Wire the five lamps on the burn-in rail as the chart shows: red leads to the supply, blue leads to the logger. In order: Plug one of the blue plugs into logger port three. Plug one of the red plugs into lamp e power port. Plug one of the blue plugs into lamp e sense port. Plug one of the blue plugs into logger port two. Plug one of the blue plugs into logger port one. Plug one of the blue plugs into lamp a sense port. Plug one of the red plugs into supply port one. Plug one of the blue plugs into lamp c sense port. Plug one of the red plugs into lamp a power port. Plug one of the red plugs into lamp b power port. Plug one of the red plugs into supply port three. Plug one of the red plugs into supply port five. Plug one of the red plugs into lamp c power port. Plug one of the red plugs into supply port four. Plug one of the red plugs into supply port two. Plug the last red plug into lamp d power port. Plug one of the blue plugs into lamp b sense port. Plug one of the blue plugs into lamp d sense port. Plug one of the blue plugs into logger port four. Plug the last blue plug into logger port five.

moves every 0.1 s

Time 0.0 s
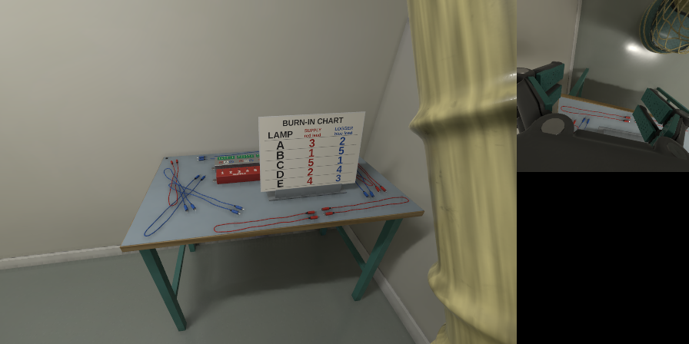C533 R636573341499600500401499487112e532469305 E493533

hold
R500498500
R500495500e500496500
R500491500e500491500
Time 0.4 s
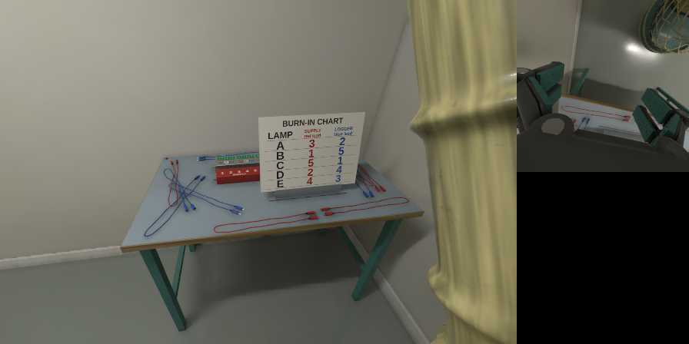C533 R636573341499600500401499487112e532469305 E493533

R499487500e500486500
R499483499e500483500
R500480499e500480500
R500476500e500479499
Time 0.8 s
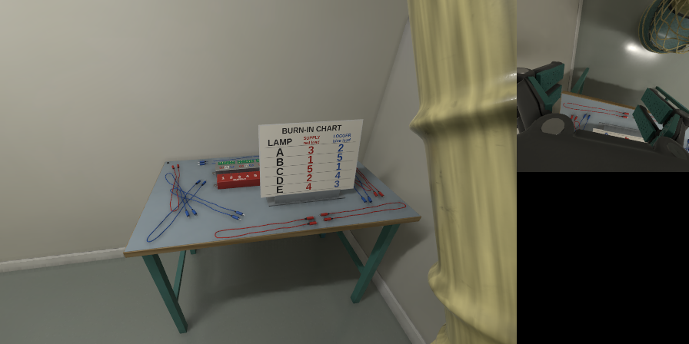C533 R636572341499600500401499487112e532470305 E493533

R500474500e499479498
R499477500e499480499
R499481500e500480500
R499481500e500480500
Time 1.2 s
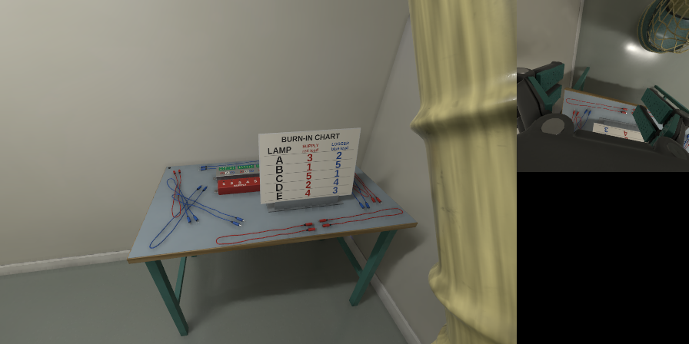C533 R636571341499600500401500487112e531468304 E493533

R500480500e500480500
R500479499e500480500
R499480499e500480500
R499481500e500480500
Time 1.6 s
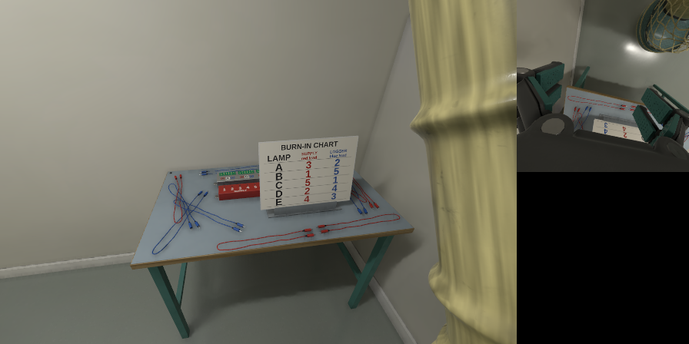C533 R636571341499600500401499487112e531470304 E493533

R500479500e500480500
R500480500e500480500
R499481500e500480501
R499480500e500479500
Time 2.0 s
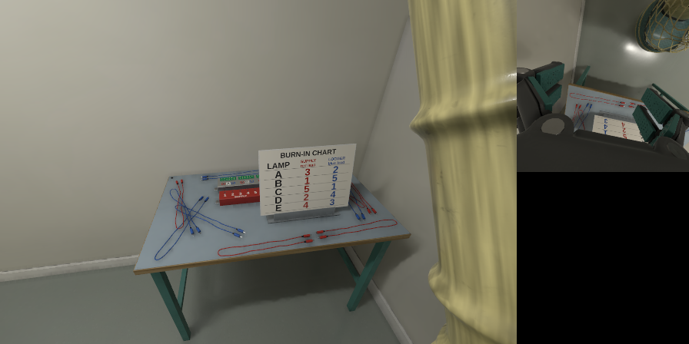C533 R636571341499600500401499487112e531470304 E493533

R500480500e500480500
R500480500e500481500
R500479500e500480500
R499480499e500480500
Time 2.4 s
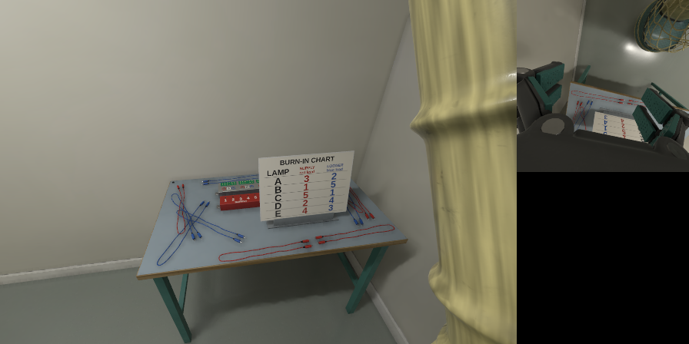C533 R636571341499600500401499487112e531468304 E493533

R499480499e500480500
R500480500e500480500
R500480500e500480500
R499481500e500480500
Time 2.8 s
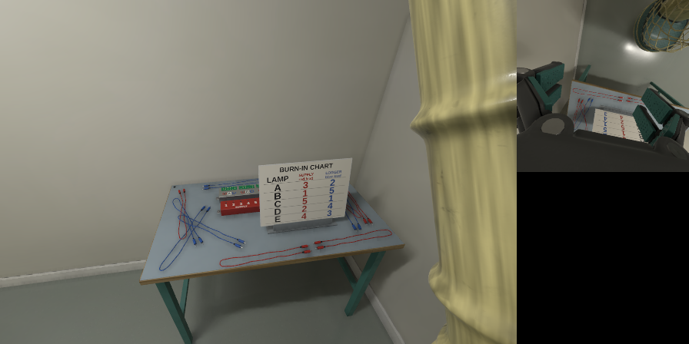C533 R636571341499600500401499487112e531470304 E493533

R499480500e500480500
R500480500e500480500
R500480500e500480500
R500480500e500480500
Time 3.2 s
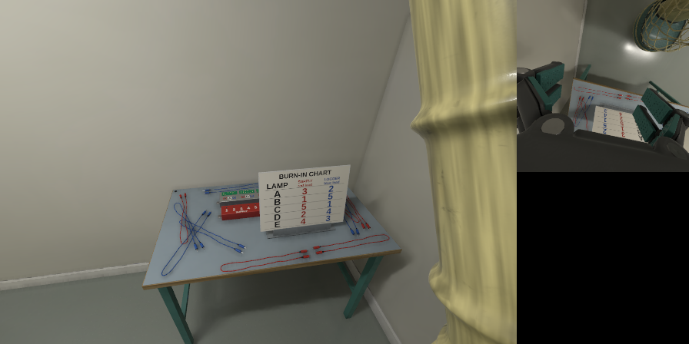C533 R636571341499600500401499487112e532469304 E493533

R499480499e500480500
R499482499e500480501
R499486500e501482503
R500490500e501487502
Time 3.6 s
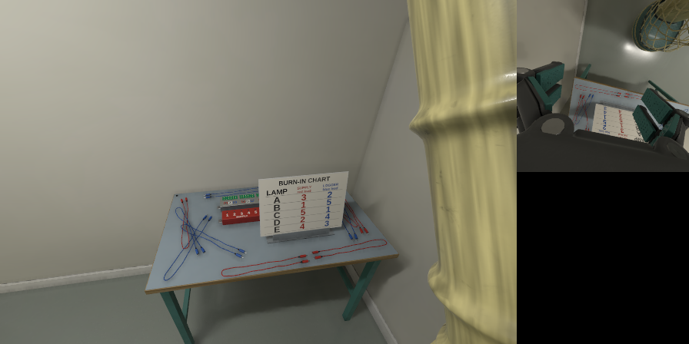C533 R636573341499600500401499487112e532470305 E493533

R500495500e500494501
R500498500
hold
hold
B500500497
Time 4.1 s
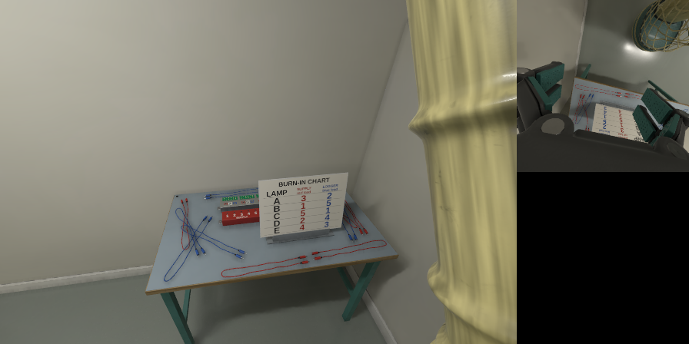C533 R636573341499600500401499487112e532469305 E493533

B500500489
B500500477
R501499498 B500500465
R502500498 B500500455
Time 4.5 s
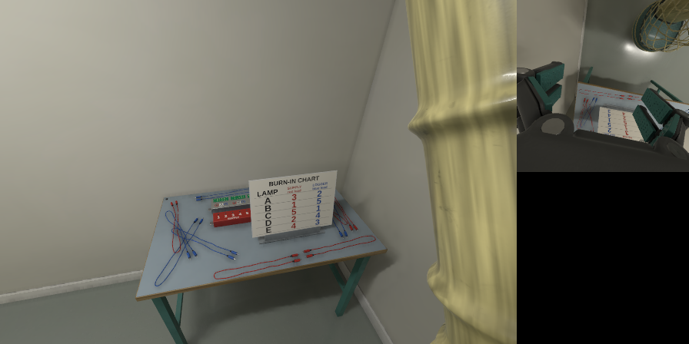C533 R636573341500600500401500487112e532469305 E493533

B500500446
R500499499 B500500437
B500500432
R500499498 B500500427
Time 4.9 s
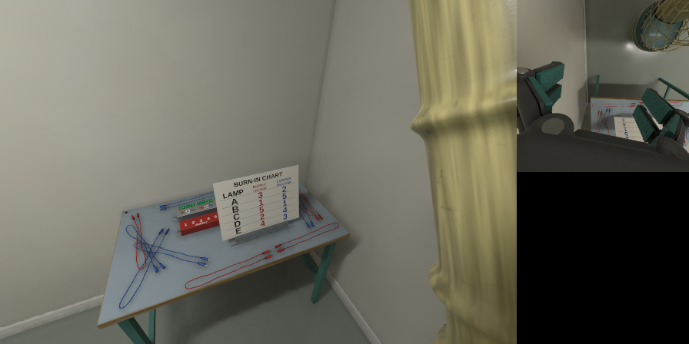C533 R636573341499600500401499487112e532469305 E493533

B500500424
B500500423
B500500425
B500500429
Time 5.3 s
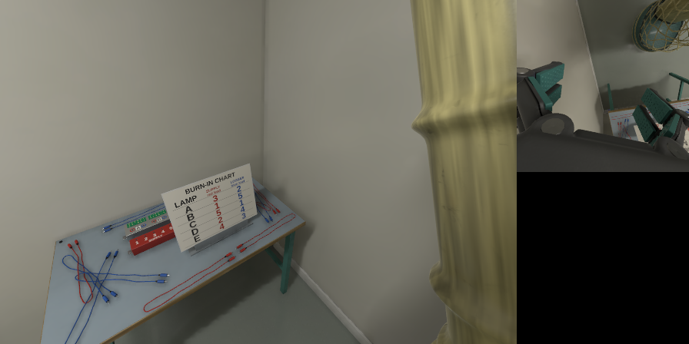C533 R636573341499600500401499487112e532469305 E493533

R499499500 B500500434
B500500441
B500500450
R498500501 B500500458
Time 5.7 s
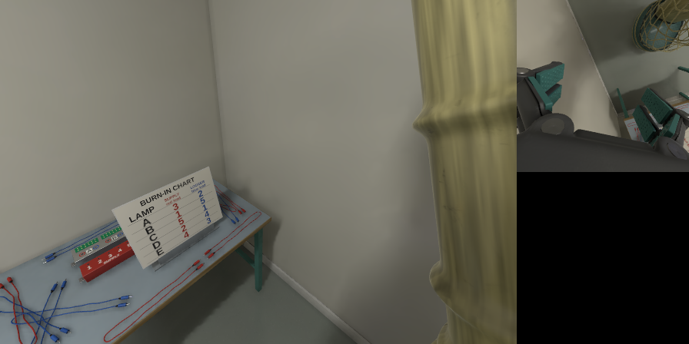C533 R636573341499600501401499487112e532469305 E493533

B500500470
R498499501 B500500482
hold
R497499501 B504500506
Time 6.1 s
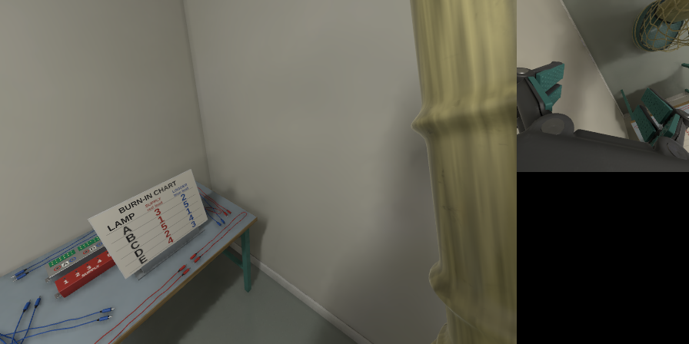C533 R636573341499600501401499487112e532469305 E493533

R498499501 B511500518
R498500503 B519501528
R498501505 B526501538
B532501547
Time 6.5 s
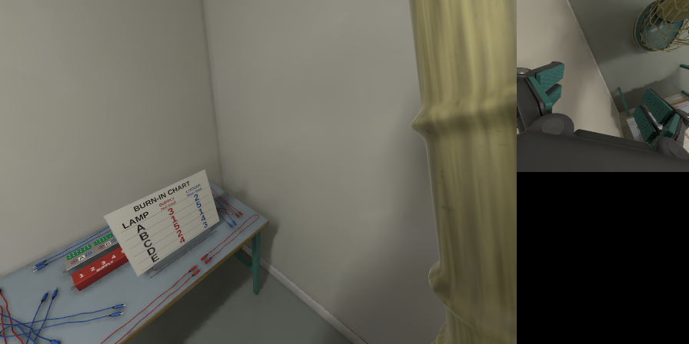C533 R636573342499600501401499487112e532469305 E493533

R498500502 B538502556
B543503563
R497499501 B548503569
B550503572
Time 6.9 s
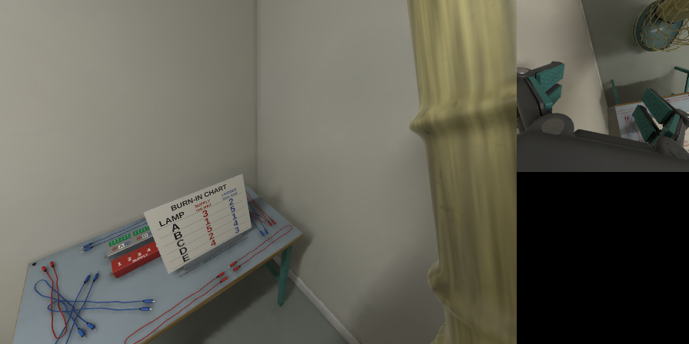C533 R635573342499600501401499487112e531469305 E493533

B551504575
R498499499 B552504576
B553504575
B552504574
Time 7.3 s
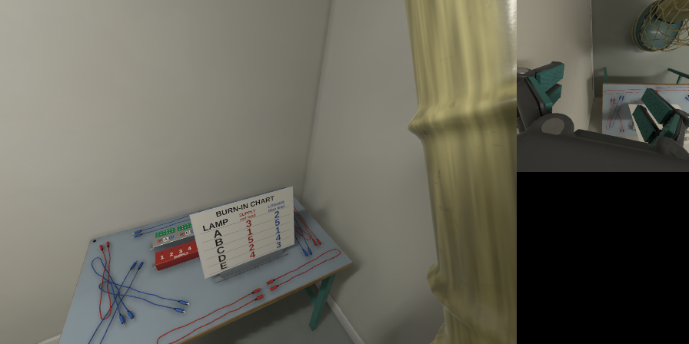C533 R635573342499600500401499487112e531469305 E493533

B550503571
R499499499 B546503565
B541503561
B535502553
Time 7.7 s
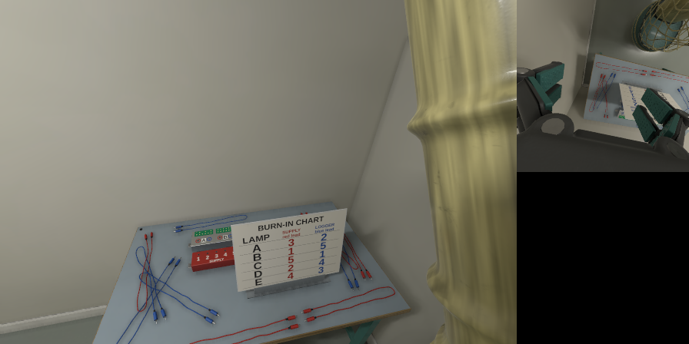C533 R635573342499600500401499487112e531469304 E493533

R499498497 B530502542
B524501533
R502500497 B516501522
B508501512
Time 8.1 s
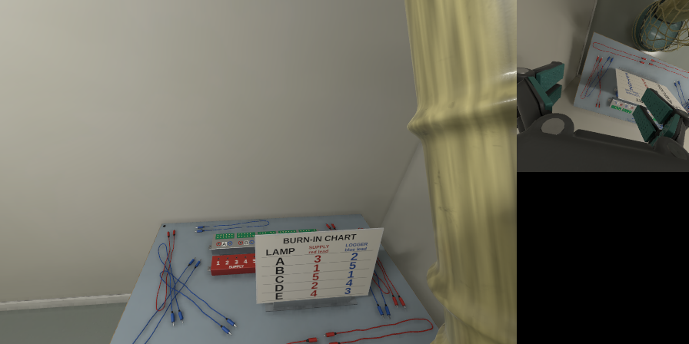C533 R636573341500600500401500487112e531469305 E493533

R502498495
R501498496
hold
hold
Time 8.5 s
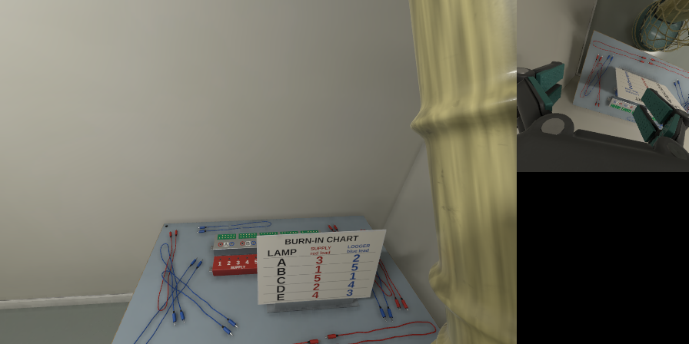C533 R636573341499600501401499487112e532469305 E493533

hold
hold
hold
B500500500 E498502
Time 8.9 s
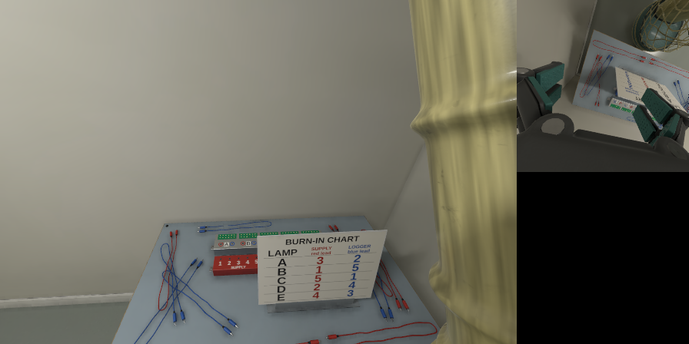C533 R636573341499600500401499487112e532469305 E493533

E487519
E467546
E449571
E443579
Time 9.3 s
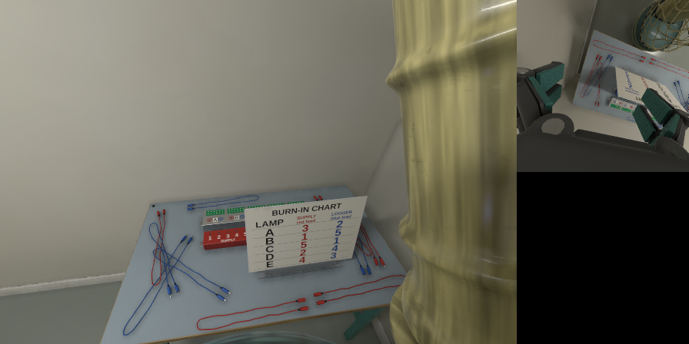C539 R626571353499600500402499479112e526466308 E488539

E454564
hold
hold
hold
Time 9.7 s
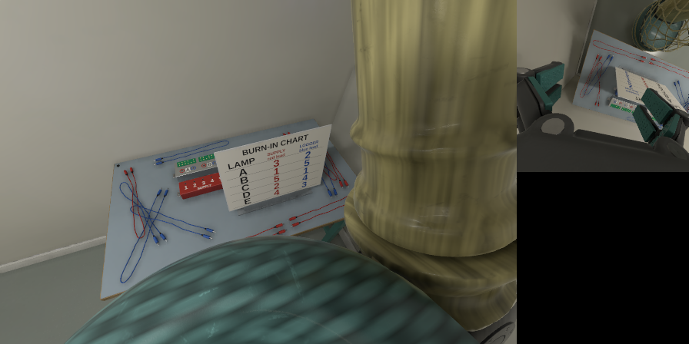C554 R601566377499600500408499461112e511462314 E477554

hold
hold
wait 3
R499502501499500500500
R499505503498501500500
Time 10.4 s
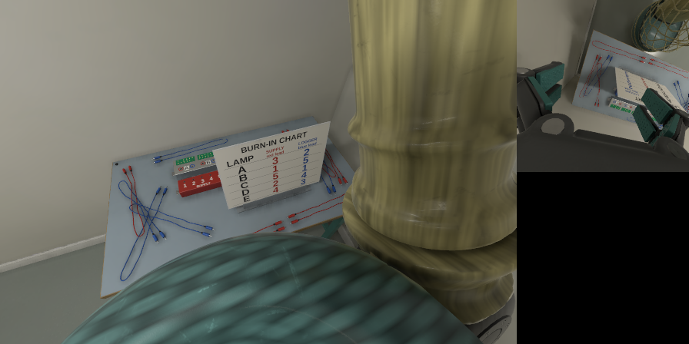C555 R600567379499600499408499461112e510462315 E477554

R499509506497501501500e507502508
R499514508496501501500e511502511
R499518509494501501500e511504515
R498521511493502501500e513506519
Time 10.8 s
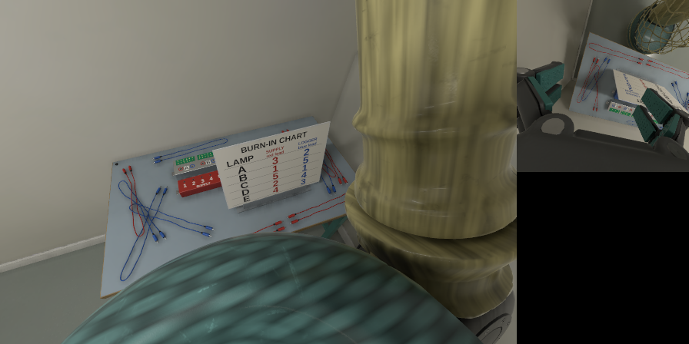C555 R600573382498600492407495463112e514463321 E477554

R496524513493502501500e515508522
R496528514492503500500e518510524
R496531515491503500500e520512527
R496535516490503501500e523515530
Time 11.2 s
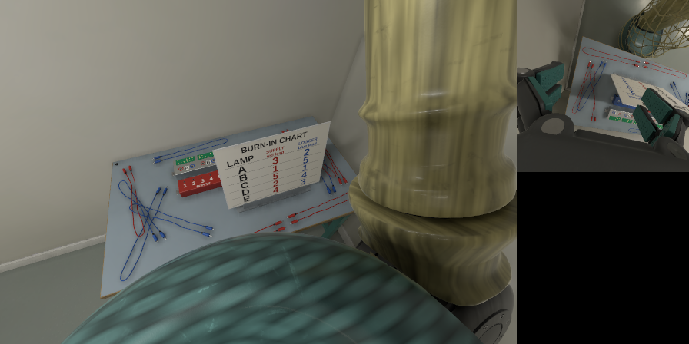C555 R598586389497598478406490468112e522468332 E477554

R496538516490503501500e526517531
R496540516490504500500e527518530
R495542516490504499500e528520531
R494543515491504499500e530523531
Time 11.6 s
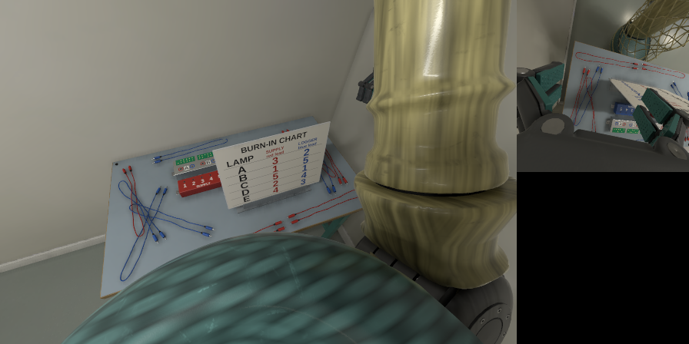C555 R596605396495593463404485476112e533477346 E477554

R494544515491505499500e531525530
R494545514492505499500e532527528
R495545513492505499500e533528527
R495544512492505498500e534529525
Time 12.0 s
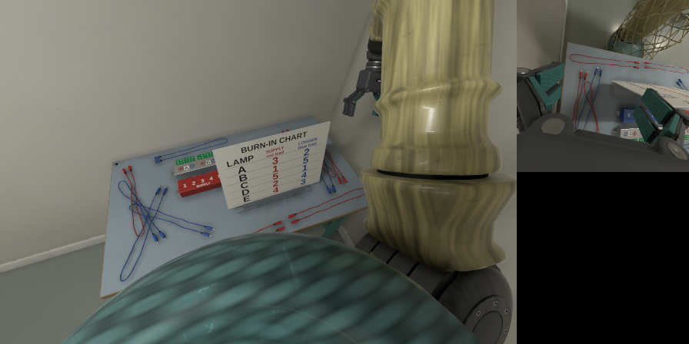C555 R594624403494587450402485485112e547489359 E477554

R496543511494505498500e535530523
R496541510495506498500e534530520
R497539509495506498500e534531518
R499537509496506497500e533531516
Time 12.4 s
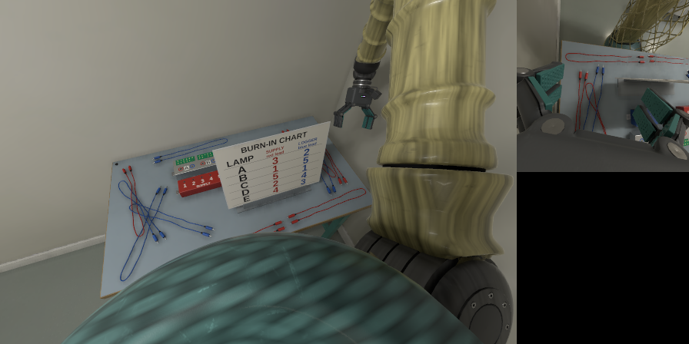C555 R593641407493582444401487494112e562503369 E477554

R500535508497506497500e532529513
R500532507497507497500e531528510
R502530506498507497500e530528508
R503526506498506497500e528525506
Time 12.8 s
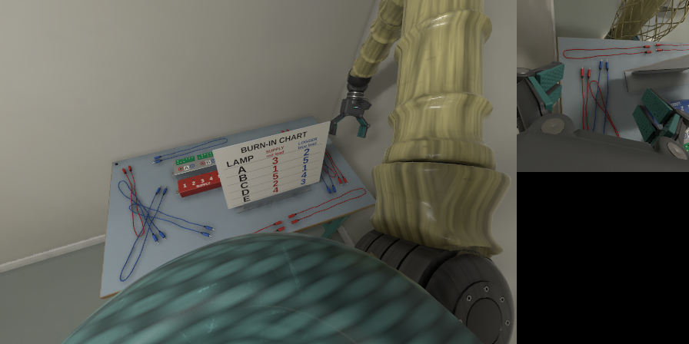C555 R593657411491579440400493505112e575516374 E477554

R504523506499506497500e526523505
R504520505499506497500e523521503
R504517504499506498500e520518501
R504515503500505498500e517516501
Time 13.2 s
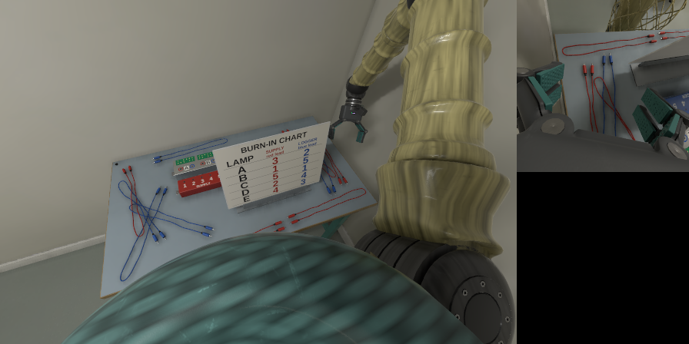C555 R595666414489578439401497515112e585527376 E477554

R504512502500504498500e515513500
R504509502500503498500e511510500
R502506501500503499500e508507500
R501503500500502499500e506504499
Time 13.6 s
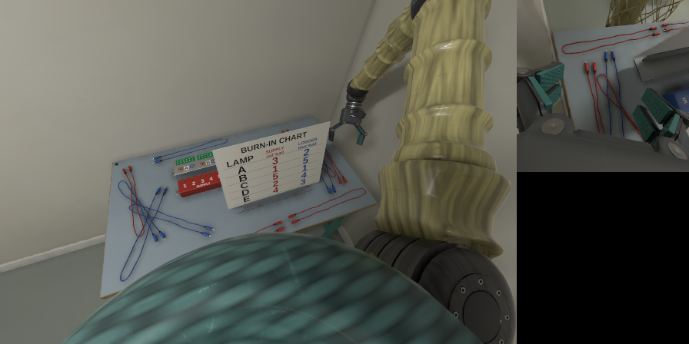C555 R597670415488578439402500519112e590531376 E477554

R500501500
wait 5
R499499499
hold
hold
hold
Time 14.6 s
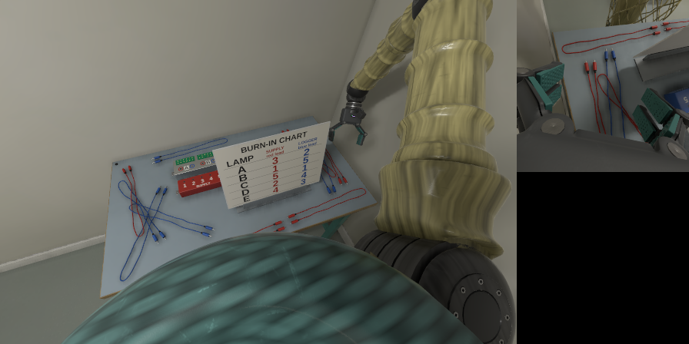C555 R597670415488578439402500519112e591532376 E477554

R496501494499503500460
R491503489497506500460
R487505483495508500460
R484506479492510501469
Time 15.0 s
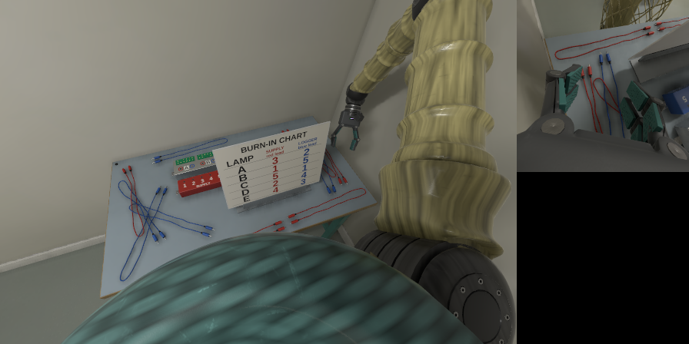C555 R593671411483576437404501527071e591532376 E477554

R482506474488510503500
R482505471484509505500
R486502470481505507500
R491501471480500508500
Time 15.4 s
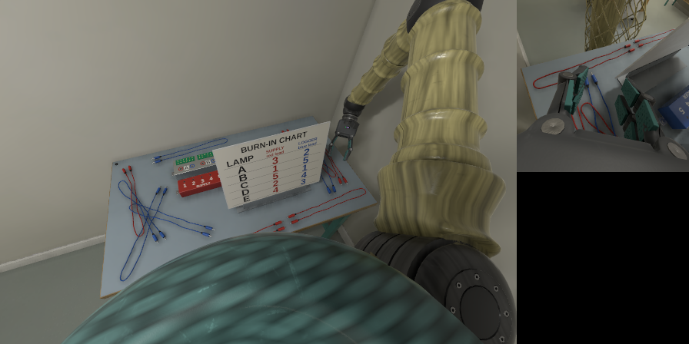C555 R586673399471558424407503538056e593540378 E477554

R497501473481495507500
R502502474483490507500
R503505476487486505500
R503509477491482504500
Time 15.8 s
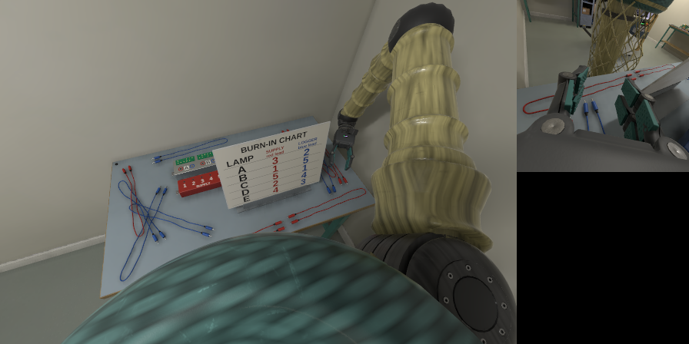C555 R587675388476536410404502527056e589551382 E477554

R499512481496482502500
R495515486499485501500
R495518491500490500500
R497519495501494500500
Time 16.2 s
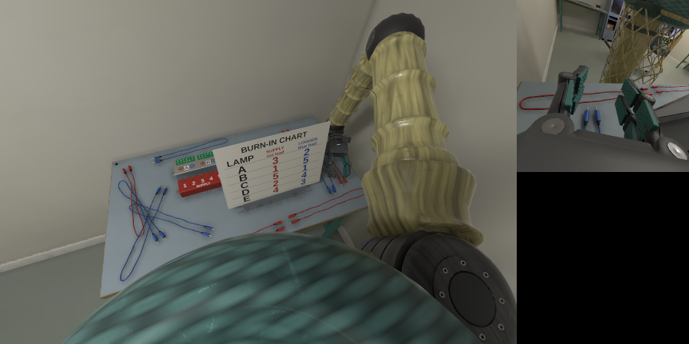C555 R586681381497530405400500503056e580556385 E477554

R498515498
R499509499
R500504499
hold
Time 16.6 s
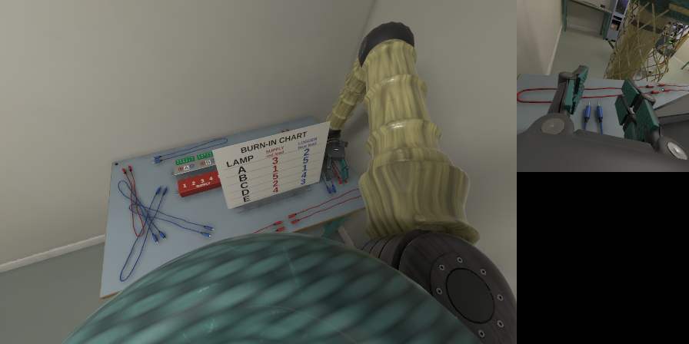C555 R585687380501531405400500499056e578560386 E477554

hold
R499499500500500500460
hold
hold
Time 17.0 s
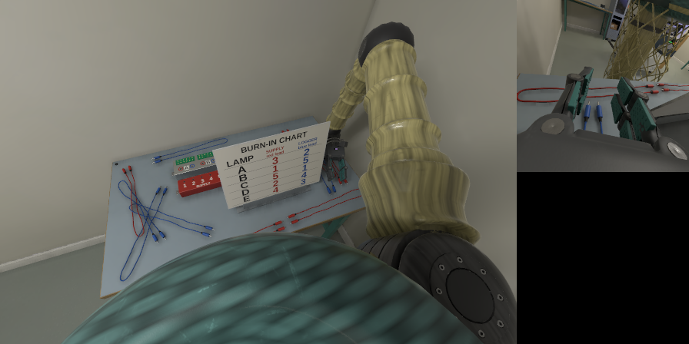C555 R585687381500531405400500499030e577560386 E477554

hold
R499500499
R493504497e500502500
R488509495500499500500
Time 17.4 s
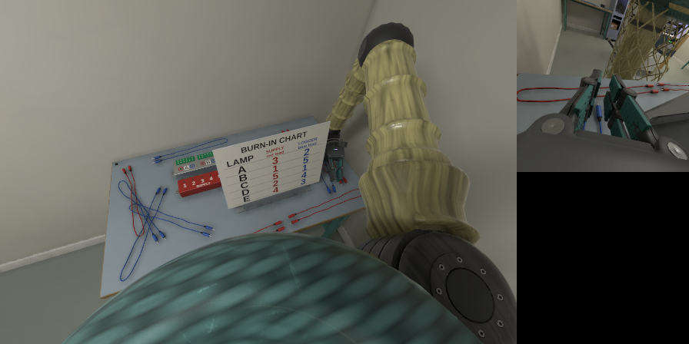C555 R584688380500531405400500499016e577561386 E477554

R490519496
R494527498
R497525499
R498519499
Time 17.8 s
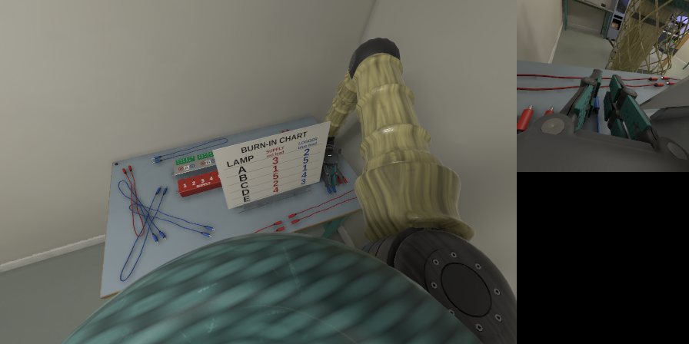C555 R581697379501530405400500499016e574570387 E477554

R499511499
R499507499
hold
hold
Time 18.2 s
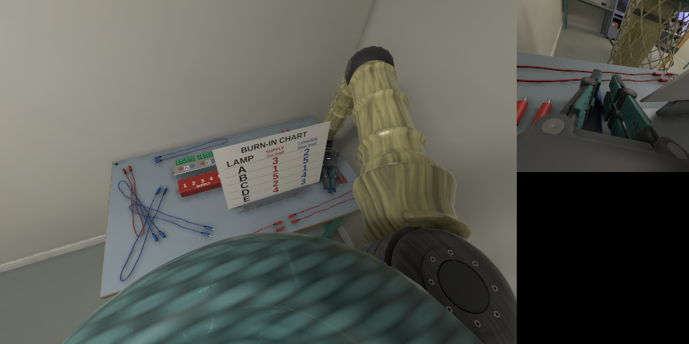C555 R581701379501531405400500499016e574574388 E477554

hold
hold
R500502500
R500505500
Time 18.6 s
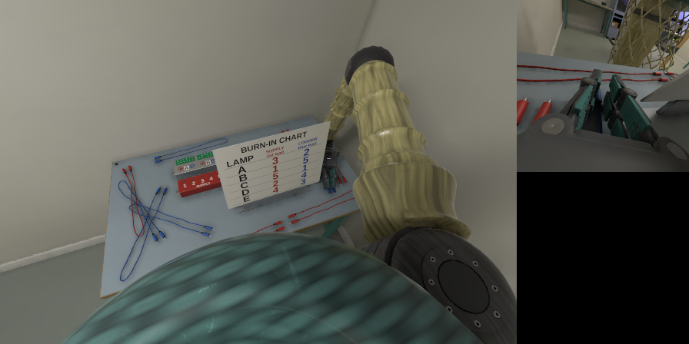C555 R581702379501531405400500499016e574574388 E477554

hold
R499501499
hold
hold
R499498499
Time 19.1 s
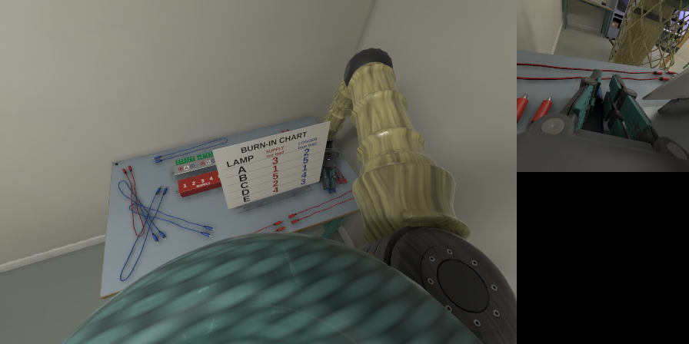C555 R581702379501531405400500499015e574575388 E477554

R500496499
R500497496
R500499494
R500501495
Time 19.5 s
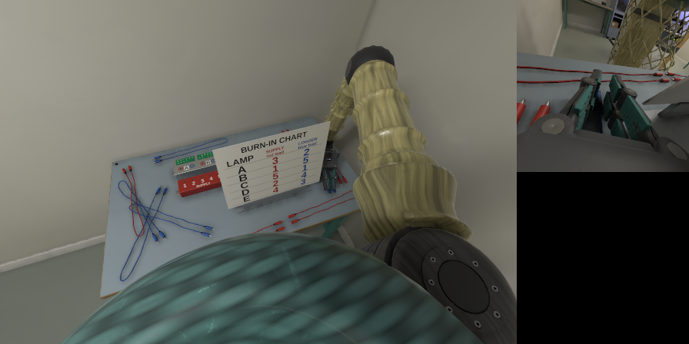C555 R581702378501531405400500499016e574573388 E477554

R500503498
hold
R500501500
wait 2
R500499500
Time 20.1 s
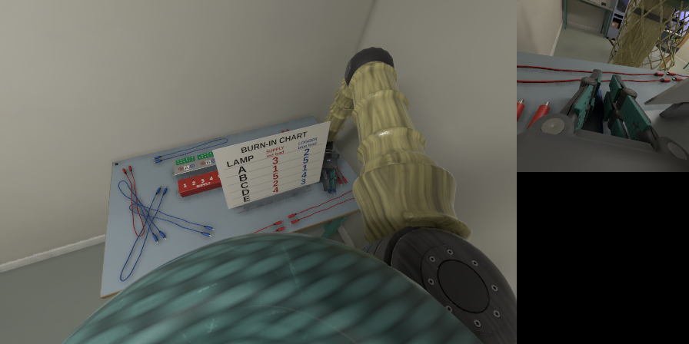C555 R581702378501531405400500499016e574574388 E477554

R500497500
R499497503
R498499506
R499501504
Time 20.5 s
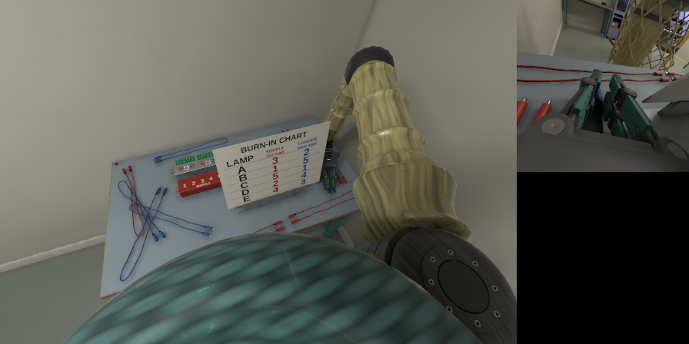C555 R581702379501531405400500499016e574574388 E477554

R500503501
hold
hold
R499501500501500500492
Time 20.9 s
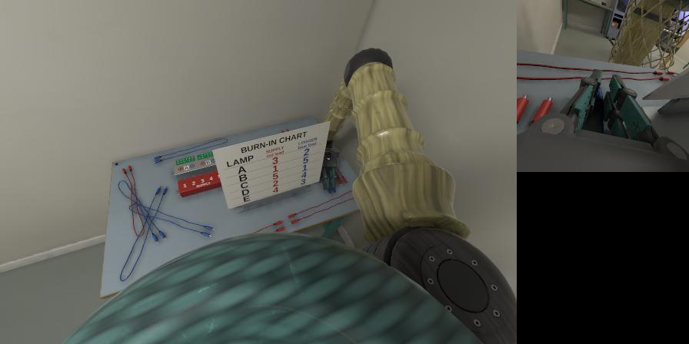C555 R581702379501531405400500499016e573575388 E477554

R499501500501500500492
R500501500500500500492
R500501500500500500494
R500501499500500500494
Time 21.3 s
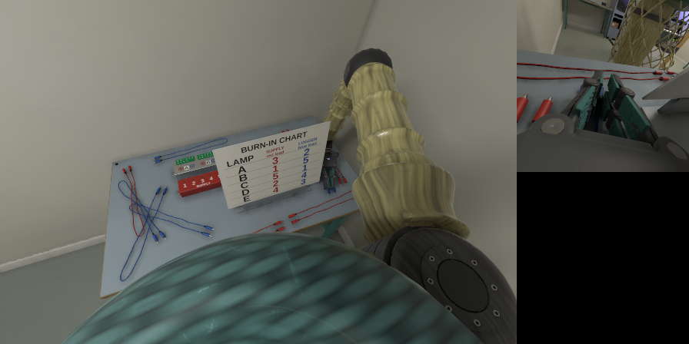C555 R581702379501531405400500499010e573575388 E477554

R500501499501500500495
R500500499
R500496500
R500491500
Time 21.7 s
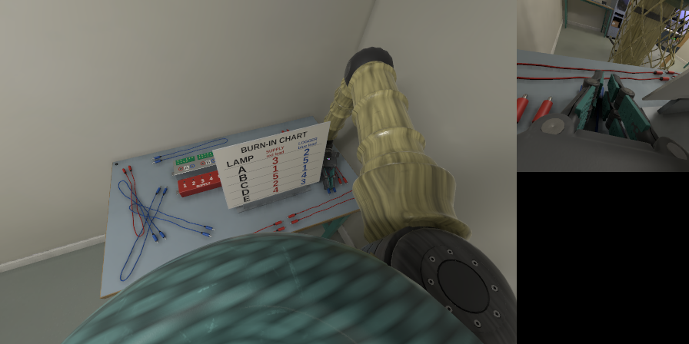C555 R581702379501531405400500499010e574574388 E477554

R499485499
R499482499
R499483500
R499487500
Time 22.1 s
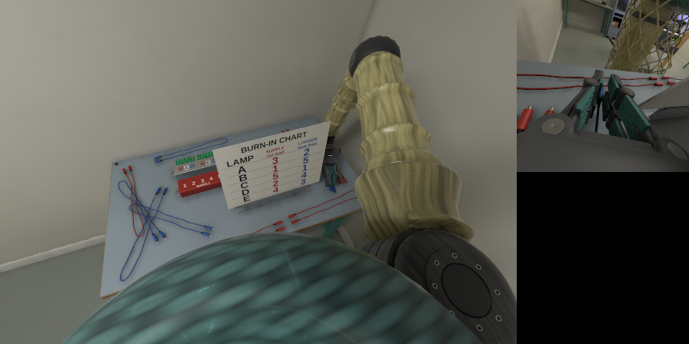C555 R581695379501532405400500499010e574567387 E477554

R500493499
Re504498499
hold
hold
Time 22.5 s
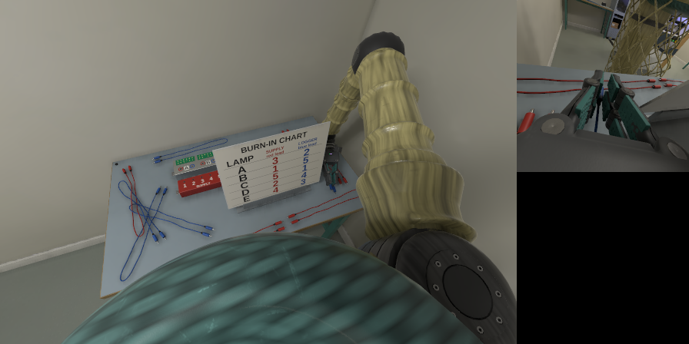C555 R581694379501531405400500499010e575565387 E477554

R500492504500502500500
R500484509502505500500
R501482516504509499500
R502482524506513499500
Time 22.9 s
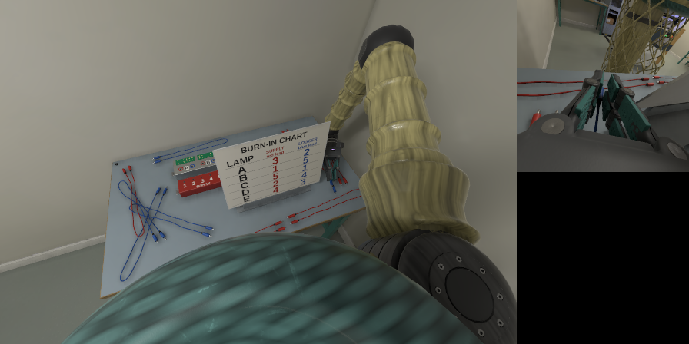C555 R582688383494534406400500506010e579561386 E477554

R500482532507517499500
R496483536508520499500
R492484537509521499500
R487485535509522498500
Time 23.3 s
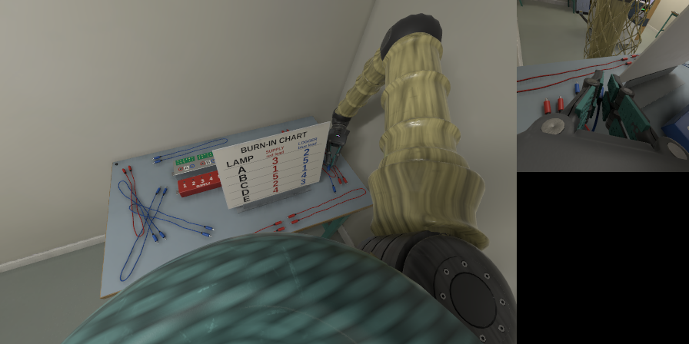C555 R580681398470545416406499534010e589554382 E477554

R480485532509523497500
R474486529509522497500
R468487526509522497500
R464487523508522497500
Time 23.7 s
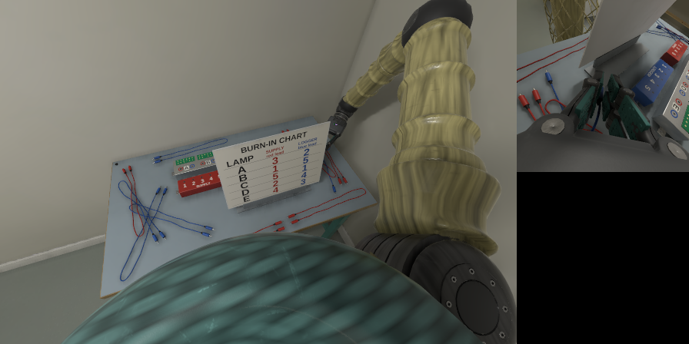C555 R569675412447557437422497563010e595545378 E477554

R461487520508522497500
R460487519508522497500
R459487518508522496500
R460488516508522495500
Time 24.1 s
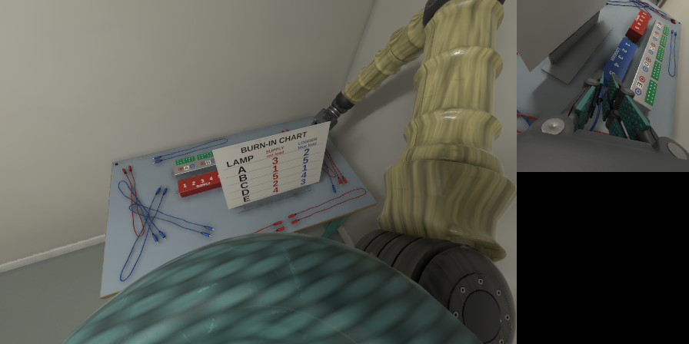C555 R552670421434566464446492584010e597533374 E477554

R462488516508522495500
R464488515507522495500
R467490514507523494500
R469491514507523493500
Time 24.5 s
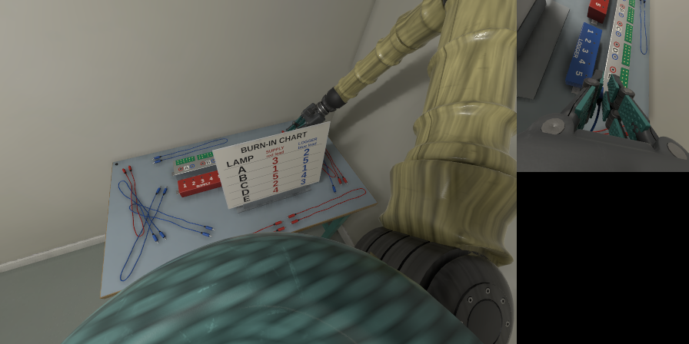C555 R537665428432573495476485596010e598522369 E477554

R472491512506523492500
R474493510505523491500
R475495507504523491500
R477497505503523491500
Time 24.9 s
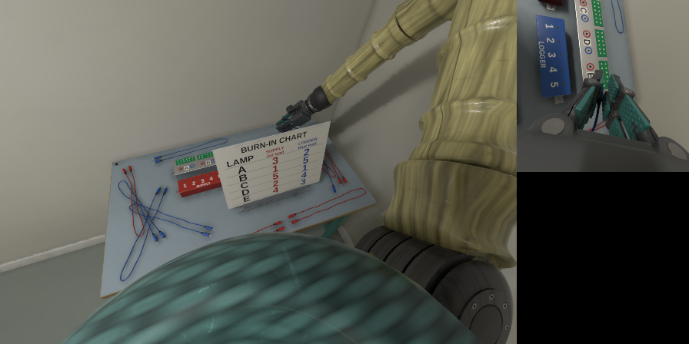C555 R525662433445580522509479597010e596516367 E477554

R479499502502523490500
R481501498501523490500
R482503494500523490500
R483505492499522490500
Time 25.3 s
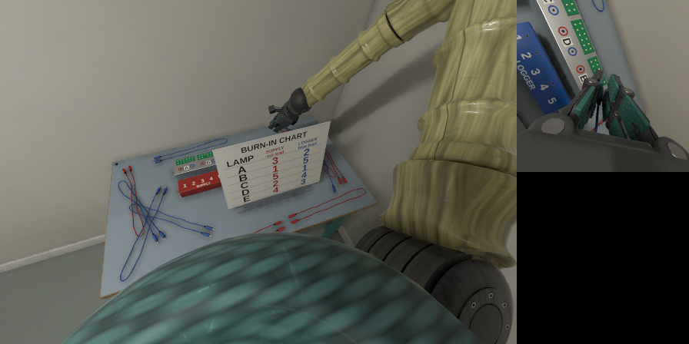C555 R517662433468586539539474588010e595518368 E477554

R484507490497522490500
R484508488495522490500
R485509486493522491500
R487509485491521492500
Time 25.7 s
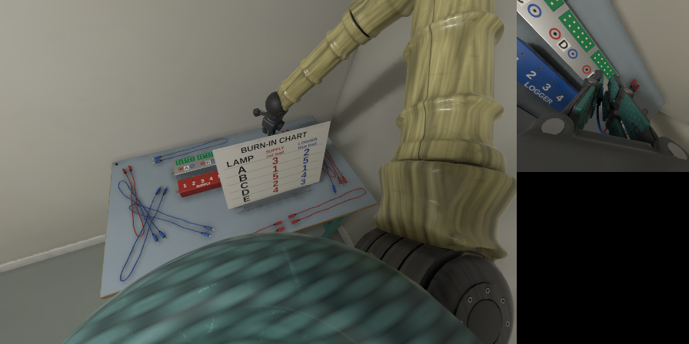C555 R511666428495592539562473573010e576516373 E477554

R488510485489521493500
R488510486487520493500
R489510486484519495500
R490509487483518497500
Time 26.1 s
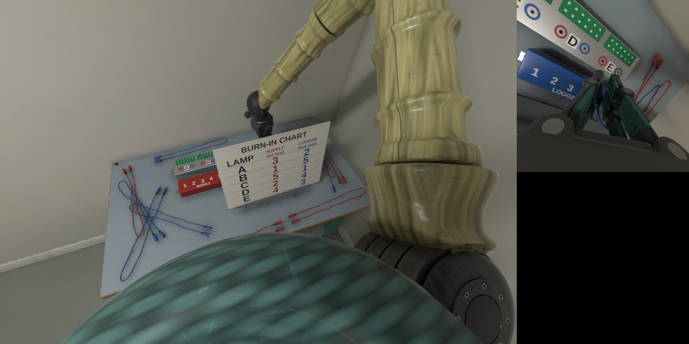C555 R507670423512597523578477558010e561518377 E477554

R490509487482517499500
R491509488481515500500
R492508491482513502500
R493508493484510502500
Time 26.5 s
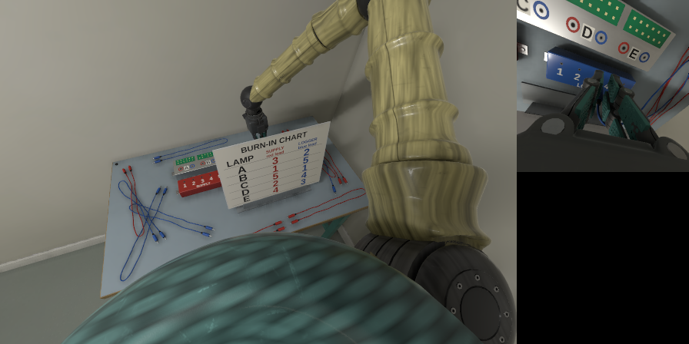C555 R502674417515598488591491540010e564531382 E477554

R495509494488508502500
R496510496491506502500
R498509497495503502500
R499508498498501501500
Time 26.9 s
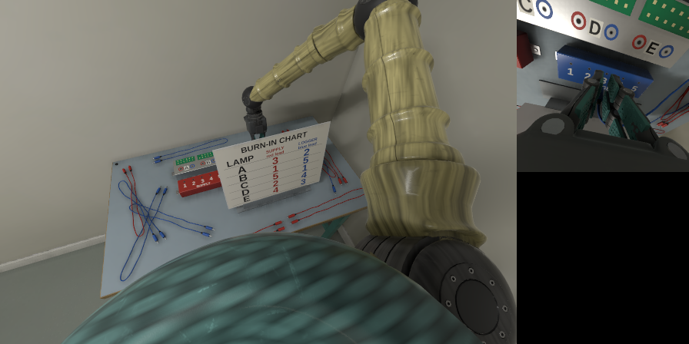C555 R500678415511596473594498533010e567540384 E477554

hold
hold
hold
R500500500
hold
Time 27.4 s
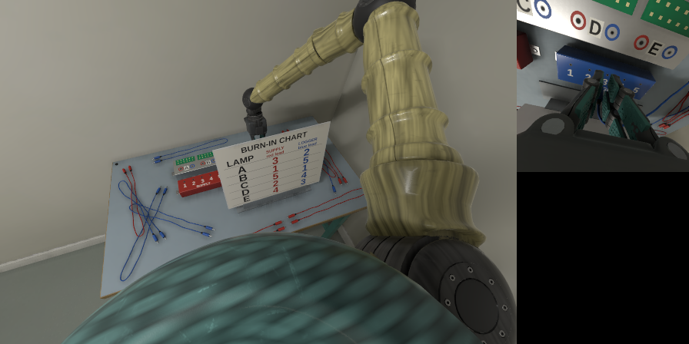C555 R500679415511596473595499533010e567541385 E477554

hold
hold
R500500500
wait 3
R503506501
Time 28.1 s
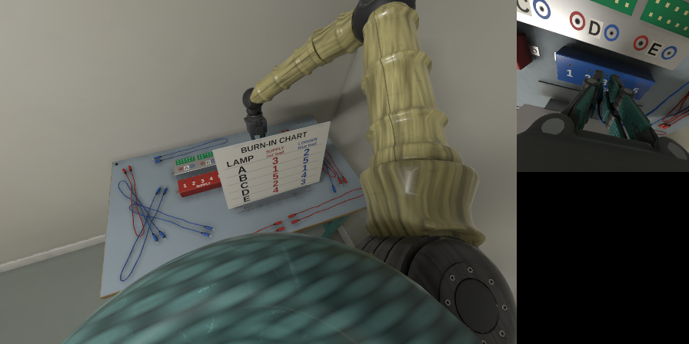C555 R500680415511596472595499533010e566541385 E477554

R506511503499500500500
R506512503
R503510502
R501508501
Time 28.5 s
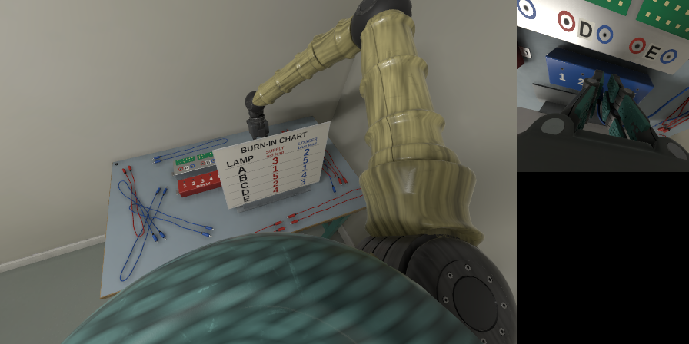C555 R502685416510595471595499533010e567545385 E477554

R500506500501500500500
R499504499
R500504499
R500505500
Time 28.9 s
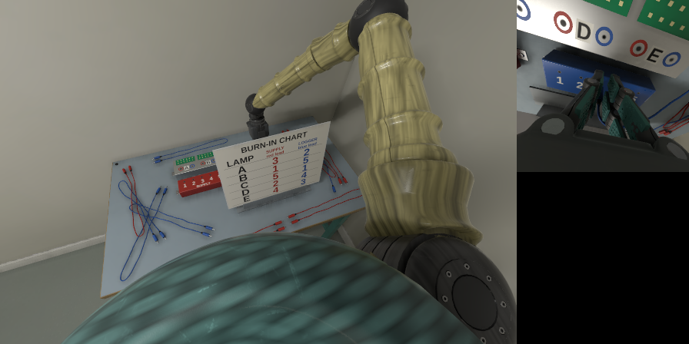C555 R503687417510595472595499533010e566547386 E477554

R500505500
hold
hold
R500505500
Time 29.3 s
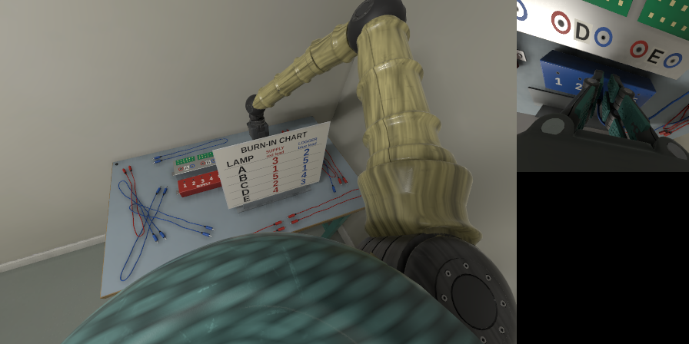C555 R503688417511595472595499533010e566548387 E477554

R500508500
R500510500
R500510500
R500512499
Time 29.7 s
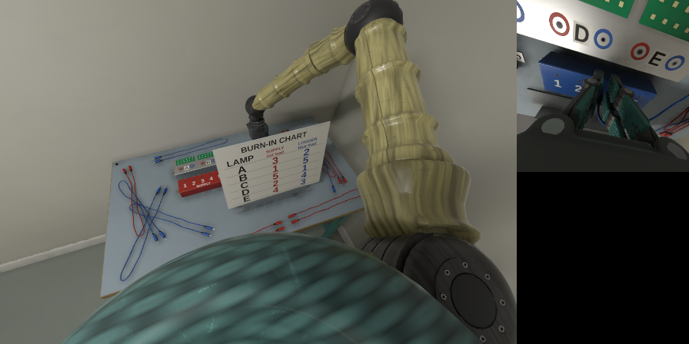C555 R502690417511595471595499533010e565549387 E477554

R501514499
R501515499
R501515499
hold
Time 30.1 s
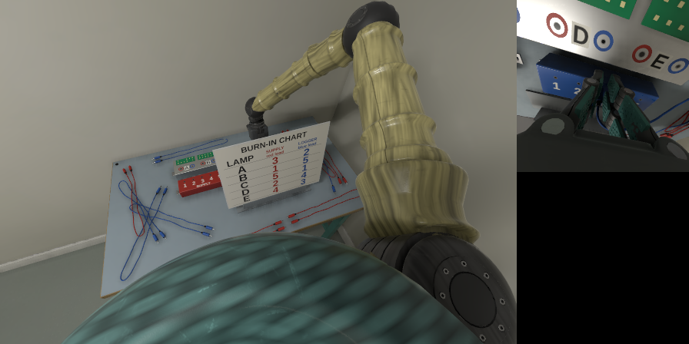C554 R502692418511595471595499533011e564551388 E477554

hold
R501506499
R501501499502500501511
R501500499
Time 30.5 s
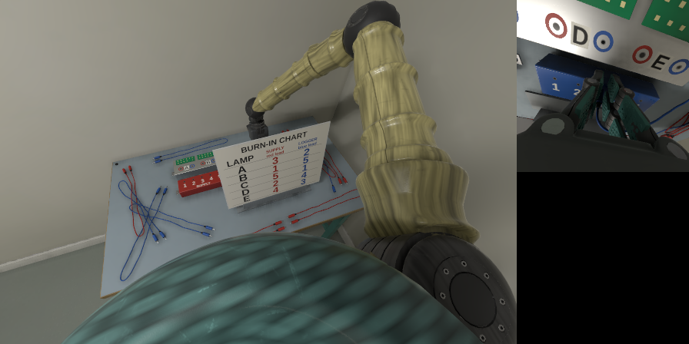C555 R503692417511595471595499533012e565551387 E477554

hold
hold
hold
hold
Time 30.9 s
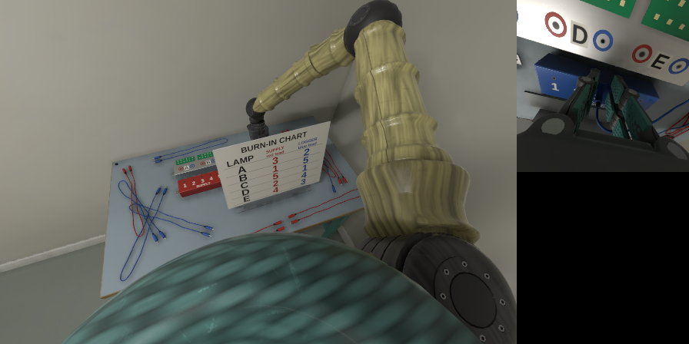C555 R503692417510596472594500533022e566550387 E477554

R500500500
hold
hold
R499493502
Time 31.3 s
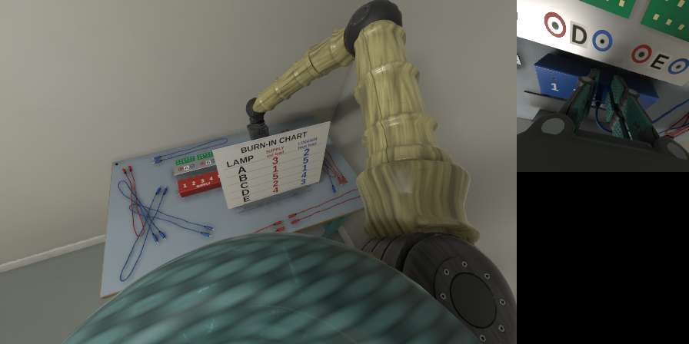C555 R503692417510596472594500533022e566550387 E477554

R498486505
R498480506
R499477507501500499500
R504473511506501498500e499473494
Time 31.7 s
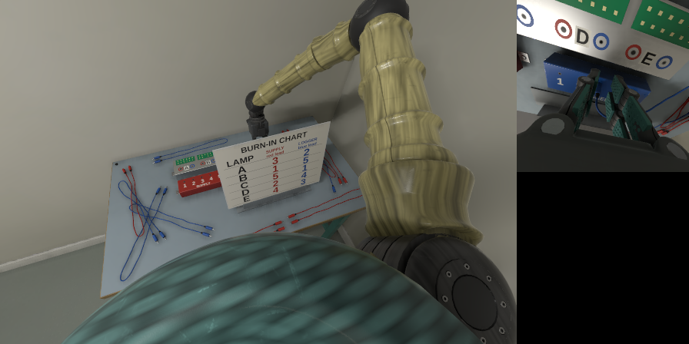C555 R502684419510596473595499533022e567546386 E477554

R510472516512502496534e498464491
R515475521518502495500e493460489
R519478526522502493500e485458488
R520482528523503492500e474460488
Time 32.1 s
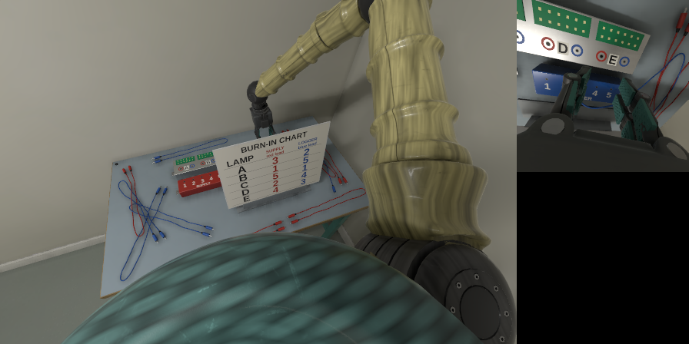C555 R509673429517599497595485527056e564529381 E477554

R519486530524503492500e463465489
R519490533524503492500
R520492534524502492500
R521496534524499495500
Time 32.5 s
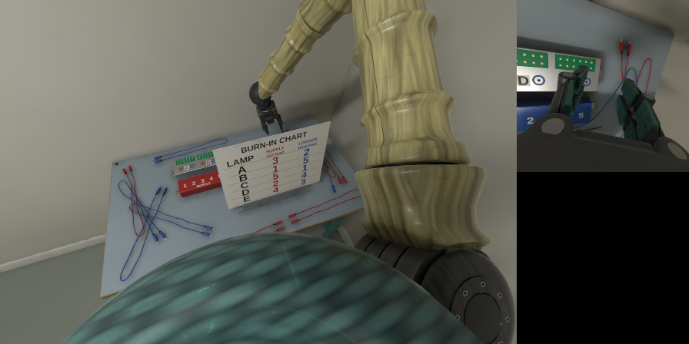C555 R518668443528591530593467514056e547516377 E477554

R521497536523496498500
R520499533519495500500e480503500
R519501530517493502500
R519502530516492504500
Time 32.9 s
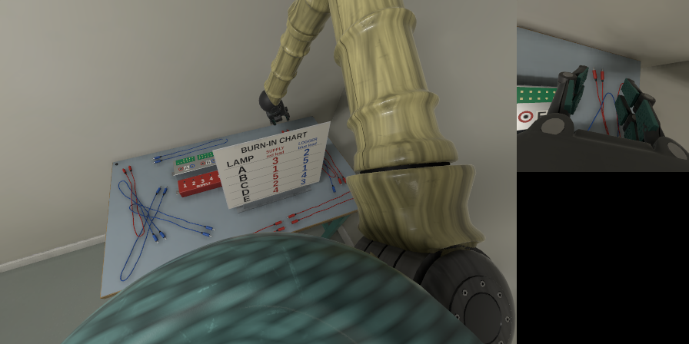C555 R527668457524578557593464510056e540516377 E477554

R521504531514490506500
R522506532512489508500
R521507531511488509500
R520508529509487510500
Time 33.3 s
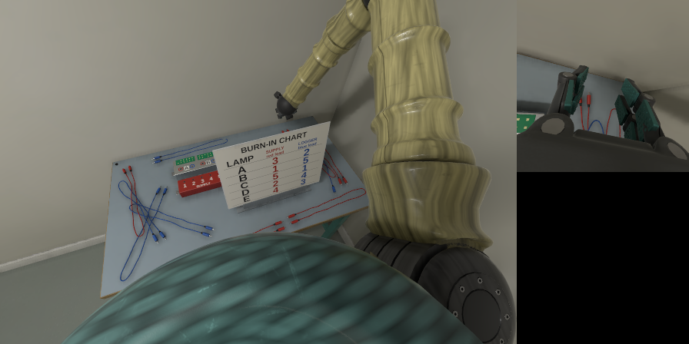C555 R535670471506568573594471519056e568527380 E477554

R519509526508487510500
R516509518507487510500e572542491
R512509510507486511500e566542487
R508509505507486512500
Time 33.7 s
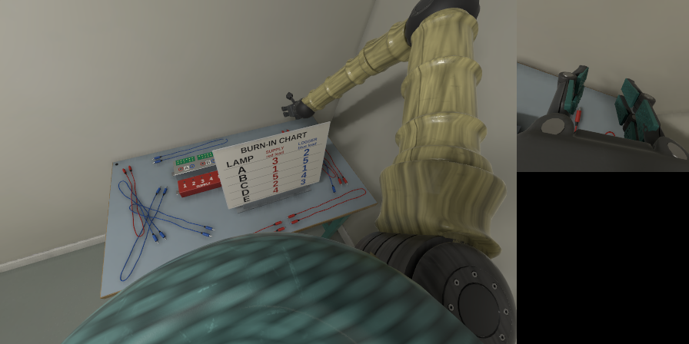C555 R541674480482560578592483535056e597544377 E477554

R504510496507488511500
R502508490508490511500
R498507486508490511500
R497508483508491510500
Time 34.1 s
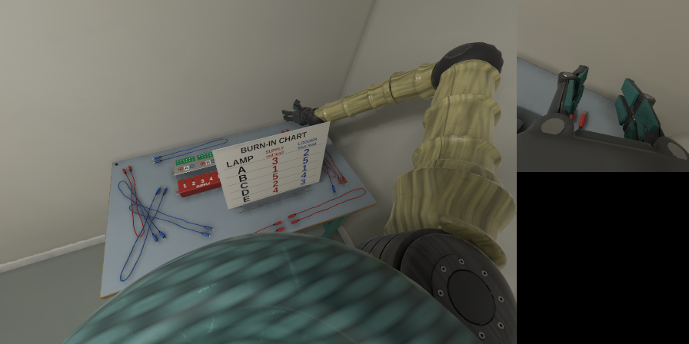C555 R541678476461548579587493548056e622566367 E477554

R496510481508492510500
R495513480507492510500
R496515483506494508500
R497516487504496505500
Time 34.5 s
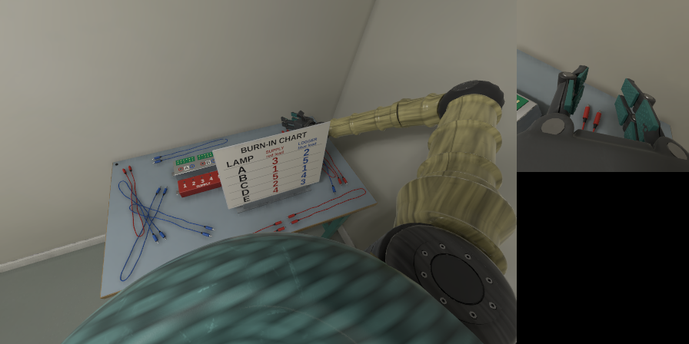C555 R539683469447534578582499557056e631582360 E477554

R497513493502498503500
R498509496
hold
hold
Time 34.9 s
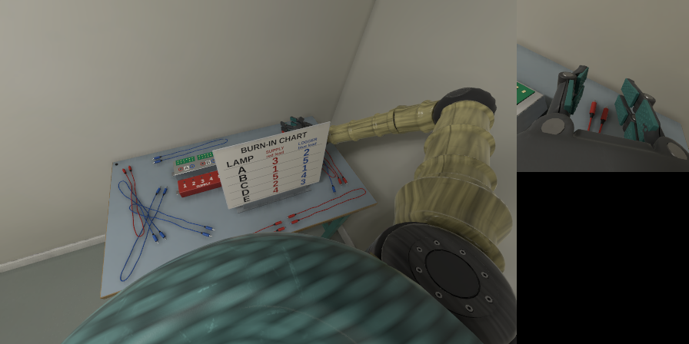C555 R539687467445531577582500558056e631586360 E477554

hold
hold
R498506501501502500462
R496514502501504500500
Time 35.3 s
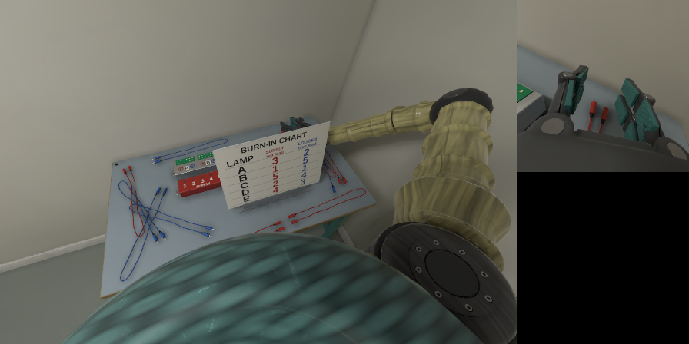C555 R538689467446531579583500556052e630586361 E477554

R495522501500504500500
R496525501500504500500
R498521500500503500500
R500515500
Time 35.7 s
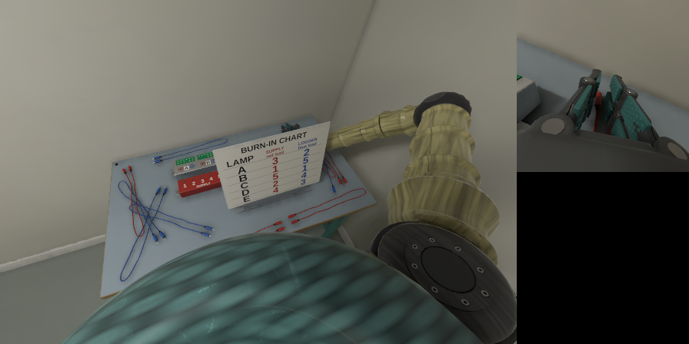C555 R537699468450531581585500552018e624592365 E477554

R499509499
R499506499
hold
hold
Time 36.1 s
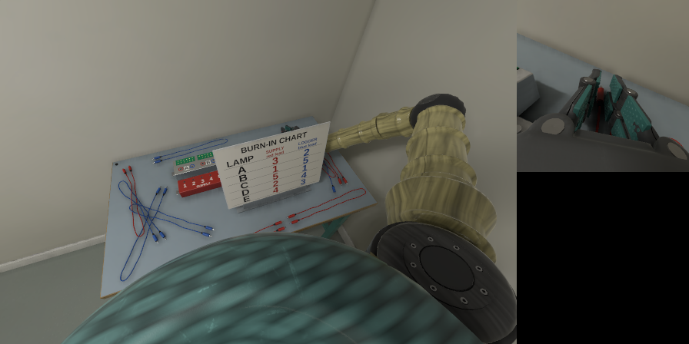C555 R537702468450531581585500552018e622593366 E477554

hold
hold
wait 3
R500502499
R499504499
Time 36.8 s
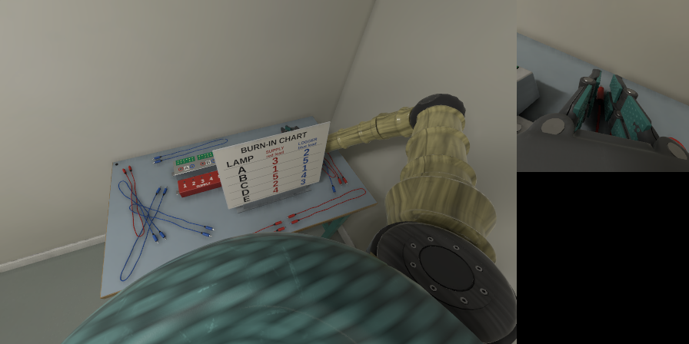C555 R537702468450531581585500552018e622593366 E477554

R499503499
hold
hold
R499503500500500499491
R499503500500500499491
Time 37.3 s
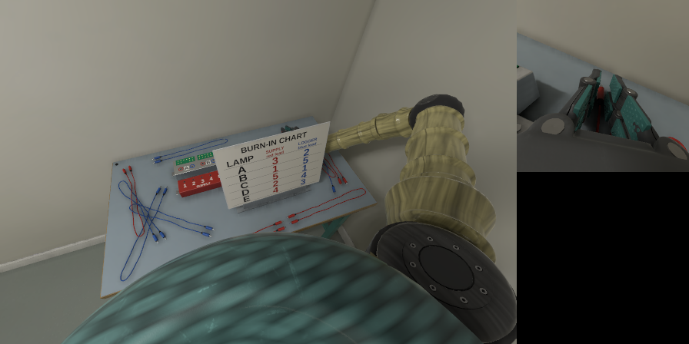C555 R537702468450530581585500552012e622594366 E477554

R500503500499500499487
hold
hold
hold
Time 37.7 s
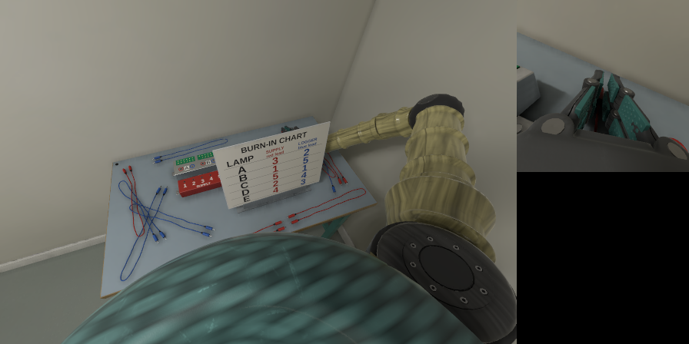C555 R537702468450531581585500552010e622594366 E477554

R500499500
R500494500
R500487500500500500500
R500482499
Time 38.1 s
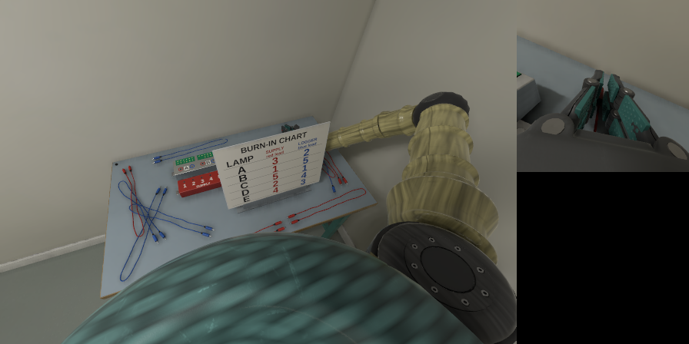C555 R537699468450531581585500552010e623592365 E477554

R500483499
R499485500
R499489500
hold
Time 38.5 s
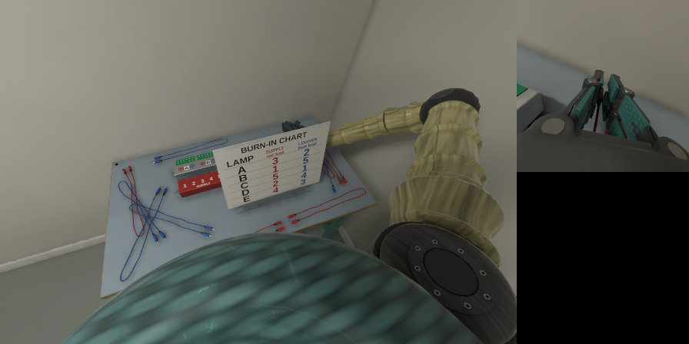C555 R537693468450531581585500552010e626588364 E477554

hold
hold
R501491502499500499500
R503483506497500497500
R506479511492500494500
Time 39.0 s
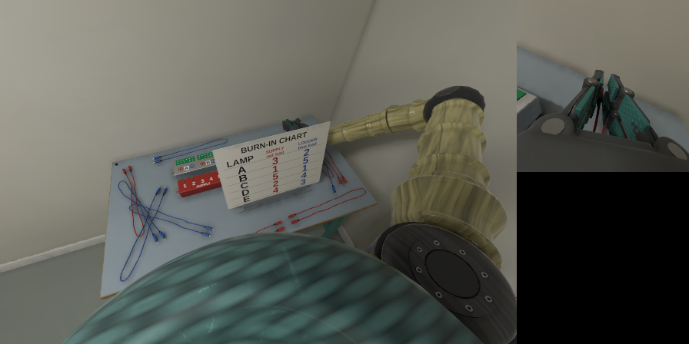C555 R538690469451534580585499552010e627585363 E477554

R507478515489500491500e502472501
R504481514488500490500e494468507
R501487510489501491500
R499488509489502491500e471454519
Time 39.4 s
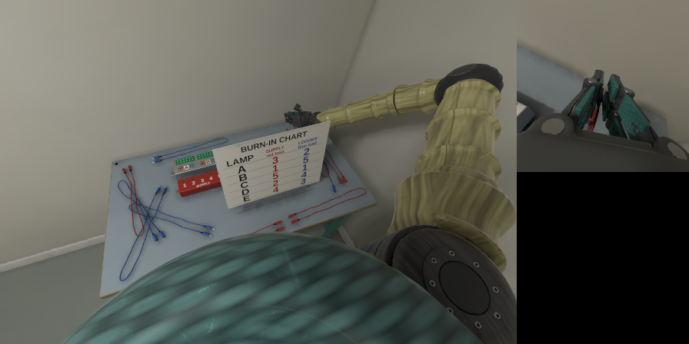C555 R540682474456550574585497553010e625571366 E477554

R496488507489503491500e461449522
R489489500491504491500e447443525
R484490495492506491500e434439525
R482490494492507491500
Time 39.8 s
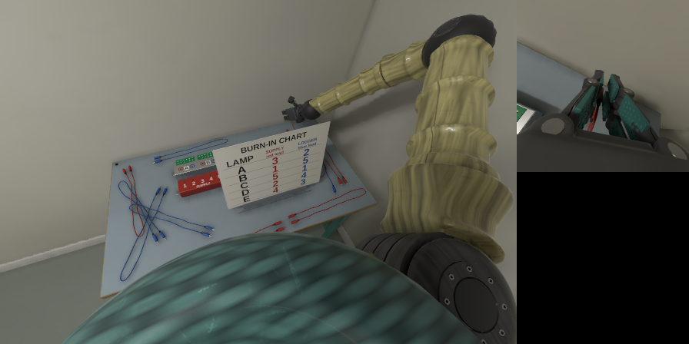C555 R537678475465565568586494550010e605550375 E477554

R479492492492508492500
R476494488492508493500
R474497485492507493500
R473498485493507494500
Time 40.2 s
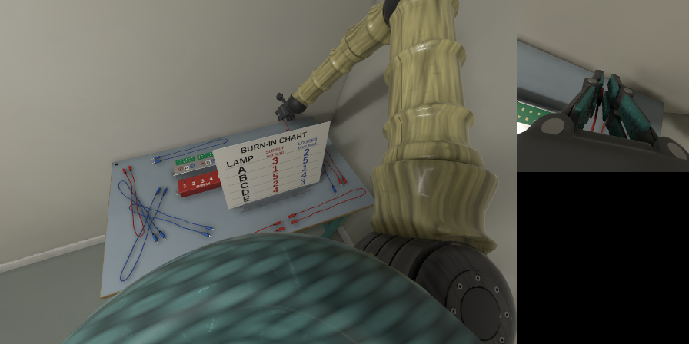C555 R526675470481577561591490541010e574531380 E477554

R475499486492506494500
R477501486490504494500
R477501487489504495500
R477501486488504495500
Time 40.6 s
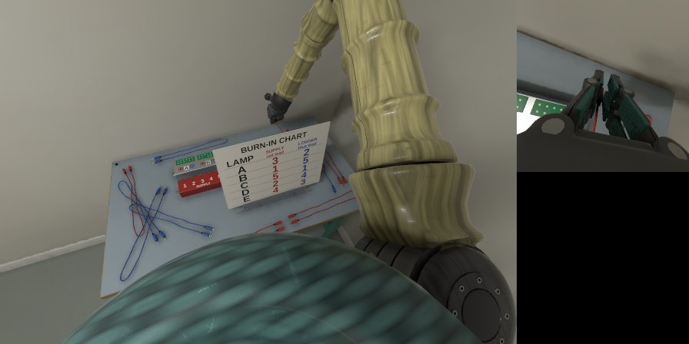C555 R516676464491586551593489536010e541522379 E477554

R478500483487503495500
R478500480485502496500
R480500476482501496500
R482499471479499496500
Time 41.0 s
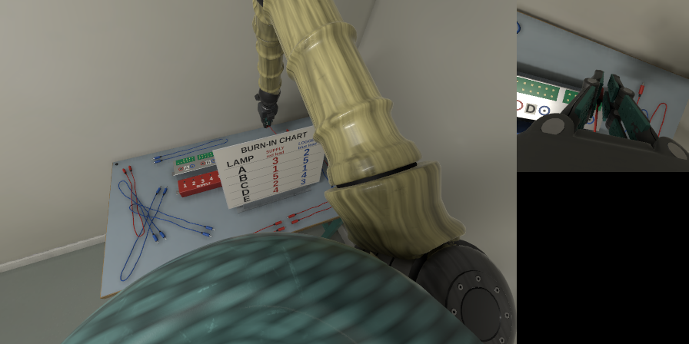C555 R509676457497594534593491535010e506522371 E477554

R485500468476499496500
R490501470475501494500
R492502473476502493500
R493505479479503493500
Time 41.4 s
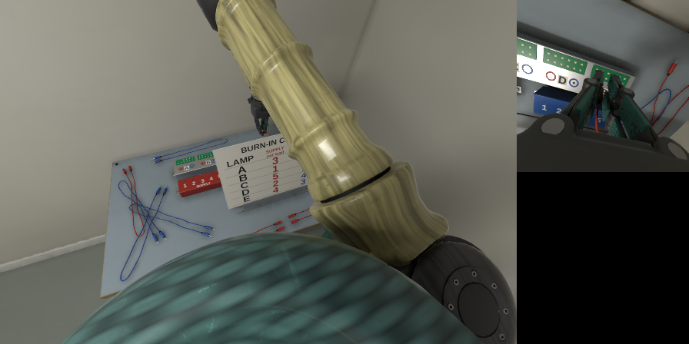C555 R503675443505600495593497536010e487530365 E477554

R496507484483503494500
R498510489487503495500
R499511493491502496500
R499511495494501498500
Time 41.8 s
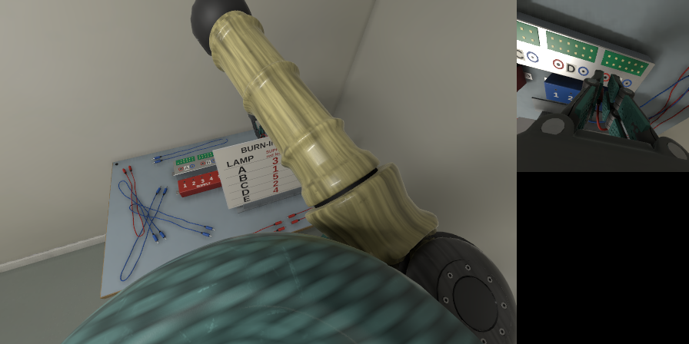C555 R501679438512596475594497533010e483541367 E477554

R499508498
hold
hold
hold
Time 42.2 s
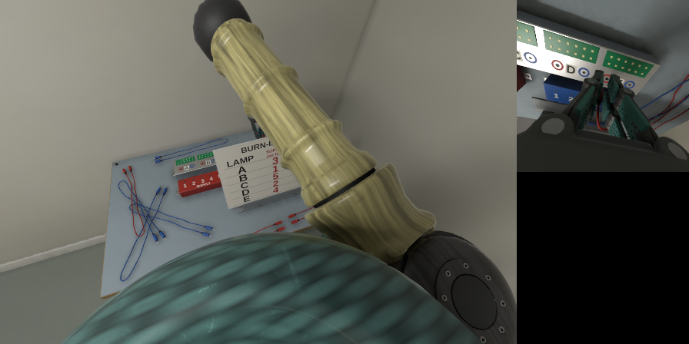C555 R501681437512595473594497533010e483543368 E477554

hold
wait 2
R501501500
hold
hold
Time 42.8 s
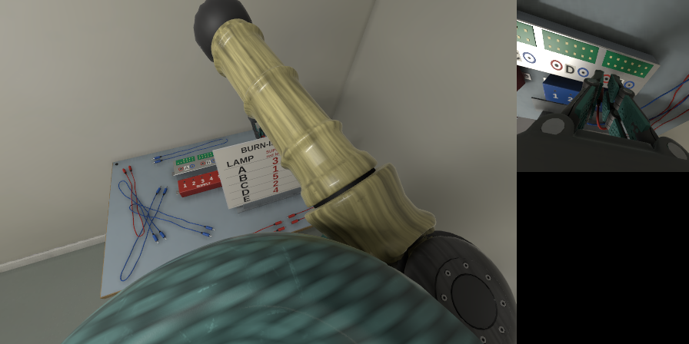C555 R502681438512595473594497533010e483544368 E477554

hold
R504505500
R508511500
R508513500499501500500
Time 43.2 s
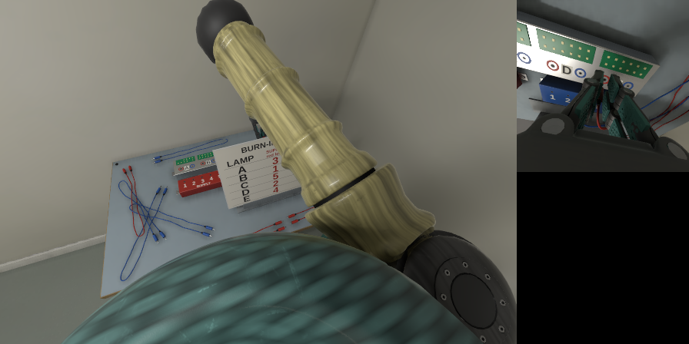C555 R503684438512595473594497533010e484545369 E477554

R505511500
R502507500
R500505500
R499505499
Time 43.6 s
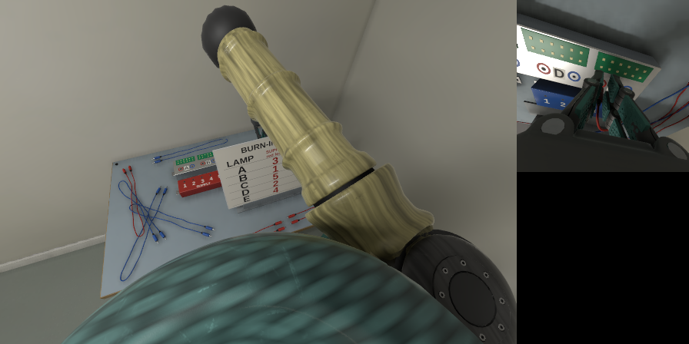C555 R505688438512595472595498532010e485548370 E477554

R500505499
R500505500
R501505500
hold
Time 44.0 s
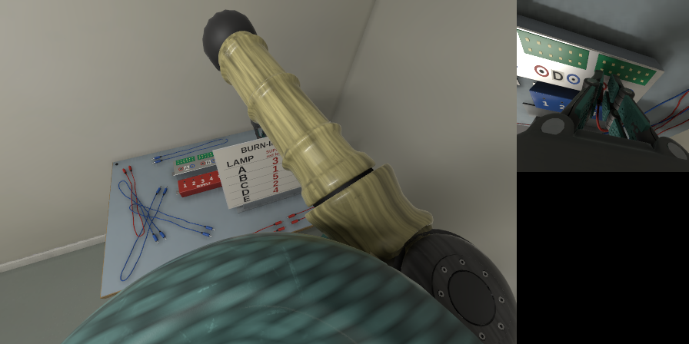C555 R504690438512595472595498532010e486550371 E477554

hold
R500505500
R500508500
R501510500
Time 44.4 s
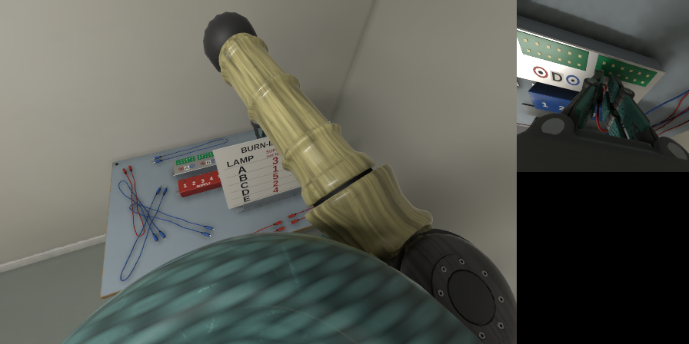C555 R504691438512595471595498532010e486551371 E477554

R501511500
R501513499
R501515499502500500500
R501516499
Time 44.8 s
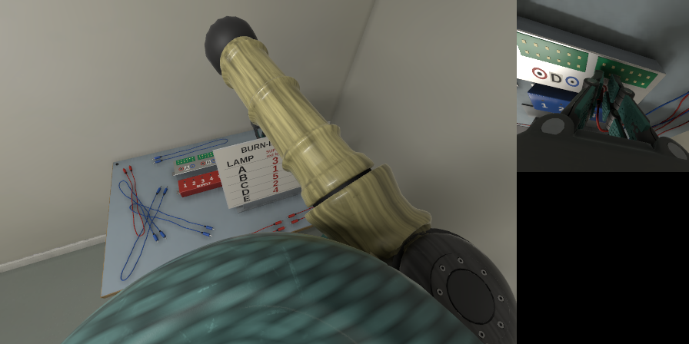C554 R504691439512595471595498532011e486553372 E477554

R501514499
R501508499
R501503499502500500511
R501502499
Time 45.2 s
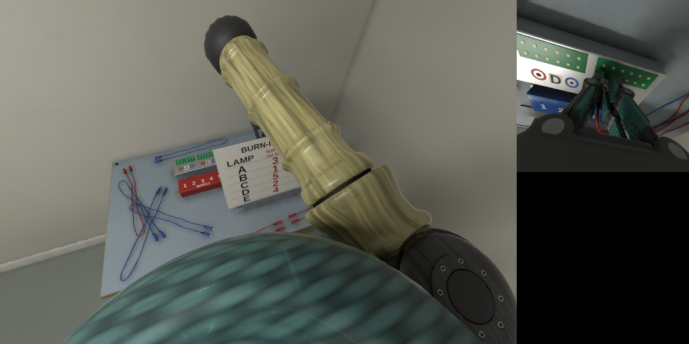C555 R504692438512595471595498532010e486552371 E477554

hold
hold
hold
hold
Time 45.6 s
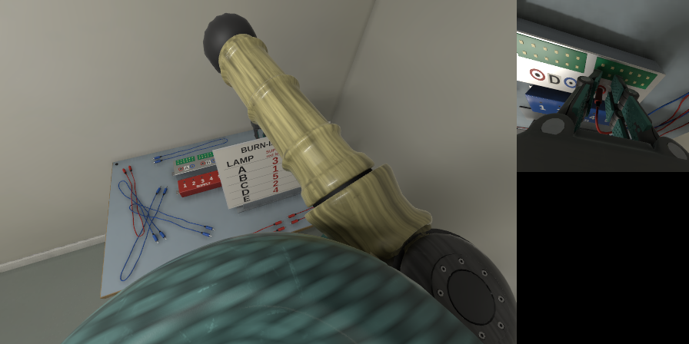C555 R505692438512595473595497532021e485551371 E477554

R499496501
R498489504
R498480506
R500475506500498500500
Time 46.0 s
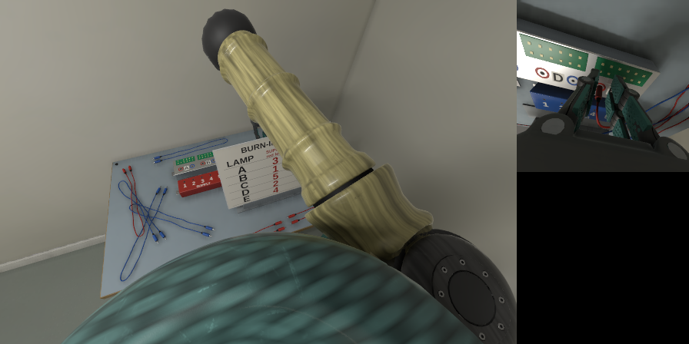C555 R504687439512595473595497532021e485549370 E477554

R505475502502493502500
R511479497505487504534
R517481495507482506500e517460497
R520483494507479508500
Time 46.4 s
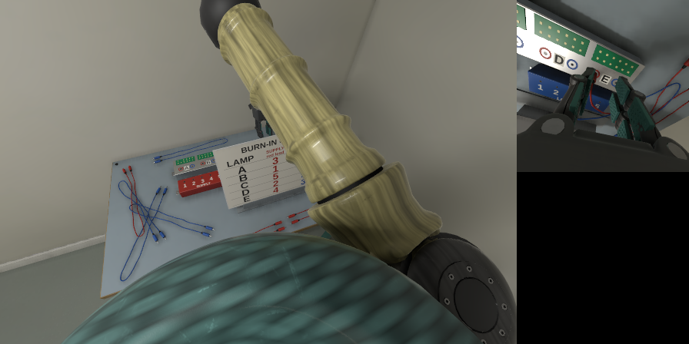C555 R509678439511598481587500549047e489535368 E477554

R522486493507478509500
R522489492507478509500
R522490492506478510500
R522491492505478510500
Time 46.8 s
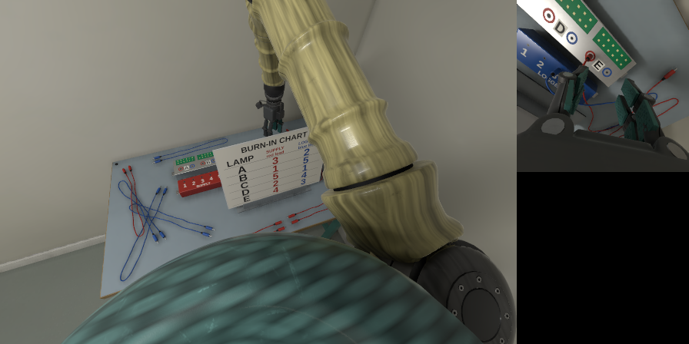C555 R518672436501600494565504576055e508518370 E477554

R523493491504478510500
R523494490503478510500
R523495490503478511500
R523497489502478512500
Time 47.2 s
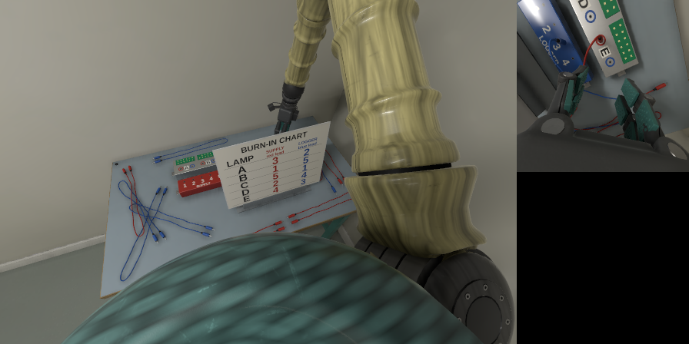C555 R528670432486599498535507593055e539509373 E477554

R524497488501478512500
R523498488500479511500
R523499486499479511500
R522498486498478512500
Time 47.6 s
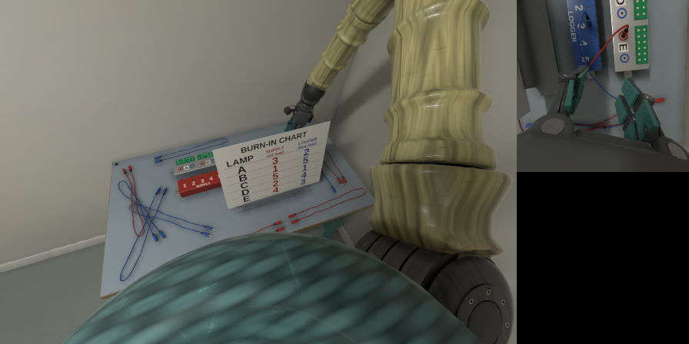C555 R538669426471595491500509600055e570511372 E477554

R522498486497478512500
R523500486496479512500e552521495
R523501485495479511500e546523495
R524501485495478511500e537524497
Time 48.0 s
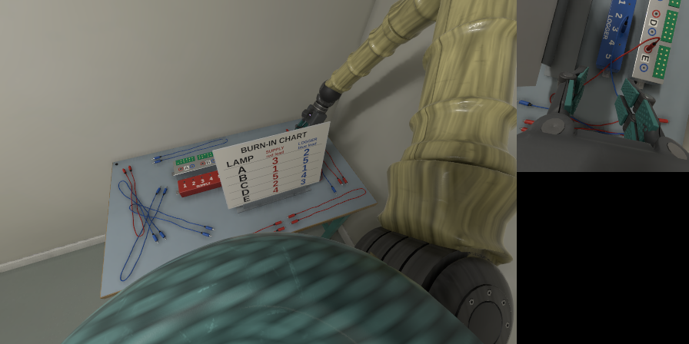C555 R549669420460588474465511593055e594520370 E477554

R524501485494478511500e527524499
R525502485493479510500e520525502
R526504485492479509500e513527505
R528505486491479508500e507526506
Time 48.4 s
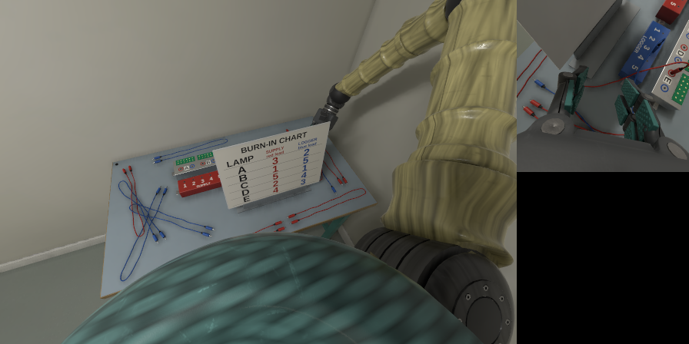C555 R560670414459578452435512575055e603531370 E477554

R528507485491478507500e503527508
R529508483491478507500e498526510
R527508481490479507500e495525510
R527508479489479507500
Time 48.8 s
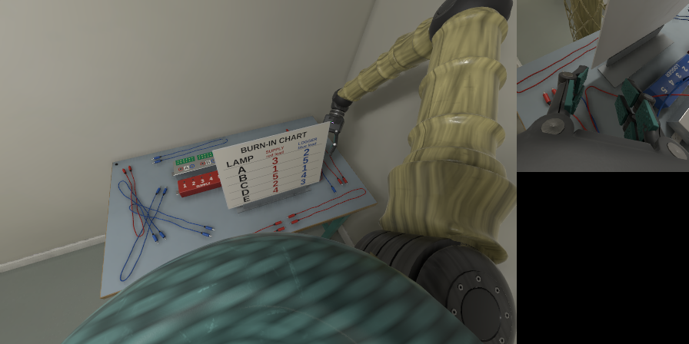C555 R572673408469567433415512551055e604542374 E477554

R524508477488480507500
R521509473488480507500
R518509469488480507500
R514508467487481506500
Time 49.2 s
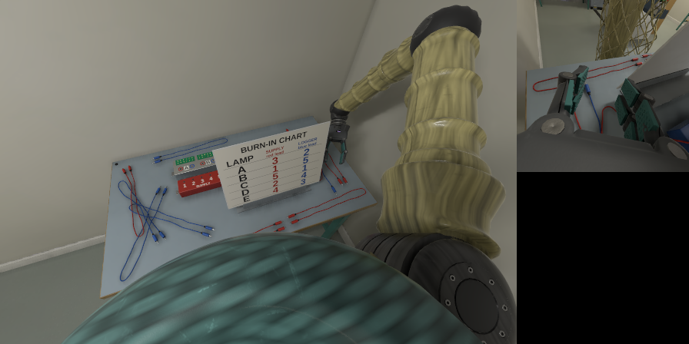C555 R584677395488548413402507517055e600551377 E477554

R510510468488484505500e489518508
R507512472489486504500e490519507
R505514479492490503500
R502515485495493502500
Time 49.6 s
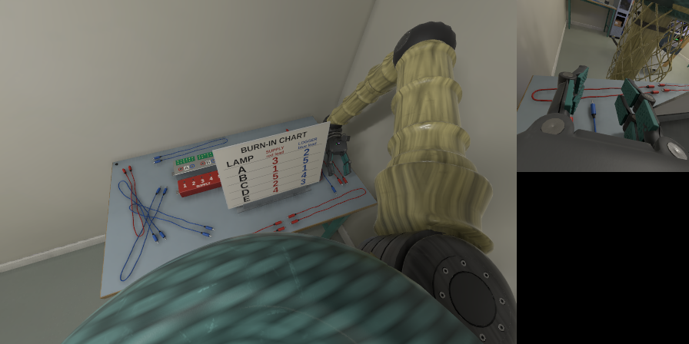C555 R588683383504534406400501496055e596559380 E477554

R501512491497496501500
R500509496
hold
hold
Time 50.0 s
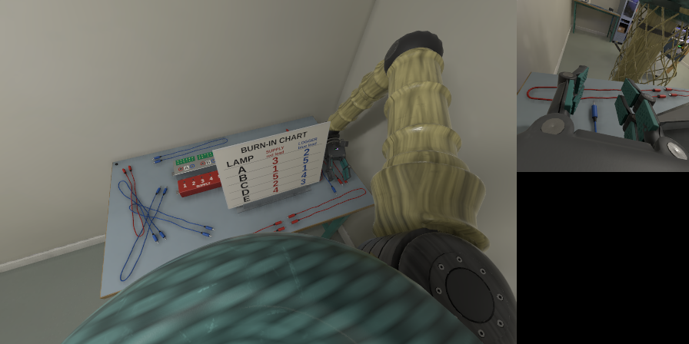C555 R588687381507531405400500492055e594563382 E477554

hold
R499500499
hold
hold
R499499499
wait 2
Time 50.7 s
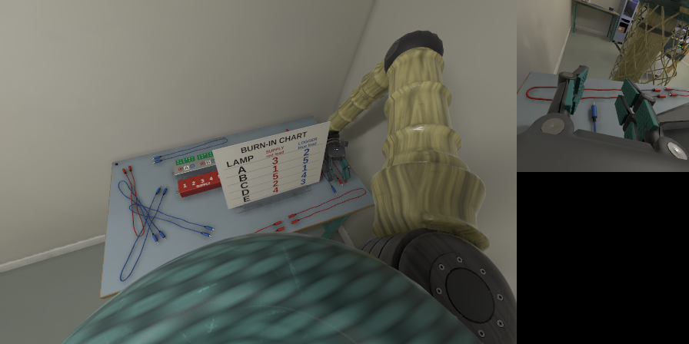C555 R588687381507531405400500492055e594563382 E477554

R499500500
hold
R499504499500499500467
R498511498500498500500
R497520497500497500500
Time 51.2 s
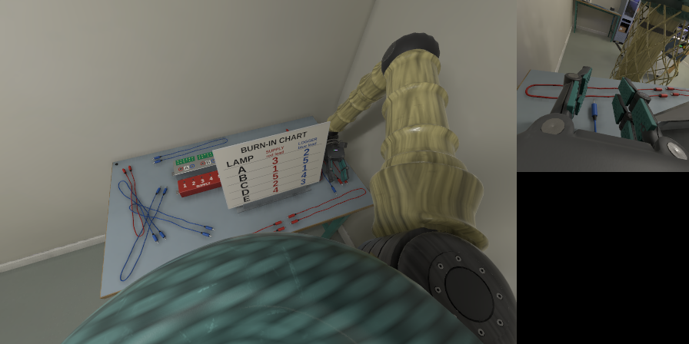C555 R588690381509531405400500491035e592565382 E477554

R497527497
R498527498500498500500
R499522498
R499514499e499513500
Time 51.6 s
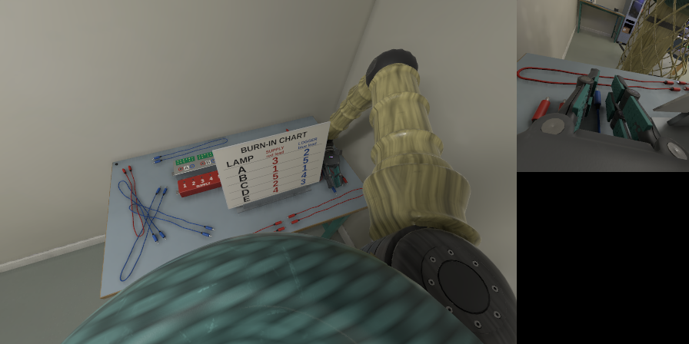C555 R587701380512530405401500488022e587575384 E477554

R500508499
R500504499
R500503499
hold
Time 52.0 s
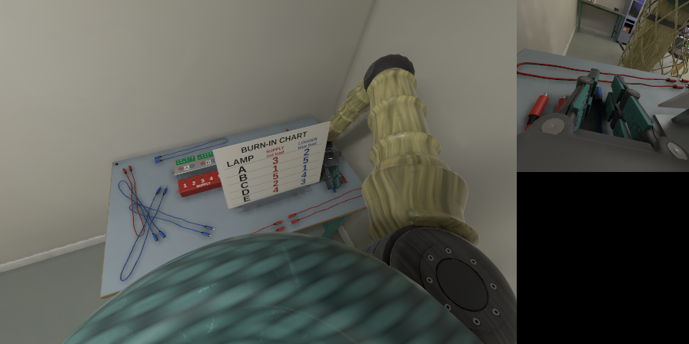C555 R587703380512530405401500488022e588577385 E477554

hold
R500503499501500500490
R500503499501500500490
R500503499501500500490
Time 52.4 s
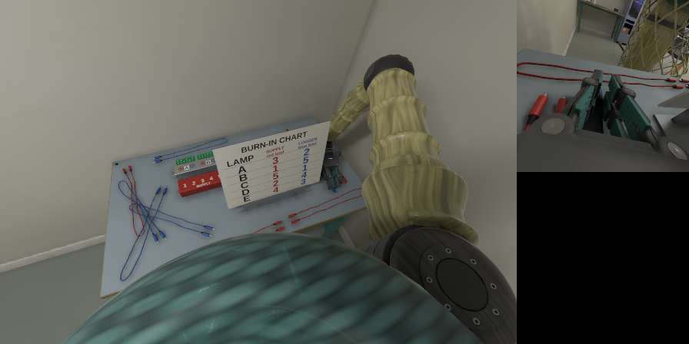C555 R587702380512530405401500488013e587577384 E477554

R501503500501500500486
hold
hold
R501500499
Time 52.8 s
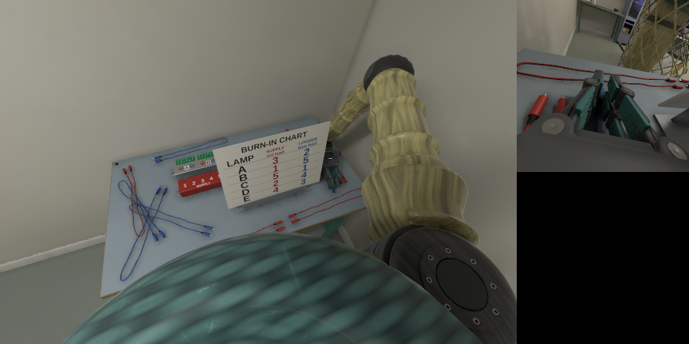C555 R587702380511530405401500488010e587577384 E477554

R501495499
R500488500
R499482500
R499482499
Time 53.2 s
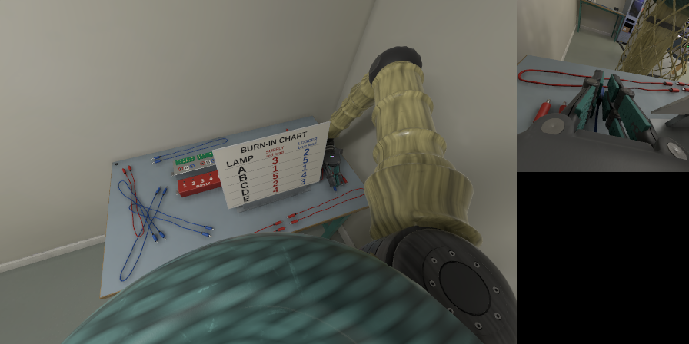C555 R587697380512531406401500488010e589572384 E477554

R499484499
R499489500
hold
hold
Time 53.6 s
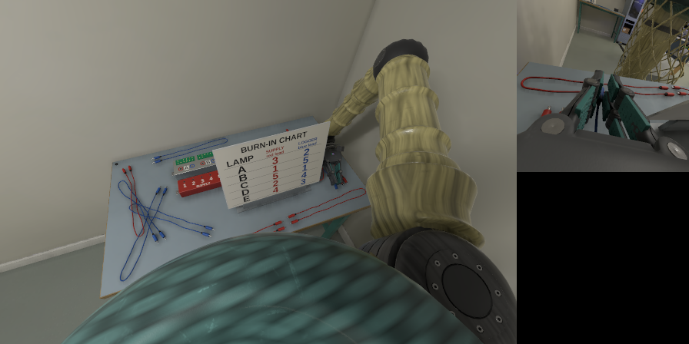C555 R587694380512531406401500488010e589568383 E477554

hold
hold
hold
R500499500
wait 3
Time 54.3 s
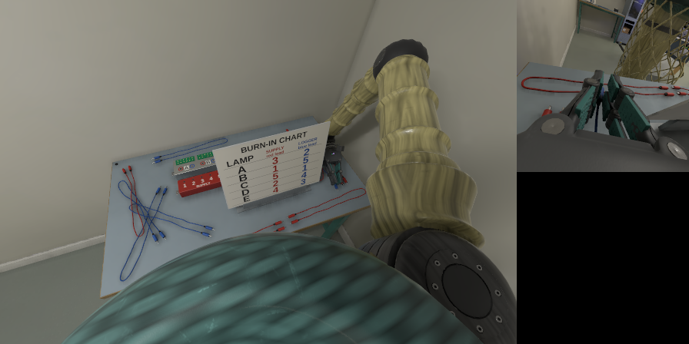C555 R587694380512531406401500488010e590568383 E477554

R500492502502502499500
R499485506504504499500
R498482513508506498500e516478493
R498484518511509496500
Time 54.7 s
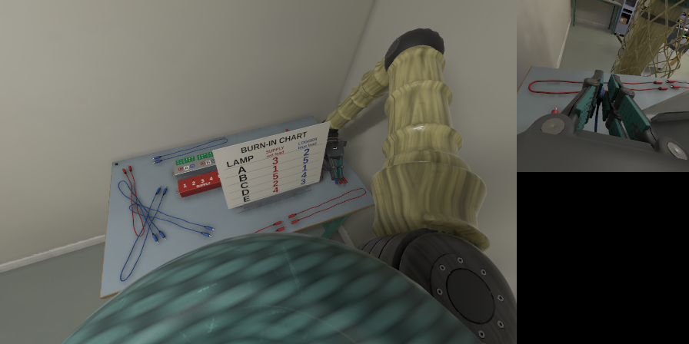C555 R587688384506539408400503495010e594562382 E477554

R497486523514513495500
R495487527516516494500
R493488529516517493500
R490488528516517492500
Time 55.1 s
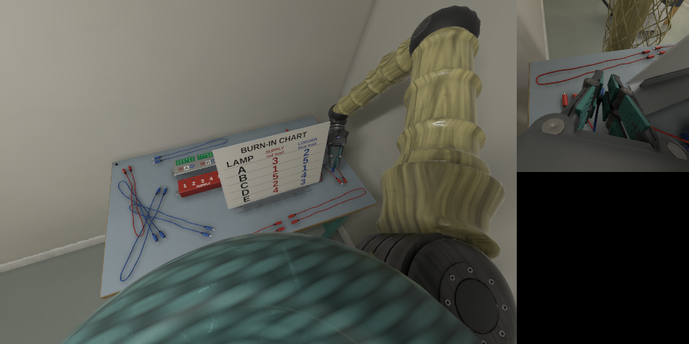C555 R584683396490559420403511521010e601550377 E477554

R487488525514517492500
R484487524514518491500e508474490
R482487523513519491500
R480487522512520491500
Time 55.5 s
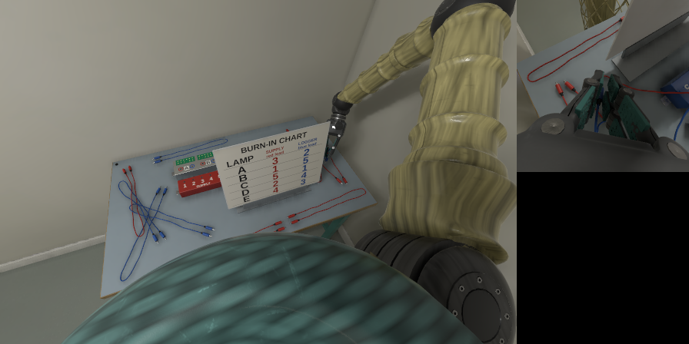C555 R577677407479576439415516550010e603539373 E477554

R479487521510520491500
R478486520509520491500
R479486519509521491500
R480487518508521490500
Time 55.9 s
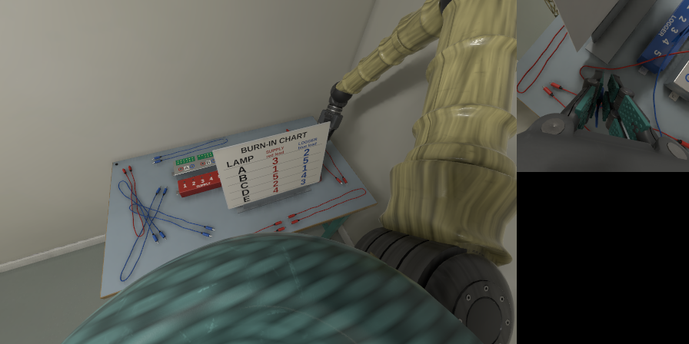C555 R568672416474587458438518576010e599527371 E477554

R481488517507521489500
R481487518506521489500
R481488517505521489500e471477499
R481489516505522489500e466479500
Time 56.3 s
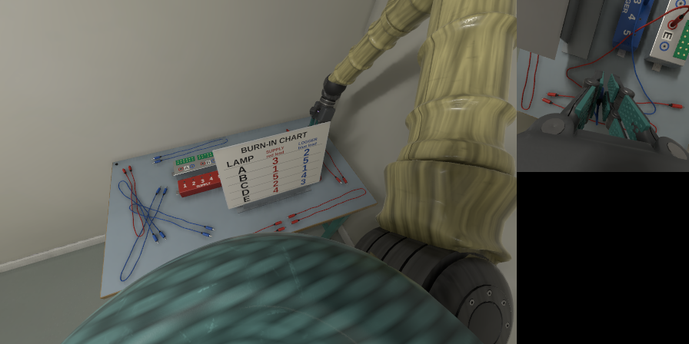C555 R560667424478594473469519593010e587516371 E477554

R482490515504522490500
R481491514503521490500
R479492513502521489500
R477493512501522489500
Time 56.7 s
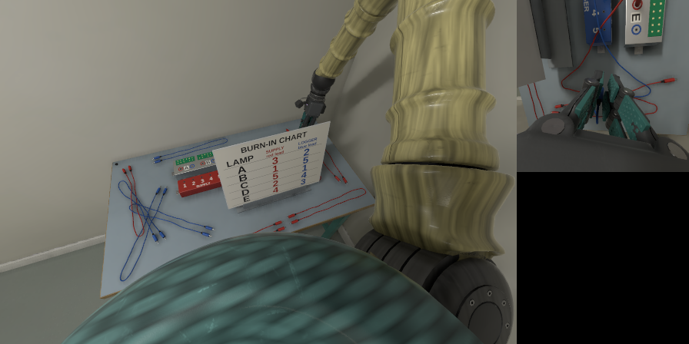C555 R551663430486598483505517598010e567509371 E477554

R476495511500522489500
R475497510500522490500
R474499510499522490500
R473502509498522491500
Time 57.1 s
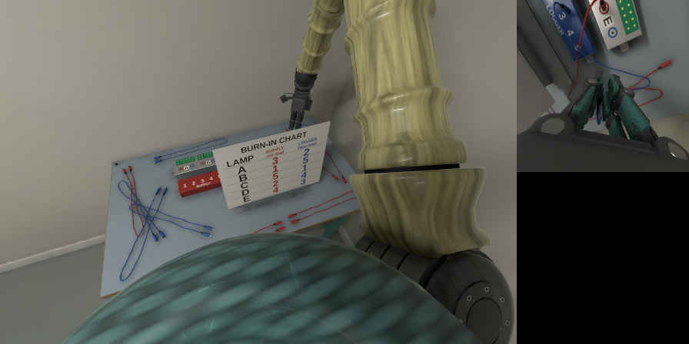C555 R540662435496599485541515590010e541508372 E477554

R473504508498522491500
R473507507498522491500
R473510507498522491500e455521501
R474513506497522492500e461525502
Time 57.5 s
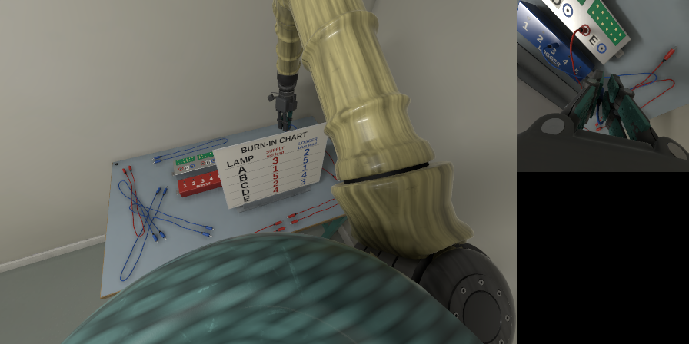C555 R529666438504598481570511570010e519516373 E477554

R475515506496522493500
R475518505496522493500
R479519504496520494500
R482518503497516495500
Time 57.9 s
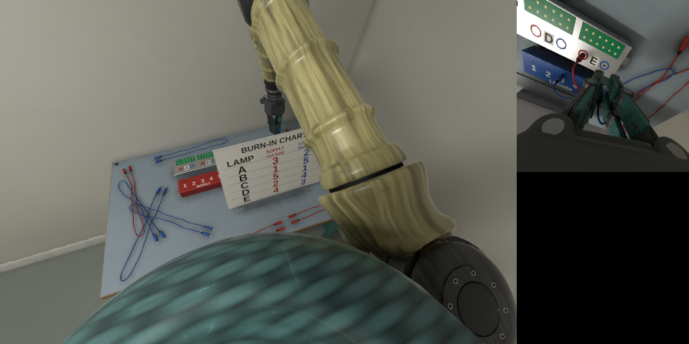C555 R520673440506596474588507547010e504530374 E477554

R487516503498512496500
R491515502498509498500
R495513501499506499500
R498510500
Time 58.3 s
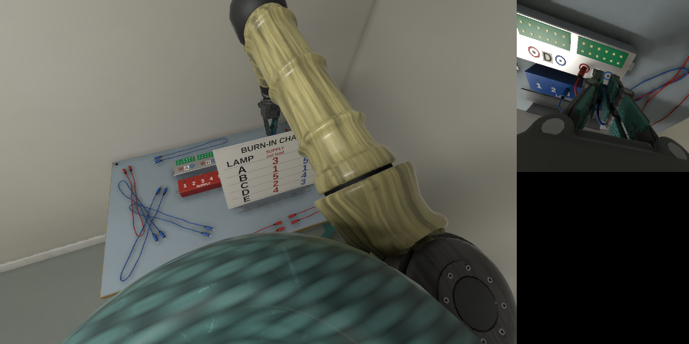C555 R515680441506595470594504533010e500539375 E477554

R499504500500501500500
hold
hold
hold
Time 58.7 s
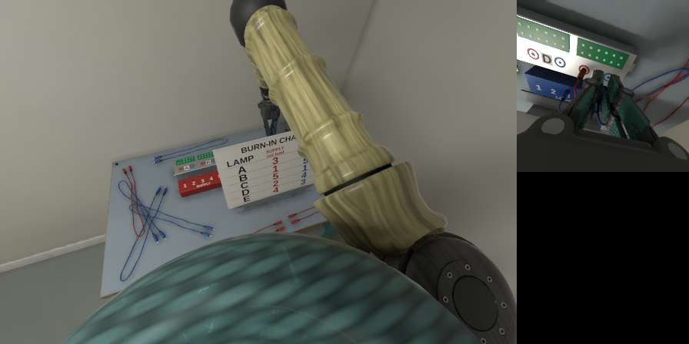C555 R515681441506595470595504532010e500540376 E477554

hold
hold
hold
hold
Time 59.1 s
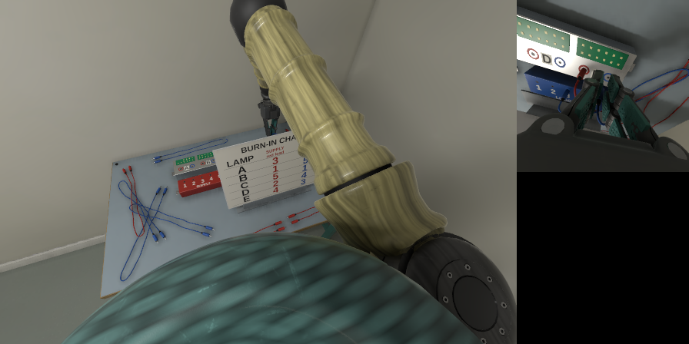C555 R515681441506595470595504532010e500540376 E477554

R503505501
R506511502
R506513501
R504510501
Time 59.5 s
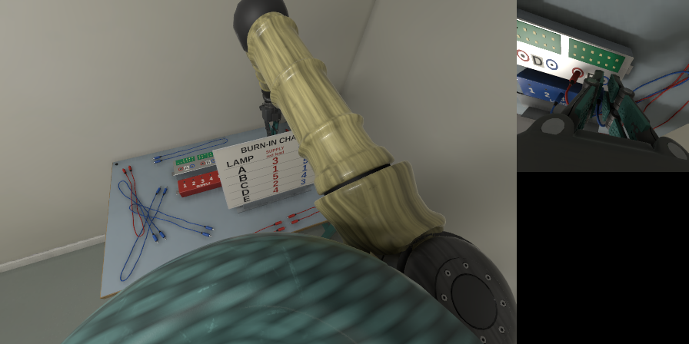C555 R517685442506595470595504532010e501544377 E477554

R502507500500500500500
R500505499
R500505500
R500505500
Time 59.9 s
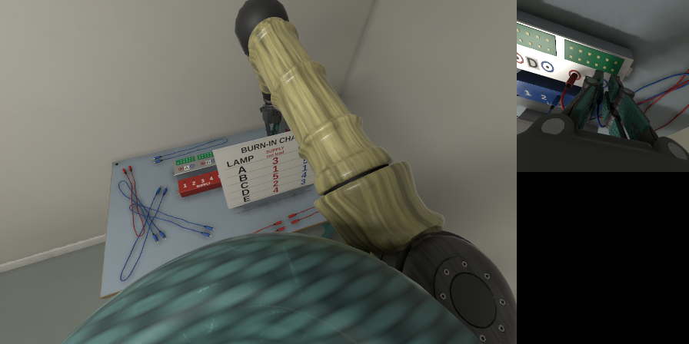C555 R518688442506595470595504532010e502546378 E477554

R500506500
R499505500
R499503499
hold
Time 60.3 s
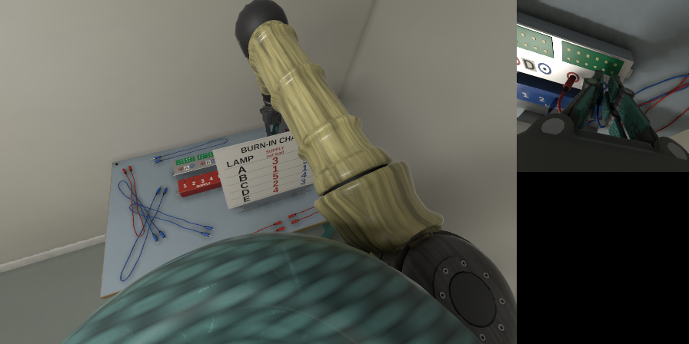C555 R517689442506595470595504532010e502548378 E477554

hold
R500504499
R500507499
R500509499
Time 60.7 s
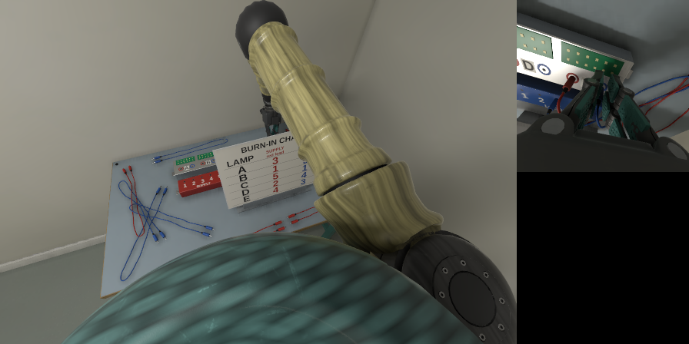C555 R517690442506595470595504532010e502548379 E477554

R500511499
R500511499
R500512499
R500515499
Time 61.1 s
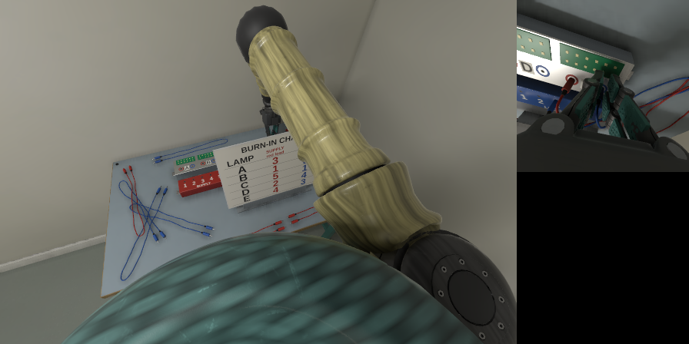C554 R517691443507595469595504532010e502551380 E477554

R500518499
hold
R500514498
R500509498
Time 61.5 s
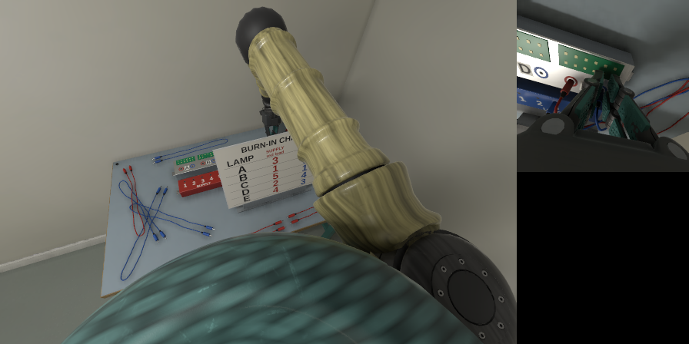C554 R517692443507595469595503532010e502551380 E477554

R500505498500500501511
R500504498
hold
R501504499
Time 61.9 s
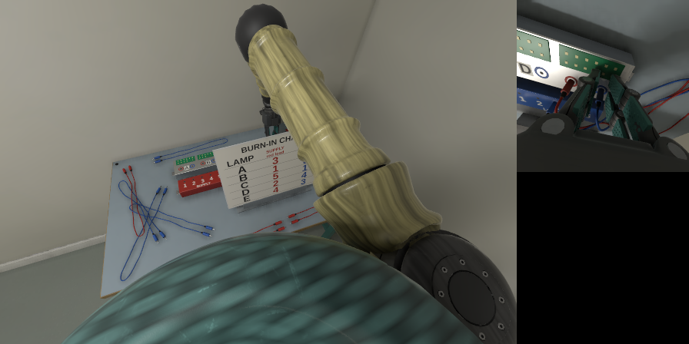C555 R517692443506595470595504532020e502550379 E477554

hold
hold
hold
R499498501
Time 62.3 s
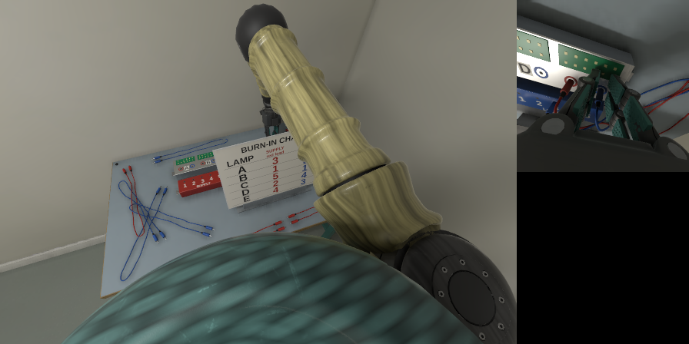C555 R517692442506595470595504532020e502550379 E477554

R498491503
R498482506
R497476505501500500500
R496475499507500500500
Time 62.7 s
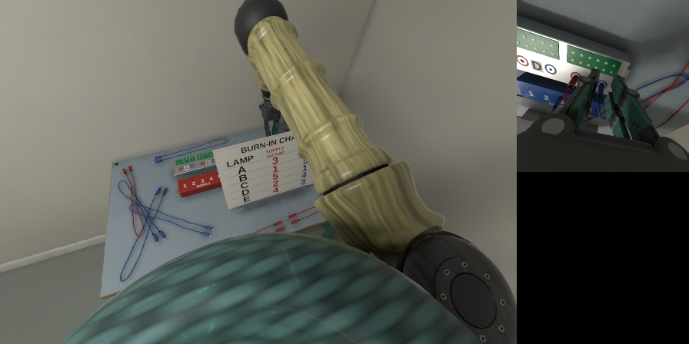C555 R516685444506595470595504532021e502546378 E477554

R495477493513500499534
R492480486518500499500
R487482482521499500500
R481481479522500502500
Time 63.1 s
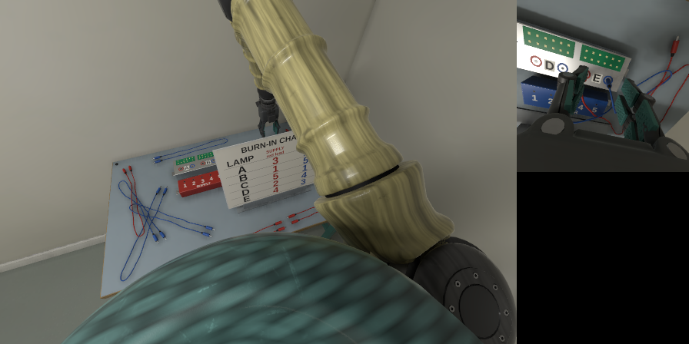C555 R512676438506600500594495532055e495526368 E477554

R474480477520501505500
R467482473514500508500
R461486470508498511500
R459487472499496514500e549474504
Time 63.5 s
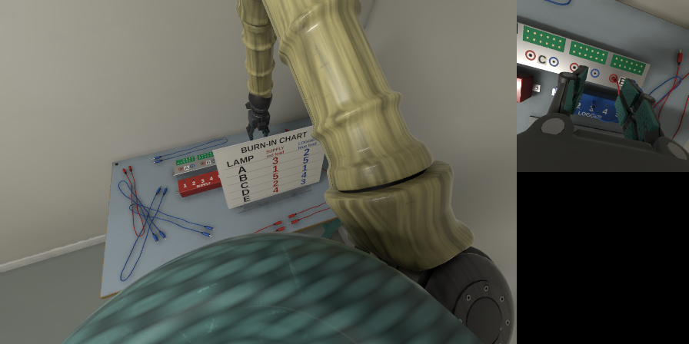C555 R496668425492598519594501533055e503507362 E477554

R459487475492495514500e541484506
R458486477488495508500
R455486477487496501500
R457487479491499495500e443499471
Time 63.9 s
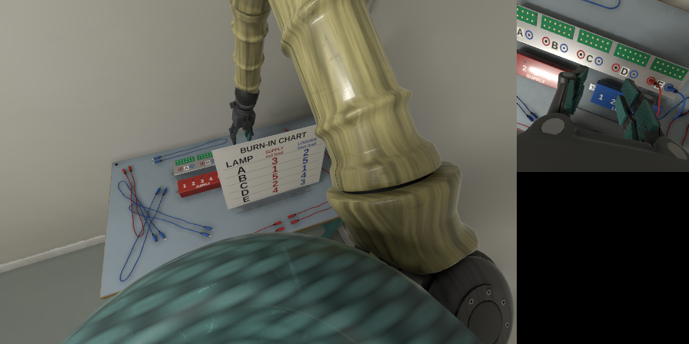C555 R478662415484599502592514537055e503501358 E477554

R464490482497502491500e439502466
R475493487500503491500e444504466
R483495491500503492500e453506470
R489496494500502494500
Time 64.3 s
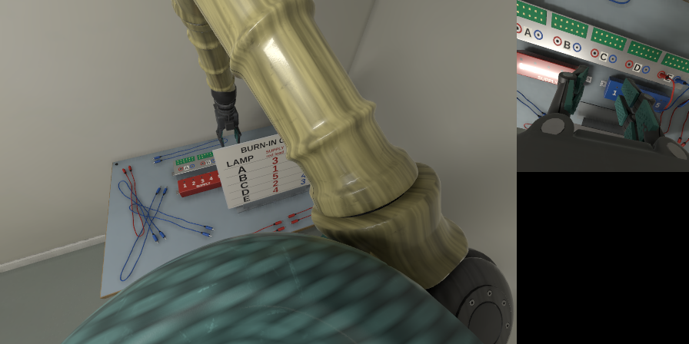C555 R468659410497600502595502533055e479502343 E477554

R492497496500501496500
R496498498
hold
hold
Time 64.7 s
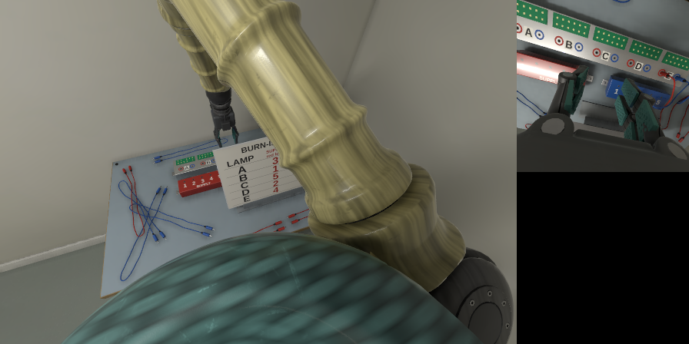C555 R466658409499600502595500532055e474503339 E477554

hold
hold
Re506498504
Re513496508
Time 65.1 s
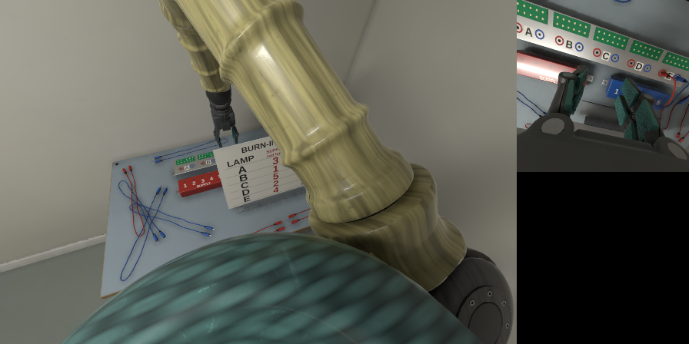C555 R467658409500600502595500532055e475503340 E477554

R501499501e516495509
Re510497506
hold
hold
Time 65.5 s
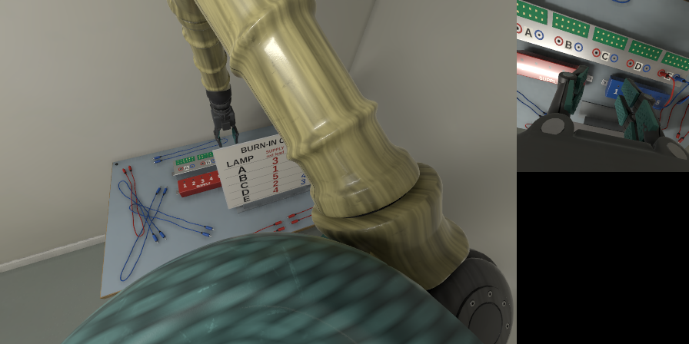C555 R466658409499600502595500532055e479501343 E477554

hold
hold
hold
B500500506
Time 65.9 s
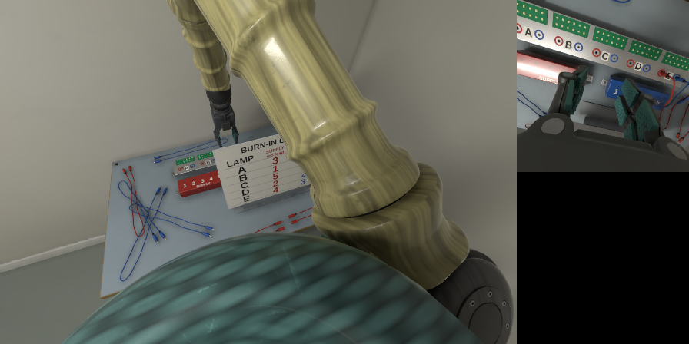C555 R466658409499600502595500532055e479501343 E477554

B500500518
B500500532
R497500499 B500500545
B500500555
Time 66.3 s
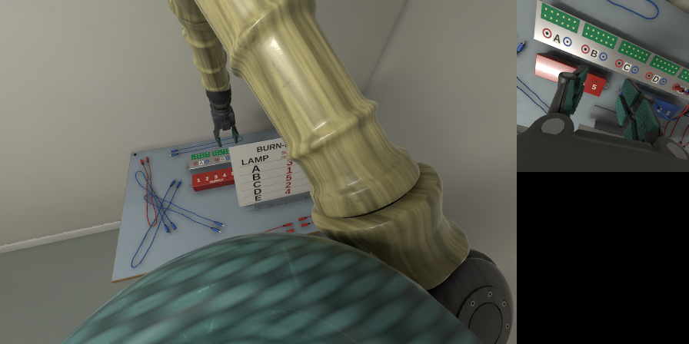C555 R466658409499600502595500532055e482501343 E477554

R498500499 B500500563
B500500570
B500500572
R499500500 B500500573
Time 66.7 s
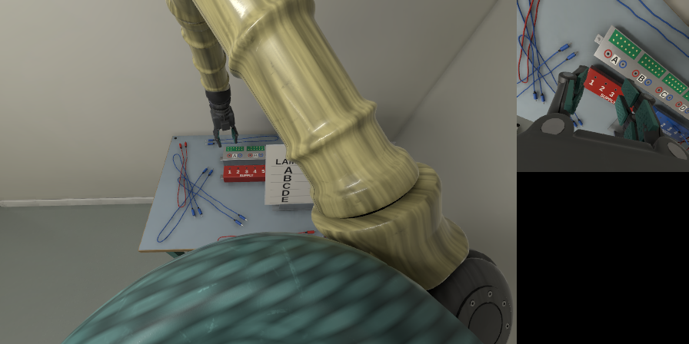C555 R466658409499600502595500532055e482502343 E477554

B500500571
R500499499 B500500566
B500500558
B500500548
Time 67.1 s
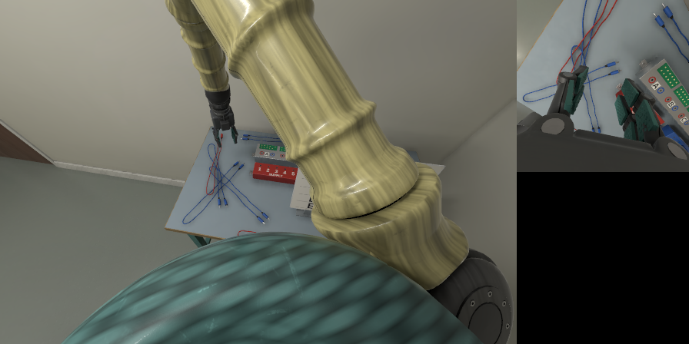C555 R466658409500600502595500532055e481502343 E477554

R502500500 B500500536
B500500523
R502500501
R503499501
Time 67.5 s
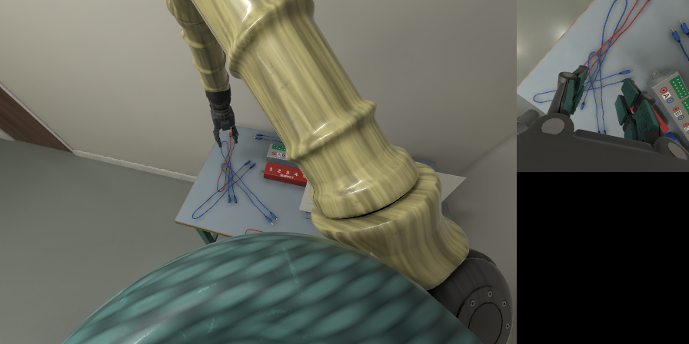C555 R466658409500600502595500532055e479502342 E477554

R502499500
hold
hold
R502496500501498502500
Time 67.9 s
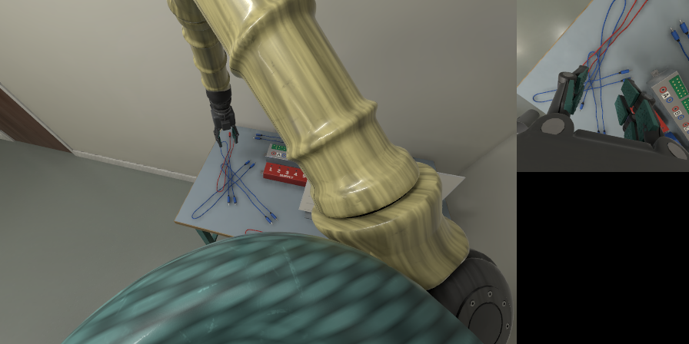C555 R466658409499600502595500532055e479501343 E477554

R506492501503497505500
R510495502505495508500e538485515
R513502502507493510500e554488526
R513506503507494511500e566493533
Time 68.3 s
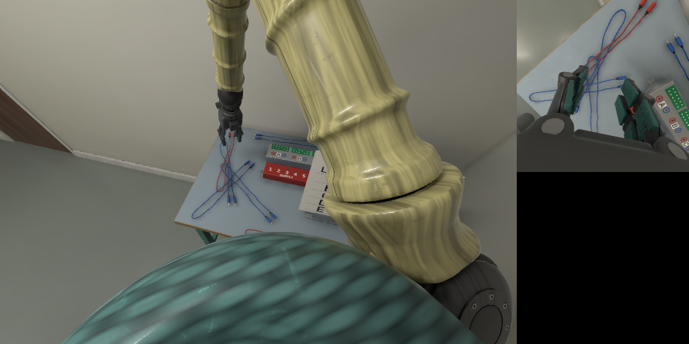C555 R471657410486598510591509541055e495496350 E477554

R512508504507495511500e571500534
R510509503506495511500
R510508501506496510500
R511509502508499509500
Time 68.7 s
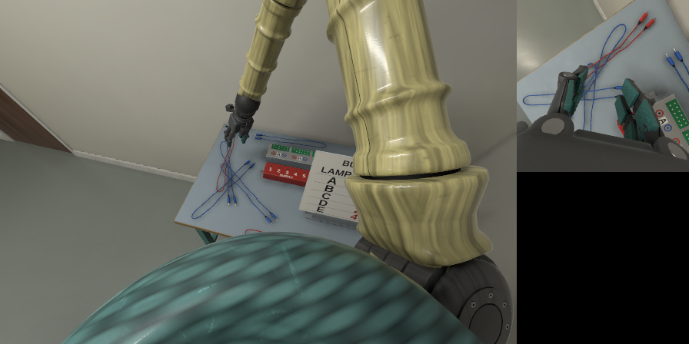C555 R475661411470594518586518548055e526498364 E477554

R510511502509501509500
R510511502509502510500
R510513502511505509500e579544524
R510515502515510508500e571552521
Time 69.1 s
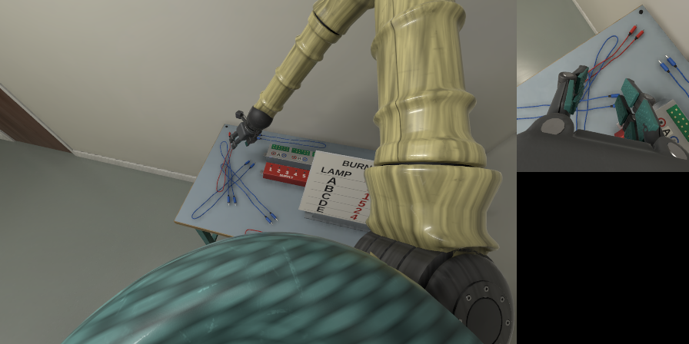C555 R479666412460584535586522546055e558512374 E477554

R509515501518514507500e555556518
R507514500518516506500
R507512499518517504500
R508512499518518502500
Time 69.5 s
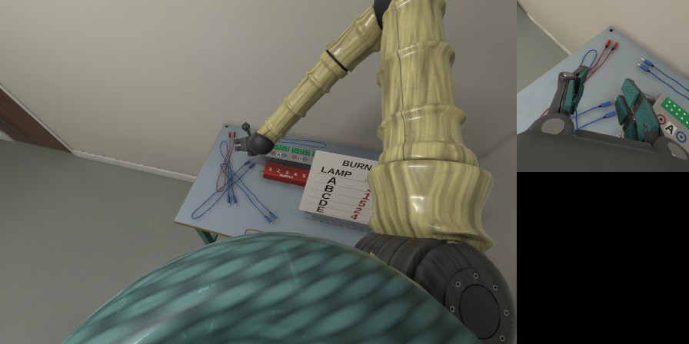C555 R483672413467568565594518529055e574534382 E477554

R507512499517518500500
R505512500515519497500
R504511500512520494500
R503509499510521492500e451522509
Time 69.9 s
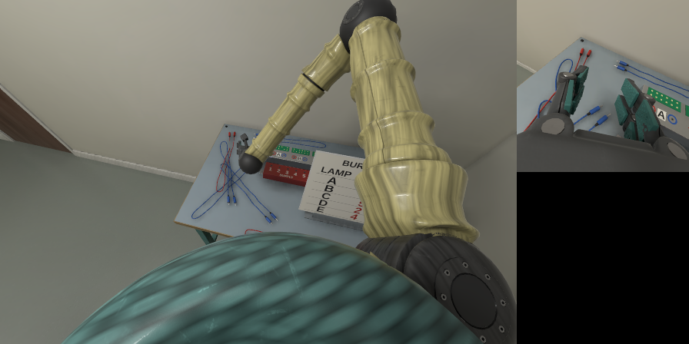C555 R487676413492554584600509503055e562548387 E477554

R502507498508522492500e450522506
R501506496507523493500e453519504
R501505492507523494500e450519501
R500504489508523494500
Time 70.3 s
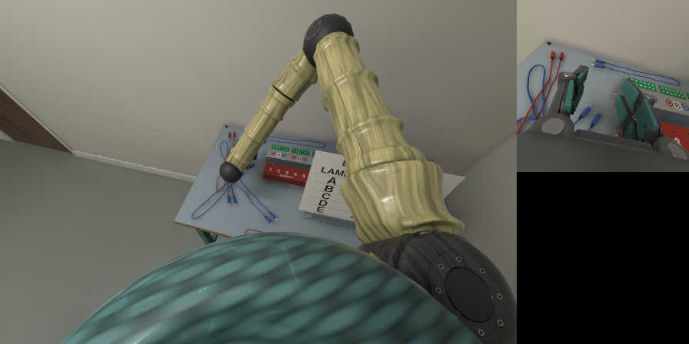C555 R488679412527544586595501470055e542557389 E477554

R501505488508522495500
R502507489507519496500
R502511491506514496500
R501514493505510497500
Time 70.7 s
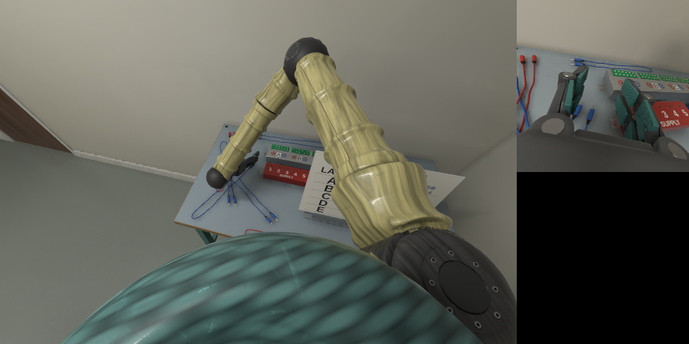C555 R489683408550533580585500447055e531569389 E477554

R499513495504507498500
R500510497
R501507499500501500500
R501503499
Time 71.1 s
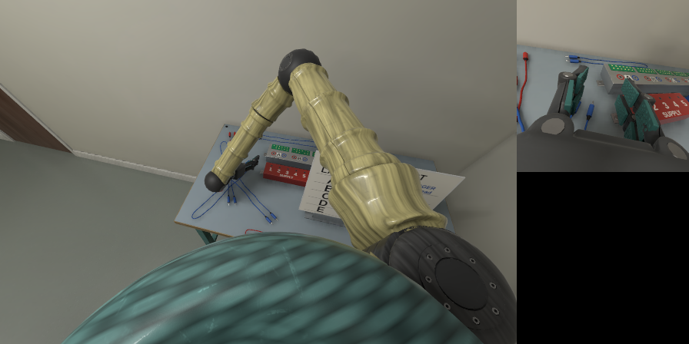C555 R489687407555531578582500442055e528576388 E477554

R500501499500500500500
hold
hold
R499508502500498500465
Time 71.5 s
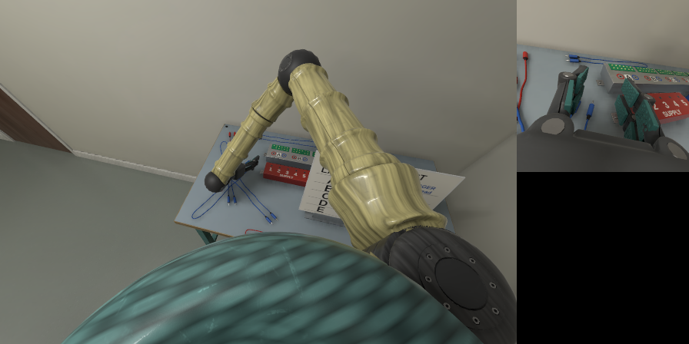C555 R489687407554531578582500443055e528576388 E477554

R499517503500496500500
R499525503500495500500
R499528503500496500500
R500525501
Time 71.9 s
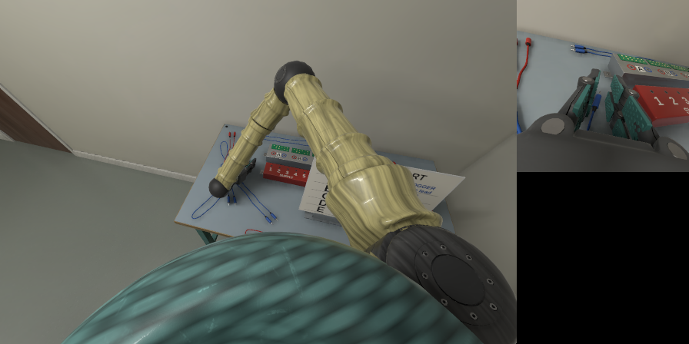C555 R489698408550531581585500448020e526583387 E477554

R500517500
R499512499e494508498
R499507500
hold
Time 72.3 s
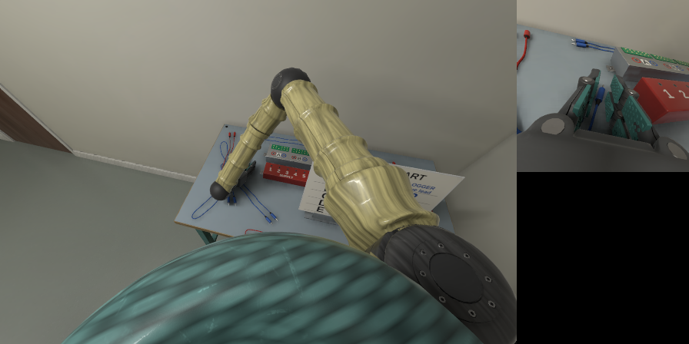C555 R489703409550530581585500448020e523587387 E477554

hold
R500503499499499500479
hold
hold
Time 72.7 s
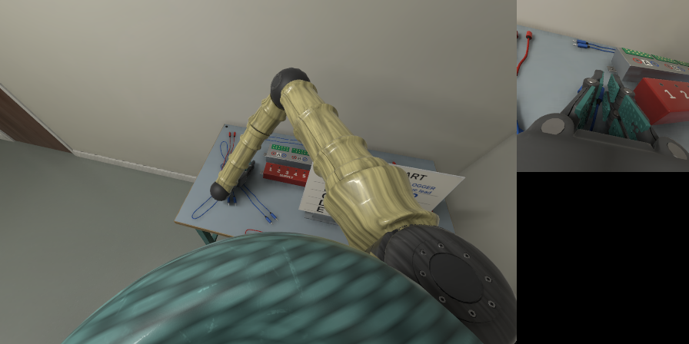C555 R489702409549530582586500448010e523587387 E477554

hold
R501500499
R501494499
R501487499
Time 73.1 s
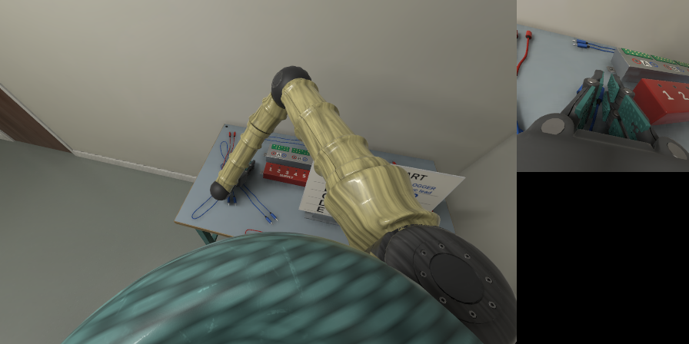C555 R489701408549531582586500449010e524586387 E477554

R501482500
R500483500
R499485500
R500490500
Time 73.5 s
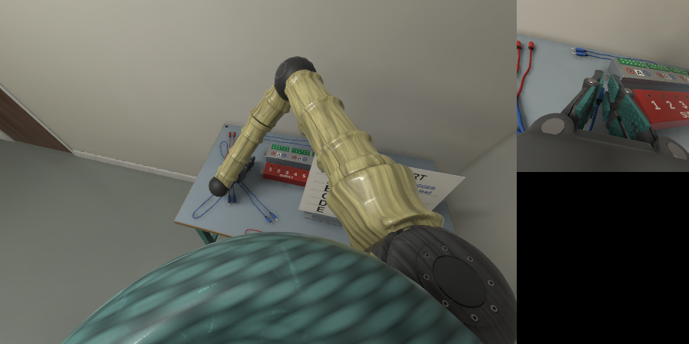C555 R489694408549531581586500448010e526580388 E477554

R500496499
hold
hold
R500500500
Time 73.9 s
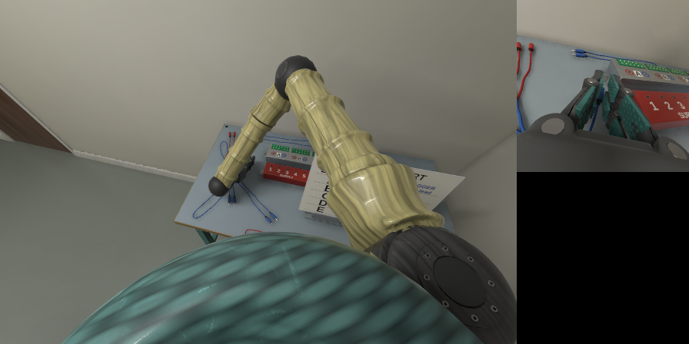C555 R489694408549531581586500448010e526579388 E477554

R501496501500499501500
R503488503499497501500
R507484507497494502500
R511484512495489504500
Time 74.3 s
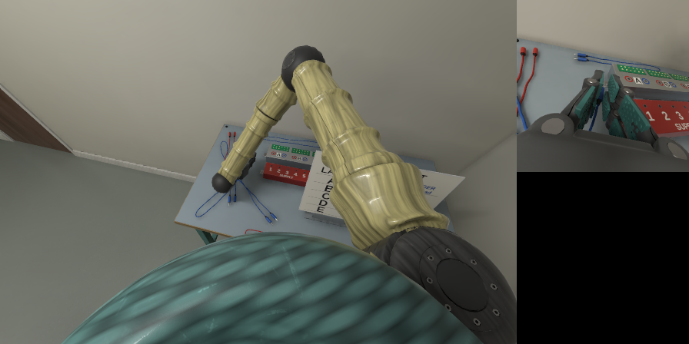C555 R491689410542534584589501455010e530574389 E477554

R516486515492485505500
R520486518490481505500e547455501
R523487519488480506500e555454497
R526488518485481506500e564454492
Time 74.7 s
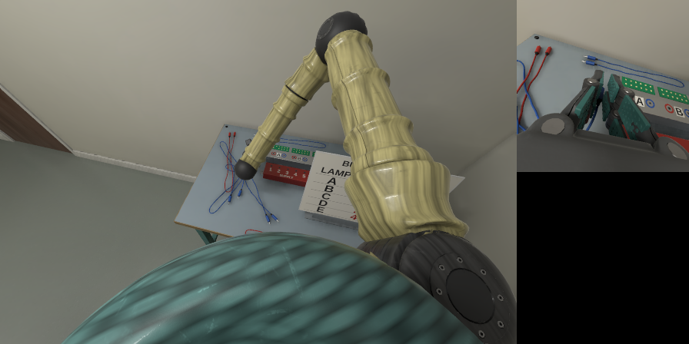C555 R500683418515550585598503481010e550556389 E477554

R529488515483483506500e572456487
R532485512481485507500e575457480
R536485507480488506500e572457475
R539485501479490506500e565459470
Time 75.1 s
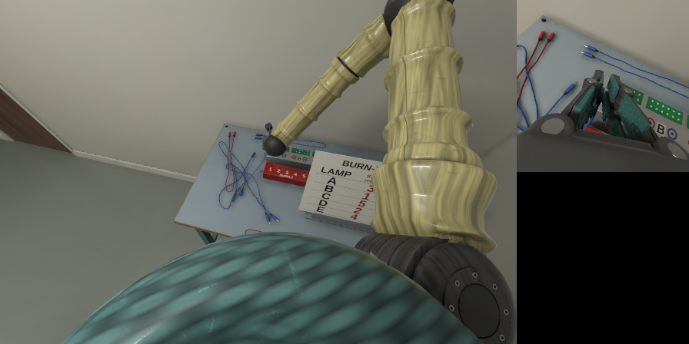C555 R514677422493572569600509500010e580537381 E477554

R543484495478493505500e553457468
R548485489479495504500e537456468
R551487485481497503500e518453471
R552488482482498502500e501452475
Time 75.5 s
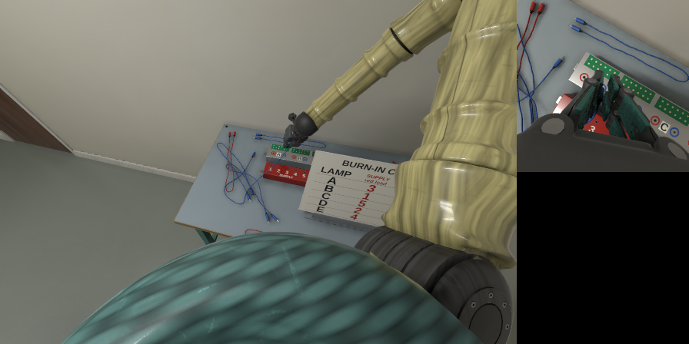C555 R536671417483589543599517505010e599519367 E477554

R552488480483500501500e480450481
R553487478483501500500e461450486
R554486477483502499500
R553485477483504498500e432463497
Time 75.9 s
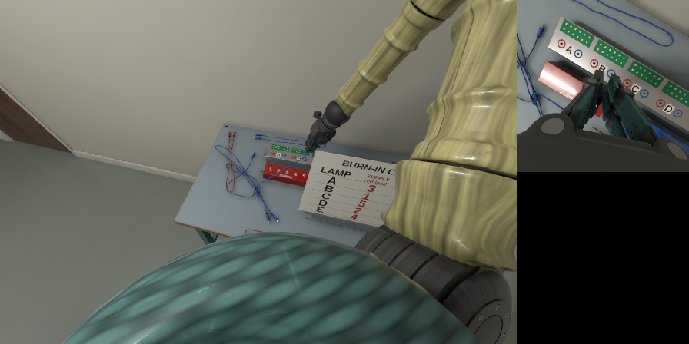C555 R559666407482596521598519499010e589500360 E477554

R552489478483505497500e429478505
R552495477481506496500e432495513
R549504478481506496500e442512520
R548514479481506496500e453529527
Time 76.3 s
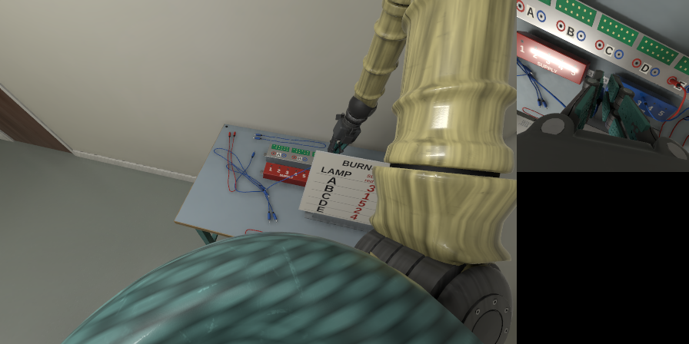C555 R581666396486599495598513486010e564496364 E477554

R543521482482506496500e468538529
R535524485485505496500
R526524489489504497500
R517522492492503498500
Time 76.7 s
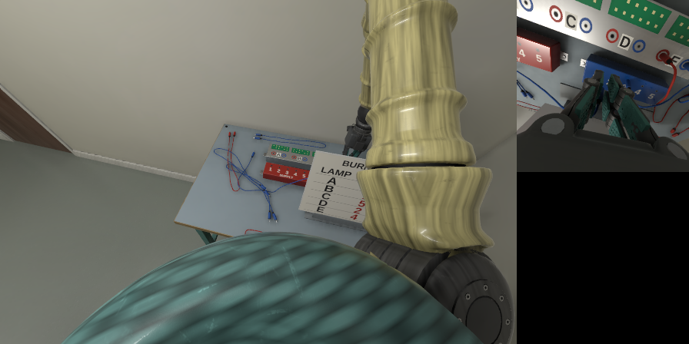C555 R595676390489596475597506477010e556512374 E477554

R510517494495502499500
R506512496
R503506499
R500502499500500500500
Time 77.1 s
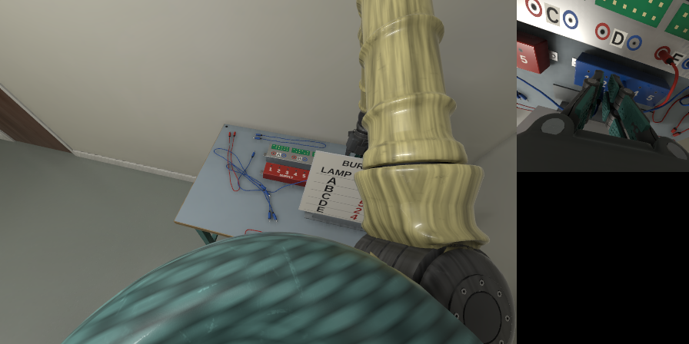C555 R597681389489595472597504476010e556519378 E477554

hold
hold
hold
hold
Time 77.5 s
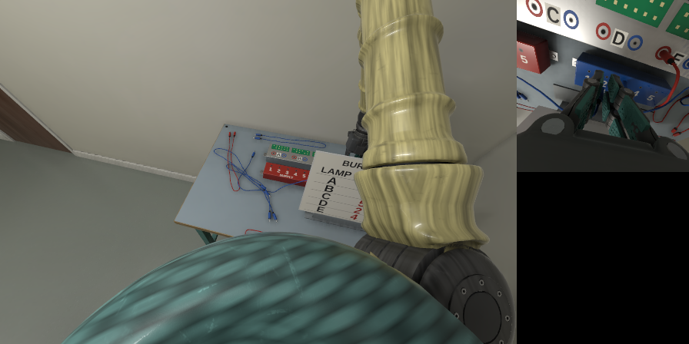C555 R597681389489595472597504476010e556520378 E477554

R503505499
R505511498
R504512498
R502510499
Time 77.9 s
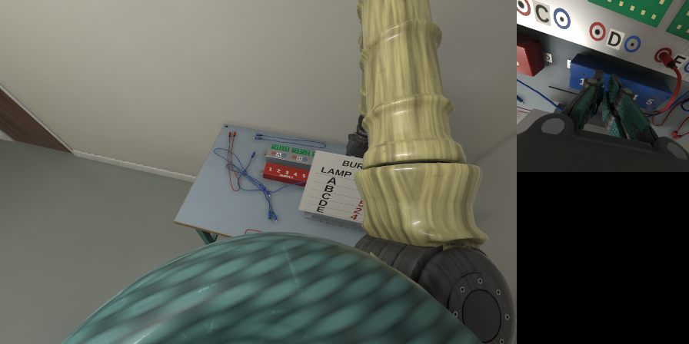C555 R599685388489595472597504476010e558523379 E477554

R501507499
R500505500
R499504500
R499504499
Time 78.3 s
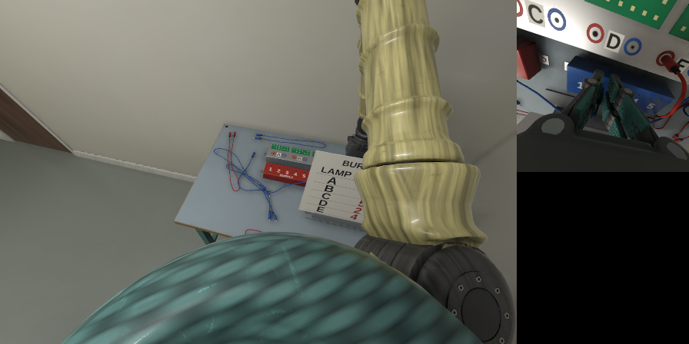C555 R599688388489595472597504476010e559525380 E477554

R500505499
R500505499
R500503499
R500502499500500500500
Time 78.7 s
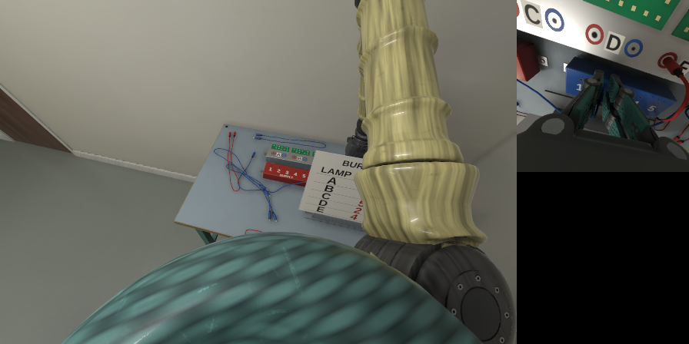C555 R599689388488595472597505476010e560527381 E477554

hold
hold
R500504499
R500508499
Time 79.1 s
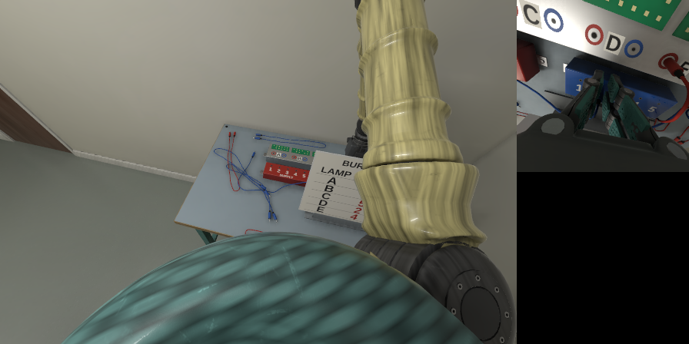C555 R599690389488595472597505476010e560527381 E477554

R500511499
R500513499
R500513499
R500516499
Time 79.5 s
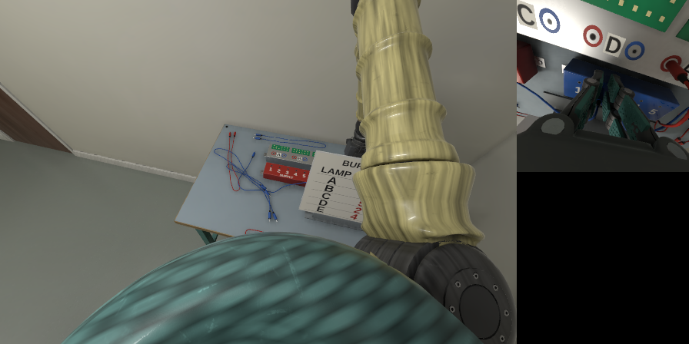C555 R599692389488595470597505476011e560530383 E477554

R500516499
R500512499
R500504499
R500499499502500500511
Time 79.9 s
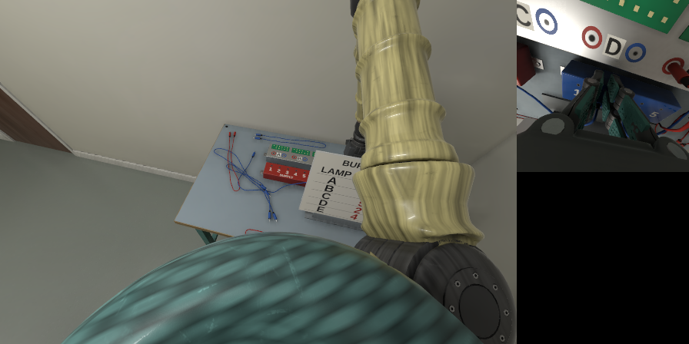C555 R599693389488595471597504476010e560531383 E477554

R500498499
hold
hold
hold
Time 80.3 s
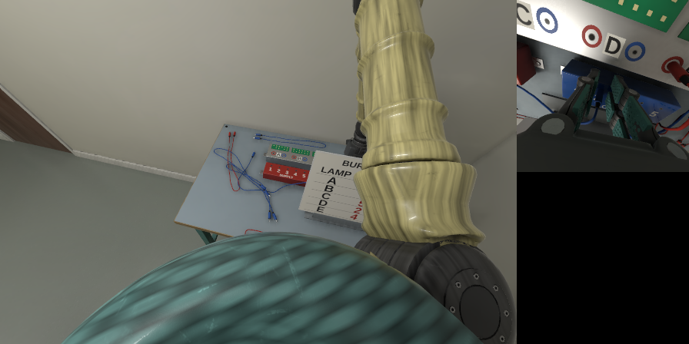C555 R599693388488595471597505476022e561530382 E477554

hold
hold
hold
R500493502
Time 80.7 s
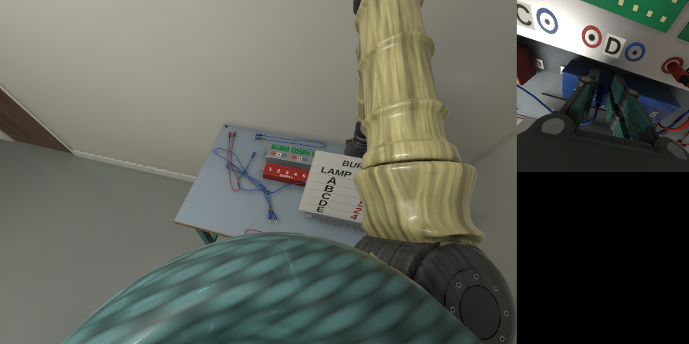C555 R599692388488595471597505476022e560530382 E477554

R501486504
R500480506
R499476506501498500500e495481493
R496478504503492500500e495478491
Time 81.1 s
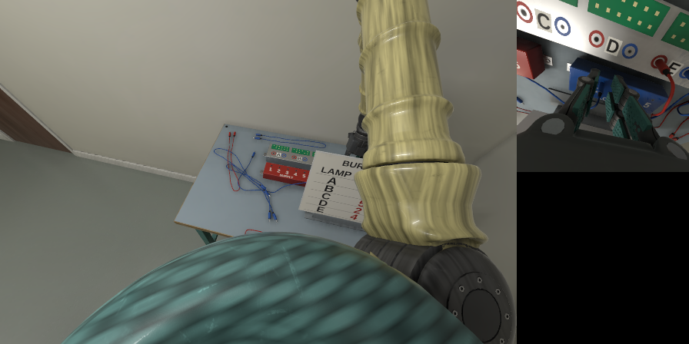C555 R599684391489595472598505479022e559524380 E477554

R491481502504486500534e494476490
R487484500505480500500
R485486500507477501500
R484488500507476502500
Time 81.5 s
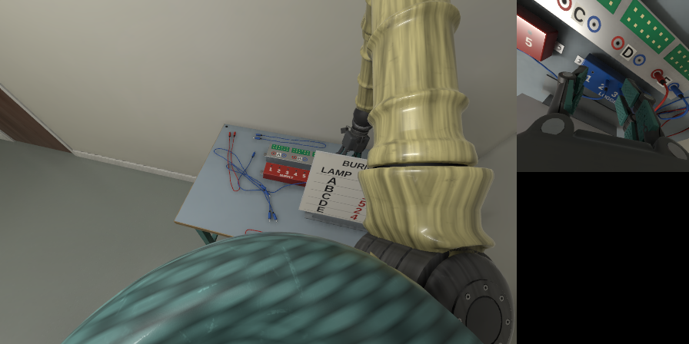C555 R594677391495598479599507510056e558513375 E477554

R484490500507476503500
R484491500506476503500
R484492500506476504500
R483493500506476504500
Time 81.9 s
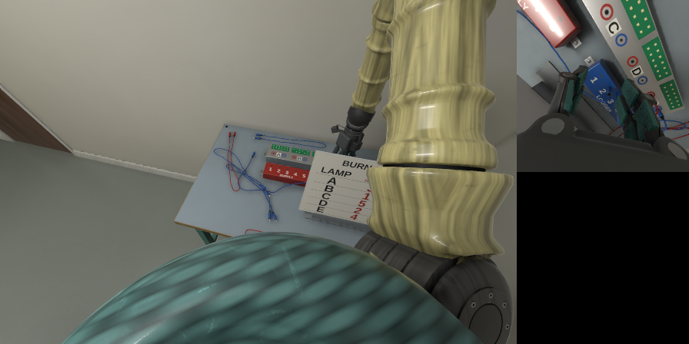C555 R587673391496599488588509546056e563504369 E477554

R482494500506476505500
R482495500505476506500
R481495499504476506500
R481496500504476506500
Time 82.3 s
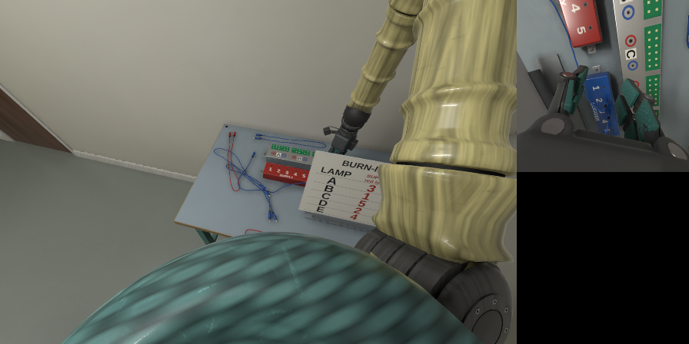C555 R578671392492599493564510576056e572499364 E477554

R480497499504476507500
R480497499503476507500e528499492
R480497499502476507500
R480498498502477508500
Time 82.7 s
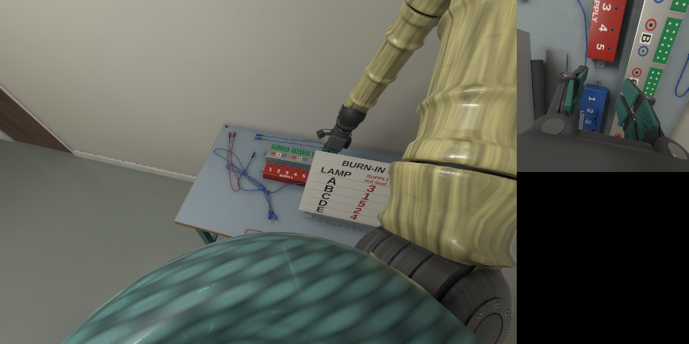C555 R571670391485599493535511593056e582499361 E477554

R479500498502477508500
R479500498501476508500
R480499498500476508500
R480500497499477508500
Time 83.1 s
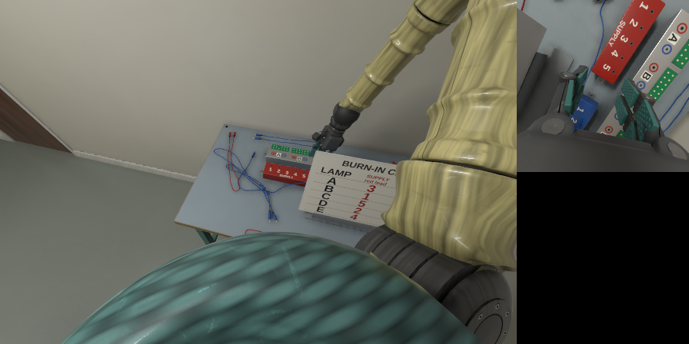C555 R561670390476596487493512599056e591502360 E477554

R480501496499477508500
R480501497498476508500
R480501496498476508500e515517504
R479501496497477508500
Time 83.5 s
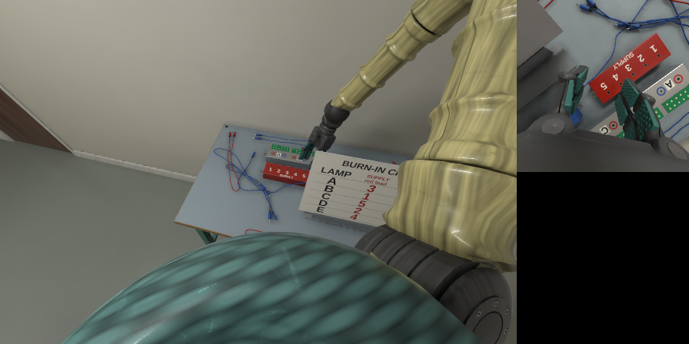C555 R552671389472592474456511589056e597508362 E477554

R480501496496477508500
R481502495495476507500
R481502496495476507500
R480502496495477507500
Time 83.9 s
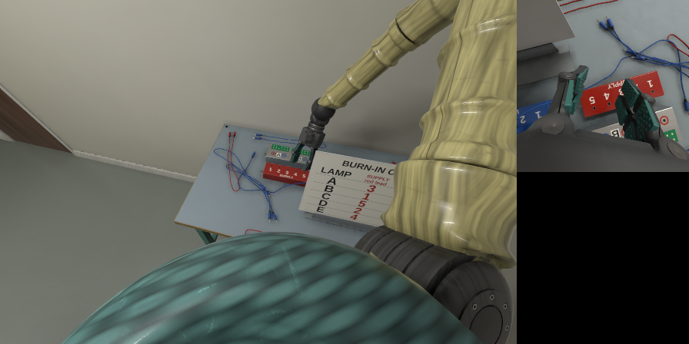C555 R545671387474588460429511569056e597516367 E477554

R481503495494477506500
R481503495494477505500e483520516
R481503495493476505500e481520516
R482503495493477504500e475518516
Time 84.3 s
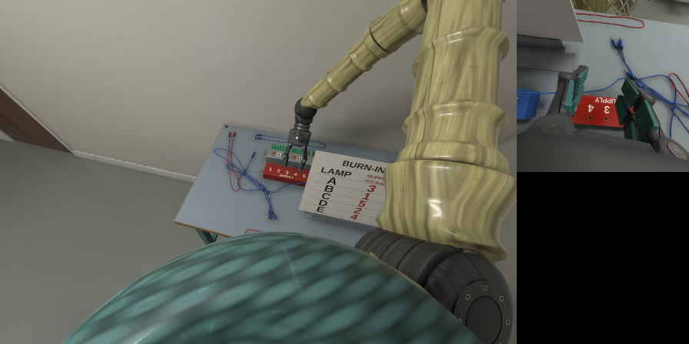C555 R536673385487580442406509533056e590524373 E477554

R482504496492477503500e470518517
R482504496492477503500
R481504495492476502500
R482504495491476501500
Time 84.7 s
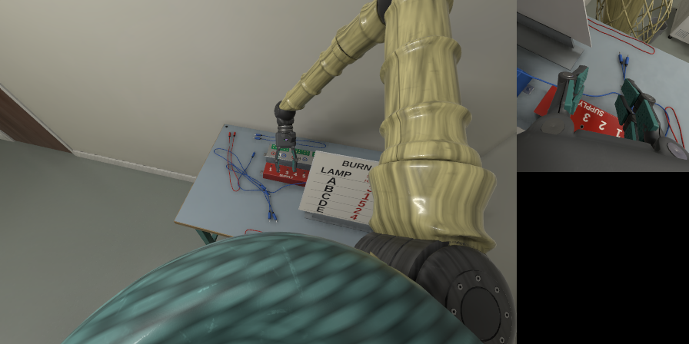C555 R529675383505573432400508501056e574531380 E477554

R482503496491477501500
R482503496492477500500
R483503496491476499500e455515508
R483504497491476498500e455516506
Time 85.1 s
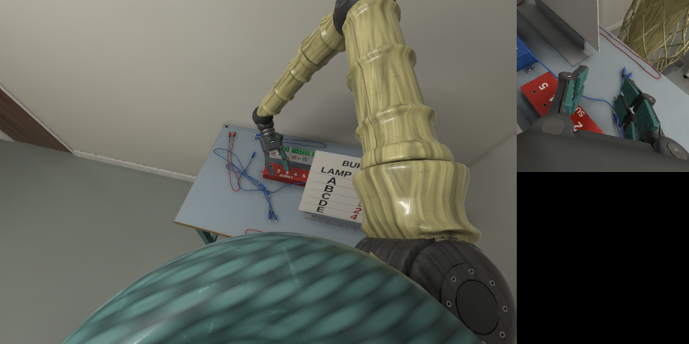C555 R521676382534562429408505460056e555538385 E477554

R482504497491476497500e452516504
R482503497492477496500
R483503497492477496500
R483504497493476495500
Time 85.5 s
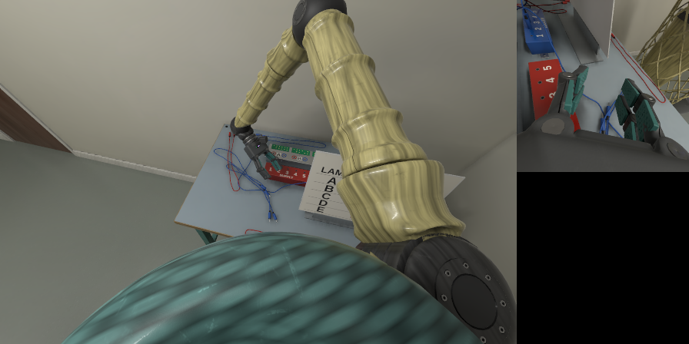C555 R514677381558552437425503434056e534545386 E477554

R483504498493476494500
R483505498493477493500e452515492
R483506498494477493500e455517491
R485508499495479494500
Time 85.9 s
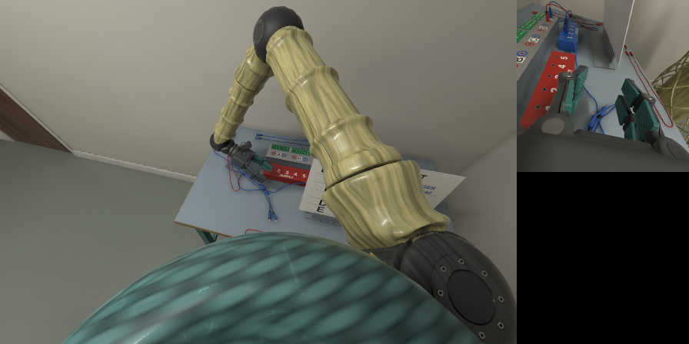C555 R507680380582540458454501411056e512552382 E477554

R487508499497482494500
R491511499498487495500
R493512499498490497500
R496511500499494498500
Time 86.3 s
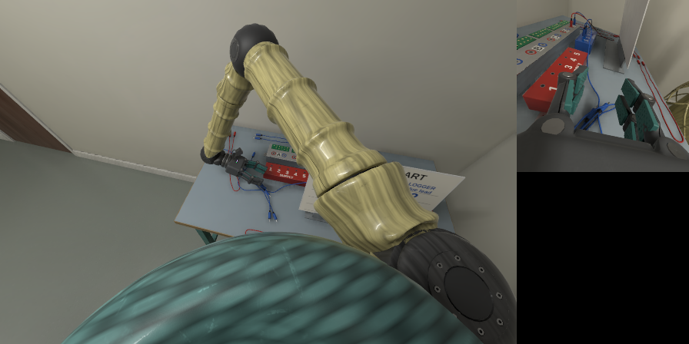C555 R502685380592531476475500403056e498558378 E477554

R498509500500497499500
R500505500
hold
hold
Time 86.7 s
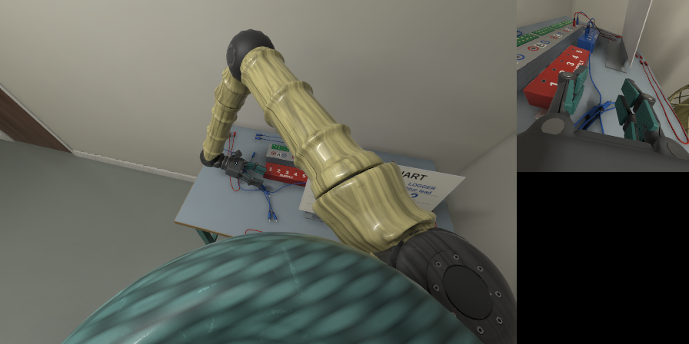C555 R501687380593531478477500403056e496561378 E477554

R500493497500502500500
R501486495500505500500e510489503
R503487491500510501500e516491506
R505492487500515501500e521495508
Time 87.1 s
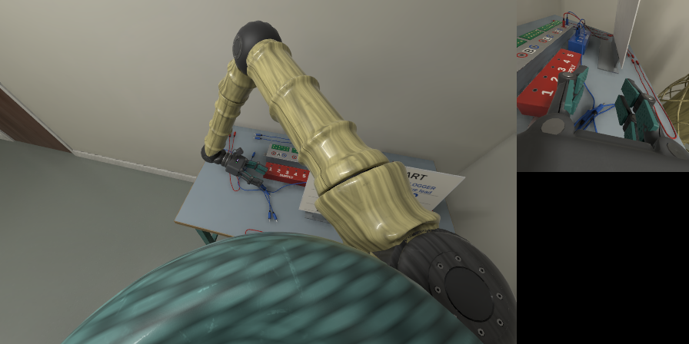C555 R502682377589532468466500406056e500557379 E477554

R507496483500519500500e526500510
R507497480500522500500e531500511
R507497479500524500500e534499511
R507497479500524500500e536498510
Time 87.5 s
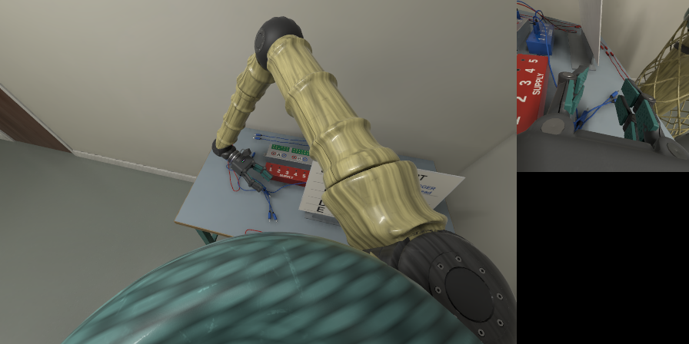C555 R505681370576532444441500419056e513557383 E477554

R507498480500524500500e539500510
R506498480500524500500e541499509
R506498480500524500500
R506499480500524500500
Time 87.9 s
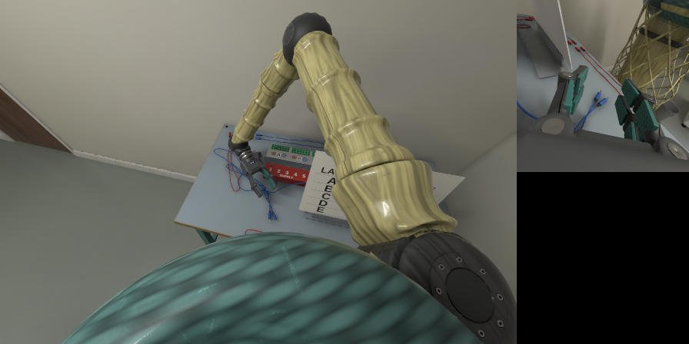C555 R508681360549532419414500449056e529556387 E477554

R505499480500524500500
R505500481499524500500
R506500481499524500500e550501502
R506500481499523500500e551501500
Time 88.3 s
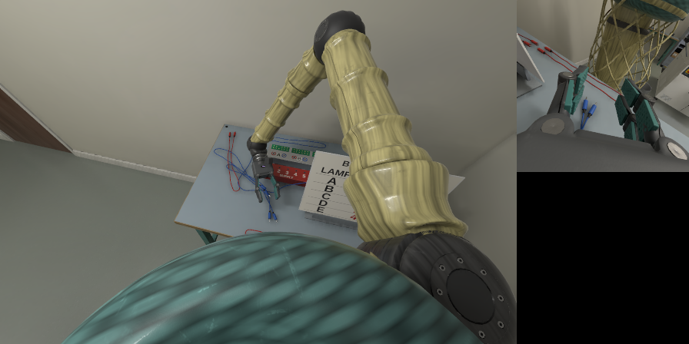C555 R511681351517532407402500482056e549556389 E477554

R505501484500521500500e546500498
R504504487500517499500e536504498
R503509490499513499500
R502514493500508500500
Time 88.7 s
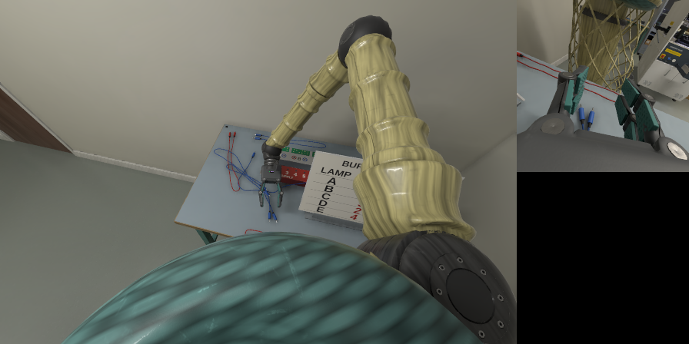C555 R512683347497531405400500503056e564558388 E477554

R501513496500504500500
R500509499
R500505499
hold
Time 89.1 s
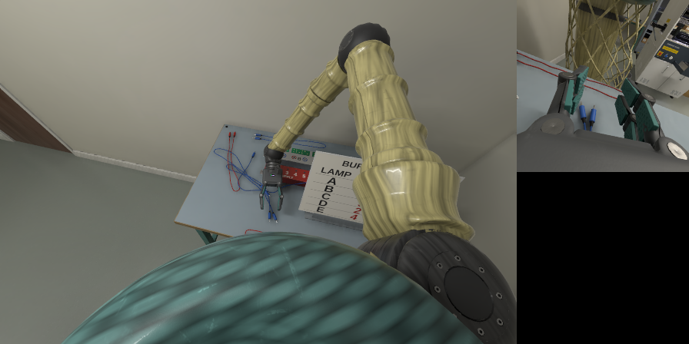C555 R512687345493531405400500507056e565561388 E477554

hold
hold
R499504504500499500463
R498508508500497500500
R498512511500496500500
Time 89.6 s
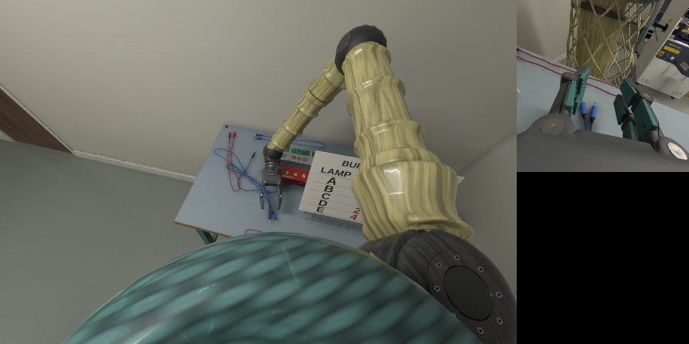C555 R512689347495531405400500505042e563563389 E477554

R499516512500496500500
R499518509500497500500
R499520505
R500519502
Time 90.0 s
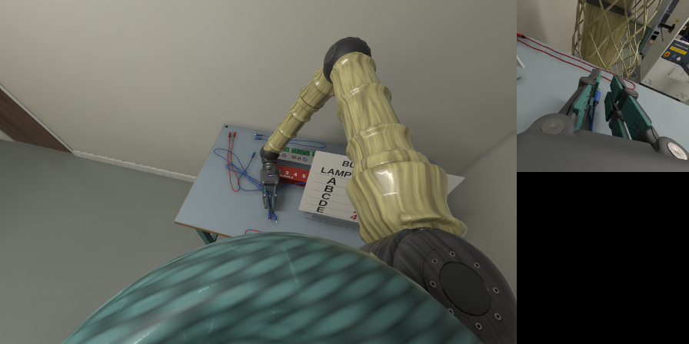C555 R512697352500530405400500501019e558570390 E477554

R500516499
R499511494
R499505489
R499502488
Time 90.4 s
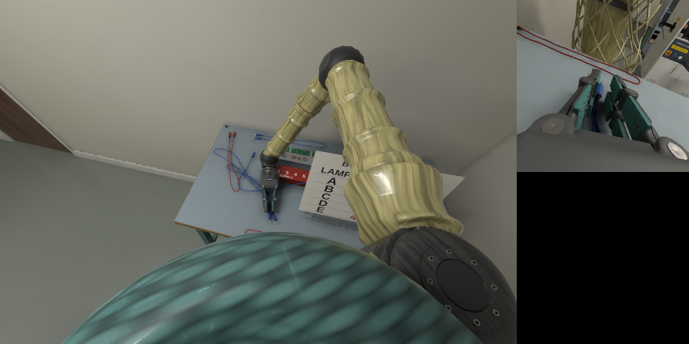C555 R511702349499530405400500501019e556574390 E477554

R499501490
R499501493e502501500
R500502495e504502501
hold
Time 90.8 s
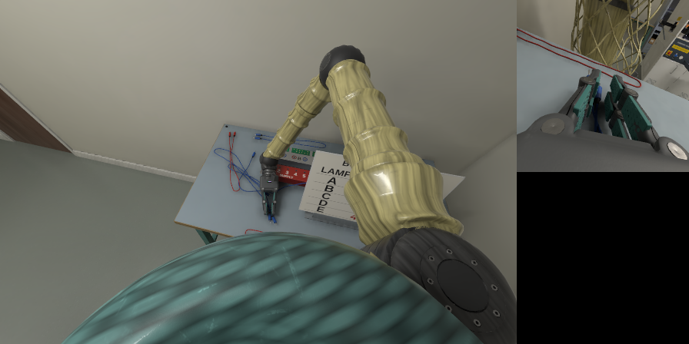C555 R511702347500531405400500501019e557574390 E477554

hold
hold
hold
hold
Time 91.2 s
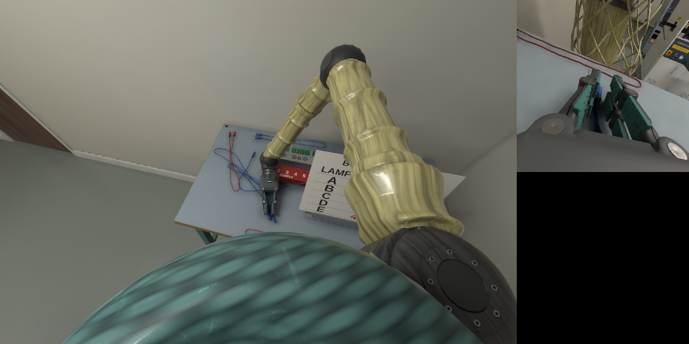C555 R511701347500531405400500501018e557574390 E477554

hold
hold
R500501495
R500501493
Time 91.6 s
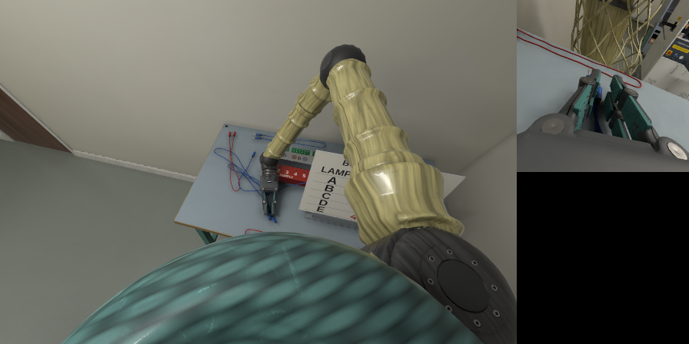C555 R511701346500531405400500501018e557573390 E477554

hold
hold
hold
hold
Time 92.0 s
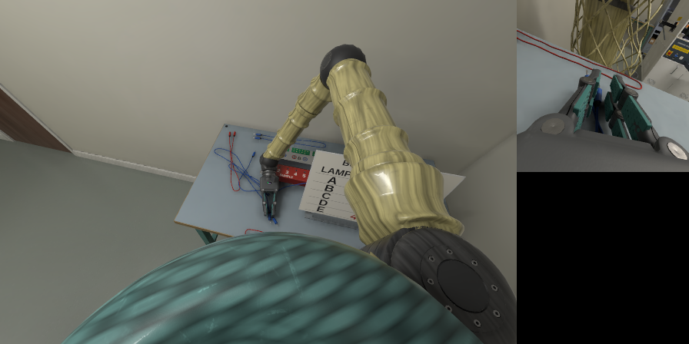C555 R511701345500531405400500501019e557573390 E477554

hold
hold
R500502498501500500481
hold
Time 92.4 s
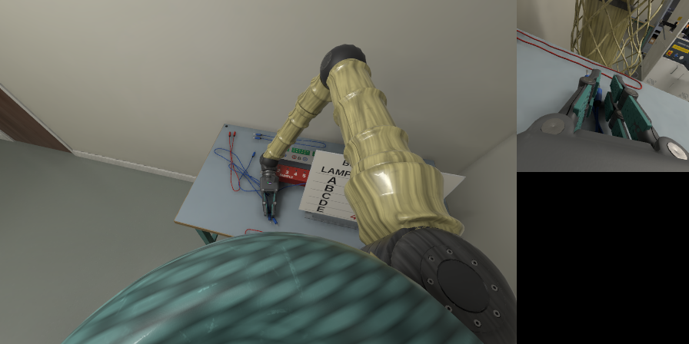C555 R511701345500531405400500501016e557573390 E477554

R500501499500500501500
hold
hold
R499497499
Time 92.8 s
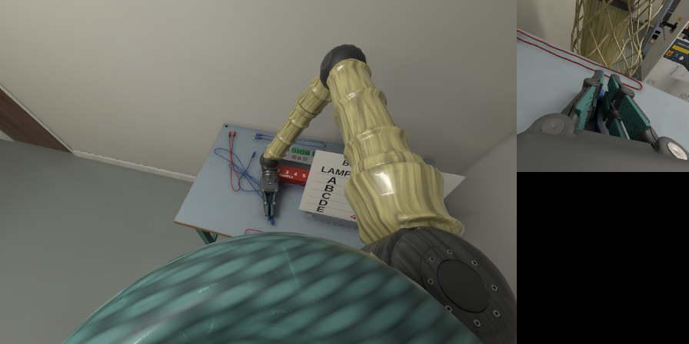C555 R511701345500531405400500500010e557573390 E477554

R499492499
R500486500
R500482500
R500484500
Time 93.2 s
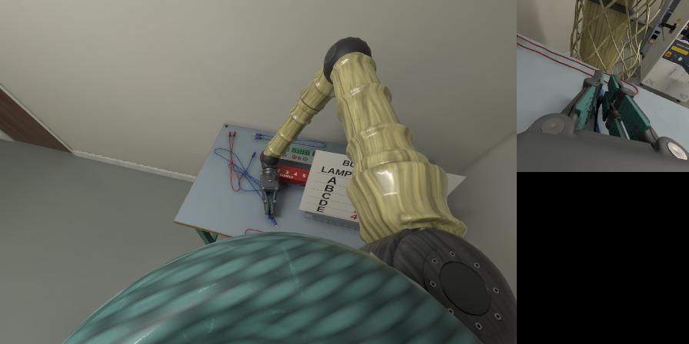C555 R511696345499531405400500501010e559568390 E477554

R499487500
R499492500
hold
hold
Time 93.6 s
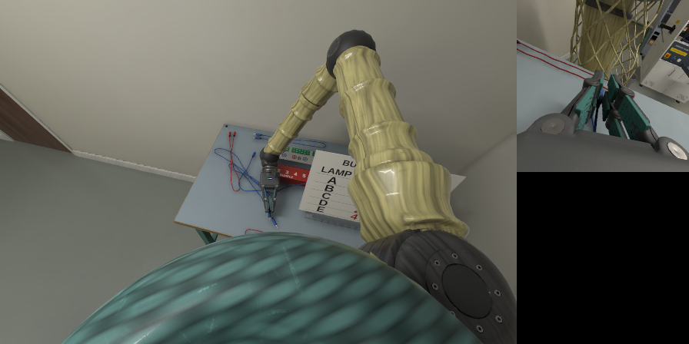C555 R511692345499531405400500500010e559565389 E477554

hold
hold
R502492501501498499500
R504485504503495499500
R507483509505490500500e490477499
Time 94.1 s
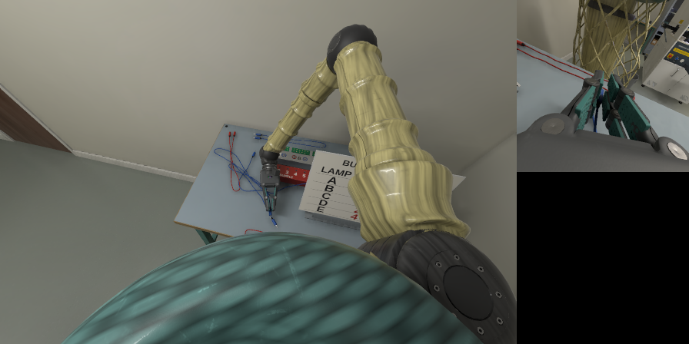C555 R512690345502532405400500498010e558561389 E477554

R510485513506485500500e485474498
R513487517509481499500e477471497
R516488520510478500500e473467495
R518489521511477501500e473468494
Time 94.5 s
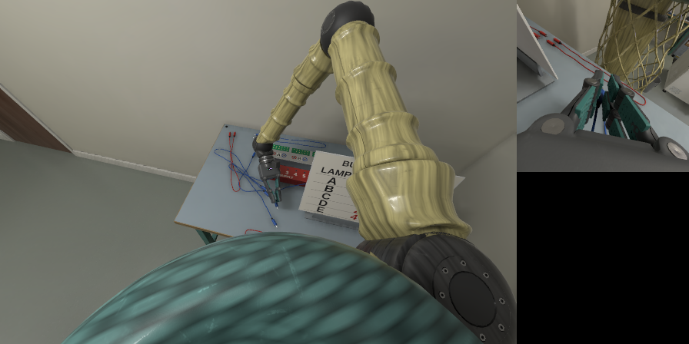C555 R517684352523543413403502475010e550549388 E477554

R518490520511477502500
R518490521510476502500
R518491522510476503500
R517491522510476504500
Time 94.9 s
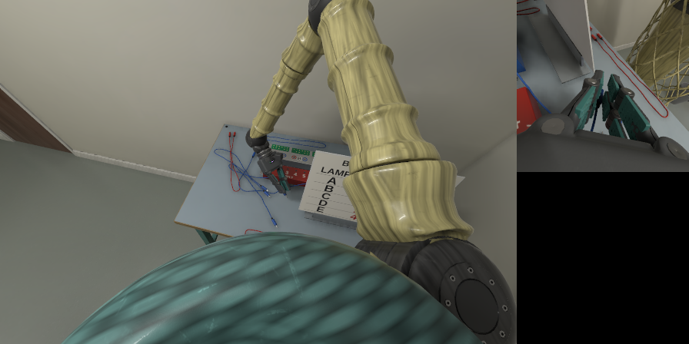C555 R526680363551558436419506441010e540536384 E477554

R518490521509476505500e487471489
R518489521508476505500e491471489
R518489522507477506500e493471488
R517489523507476506500e495470487
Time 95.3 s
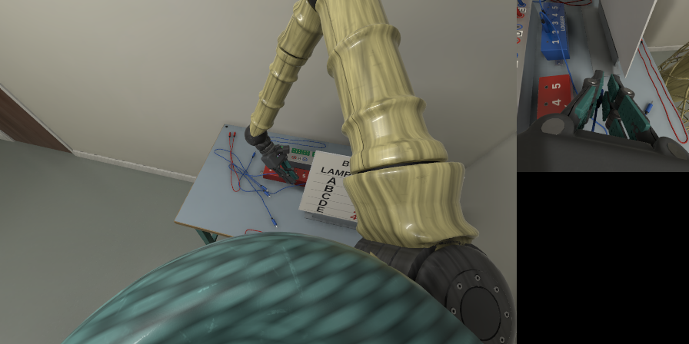C555 R534675372563569464444508417010e536523379 E477554

R517489522507476507500
R517488522506476508500
R518488522505477508500
R517488521504477508500e511474487
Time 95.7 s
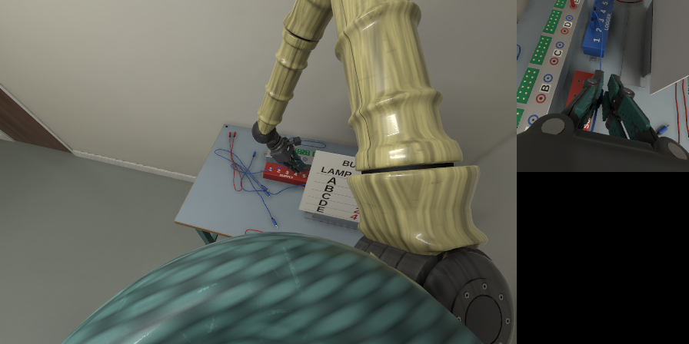C555 R542670382562578493475512404010e537511373 E477554

R517488521503476508500e517475487
R517489520502476509500e522477487
R518489518501477509500e527478487
R518490516500477509500e534481488
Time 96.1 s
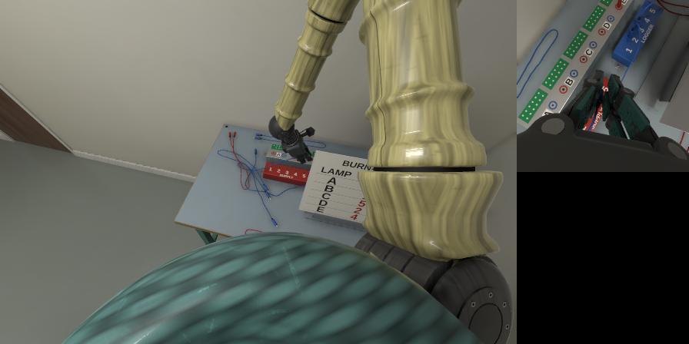C555 R550665391549585516509513401010e547500368 E477554

R519492514500477509500e542484488
R520493512499477509500e548487487
R521494509497477510500
R522496506496478510500
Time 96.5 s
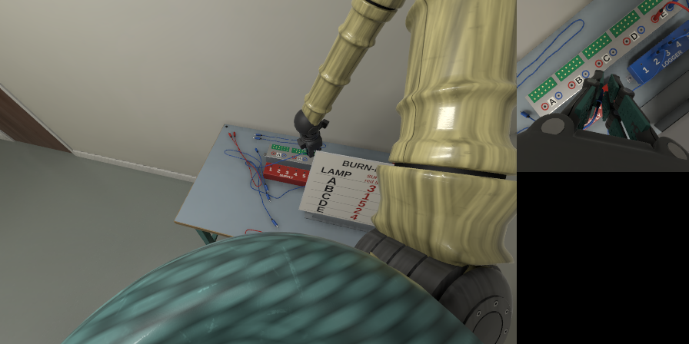C555 R557663396531591527538515408010e567494362 E477554

R522498503495478509500
R522500501494478508500
R522503500493478508500
R522506498490479508500
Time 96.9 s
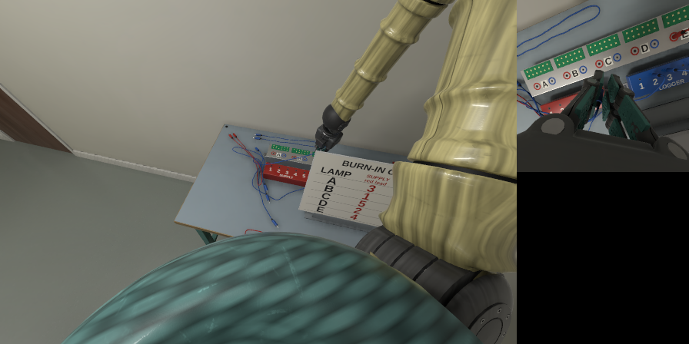C555 R568663398506597525568514428010e581492356 E477554

R522507497489479508500
R520509497488480507500
R520511495486481505500e455518523
R519514495484481504500e457526526
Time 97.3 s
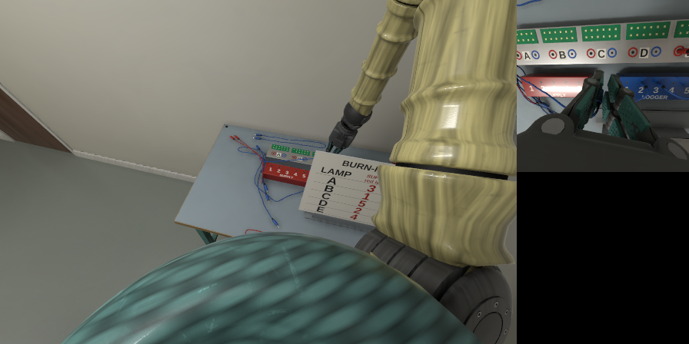C555 R578667396491599506586511449010e566495363 E477554

R518516495484482504500
R517517494485485502500
R514516495487488501500e471535522
R509516496490491500500e470533519
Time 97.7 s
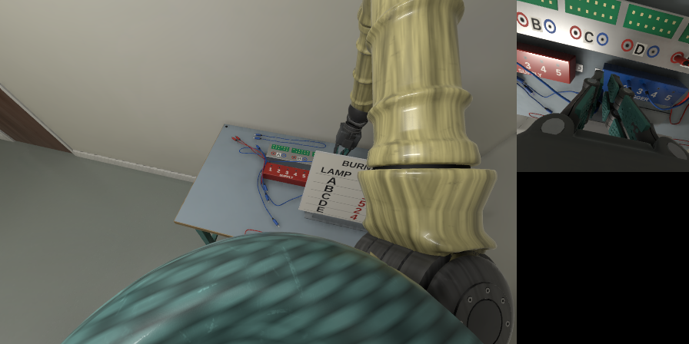C555 R585675394489597480595505469010e552510374 E477554

R506514497493493500500e480527514
R504512498496496500500
R502509499498498500500
R501504499
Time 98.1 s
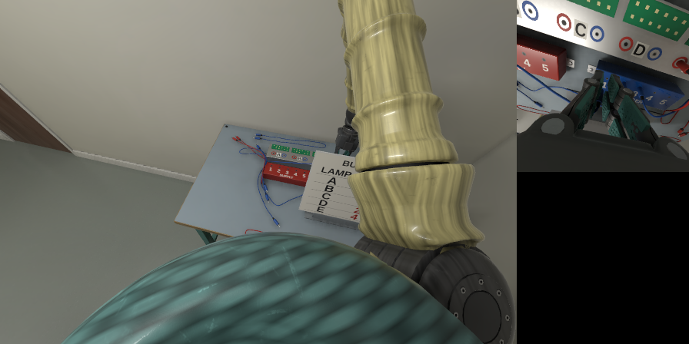C555 R588680393490595472597503476010e547519378 E477554

R500500499
hold
hold
hold
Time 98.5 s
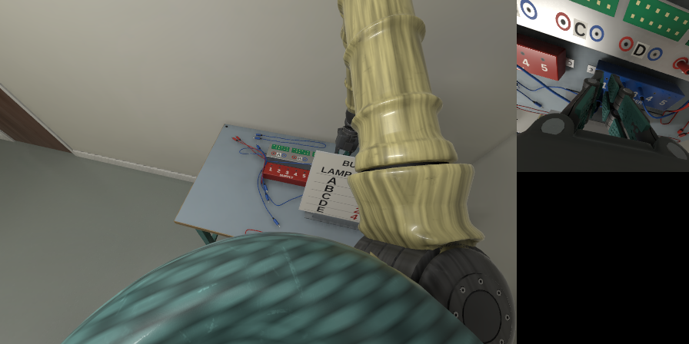C555 R588680393490595472597503476010e547520378 E477554

R503507498
R506513496
R506514496500500501500
R504510497
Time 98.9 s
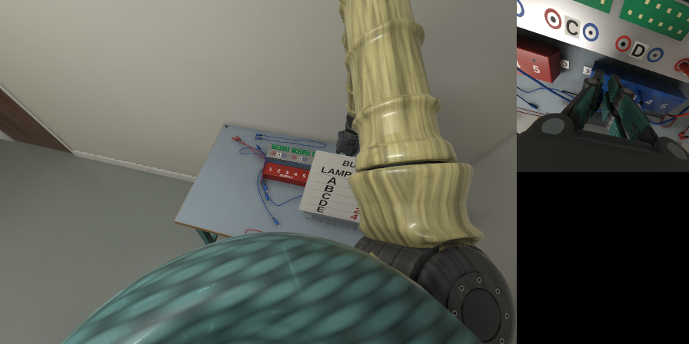C555 R590685392490595472597503476010e550523380 E477554

R502507498
R500505499
R499504499
R499504499
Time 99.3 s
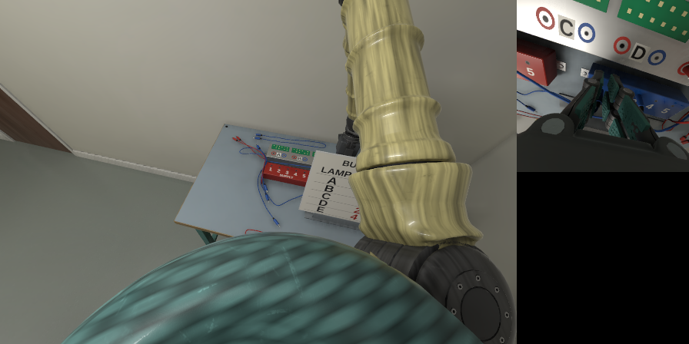C555 R590688392490595472597503476010e551525381 E477554

R500505500
R500505500
R500503500
hold
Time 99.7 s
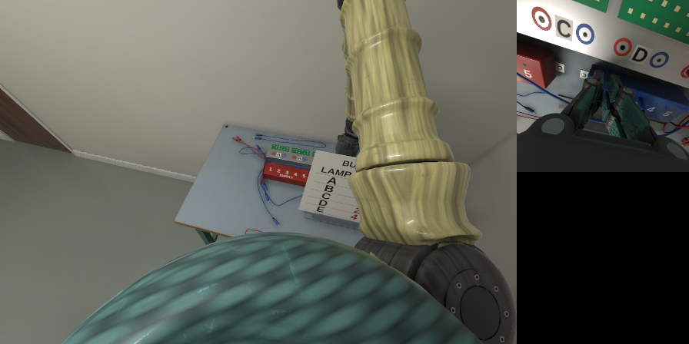C555 R590690392489595471597504476010e551527382 E477554

hold
R500504499
R500508499
R500510499e505508503
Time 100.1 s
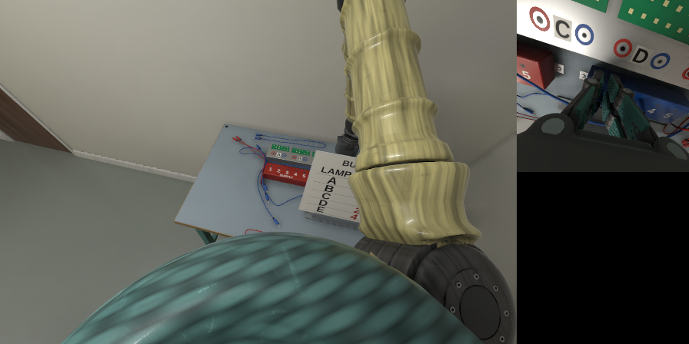C555 R590691392489595472597504476010e552528382 E477554

R500512499e505508503
R500513499e505509503
R500514499e505508502
R500514499e507507502
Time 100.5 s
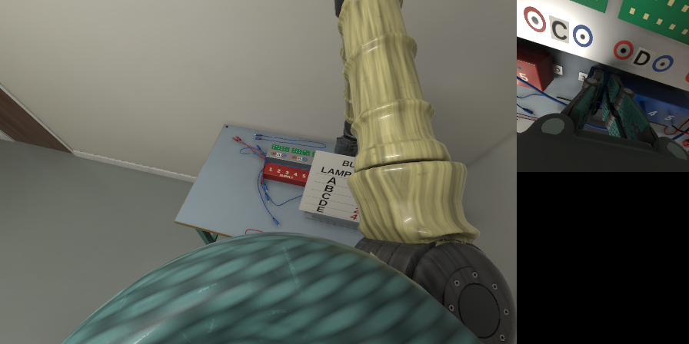C554 R590693393489595470597503476011e552531384 E477554

R501511499e507503501
R501505499e506498499
R501500499502500499511e505495498
R501499499e504495498
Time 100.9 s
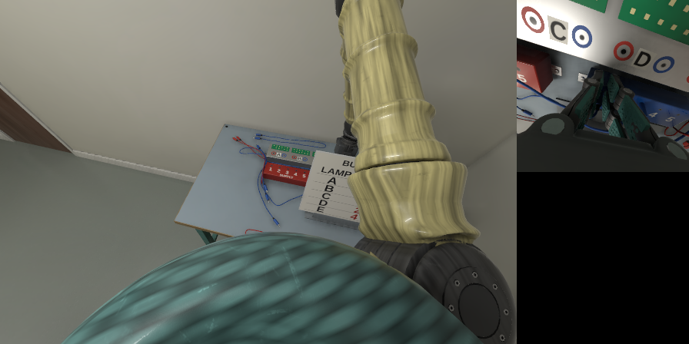C555 R590693392490595470597503476010e552530383 E477554

Re503497499
hold
R499498500501500500500
hold
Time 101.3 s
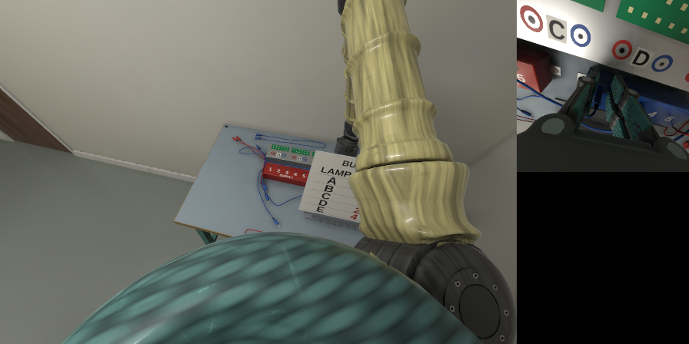C555 R590693392490595471597503476021e553530382 E477554

R499500501
hold
hold
R500499499
hold
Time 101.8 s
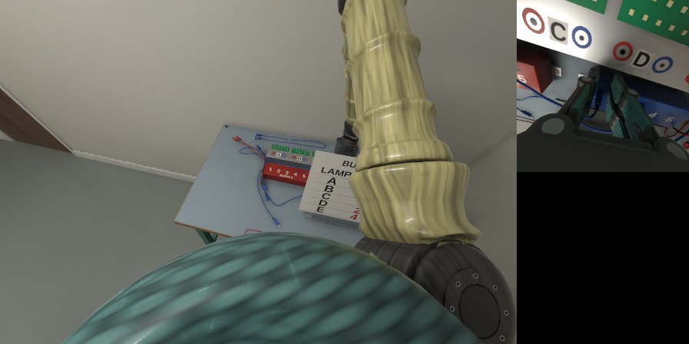C555 R590693392490595472597503476021e553530382 E477554

R500496500
R500491503
R500484505
R500478506
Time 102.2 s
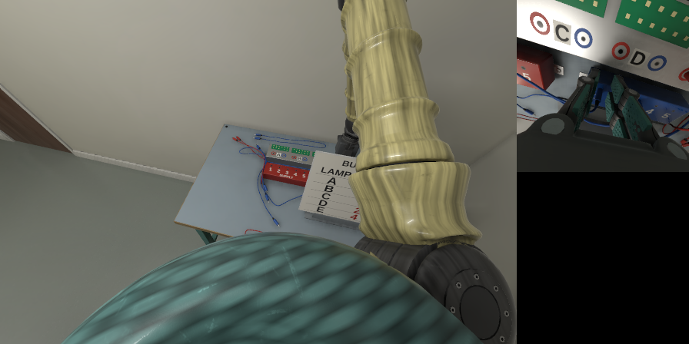C555 R590689393490595472597503476021e552527381 E477554

R495474508503500499500
R486472510507500497500
R474473513512500495534
R464475517517501494500e487459478
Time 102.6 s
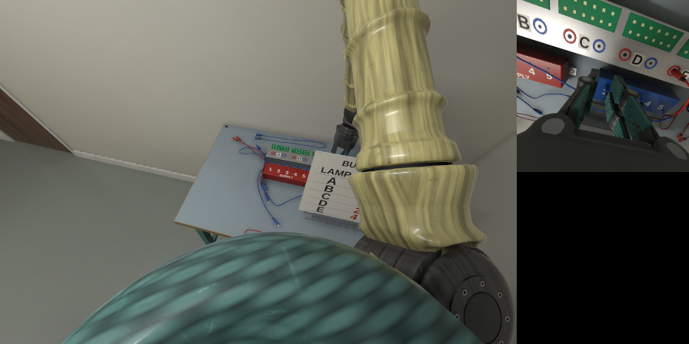C555 R584678398494598482597502476022e545514376 E477554

R459479519519501493500e492462478
R456484521519500493500e496469481
R455491523519500493500e506478487
R454497524519501494500e519488493
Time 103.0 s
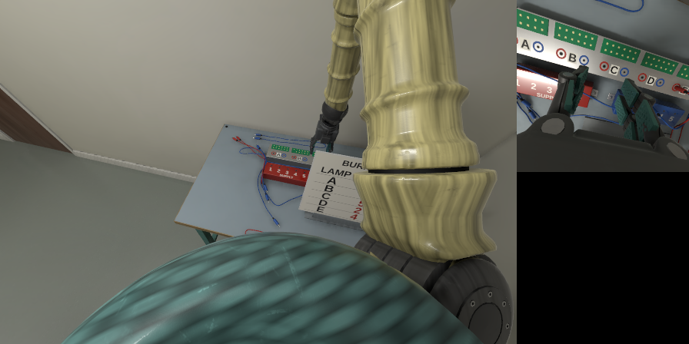C555 R565671407504599511597499475055e544500368 E477554

R454500524519501494500e529498499
R453502523519500494500
R454503522519499494500
R453505523521499495500
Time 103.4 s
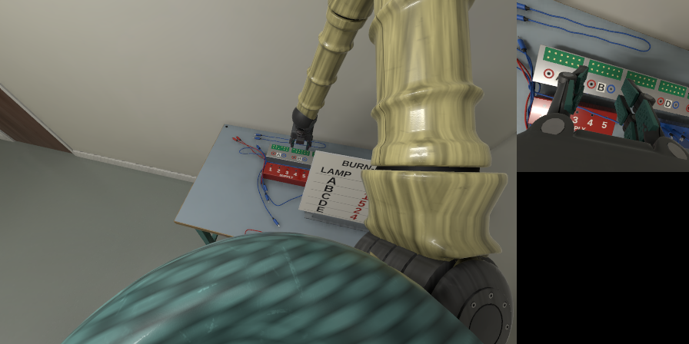C555 R545671417514591539597496474055e552503369 E477554

R455507523521499495500
R456509522521499495500
R456511521522499495500
R457512520522499495500
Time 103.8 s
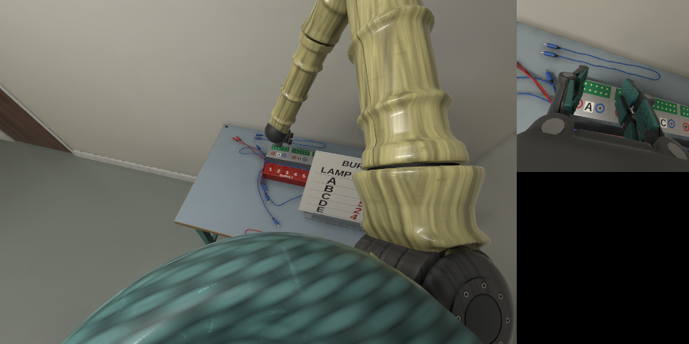C555 R525674427521573565596497473055e543517377 E477554

R458512519522498496500
R458511517523498496500
R462512515521498496500
R467513513518498496500
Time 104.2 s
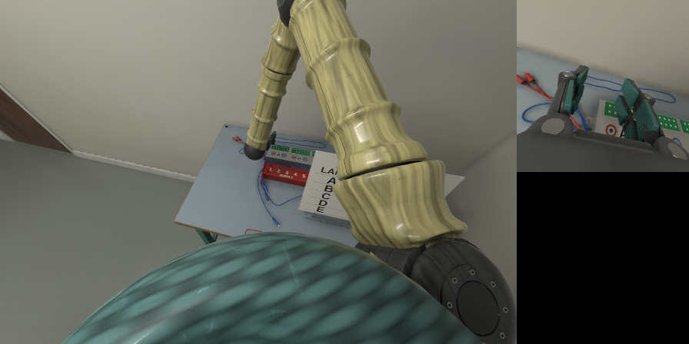C555 R508678435523547585597499475055e521535381 E477554

R474515510515499497500
R481517506510499498500
R490517504506499499500e488527502
R497513502
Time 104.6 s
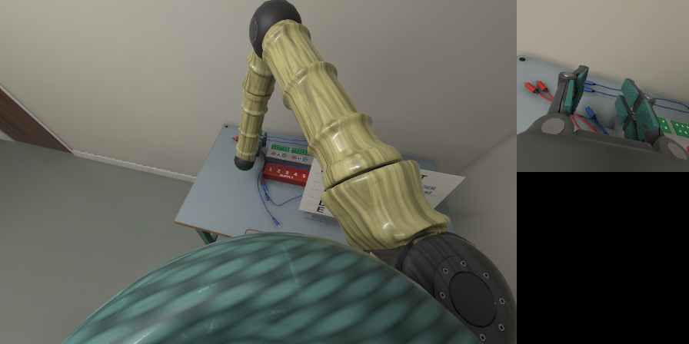C555 R499685438523532592597500475055e510550381 E477554

R499508500
R499503499
R501501499
R501500500
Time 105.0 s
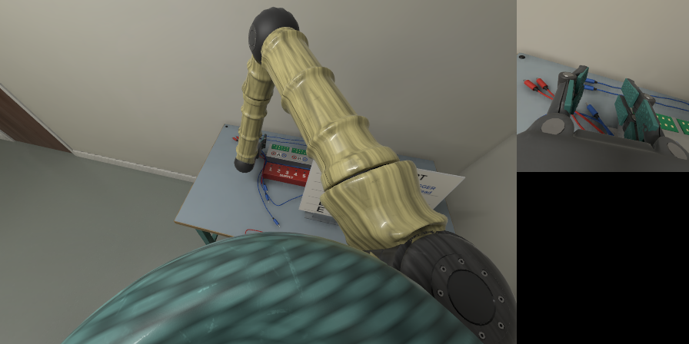C555 R499687438523531592597500476055e509552382 E477554

hold
hold
R500499500500500500474
hold
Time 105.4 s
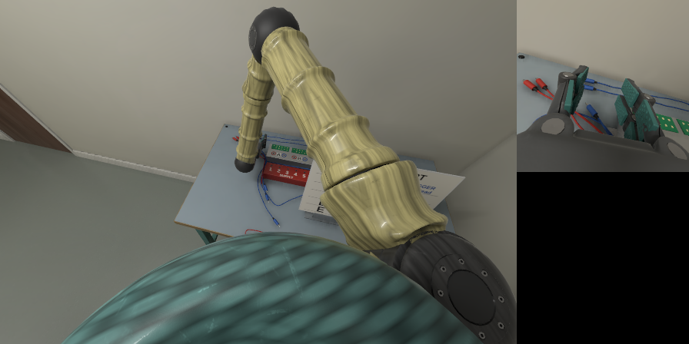C555 R499687438523531592597500476055e509552382 E477554

R500500499
hold
R500500500
R500502504500496500500
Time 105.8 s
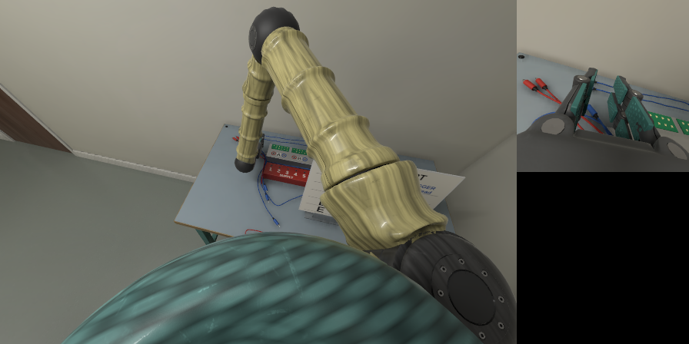C555 R499687438523531592597500476029e509552382 E477554

R500506508500492500500
R500514506500494500500
R500521502500497500500e500521503
R502524500e500524503
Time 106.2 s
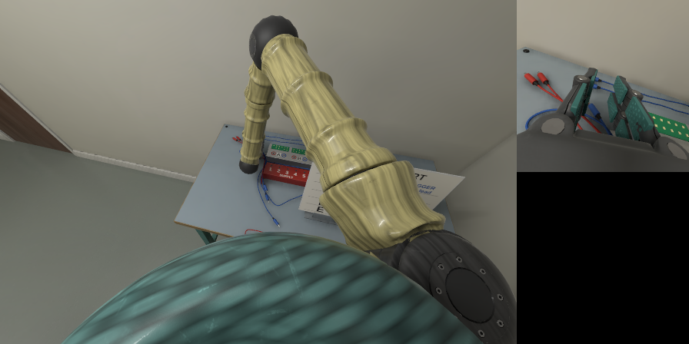C555 R499693441515531594599500484029e509557383 E477554

R503524499e499523502
R502519499e498519501
R501514499e500513501
R500508500e501509501
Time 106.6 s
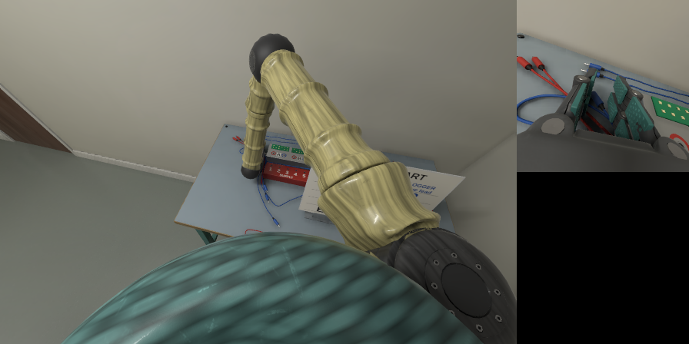C555 R500701441515531594599500484029e509566383 E477554

R500506499
hold
hold
hold
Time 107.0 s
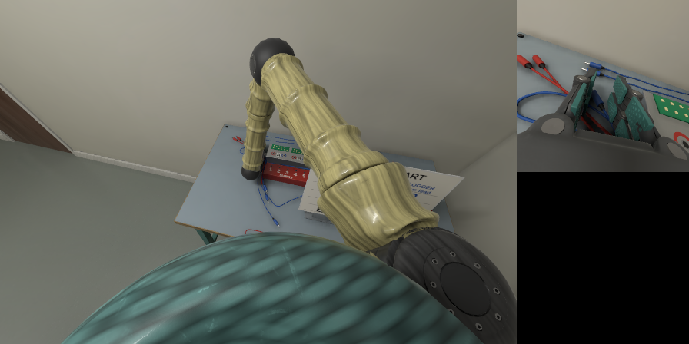C555 R500702441515530594599501484029e509567384 E477554

hold
R500500499
R500497499
R499497497
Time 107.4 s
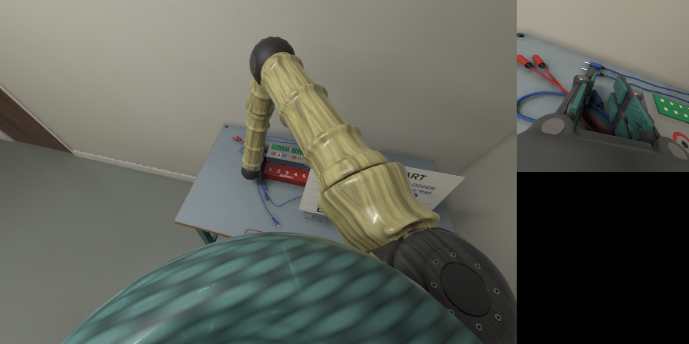C555 R500702441515531594599500484029e509566383 E477554

R497498495
R498501496
R499504499
hold
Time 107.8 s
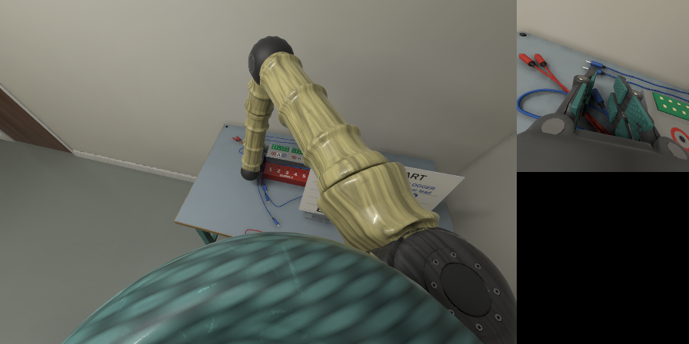C555 R499702440515531594599500484029e508566383 E477554

hold
hold
hold
hold
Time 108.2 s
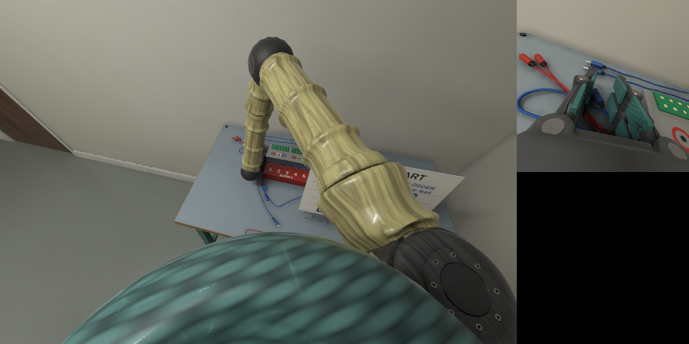C555 R499702440515531594599500484029e508567383 E477554

hold
hold
hold
hold
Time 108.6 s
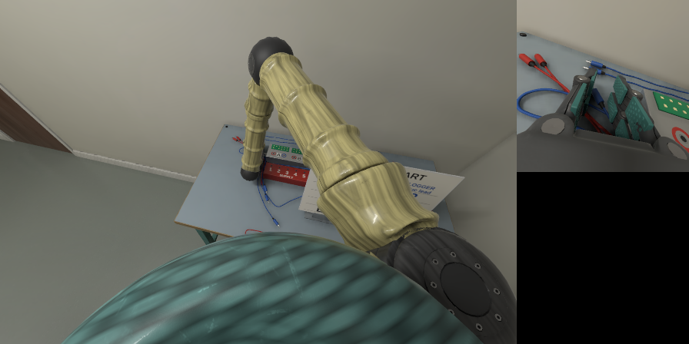C555 R499702440515531594599500484029e508567383 E477554

R500500500
R500499500
R500499499
R500499497
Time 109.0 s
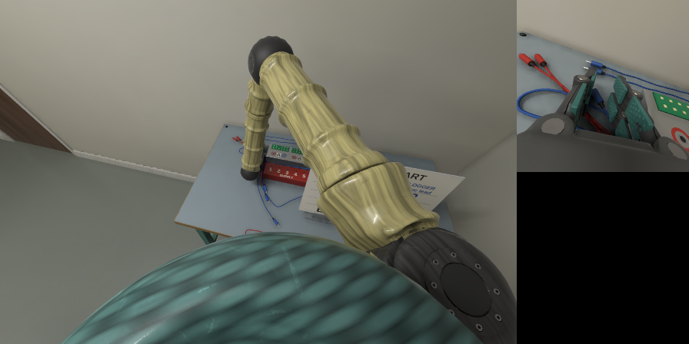C555 R499702439515531594599500484029e508566383 E477554

R500500498
R499501499
hold
R500501500
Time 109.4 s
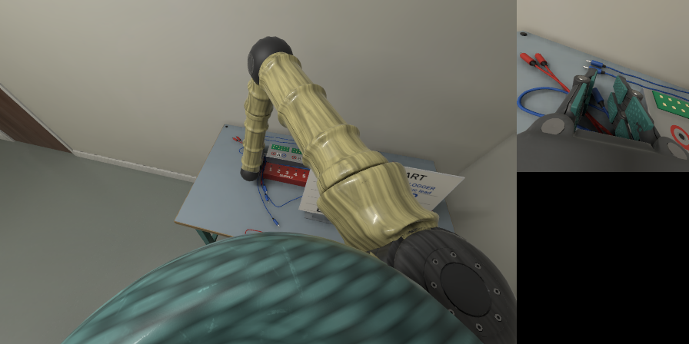C555 R499702439515531594599500484029e508566383 E477554

hold
hold
hold
hold
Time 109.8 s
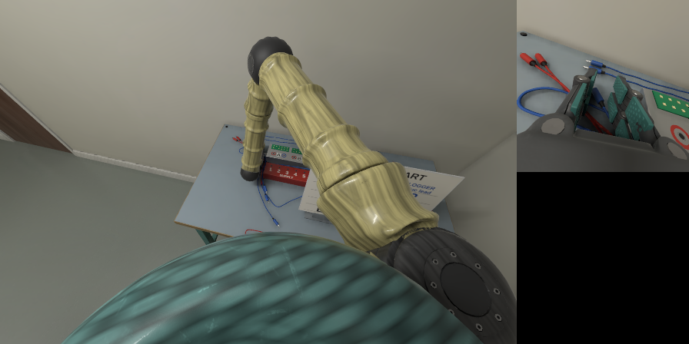C555 R499702439515531594599500484029e508566383 E477554

hold
hold
R500501500500500500490
R500501500500500500490
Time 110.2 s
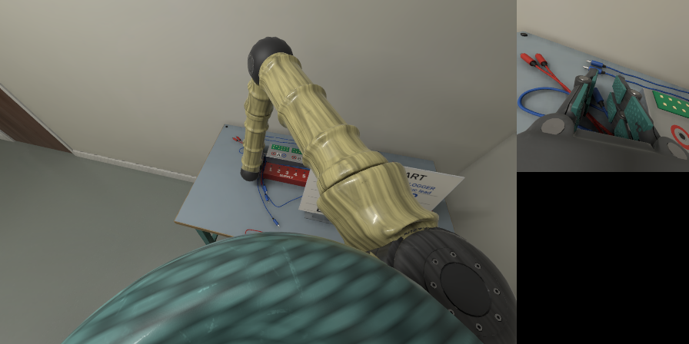C555 R499702439515531594599500484026e508567383 E477554

R500501500500500499490
R501501500500500499490
R501501500500500500491
R501501500499501500494
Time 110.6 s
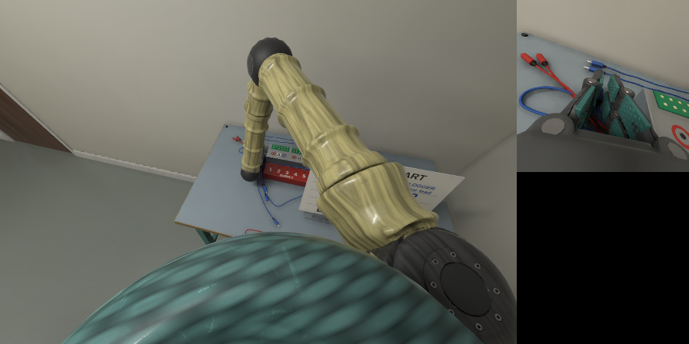C555 R499702439515530594599500484010e508567383 E477554

R501501500499501500494
R501501500500500500495
R501499500
R501495500e504495501
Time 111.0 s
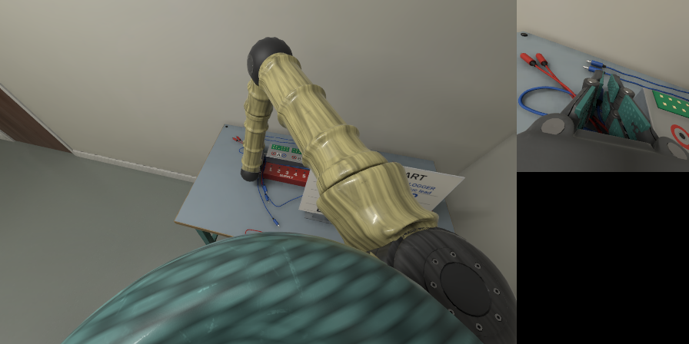C555 R499702439515531594599500484010e508567383 E477554

R500489500e505490501
R499484500
R499482500
R499484500
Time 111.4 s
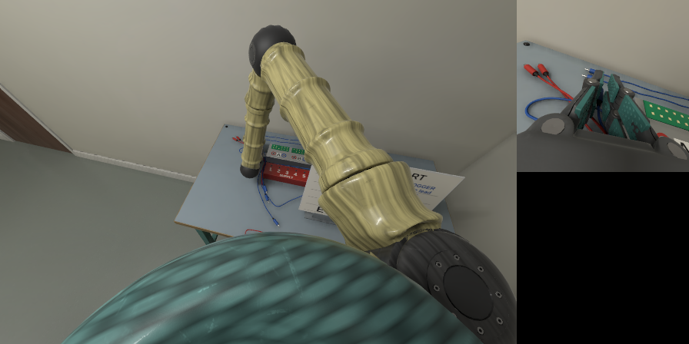C555 R499695439515531594599500484010e509561383 E477554

R499489500
hold
R501499499
hold
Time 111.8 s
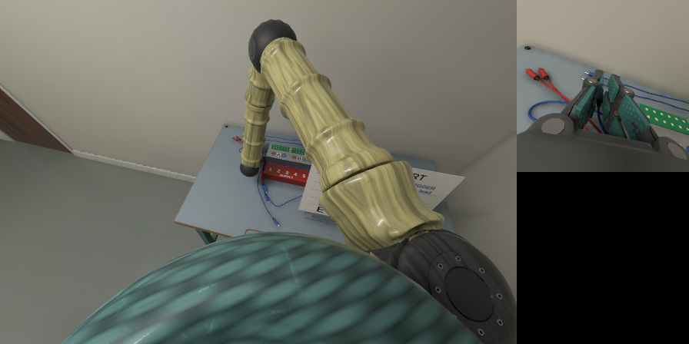C555 R499693439515531594599500484010e509558382 E477554

hold
hold
R500492500498501500500
R502484500496501501500e511476500
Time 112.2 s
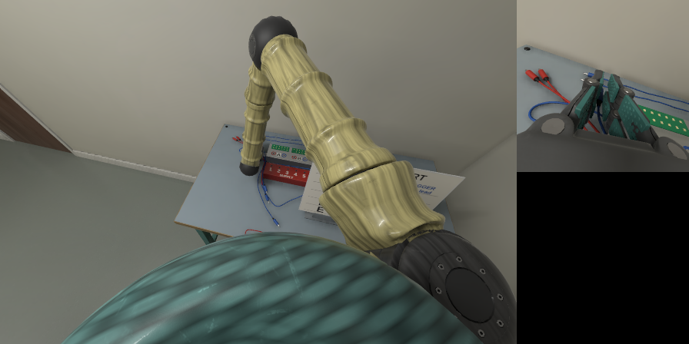C555 R499691439516532593599500483010e509556382 E477554

R504481499491502502500e519467500
R508483498486503503500
R510486498482503505500
R512489497479502507500
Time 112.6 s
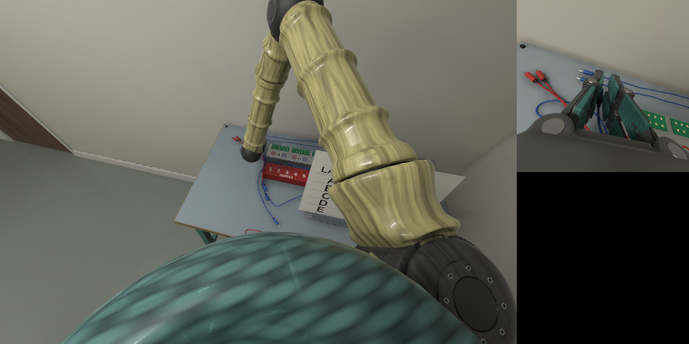C555 R503684438516553583598502480010e519540382 E477554

R515491496478499508500
R517492496478496509500
R519493495478495509500
R519494494478494508500
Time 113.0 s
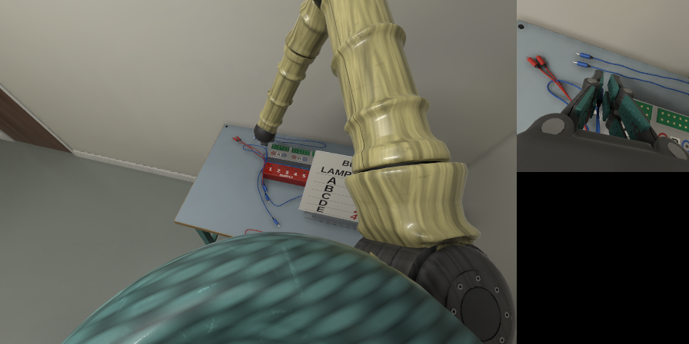C555 R511681436504578562598508484010e539525380 E477554

R520496493477494507500
R520497493477495507500
R519498493477497505500
R519499492477498503500
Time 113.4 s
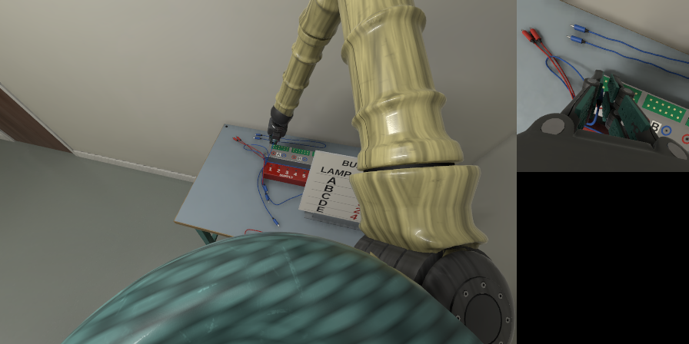C555 R519681432493595532598512487010e541515376 E477554

R517497493477500501500e425498489
R516496493476501500500e426511491
R516495494476502498500e438521494
R515496494477503497500e456526499
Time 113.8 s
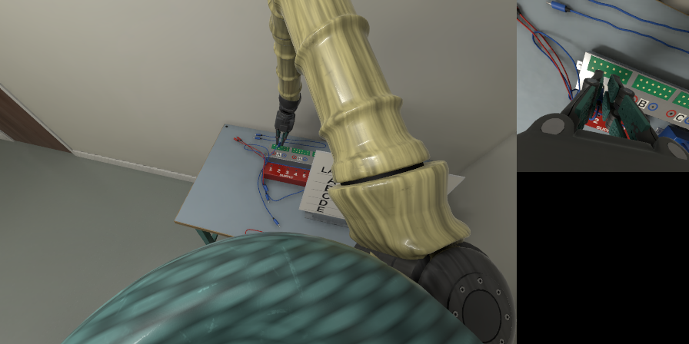C555 R527679429493600497598506481010e515518373 E477554

R512497495479504497500
R509499496483503497500
R507502497487502498500
R506506497490502499500
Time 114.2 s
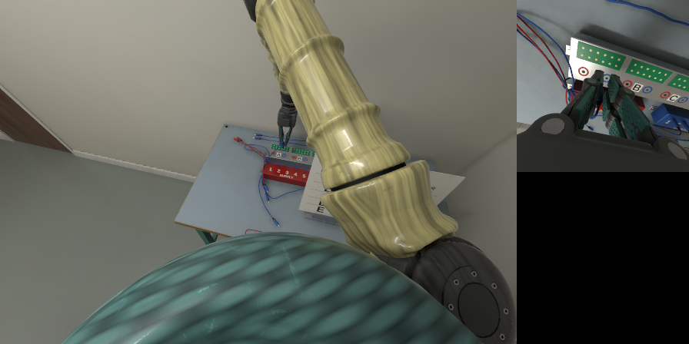C555 R531679428496597475597498477010e507528374 E477554

R504508498494502499500
R502508499
R501504500
hold
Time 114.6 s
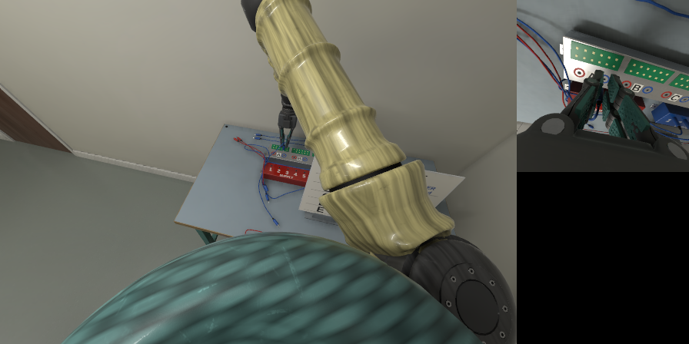C555 R532682427496595470597496475010e506533376 E477554

hold
R500500499
hold
hold
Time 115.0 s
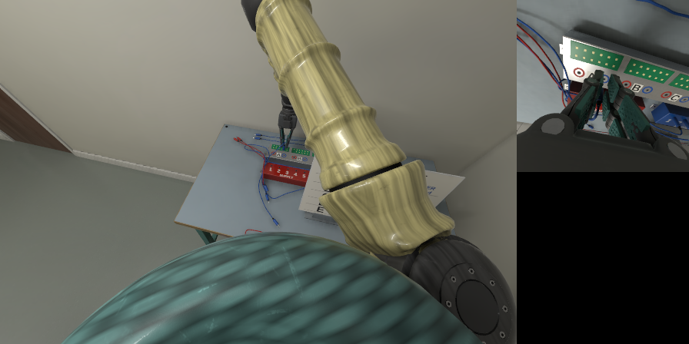C555 R532682427496595470597496475010e506533376 E477554

R502504498
R504508496500500501500
R504510496
R503510498
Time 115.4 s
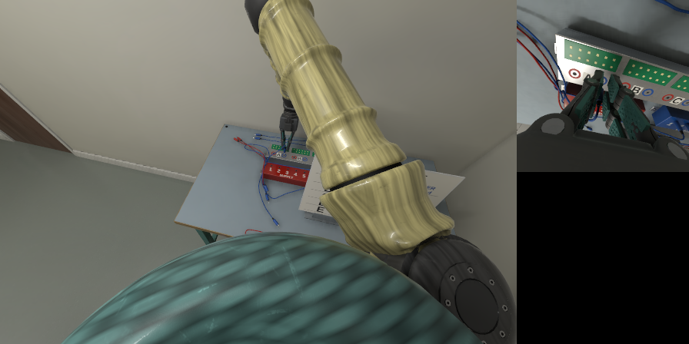C555 R533686426495595470597497475010e508535377 E477554

R501508499
R500505499
R499504499
R500505499
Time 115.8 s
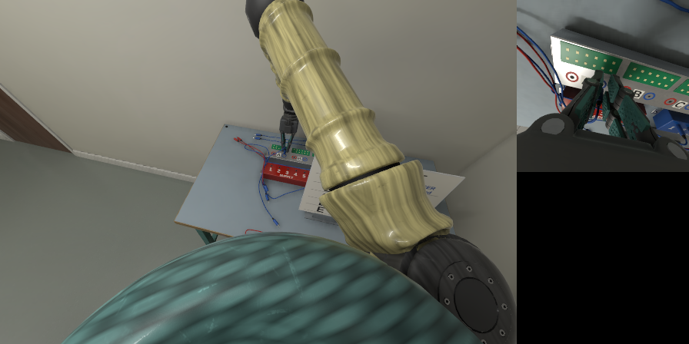C555 R533688426495595470597497475010e508537378 E477554

R500505500
R500506499
Re504502502
R501503499
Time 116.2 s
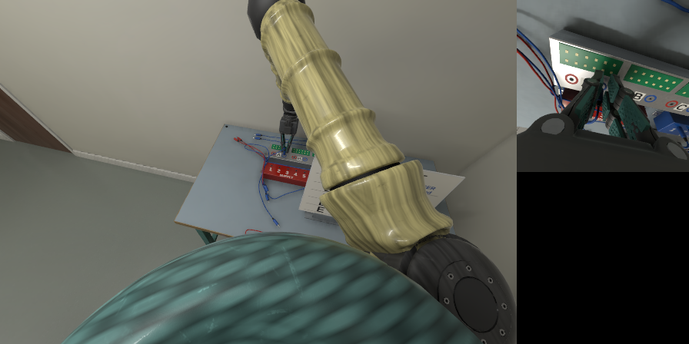C555 R533690426495595470597497475010e509538379 E477554

hold
hold
R500505499
R500508499
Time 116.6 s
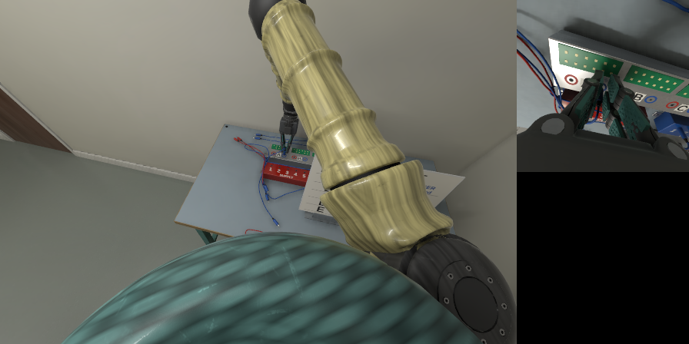C555 R533690426495595470597498475010e510539379 E477554

R500509499
R501511499
R501513499
R501515498
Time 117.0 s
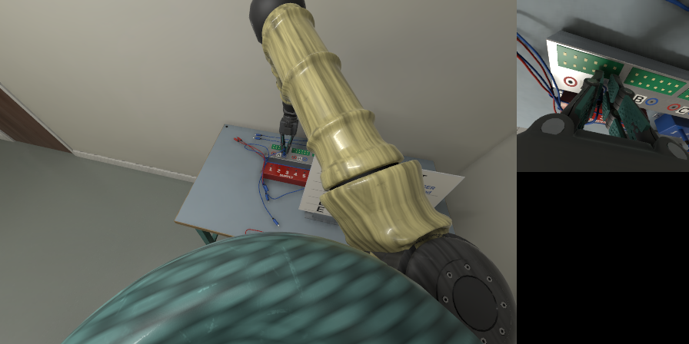C555 R533692427494595469597498475010e510540380 E477554

R501515498
R501516498
R501517498
R501516499
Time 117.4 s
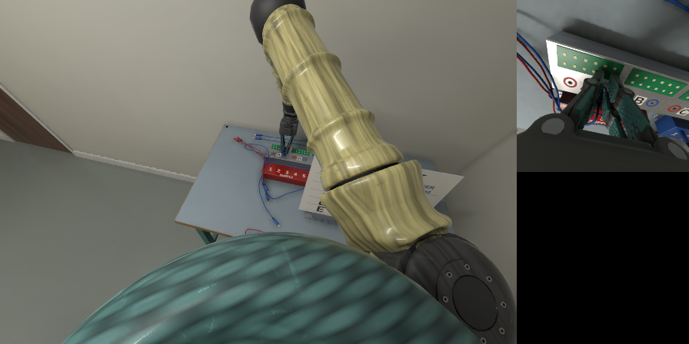C554 R533692427494595470597498476010e510541381 E477554

R501511499
R501507499500500499511
R501506499
hold
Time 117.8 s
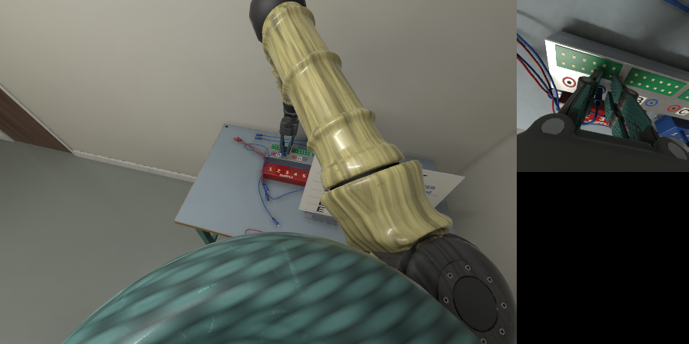C555 R534692426494595471597498475021e510540380 E477554

hold
R499506499
hold
hold
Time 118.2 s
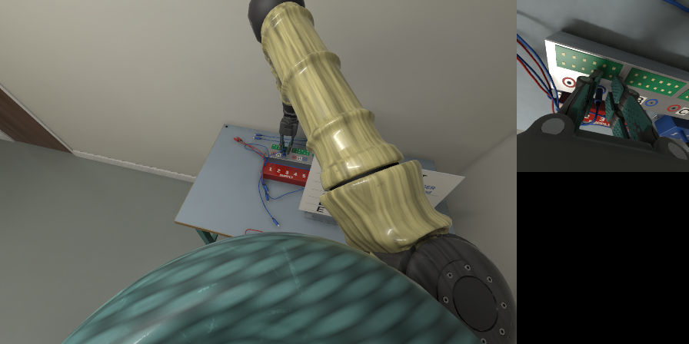C555 R533692426495596471597498475021e509540379 E477554

R499500502
R500493504
R501483506
R500475505499501501500
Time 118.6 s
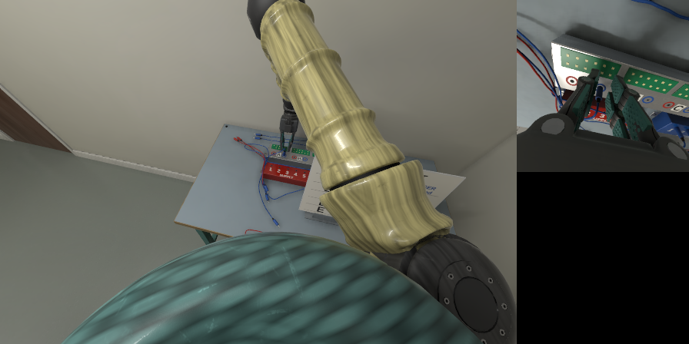C555 R534687428495595470597498475021e509538378 E477554

R491471502497503504500e510480497
R481471499496506508534e516478498
R471471500495509513500
R464473500495510518500
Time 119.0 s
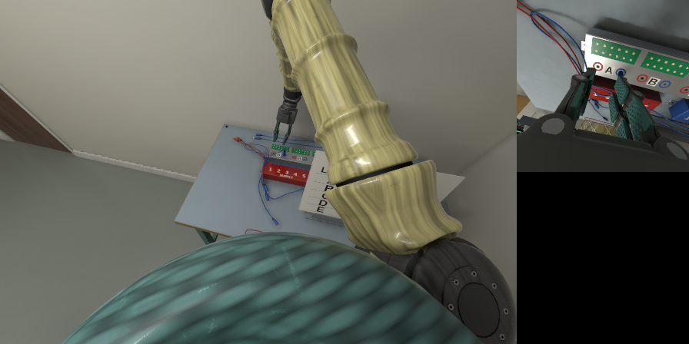C555 R526676428481592466594507467033e515529377 E477554

R462476502497510521500
R463480505500509522500
R465485509504508522500
R467490513508507522500e552497506
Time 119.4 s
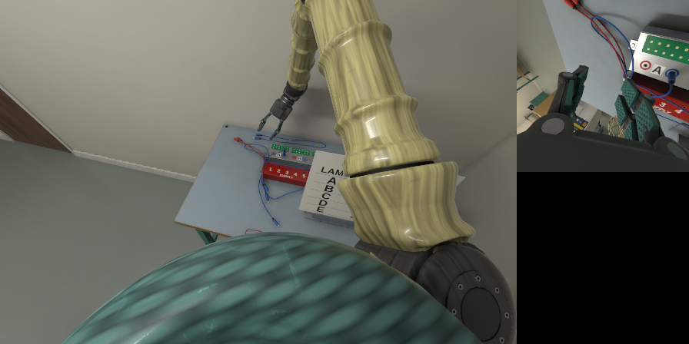C555 R508667431446580473581539456055e531523378 E477554

R471495516512507521500
R473499517515507520500
R474502517517507517500
R474506515519508514500
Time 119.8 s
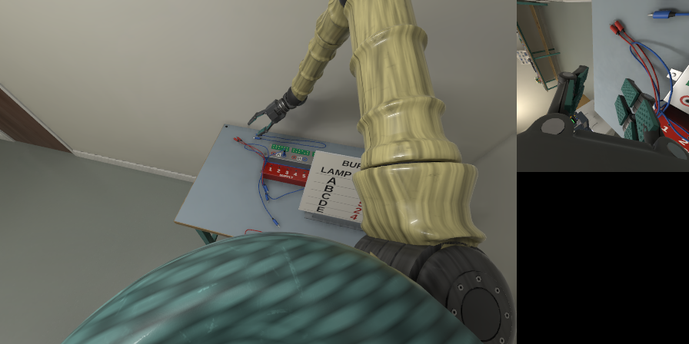C555 R496666438424565495562568461055e552526381 E477554

R474509513521510511500
R476511511521511508500e559529502
R481510508518510503500e551529501
R485510505514508499500e546530499
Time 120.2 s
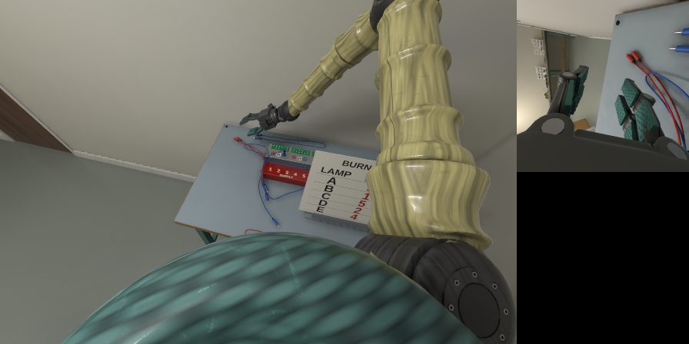C555 R486671443420556523551583475055e574537382 E477554

R485508504512507497500e536529499
R486508504511506495500e516520501
R487508504510505491500e485500504
R487510505510504487500e454483506
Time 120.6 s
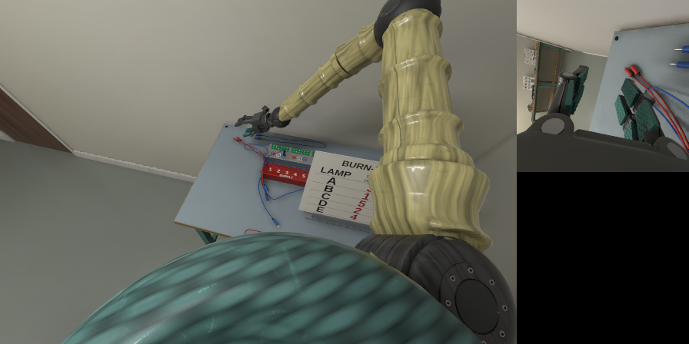C555 R480675445429558538557580484055e579544383 E477554

R487509506511502484500e435475505
R489507508513500482500e426472501
R492506507514498481500e418474497
R494504507514496482500e415478492
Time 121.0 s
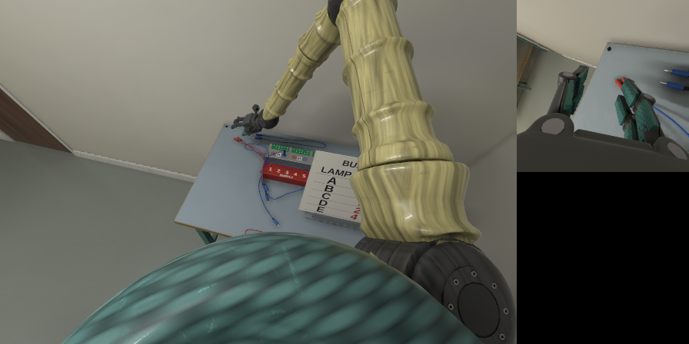C555 R476678448444566550576565500055e550533384 E477554

R494504507515495483500e415484488
R494503506517494484500e418494486
R493502506518492485500e423501484
R494502505519491486500e434507484
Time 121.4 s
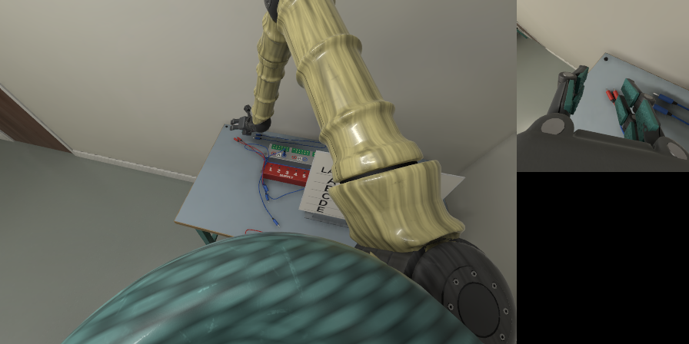C555 R474679452452564561587543523055e517530378 E477554

R495502505520490488500e445513486
R496502504520489491500
R496502504520488493500
R496504503521487494500e466529494
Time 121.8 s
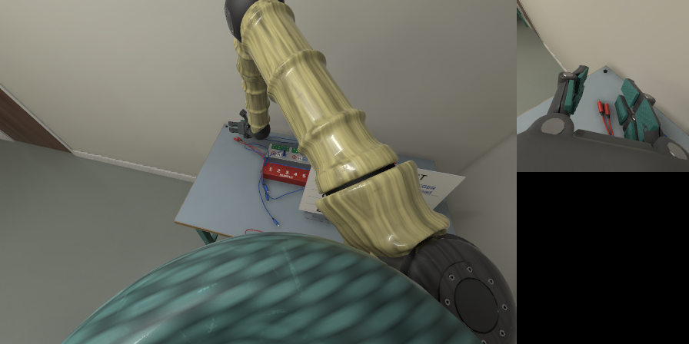C555 R472679453450552569586524545055e498537374 E477554

R496505503520486496500e465535493
R496506502517487497500e475535496
R497508501514489499500e491531502
R499510501511492500500
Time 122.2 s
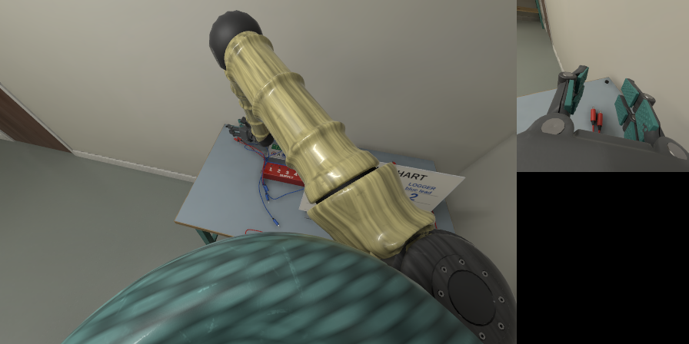C555 R471683455437535569575504566055e489551373 E477554

R501511501508495500500
R500510500505497500500
R499507500
R500505499
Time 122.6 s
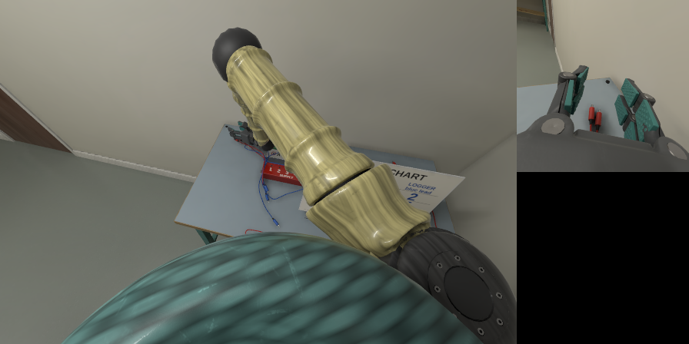C555 R471687455434531569572500569055e489559374 E477554

hold
hold
R499499500
hold
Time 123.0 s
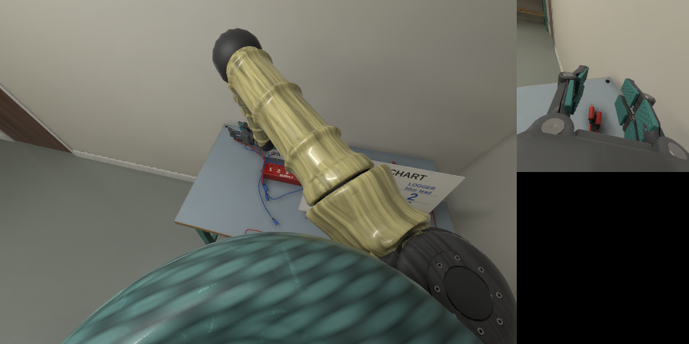C555 R471687455434531569572500569055e489559374 E477554

hold
hold
R499499500
hold
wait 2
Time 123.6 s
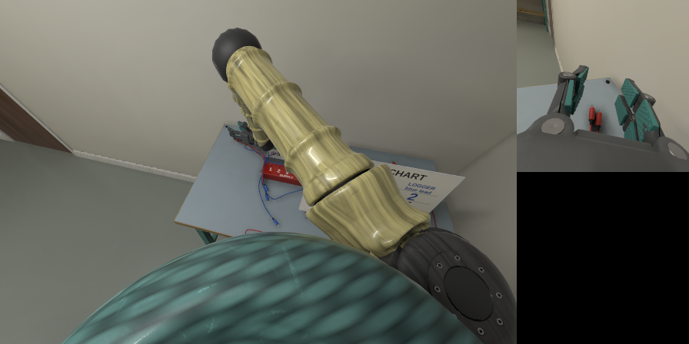C555 R470687455434531569572500569055e488559374 E477554

R504503499500500500463
R509507498
R513511497500501500500
R514514497500502500500e497516500
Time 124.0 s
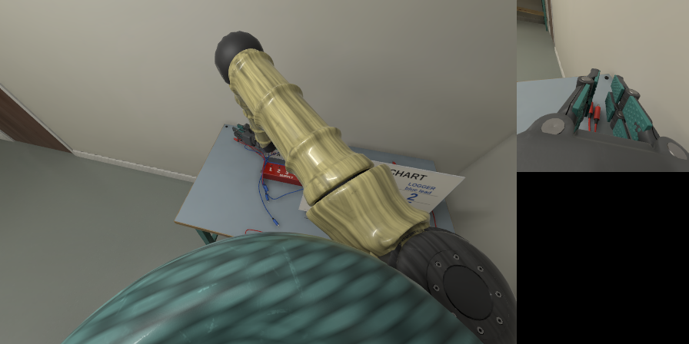C555 R474690454435531569573500568018e490561375 E477554

R511517497500502500500e489522496
R507517497e492521497
R504517498
R502515500
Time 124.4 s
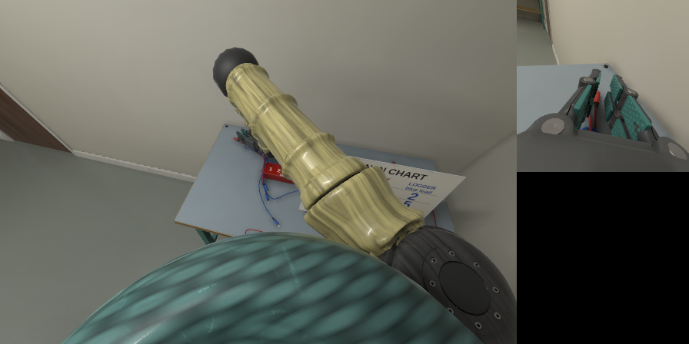C555 R478697454436531570574500567018e487569374 E477554

R499513502500501500500
R495510503
R494505504
R494502505
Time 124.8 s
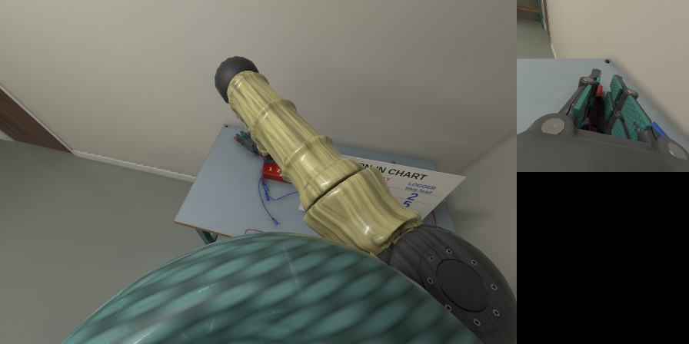C555 R476701455437531571575500567018e487574374 E477554

R496501504
R497502502
hold
hold
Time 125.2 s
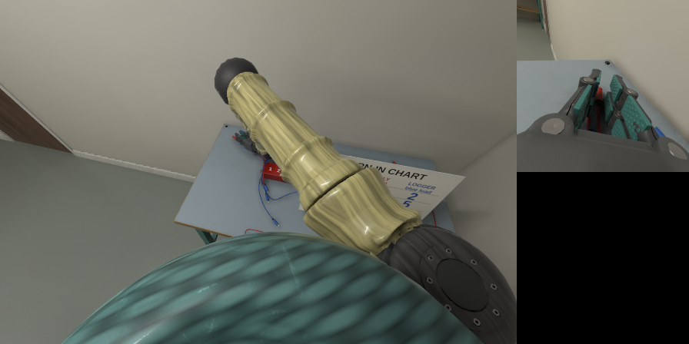C555 R475701456436531571575500567018e487574374 E477554

hold
hold
hold
hold
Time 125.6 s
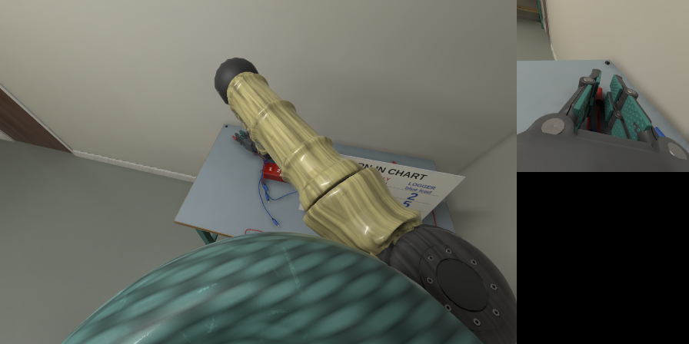C555 R475701456437531571575500567018e487574374 E477554

R499501501
R499501503
hold
hold
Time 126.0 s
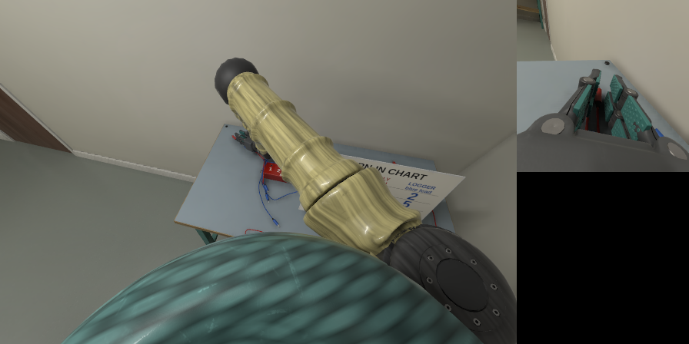C555 R475701457436531571575501567018e487574374 E477554

hold
hold
R500501500500500499481
hold
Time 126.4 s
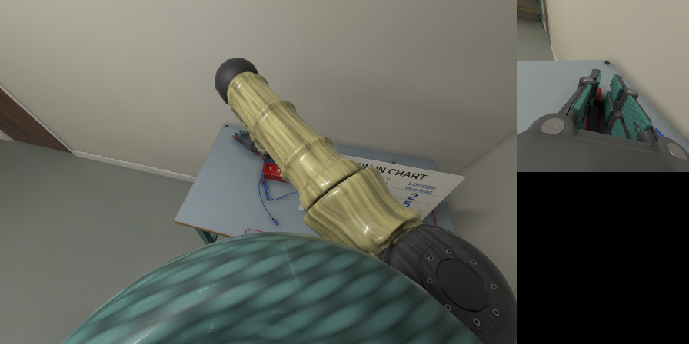C555 R475701457436531571574500567018e487574374 E477554

hold
hold
R500499500
R500494500
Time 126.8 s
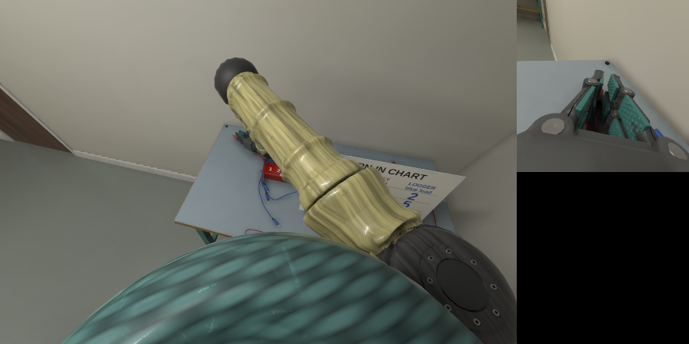C555 R475701457437531571574500567010e487574374 E477554

R500488500
R499483500e500485500
R499483500
R500485501
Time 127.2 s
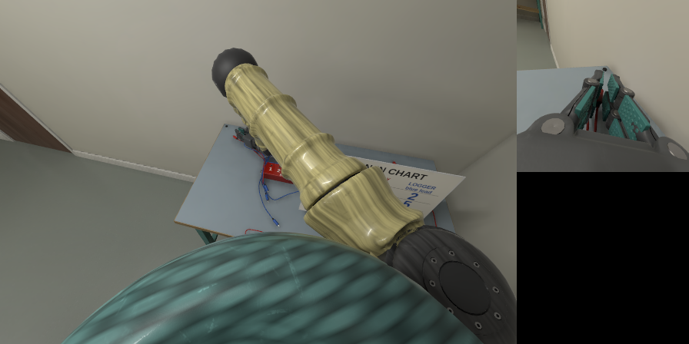C555 R475696457437531571575500567010e486568373 E477554

R500490500
hold
hold
hold
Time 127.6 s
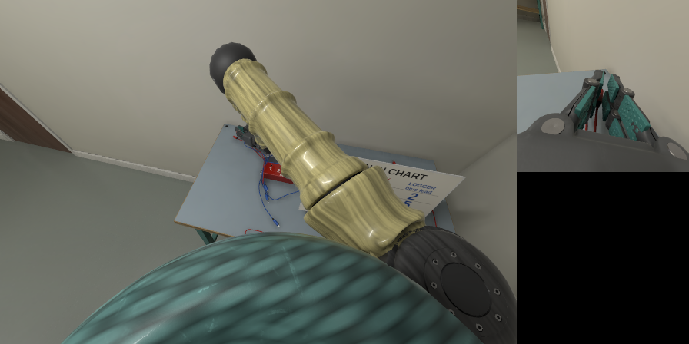C555 R475692457437532571575500567010e486566373 E477554

hold
hold
R501500500
hold
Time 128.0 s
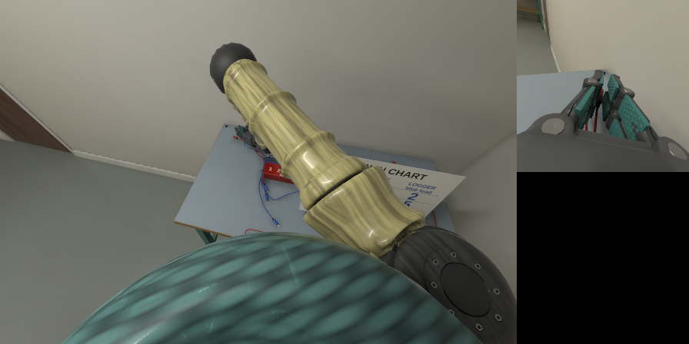C555 R475692457437531571575500567010e486566373 E477554

hold
hold
R501492499499501500500
R502484499497503499500
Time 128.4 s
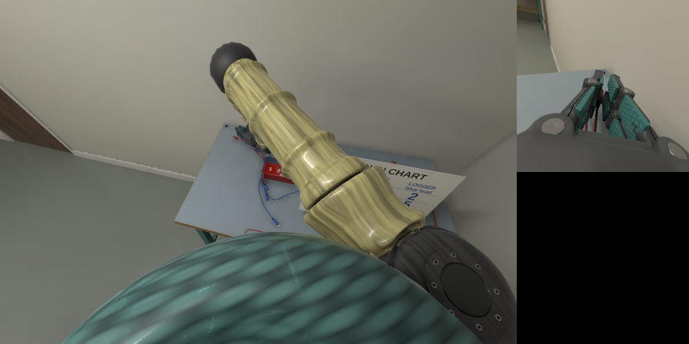C555 R475691457437532571575500566010e486565373 E477554

R505480500492506498500
R508480500488509497500e499461494
R512481498484511496500e502454493
R514482496481513495500e503452491
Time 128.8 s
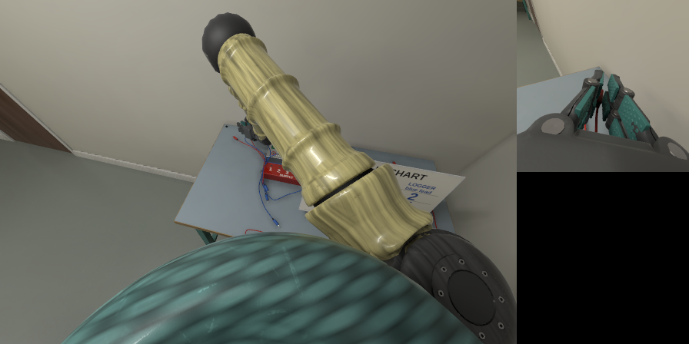C555 R479683457448546572583507555010e485549370 E477554

R514481492479512494500
R513478488479511494500
R514476483479511493500
R515475479479511492500e532444492
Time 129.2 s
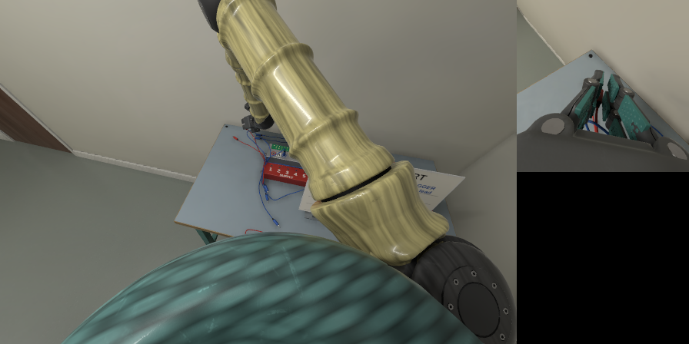C555 R485674451465571562592514536010e489527365 E477554

R516475475479510492500e546445496
R517478472479510493500e558451500
R517481470479511493500e570460505
R518486469480512493500e579472509
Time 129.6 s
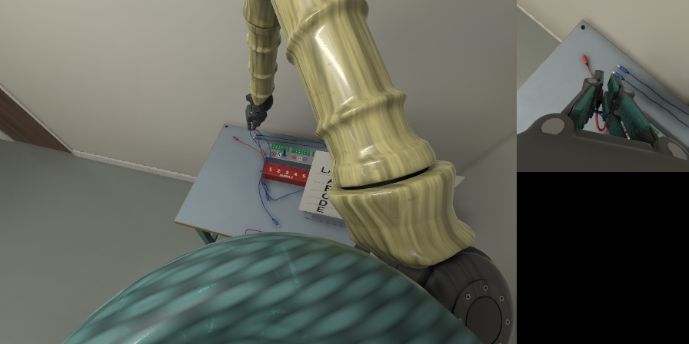C555 R492665439483589542598511517010e511506364 E477554

R521492469479512494500e583487513
R524498470479511496500
R523506470478510498500
R524513470477510498500
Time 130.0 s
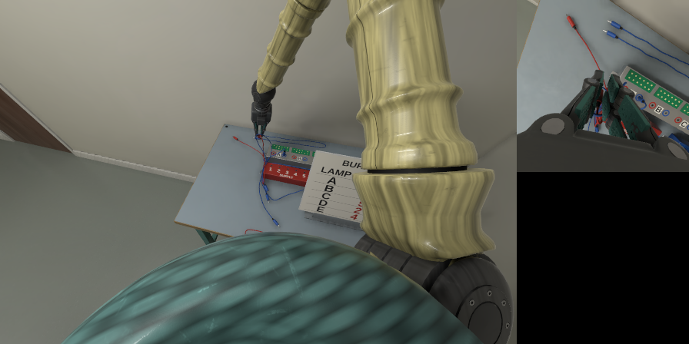C555 R502663426495599515600506497010e542504370 E477554

R523518471477510499500
R521522474478509500500
R518525478481508500500
R514524483485507501500
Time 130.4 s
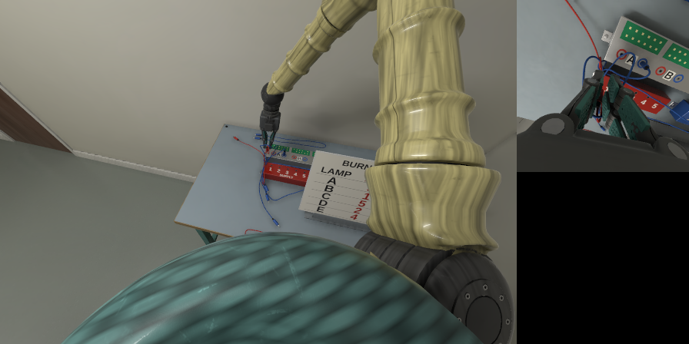C555 R510671416496599486599502484010e562517377 E477554

R509522487489506501500
R506519491492504501500
R503515495
R501511498498501500500
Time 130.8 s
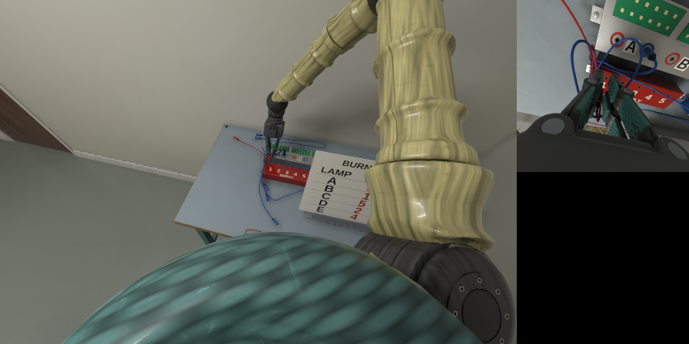C555 R514681411493596471597499476010e568528380 E477554

hold
hold
hold
R500500499
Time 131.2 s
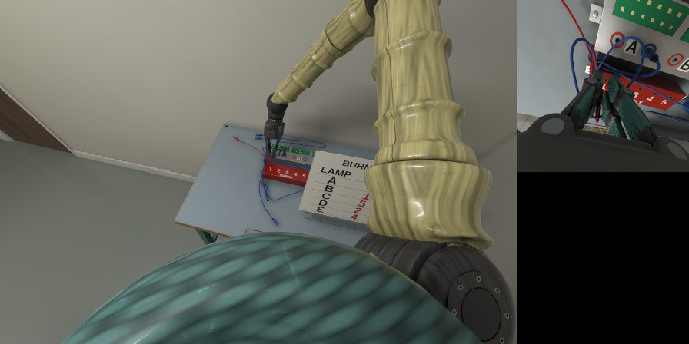C555 R514682411493595470597499476010e568529381 E477554

hold
hold
hold
hold
R503505499
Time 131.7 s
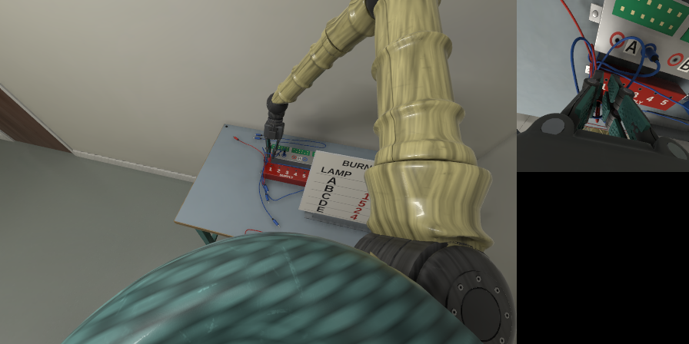C555 R515682411494595471597499476010e568529381 E477554

R506510498
R506512498
R504510498
R502507499
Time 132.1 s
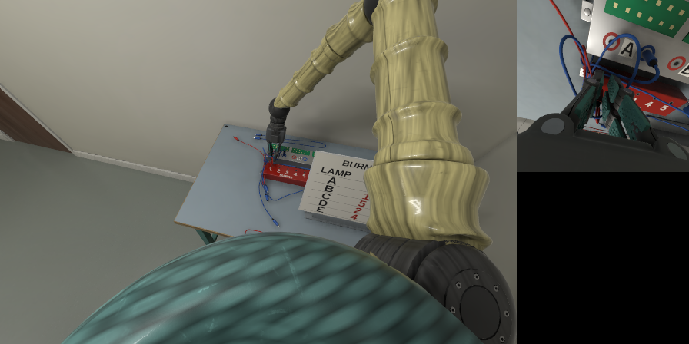C555 R517687410493595470597499476010e568532382 E477554

R500505499
R500505499
R500505500
R500506500
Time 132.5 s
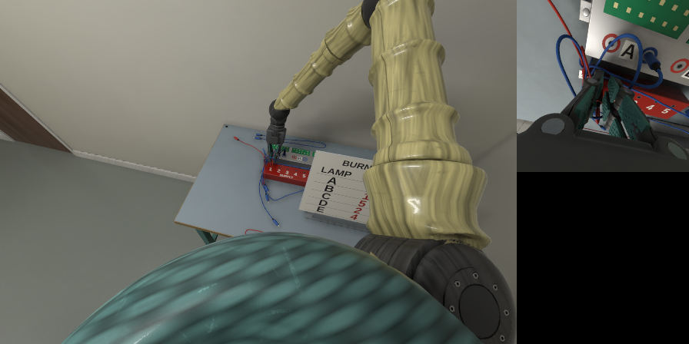C555 R517689410493595470597499476010e568534382 E477554

R500507499
hold
hold
R500506499
R500509499
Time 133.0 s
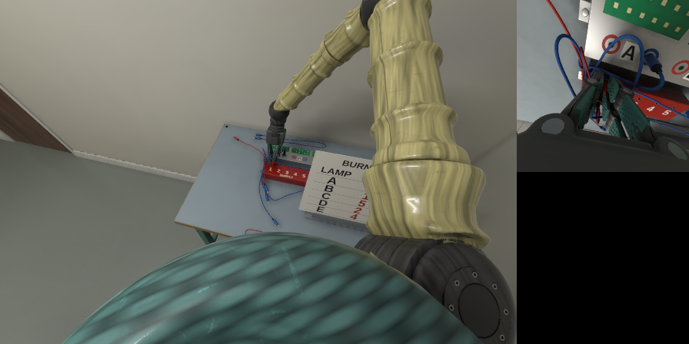C555 R517690410493595470597499476010e568535383 E477554

R500511499
R500511499
R501514499
R500516499
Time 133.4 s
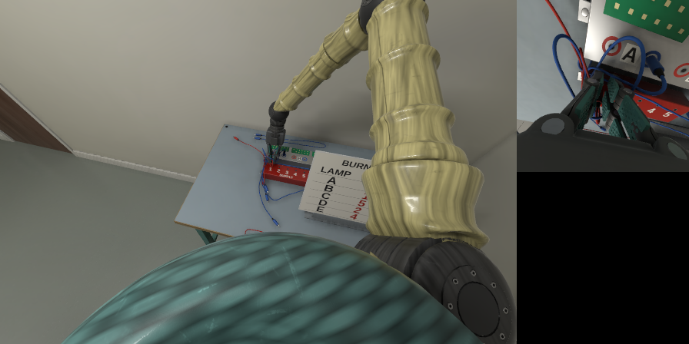C555 R517691411493595469597499476010e568538384 E477554

R500516498503500499500
R500512498
R500506499
R500501499502500499511
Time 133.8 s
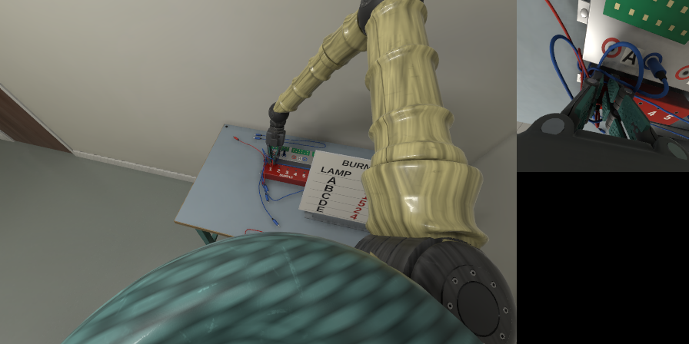C555 R517693411493595470597499476010e568537384 E477554

R500500499
R500500499
hold
hold
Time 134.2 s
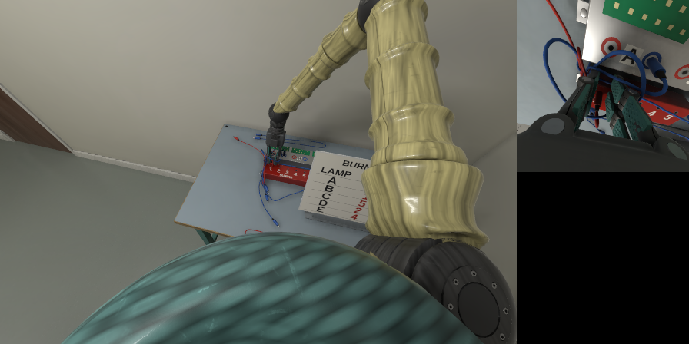C555 R517693410494595471597499476021e567536383 E477554

hold
hold
hold
R500495500
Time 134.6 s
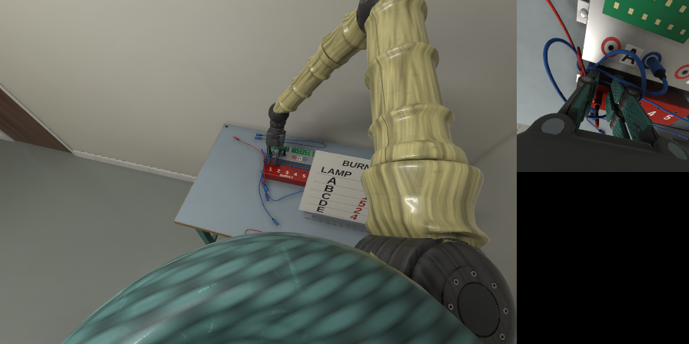C555 R517693410494596471597499476021e567536383 E477554

R500490502e500493498
R500486503e501490497
R500482504e503488496
R500477506e504485494
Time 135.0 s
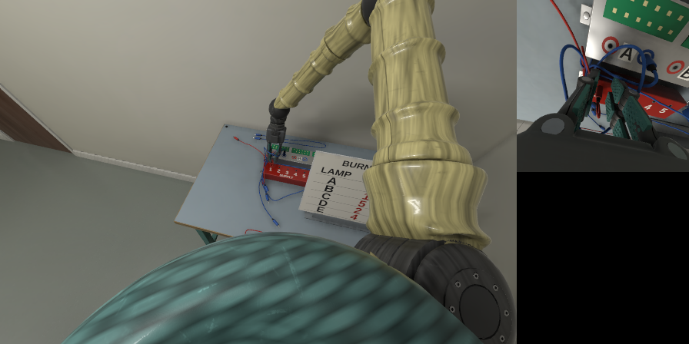C555 R517688411494596471597499476022e568532382 E477554

R499474507
R498472508
R497472509
R496477508
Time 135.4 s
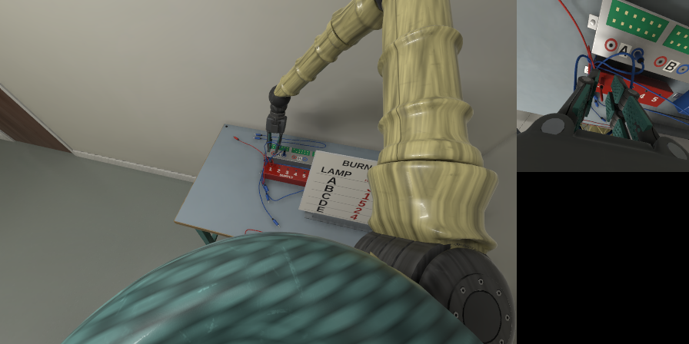C555 R517676414494596471597499476022e570524379 E477554

R497483505499500500534
R498489503
R498493502
R499496501
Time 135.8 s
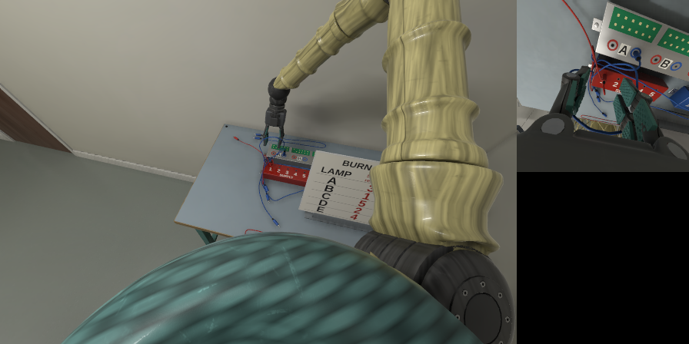C555 R516669417494595470597499476056e570522378 E477554

hold
hold
hold
hold
hold
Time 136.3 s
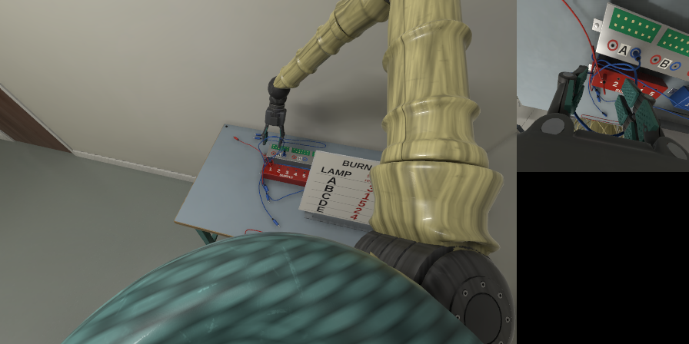C555 R516669417494595470597499476056e571522377 E477554

R495500497499500501500
R490500495497500501500
R484501495496501501500
R479503495496501501500
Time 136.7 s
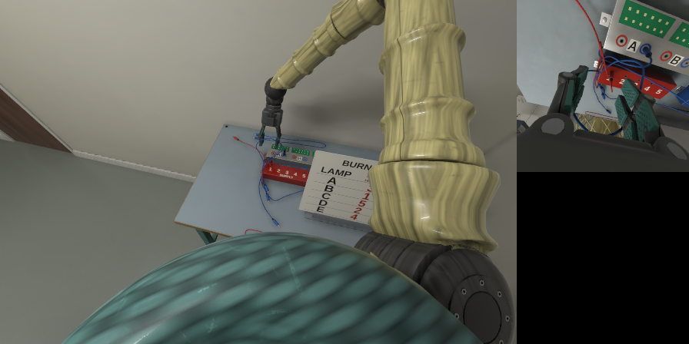C555 R510669415492594466597499476056e569524378 E477554

R473506497497500501500
R470508499
R469511501501500500500
R470512503503500500500
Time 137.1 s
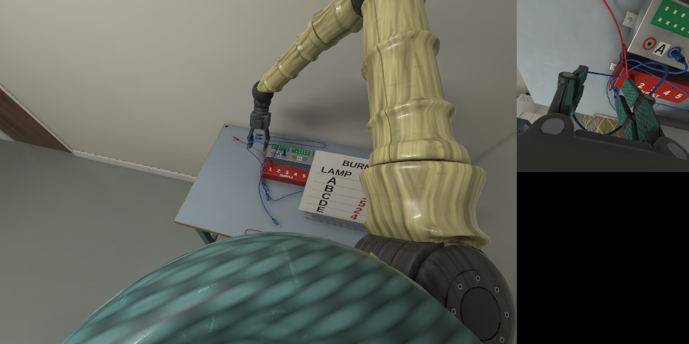C555 R498674415492594465597499476056e561528381 E477554

R474512503504500500500
R478510505505501499500
R484508504504501499500
R488506503504500500500
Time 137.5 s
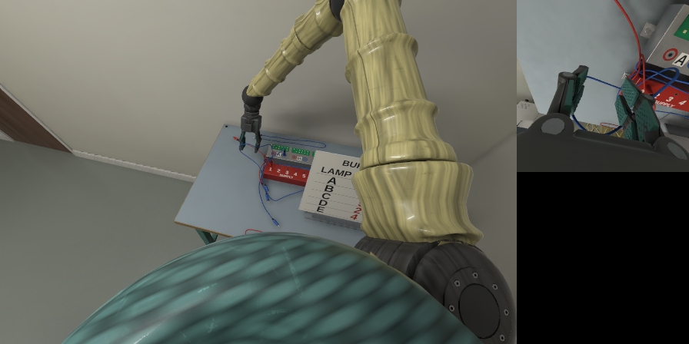C555 R489678417493595471597500475056e551531383 E477554

R492504502
R495503501502500500500
R497501500
hold
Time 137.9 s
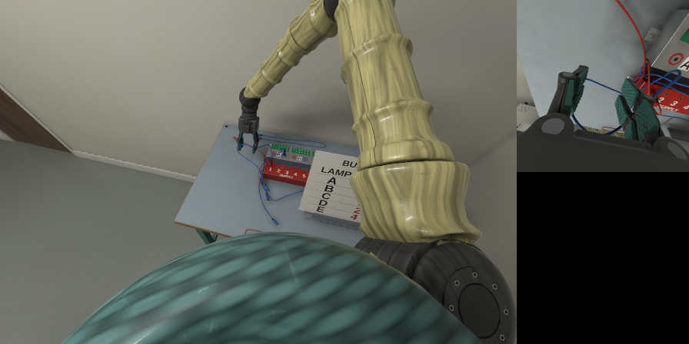C555 R487679417493596473597500476056e548531383 E477554

R501499500
hold
hold
hold
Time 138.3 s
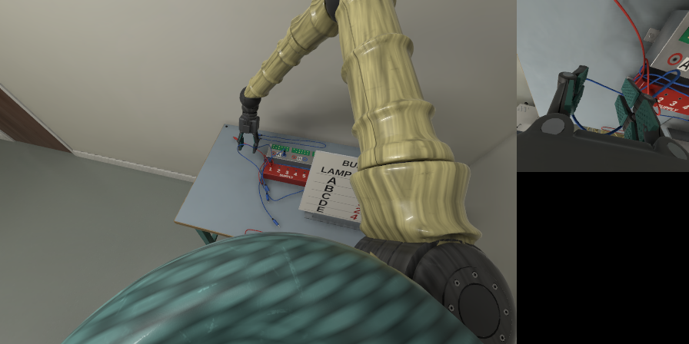C555 R487679417493596473597500475056e548531383 E477554

hold
hold
hold
hold
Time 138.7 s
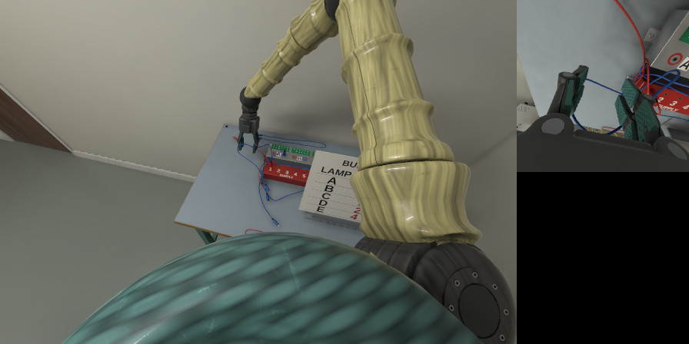C555 R487679418493596473597500476056e548531383 E477554

hold
hold
hold
hold
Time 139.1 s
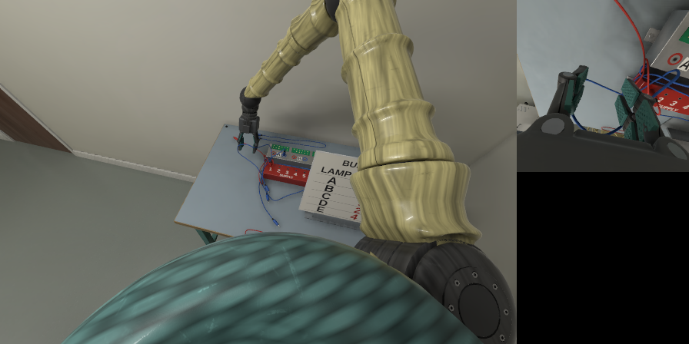C555 R487679418493596473597500476056e548531383 E477554

hold
hold
hold
hold
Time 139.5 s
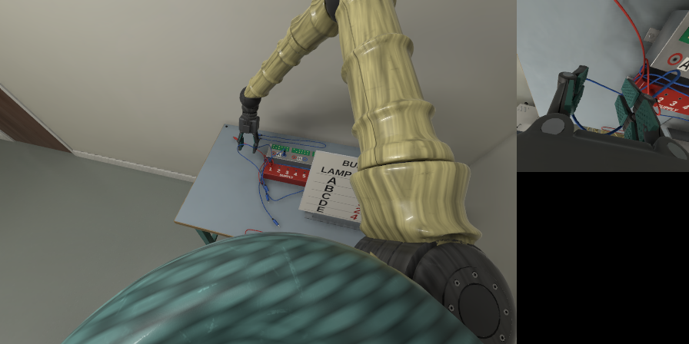C555 R487679417493596473597500476056e548531383 E477554

hold
hold
hold
hold
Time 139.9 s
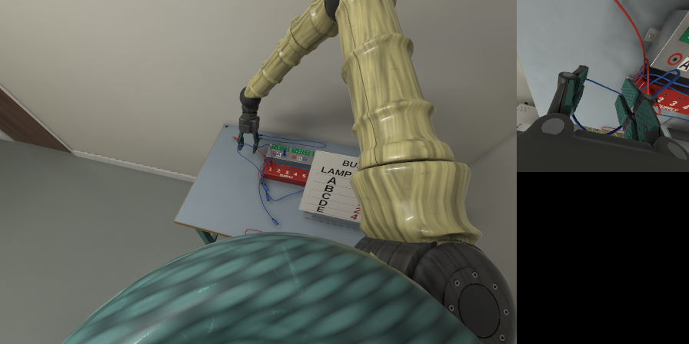C555 R487679417493596473597500476056e548531383 E477554

hold
hold
R496504498
R493509495500500500490
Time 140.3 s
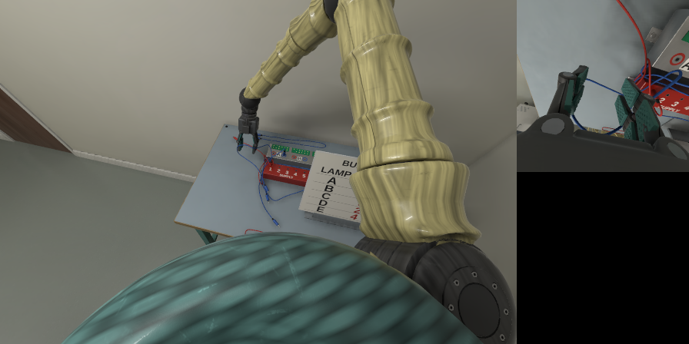C555 R486680417493596473597500476056e547531383 E477554

R489514493501500499490
R487517491502500499490
R485523489503500499490
R484526489506500499490
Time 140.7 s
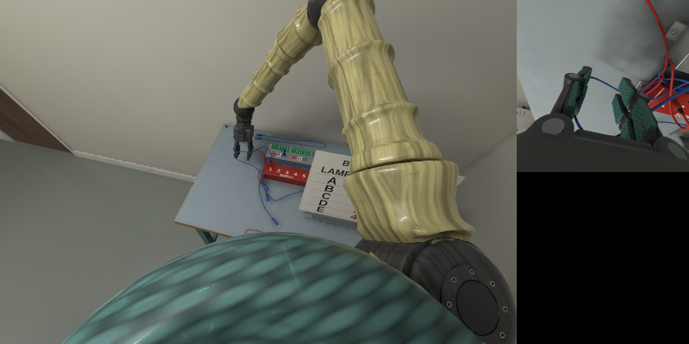C555 R481689413494597477597500475046e540535384 E477554

R487528490511499497490
R491525494515499496500
R499512504518496496490
R507496513518493496490
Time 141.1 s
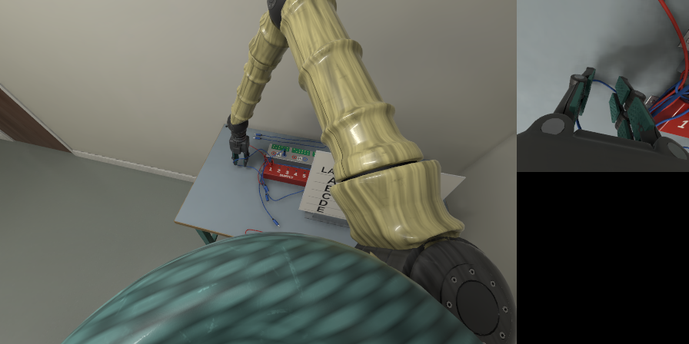C555 R479698413500600499598500480032e519533380 E477554

R511482516514492498490
R512473515509492499494
R511468512504492499500e503472489
R508466508501492499500e515473493
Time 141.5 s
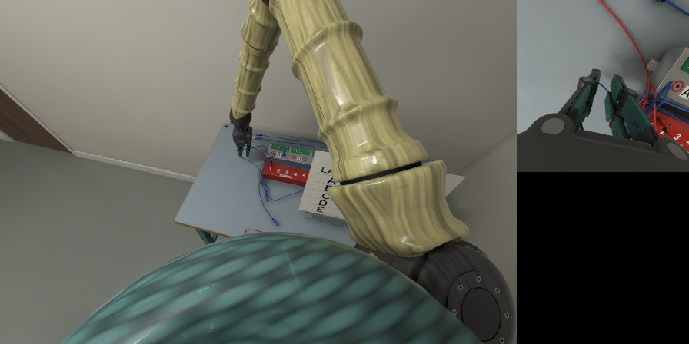C555 R483686419500599511600500492019e512521373 E477554

R507466504500492499500
R508467502499491500500
R508470501498492500500
R508474500498494500536
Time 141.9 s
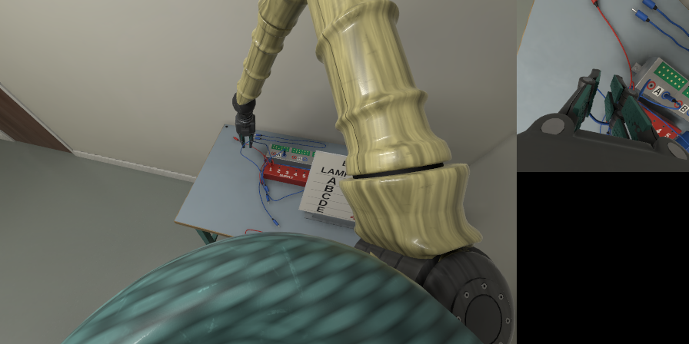C555 R487672420500600509600500504019e524511371 E477554

R505481499498495500500
R502485499498496500500
R502490499499497500500
R501494500
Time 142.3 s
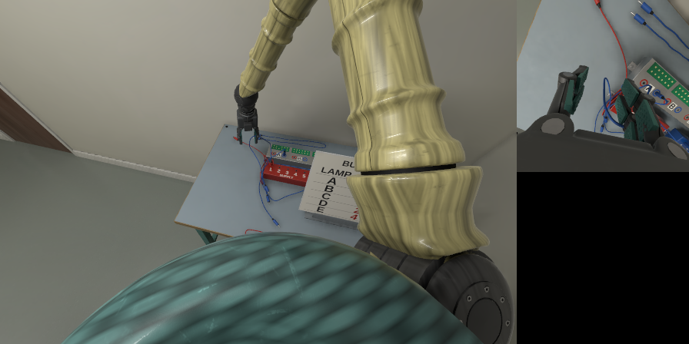C555 R488666419499600508599500510055e532507371 E477554

R500497500
hold
hold
hold
hold
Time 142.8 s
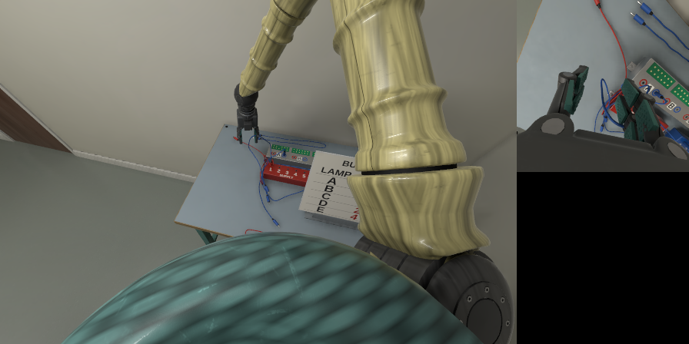C555 R488666419499600508600500510055e533507370 E477554

R501504498500500500484
R501508496500499499469
R501510495
R501509495500500500500
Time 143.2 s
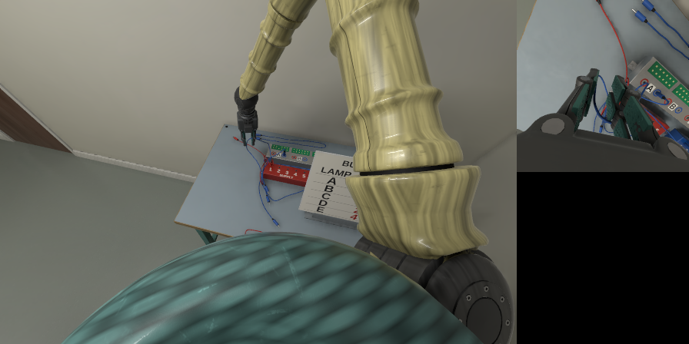C555 R489669418500600507599500511024e531508371 E477554

R501506497
R500502499
hold
R500500499500500500490
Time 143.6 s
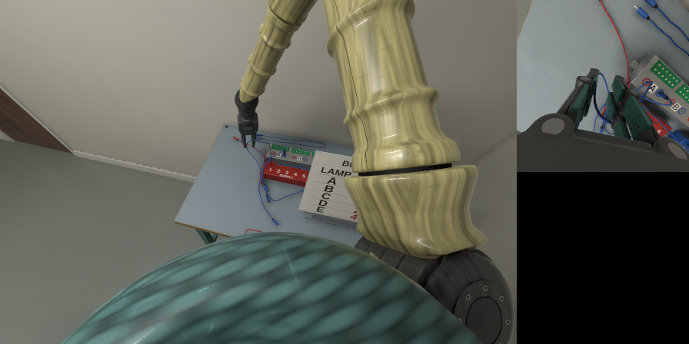C555 R489670417499600507599500511024e530509371 E477554

R500500499500500500490
R500499500500500500490
R500499500500500500493
R500500500500500500494
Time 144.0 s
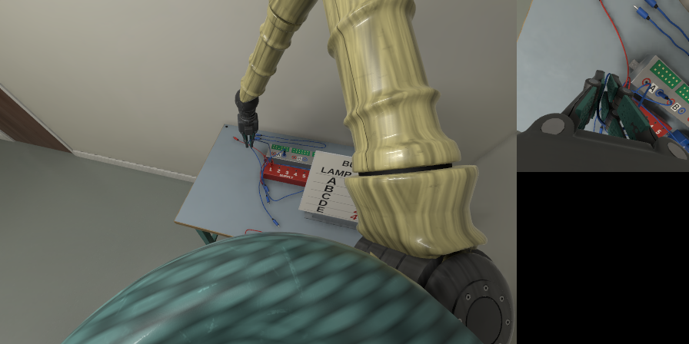C555 R489670417499600507599500511005e531509371 E477554

hold
hold
hold
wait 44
R497495501
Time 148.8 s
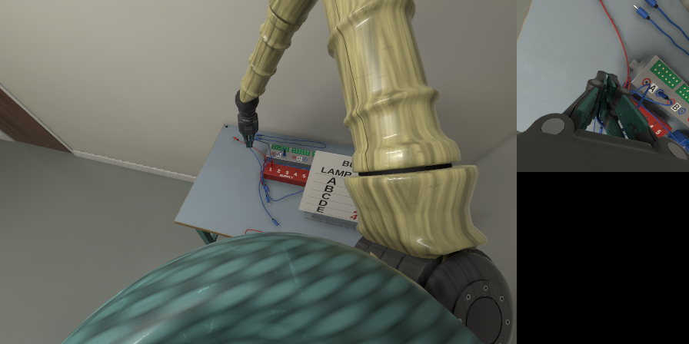C555 R489670417499600507599500511003e531509371 E477554

R495490503501499500500
R493484505
R491480507502498500500
R489475510503498501500
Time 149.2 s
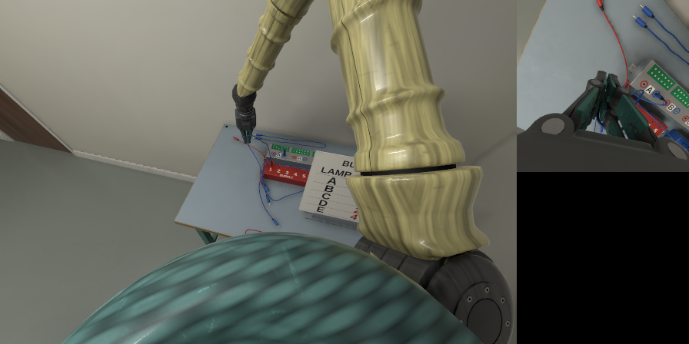C555 R486664420499600509599500513003e531505369 E477554

R489472511503498501500
R489469512503498500500
R490469513504497500500
R491469512504497500500
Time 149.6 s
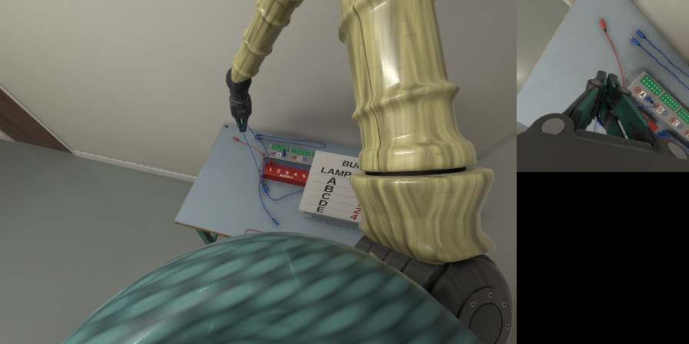C555 R482651425498599514599500516003e533499365 E477554

R491469512504498501500
R492469512504498501500
R493469512504498501500
R493468512504498501500e503486488
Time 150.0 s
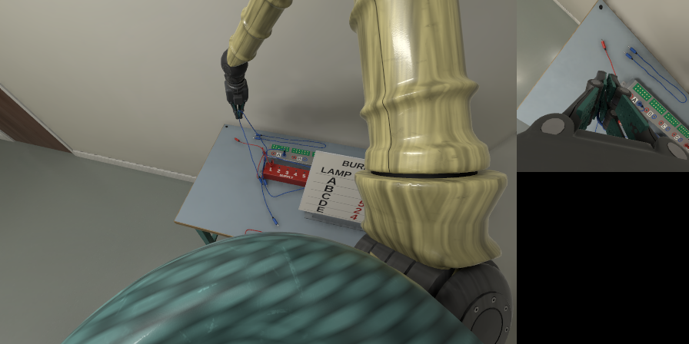C555 R478639430496598519598500519003e535492361 E477554

R494468512504498501500
R495468511504498501500
R495467511504498501500
R496471510504498500500
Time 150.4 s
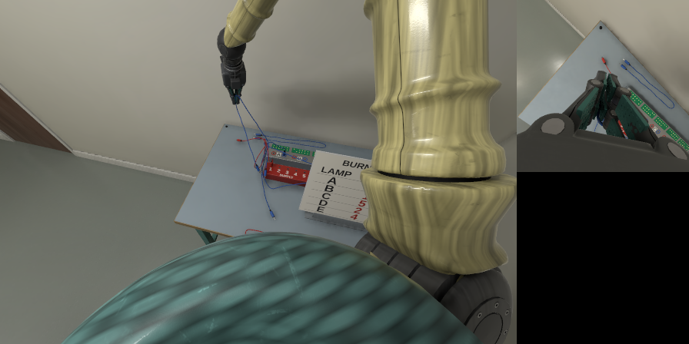C555 R476623435494596526597500522003e538486356 E477554

R497476508503498500500
R497481505502499501500
R498485504502499501500
R499491503
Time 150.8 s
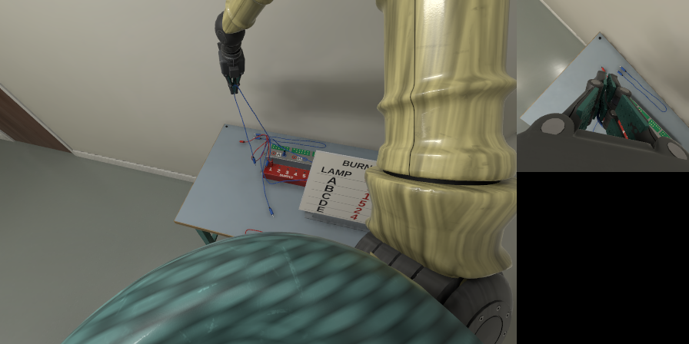C555 R475614438492595530597500525003e540483353 E477554

R499494502501500500500
R499496500
hold
hold
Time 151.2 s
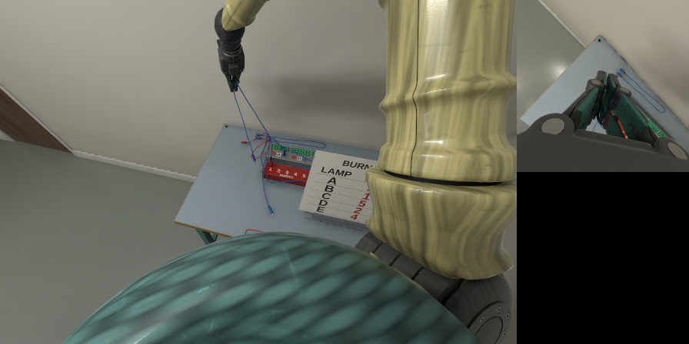C555 R475613439492595531597500525003e541482352 E477554

hold
hold
hold
hold
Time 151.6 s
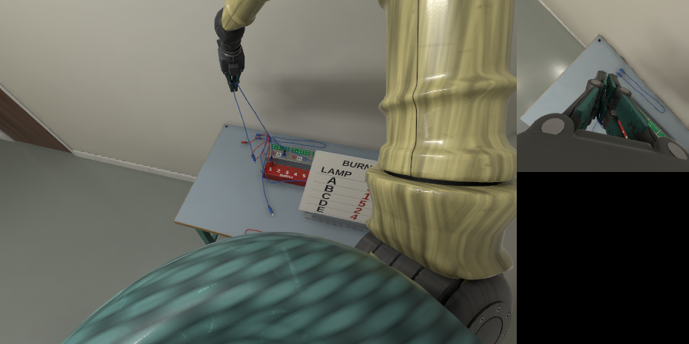C555 R475613438492595531597500525003e540482352 E477554

hold
R500500500499503499500
R500500500498506499500
R499500499496510499500
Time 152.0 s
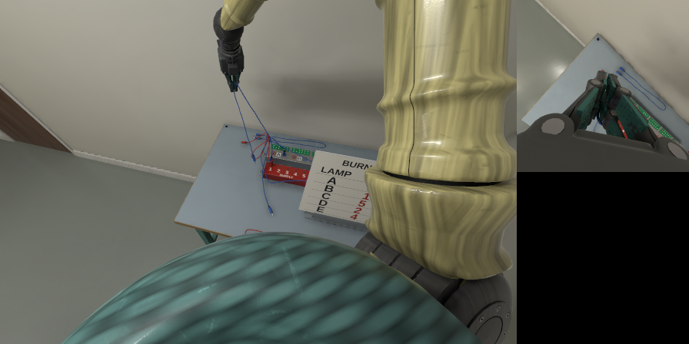C555 R475613439493595530598500522003e539482352 E477554

R499499499495514499500
R500500499494517499500
R500500499493520500500
R500501499492521501500
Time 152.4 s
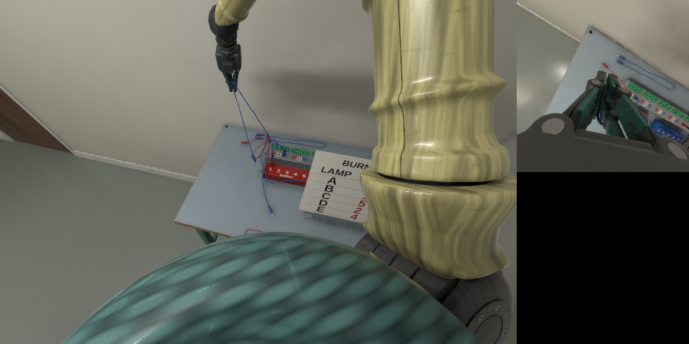C555 R475613438501598521600500495003e534483353 E477554

R500501500492521501500
R500500500493521501500
R500500499493520501500
R500500499494518502500
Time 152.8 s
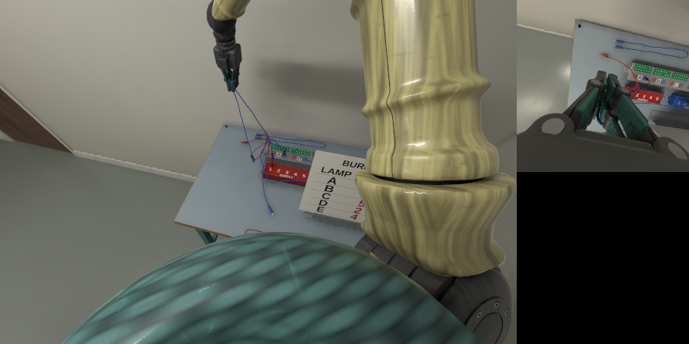C555 R475613438504599509593500464003e531486355 E477554

R500500499495515502500
R500500499496512502500
R499500499497509502500
R499499500498506501500
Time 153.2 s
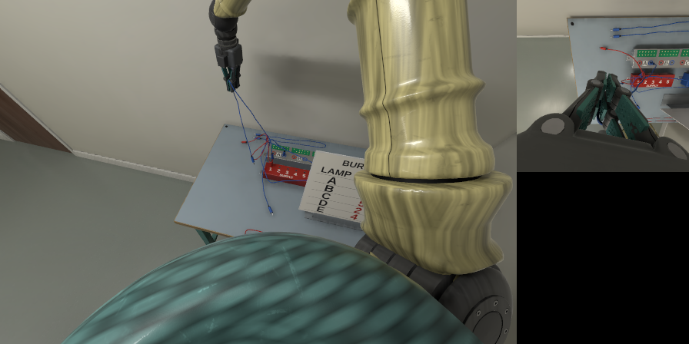C555 R475614438502600502585500447003e531488356 E477554

R499499500499504501500
hold
R500500499
hold
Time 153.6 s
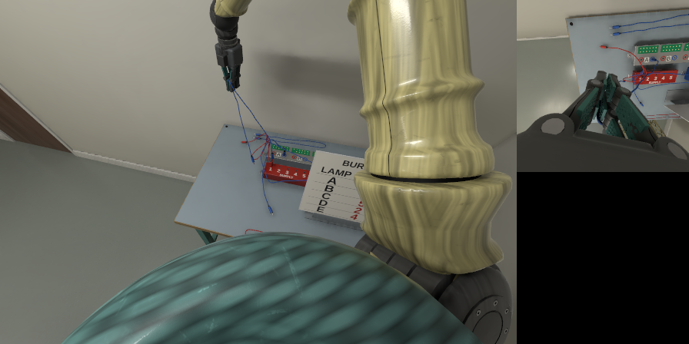C555 R475614438501600501583500444003e531488357 E477554

hold
hold
R498497500
R496495501
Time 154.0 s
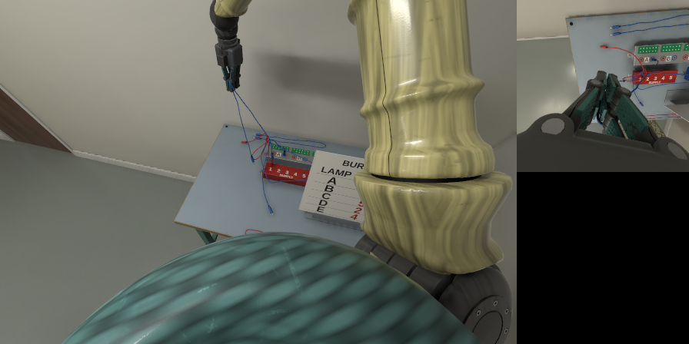C555 R475614438501600501583500444003e531488357 E477554

R493493502
R490492502
R488490502
R487488503
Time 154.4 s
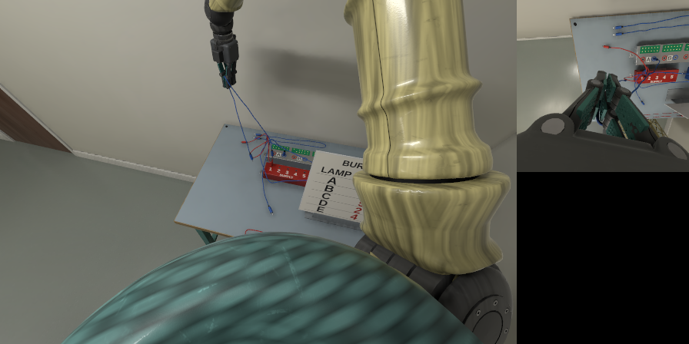C555 R471610439501600502583500444003e529488356 E477554

R487487503e489498497
R487487502e489498497
R488488502
R490490502
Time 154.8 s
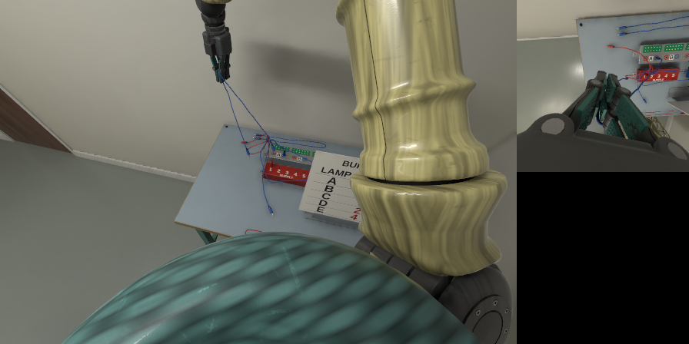C555 R466605440501600502583500444003e525488355 E477554

R492492502
R494494502
R495496501
R496497500
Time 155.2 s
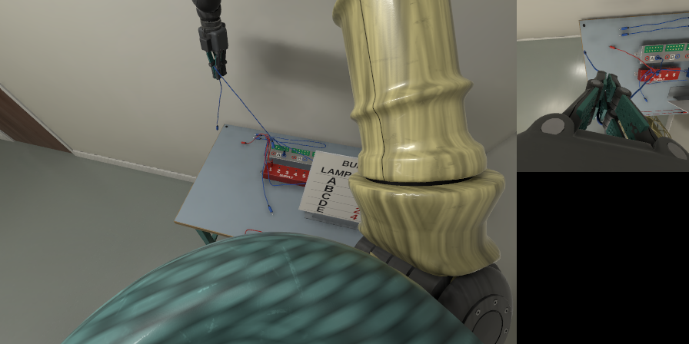C555 R463602441501600502583500444003e524488355 E477554

hold
hold
hold
hold
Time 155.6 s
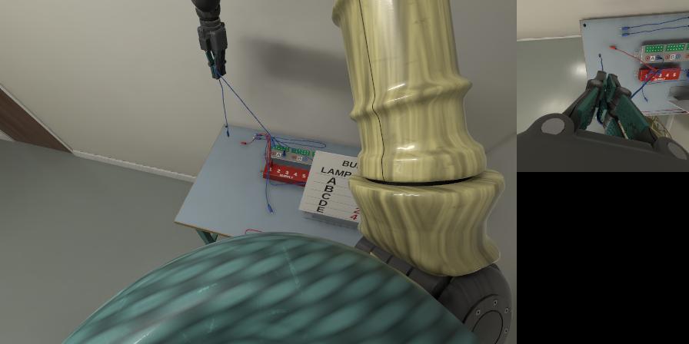C555 R462602441501600502583500444003e524488355 E477554

hold
hold
hold
hold
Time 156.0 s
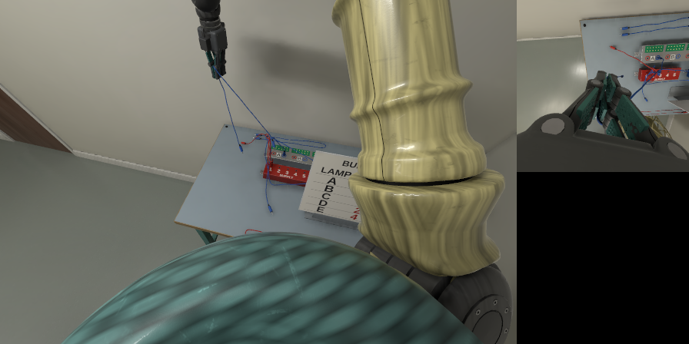C555 R462602441501600502583500444003e524488355 E477554

hold
hold
hold
hold
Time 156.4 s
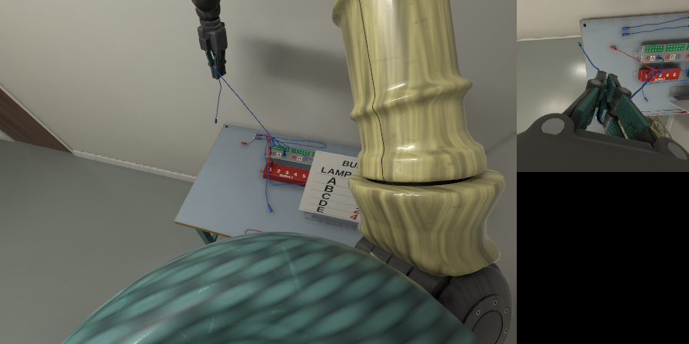C555 R462602441501600502583500444003e524488355 E477554

hold
hold
hold
hold
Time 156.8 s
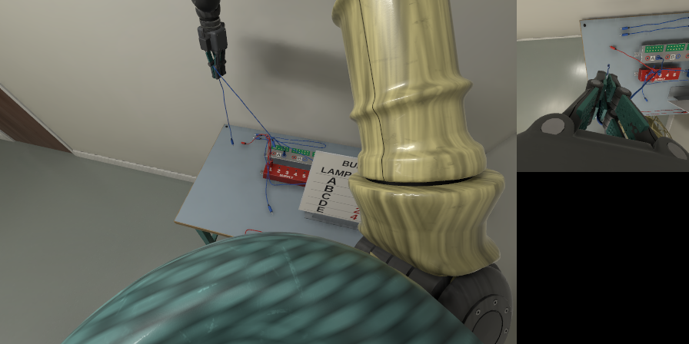C555 R462602441501600502583500444003e524488355 E477554

hold
hold
hold
hold
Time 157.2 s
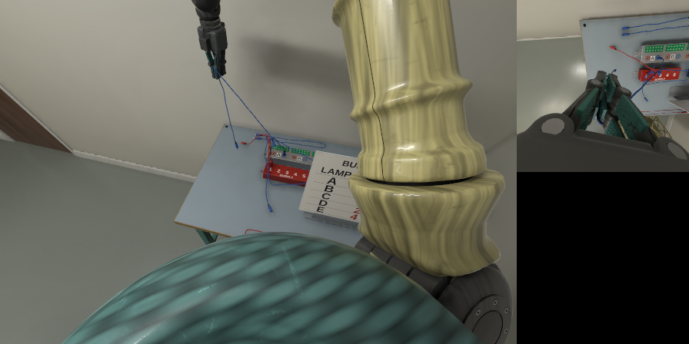C555 R462602441501600502583500444003e524488355 E477554

hold
hold
hold
hold
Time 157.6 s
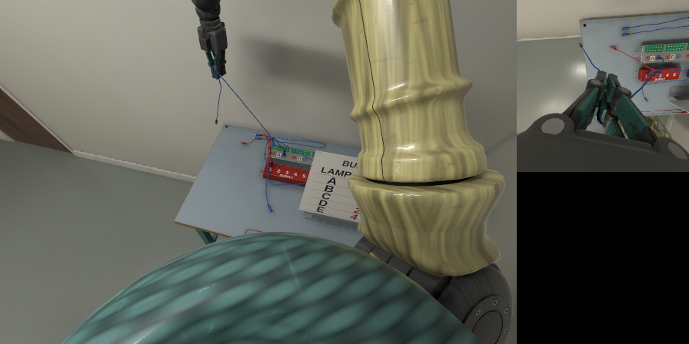C555 R462602441501600502583500444003e524488355 E477554

hold
hold
hold
hold
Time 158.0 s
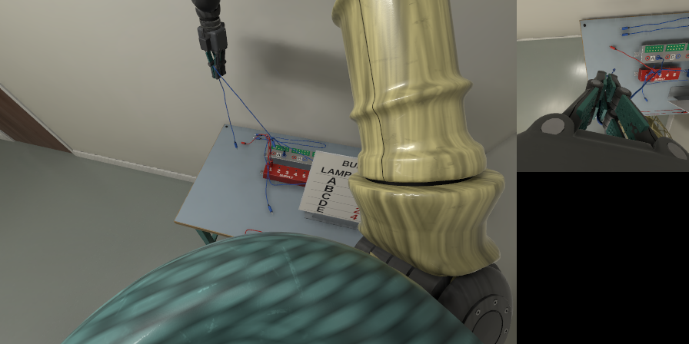C555 R462602441501600502583500444003e524488355 E477554

hold
hold
hold
hold
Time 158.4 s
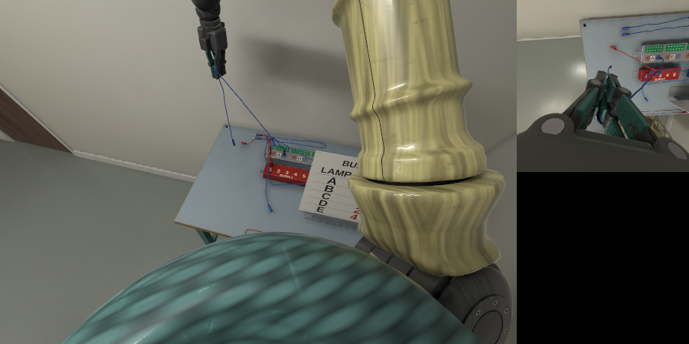C555 R462602441501600502583500444003e524488355 E477554

hold
hold
hold
hold
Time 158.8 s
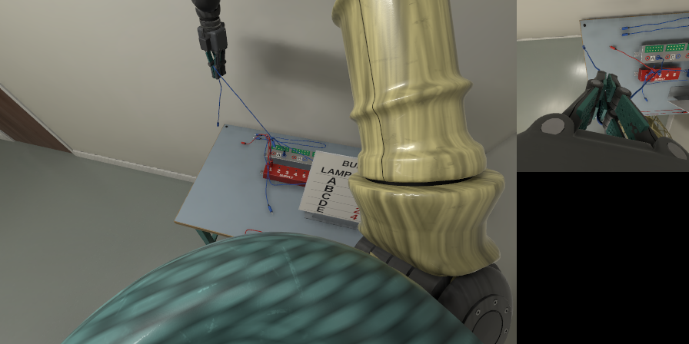C555 R462602441501600502583500444003e524488355 E477554

hold
R499496499
R497494499
R496491499
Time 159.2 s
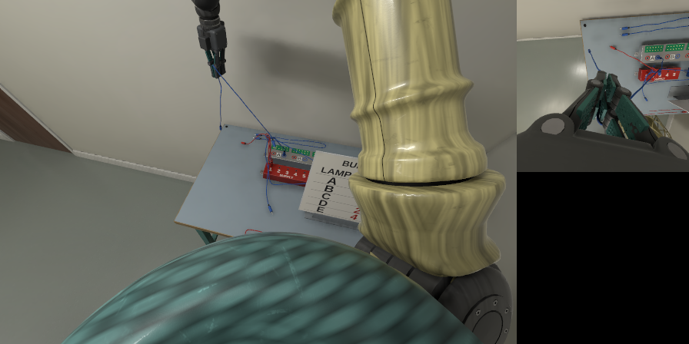C555 R462601441501600502583500444003e523488355 E477554

R495489499
R494485499
R493483499
R492481499
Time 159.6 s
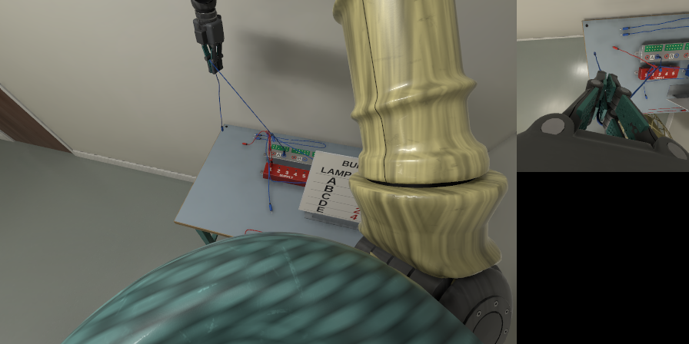C555 R460596441501600502583500444003e523486353 E477554

R490481499
R490480499
R490479499
R493483498
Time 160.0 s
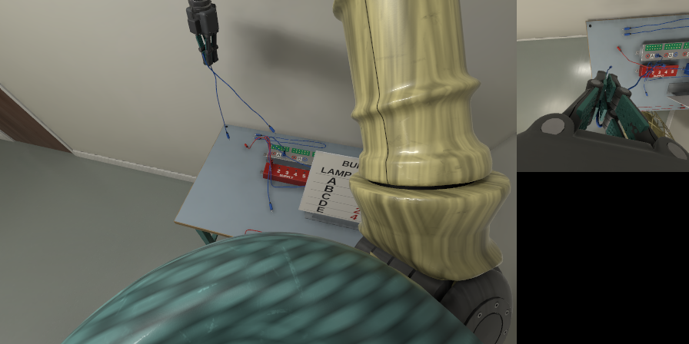C555 R457588441501600502583500444003e522484351 E477554

R496490499
R498492501
R498494501
R498496499
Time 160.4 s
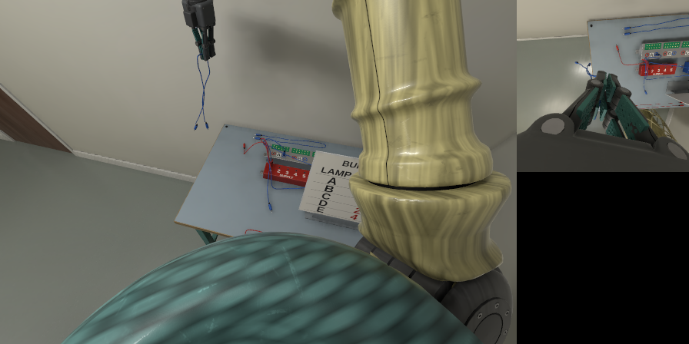C555 R455585441501600502583500444003e521484350 E477554

R498497498
R499498499
hold
hold
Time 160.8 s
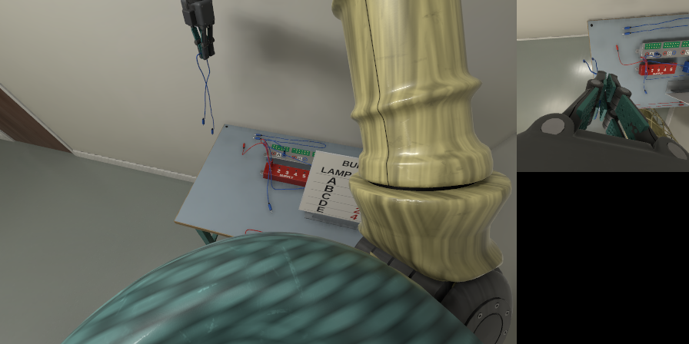C555 R455584440501600502583500444003e521484350 E477554

hold
hold
hold
R500499499
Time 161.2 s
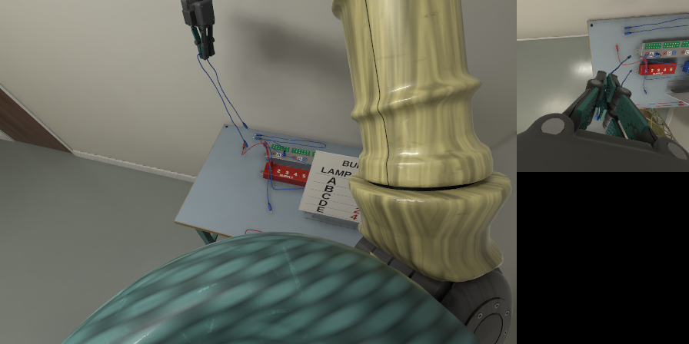C555 R455584440501600502583500444003e521484350 E477554

hold
hold
hold
hold
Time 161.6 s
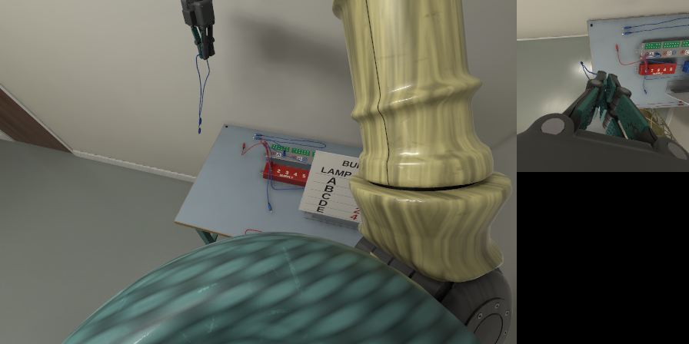C555 R455584440501600502583500444003e521484350 E477554

hold
hold
hold
hold
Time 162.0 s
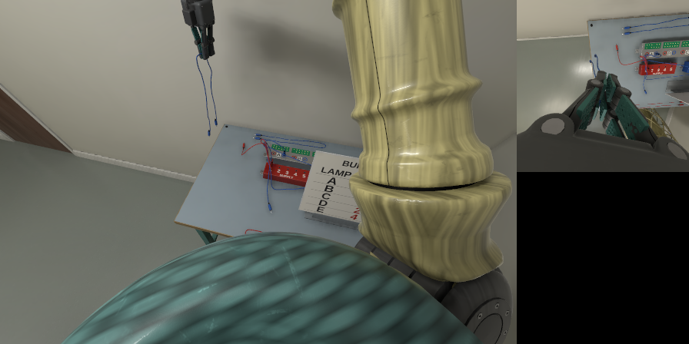C555 R455584440501600502583500444003e521484350 E477554

hold
hold
hold
hold
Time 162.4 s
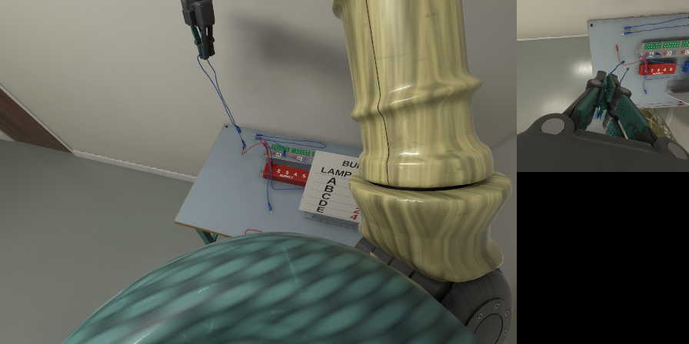C555 R455584440501600502583500444003e521484350 E477554

hold
hold
hold
hold
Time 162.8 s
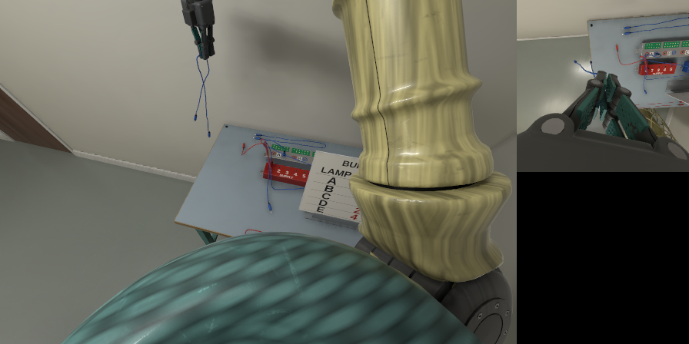C555 R455584440501600502583500444003e521484350 E477554

hold
hold
hold
hold
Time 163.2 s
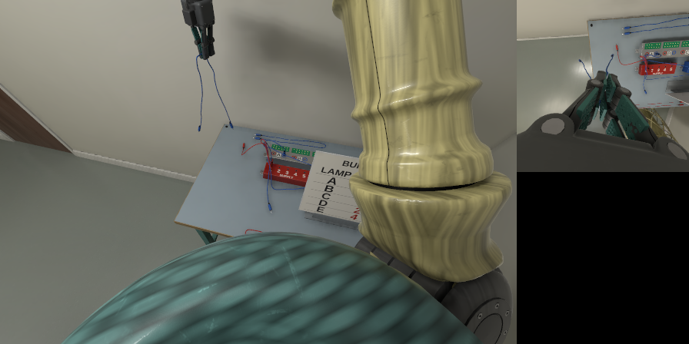C555 R455584440501600502583500444003e521484350 E477554

hold
hold
hold
hold
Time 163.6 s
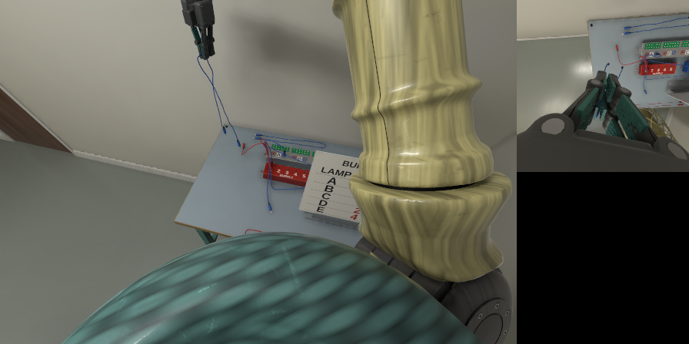C555 R455584440501600502583500444003e521484350 E477554

hold
hold
hold
hold
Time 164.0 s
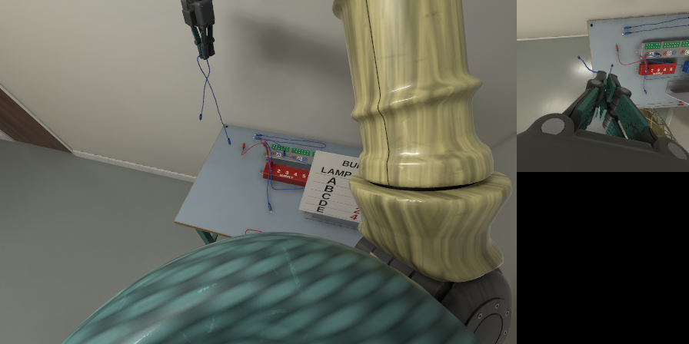C555 R455584440501600502583500444003e521484350 E477554

hold
hold
hold
hold
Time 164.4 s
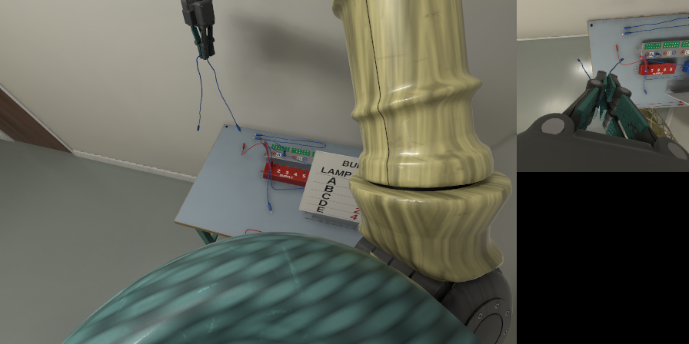C555 R455584440501600502583500444003e521484350 E477554

hold
hold
hold
hold
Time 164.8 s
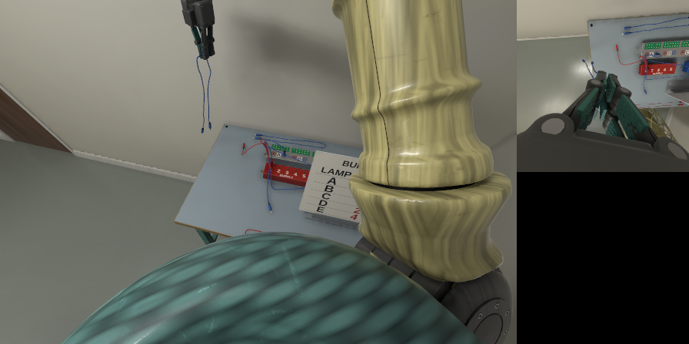C555 R455584440501600502583500444003e521484350 E477554

hold
hold
hold
hold
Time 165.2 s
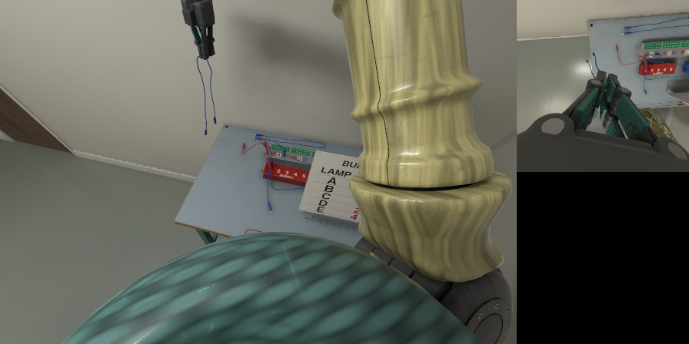C555 R455584440501600502583500444003e521484350 E477554

hold
hold
hold
hold
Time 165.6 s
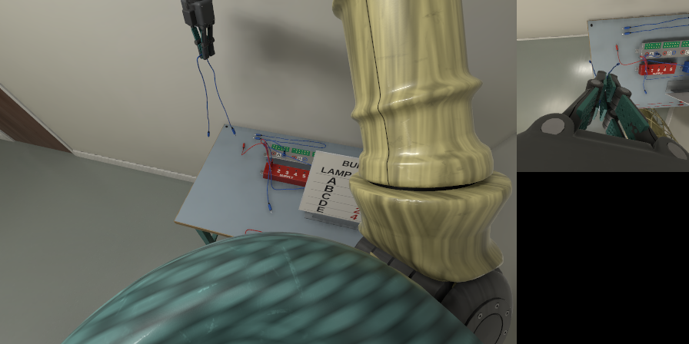C555 R455584440501600502583500444003e521484350 E477554

hold
hold
hold
hold
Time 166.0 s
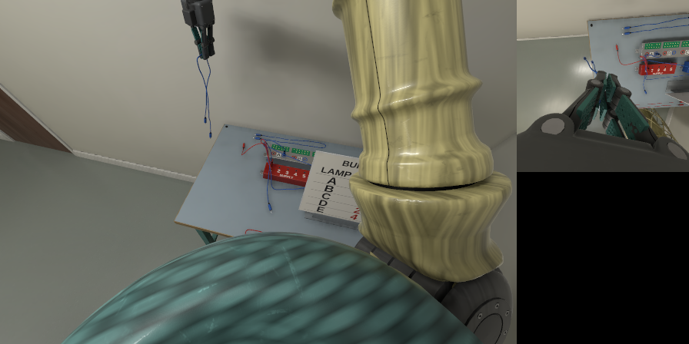C555 R455584440501600502583500444003e521484350 E477554

hold
hold
hold
hold
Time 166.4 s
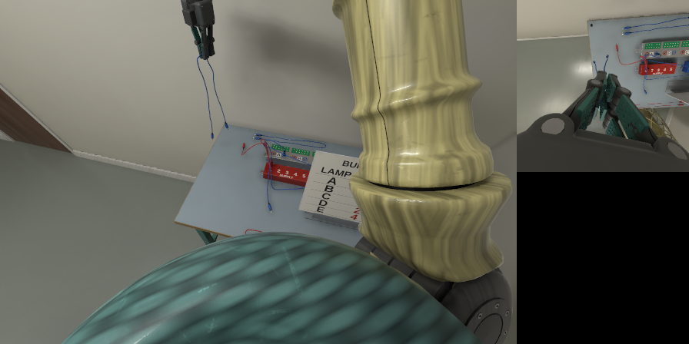C555 R455584440501600502583500444003e521484350 E477554

hold
hold
hold
hold
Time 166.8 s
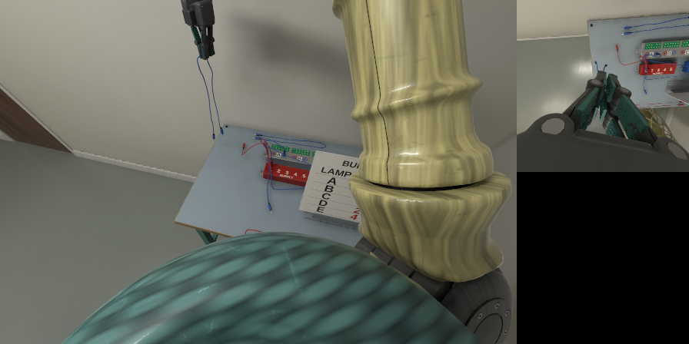C555 R455584440501600502583500444003e521484350 E477554

hold
hold
hold
hold
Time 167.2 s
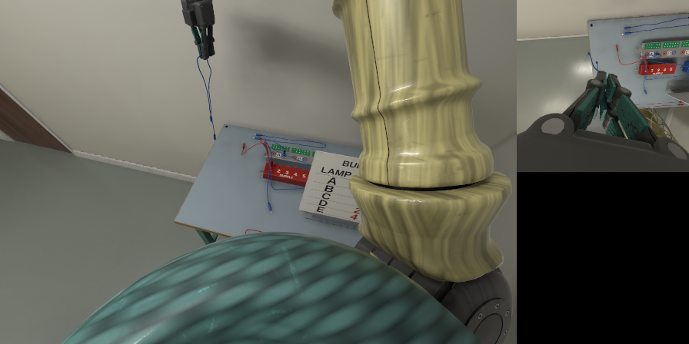C555 R455584440501600502583500444003e521484350 E477554

hold
hold
R499505499
R499511497500499500500
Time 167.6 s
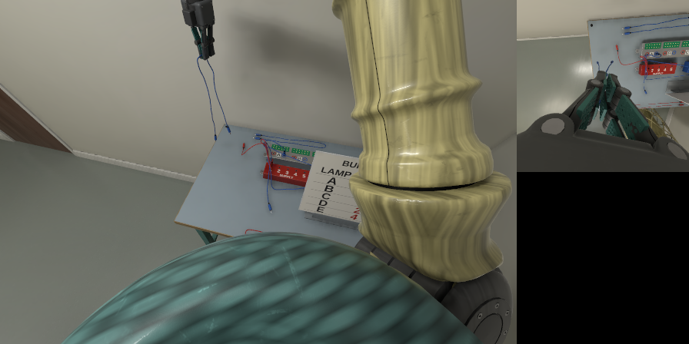C555 R455585440501600502583500444003e521484350 E477554

R498518495499498500500
R498523494499498501500
R498531489499498501500
R498535484499498501500
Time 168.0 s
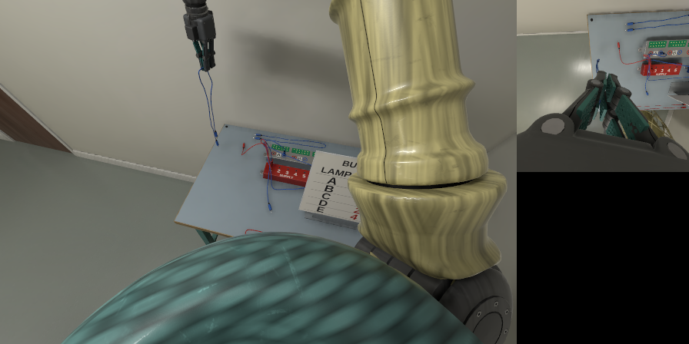C555 R454595437500600500584500446003e521486352 E477554

R498535480498498501500
R498535477498498502500
R498534474498498502500
R499532472498498501500
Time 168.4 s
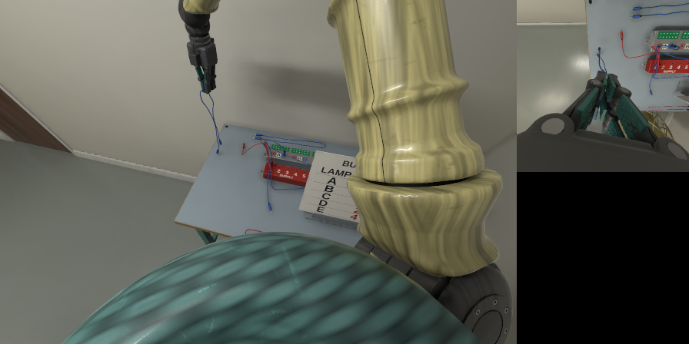C555 R453611427498600497586500449003e521488354 E477554

R499530471498498501500e497502500
R499529470498498501500e497502500
R500529470498498501500e498503502
R500528470498498501500e498503503
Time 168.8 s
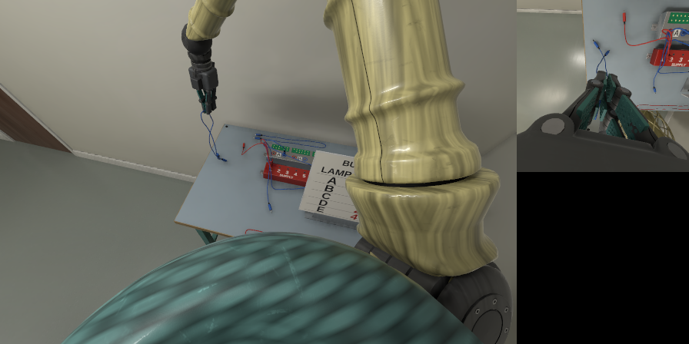C555 R453625415497600495588500452003e520489355 E477554

R500529470497498501500e497504503
R500529469497498501500
R500529469498499501500
R500529470498499501500
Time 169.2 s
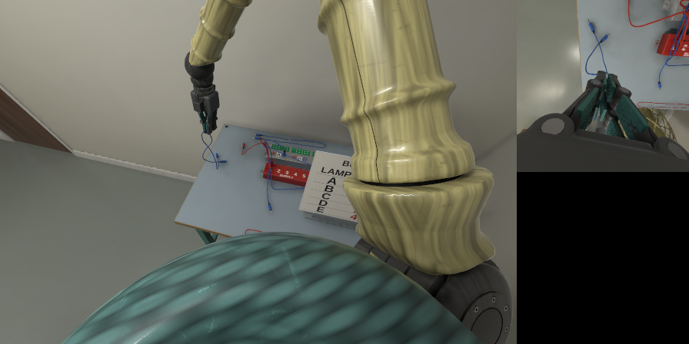C555 R453638401496600491589500454003e518492356 E477554

R500529471498498501500
R500530470498498502500
R500531470498498501500
R499530471498498501500
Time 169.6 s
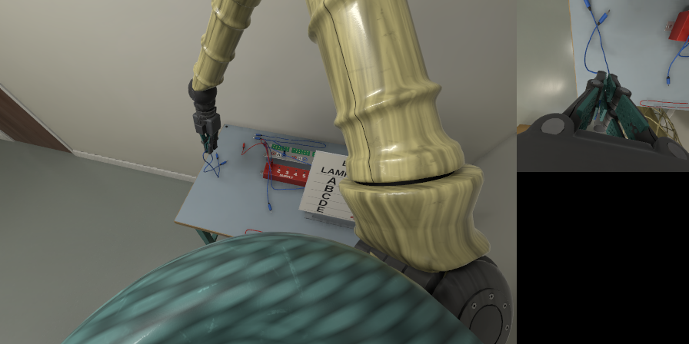C555 R453652388494599488590500457003e514496359 E477554

R499530471498498501500
R499531471498498501500
R499531471498498501500
R498531471498498501500
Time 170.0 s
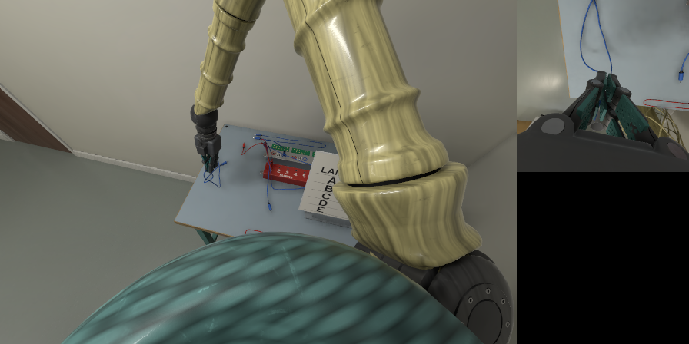C555 R453666375493599485591500460003e508503362 E477554

R498530472498498501500
R498531471498498501500e481519504
R497531472498498501500
R497531472499498501500
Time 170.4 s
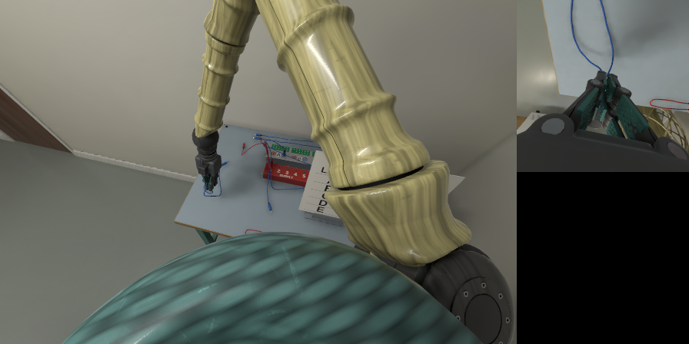C555 R452678364493598482593500462003e500513364 E477554

R497531472499498501500
R497532473498498500500
R496529478499498500500
R496525482499499501500
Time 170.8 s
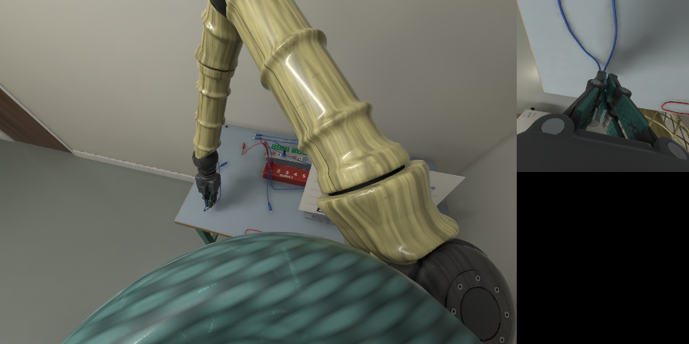C555 R450693352493598479594500465003e491523365 E477554

R498520486
R499515491500499500500
R499510495
R499507497500500500500
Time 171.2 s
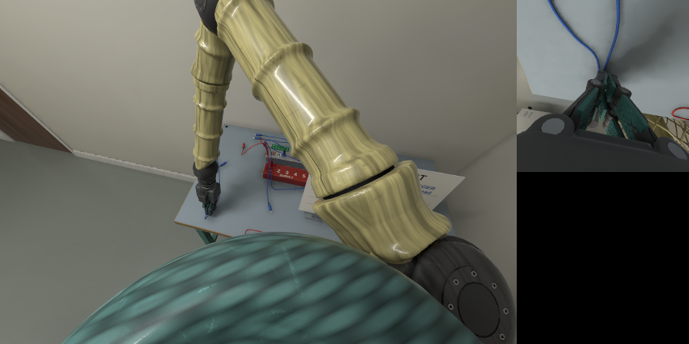C555 R450701347493597479594500466003e487530365 E477554

hold
hold
hold
hold
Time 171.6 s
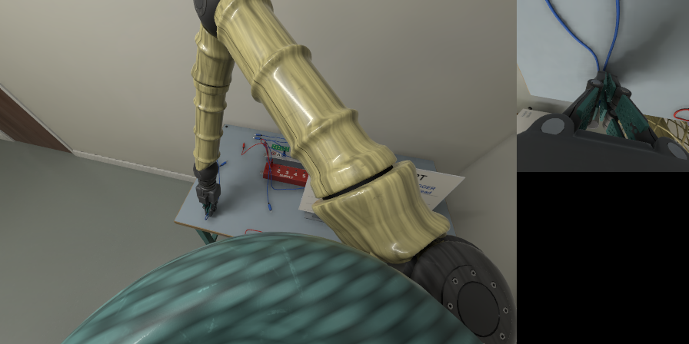C555 R450701347492597479594500466003e487531366 E477554

R500500500500500500522
hold
hold
hold
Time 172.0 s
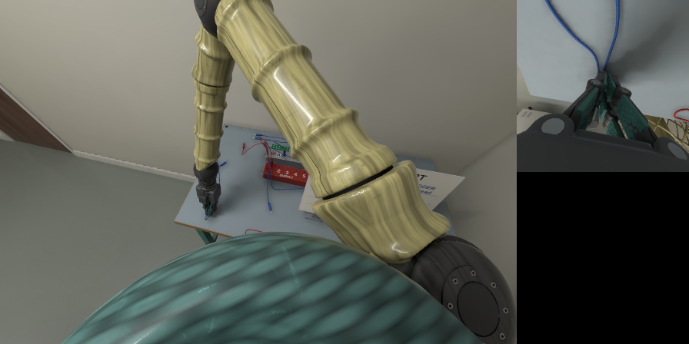C555 R450702347492597479594500466003e487531366 E477554

hold
hold
R500499500
R500492500
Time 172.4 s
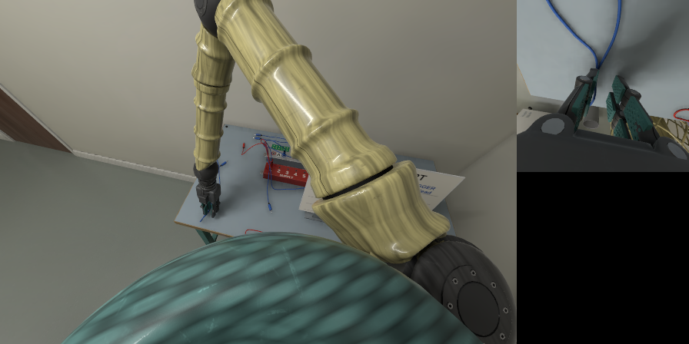C555 R450701347492597479594500466025e487531366 E477554

R500484501
R501476503501500500500
R502469506502499499500
R504462513504498498500
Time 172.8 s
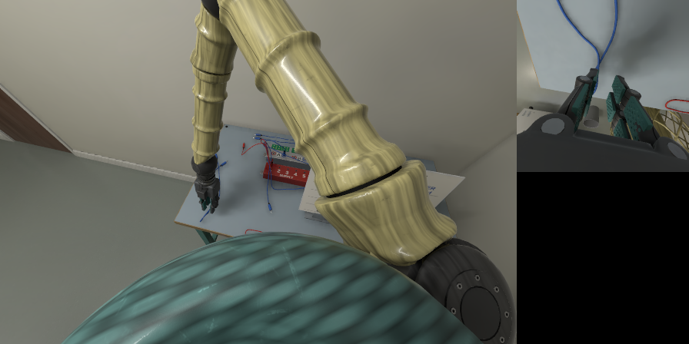C555 R450691349493598480594500467025e489521363 E477554

R506459519507498497531
R508460524510497497500
R510465524512496496500
R509472524512496496500
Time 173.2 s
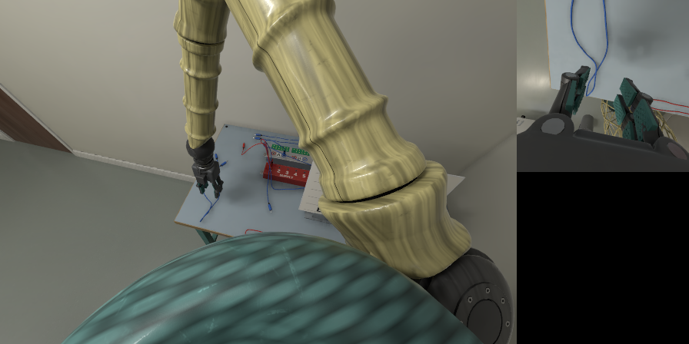C555 R454674359498600494596500471056e487502349 E477554

R507479521511497496500
R507485518509498497500
R505489513508498498500
R504493509506498498500
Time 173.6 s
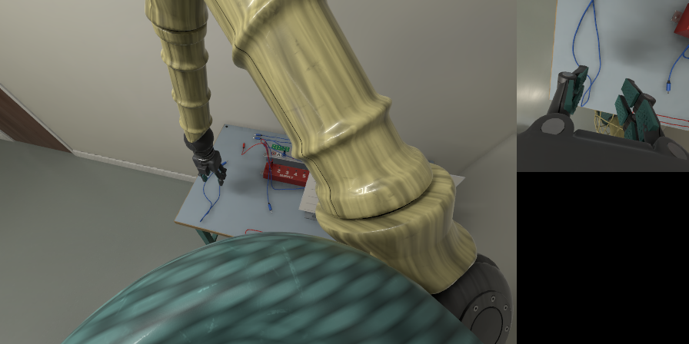C555 R457667366502600509597501475056e479495337 E477554

R502495505
hold
R501500501501500500500
hold
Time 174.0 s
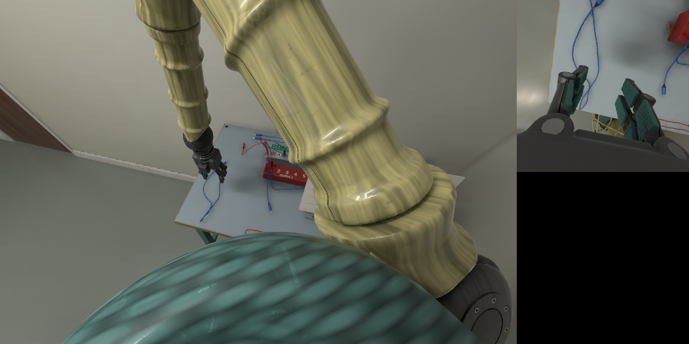C555 R458666368503599511597500476056e477494334 E477554

hold
R500495499499503500500
R502491501497506500500e514494506
R504493502495511501500e521495514
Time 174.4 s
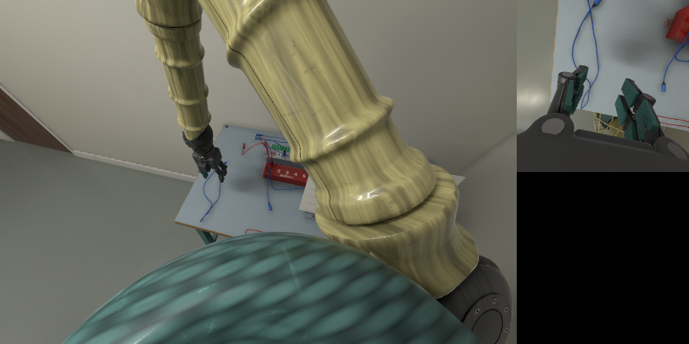C555 R458664368503599510596500471056e480492335 E477554

R506496502493515501500e525499520
R507499502492519502500
R506502502491522502500
R507504502491524502500
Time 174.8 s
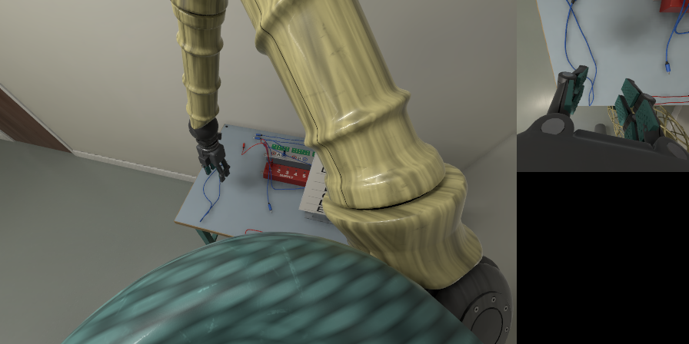C555 R461663369502600497584497446056e492493345 E477554

R508504502492524502500
R507504502493524502500
R506504501494524501500
R506504501495524500500
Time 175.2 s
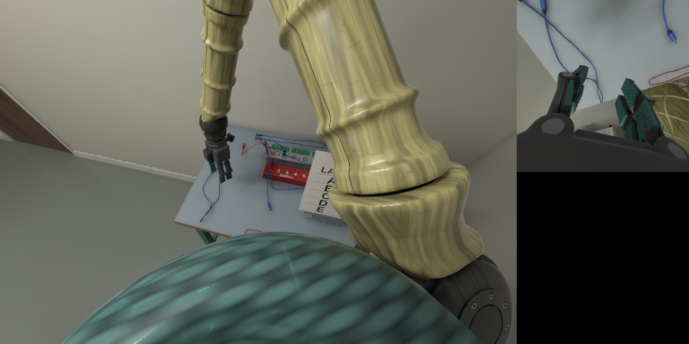C555 R464665370496599487559492419056e501496353 E477554

R507504500495525500500
R507503500494524499500
R507503500494524498500e503504504
R506503499494524496500e498503501
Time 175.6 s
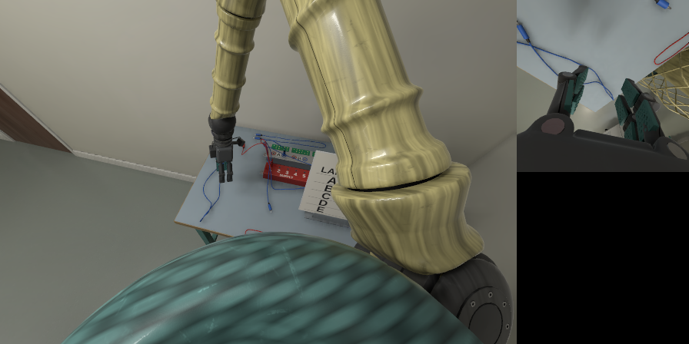C555 R467666370491598481524483404056e505498356 E477554

R504502498494524496500e499503502
R505502498494524496500e500503503
R507502498493524495500
R507502497492523495500
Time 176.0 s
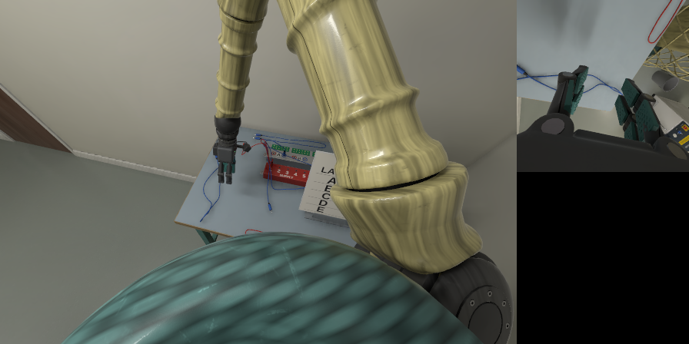C555 R469668369489596475487473405056e505500358 E477554

R506501497492523496500
R507501497492524496500
R508501496492523496500
R509500496491522495500
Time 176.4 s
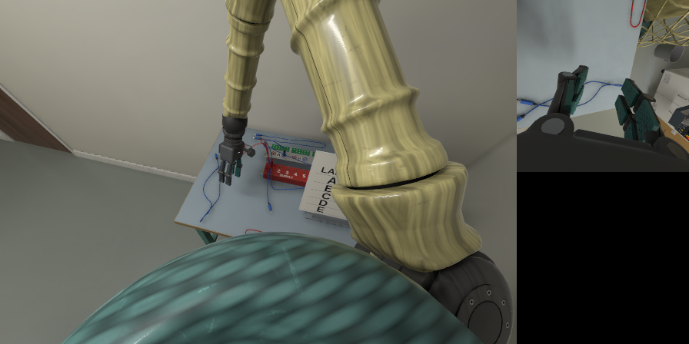C555 R472668368485593467452464420056e508501360 E477554

R509500496490522495500
R509500496488521494500
R511500496487520493500e497507503
R513499497485518492500e492509503
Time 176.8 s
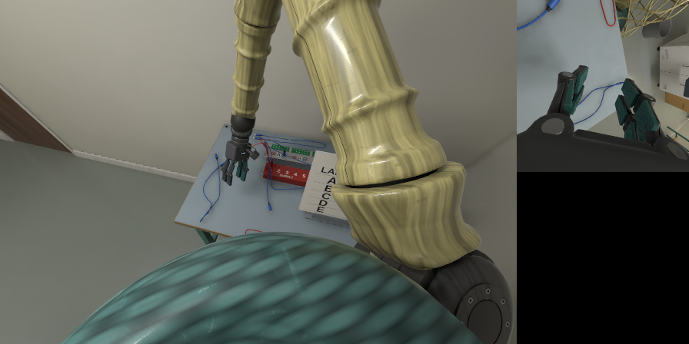C555 R477668366481588457426458447056e509503362 E477554

R514499496482515491500
R515499496480510490500
R516500497479506489500
R518502496479502488500
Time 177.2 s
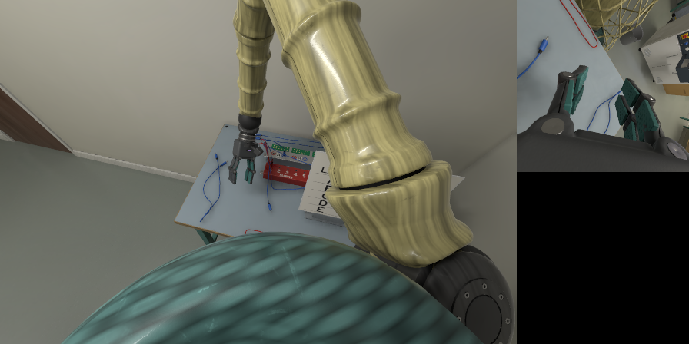C555 R483668365483577439414459471056e504511365 E477554

R520503495479498487500
R522505494480493486500e474539507
R524508494481489486500e470541504
R524511492485486485500
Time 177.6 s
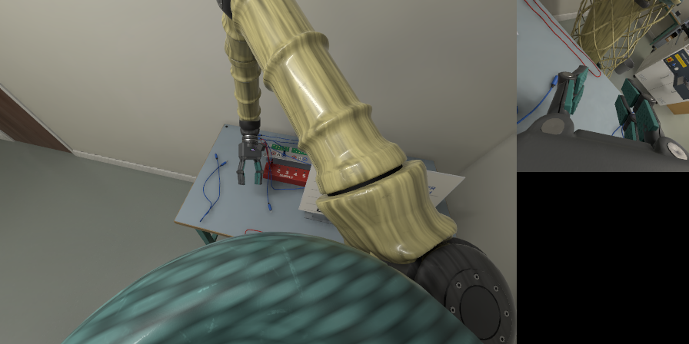C555 R492669363501557418407469478056e493527368 E477554

R525513491488484484500
R525515491492482485500
R525517491494480485500e470534492
R522519492497481487500e483528497
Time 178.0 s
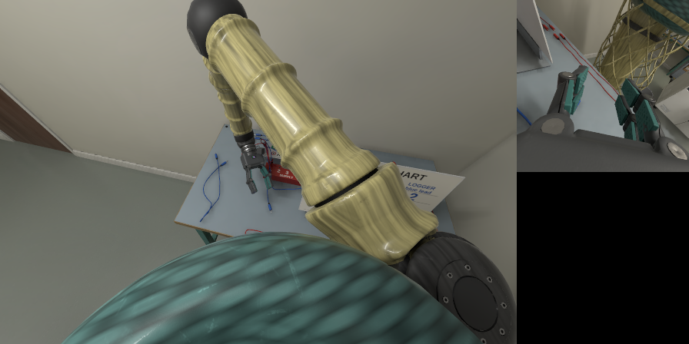C555 R503675360532540414409486460056e480543366 E477554

R519520493499484490500e491524500
R515519495500488493500e497521503
R509518496500491495500e502517505
R505515498501494497500e505513506
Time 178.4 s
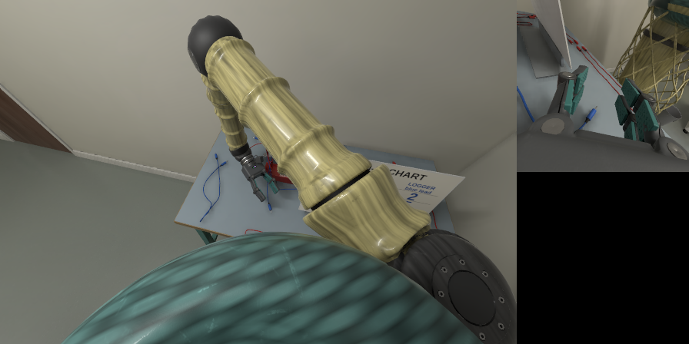C555 R511684357556531423419499441056e479552367 E477554

R502510499e507508506
R501505499e507503505
hold
hold
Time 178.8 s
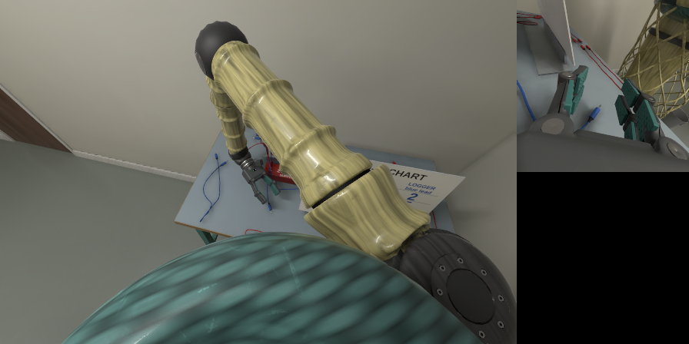C555 R511687357558531425421500439056e481554369 E477554

hold
R500508500500504500468
R500517499500508500500
R501525499500508500500
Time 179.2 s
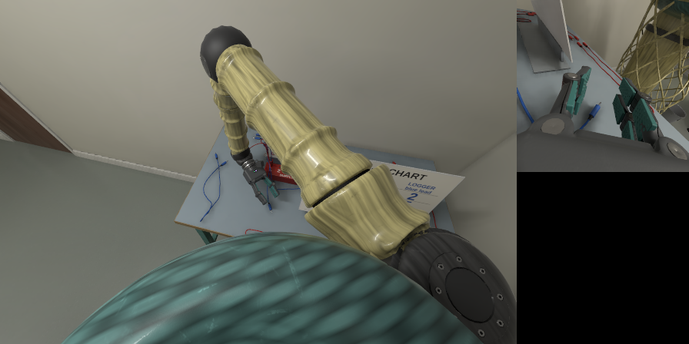C555 R511691357553531421417500444037e484558371 E477554

R501529499500507500500
R500524499500504500500
R500518500500502500500
R500512499
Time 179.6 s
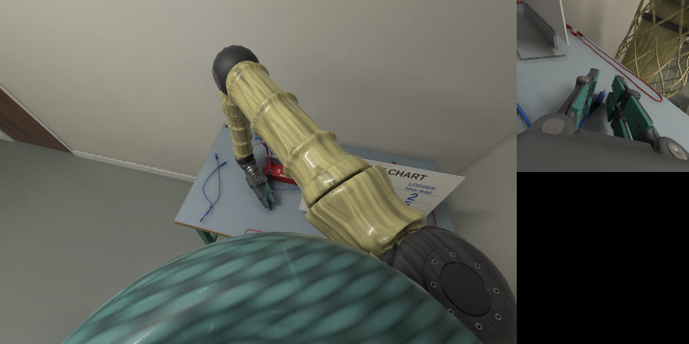C555 R512701357548530418414500450024e487568374 E477554

R500507500
R500504500
hold
hold
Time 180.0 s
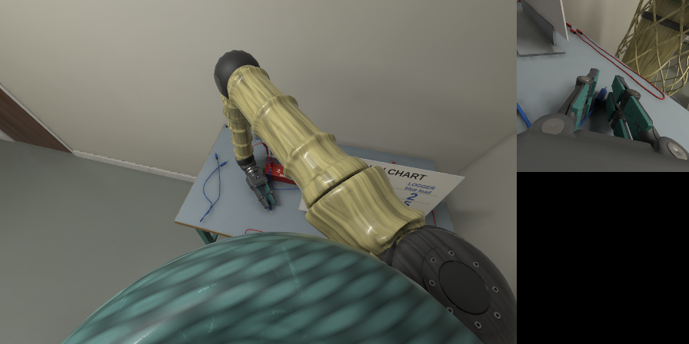C555 R512703357548530417413500450024e488570375 E477554

R500503499501500501490
R500503499501500501490
R500503499501500501490
R499503499501500501492
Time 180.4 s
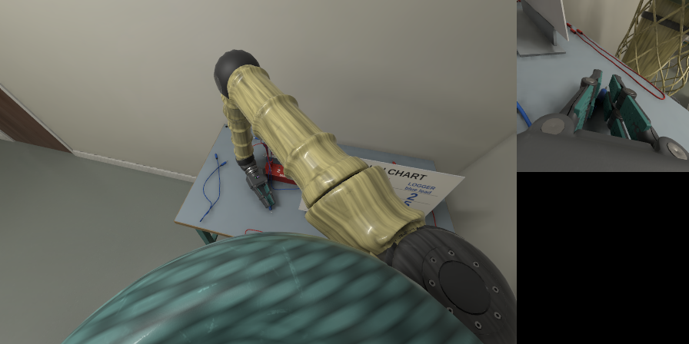C555 R512702357548530417413500450015e487570374 E477554

R499503499501500501492
R499503499501500501494
R499500499501500501494
R499495500501500501495
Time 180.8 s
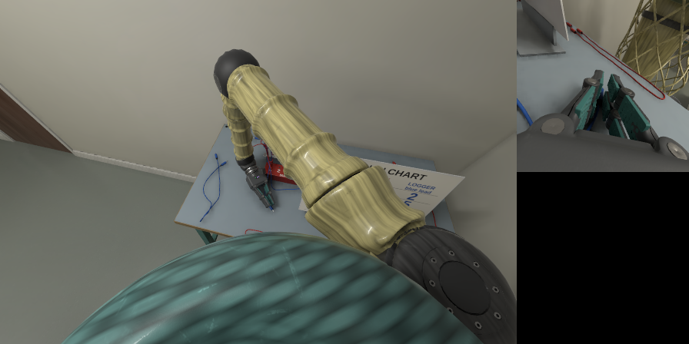C555 R511702357548531418413500450010e487569374 E477554

R500488500500500500500
R500482500
R500482500
R500485499
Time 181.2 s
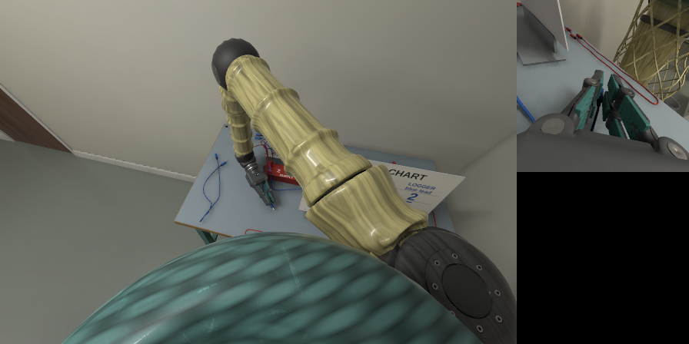C555 R512696357548531418414500450010e487563374 E477554

R499490500
hold
hold
hold
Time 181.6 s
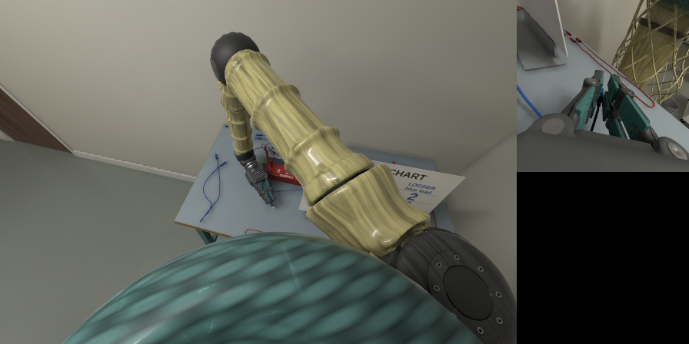C555 R511694357548531418414500450010e487561373 E477554

hold
hold
R501500500
hold
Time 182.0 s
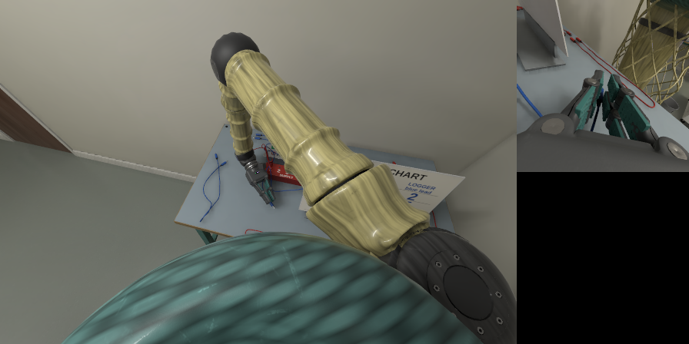C555 R512694357548531418413500450010e487561373 E477554

hold
hold
R501492500501499501500
R503482501502498503500
R506474503504495506500
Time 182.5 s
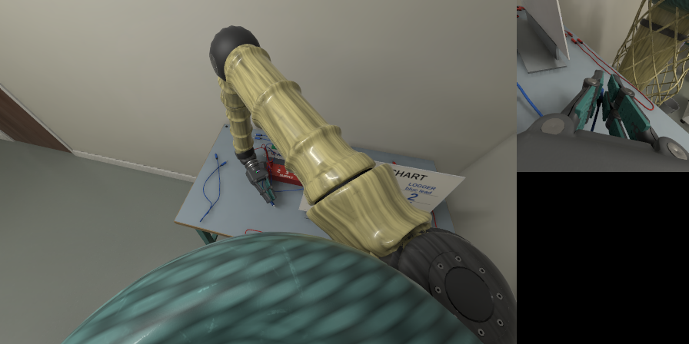C555 R512690357548533419414499449010e488556373 E477554

R511470504506492508500
R515467506507489511500
R518466509508486514500
R519469512508484515500
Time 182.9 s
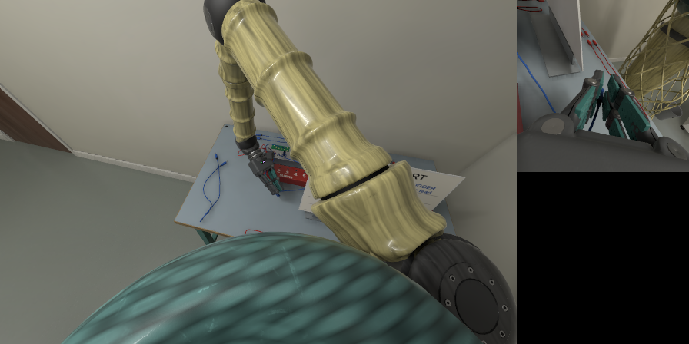C555 R519676360553549431424491435010e490533368 E477554

R520473514507483515500
R521478516506482514500
R521482520505481514500
R521486521504481513500
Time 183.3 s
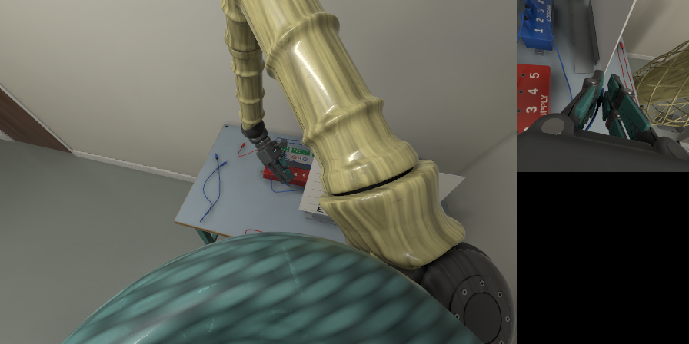C555 R528666367556568452448483416010e498512363 E477554

R521489522504480512500
R521492523503480512500
R522494523501479512500
R523496524500479512500
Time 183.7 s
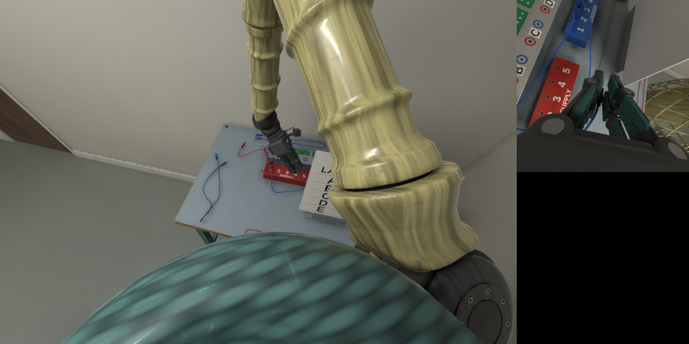C555 R536663376554578469475480405010e508502361 E477554

R523498524500480511500
R524499523500479511500
R523500522499479511500
R522500522497479511500
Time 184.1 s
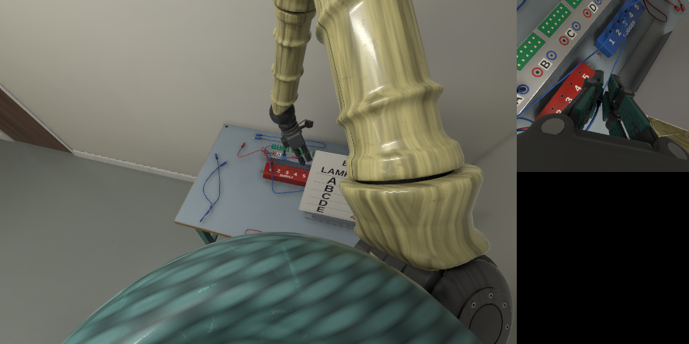C555 R548662388545588486515477404010e523497362 E477554

R524500521496479510500
R524500521496479510500
R522500520496479509500
R521501519495478509500
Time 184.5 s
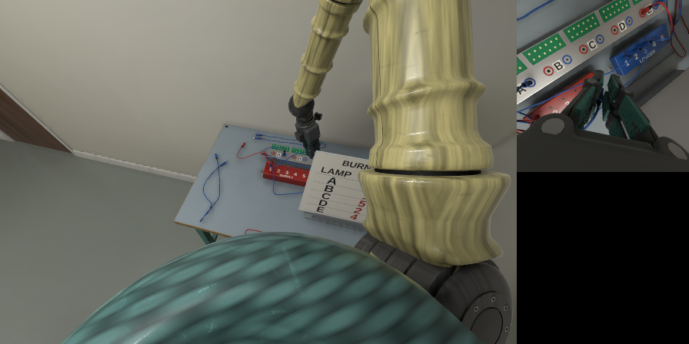C555 R557662396536593492544476414010e547495364 E477554

R521501518494479509500
R521503517494479510500
R521505516494480511500
R520508515493482511500e569521495
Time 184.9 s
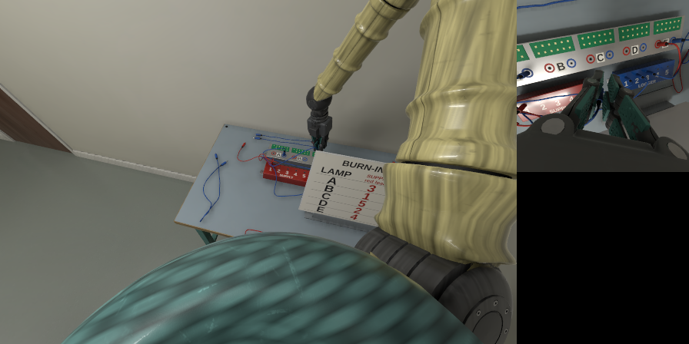C555 R567664405522597493576478438010e578500363 E477554

R519510513492483511500e567528494
R517512511492485512500e567535493
R517515510492487513500e566542492
R516518509492488513500
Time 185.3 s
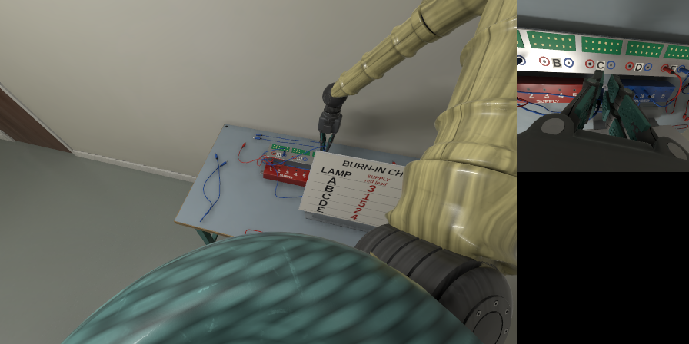C555 R575669411507598484591487460010e608515361 E477554

R515520507491489512500
R512519506492491510500
R508517504495494507500
R505514502497496505500
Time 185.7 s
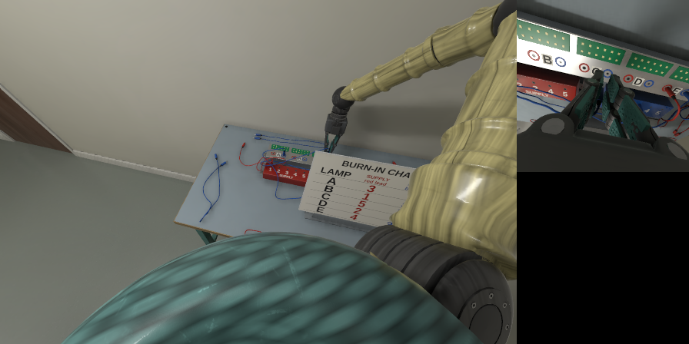C555 R580678413495596473597498474010e622533359 E477554

R502510500498498503500
R499506499499499501500
hold
hold
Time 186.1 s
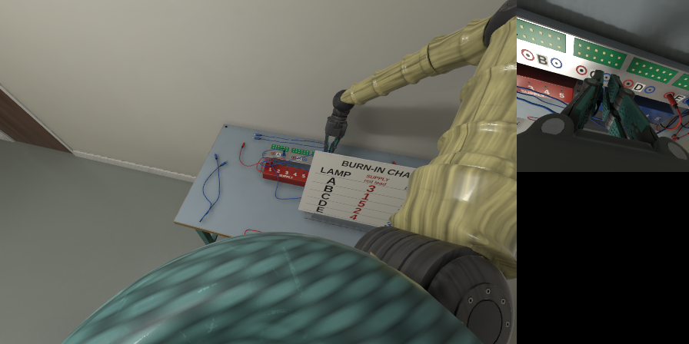C555 R581681414493595470597500476010e623537360 E477554

R499499500
hold
hold
hold
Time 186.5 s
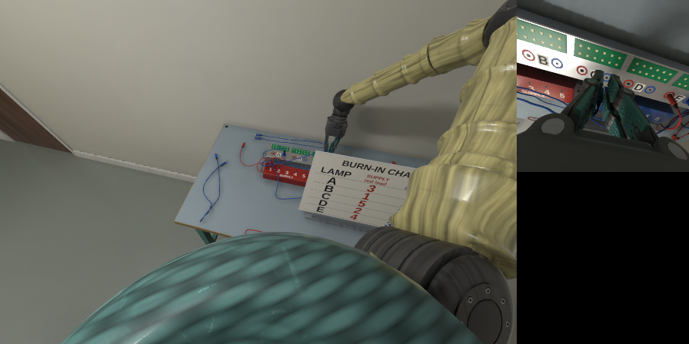C555 R581681414493595470597500476010e623537361 E477554

hold
hold
R503505498
R506511497
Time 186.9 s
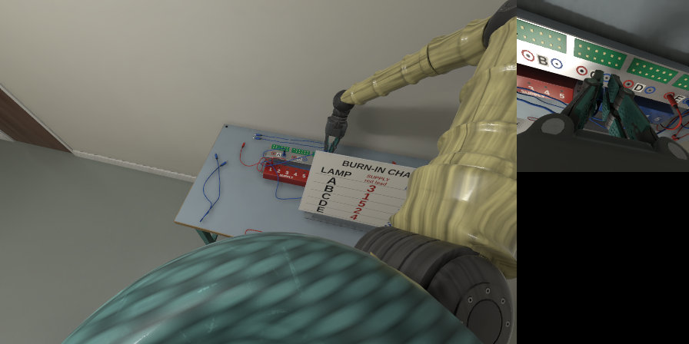C555 R582682414493595470597500476010e623538361 E477554

R506512498
R504510499
R501507499
R499505499
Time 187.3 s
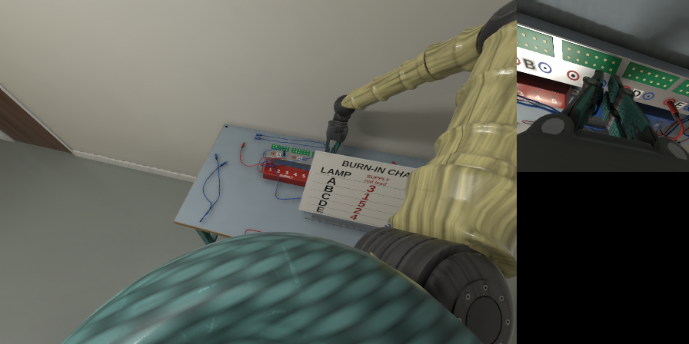C555 R584687413493595470597500476010e623541361 E477554

R499503499501500500500
R499504499
R500505499
R500505500
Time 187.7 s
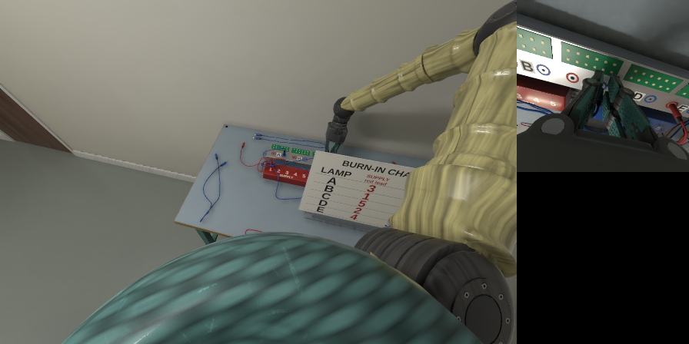C555 R584689413493595471597500476010e623542362 E477554

hold
hold
R500501499
hold
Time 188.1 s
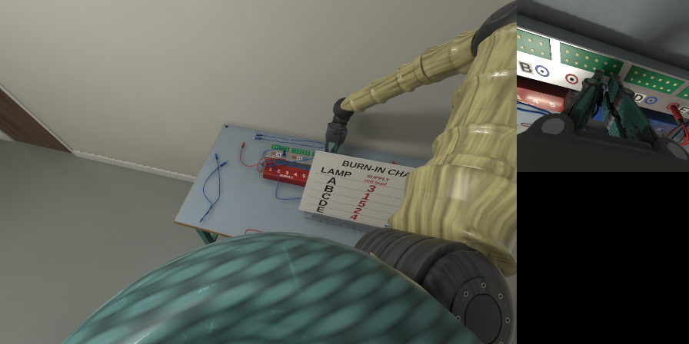C555 R584690413493595471597500476010e623542363 E477554

hold
R500505500
R500508499
R500510499
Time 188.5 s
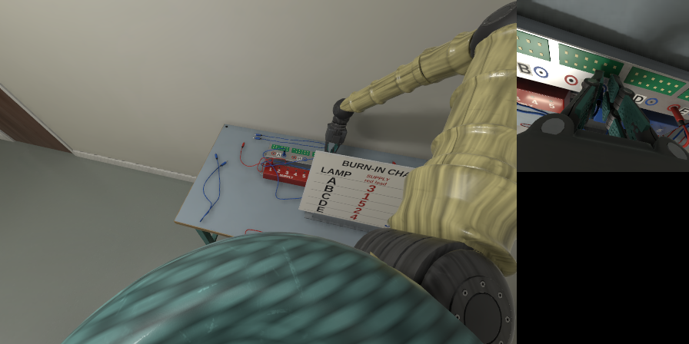C555 R584691414493595470597500476010e623543363 E477554

R500512499
R501514499
R501517499
R501516499
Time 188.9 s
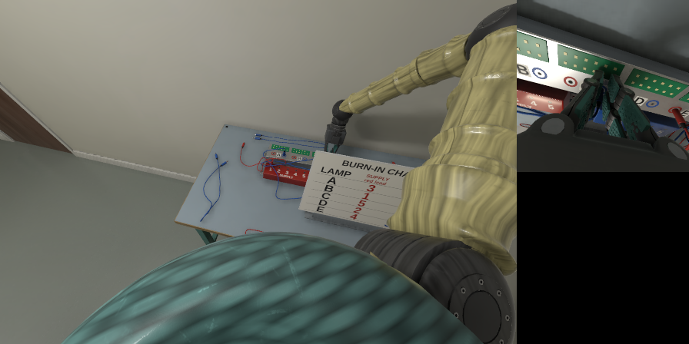C554 R584692414492595470597500477010e622545365 E477554

R500515500
R500511500
R500506500501501500511
hold
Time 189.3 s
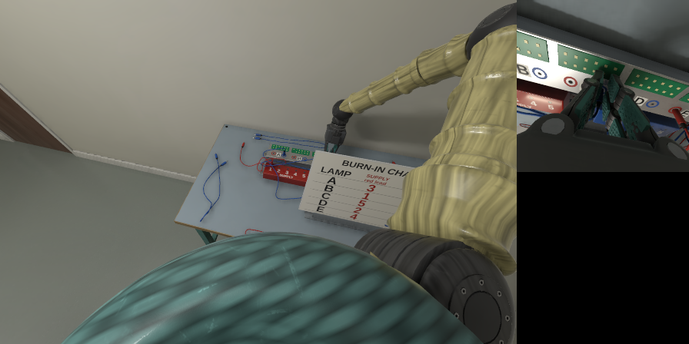C555 R584692414492595470597500477011e623544364 E477554

hold
R501505499
hold
hold
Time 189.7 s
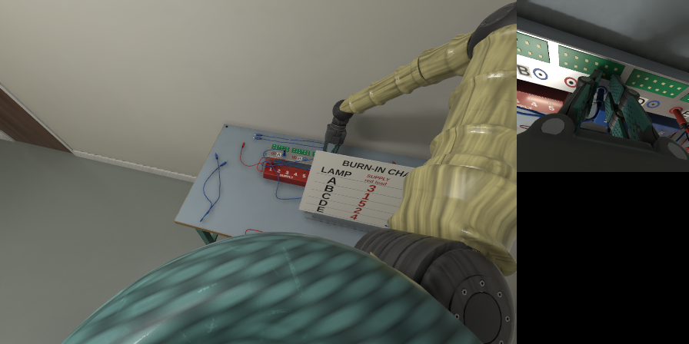C555 R584692414492595471597501476020e623544364 E477554

R502499502
R502492504
R501482505499499499500
R500474504500498498500
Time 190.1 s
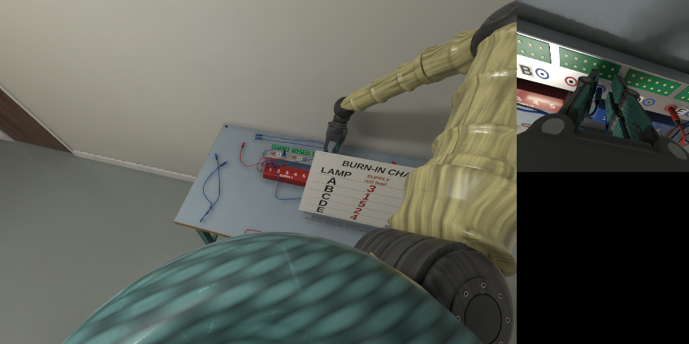C555 R584690414492595471597500476021e623542362 E477554

R498470497502494495500
R494469489504489492534e488465495
R490469483506485488500e476456498
R486469480508483486500
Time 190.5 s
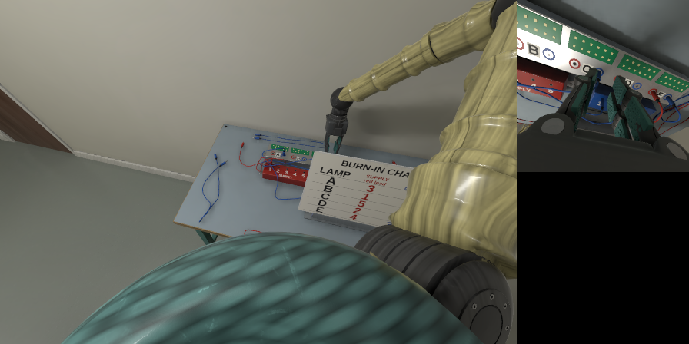C555 R582677412504597475599493488028e615526360 E477554

R481472479512484485500e452447501
R477476478514487485500e453455500
R473484480515493488500e448465504
R470492483517498491500e436472509
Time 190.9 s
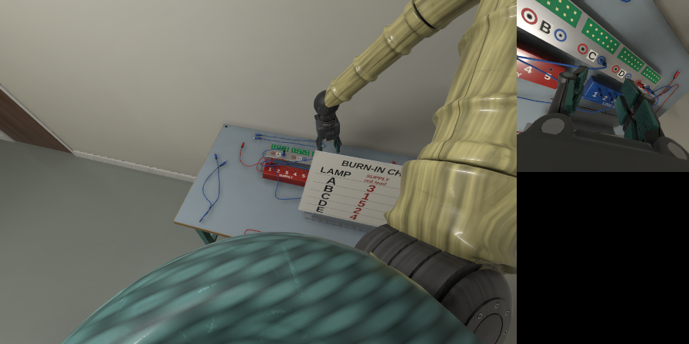C555 R574665403530595501595470504055e594505361 E477554

R471499485516502493500e428479512
R474504488513505496500e437490511
R474505489512507497500e455500510
R470504486513510497500e465507511
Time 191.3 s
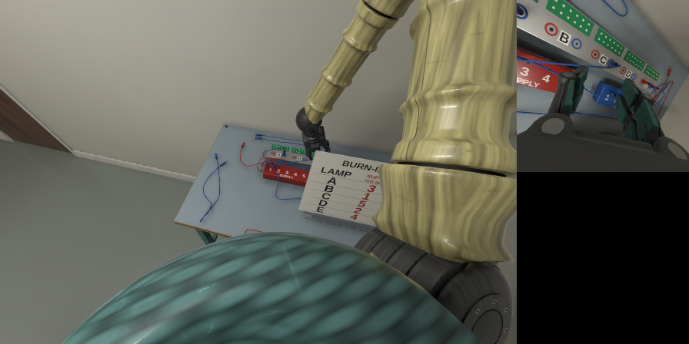C555 R562666396539590519592463491055e568500365 E477554

R464504482515514496500e464512513
R462504478516516496500e459516514
R462504474516517496500e454517513
R464502471515518496500e451517510
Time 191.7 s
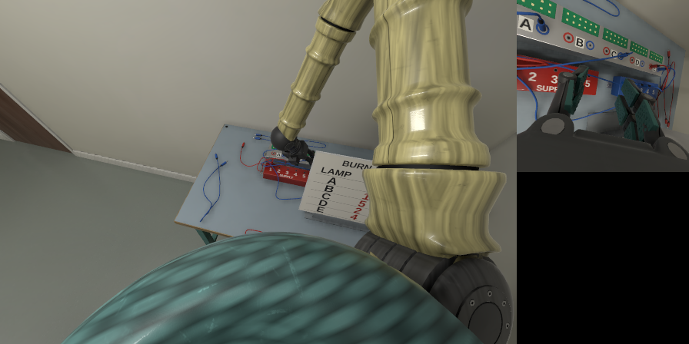C555 R548668389548583529586463465055e550506371 E477554

R468502467514519495500e451518508
R470501464514519495500e448519505
R473501462514519494500e447520503
R477502461513519493500e448522501
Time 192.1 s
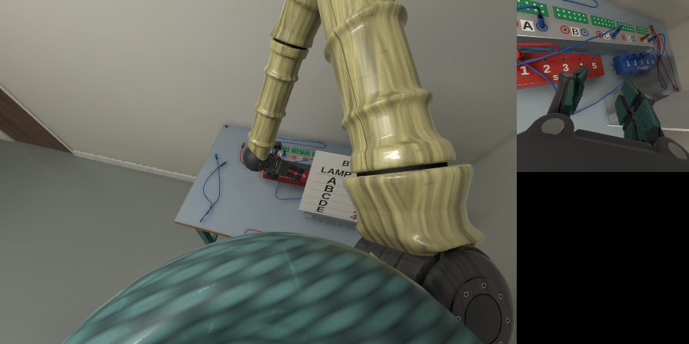C555 R532668372564571530567469432055e527514374 E477554

R482505459512519492500e451526501
R488508457511519492500e456529501
R494510456511519491500e459533501
R502511455510519490500e467536502
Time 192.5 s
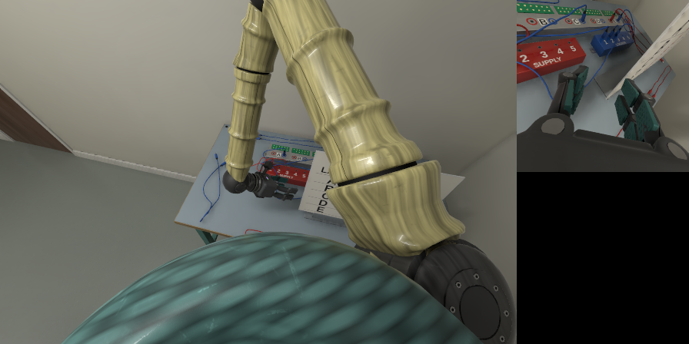C555 R527671353579557522541477411055e507527374 E477554

R510513455508519489500e475538504
R520513455507519490500e484539505
R530512457507518491500e495535508
R540511459507517492500e504533510
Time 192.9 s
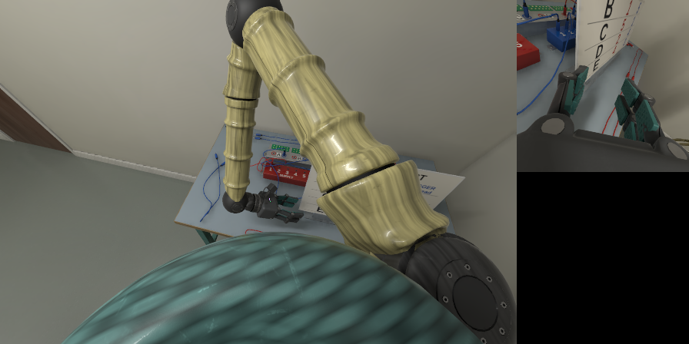C555 R535677333591542504512485402055e499543376 E477554

R546508462506515493500e511530511
R550506465505514494500e518525513
R553505469504513495500e523524513
R553506473504511496500e524524512
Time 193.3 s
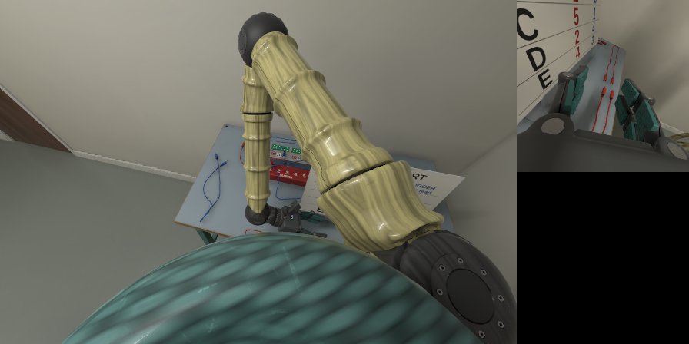C555 R553680319593534490492493401055e505555381 E477554

R547507477504509497500e522523510
R538509482503507498500e520520509
R527510488502505499500
R518510492501504499500
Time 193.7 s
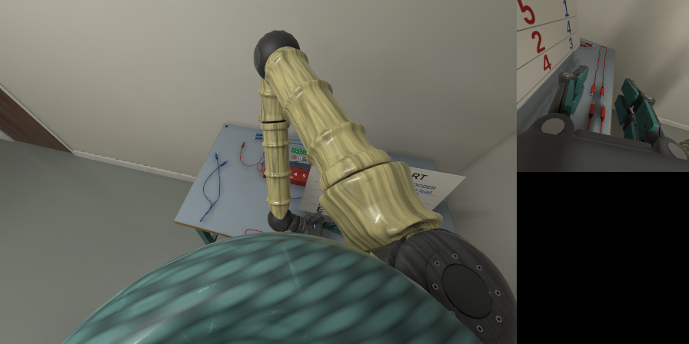C555 R573683310593531480479499402055e512564384 E477554

R509510497
R504508499
hold
hold
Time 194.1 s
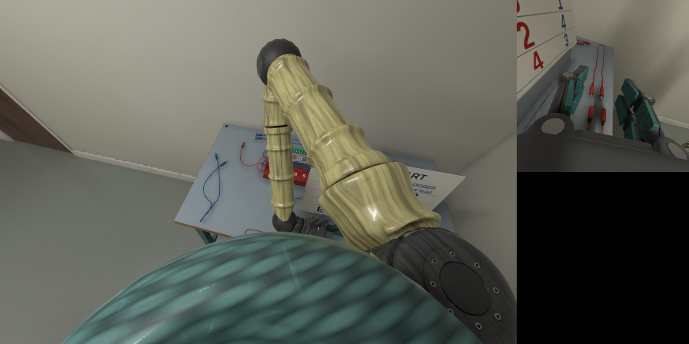C555 R576687309593530478477500403055e513568385 E477554

hold
R500508501500500500462
R500517502500499500500e500517501
R500525502e500525500
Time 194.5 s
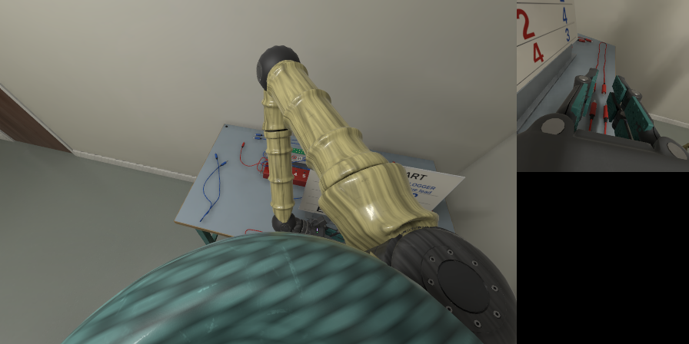C555 R576692309593530479478500403017e513572385 E477554

R500529502e499528499
R500525501e497524498
R500518500e497517498
R500512500e500511499
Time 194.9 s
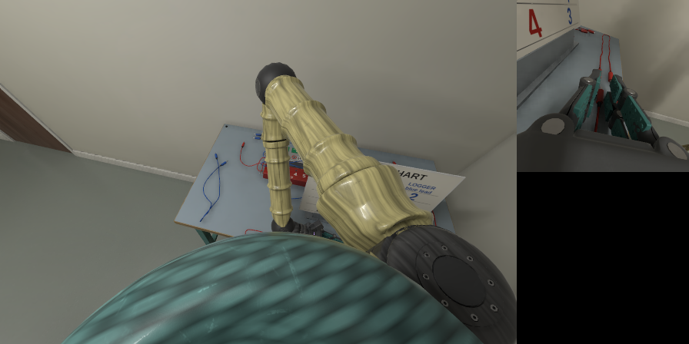C555 R576701310593530479478500402017e512582384 E477554

R500507499e501506500
Re499501500
R500502500
hold
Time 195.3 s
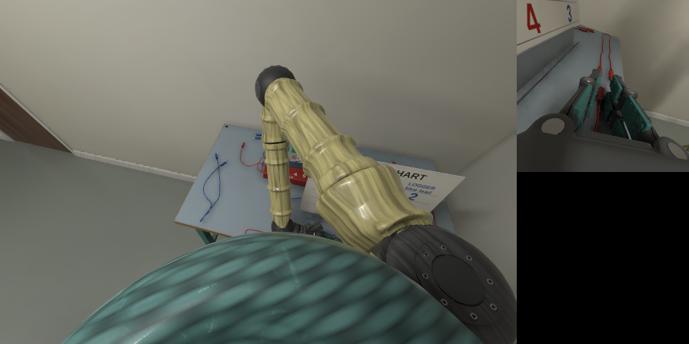C555 R576703310593530479478500402017e512584384 E477554

hold
R500502500500500501482
hold
hold
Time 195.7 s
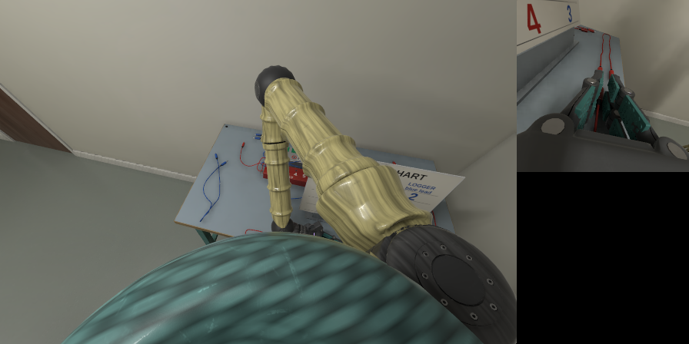C555 R576703310593530479478500402010e512584384 E477554

hold
R499499500
R499495499
R500489499e504489502
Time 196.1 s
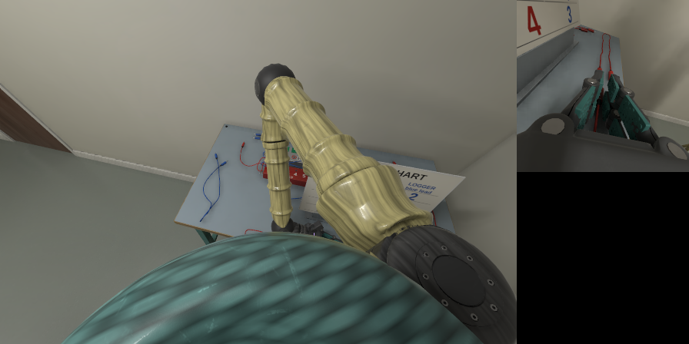C555 R576701310593531479478500402010e512583384 E477554

R500484500e504485502
R500483500e501484501
R500485500e498486500
R499489500e499490500
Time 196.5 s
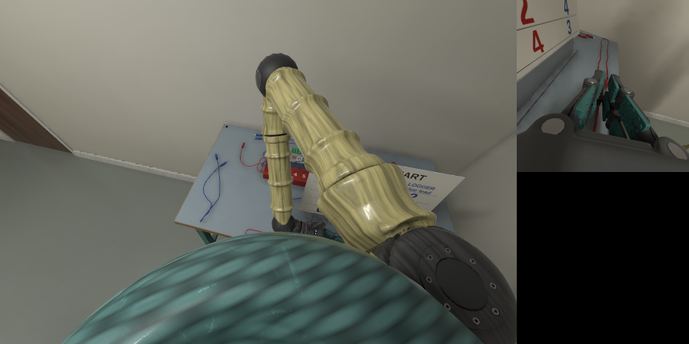C555 R576695310593531479478500402010e513577385 E477554

Re500497500
R500499500
hold
hold
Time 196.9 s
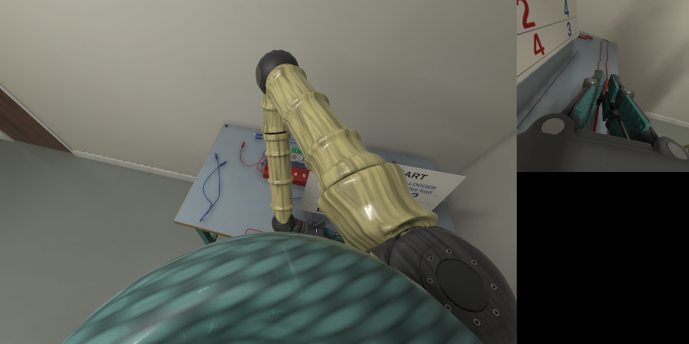C555 R576694310593531479478500402010e513575385 E477554

hold
R495493502500499501500
R488487505499499501500
R475487509497499502500e498477499
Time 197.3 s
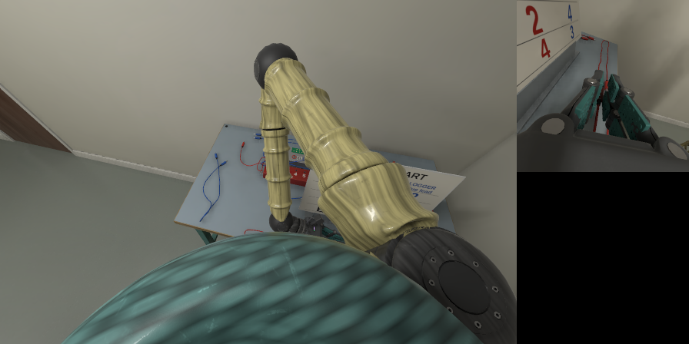C555 R572690312593532480479498402010e512571384 E477554

R464489515496498503500e497475498
R454492521495496505500e492472496
R448494525495495507500e493473495
R446493527495495509500e496469495
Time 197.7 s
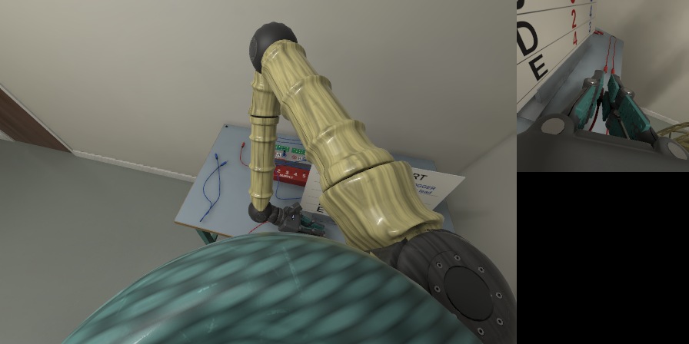C555 R551687321591539483486490402010e509559383 E477554

R447491529494494512500e501465495
R451487531494492514500e510461496
R456484532495491516500e517458496
R463481534495491517500e526456496
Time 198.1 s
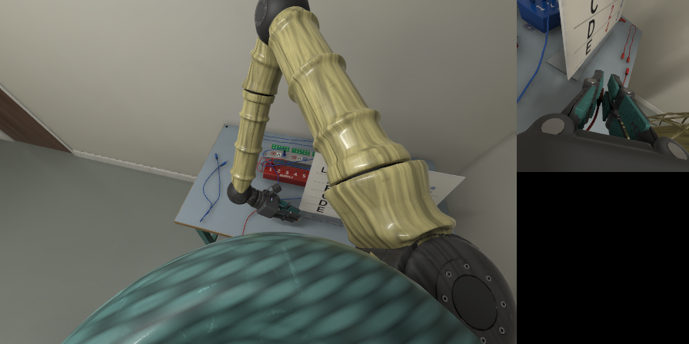C555 R530681335582556489502480402010e513542381 E477554

R468479536494490518500e535455496
R475479536494489519500e545458496
R481478537494488520500e554461495
R486479538493488520500e560466494
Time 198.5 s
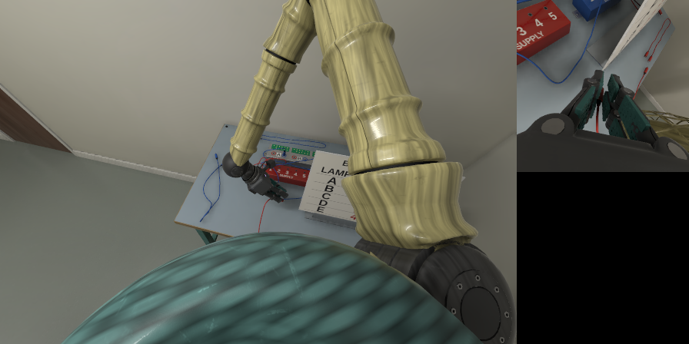C555 R520671351564577495525474407010e532524379 E477554

R491481539493487519500e566473494
R495483540493487519500e569481492
R498485540494486519500e570487490
R500488540494485518500e570495490
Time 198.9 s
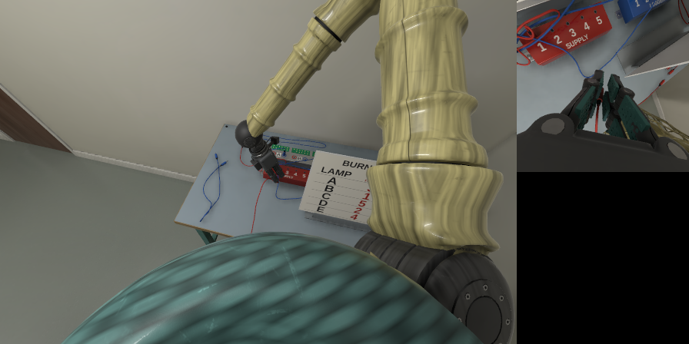C555 R518664367543590497548474416010e562515375 E477554

R502491538493484518500e568505490
R504496538493484517500e566513491
R506499538493483517500e562520491
R507504536493483516500e555527492
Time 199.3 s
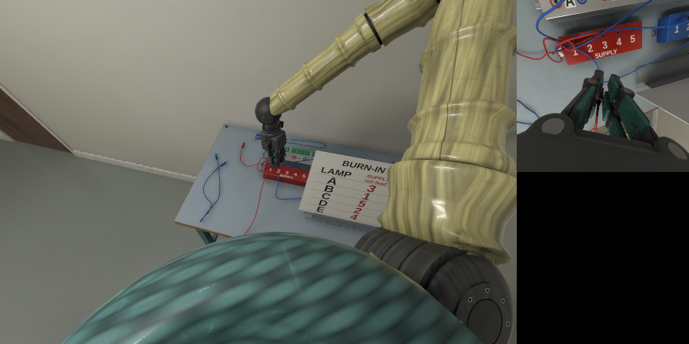C555 R519662384519598494573481434010e590520371 E477554

R507507534492483516500
R506511533491482515500
R506513532491482514500
R506515527492484512500
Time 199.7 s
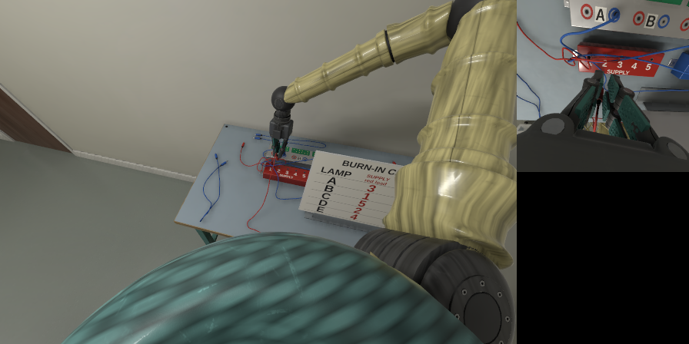C555 R522667400499598480592494461010e607535370 E477554

R505515522493487510500
R504515516494490507500
R502515511496492505500
R500512506498495503500
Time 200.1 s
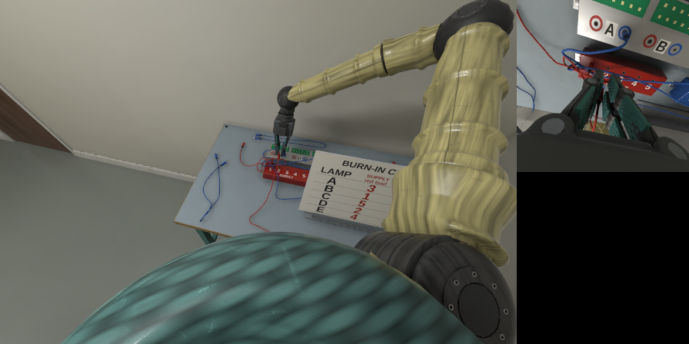C555 R524674407492596471597500475010e610546372 E477554

R500509502499498501500
R500504500
R498501500
hold
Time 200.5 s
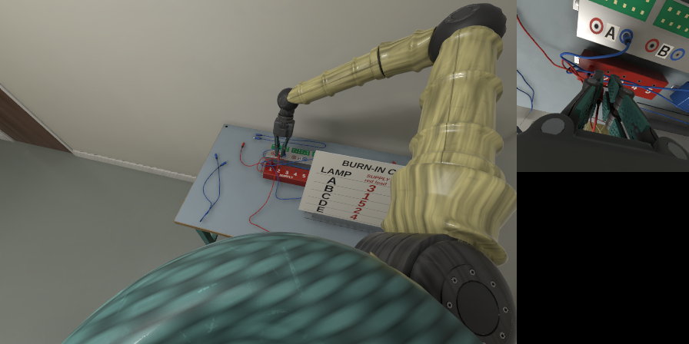C555 R524675408492595471597501476010e609548373 E477554

R499499499
hold
hold
R501499499
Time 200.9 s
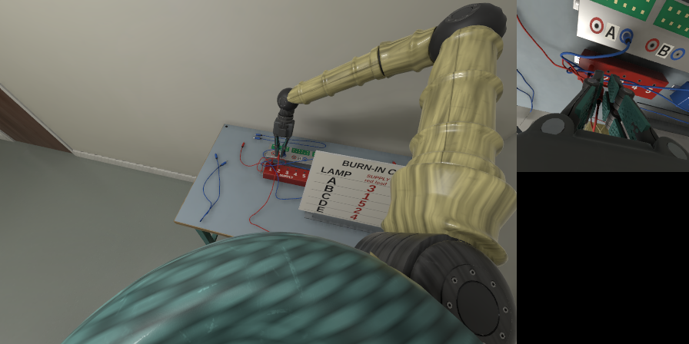C555 R524675407492595471597501476010e609548373 E477554

hold
hold
hold
R503500499
R507502498e507503497
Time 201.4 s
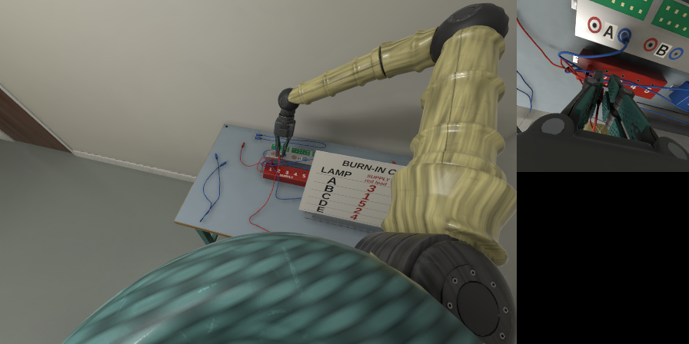C555 R525675407492595471597500476010e610548372 E477554

R507506498e504505499
R504510499e501507501
R502519500e495512505
R500526499e491512507
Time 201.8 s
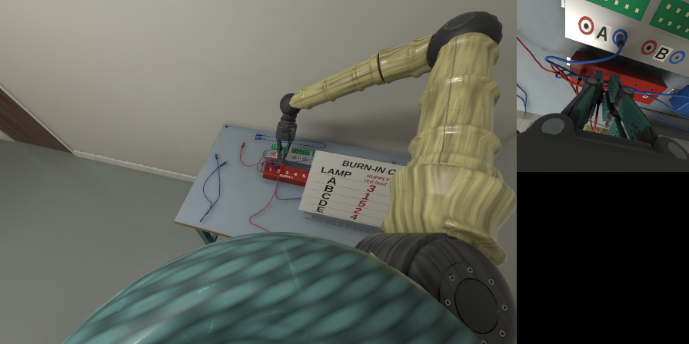C555 R527682407492595470597500476010e610551373 E477554

R499521499e492510506
R500513500e497508503
R500506500
hold
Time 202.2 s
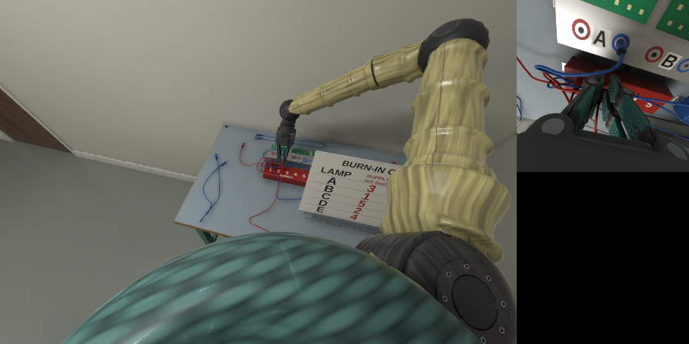C555 R527688407492595471597500476010e608555375 E477554

R499500499
hold
hold
hold
R499501500
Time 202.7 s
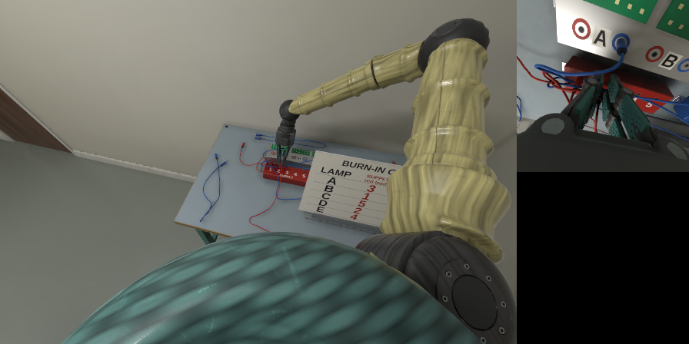C555 R527688407492595471597501476010e608555375 E477554

R499502500
R500503499
R500505499
R500507499
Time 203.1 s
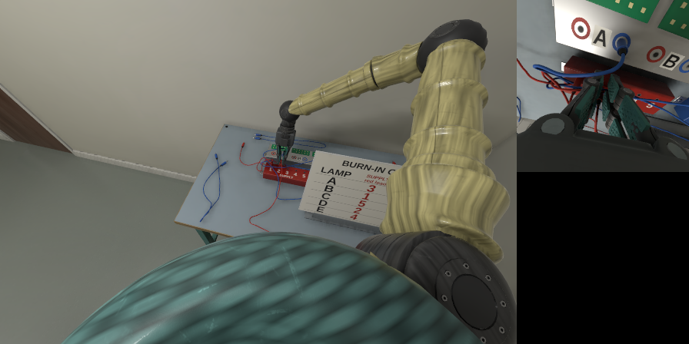C555 R527689407492595470597501476010e608555375 E477554

R500507500
R500507500
R500507500501500499500
hold
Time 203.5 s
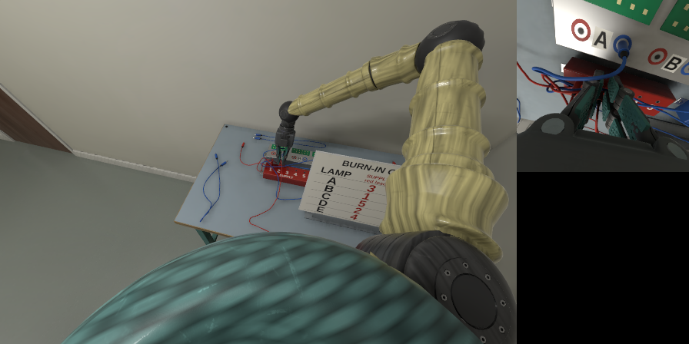C555 R526690407493595470597500476010e607556375 E477554

hold
hold
R501507499
R501510499
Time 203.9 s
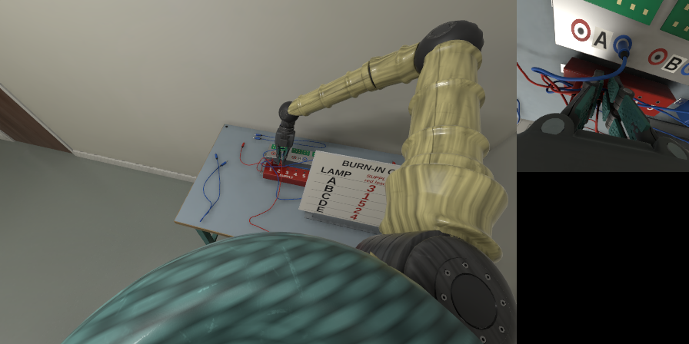C555 R526690407492595470597500476010e607556376 E477554

R501512499
R501515499
R501516499
R502518499
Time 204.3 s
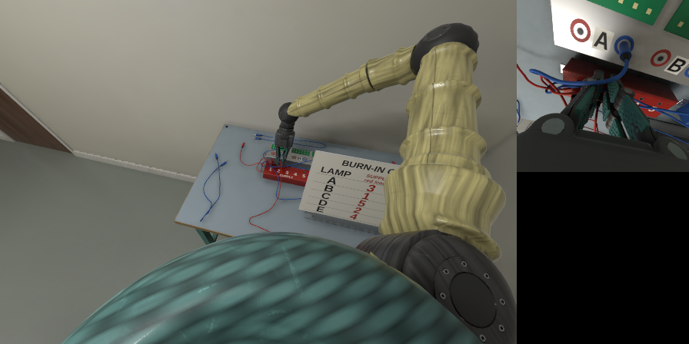C554 R526691408492595469597500476011e606557377 E477554

hold
hold
R502508500
R502503500502500499511
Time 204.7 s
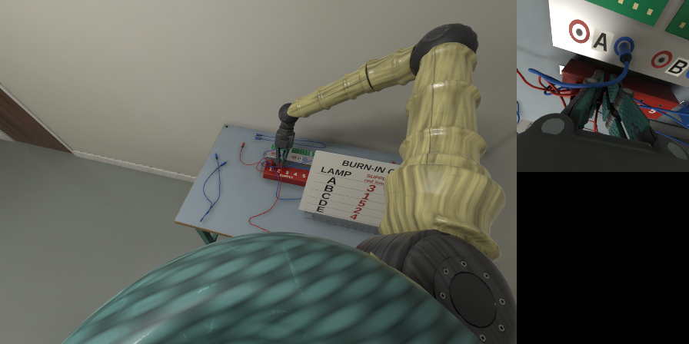C555 R526692407492595469597500476010e606558377 E477554

R502502500
hold
hold
hold
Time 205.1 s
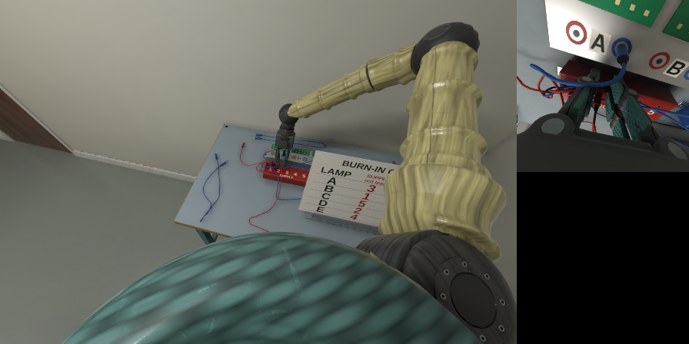C555 R527692407493595470597500476021e605557376 E477554

hold
hold
hold
hold
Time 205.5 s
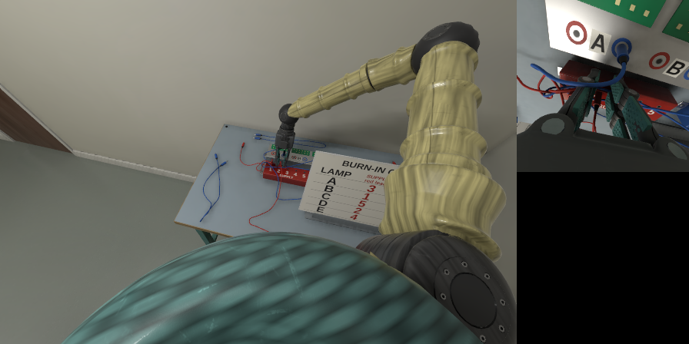C555 R527693407493595470597500476021e605557376 E477554

R499500499
R498500499
hold
hold
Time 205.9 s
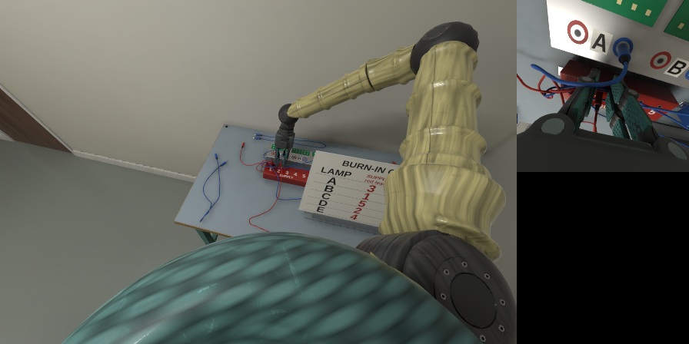C555 R526693407493595470597500476021e605557376 E477554

hold
R499495500
R499490500
R500492500
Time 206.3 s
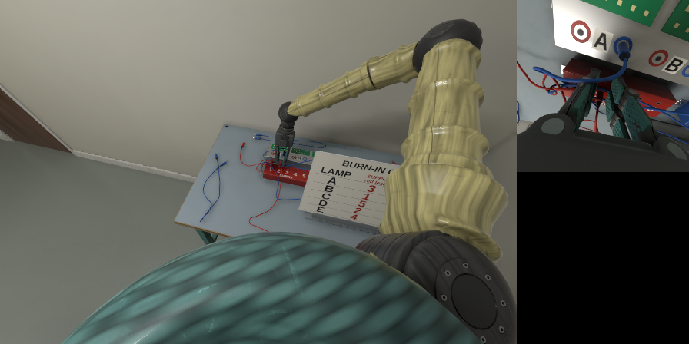C555 R526690407493595471597500476021e606555376 E477554

hold
hold
R499500500
hold
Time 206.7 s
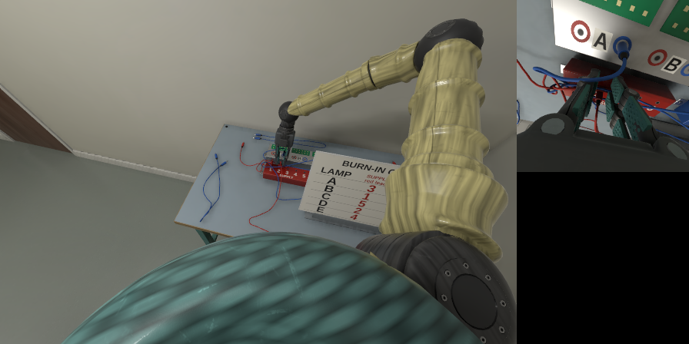C555 R526690407493595470597500476021e606555375 E477554

hold
R500499499500500500478
hold
hold
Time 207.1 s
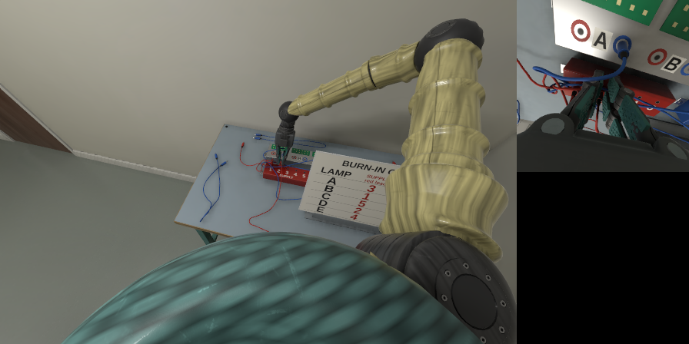C555 R526690407493595470597500476011e606555375 E477554

R499500500
hold
hold
R499498500
R499494500e506501497
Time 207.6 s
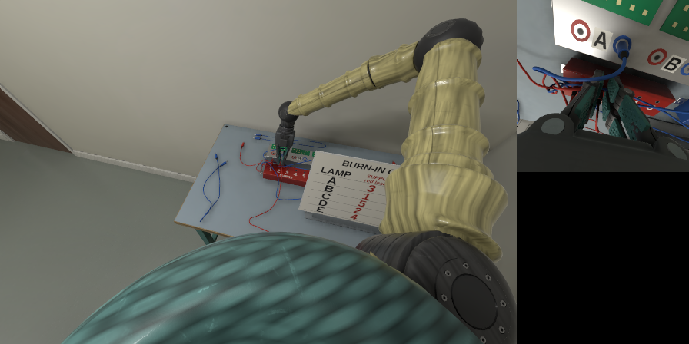C555 R526690407493595470597500476010e606555376 E477554

R499490500e508500496
R499486500e506494496
R498482500499500501500
R497486500
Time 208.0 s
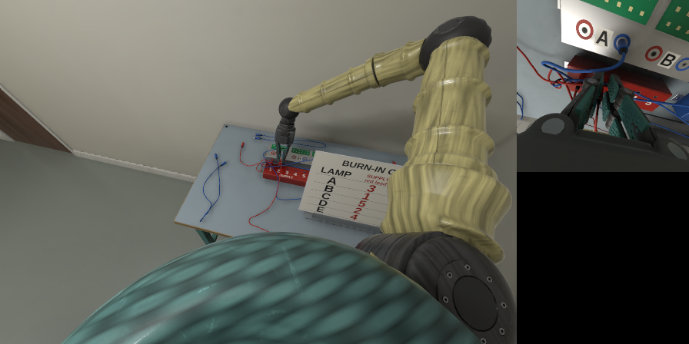C555 R526685407492595471597501476010e608553374 E477554

R496490500
R493490502
R493492502
R496496500
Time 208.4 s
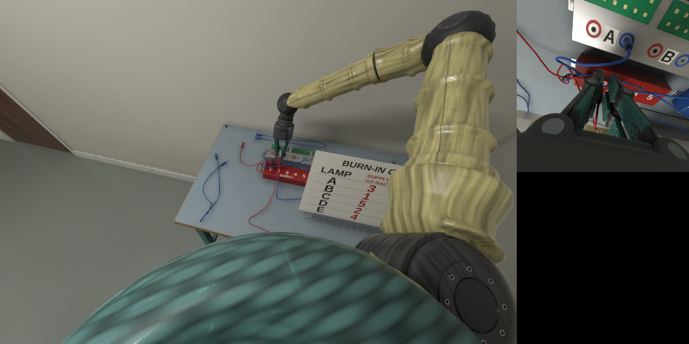C555 R524681408492595470597500476010e607551374 E477554

hold
hold
hold
hold
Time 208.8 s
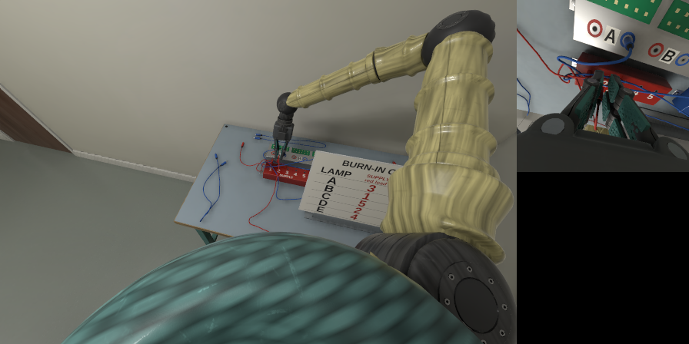C555 R524680408492595470597500476010e607551374 E477554

R500493499
R499485499
R499477501
R498472503
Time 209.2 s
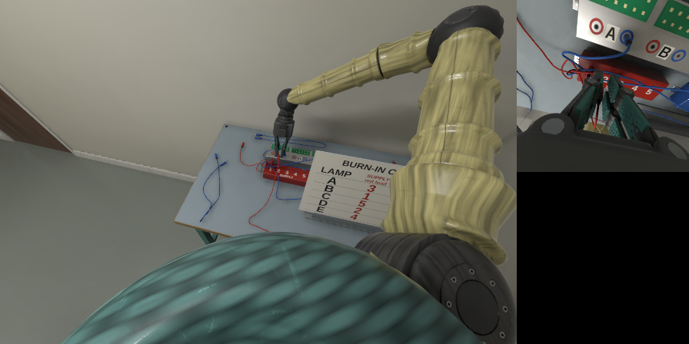C555 R524676408492595470597501476010e609548373 E477554

R496468511e505489495
R493469520500500500500
R490481530500500501500
R488497536
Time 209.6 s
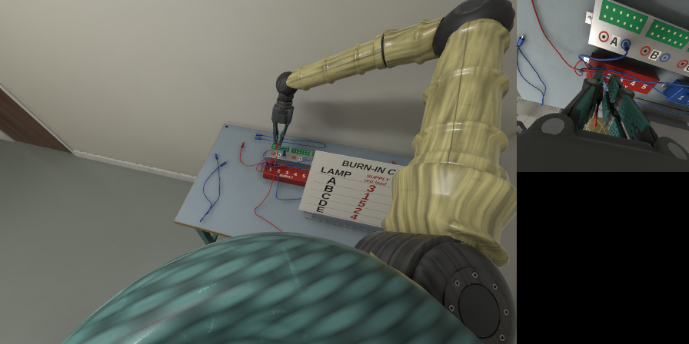C555 R522663415492595471597501476010e607545373 E477554

R489514534501500501500
R491525529
R495530517
R498530508e491519507
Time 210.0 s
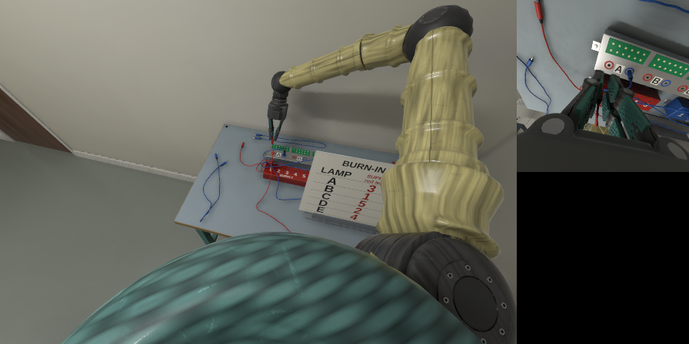C555 R517672429491595470597502476010e597551379 E477554

R499524502
R499518500501500501500
R498512500
R499508499
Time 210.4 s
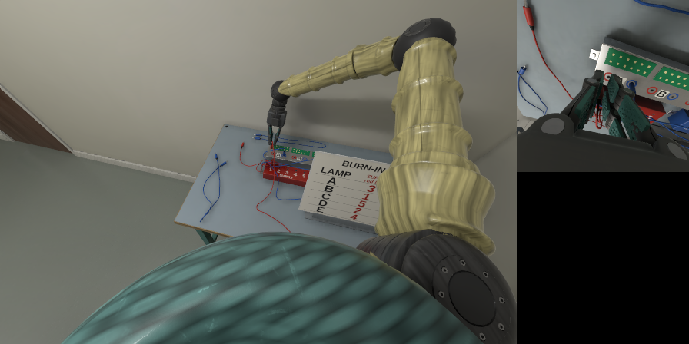C555 R517680430490595471597503476010e595557380 E477554

hold
R501500499
hold
hold
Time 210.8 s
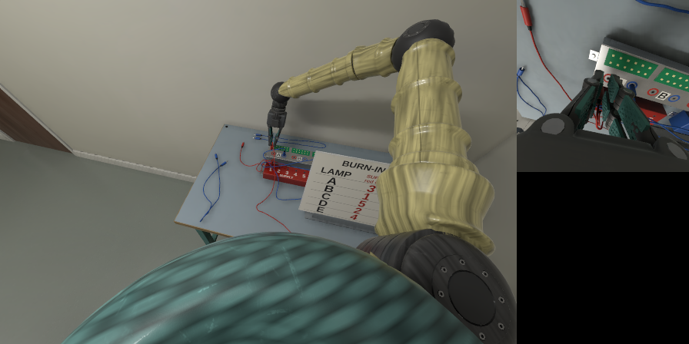C555 R517682429490595471597503476010e595557380 E477554

hold
R503506499
R507512498
R507512498
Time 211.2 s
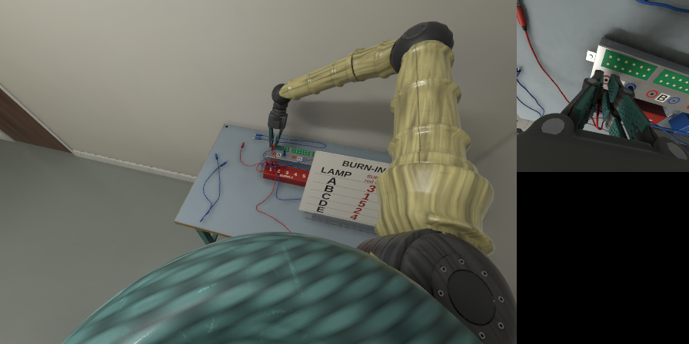C555 R519685429490595471597503476010e596558381 E477554

R504510498
R501508498
R500505499
R499504500
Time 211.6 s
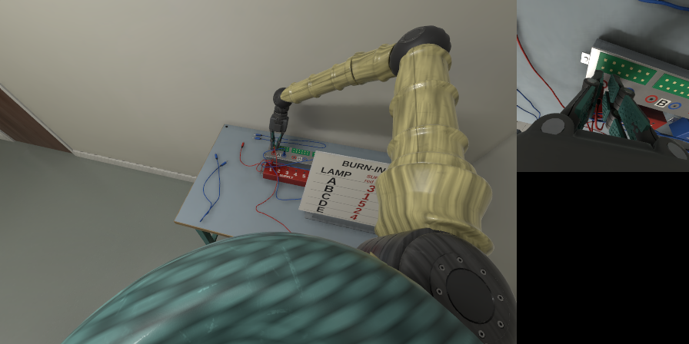C555 R520688429490595471597503476011e596560381 E477554

R500506500
R500507500
R500508500
hold
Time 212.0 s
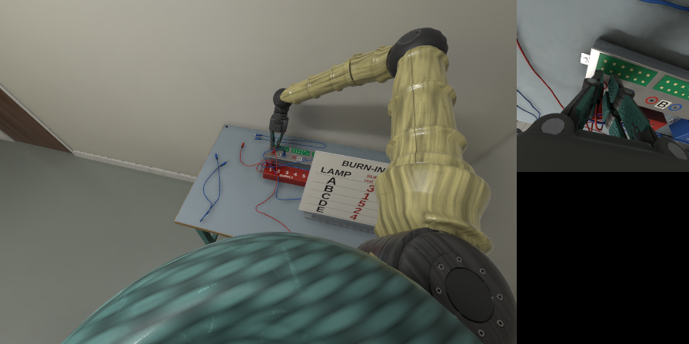C555 R520689429490595470597503477010e595561382 E477554

hold
R500502499
R499497499
R499496499
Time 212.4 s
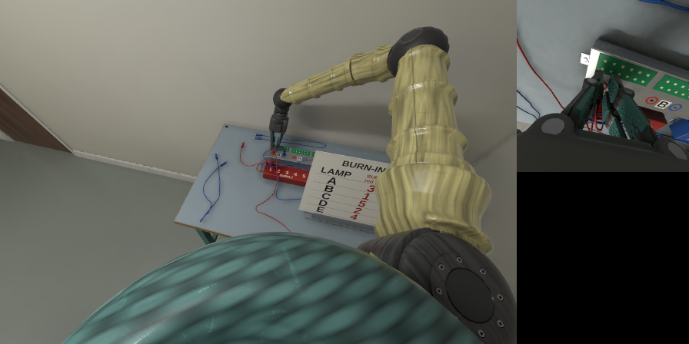C555 R520689429490595471597503476010e595560381 E477554

R500496500
hold
hold
hold
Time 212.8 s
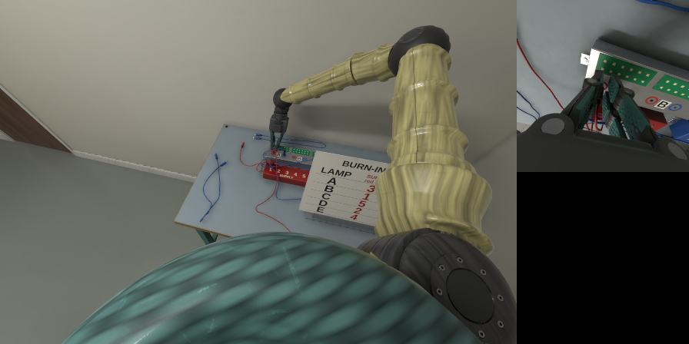C555 R520689429490595472597503476010e595560381 E477554

R500497501
R500498502
R500499501
R500501500
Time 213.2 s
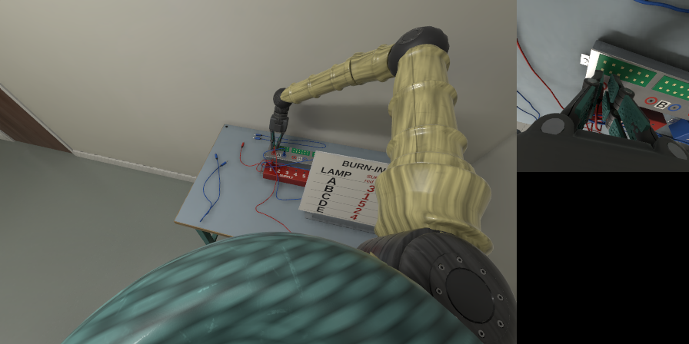C555 R520689429490595471597503476010e595561381 E477554

R500503500
R500505500
R500507500
hold
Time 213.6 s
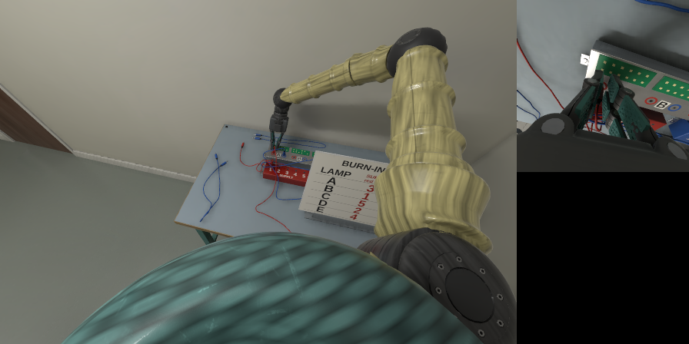C555 R520689430490595470597503477010e595561382 E477554

R500507500
R499507500
hold
R499506499
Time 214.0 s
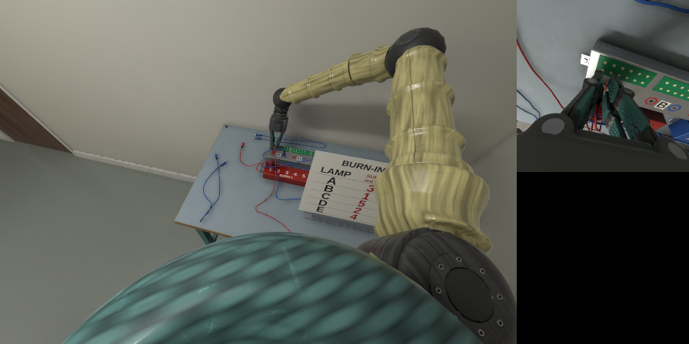C555 R520689430490595470597503477010e594561382 E477554

R500502499e505501498
R500497499
R500496500
R500496500
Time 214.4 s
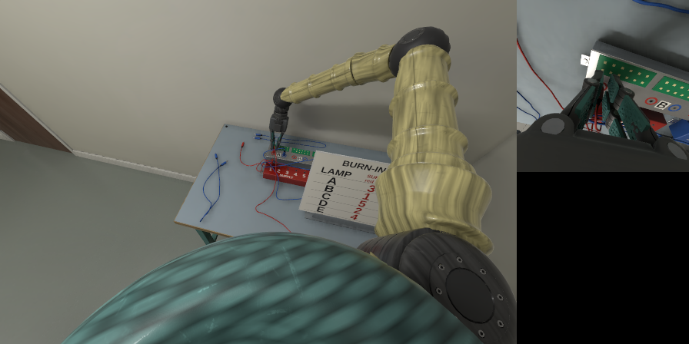C555 R520689429490595472597503476010e595561380 E477554

hold
hold
R499497498
R499498496
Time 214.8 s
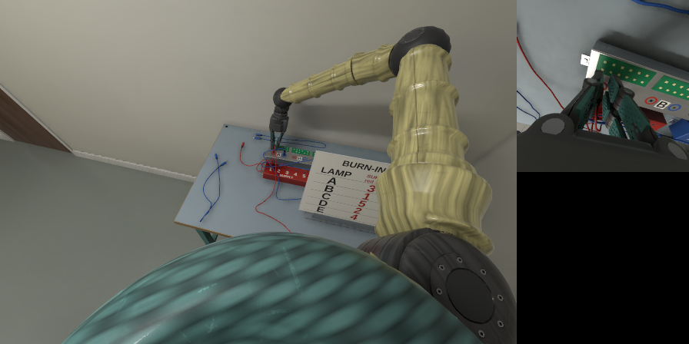C555 R520688429490595472597503476010e596560380 E477554

R499499496
R499500496
R499502497
R499504498
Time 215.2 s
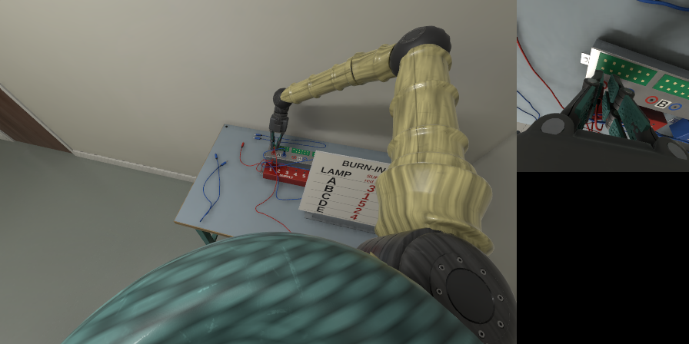C555 R520688429490595472597503476010e596560381 E477554

R499506498
R499508498
R499508498
hold
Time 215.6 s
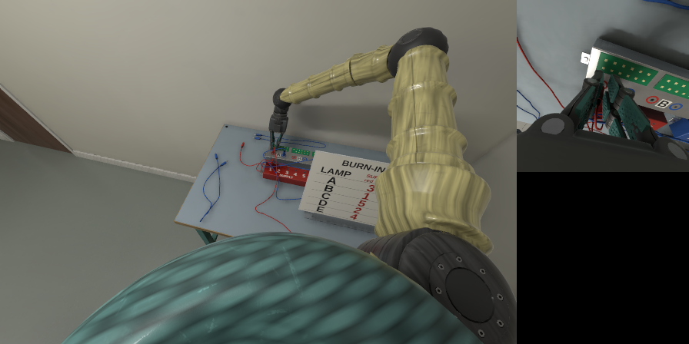C555 R520689429490595471597503477010e595561381 E477554

hold
R499502499
R499497499
R499496499
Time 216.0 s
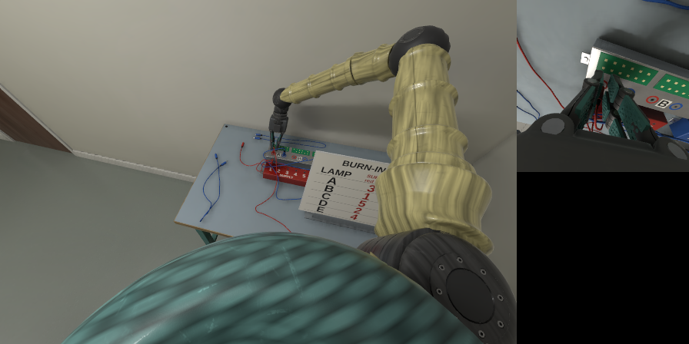C555 R520688428490595471597503476010e595560380 E477554

R500496499
hold
hold
R501496500
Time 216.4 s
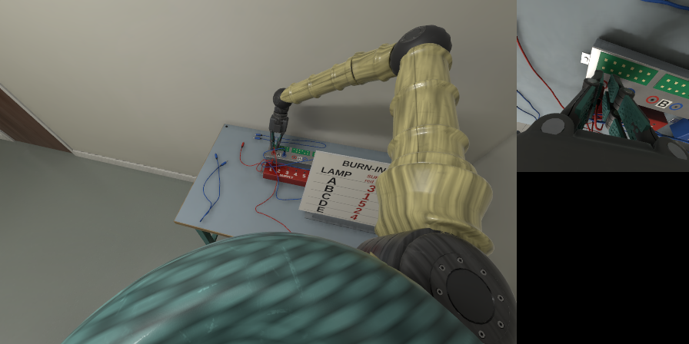C555 R520688428490595472597503476010e596560380 E477554

R502497501
R502499500
R501503500
R500505500
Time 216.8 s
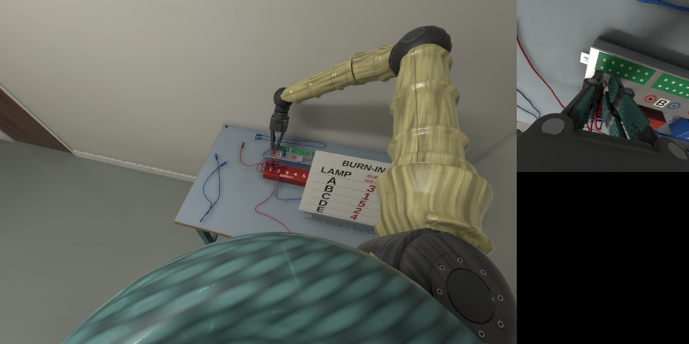C555 R520688429490595471597503476010e596560381 E477554

R500506499
R500508499
R500507499
R500507499
hold
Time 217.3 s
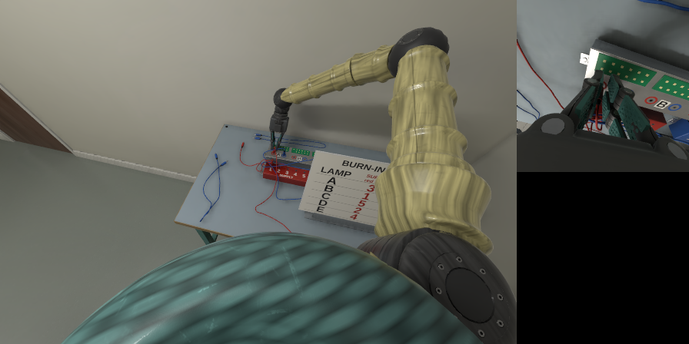C555 R520689429490595471597503477010e595561381 E477554

hold
R500502499
R500497499
R500496499
hold
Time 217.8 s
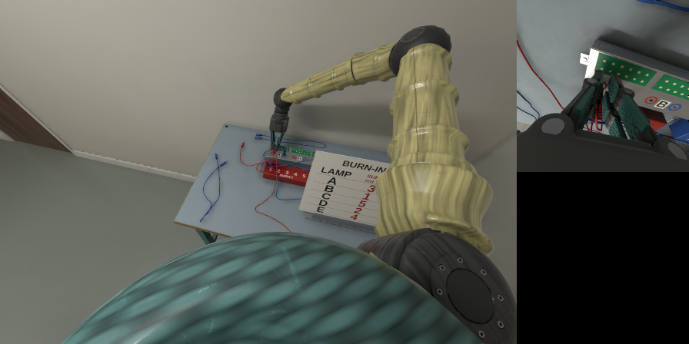C555 R520688429490595472597503476010e596560380 E477554

hold
R498496500
R497496500
R497497500
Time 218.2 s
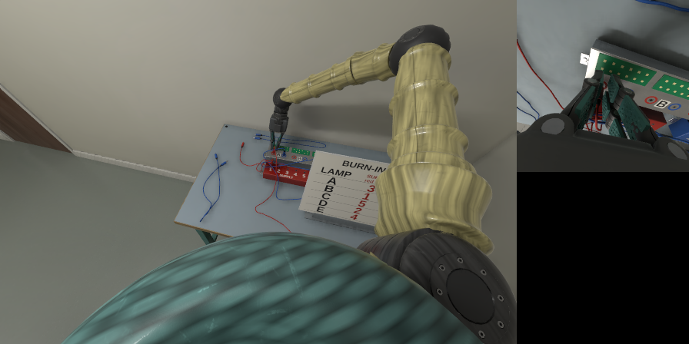C555 R520688429490595472597503477010e595560381 E477554

R498499500
R498502500
R497504500
R497506500
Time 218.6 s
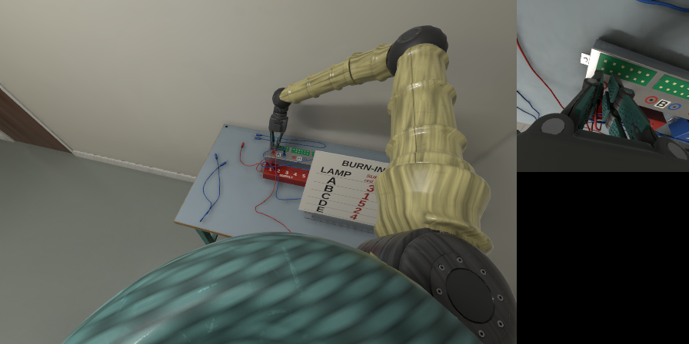C555 R520688429491595471597503477010e594560381 E477554

R498508500
hold
hold
R499501499
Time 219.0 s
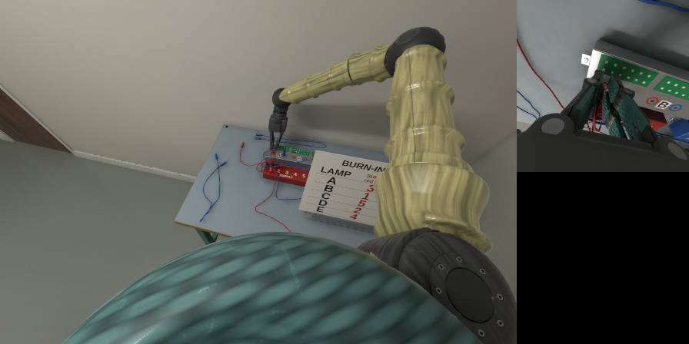C555 R519689430490595470597503477010e594561382 E477554

R499496499e505498498
R499495499e505498498
R500495499e503499499
Re501500500
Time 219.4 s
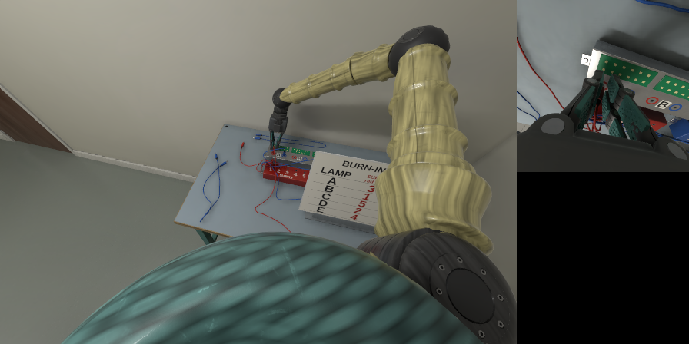C555 R519689429490595472597503477010e595560380 E477554

hold
hold
hold
R500501498
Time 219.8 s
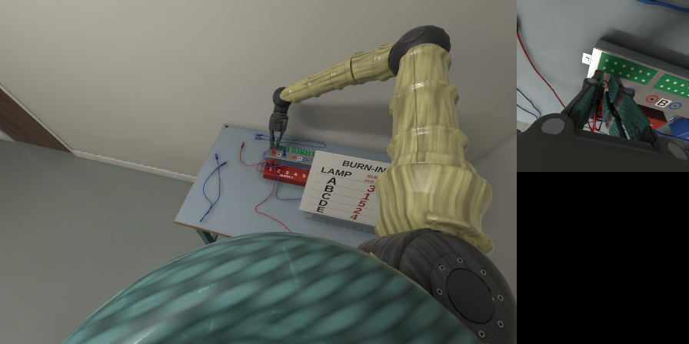C555 R519688429490595471597503476010e595560381 E477554

R500500496
R500501495
R500502497
R500504499
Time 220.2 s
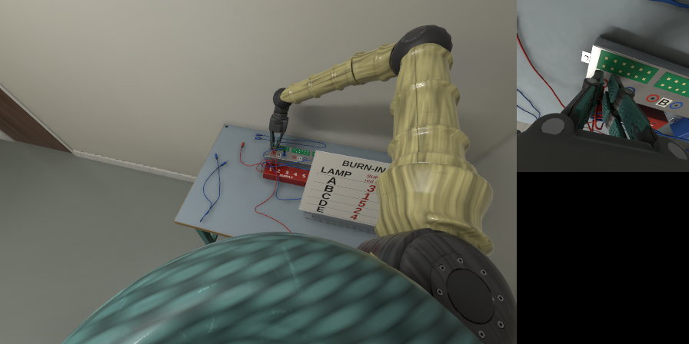C555 R520688428490595472597504476010e596560381 E477554

R500505499
R500506499
R500508499
hold
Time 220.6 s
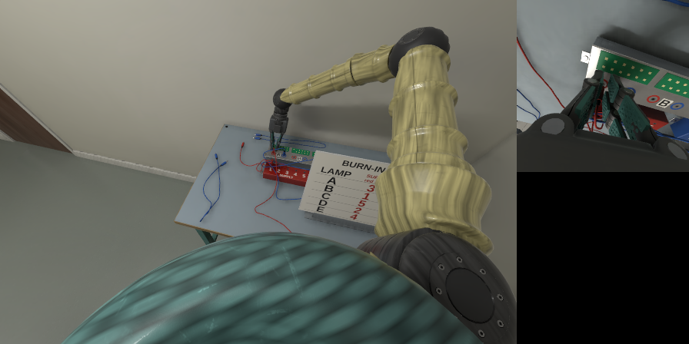C555 R520689429489595471597503476010e595561381 E477554

hold
R500502500
R500497500
R500496500
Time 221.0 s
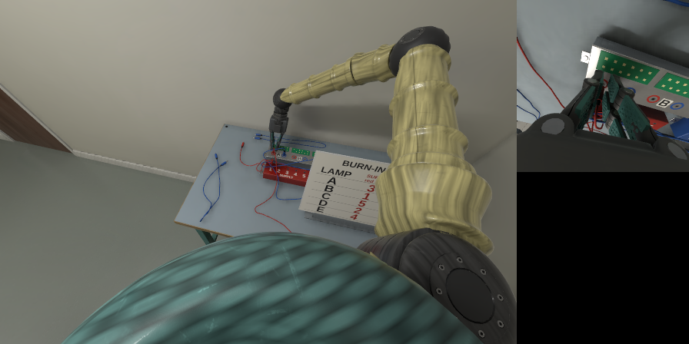C555 R520688428490595471597503476010e596560381 E477554

hold
hold
hold
R501500500
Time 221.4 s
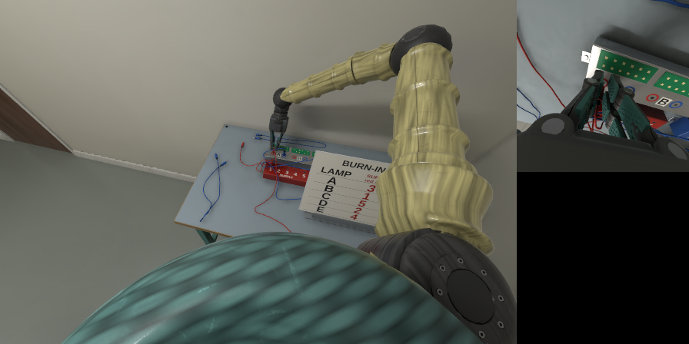C555 R520688428490595472597503476010e596560381 E477554

R502500500
R502501500
R500502500
R499504500
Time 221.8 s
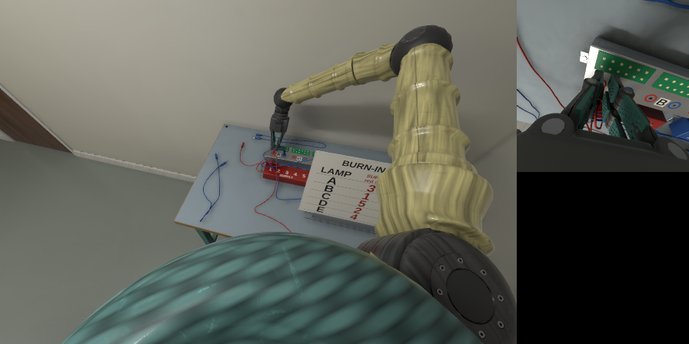C555 R520688428490595471597503476010e596560381 E477554

R499506500
R499508499
R500510499
R499510500
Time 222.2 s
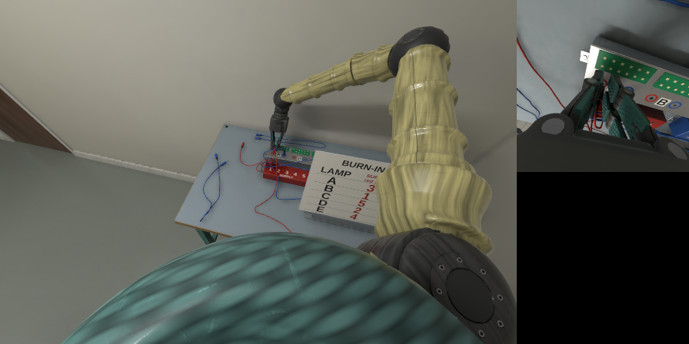C555 R520688429490595470597503477010e595561382 E477554

hold
hold
R502509501
R502508501
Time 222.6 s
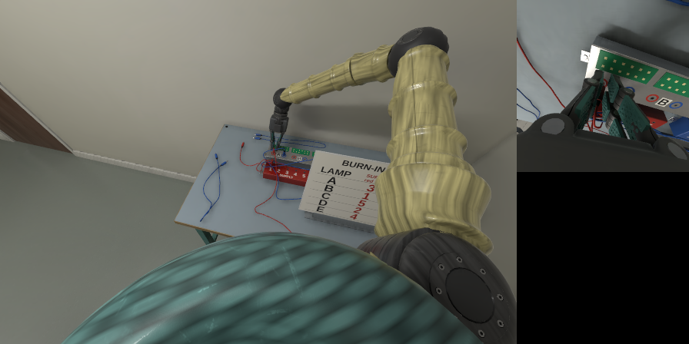C555 R520688429490595470597503477010e595561382 E477554

R501503501
R501498501
R500497501
hold
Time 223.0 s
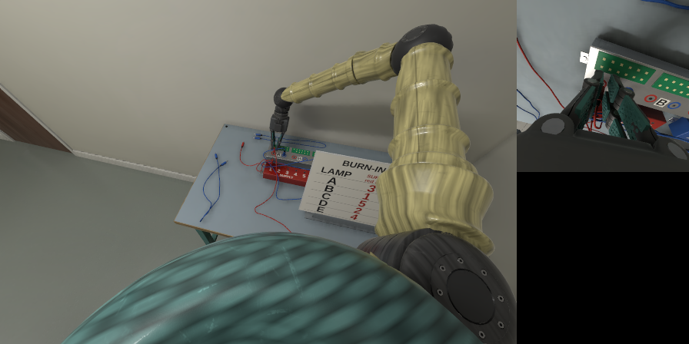C555 R520688428490595471597503476010e596559380 E477554

R499498499
hold
hold
R498500501
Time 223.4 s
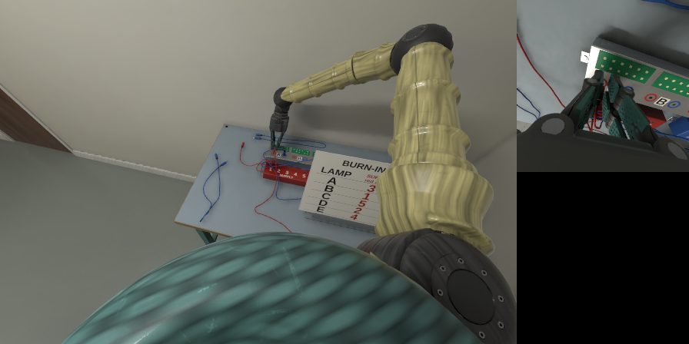C555 R520687428490595472597503476010e596559380 E477554

R497500502
R497501501
R499502500
R500504500e501504500
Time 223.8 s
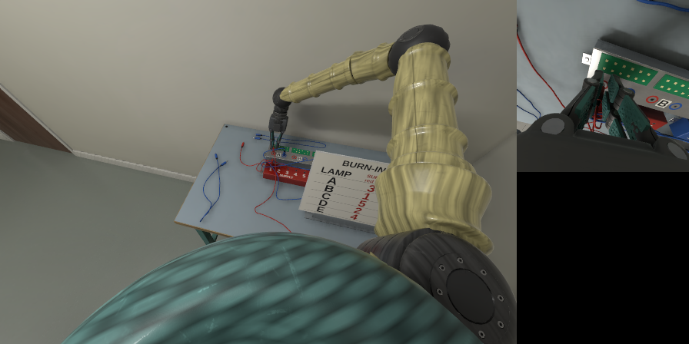C555 R519688429490595471597503476010e595560381 E477554

R500505500e501505500
R500507499e499505501
R500509499e497505502
R500509500e499505501
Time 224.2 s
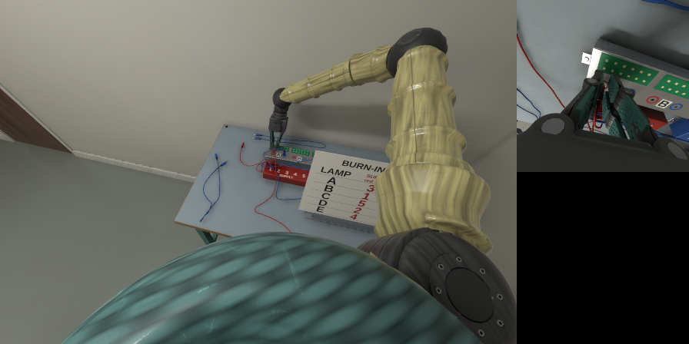C555 R519689430490595470597503477010e595561382 E477554

hold
R500508501
hold
hold
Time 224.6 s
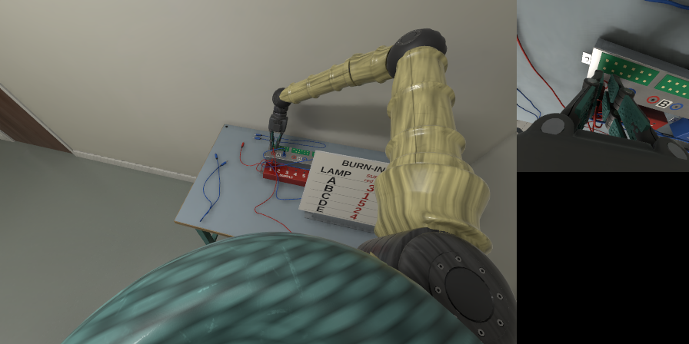C555 R519688430490595470597503477010e595562382 E477554

R500502501
R500497501
R501496500
hold
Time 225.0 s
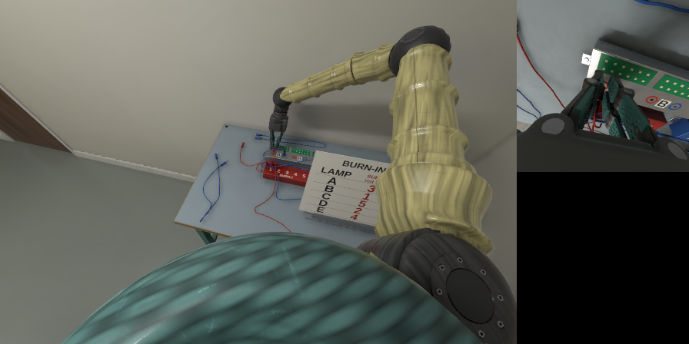C555 R520688429490595471597503476010e596560380 E477554

hold
hold
hold
hold
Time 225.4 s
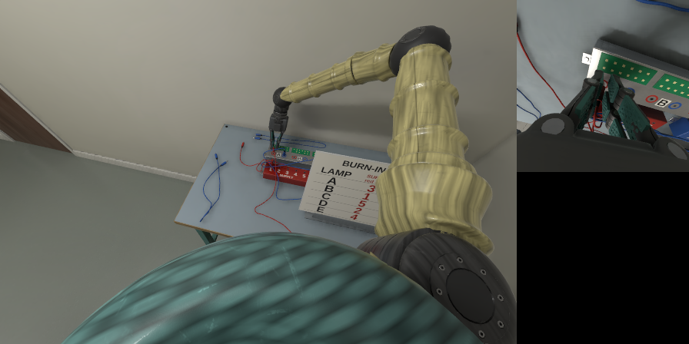C555 R520688429490595471597503476010e596560381 E477554

R499500500
R499502500
R499504500
R500505499
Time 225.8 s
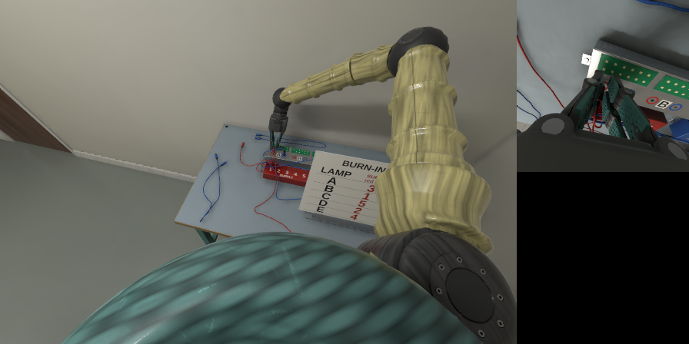C555 R519688429490595471597503476010e595561381 E477554

R500506500
R500508500
R500508500
hold
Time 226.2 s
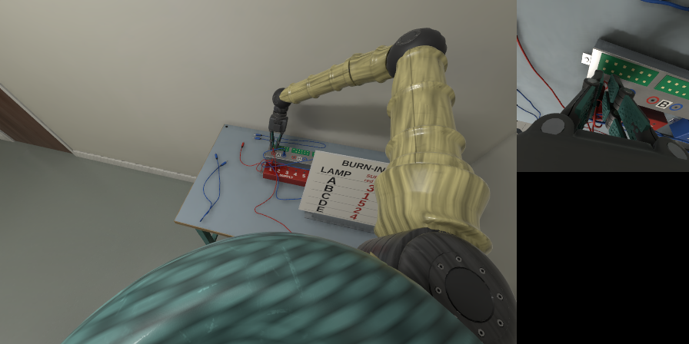C555 R519689430490595470597503477010e595561382 E477554

R500508500
hold
R500507501
R500501501
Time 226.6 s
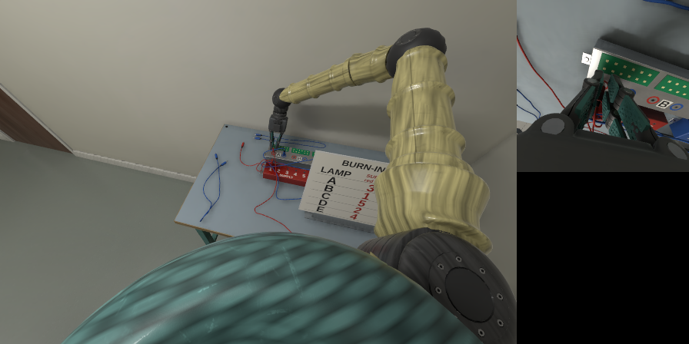C555 R519689430490595470597503477010e594561382 E477554

R500496501
R501495500
hold
hold
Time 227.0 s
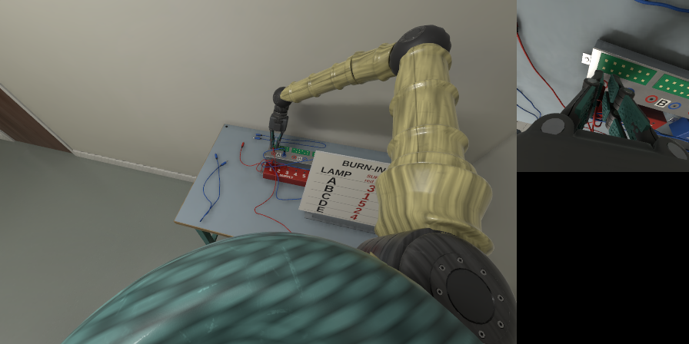C555 R519687429490595472597503476010e595560381 E477554

hold
R499493500
R499485500
R500481499
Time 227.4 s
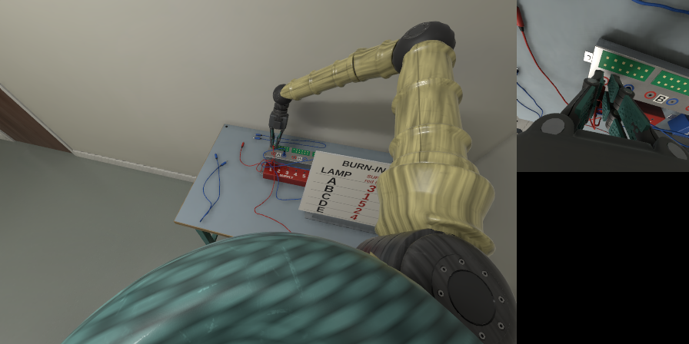C555 R519684429490595472597503476010e596558380 E477554

R500483499
R499490500
hold
hold
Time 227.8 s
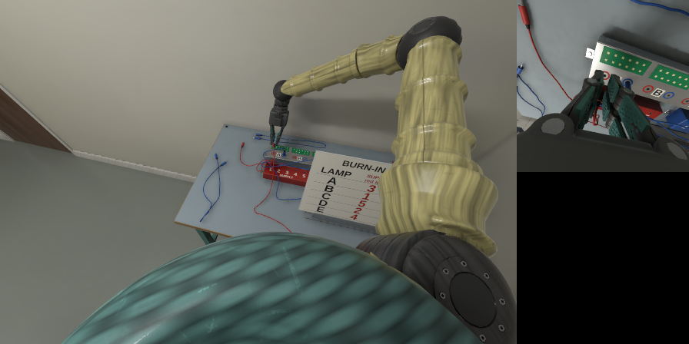C555 R519680429490595472597503476010e597555379 E477554

hold
hold
R500507499
R501516499
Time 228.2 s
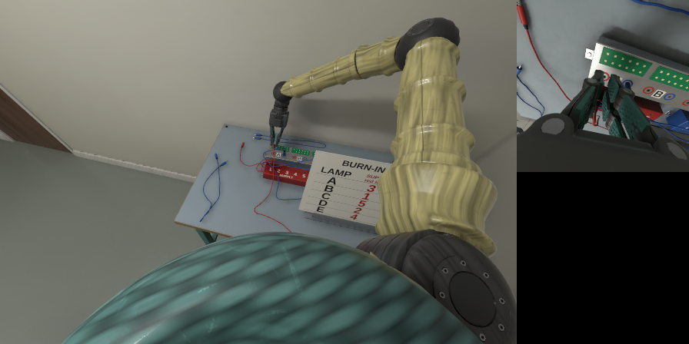C555 R520682429490595471597503476010e597556380 E477554

R501516499e497511503
R501512500e500509501
R500507500
R499505499
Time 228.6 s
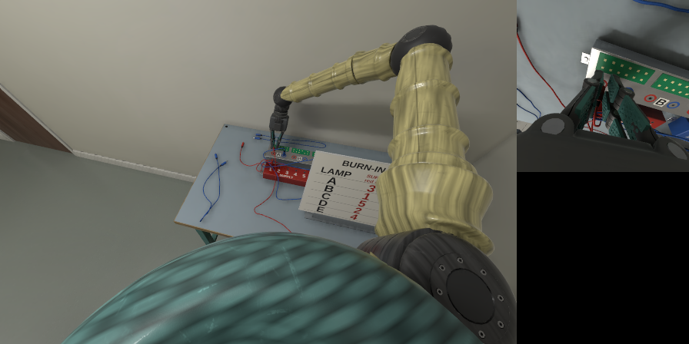C555 R520687429490595471597503476010e596560380 E477554

R499504499
R499505499
R500505500
R500505500
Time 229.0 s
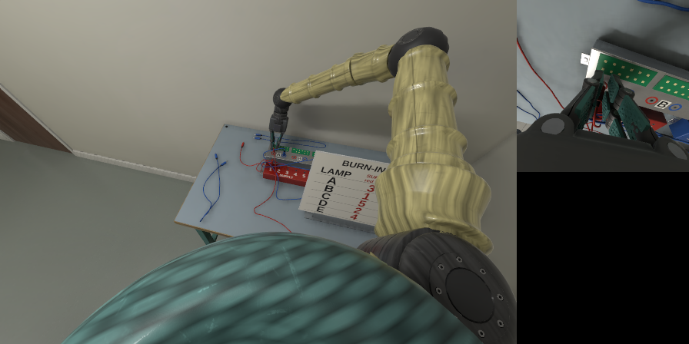C555 R520689429490595471597503476010e595561381 E477554

hold
hold
hold
R500508500
R499511500
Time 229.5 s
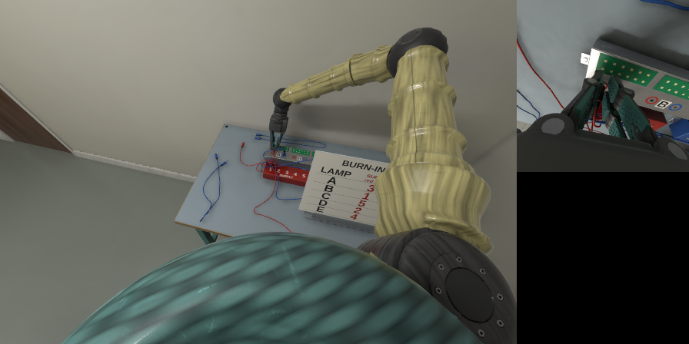C555 R520689429490595471597503477010e595561382 E477554

R500514501
R501516502
R501516502
R501512501
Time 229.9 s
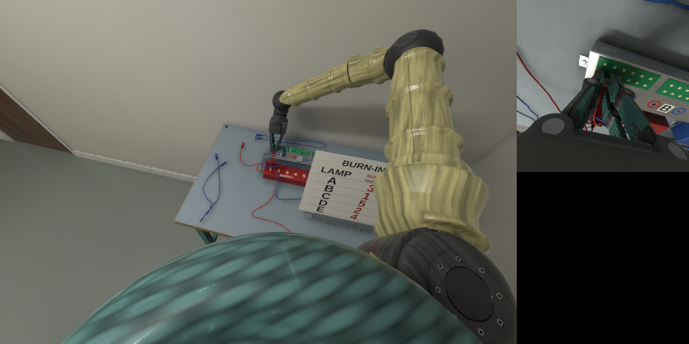C555 R520692429490595471597502476010e594562382 E477554

R501513501
R501512501
R501507501
R501503501499500501511
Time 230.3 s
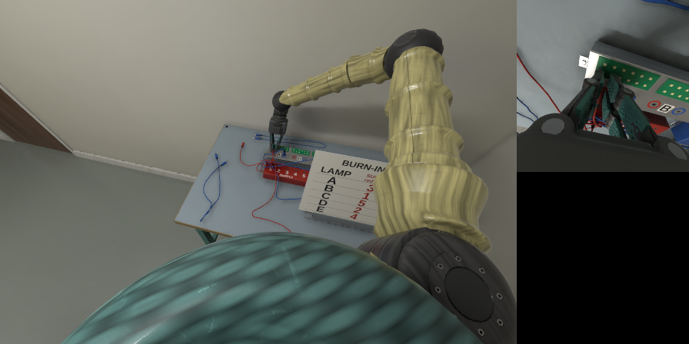C555 R520692430491595472597502476010e594562382 E477554

R501502501
R501502500
hold
hold
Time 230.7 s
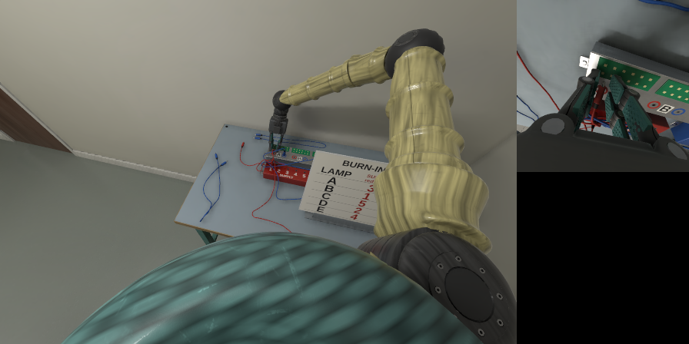C555 R520691429490595471597503476021e594562382 E477554

R501502499500500500500
hold
hold
R500497500
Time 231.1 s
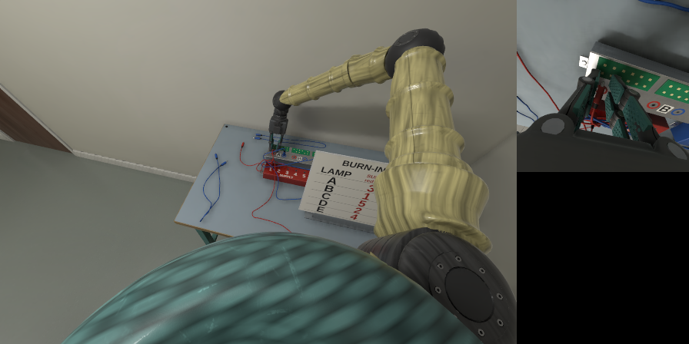C555 R520691429490595471597503476020e594562382 E477554

R500492500501500500514
R500487499504500499500
R500484498506500498500e506484496
R498483497510501497500e506479495
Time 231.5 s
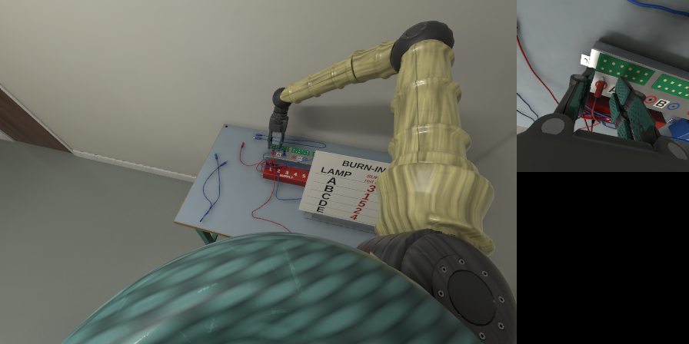C555 R520688429491596475597503476036e596557380 E477554

R498485497514501496500
R498487497517500495500
R498489496520500494500
R497490496521501493500e481462497
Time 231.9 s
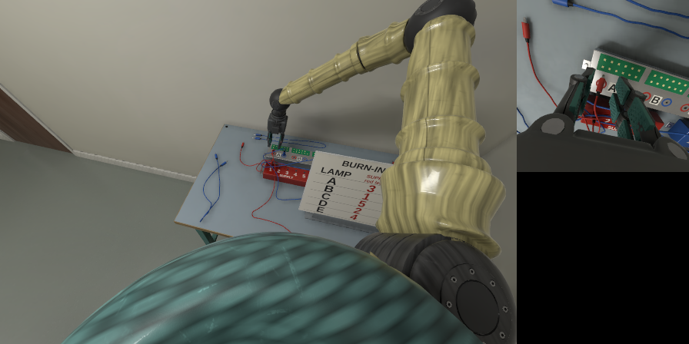C555 R519682428497600498597502476036e594543378 E477554

R497490495521501493500
R498492496521500493500
R499493496520500493500e478483501
R498495496518500494500
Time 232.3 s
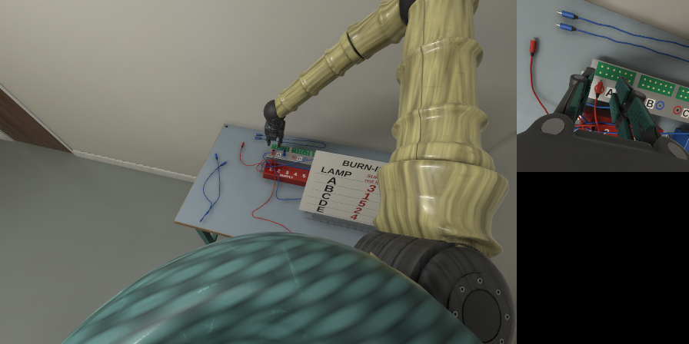C555 R519678426507595530597501476036e584530378 E477554

R499497497516500495500
R499499499512500497500
R498500499509500498500
R498500499507500498500
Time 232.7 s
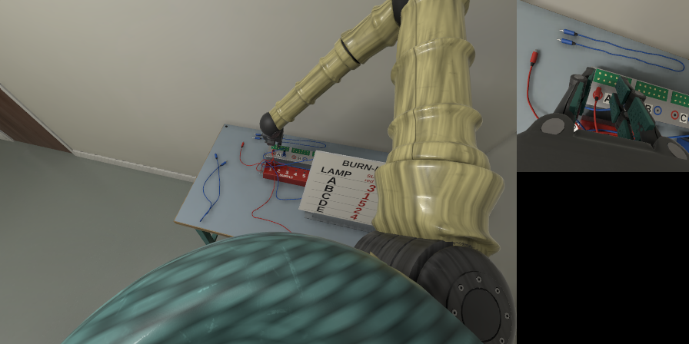C555 R518676425512585551597500476036e581532379 E477554

R498501498504500498500
R500502499502500499500
R501501500
hold
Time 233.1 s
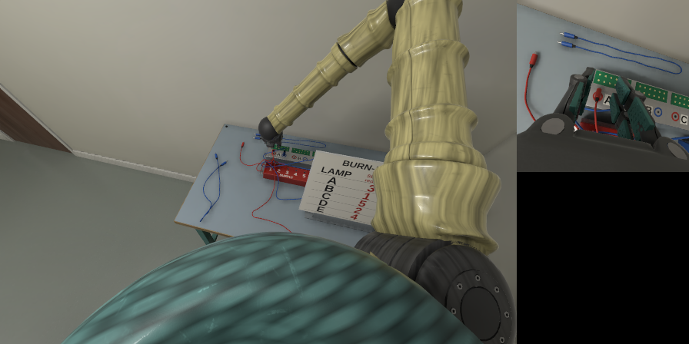C555 R518677425513583554597500476036e580533380 E477554

hold
R500503501496501501487
R500508503492501502500
R501514503492501502500
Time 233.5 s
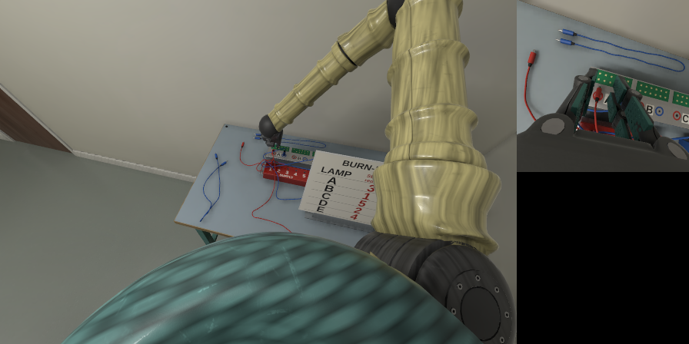C555 R518679426513586549597500475022e580533380 E477554

R501517502494500502500
R500515501497500501500e500511504
R500511500
R500507499499500500500
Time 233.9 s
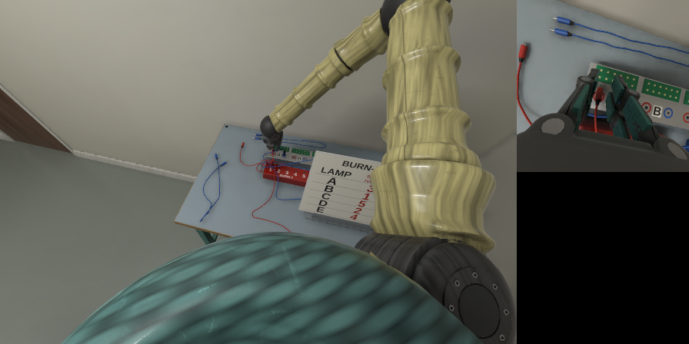C555 R519686426512589544597500475023e579537381 E477554

R499504500
R499502500
hold
hold
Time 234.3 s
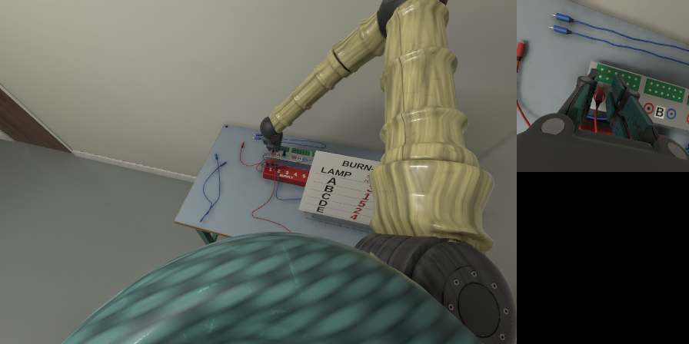C555 R518687426512589544597500475023e578538382 E477554

R500500499500500500477
hold
hold
hold
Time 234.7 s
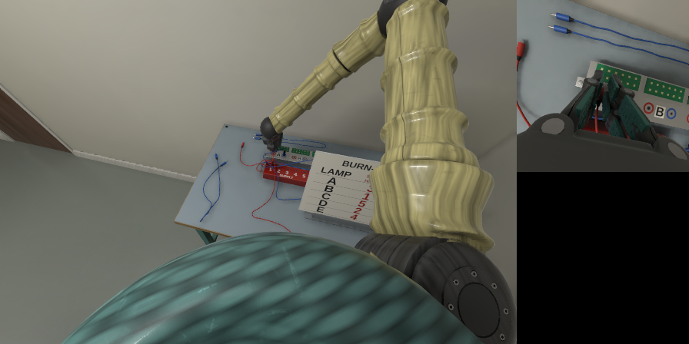C555 R519687426512589544597500475010e578538382 E477554

R500499500
R500495500
R500491500
R499487499
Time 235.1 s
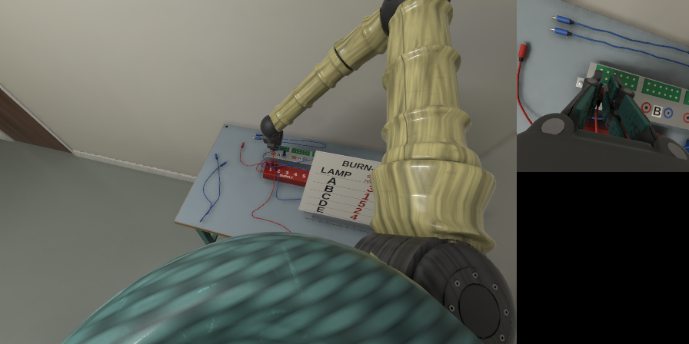C555 R519685426512589544597500475010e579536381 E477554

R499483499
R499484500e506490495
R500487500e506493496
R500493500e502496498
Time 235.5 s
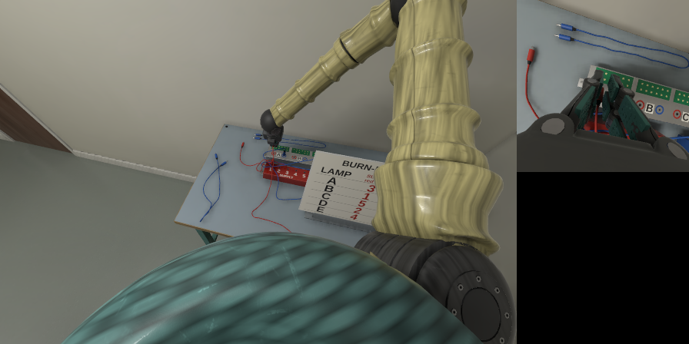C555 R519678426512589544597500475010e581532379 E477554

Re500497499
hold
hold
R500490500499500500500
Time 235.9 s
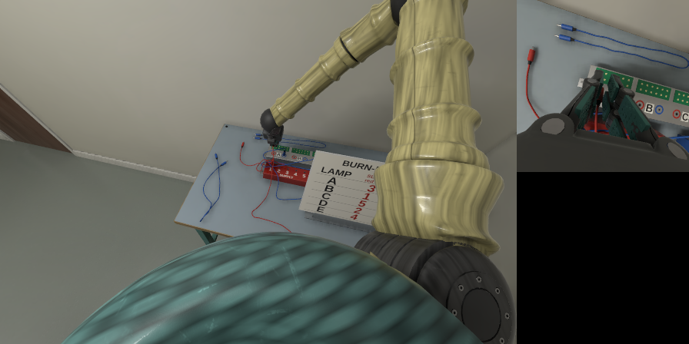C555 R519678426512589543597500475010e581531379 E477554

R500483500497500501500
R500486501490499502500
R500495502484499503500e507495496
R498500504481499505500e524515499
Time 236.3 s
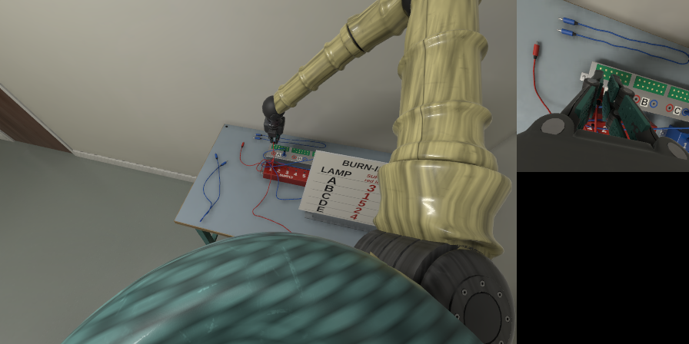C555 R519673427508596528597499476010e583526377 E477554

R499503504478500506500e533530501
R501505505476500507500e526534503
R500507504476500507500e514534505
R497506504478500506500
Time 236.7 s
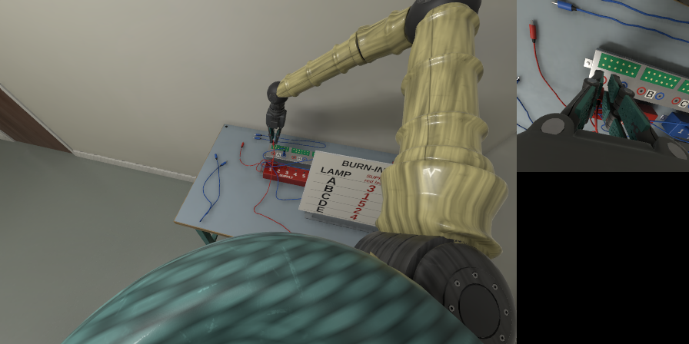C555 R518676429499600492597499476010e592539378 E477554

R496505503480500506500
R498508502485500505500
R499512501490501503500
R499512501494501502500
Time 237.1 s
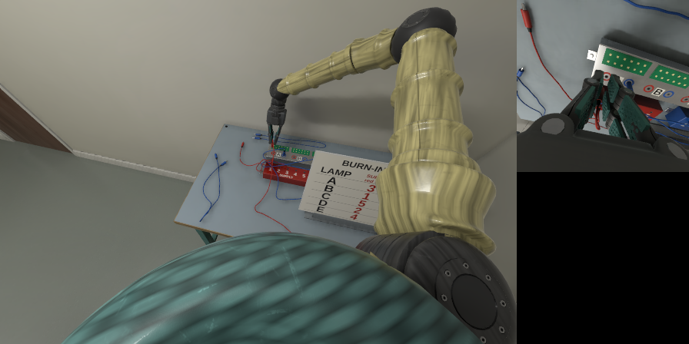C555 R517680430493596471597500476010e592552381 E477554

R498509500
R499505499
R499501499
hold
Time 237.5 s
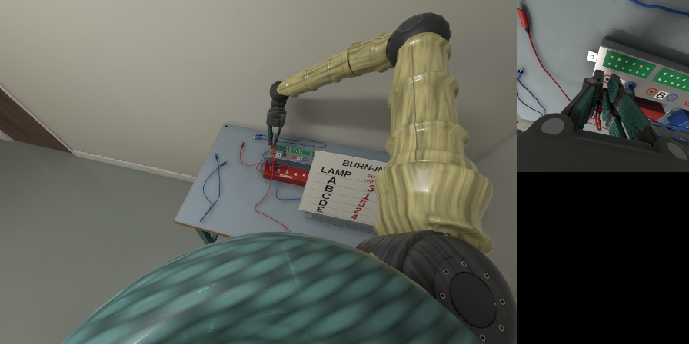C555 R517682430492595471597501476010e591554382 E477554

hold
R504505498
R507511496499499500500
R507512495
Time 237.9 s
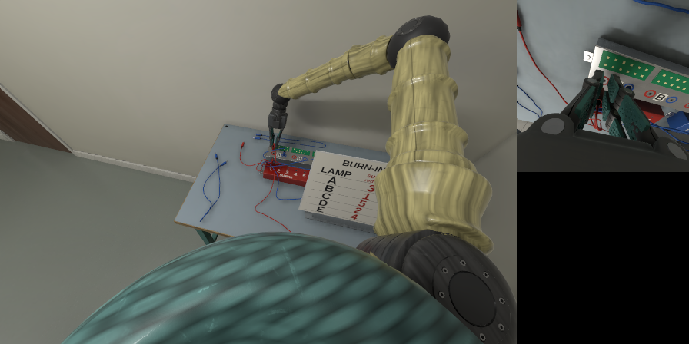C555 R519685429492595470597501477010e592556382 E477554

R504510497
R502508498
R500505499
R499504500
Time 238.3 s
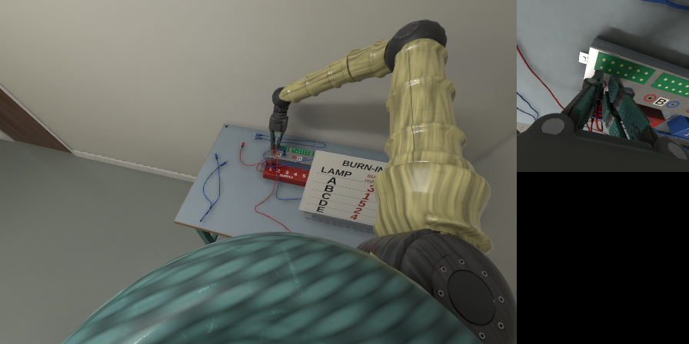C555 R520688429492595470597500477010e592558382 E477554

R499504500
R500506499
R500507499
hold
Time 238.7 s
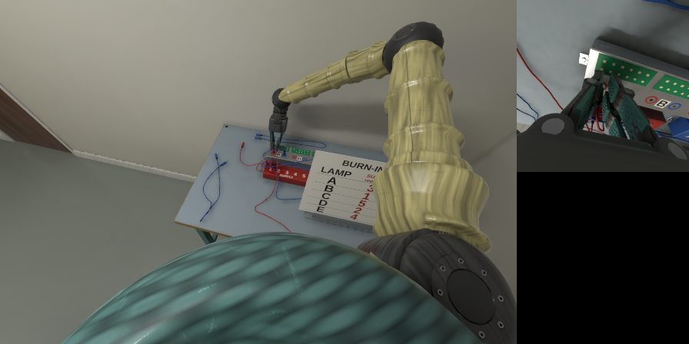C555 R520689429492595469597501477010e591559382 E477554

R500505499501500499500
hold
hold
R501500499
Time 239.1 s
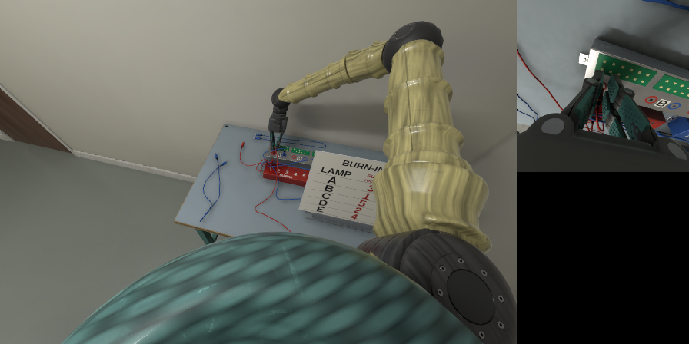C555 R520689429493595470597500477010e591559383 E477554

R501496499
R501495500
R500495500
hold
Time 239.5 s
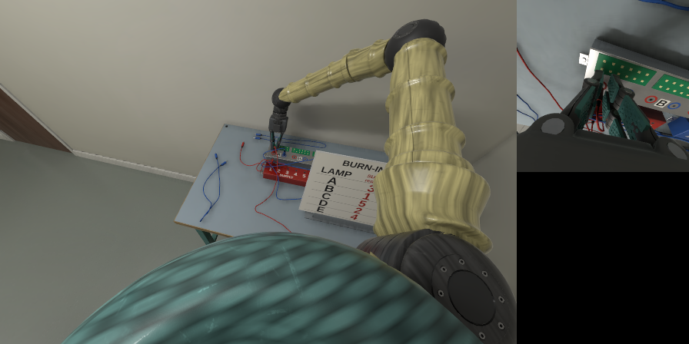C555 R520689429492595471597500476010e592557382 E477554

hold
hold
hold
R499500499
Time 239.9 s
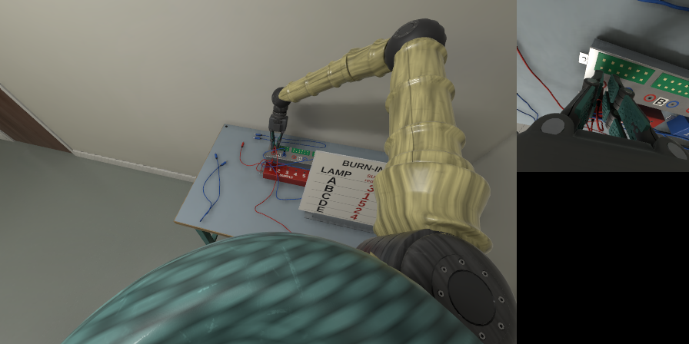C555 R520688429493595470597500477010e591557382 E477554

R499499497
R498500498
R499502499
R499504499
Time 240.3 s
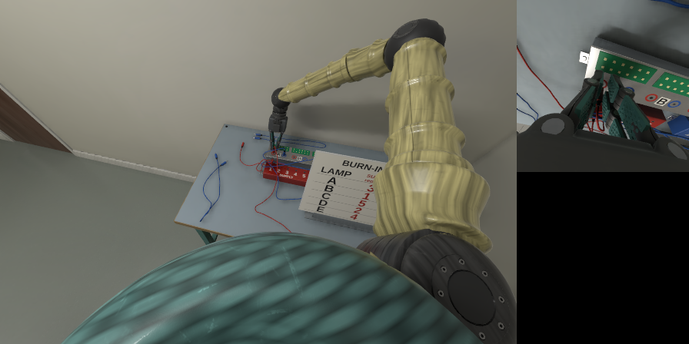C555 R520688428493595470597500477010e591557382 E477554

R501505499
R501507499
R501507499
hold
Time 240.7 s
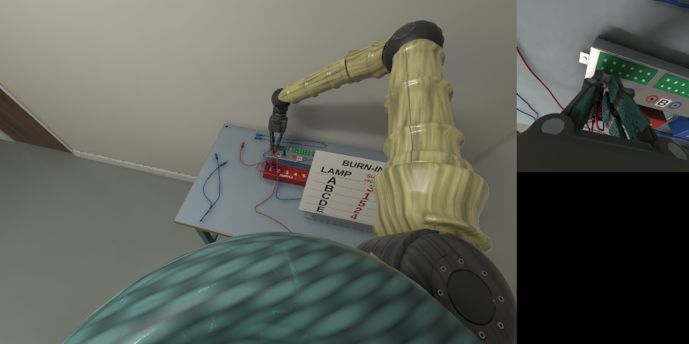C555 R520689429492595470597500477010e591558383 E477554

R501507499
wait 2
R501502499
R501497499e505498498
R501496499
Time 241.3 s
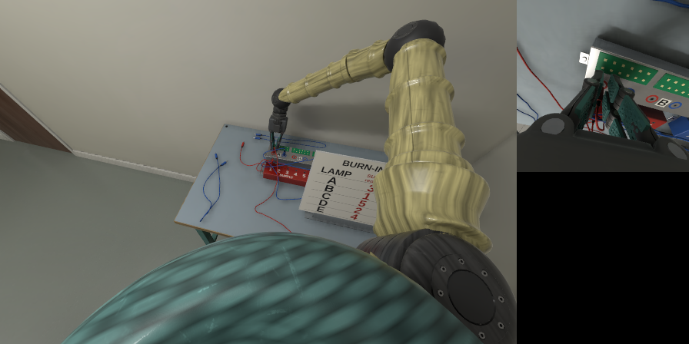C555 R520689428492595470597500476010e592558382 E477554

hold
hold
R499499500
hold
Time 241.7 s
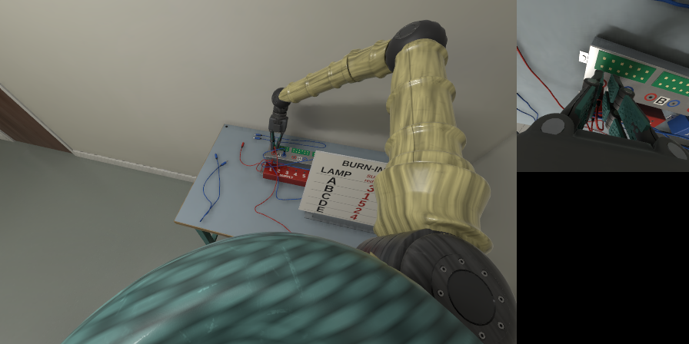C555 R520688428493595470597500477010e592558382 E477554

hold
hold
R501499500
R502500501
R501501501
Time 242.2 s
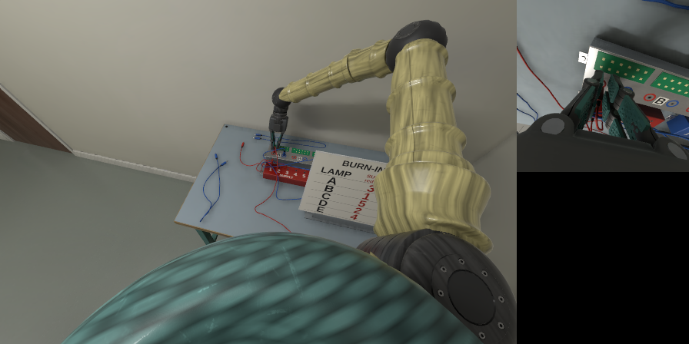C555 R521688429493595470597500477010e592558382 E477554

R500502500
R500503499
R500505499
R500508499
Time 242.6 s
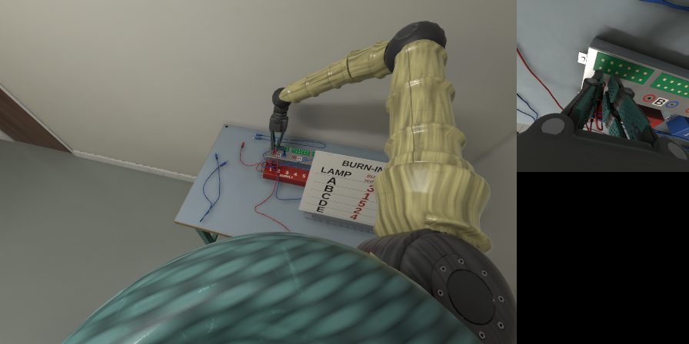C555 R521688429493595470597500477010e592558382 E477554

R500509499
R500510500
hold
hold
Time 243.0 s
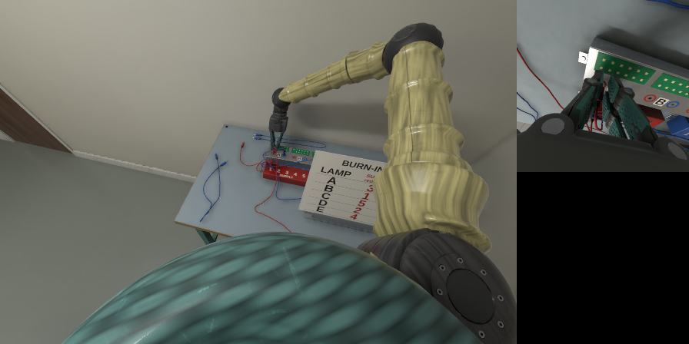C555 R520689430492595469597500477010e592559383 E477554

R501503499
R501497499
R501496500
hold
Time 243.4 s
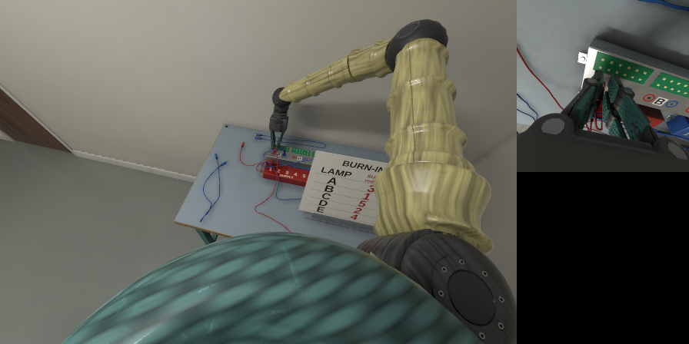C555 R521688429493595470597500477010e592557381 E477554

hold
hold
R498500500
R498500500
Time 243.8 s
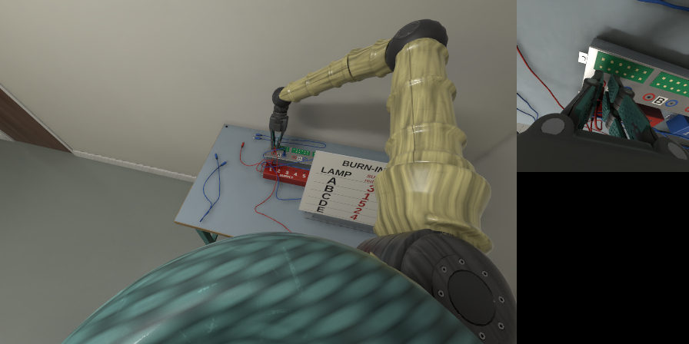C555 R520688429493595470597500477010e592557382 E477554

R499500500
R499501499
R499504499
R500505500
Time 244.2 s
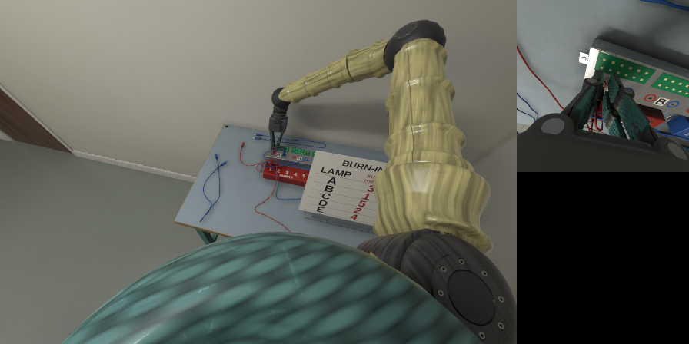C555 R520689429493595470597500477010e592558382 E477554

R500506500
R500507500
R500508500
hold
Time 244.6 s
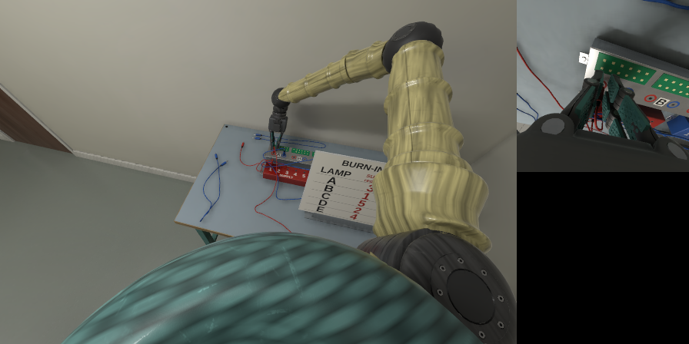C555 R520689430493595469597500477010e591559383 E477554

hold
hold
R500502500
R500497500
R500496500
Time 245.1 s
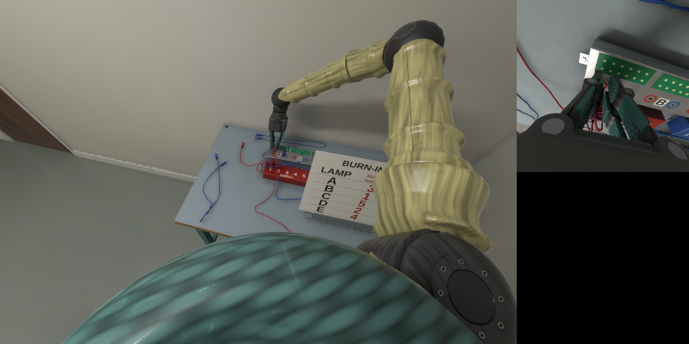C555 R520688429493595470597500477010e591558382 E477554

R500496499
hold
hold
hold
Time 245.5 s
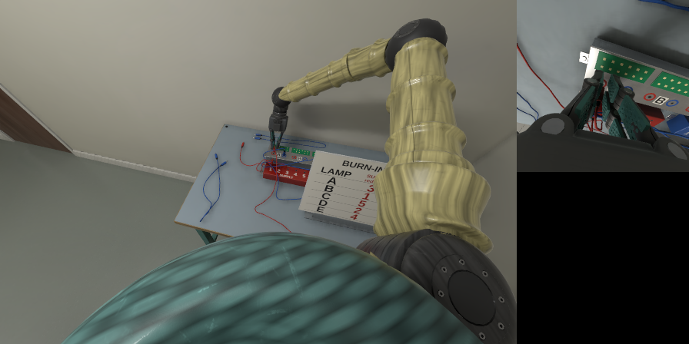C555 R520687429493595470597500477010e592557382 E477554

hold
R500501500
R500502499
R499504499
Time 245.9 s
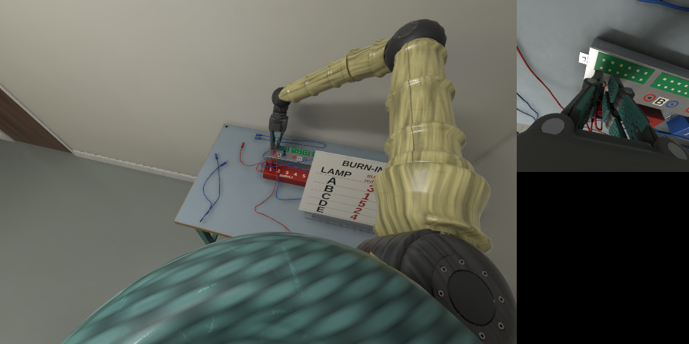C555 R520688429493595470597500477010e592558382 E477554

R499505500
R500505500
R500507500
R500508500
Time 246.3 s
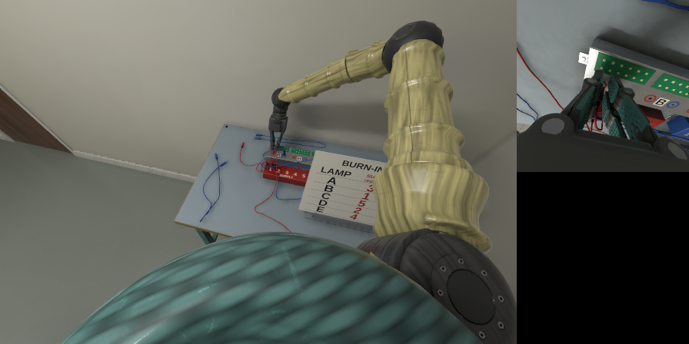C555 R520689429493595470597500477010e591558383 E477554

R499508500
hold
hold
R500502500
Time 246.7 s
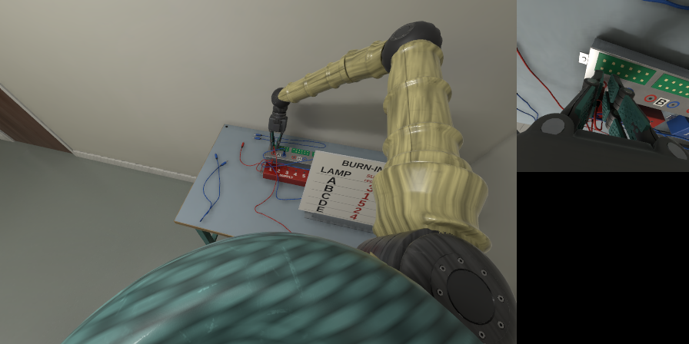C555 R520689429493595469597500477010e591559383 E477554

R500497500
R500496500
R500496499
hold
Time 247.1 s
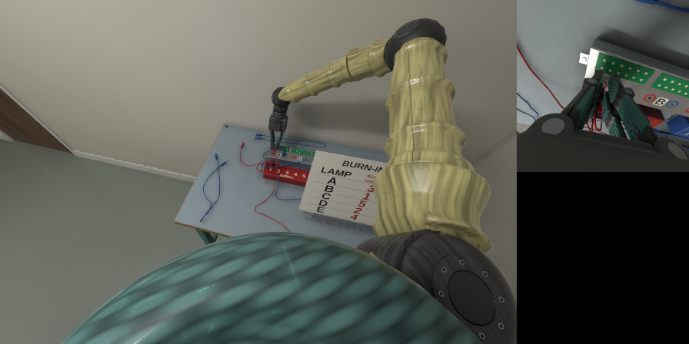C555 R520688429493595470597500477010e591557382 E477554

hold
hold
hold
R500501500
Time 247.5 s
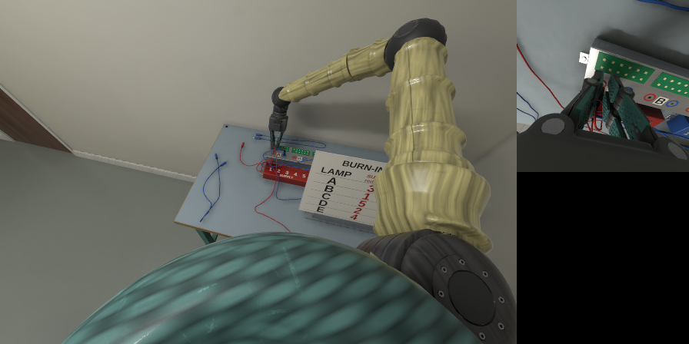C555 R520688429493595470597500477010e592557382 E477554

R500502499
R499503499
R499505500
R500505500e501505500
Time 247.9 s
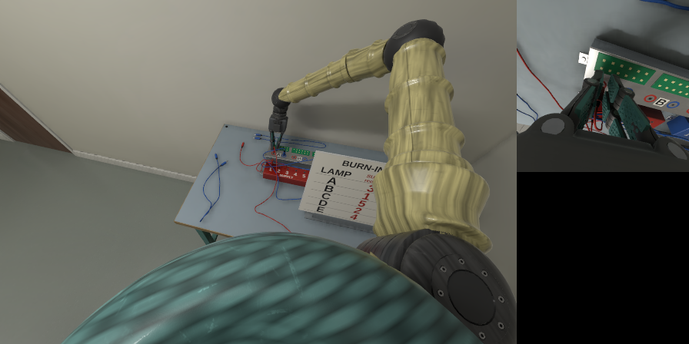C555 R520689429493595470597500477010e591558382 E477554

R500507500e503508500
Re501504500
R499508500
hold
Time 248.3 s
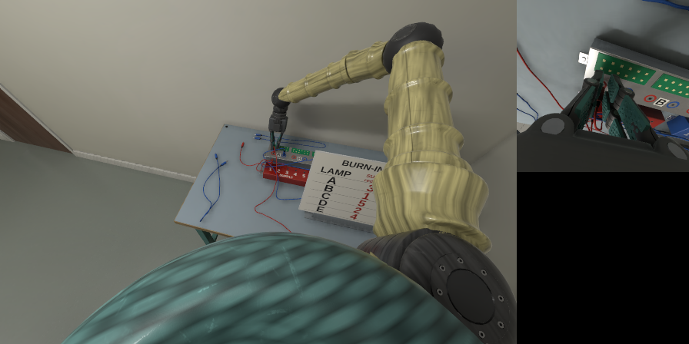C555 R520689430493595469597500477010e591559383 E477554

hold
R499502500
R499497500
R500496499
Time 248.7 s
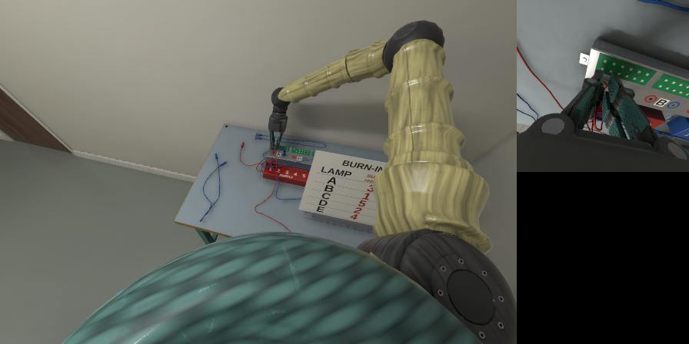C555 R520688429493595470597500477010e591558382 E477554

R501496499
hold
hold
hold
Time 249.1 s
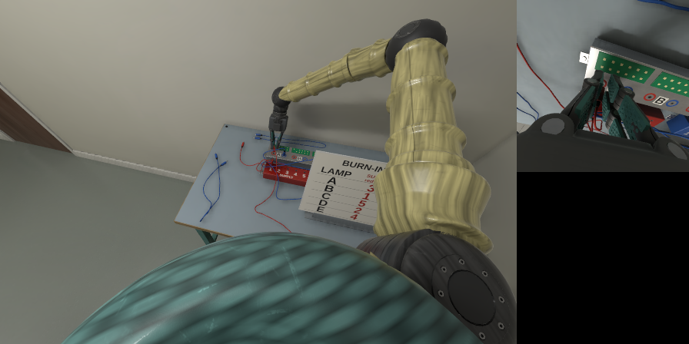C555 R520687429493595470597500477010e592557382 E477554

hold
hold
R500500499
R500502499
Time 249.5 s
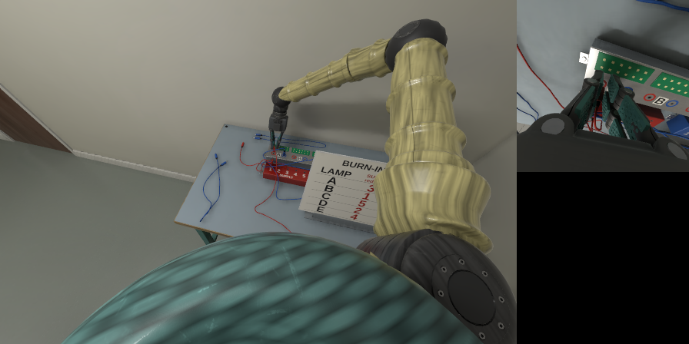C555 R520687429493595470597500477010e592557382 E477554

R500504500
R499505500
R499505499
R499507499
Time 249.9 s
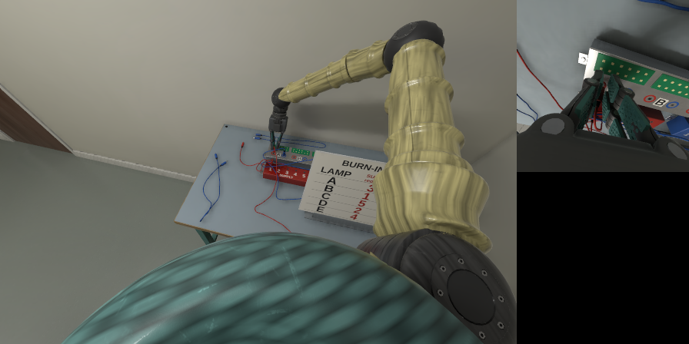C555 R520689429493595470597500477010e591558382 E477554

hold
R499507500
hold
hold
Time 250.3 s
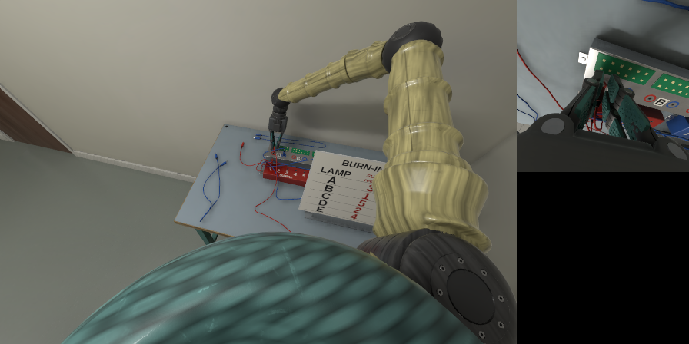C555 R520689429493595469597499477010e591559383 E477554

R499501500
R499496500
hold
R501496499
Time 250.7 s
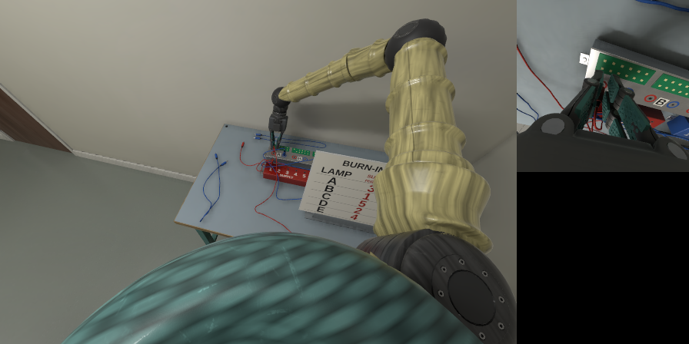C555 R520688429493595470597500477010e592557381 E477554

hold
hold
R499500500
R499500500
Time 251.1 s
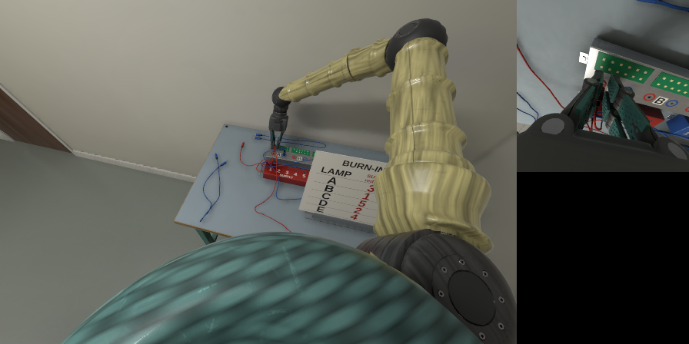C555 R520687429493595470597500477010e592557382 E477554

hold
hold
R499501499
R499502500
R500504500
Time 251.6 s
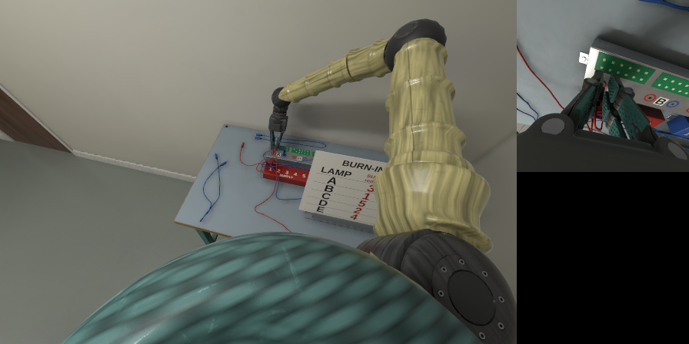C555 R520688429493595470597500477010e592557382 E477554

R500505500
R500505499
R500507499
hold
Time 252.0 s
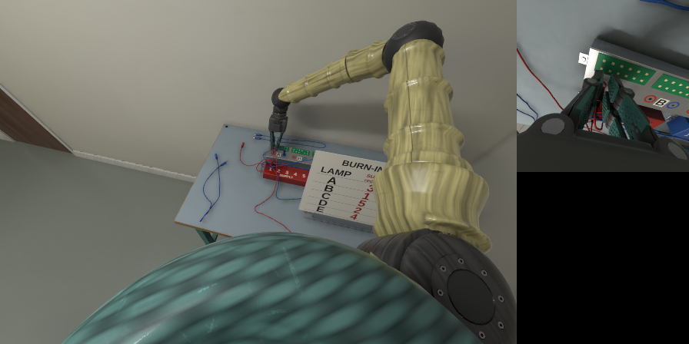C555 R520689429493595470597500477010e591558383 E477554

R500507500
R499507500
hold
R499506500
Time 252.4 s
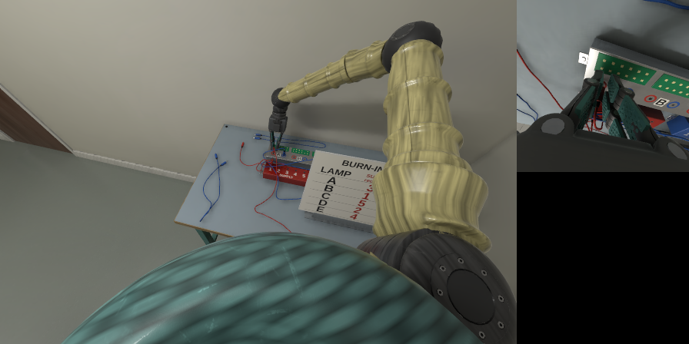C555 R520689429493595469597500477010e590559383 E477554

R500501500
R500496500
R499495500
R500496500
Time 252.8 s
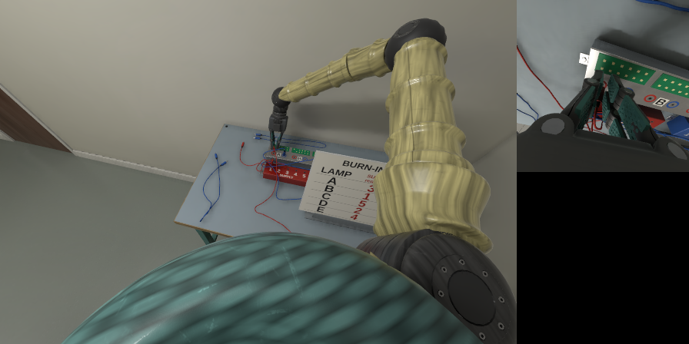C555 R520688429493595470597500477010e591557382 E477554

R500498499
hold
hold
hold
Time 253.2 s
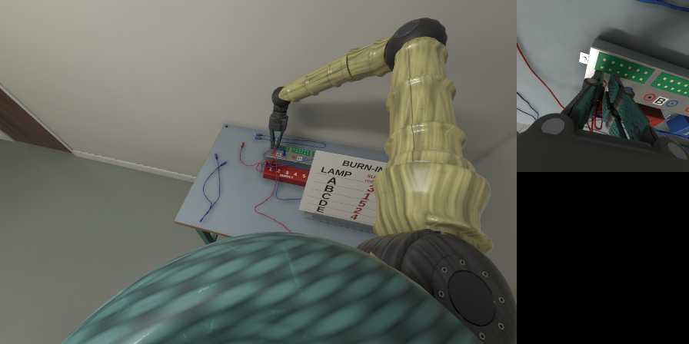C555 R520687429493595470597500477010e592557382 E477554

hold
R499501499
R500502500
R500504500
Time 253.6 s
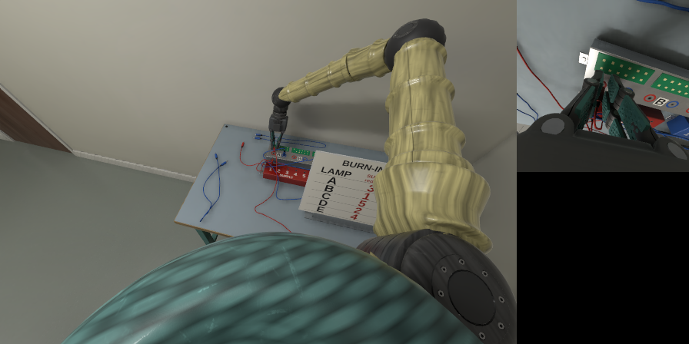C555 R520688429493595470597500477010e591557382 E477554

R500505500
R499505499
R500506500
R500507500
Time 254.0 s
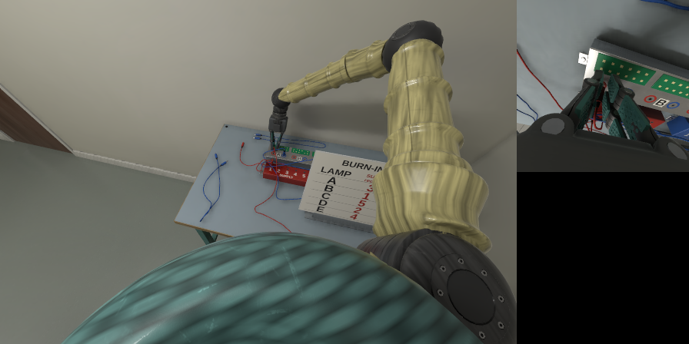C555 R520689429493595470597500477010e591558383 E477554

R499507500
hold
hold
R499501500e505500498
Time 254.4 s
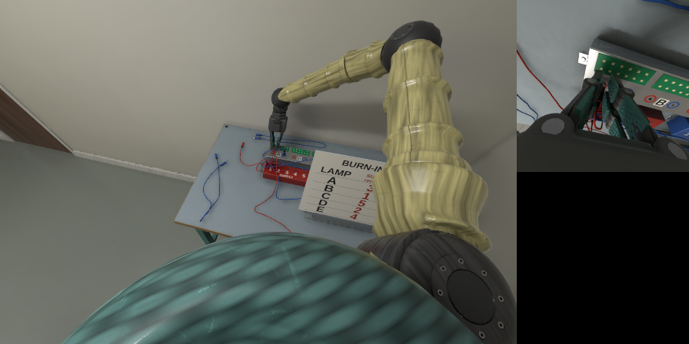C555 R520689429493595469597500477010e590558383 E477554

R499496500e506499498
R500495499
R501496499
hold
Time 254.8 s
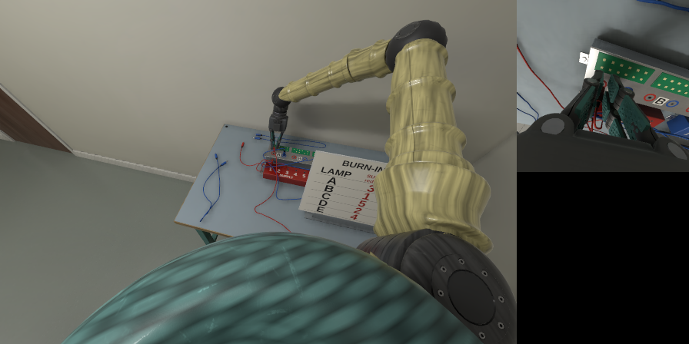C555 R520688429493595470597500476010e592558382 E477554

hold
R500493500
R500485500
R500481499
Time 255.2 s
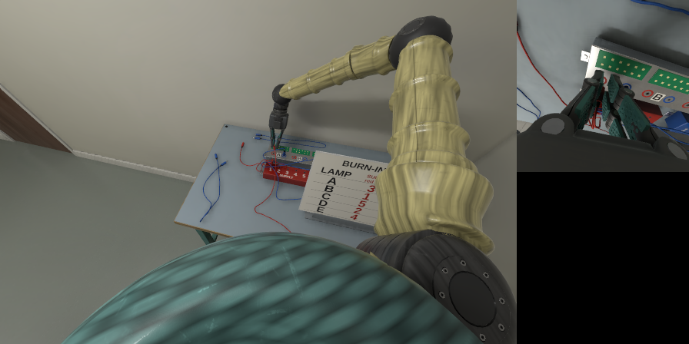C555 R520683429493595471597500476010e593556381 E477554

R499484498
R499490500
hold
hold
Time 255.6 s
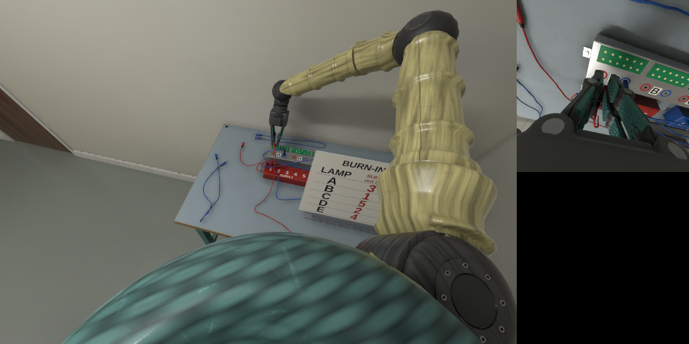C555 R520680429493595470597500477010e594553380 E477554

hold
R499499499
R499500499
R498508498
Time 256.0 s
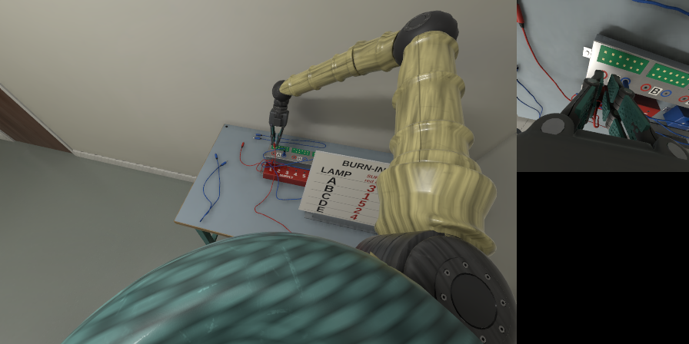C555 R520681429493595470597500477010e594553380 E477554

R497515497
R497516497
R498511498
R499508498
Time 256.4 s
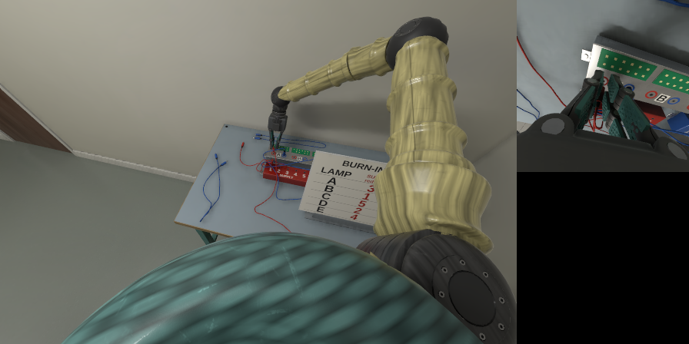C555 R519687428493595470597500477010e592556381 E477554

R499506498
hold
R500500500
R500499500
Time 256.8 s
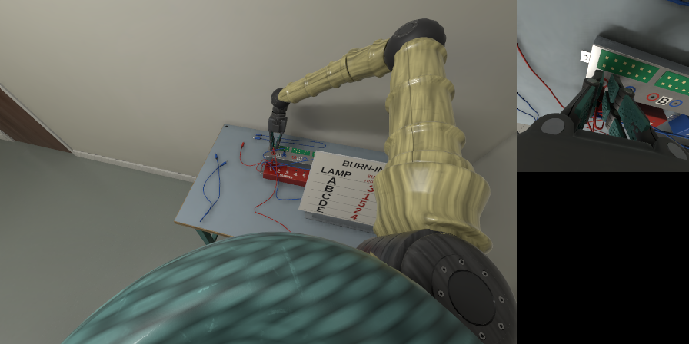C555 R519688428493595470597500477010e591557382 E477554

hold
hold
R499500499
R498501499
R499502499
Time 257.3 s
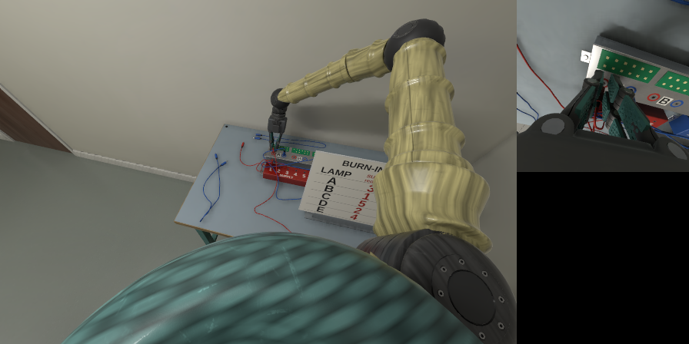C555 R519689428493595470597500477010e591557382 E477554

R499503499
R500503499
R499504499
hold
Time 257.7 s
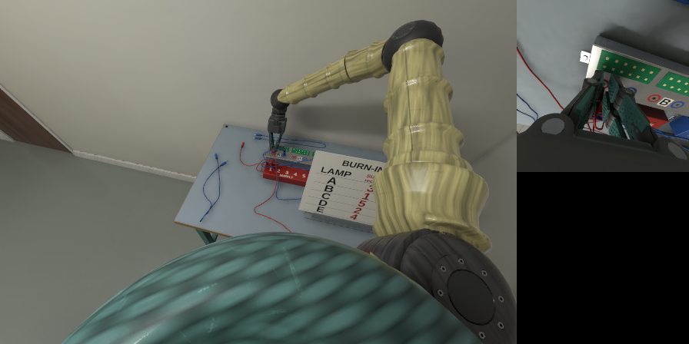C555 R519689428493595470597500477010e591558382 E477554

hold
R500503500500501501500
R500503501
R500503502
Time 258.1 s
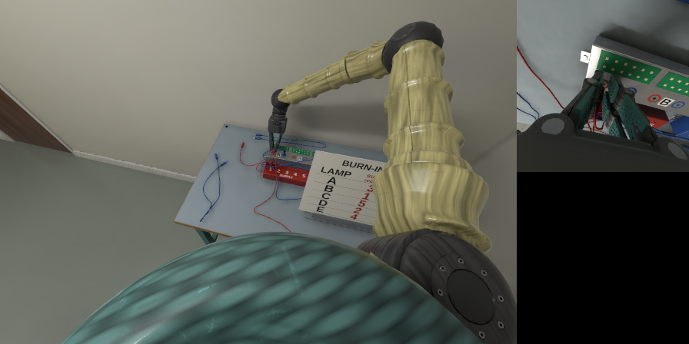C555 R519689428492595469597501476010e591559382 E477554

hold
R501502503
R501502504
R501502504
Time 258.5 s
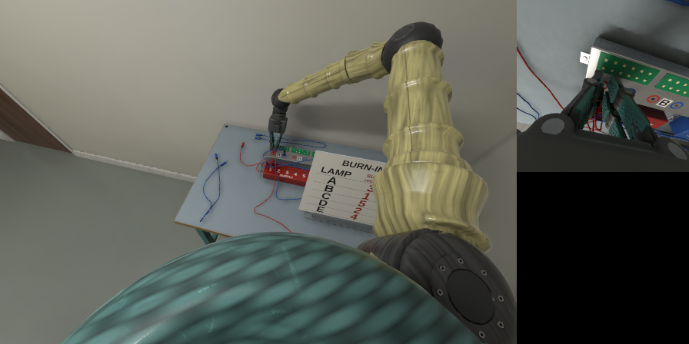C555 R519689429492595469597500476010e591559383 E477554

R501502503
hold
hold
hold
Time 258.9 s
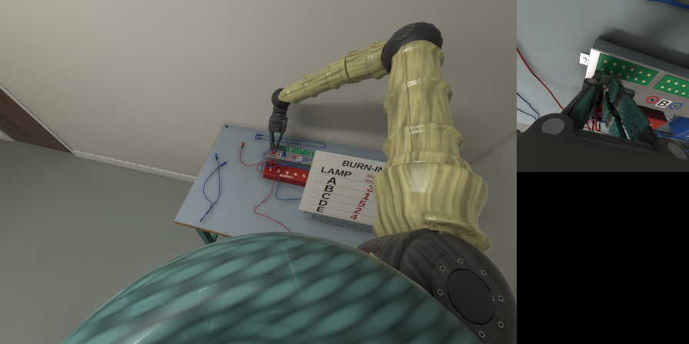C555 R520689429492595469597501476010e591559382 E477554

R501503502
R502504503
hold
hold
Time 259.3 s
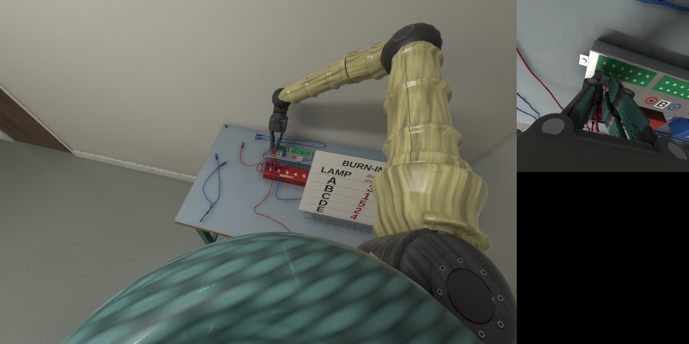C555 R520689430492595469597501476010e591559383 E477554

hold
R501507500
R501510500
R501512500
R501514500
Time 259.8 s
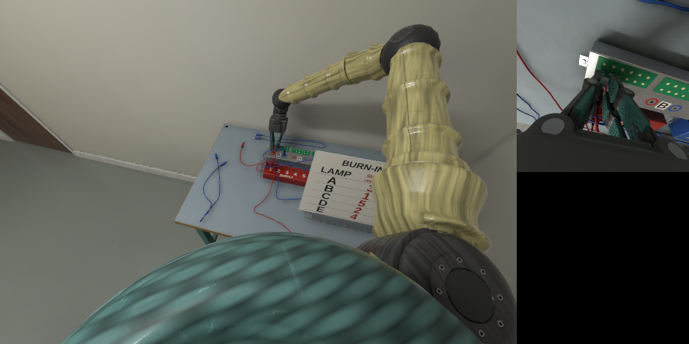C555 R520691430491595469597501476010e591560383 E477554

R501515500
R501516500502500499500
hold
hold
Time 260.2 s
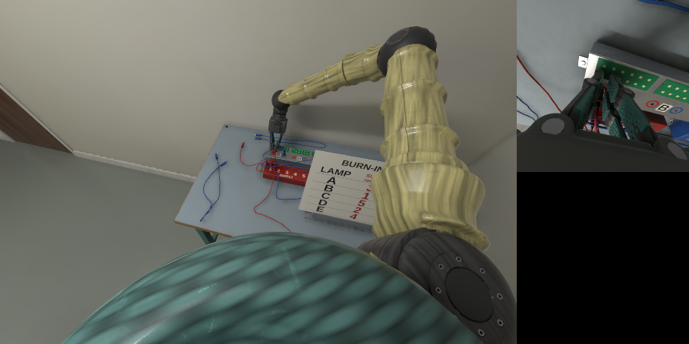C554 R520692431492595469597501476010e590561384 E477554

R500510500e502505500
R500505500502500499511e503501499
Re500499500
R500504500
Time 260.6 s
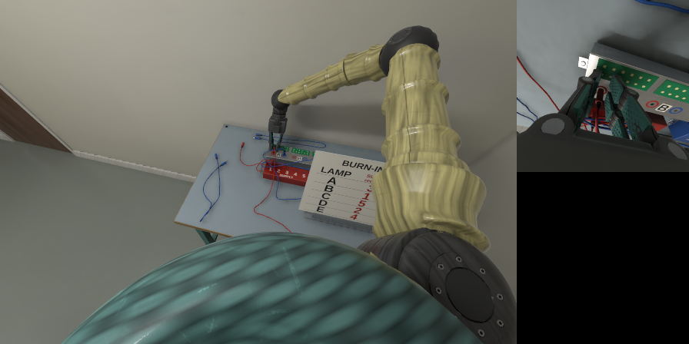C555 R520691430493595470597500477020e590561383 E477554

R502504500
hold
hold
R501504500
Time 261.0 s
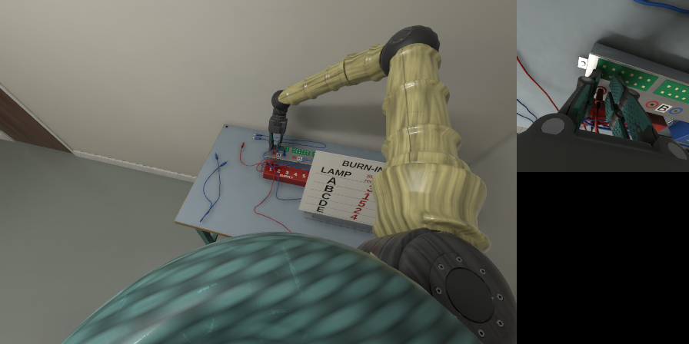C555 R520692430492595471597501477020e591561383 E477554

hold
hold
R501498502
R502491505
R502483506
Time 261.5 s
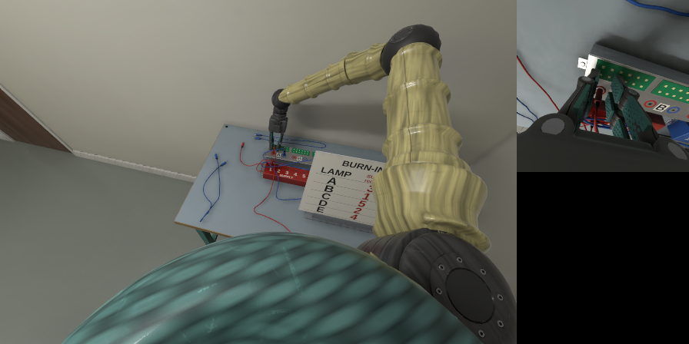C555 R520691430493595470597500476021e591560382 E477554

R500476506501500500500
R494474504506500498500
R488475503512500496534
R482478503517500494500
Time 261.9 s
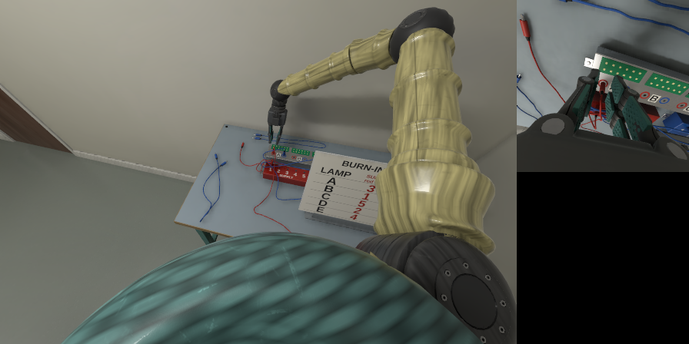C555 R519681433494597477597500476021e591550381 E477554

R477481504521500492500e473459499
R474483505523499492500e462457499
R473484506523499492500e450457499
R472486507523499492500e440459498
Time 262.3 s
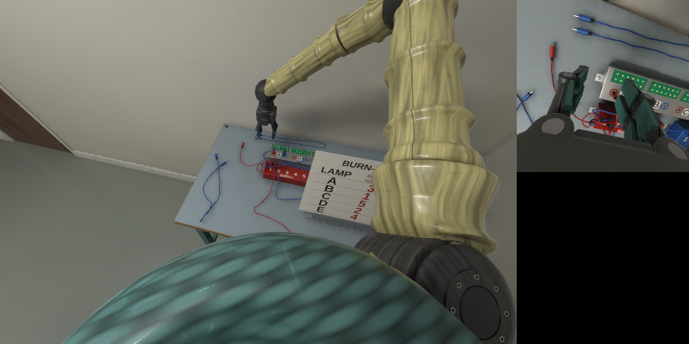C555 R509673435505600509597498476055e575531380 E477554

R471488508523499492500e432466497
R470492507523499493500e431476496
R469495507523499493500e434488497
R468497507523498493500e440500499
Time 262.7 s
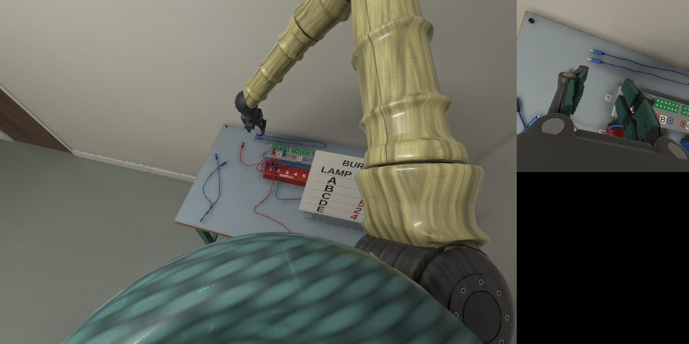C555 R495668439516587546597495476055e547520379 E477554

R467500507524498493500e444510500
R469505505524498494500
R472508505524498495500
R478513503525497496500
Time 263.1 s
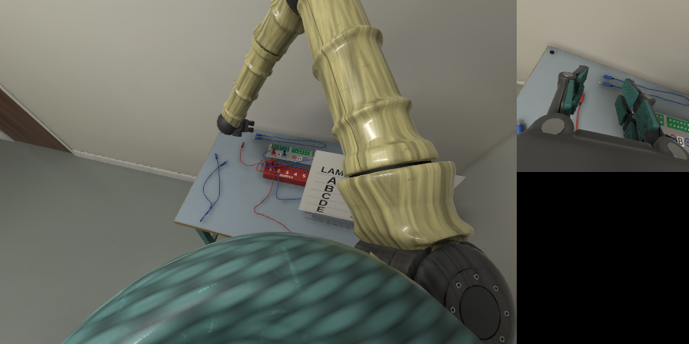C555 R484668441520568571597495477055e524527379 E477554

R485519502524497497500e458543504
R492524501521498498500e468547505
R496527500518498499500e473547504
R499527499513499499500e480542503
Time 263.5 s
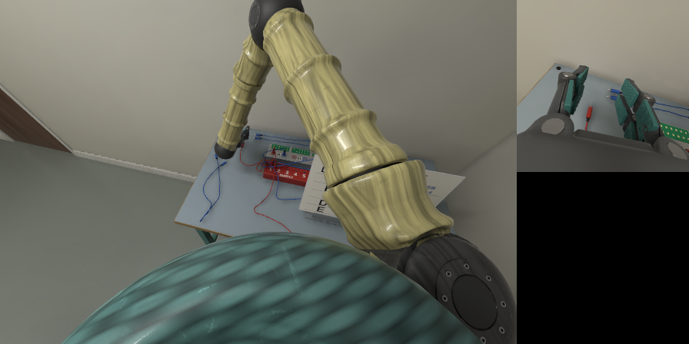C555 R477679442518538591598499480055e508545380 E477554

R500523498508499499500e487533502
R502517499e495522502
R502511499
hold
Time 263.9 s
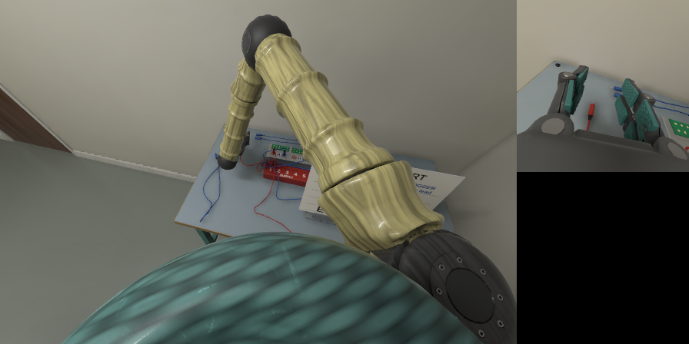C555 R478686442518531593598500481055e505555381 E477554

hold
R499500500
hold
hold
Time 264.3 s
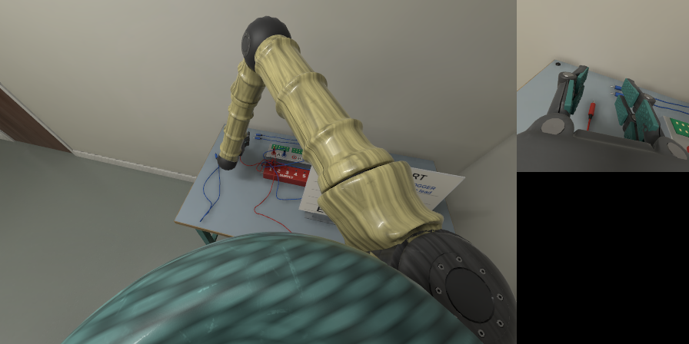C555 R478687442518531593598500481055e505556381 E477554

hold
R499507501501501500465
R499516502
R499525502
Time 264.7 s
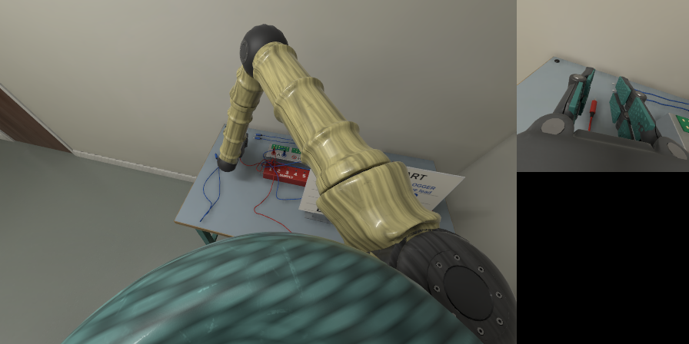C555 R477692443519531593598500480024e504560381 E477554

R499528503e497526501
R500525501e498526501
R500517500e498517500
R499511499e499511500
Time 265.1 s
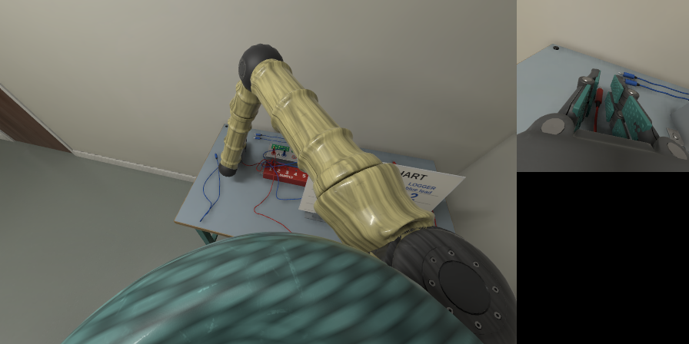C555 R477701444519530593598500480020e502570381 E477554

R500507499e500506500
Re500502500
hold
hold
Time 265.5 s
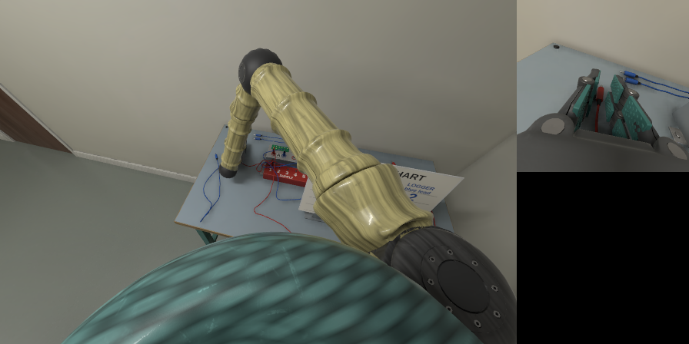C555 R477703444519530594598501480020e502572381 E477554

hold
R500503500499500500490
R500503500499500500490
R500503500499500500490
R500503500499500500494
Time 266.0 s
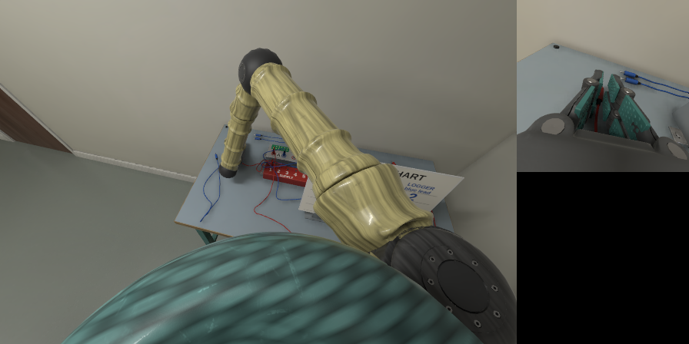C555 R477703444519530594598501480011e502572381 E477554

R500503500499500500494
R501503500499500500494
R501502500
R500497500
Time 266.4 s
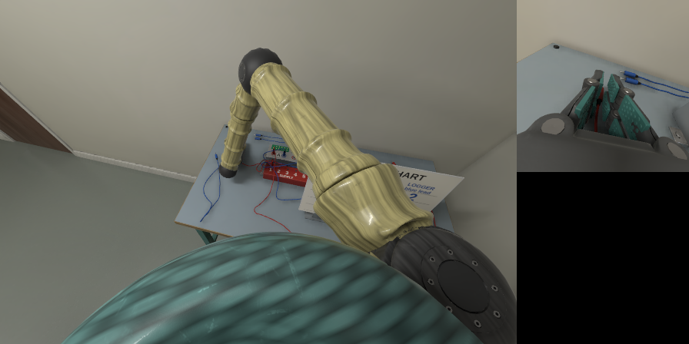C555 R477703444519530593598501480010e502572381 E477554

R500491500
R500484500e504485501
R500482499e505484501
R500484499e503485500
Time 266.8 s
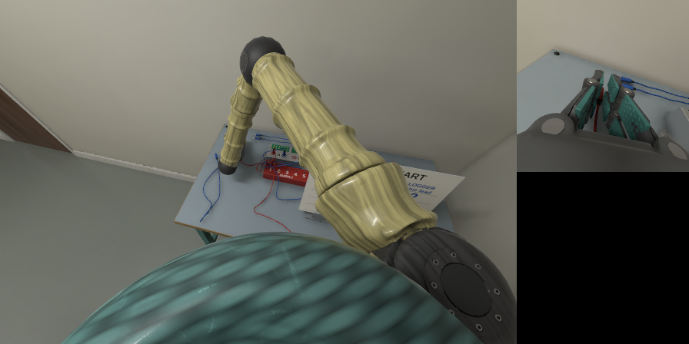C555 R477695443519531593598500480010e503565381 E477554

R500486501e503486500
R500493500
hold
hold
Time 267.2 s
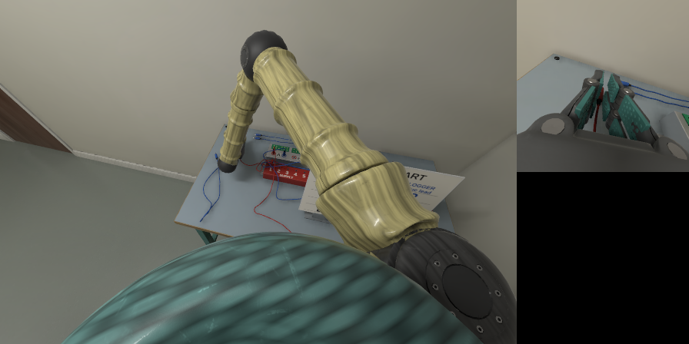C555 R477693443519531593598500480010e504563381 E477554

hold
R497494501
R495488501
R491483502499499500500
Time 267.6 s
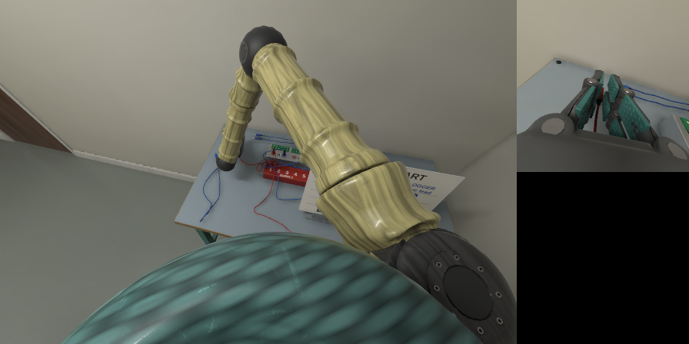C555 R476690444519531593598500480010e503560381 E477554

R487480502499497500500
R482474504500496500500e498478496
R479472504500495500500e500477496
R476471505499494500500e499475495
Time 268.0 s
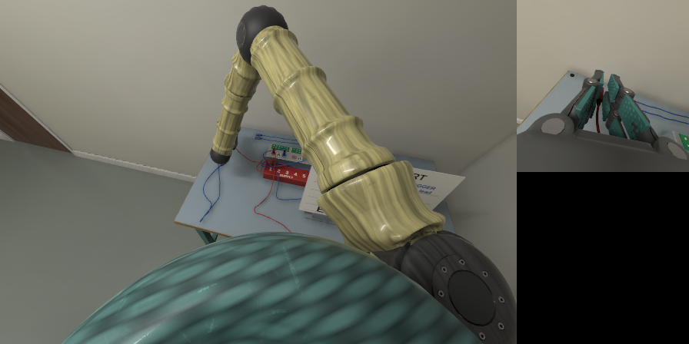C555 R467679445512532594599500487010e503551379 E477554

R476472505499494500500e497477494
R475472505499493500500e497476493
R475473505499493500500e498477493
R474473505500493500500e498479493
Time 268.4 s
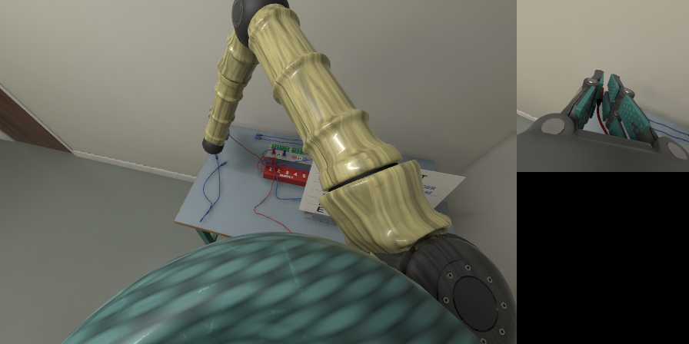C555 R458668447504533594600500496010e502540376 E477554

R474473505500493500500e498480493
R474472505499493500500e499479493
R474473505499494500500e500479493
R475473505499494500500
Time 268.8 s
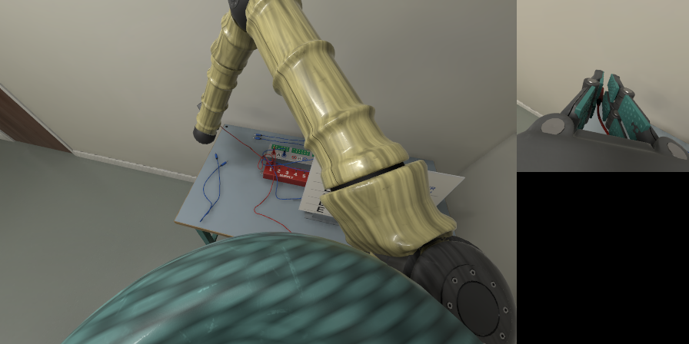C555 R446656450495534594600500506010e501531373 E477554

R475474505499493501500
R477476504500494501500
R481480503500495500500
R484483503500496500500
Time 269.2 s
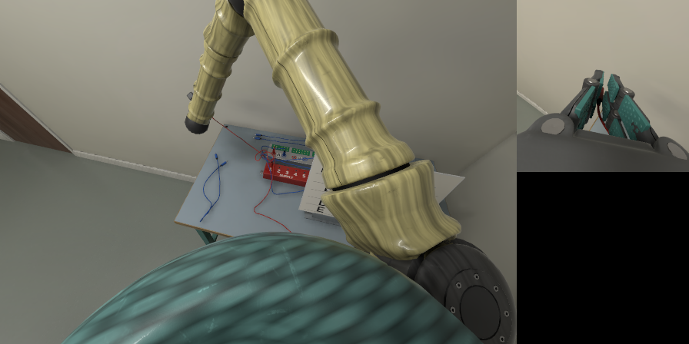C555 R436645452486535593599500515010e500524370 E477554

R487486503500496500500e503493498
R488488503500497500500e503494498
R491490502499498500500e501495498
R492492501500498500500
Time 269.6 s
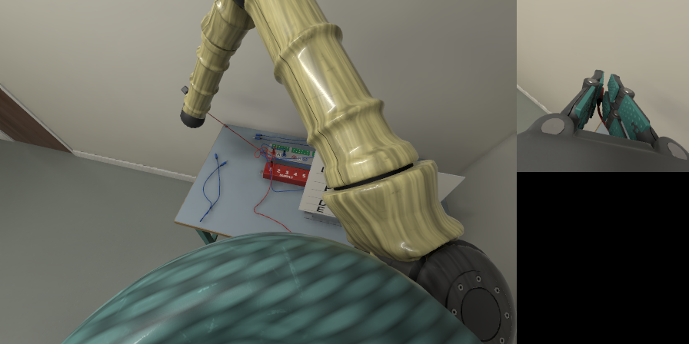C555 R431640452482535592598500519010e500521368 E477554

R494494501
hold
hold
hold
R507505499499500500500
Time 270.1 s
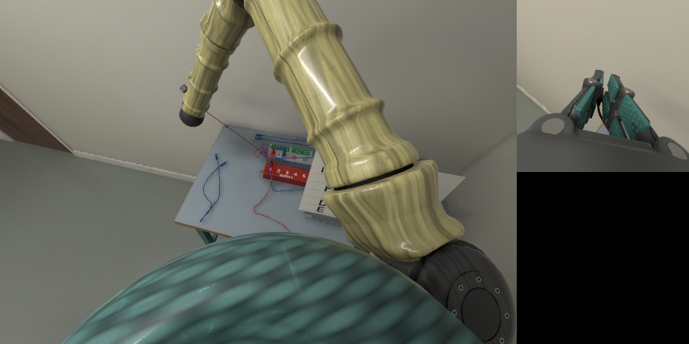C555 R430639453481535592598500520010e500520368 E477554

R515512498498501500500
R524519498496504499500
R532524498493507497500
R537527497489510495500e508502504
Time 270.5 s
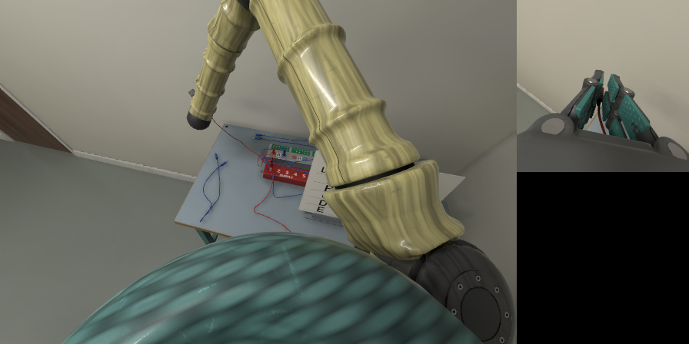C555 R440647452487541590599499515010e503522370 E477554

R541526497485513494500e508500503
R543524497483514495500e511497503
R544520496482514496500e514495503
R547516496481513497500e520493504
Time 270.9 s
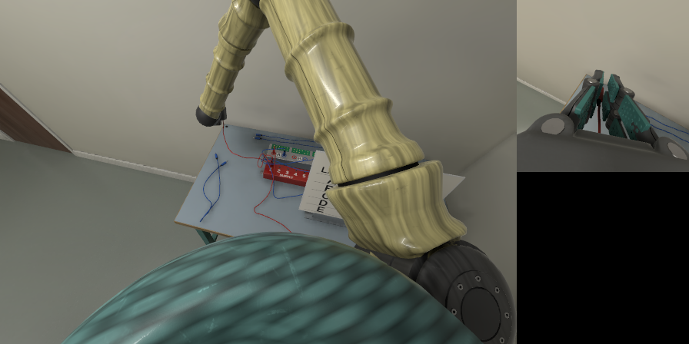C555 R459658451508561579600493496010e508521372 E477554

R550512496481512498500e529492506
R552508496481511500500e538491507
R554505496481509501500e547492508
R555503496481508502500e557495509
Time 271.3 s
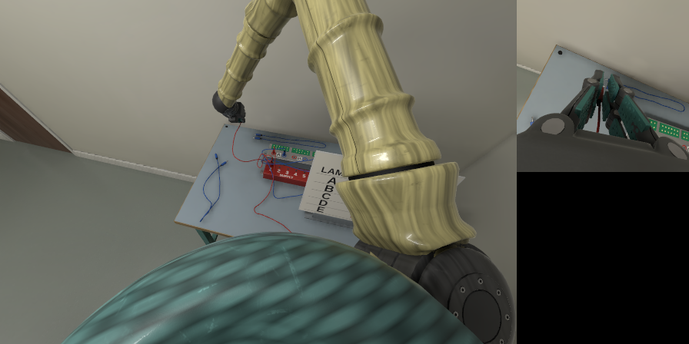C555 R482662449519581556598489483010e524518375 E477554

R556501496481507503500e566499509
R556499494481506504500e574503507
R557499492481505505500e580507504
R556499488482503506500e583511500
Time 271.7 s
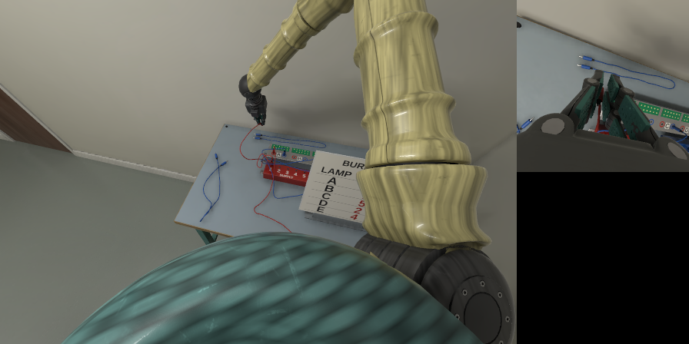C555 R506662447518594530597488477010e555518378 E477554

R555499484482503507500
R552503480482502508500
R549507476481501508500
R542514474481502508500
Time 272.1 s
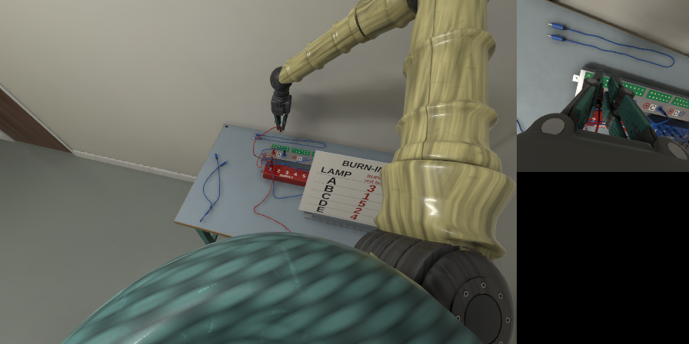C555 R529664438508600503597493477010e588526375 E477554

R537521473480502509500e553538493
R528525476482501508500e540540496
R521526479486501506500
R512523484490501504500
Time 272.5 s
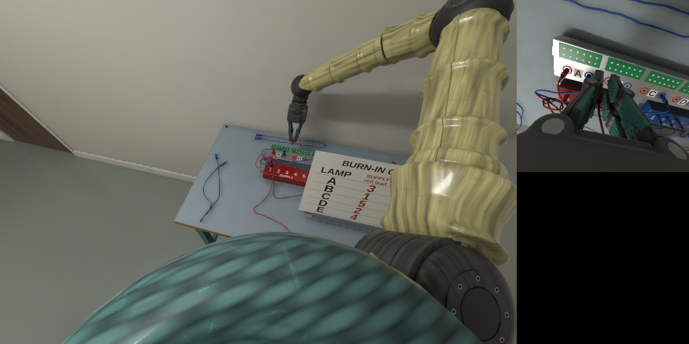C555 R542675428496597477597498476010e605542373 E477554

R505520488494500503500
R502515492497500501500
R500509495
R500504497
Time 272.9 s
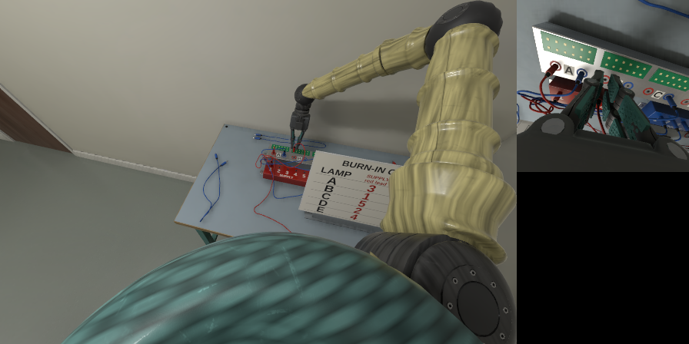C555 R544682425493595471597499476010e607547374 E477554

R500501499500500500500
R498499500
hold
hold
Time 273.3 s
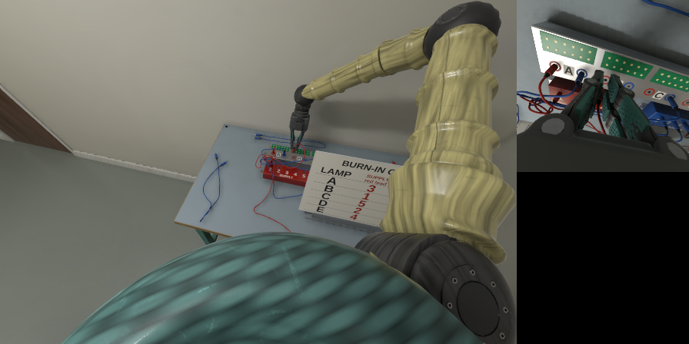C555 R543682424493595471597499476010e606548374 E477554

hold
hold
R501499499
hold
hold
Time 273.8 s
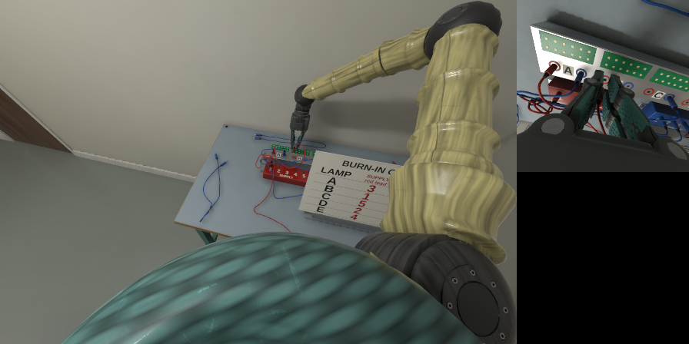C555 R544682424493595471597499476010e607547374 E477554

R500499500
hold
R501502498
R503507496
R504510495
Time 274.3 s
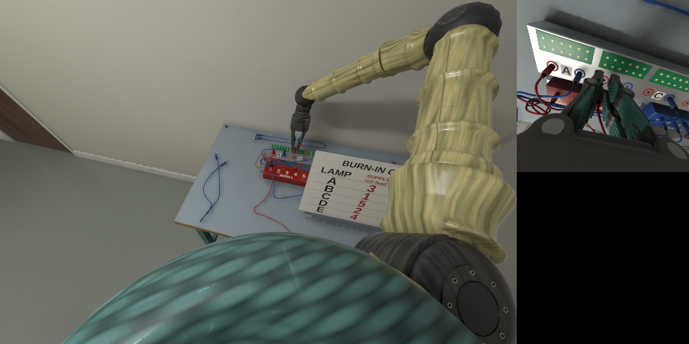C555 R545684424493595471597499476010e607548374 E477554

R503510497
R501508498
R500506499
R499505499
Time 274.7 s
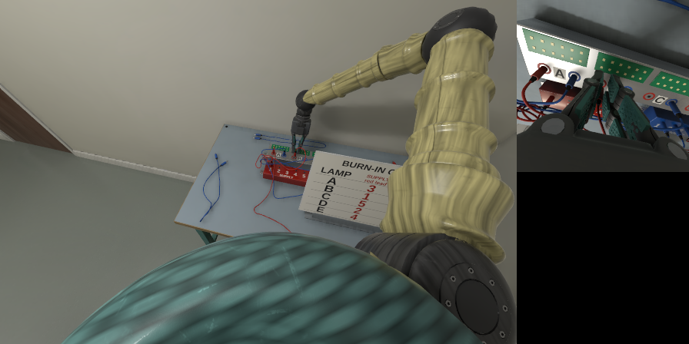C555 R546688423493595471597499476010e607550374 E477554

R499504499
R500504500
R500505500
R500505500
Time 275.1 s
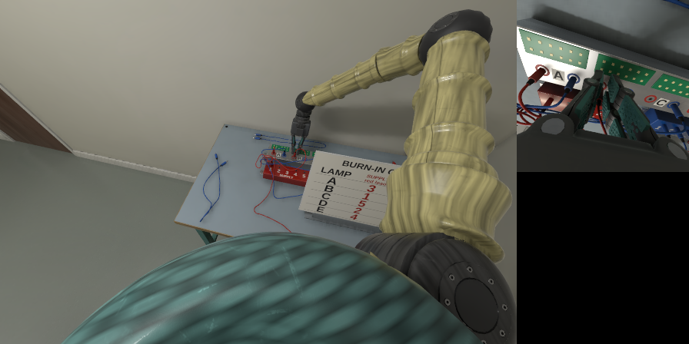C555 R545689423493595470597499476010e606551375 E477554

hold
R500503499501500500500
hold
hold
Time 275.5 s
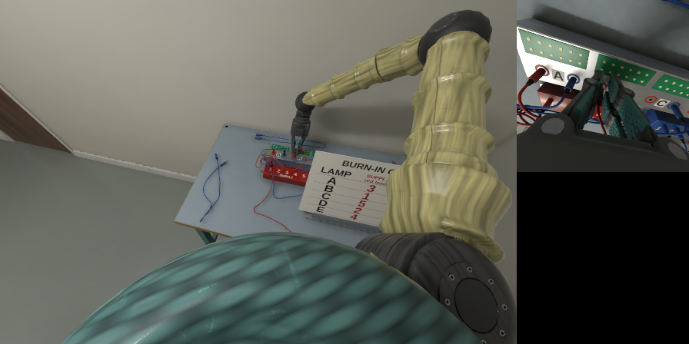C555 R545689423493595470597500476010e606551375 E477554

R500507499
R500510499
R501512499
R501514499
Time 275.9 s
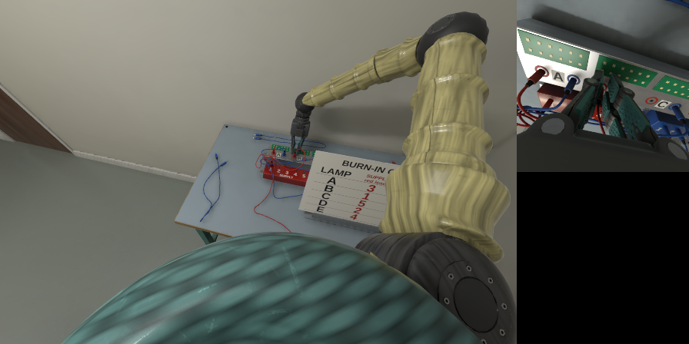C555 R545690423493595470597500476010e606552376 E477554

R501515499
R501515499
R501515499
hold
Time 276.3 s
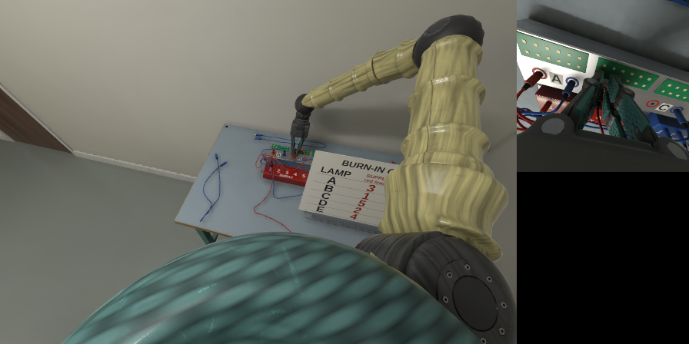C554 R545692424493595470597500476010e605554377 E477554

R502508499
R501503499501500499511
hold
R501502499
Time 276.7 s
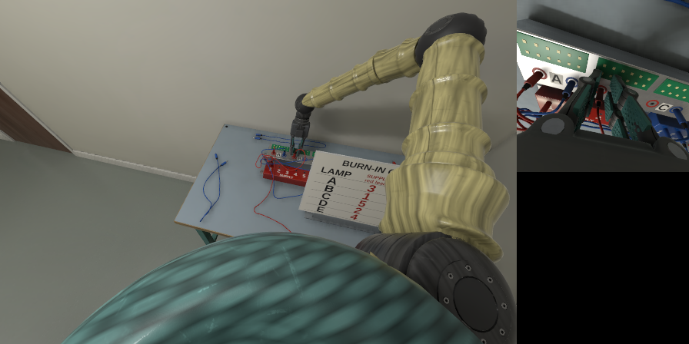C555 R545692423493595470597500476021e605553376 E477554

hold
hold
hold
R501497501
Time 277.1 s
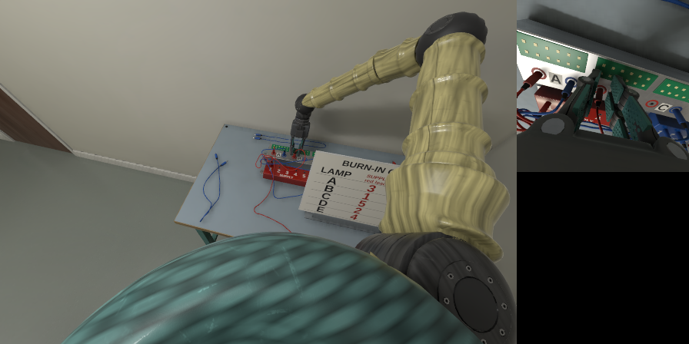C555 R545692423493595471597500477021e605552376 E477554

R501490504e505498497
R501481506
R502476504501501499500
R500473494505502497500
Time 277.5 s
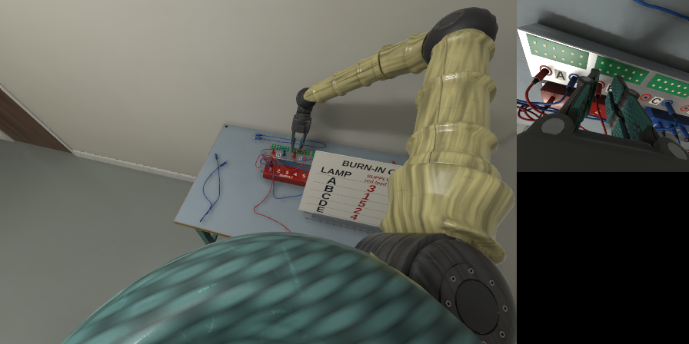C555 R546685425494596471597499476021e607549373 E477554

R498472483509503493540
R497473473513505490540
R495476468516507487540e481443490
R493480466517508486525
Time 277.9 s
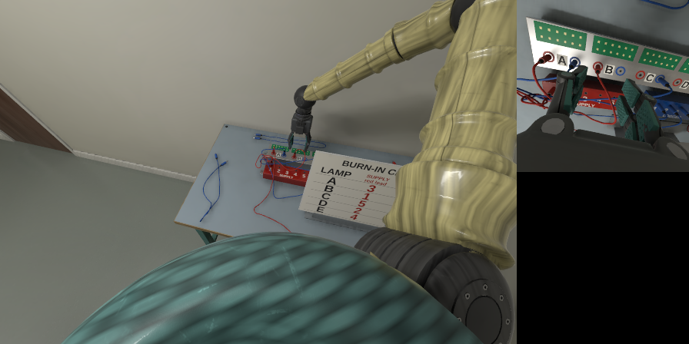C555 R545674415505599490594492467065e605528369 E477554

R491484467516510487500
R489489468514512488500e434454501
R487493469513513488500e431467504
R487496473511513489500e437480505
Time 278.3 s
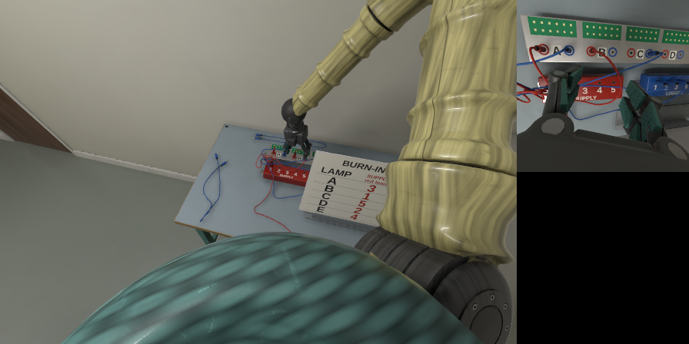C555 R542669402521597509586486451070e579508369 E477554

R487498476509512491500e447490505
R490500481506510493500e461497504
R491500485505508494500e470500503
R493500489503505496500e480501502
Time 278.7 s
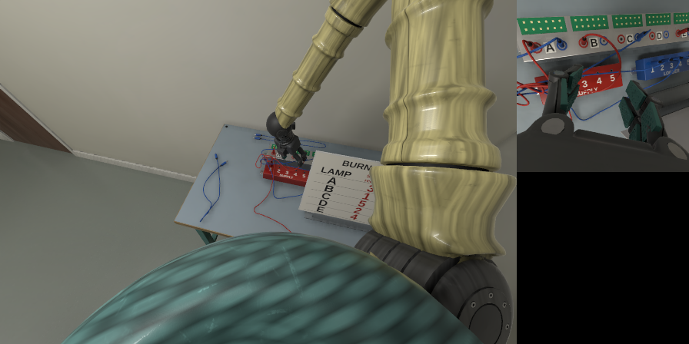C555 R537668392537591517574483435070e560505370 E477554

R496500493502503498500
R499500497501502499500
R500500499
hold
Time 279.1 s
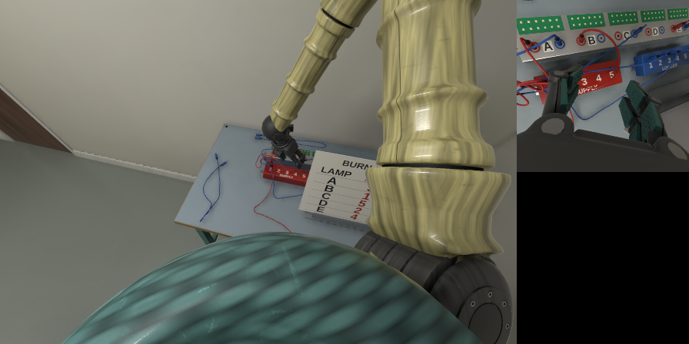C555 R536668390539590518571483432070e556505370 E477554

hold
R499494496501502499486
R497490493503505497500
R493493488506508494500
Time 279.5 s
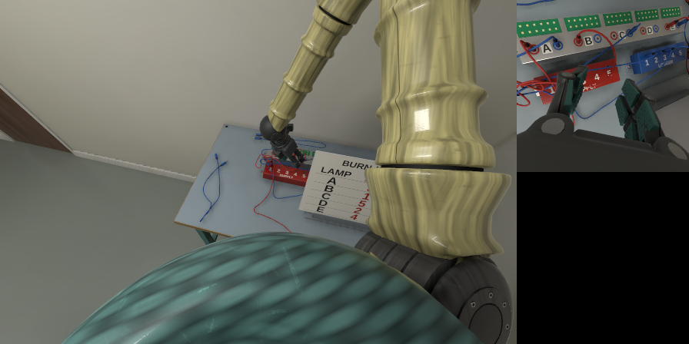C555 R535665388543588519567483428055e554503369 E477554

R489499482508511492500
R487504475509514489500e448512505
R487506469509516487500e441519505
R487506463509517486500e436522502
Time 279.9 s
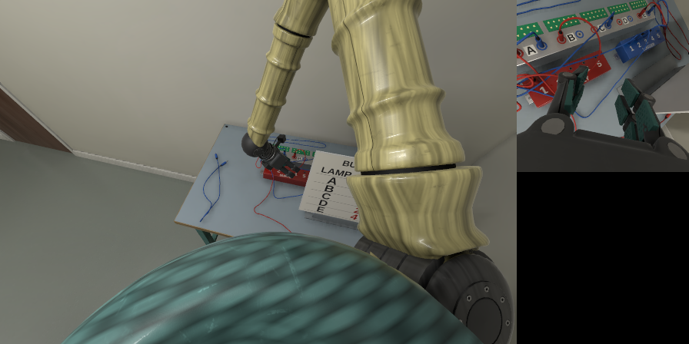C555 R530667376561577519547484413056e532507371 E477554

R488505459509517485500e441524501
R490505455508517485500
R494506452506516486500
R499508450505515486500e458531500
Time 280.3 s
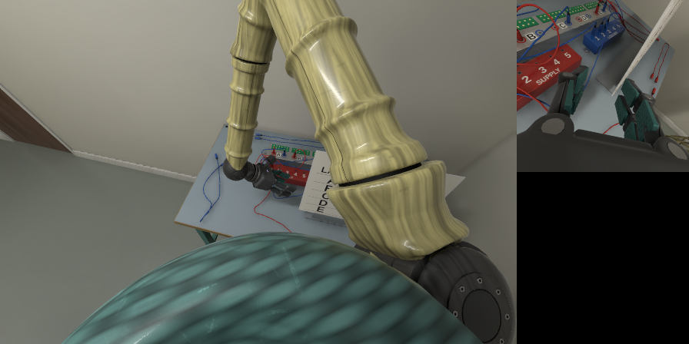C555 R527670356580560510521488403056e508518370 E477554

R503510449504515486500e466536502
R511514450504515487500e474541505
R519517453503515487500e482544508
R531519457501515487500e491546511
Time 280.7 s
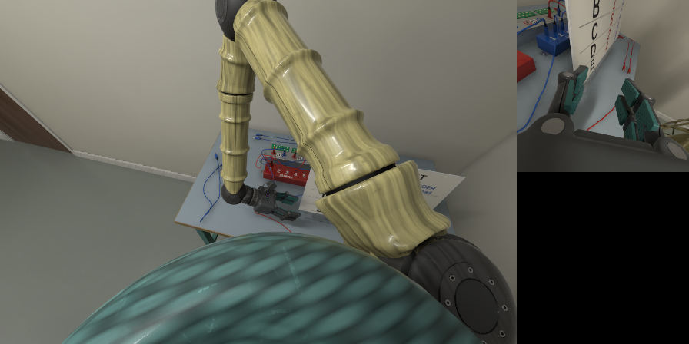C555 R533676334591542494497493400056e495536372 E477554

R539518464501514488500e501544513
R545515467501513490500e511539515
R549511467501511493500e517534514
R551506465501510496500e520525513
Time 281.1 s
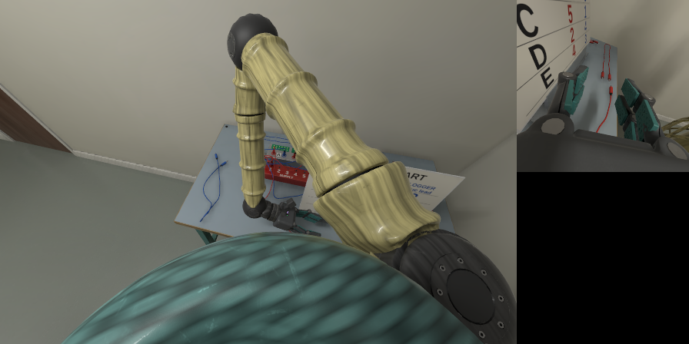C555 R553682319593530478478496403056e497553377 E477554

R549501464502508498500e518520510
R542499467502506500500e515514508
R535501472502505501500e510515505
R525505479e508516505
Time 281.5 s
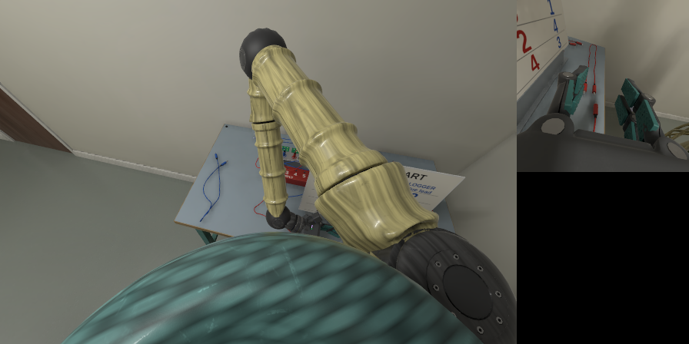C555 R571683306591530471469500405056e503562381 E477554

R517510485501502501500e506518504
R509510492
R503509496
R500505499
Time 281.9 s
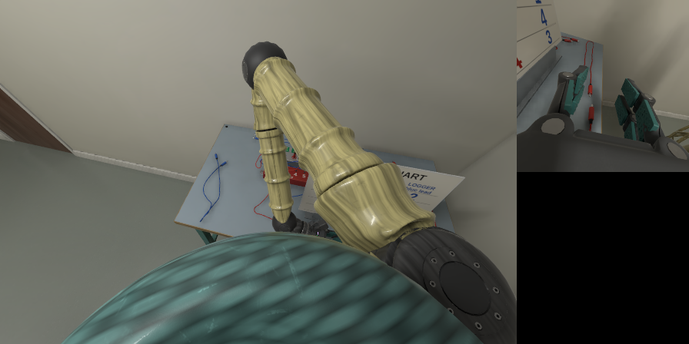C555 R574687303590530470468500405056e504569382 E477554

hold
hold
hold
hold
R499508500500498500466
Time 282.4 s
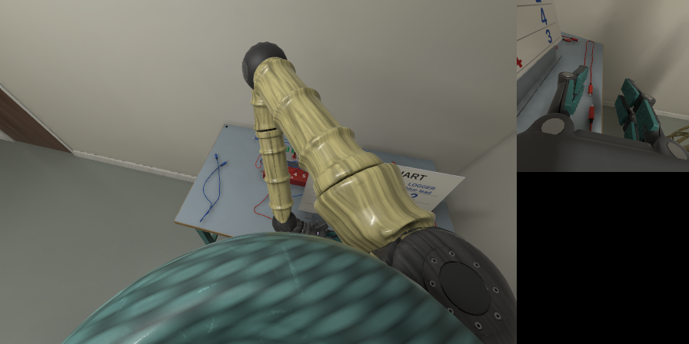C555 R574687303590531470468500405056e504569382 E477554

R498517500500495500500
R498524500500495500500e485528494
R499528500500496500500e491530496
R500524500e495524497
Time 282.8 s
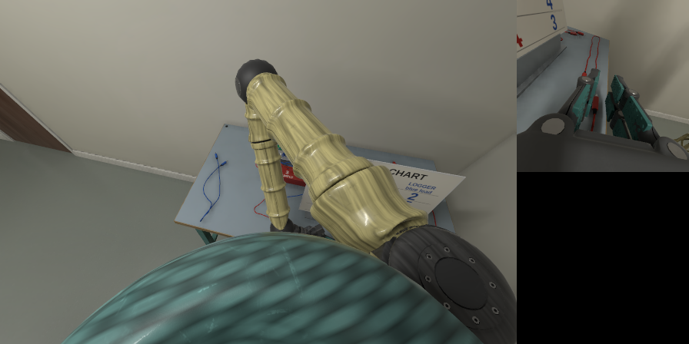C555 R574697303592530475474500403022e499580380 E477554

R500518500500499501500e498516498
R500512500e501511499
R500507500e499506499
R500503500e499503499
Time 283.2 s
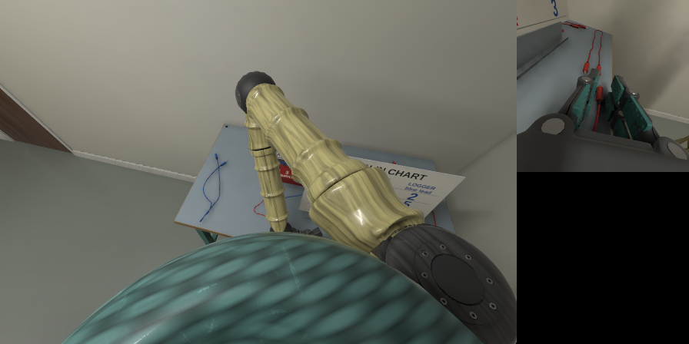C555 R574703303592531476475500403022e499586379 E477554

Re501501500
hold
hold
R500501500500500500478
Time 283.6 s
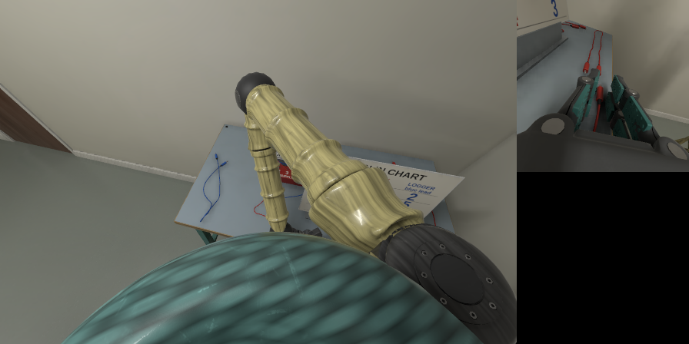C555 R574703303592531476475500403022e499586379 E477554

hold
hold
hold
R499500499500500501500
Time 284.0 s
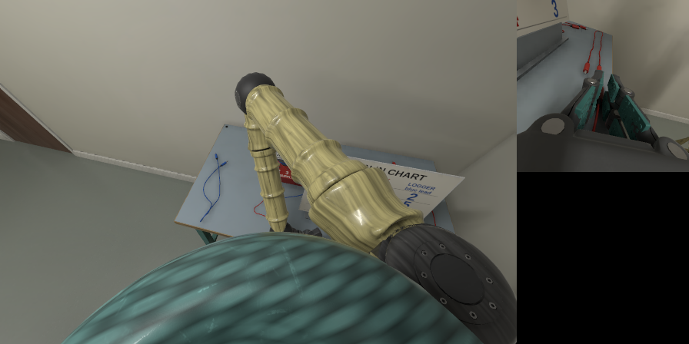C555 R574703303592530476475500403010e498586379 E477554

R499496499
R500491499
R500486500
R500483500e501485501
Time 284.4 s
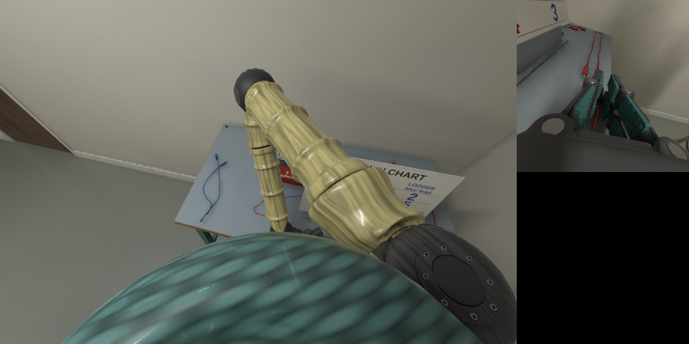C555 R574700303592531476475500403010e498582379 E477554

R500484500e501484502
R500487500e501488501
R499492500e501495502
Re501499500
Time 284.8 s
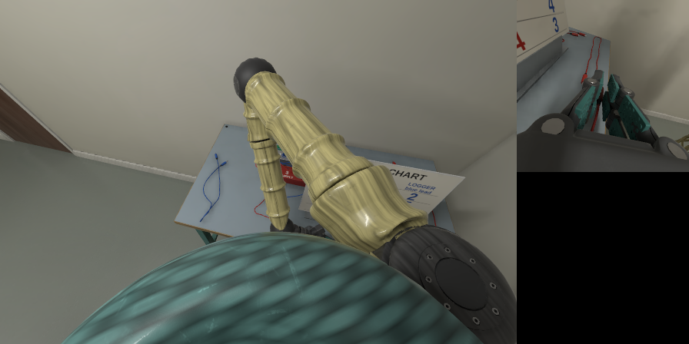C555 R574694303592531476475500403010e498577380 E477554

R500500500
hold
hold
hold
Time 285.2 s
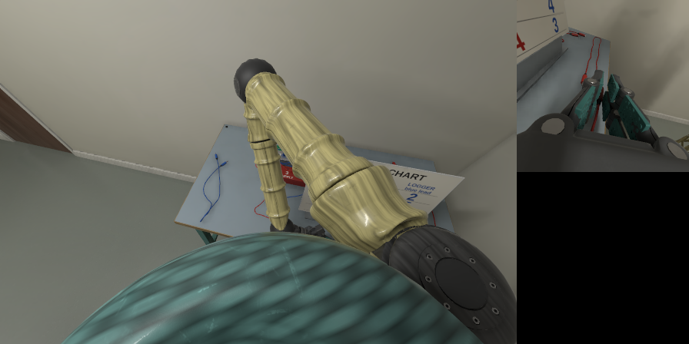C555 R574694303592531476475500403010e498577379 E477554

R494493503
R488488507500499501500
R477490514501498503500
R467494520502497504500e492473495
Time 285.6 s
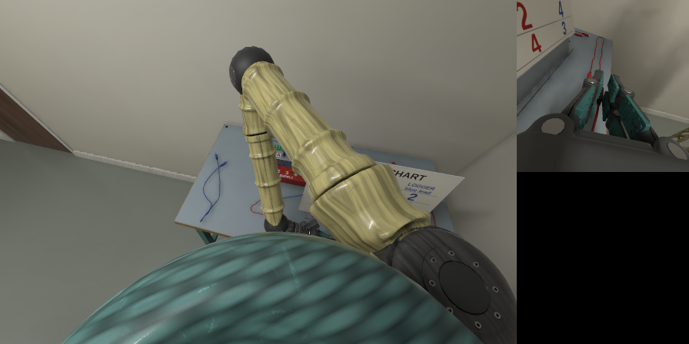C555 R566691308592534479477500403010e496570379 E477554

R457498527502495505500e491469495
R451502531502494507500e488470492
R449503533502493509500e488469491
R450503534503492511500e489469490
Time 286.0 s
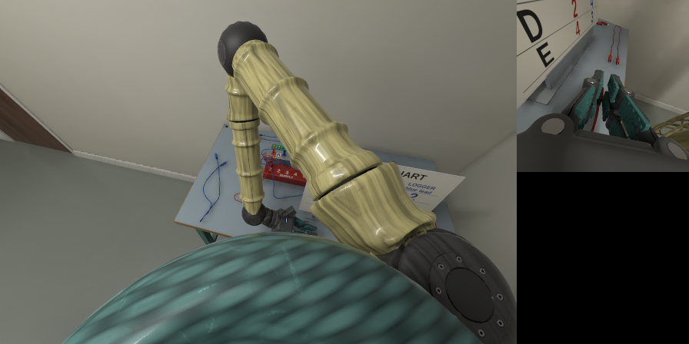C555 R548690320589543487485501401010e492556375 E477554

R451501534503491513500e490466489
R455500534503489515500e493466489
R458498534503488517500e497464489
R462496532501486518500e502464490
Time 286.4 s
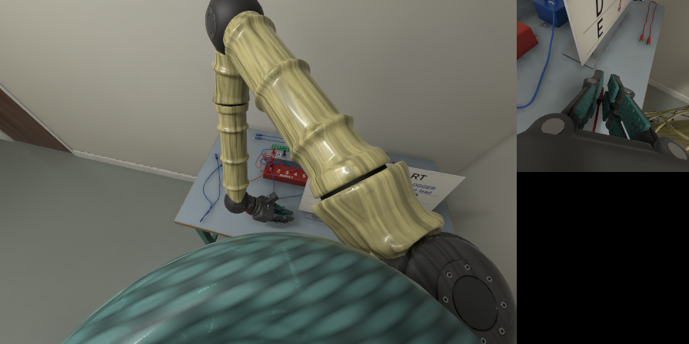C555 R525690337576565505503504400010e489541371 E477554

R467494529500485518500e506463491
R471493527500484519500e511464493
R474491525498483519500e518464495
R478489522497483519500e526466498
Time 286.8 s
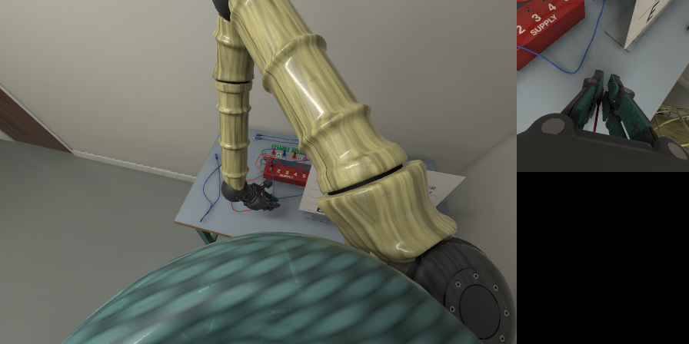C555 R512686348553583519526506404010e494526367 E477554

R481488521496483518500e534468501
R485486520494482518500e544470503
R489485520493481517500e553471505
R493483520493481516500
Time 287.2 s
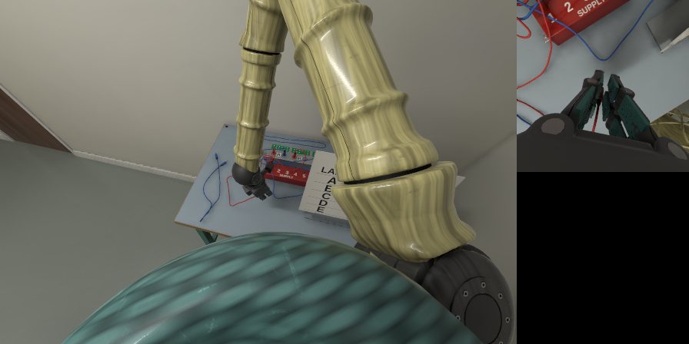C555 R506681356527594522547507412010e512512368 E477554

R498481520492482515500
R502478521491481515500
R508477523491481513500
R513477525491481512500
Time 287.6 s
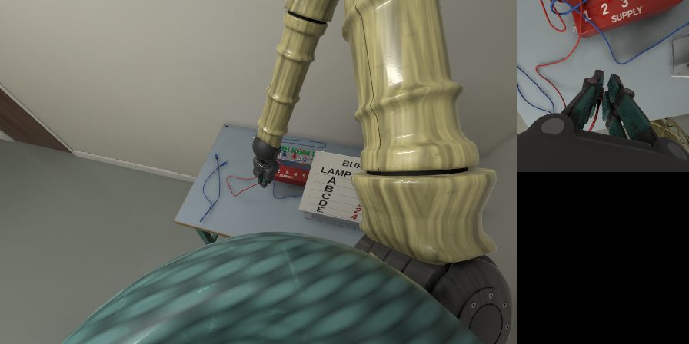C555 R507671367498599512571510431010e534499366 E477554

R517478528490481510500
R520481531489481508500
R523487535489481506500e460494487
R527494539489482504500
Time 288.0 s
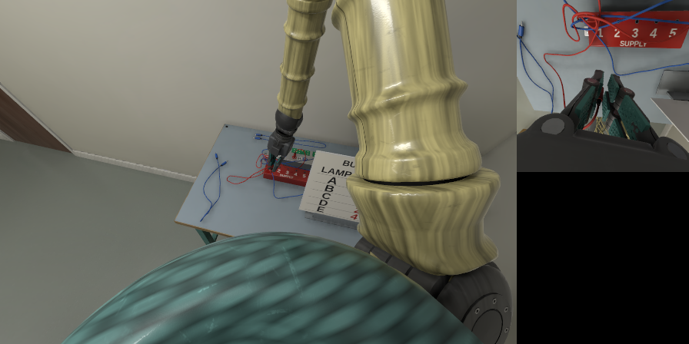C555 R518663382486599493588509453010e526490358 E477554

R532504542489484502500
R532513543489486500500
R526518538491488498500
R519520530493491498500e478540519
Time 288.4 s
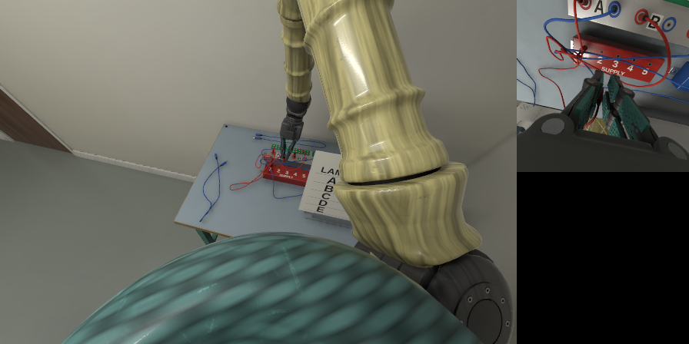C555 R530669399489596475595503470010e516504364 E477554

R512519522496493498500
R508517515498496498500
R507513509499498499500
R504510503
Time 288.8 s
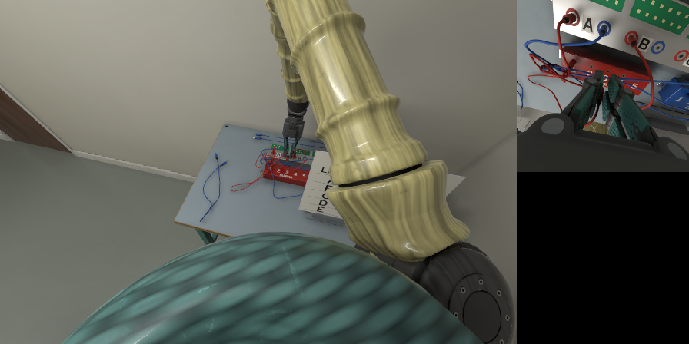C555 R534675405493595470597500476010e512516370 E477554

R500505501
hold
hold
hold
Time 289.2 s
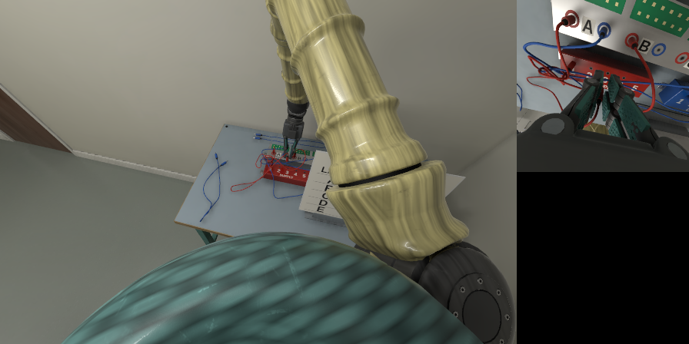C555 R534677406493595471597500476010e512517371 E477554

hold
R503501494
R505502489
R505505491
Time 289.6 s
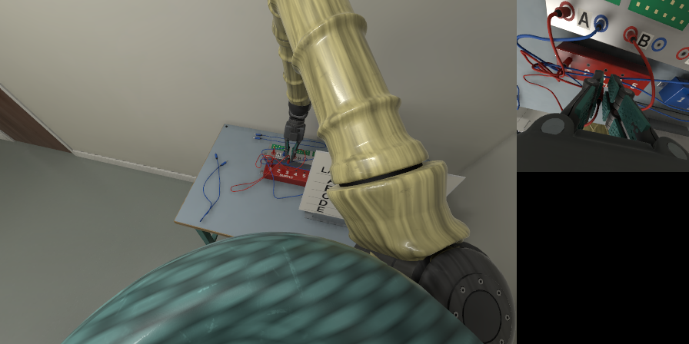C555 R535677403493595471597500476010e513517371 E477554

R503510495
R502518498
R500522499
R500518500e503513507
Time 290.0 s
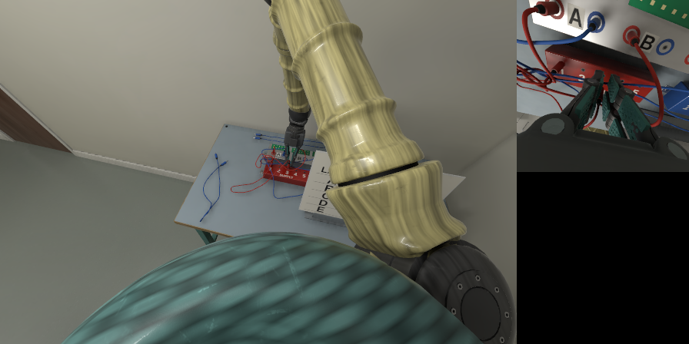C555 R536685402493595470597500476010e514522374 E477554

R500512500e503509505
R500505501e502505503
R500502503e502503502
R501501505
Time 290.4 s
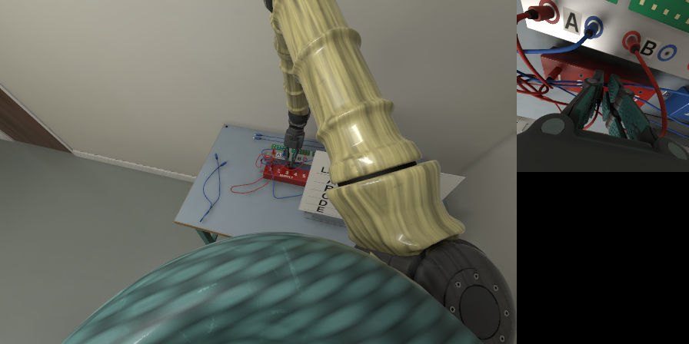C555 R536688403493595471597500476010e515525376 E477554

R502501506
R501500504
hold
hold
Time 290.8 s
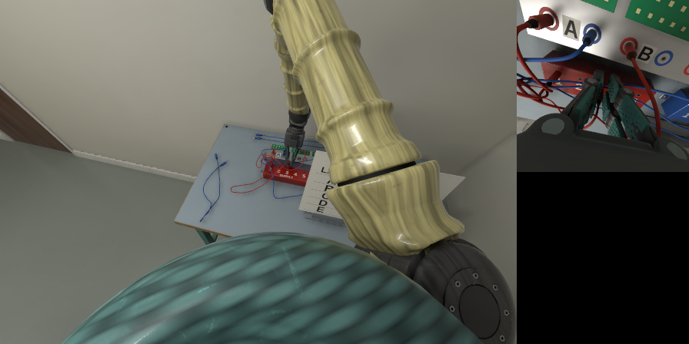C555 R537688405493595470597500476010e515526376 E477554

R500500499
R500502499
R500505500
R500505500
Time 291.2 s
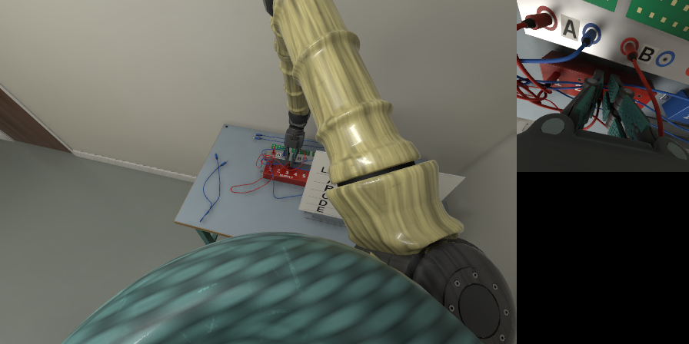C555 R537690405492595470597500476010e515527377 E477554

R500505500
hold
R500503500501500499500
hold
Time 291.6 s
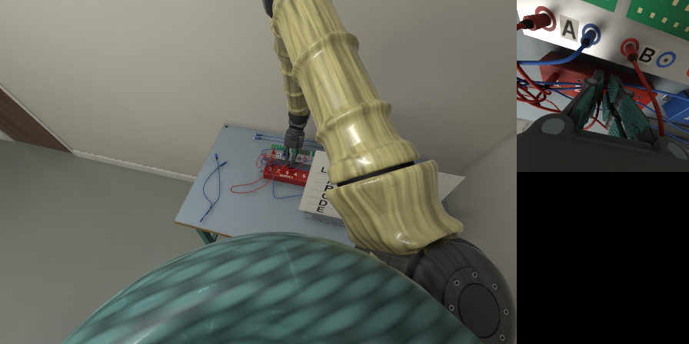C555 R537690405493595470597500476010e515528377 E477554

hold
R500506500
R500509500
R500510500
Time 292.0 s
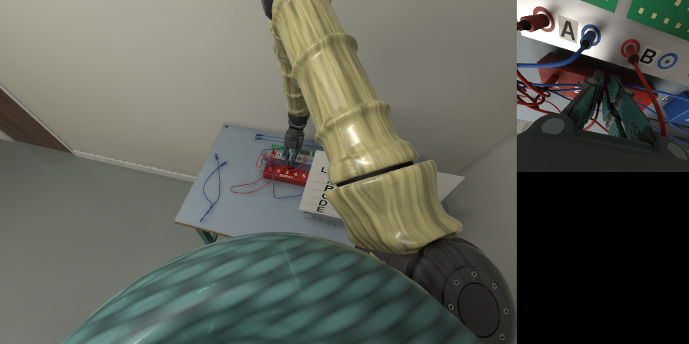C555 R537691405493595470597500476010e515529377 E477554

R500512499
R500515499
R501517499
hold
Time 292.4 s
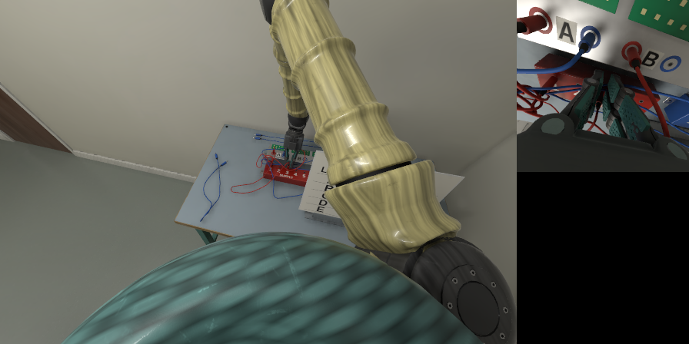C555 R537693405492595469597500476011e515531379 E477554

R501511499
R501505499
R501500499502500499511
R501499499
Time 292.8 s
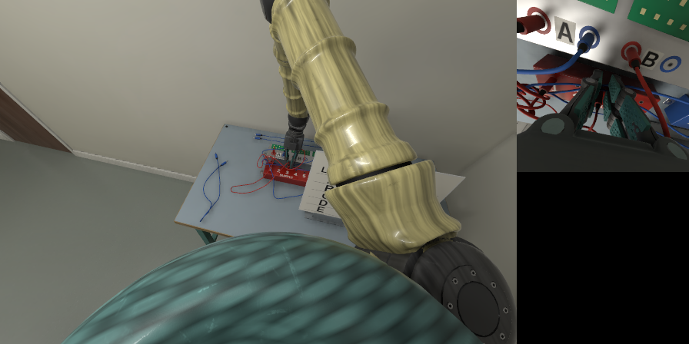C555 R537693404493595470597500475021e515530378 E477554

hold
hold
hold
R499500500
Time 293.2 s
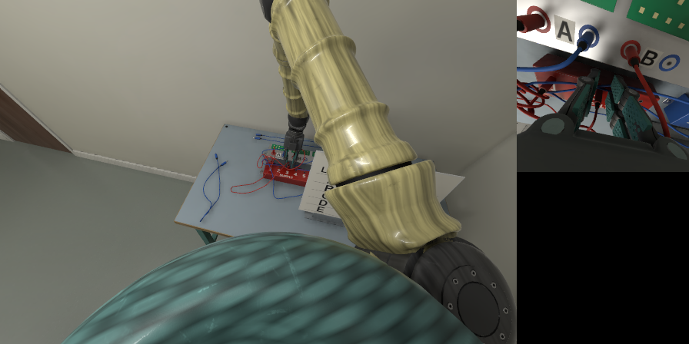C555 R537693404493595471597499476021e514530378 E477554

R499500500
hold
R500499500
hold
R500500500
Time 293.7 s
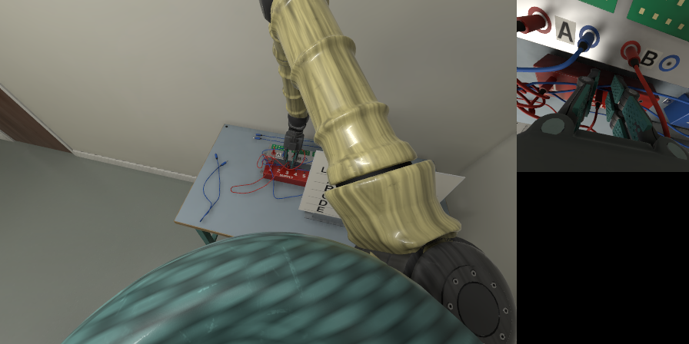C555 R537693405493595471597499476021e514530377 E477554

R500501500
hold
R499500500
Re504499501
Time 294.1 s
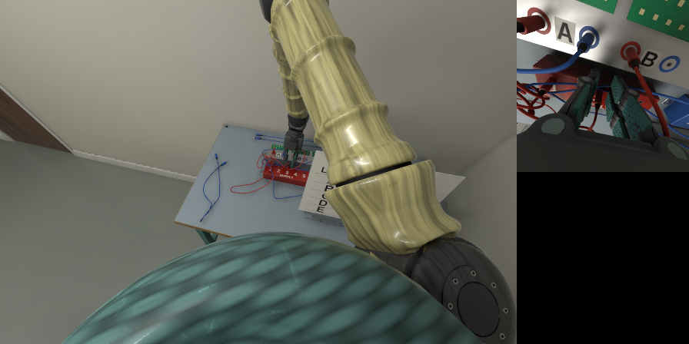C555 R537693405493595471597499476021e514530377 E477554

hold
hold
hold
R500494502
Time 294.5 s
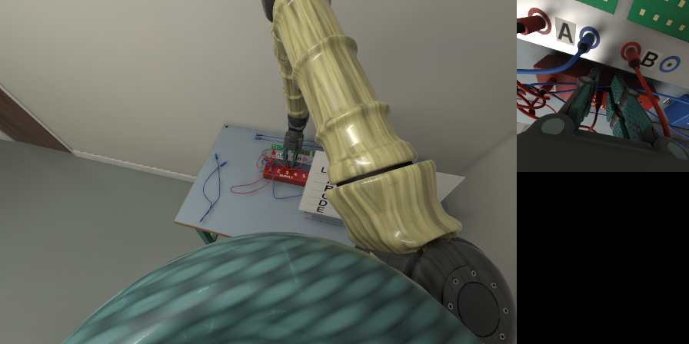C555 R536693405493595471597500475021e515530378 E477554

R501487504
R502481505
R502477506
R501469505
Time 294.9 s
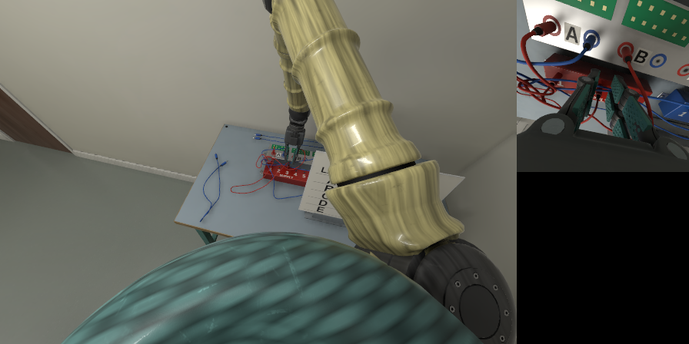C555 R537685407493595471597500476021e514525375 E477554

R500462501500500500534
R499458500
R499460499
R499467500
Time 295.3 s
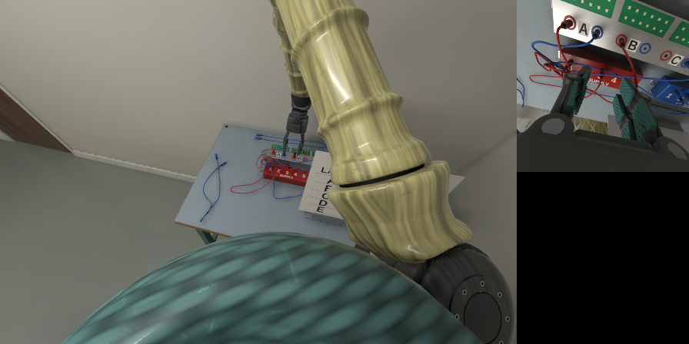C555 R537668408493596471597500475056e511512368 E477554

R499475500
R500483501
R500490500
R500496499
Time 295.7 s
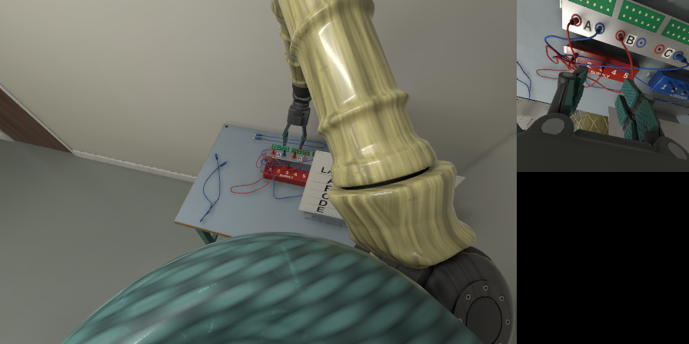C555 R537660407493596471597500475055e510507364 E477554

hold
hold
hold
B500500493
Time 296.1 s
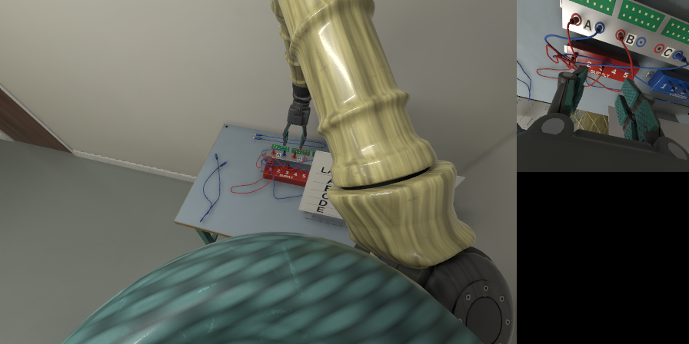C555 R537660407493595471597500476055e510506364 E477554

R499499500 B500500481
R501499500 B500500467
R503500499 B500500454
R503500499 B500500444
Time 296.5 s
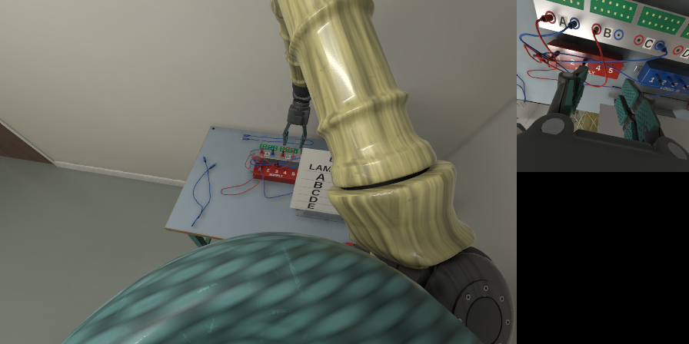C555 R538660407493595471597499476055e510506364 E477554

B500500436
B500500430
R500499499 B500500427
B500500428
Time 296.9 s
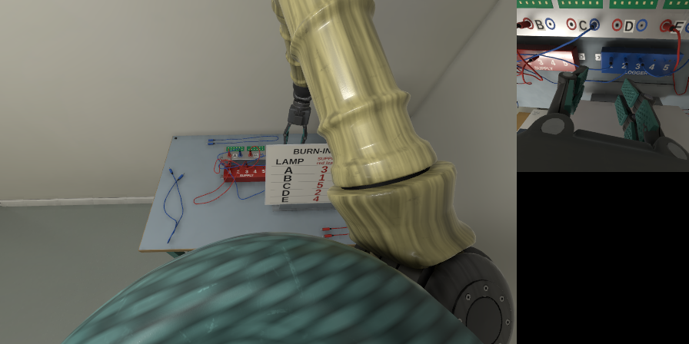C555 R538660407493595471597500476055e510506364 E477554

B500500430
B500500436
B500500445
B500500454
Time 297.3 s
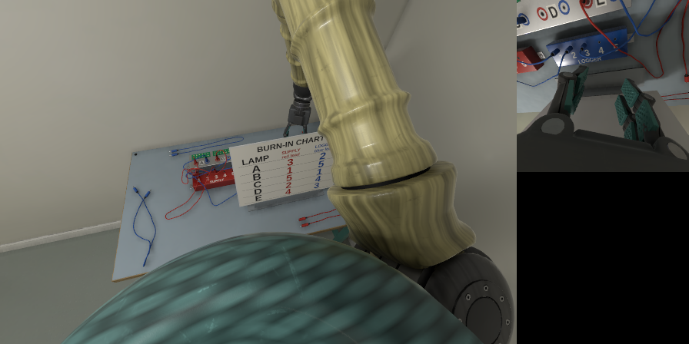C555 R538660407493595471597500475055e510506364 E477554

B500500467
R498500500 B500500479
R497500500
R497500500
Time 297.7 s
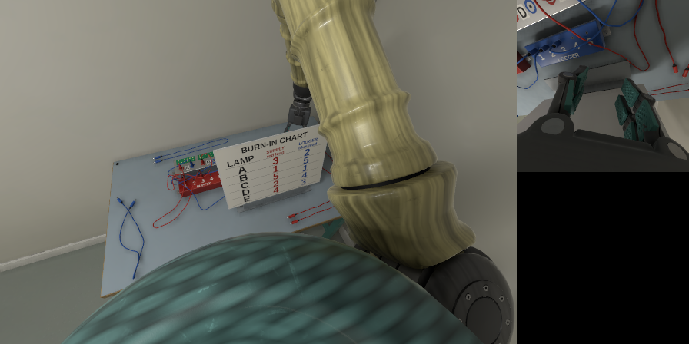C555 R537660407493595471597500475055e510506364 E477554

hold
hold
hold
R503495501499503500500
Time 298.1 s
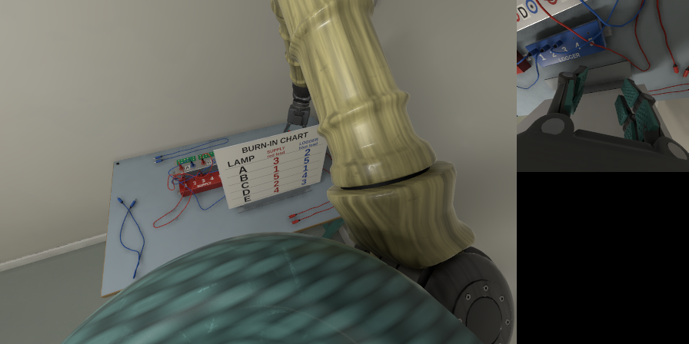C555 R537660407493595471597500476055e509506364 E477554

R505491502498507501500
R510492504497511501500
R515496505496516502500
R519502507495521503500
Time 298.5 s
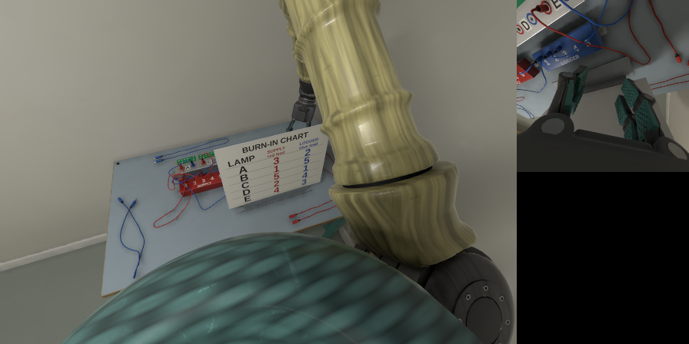C555 R542657409486594468591500460055e514507366 E477554

R521505507495523504500e533509515
R522506507496524505500e538508514
R522506505496525505500e539507512
R522506504497525505500e540506510
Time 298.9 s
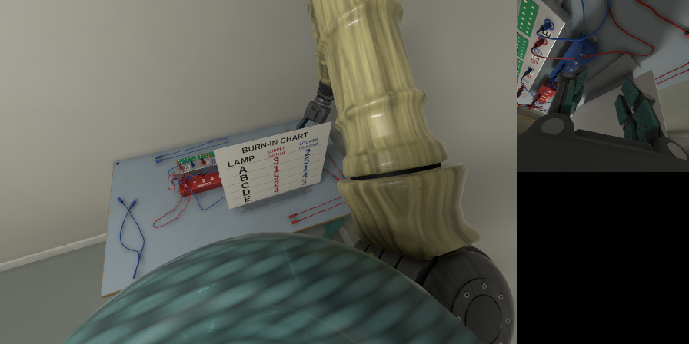C555 R551659412468590470570501429055e529511372 E477554

R521507503498525505500
R522508502499525506500
R522508501501525505500
R522507499502525504500
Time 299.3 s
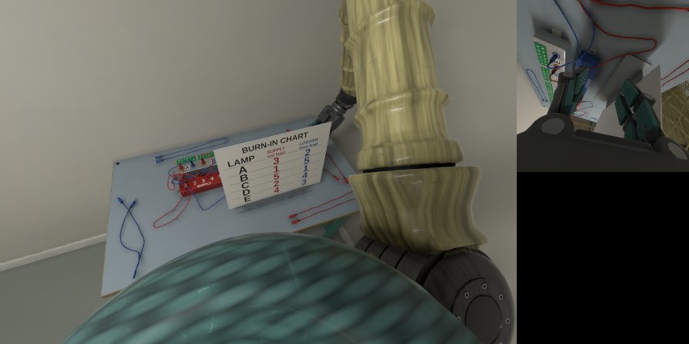C555 R561663413452586484538505408055e547512375 E477554

R522507496503525503500e543494496
R521508495504525502500e542494494
R521509494504526500500e540493492
R521509493504525498500
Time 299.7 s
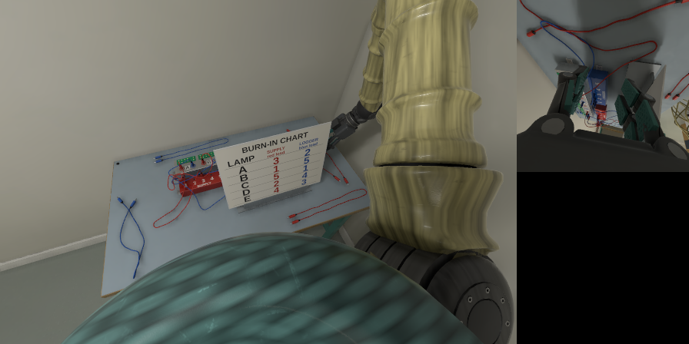C555 R570667412447584509500510400055e565510372 E477554

R521509492504525497500
R520509491503525495500
R519509490502524493500
R519509489500524491500
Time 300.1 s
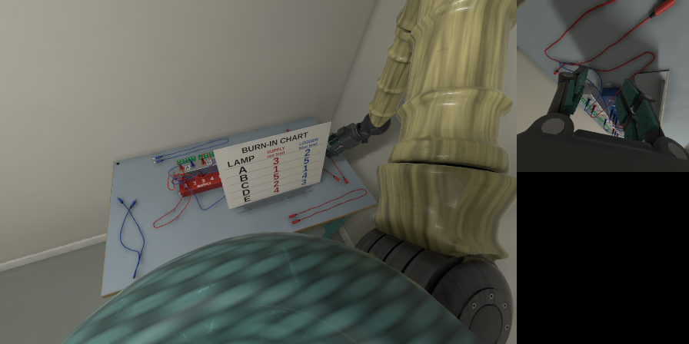C555 R579672408460587530464516408055e577507368 E477554

R518509489498524490500
R518509490496523489500
R517508490494522489500
R515508491492521489500
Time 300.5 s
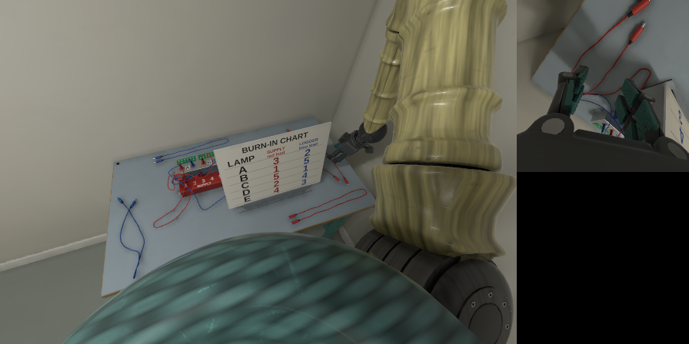C555 R588676403486593535436518425055e568507370 E477554

R514507492489520489500
R514507493486519489500
R514506494484518490500
R513505495483517491500e553499489
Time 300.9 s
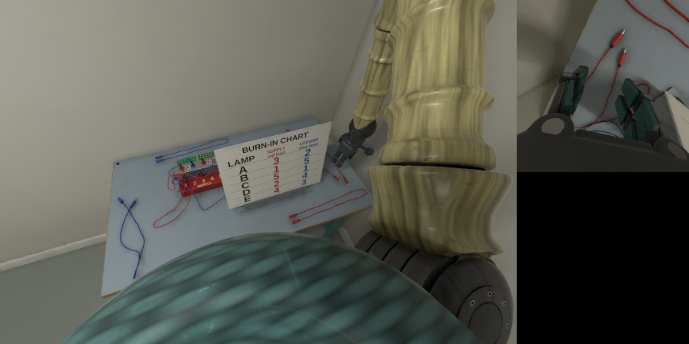C555 R594679400507598520421517441055e570507370 E477554

R512504496482515491500e552507491
R509503496480513492500e544515496
R507502498479513493500e533521501
R506501497478512494500
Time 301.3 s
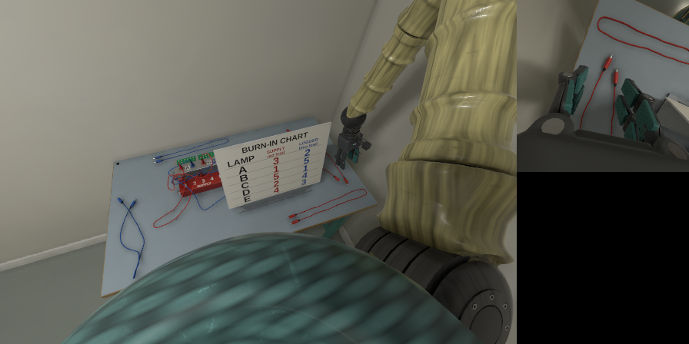C555 R598681398520597488411513456055e588512368 E477554

R507501496477511494500
R507501496476510494500
R506501496476509495500
R505500496476508495500
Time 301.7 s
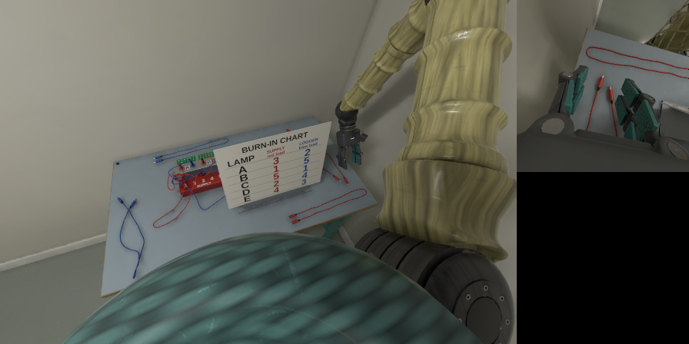C555 R602681396523582448405507469055e591526374 E477554

R504500496475507495500
R502501497475506496500e491547518
R502502497475505497500
R503504496478504497500
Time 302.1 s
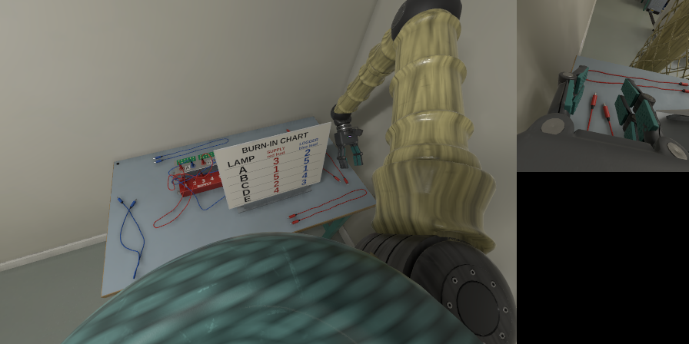C555 R603682394520555419403502477055e587546381 E477554

R503506497481503497500
R502508497485503498500
R501510497489502498500
R500510498493501499500
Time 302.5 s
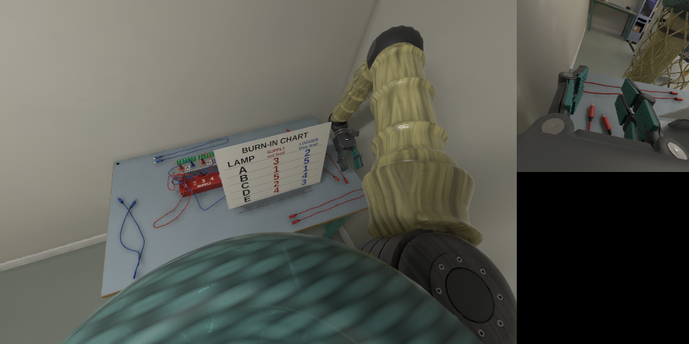C555 R604685393517534408402500481055e583563385 E477554

R500508499497500500500
R500505499
R500501499
R500499500500500499500
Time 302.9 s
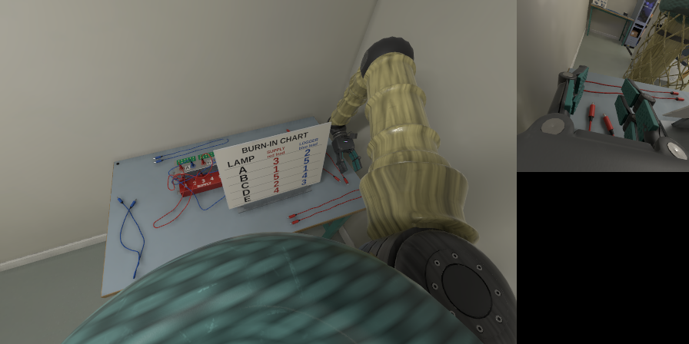C555 R604688393517531407402499482055e582567386 E477554

hold
R500501499500500500465
R500507499500501500500
R501515498500503500500
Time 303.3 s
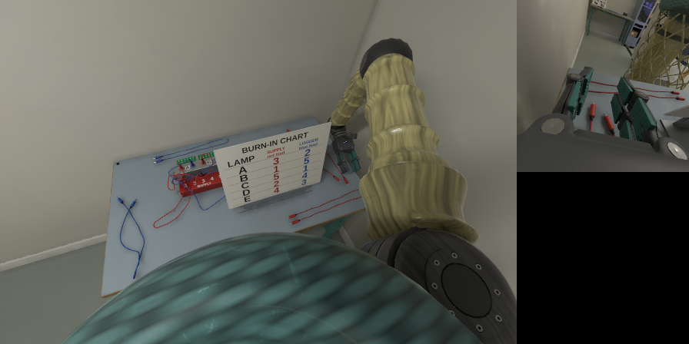C555 R604688393517531406402500482042e581569386 E477554

R501523498500504500500
R501528499500503500500
R500525499500502500500
R499519498
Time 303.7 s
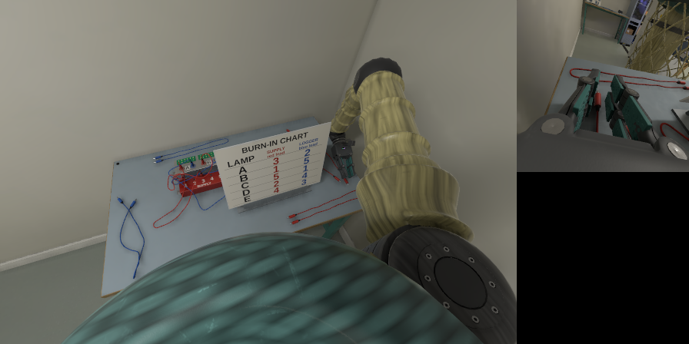C555 R604700393512530405401500487020e581581385 E477554

R499512498
R500507499
R500503500
hold
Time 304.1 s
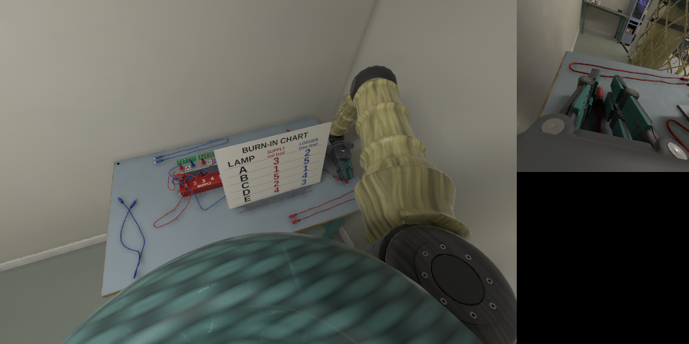C555 R605703393512530405401500487020e581585386 E477554

hold
R500503500501500500490
R500503500501500500490
R500503500501500500490
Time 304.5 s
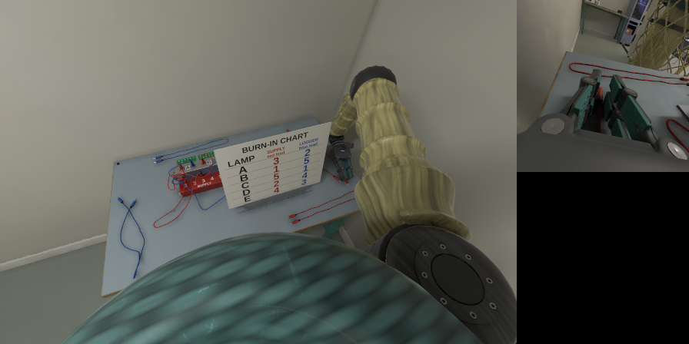C555 R605703393512530405401500487012e581585386 E477554

R500503499501500500494
R500503499502500500494
R500503499501500500494
R500501500501500500500
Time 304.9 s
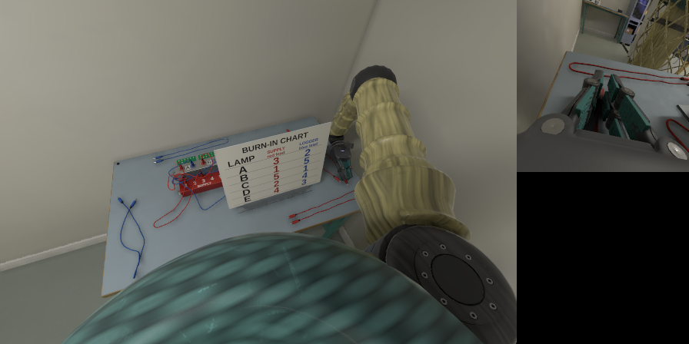C555 R604703393512530405401500487010e581585386 E477554

R500495500
R500489500
R500483499e508482499
R499481499e507482499
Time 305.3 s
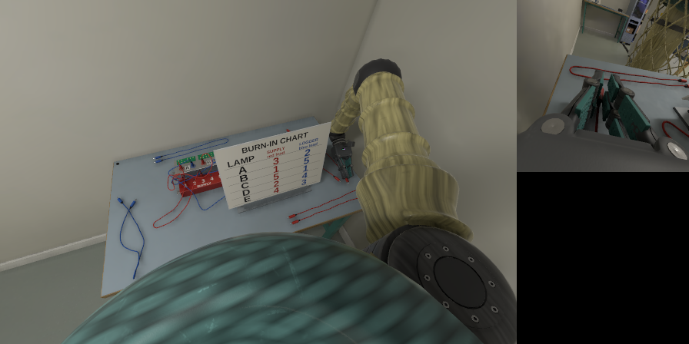C555 R604699393512531406401500487010e582579385 E477554

R499483500
R499489500
R500495500
hold
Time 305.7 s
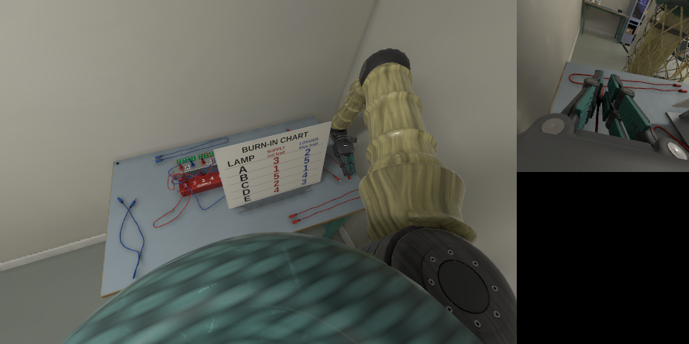C555 R605694393512531406401500487010e583574385 E477554

hold
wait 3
R500499499
hold
hold
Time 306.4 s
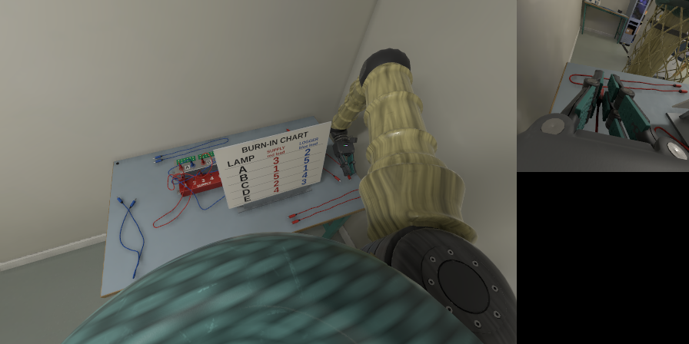C555 R605694393512531406401500487010e583574385 E477554

R498491501
R496482503501502500500
R492475506504505499500
R487472510507508498500
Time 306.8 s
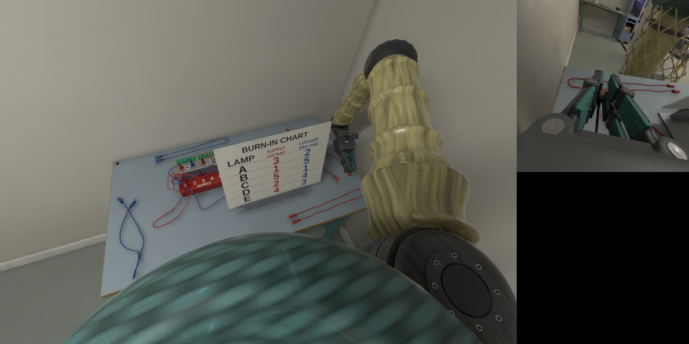C555 R603687394509533406400501490010e585567385 E477554

R481471515511512497500
R477472519513516496500
R475475520514518495500
R475476520514519494500
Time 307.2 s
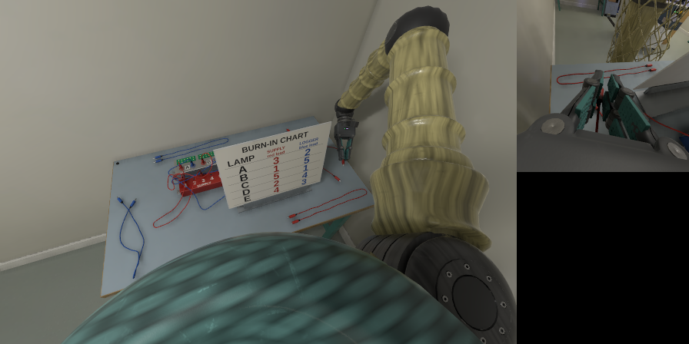C555 R594675402492550414401507513010e589549381 E477554

R477476521513519494500
R479476522512519494500e513467487
R481475522511520493500
R483475522510521493500
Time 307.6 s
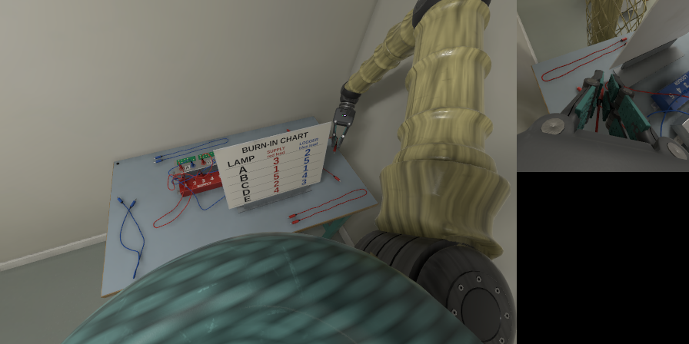C555 R585666410477565428409511539010e594534376 E477554

R484475522508522494500
R486476523507523494500
R489477522507523494500
R492478521506523494500
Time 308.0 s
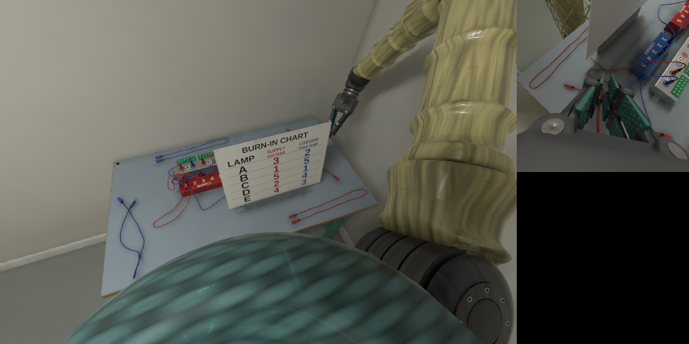C555 R579656420462576447429512569010e596522370 E477554

R493478521505523495500
R494478521505523495500
R495478521505524495500
R496477522504524496500
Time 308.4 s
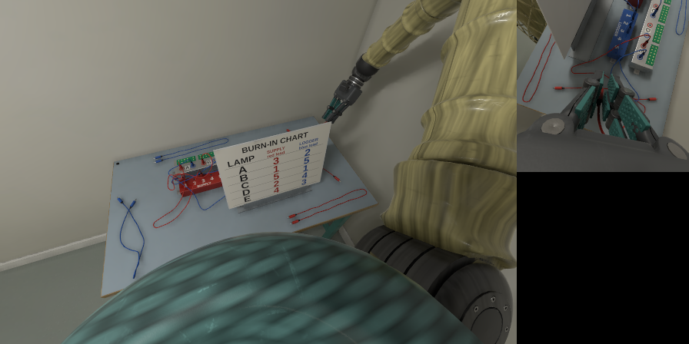C555 R576646430453583469458511590010e596511364 E477554

R497476521503524496500
R497477521503524496500
R497475522503524496500
R497474522502523496500
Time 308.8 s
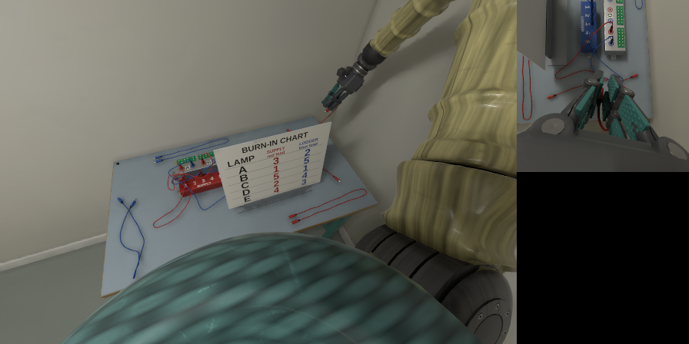C555 R575635441451587493500508600010e592501359 E477554

R497471522502523496500
R497471522502523496500
R496468522502523496500
R497466522501523496500
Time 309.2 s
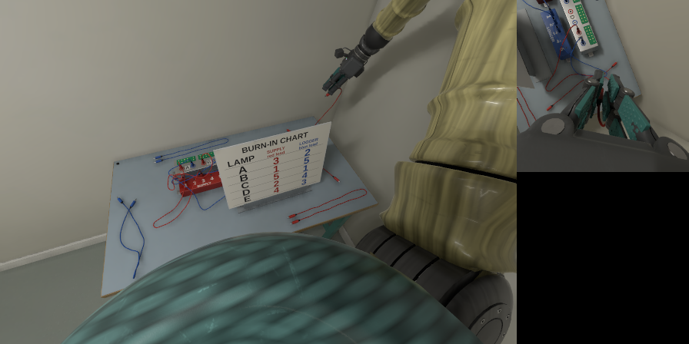C555 R574622451457590512535504594010e582492356 E477554

R496461522500521495500
R494457521499518493500
R493453520497515492500
R492452517495511491500
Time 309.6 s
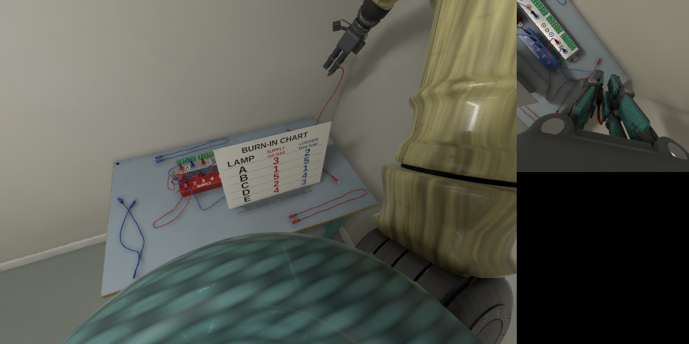C555 R573604461470593521560502580010e562483353 E477554

R493449515494508490500
R493449512493505491500
R493448509493503492500
R494448507493501493500
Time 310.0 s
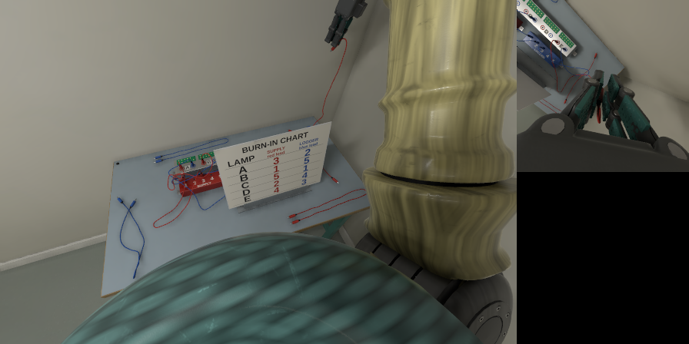C555 R570584466483598515567500574010e543482352 E477554

R495452506495500494500
R496460504496500495500
R497467503497500497500
R497473502498500498500
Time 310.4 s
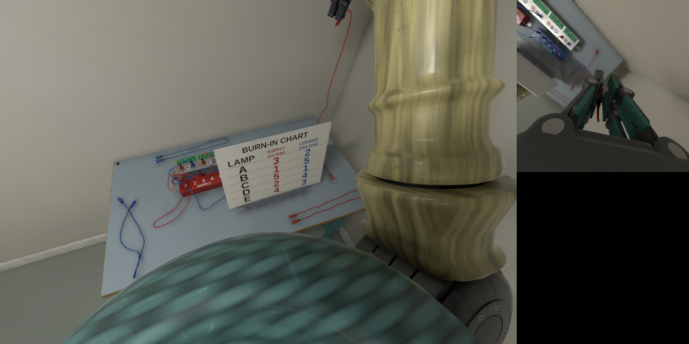C555 R568562468492599507568500573010e537482352 E477554

R498479501498500498500
R498482501
R498487500
R499491500499500500500
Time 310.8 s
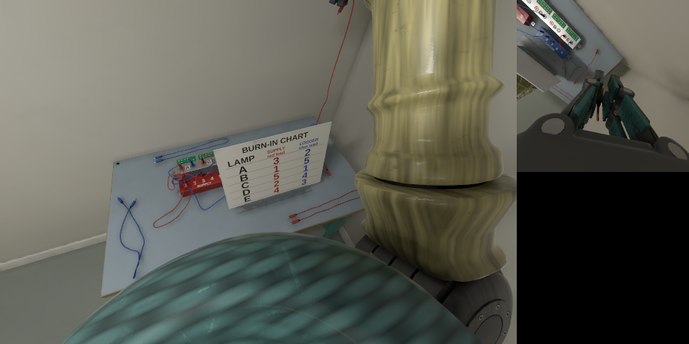C555 R567554469494600505568500573010e537482352 E477554

R499495500
hold
hold
hold
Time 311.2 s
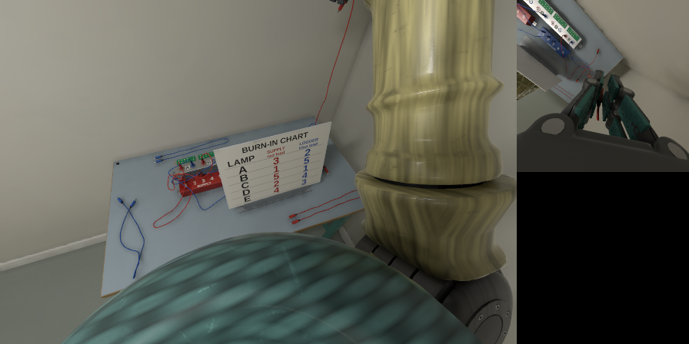C555 R567553469494600504568501573010e537482352 E477554

hold
hold
hold
hold
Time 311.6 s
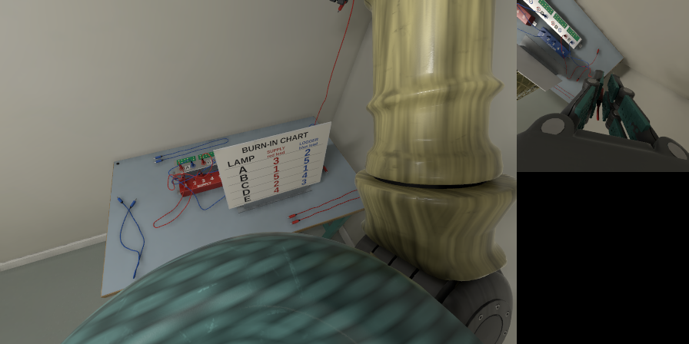C555 R567553469494600504568501573010e537482352 E477554

hold
hold
hold
hold
R500493498
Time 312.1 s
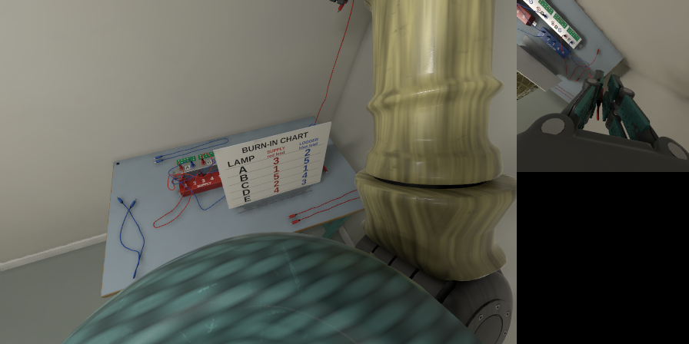C555 R567553469494600504568501573010e537482352 E477554

R501485496
R501477494501500500500
R501471493
R502463492501500501500
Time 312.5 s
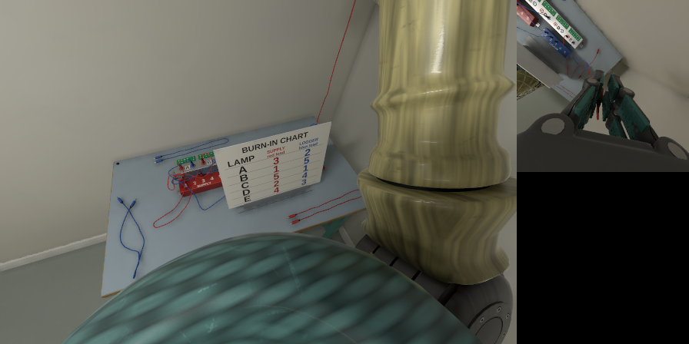C555 R568544467494600505568500573010e537479349 E477554

R503458491
R504457489501500501500
R504457489501500501500
R503457489501500501500
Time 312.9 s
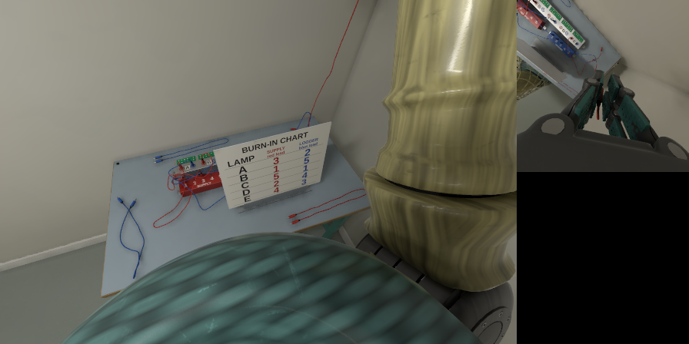C555 R570523462492599508568500573010e540474344 E477554

R503457488501500502500
R503458488
R504458488501499501500
R504458487501499501500
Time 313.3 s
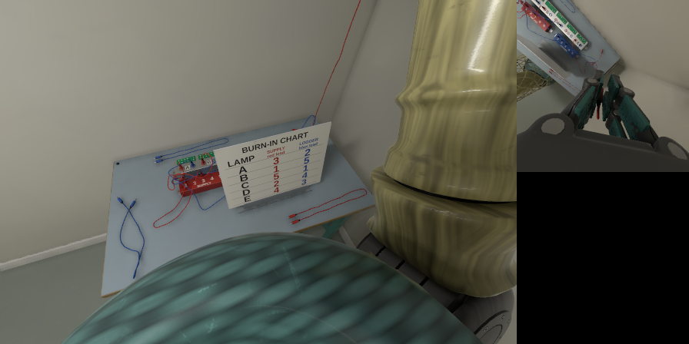C555 R571507458490599509568500573010e544470339 E477554

R504458486501500501500
R504461487
R504466488501500501500
R503471490
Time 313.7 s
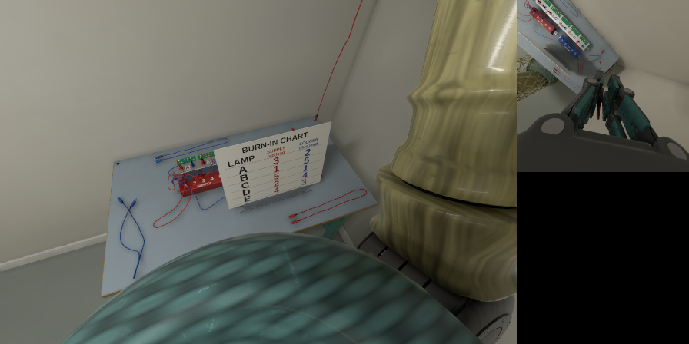C555 R574490452489599511568500573010e548467336 E477554

R503475491500500501500
R502479493500500501500
R501483494
R500487495
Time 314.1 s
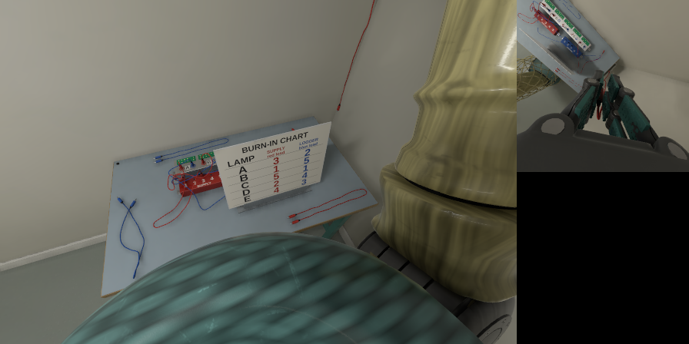C555 R575480449488599511568500573010e551467335 E477554

R500490496
R500494497
hold
hold
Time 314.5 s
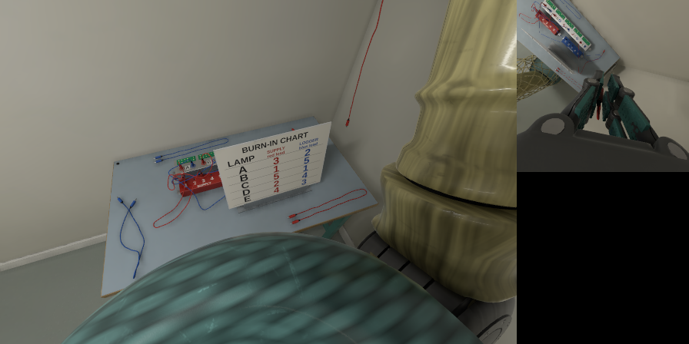C555 R575478448488599511568500573010e552467335 E477554

R499500500
hold
hold
hold
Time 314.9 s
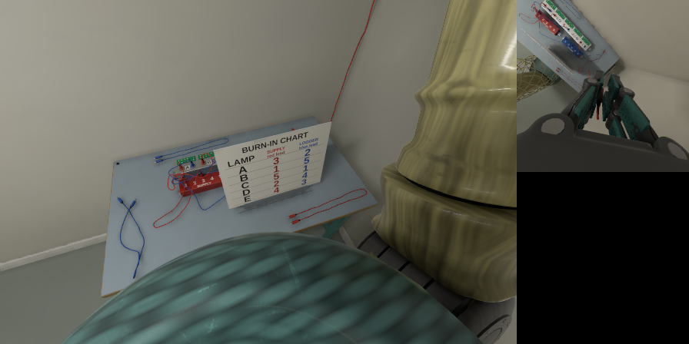C555 R575478448488599511568500573010e552467335 E477554

hold
hold
hold
hold
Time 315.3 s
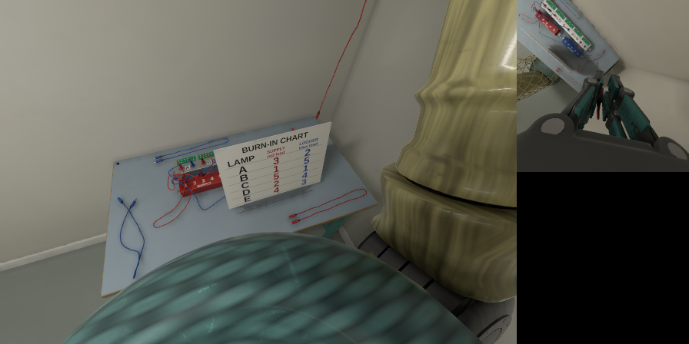C555 R575478448488599511568500573010e552467335 E477554

hold
hold
hold
hold
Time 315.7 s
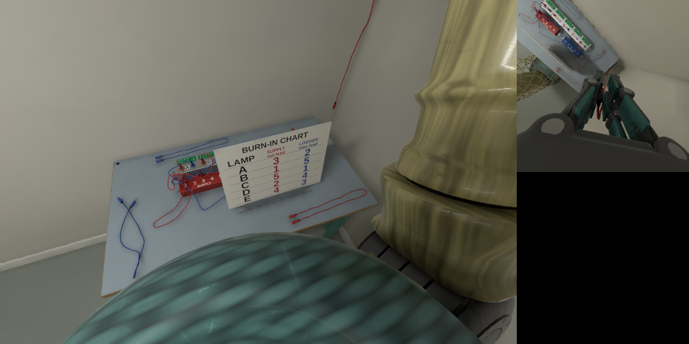C555 R575478448488599511568500573010e552467335 E477554

hold
hold
hold
hold
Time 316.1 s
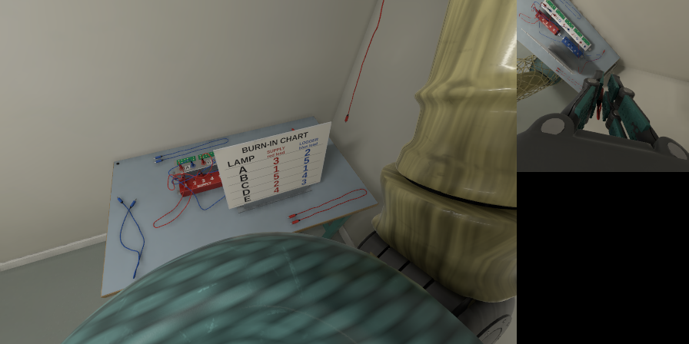C555 R575478448488599511568500573010e552467335 E477554

hold
hold
hold
hold
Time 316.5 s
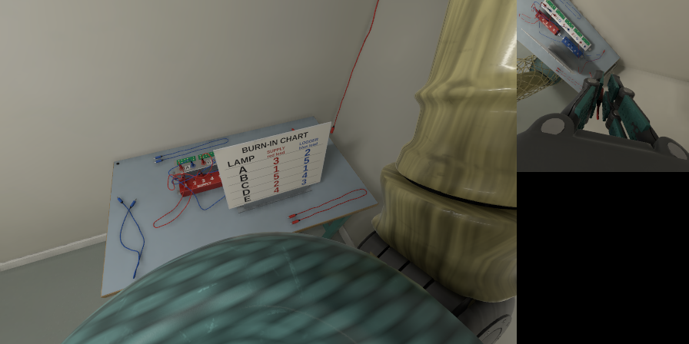C555 R575478448488599511568500573010e552467335 E477554

hold
hold
hold
hold
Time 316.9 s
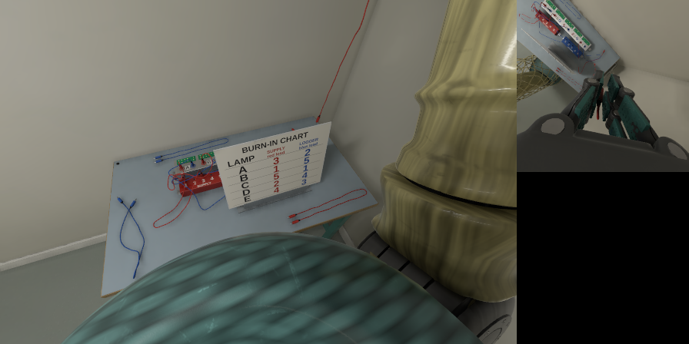C555 R575478448488599511568500573010e552467335 E477554

hold
hold
hold
hold
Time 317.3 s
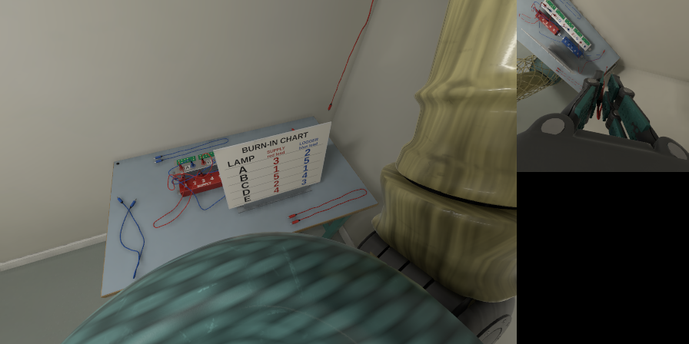C555 R575478448488599511568500573010e552467335 E477554

hold
hold
hold
hold
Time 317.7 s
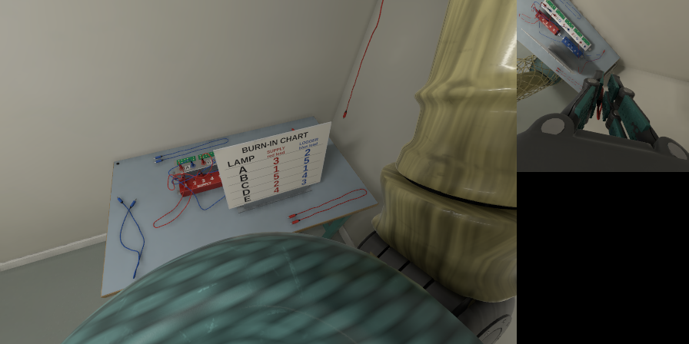C555 R575478448488599511568500573010e552467335 E477554

hold
hold
hold
hold
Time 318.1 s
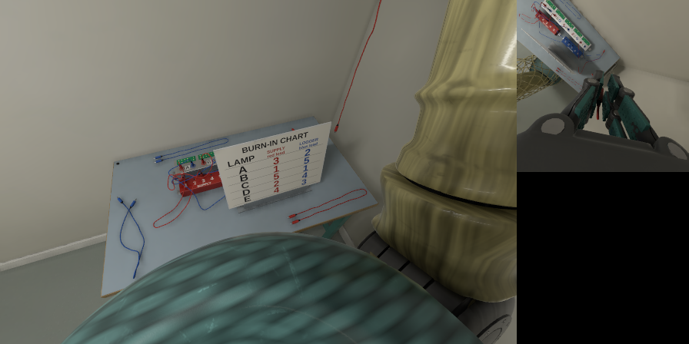C555 R575478448488599511568500573010e552467335 E477554

hold
hold
hold
hold
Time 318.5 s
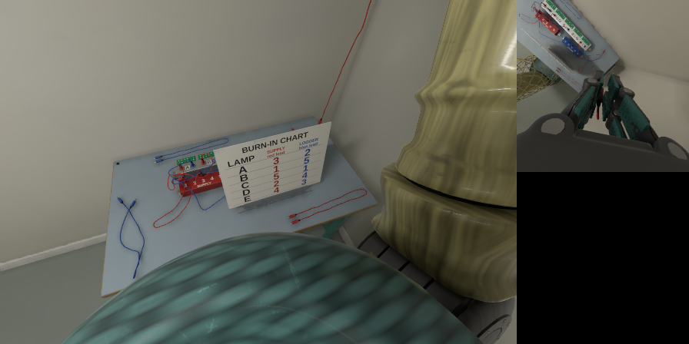C555 R575478448488599511568500573010e552467335 E477554

hold
hold
R499500500
R498505502501501500500
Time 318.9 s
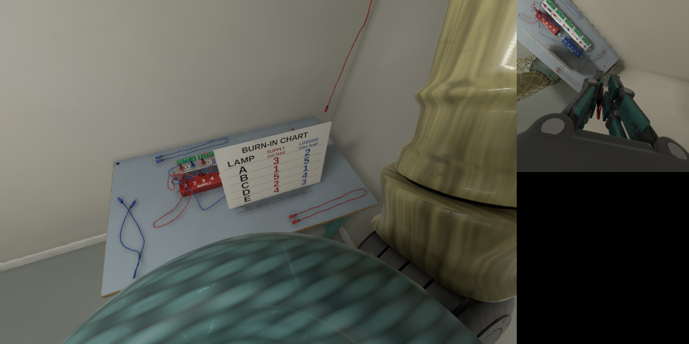C555 R575478448488599511568500573010e552467335 E477554

R497512505
R495520507500501500500
R494526510500502500500
R493533512500503500500
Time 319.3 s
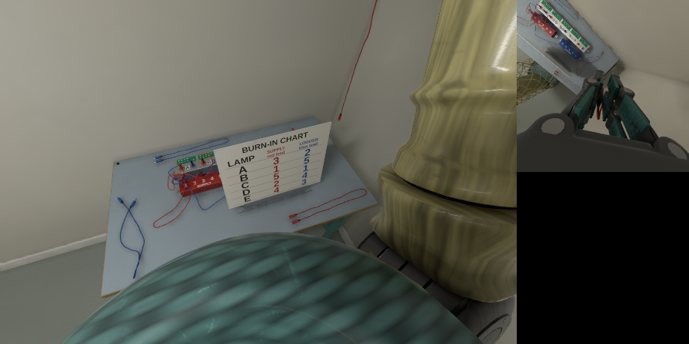C555 R573488452488599512570500571010e549467335 E477554

R493539513500503500500
R494542511500503500500
R496543509500503500500
R498541506
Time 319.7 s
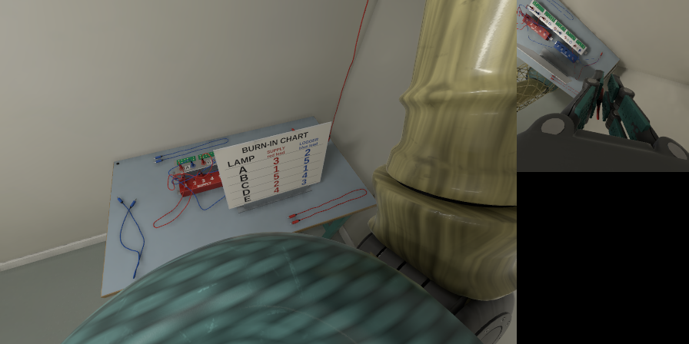C555 R571505457488599512573501569010e545468336 E477554

R500542502501502499500
R504542497501502499500
R508539490500502500500
R513534482500502500500e495493490
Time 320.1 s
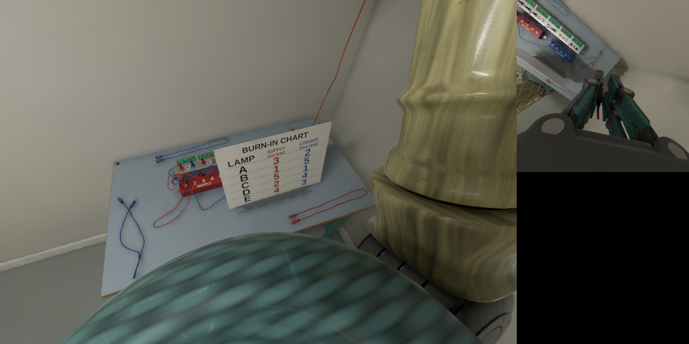C555 R574526455488599513575500566010e542467335 E477554

R518529474
R520524469500501500500
R521521468499502500500
R521522469499502499500
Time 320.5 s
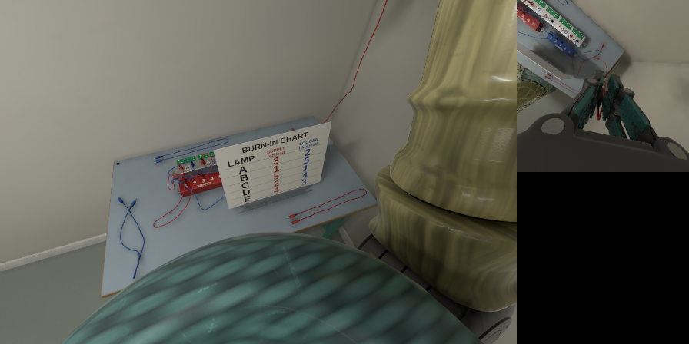C555 R583537443489598513576500564010e542462328 E477554

R520525471499502499500
R519530473499502499500
R517533475499502499500
R513535479499502499500
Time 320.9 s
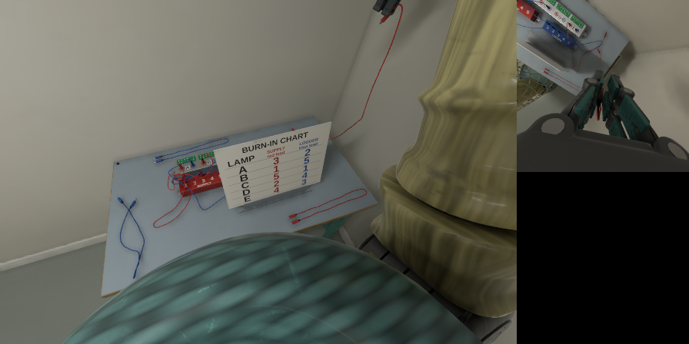C555 R591552431490599513578500562010e544459323 E477554

R511538482498502499500
R508540486498502499500
R506542488498502498500
R504543491
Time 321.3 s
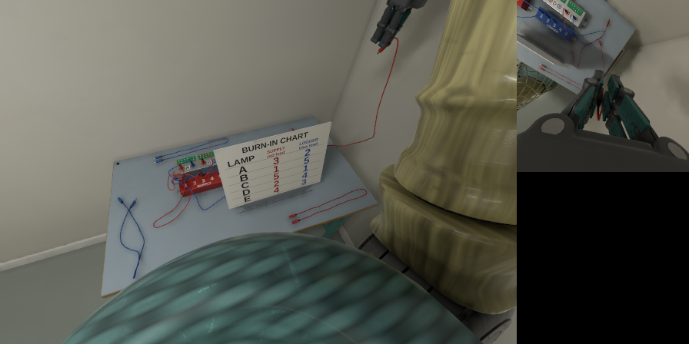C555 R594570425492599510580500560010e544461325 E477554

R502542493499501499500
R500543494499501499500
R499543496499501499500
R497544498499501499500
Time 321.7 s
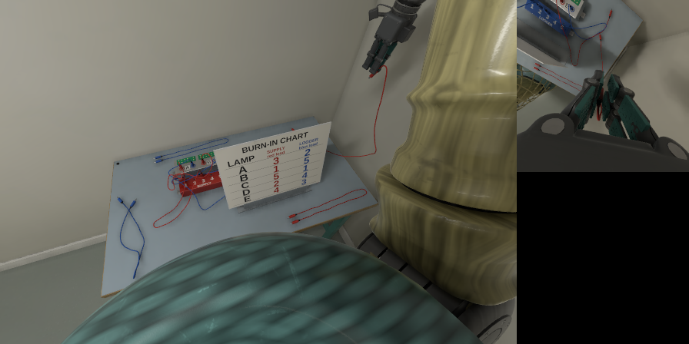C555 R594590423493599509581500559010e546465333 E477554

R496544499499500499500
R496543500499500499500
R495542500499501499500
R495537500499501499500e504515519
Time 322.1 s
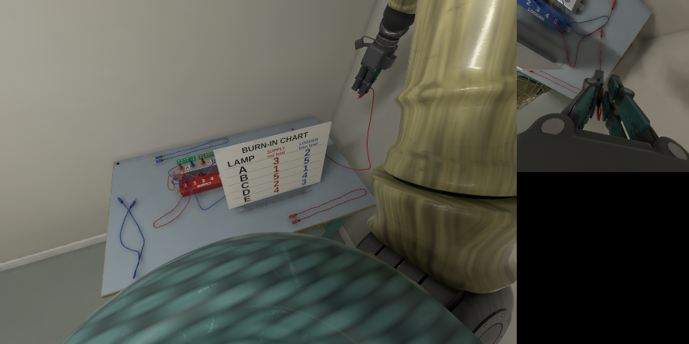C555 R593609423495600507581500558010e547472342 E477554

R495531501499500499500
R496524500
R497518500
R498511500
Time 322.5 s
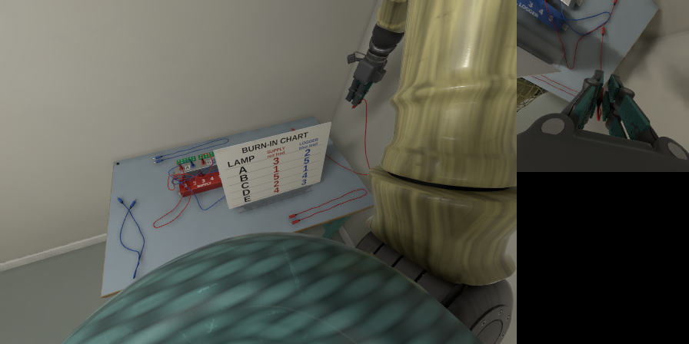C555 R591619424496600506581500558010e548478348 E477554

R499507500
R499503499
hold
hold
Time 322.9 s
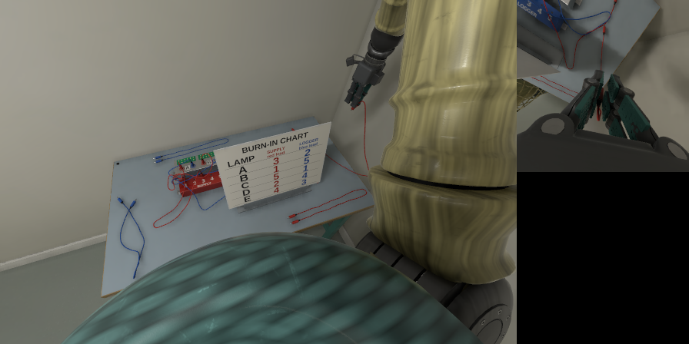C555 R591621424496600506581500558010e549478349 E477554

hold
hold
hold
hold
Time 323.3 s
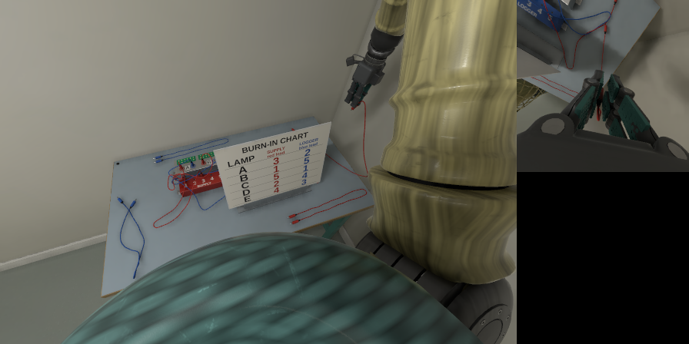C555 R591621424495600506581500558010e549478349 E477554

hold
hold
hold
hold
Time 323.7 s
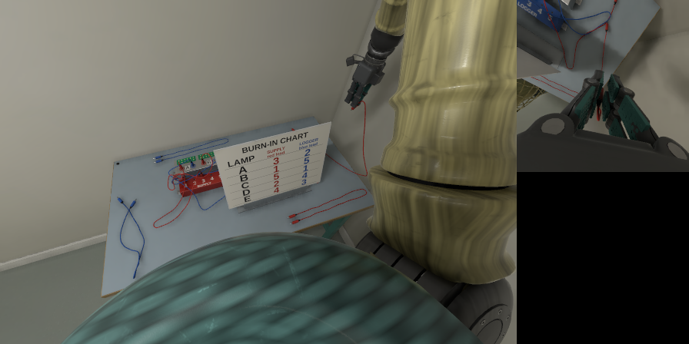C555 R591621424496600506581500558010e549478349 E477554

hold
hold
hold
hold
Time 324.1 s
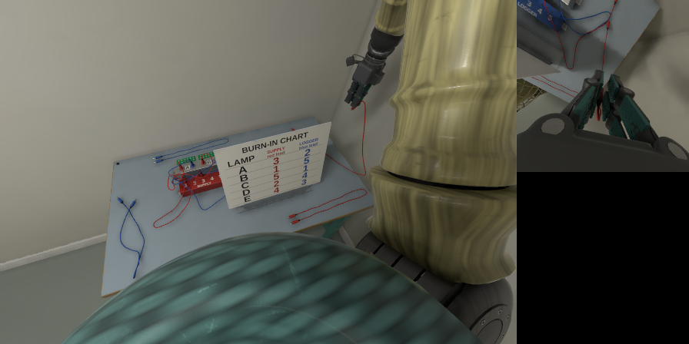C555 R591621424496600506581500558010e549478349 E477554

hold
hold
hold
hold
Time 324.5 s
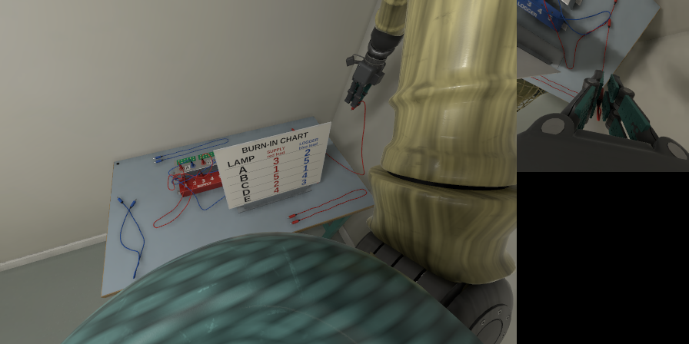C555 R591621424496600506581500558010e549478349 E477554

hold
hold
hold
hold
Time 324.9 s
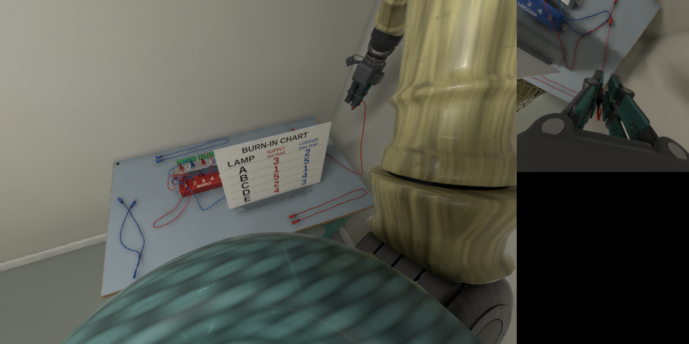C555 R591621424496600506581500558010e549478349 E477554

hold
hold
hold
hold
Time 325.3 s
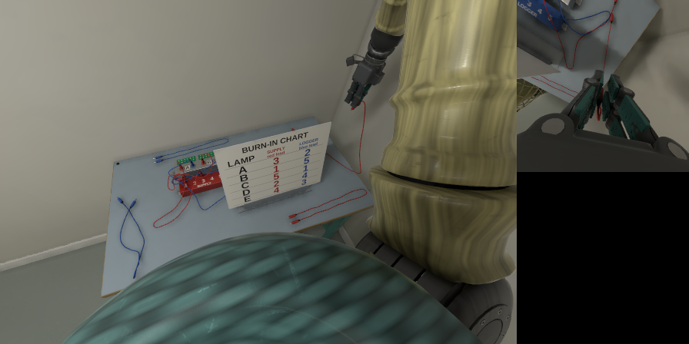C555 R591621424496600506581500558010e549478349 E477554

hold
hold
hold
hold
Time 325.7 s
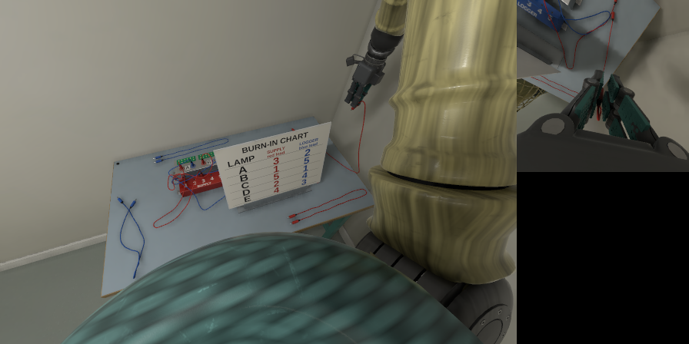C555 R591621424496600506581500558010e549478349 E477554

hold
hold
hold
hold
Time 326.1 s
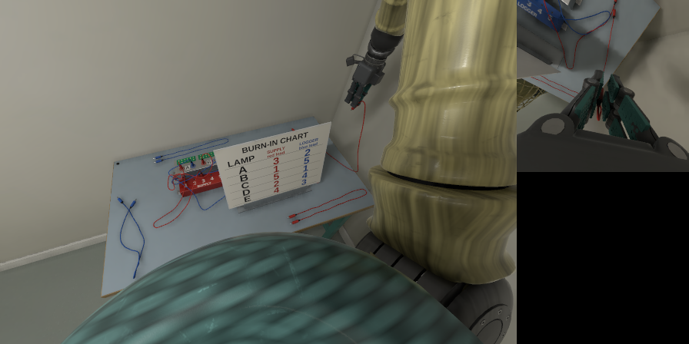C555 R591621424496600506581500558010e549478349 E477554

hold
hold
hold
hold
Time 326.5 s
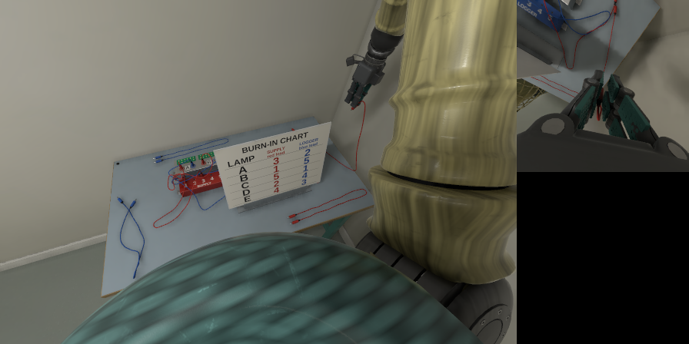C555 R591621424496600506581500558010e549478349 E477554

hold
hold
hold
hold
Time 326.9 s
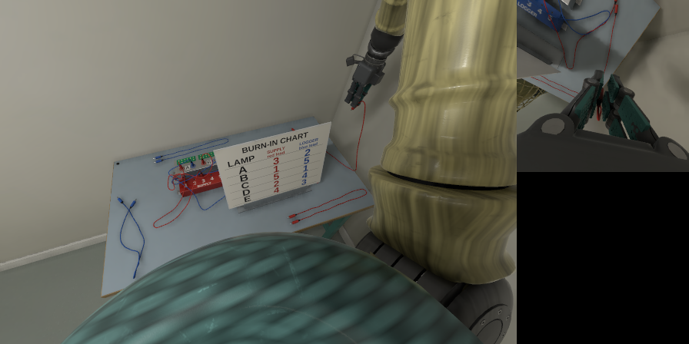C555 R591621424496600506581500558010e549478349 E477554

hold
hold
hold
hold
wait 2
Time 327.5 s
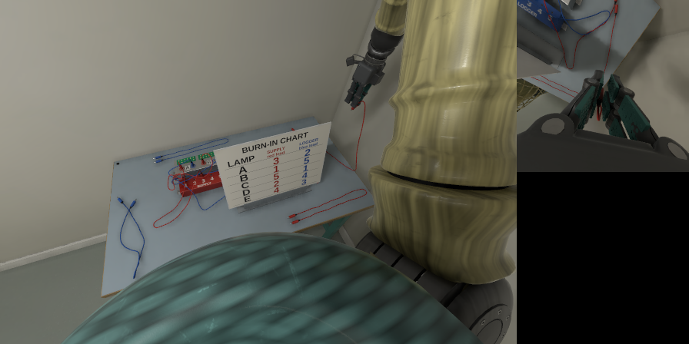C555 R591621424496600506581500558010e549478349 E477554

R496508498499500500500
R491517497498499500500
R482524496497499500500
R472527494496498500500
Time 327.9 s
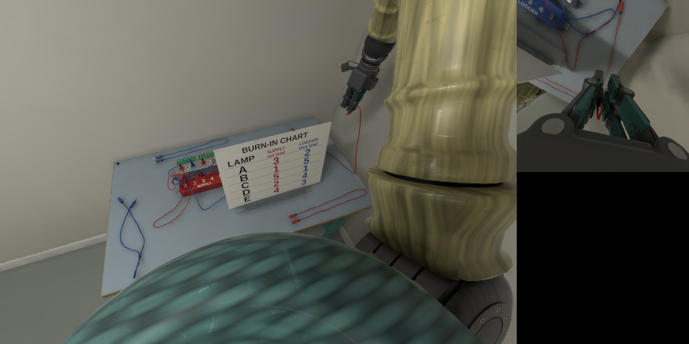C555 R587627423495600503581502559010e547482353 E477554

R460529493494496501500
R451529492492496502500
R447527491491496502500
R446525489491495502500
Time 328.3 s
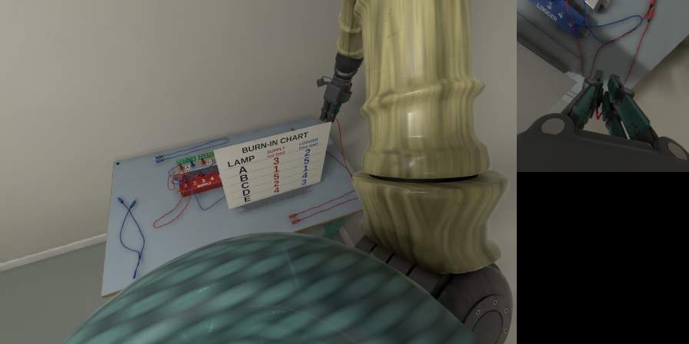C555 R567640420494599491577510563010e535490359 E477554

R445524486492495503500
R446522485494495504500e481512505
R445521482495496505500e486509503
R446520481496497505500
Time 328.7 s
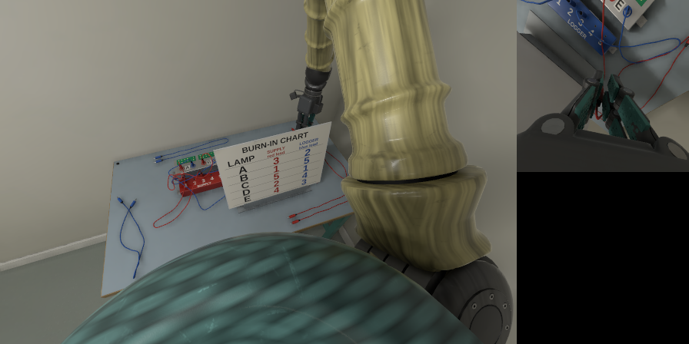C555 R543651413490598481571520567010e524496361 E477554

R446518481497498506500
R444516480499499508500
R444514480501500509500
R444510483503501510500
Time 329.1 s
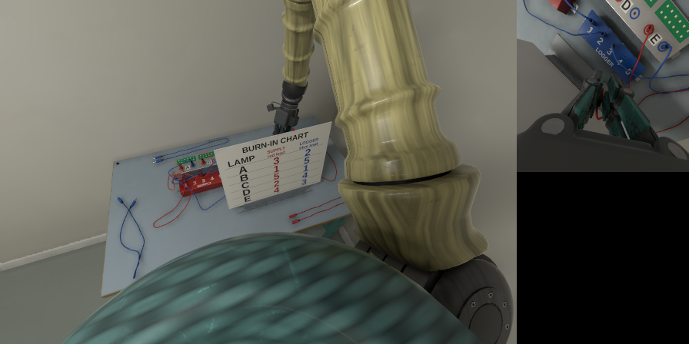C555 R519658404481596478567529568010e520498361 E477554

R443506487506503512500
R443502492508505513500
R445498496510508513500
R447495501512511512500
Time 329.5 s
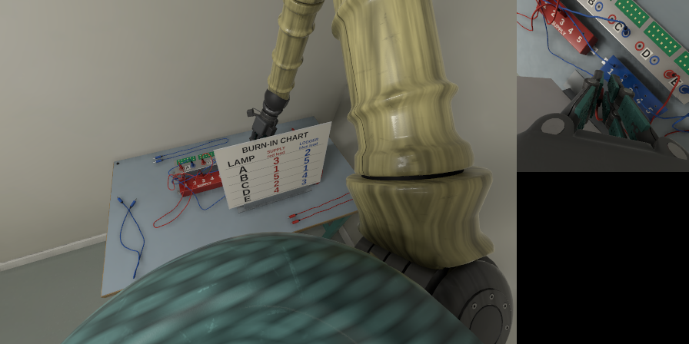C555 R493660400464593491567533567010e531496363 E477554

R458494503512511508500
R468495504511511505500
R472496504510511503500
R473496504509514500500e560536520
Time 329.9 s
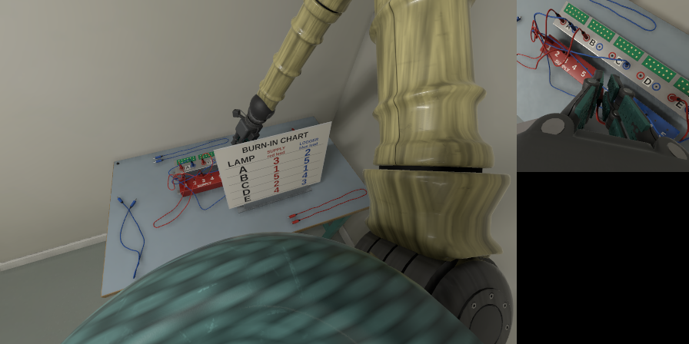C555 R477658401456589512574528561010e553502369 E477554

R474497506510517497500e547542521
R474498506509518493500e510530516
R473500506507519489500e465509507
R474503502501518487500e435492497
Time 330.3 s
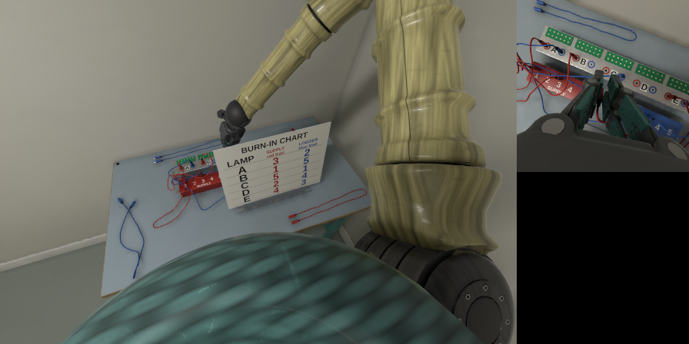C555 R464658403472590533590514541010e554513375 E477554

R479506498495514486500e439493495
R484509497490510487500e464509503
R488513495484506489500e492530515
R491517493478503491500e507543521
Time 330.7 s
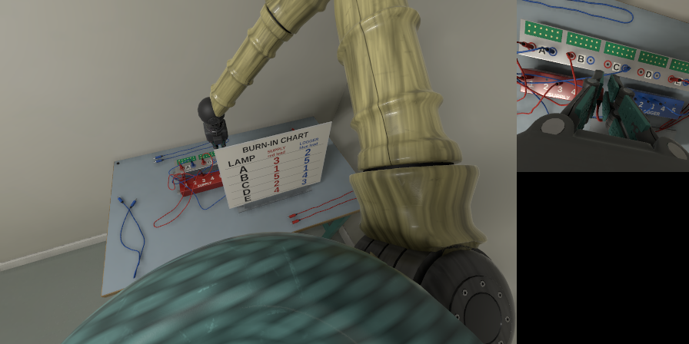C555 R457662403495597522597499525010e539517377 E477554

R491519492475500493500
R491518491476497494500
R491517491479496496500
R493516493483497497500
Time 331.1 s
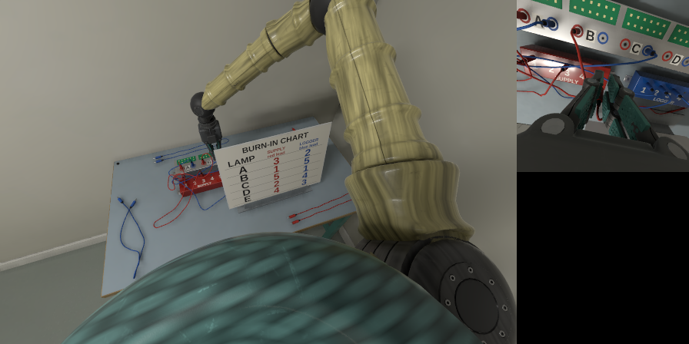C555 R453670399505599487596499528010e542539385 E477554

R494516496486497497500
R492514497490498498500
R493510499495499499500
R495507500498499500500
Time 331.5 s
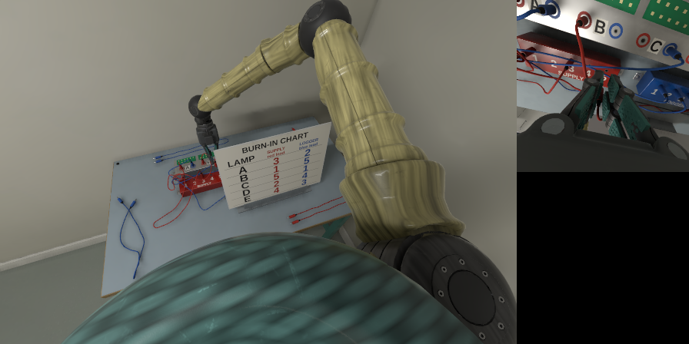C555 R450677397509595472595500531010e538550387 E477554

R497503500
R499501500500500500500
hold
hold
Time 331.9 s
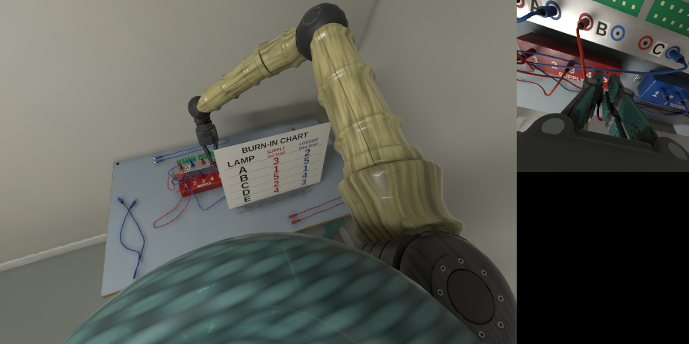C555 R449677398509595471595501532010e537552387 E477554

R504501497
R508502495
R508506496
R505510498
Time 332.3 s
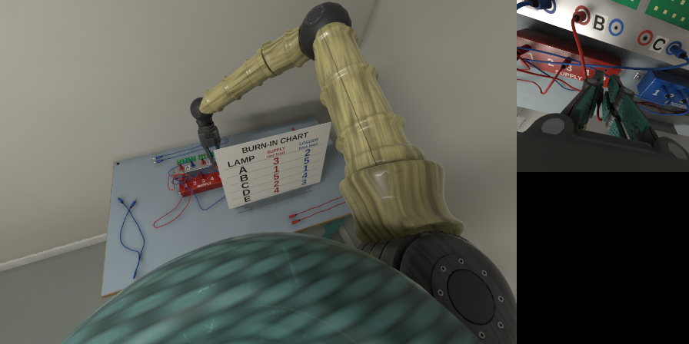C555 R451678397509595471595501532010e539552388 E477554

R502517499
R500521499
R500518499
R500512500
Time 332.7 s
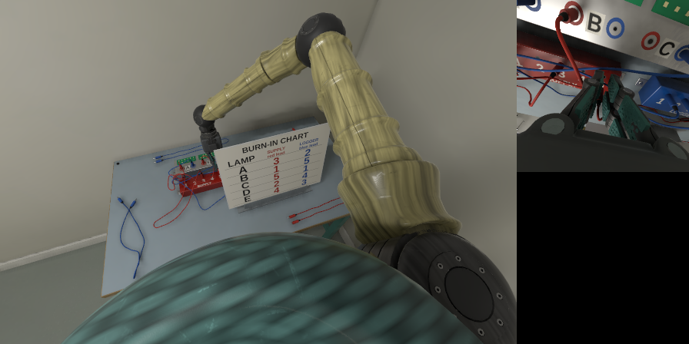C555 R453686396509595471595500532010e538557388 E477554

R500506502
R499502504
R497500506
R497500506
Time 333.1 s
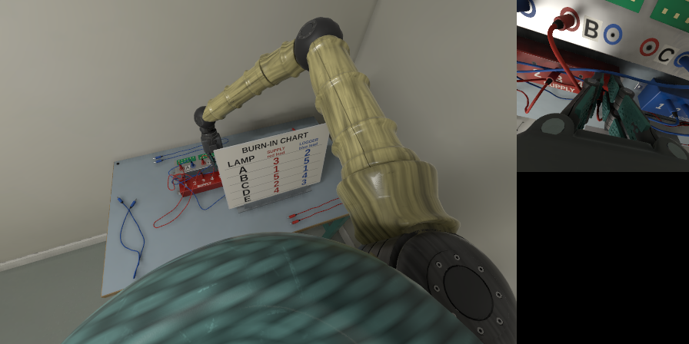C555 R452689398509595471595501532010e537559389 E477554

R498500504
hold
R500501499
hold
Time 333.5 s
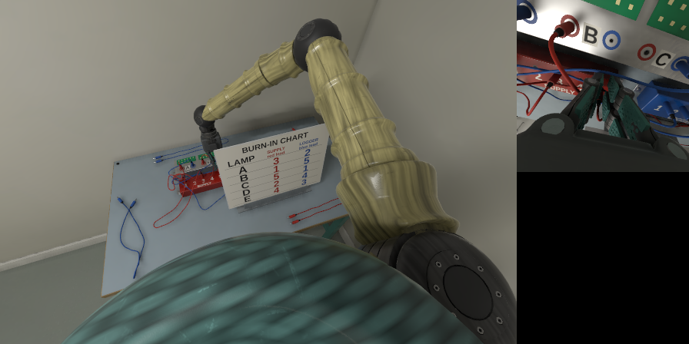C555 R452689399509595471595501532010e536559389 E477554

R500502499
R500504500
R500506500
R500506500
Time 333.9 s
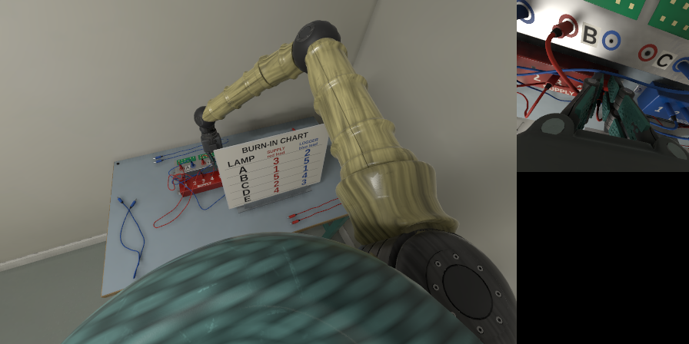C555 R452690399509595471595501532010e536560389 E477554

hold
hold
R500507499
R500510499
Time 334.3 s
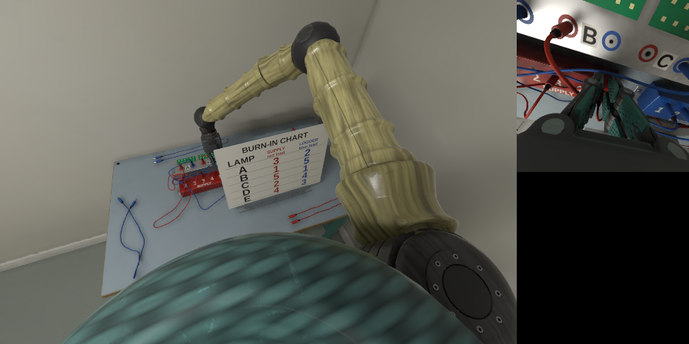C555 R452690399509595470595501532010e536561389 E477554

R500512499
R500513499
R500514499
R500517499
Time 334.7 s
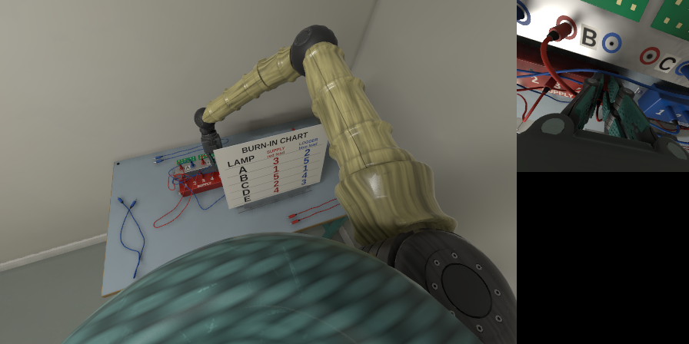C555 R451692400510595469595501532011e535563389 E477554

hold
R501513499
R501506499
R501502499502500501511
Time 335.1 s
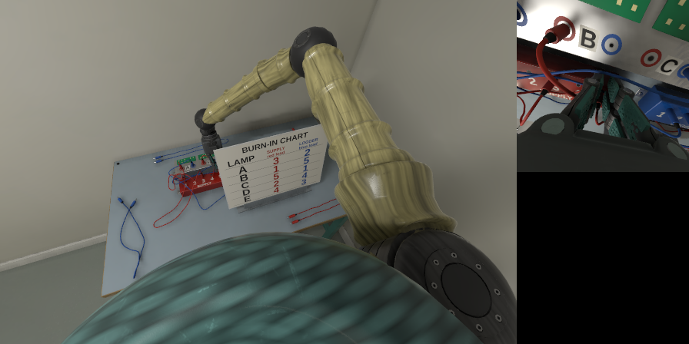C555 R451693399509595470595501532010e535563389 E477554

R500501499
hold
hold
hold
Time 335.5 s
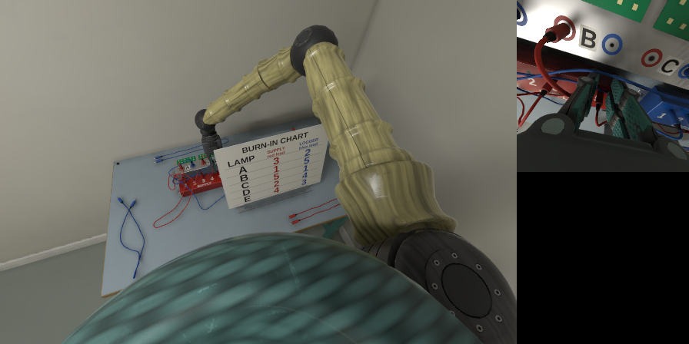C555 R451693399509595471595501532021e535563389 E477554

R500499500
hold
hold
hold
R499494502
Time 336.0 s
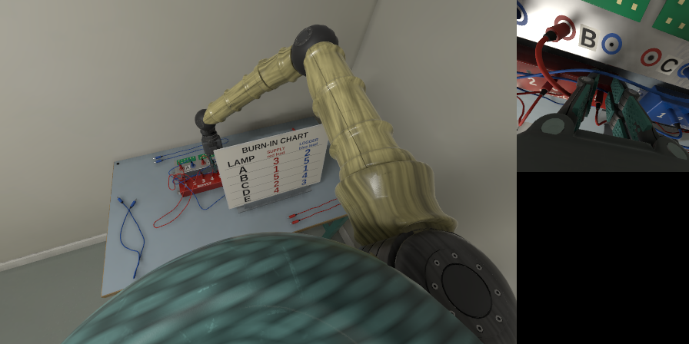C555 R452693399509595471595501532021e535562389 E477554

R498488504
R498481506
R500477508502500500500
R509475510505498502500
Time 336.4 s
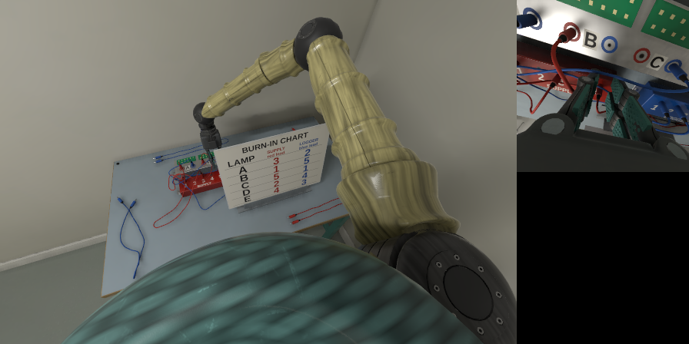C555 R451685401509596472595501532021e537558388 E477554

R520474512509496505534
R530475516512495508500
R537476520514494510500
R541480522514494511500e556470490
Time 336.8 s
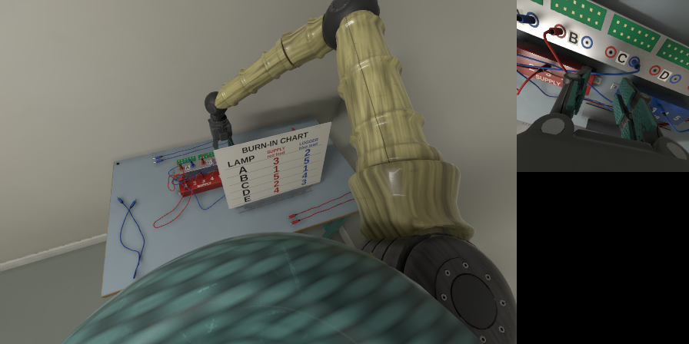C555 R463674409499599490592505540056e554544387 E477554

R542482523512493512500
R543483524510492513500
R544485526508492513500
R545488528505492513500
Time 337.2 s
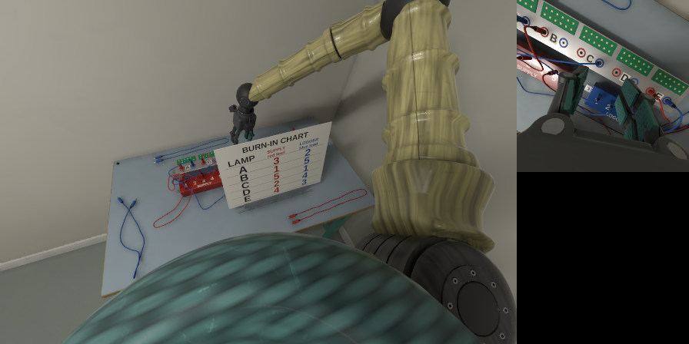C555 R482667420480598504584515552055e584539381 E477554

R543491530503493513500
R537494528502495513500
R529496524502496511500
R523499520501498509500
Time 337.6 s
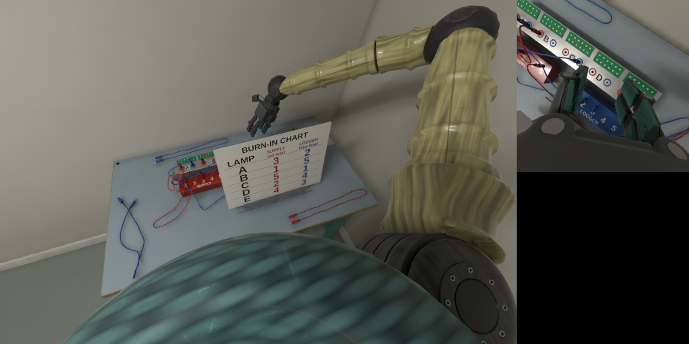C555 R499663432461592505575528560055e609550373 E477554

R517500516501500508500
R510500511501500505500
R505500507500500503500
hold
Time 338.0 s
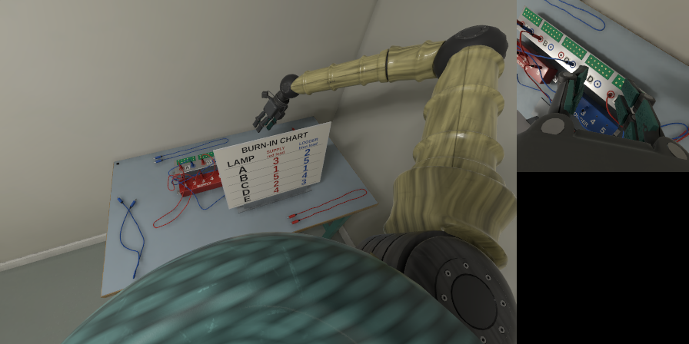C555 R504663437454588506572534560055e616557370 E477554

hold
hold
hold
R501494503500502499500
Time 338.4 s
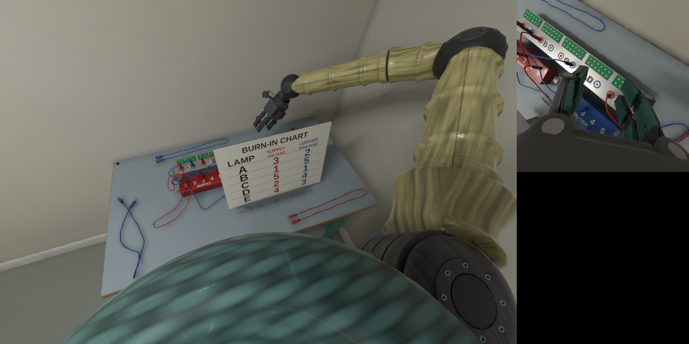C555 R504663438453588506572535560055e616557370 E477554

R503489507501505497500
R506489512501509495500
R509494517500514493500
R513498523501518491500
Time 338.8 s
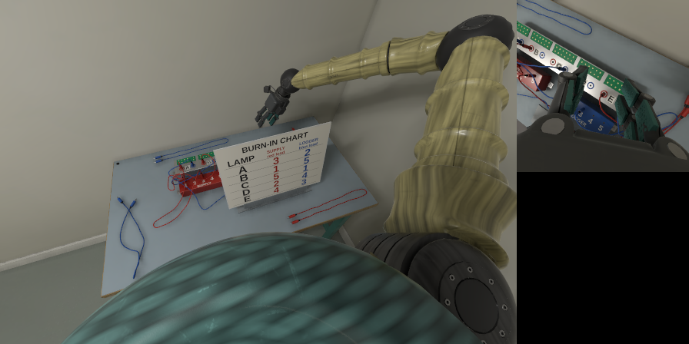C555 R507660442458590511580530552055e613551371 E477554

R516501526501520490500
R519501526501521490500
R521501525502521489500
R522501523504521489500
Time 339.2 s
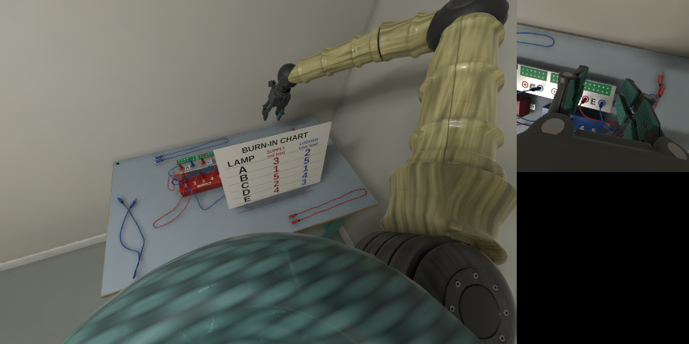C555 R515660453476595522595518525055e603541374 E477554

R524500523506521489500
R527500522509520490500
R530502520512518490500
R533504518515515490500
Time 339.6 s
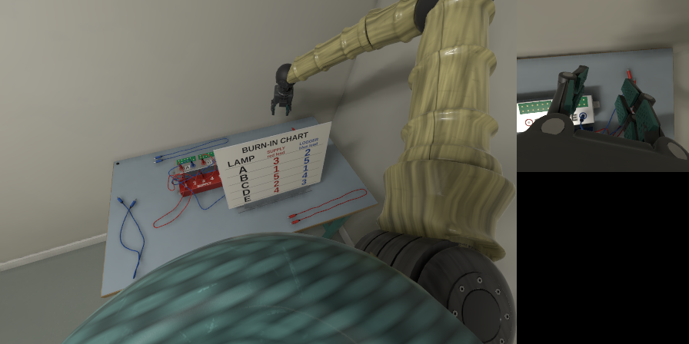C555 R528661464502593537600501493055e592533376 E477554

R535505518518512490500
R536506518520507491500
R538508519520503492500
R541510523520498493500
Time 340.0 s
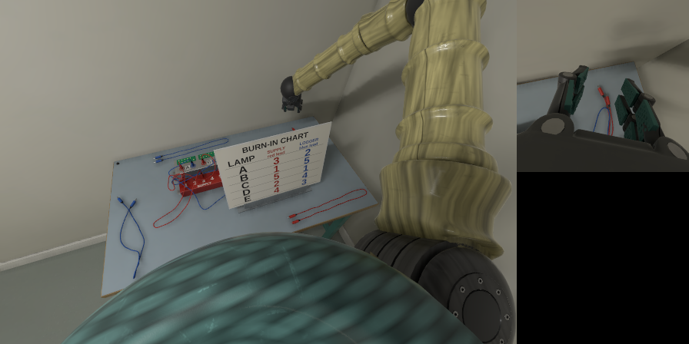C555 R544664473518578560598493480055e589532377 E477554

R541512526519494495500
R538513525518489497500
R533514519517485499500
R523514506516483501500
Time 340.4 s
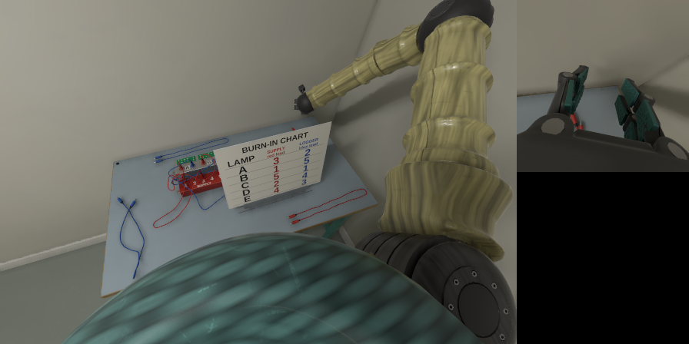C555 R558669483513561578599492489055e604547375 E477554

R513514494514482502500
R504515483513481503500
R498515475512481505500
R495516470510483505500
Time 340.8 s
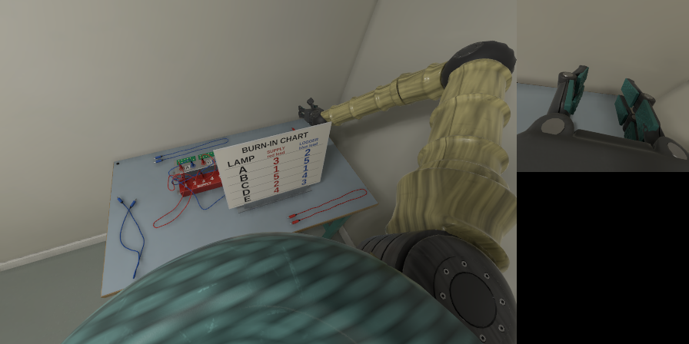C555 R562676478486542590598497517055e625564365 E477554

R492517471508485505500
R491518476506487504500
R492518481505491503500
R494515488503494502500
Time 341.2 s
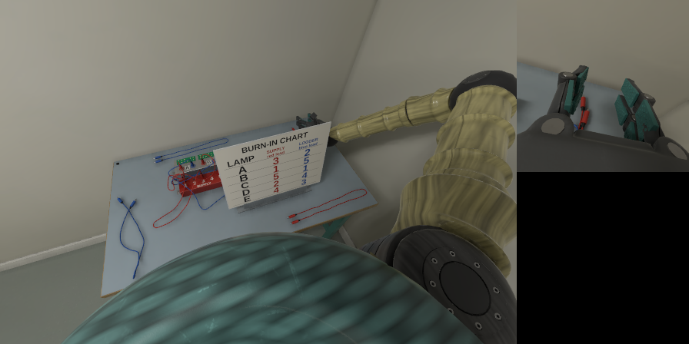C555 R559684468468532589594500534055e633575359 E477554

R497511494
R498505498
R499502499
hold
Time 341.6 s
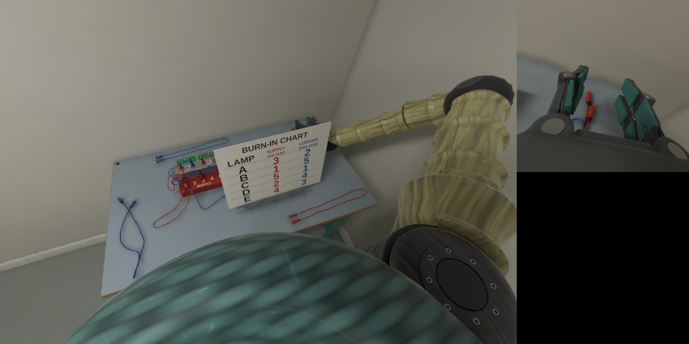C555 R559687467465531589593500536055e633578360 E477554

hold
R499500499500500500464
R499505499
R498511499
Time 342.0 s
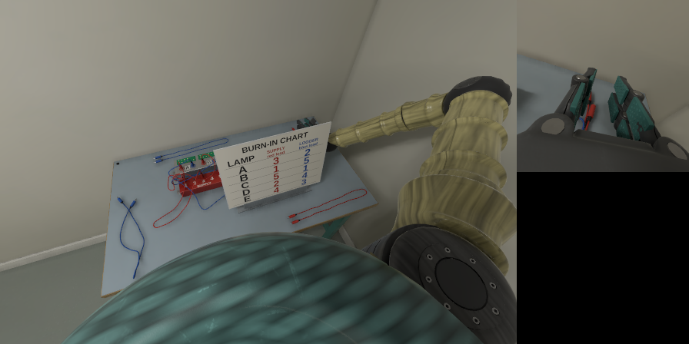C555 R559689467465531589593500536021e632578360 E477554

R497517499
R497520499
R499518499
R499514499
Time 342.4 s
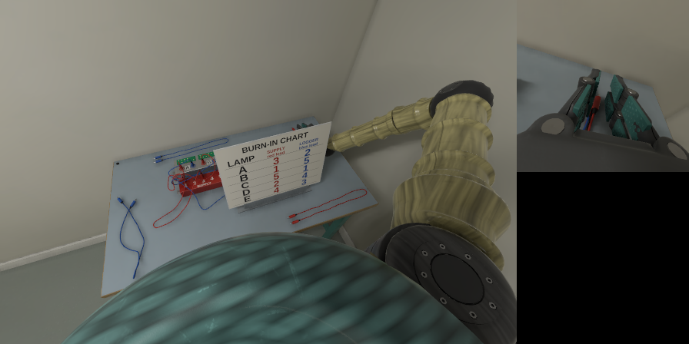C555 R558696467465531588593500536019e628582363 E477554

R499510499
R500507500501499500495
R500505499
R501503499500500500500
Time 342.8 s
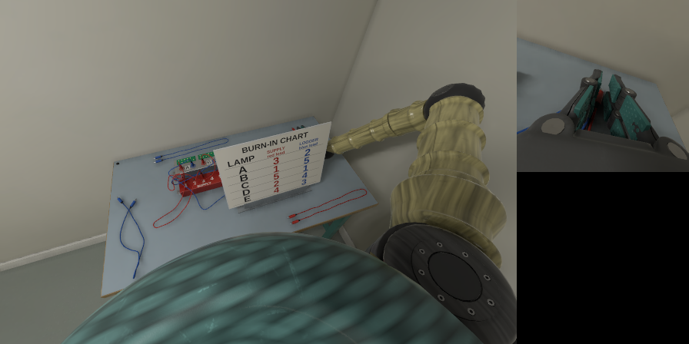C555 R558700466464530588593500537014e626585364 E477554

R503500501
R505499502
R506499503
R507499503
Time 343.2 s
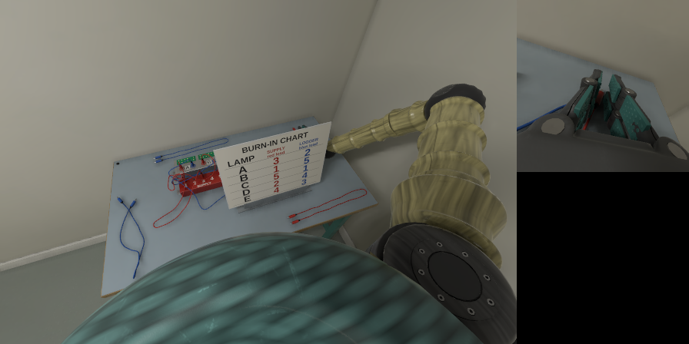C555 R560700468465531588593500537014e626585364 E477554

R508500502
R507500502
R505500502
R503500501500500499506
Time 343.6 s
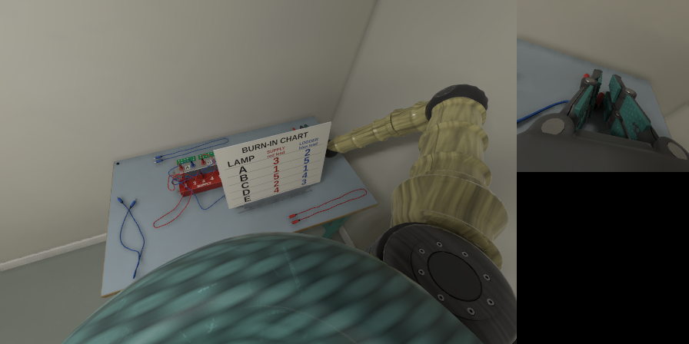C555 R563700469465531588593500537015e627585363 E477554

hold
hold
hold
hold
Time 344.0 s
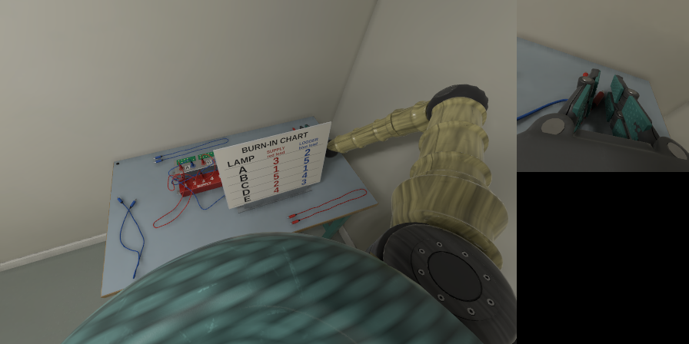C555 R563701469465531588593500537021e627585363 E477554

hold
hold
hold
R499499496500506500500
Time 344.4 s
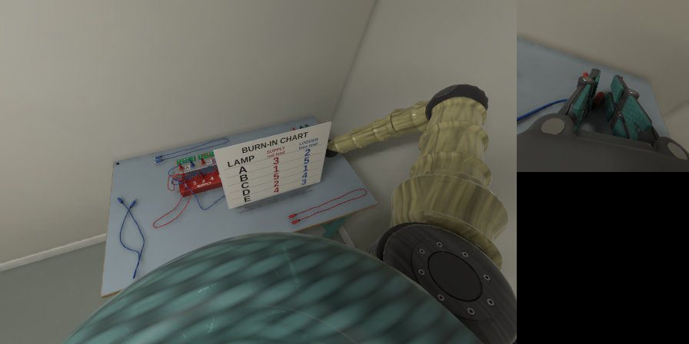C555 R563701469465531588593500537021e627585363 E477554

R499499493500511500500
R498501494500508500500
R499503498
R500505499
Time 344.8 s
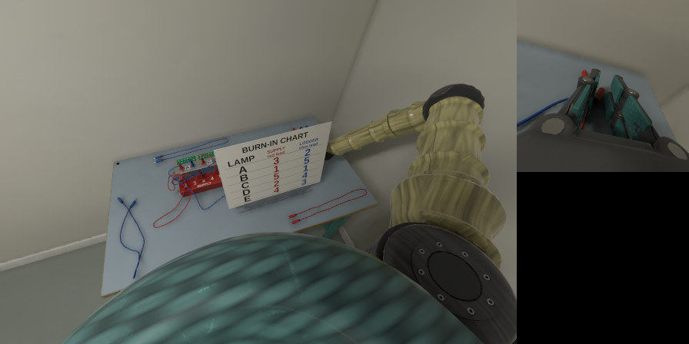C555 R563702467474531592596500527021e626585364 E477554

R500505500
hold
hold
R499499500
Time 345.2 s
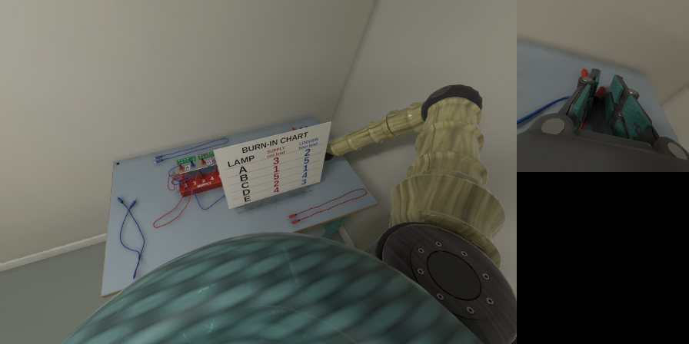C555 R563702467474531592596500527020e626586365 E477554

R499497500
R498496501
R497497501
R497501500
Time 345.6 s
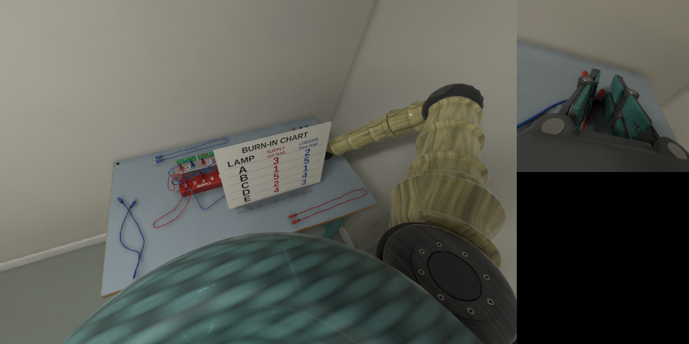C555 R563701467474531592596500527021e626585365 E477554

R499504500
hold
R500501500
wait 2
R500501500500500500479
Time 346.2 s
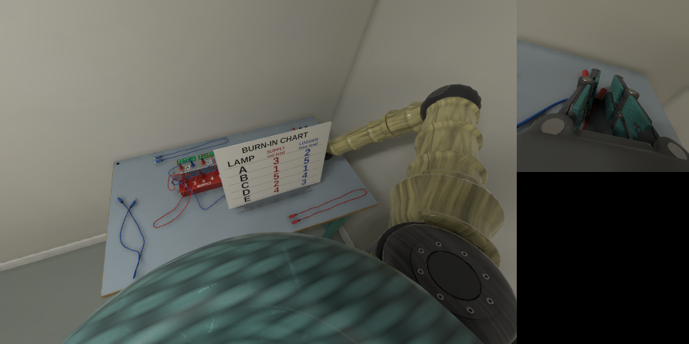C555 R562702468474531592596500527021e625586365 E477554

hold
hold
hold
R500498500
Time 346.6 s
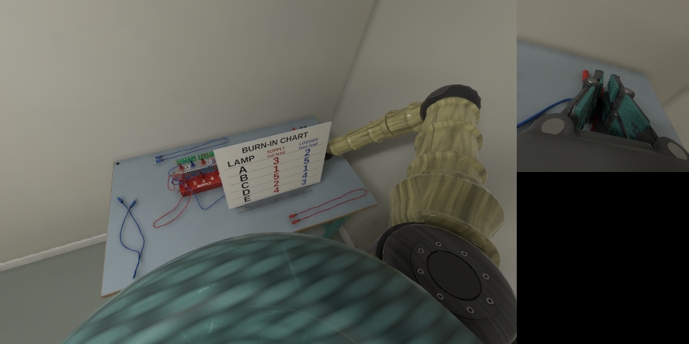C555 R562702468474531592596501527010e625586365 E477554

R500493500
R500487500
R499483499
R499483499
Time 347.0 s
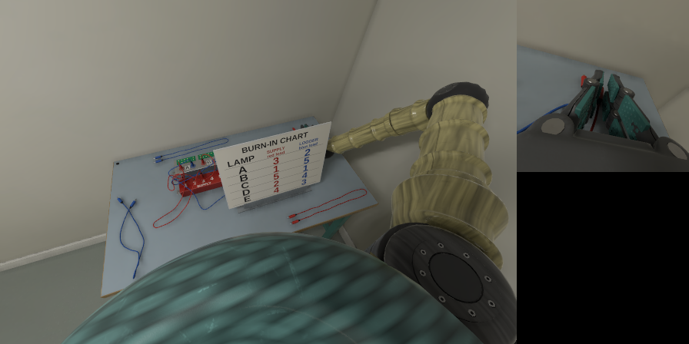C555 R562698467474531592596500527010e627583363 E477554

R500485499
R499489500
hold
hold
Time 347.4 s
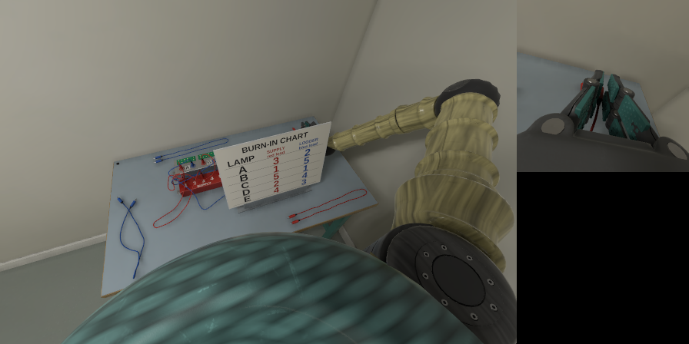C555 R562693467474531591596500527010e630581362 E477554

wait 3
R500499500
hold
R500499499
hold
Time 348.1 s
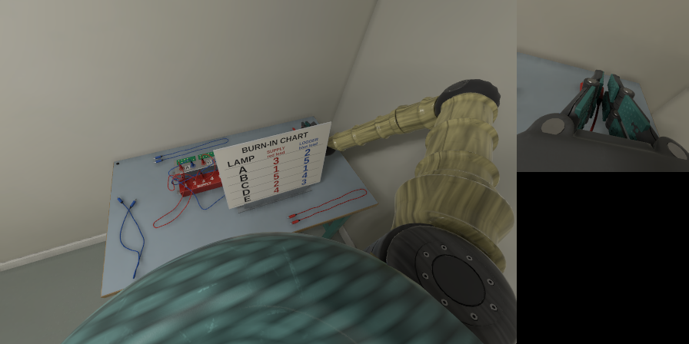C555 R563693467474531592596500527010e630581362 E477554

hold
R503491500498501499500
R507484500496502497500
R510480502492505495500
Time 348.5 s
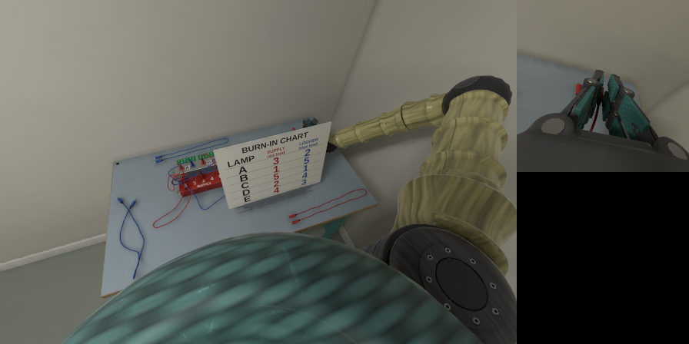C555 R565689467477536591597499525010e632578360 E477554

R511479505489508493500
R511480507485509492500e490460507
R510482506484510492500e481453512
R508482504483511493500e470449517
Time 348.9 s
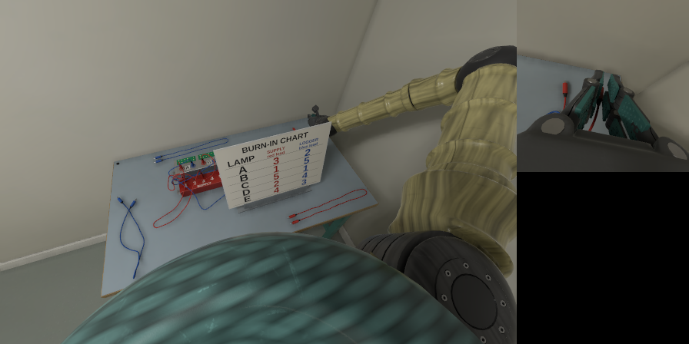C555 R570681470494556583599492513010e629563362 E477554

R509482499482512493500e458441520
R508481494482512492500
R503480486482512492500
R499480479483512493500
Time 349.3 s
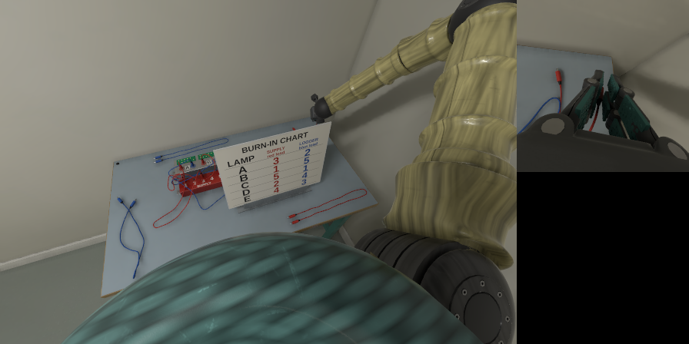C555 R573673466512575566599484500010e610537369 E477554

R494478467484512494500
R488479455483511495500
R482482448484510496500
R476485446486508496500
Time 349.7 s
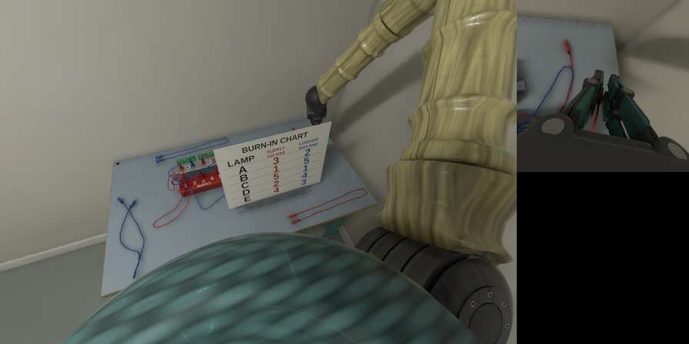C555 R567665447525586545597477490010e588515370 E477554

R471489447486506497500e463470495
R467493448485504499500e471478495
R462496452485503500500e482487497
R457498455484503501500e489495500
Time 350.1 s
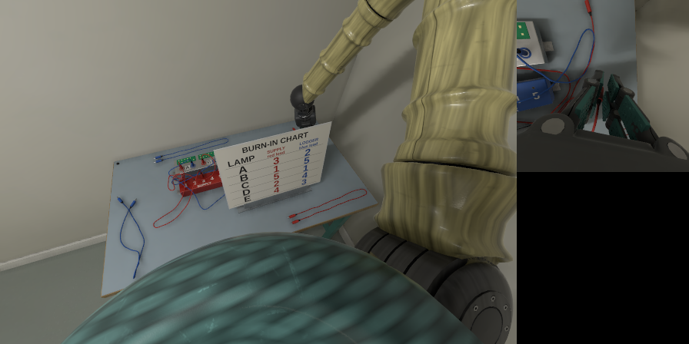C555 R553662425529593525596473489010e576505368 E477554

R452499459484502502500
R449501463484501503500
R447501468485500503500
R445501471485498503500
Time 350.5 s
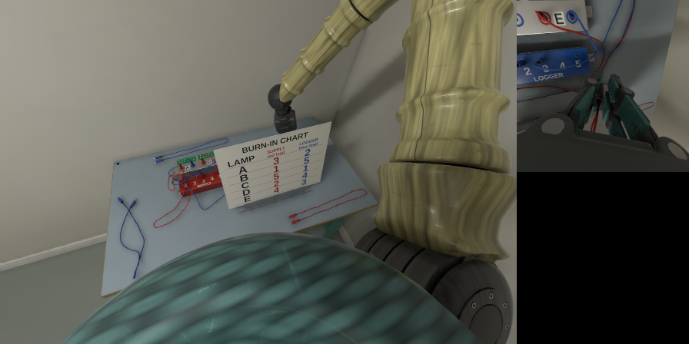C555 R530662410526597503597475495010e572507370 E477554

R443500474486497504500
R441499477488497505500
R440498482490496505500
R439498487491494505500
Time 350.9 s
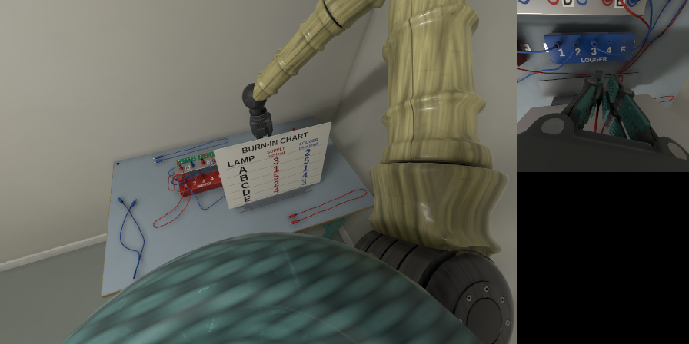C555 R508662401521597489598479503010e565514375 E477554

R438500494492493505500
R438503500493493505500
R439508508494492505500
R442514516494492505500
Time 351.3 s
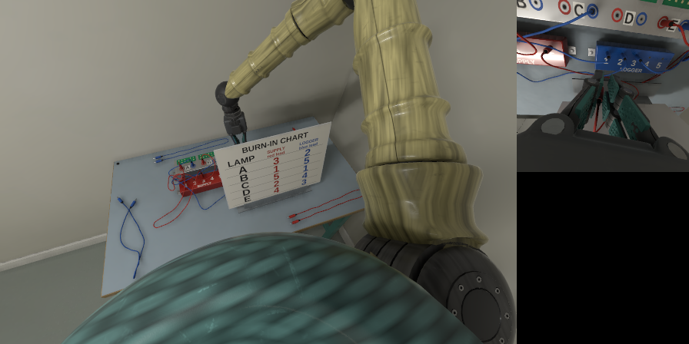C555 R479663402516597480598488518010e553524380 E477554

R446520524494492505500
R451524529495493505500
R459525529496494505500
R468524525497495504500e472539507
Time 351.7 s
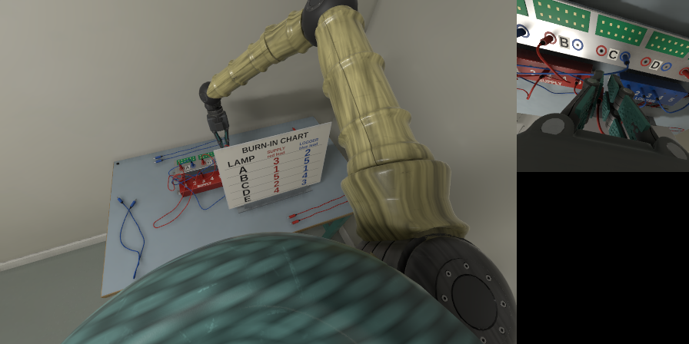C555 R459673414512596473596496528010e539543386 E477554

R477522520498496503500e478532504
R484519514499497502500e483524502
R491516508e490517501
R495512504
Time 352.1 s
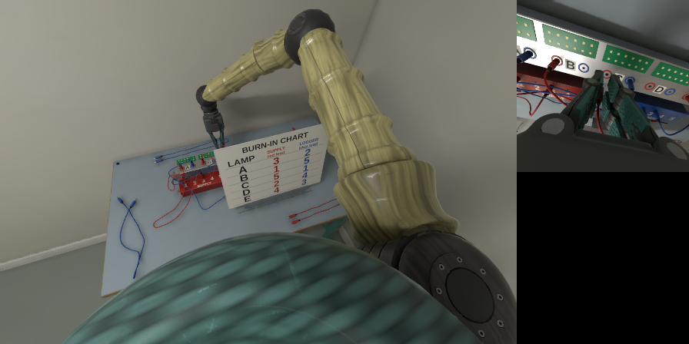C555 R453680420511595472595498532010e531554387 E477554

R498506501
hold
hold
R500500500
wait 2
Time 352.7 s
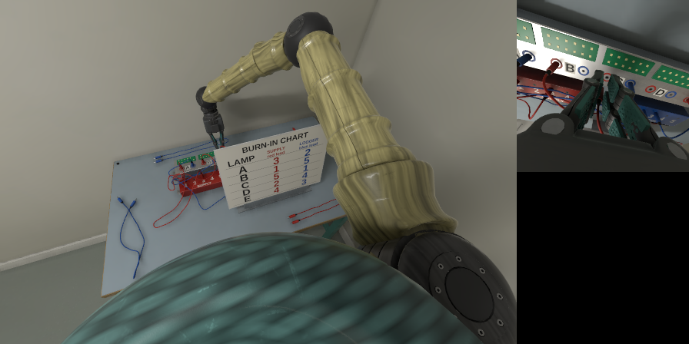C555 R453681420511595472595498532010e530556387 E477554

hold
R500500500
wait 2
R503506501
R506512502
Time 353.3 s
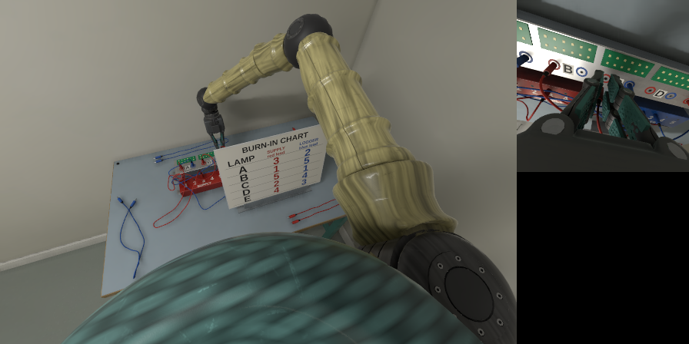C555 R454683421511595472595498532010e530557388 E477554

R506513502
R504510502
R502507500
R501505499
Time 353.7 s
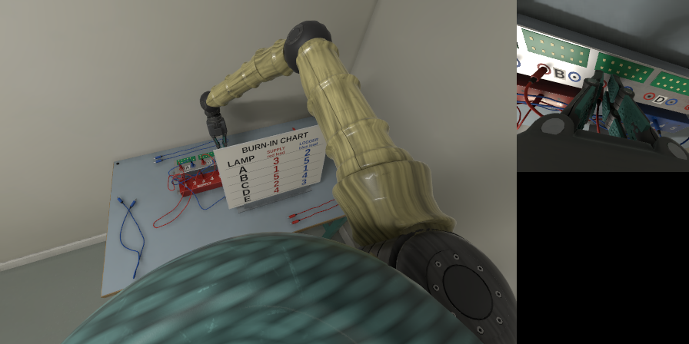C555 R455688421511595472595498532010e531560388 E477554

R500505499
R500505500
R500505500
R500505500
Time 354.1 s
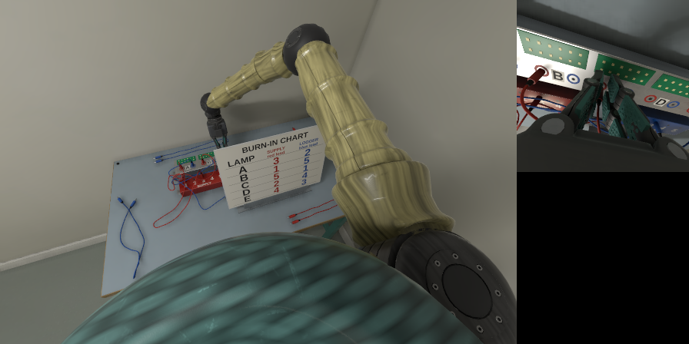C555 R455689422511595472595498532010e530562388 E477554

hold
R500504499
hold
hold
R500507500
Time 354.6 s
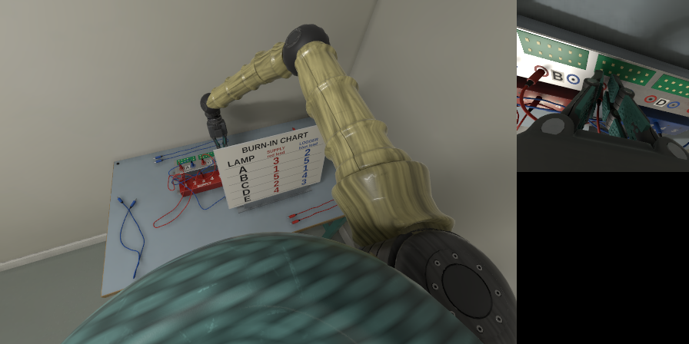C555 R455689422511595472595498532010e530562388 E477554

R500510500
R500512499
R500512499
R501515499
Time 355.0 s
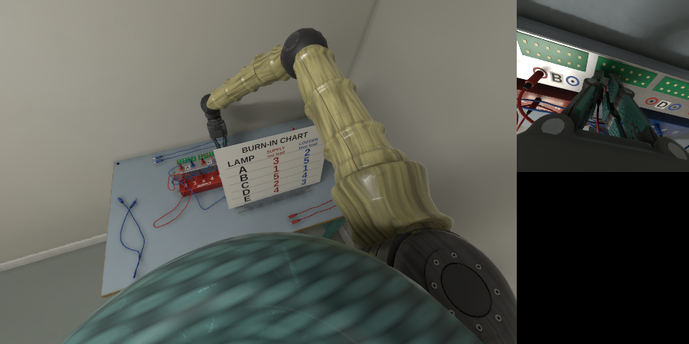C554 R455691422511595471595498532010e529564389 E477554

R501517499
R501517499
hold
R501509499
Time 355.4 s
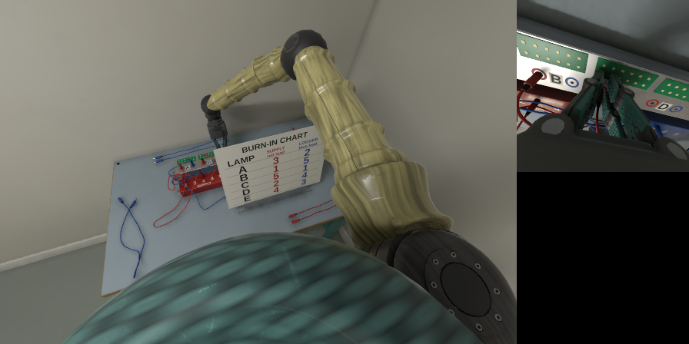C554 R455692422511595471595499532010e529565389 E477554

R501504499501500500511
hold
R501503499
hold
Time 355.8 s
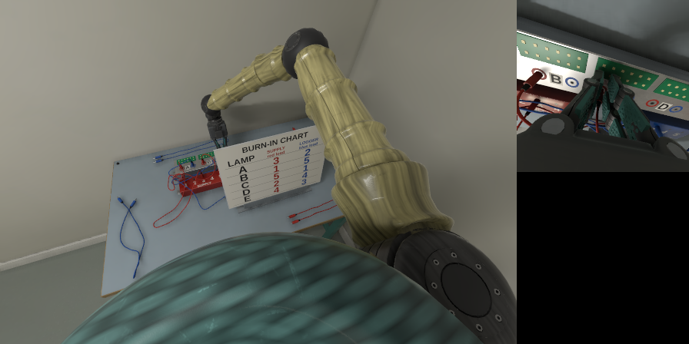C555 R455691422511595471595499532010e530564388 E477554

hold
hold
R499503499
hold
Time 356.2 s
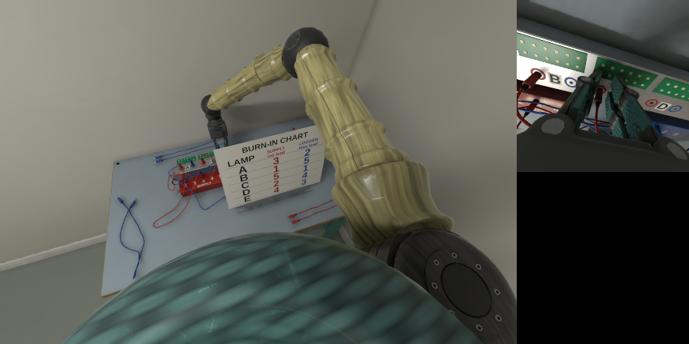C555 R455692422511595472595498532021e530563388 E477554

hold
R499497502
R498490504
R497481506
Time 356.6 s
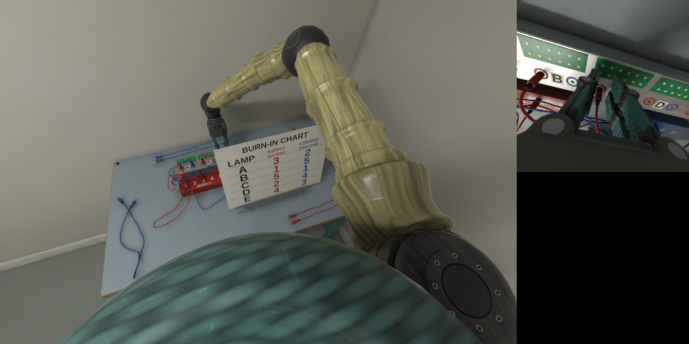C555 R455689423511595472595499532021e530563388 E477554

R500475506501499500500
R509473505504495499500
R520474504507490499534e513466497
R530474505510486499500e518458495
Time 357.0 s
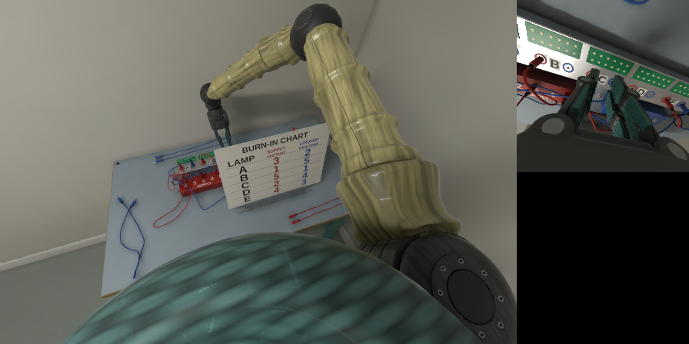C555 R461677425514597481591495542029e534552387 E477554

R537475506513484498500
R539480506514483498500
R539485507515483498500
R540489510516483499500
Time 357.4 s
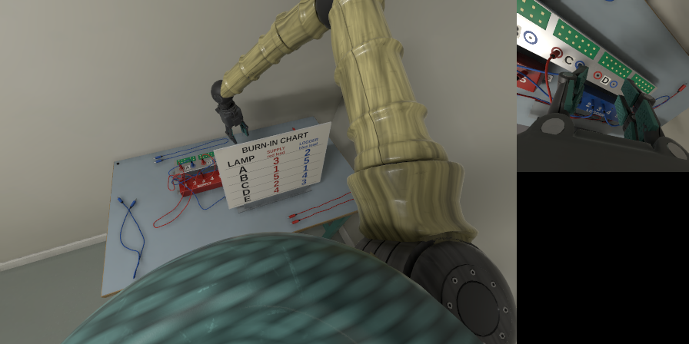C555 R478669429518598508577481561055e544533384 E477554

R540491511516483500500
R540494511515483501500
R540497513515483503500
R539499514513482505500
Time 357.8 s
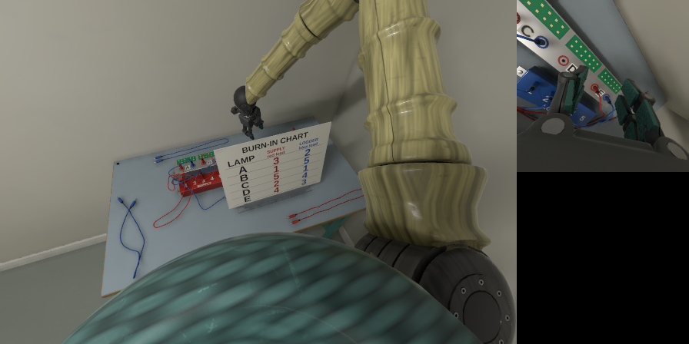C555 R496667434508594534560468573055e554521379 E477554

R539500515511481507500
R537500516509482509500
R537500518507482511500
R536499521504482513500
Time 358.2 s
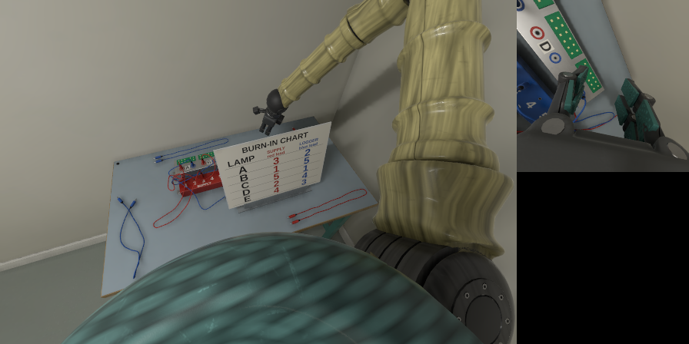C555 R510667441487589544545466583055e579521376 E477554

R535498523500483515500
R527495523498487514500
R520492523498491512500
R517490523497494512500e469489504
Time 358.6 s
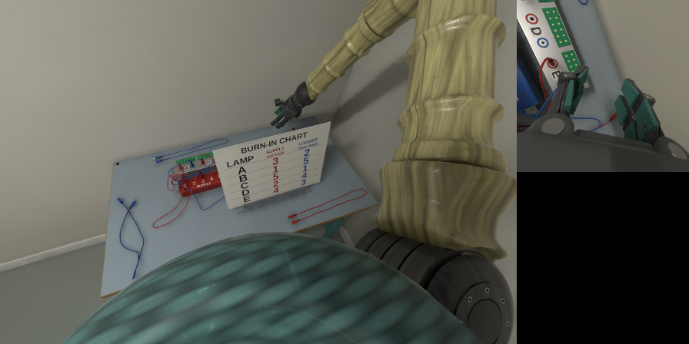C555 R524665452458583536532477592055e581518373 E477554

R521490526494495514500e482504507
R526492530492497518500e497520510
R527499532493501521500
R526506530496506521500
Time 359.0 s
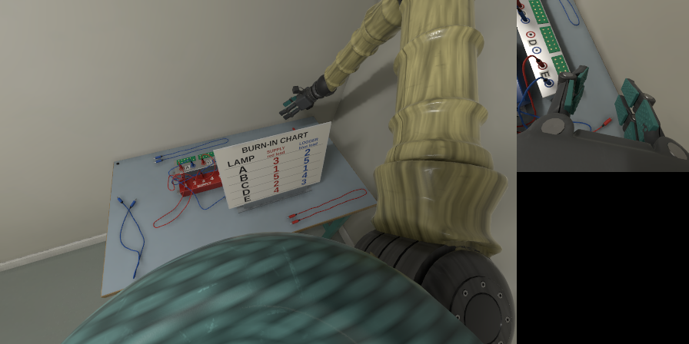C555 R535663465436572526534496594055e579524376 E477554

R525512523500510521500
R523516516504513520500
R522522510508515518500
R521526508510516516500
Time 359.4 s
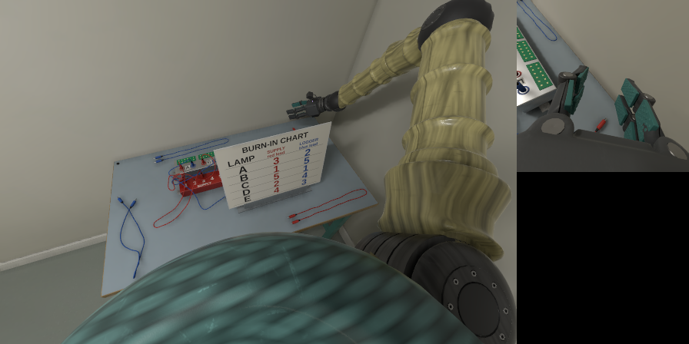C555 R545671472425550543551502586055e602546376 E477554

R520529506510516513500e548555485
R516527504510513510500
R511523501508510507500
R507520499505507504500
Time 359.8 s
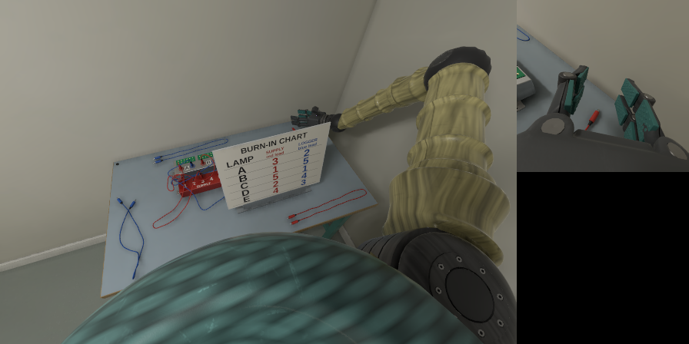C555 R551683474428534560564501577055e616567370 E477554

R502514499503504502500
R498509499502502501500
R496504498
R497501498
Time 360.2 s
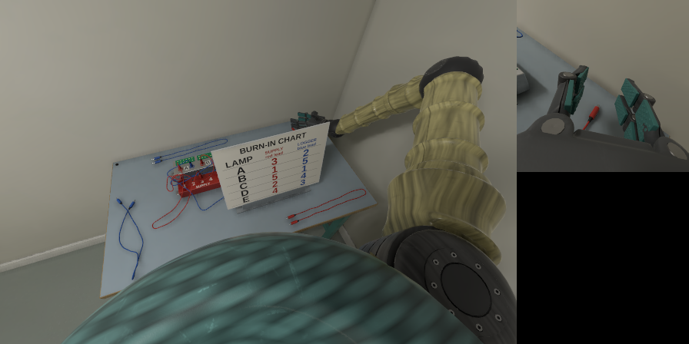C555 R550687473429531564567500574055e615572369 E477554

hold
R499500499
hold
hold
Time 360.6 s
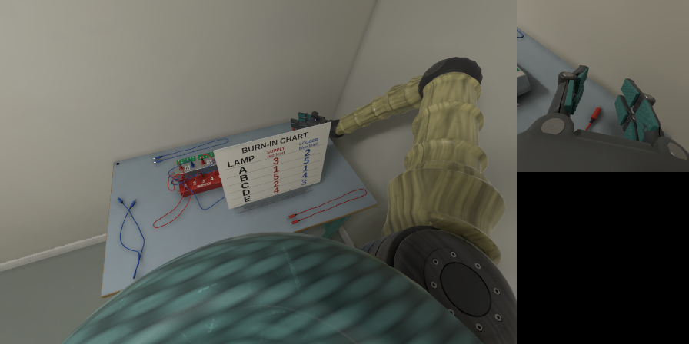C555 R552687474429531564567500574055e618572371 E477554

hold
R503502501
hold
hold
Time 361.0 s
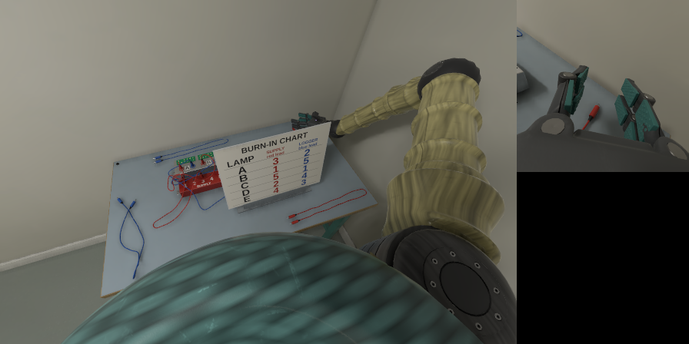C555 R552688474429531564567500574055e616573370 E477554

hold
hold
R499506499500505500467
R500515499500509500500
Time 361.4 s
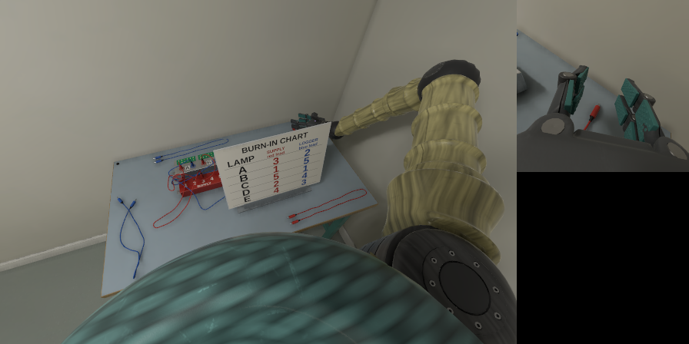C555 R552689474431531566569500572055e617574371 E477554

R501524499500509500500
R502528499500508500500
R501524499
R499517499
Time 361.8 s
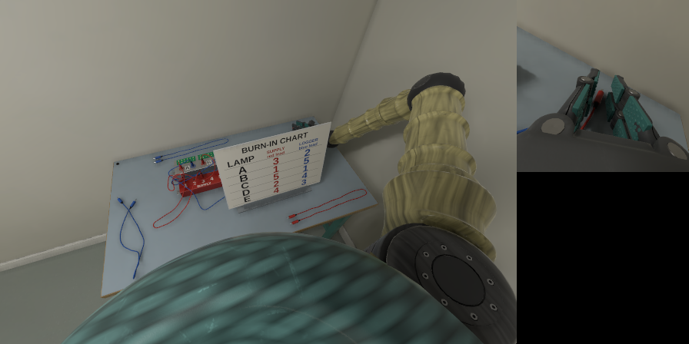C555 R553700474438531573576500565022e616582371 E477554

R498510499
R499506499500501499500
R500504499
hold
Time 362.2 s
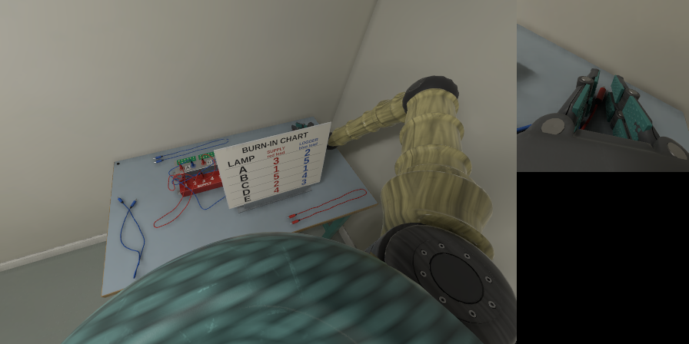C555 R553702475439530573577500564022e614585373 E477554

hold
R500504500499500499477
hold
hold
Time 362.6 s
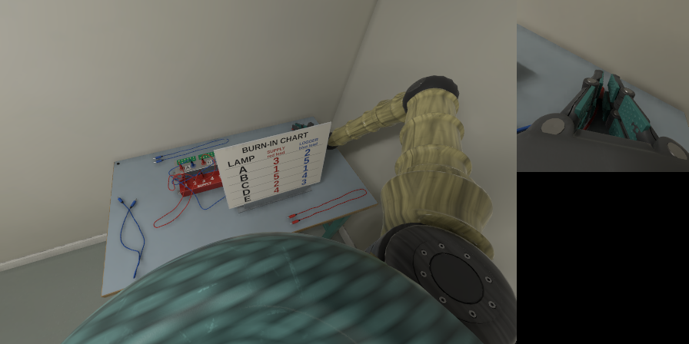C555 R553702475439530573577500564010e614584373 E477554

R501504500
R502502500
R503498500
R507496501
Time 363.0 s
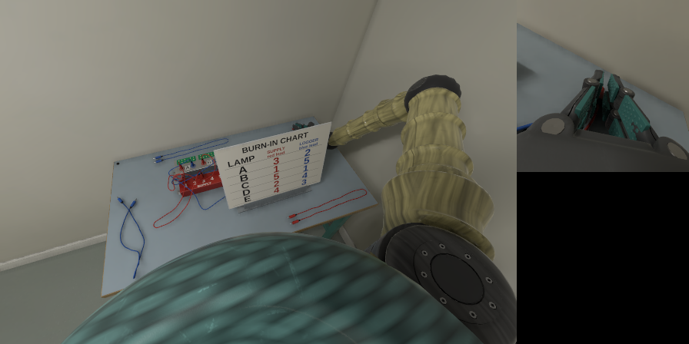C555 R553702474439531573577500564010e615584372 E477554

R510495501500500500500
R514495501
R517493502
R518491502
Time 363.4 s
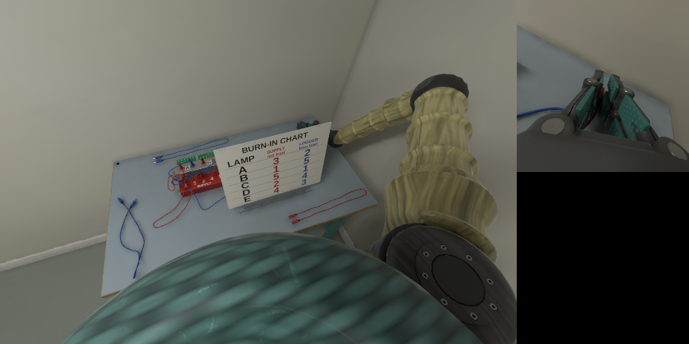C555 R559700475439531573577500564010e618582370 E477554

R516487501
R512485501
R508486501
R504489500
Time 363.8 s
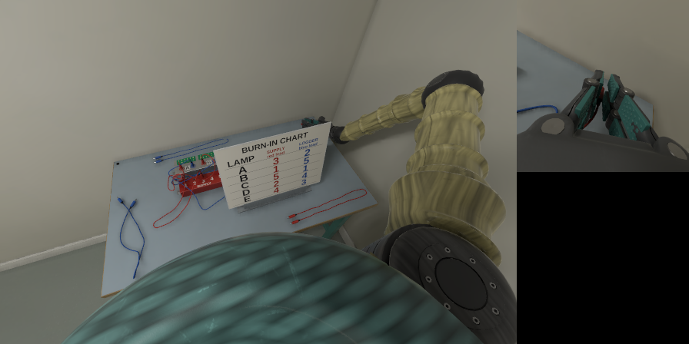C555 R565694476439531573577500564010e622578368 E477554

R501495499
hold
hold
hold
hold
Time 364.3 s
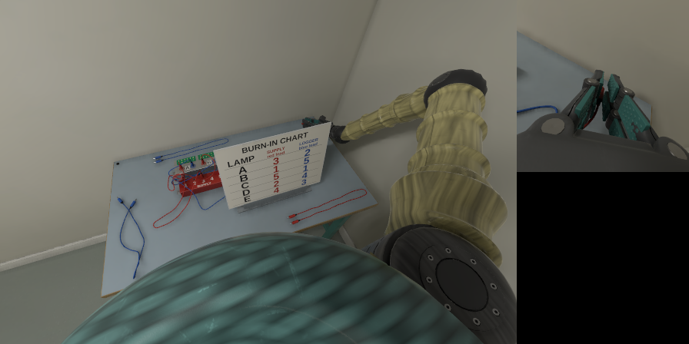C555 R566693476439531573577500564010e623578367 E477554

R498498499
R498497499
hold
hold
hold
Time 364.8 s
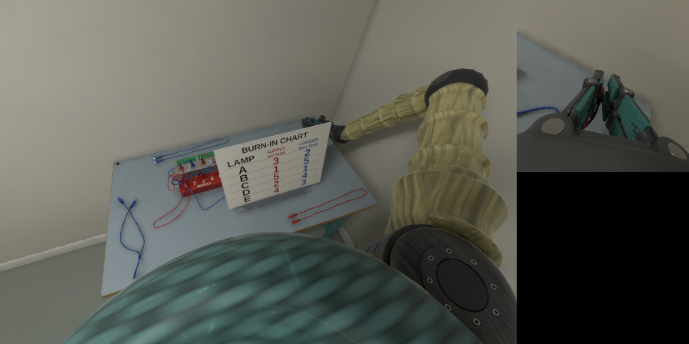C555 R565693476439531573577500564010e623577367 E477554

R500494498498501499500e502491499
R500490496495503498500
R498491495491506496500
R496495495487507494500
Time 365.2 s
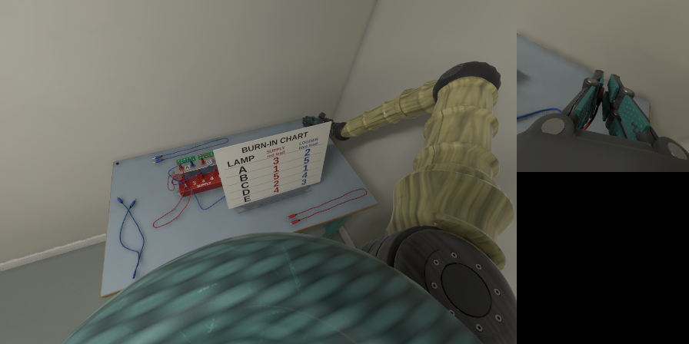C555 R565690475444538573580502560010e625572365 E477554

R493498494482508492500
R492499493479509491500
R493499491478509491500
R496497488477507492500
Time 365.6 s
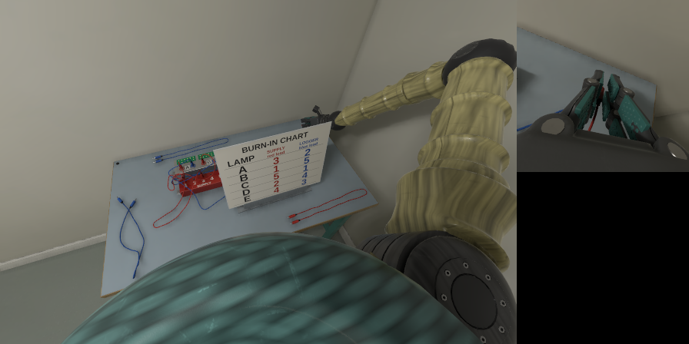C555 R563690471459565564588508548010e621559367 E477554

R501492484476506491500
R506488480476504490500
R508482475477501490500
R511477469478499490500
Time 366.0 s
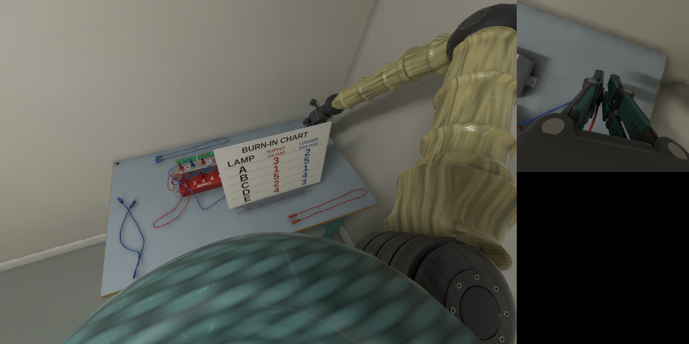C555 R565685463473588539591511539010e617546368 E477554

R514473465479497489500e502472491
R514471461480496489500e499469491
R509469457482496489500e493465492
R503470454483496489500
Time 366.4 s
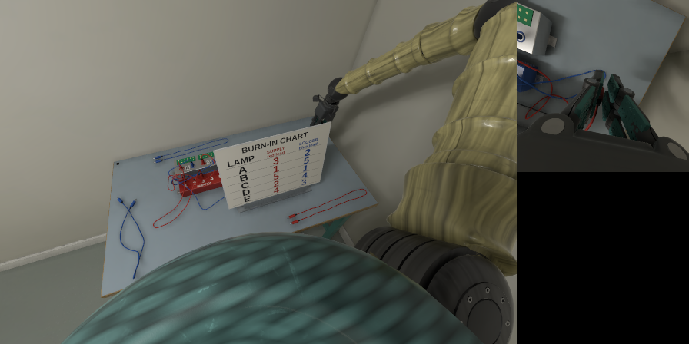C555 R571673446486598512591508541010e617532363 E477554

R491473452485497489500
R478478452487498490500
R467485455489500491500
R457490459491502493500e458475509
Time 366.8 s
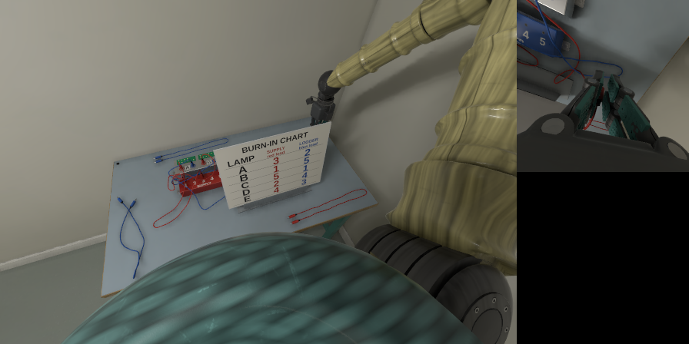C555 R563664425501600493591502542010e606517362 E477554

R450495464493503495500e456480511
R446498467495503497500e455486512
R444499471496503498500
R443499474497502498500
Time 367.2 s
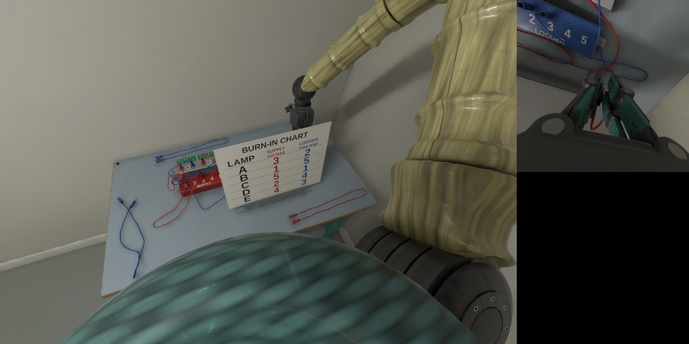C555 R544663411506599486592500539010e586509367 E477554

R442499476498502499500
R441498478498502499500e456495508
R440497480498501500500e455497507
R440498482498501500500e456500507
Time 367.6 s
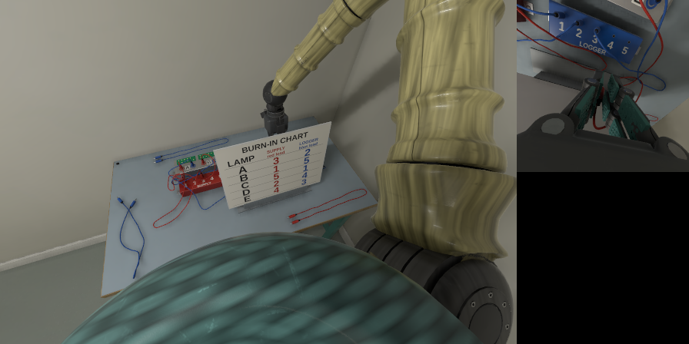C555 R516662400508598482593499536010e566507371 E477554

R440498484498501500500e457502506
R440499487498500500500e458505506
R439501489498500500500e458509506
R439503491498501501500e459512505
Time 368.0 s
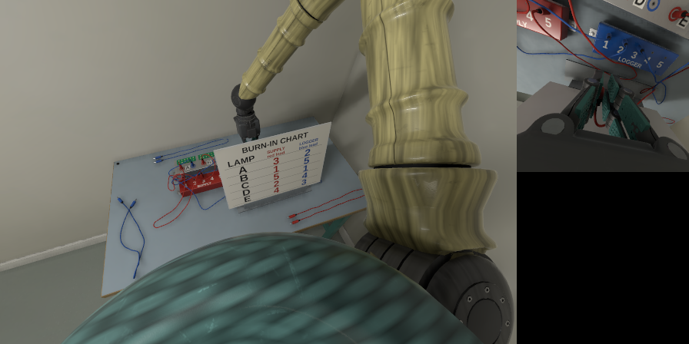C555 R489662394509597478593499536010e546509373 E477554

R439506494498501501500
R440510497498501500500
R440514500498501501500e471535513
R442516502498502501500e475538513
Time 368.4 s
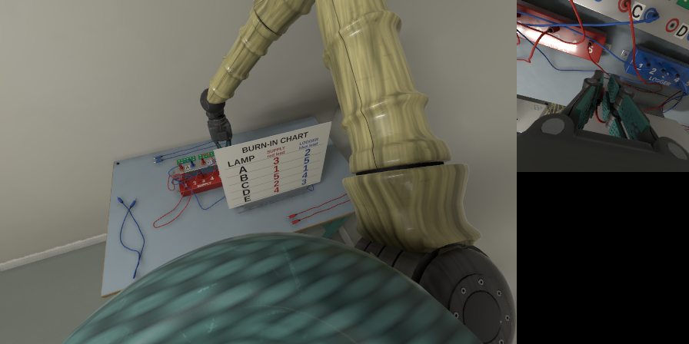C555 R466664392509596475594500535010e530519377 E477554

R450517504498502501500e471534509
R459517504498501501500e477533508
R469516504499501501500e489533509
R478514505e492526506
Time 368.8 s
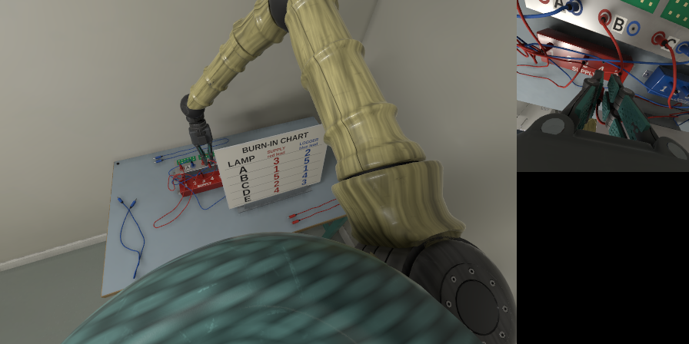C555 R444673393508595472595501533010e520535381 E477554

R487511504
R493507502500500500500
R496503501
hold
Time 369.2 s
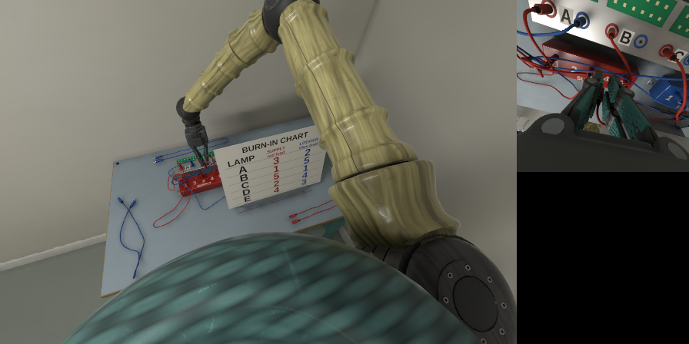C555 R439676395508595471595502532010e517539381 E477554

hold
hold
hold
R504500500
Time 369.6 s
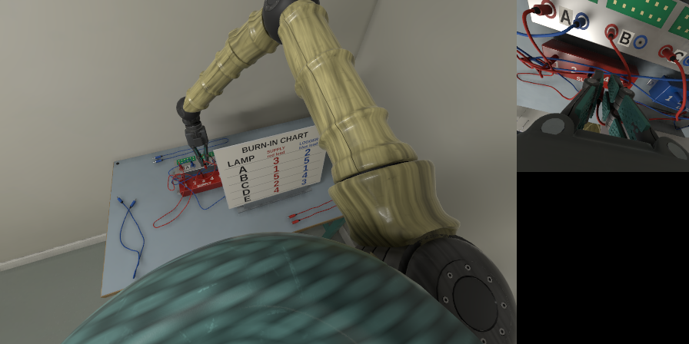C555 R439676395508595471595502532010e517539381 E477554

R508502500
R508506500
R505511500
R502518500
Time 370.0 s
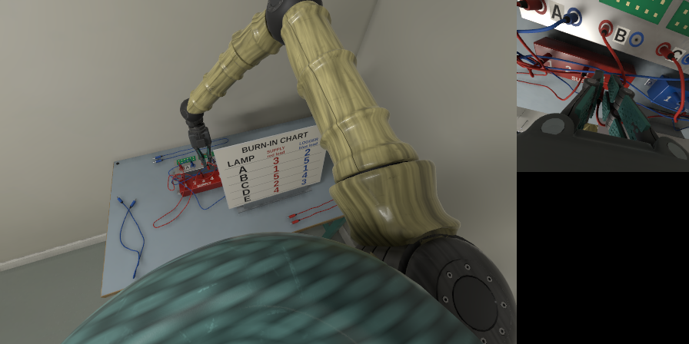C555 R442679395508595471595502532010e518541382 E477554

R500522500
R500519500
R501513499
R500506500
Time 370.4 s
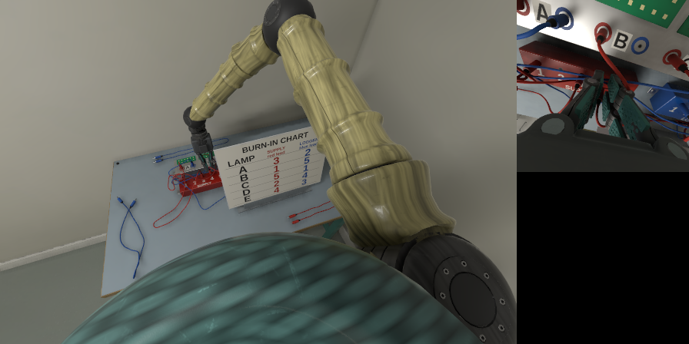C555 R443687395508595471595502532010e517547383 E477554

R499502501
R499500501
R499500502
hold
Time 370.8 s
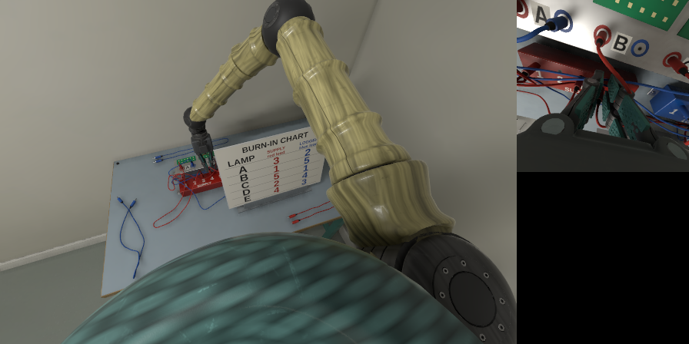C555 R442687396508595471595502532010e517547383 E477554

R500501500
hold
hold
R500502499
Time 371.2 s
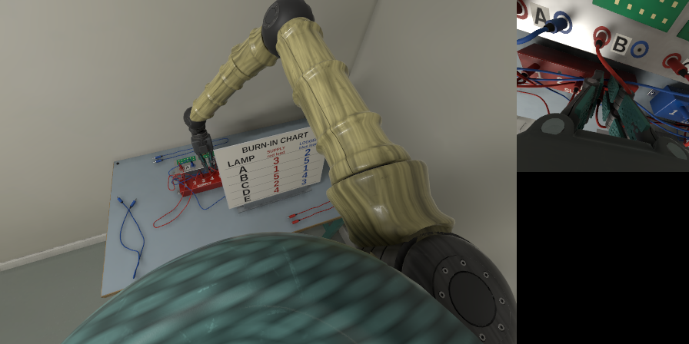C555 R442688396508595471595502532010e517548383 E477554

R500504499
R500505500
R500505500
R500504500
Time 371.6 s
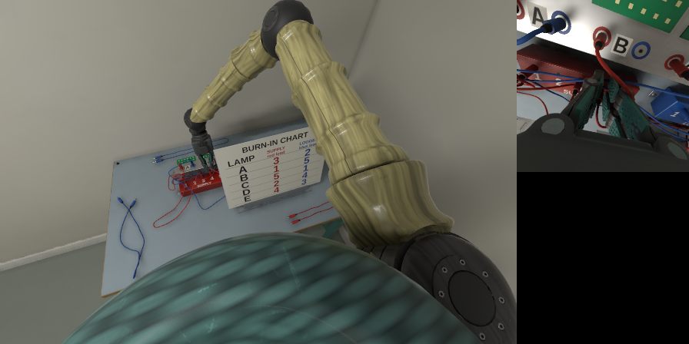C555 R442689396508595471595502532010e516549384 E477554

hold
hold
R500506500
R500509500
R500511500
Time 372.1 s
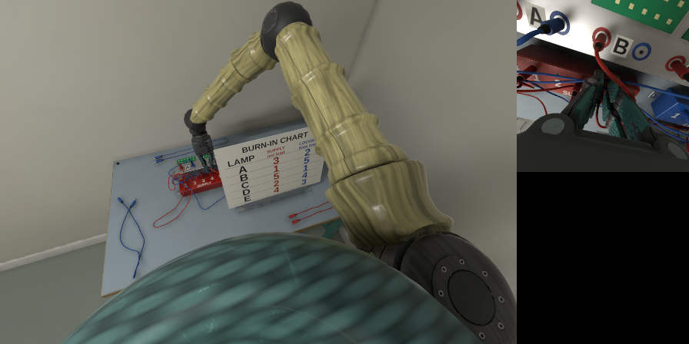C555 R442690396508595471595502532010e516550384 E477554

R500512500
R501513499
R501516499
hold
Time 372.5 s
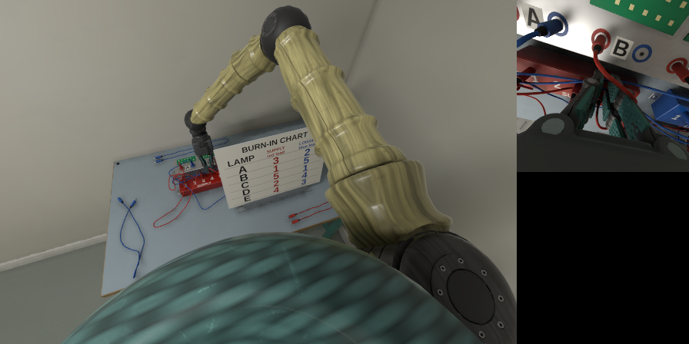C554 R442692397509595470595502532011e516552385 E477554

R501513499
R501506499e496498499
R501501499502500501511e497495499
R500500499
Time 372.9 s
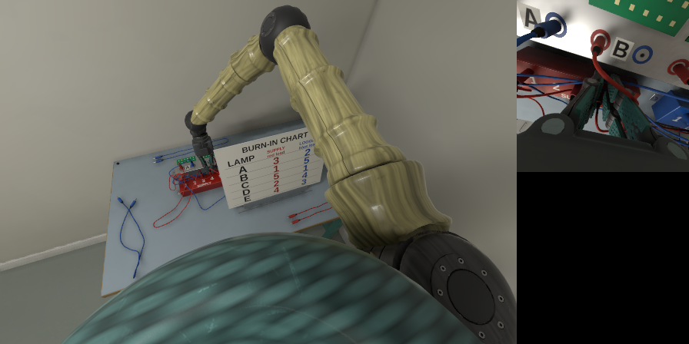C555 R442692396508595470595502532014e515552384 E477554

R500500499501500500500
hold
R500499500
hold
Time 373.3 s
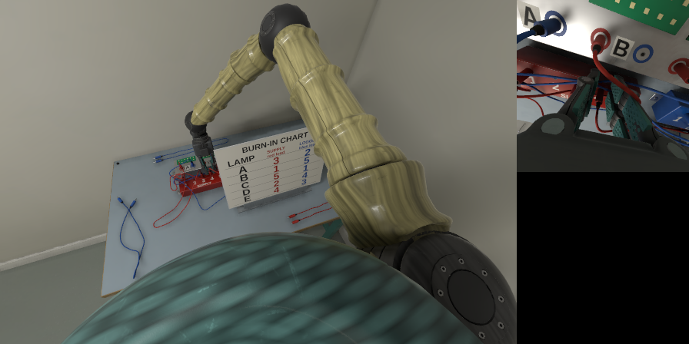C555 R442692396508595471595501532021e515551383 E477554

hold
hold
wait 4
R500501500
hold
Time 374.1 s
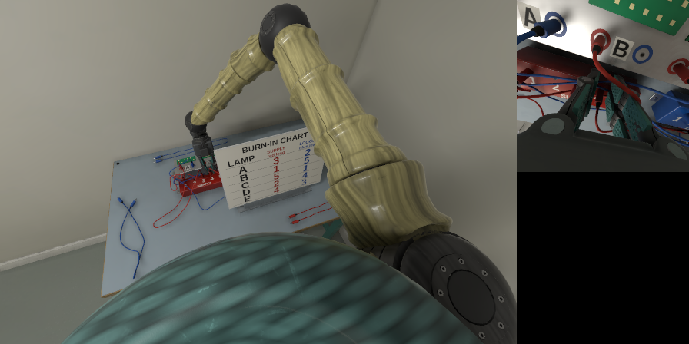C555 R442692396508595471595501532021e515551383 E477554

R500500500
hold
R500497500
R500492500
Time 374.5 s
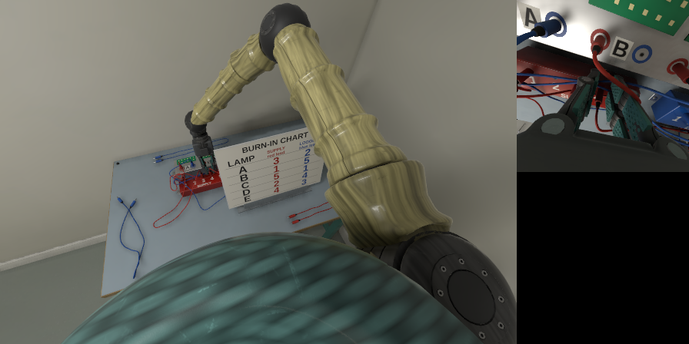C555 R442692396508595471595501532022e515551383 E477554

R499486501
R498482501
R497478501
R497475500
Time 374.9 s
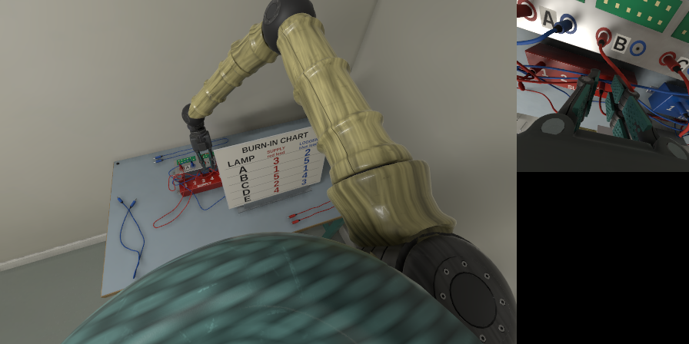C555 R441683396508595471595501532021e517546383 E477554

R497472499500500501500
R497469495e507475495
R495471485501499504500e507473494
R490476470502497507500
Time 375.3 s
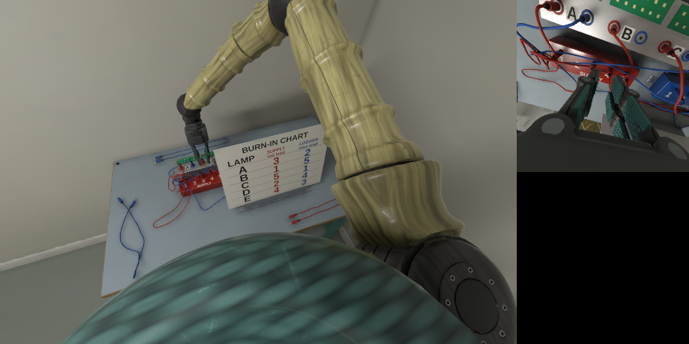C555 R440671392504596473594506534022e520535381 E477554

R488481458502496510500
R488484450503496513500
R489487446504495514534
R490488444505495514500e498470487
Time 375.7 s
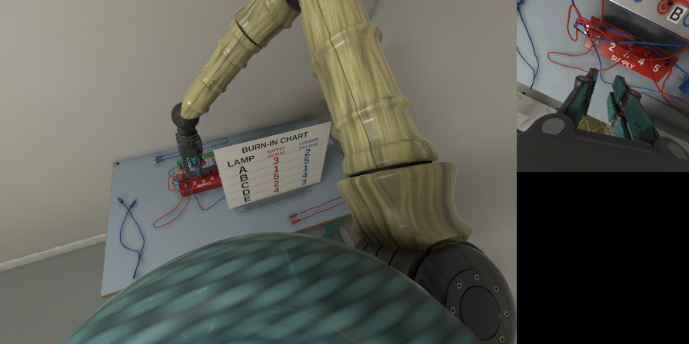C555 R434664369487597478589521541035e524523377 E477554

R492491444505495513500e489468483
R495494443506494514500
R501497448506493513500
R508500456506491512500
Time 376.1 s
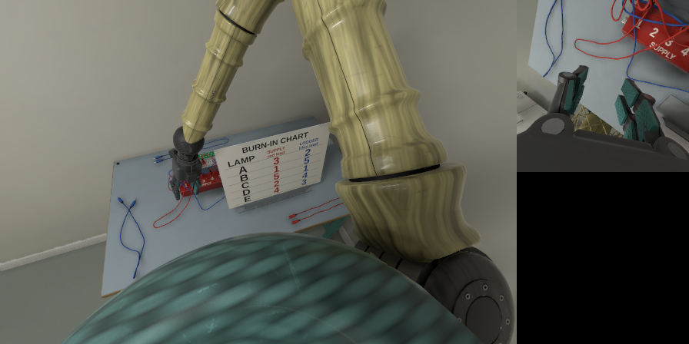C555 R434662346470594485579533552056e515507367 E477554

R512503462505490512500
R519506465504488513500e456479464
R526510469504485513500e461492473
R533513476503482513500e479506493
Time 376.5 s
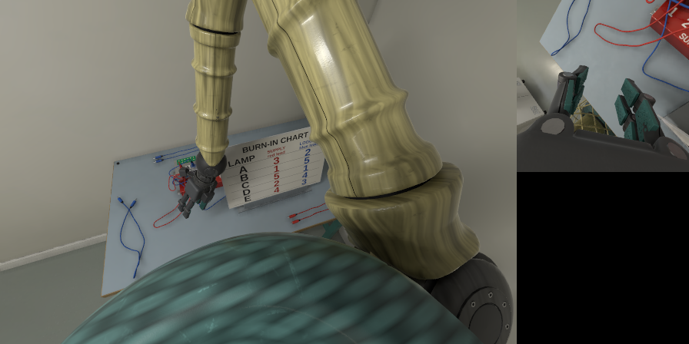C555 R444665331455588483558543569056e496498352 E477554

R537515483502481512500e499517514
R542516490501481512500e515525527
R545517494501482512500e526528533
R547517498502483511500
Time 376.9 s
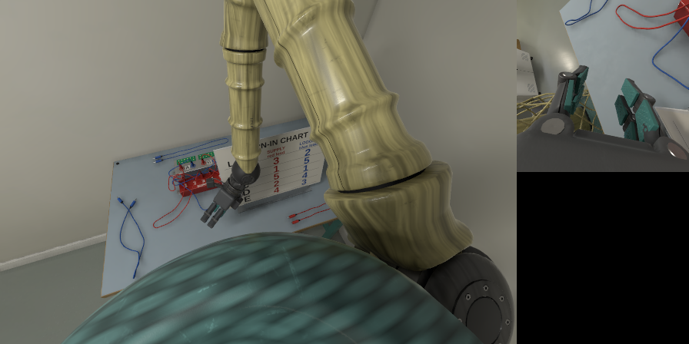C555 R463672327446579471528549582056e500507360 E477554

R548515502503484511500
R550513507504485512500
R551512511504487512500e543525527
R552510513505490513500e546524524
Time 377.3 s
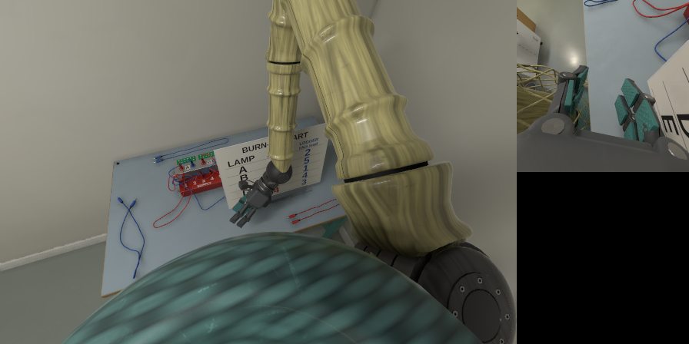C555 R485678331438570464500546589056e518519374 E477554

R551508514507492514500e551522521
R550506515508493515500e554522517
R549504516508493516500
R549503515509494516500
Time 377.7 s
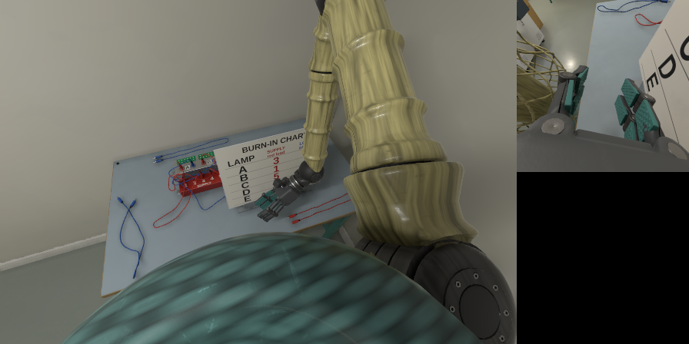C555 R504680337428559464483535592056e542528382 E477554

R549502514509494517500e559520507
R547502512509494517500e554522504
R546502510509495517500e554523501
R541504508508495516500e547525500
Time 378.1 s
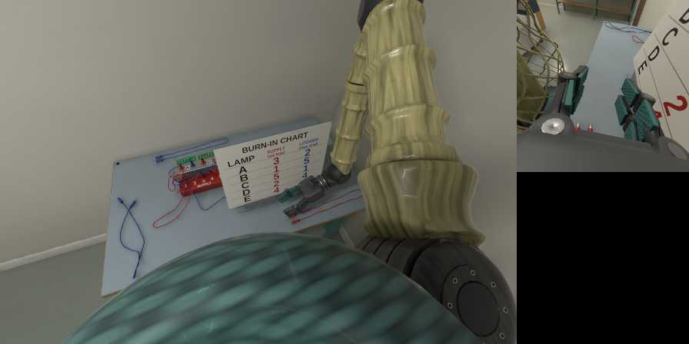C555 R526681342417544465468515594056e568538384 E477554

R534507506507496514500e536525500
R524510504505497510500e529524499
R516512503503497507500e519522500
R509511501502498504500
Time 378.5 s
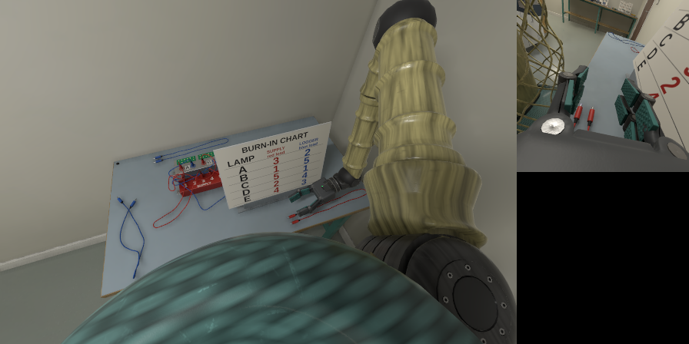C555 R538685345413532463461502592055e580548384 E477554

R503509500
R500505500
R499502500500500500500
R499500499
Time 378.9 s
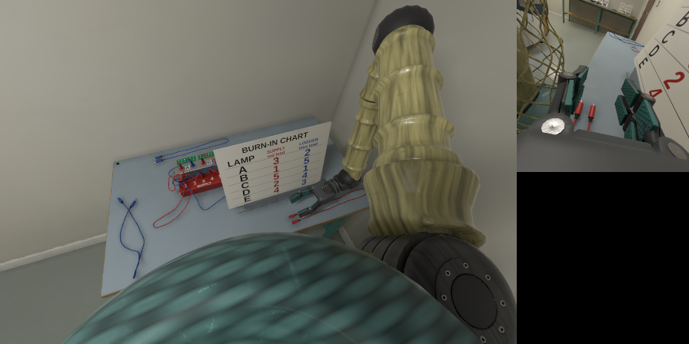C555 R539688345413531463461500592056e582552384 E477554

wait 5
R499499499
hold
R499500500
hold
R500503500500500500463
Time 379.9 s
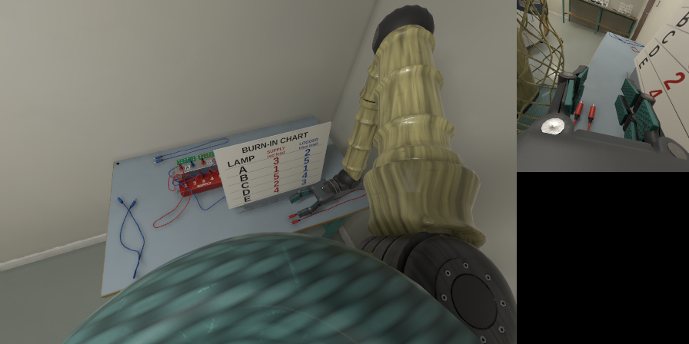C555 R539688345413531463461500592055e582552384 E477554

R500511499
R500520499
R500527500e502527503
R501527500e500526503
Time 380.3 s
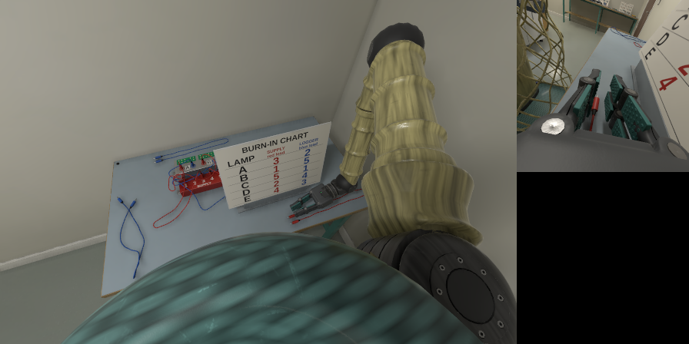C555 R539697345413531462461500592018e583560385 E477554

R500522500e499523502
R500515499e500515501
R500509499e501510500
R500505500e500506500
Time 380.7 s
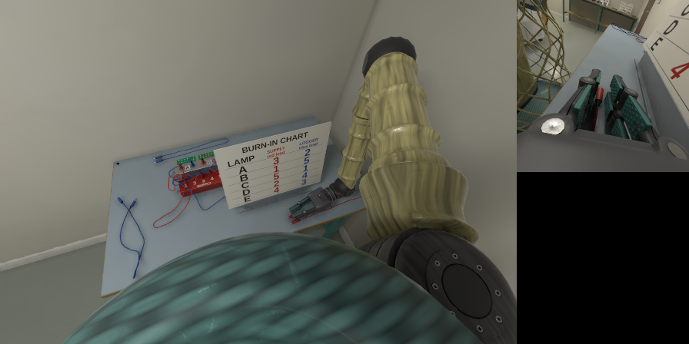C555 R539702345412530463461500592018e583567386 E477554

Re500503500
hold
hold
R500504500500501499491
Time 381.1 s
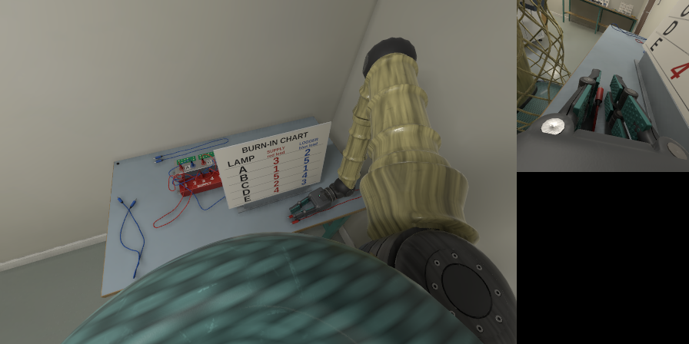C555 R539703345412530463461500592018e583568386 E477554

R500504500500501498491
R500504500500500498491
R500504500500500498494
R500504499500500498494
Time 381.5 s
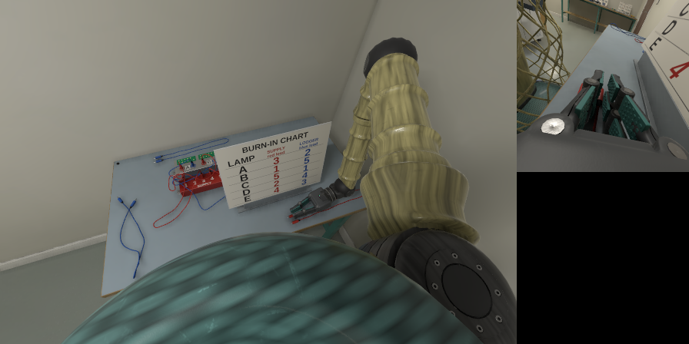C555 R539703345412530463462500592010e584568385 E477554

R500504499500500498495
R500503499
R500498499
R500492499e494490501
R500485500
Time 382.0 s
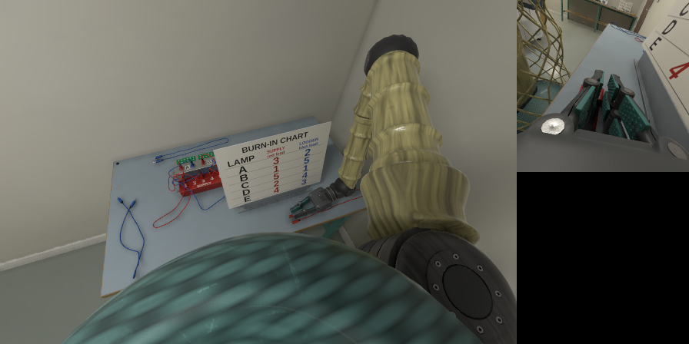C555 R539701345412531464462500592010e582565385 E477554

R499482499
R499483499
R500487500
R500492501
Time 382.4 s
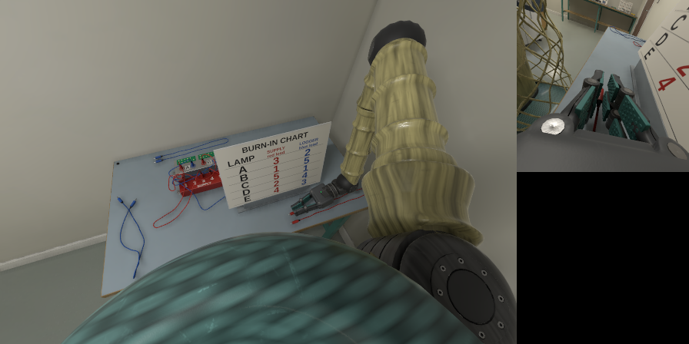C555 R539694345412531463462500592010e583558385 E477554

hold
hold
R499500499
R499499499
R495493499500500499500
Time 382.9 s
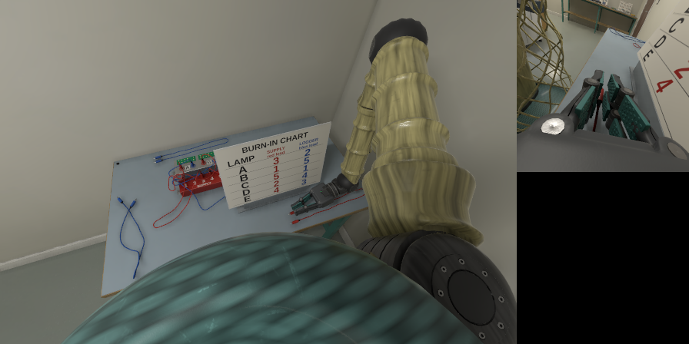C555 R539694345412531463461500592010e583558385 E477554

R490487498499501497500
R479484496496502493500e480477501
R468485494494504490500e468474503
R456488491493505487500e460474503
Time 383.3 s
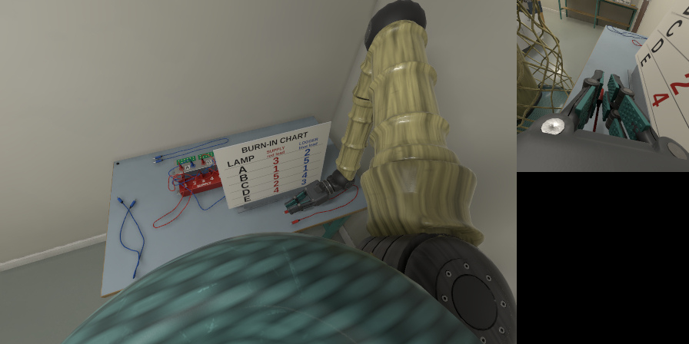C555 R530688343414538465465509593010e574548385 E477554

R449491489492505485500e453474502
R447493486491505484500e448475500
R445492485491505484500e446475497
R444492484493504484500e445474494
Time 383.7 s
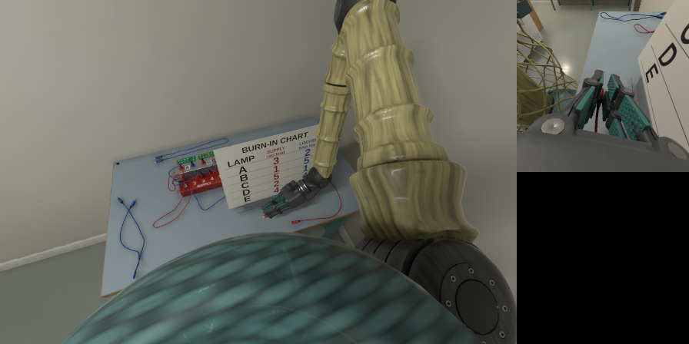C555 R507684337422553465477528593010e552537385 E477554

R444492483494504484500e443476490
R445492483495505485500e444476487
R444490484496506485500e442474482
R445488486497508485500e443471478
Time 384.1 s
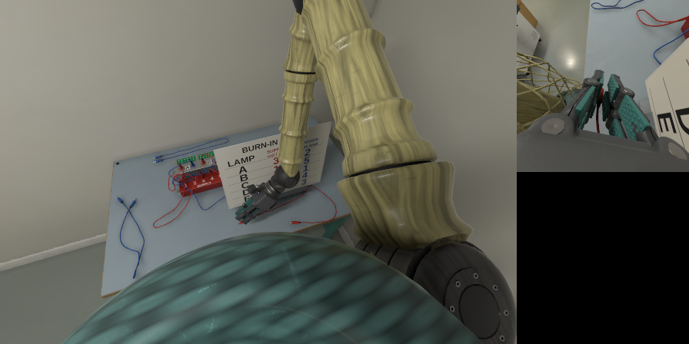C555 R482681330435567465492540591010e527526379 E477554

R445487488498509485500e442469472
R446486493500511485500
R448484498501513484500
R452483504500514484500
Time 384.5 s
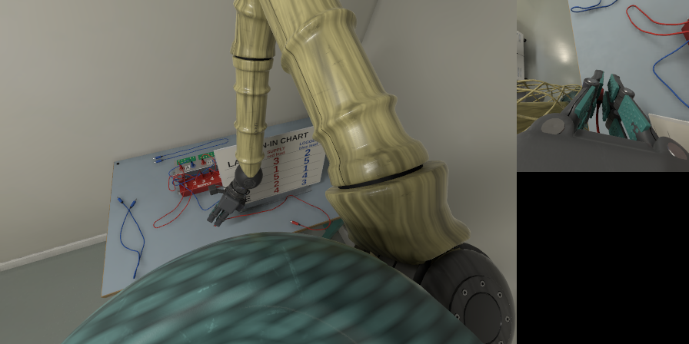C555 R459675327448581474517540590010e502511364 E477554

R455483510500515484500
R460484518500515484500
R464484526499515484500
R469485535497515484500
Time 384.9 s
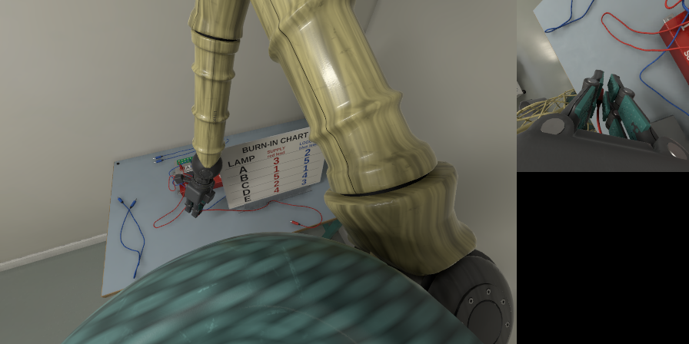C555 R441668334466593484547532582010e498502356 E477554

R475487543496515485500e539517530
R480490548496514485500e528523526
R482493549496513486500e515524520
R483498551496514486500e503524515
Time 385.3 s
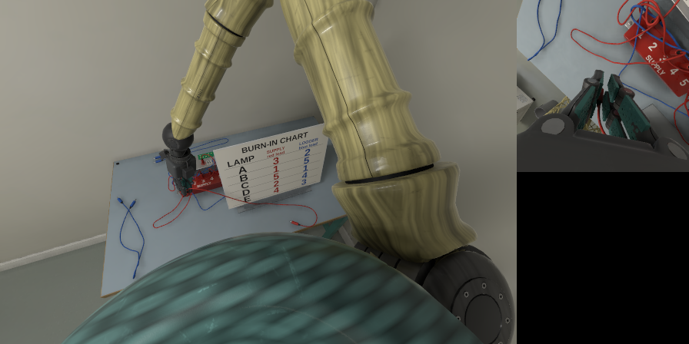C555 R430663354484597483570523568010e511511367 E477554

R485504551496514486500e491527511
R486510550496515486500
R488515547496516486500e486539513
R490517539497514488500e487540512
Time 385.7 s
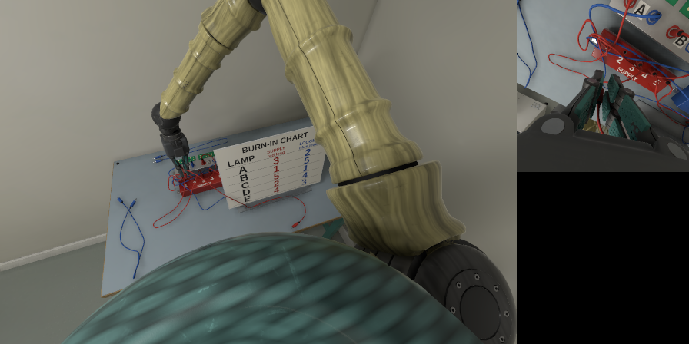C555 R424666376501597478587510548010e507526373 E477554

R491519531497512490500e487538509
R493519522498510492500e491537509
R496517516499507494500e493529506
R498514509500504497500e493519503
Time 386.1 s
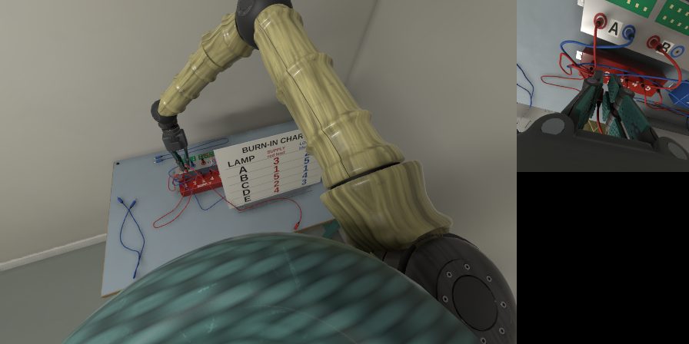C555 R421674387510596472594500533010e503541377 E477554

R499510503
R499506501
R500502500500500500500
hold
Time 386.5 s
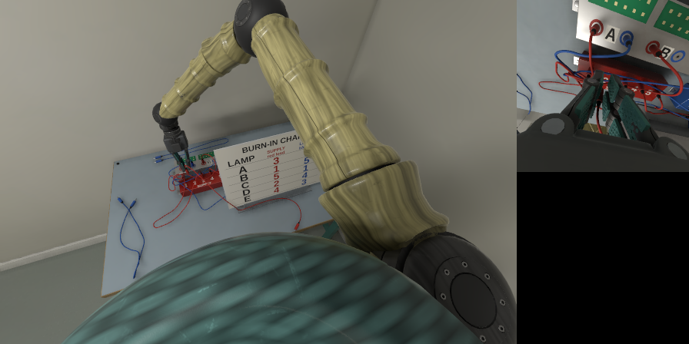C555 R420677389510596473595499532010e502544378 E477554

hold
hold
R500500499500500499500
R502500499
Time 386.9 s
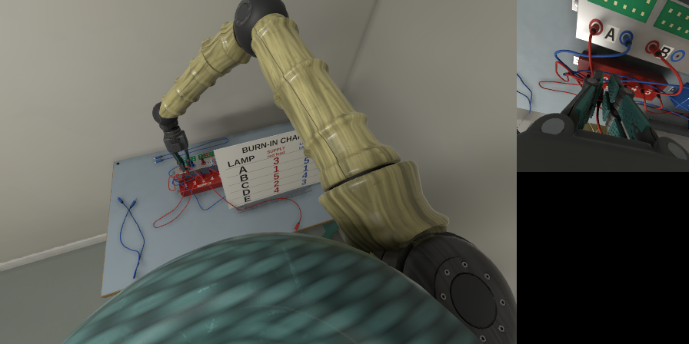C555 R420677388510596472595499532010e502544377 E477554

R506501499
R508504499
R507508499
R504513500
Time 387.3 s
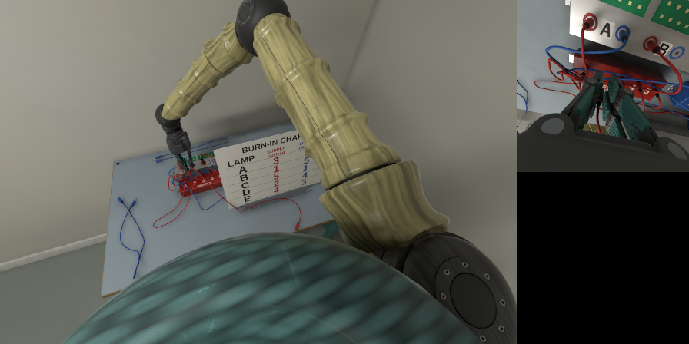C555 R423679388511596472595499532010e503545378 E477554

R501519500
R500521500
R500517500
R500509500
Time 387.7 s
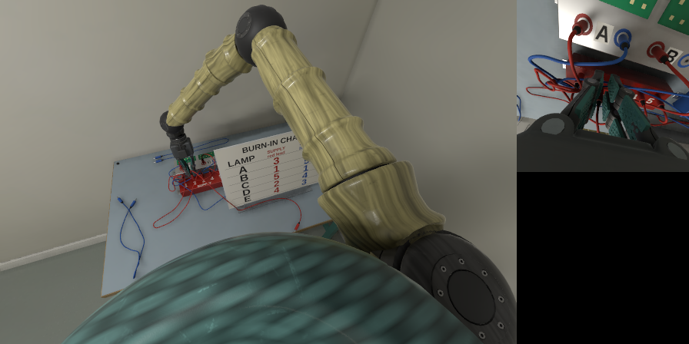C555 R424687388511595472595499532010e502551379 E477554

R499504500
R499502501
R499501503
R499500503
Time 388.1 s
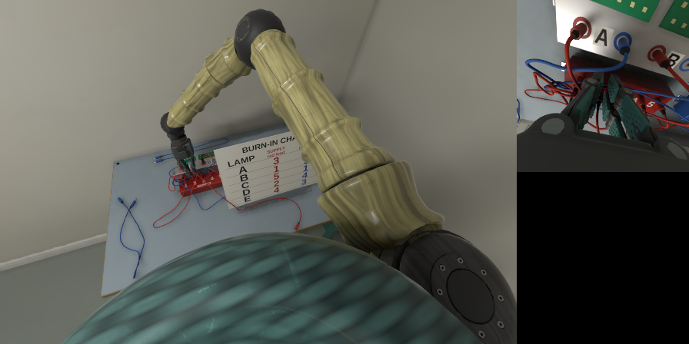C555 R423688389511596472595499532010e501552379 E477554

hold
hold
R500500499
R500502500
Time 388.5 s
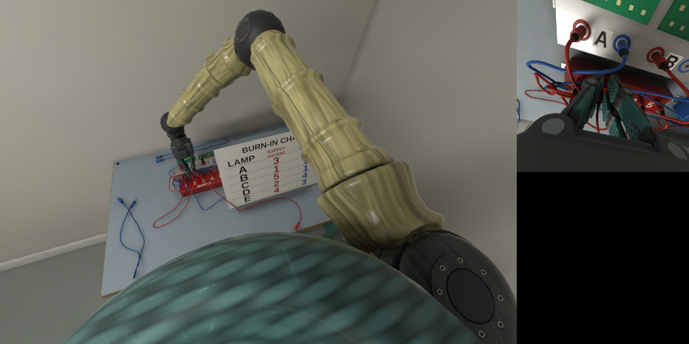C555 R423688389511596472595499532010e501552379 E477554

R500504500
R500505500
R500505500
R500504500
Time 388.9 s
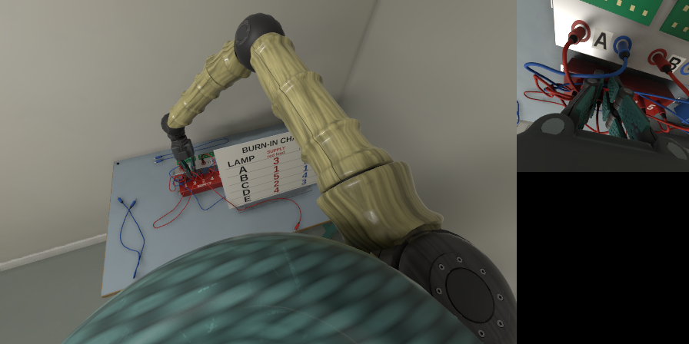C555 R423690390511595472595499532010e501554379 E477554

hold
hold
R500500500
R500498500
R500496500
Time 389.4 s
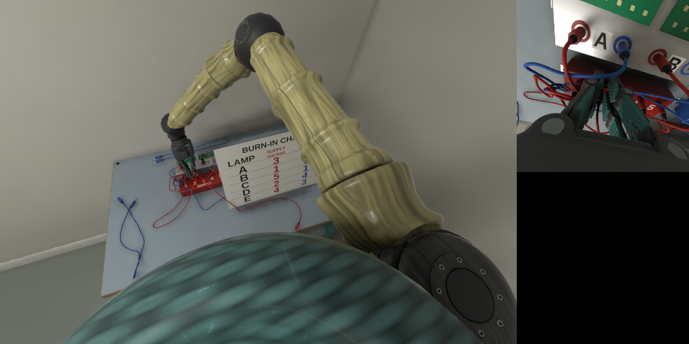C555 R423690389511596472595499532010e501554379 E477554

R500494500
R501494499
R501497497e498494498
R501500495
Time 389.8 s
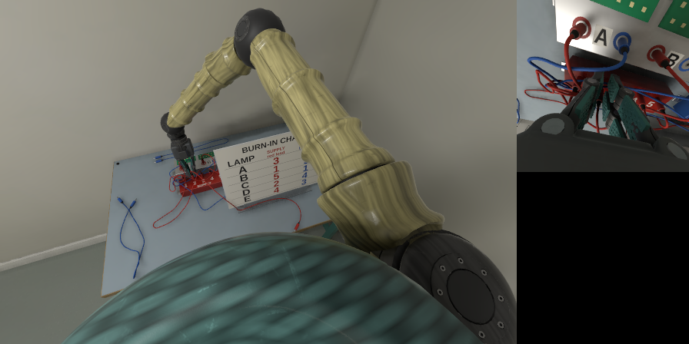C555 R423688389511596472595499532010e501552379 E477554

R501500494
hold
R501500498
hold
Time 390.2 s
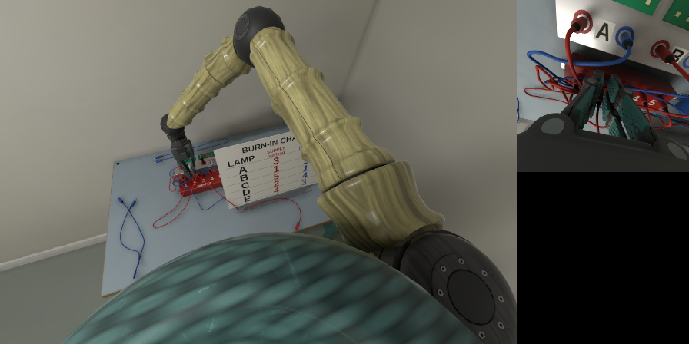C555 R424688387511596472595499532010e501551378 E477554

hold
R501500498
R502500495
R502500494
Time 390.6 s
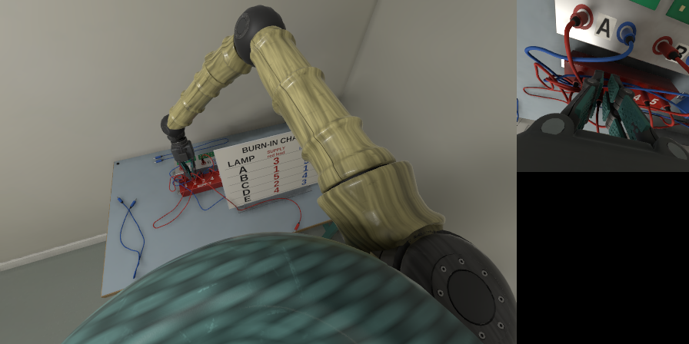C555 R425689386511596472595499532010e501550378 E477554

R501500495
hold
R500499499
hold
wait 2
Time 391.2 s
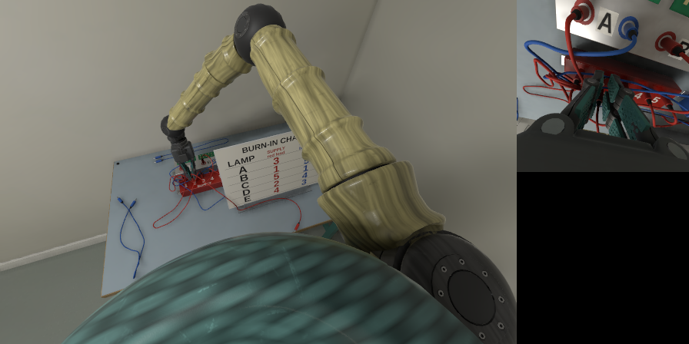C555 R425688385511596472595499532010e501550378 E477554

hold
R499500503
R499500506
R498500508
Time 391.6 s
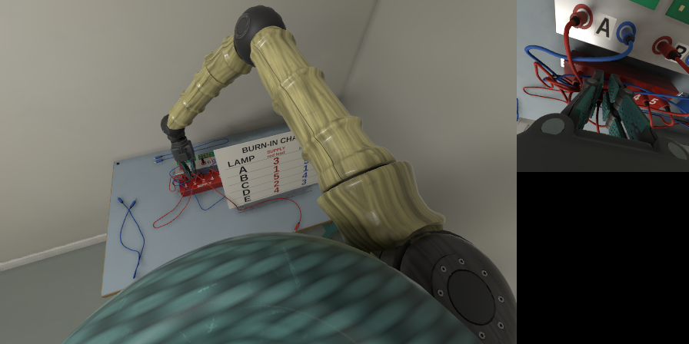C555 R424688387511595472595499532010e501550379 E477554

R497499508
R497500506
R498500504
R499500502
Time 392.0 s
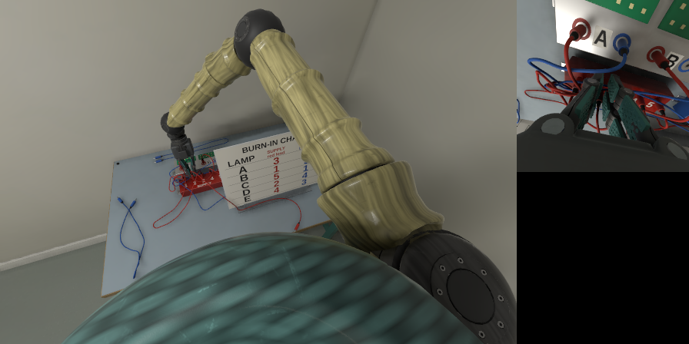C555 R423688389511596472595499532010e501552379 E477554

R500501501
R500503500
R500504499
R500505499
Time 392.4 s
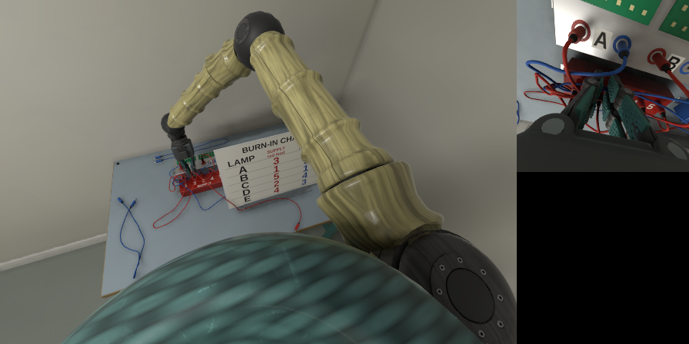C555 R423690389510596472595499532010e501553379 E477554

R500505500
hold
hold
R500506499
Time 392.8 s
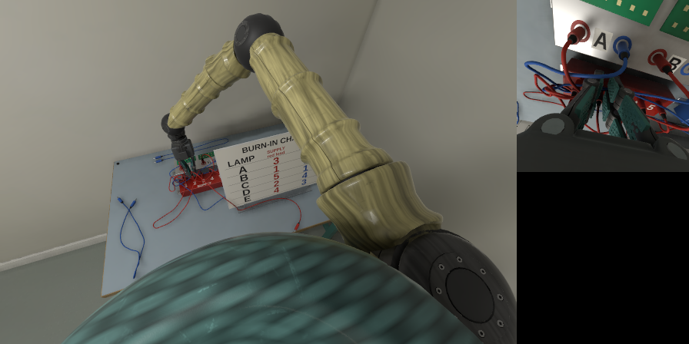C555 R423690390511595472595499532010e501554379 E477554

R501509499
R501511500
R501513500
R501514499
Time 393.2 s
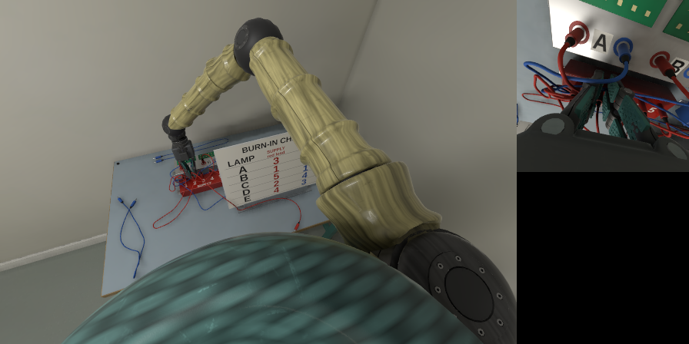C555 R423692390511595471595499532010e500556380 E477554

R501515499
hold
hold
R501506499
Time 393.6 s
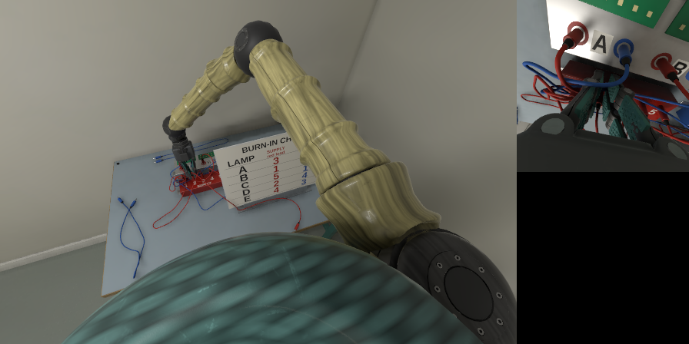C555 R423693390511595471595499532010e500557380 E477554

R501501499502500500511
R501500499
R500499500
hold
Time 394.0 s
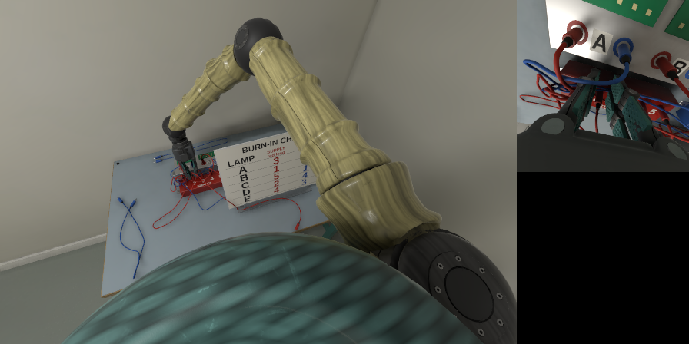C555 R423693389511595472595499532022e500556379 E477554

hold
hold
hold
hold
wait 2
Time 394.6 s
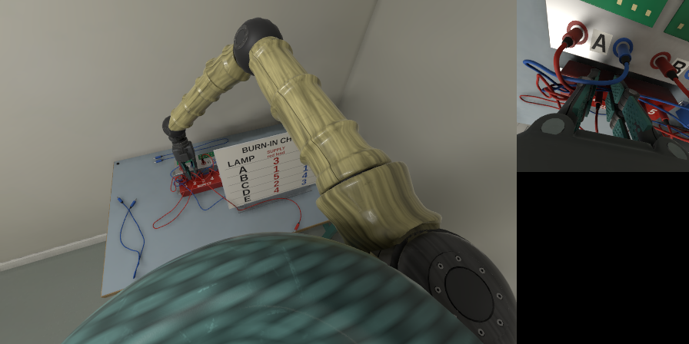C555 R423693389511595472595499532022e500556379 E477554

R500495501
R501489500
R500484500
R500480499e502484498
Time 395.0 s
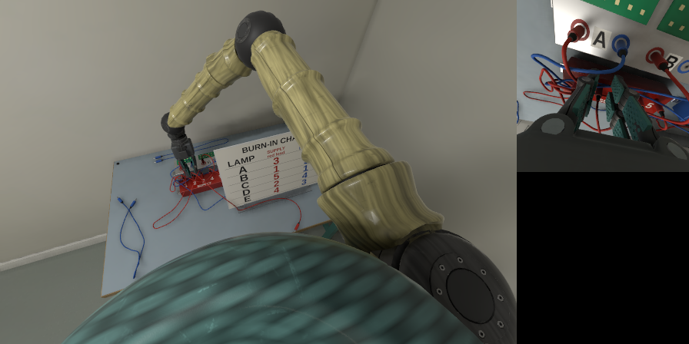C555 R424689390511596472595499532022e501553379 E477554

R499476500e503480497
R500474499
R501471498500498500500
R504471495500495500500
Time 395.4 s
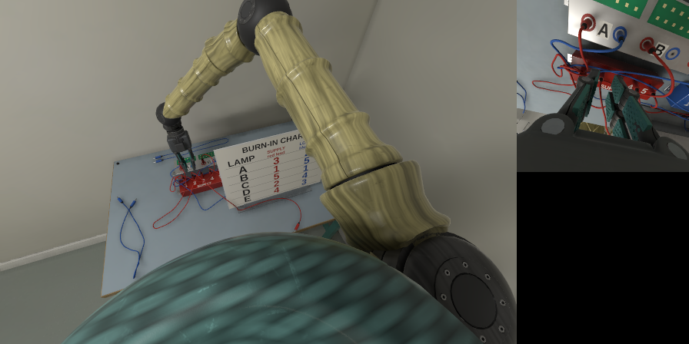C555 R424676389511596473594499534022e504544378 E477554

R509476489499489499500
R514485481499483499500
R517491476499479499500
R518493474500477499534e499482494
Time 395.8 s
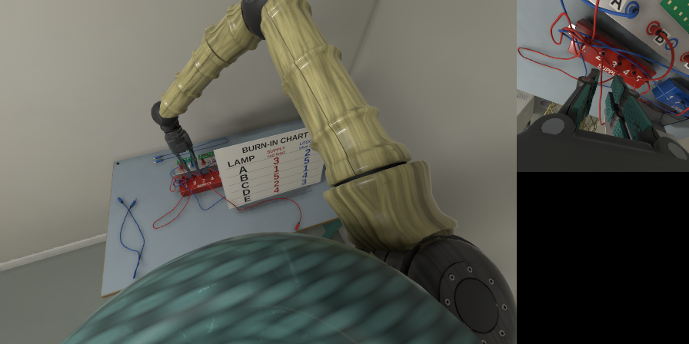C555 R431669380519595477581498558022e507535377 E477554

R518495472501477499500e497480492
R518497471501477499500e497482492
R518499470501476499500
R518500470502476500500
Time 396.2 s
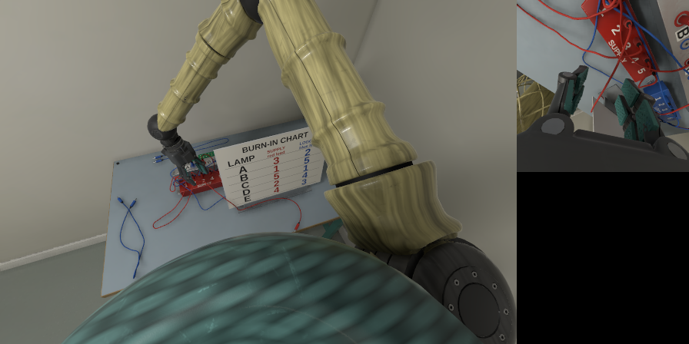C555 R439668367527596488555495584056e505527373 E477554

R517502469503477502500
R515503468503478503500
R515505467503478504500
R514506468503478506500e489481486
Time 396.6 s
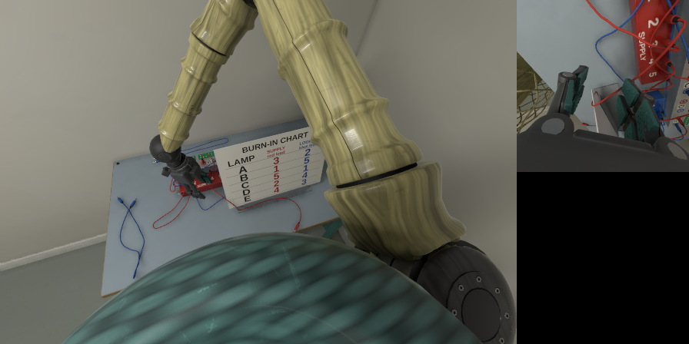C555 R446671353523597502523493597056e502519368 E477554

R514508467503478508500
R515509468502479509500
R516511470500480511500
R517512472498481513500
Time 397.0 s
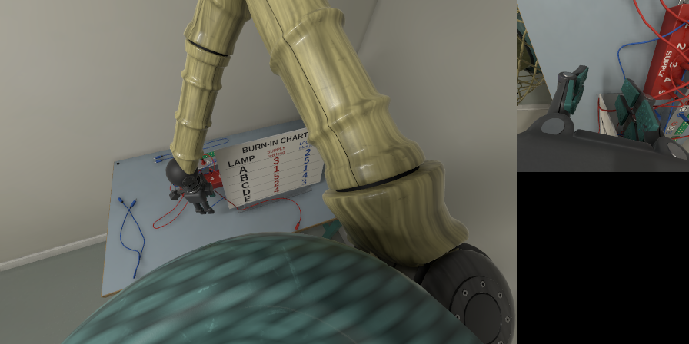C555 R453675340506599509492492599056e497512362 E477554

R520514475496481514500e518507513
R522515478494482514500
R523515483491485515500e557531538
R524514487490487515500
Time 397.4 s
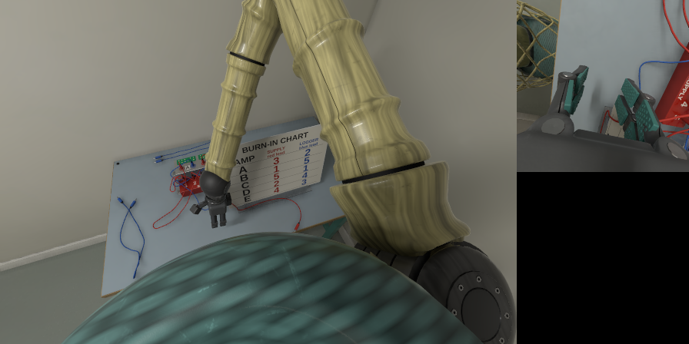C555 R462682330483599497469498595056e512520372 E477554

R525513491490489514500
R527513493489490514500
R530512495489491514500
R533510497489493514500
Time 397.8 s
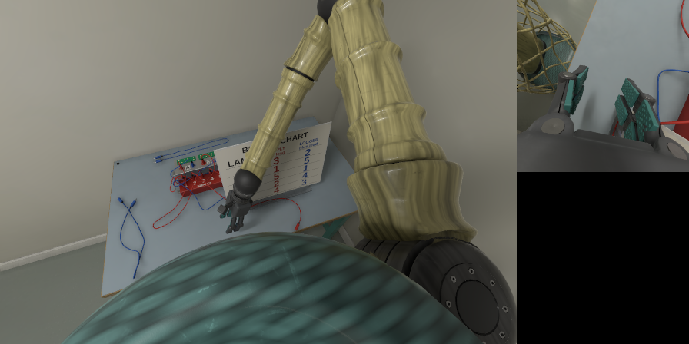C555 R475687327465591477455505589056e545536384 E477554

R536508499489495514500
R539505502489496515500
R543504504490496515500
R547501506491497516500
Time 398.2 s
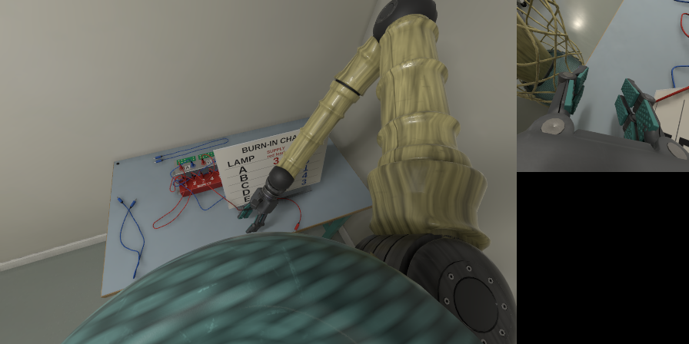C555 R493689329447576461447507585056e580546383 E477554

R550498506491497516500
R551495506491498516500
R552493506492498516500
R552491506492498515500
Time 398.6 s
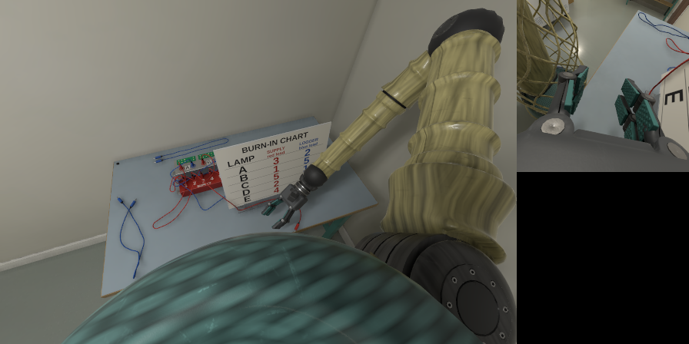C555 R516686331432554451443503582056e609550373 E477554

R552490505492498514500
R548491505493498513500
R541494503494497511500
R531501502495497508500
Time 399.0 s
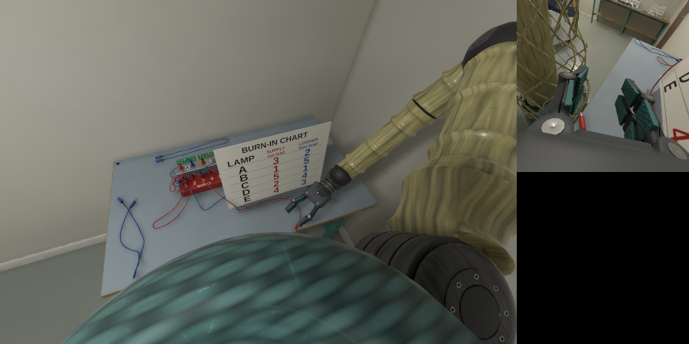C555 R536683333425536444440501580056e626552363 E477554

R521507502497498506500
R512509502498499503500
R504508501
R500505500
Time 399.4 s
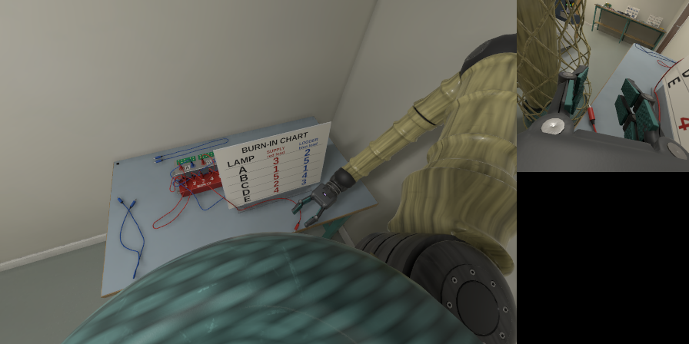C555 R541687333425531442439500579056e628557362 E477554

R499502501
R499500500
hold
hold
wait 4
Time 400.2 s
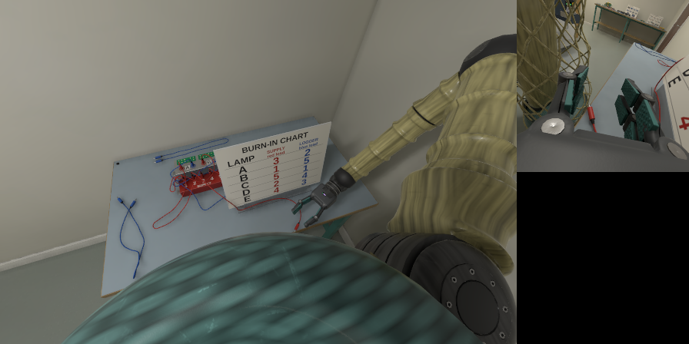C555 R541687334425531442439500579056e628557362 E477554

R499508500500500500469
R500517500500499500500
R501525500
R501529500
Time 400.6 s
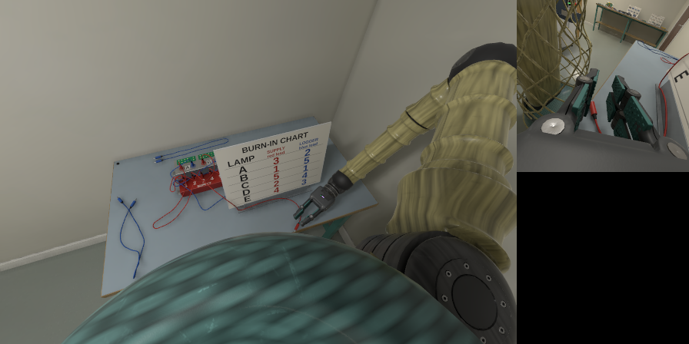C555 R542694334425531441438500579025e626563365 E477554

R500525499
R500518499
R500511500501500500500
R499506500
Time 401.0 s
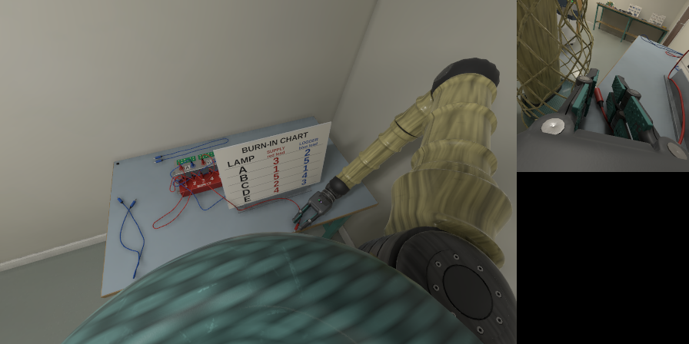C555 R542703334425531441438500579025e623571367 E477554

R499504500
hold
hold
R499503500500500499490
R499503500500500499490
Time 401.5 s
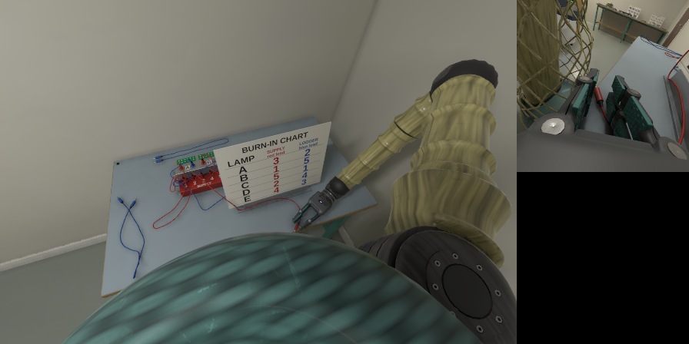C555 R542703334425530441438499578024e623572367 E477554

R499503500500500498490
hold
hold
hold
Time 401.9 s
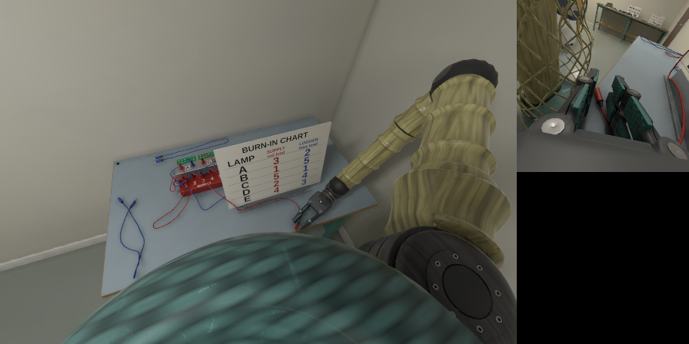C555 R542703334425530441438499579023e623572367 E477554

R500504499500500499477
hold
hold
hold
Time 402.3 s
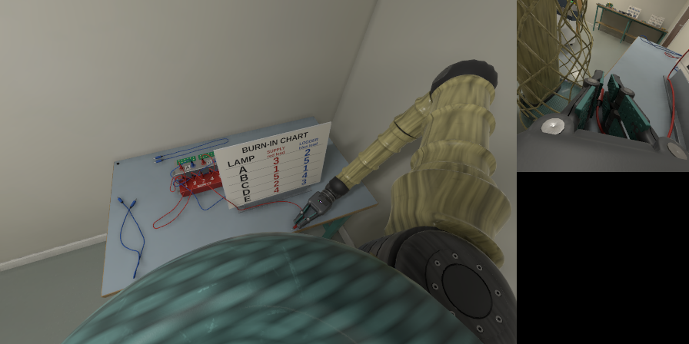C555 R542703334425530441438499579010e623572367 E477554

R500500499
R500494499
R500487500
R499483500
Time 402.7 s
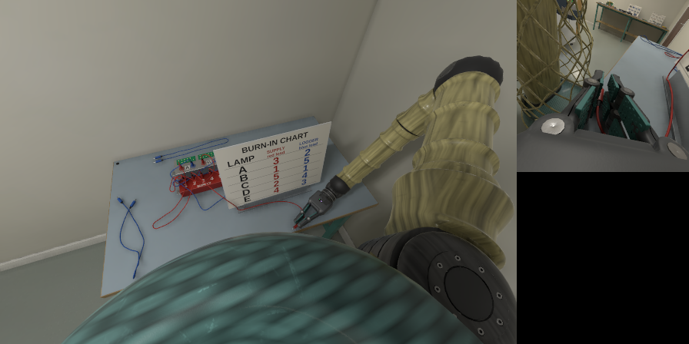C555 R542700334425531441438500579010e624569366 E477554

R499483499
R499485500
R500490500
R500495499
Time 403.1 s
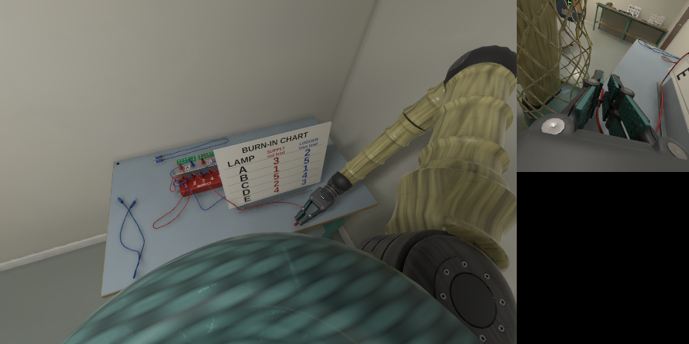C555 R542694334425531441438500579010e626563365 E477554

hold
R499500500
hold
hold
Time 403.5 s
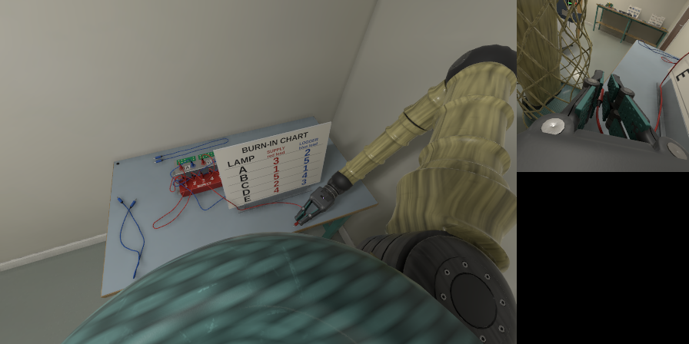C555 R542694334425531441438500578010e626563365 E477554

R494494500501501498500
R485489500501502496500
R473490499502504493500
R462495499503506490500
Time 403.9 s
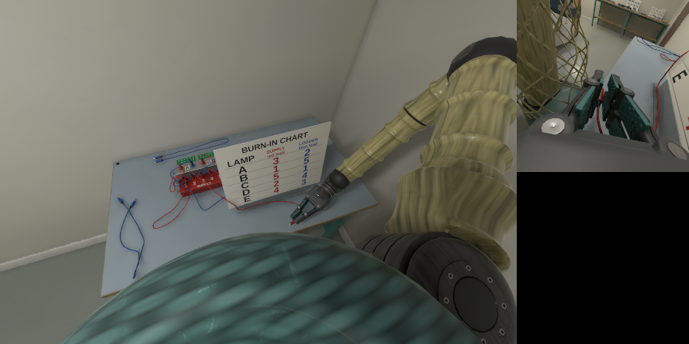C555 R535691334425536444441502581010e624559366 E477554

R451498499504507488500
R445501499505508485500
R442501498505509484500
R442500496505509484500
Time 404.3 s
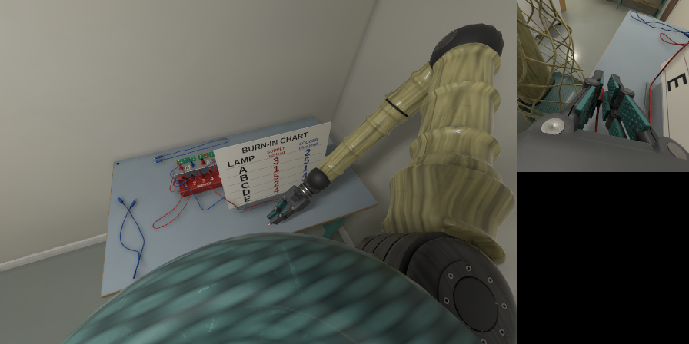C555 R512691333429555455451508587010e612556372 E477554

R442498494506509484500
R444496493506508483500
R444493493506508483500
R444490493506509483500
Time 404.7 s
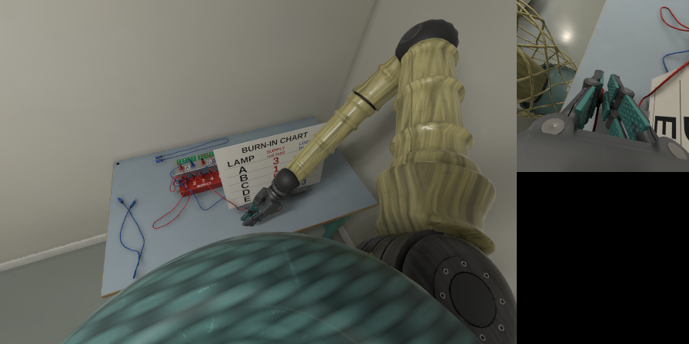C555 R487689330441575469465511593010e594557381 E477554

R445486494506510483500e436494519
R448484496506510483500e429488516
R453483500506510483500e428481510
R458482505506511484500e425469503
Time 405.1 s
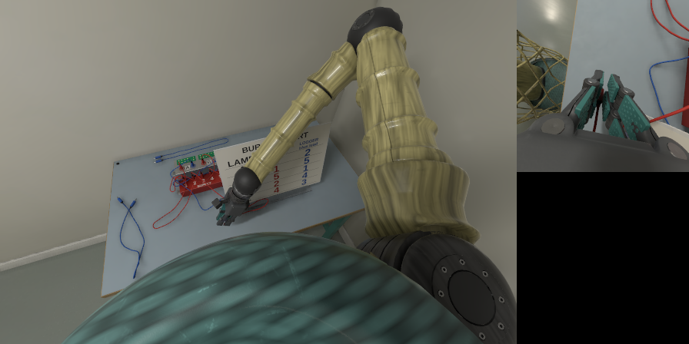C555 R467684328457589482480511597010e564552387 E477554

R461480511505513484500e424459495
R464480517505515483500
R469479524504516483500
R474479530504518484500
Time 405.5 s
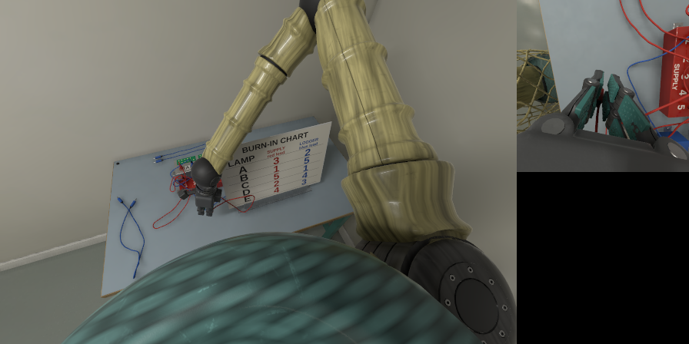C555 R450674336482598497507504600010e533533383 E477554

R481479536503519485500
R487480540501519486500
R493482543499519487500e498495498
R498484546498519488500
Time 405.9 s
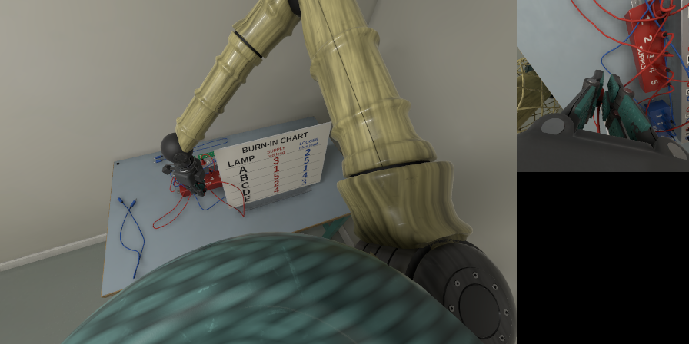C555 R443666351501600501532499595010e525526379 E477554

R505487549498518490500
R511490551497518492500
R517493552496518493500
R522497554496517494500
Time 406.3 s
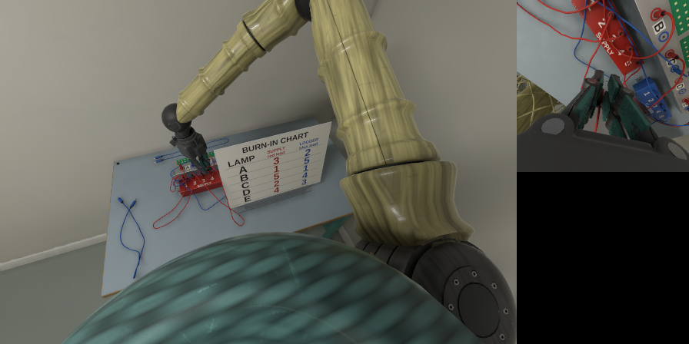C555 R447660376516598492560497580010e532529381 E477554

R525502552496516496500
R526505552497516497500
R528509551497516498500
R529513549497516499500
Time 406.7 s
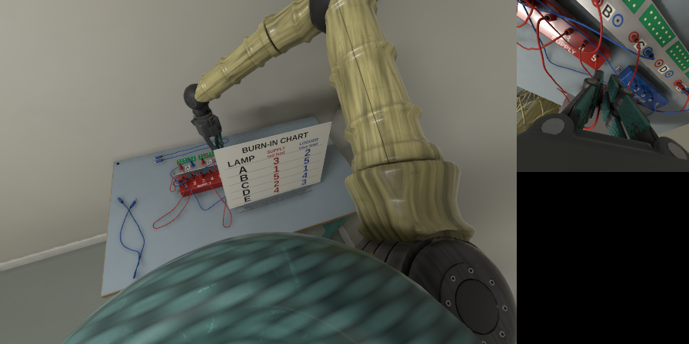C555 R459662399517597481578498563010e542536385 E477554

R530518549498516499500
R530521546498515500500
R527521540499514500500e518527506
R523520533499512500500e515527505
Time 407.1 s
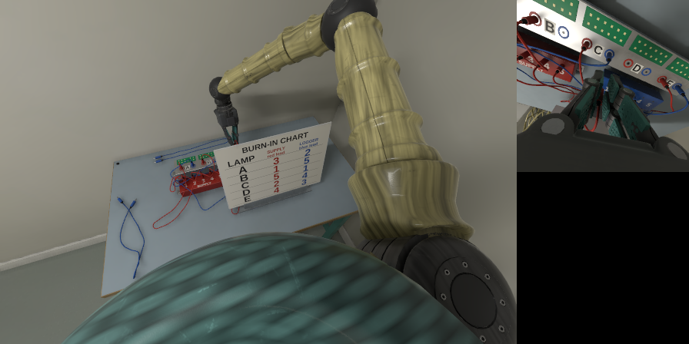C555 R472671420512596474591500542010e551548387 E477554

R517519524500509500500e510523504
R511517517500506500500e504518503
R506513510500503500500e500512502
R503510504500502500500e499507501
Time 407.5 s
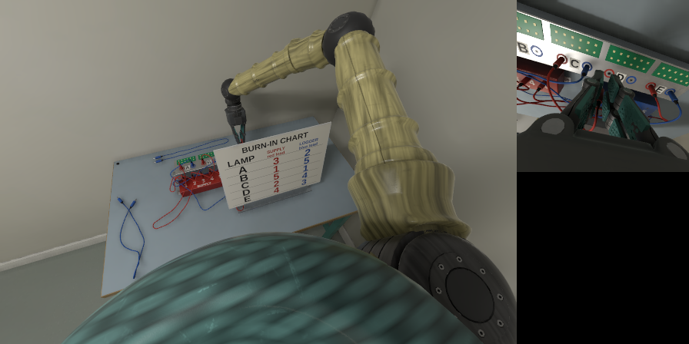C555 R477678428509595471594501533010e554557389 E477554

R501505501
R500502500
hold
hold
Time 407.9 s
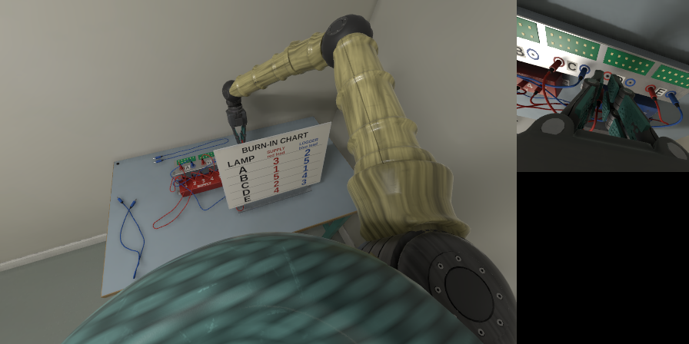C555 R478680429509595471595501532010e554557389 E477554

R503510501
R506519502
R506518501
R504512501
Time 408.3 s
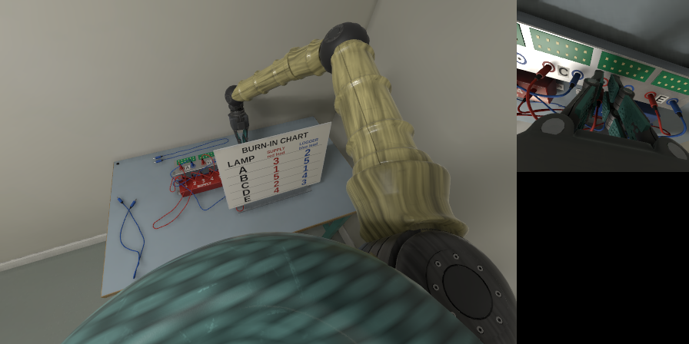C555 R480687429509595471595501532010e554561389 E477554

R502508500501500500500
R500505500
R499504500
R500504500
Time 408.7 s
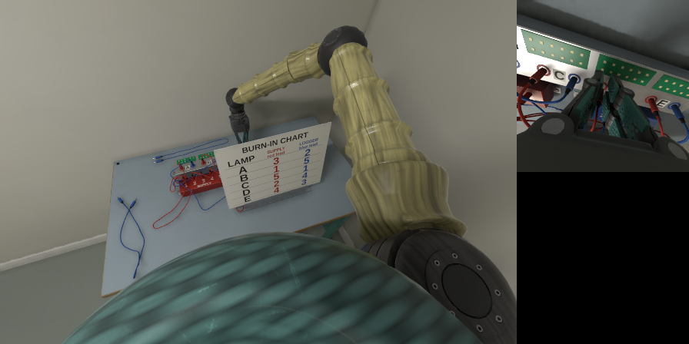C555 R480689430509596472595500532010e553563390 E477554

R500505500
R500505499
R500504499
hold
hold
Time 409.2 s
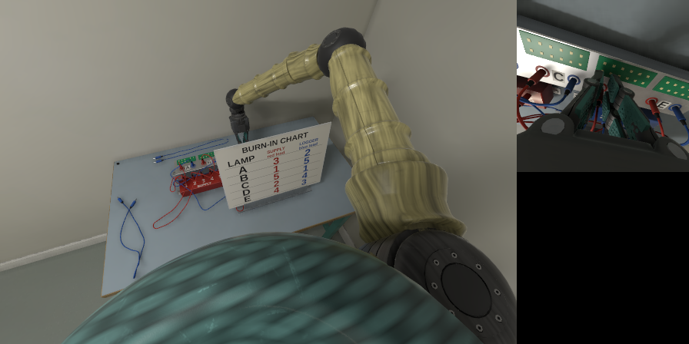C555 R480690430509595472595501532010e553564390 E477554

R500506499
R500509499
R500512499
R500514499
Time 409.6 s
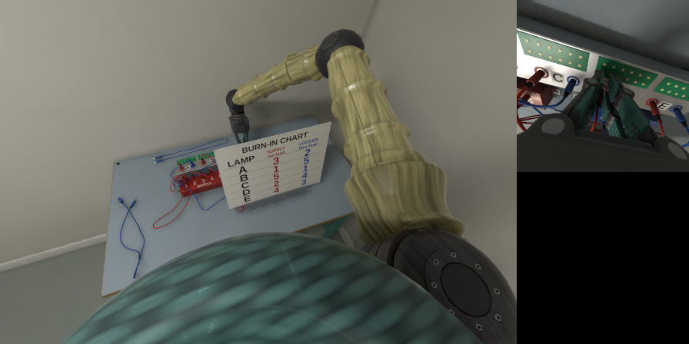C555 R480691430509595471595500532010e552566390 E477554

R500514499
R500515499
hold
hold
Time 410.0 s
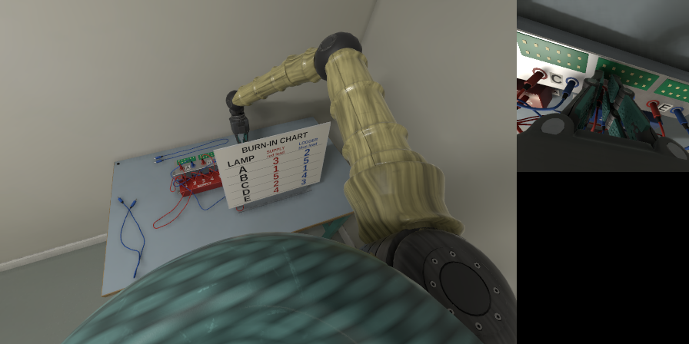C554 R480692431510595471595500532010e551567391 E477554

R500510499
R500506499501500501511
R500505499
hold
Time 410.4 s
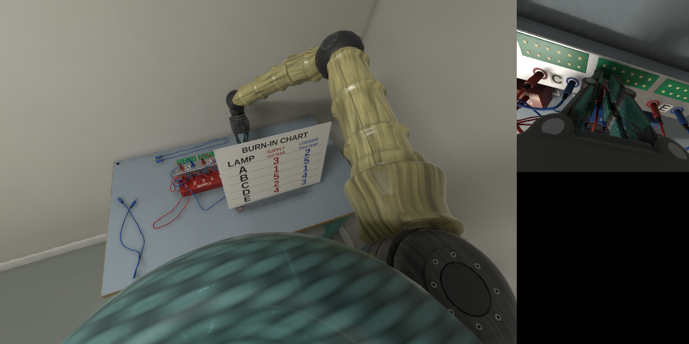C555 R480692430509595471595501532019e552566390 E477554

hold
hold
hold
R500498502
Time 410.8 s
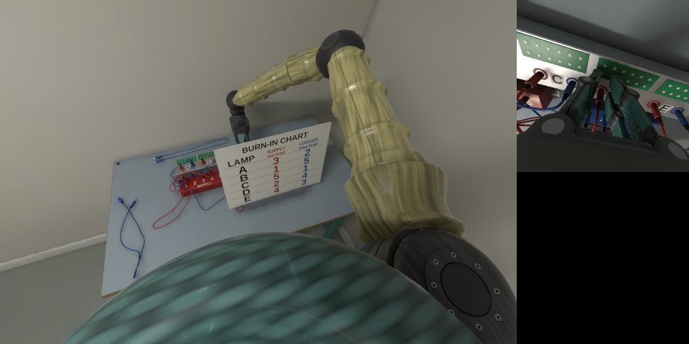C555 R480692430509596472595501532020e553565390 E477554

R499491504
R497482506
R497474506
R498466502501500500500
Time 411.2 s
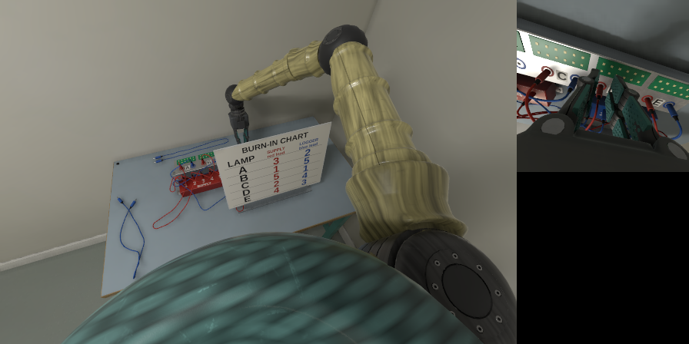C555 R479687432509596472595501532021e553562389 E477554

R499459499502500500534
R501457497504500501500
R502459495505500502500
R502466494505500502500
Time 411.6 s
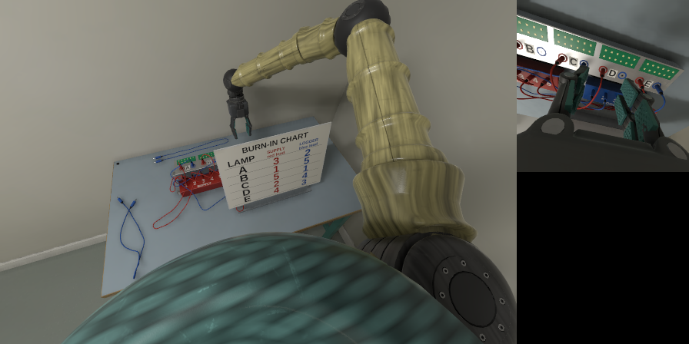C555 R480667431507597478595501532056e560548387 E477554

R501475495505500501500
R500484496504500501500
R500490497502500501500
R501495498501500500500
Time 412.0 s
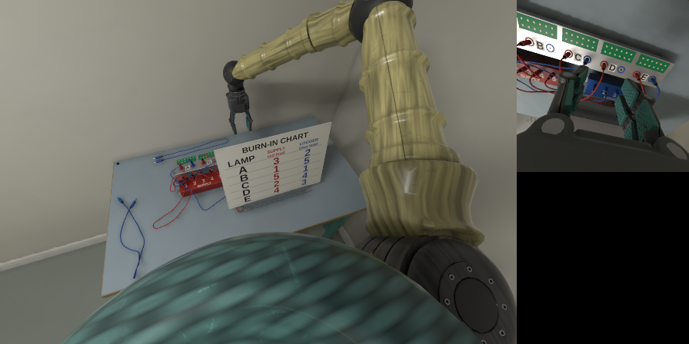C555 R480659429505599484595501532055e565540385 E477554

hold
R499501500
hold
hold
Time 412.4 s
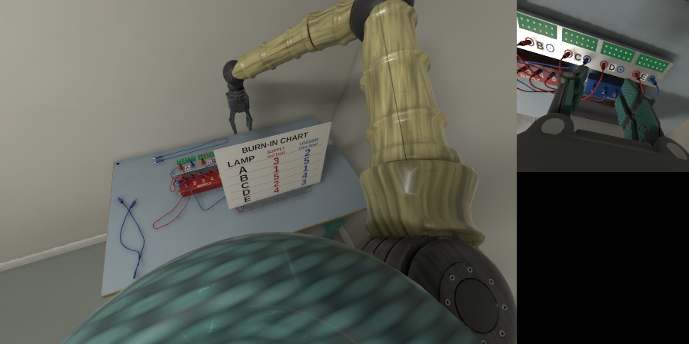C555 R480658429505599484595500532055e565540385 E477554

hold
hold
R501500500
hold
hold
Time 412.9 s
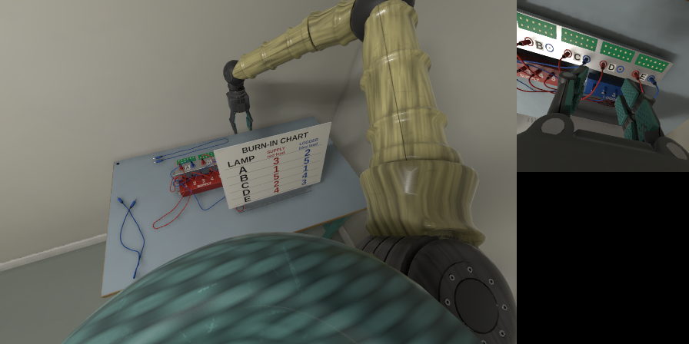C555 R480659429505599484595500532055e565540385 E477554

hold
B500500503
B500500514
R499499499 B500500529
R496500499 B500500543
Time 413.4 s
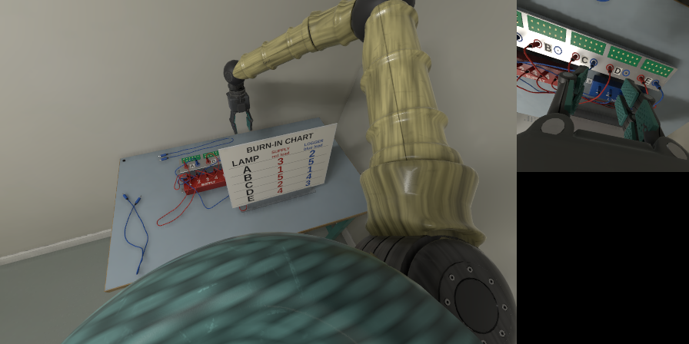C555 R480658429505599484595501532055e565540385 E477554

B500500555
R497500499 B500500564
B500500569
R499499499 B500500570
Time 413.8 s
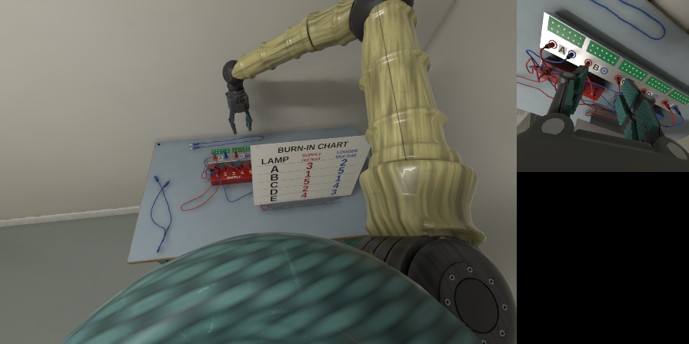C555 R480659429505599484595500532055e560540386 E477554

B500500568
B500500563
B500500555
R501500500 B500500542
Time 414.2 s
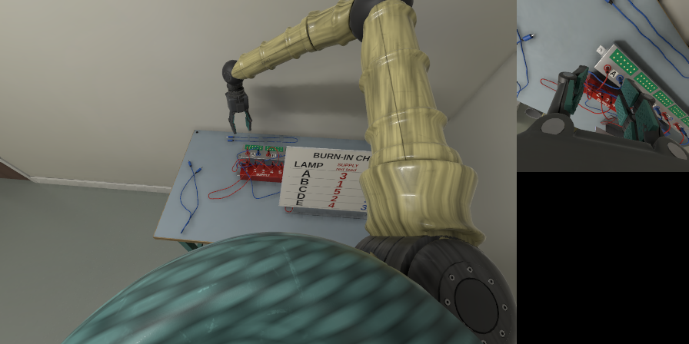C555 R480658429505599484595500532055e565540385 E477554

R502500500 B500500528
R503499499 B500500513
R503499500
hold
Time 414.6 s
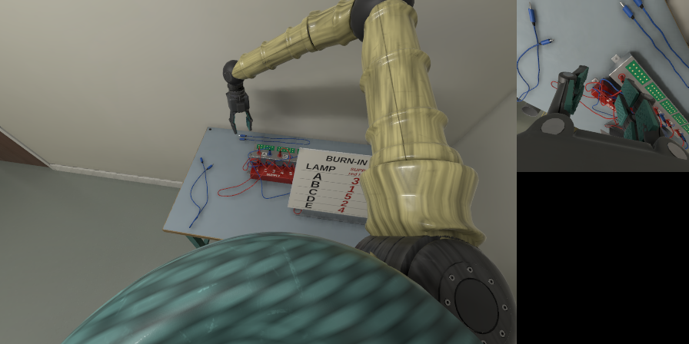C555 R480658429505599484595500532055e565540385 E477554

hold
R499500499
hold
hold
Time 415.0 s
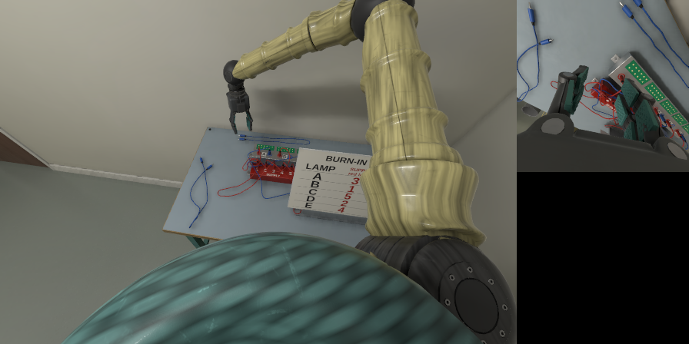C555 R481659429505599484595500532055e565540385 E477554

hold
hold
hold
R496494499503500500500
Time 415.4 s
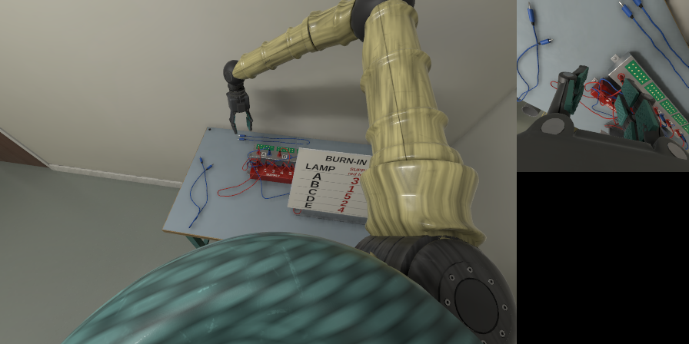C555 R480658429505599484595500532055e565540385 E477554

R493490497506500501500
R487494495510500502500
R481501494515500502500
R474508494520500503500
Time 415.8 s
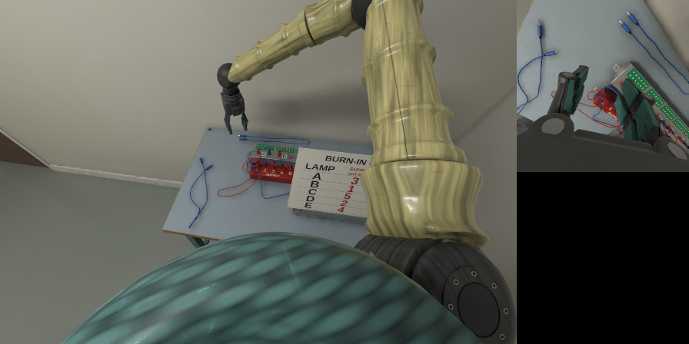C555 R474657427502600503595497532055e563533383 E477554

R468512493523500504500
R465513492523500504500
R464513491523499505500
R464514492523499505500e448490493
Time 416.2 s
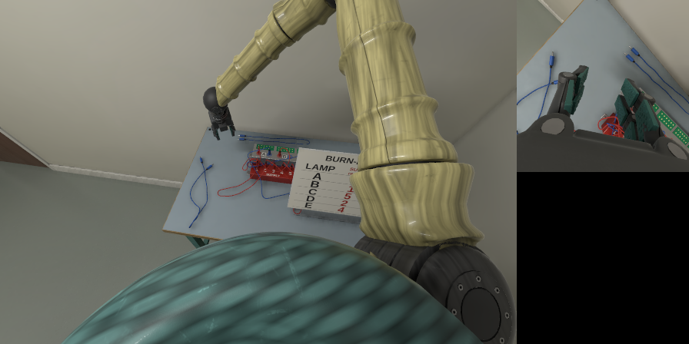C555 R459663424495593537595493530055e543523380 E477554

R466515493521498506500
R467516494521498507500
R468516494521497508500
R467517494522497509500
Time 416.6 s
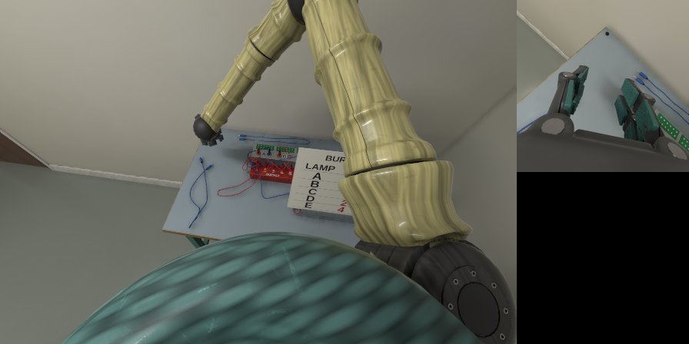C555 R444670421484577562595493532055e529530381 E477554

R467517494523497509500
R469517493523496510500
R472515493522495511500
R477515493520495511500
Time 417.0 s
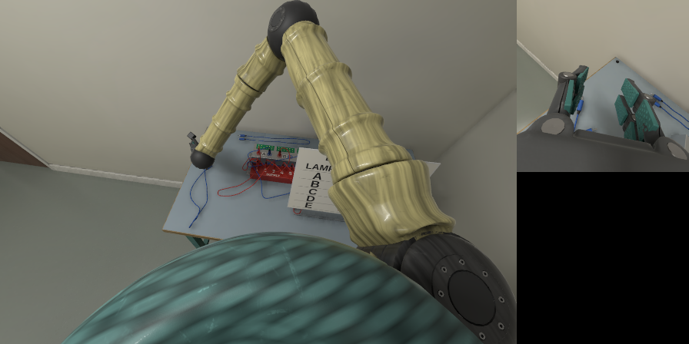C555 R431677418470550581593497536055e520550384 E477554

R482515494518496510500
R487517495514497507500e481537499
R491519496509498505500e484531498
R495517498505499503500
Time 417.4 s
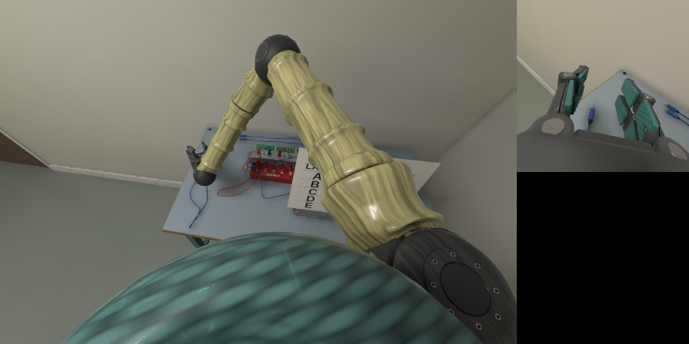C555 R426685416463532587592500539055e513566384 E477554

R498513499
R501506500
R501502500
hold
hold
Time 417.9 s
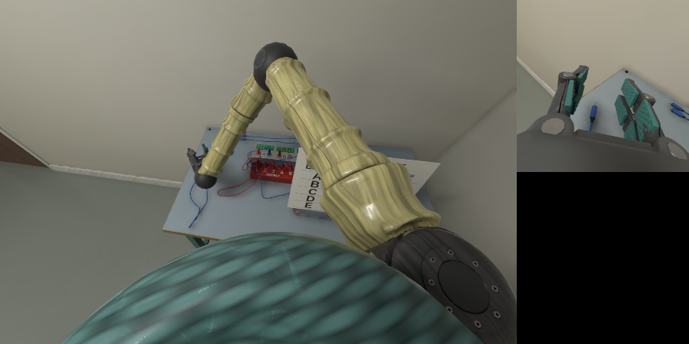C555 R426687416463531587592500539055e511570384 E477554

R500492500499500499500
R500485501496501498500
R501484502492504497500
R502488501488506495500e504474499
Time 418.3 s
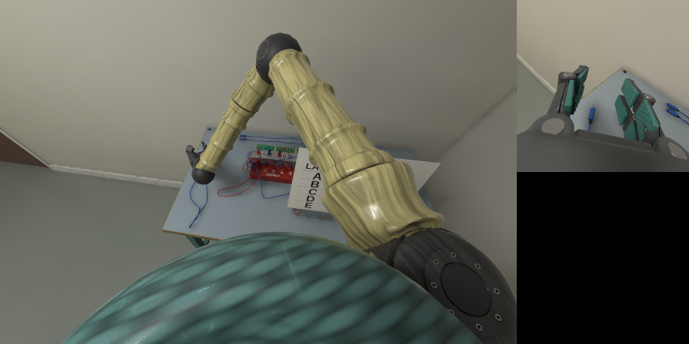C555 R426683417465536586592500538055e514564385 E477554

R503491499486511494500
R504492497486516494500
R505494493490520495500
R505495490496522497500
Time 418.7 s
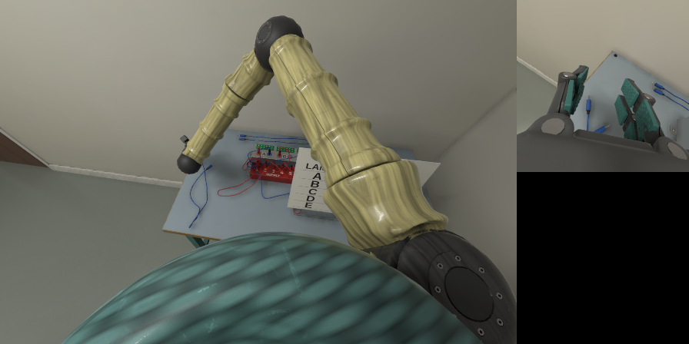C555 R428679416488555582599497516055e512556383 E477554

R506498488501523498500e475509493
R507500488505524499500
R508503487510522499500
R509505487513520498500
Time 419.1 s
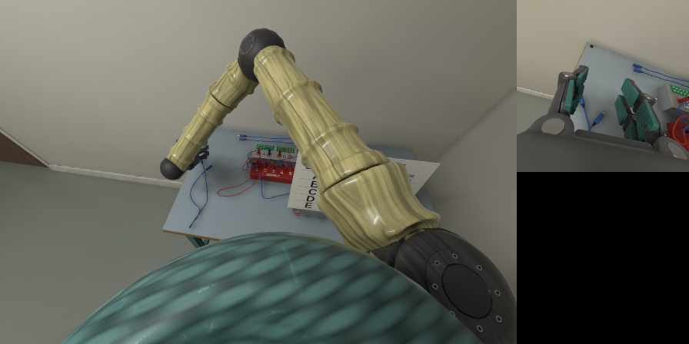C555 R432679411517550585598497482055e501563380 E477554

R508505489514516498500
R507507490513513498500
R505512491510509498500
R503516494507505498500
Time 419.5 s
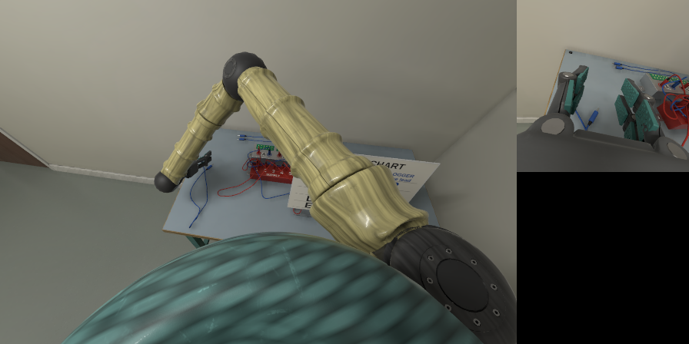C555 R435683406536534587593499462055e491574376 E477554

R502514497504502499500
R501510499
hold
hold
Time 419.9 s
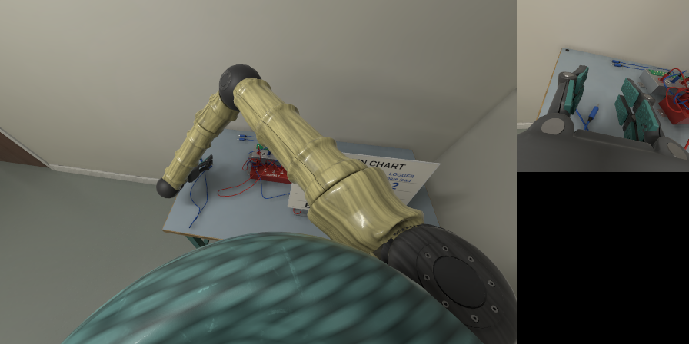C555 R435687406538531587592500461055e489579375 E477554

R500500500
hold
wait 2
R500508499500504500467
R499517499500507500500
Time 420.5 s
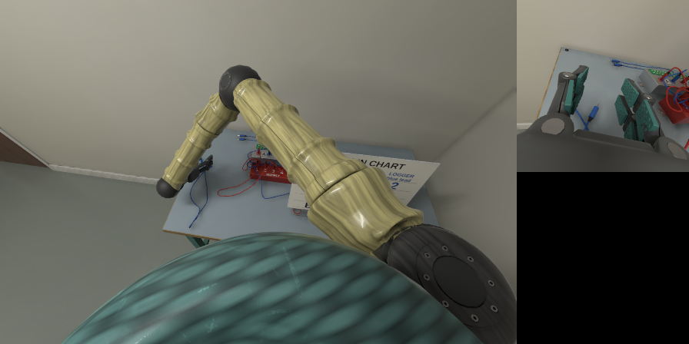C555 R435689406540531586591500458055e488581375 E477554

R499525500500507500500
R499527500501506500500
R500524499
R500518499500501500500
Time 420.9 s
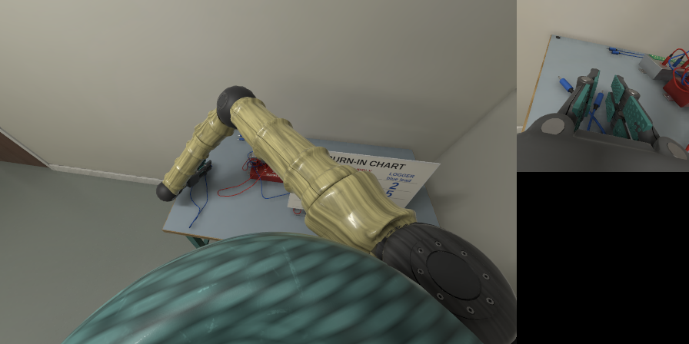C555 R435699406547530583587500451022e486592371 E477554

R500511500
R500507500
hold
hold
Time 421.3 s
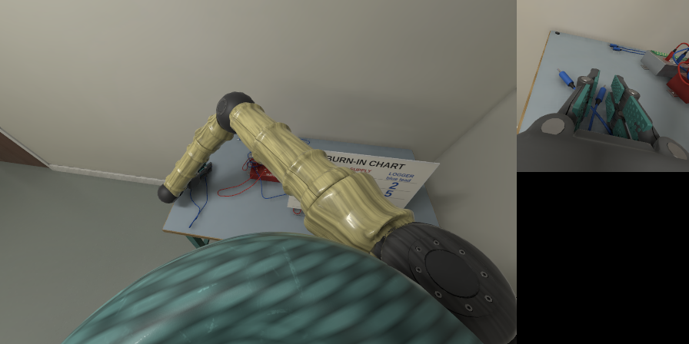C555 R434703406547530583587500450022e485595371 E477554

R501503500499500500477
hold
hold
R501503499
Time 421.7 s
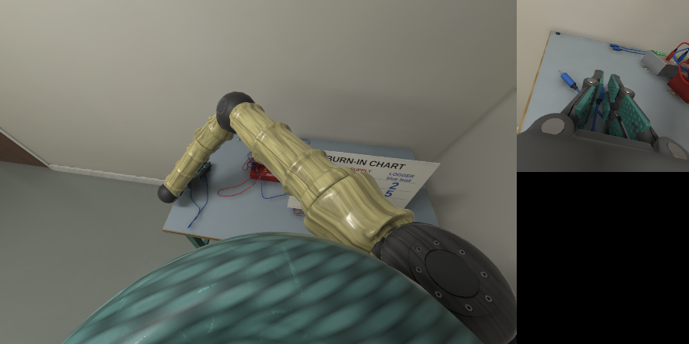C555 R435703406547530583587501450011e485595371 E477554

hold
hold
R501500499
R501494499
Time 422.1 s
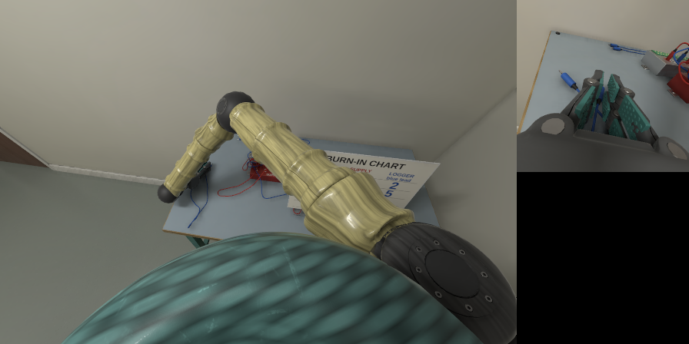C555 R435702406547531583587500450010e485595371 E477554

R501488499
R501483500
R500482500
R499485500e500487502
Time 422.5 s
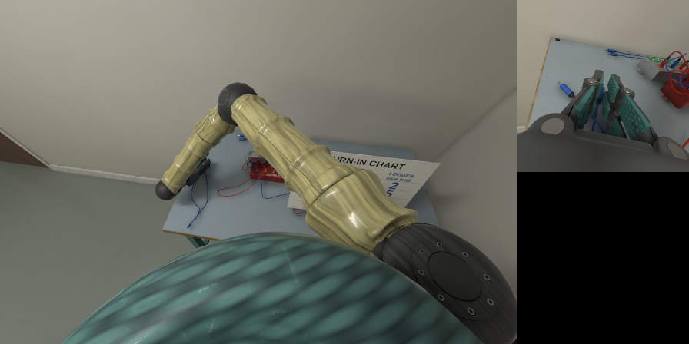C555 R435696406547531583587500450010e487590373 E477554

R500490500e497490500
R500495500e499495500
hold
hold
hold
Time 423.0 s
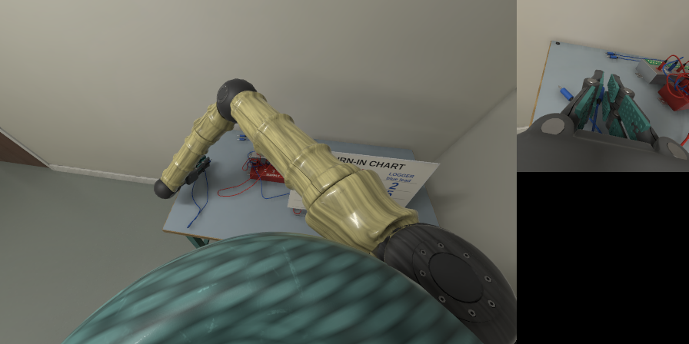C555 R435694406547531582587500450010e486587373 E477554

hold
hold
R499500499
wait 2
R500500500
hold
R500499500
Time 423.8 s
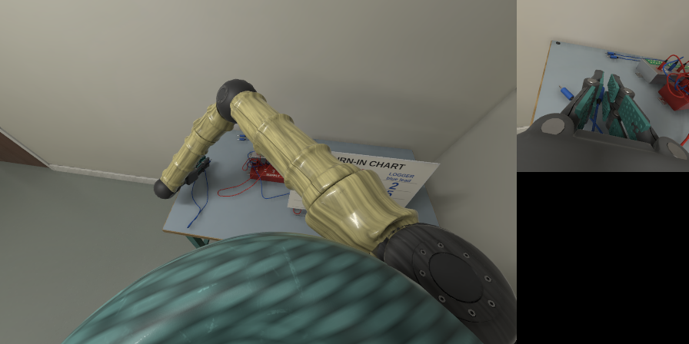C555 R435694406547531583587500450010e486587373 E477554

R501492501499499501500
R503483502498498502500
R507474506495497503500
R512468510492495505500
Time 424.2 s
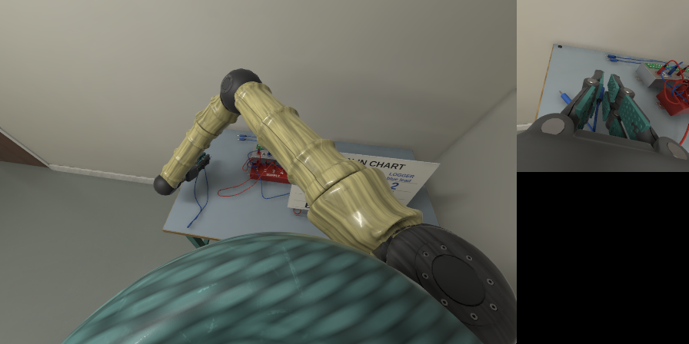C555 R436689406545534583588500452010e491580376 E477554

R518465513488493507500
R524465515485492508500
R530466514483492508500
R535469513482492507500
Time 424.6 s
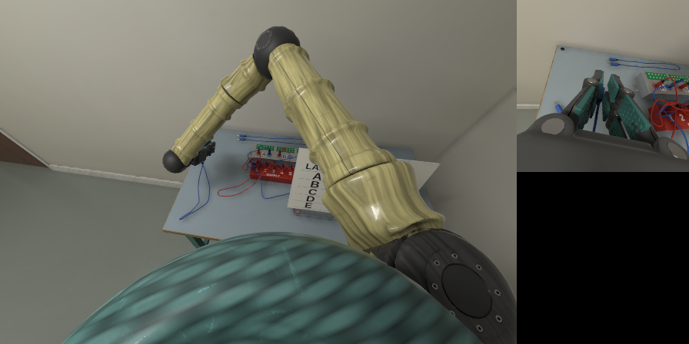C555 R446672413529556577593502464010e516559385 E477554

R540474511482493507500
R544480509482495506500
R548487508482495505500
R550492508481495506500
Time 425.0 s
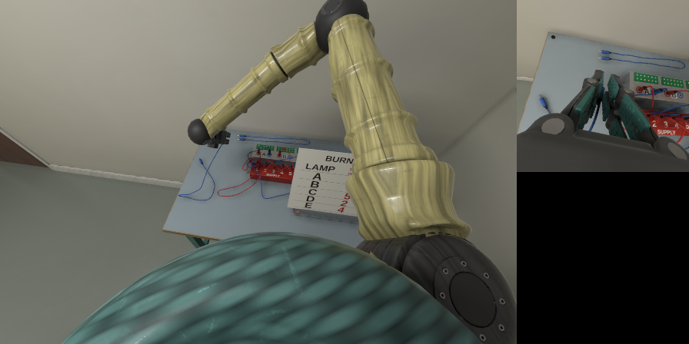C555 R465663417516577562596502473010e551547387 E477554

R550496507481496506500
R551499506481497505500
R550501505481497504500
R550501505481497504500
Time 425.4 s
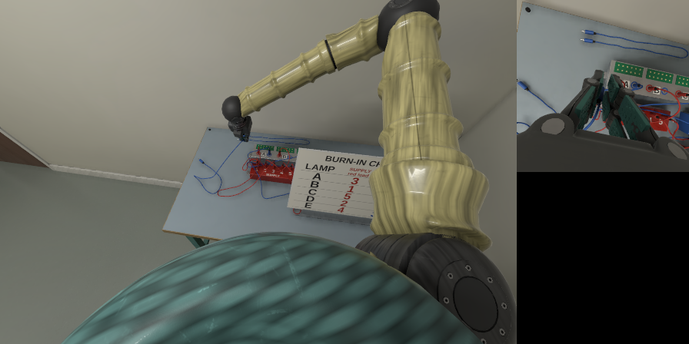C555 R487662419506592538598502478010e583545382 E477554

R550499505481497504500
R551499504481497504500
R551501504481498504500
R550503504480498504500
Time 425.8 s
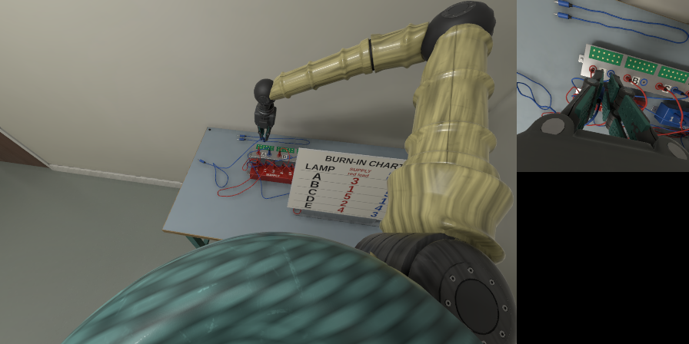C555 R506662421500599514598503481010e607548374 E477554

R549509504480498504500
R546514504481498504500e527524488
R540518503484498504500
R532520503487498503500
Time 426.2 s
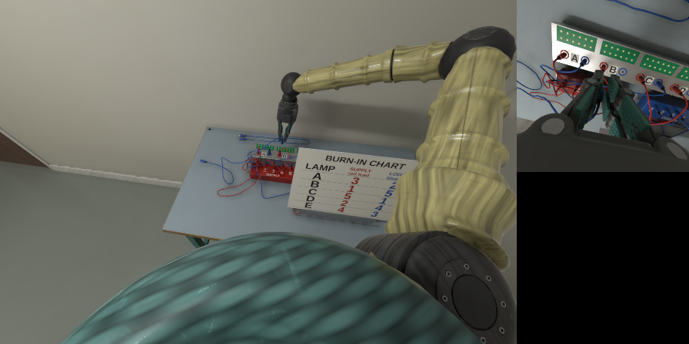C555 R529667423492598482599505484010e619557368 E477554

R522519502490498502500
R514517501494499501500
R507513500497499500500
R504509499
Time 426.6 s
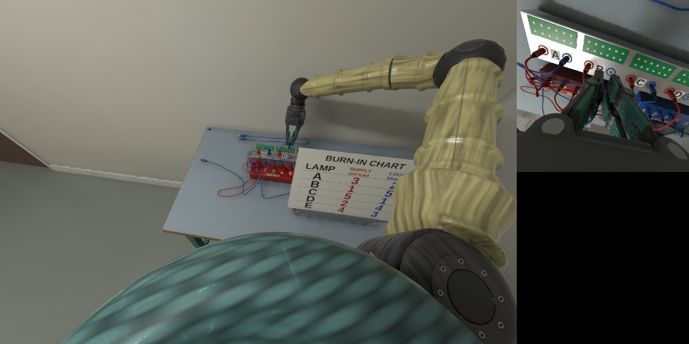C555 R536674424490596472599506485010e620563369 E477554

R501504499
hold
R499499500
hold
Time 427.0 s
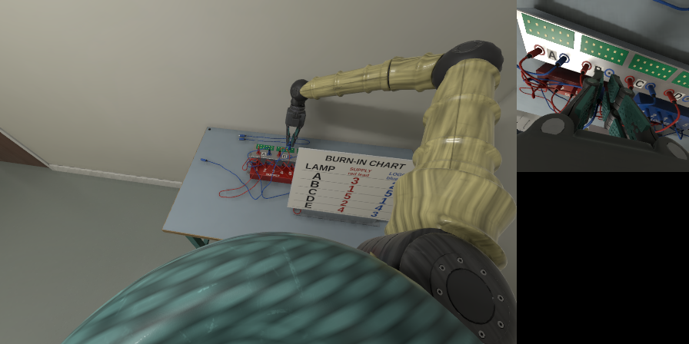C555 R537676424491595471599505486010e619563369 E477554

hold
hold
hold
R504513499500501503500
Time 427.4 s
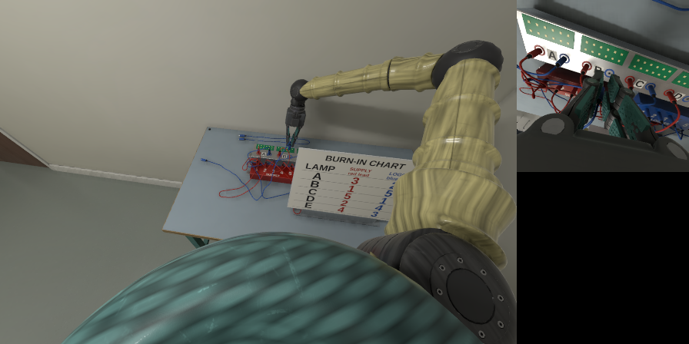C555 R537676424491595471599505486010e619563369 E477554

R507525498500501505500
R507523498
R505514499
R502508499
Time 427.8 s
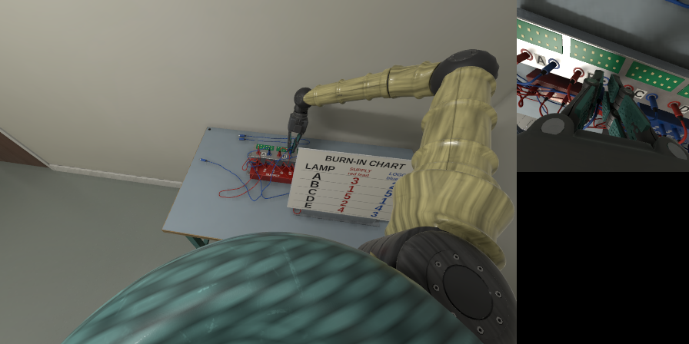C555 R539685424486595471598510485010e620568368 E477554

R499505499
R498504499501500500500
R499504499
R500505500
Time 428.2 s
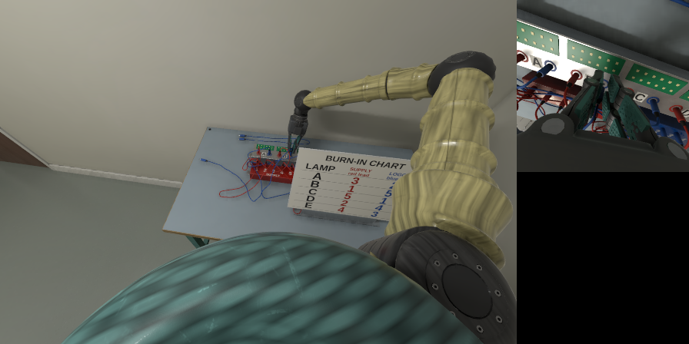C555 R540687424486595472598510485010e620569369 E477554

R500506500
hold
hold
hold
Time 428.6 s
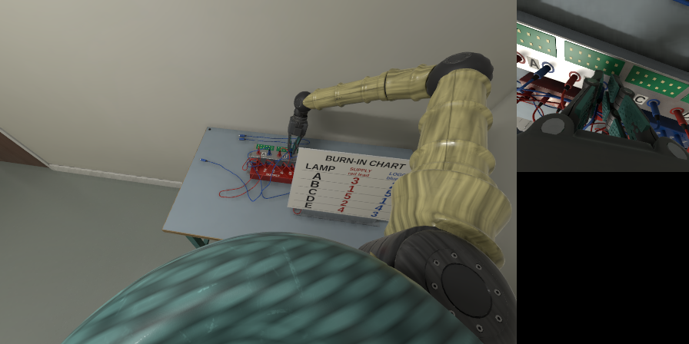C555 R540689424486595472598510485010e620569369 E477554

hold
R499504500
R499506499
R499508499
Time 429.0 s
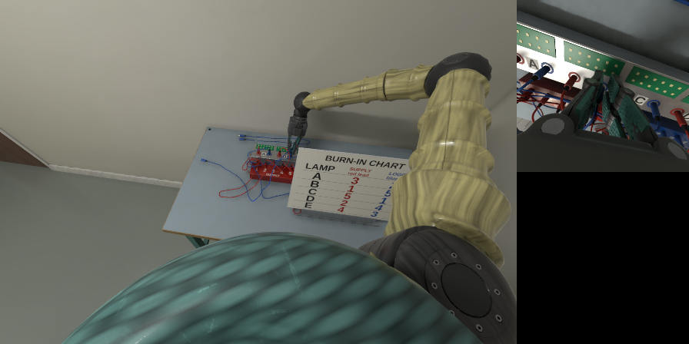C555 R540689424486595471598510485010e619569370 E477554

R499510499
R499511499
R500512499
R500515499
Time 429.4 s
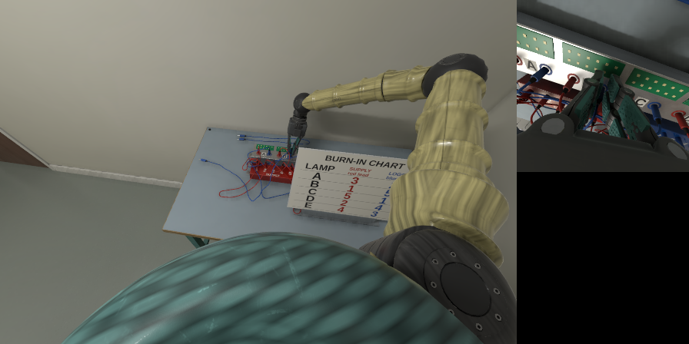C555 R540691425486595471598510485010e618570371 E477554

R500517499
R500517499
R500514499
R500509499
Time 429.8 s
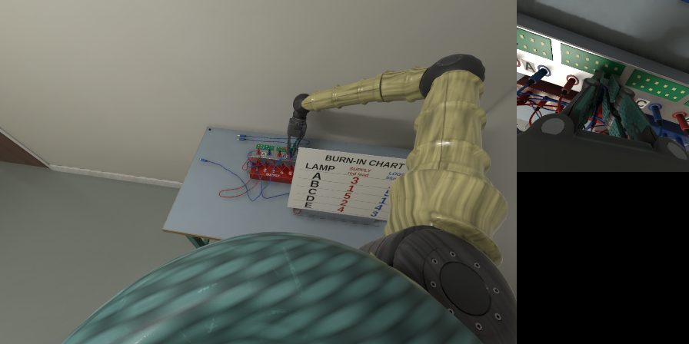C554 R540692425487595470598509485011e618571372 E477554

R500504499502500501511
R500503499
hold
R500503499500500500500
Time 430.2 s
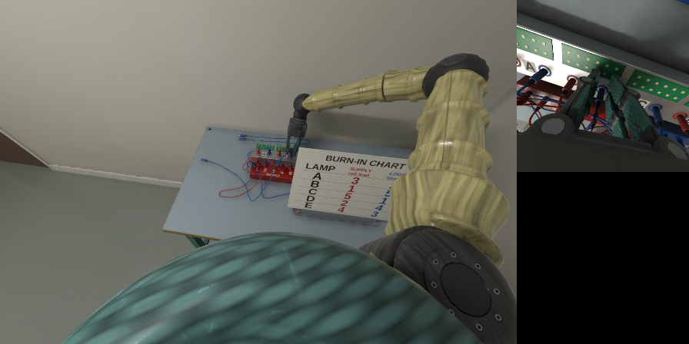C555 R540691424486595472598510485021e619570370 E477554

hold
hold
R500497502
R501490504
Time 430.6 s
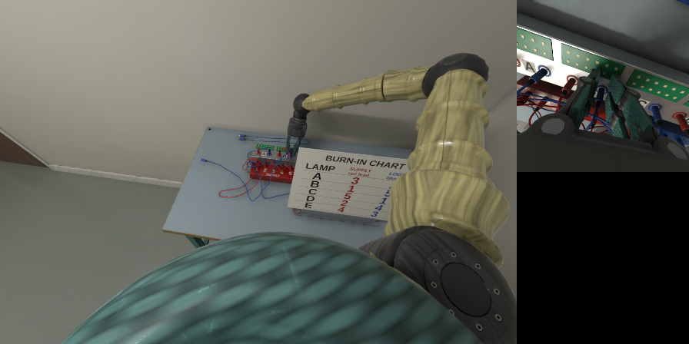C555 R540691424487595472598509485021e618570370 E477554

R500481506
R499475506501499500500
R494474507506495499500
R488476507511491498534
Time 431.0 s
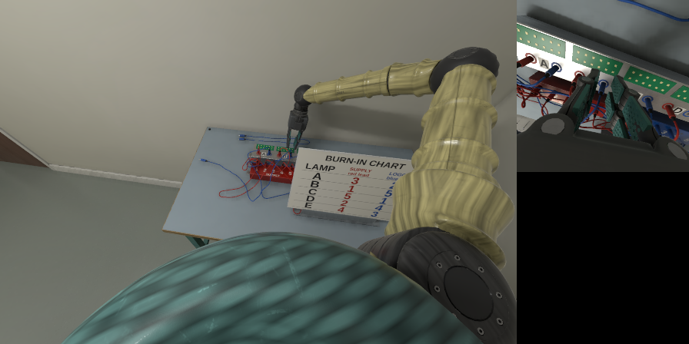C555 R539682427488596475599510488022e620565369 E477554

R482479509515488497500
R480483510518485497500e498487500
R478486511519484499500
R478488511519484500500
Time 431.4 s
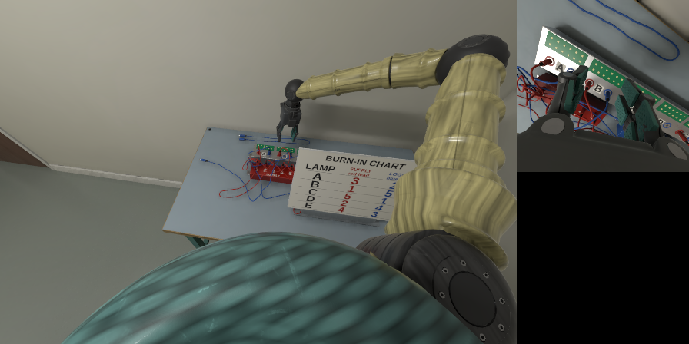C555 R531674432493600499599507512056e619560369 E477554

R478490512519484501500
R476491513519484503500
R476493513519484505500
R475494513519484506500
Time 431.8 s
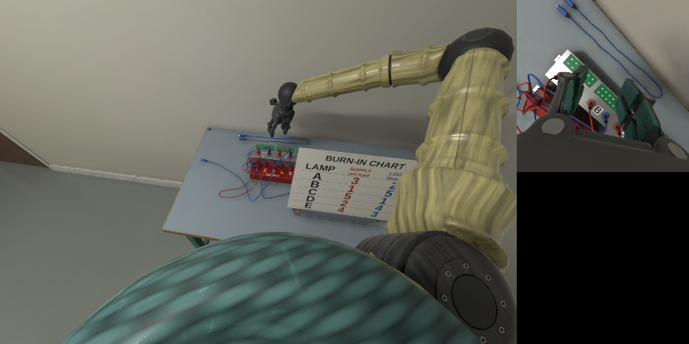C555 R521670437487596525593503537056e619557369 E477554

R475495512517484507500
R475497513517483508500
R475499512517482509500
R475500511516482510500
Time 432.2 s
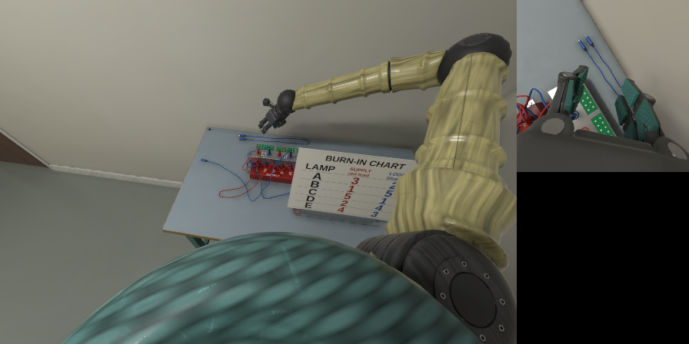C555 R509668443468584543580500560056e620560369 E477554

R475500512514482511500
R476503512512482512500
R476505512511481512500
R476506512510480513500
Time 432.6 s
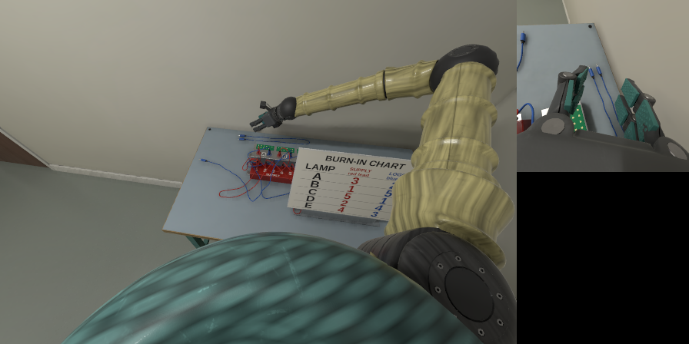C555 R498669448442568544560499580056e618566370 E477554

R477509512509480514500
R477511512508480514500
R478513512506480515500
R479516511504481515500
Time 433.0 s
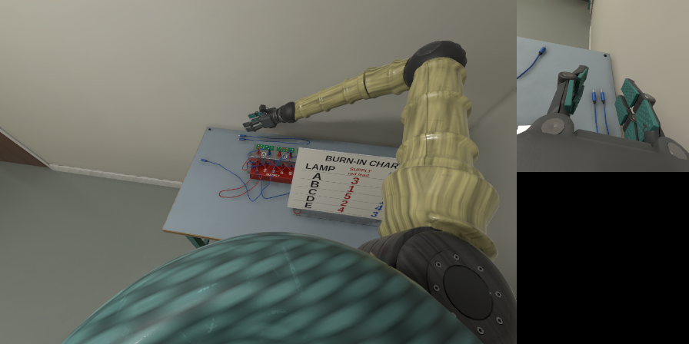C555 R488673453418549529532498595056e604567378 E477554

R482519509502484513500
R486520507502487511500
R490520504501491509500
R493519502500494506500
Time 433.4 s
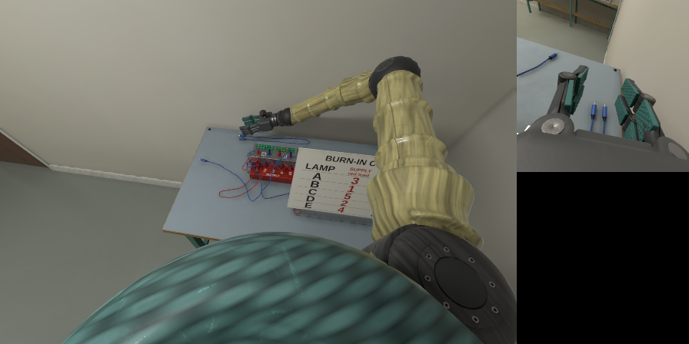C555 R482682456406534511512500599056e590579383 E477554

R496515501
R498510500501500501500
R500505499
R500500499500500500500
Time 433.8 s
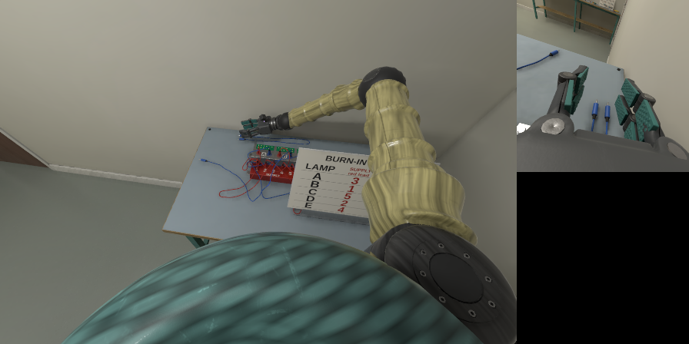C555 R481688457405531509509500600056e587585384 E477554

hold
hold
R498508501500501500463
R496516501500502500500
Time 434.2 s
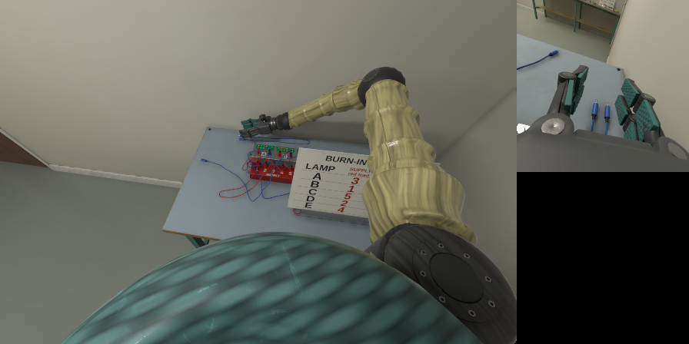C555 R480688457405531509509500600056e586586384 E477554

R496524501500502500500
R496527501500502500500
R498525500
R499518499
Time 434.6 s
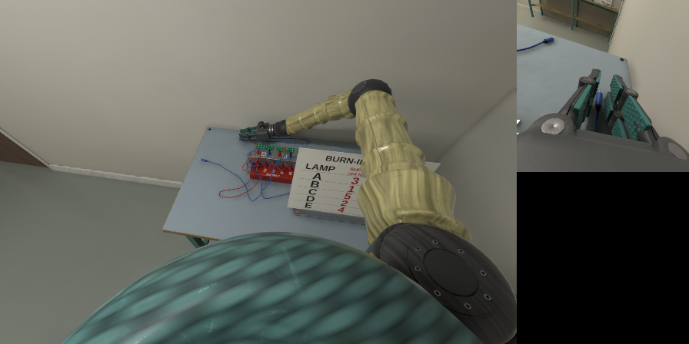C555 R479700457406531511512500599019e582595384 E477554

R500510499
R500507499
hold
hold
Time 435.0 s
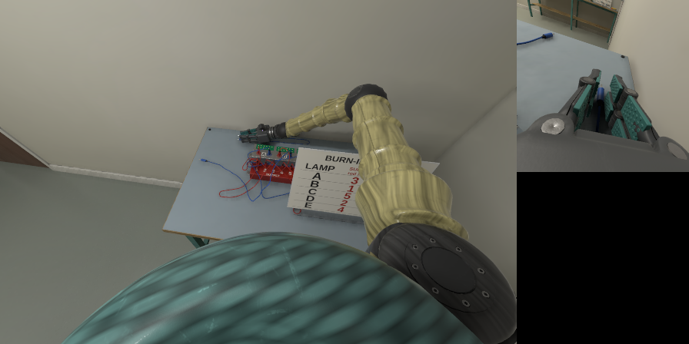C555 R479702458405530512512500599018e581597384 E477554

R499506500500500499491
R499506500500500499491
R499506499499500499491
R500505500500501498489
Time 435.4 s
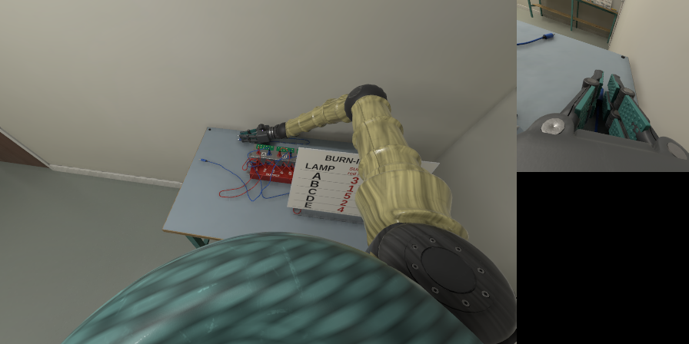C555 R479702458405530511512500599011e581598384 E477554

hold
R500505500500500499500
R500502501
R500495501
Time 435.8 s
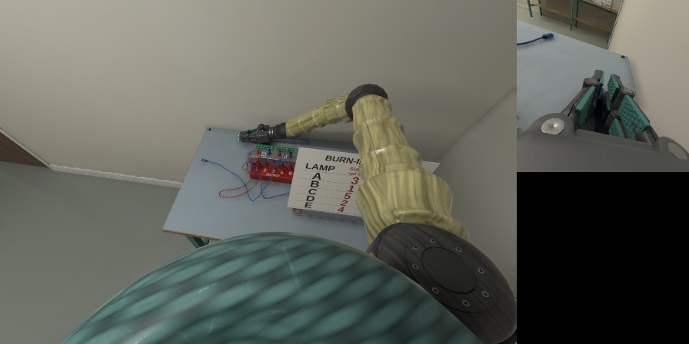C555 R479702457405530512512500599010e581597384 E477554

R500488501
R499481500
R499481498
R499484500
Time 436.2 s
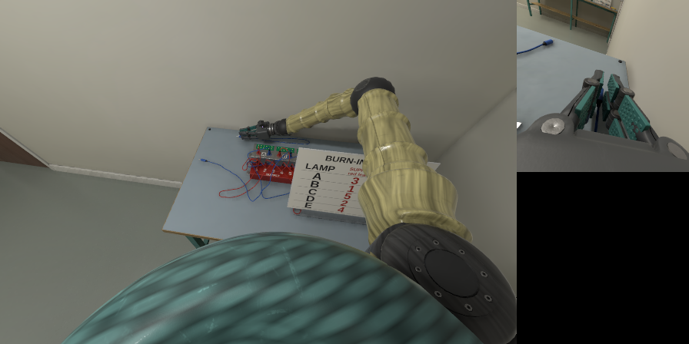C555 R479695457406531512512499599010e584592384 E477554

R500490500
hold
hold
R499500499
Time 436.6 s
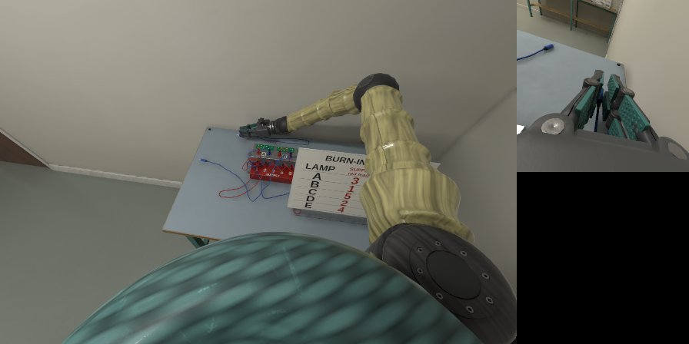C555 R479693457406531512512500599010e585590384 E477554

hold
hold
hold
R501491499499501499500
R502480499498502498500
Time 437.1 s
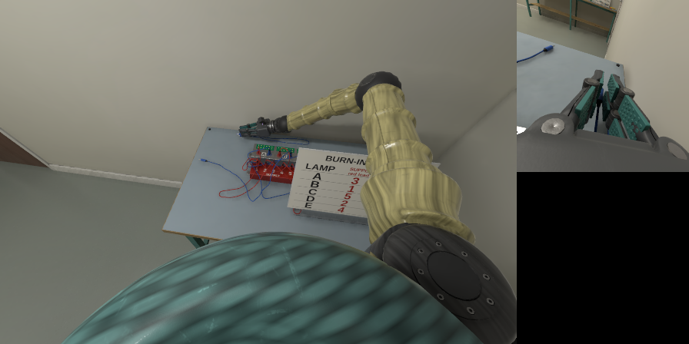C555 R479690457406532513513500599010e585588383 E477554

R507470497497504497500
R512464496496506495500
R517462496494507492500
R521463495493508490500e527454489
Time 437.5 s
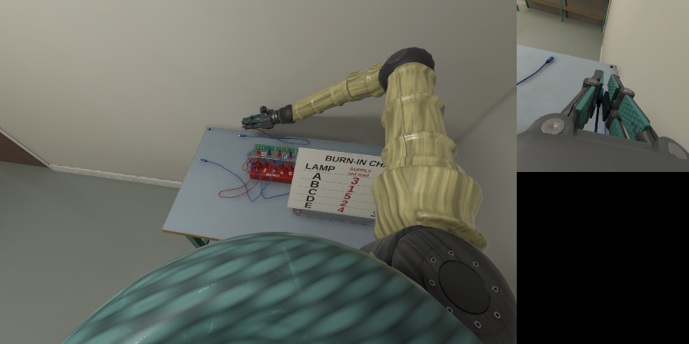C555 R484677456410539518522505597010e595572382 E477554

R525467494492509489500e521452489
R529473494491509489500
R531479494491508488500
R535486493490509486500
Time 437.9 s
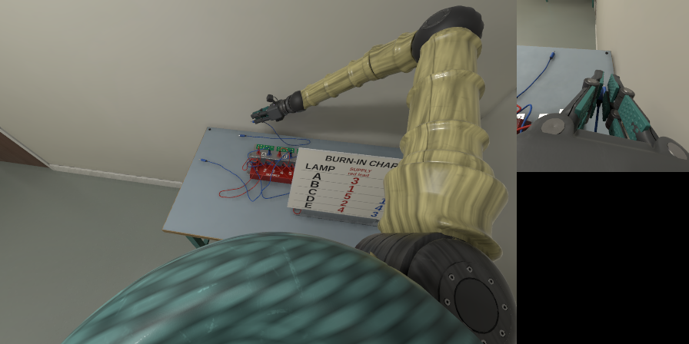C555 R499665453423558524538512592010e602550377 E477554

R540490492489509484500
R545494490488510483500
R546497489488511483500
R545498488488512484500
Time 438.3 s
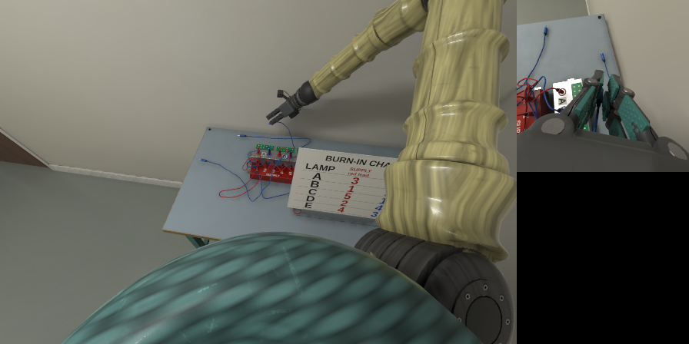C555 R519663448442578524556517581010e590525373 E477554

R544498487488513484500
R544498485488514485500
R543498484488515486500
R542498483487516486500
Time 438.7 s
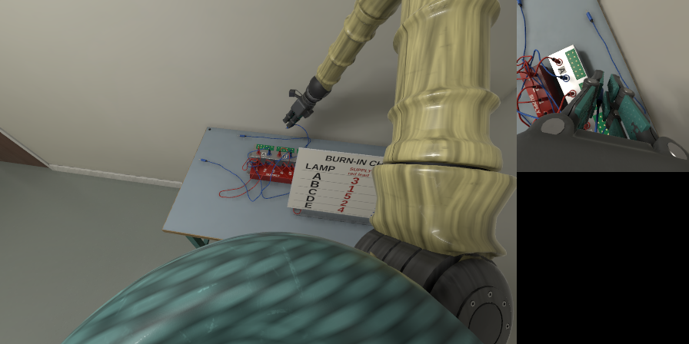C555 R538663441464592518575517563010e568508371 E477554

R542497482487516487500
R541497482488516488500
R541498481488516489500
R541500480487516490500
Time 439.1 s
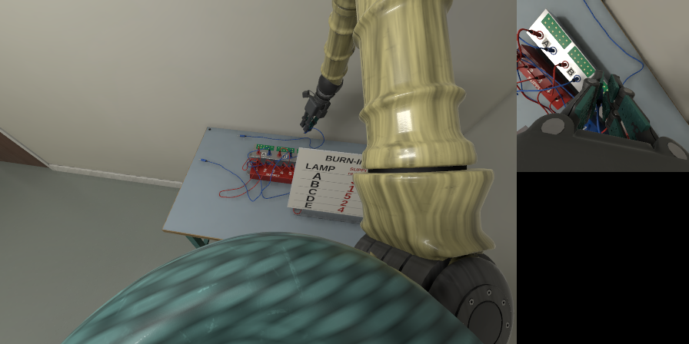C555 R555662434481598509589513543010e544504370 E477554

R540502480487517490500
R539505480487517491500
R537509480486517492500
R536514481486517492500
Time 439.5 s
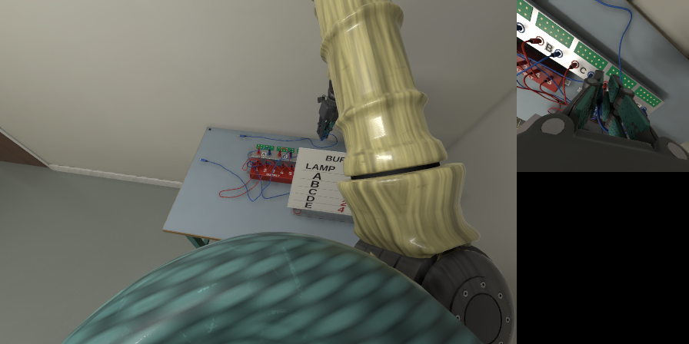C555 R572664425494599492598507516010e529512373 E477554

R534517482487517493500
R528519484488515494500
R523519486490513495500
R516518490493510497500
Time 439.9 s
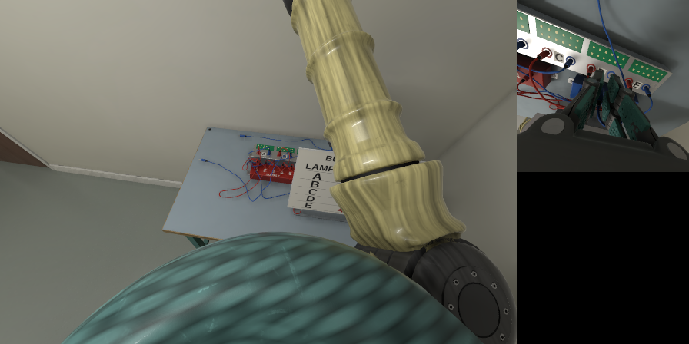C555 R586673418499597474599499490010e525528379 E477554

R511517493495507498500
R506513496497503499500
R503509498
R500504500500501500500
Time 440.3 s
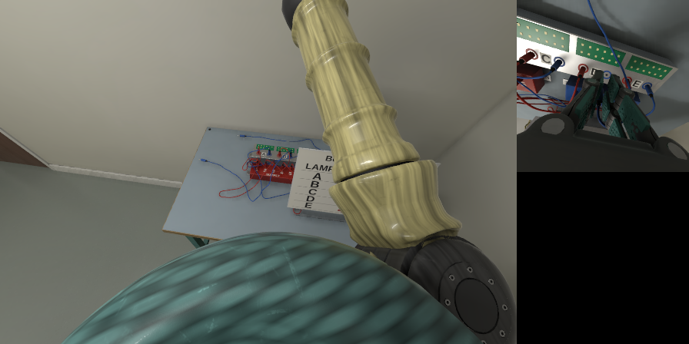C555 R589678416498595470599497485010e526535382 E477554

R499501499
hold
hold
R504510498
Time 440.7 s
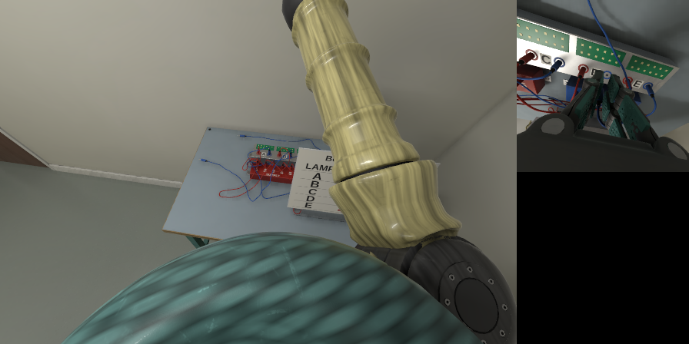C555 R589679416498595470599497485010e527536382 E477554

R508520496500500501500
R508519496
R505512498
R502507498
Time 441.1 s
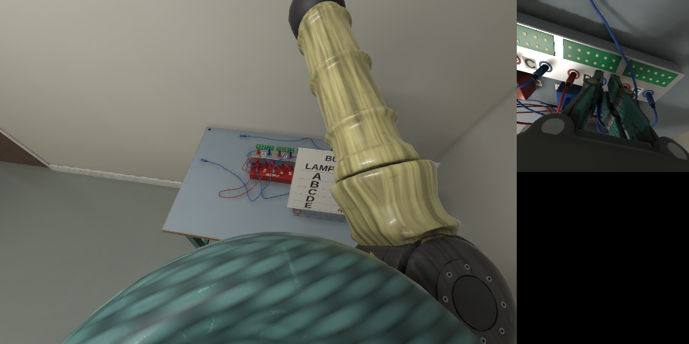C555 R592687415497595470599498485010e530541384 E477554

R499504498
R499504500
R500505500
R500505500
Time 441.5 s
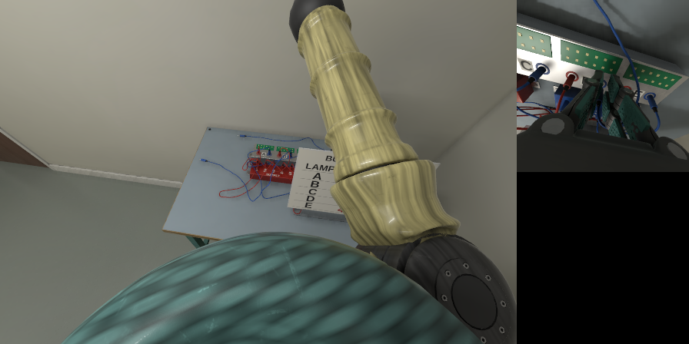C555 R592689415497595470599498484010e531543385 E477554

R500504500
R500503499
hold
R500502499
hold
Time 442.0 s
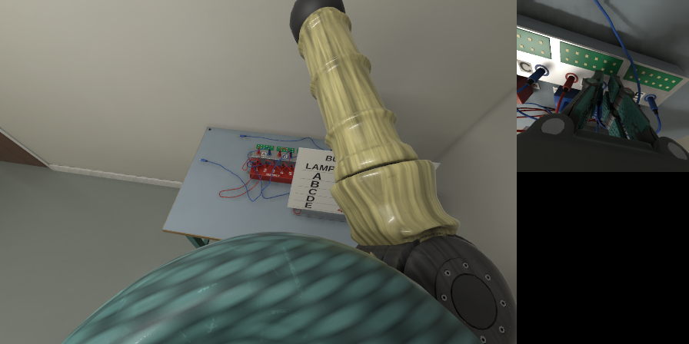C555 R592689415497595470599498484010e532544385 E477554

hold
R500504499
R500507499
R500509499
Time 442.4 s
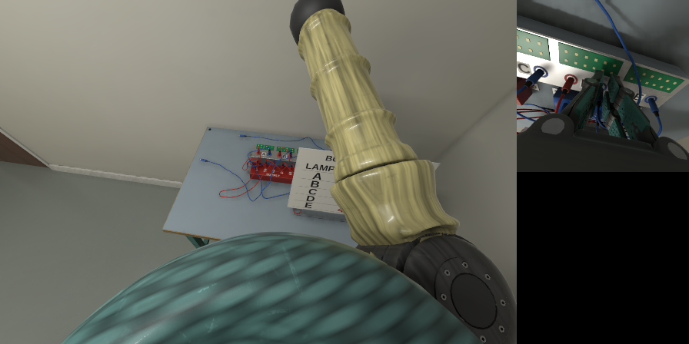C555 R592690415497595470599498484010e532545386 E477554

R500509499
R500511498
R500513498
R500514499
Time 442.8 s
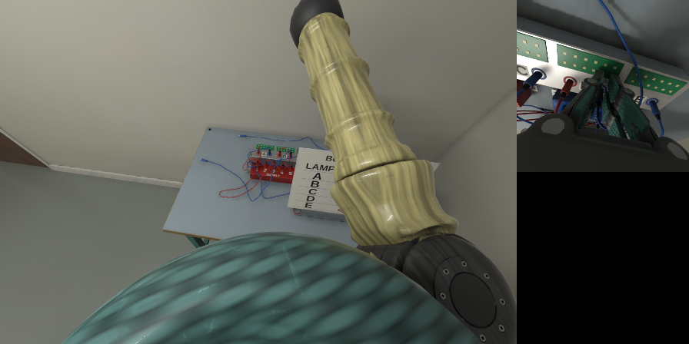C555 R592692416497595469599498484010e533547386 E477554

R500515498
hold
R501513498
R501508498
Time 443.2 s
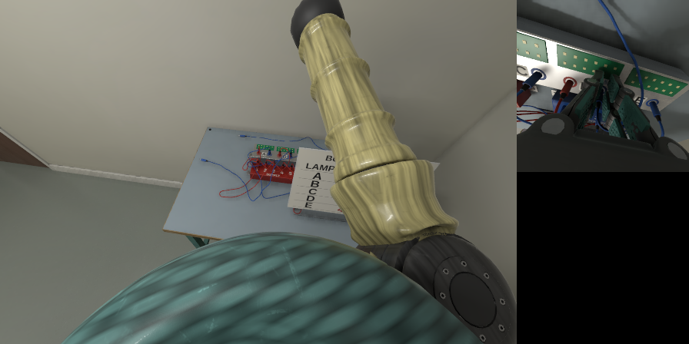C554 R592692416497595469599499485010e533547387 E477554

R501504498501500499511
R501503498
hold
R499503499500500500500
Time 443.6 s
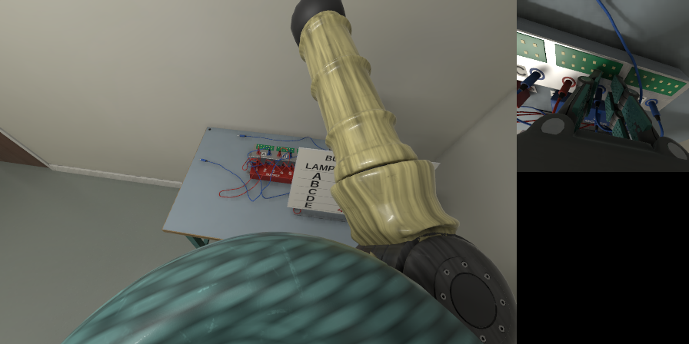C555 R592692415497596471599498484020e533546386 E477554

R499503499
hold
hold
R499497500
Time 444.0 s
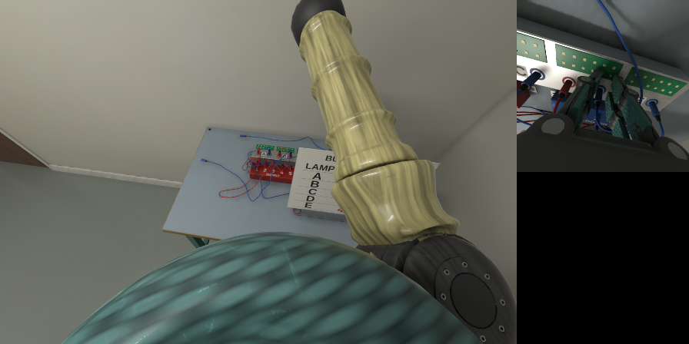C555 R592692415497596471599499484021e533545386 E477554

R499492501
R499484502
R499479502
R498475502
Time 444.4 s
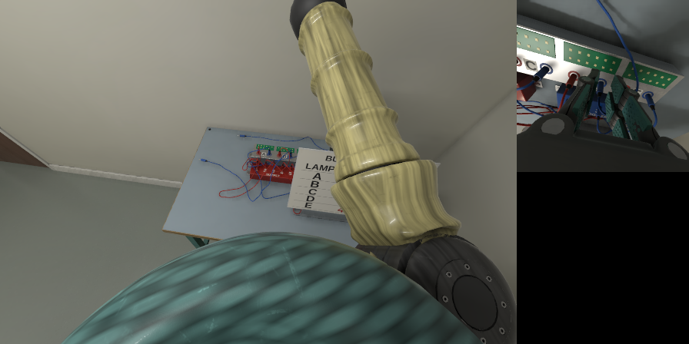C555 R592686416497595470599498485021e531541385 E477554

R498472503
R498468503
R495467504501499501500
R484472509505494503500
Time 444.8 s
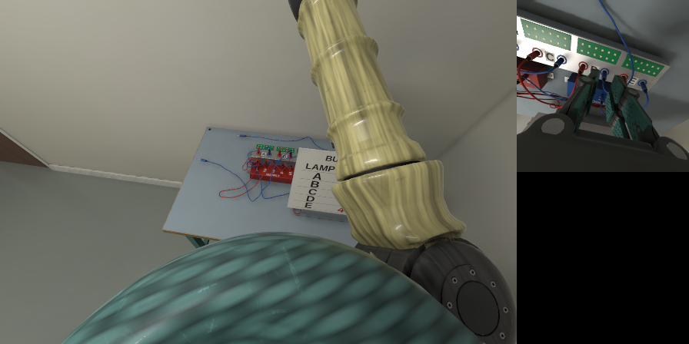C555 R590671418496596472599500486021e529531381 E477554

R471480514508490505500
R461488518511488508500
R456493522512486509534
R455495523513485510500
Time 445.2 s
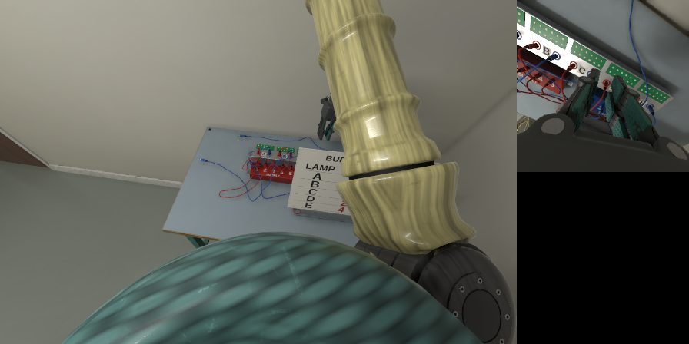C555 R572666427489599487599512508026e530518376 E477554

R456496521513485511500
R456496521512485511500
R456496521512485512500
R456497521513485512500
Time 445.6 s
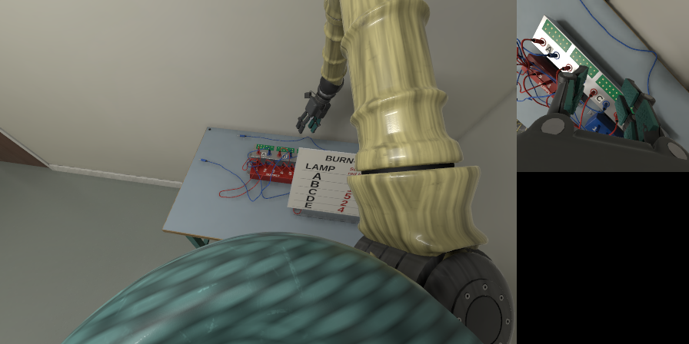C555 R553665436474596501591524533055e541511374 E477554

R456498521514485512500
R457499520514485513500
R458500519513486513500
R457501519513487514500
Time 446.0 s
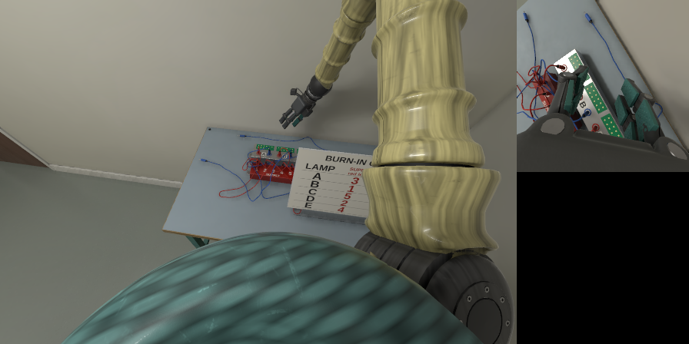C555 R533665445455588512576531558055e559512374 E477554

R456502518514487514500
R455502515514488514500
R454502512515488515500
R454503510515489515500
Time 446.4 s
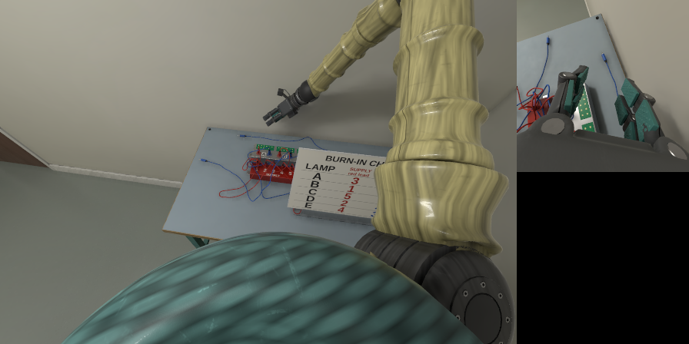C555 R513665451435573519556530577055e579524377 E477554

R454505508515491515500
R455508509516492515500
R458510510517493514500e529562506
R462516513518495513500e509559509
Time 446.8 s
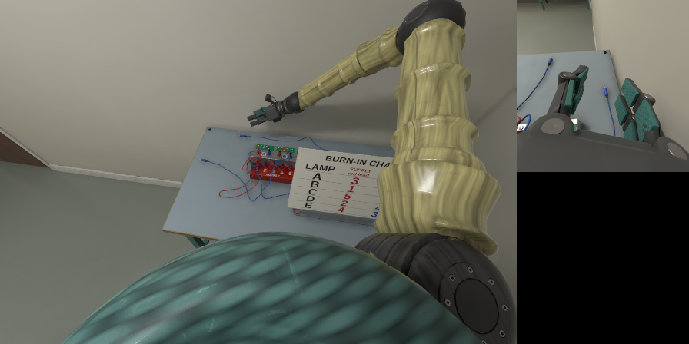C555 R495668455421556524542521588055e593547380 E477554

R464522515518496513500e493556511
R470528516517498511500e489558510
R477530515514499508500e489554507
R487529510510500505500e490544504
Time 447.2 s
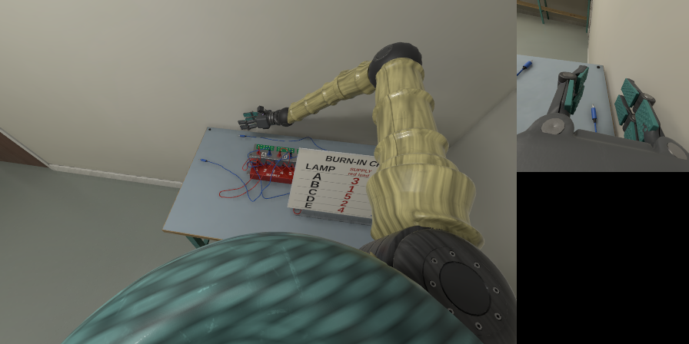C555 R480680463412535532535504594055e588570384 E477554

R493525506507501504500
R497518503
R499513500501500501500
R499507499501500500500
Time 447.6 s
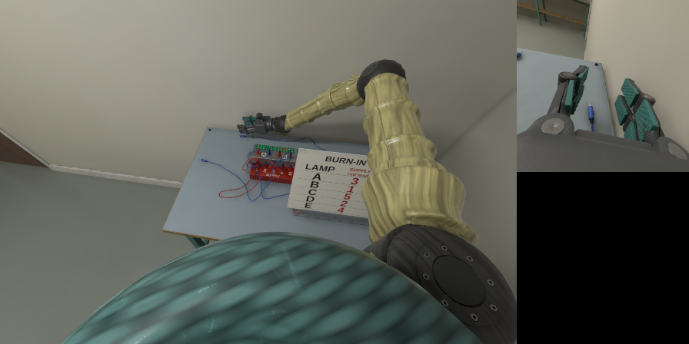C555 R479688464411531533535500594055e585581385 E477554

hold
hold
hold
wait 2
R500499500500500500468
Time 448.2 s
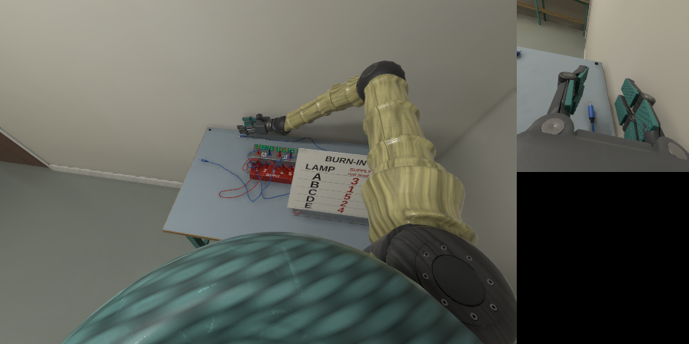C555 R479688464411531534536500593055e585581385 E477554

hold
hold
hold
hold
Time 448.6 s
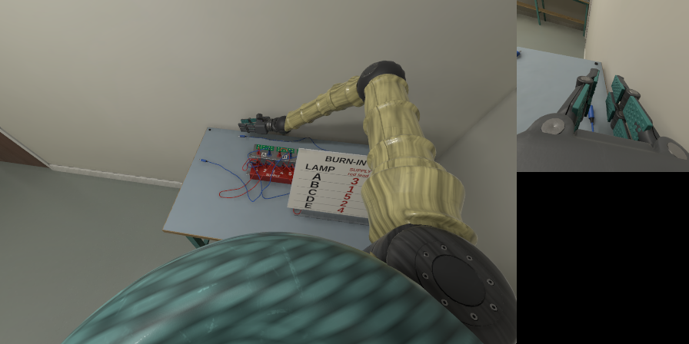C555 R479688464411531534536500593023e585581385 E477554

hold
R499503498
R499510495
R499517495
R501525499
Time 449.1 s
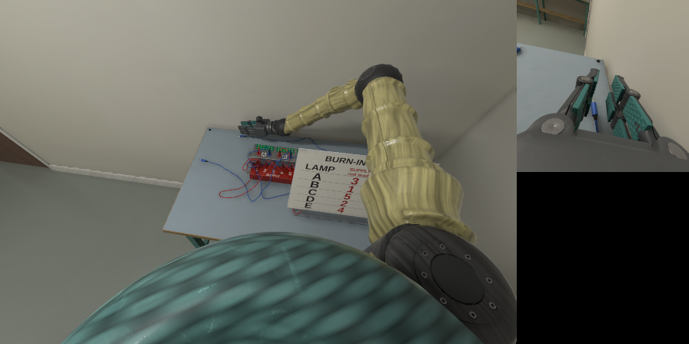C555 R479692463411531534536500593023e584584385 E477554

R501527502
R501523502
R500515500
R500509499
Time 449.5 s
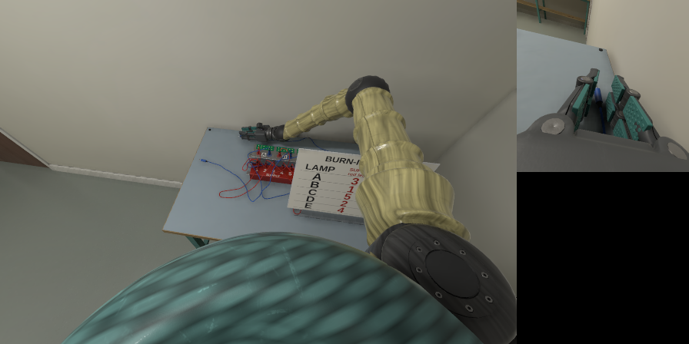C555 R479702464411531534535500594023e579592385 E477554

R500505499500501500500
hold
hold
R500504499499500499490
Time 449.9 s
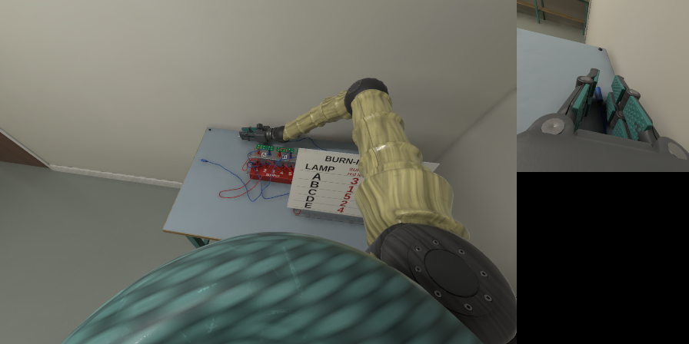C555 R479702464411530534536500593023e579593385 E477554

R500504499499500499490
R500504499500500499490
R499504498500500499486
hold
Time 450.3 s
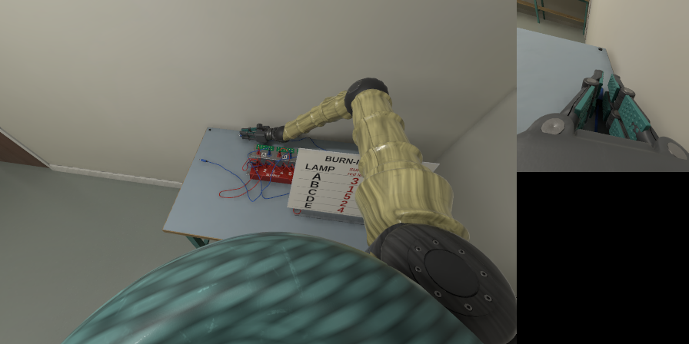C555 R479702464411530535536499593011e579593385 E477554

R500504499
R500501499
R500495499
R500488499
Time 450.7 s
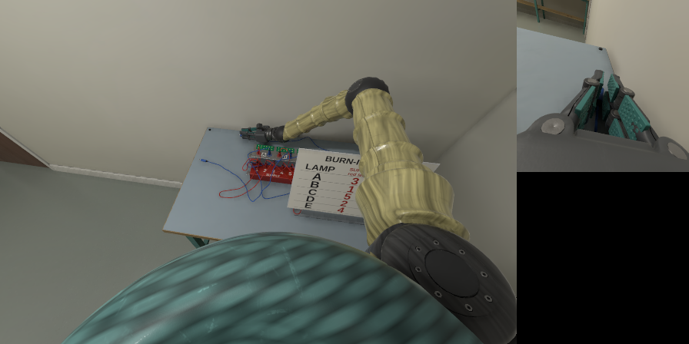C555 R479702464411531534536500593010e580592385 E477554

R500482500
R499481500
R499485499
R500490500
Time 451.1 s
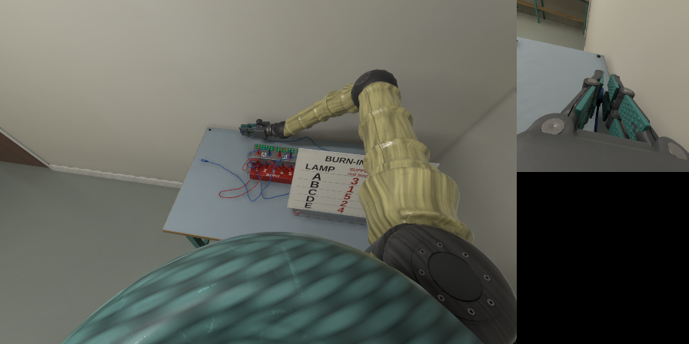C555 R479695464411531535536500593010e583587385 E477554

R500495500
hold
hold
R502491499498501500500
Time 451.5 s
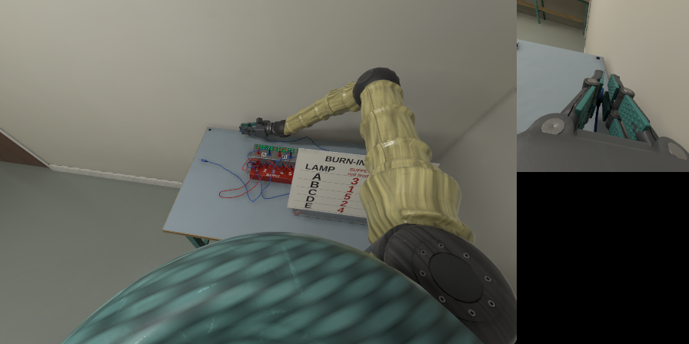C555 R479694464411531534536500593010e583586385 E477554

R505482498495502500500
R511477496491503500500
R515477493486505500500
R521477492481507500500
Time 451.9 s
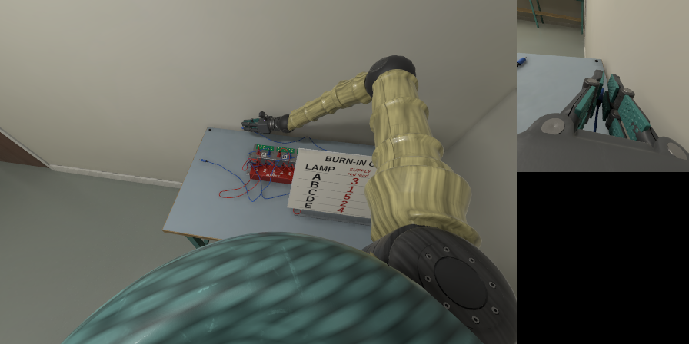C555 R484685462413536535541512590010e589576383 E477554

R525478490479509501500
R528479490478509502500
R529480490477509504500
R529482491477510505500
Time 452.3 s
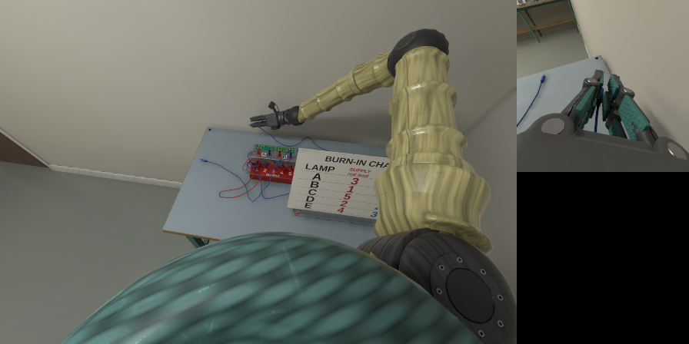C555 R496676458417544533552542575010e596560380 E477554

R530484491478511506500e509471492
R531484490480512508500e514477490
R532484491481513509500e521482487
R535485491482514510500e528487484
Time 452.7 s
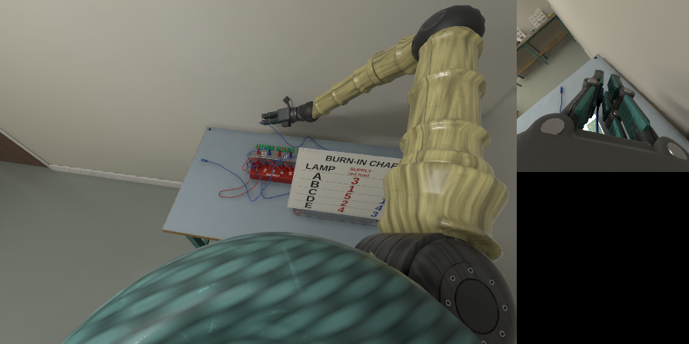C555 R510669454418545534557568547010e604549375 E477554

R538486490484514511500
R543487489486514510500
R548488488487514507500
R553492486489511500500
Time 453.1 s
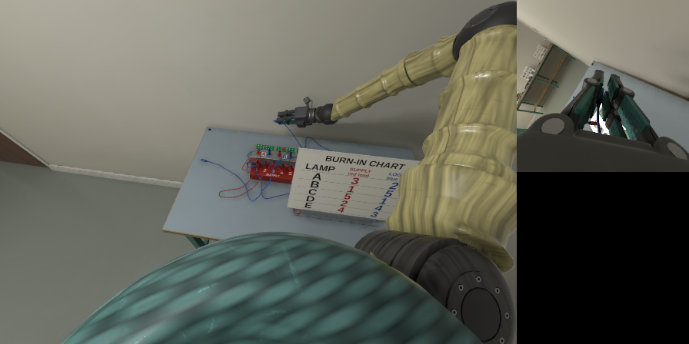C555 R530663449420542542553583518010e620545365 E477554

R554495484490507494500
R552498481489502489500e490454491
R548500479488498484500
R543499476487496482500
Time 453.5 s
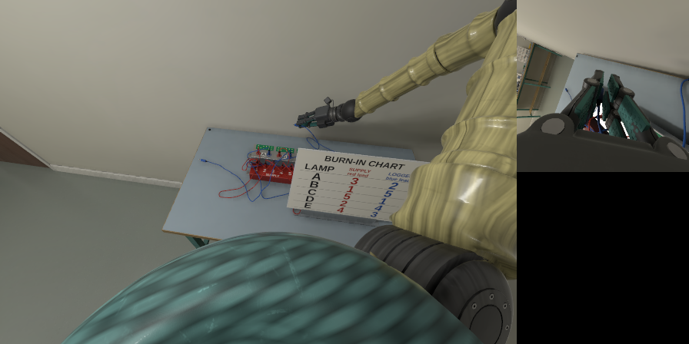C555 R552663441429560538565576501010e618528359 E477554

R539497472486495481500
R535496468485494481500
R532497465485494481500
R531500464485494481500
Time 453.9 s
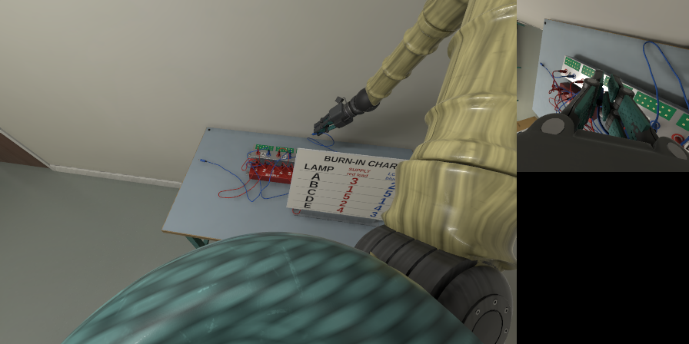C555 R567662429444580521581559493010e591508363 E477554

R531502464485494482500
R533506463484495482500
R534509463484496482500
R532512463484497482500
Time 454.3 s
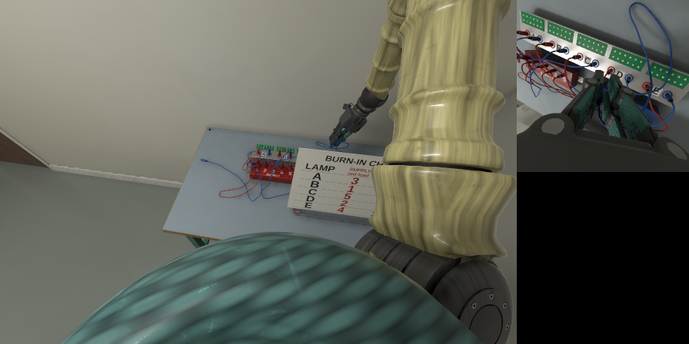C555 R585664411469595495595530488010e566505369 E477554

R529513464484498482500
R525514468486499484500
R520516474489499487500
R516518481492499490500
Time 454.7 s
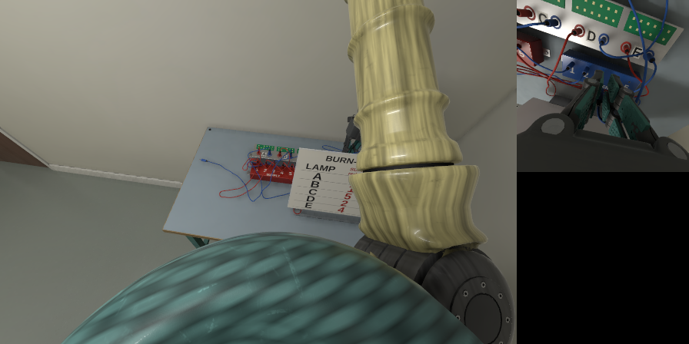C555 R597671397491597476599505485010e546516377 E477554

R512518487494500493500
R505514493
R501510496499500499500
hold
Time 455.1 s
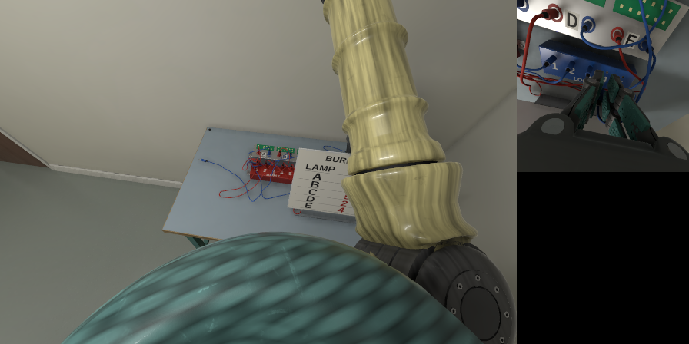C555 R600677394497595470599498484010e541524380 E477554

R500501499
hold
hold
R503513499
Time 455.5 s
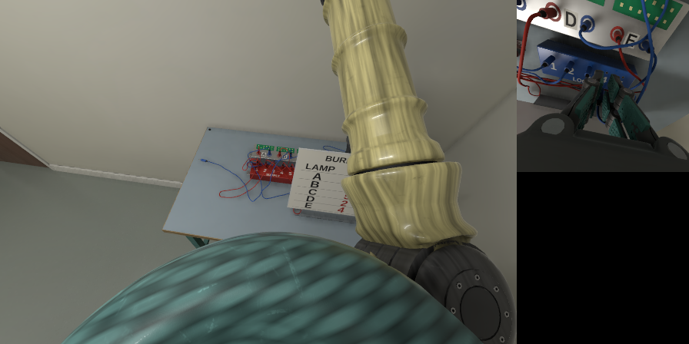C555 R600678393497595470599498484010e541524380 E477554

R506526498
R507524498
R504514500
R501507498
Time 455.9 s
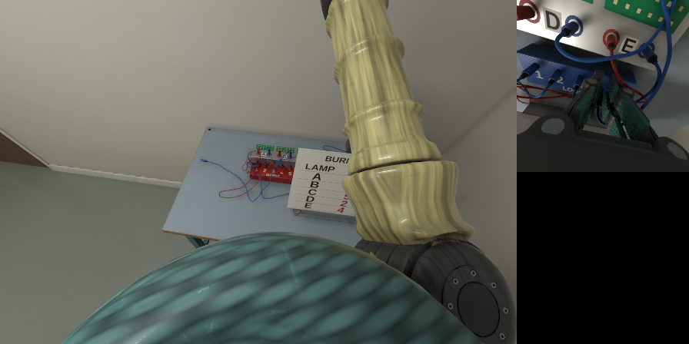C555 R603688393497595470599498484010e545532383 E477554

R499504498
R499504500
R500505501
R500505500
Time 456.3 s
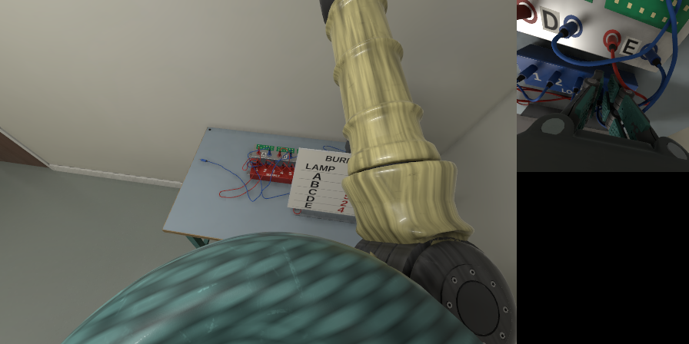C555 R603689393497595470599498484010e546534384 E477554

R500506499
hold
R500502499
hold
hold
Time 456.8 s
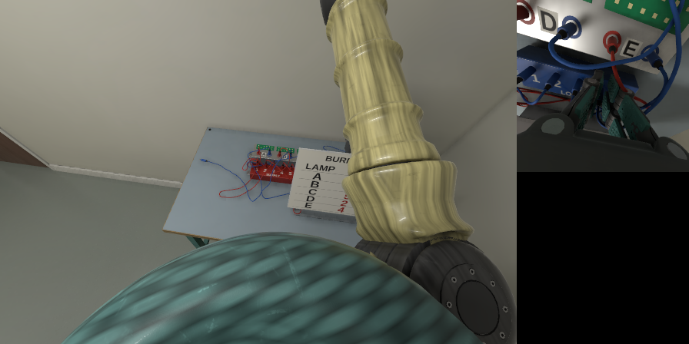C555 R603690393497595470599498484010e546534384 E477554

R500505499
R500509499
R500511499
R500514498
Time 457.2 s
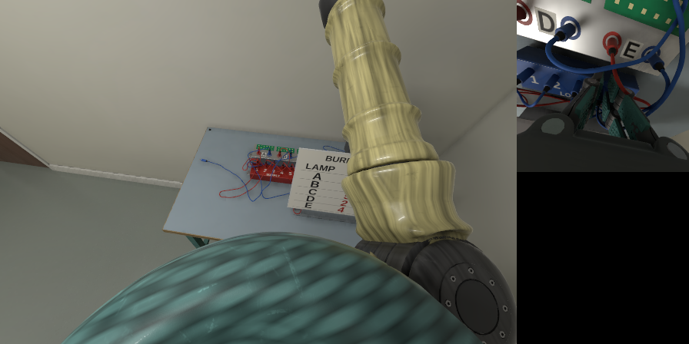C555 R603692394497595469599498484010e547536385 E477554

R500516498
R500516498
R500515498
R500511498
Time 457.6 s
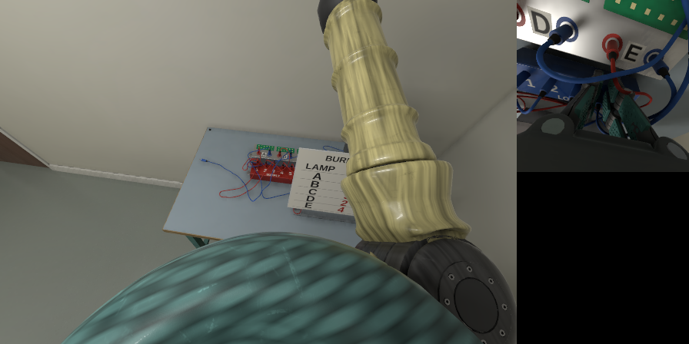C555 R603694394497595469599498485011e547539386 E477554

R500505499
R500501499501500500511
R500500499
R500499499
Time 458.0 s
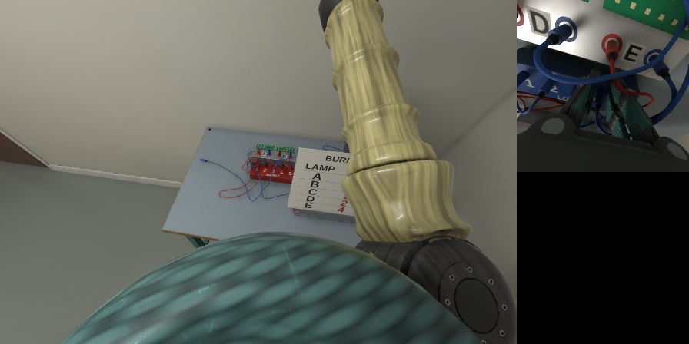C555 R603694393496595469599499485022e547538385 E477554

hold
hold
hold
hold
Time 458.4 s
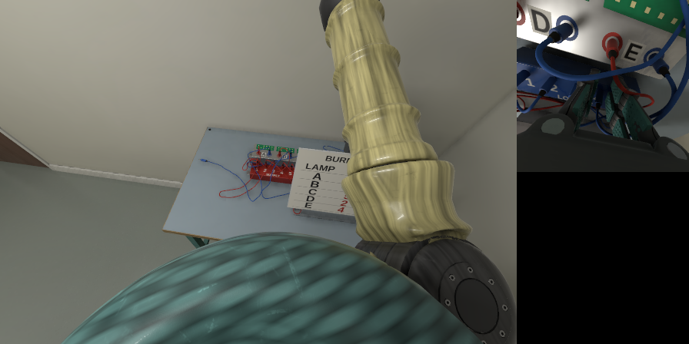C555 R603694393497595469599499485021e547538385 E477554

R500497500
R500493499
R499490499
R499487499
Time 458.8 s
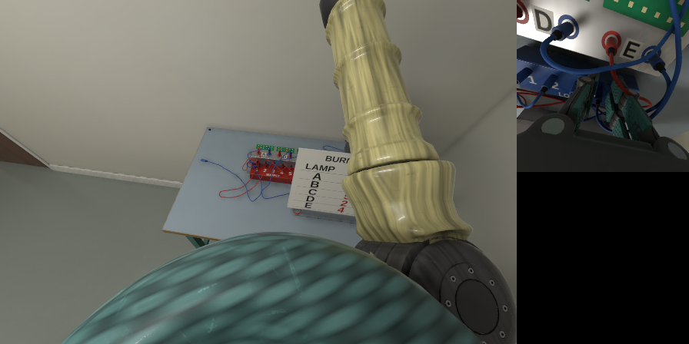C555 R603691393497595470599499485021e546536384 E477554

R499485500
R500484500
R500481500
R500478500501500500500
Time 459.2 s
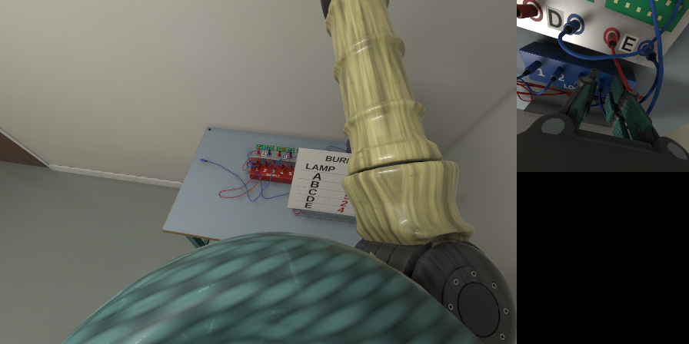C555 R603685393497595470599499485021e545530382 E477554

R500475499
R501471500502500499500
R501472501503500499500
R500475501503500499534
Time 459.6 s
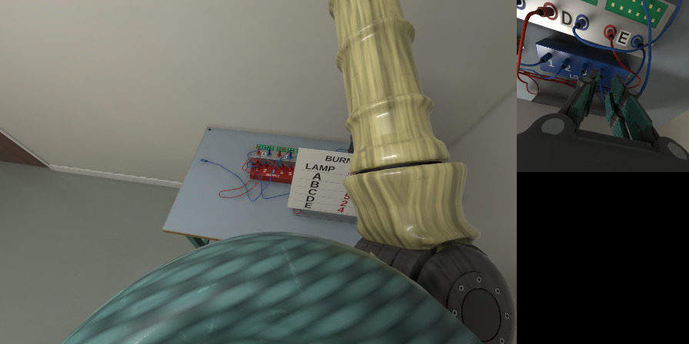C555 R603673393497596473599499485021e543520378 E477554

R501480502503500499500
R501485501502500500500
R501490501502500500500
R501494500
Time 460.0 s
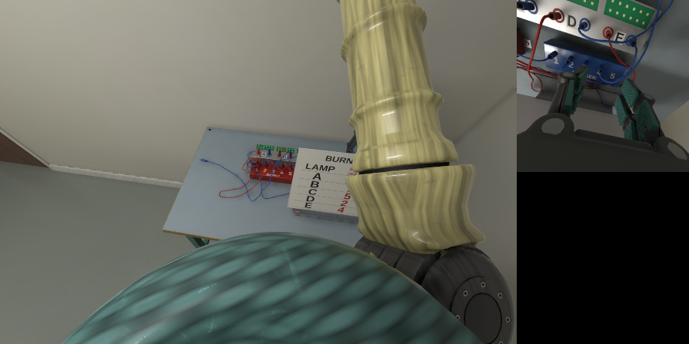C555 R604666394498597477599499485055e543513375 E477554

R500496500
hold
hold
hold
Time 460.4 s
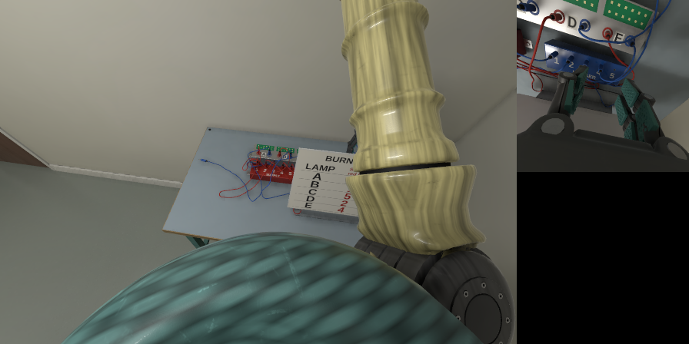C555 R604665394498597477599498484055e543512375 E477554

R494495501501499499500
R486490502503497498500
R474490503506495497500
R464494505508493496500
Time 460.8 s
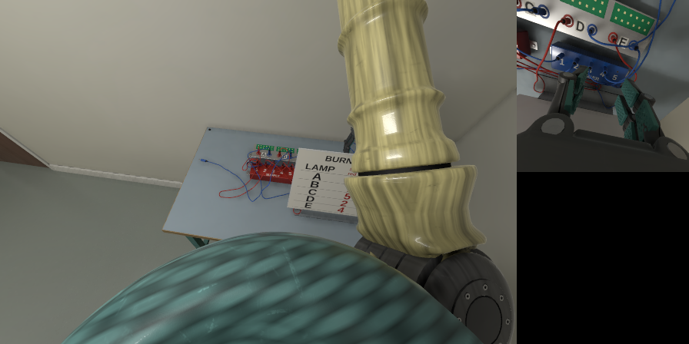C555 R598663395501598482599497489055e537508371 E477554

R454499507510491495500e478480484
R447503509511490495500
R445503509512490496500
R444502509512490497500
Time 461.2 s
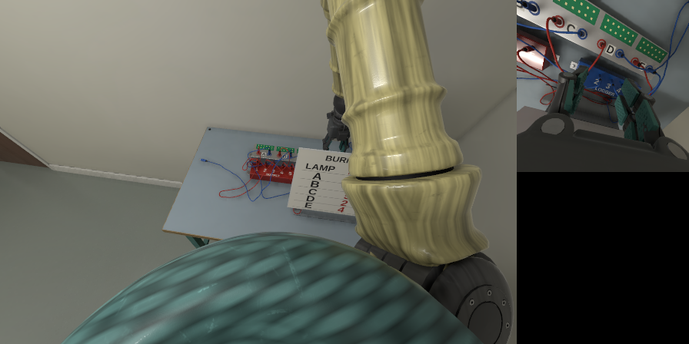C555 R579663398509600497600491500055e528499365 E477554

R444502509512491498500
R444502509512491498500
R444502509512491499500
R443502510513491500500
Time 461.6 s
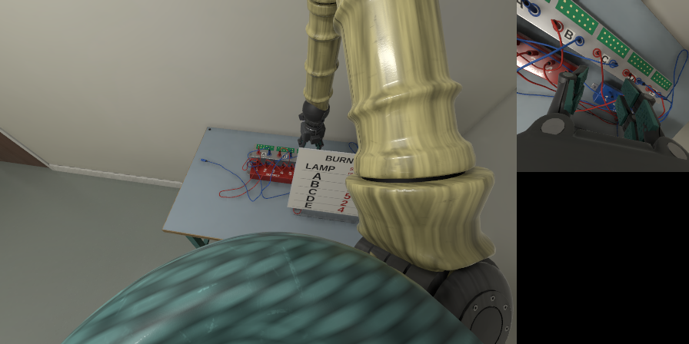C555 R551664403513597519598484514055e530493361 E477554

R444502510513491501500e536500505
R444502509513490502500e532506509
R443502509513490503500e532513513
R443502509514490504500e529518516
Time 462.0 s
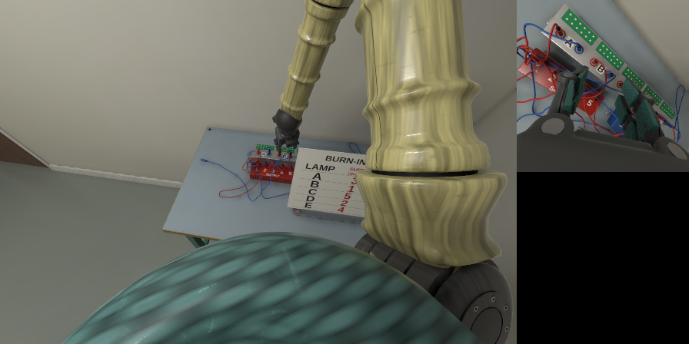C555 R526665407507592539595482525055e541496364 E477554

R445503508514489506500e524523518
R446503507514488507500
R447504507514488507500
R446504507514488508500e510533519
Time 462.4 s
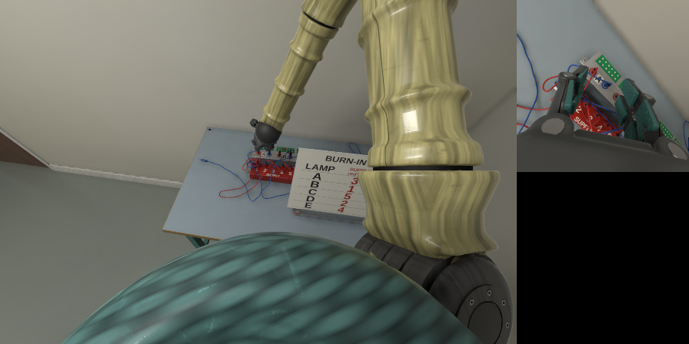C555 R502666410492581558591483537055e546506372 E477554

R447504507514487509500e507535519
R448504507513486509500e506536518
R450505507512486510500e507538518
R451506506511485511500e508540517
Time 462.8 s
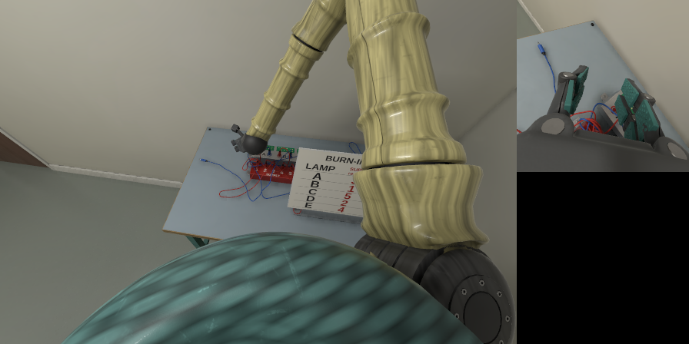C555 R479667413470567568585485551055e547520379 E477554

R452507507511484512500e508541516
R452509506509484512500
R453512506508483512500
R454514507506482512500e511547513
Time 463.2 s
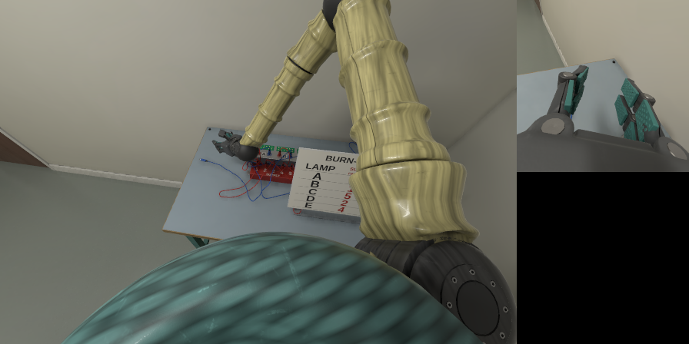C555 R457669416444549567573490568055e549538385 E477554

R456517507504481512500e509548511
R458520506503481511500e508549509
R465523505502483509500e507548507
R472524504501486508500e505544505
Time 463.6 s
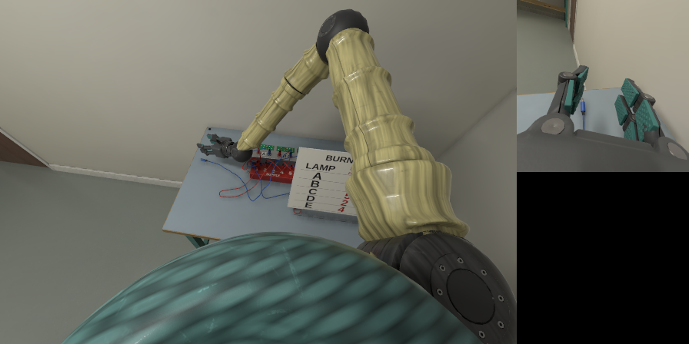C555 R438676418422536551554497584055e550557389 E477554

R481524503500490505500
R490524502499493503500
R496518501
R499513500500498500500
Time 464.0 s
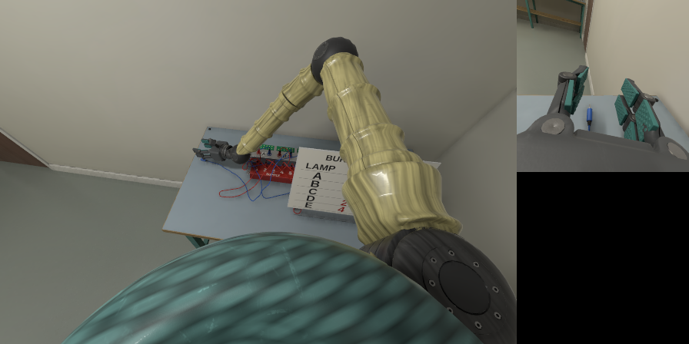C555 R431685420415531542545500589055e550570390 E477554

R500506499
hold
hold
R501508499500504500468
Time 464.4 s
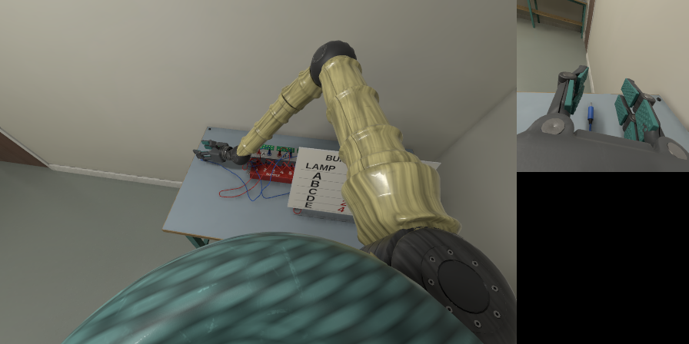C555 R431687419415531542544500590055e550571390 E477554

R501516497500509500500
R500525496500510500500
R500529497500508500500
R501526498
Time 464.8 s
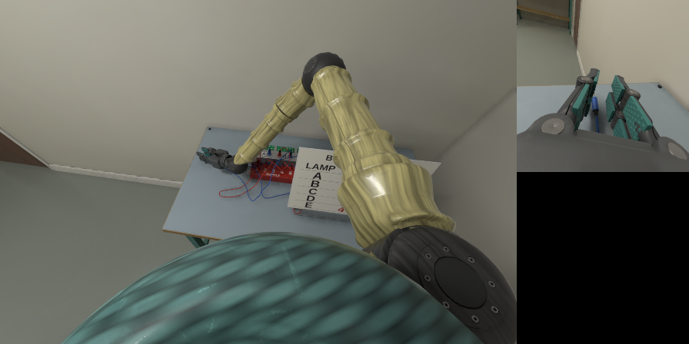C555 R431696419420531552555500584023e545580390 E477554

R501519498500502500500
R500511499e493506499
R500507499e494504499
hold
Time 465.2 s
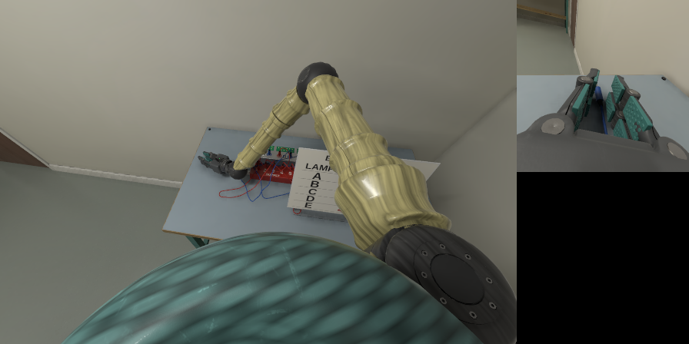C555 R431702418421530554556500583023e542585389 E477554

R500504500
hold
hold
R500504500499500499490
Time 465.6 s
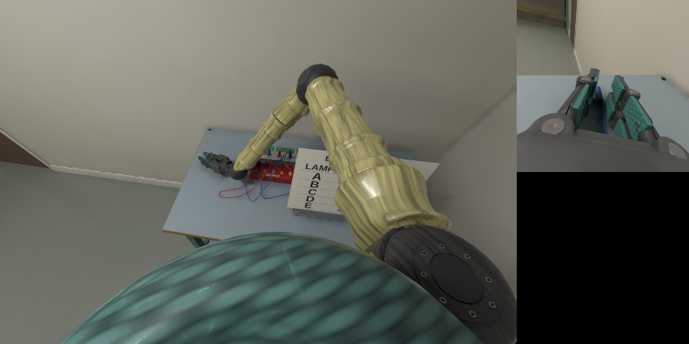C555 R431703418421530554556500583023e542586389 E477554

R500504500499500499490
R500504500499500499490
R500504499499500499493
R500504499500500499493
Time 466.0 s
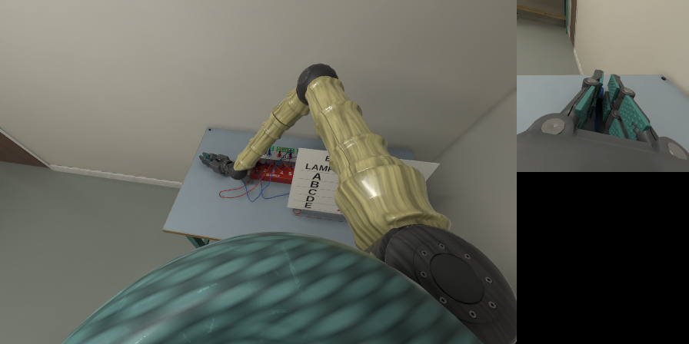C555 R431703418421530554556500583011e543586389 E477554

R500504499499499499494
R500501500499499499495
R500495500499500499495
R500488500
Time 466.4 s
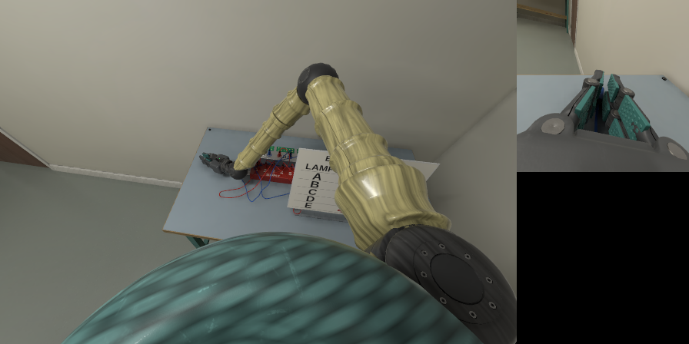C555 R432702418421531553556500583010e543584389 E477554

R499482500
R500482499
R500485500
R499491500
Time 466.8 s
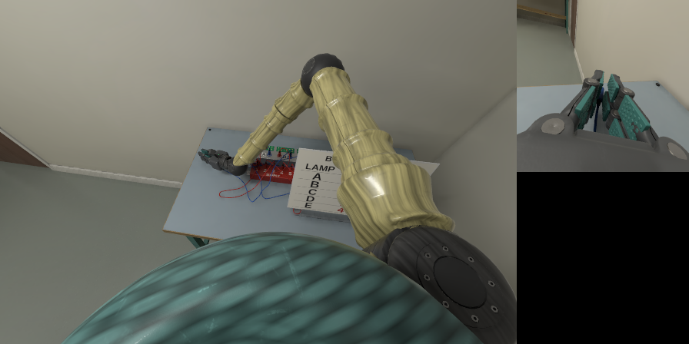C555 R432695418421531553556500583010e545579390 E477554

R499495500
hold
hold
hold
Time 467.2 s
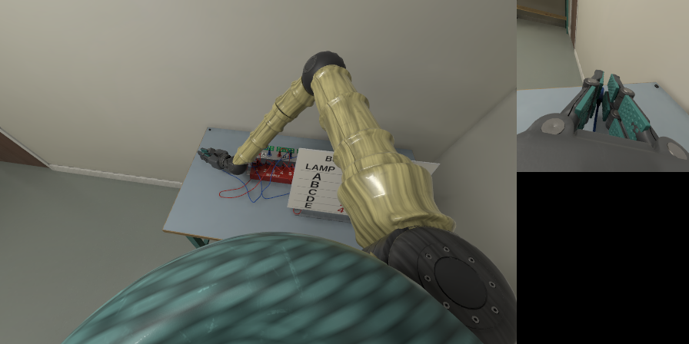C555 R431694418421531553556500583010e545578390 E477554

R502491498499500499500
R505481496498501498500
R510474492495502495500e504462499
R517469487493502492500e506448498
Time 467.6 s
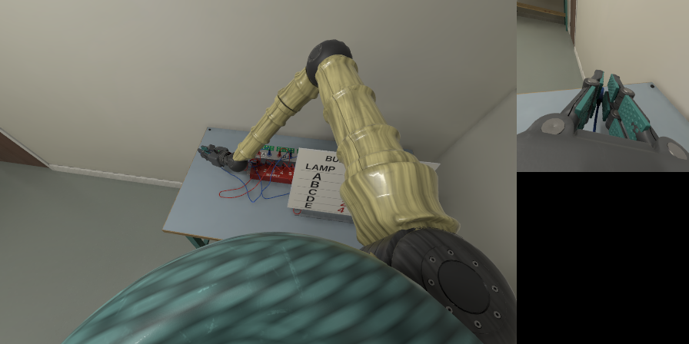C555 R434686416423536553557501582010e547567390 E477554

R525465481489503489500e509435494
R531463478487505487500e514432490
R536470473486505486500e515437486
R539473472485505486500
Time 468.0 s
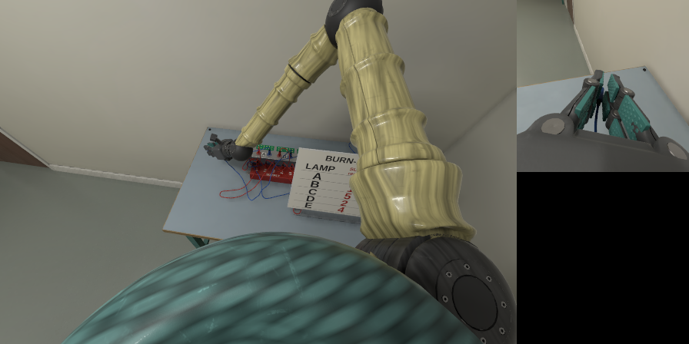C555 R447672407435558549563504578010e553541386 E477554

R542478471484505486500
R544483471484506486500e488434474
R547487472485507486500
R550491477485508486500
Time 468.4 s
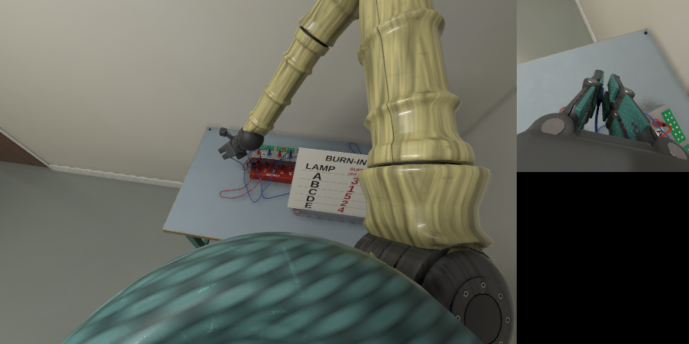C555 R465665396450577540569508572010e552514376 E477554

R553494483485508487500
R556496488486509488500e484460475
R559498494486510489500e483466477
R559499500487510490500
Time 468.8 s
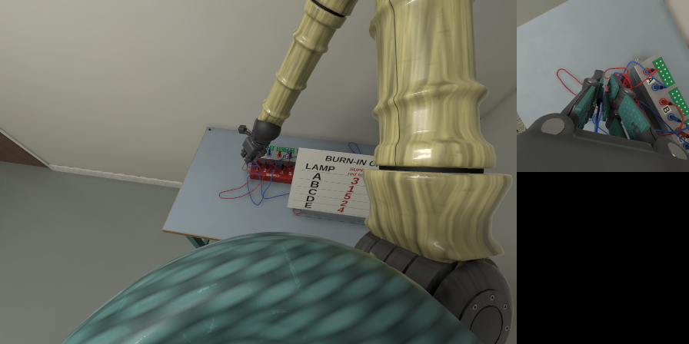C555 R492663389471592525581509559010e548497365 E477554

R559500504488510490500
R560500508488510490500
R560500510489511492500
R560500509489511493500
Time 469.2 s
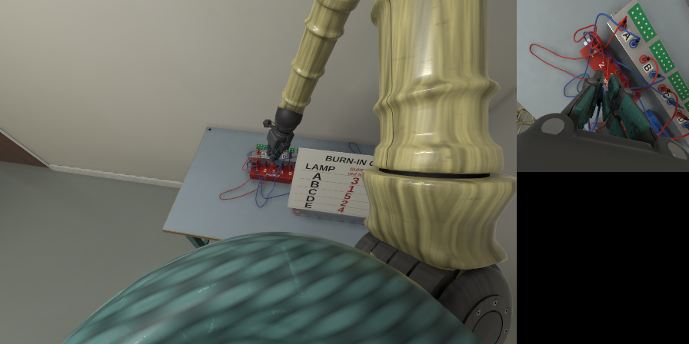C555 R518663391485598511590508544010e545490360 E477554

R561501507490511493500
R562501506491511493500e494503502
R563501505491511494500e501505504
R562501503492511495500e503507506
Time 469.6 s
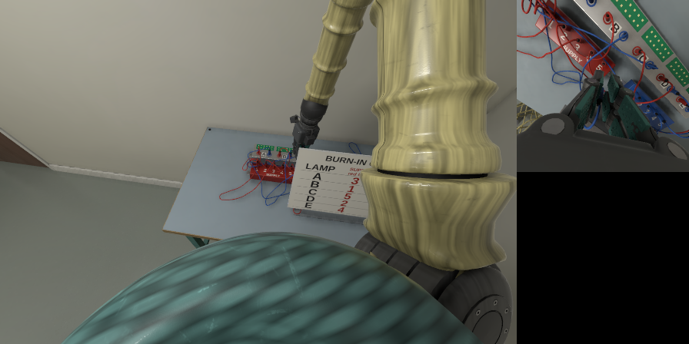C555 R545663394494600499596506527010e545491361 E477554

R563501501492511495500e505509507
R563500500492511495500e508511508
R562500500492512495500e510512509
R562499500492512496500e511514511
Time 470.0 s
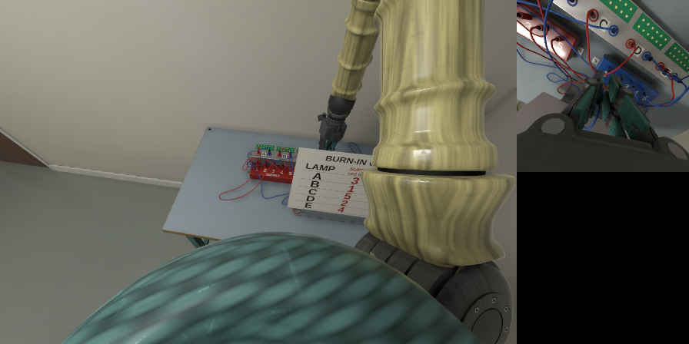C555 R572663394499599487600502509010e550495364 E477554

R563500500492511497500e513517512
R560500501492511497500e516519512
R553501500493510497500e516519512
R545503500494508498500e515519511
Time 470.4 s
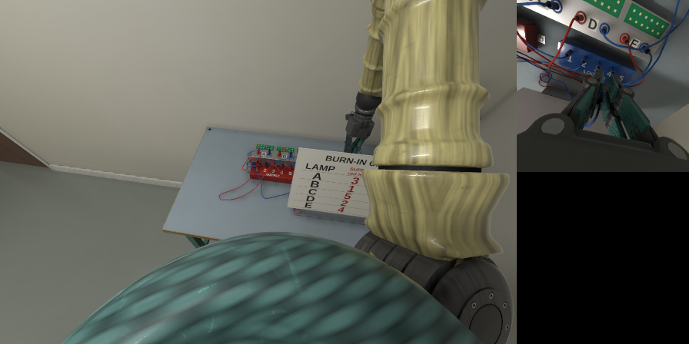C555 R595663395499597477600500494010e557502369 E477554

R534505500495506498500e512518510
R524506500497505498500e510515508
R515507500498503499500e507512506
R507507499e504509505
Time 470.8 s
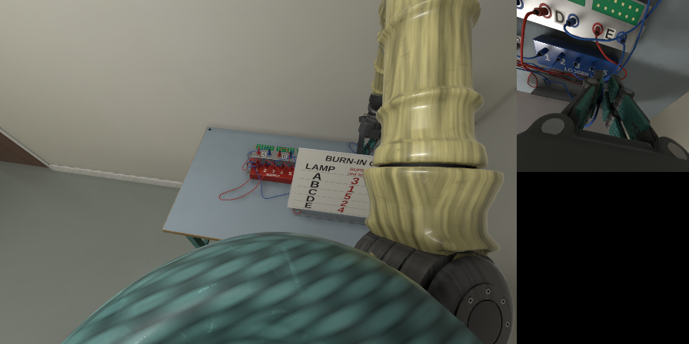C555 R610666395498595470599497485010e563509372 E477554

R502504499e501504502
hold
hold
hold
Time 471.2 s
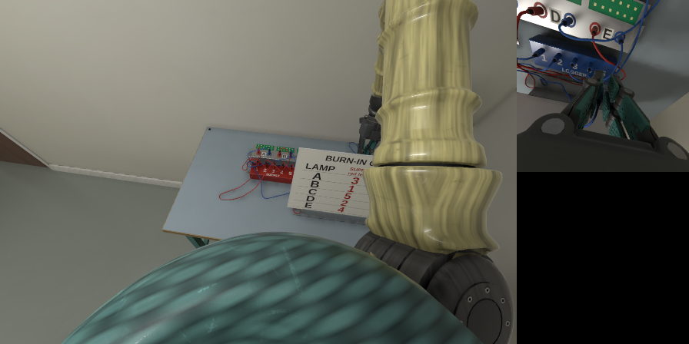C555 R611667395499595470599497485010e563510373 E477554

hold
hold
R499503500500501502500
R499507500500501503500
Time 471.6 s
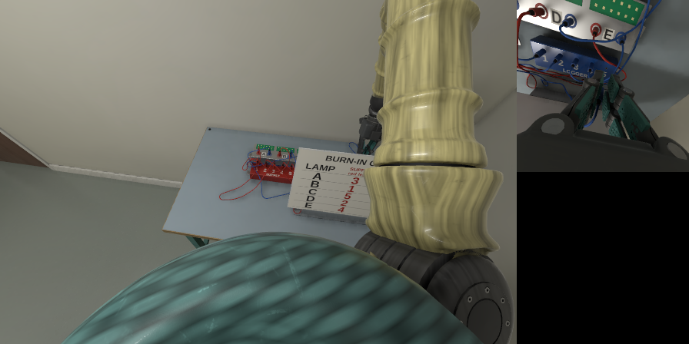C555 R610668395497595470599499484010e564511373 E477554

R500512500
R500516500501500501500
R499518500
R499519499
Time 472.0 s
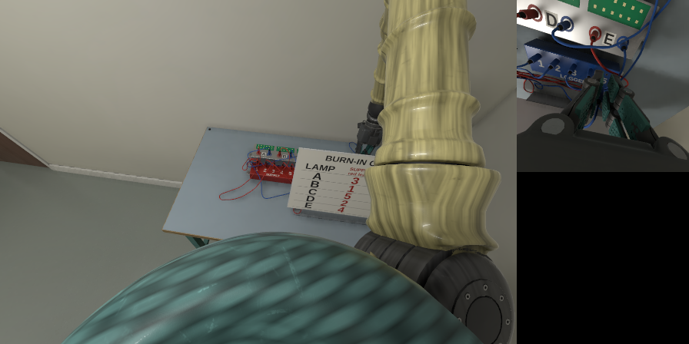C555 R610676395495595470599500484010e568515375 E477554

R500519499
R501518499
R501516499
R500513498
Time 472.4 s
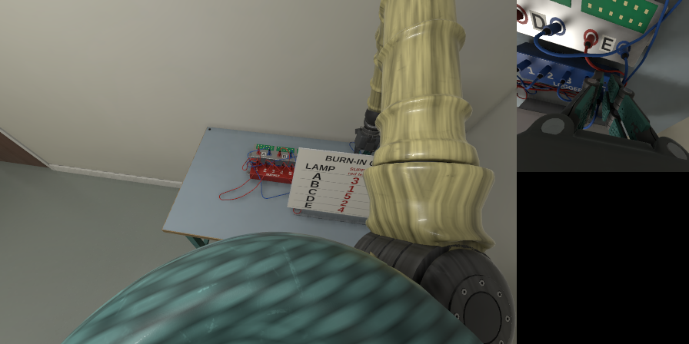C555 R611684395495595470599500484010e569522378 E477554

R501509496
R502506495
R503503494500500500500e507500499
R503502494e507500499
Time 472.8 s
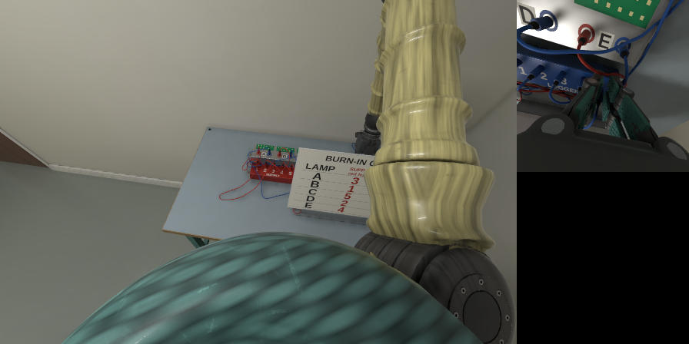C555 R612686393495595471599500484010e572524378 E477554

R502501495
R501500496
R500500498
hold
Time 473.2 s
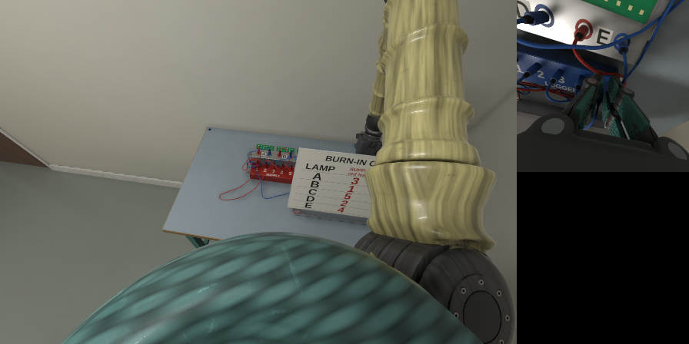C555 R613687392495595471599500484010e573524378 E477554

R500502499
R500504499
R499505499
R499505499
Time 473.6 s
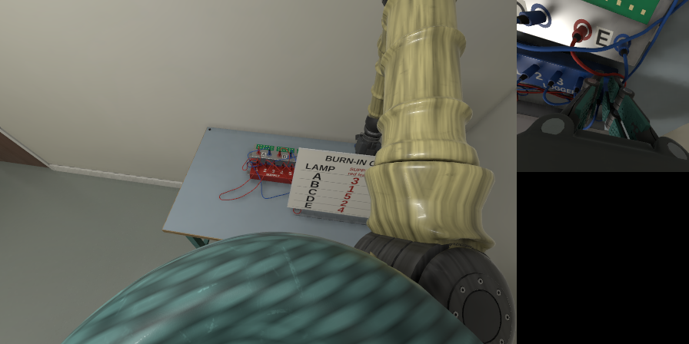C555 R612689392495595470599500484010e573526379 E477554

R500503499
hold
hold
R500505499
R500509499
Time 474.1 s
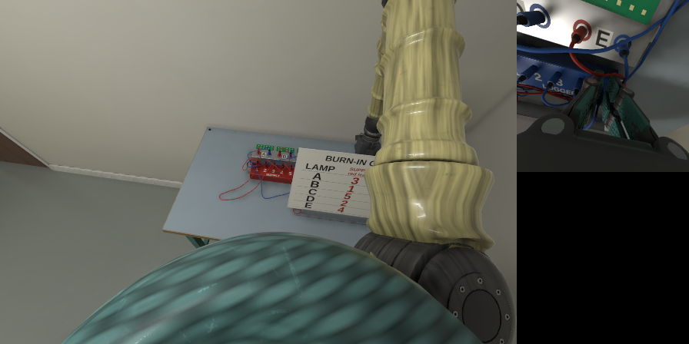C555 R613690392495595470599500484010e573527379 E477554

R500510499
R500511499
R500514499
R500514498
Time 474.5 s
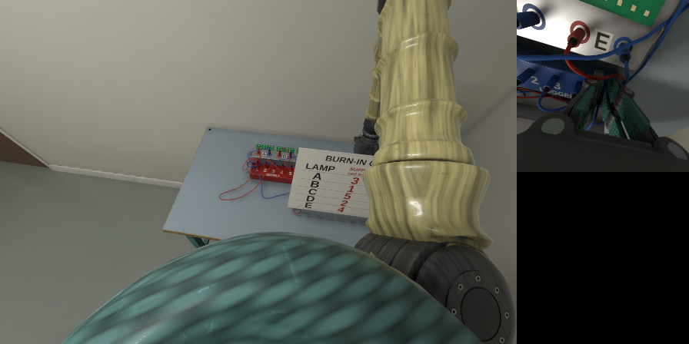C555 R613692393495595469599500484010e573530381 E477554

hold
hold
R500506499
R500501499502500500511
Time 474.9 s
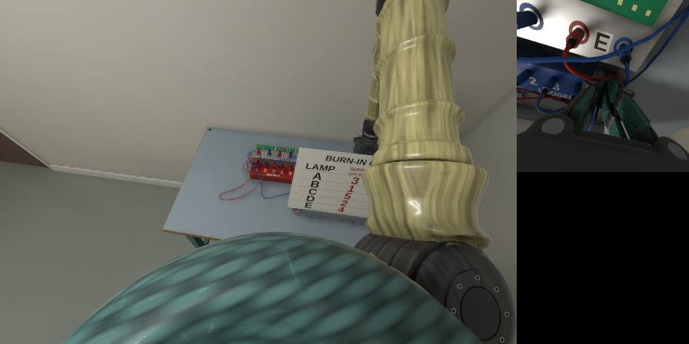C555 R613693392495595469599500485010e573530381 E477554

R500500499
hold
R500499498
hold
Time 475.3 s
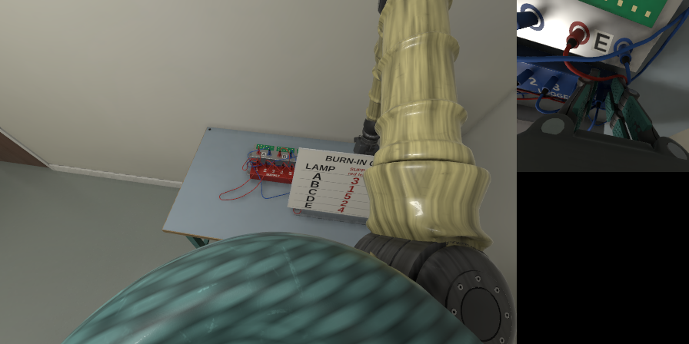C555 R613692392495595470599500485021e573529380 E477554

hold
hold
R500495499
R500489499
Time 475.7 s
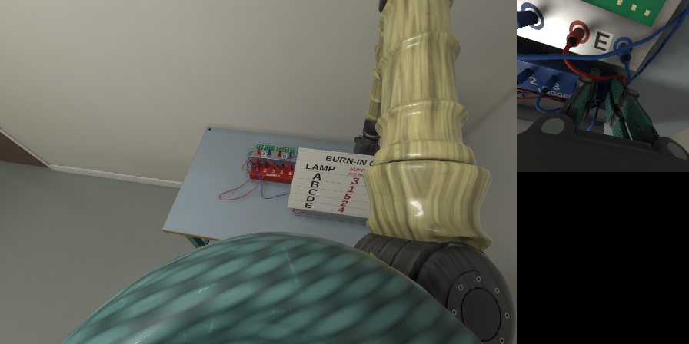C555 R613692391495595470599500485021e573528379 E477554

R499483500
R499479500e498482493
R499476500
R499473500
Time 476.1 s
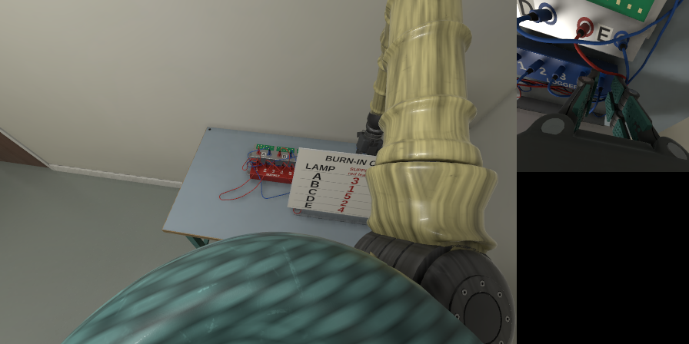C555 R613683392495595471599500485022e572521377 E477554

R499467500
R498464500
R497463499501495497500
R495463500501489493500e465472489
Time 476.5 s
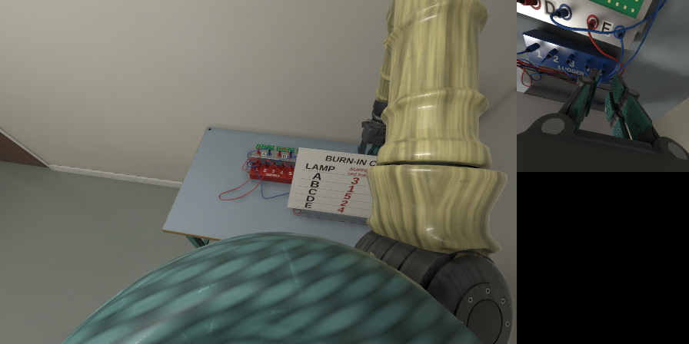C555 R612668392498596472599499488022e566509372 E477554

R490466501499485490500e448478492
R485468504497482488540e432488495
R480467508491484488540e422501498
R475465512485489489540e423511499
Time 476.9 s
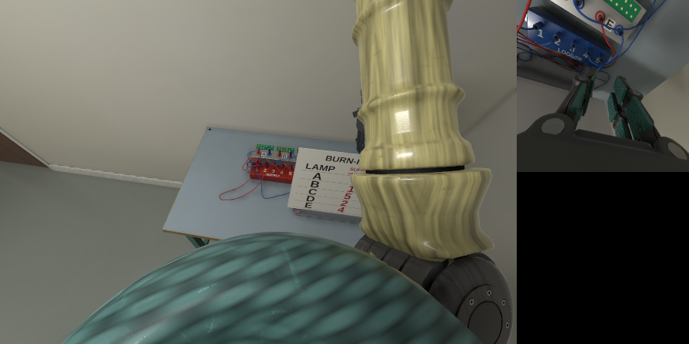C555 R607653393520593469598483512040e539503369 E477554

R469465516482496492540e438516500
R464467519482503497540
R459472520485507503536
R454477520489509509500
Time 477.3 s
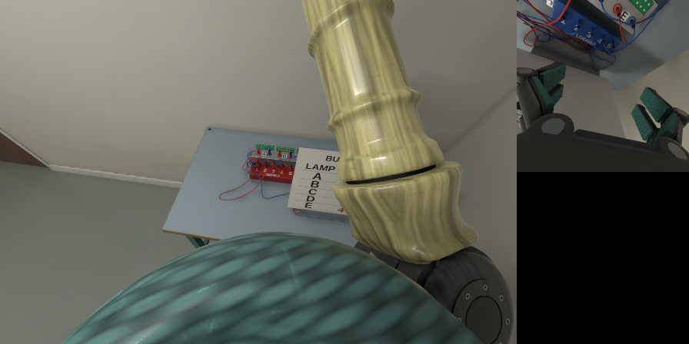C555 R592638401524581447597481516112e520507368 E477554

R453486520498510514500
R454495520506512515500
R457501520511515511500
R460505520514517505500e497490493
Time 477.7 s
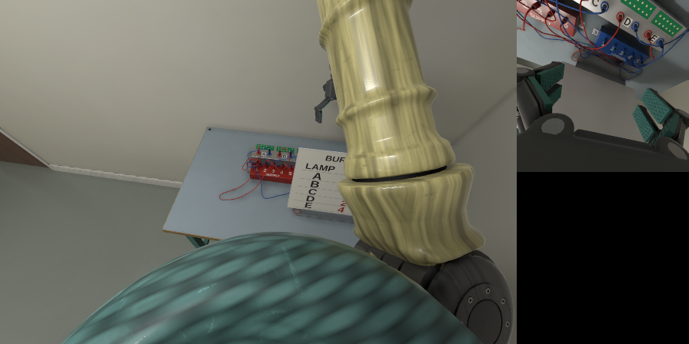C555 R574634409503585448600498502111e525502366 E477554

R467510518513516501500e481499495
R474512516511513499500e479504497
R482515512508510499500e479510500
R489517508506508499500e477515502
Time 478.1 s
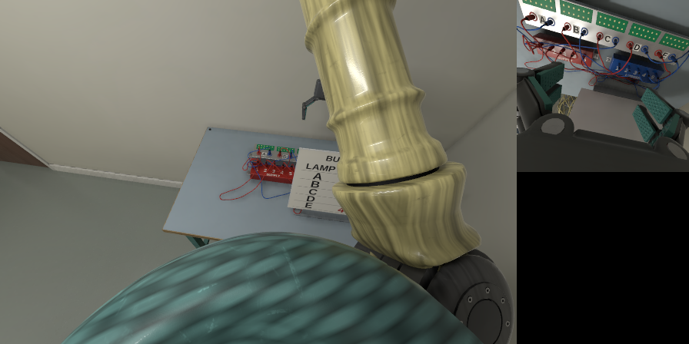C555 R560640417492593465598500479111e516504365 E477554

R494515504504504499500
R497510501
R499505499
hold
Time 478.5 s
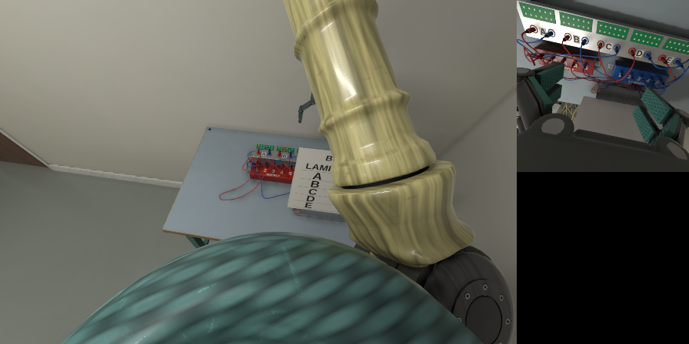C555 R558644417492595469597500475111e513507366 E477554

R500500500
hold
hold
hold
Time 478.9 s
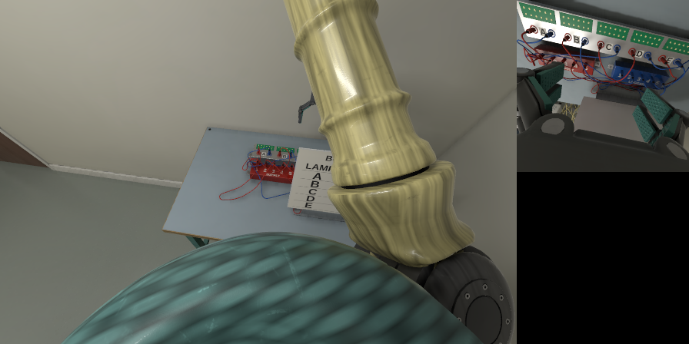C555 R558645418492595469597500475111e513507366 E477554

hold
hold
hold
hold
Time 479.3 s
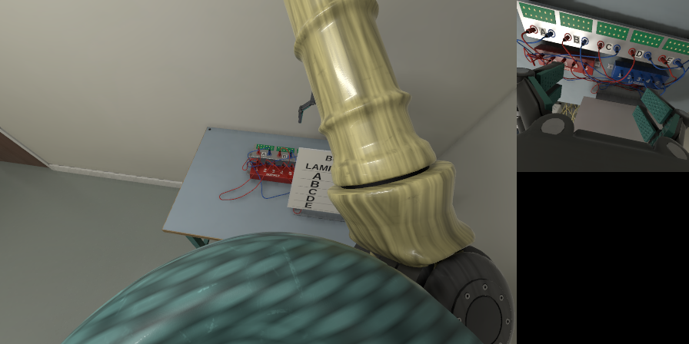C555 R558645418492595469597500475111e513507366 E477554

hold
hold
hold
hold
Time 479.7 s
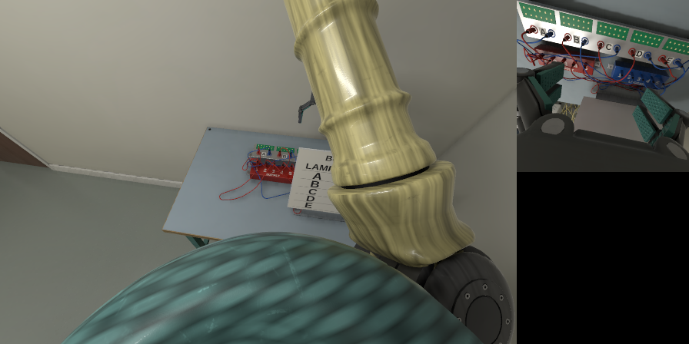C555 R558645418492595469597500475111e513507366 E477554

done
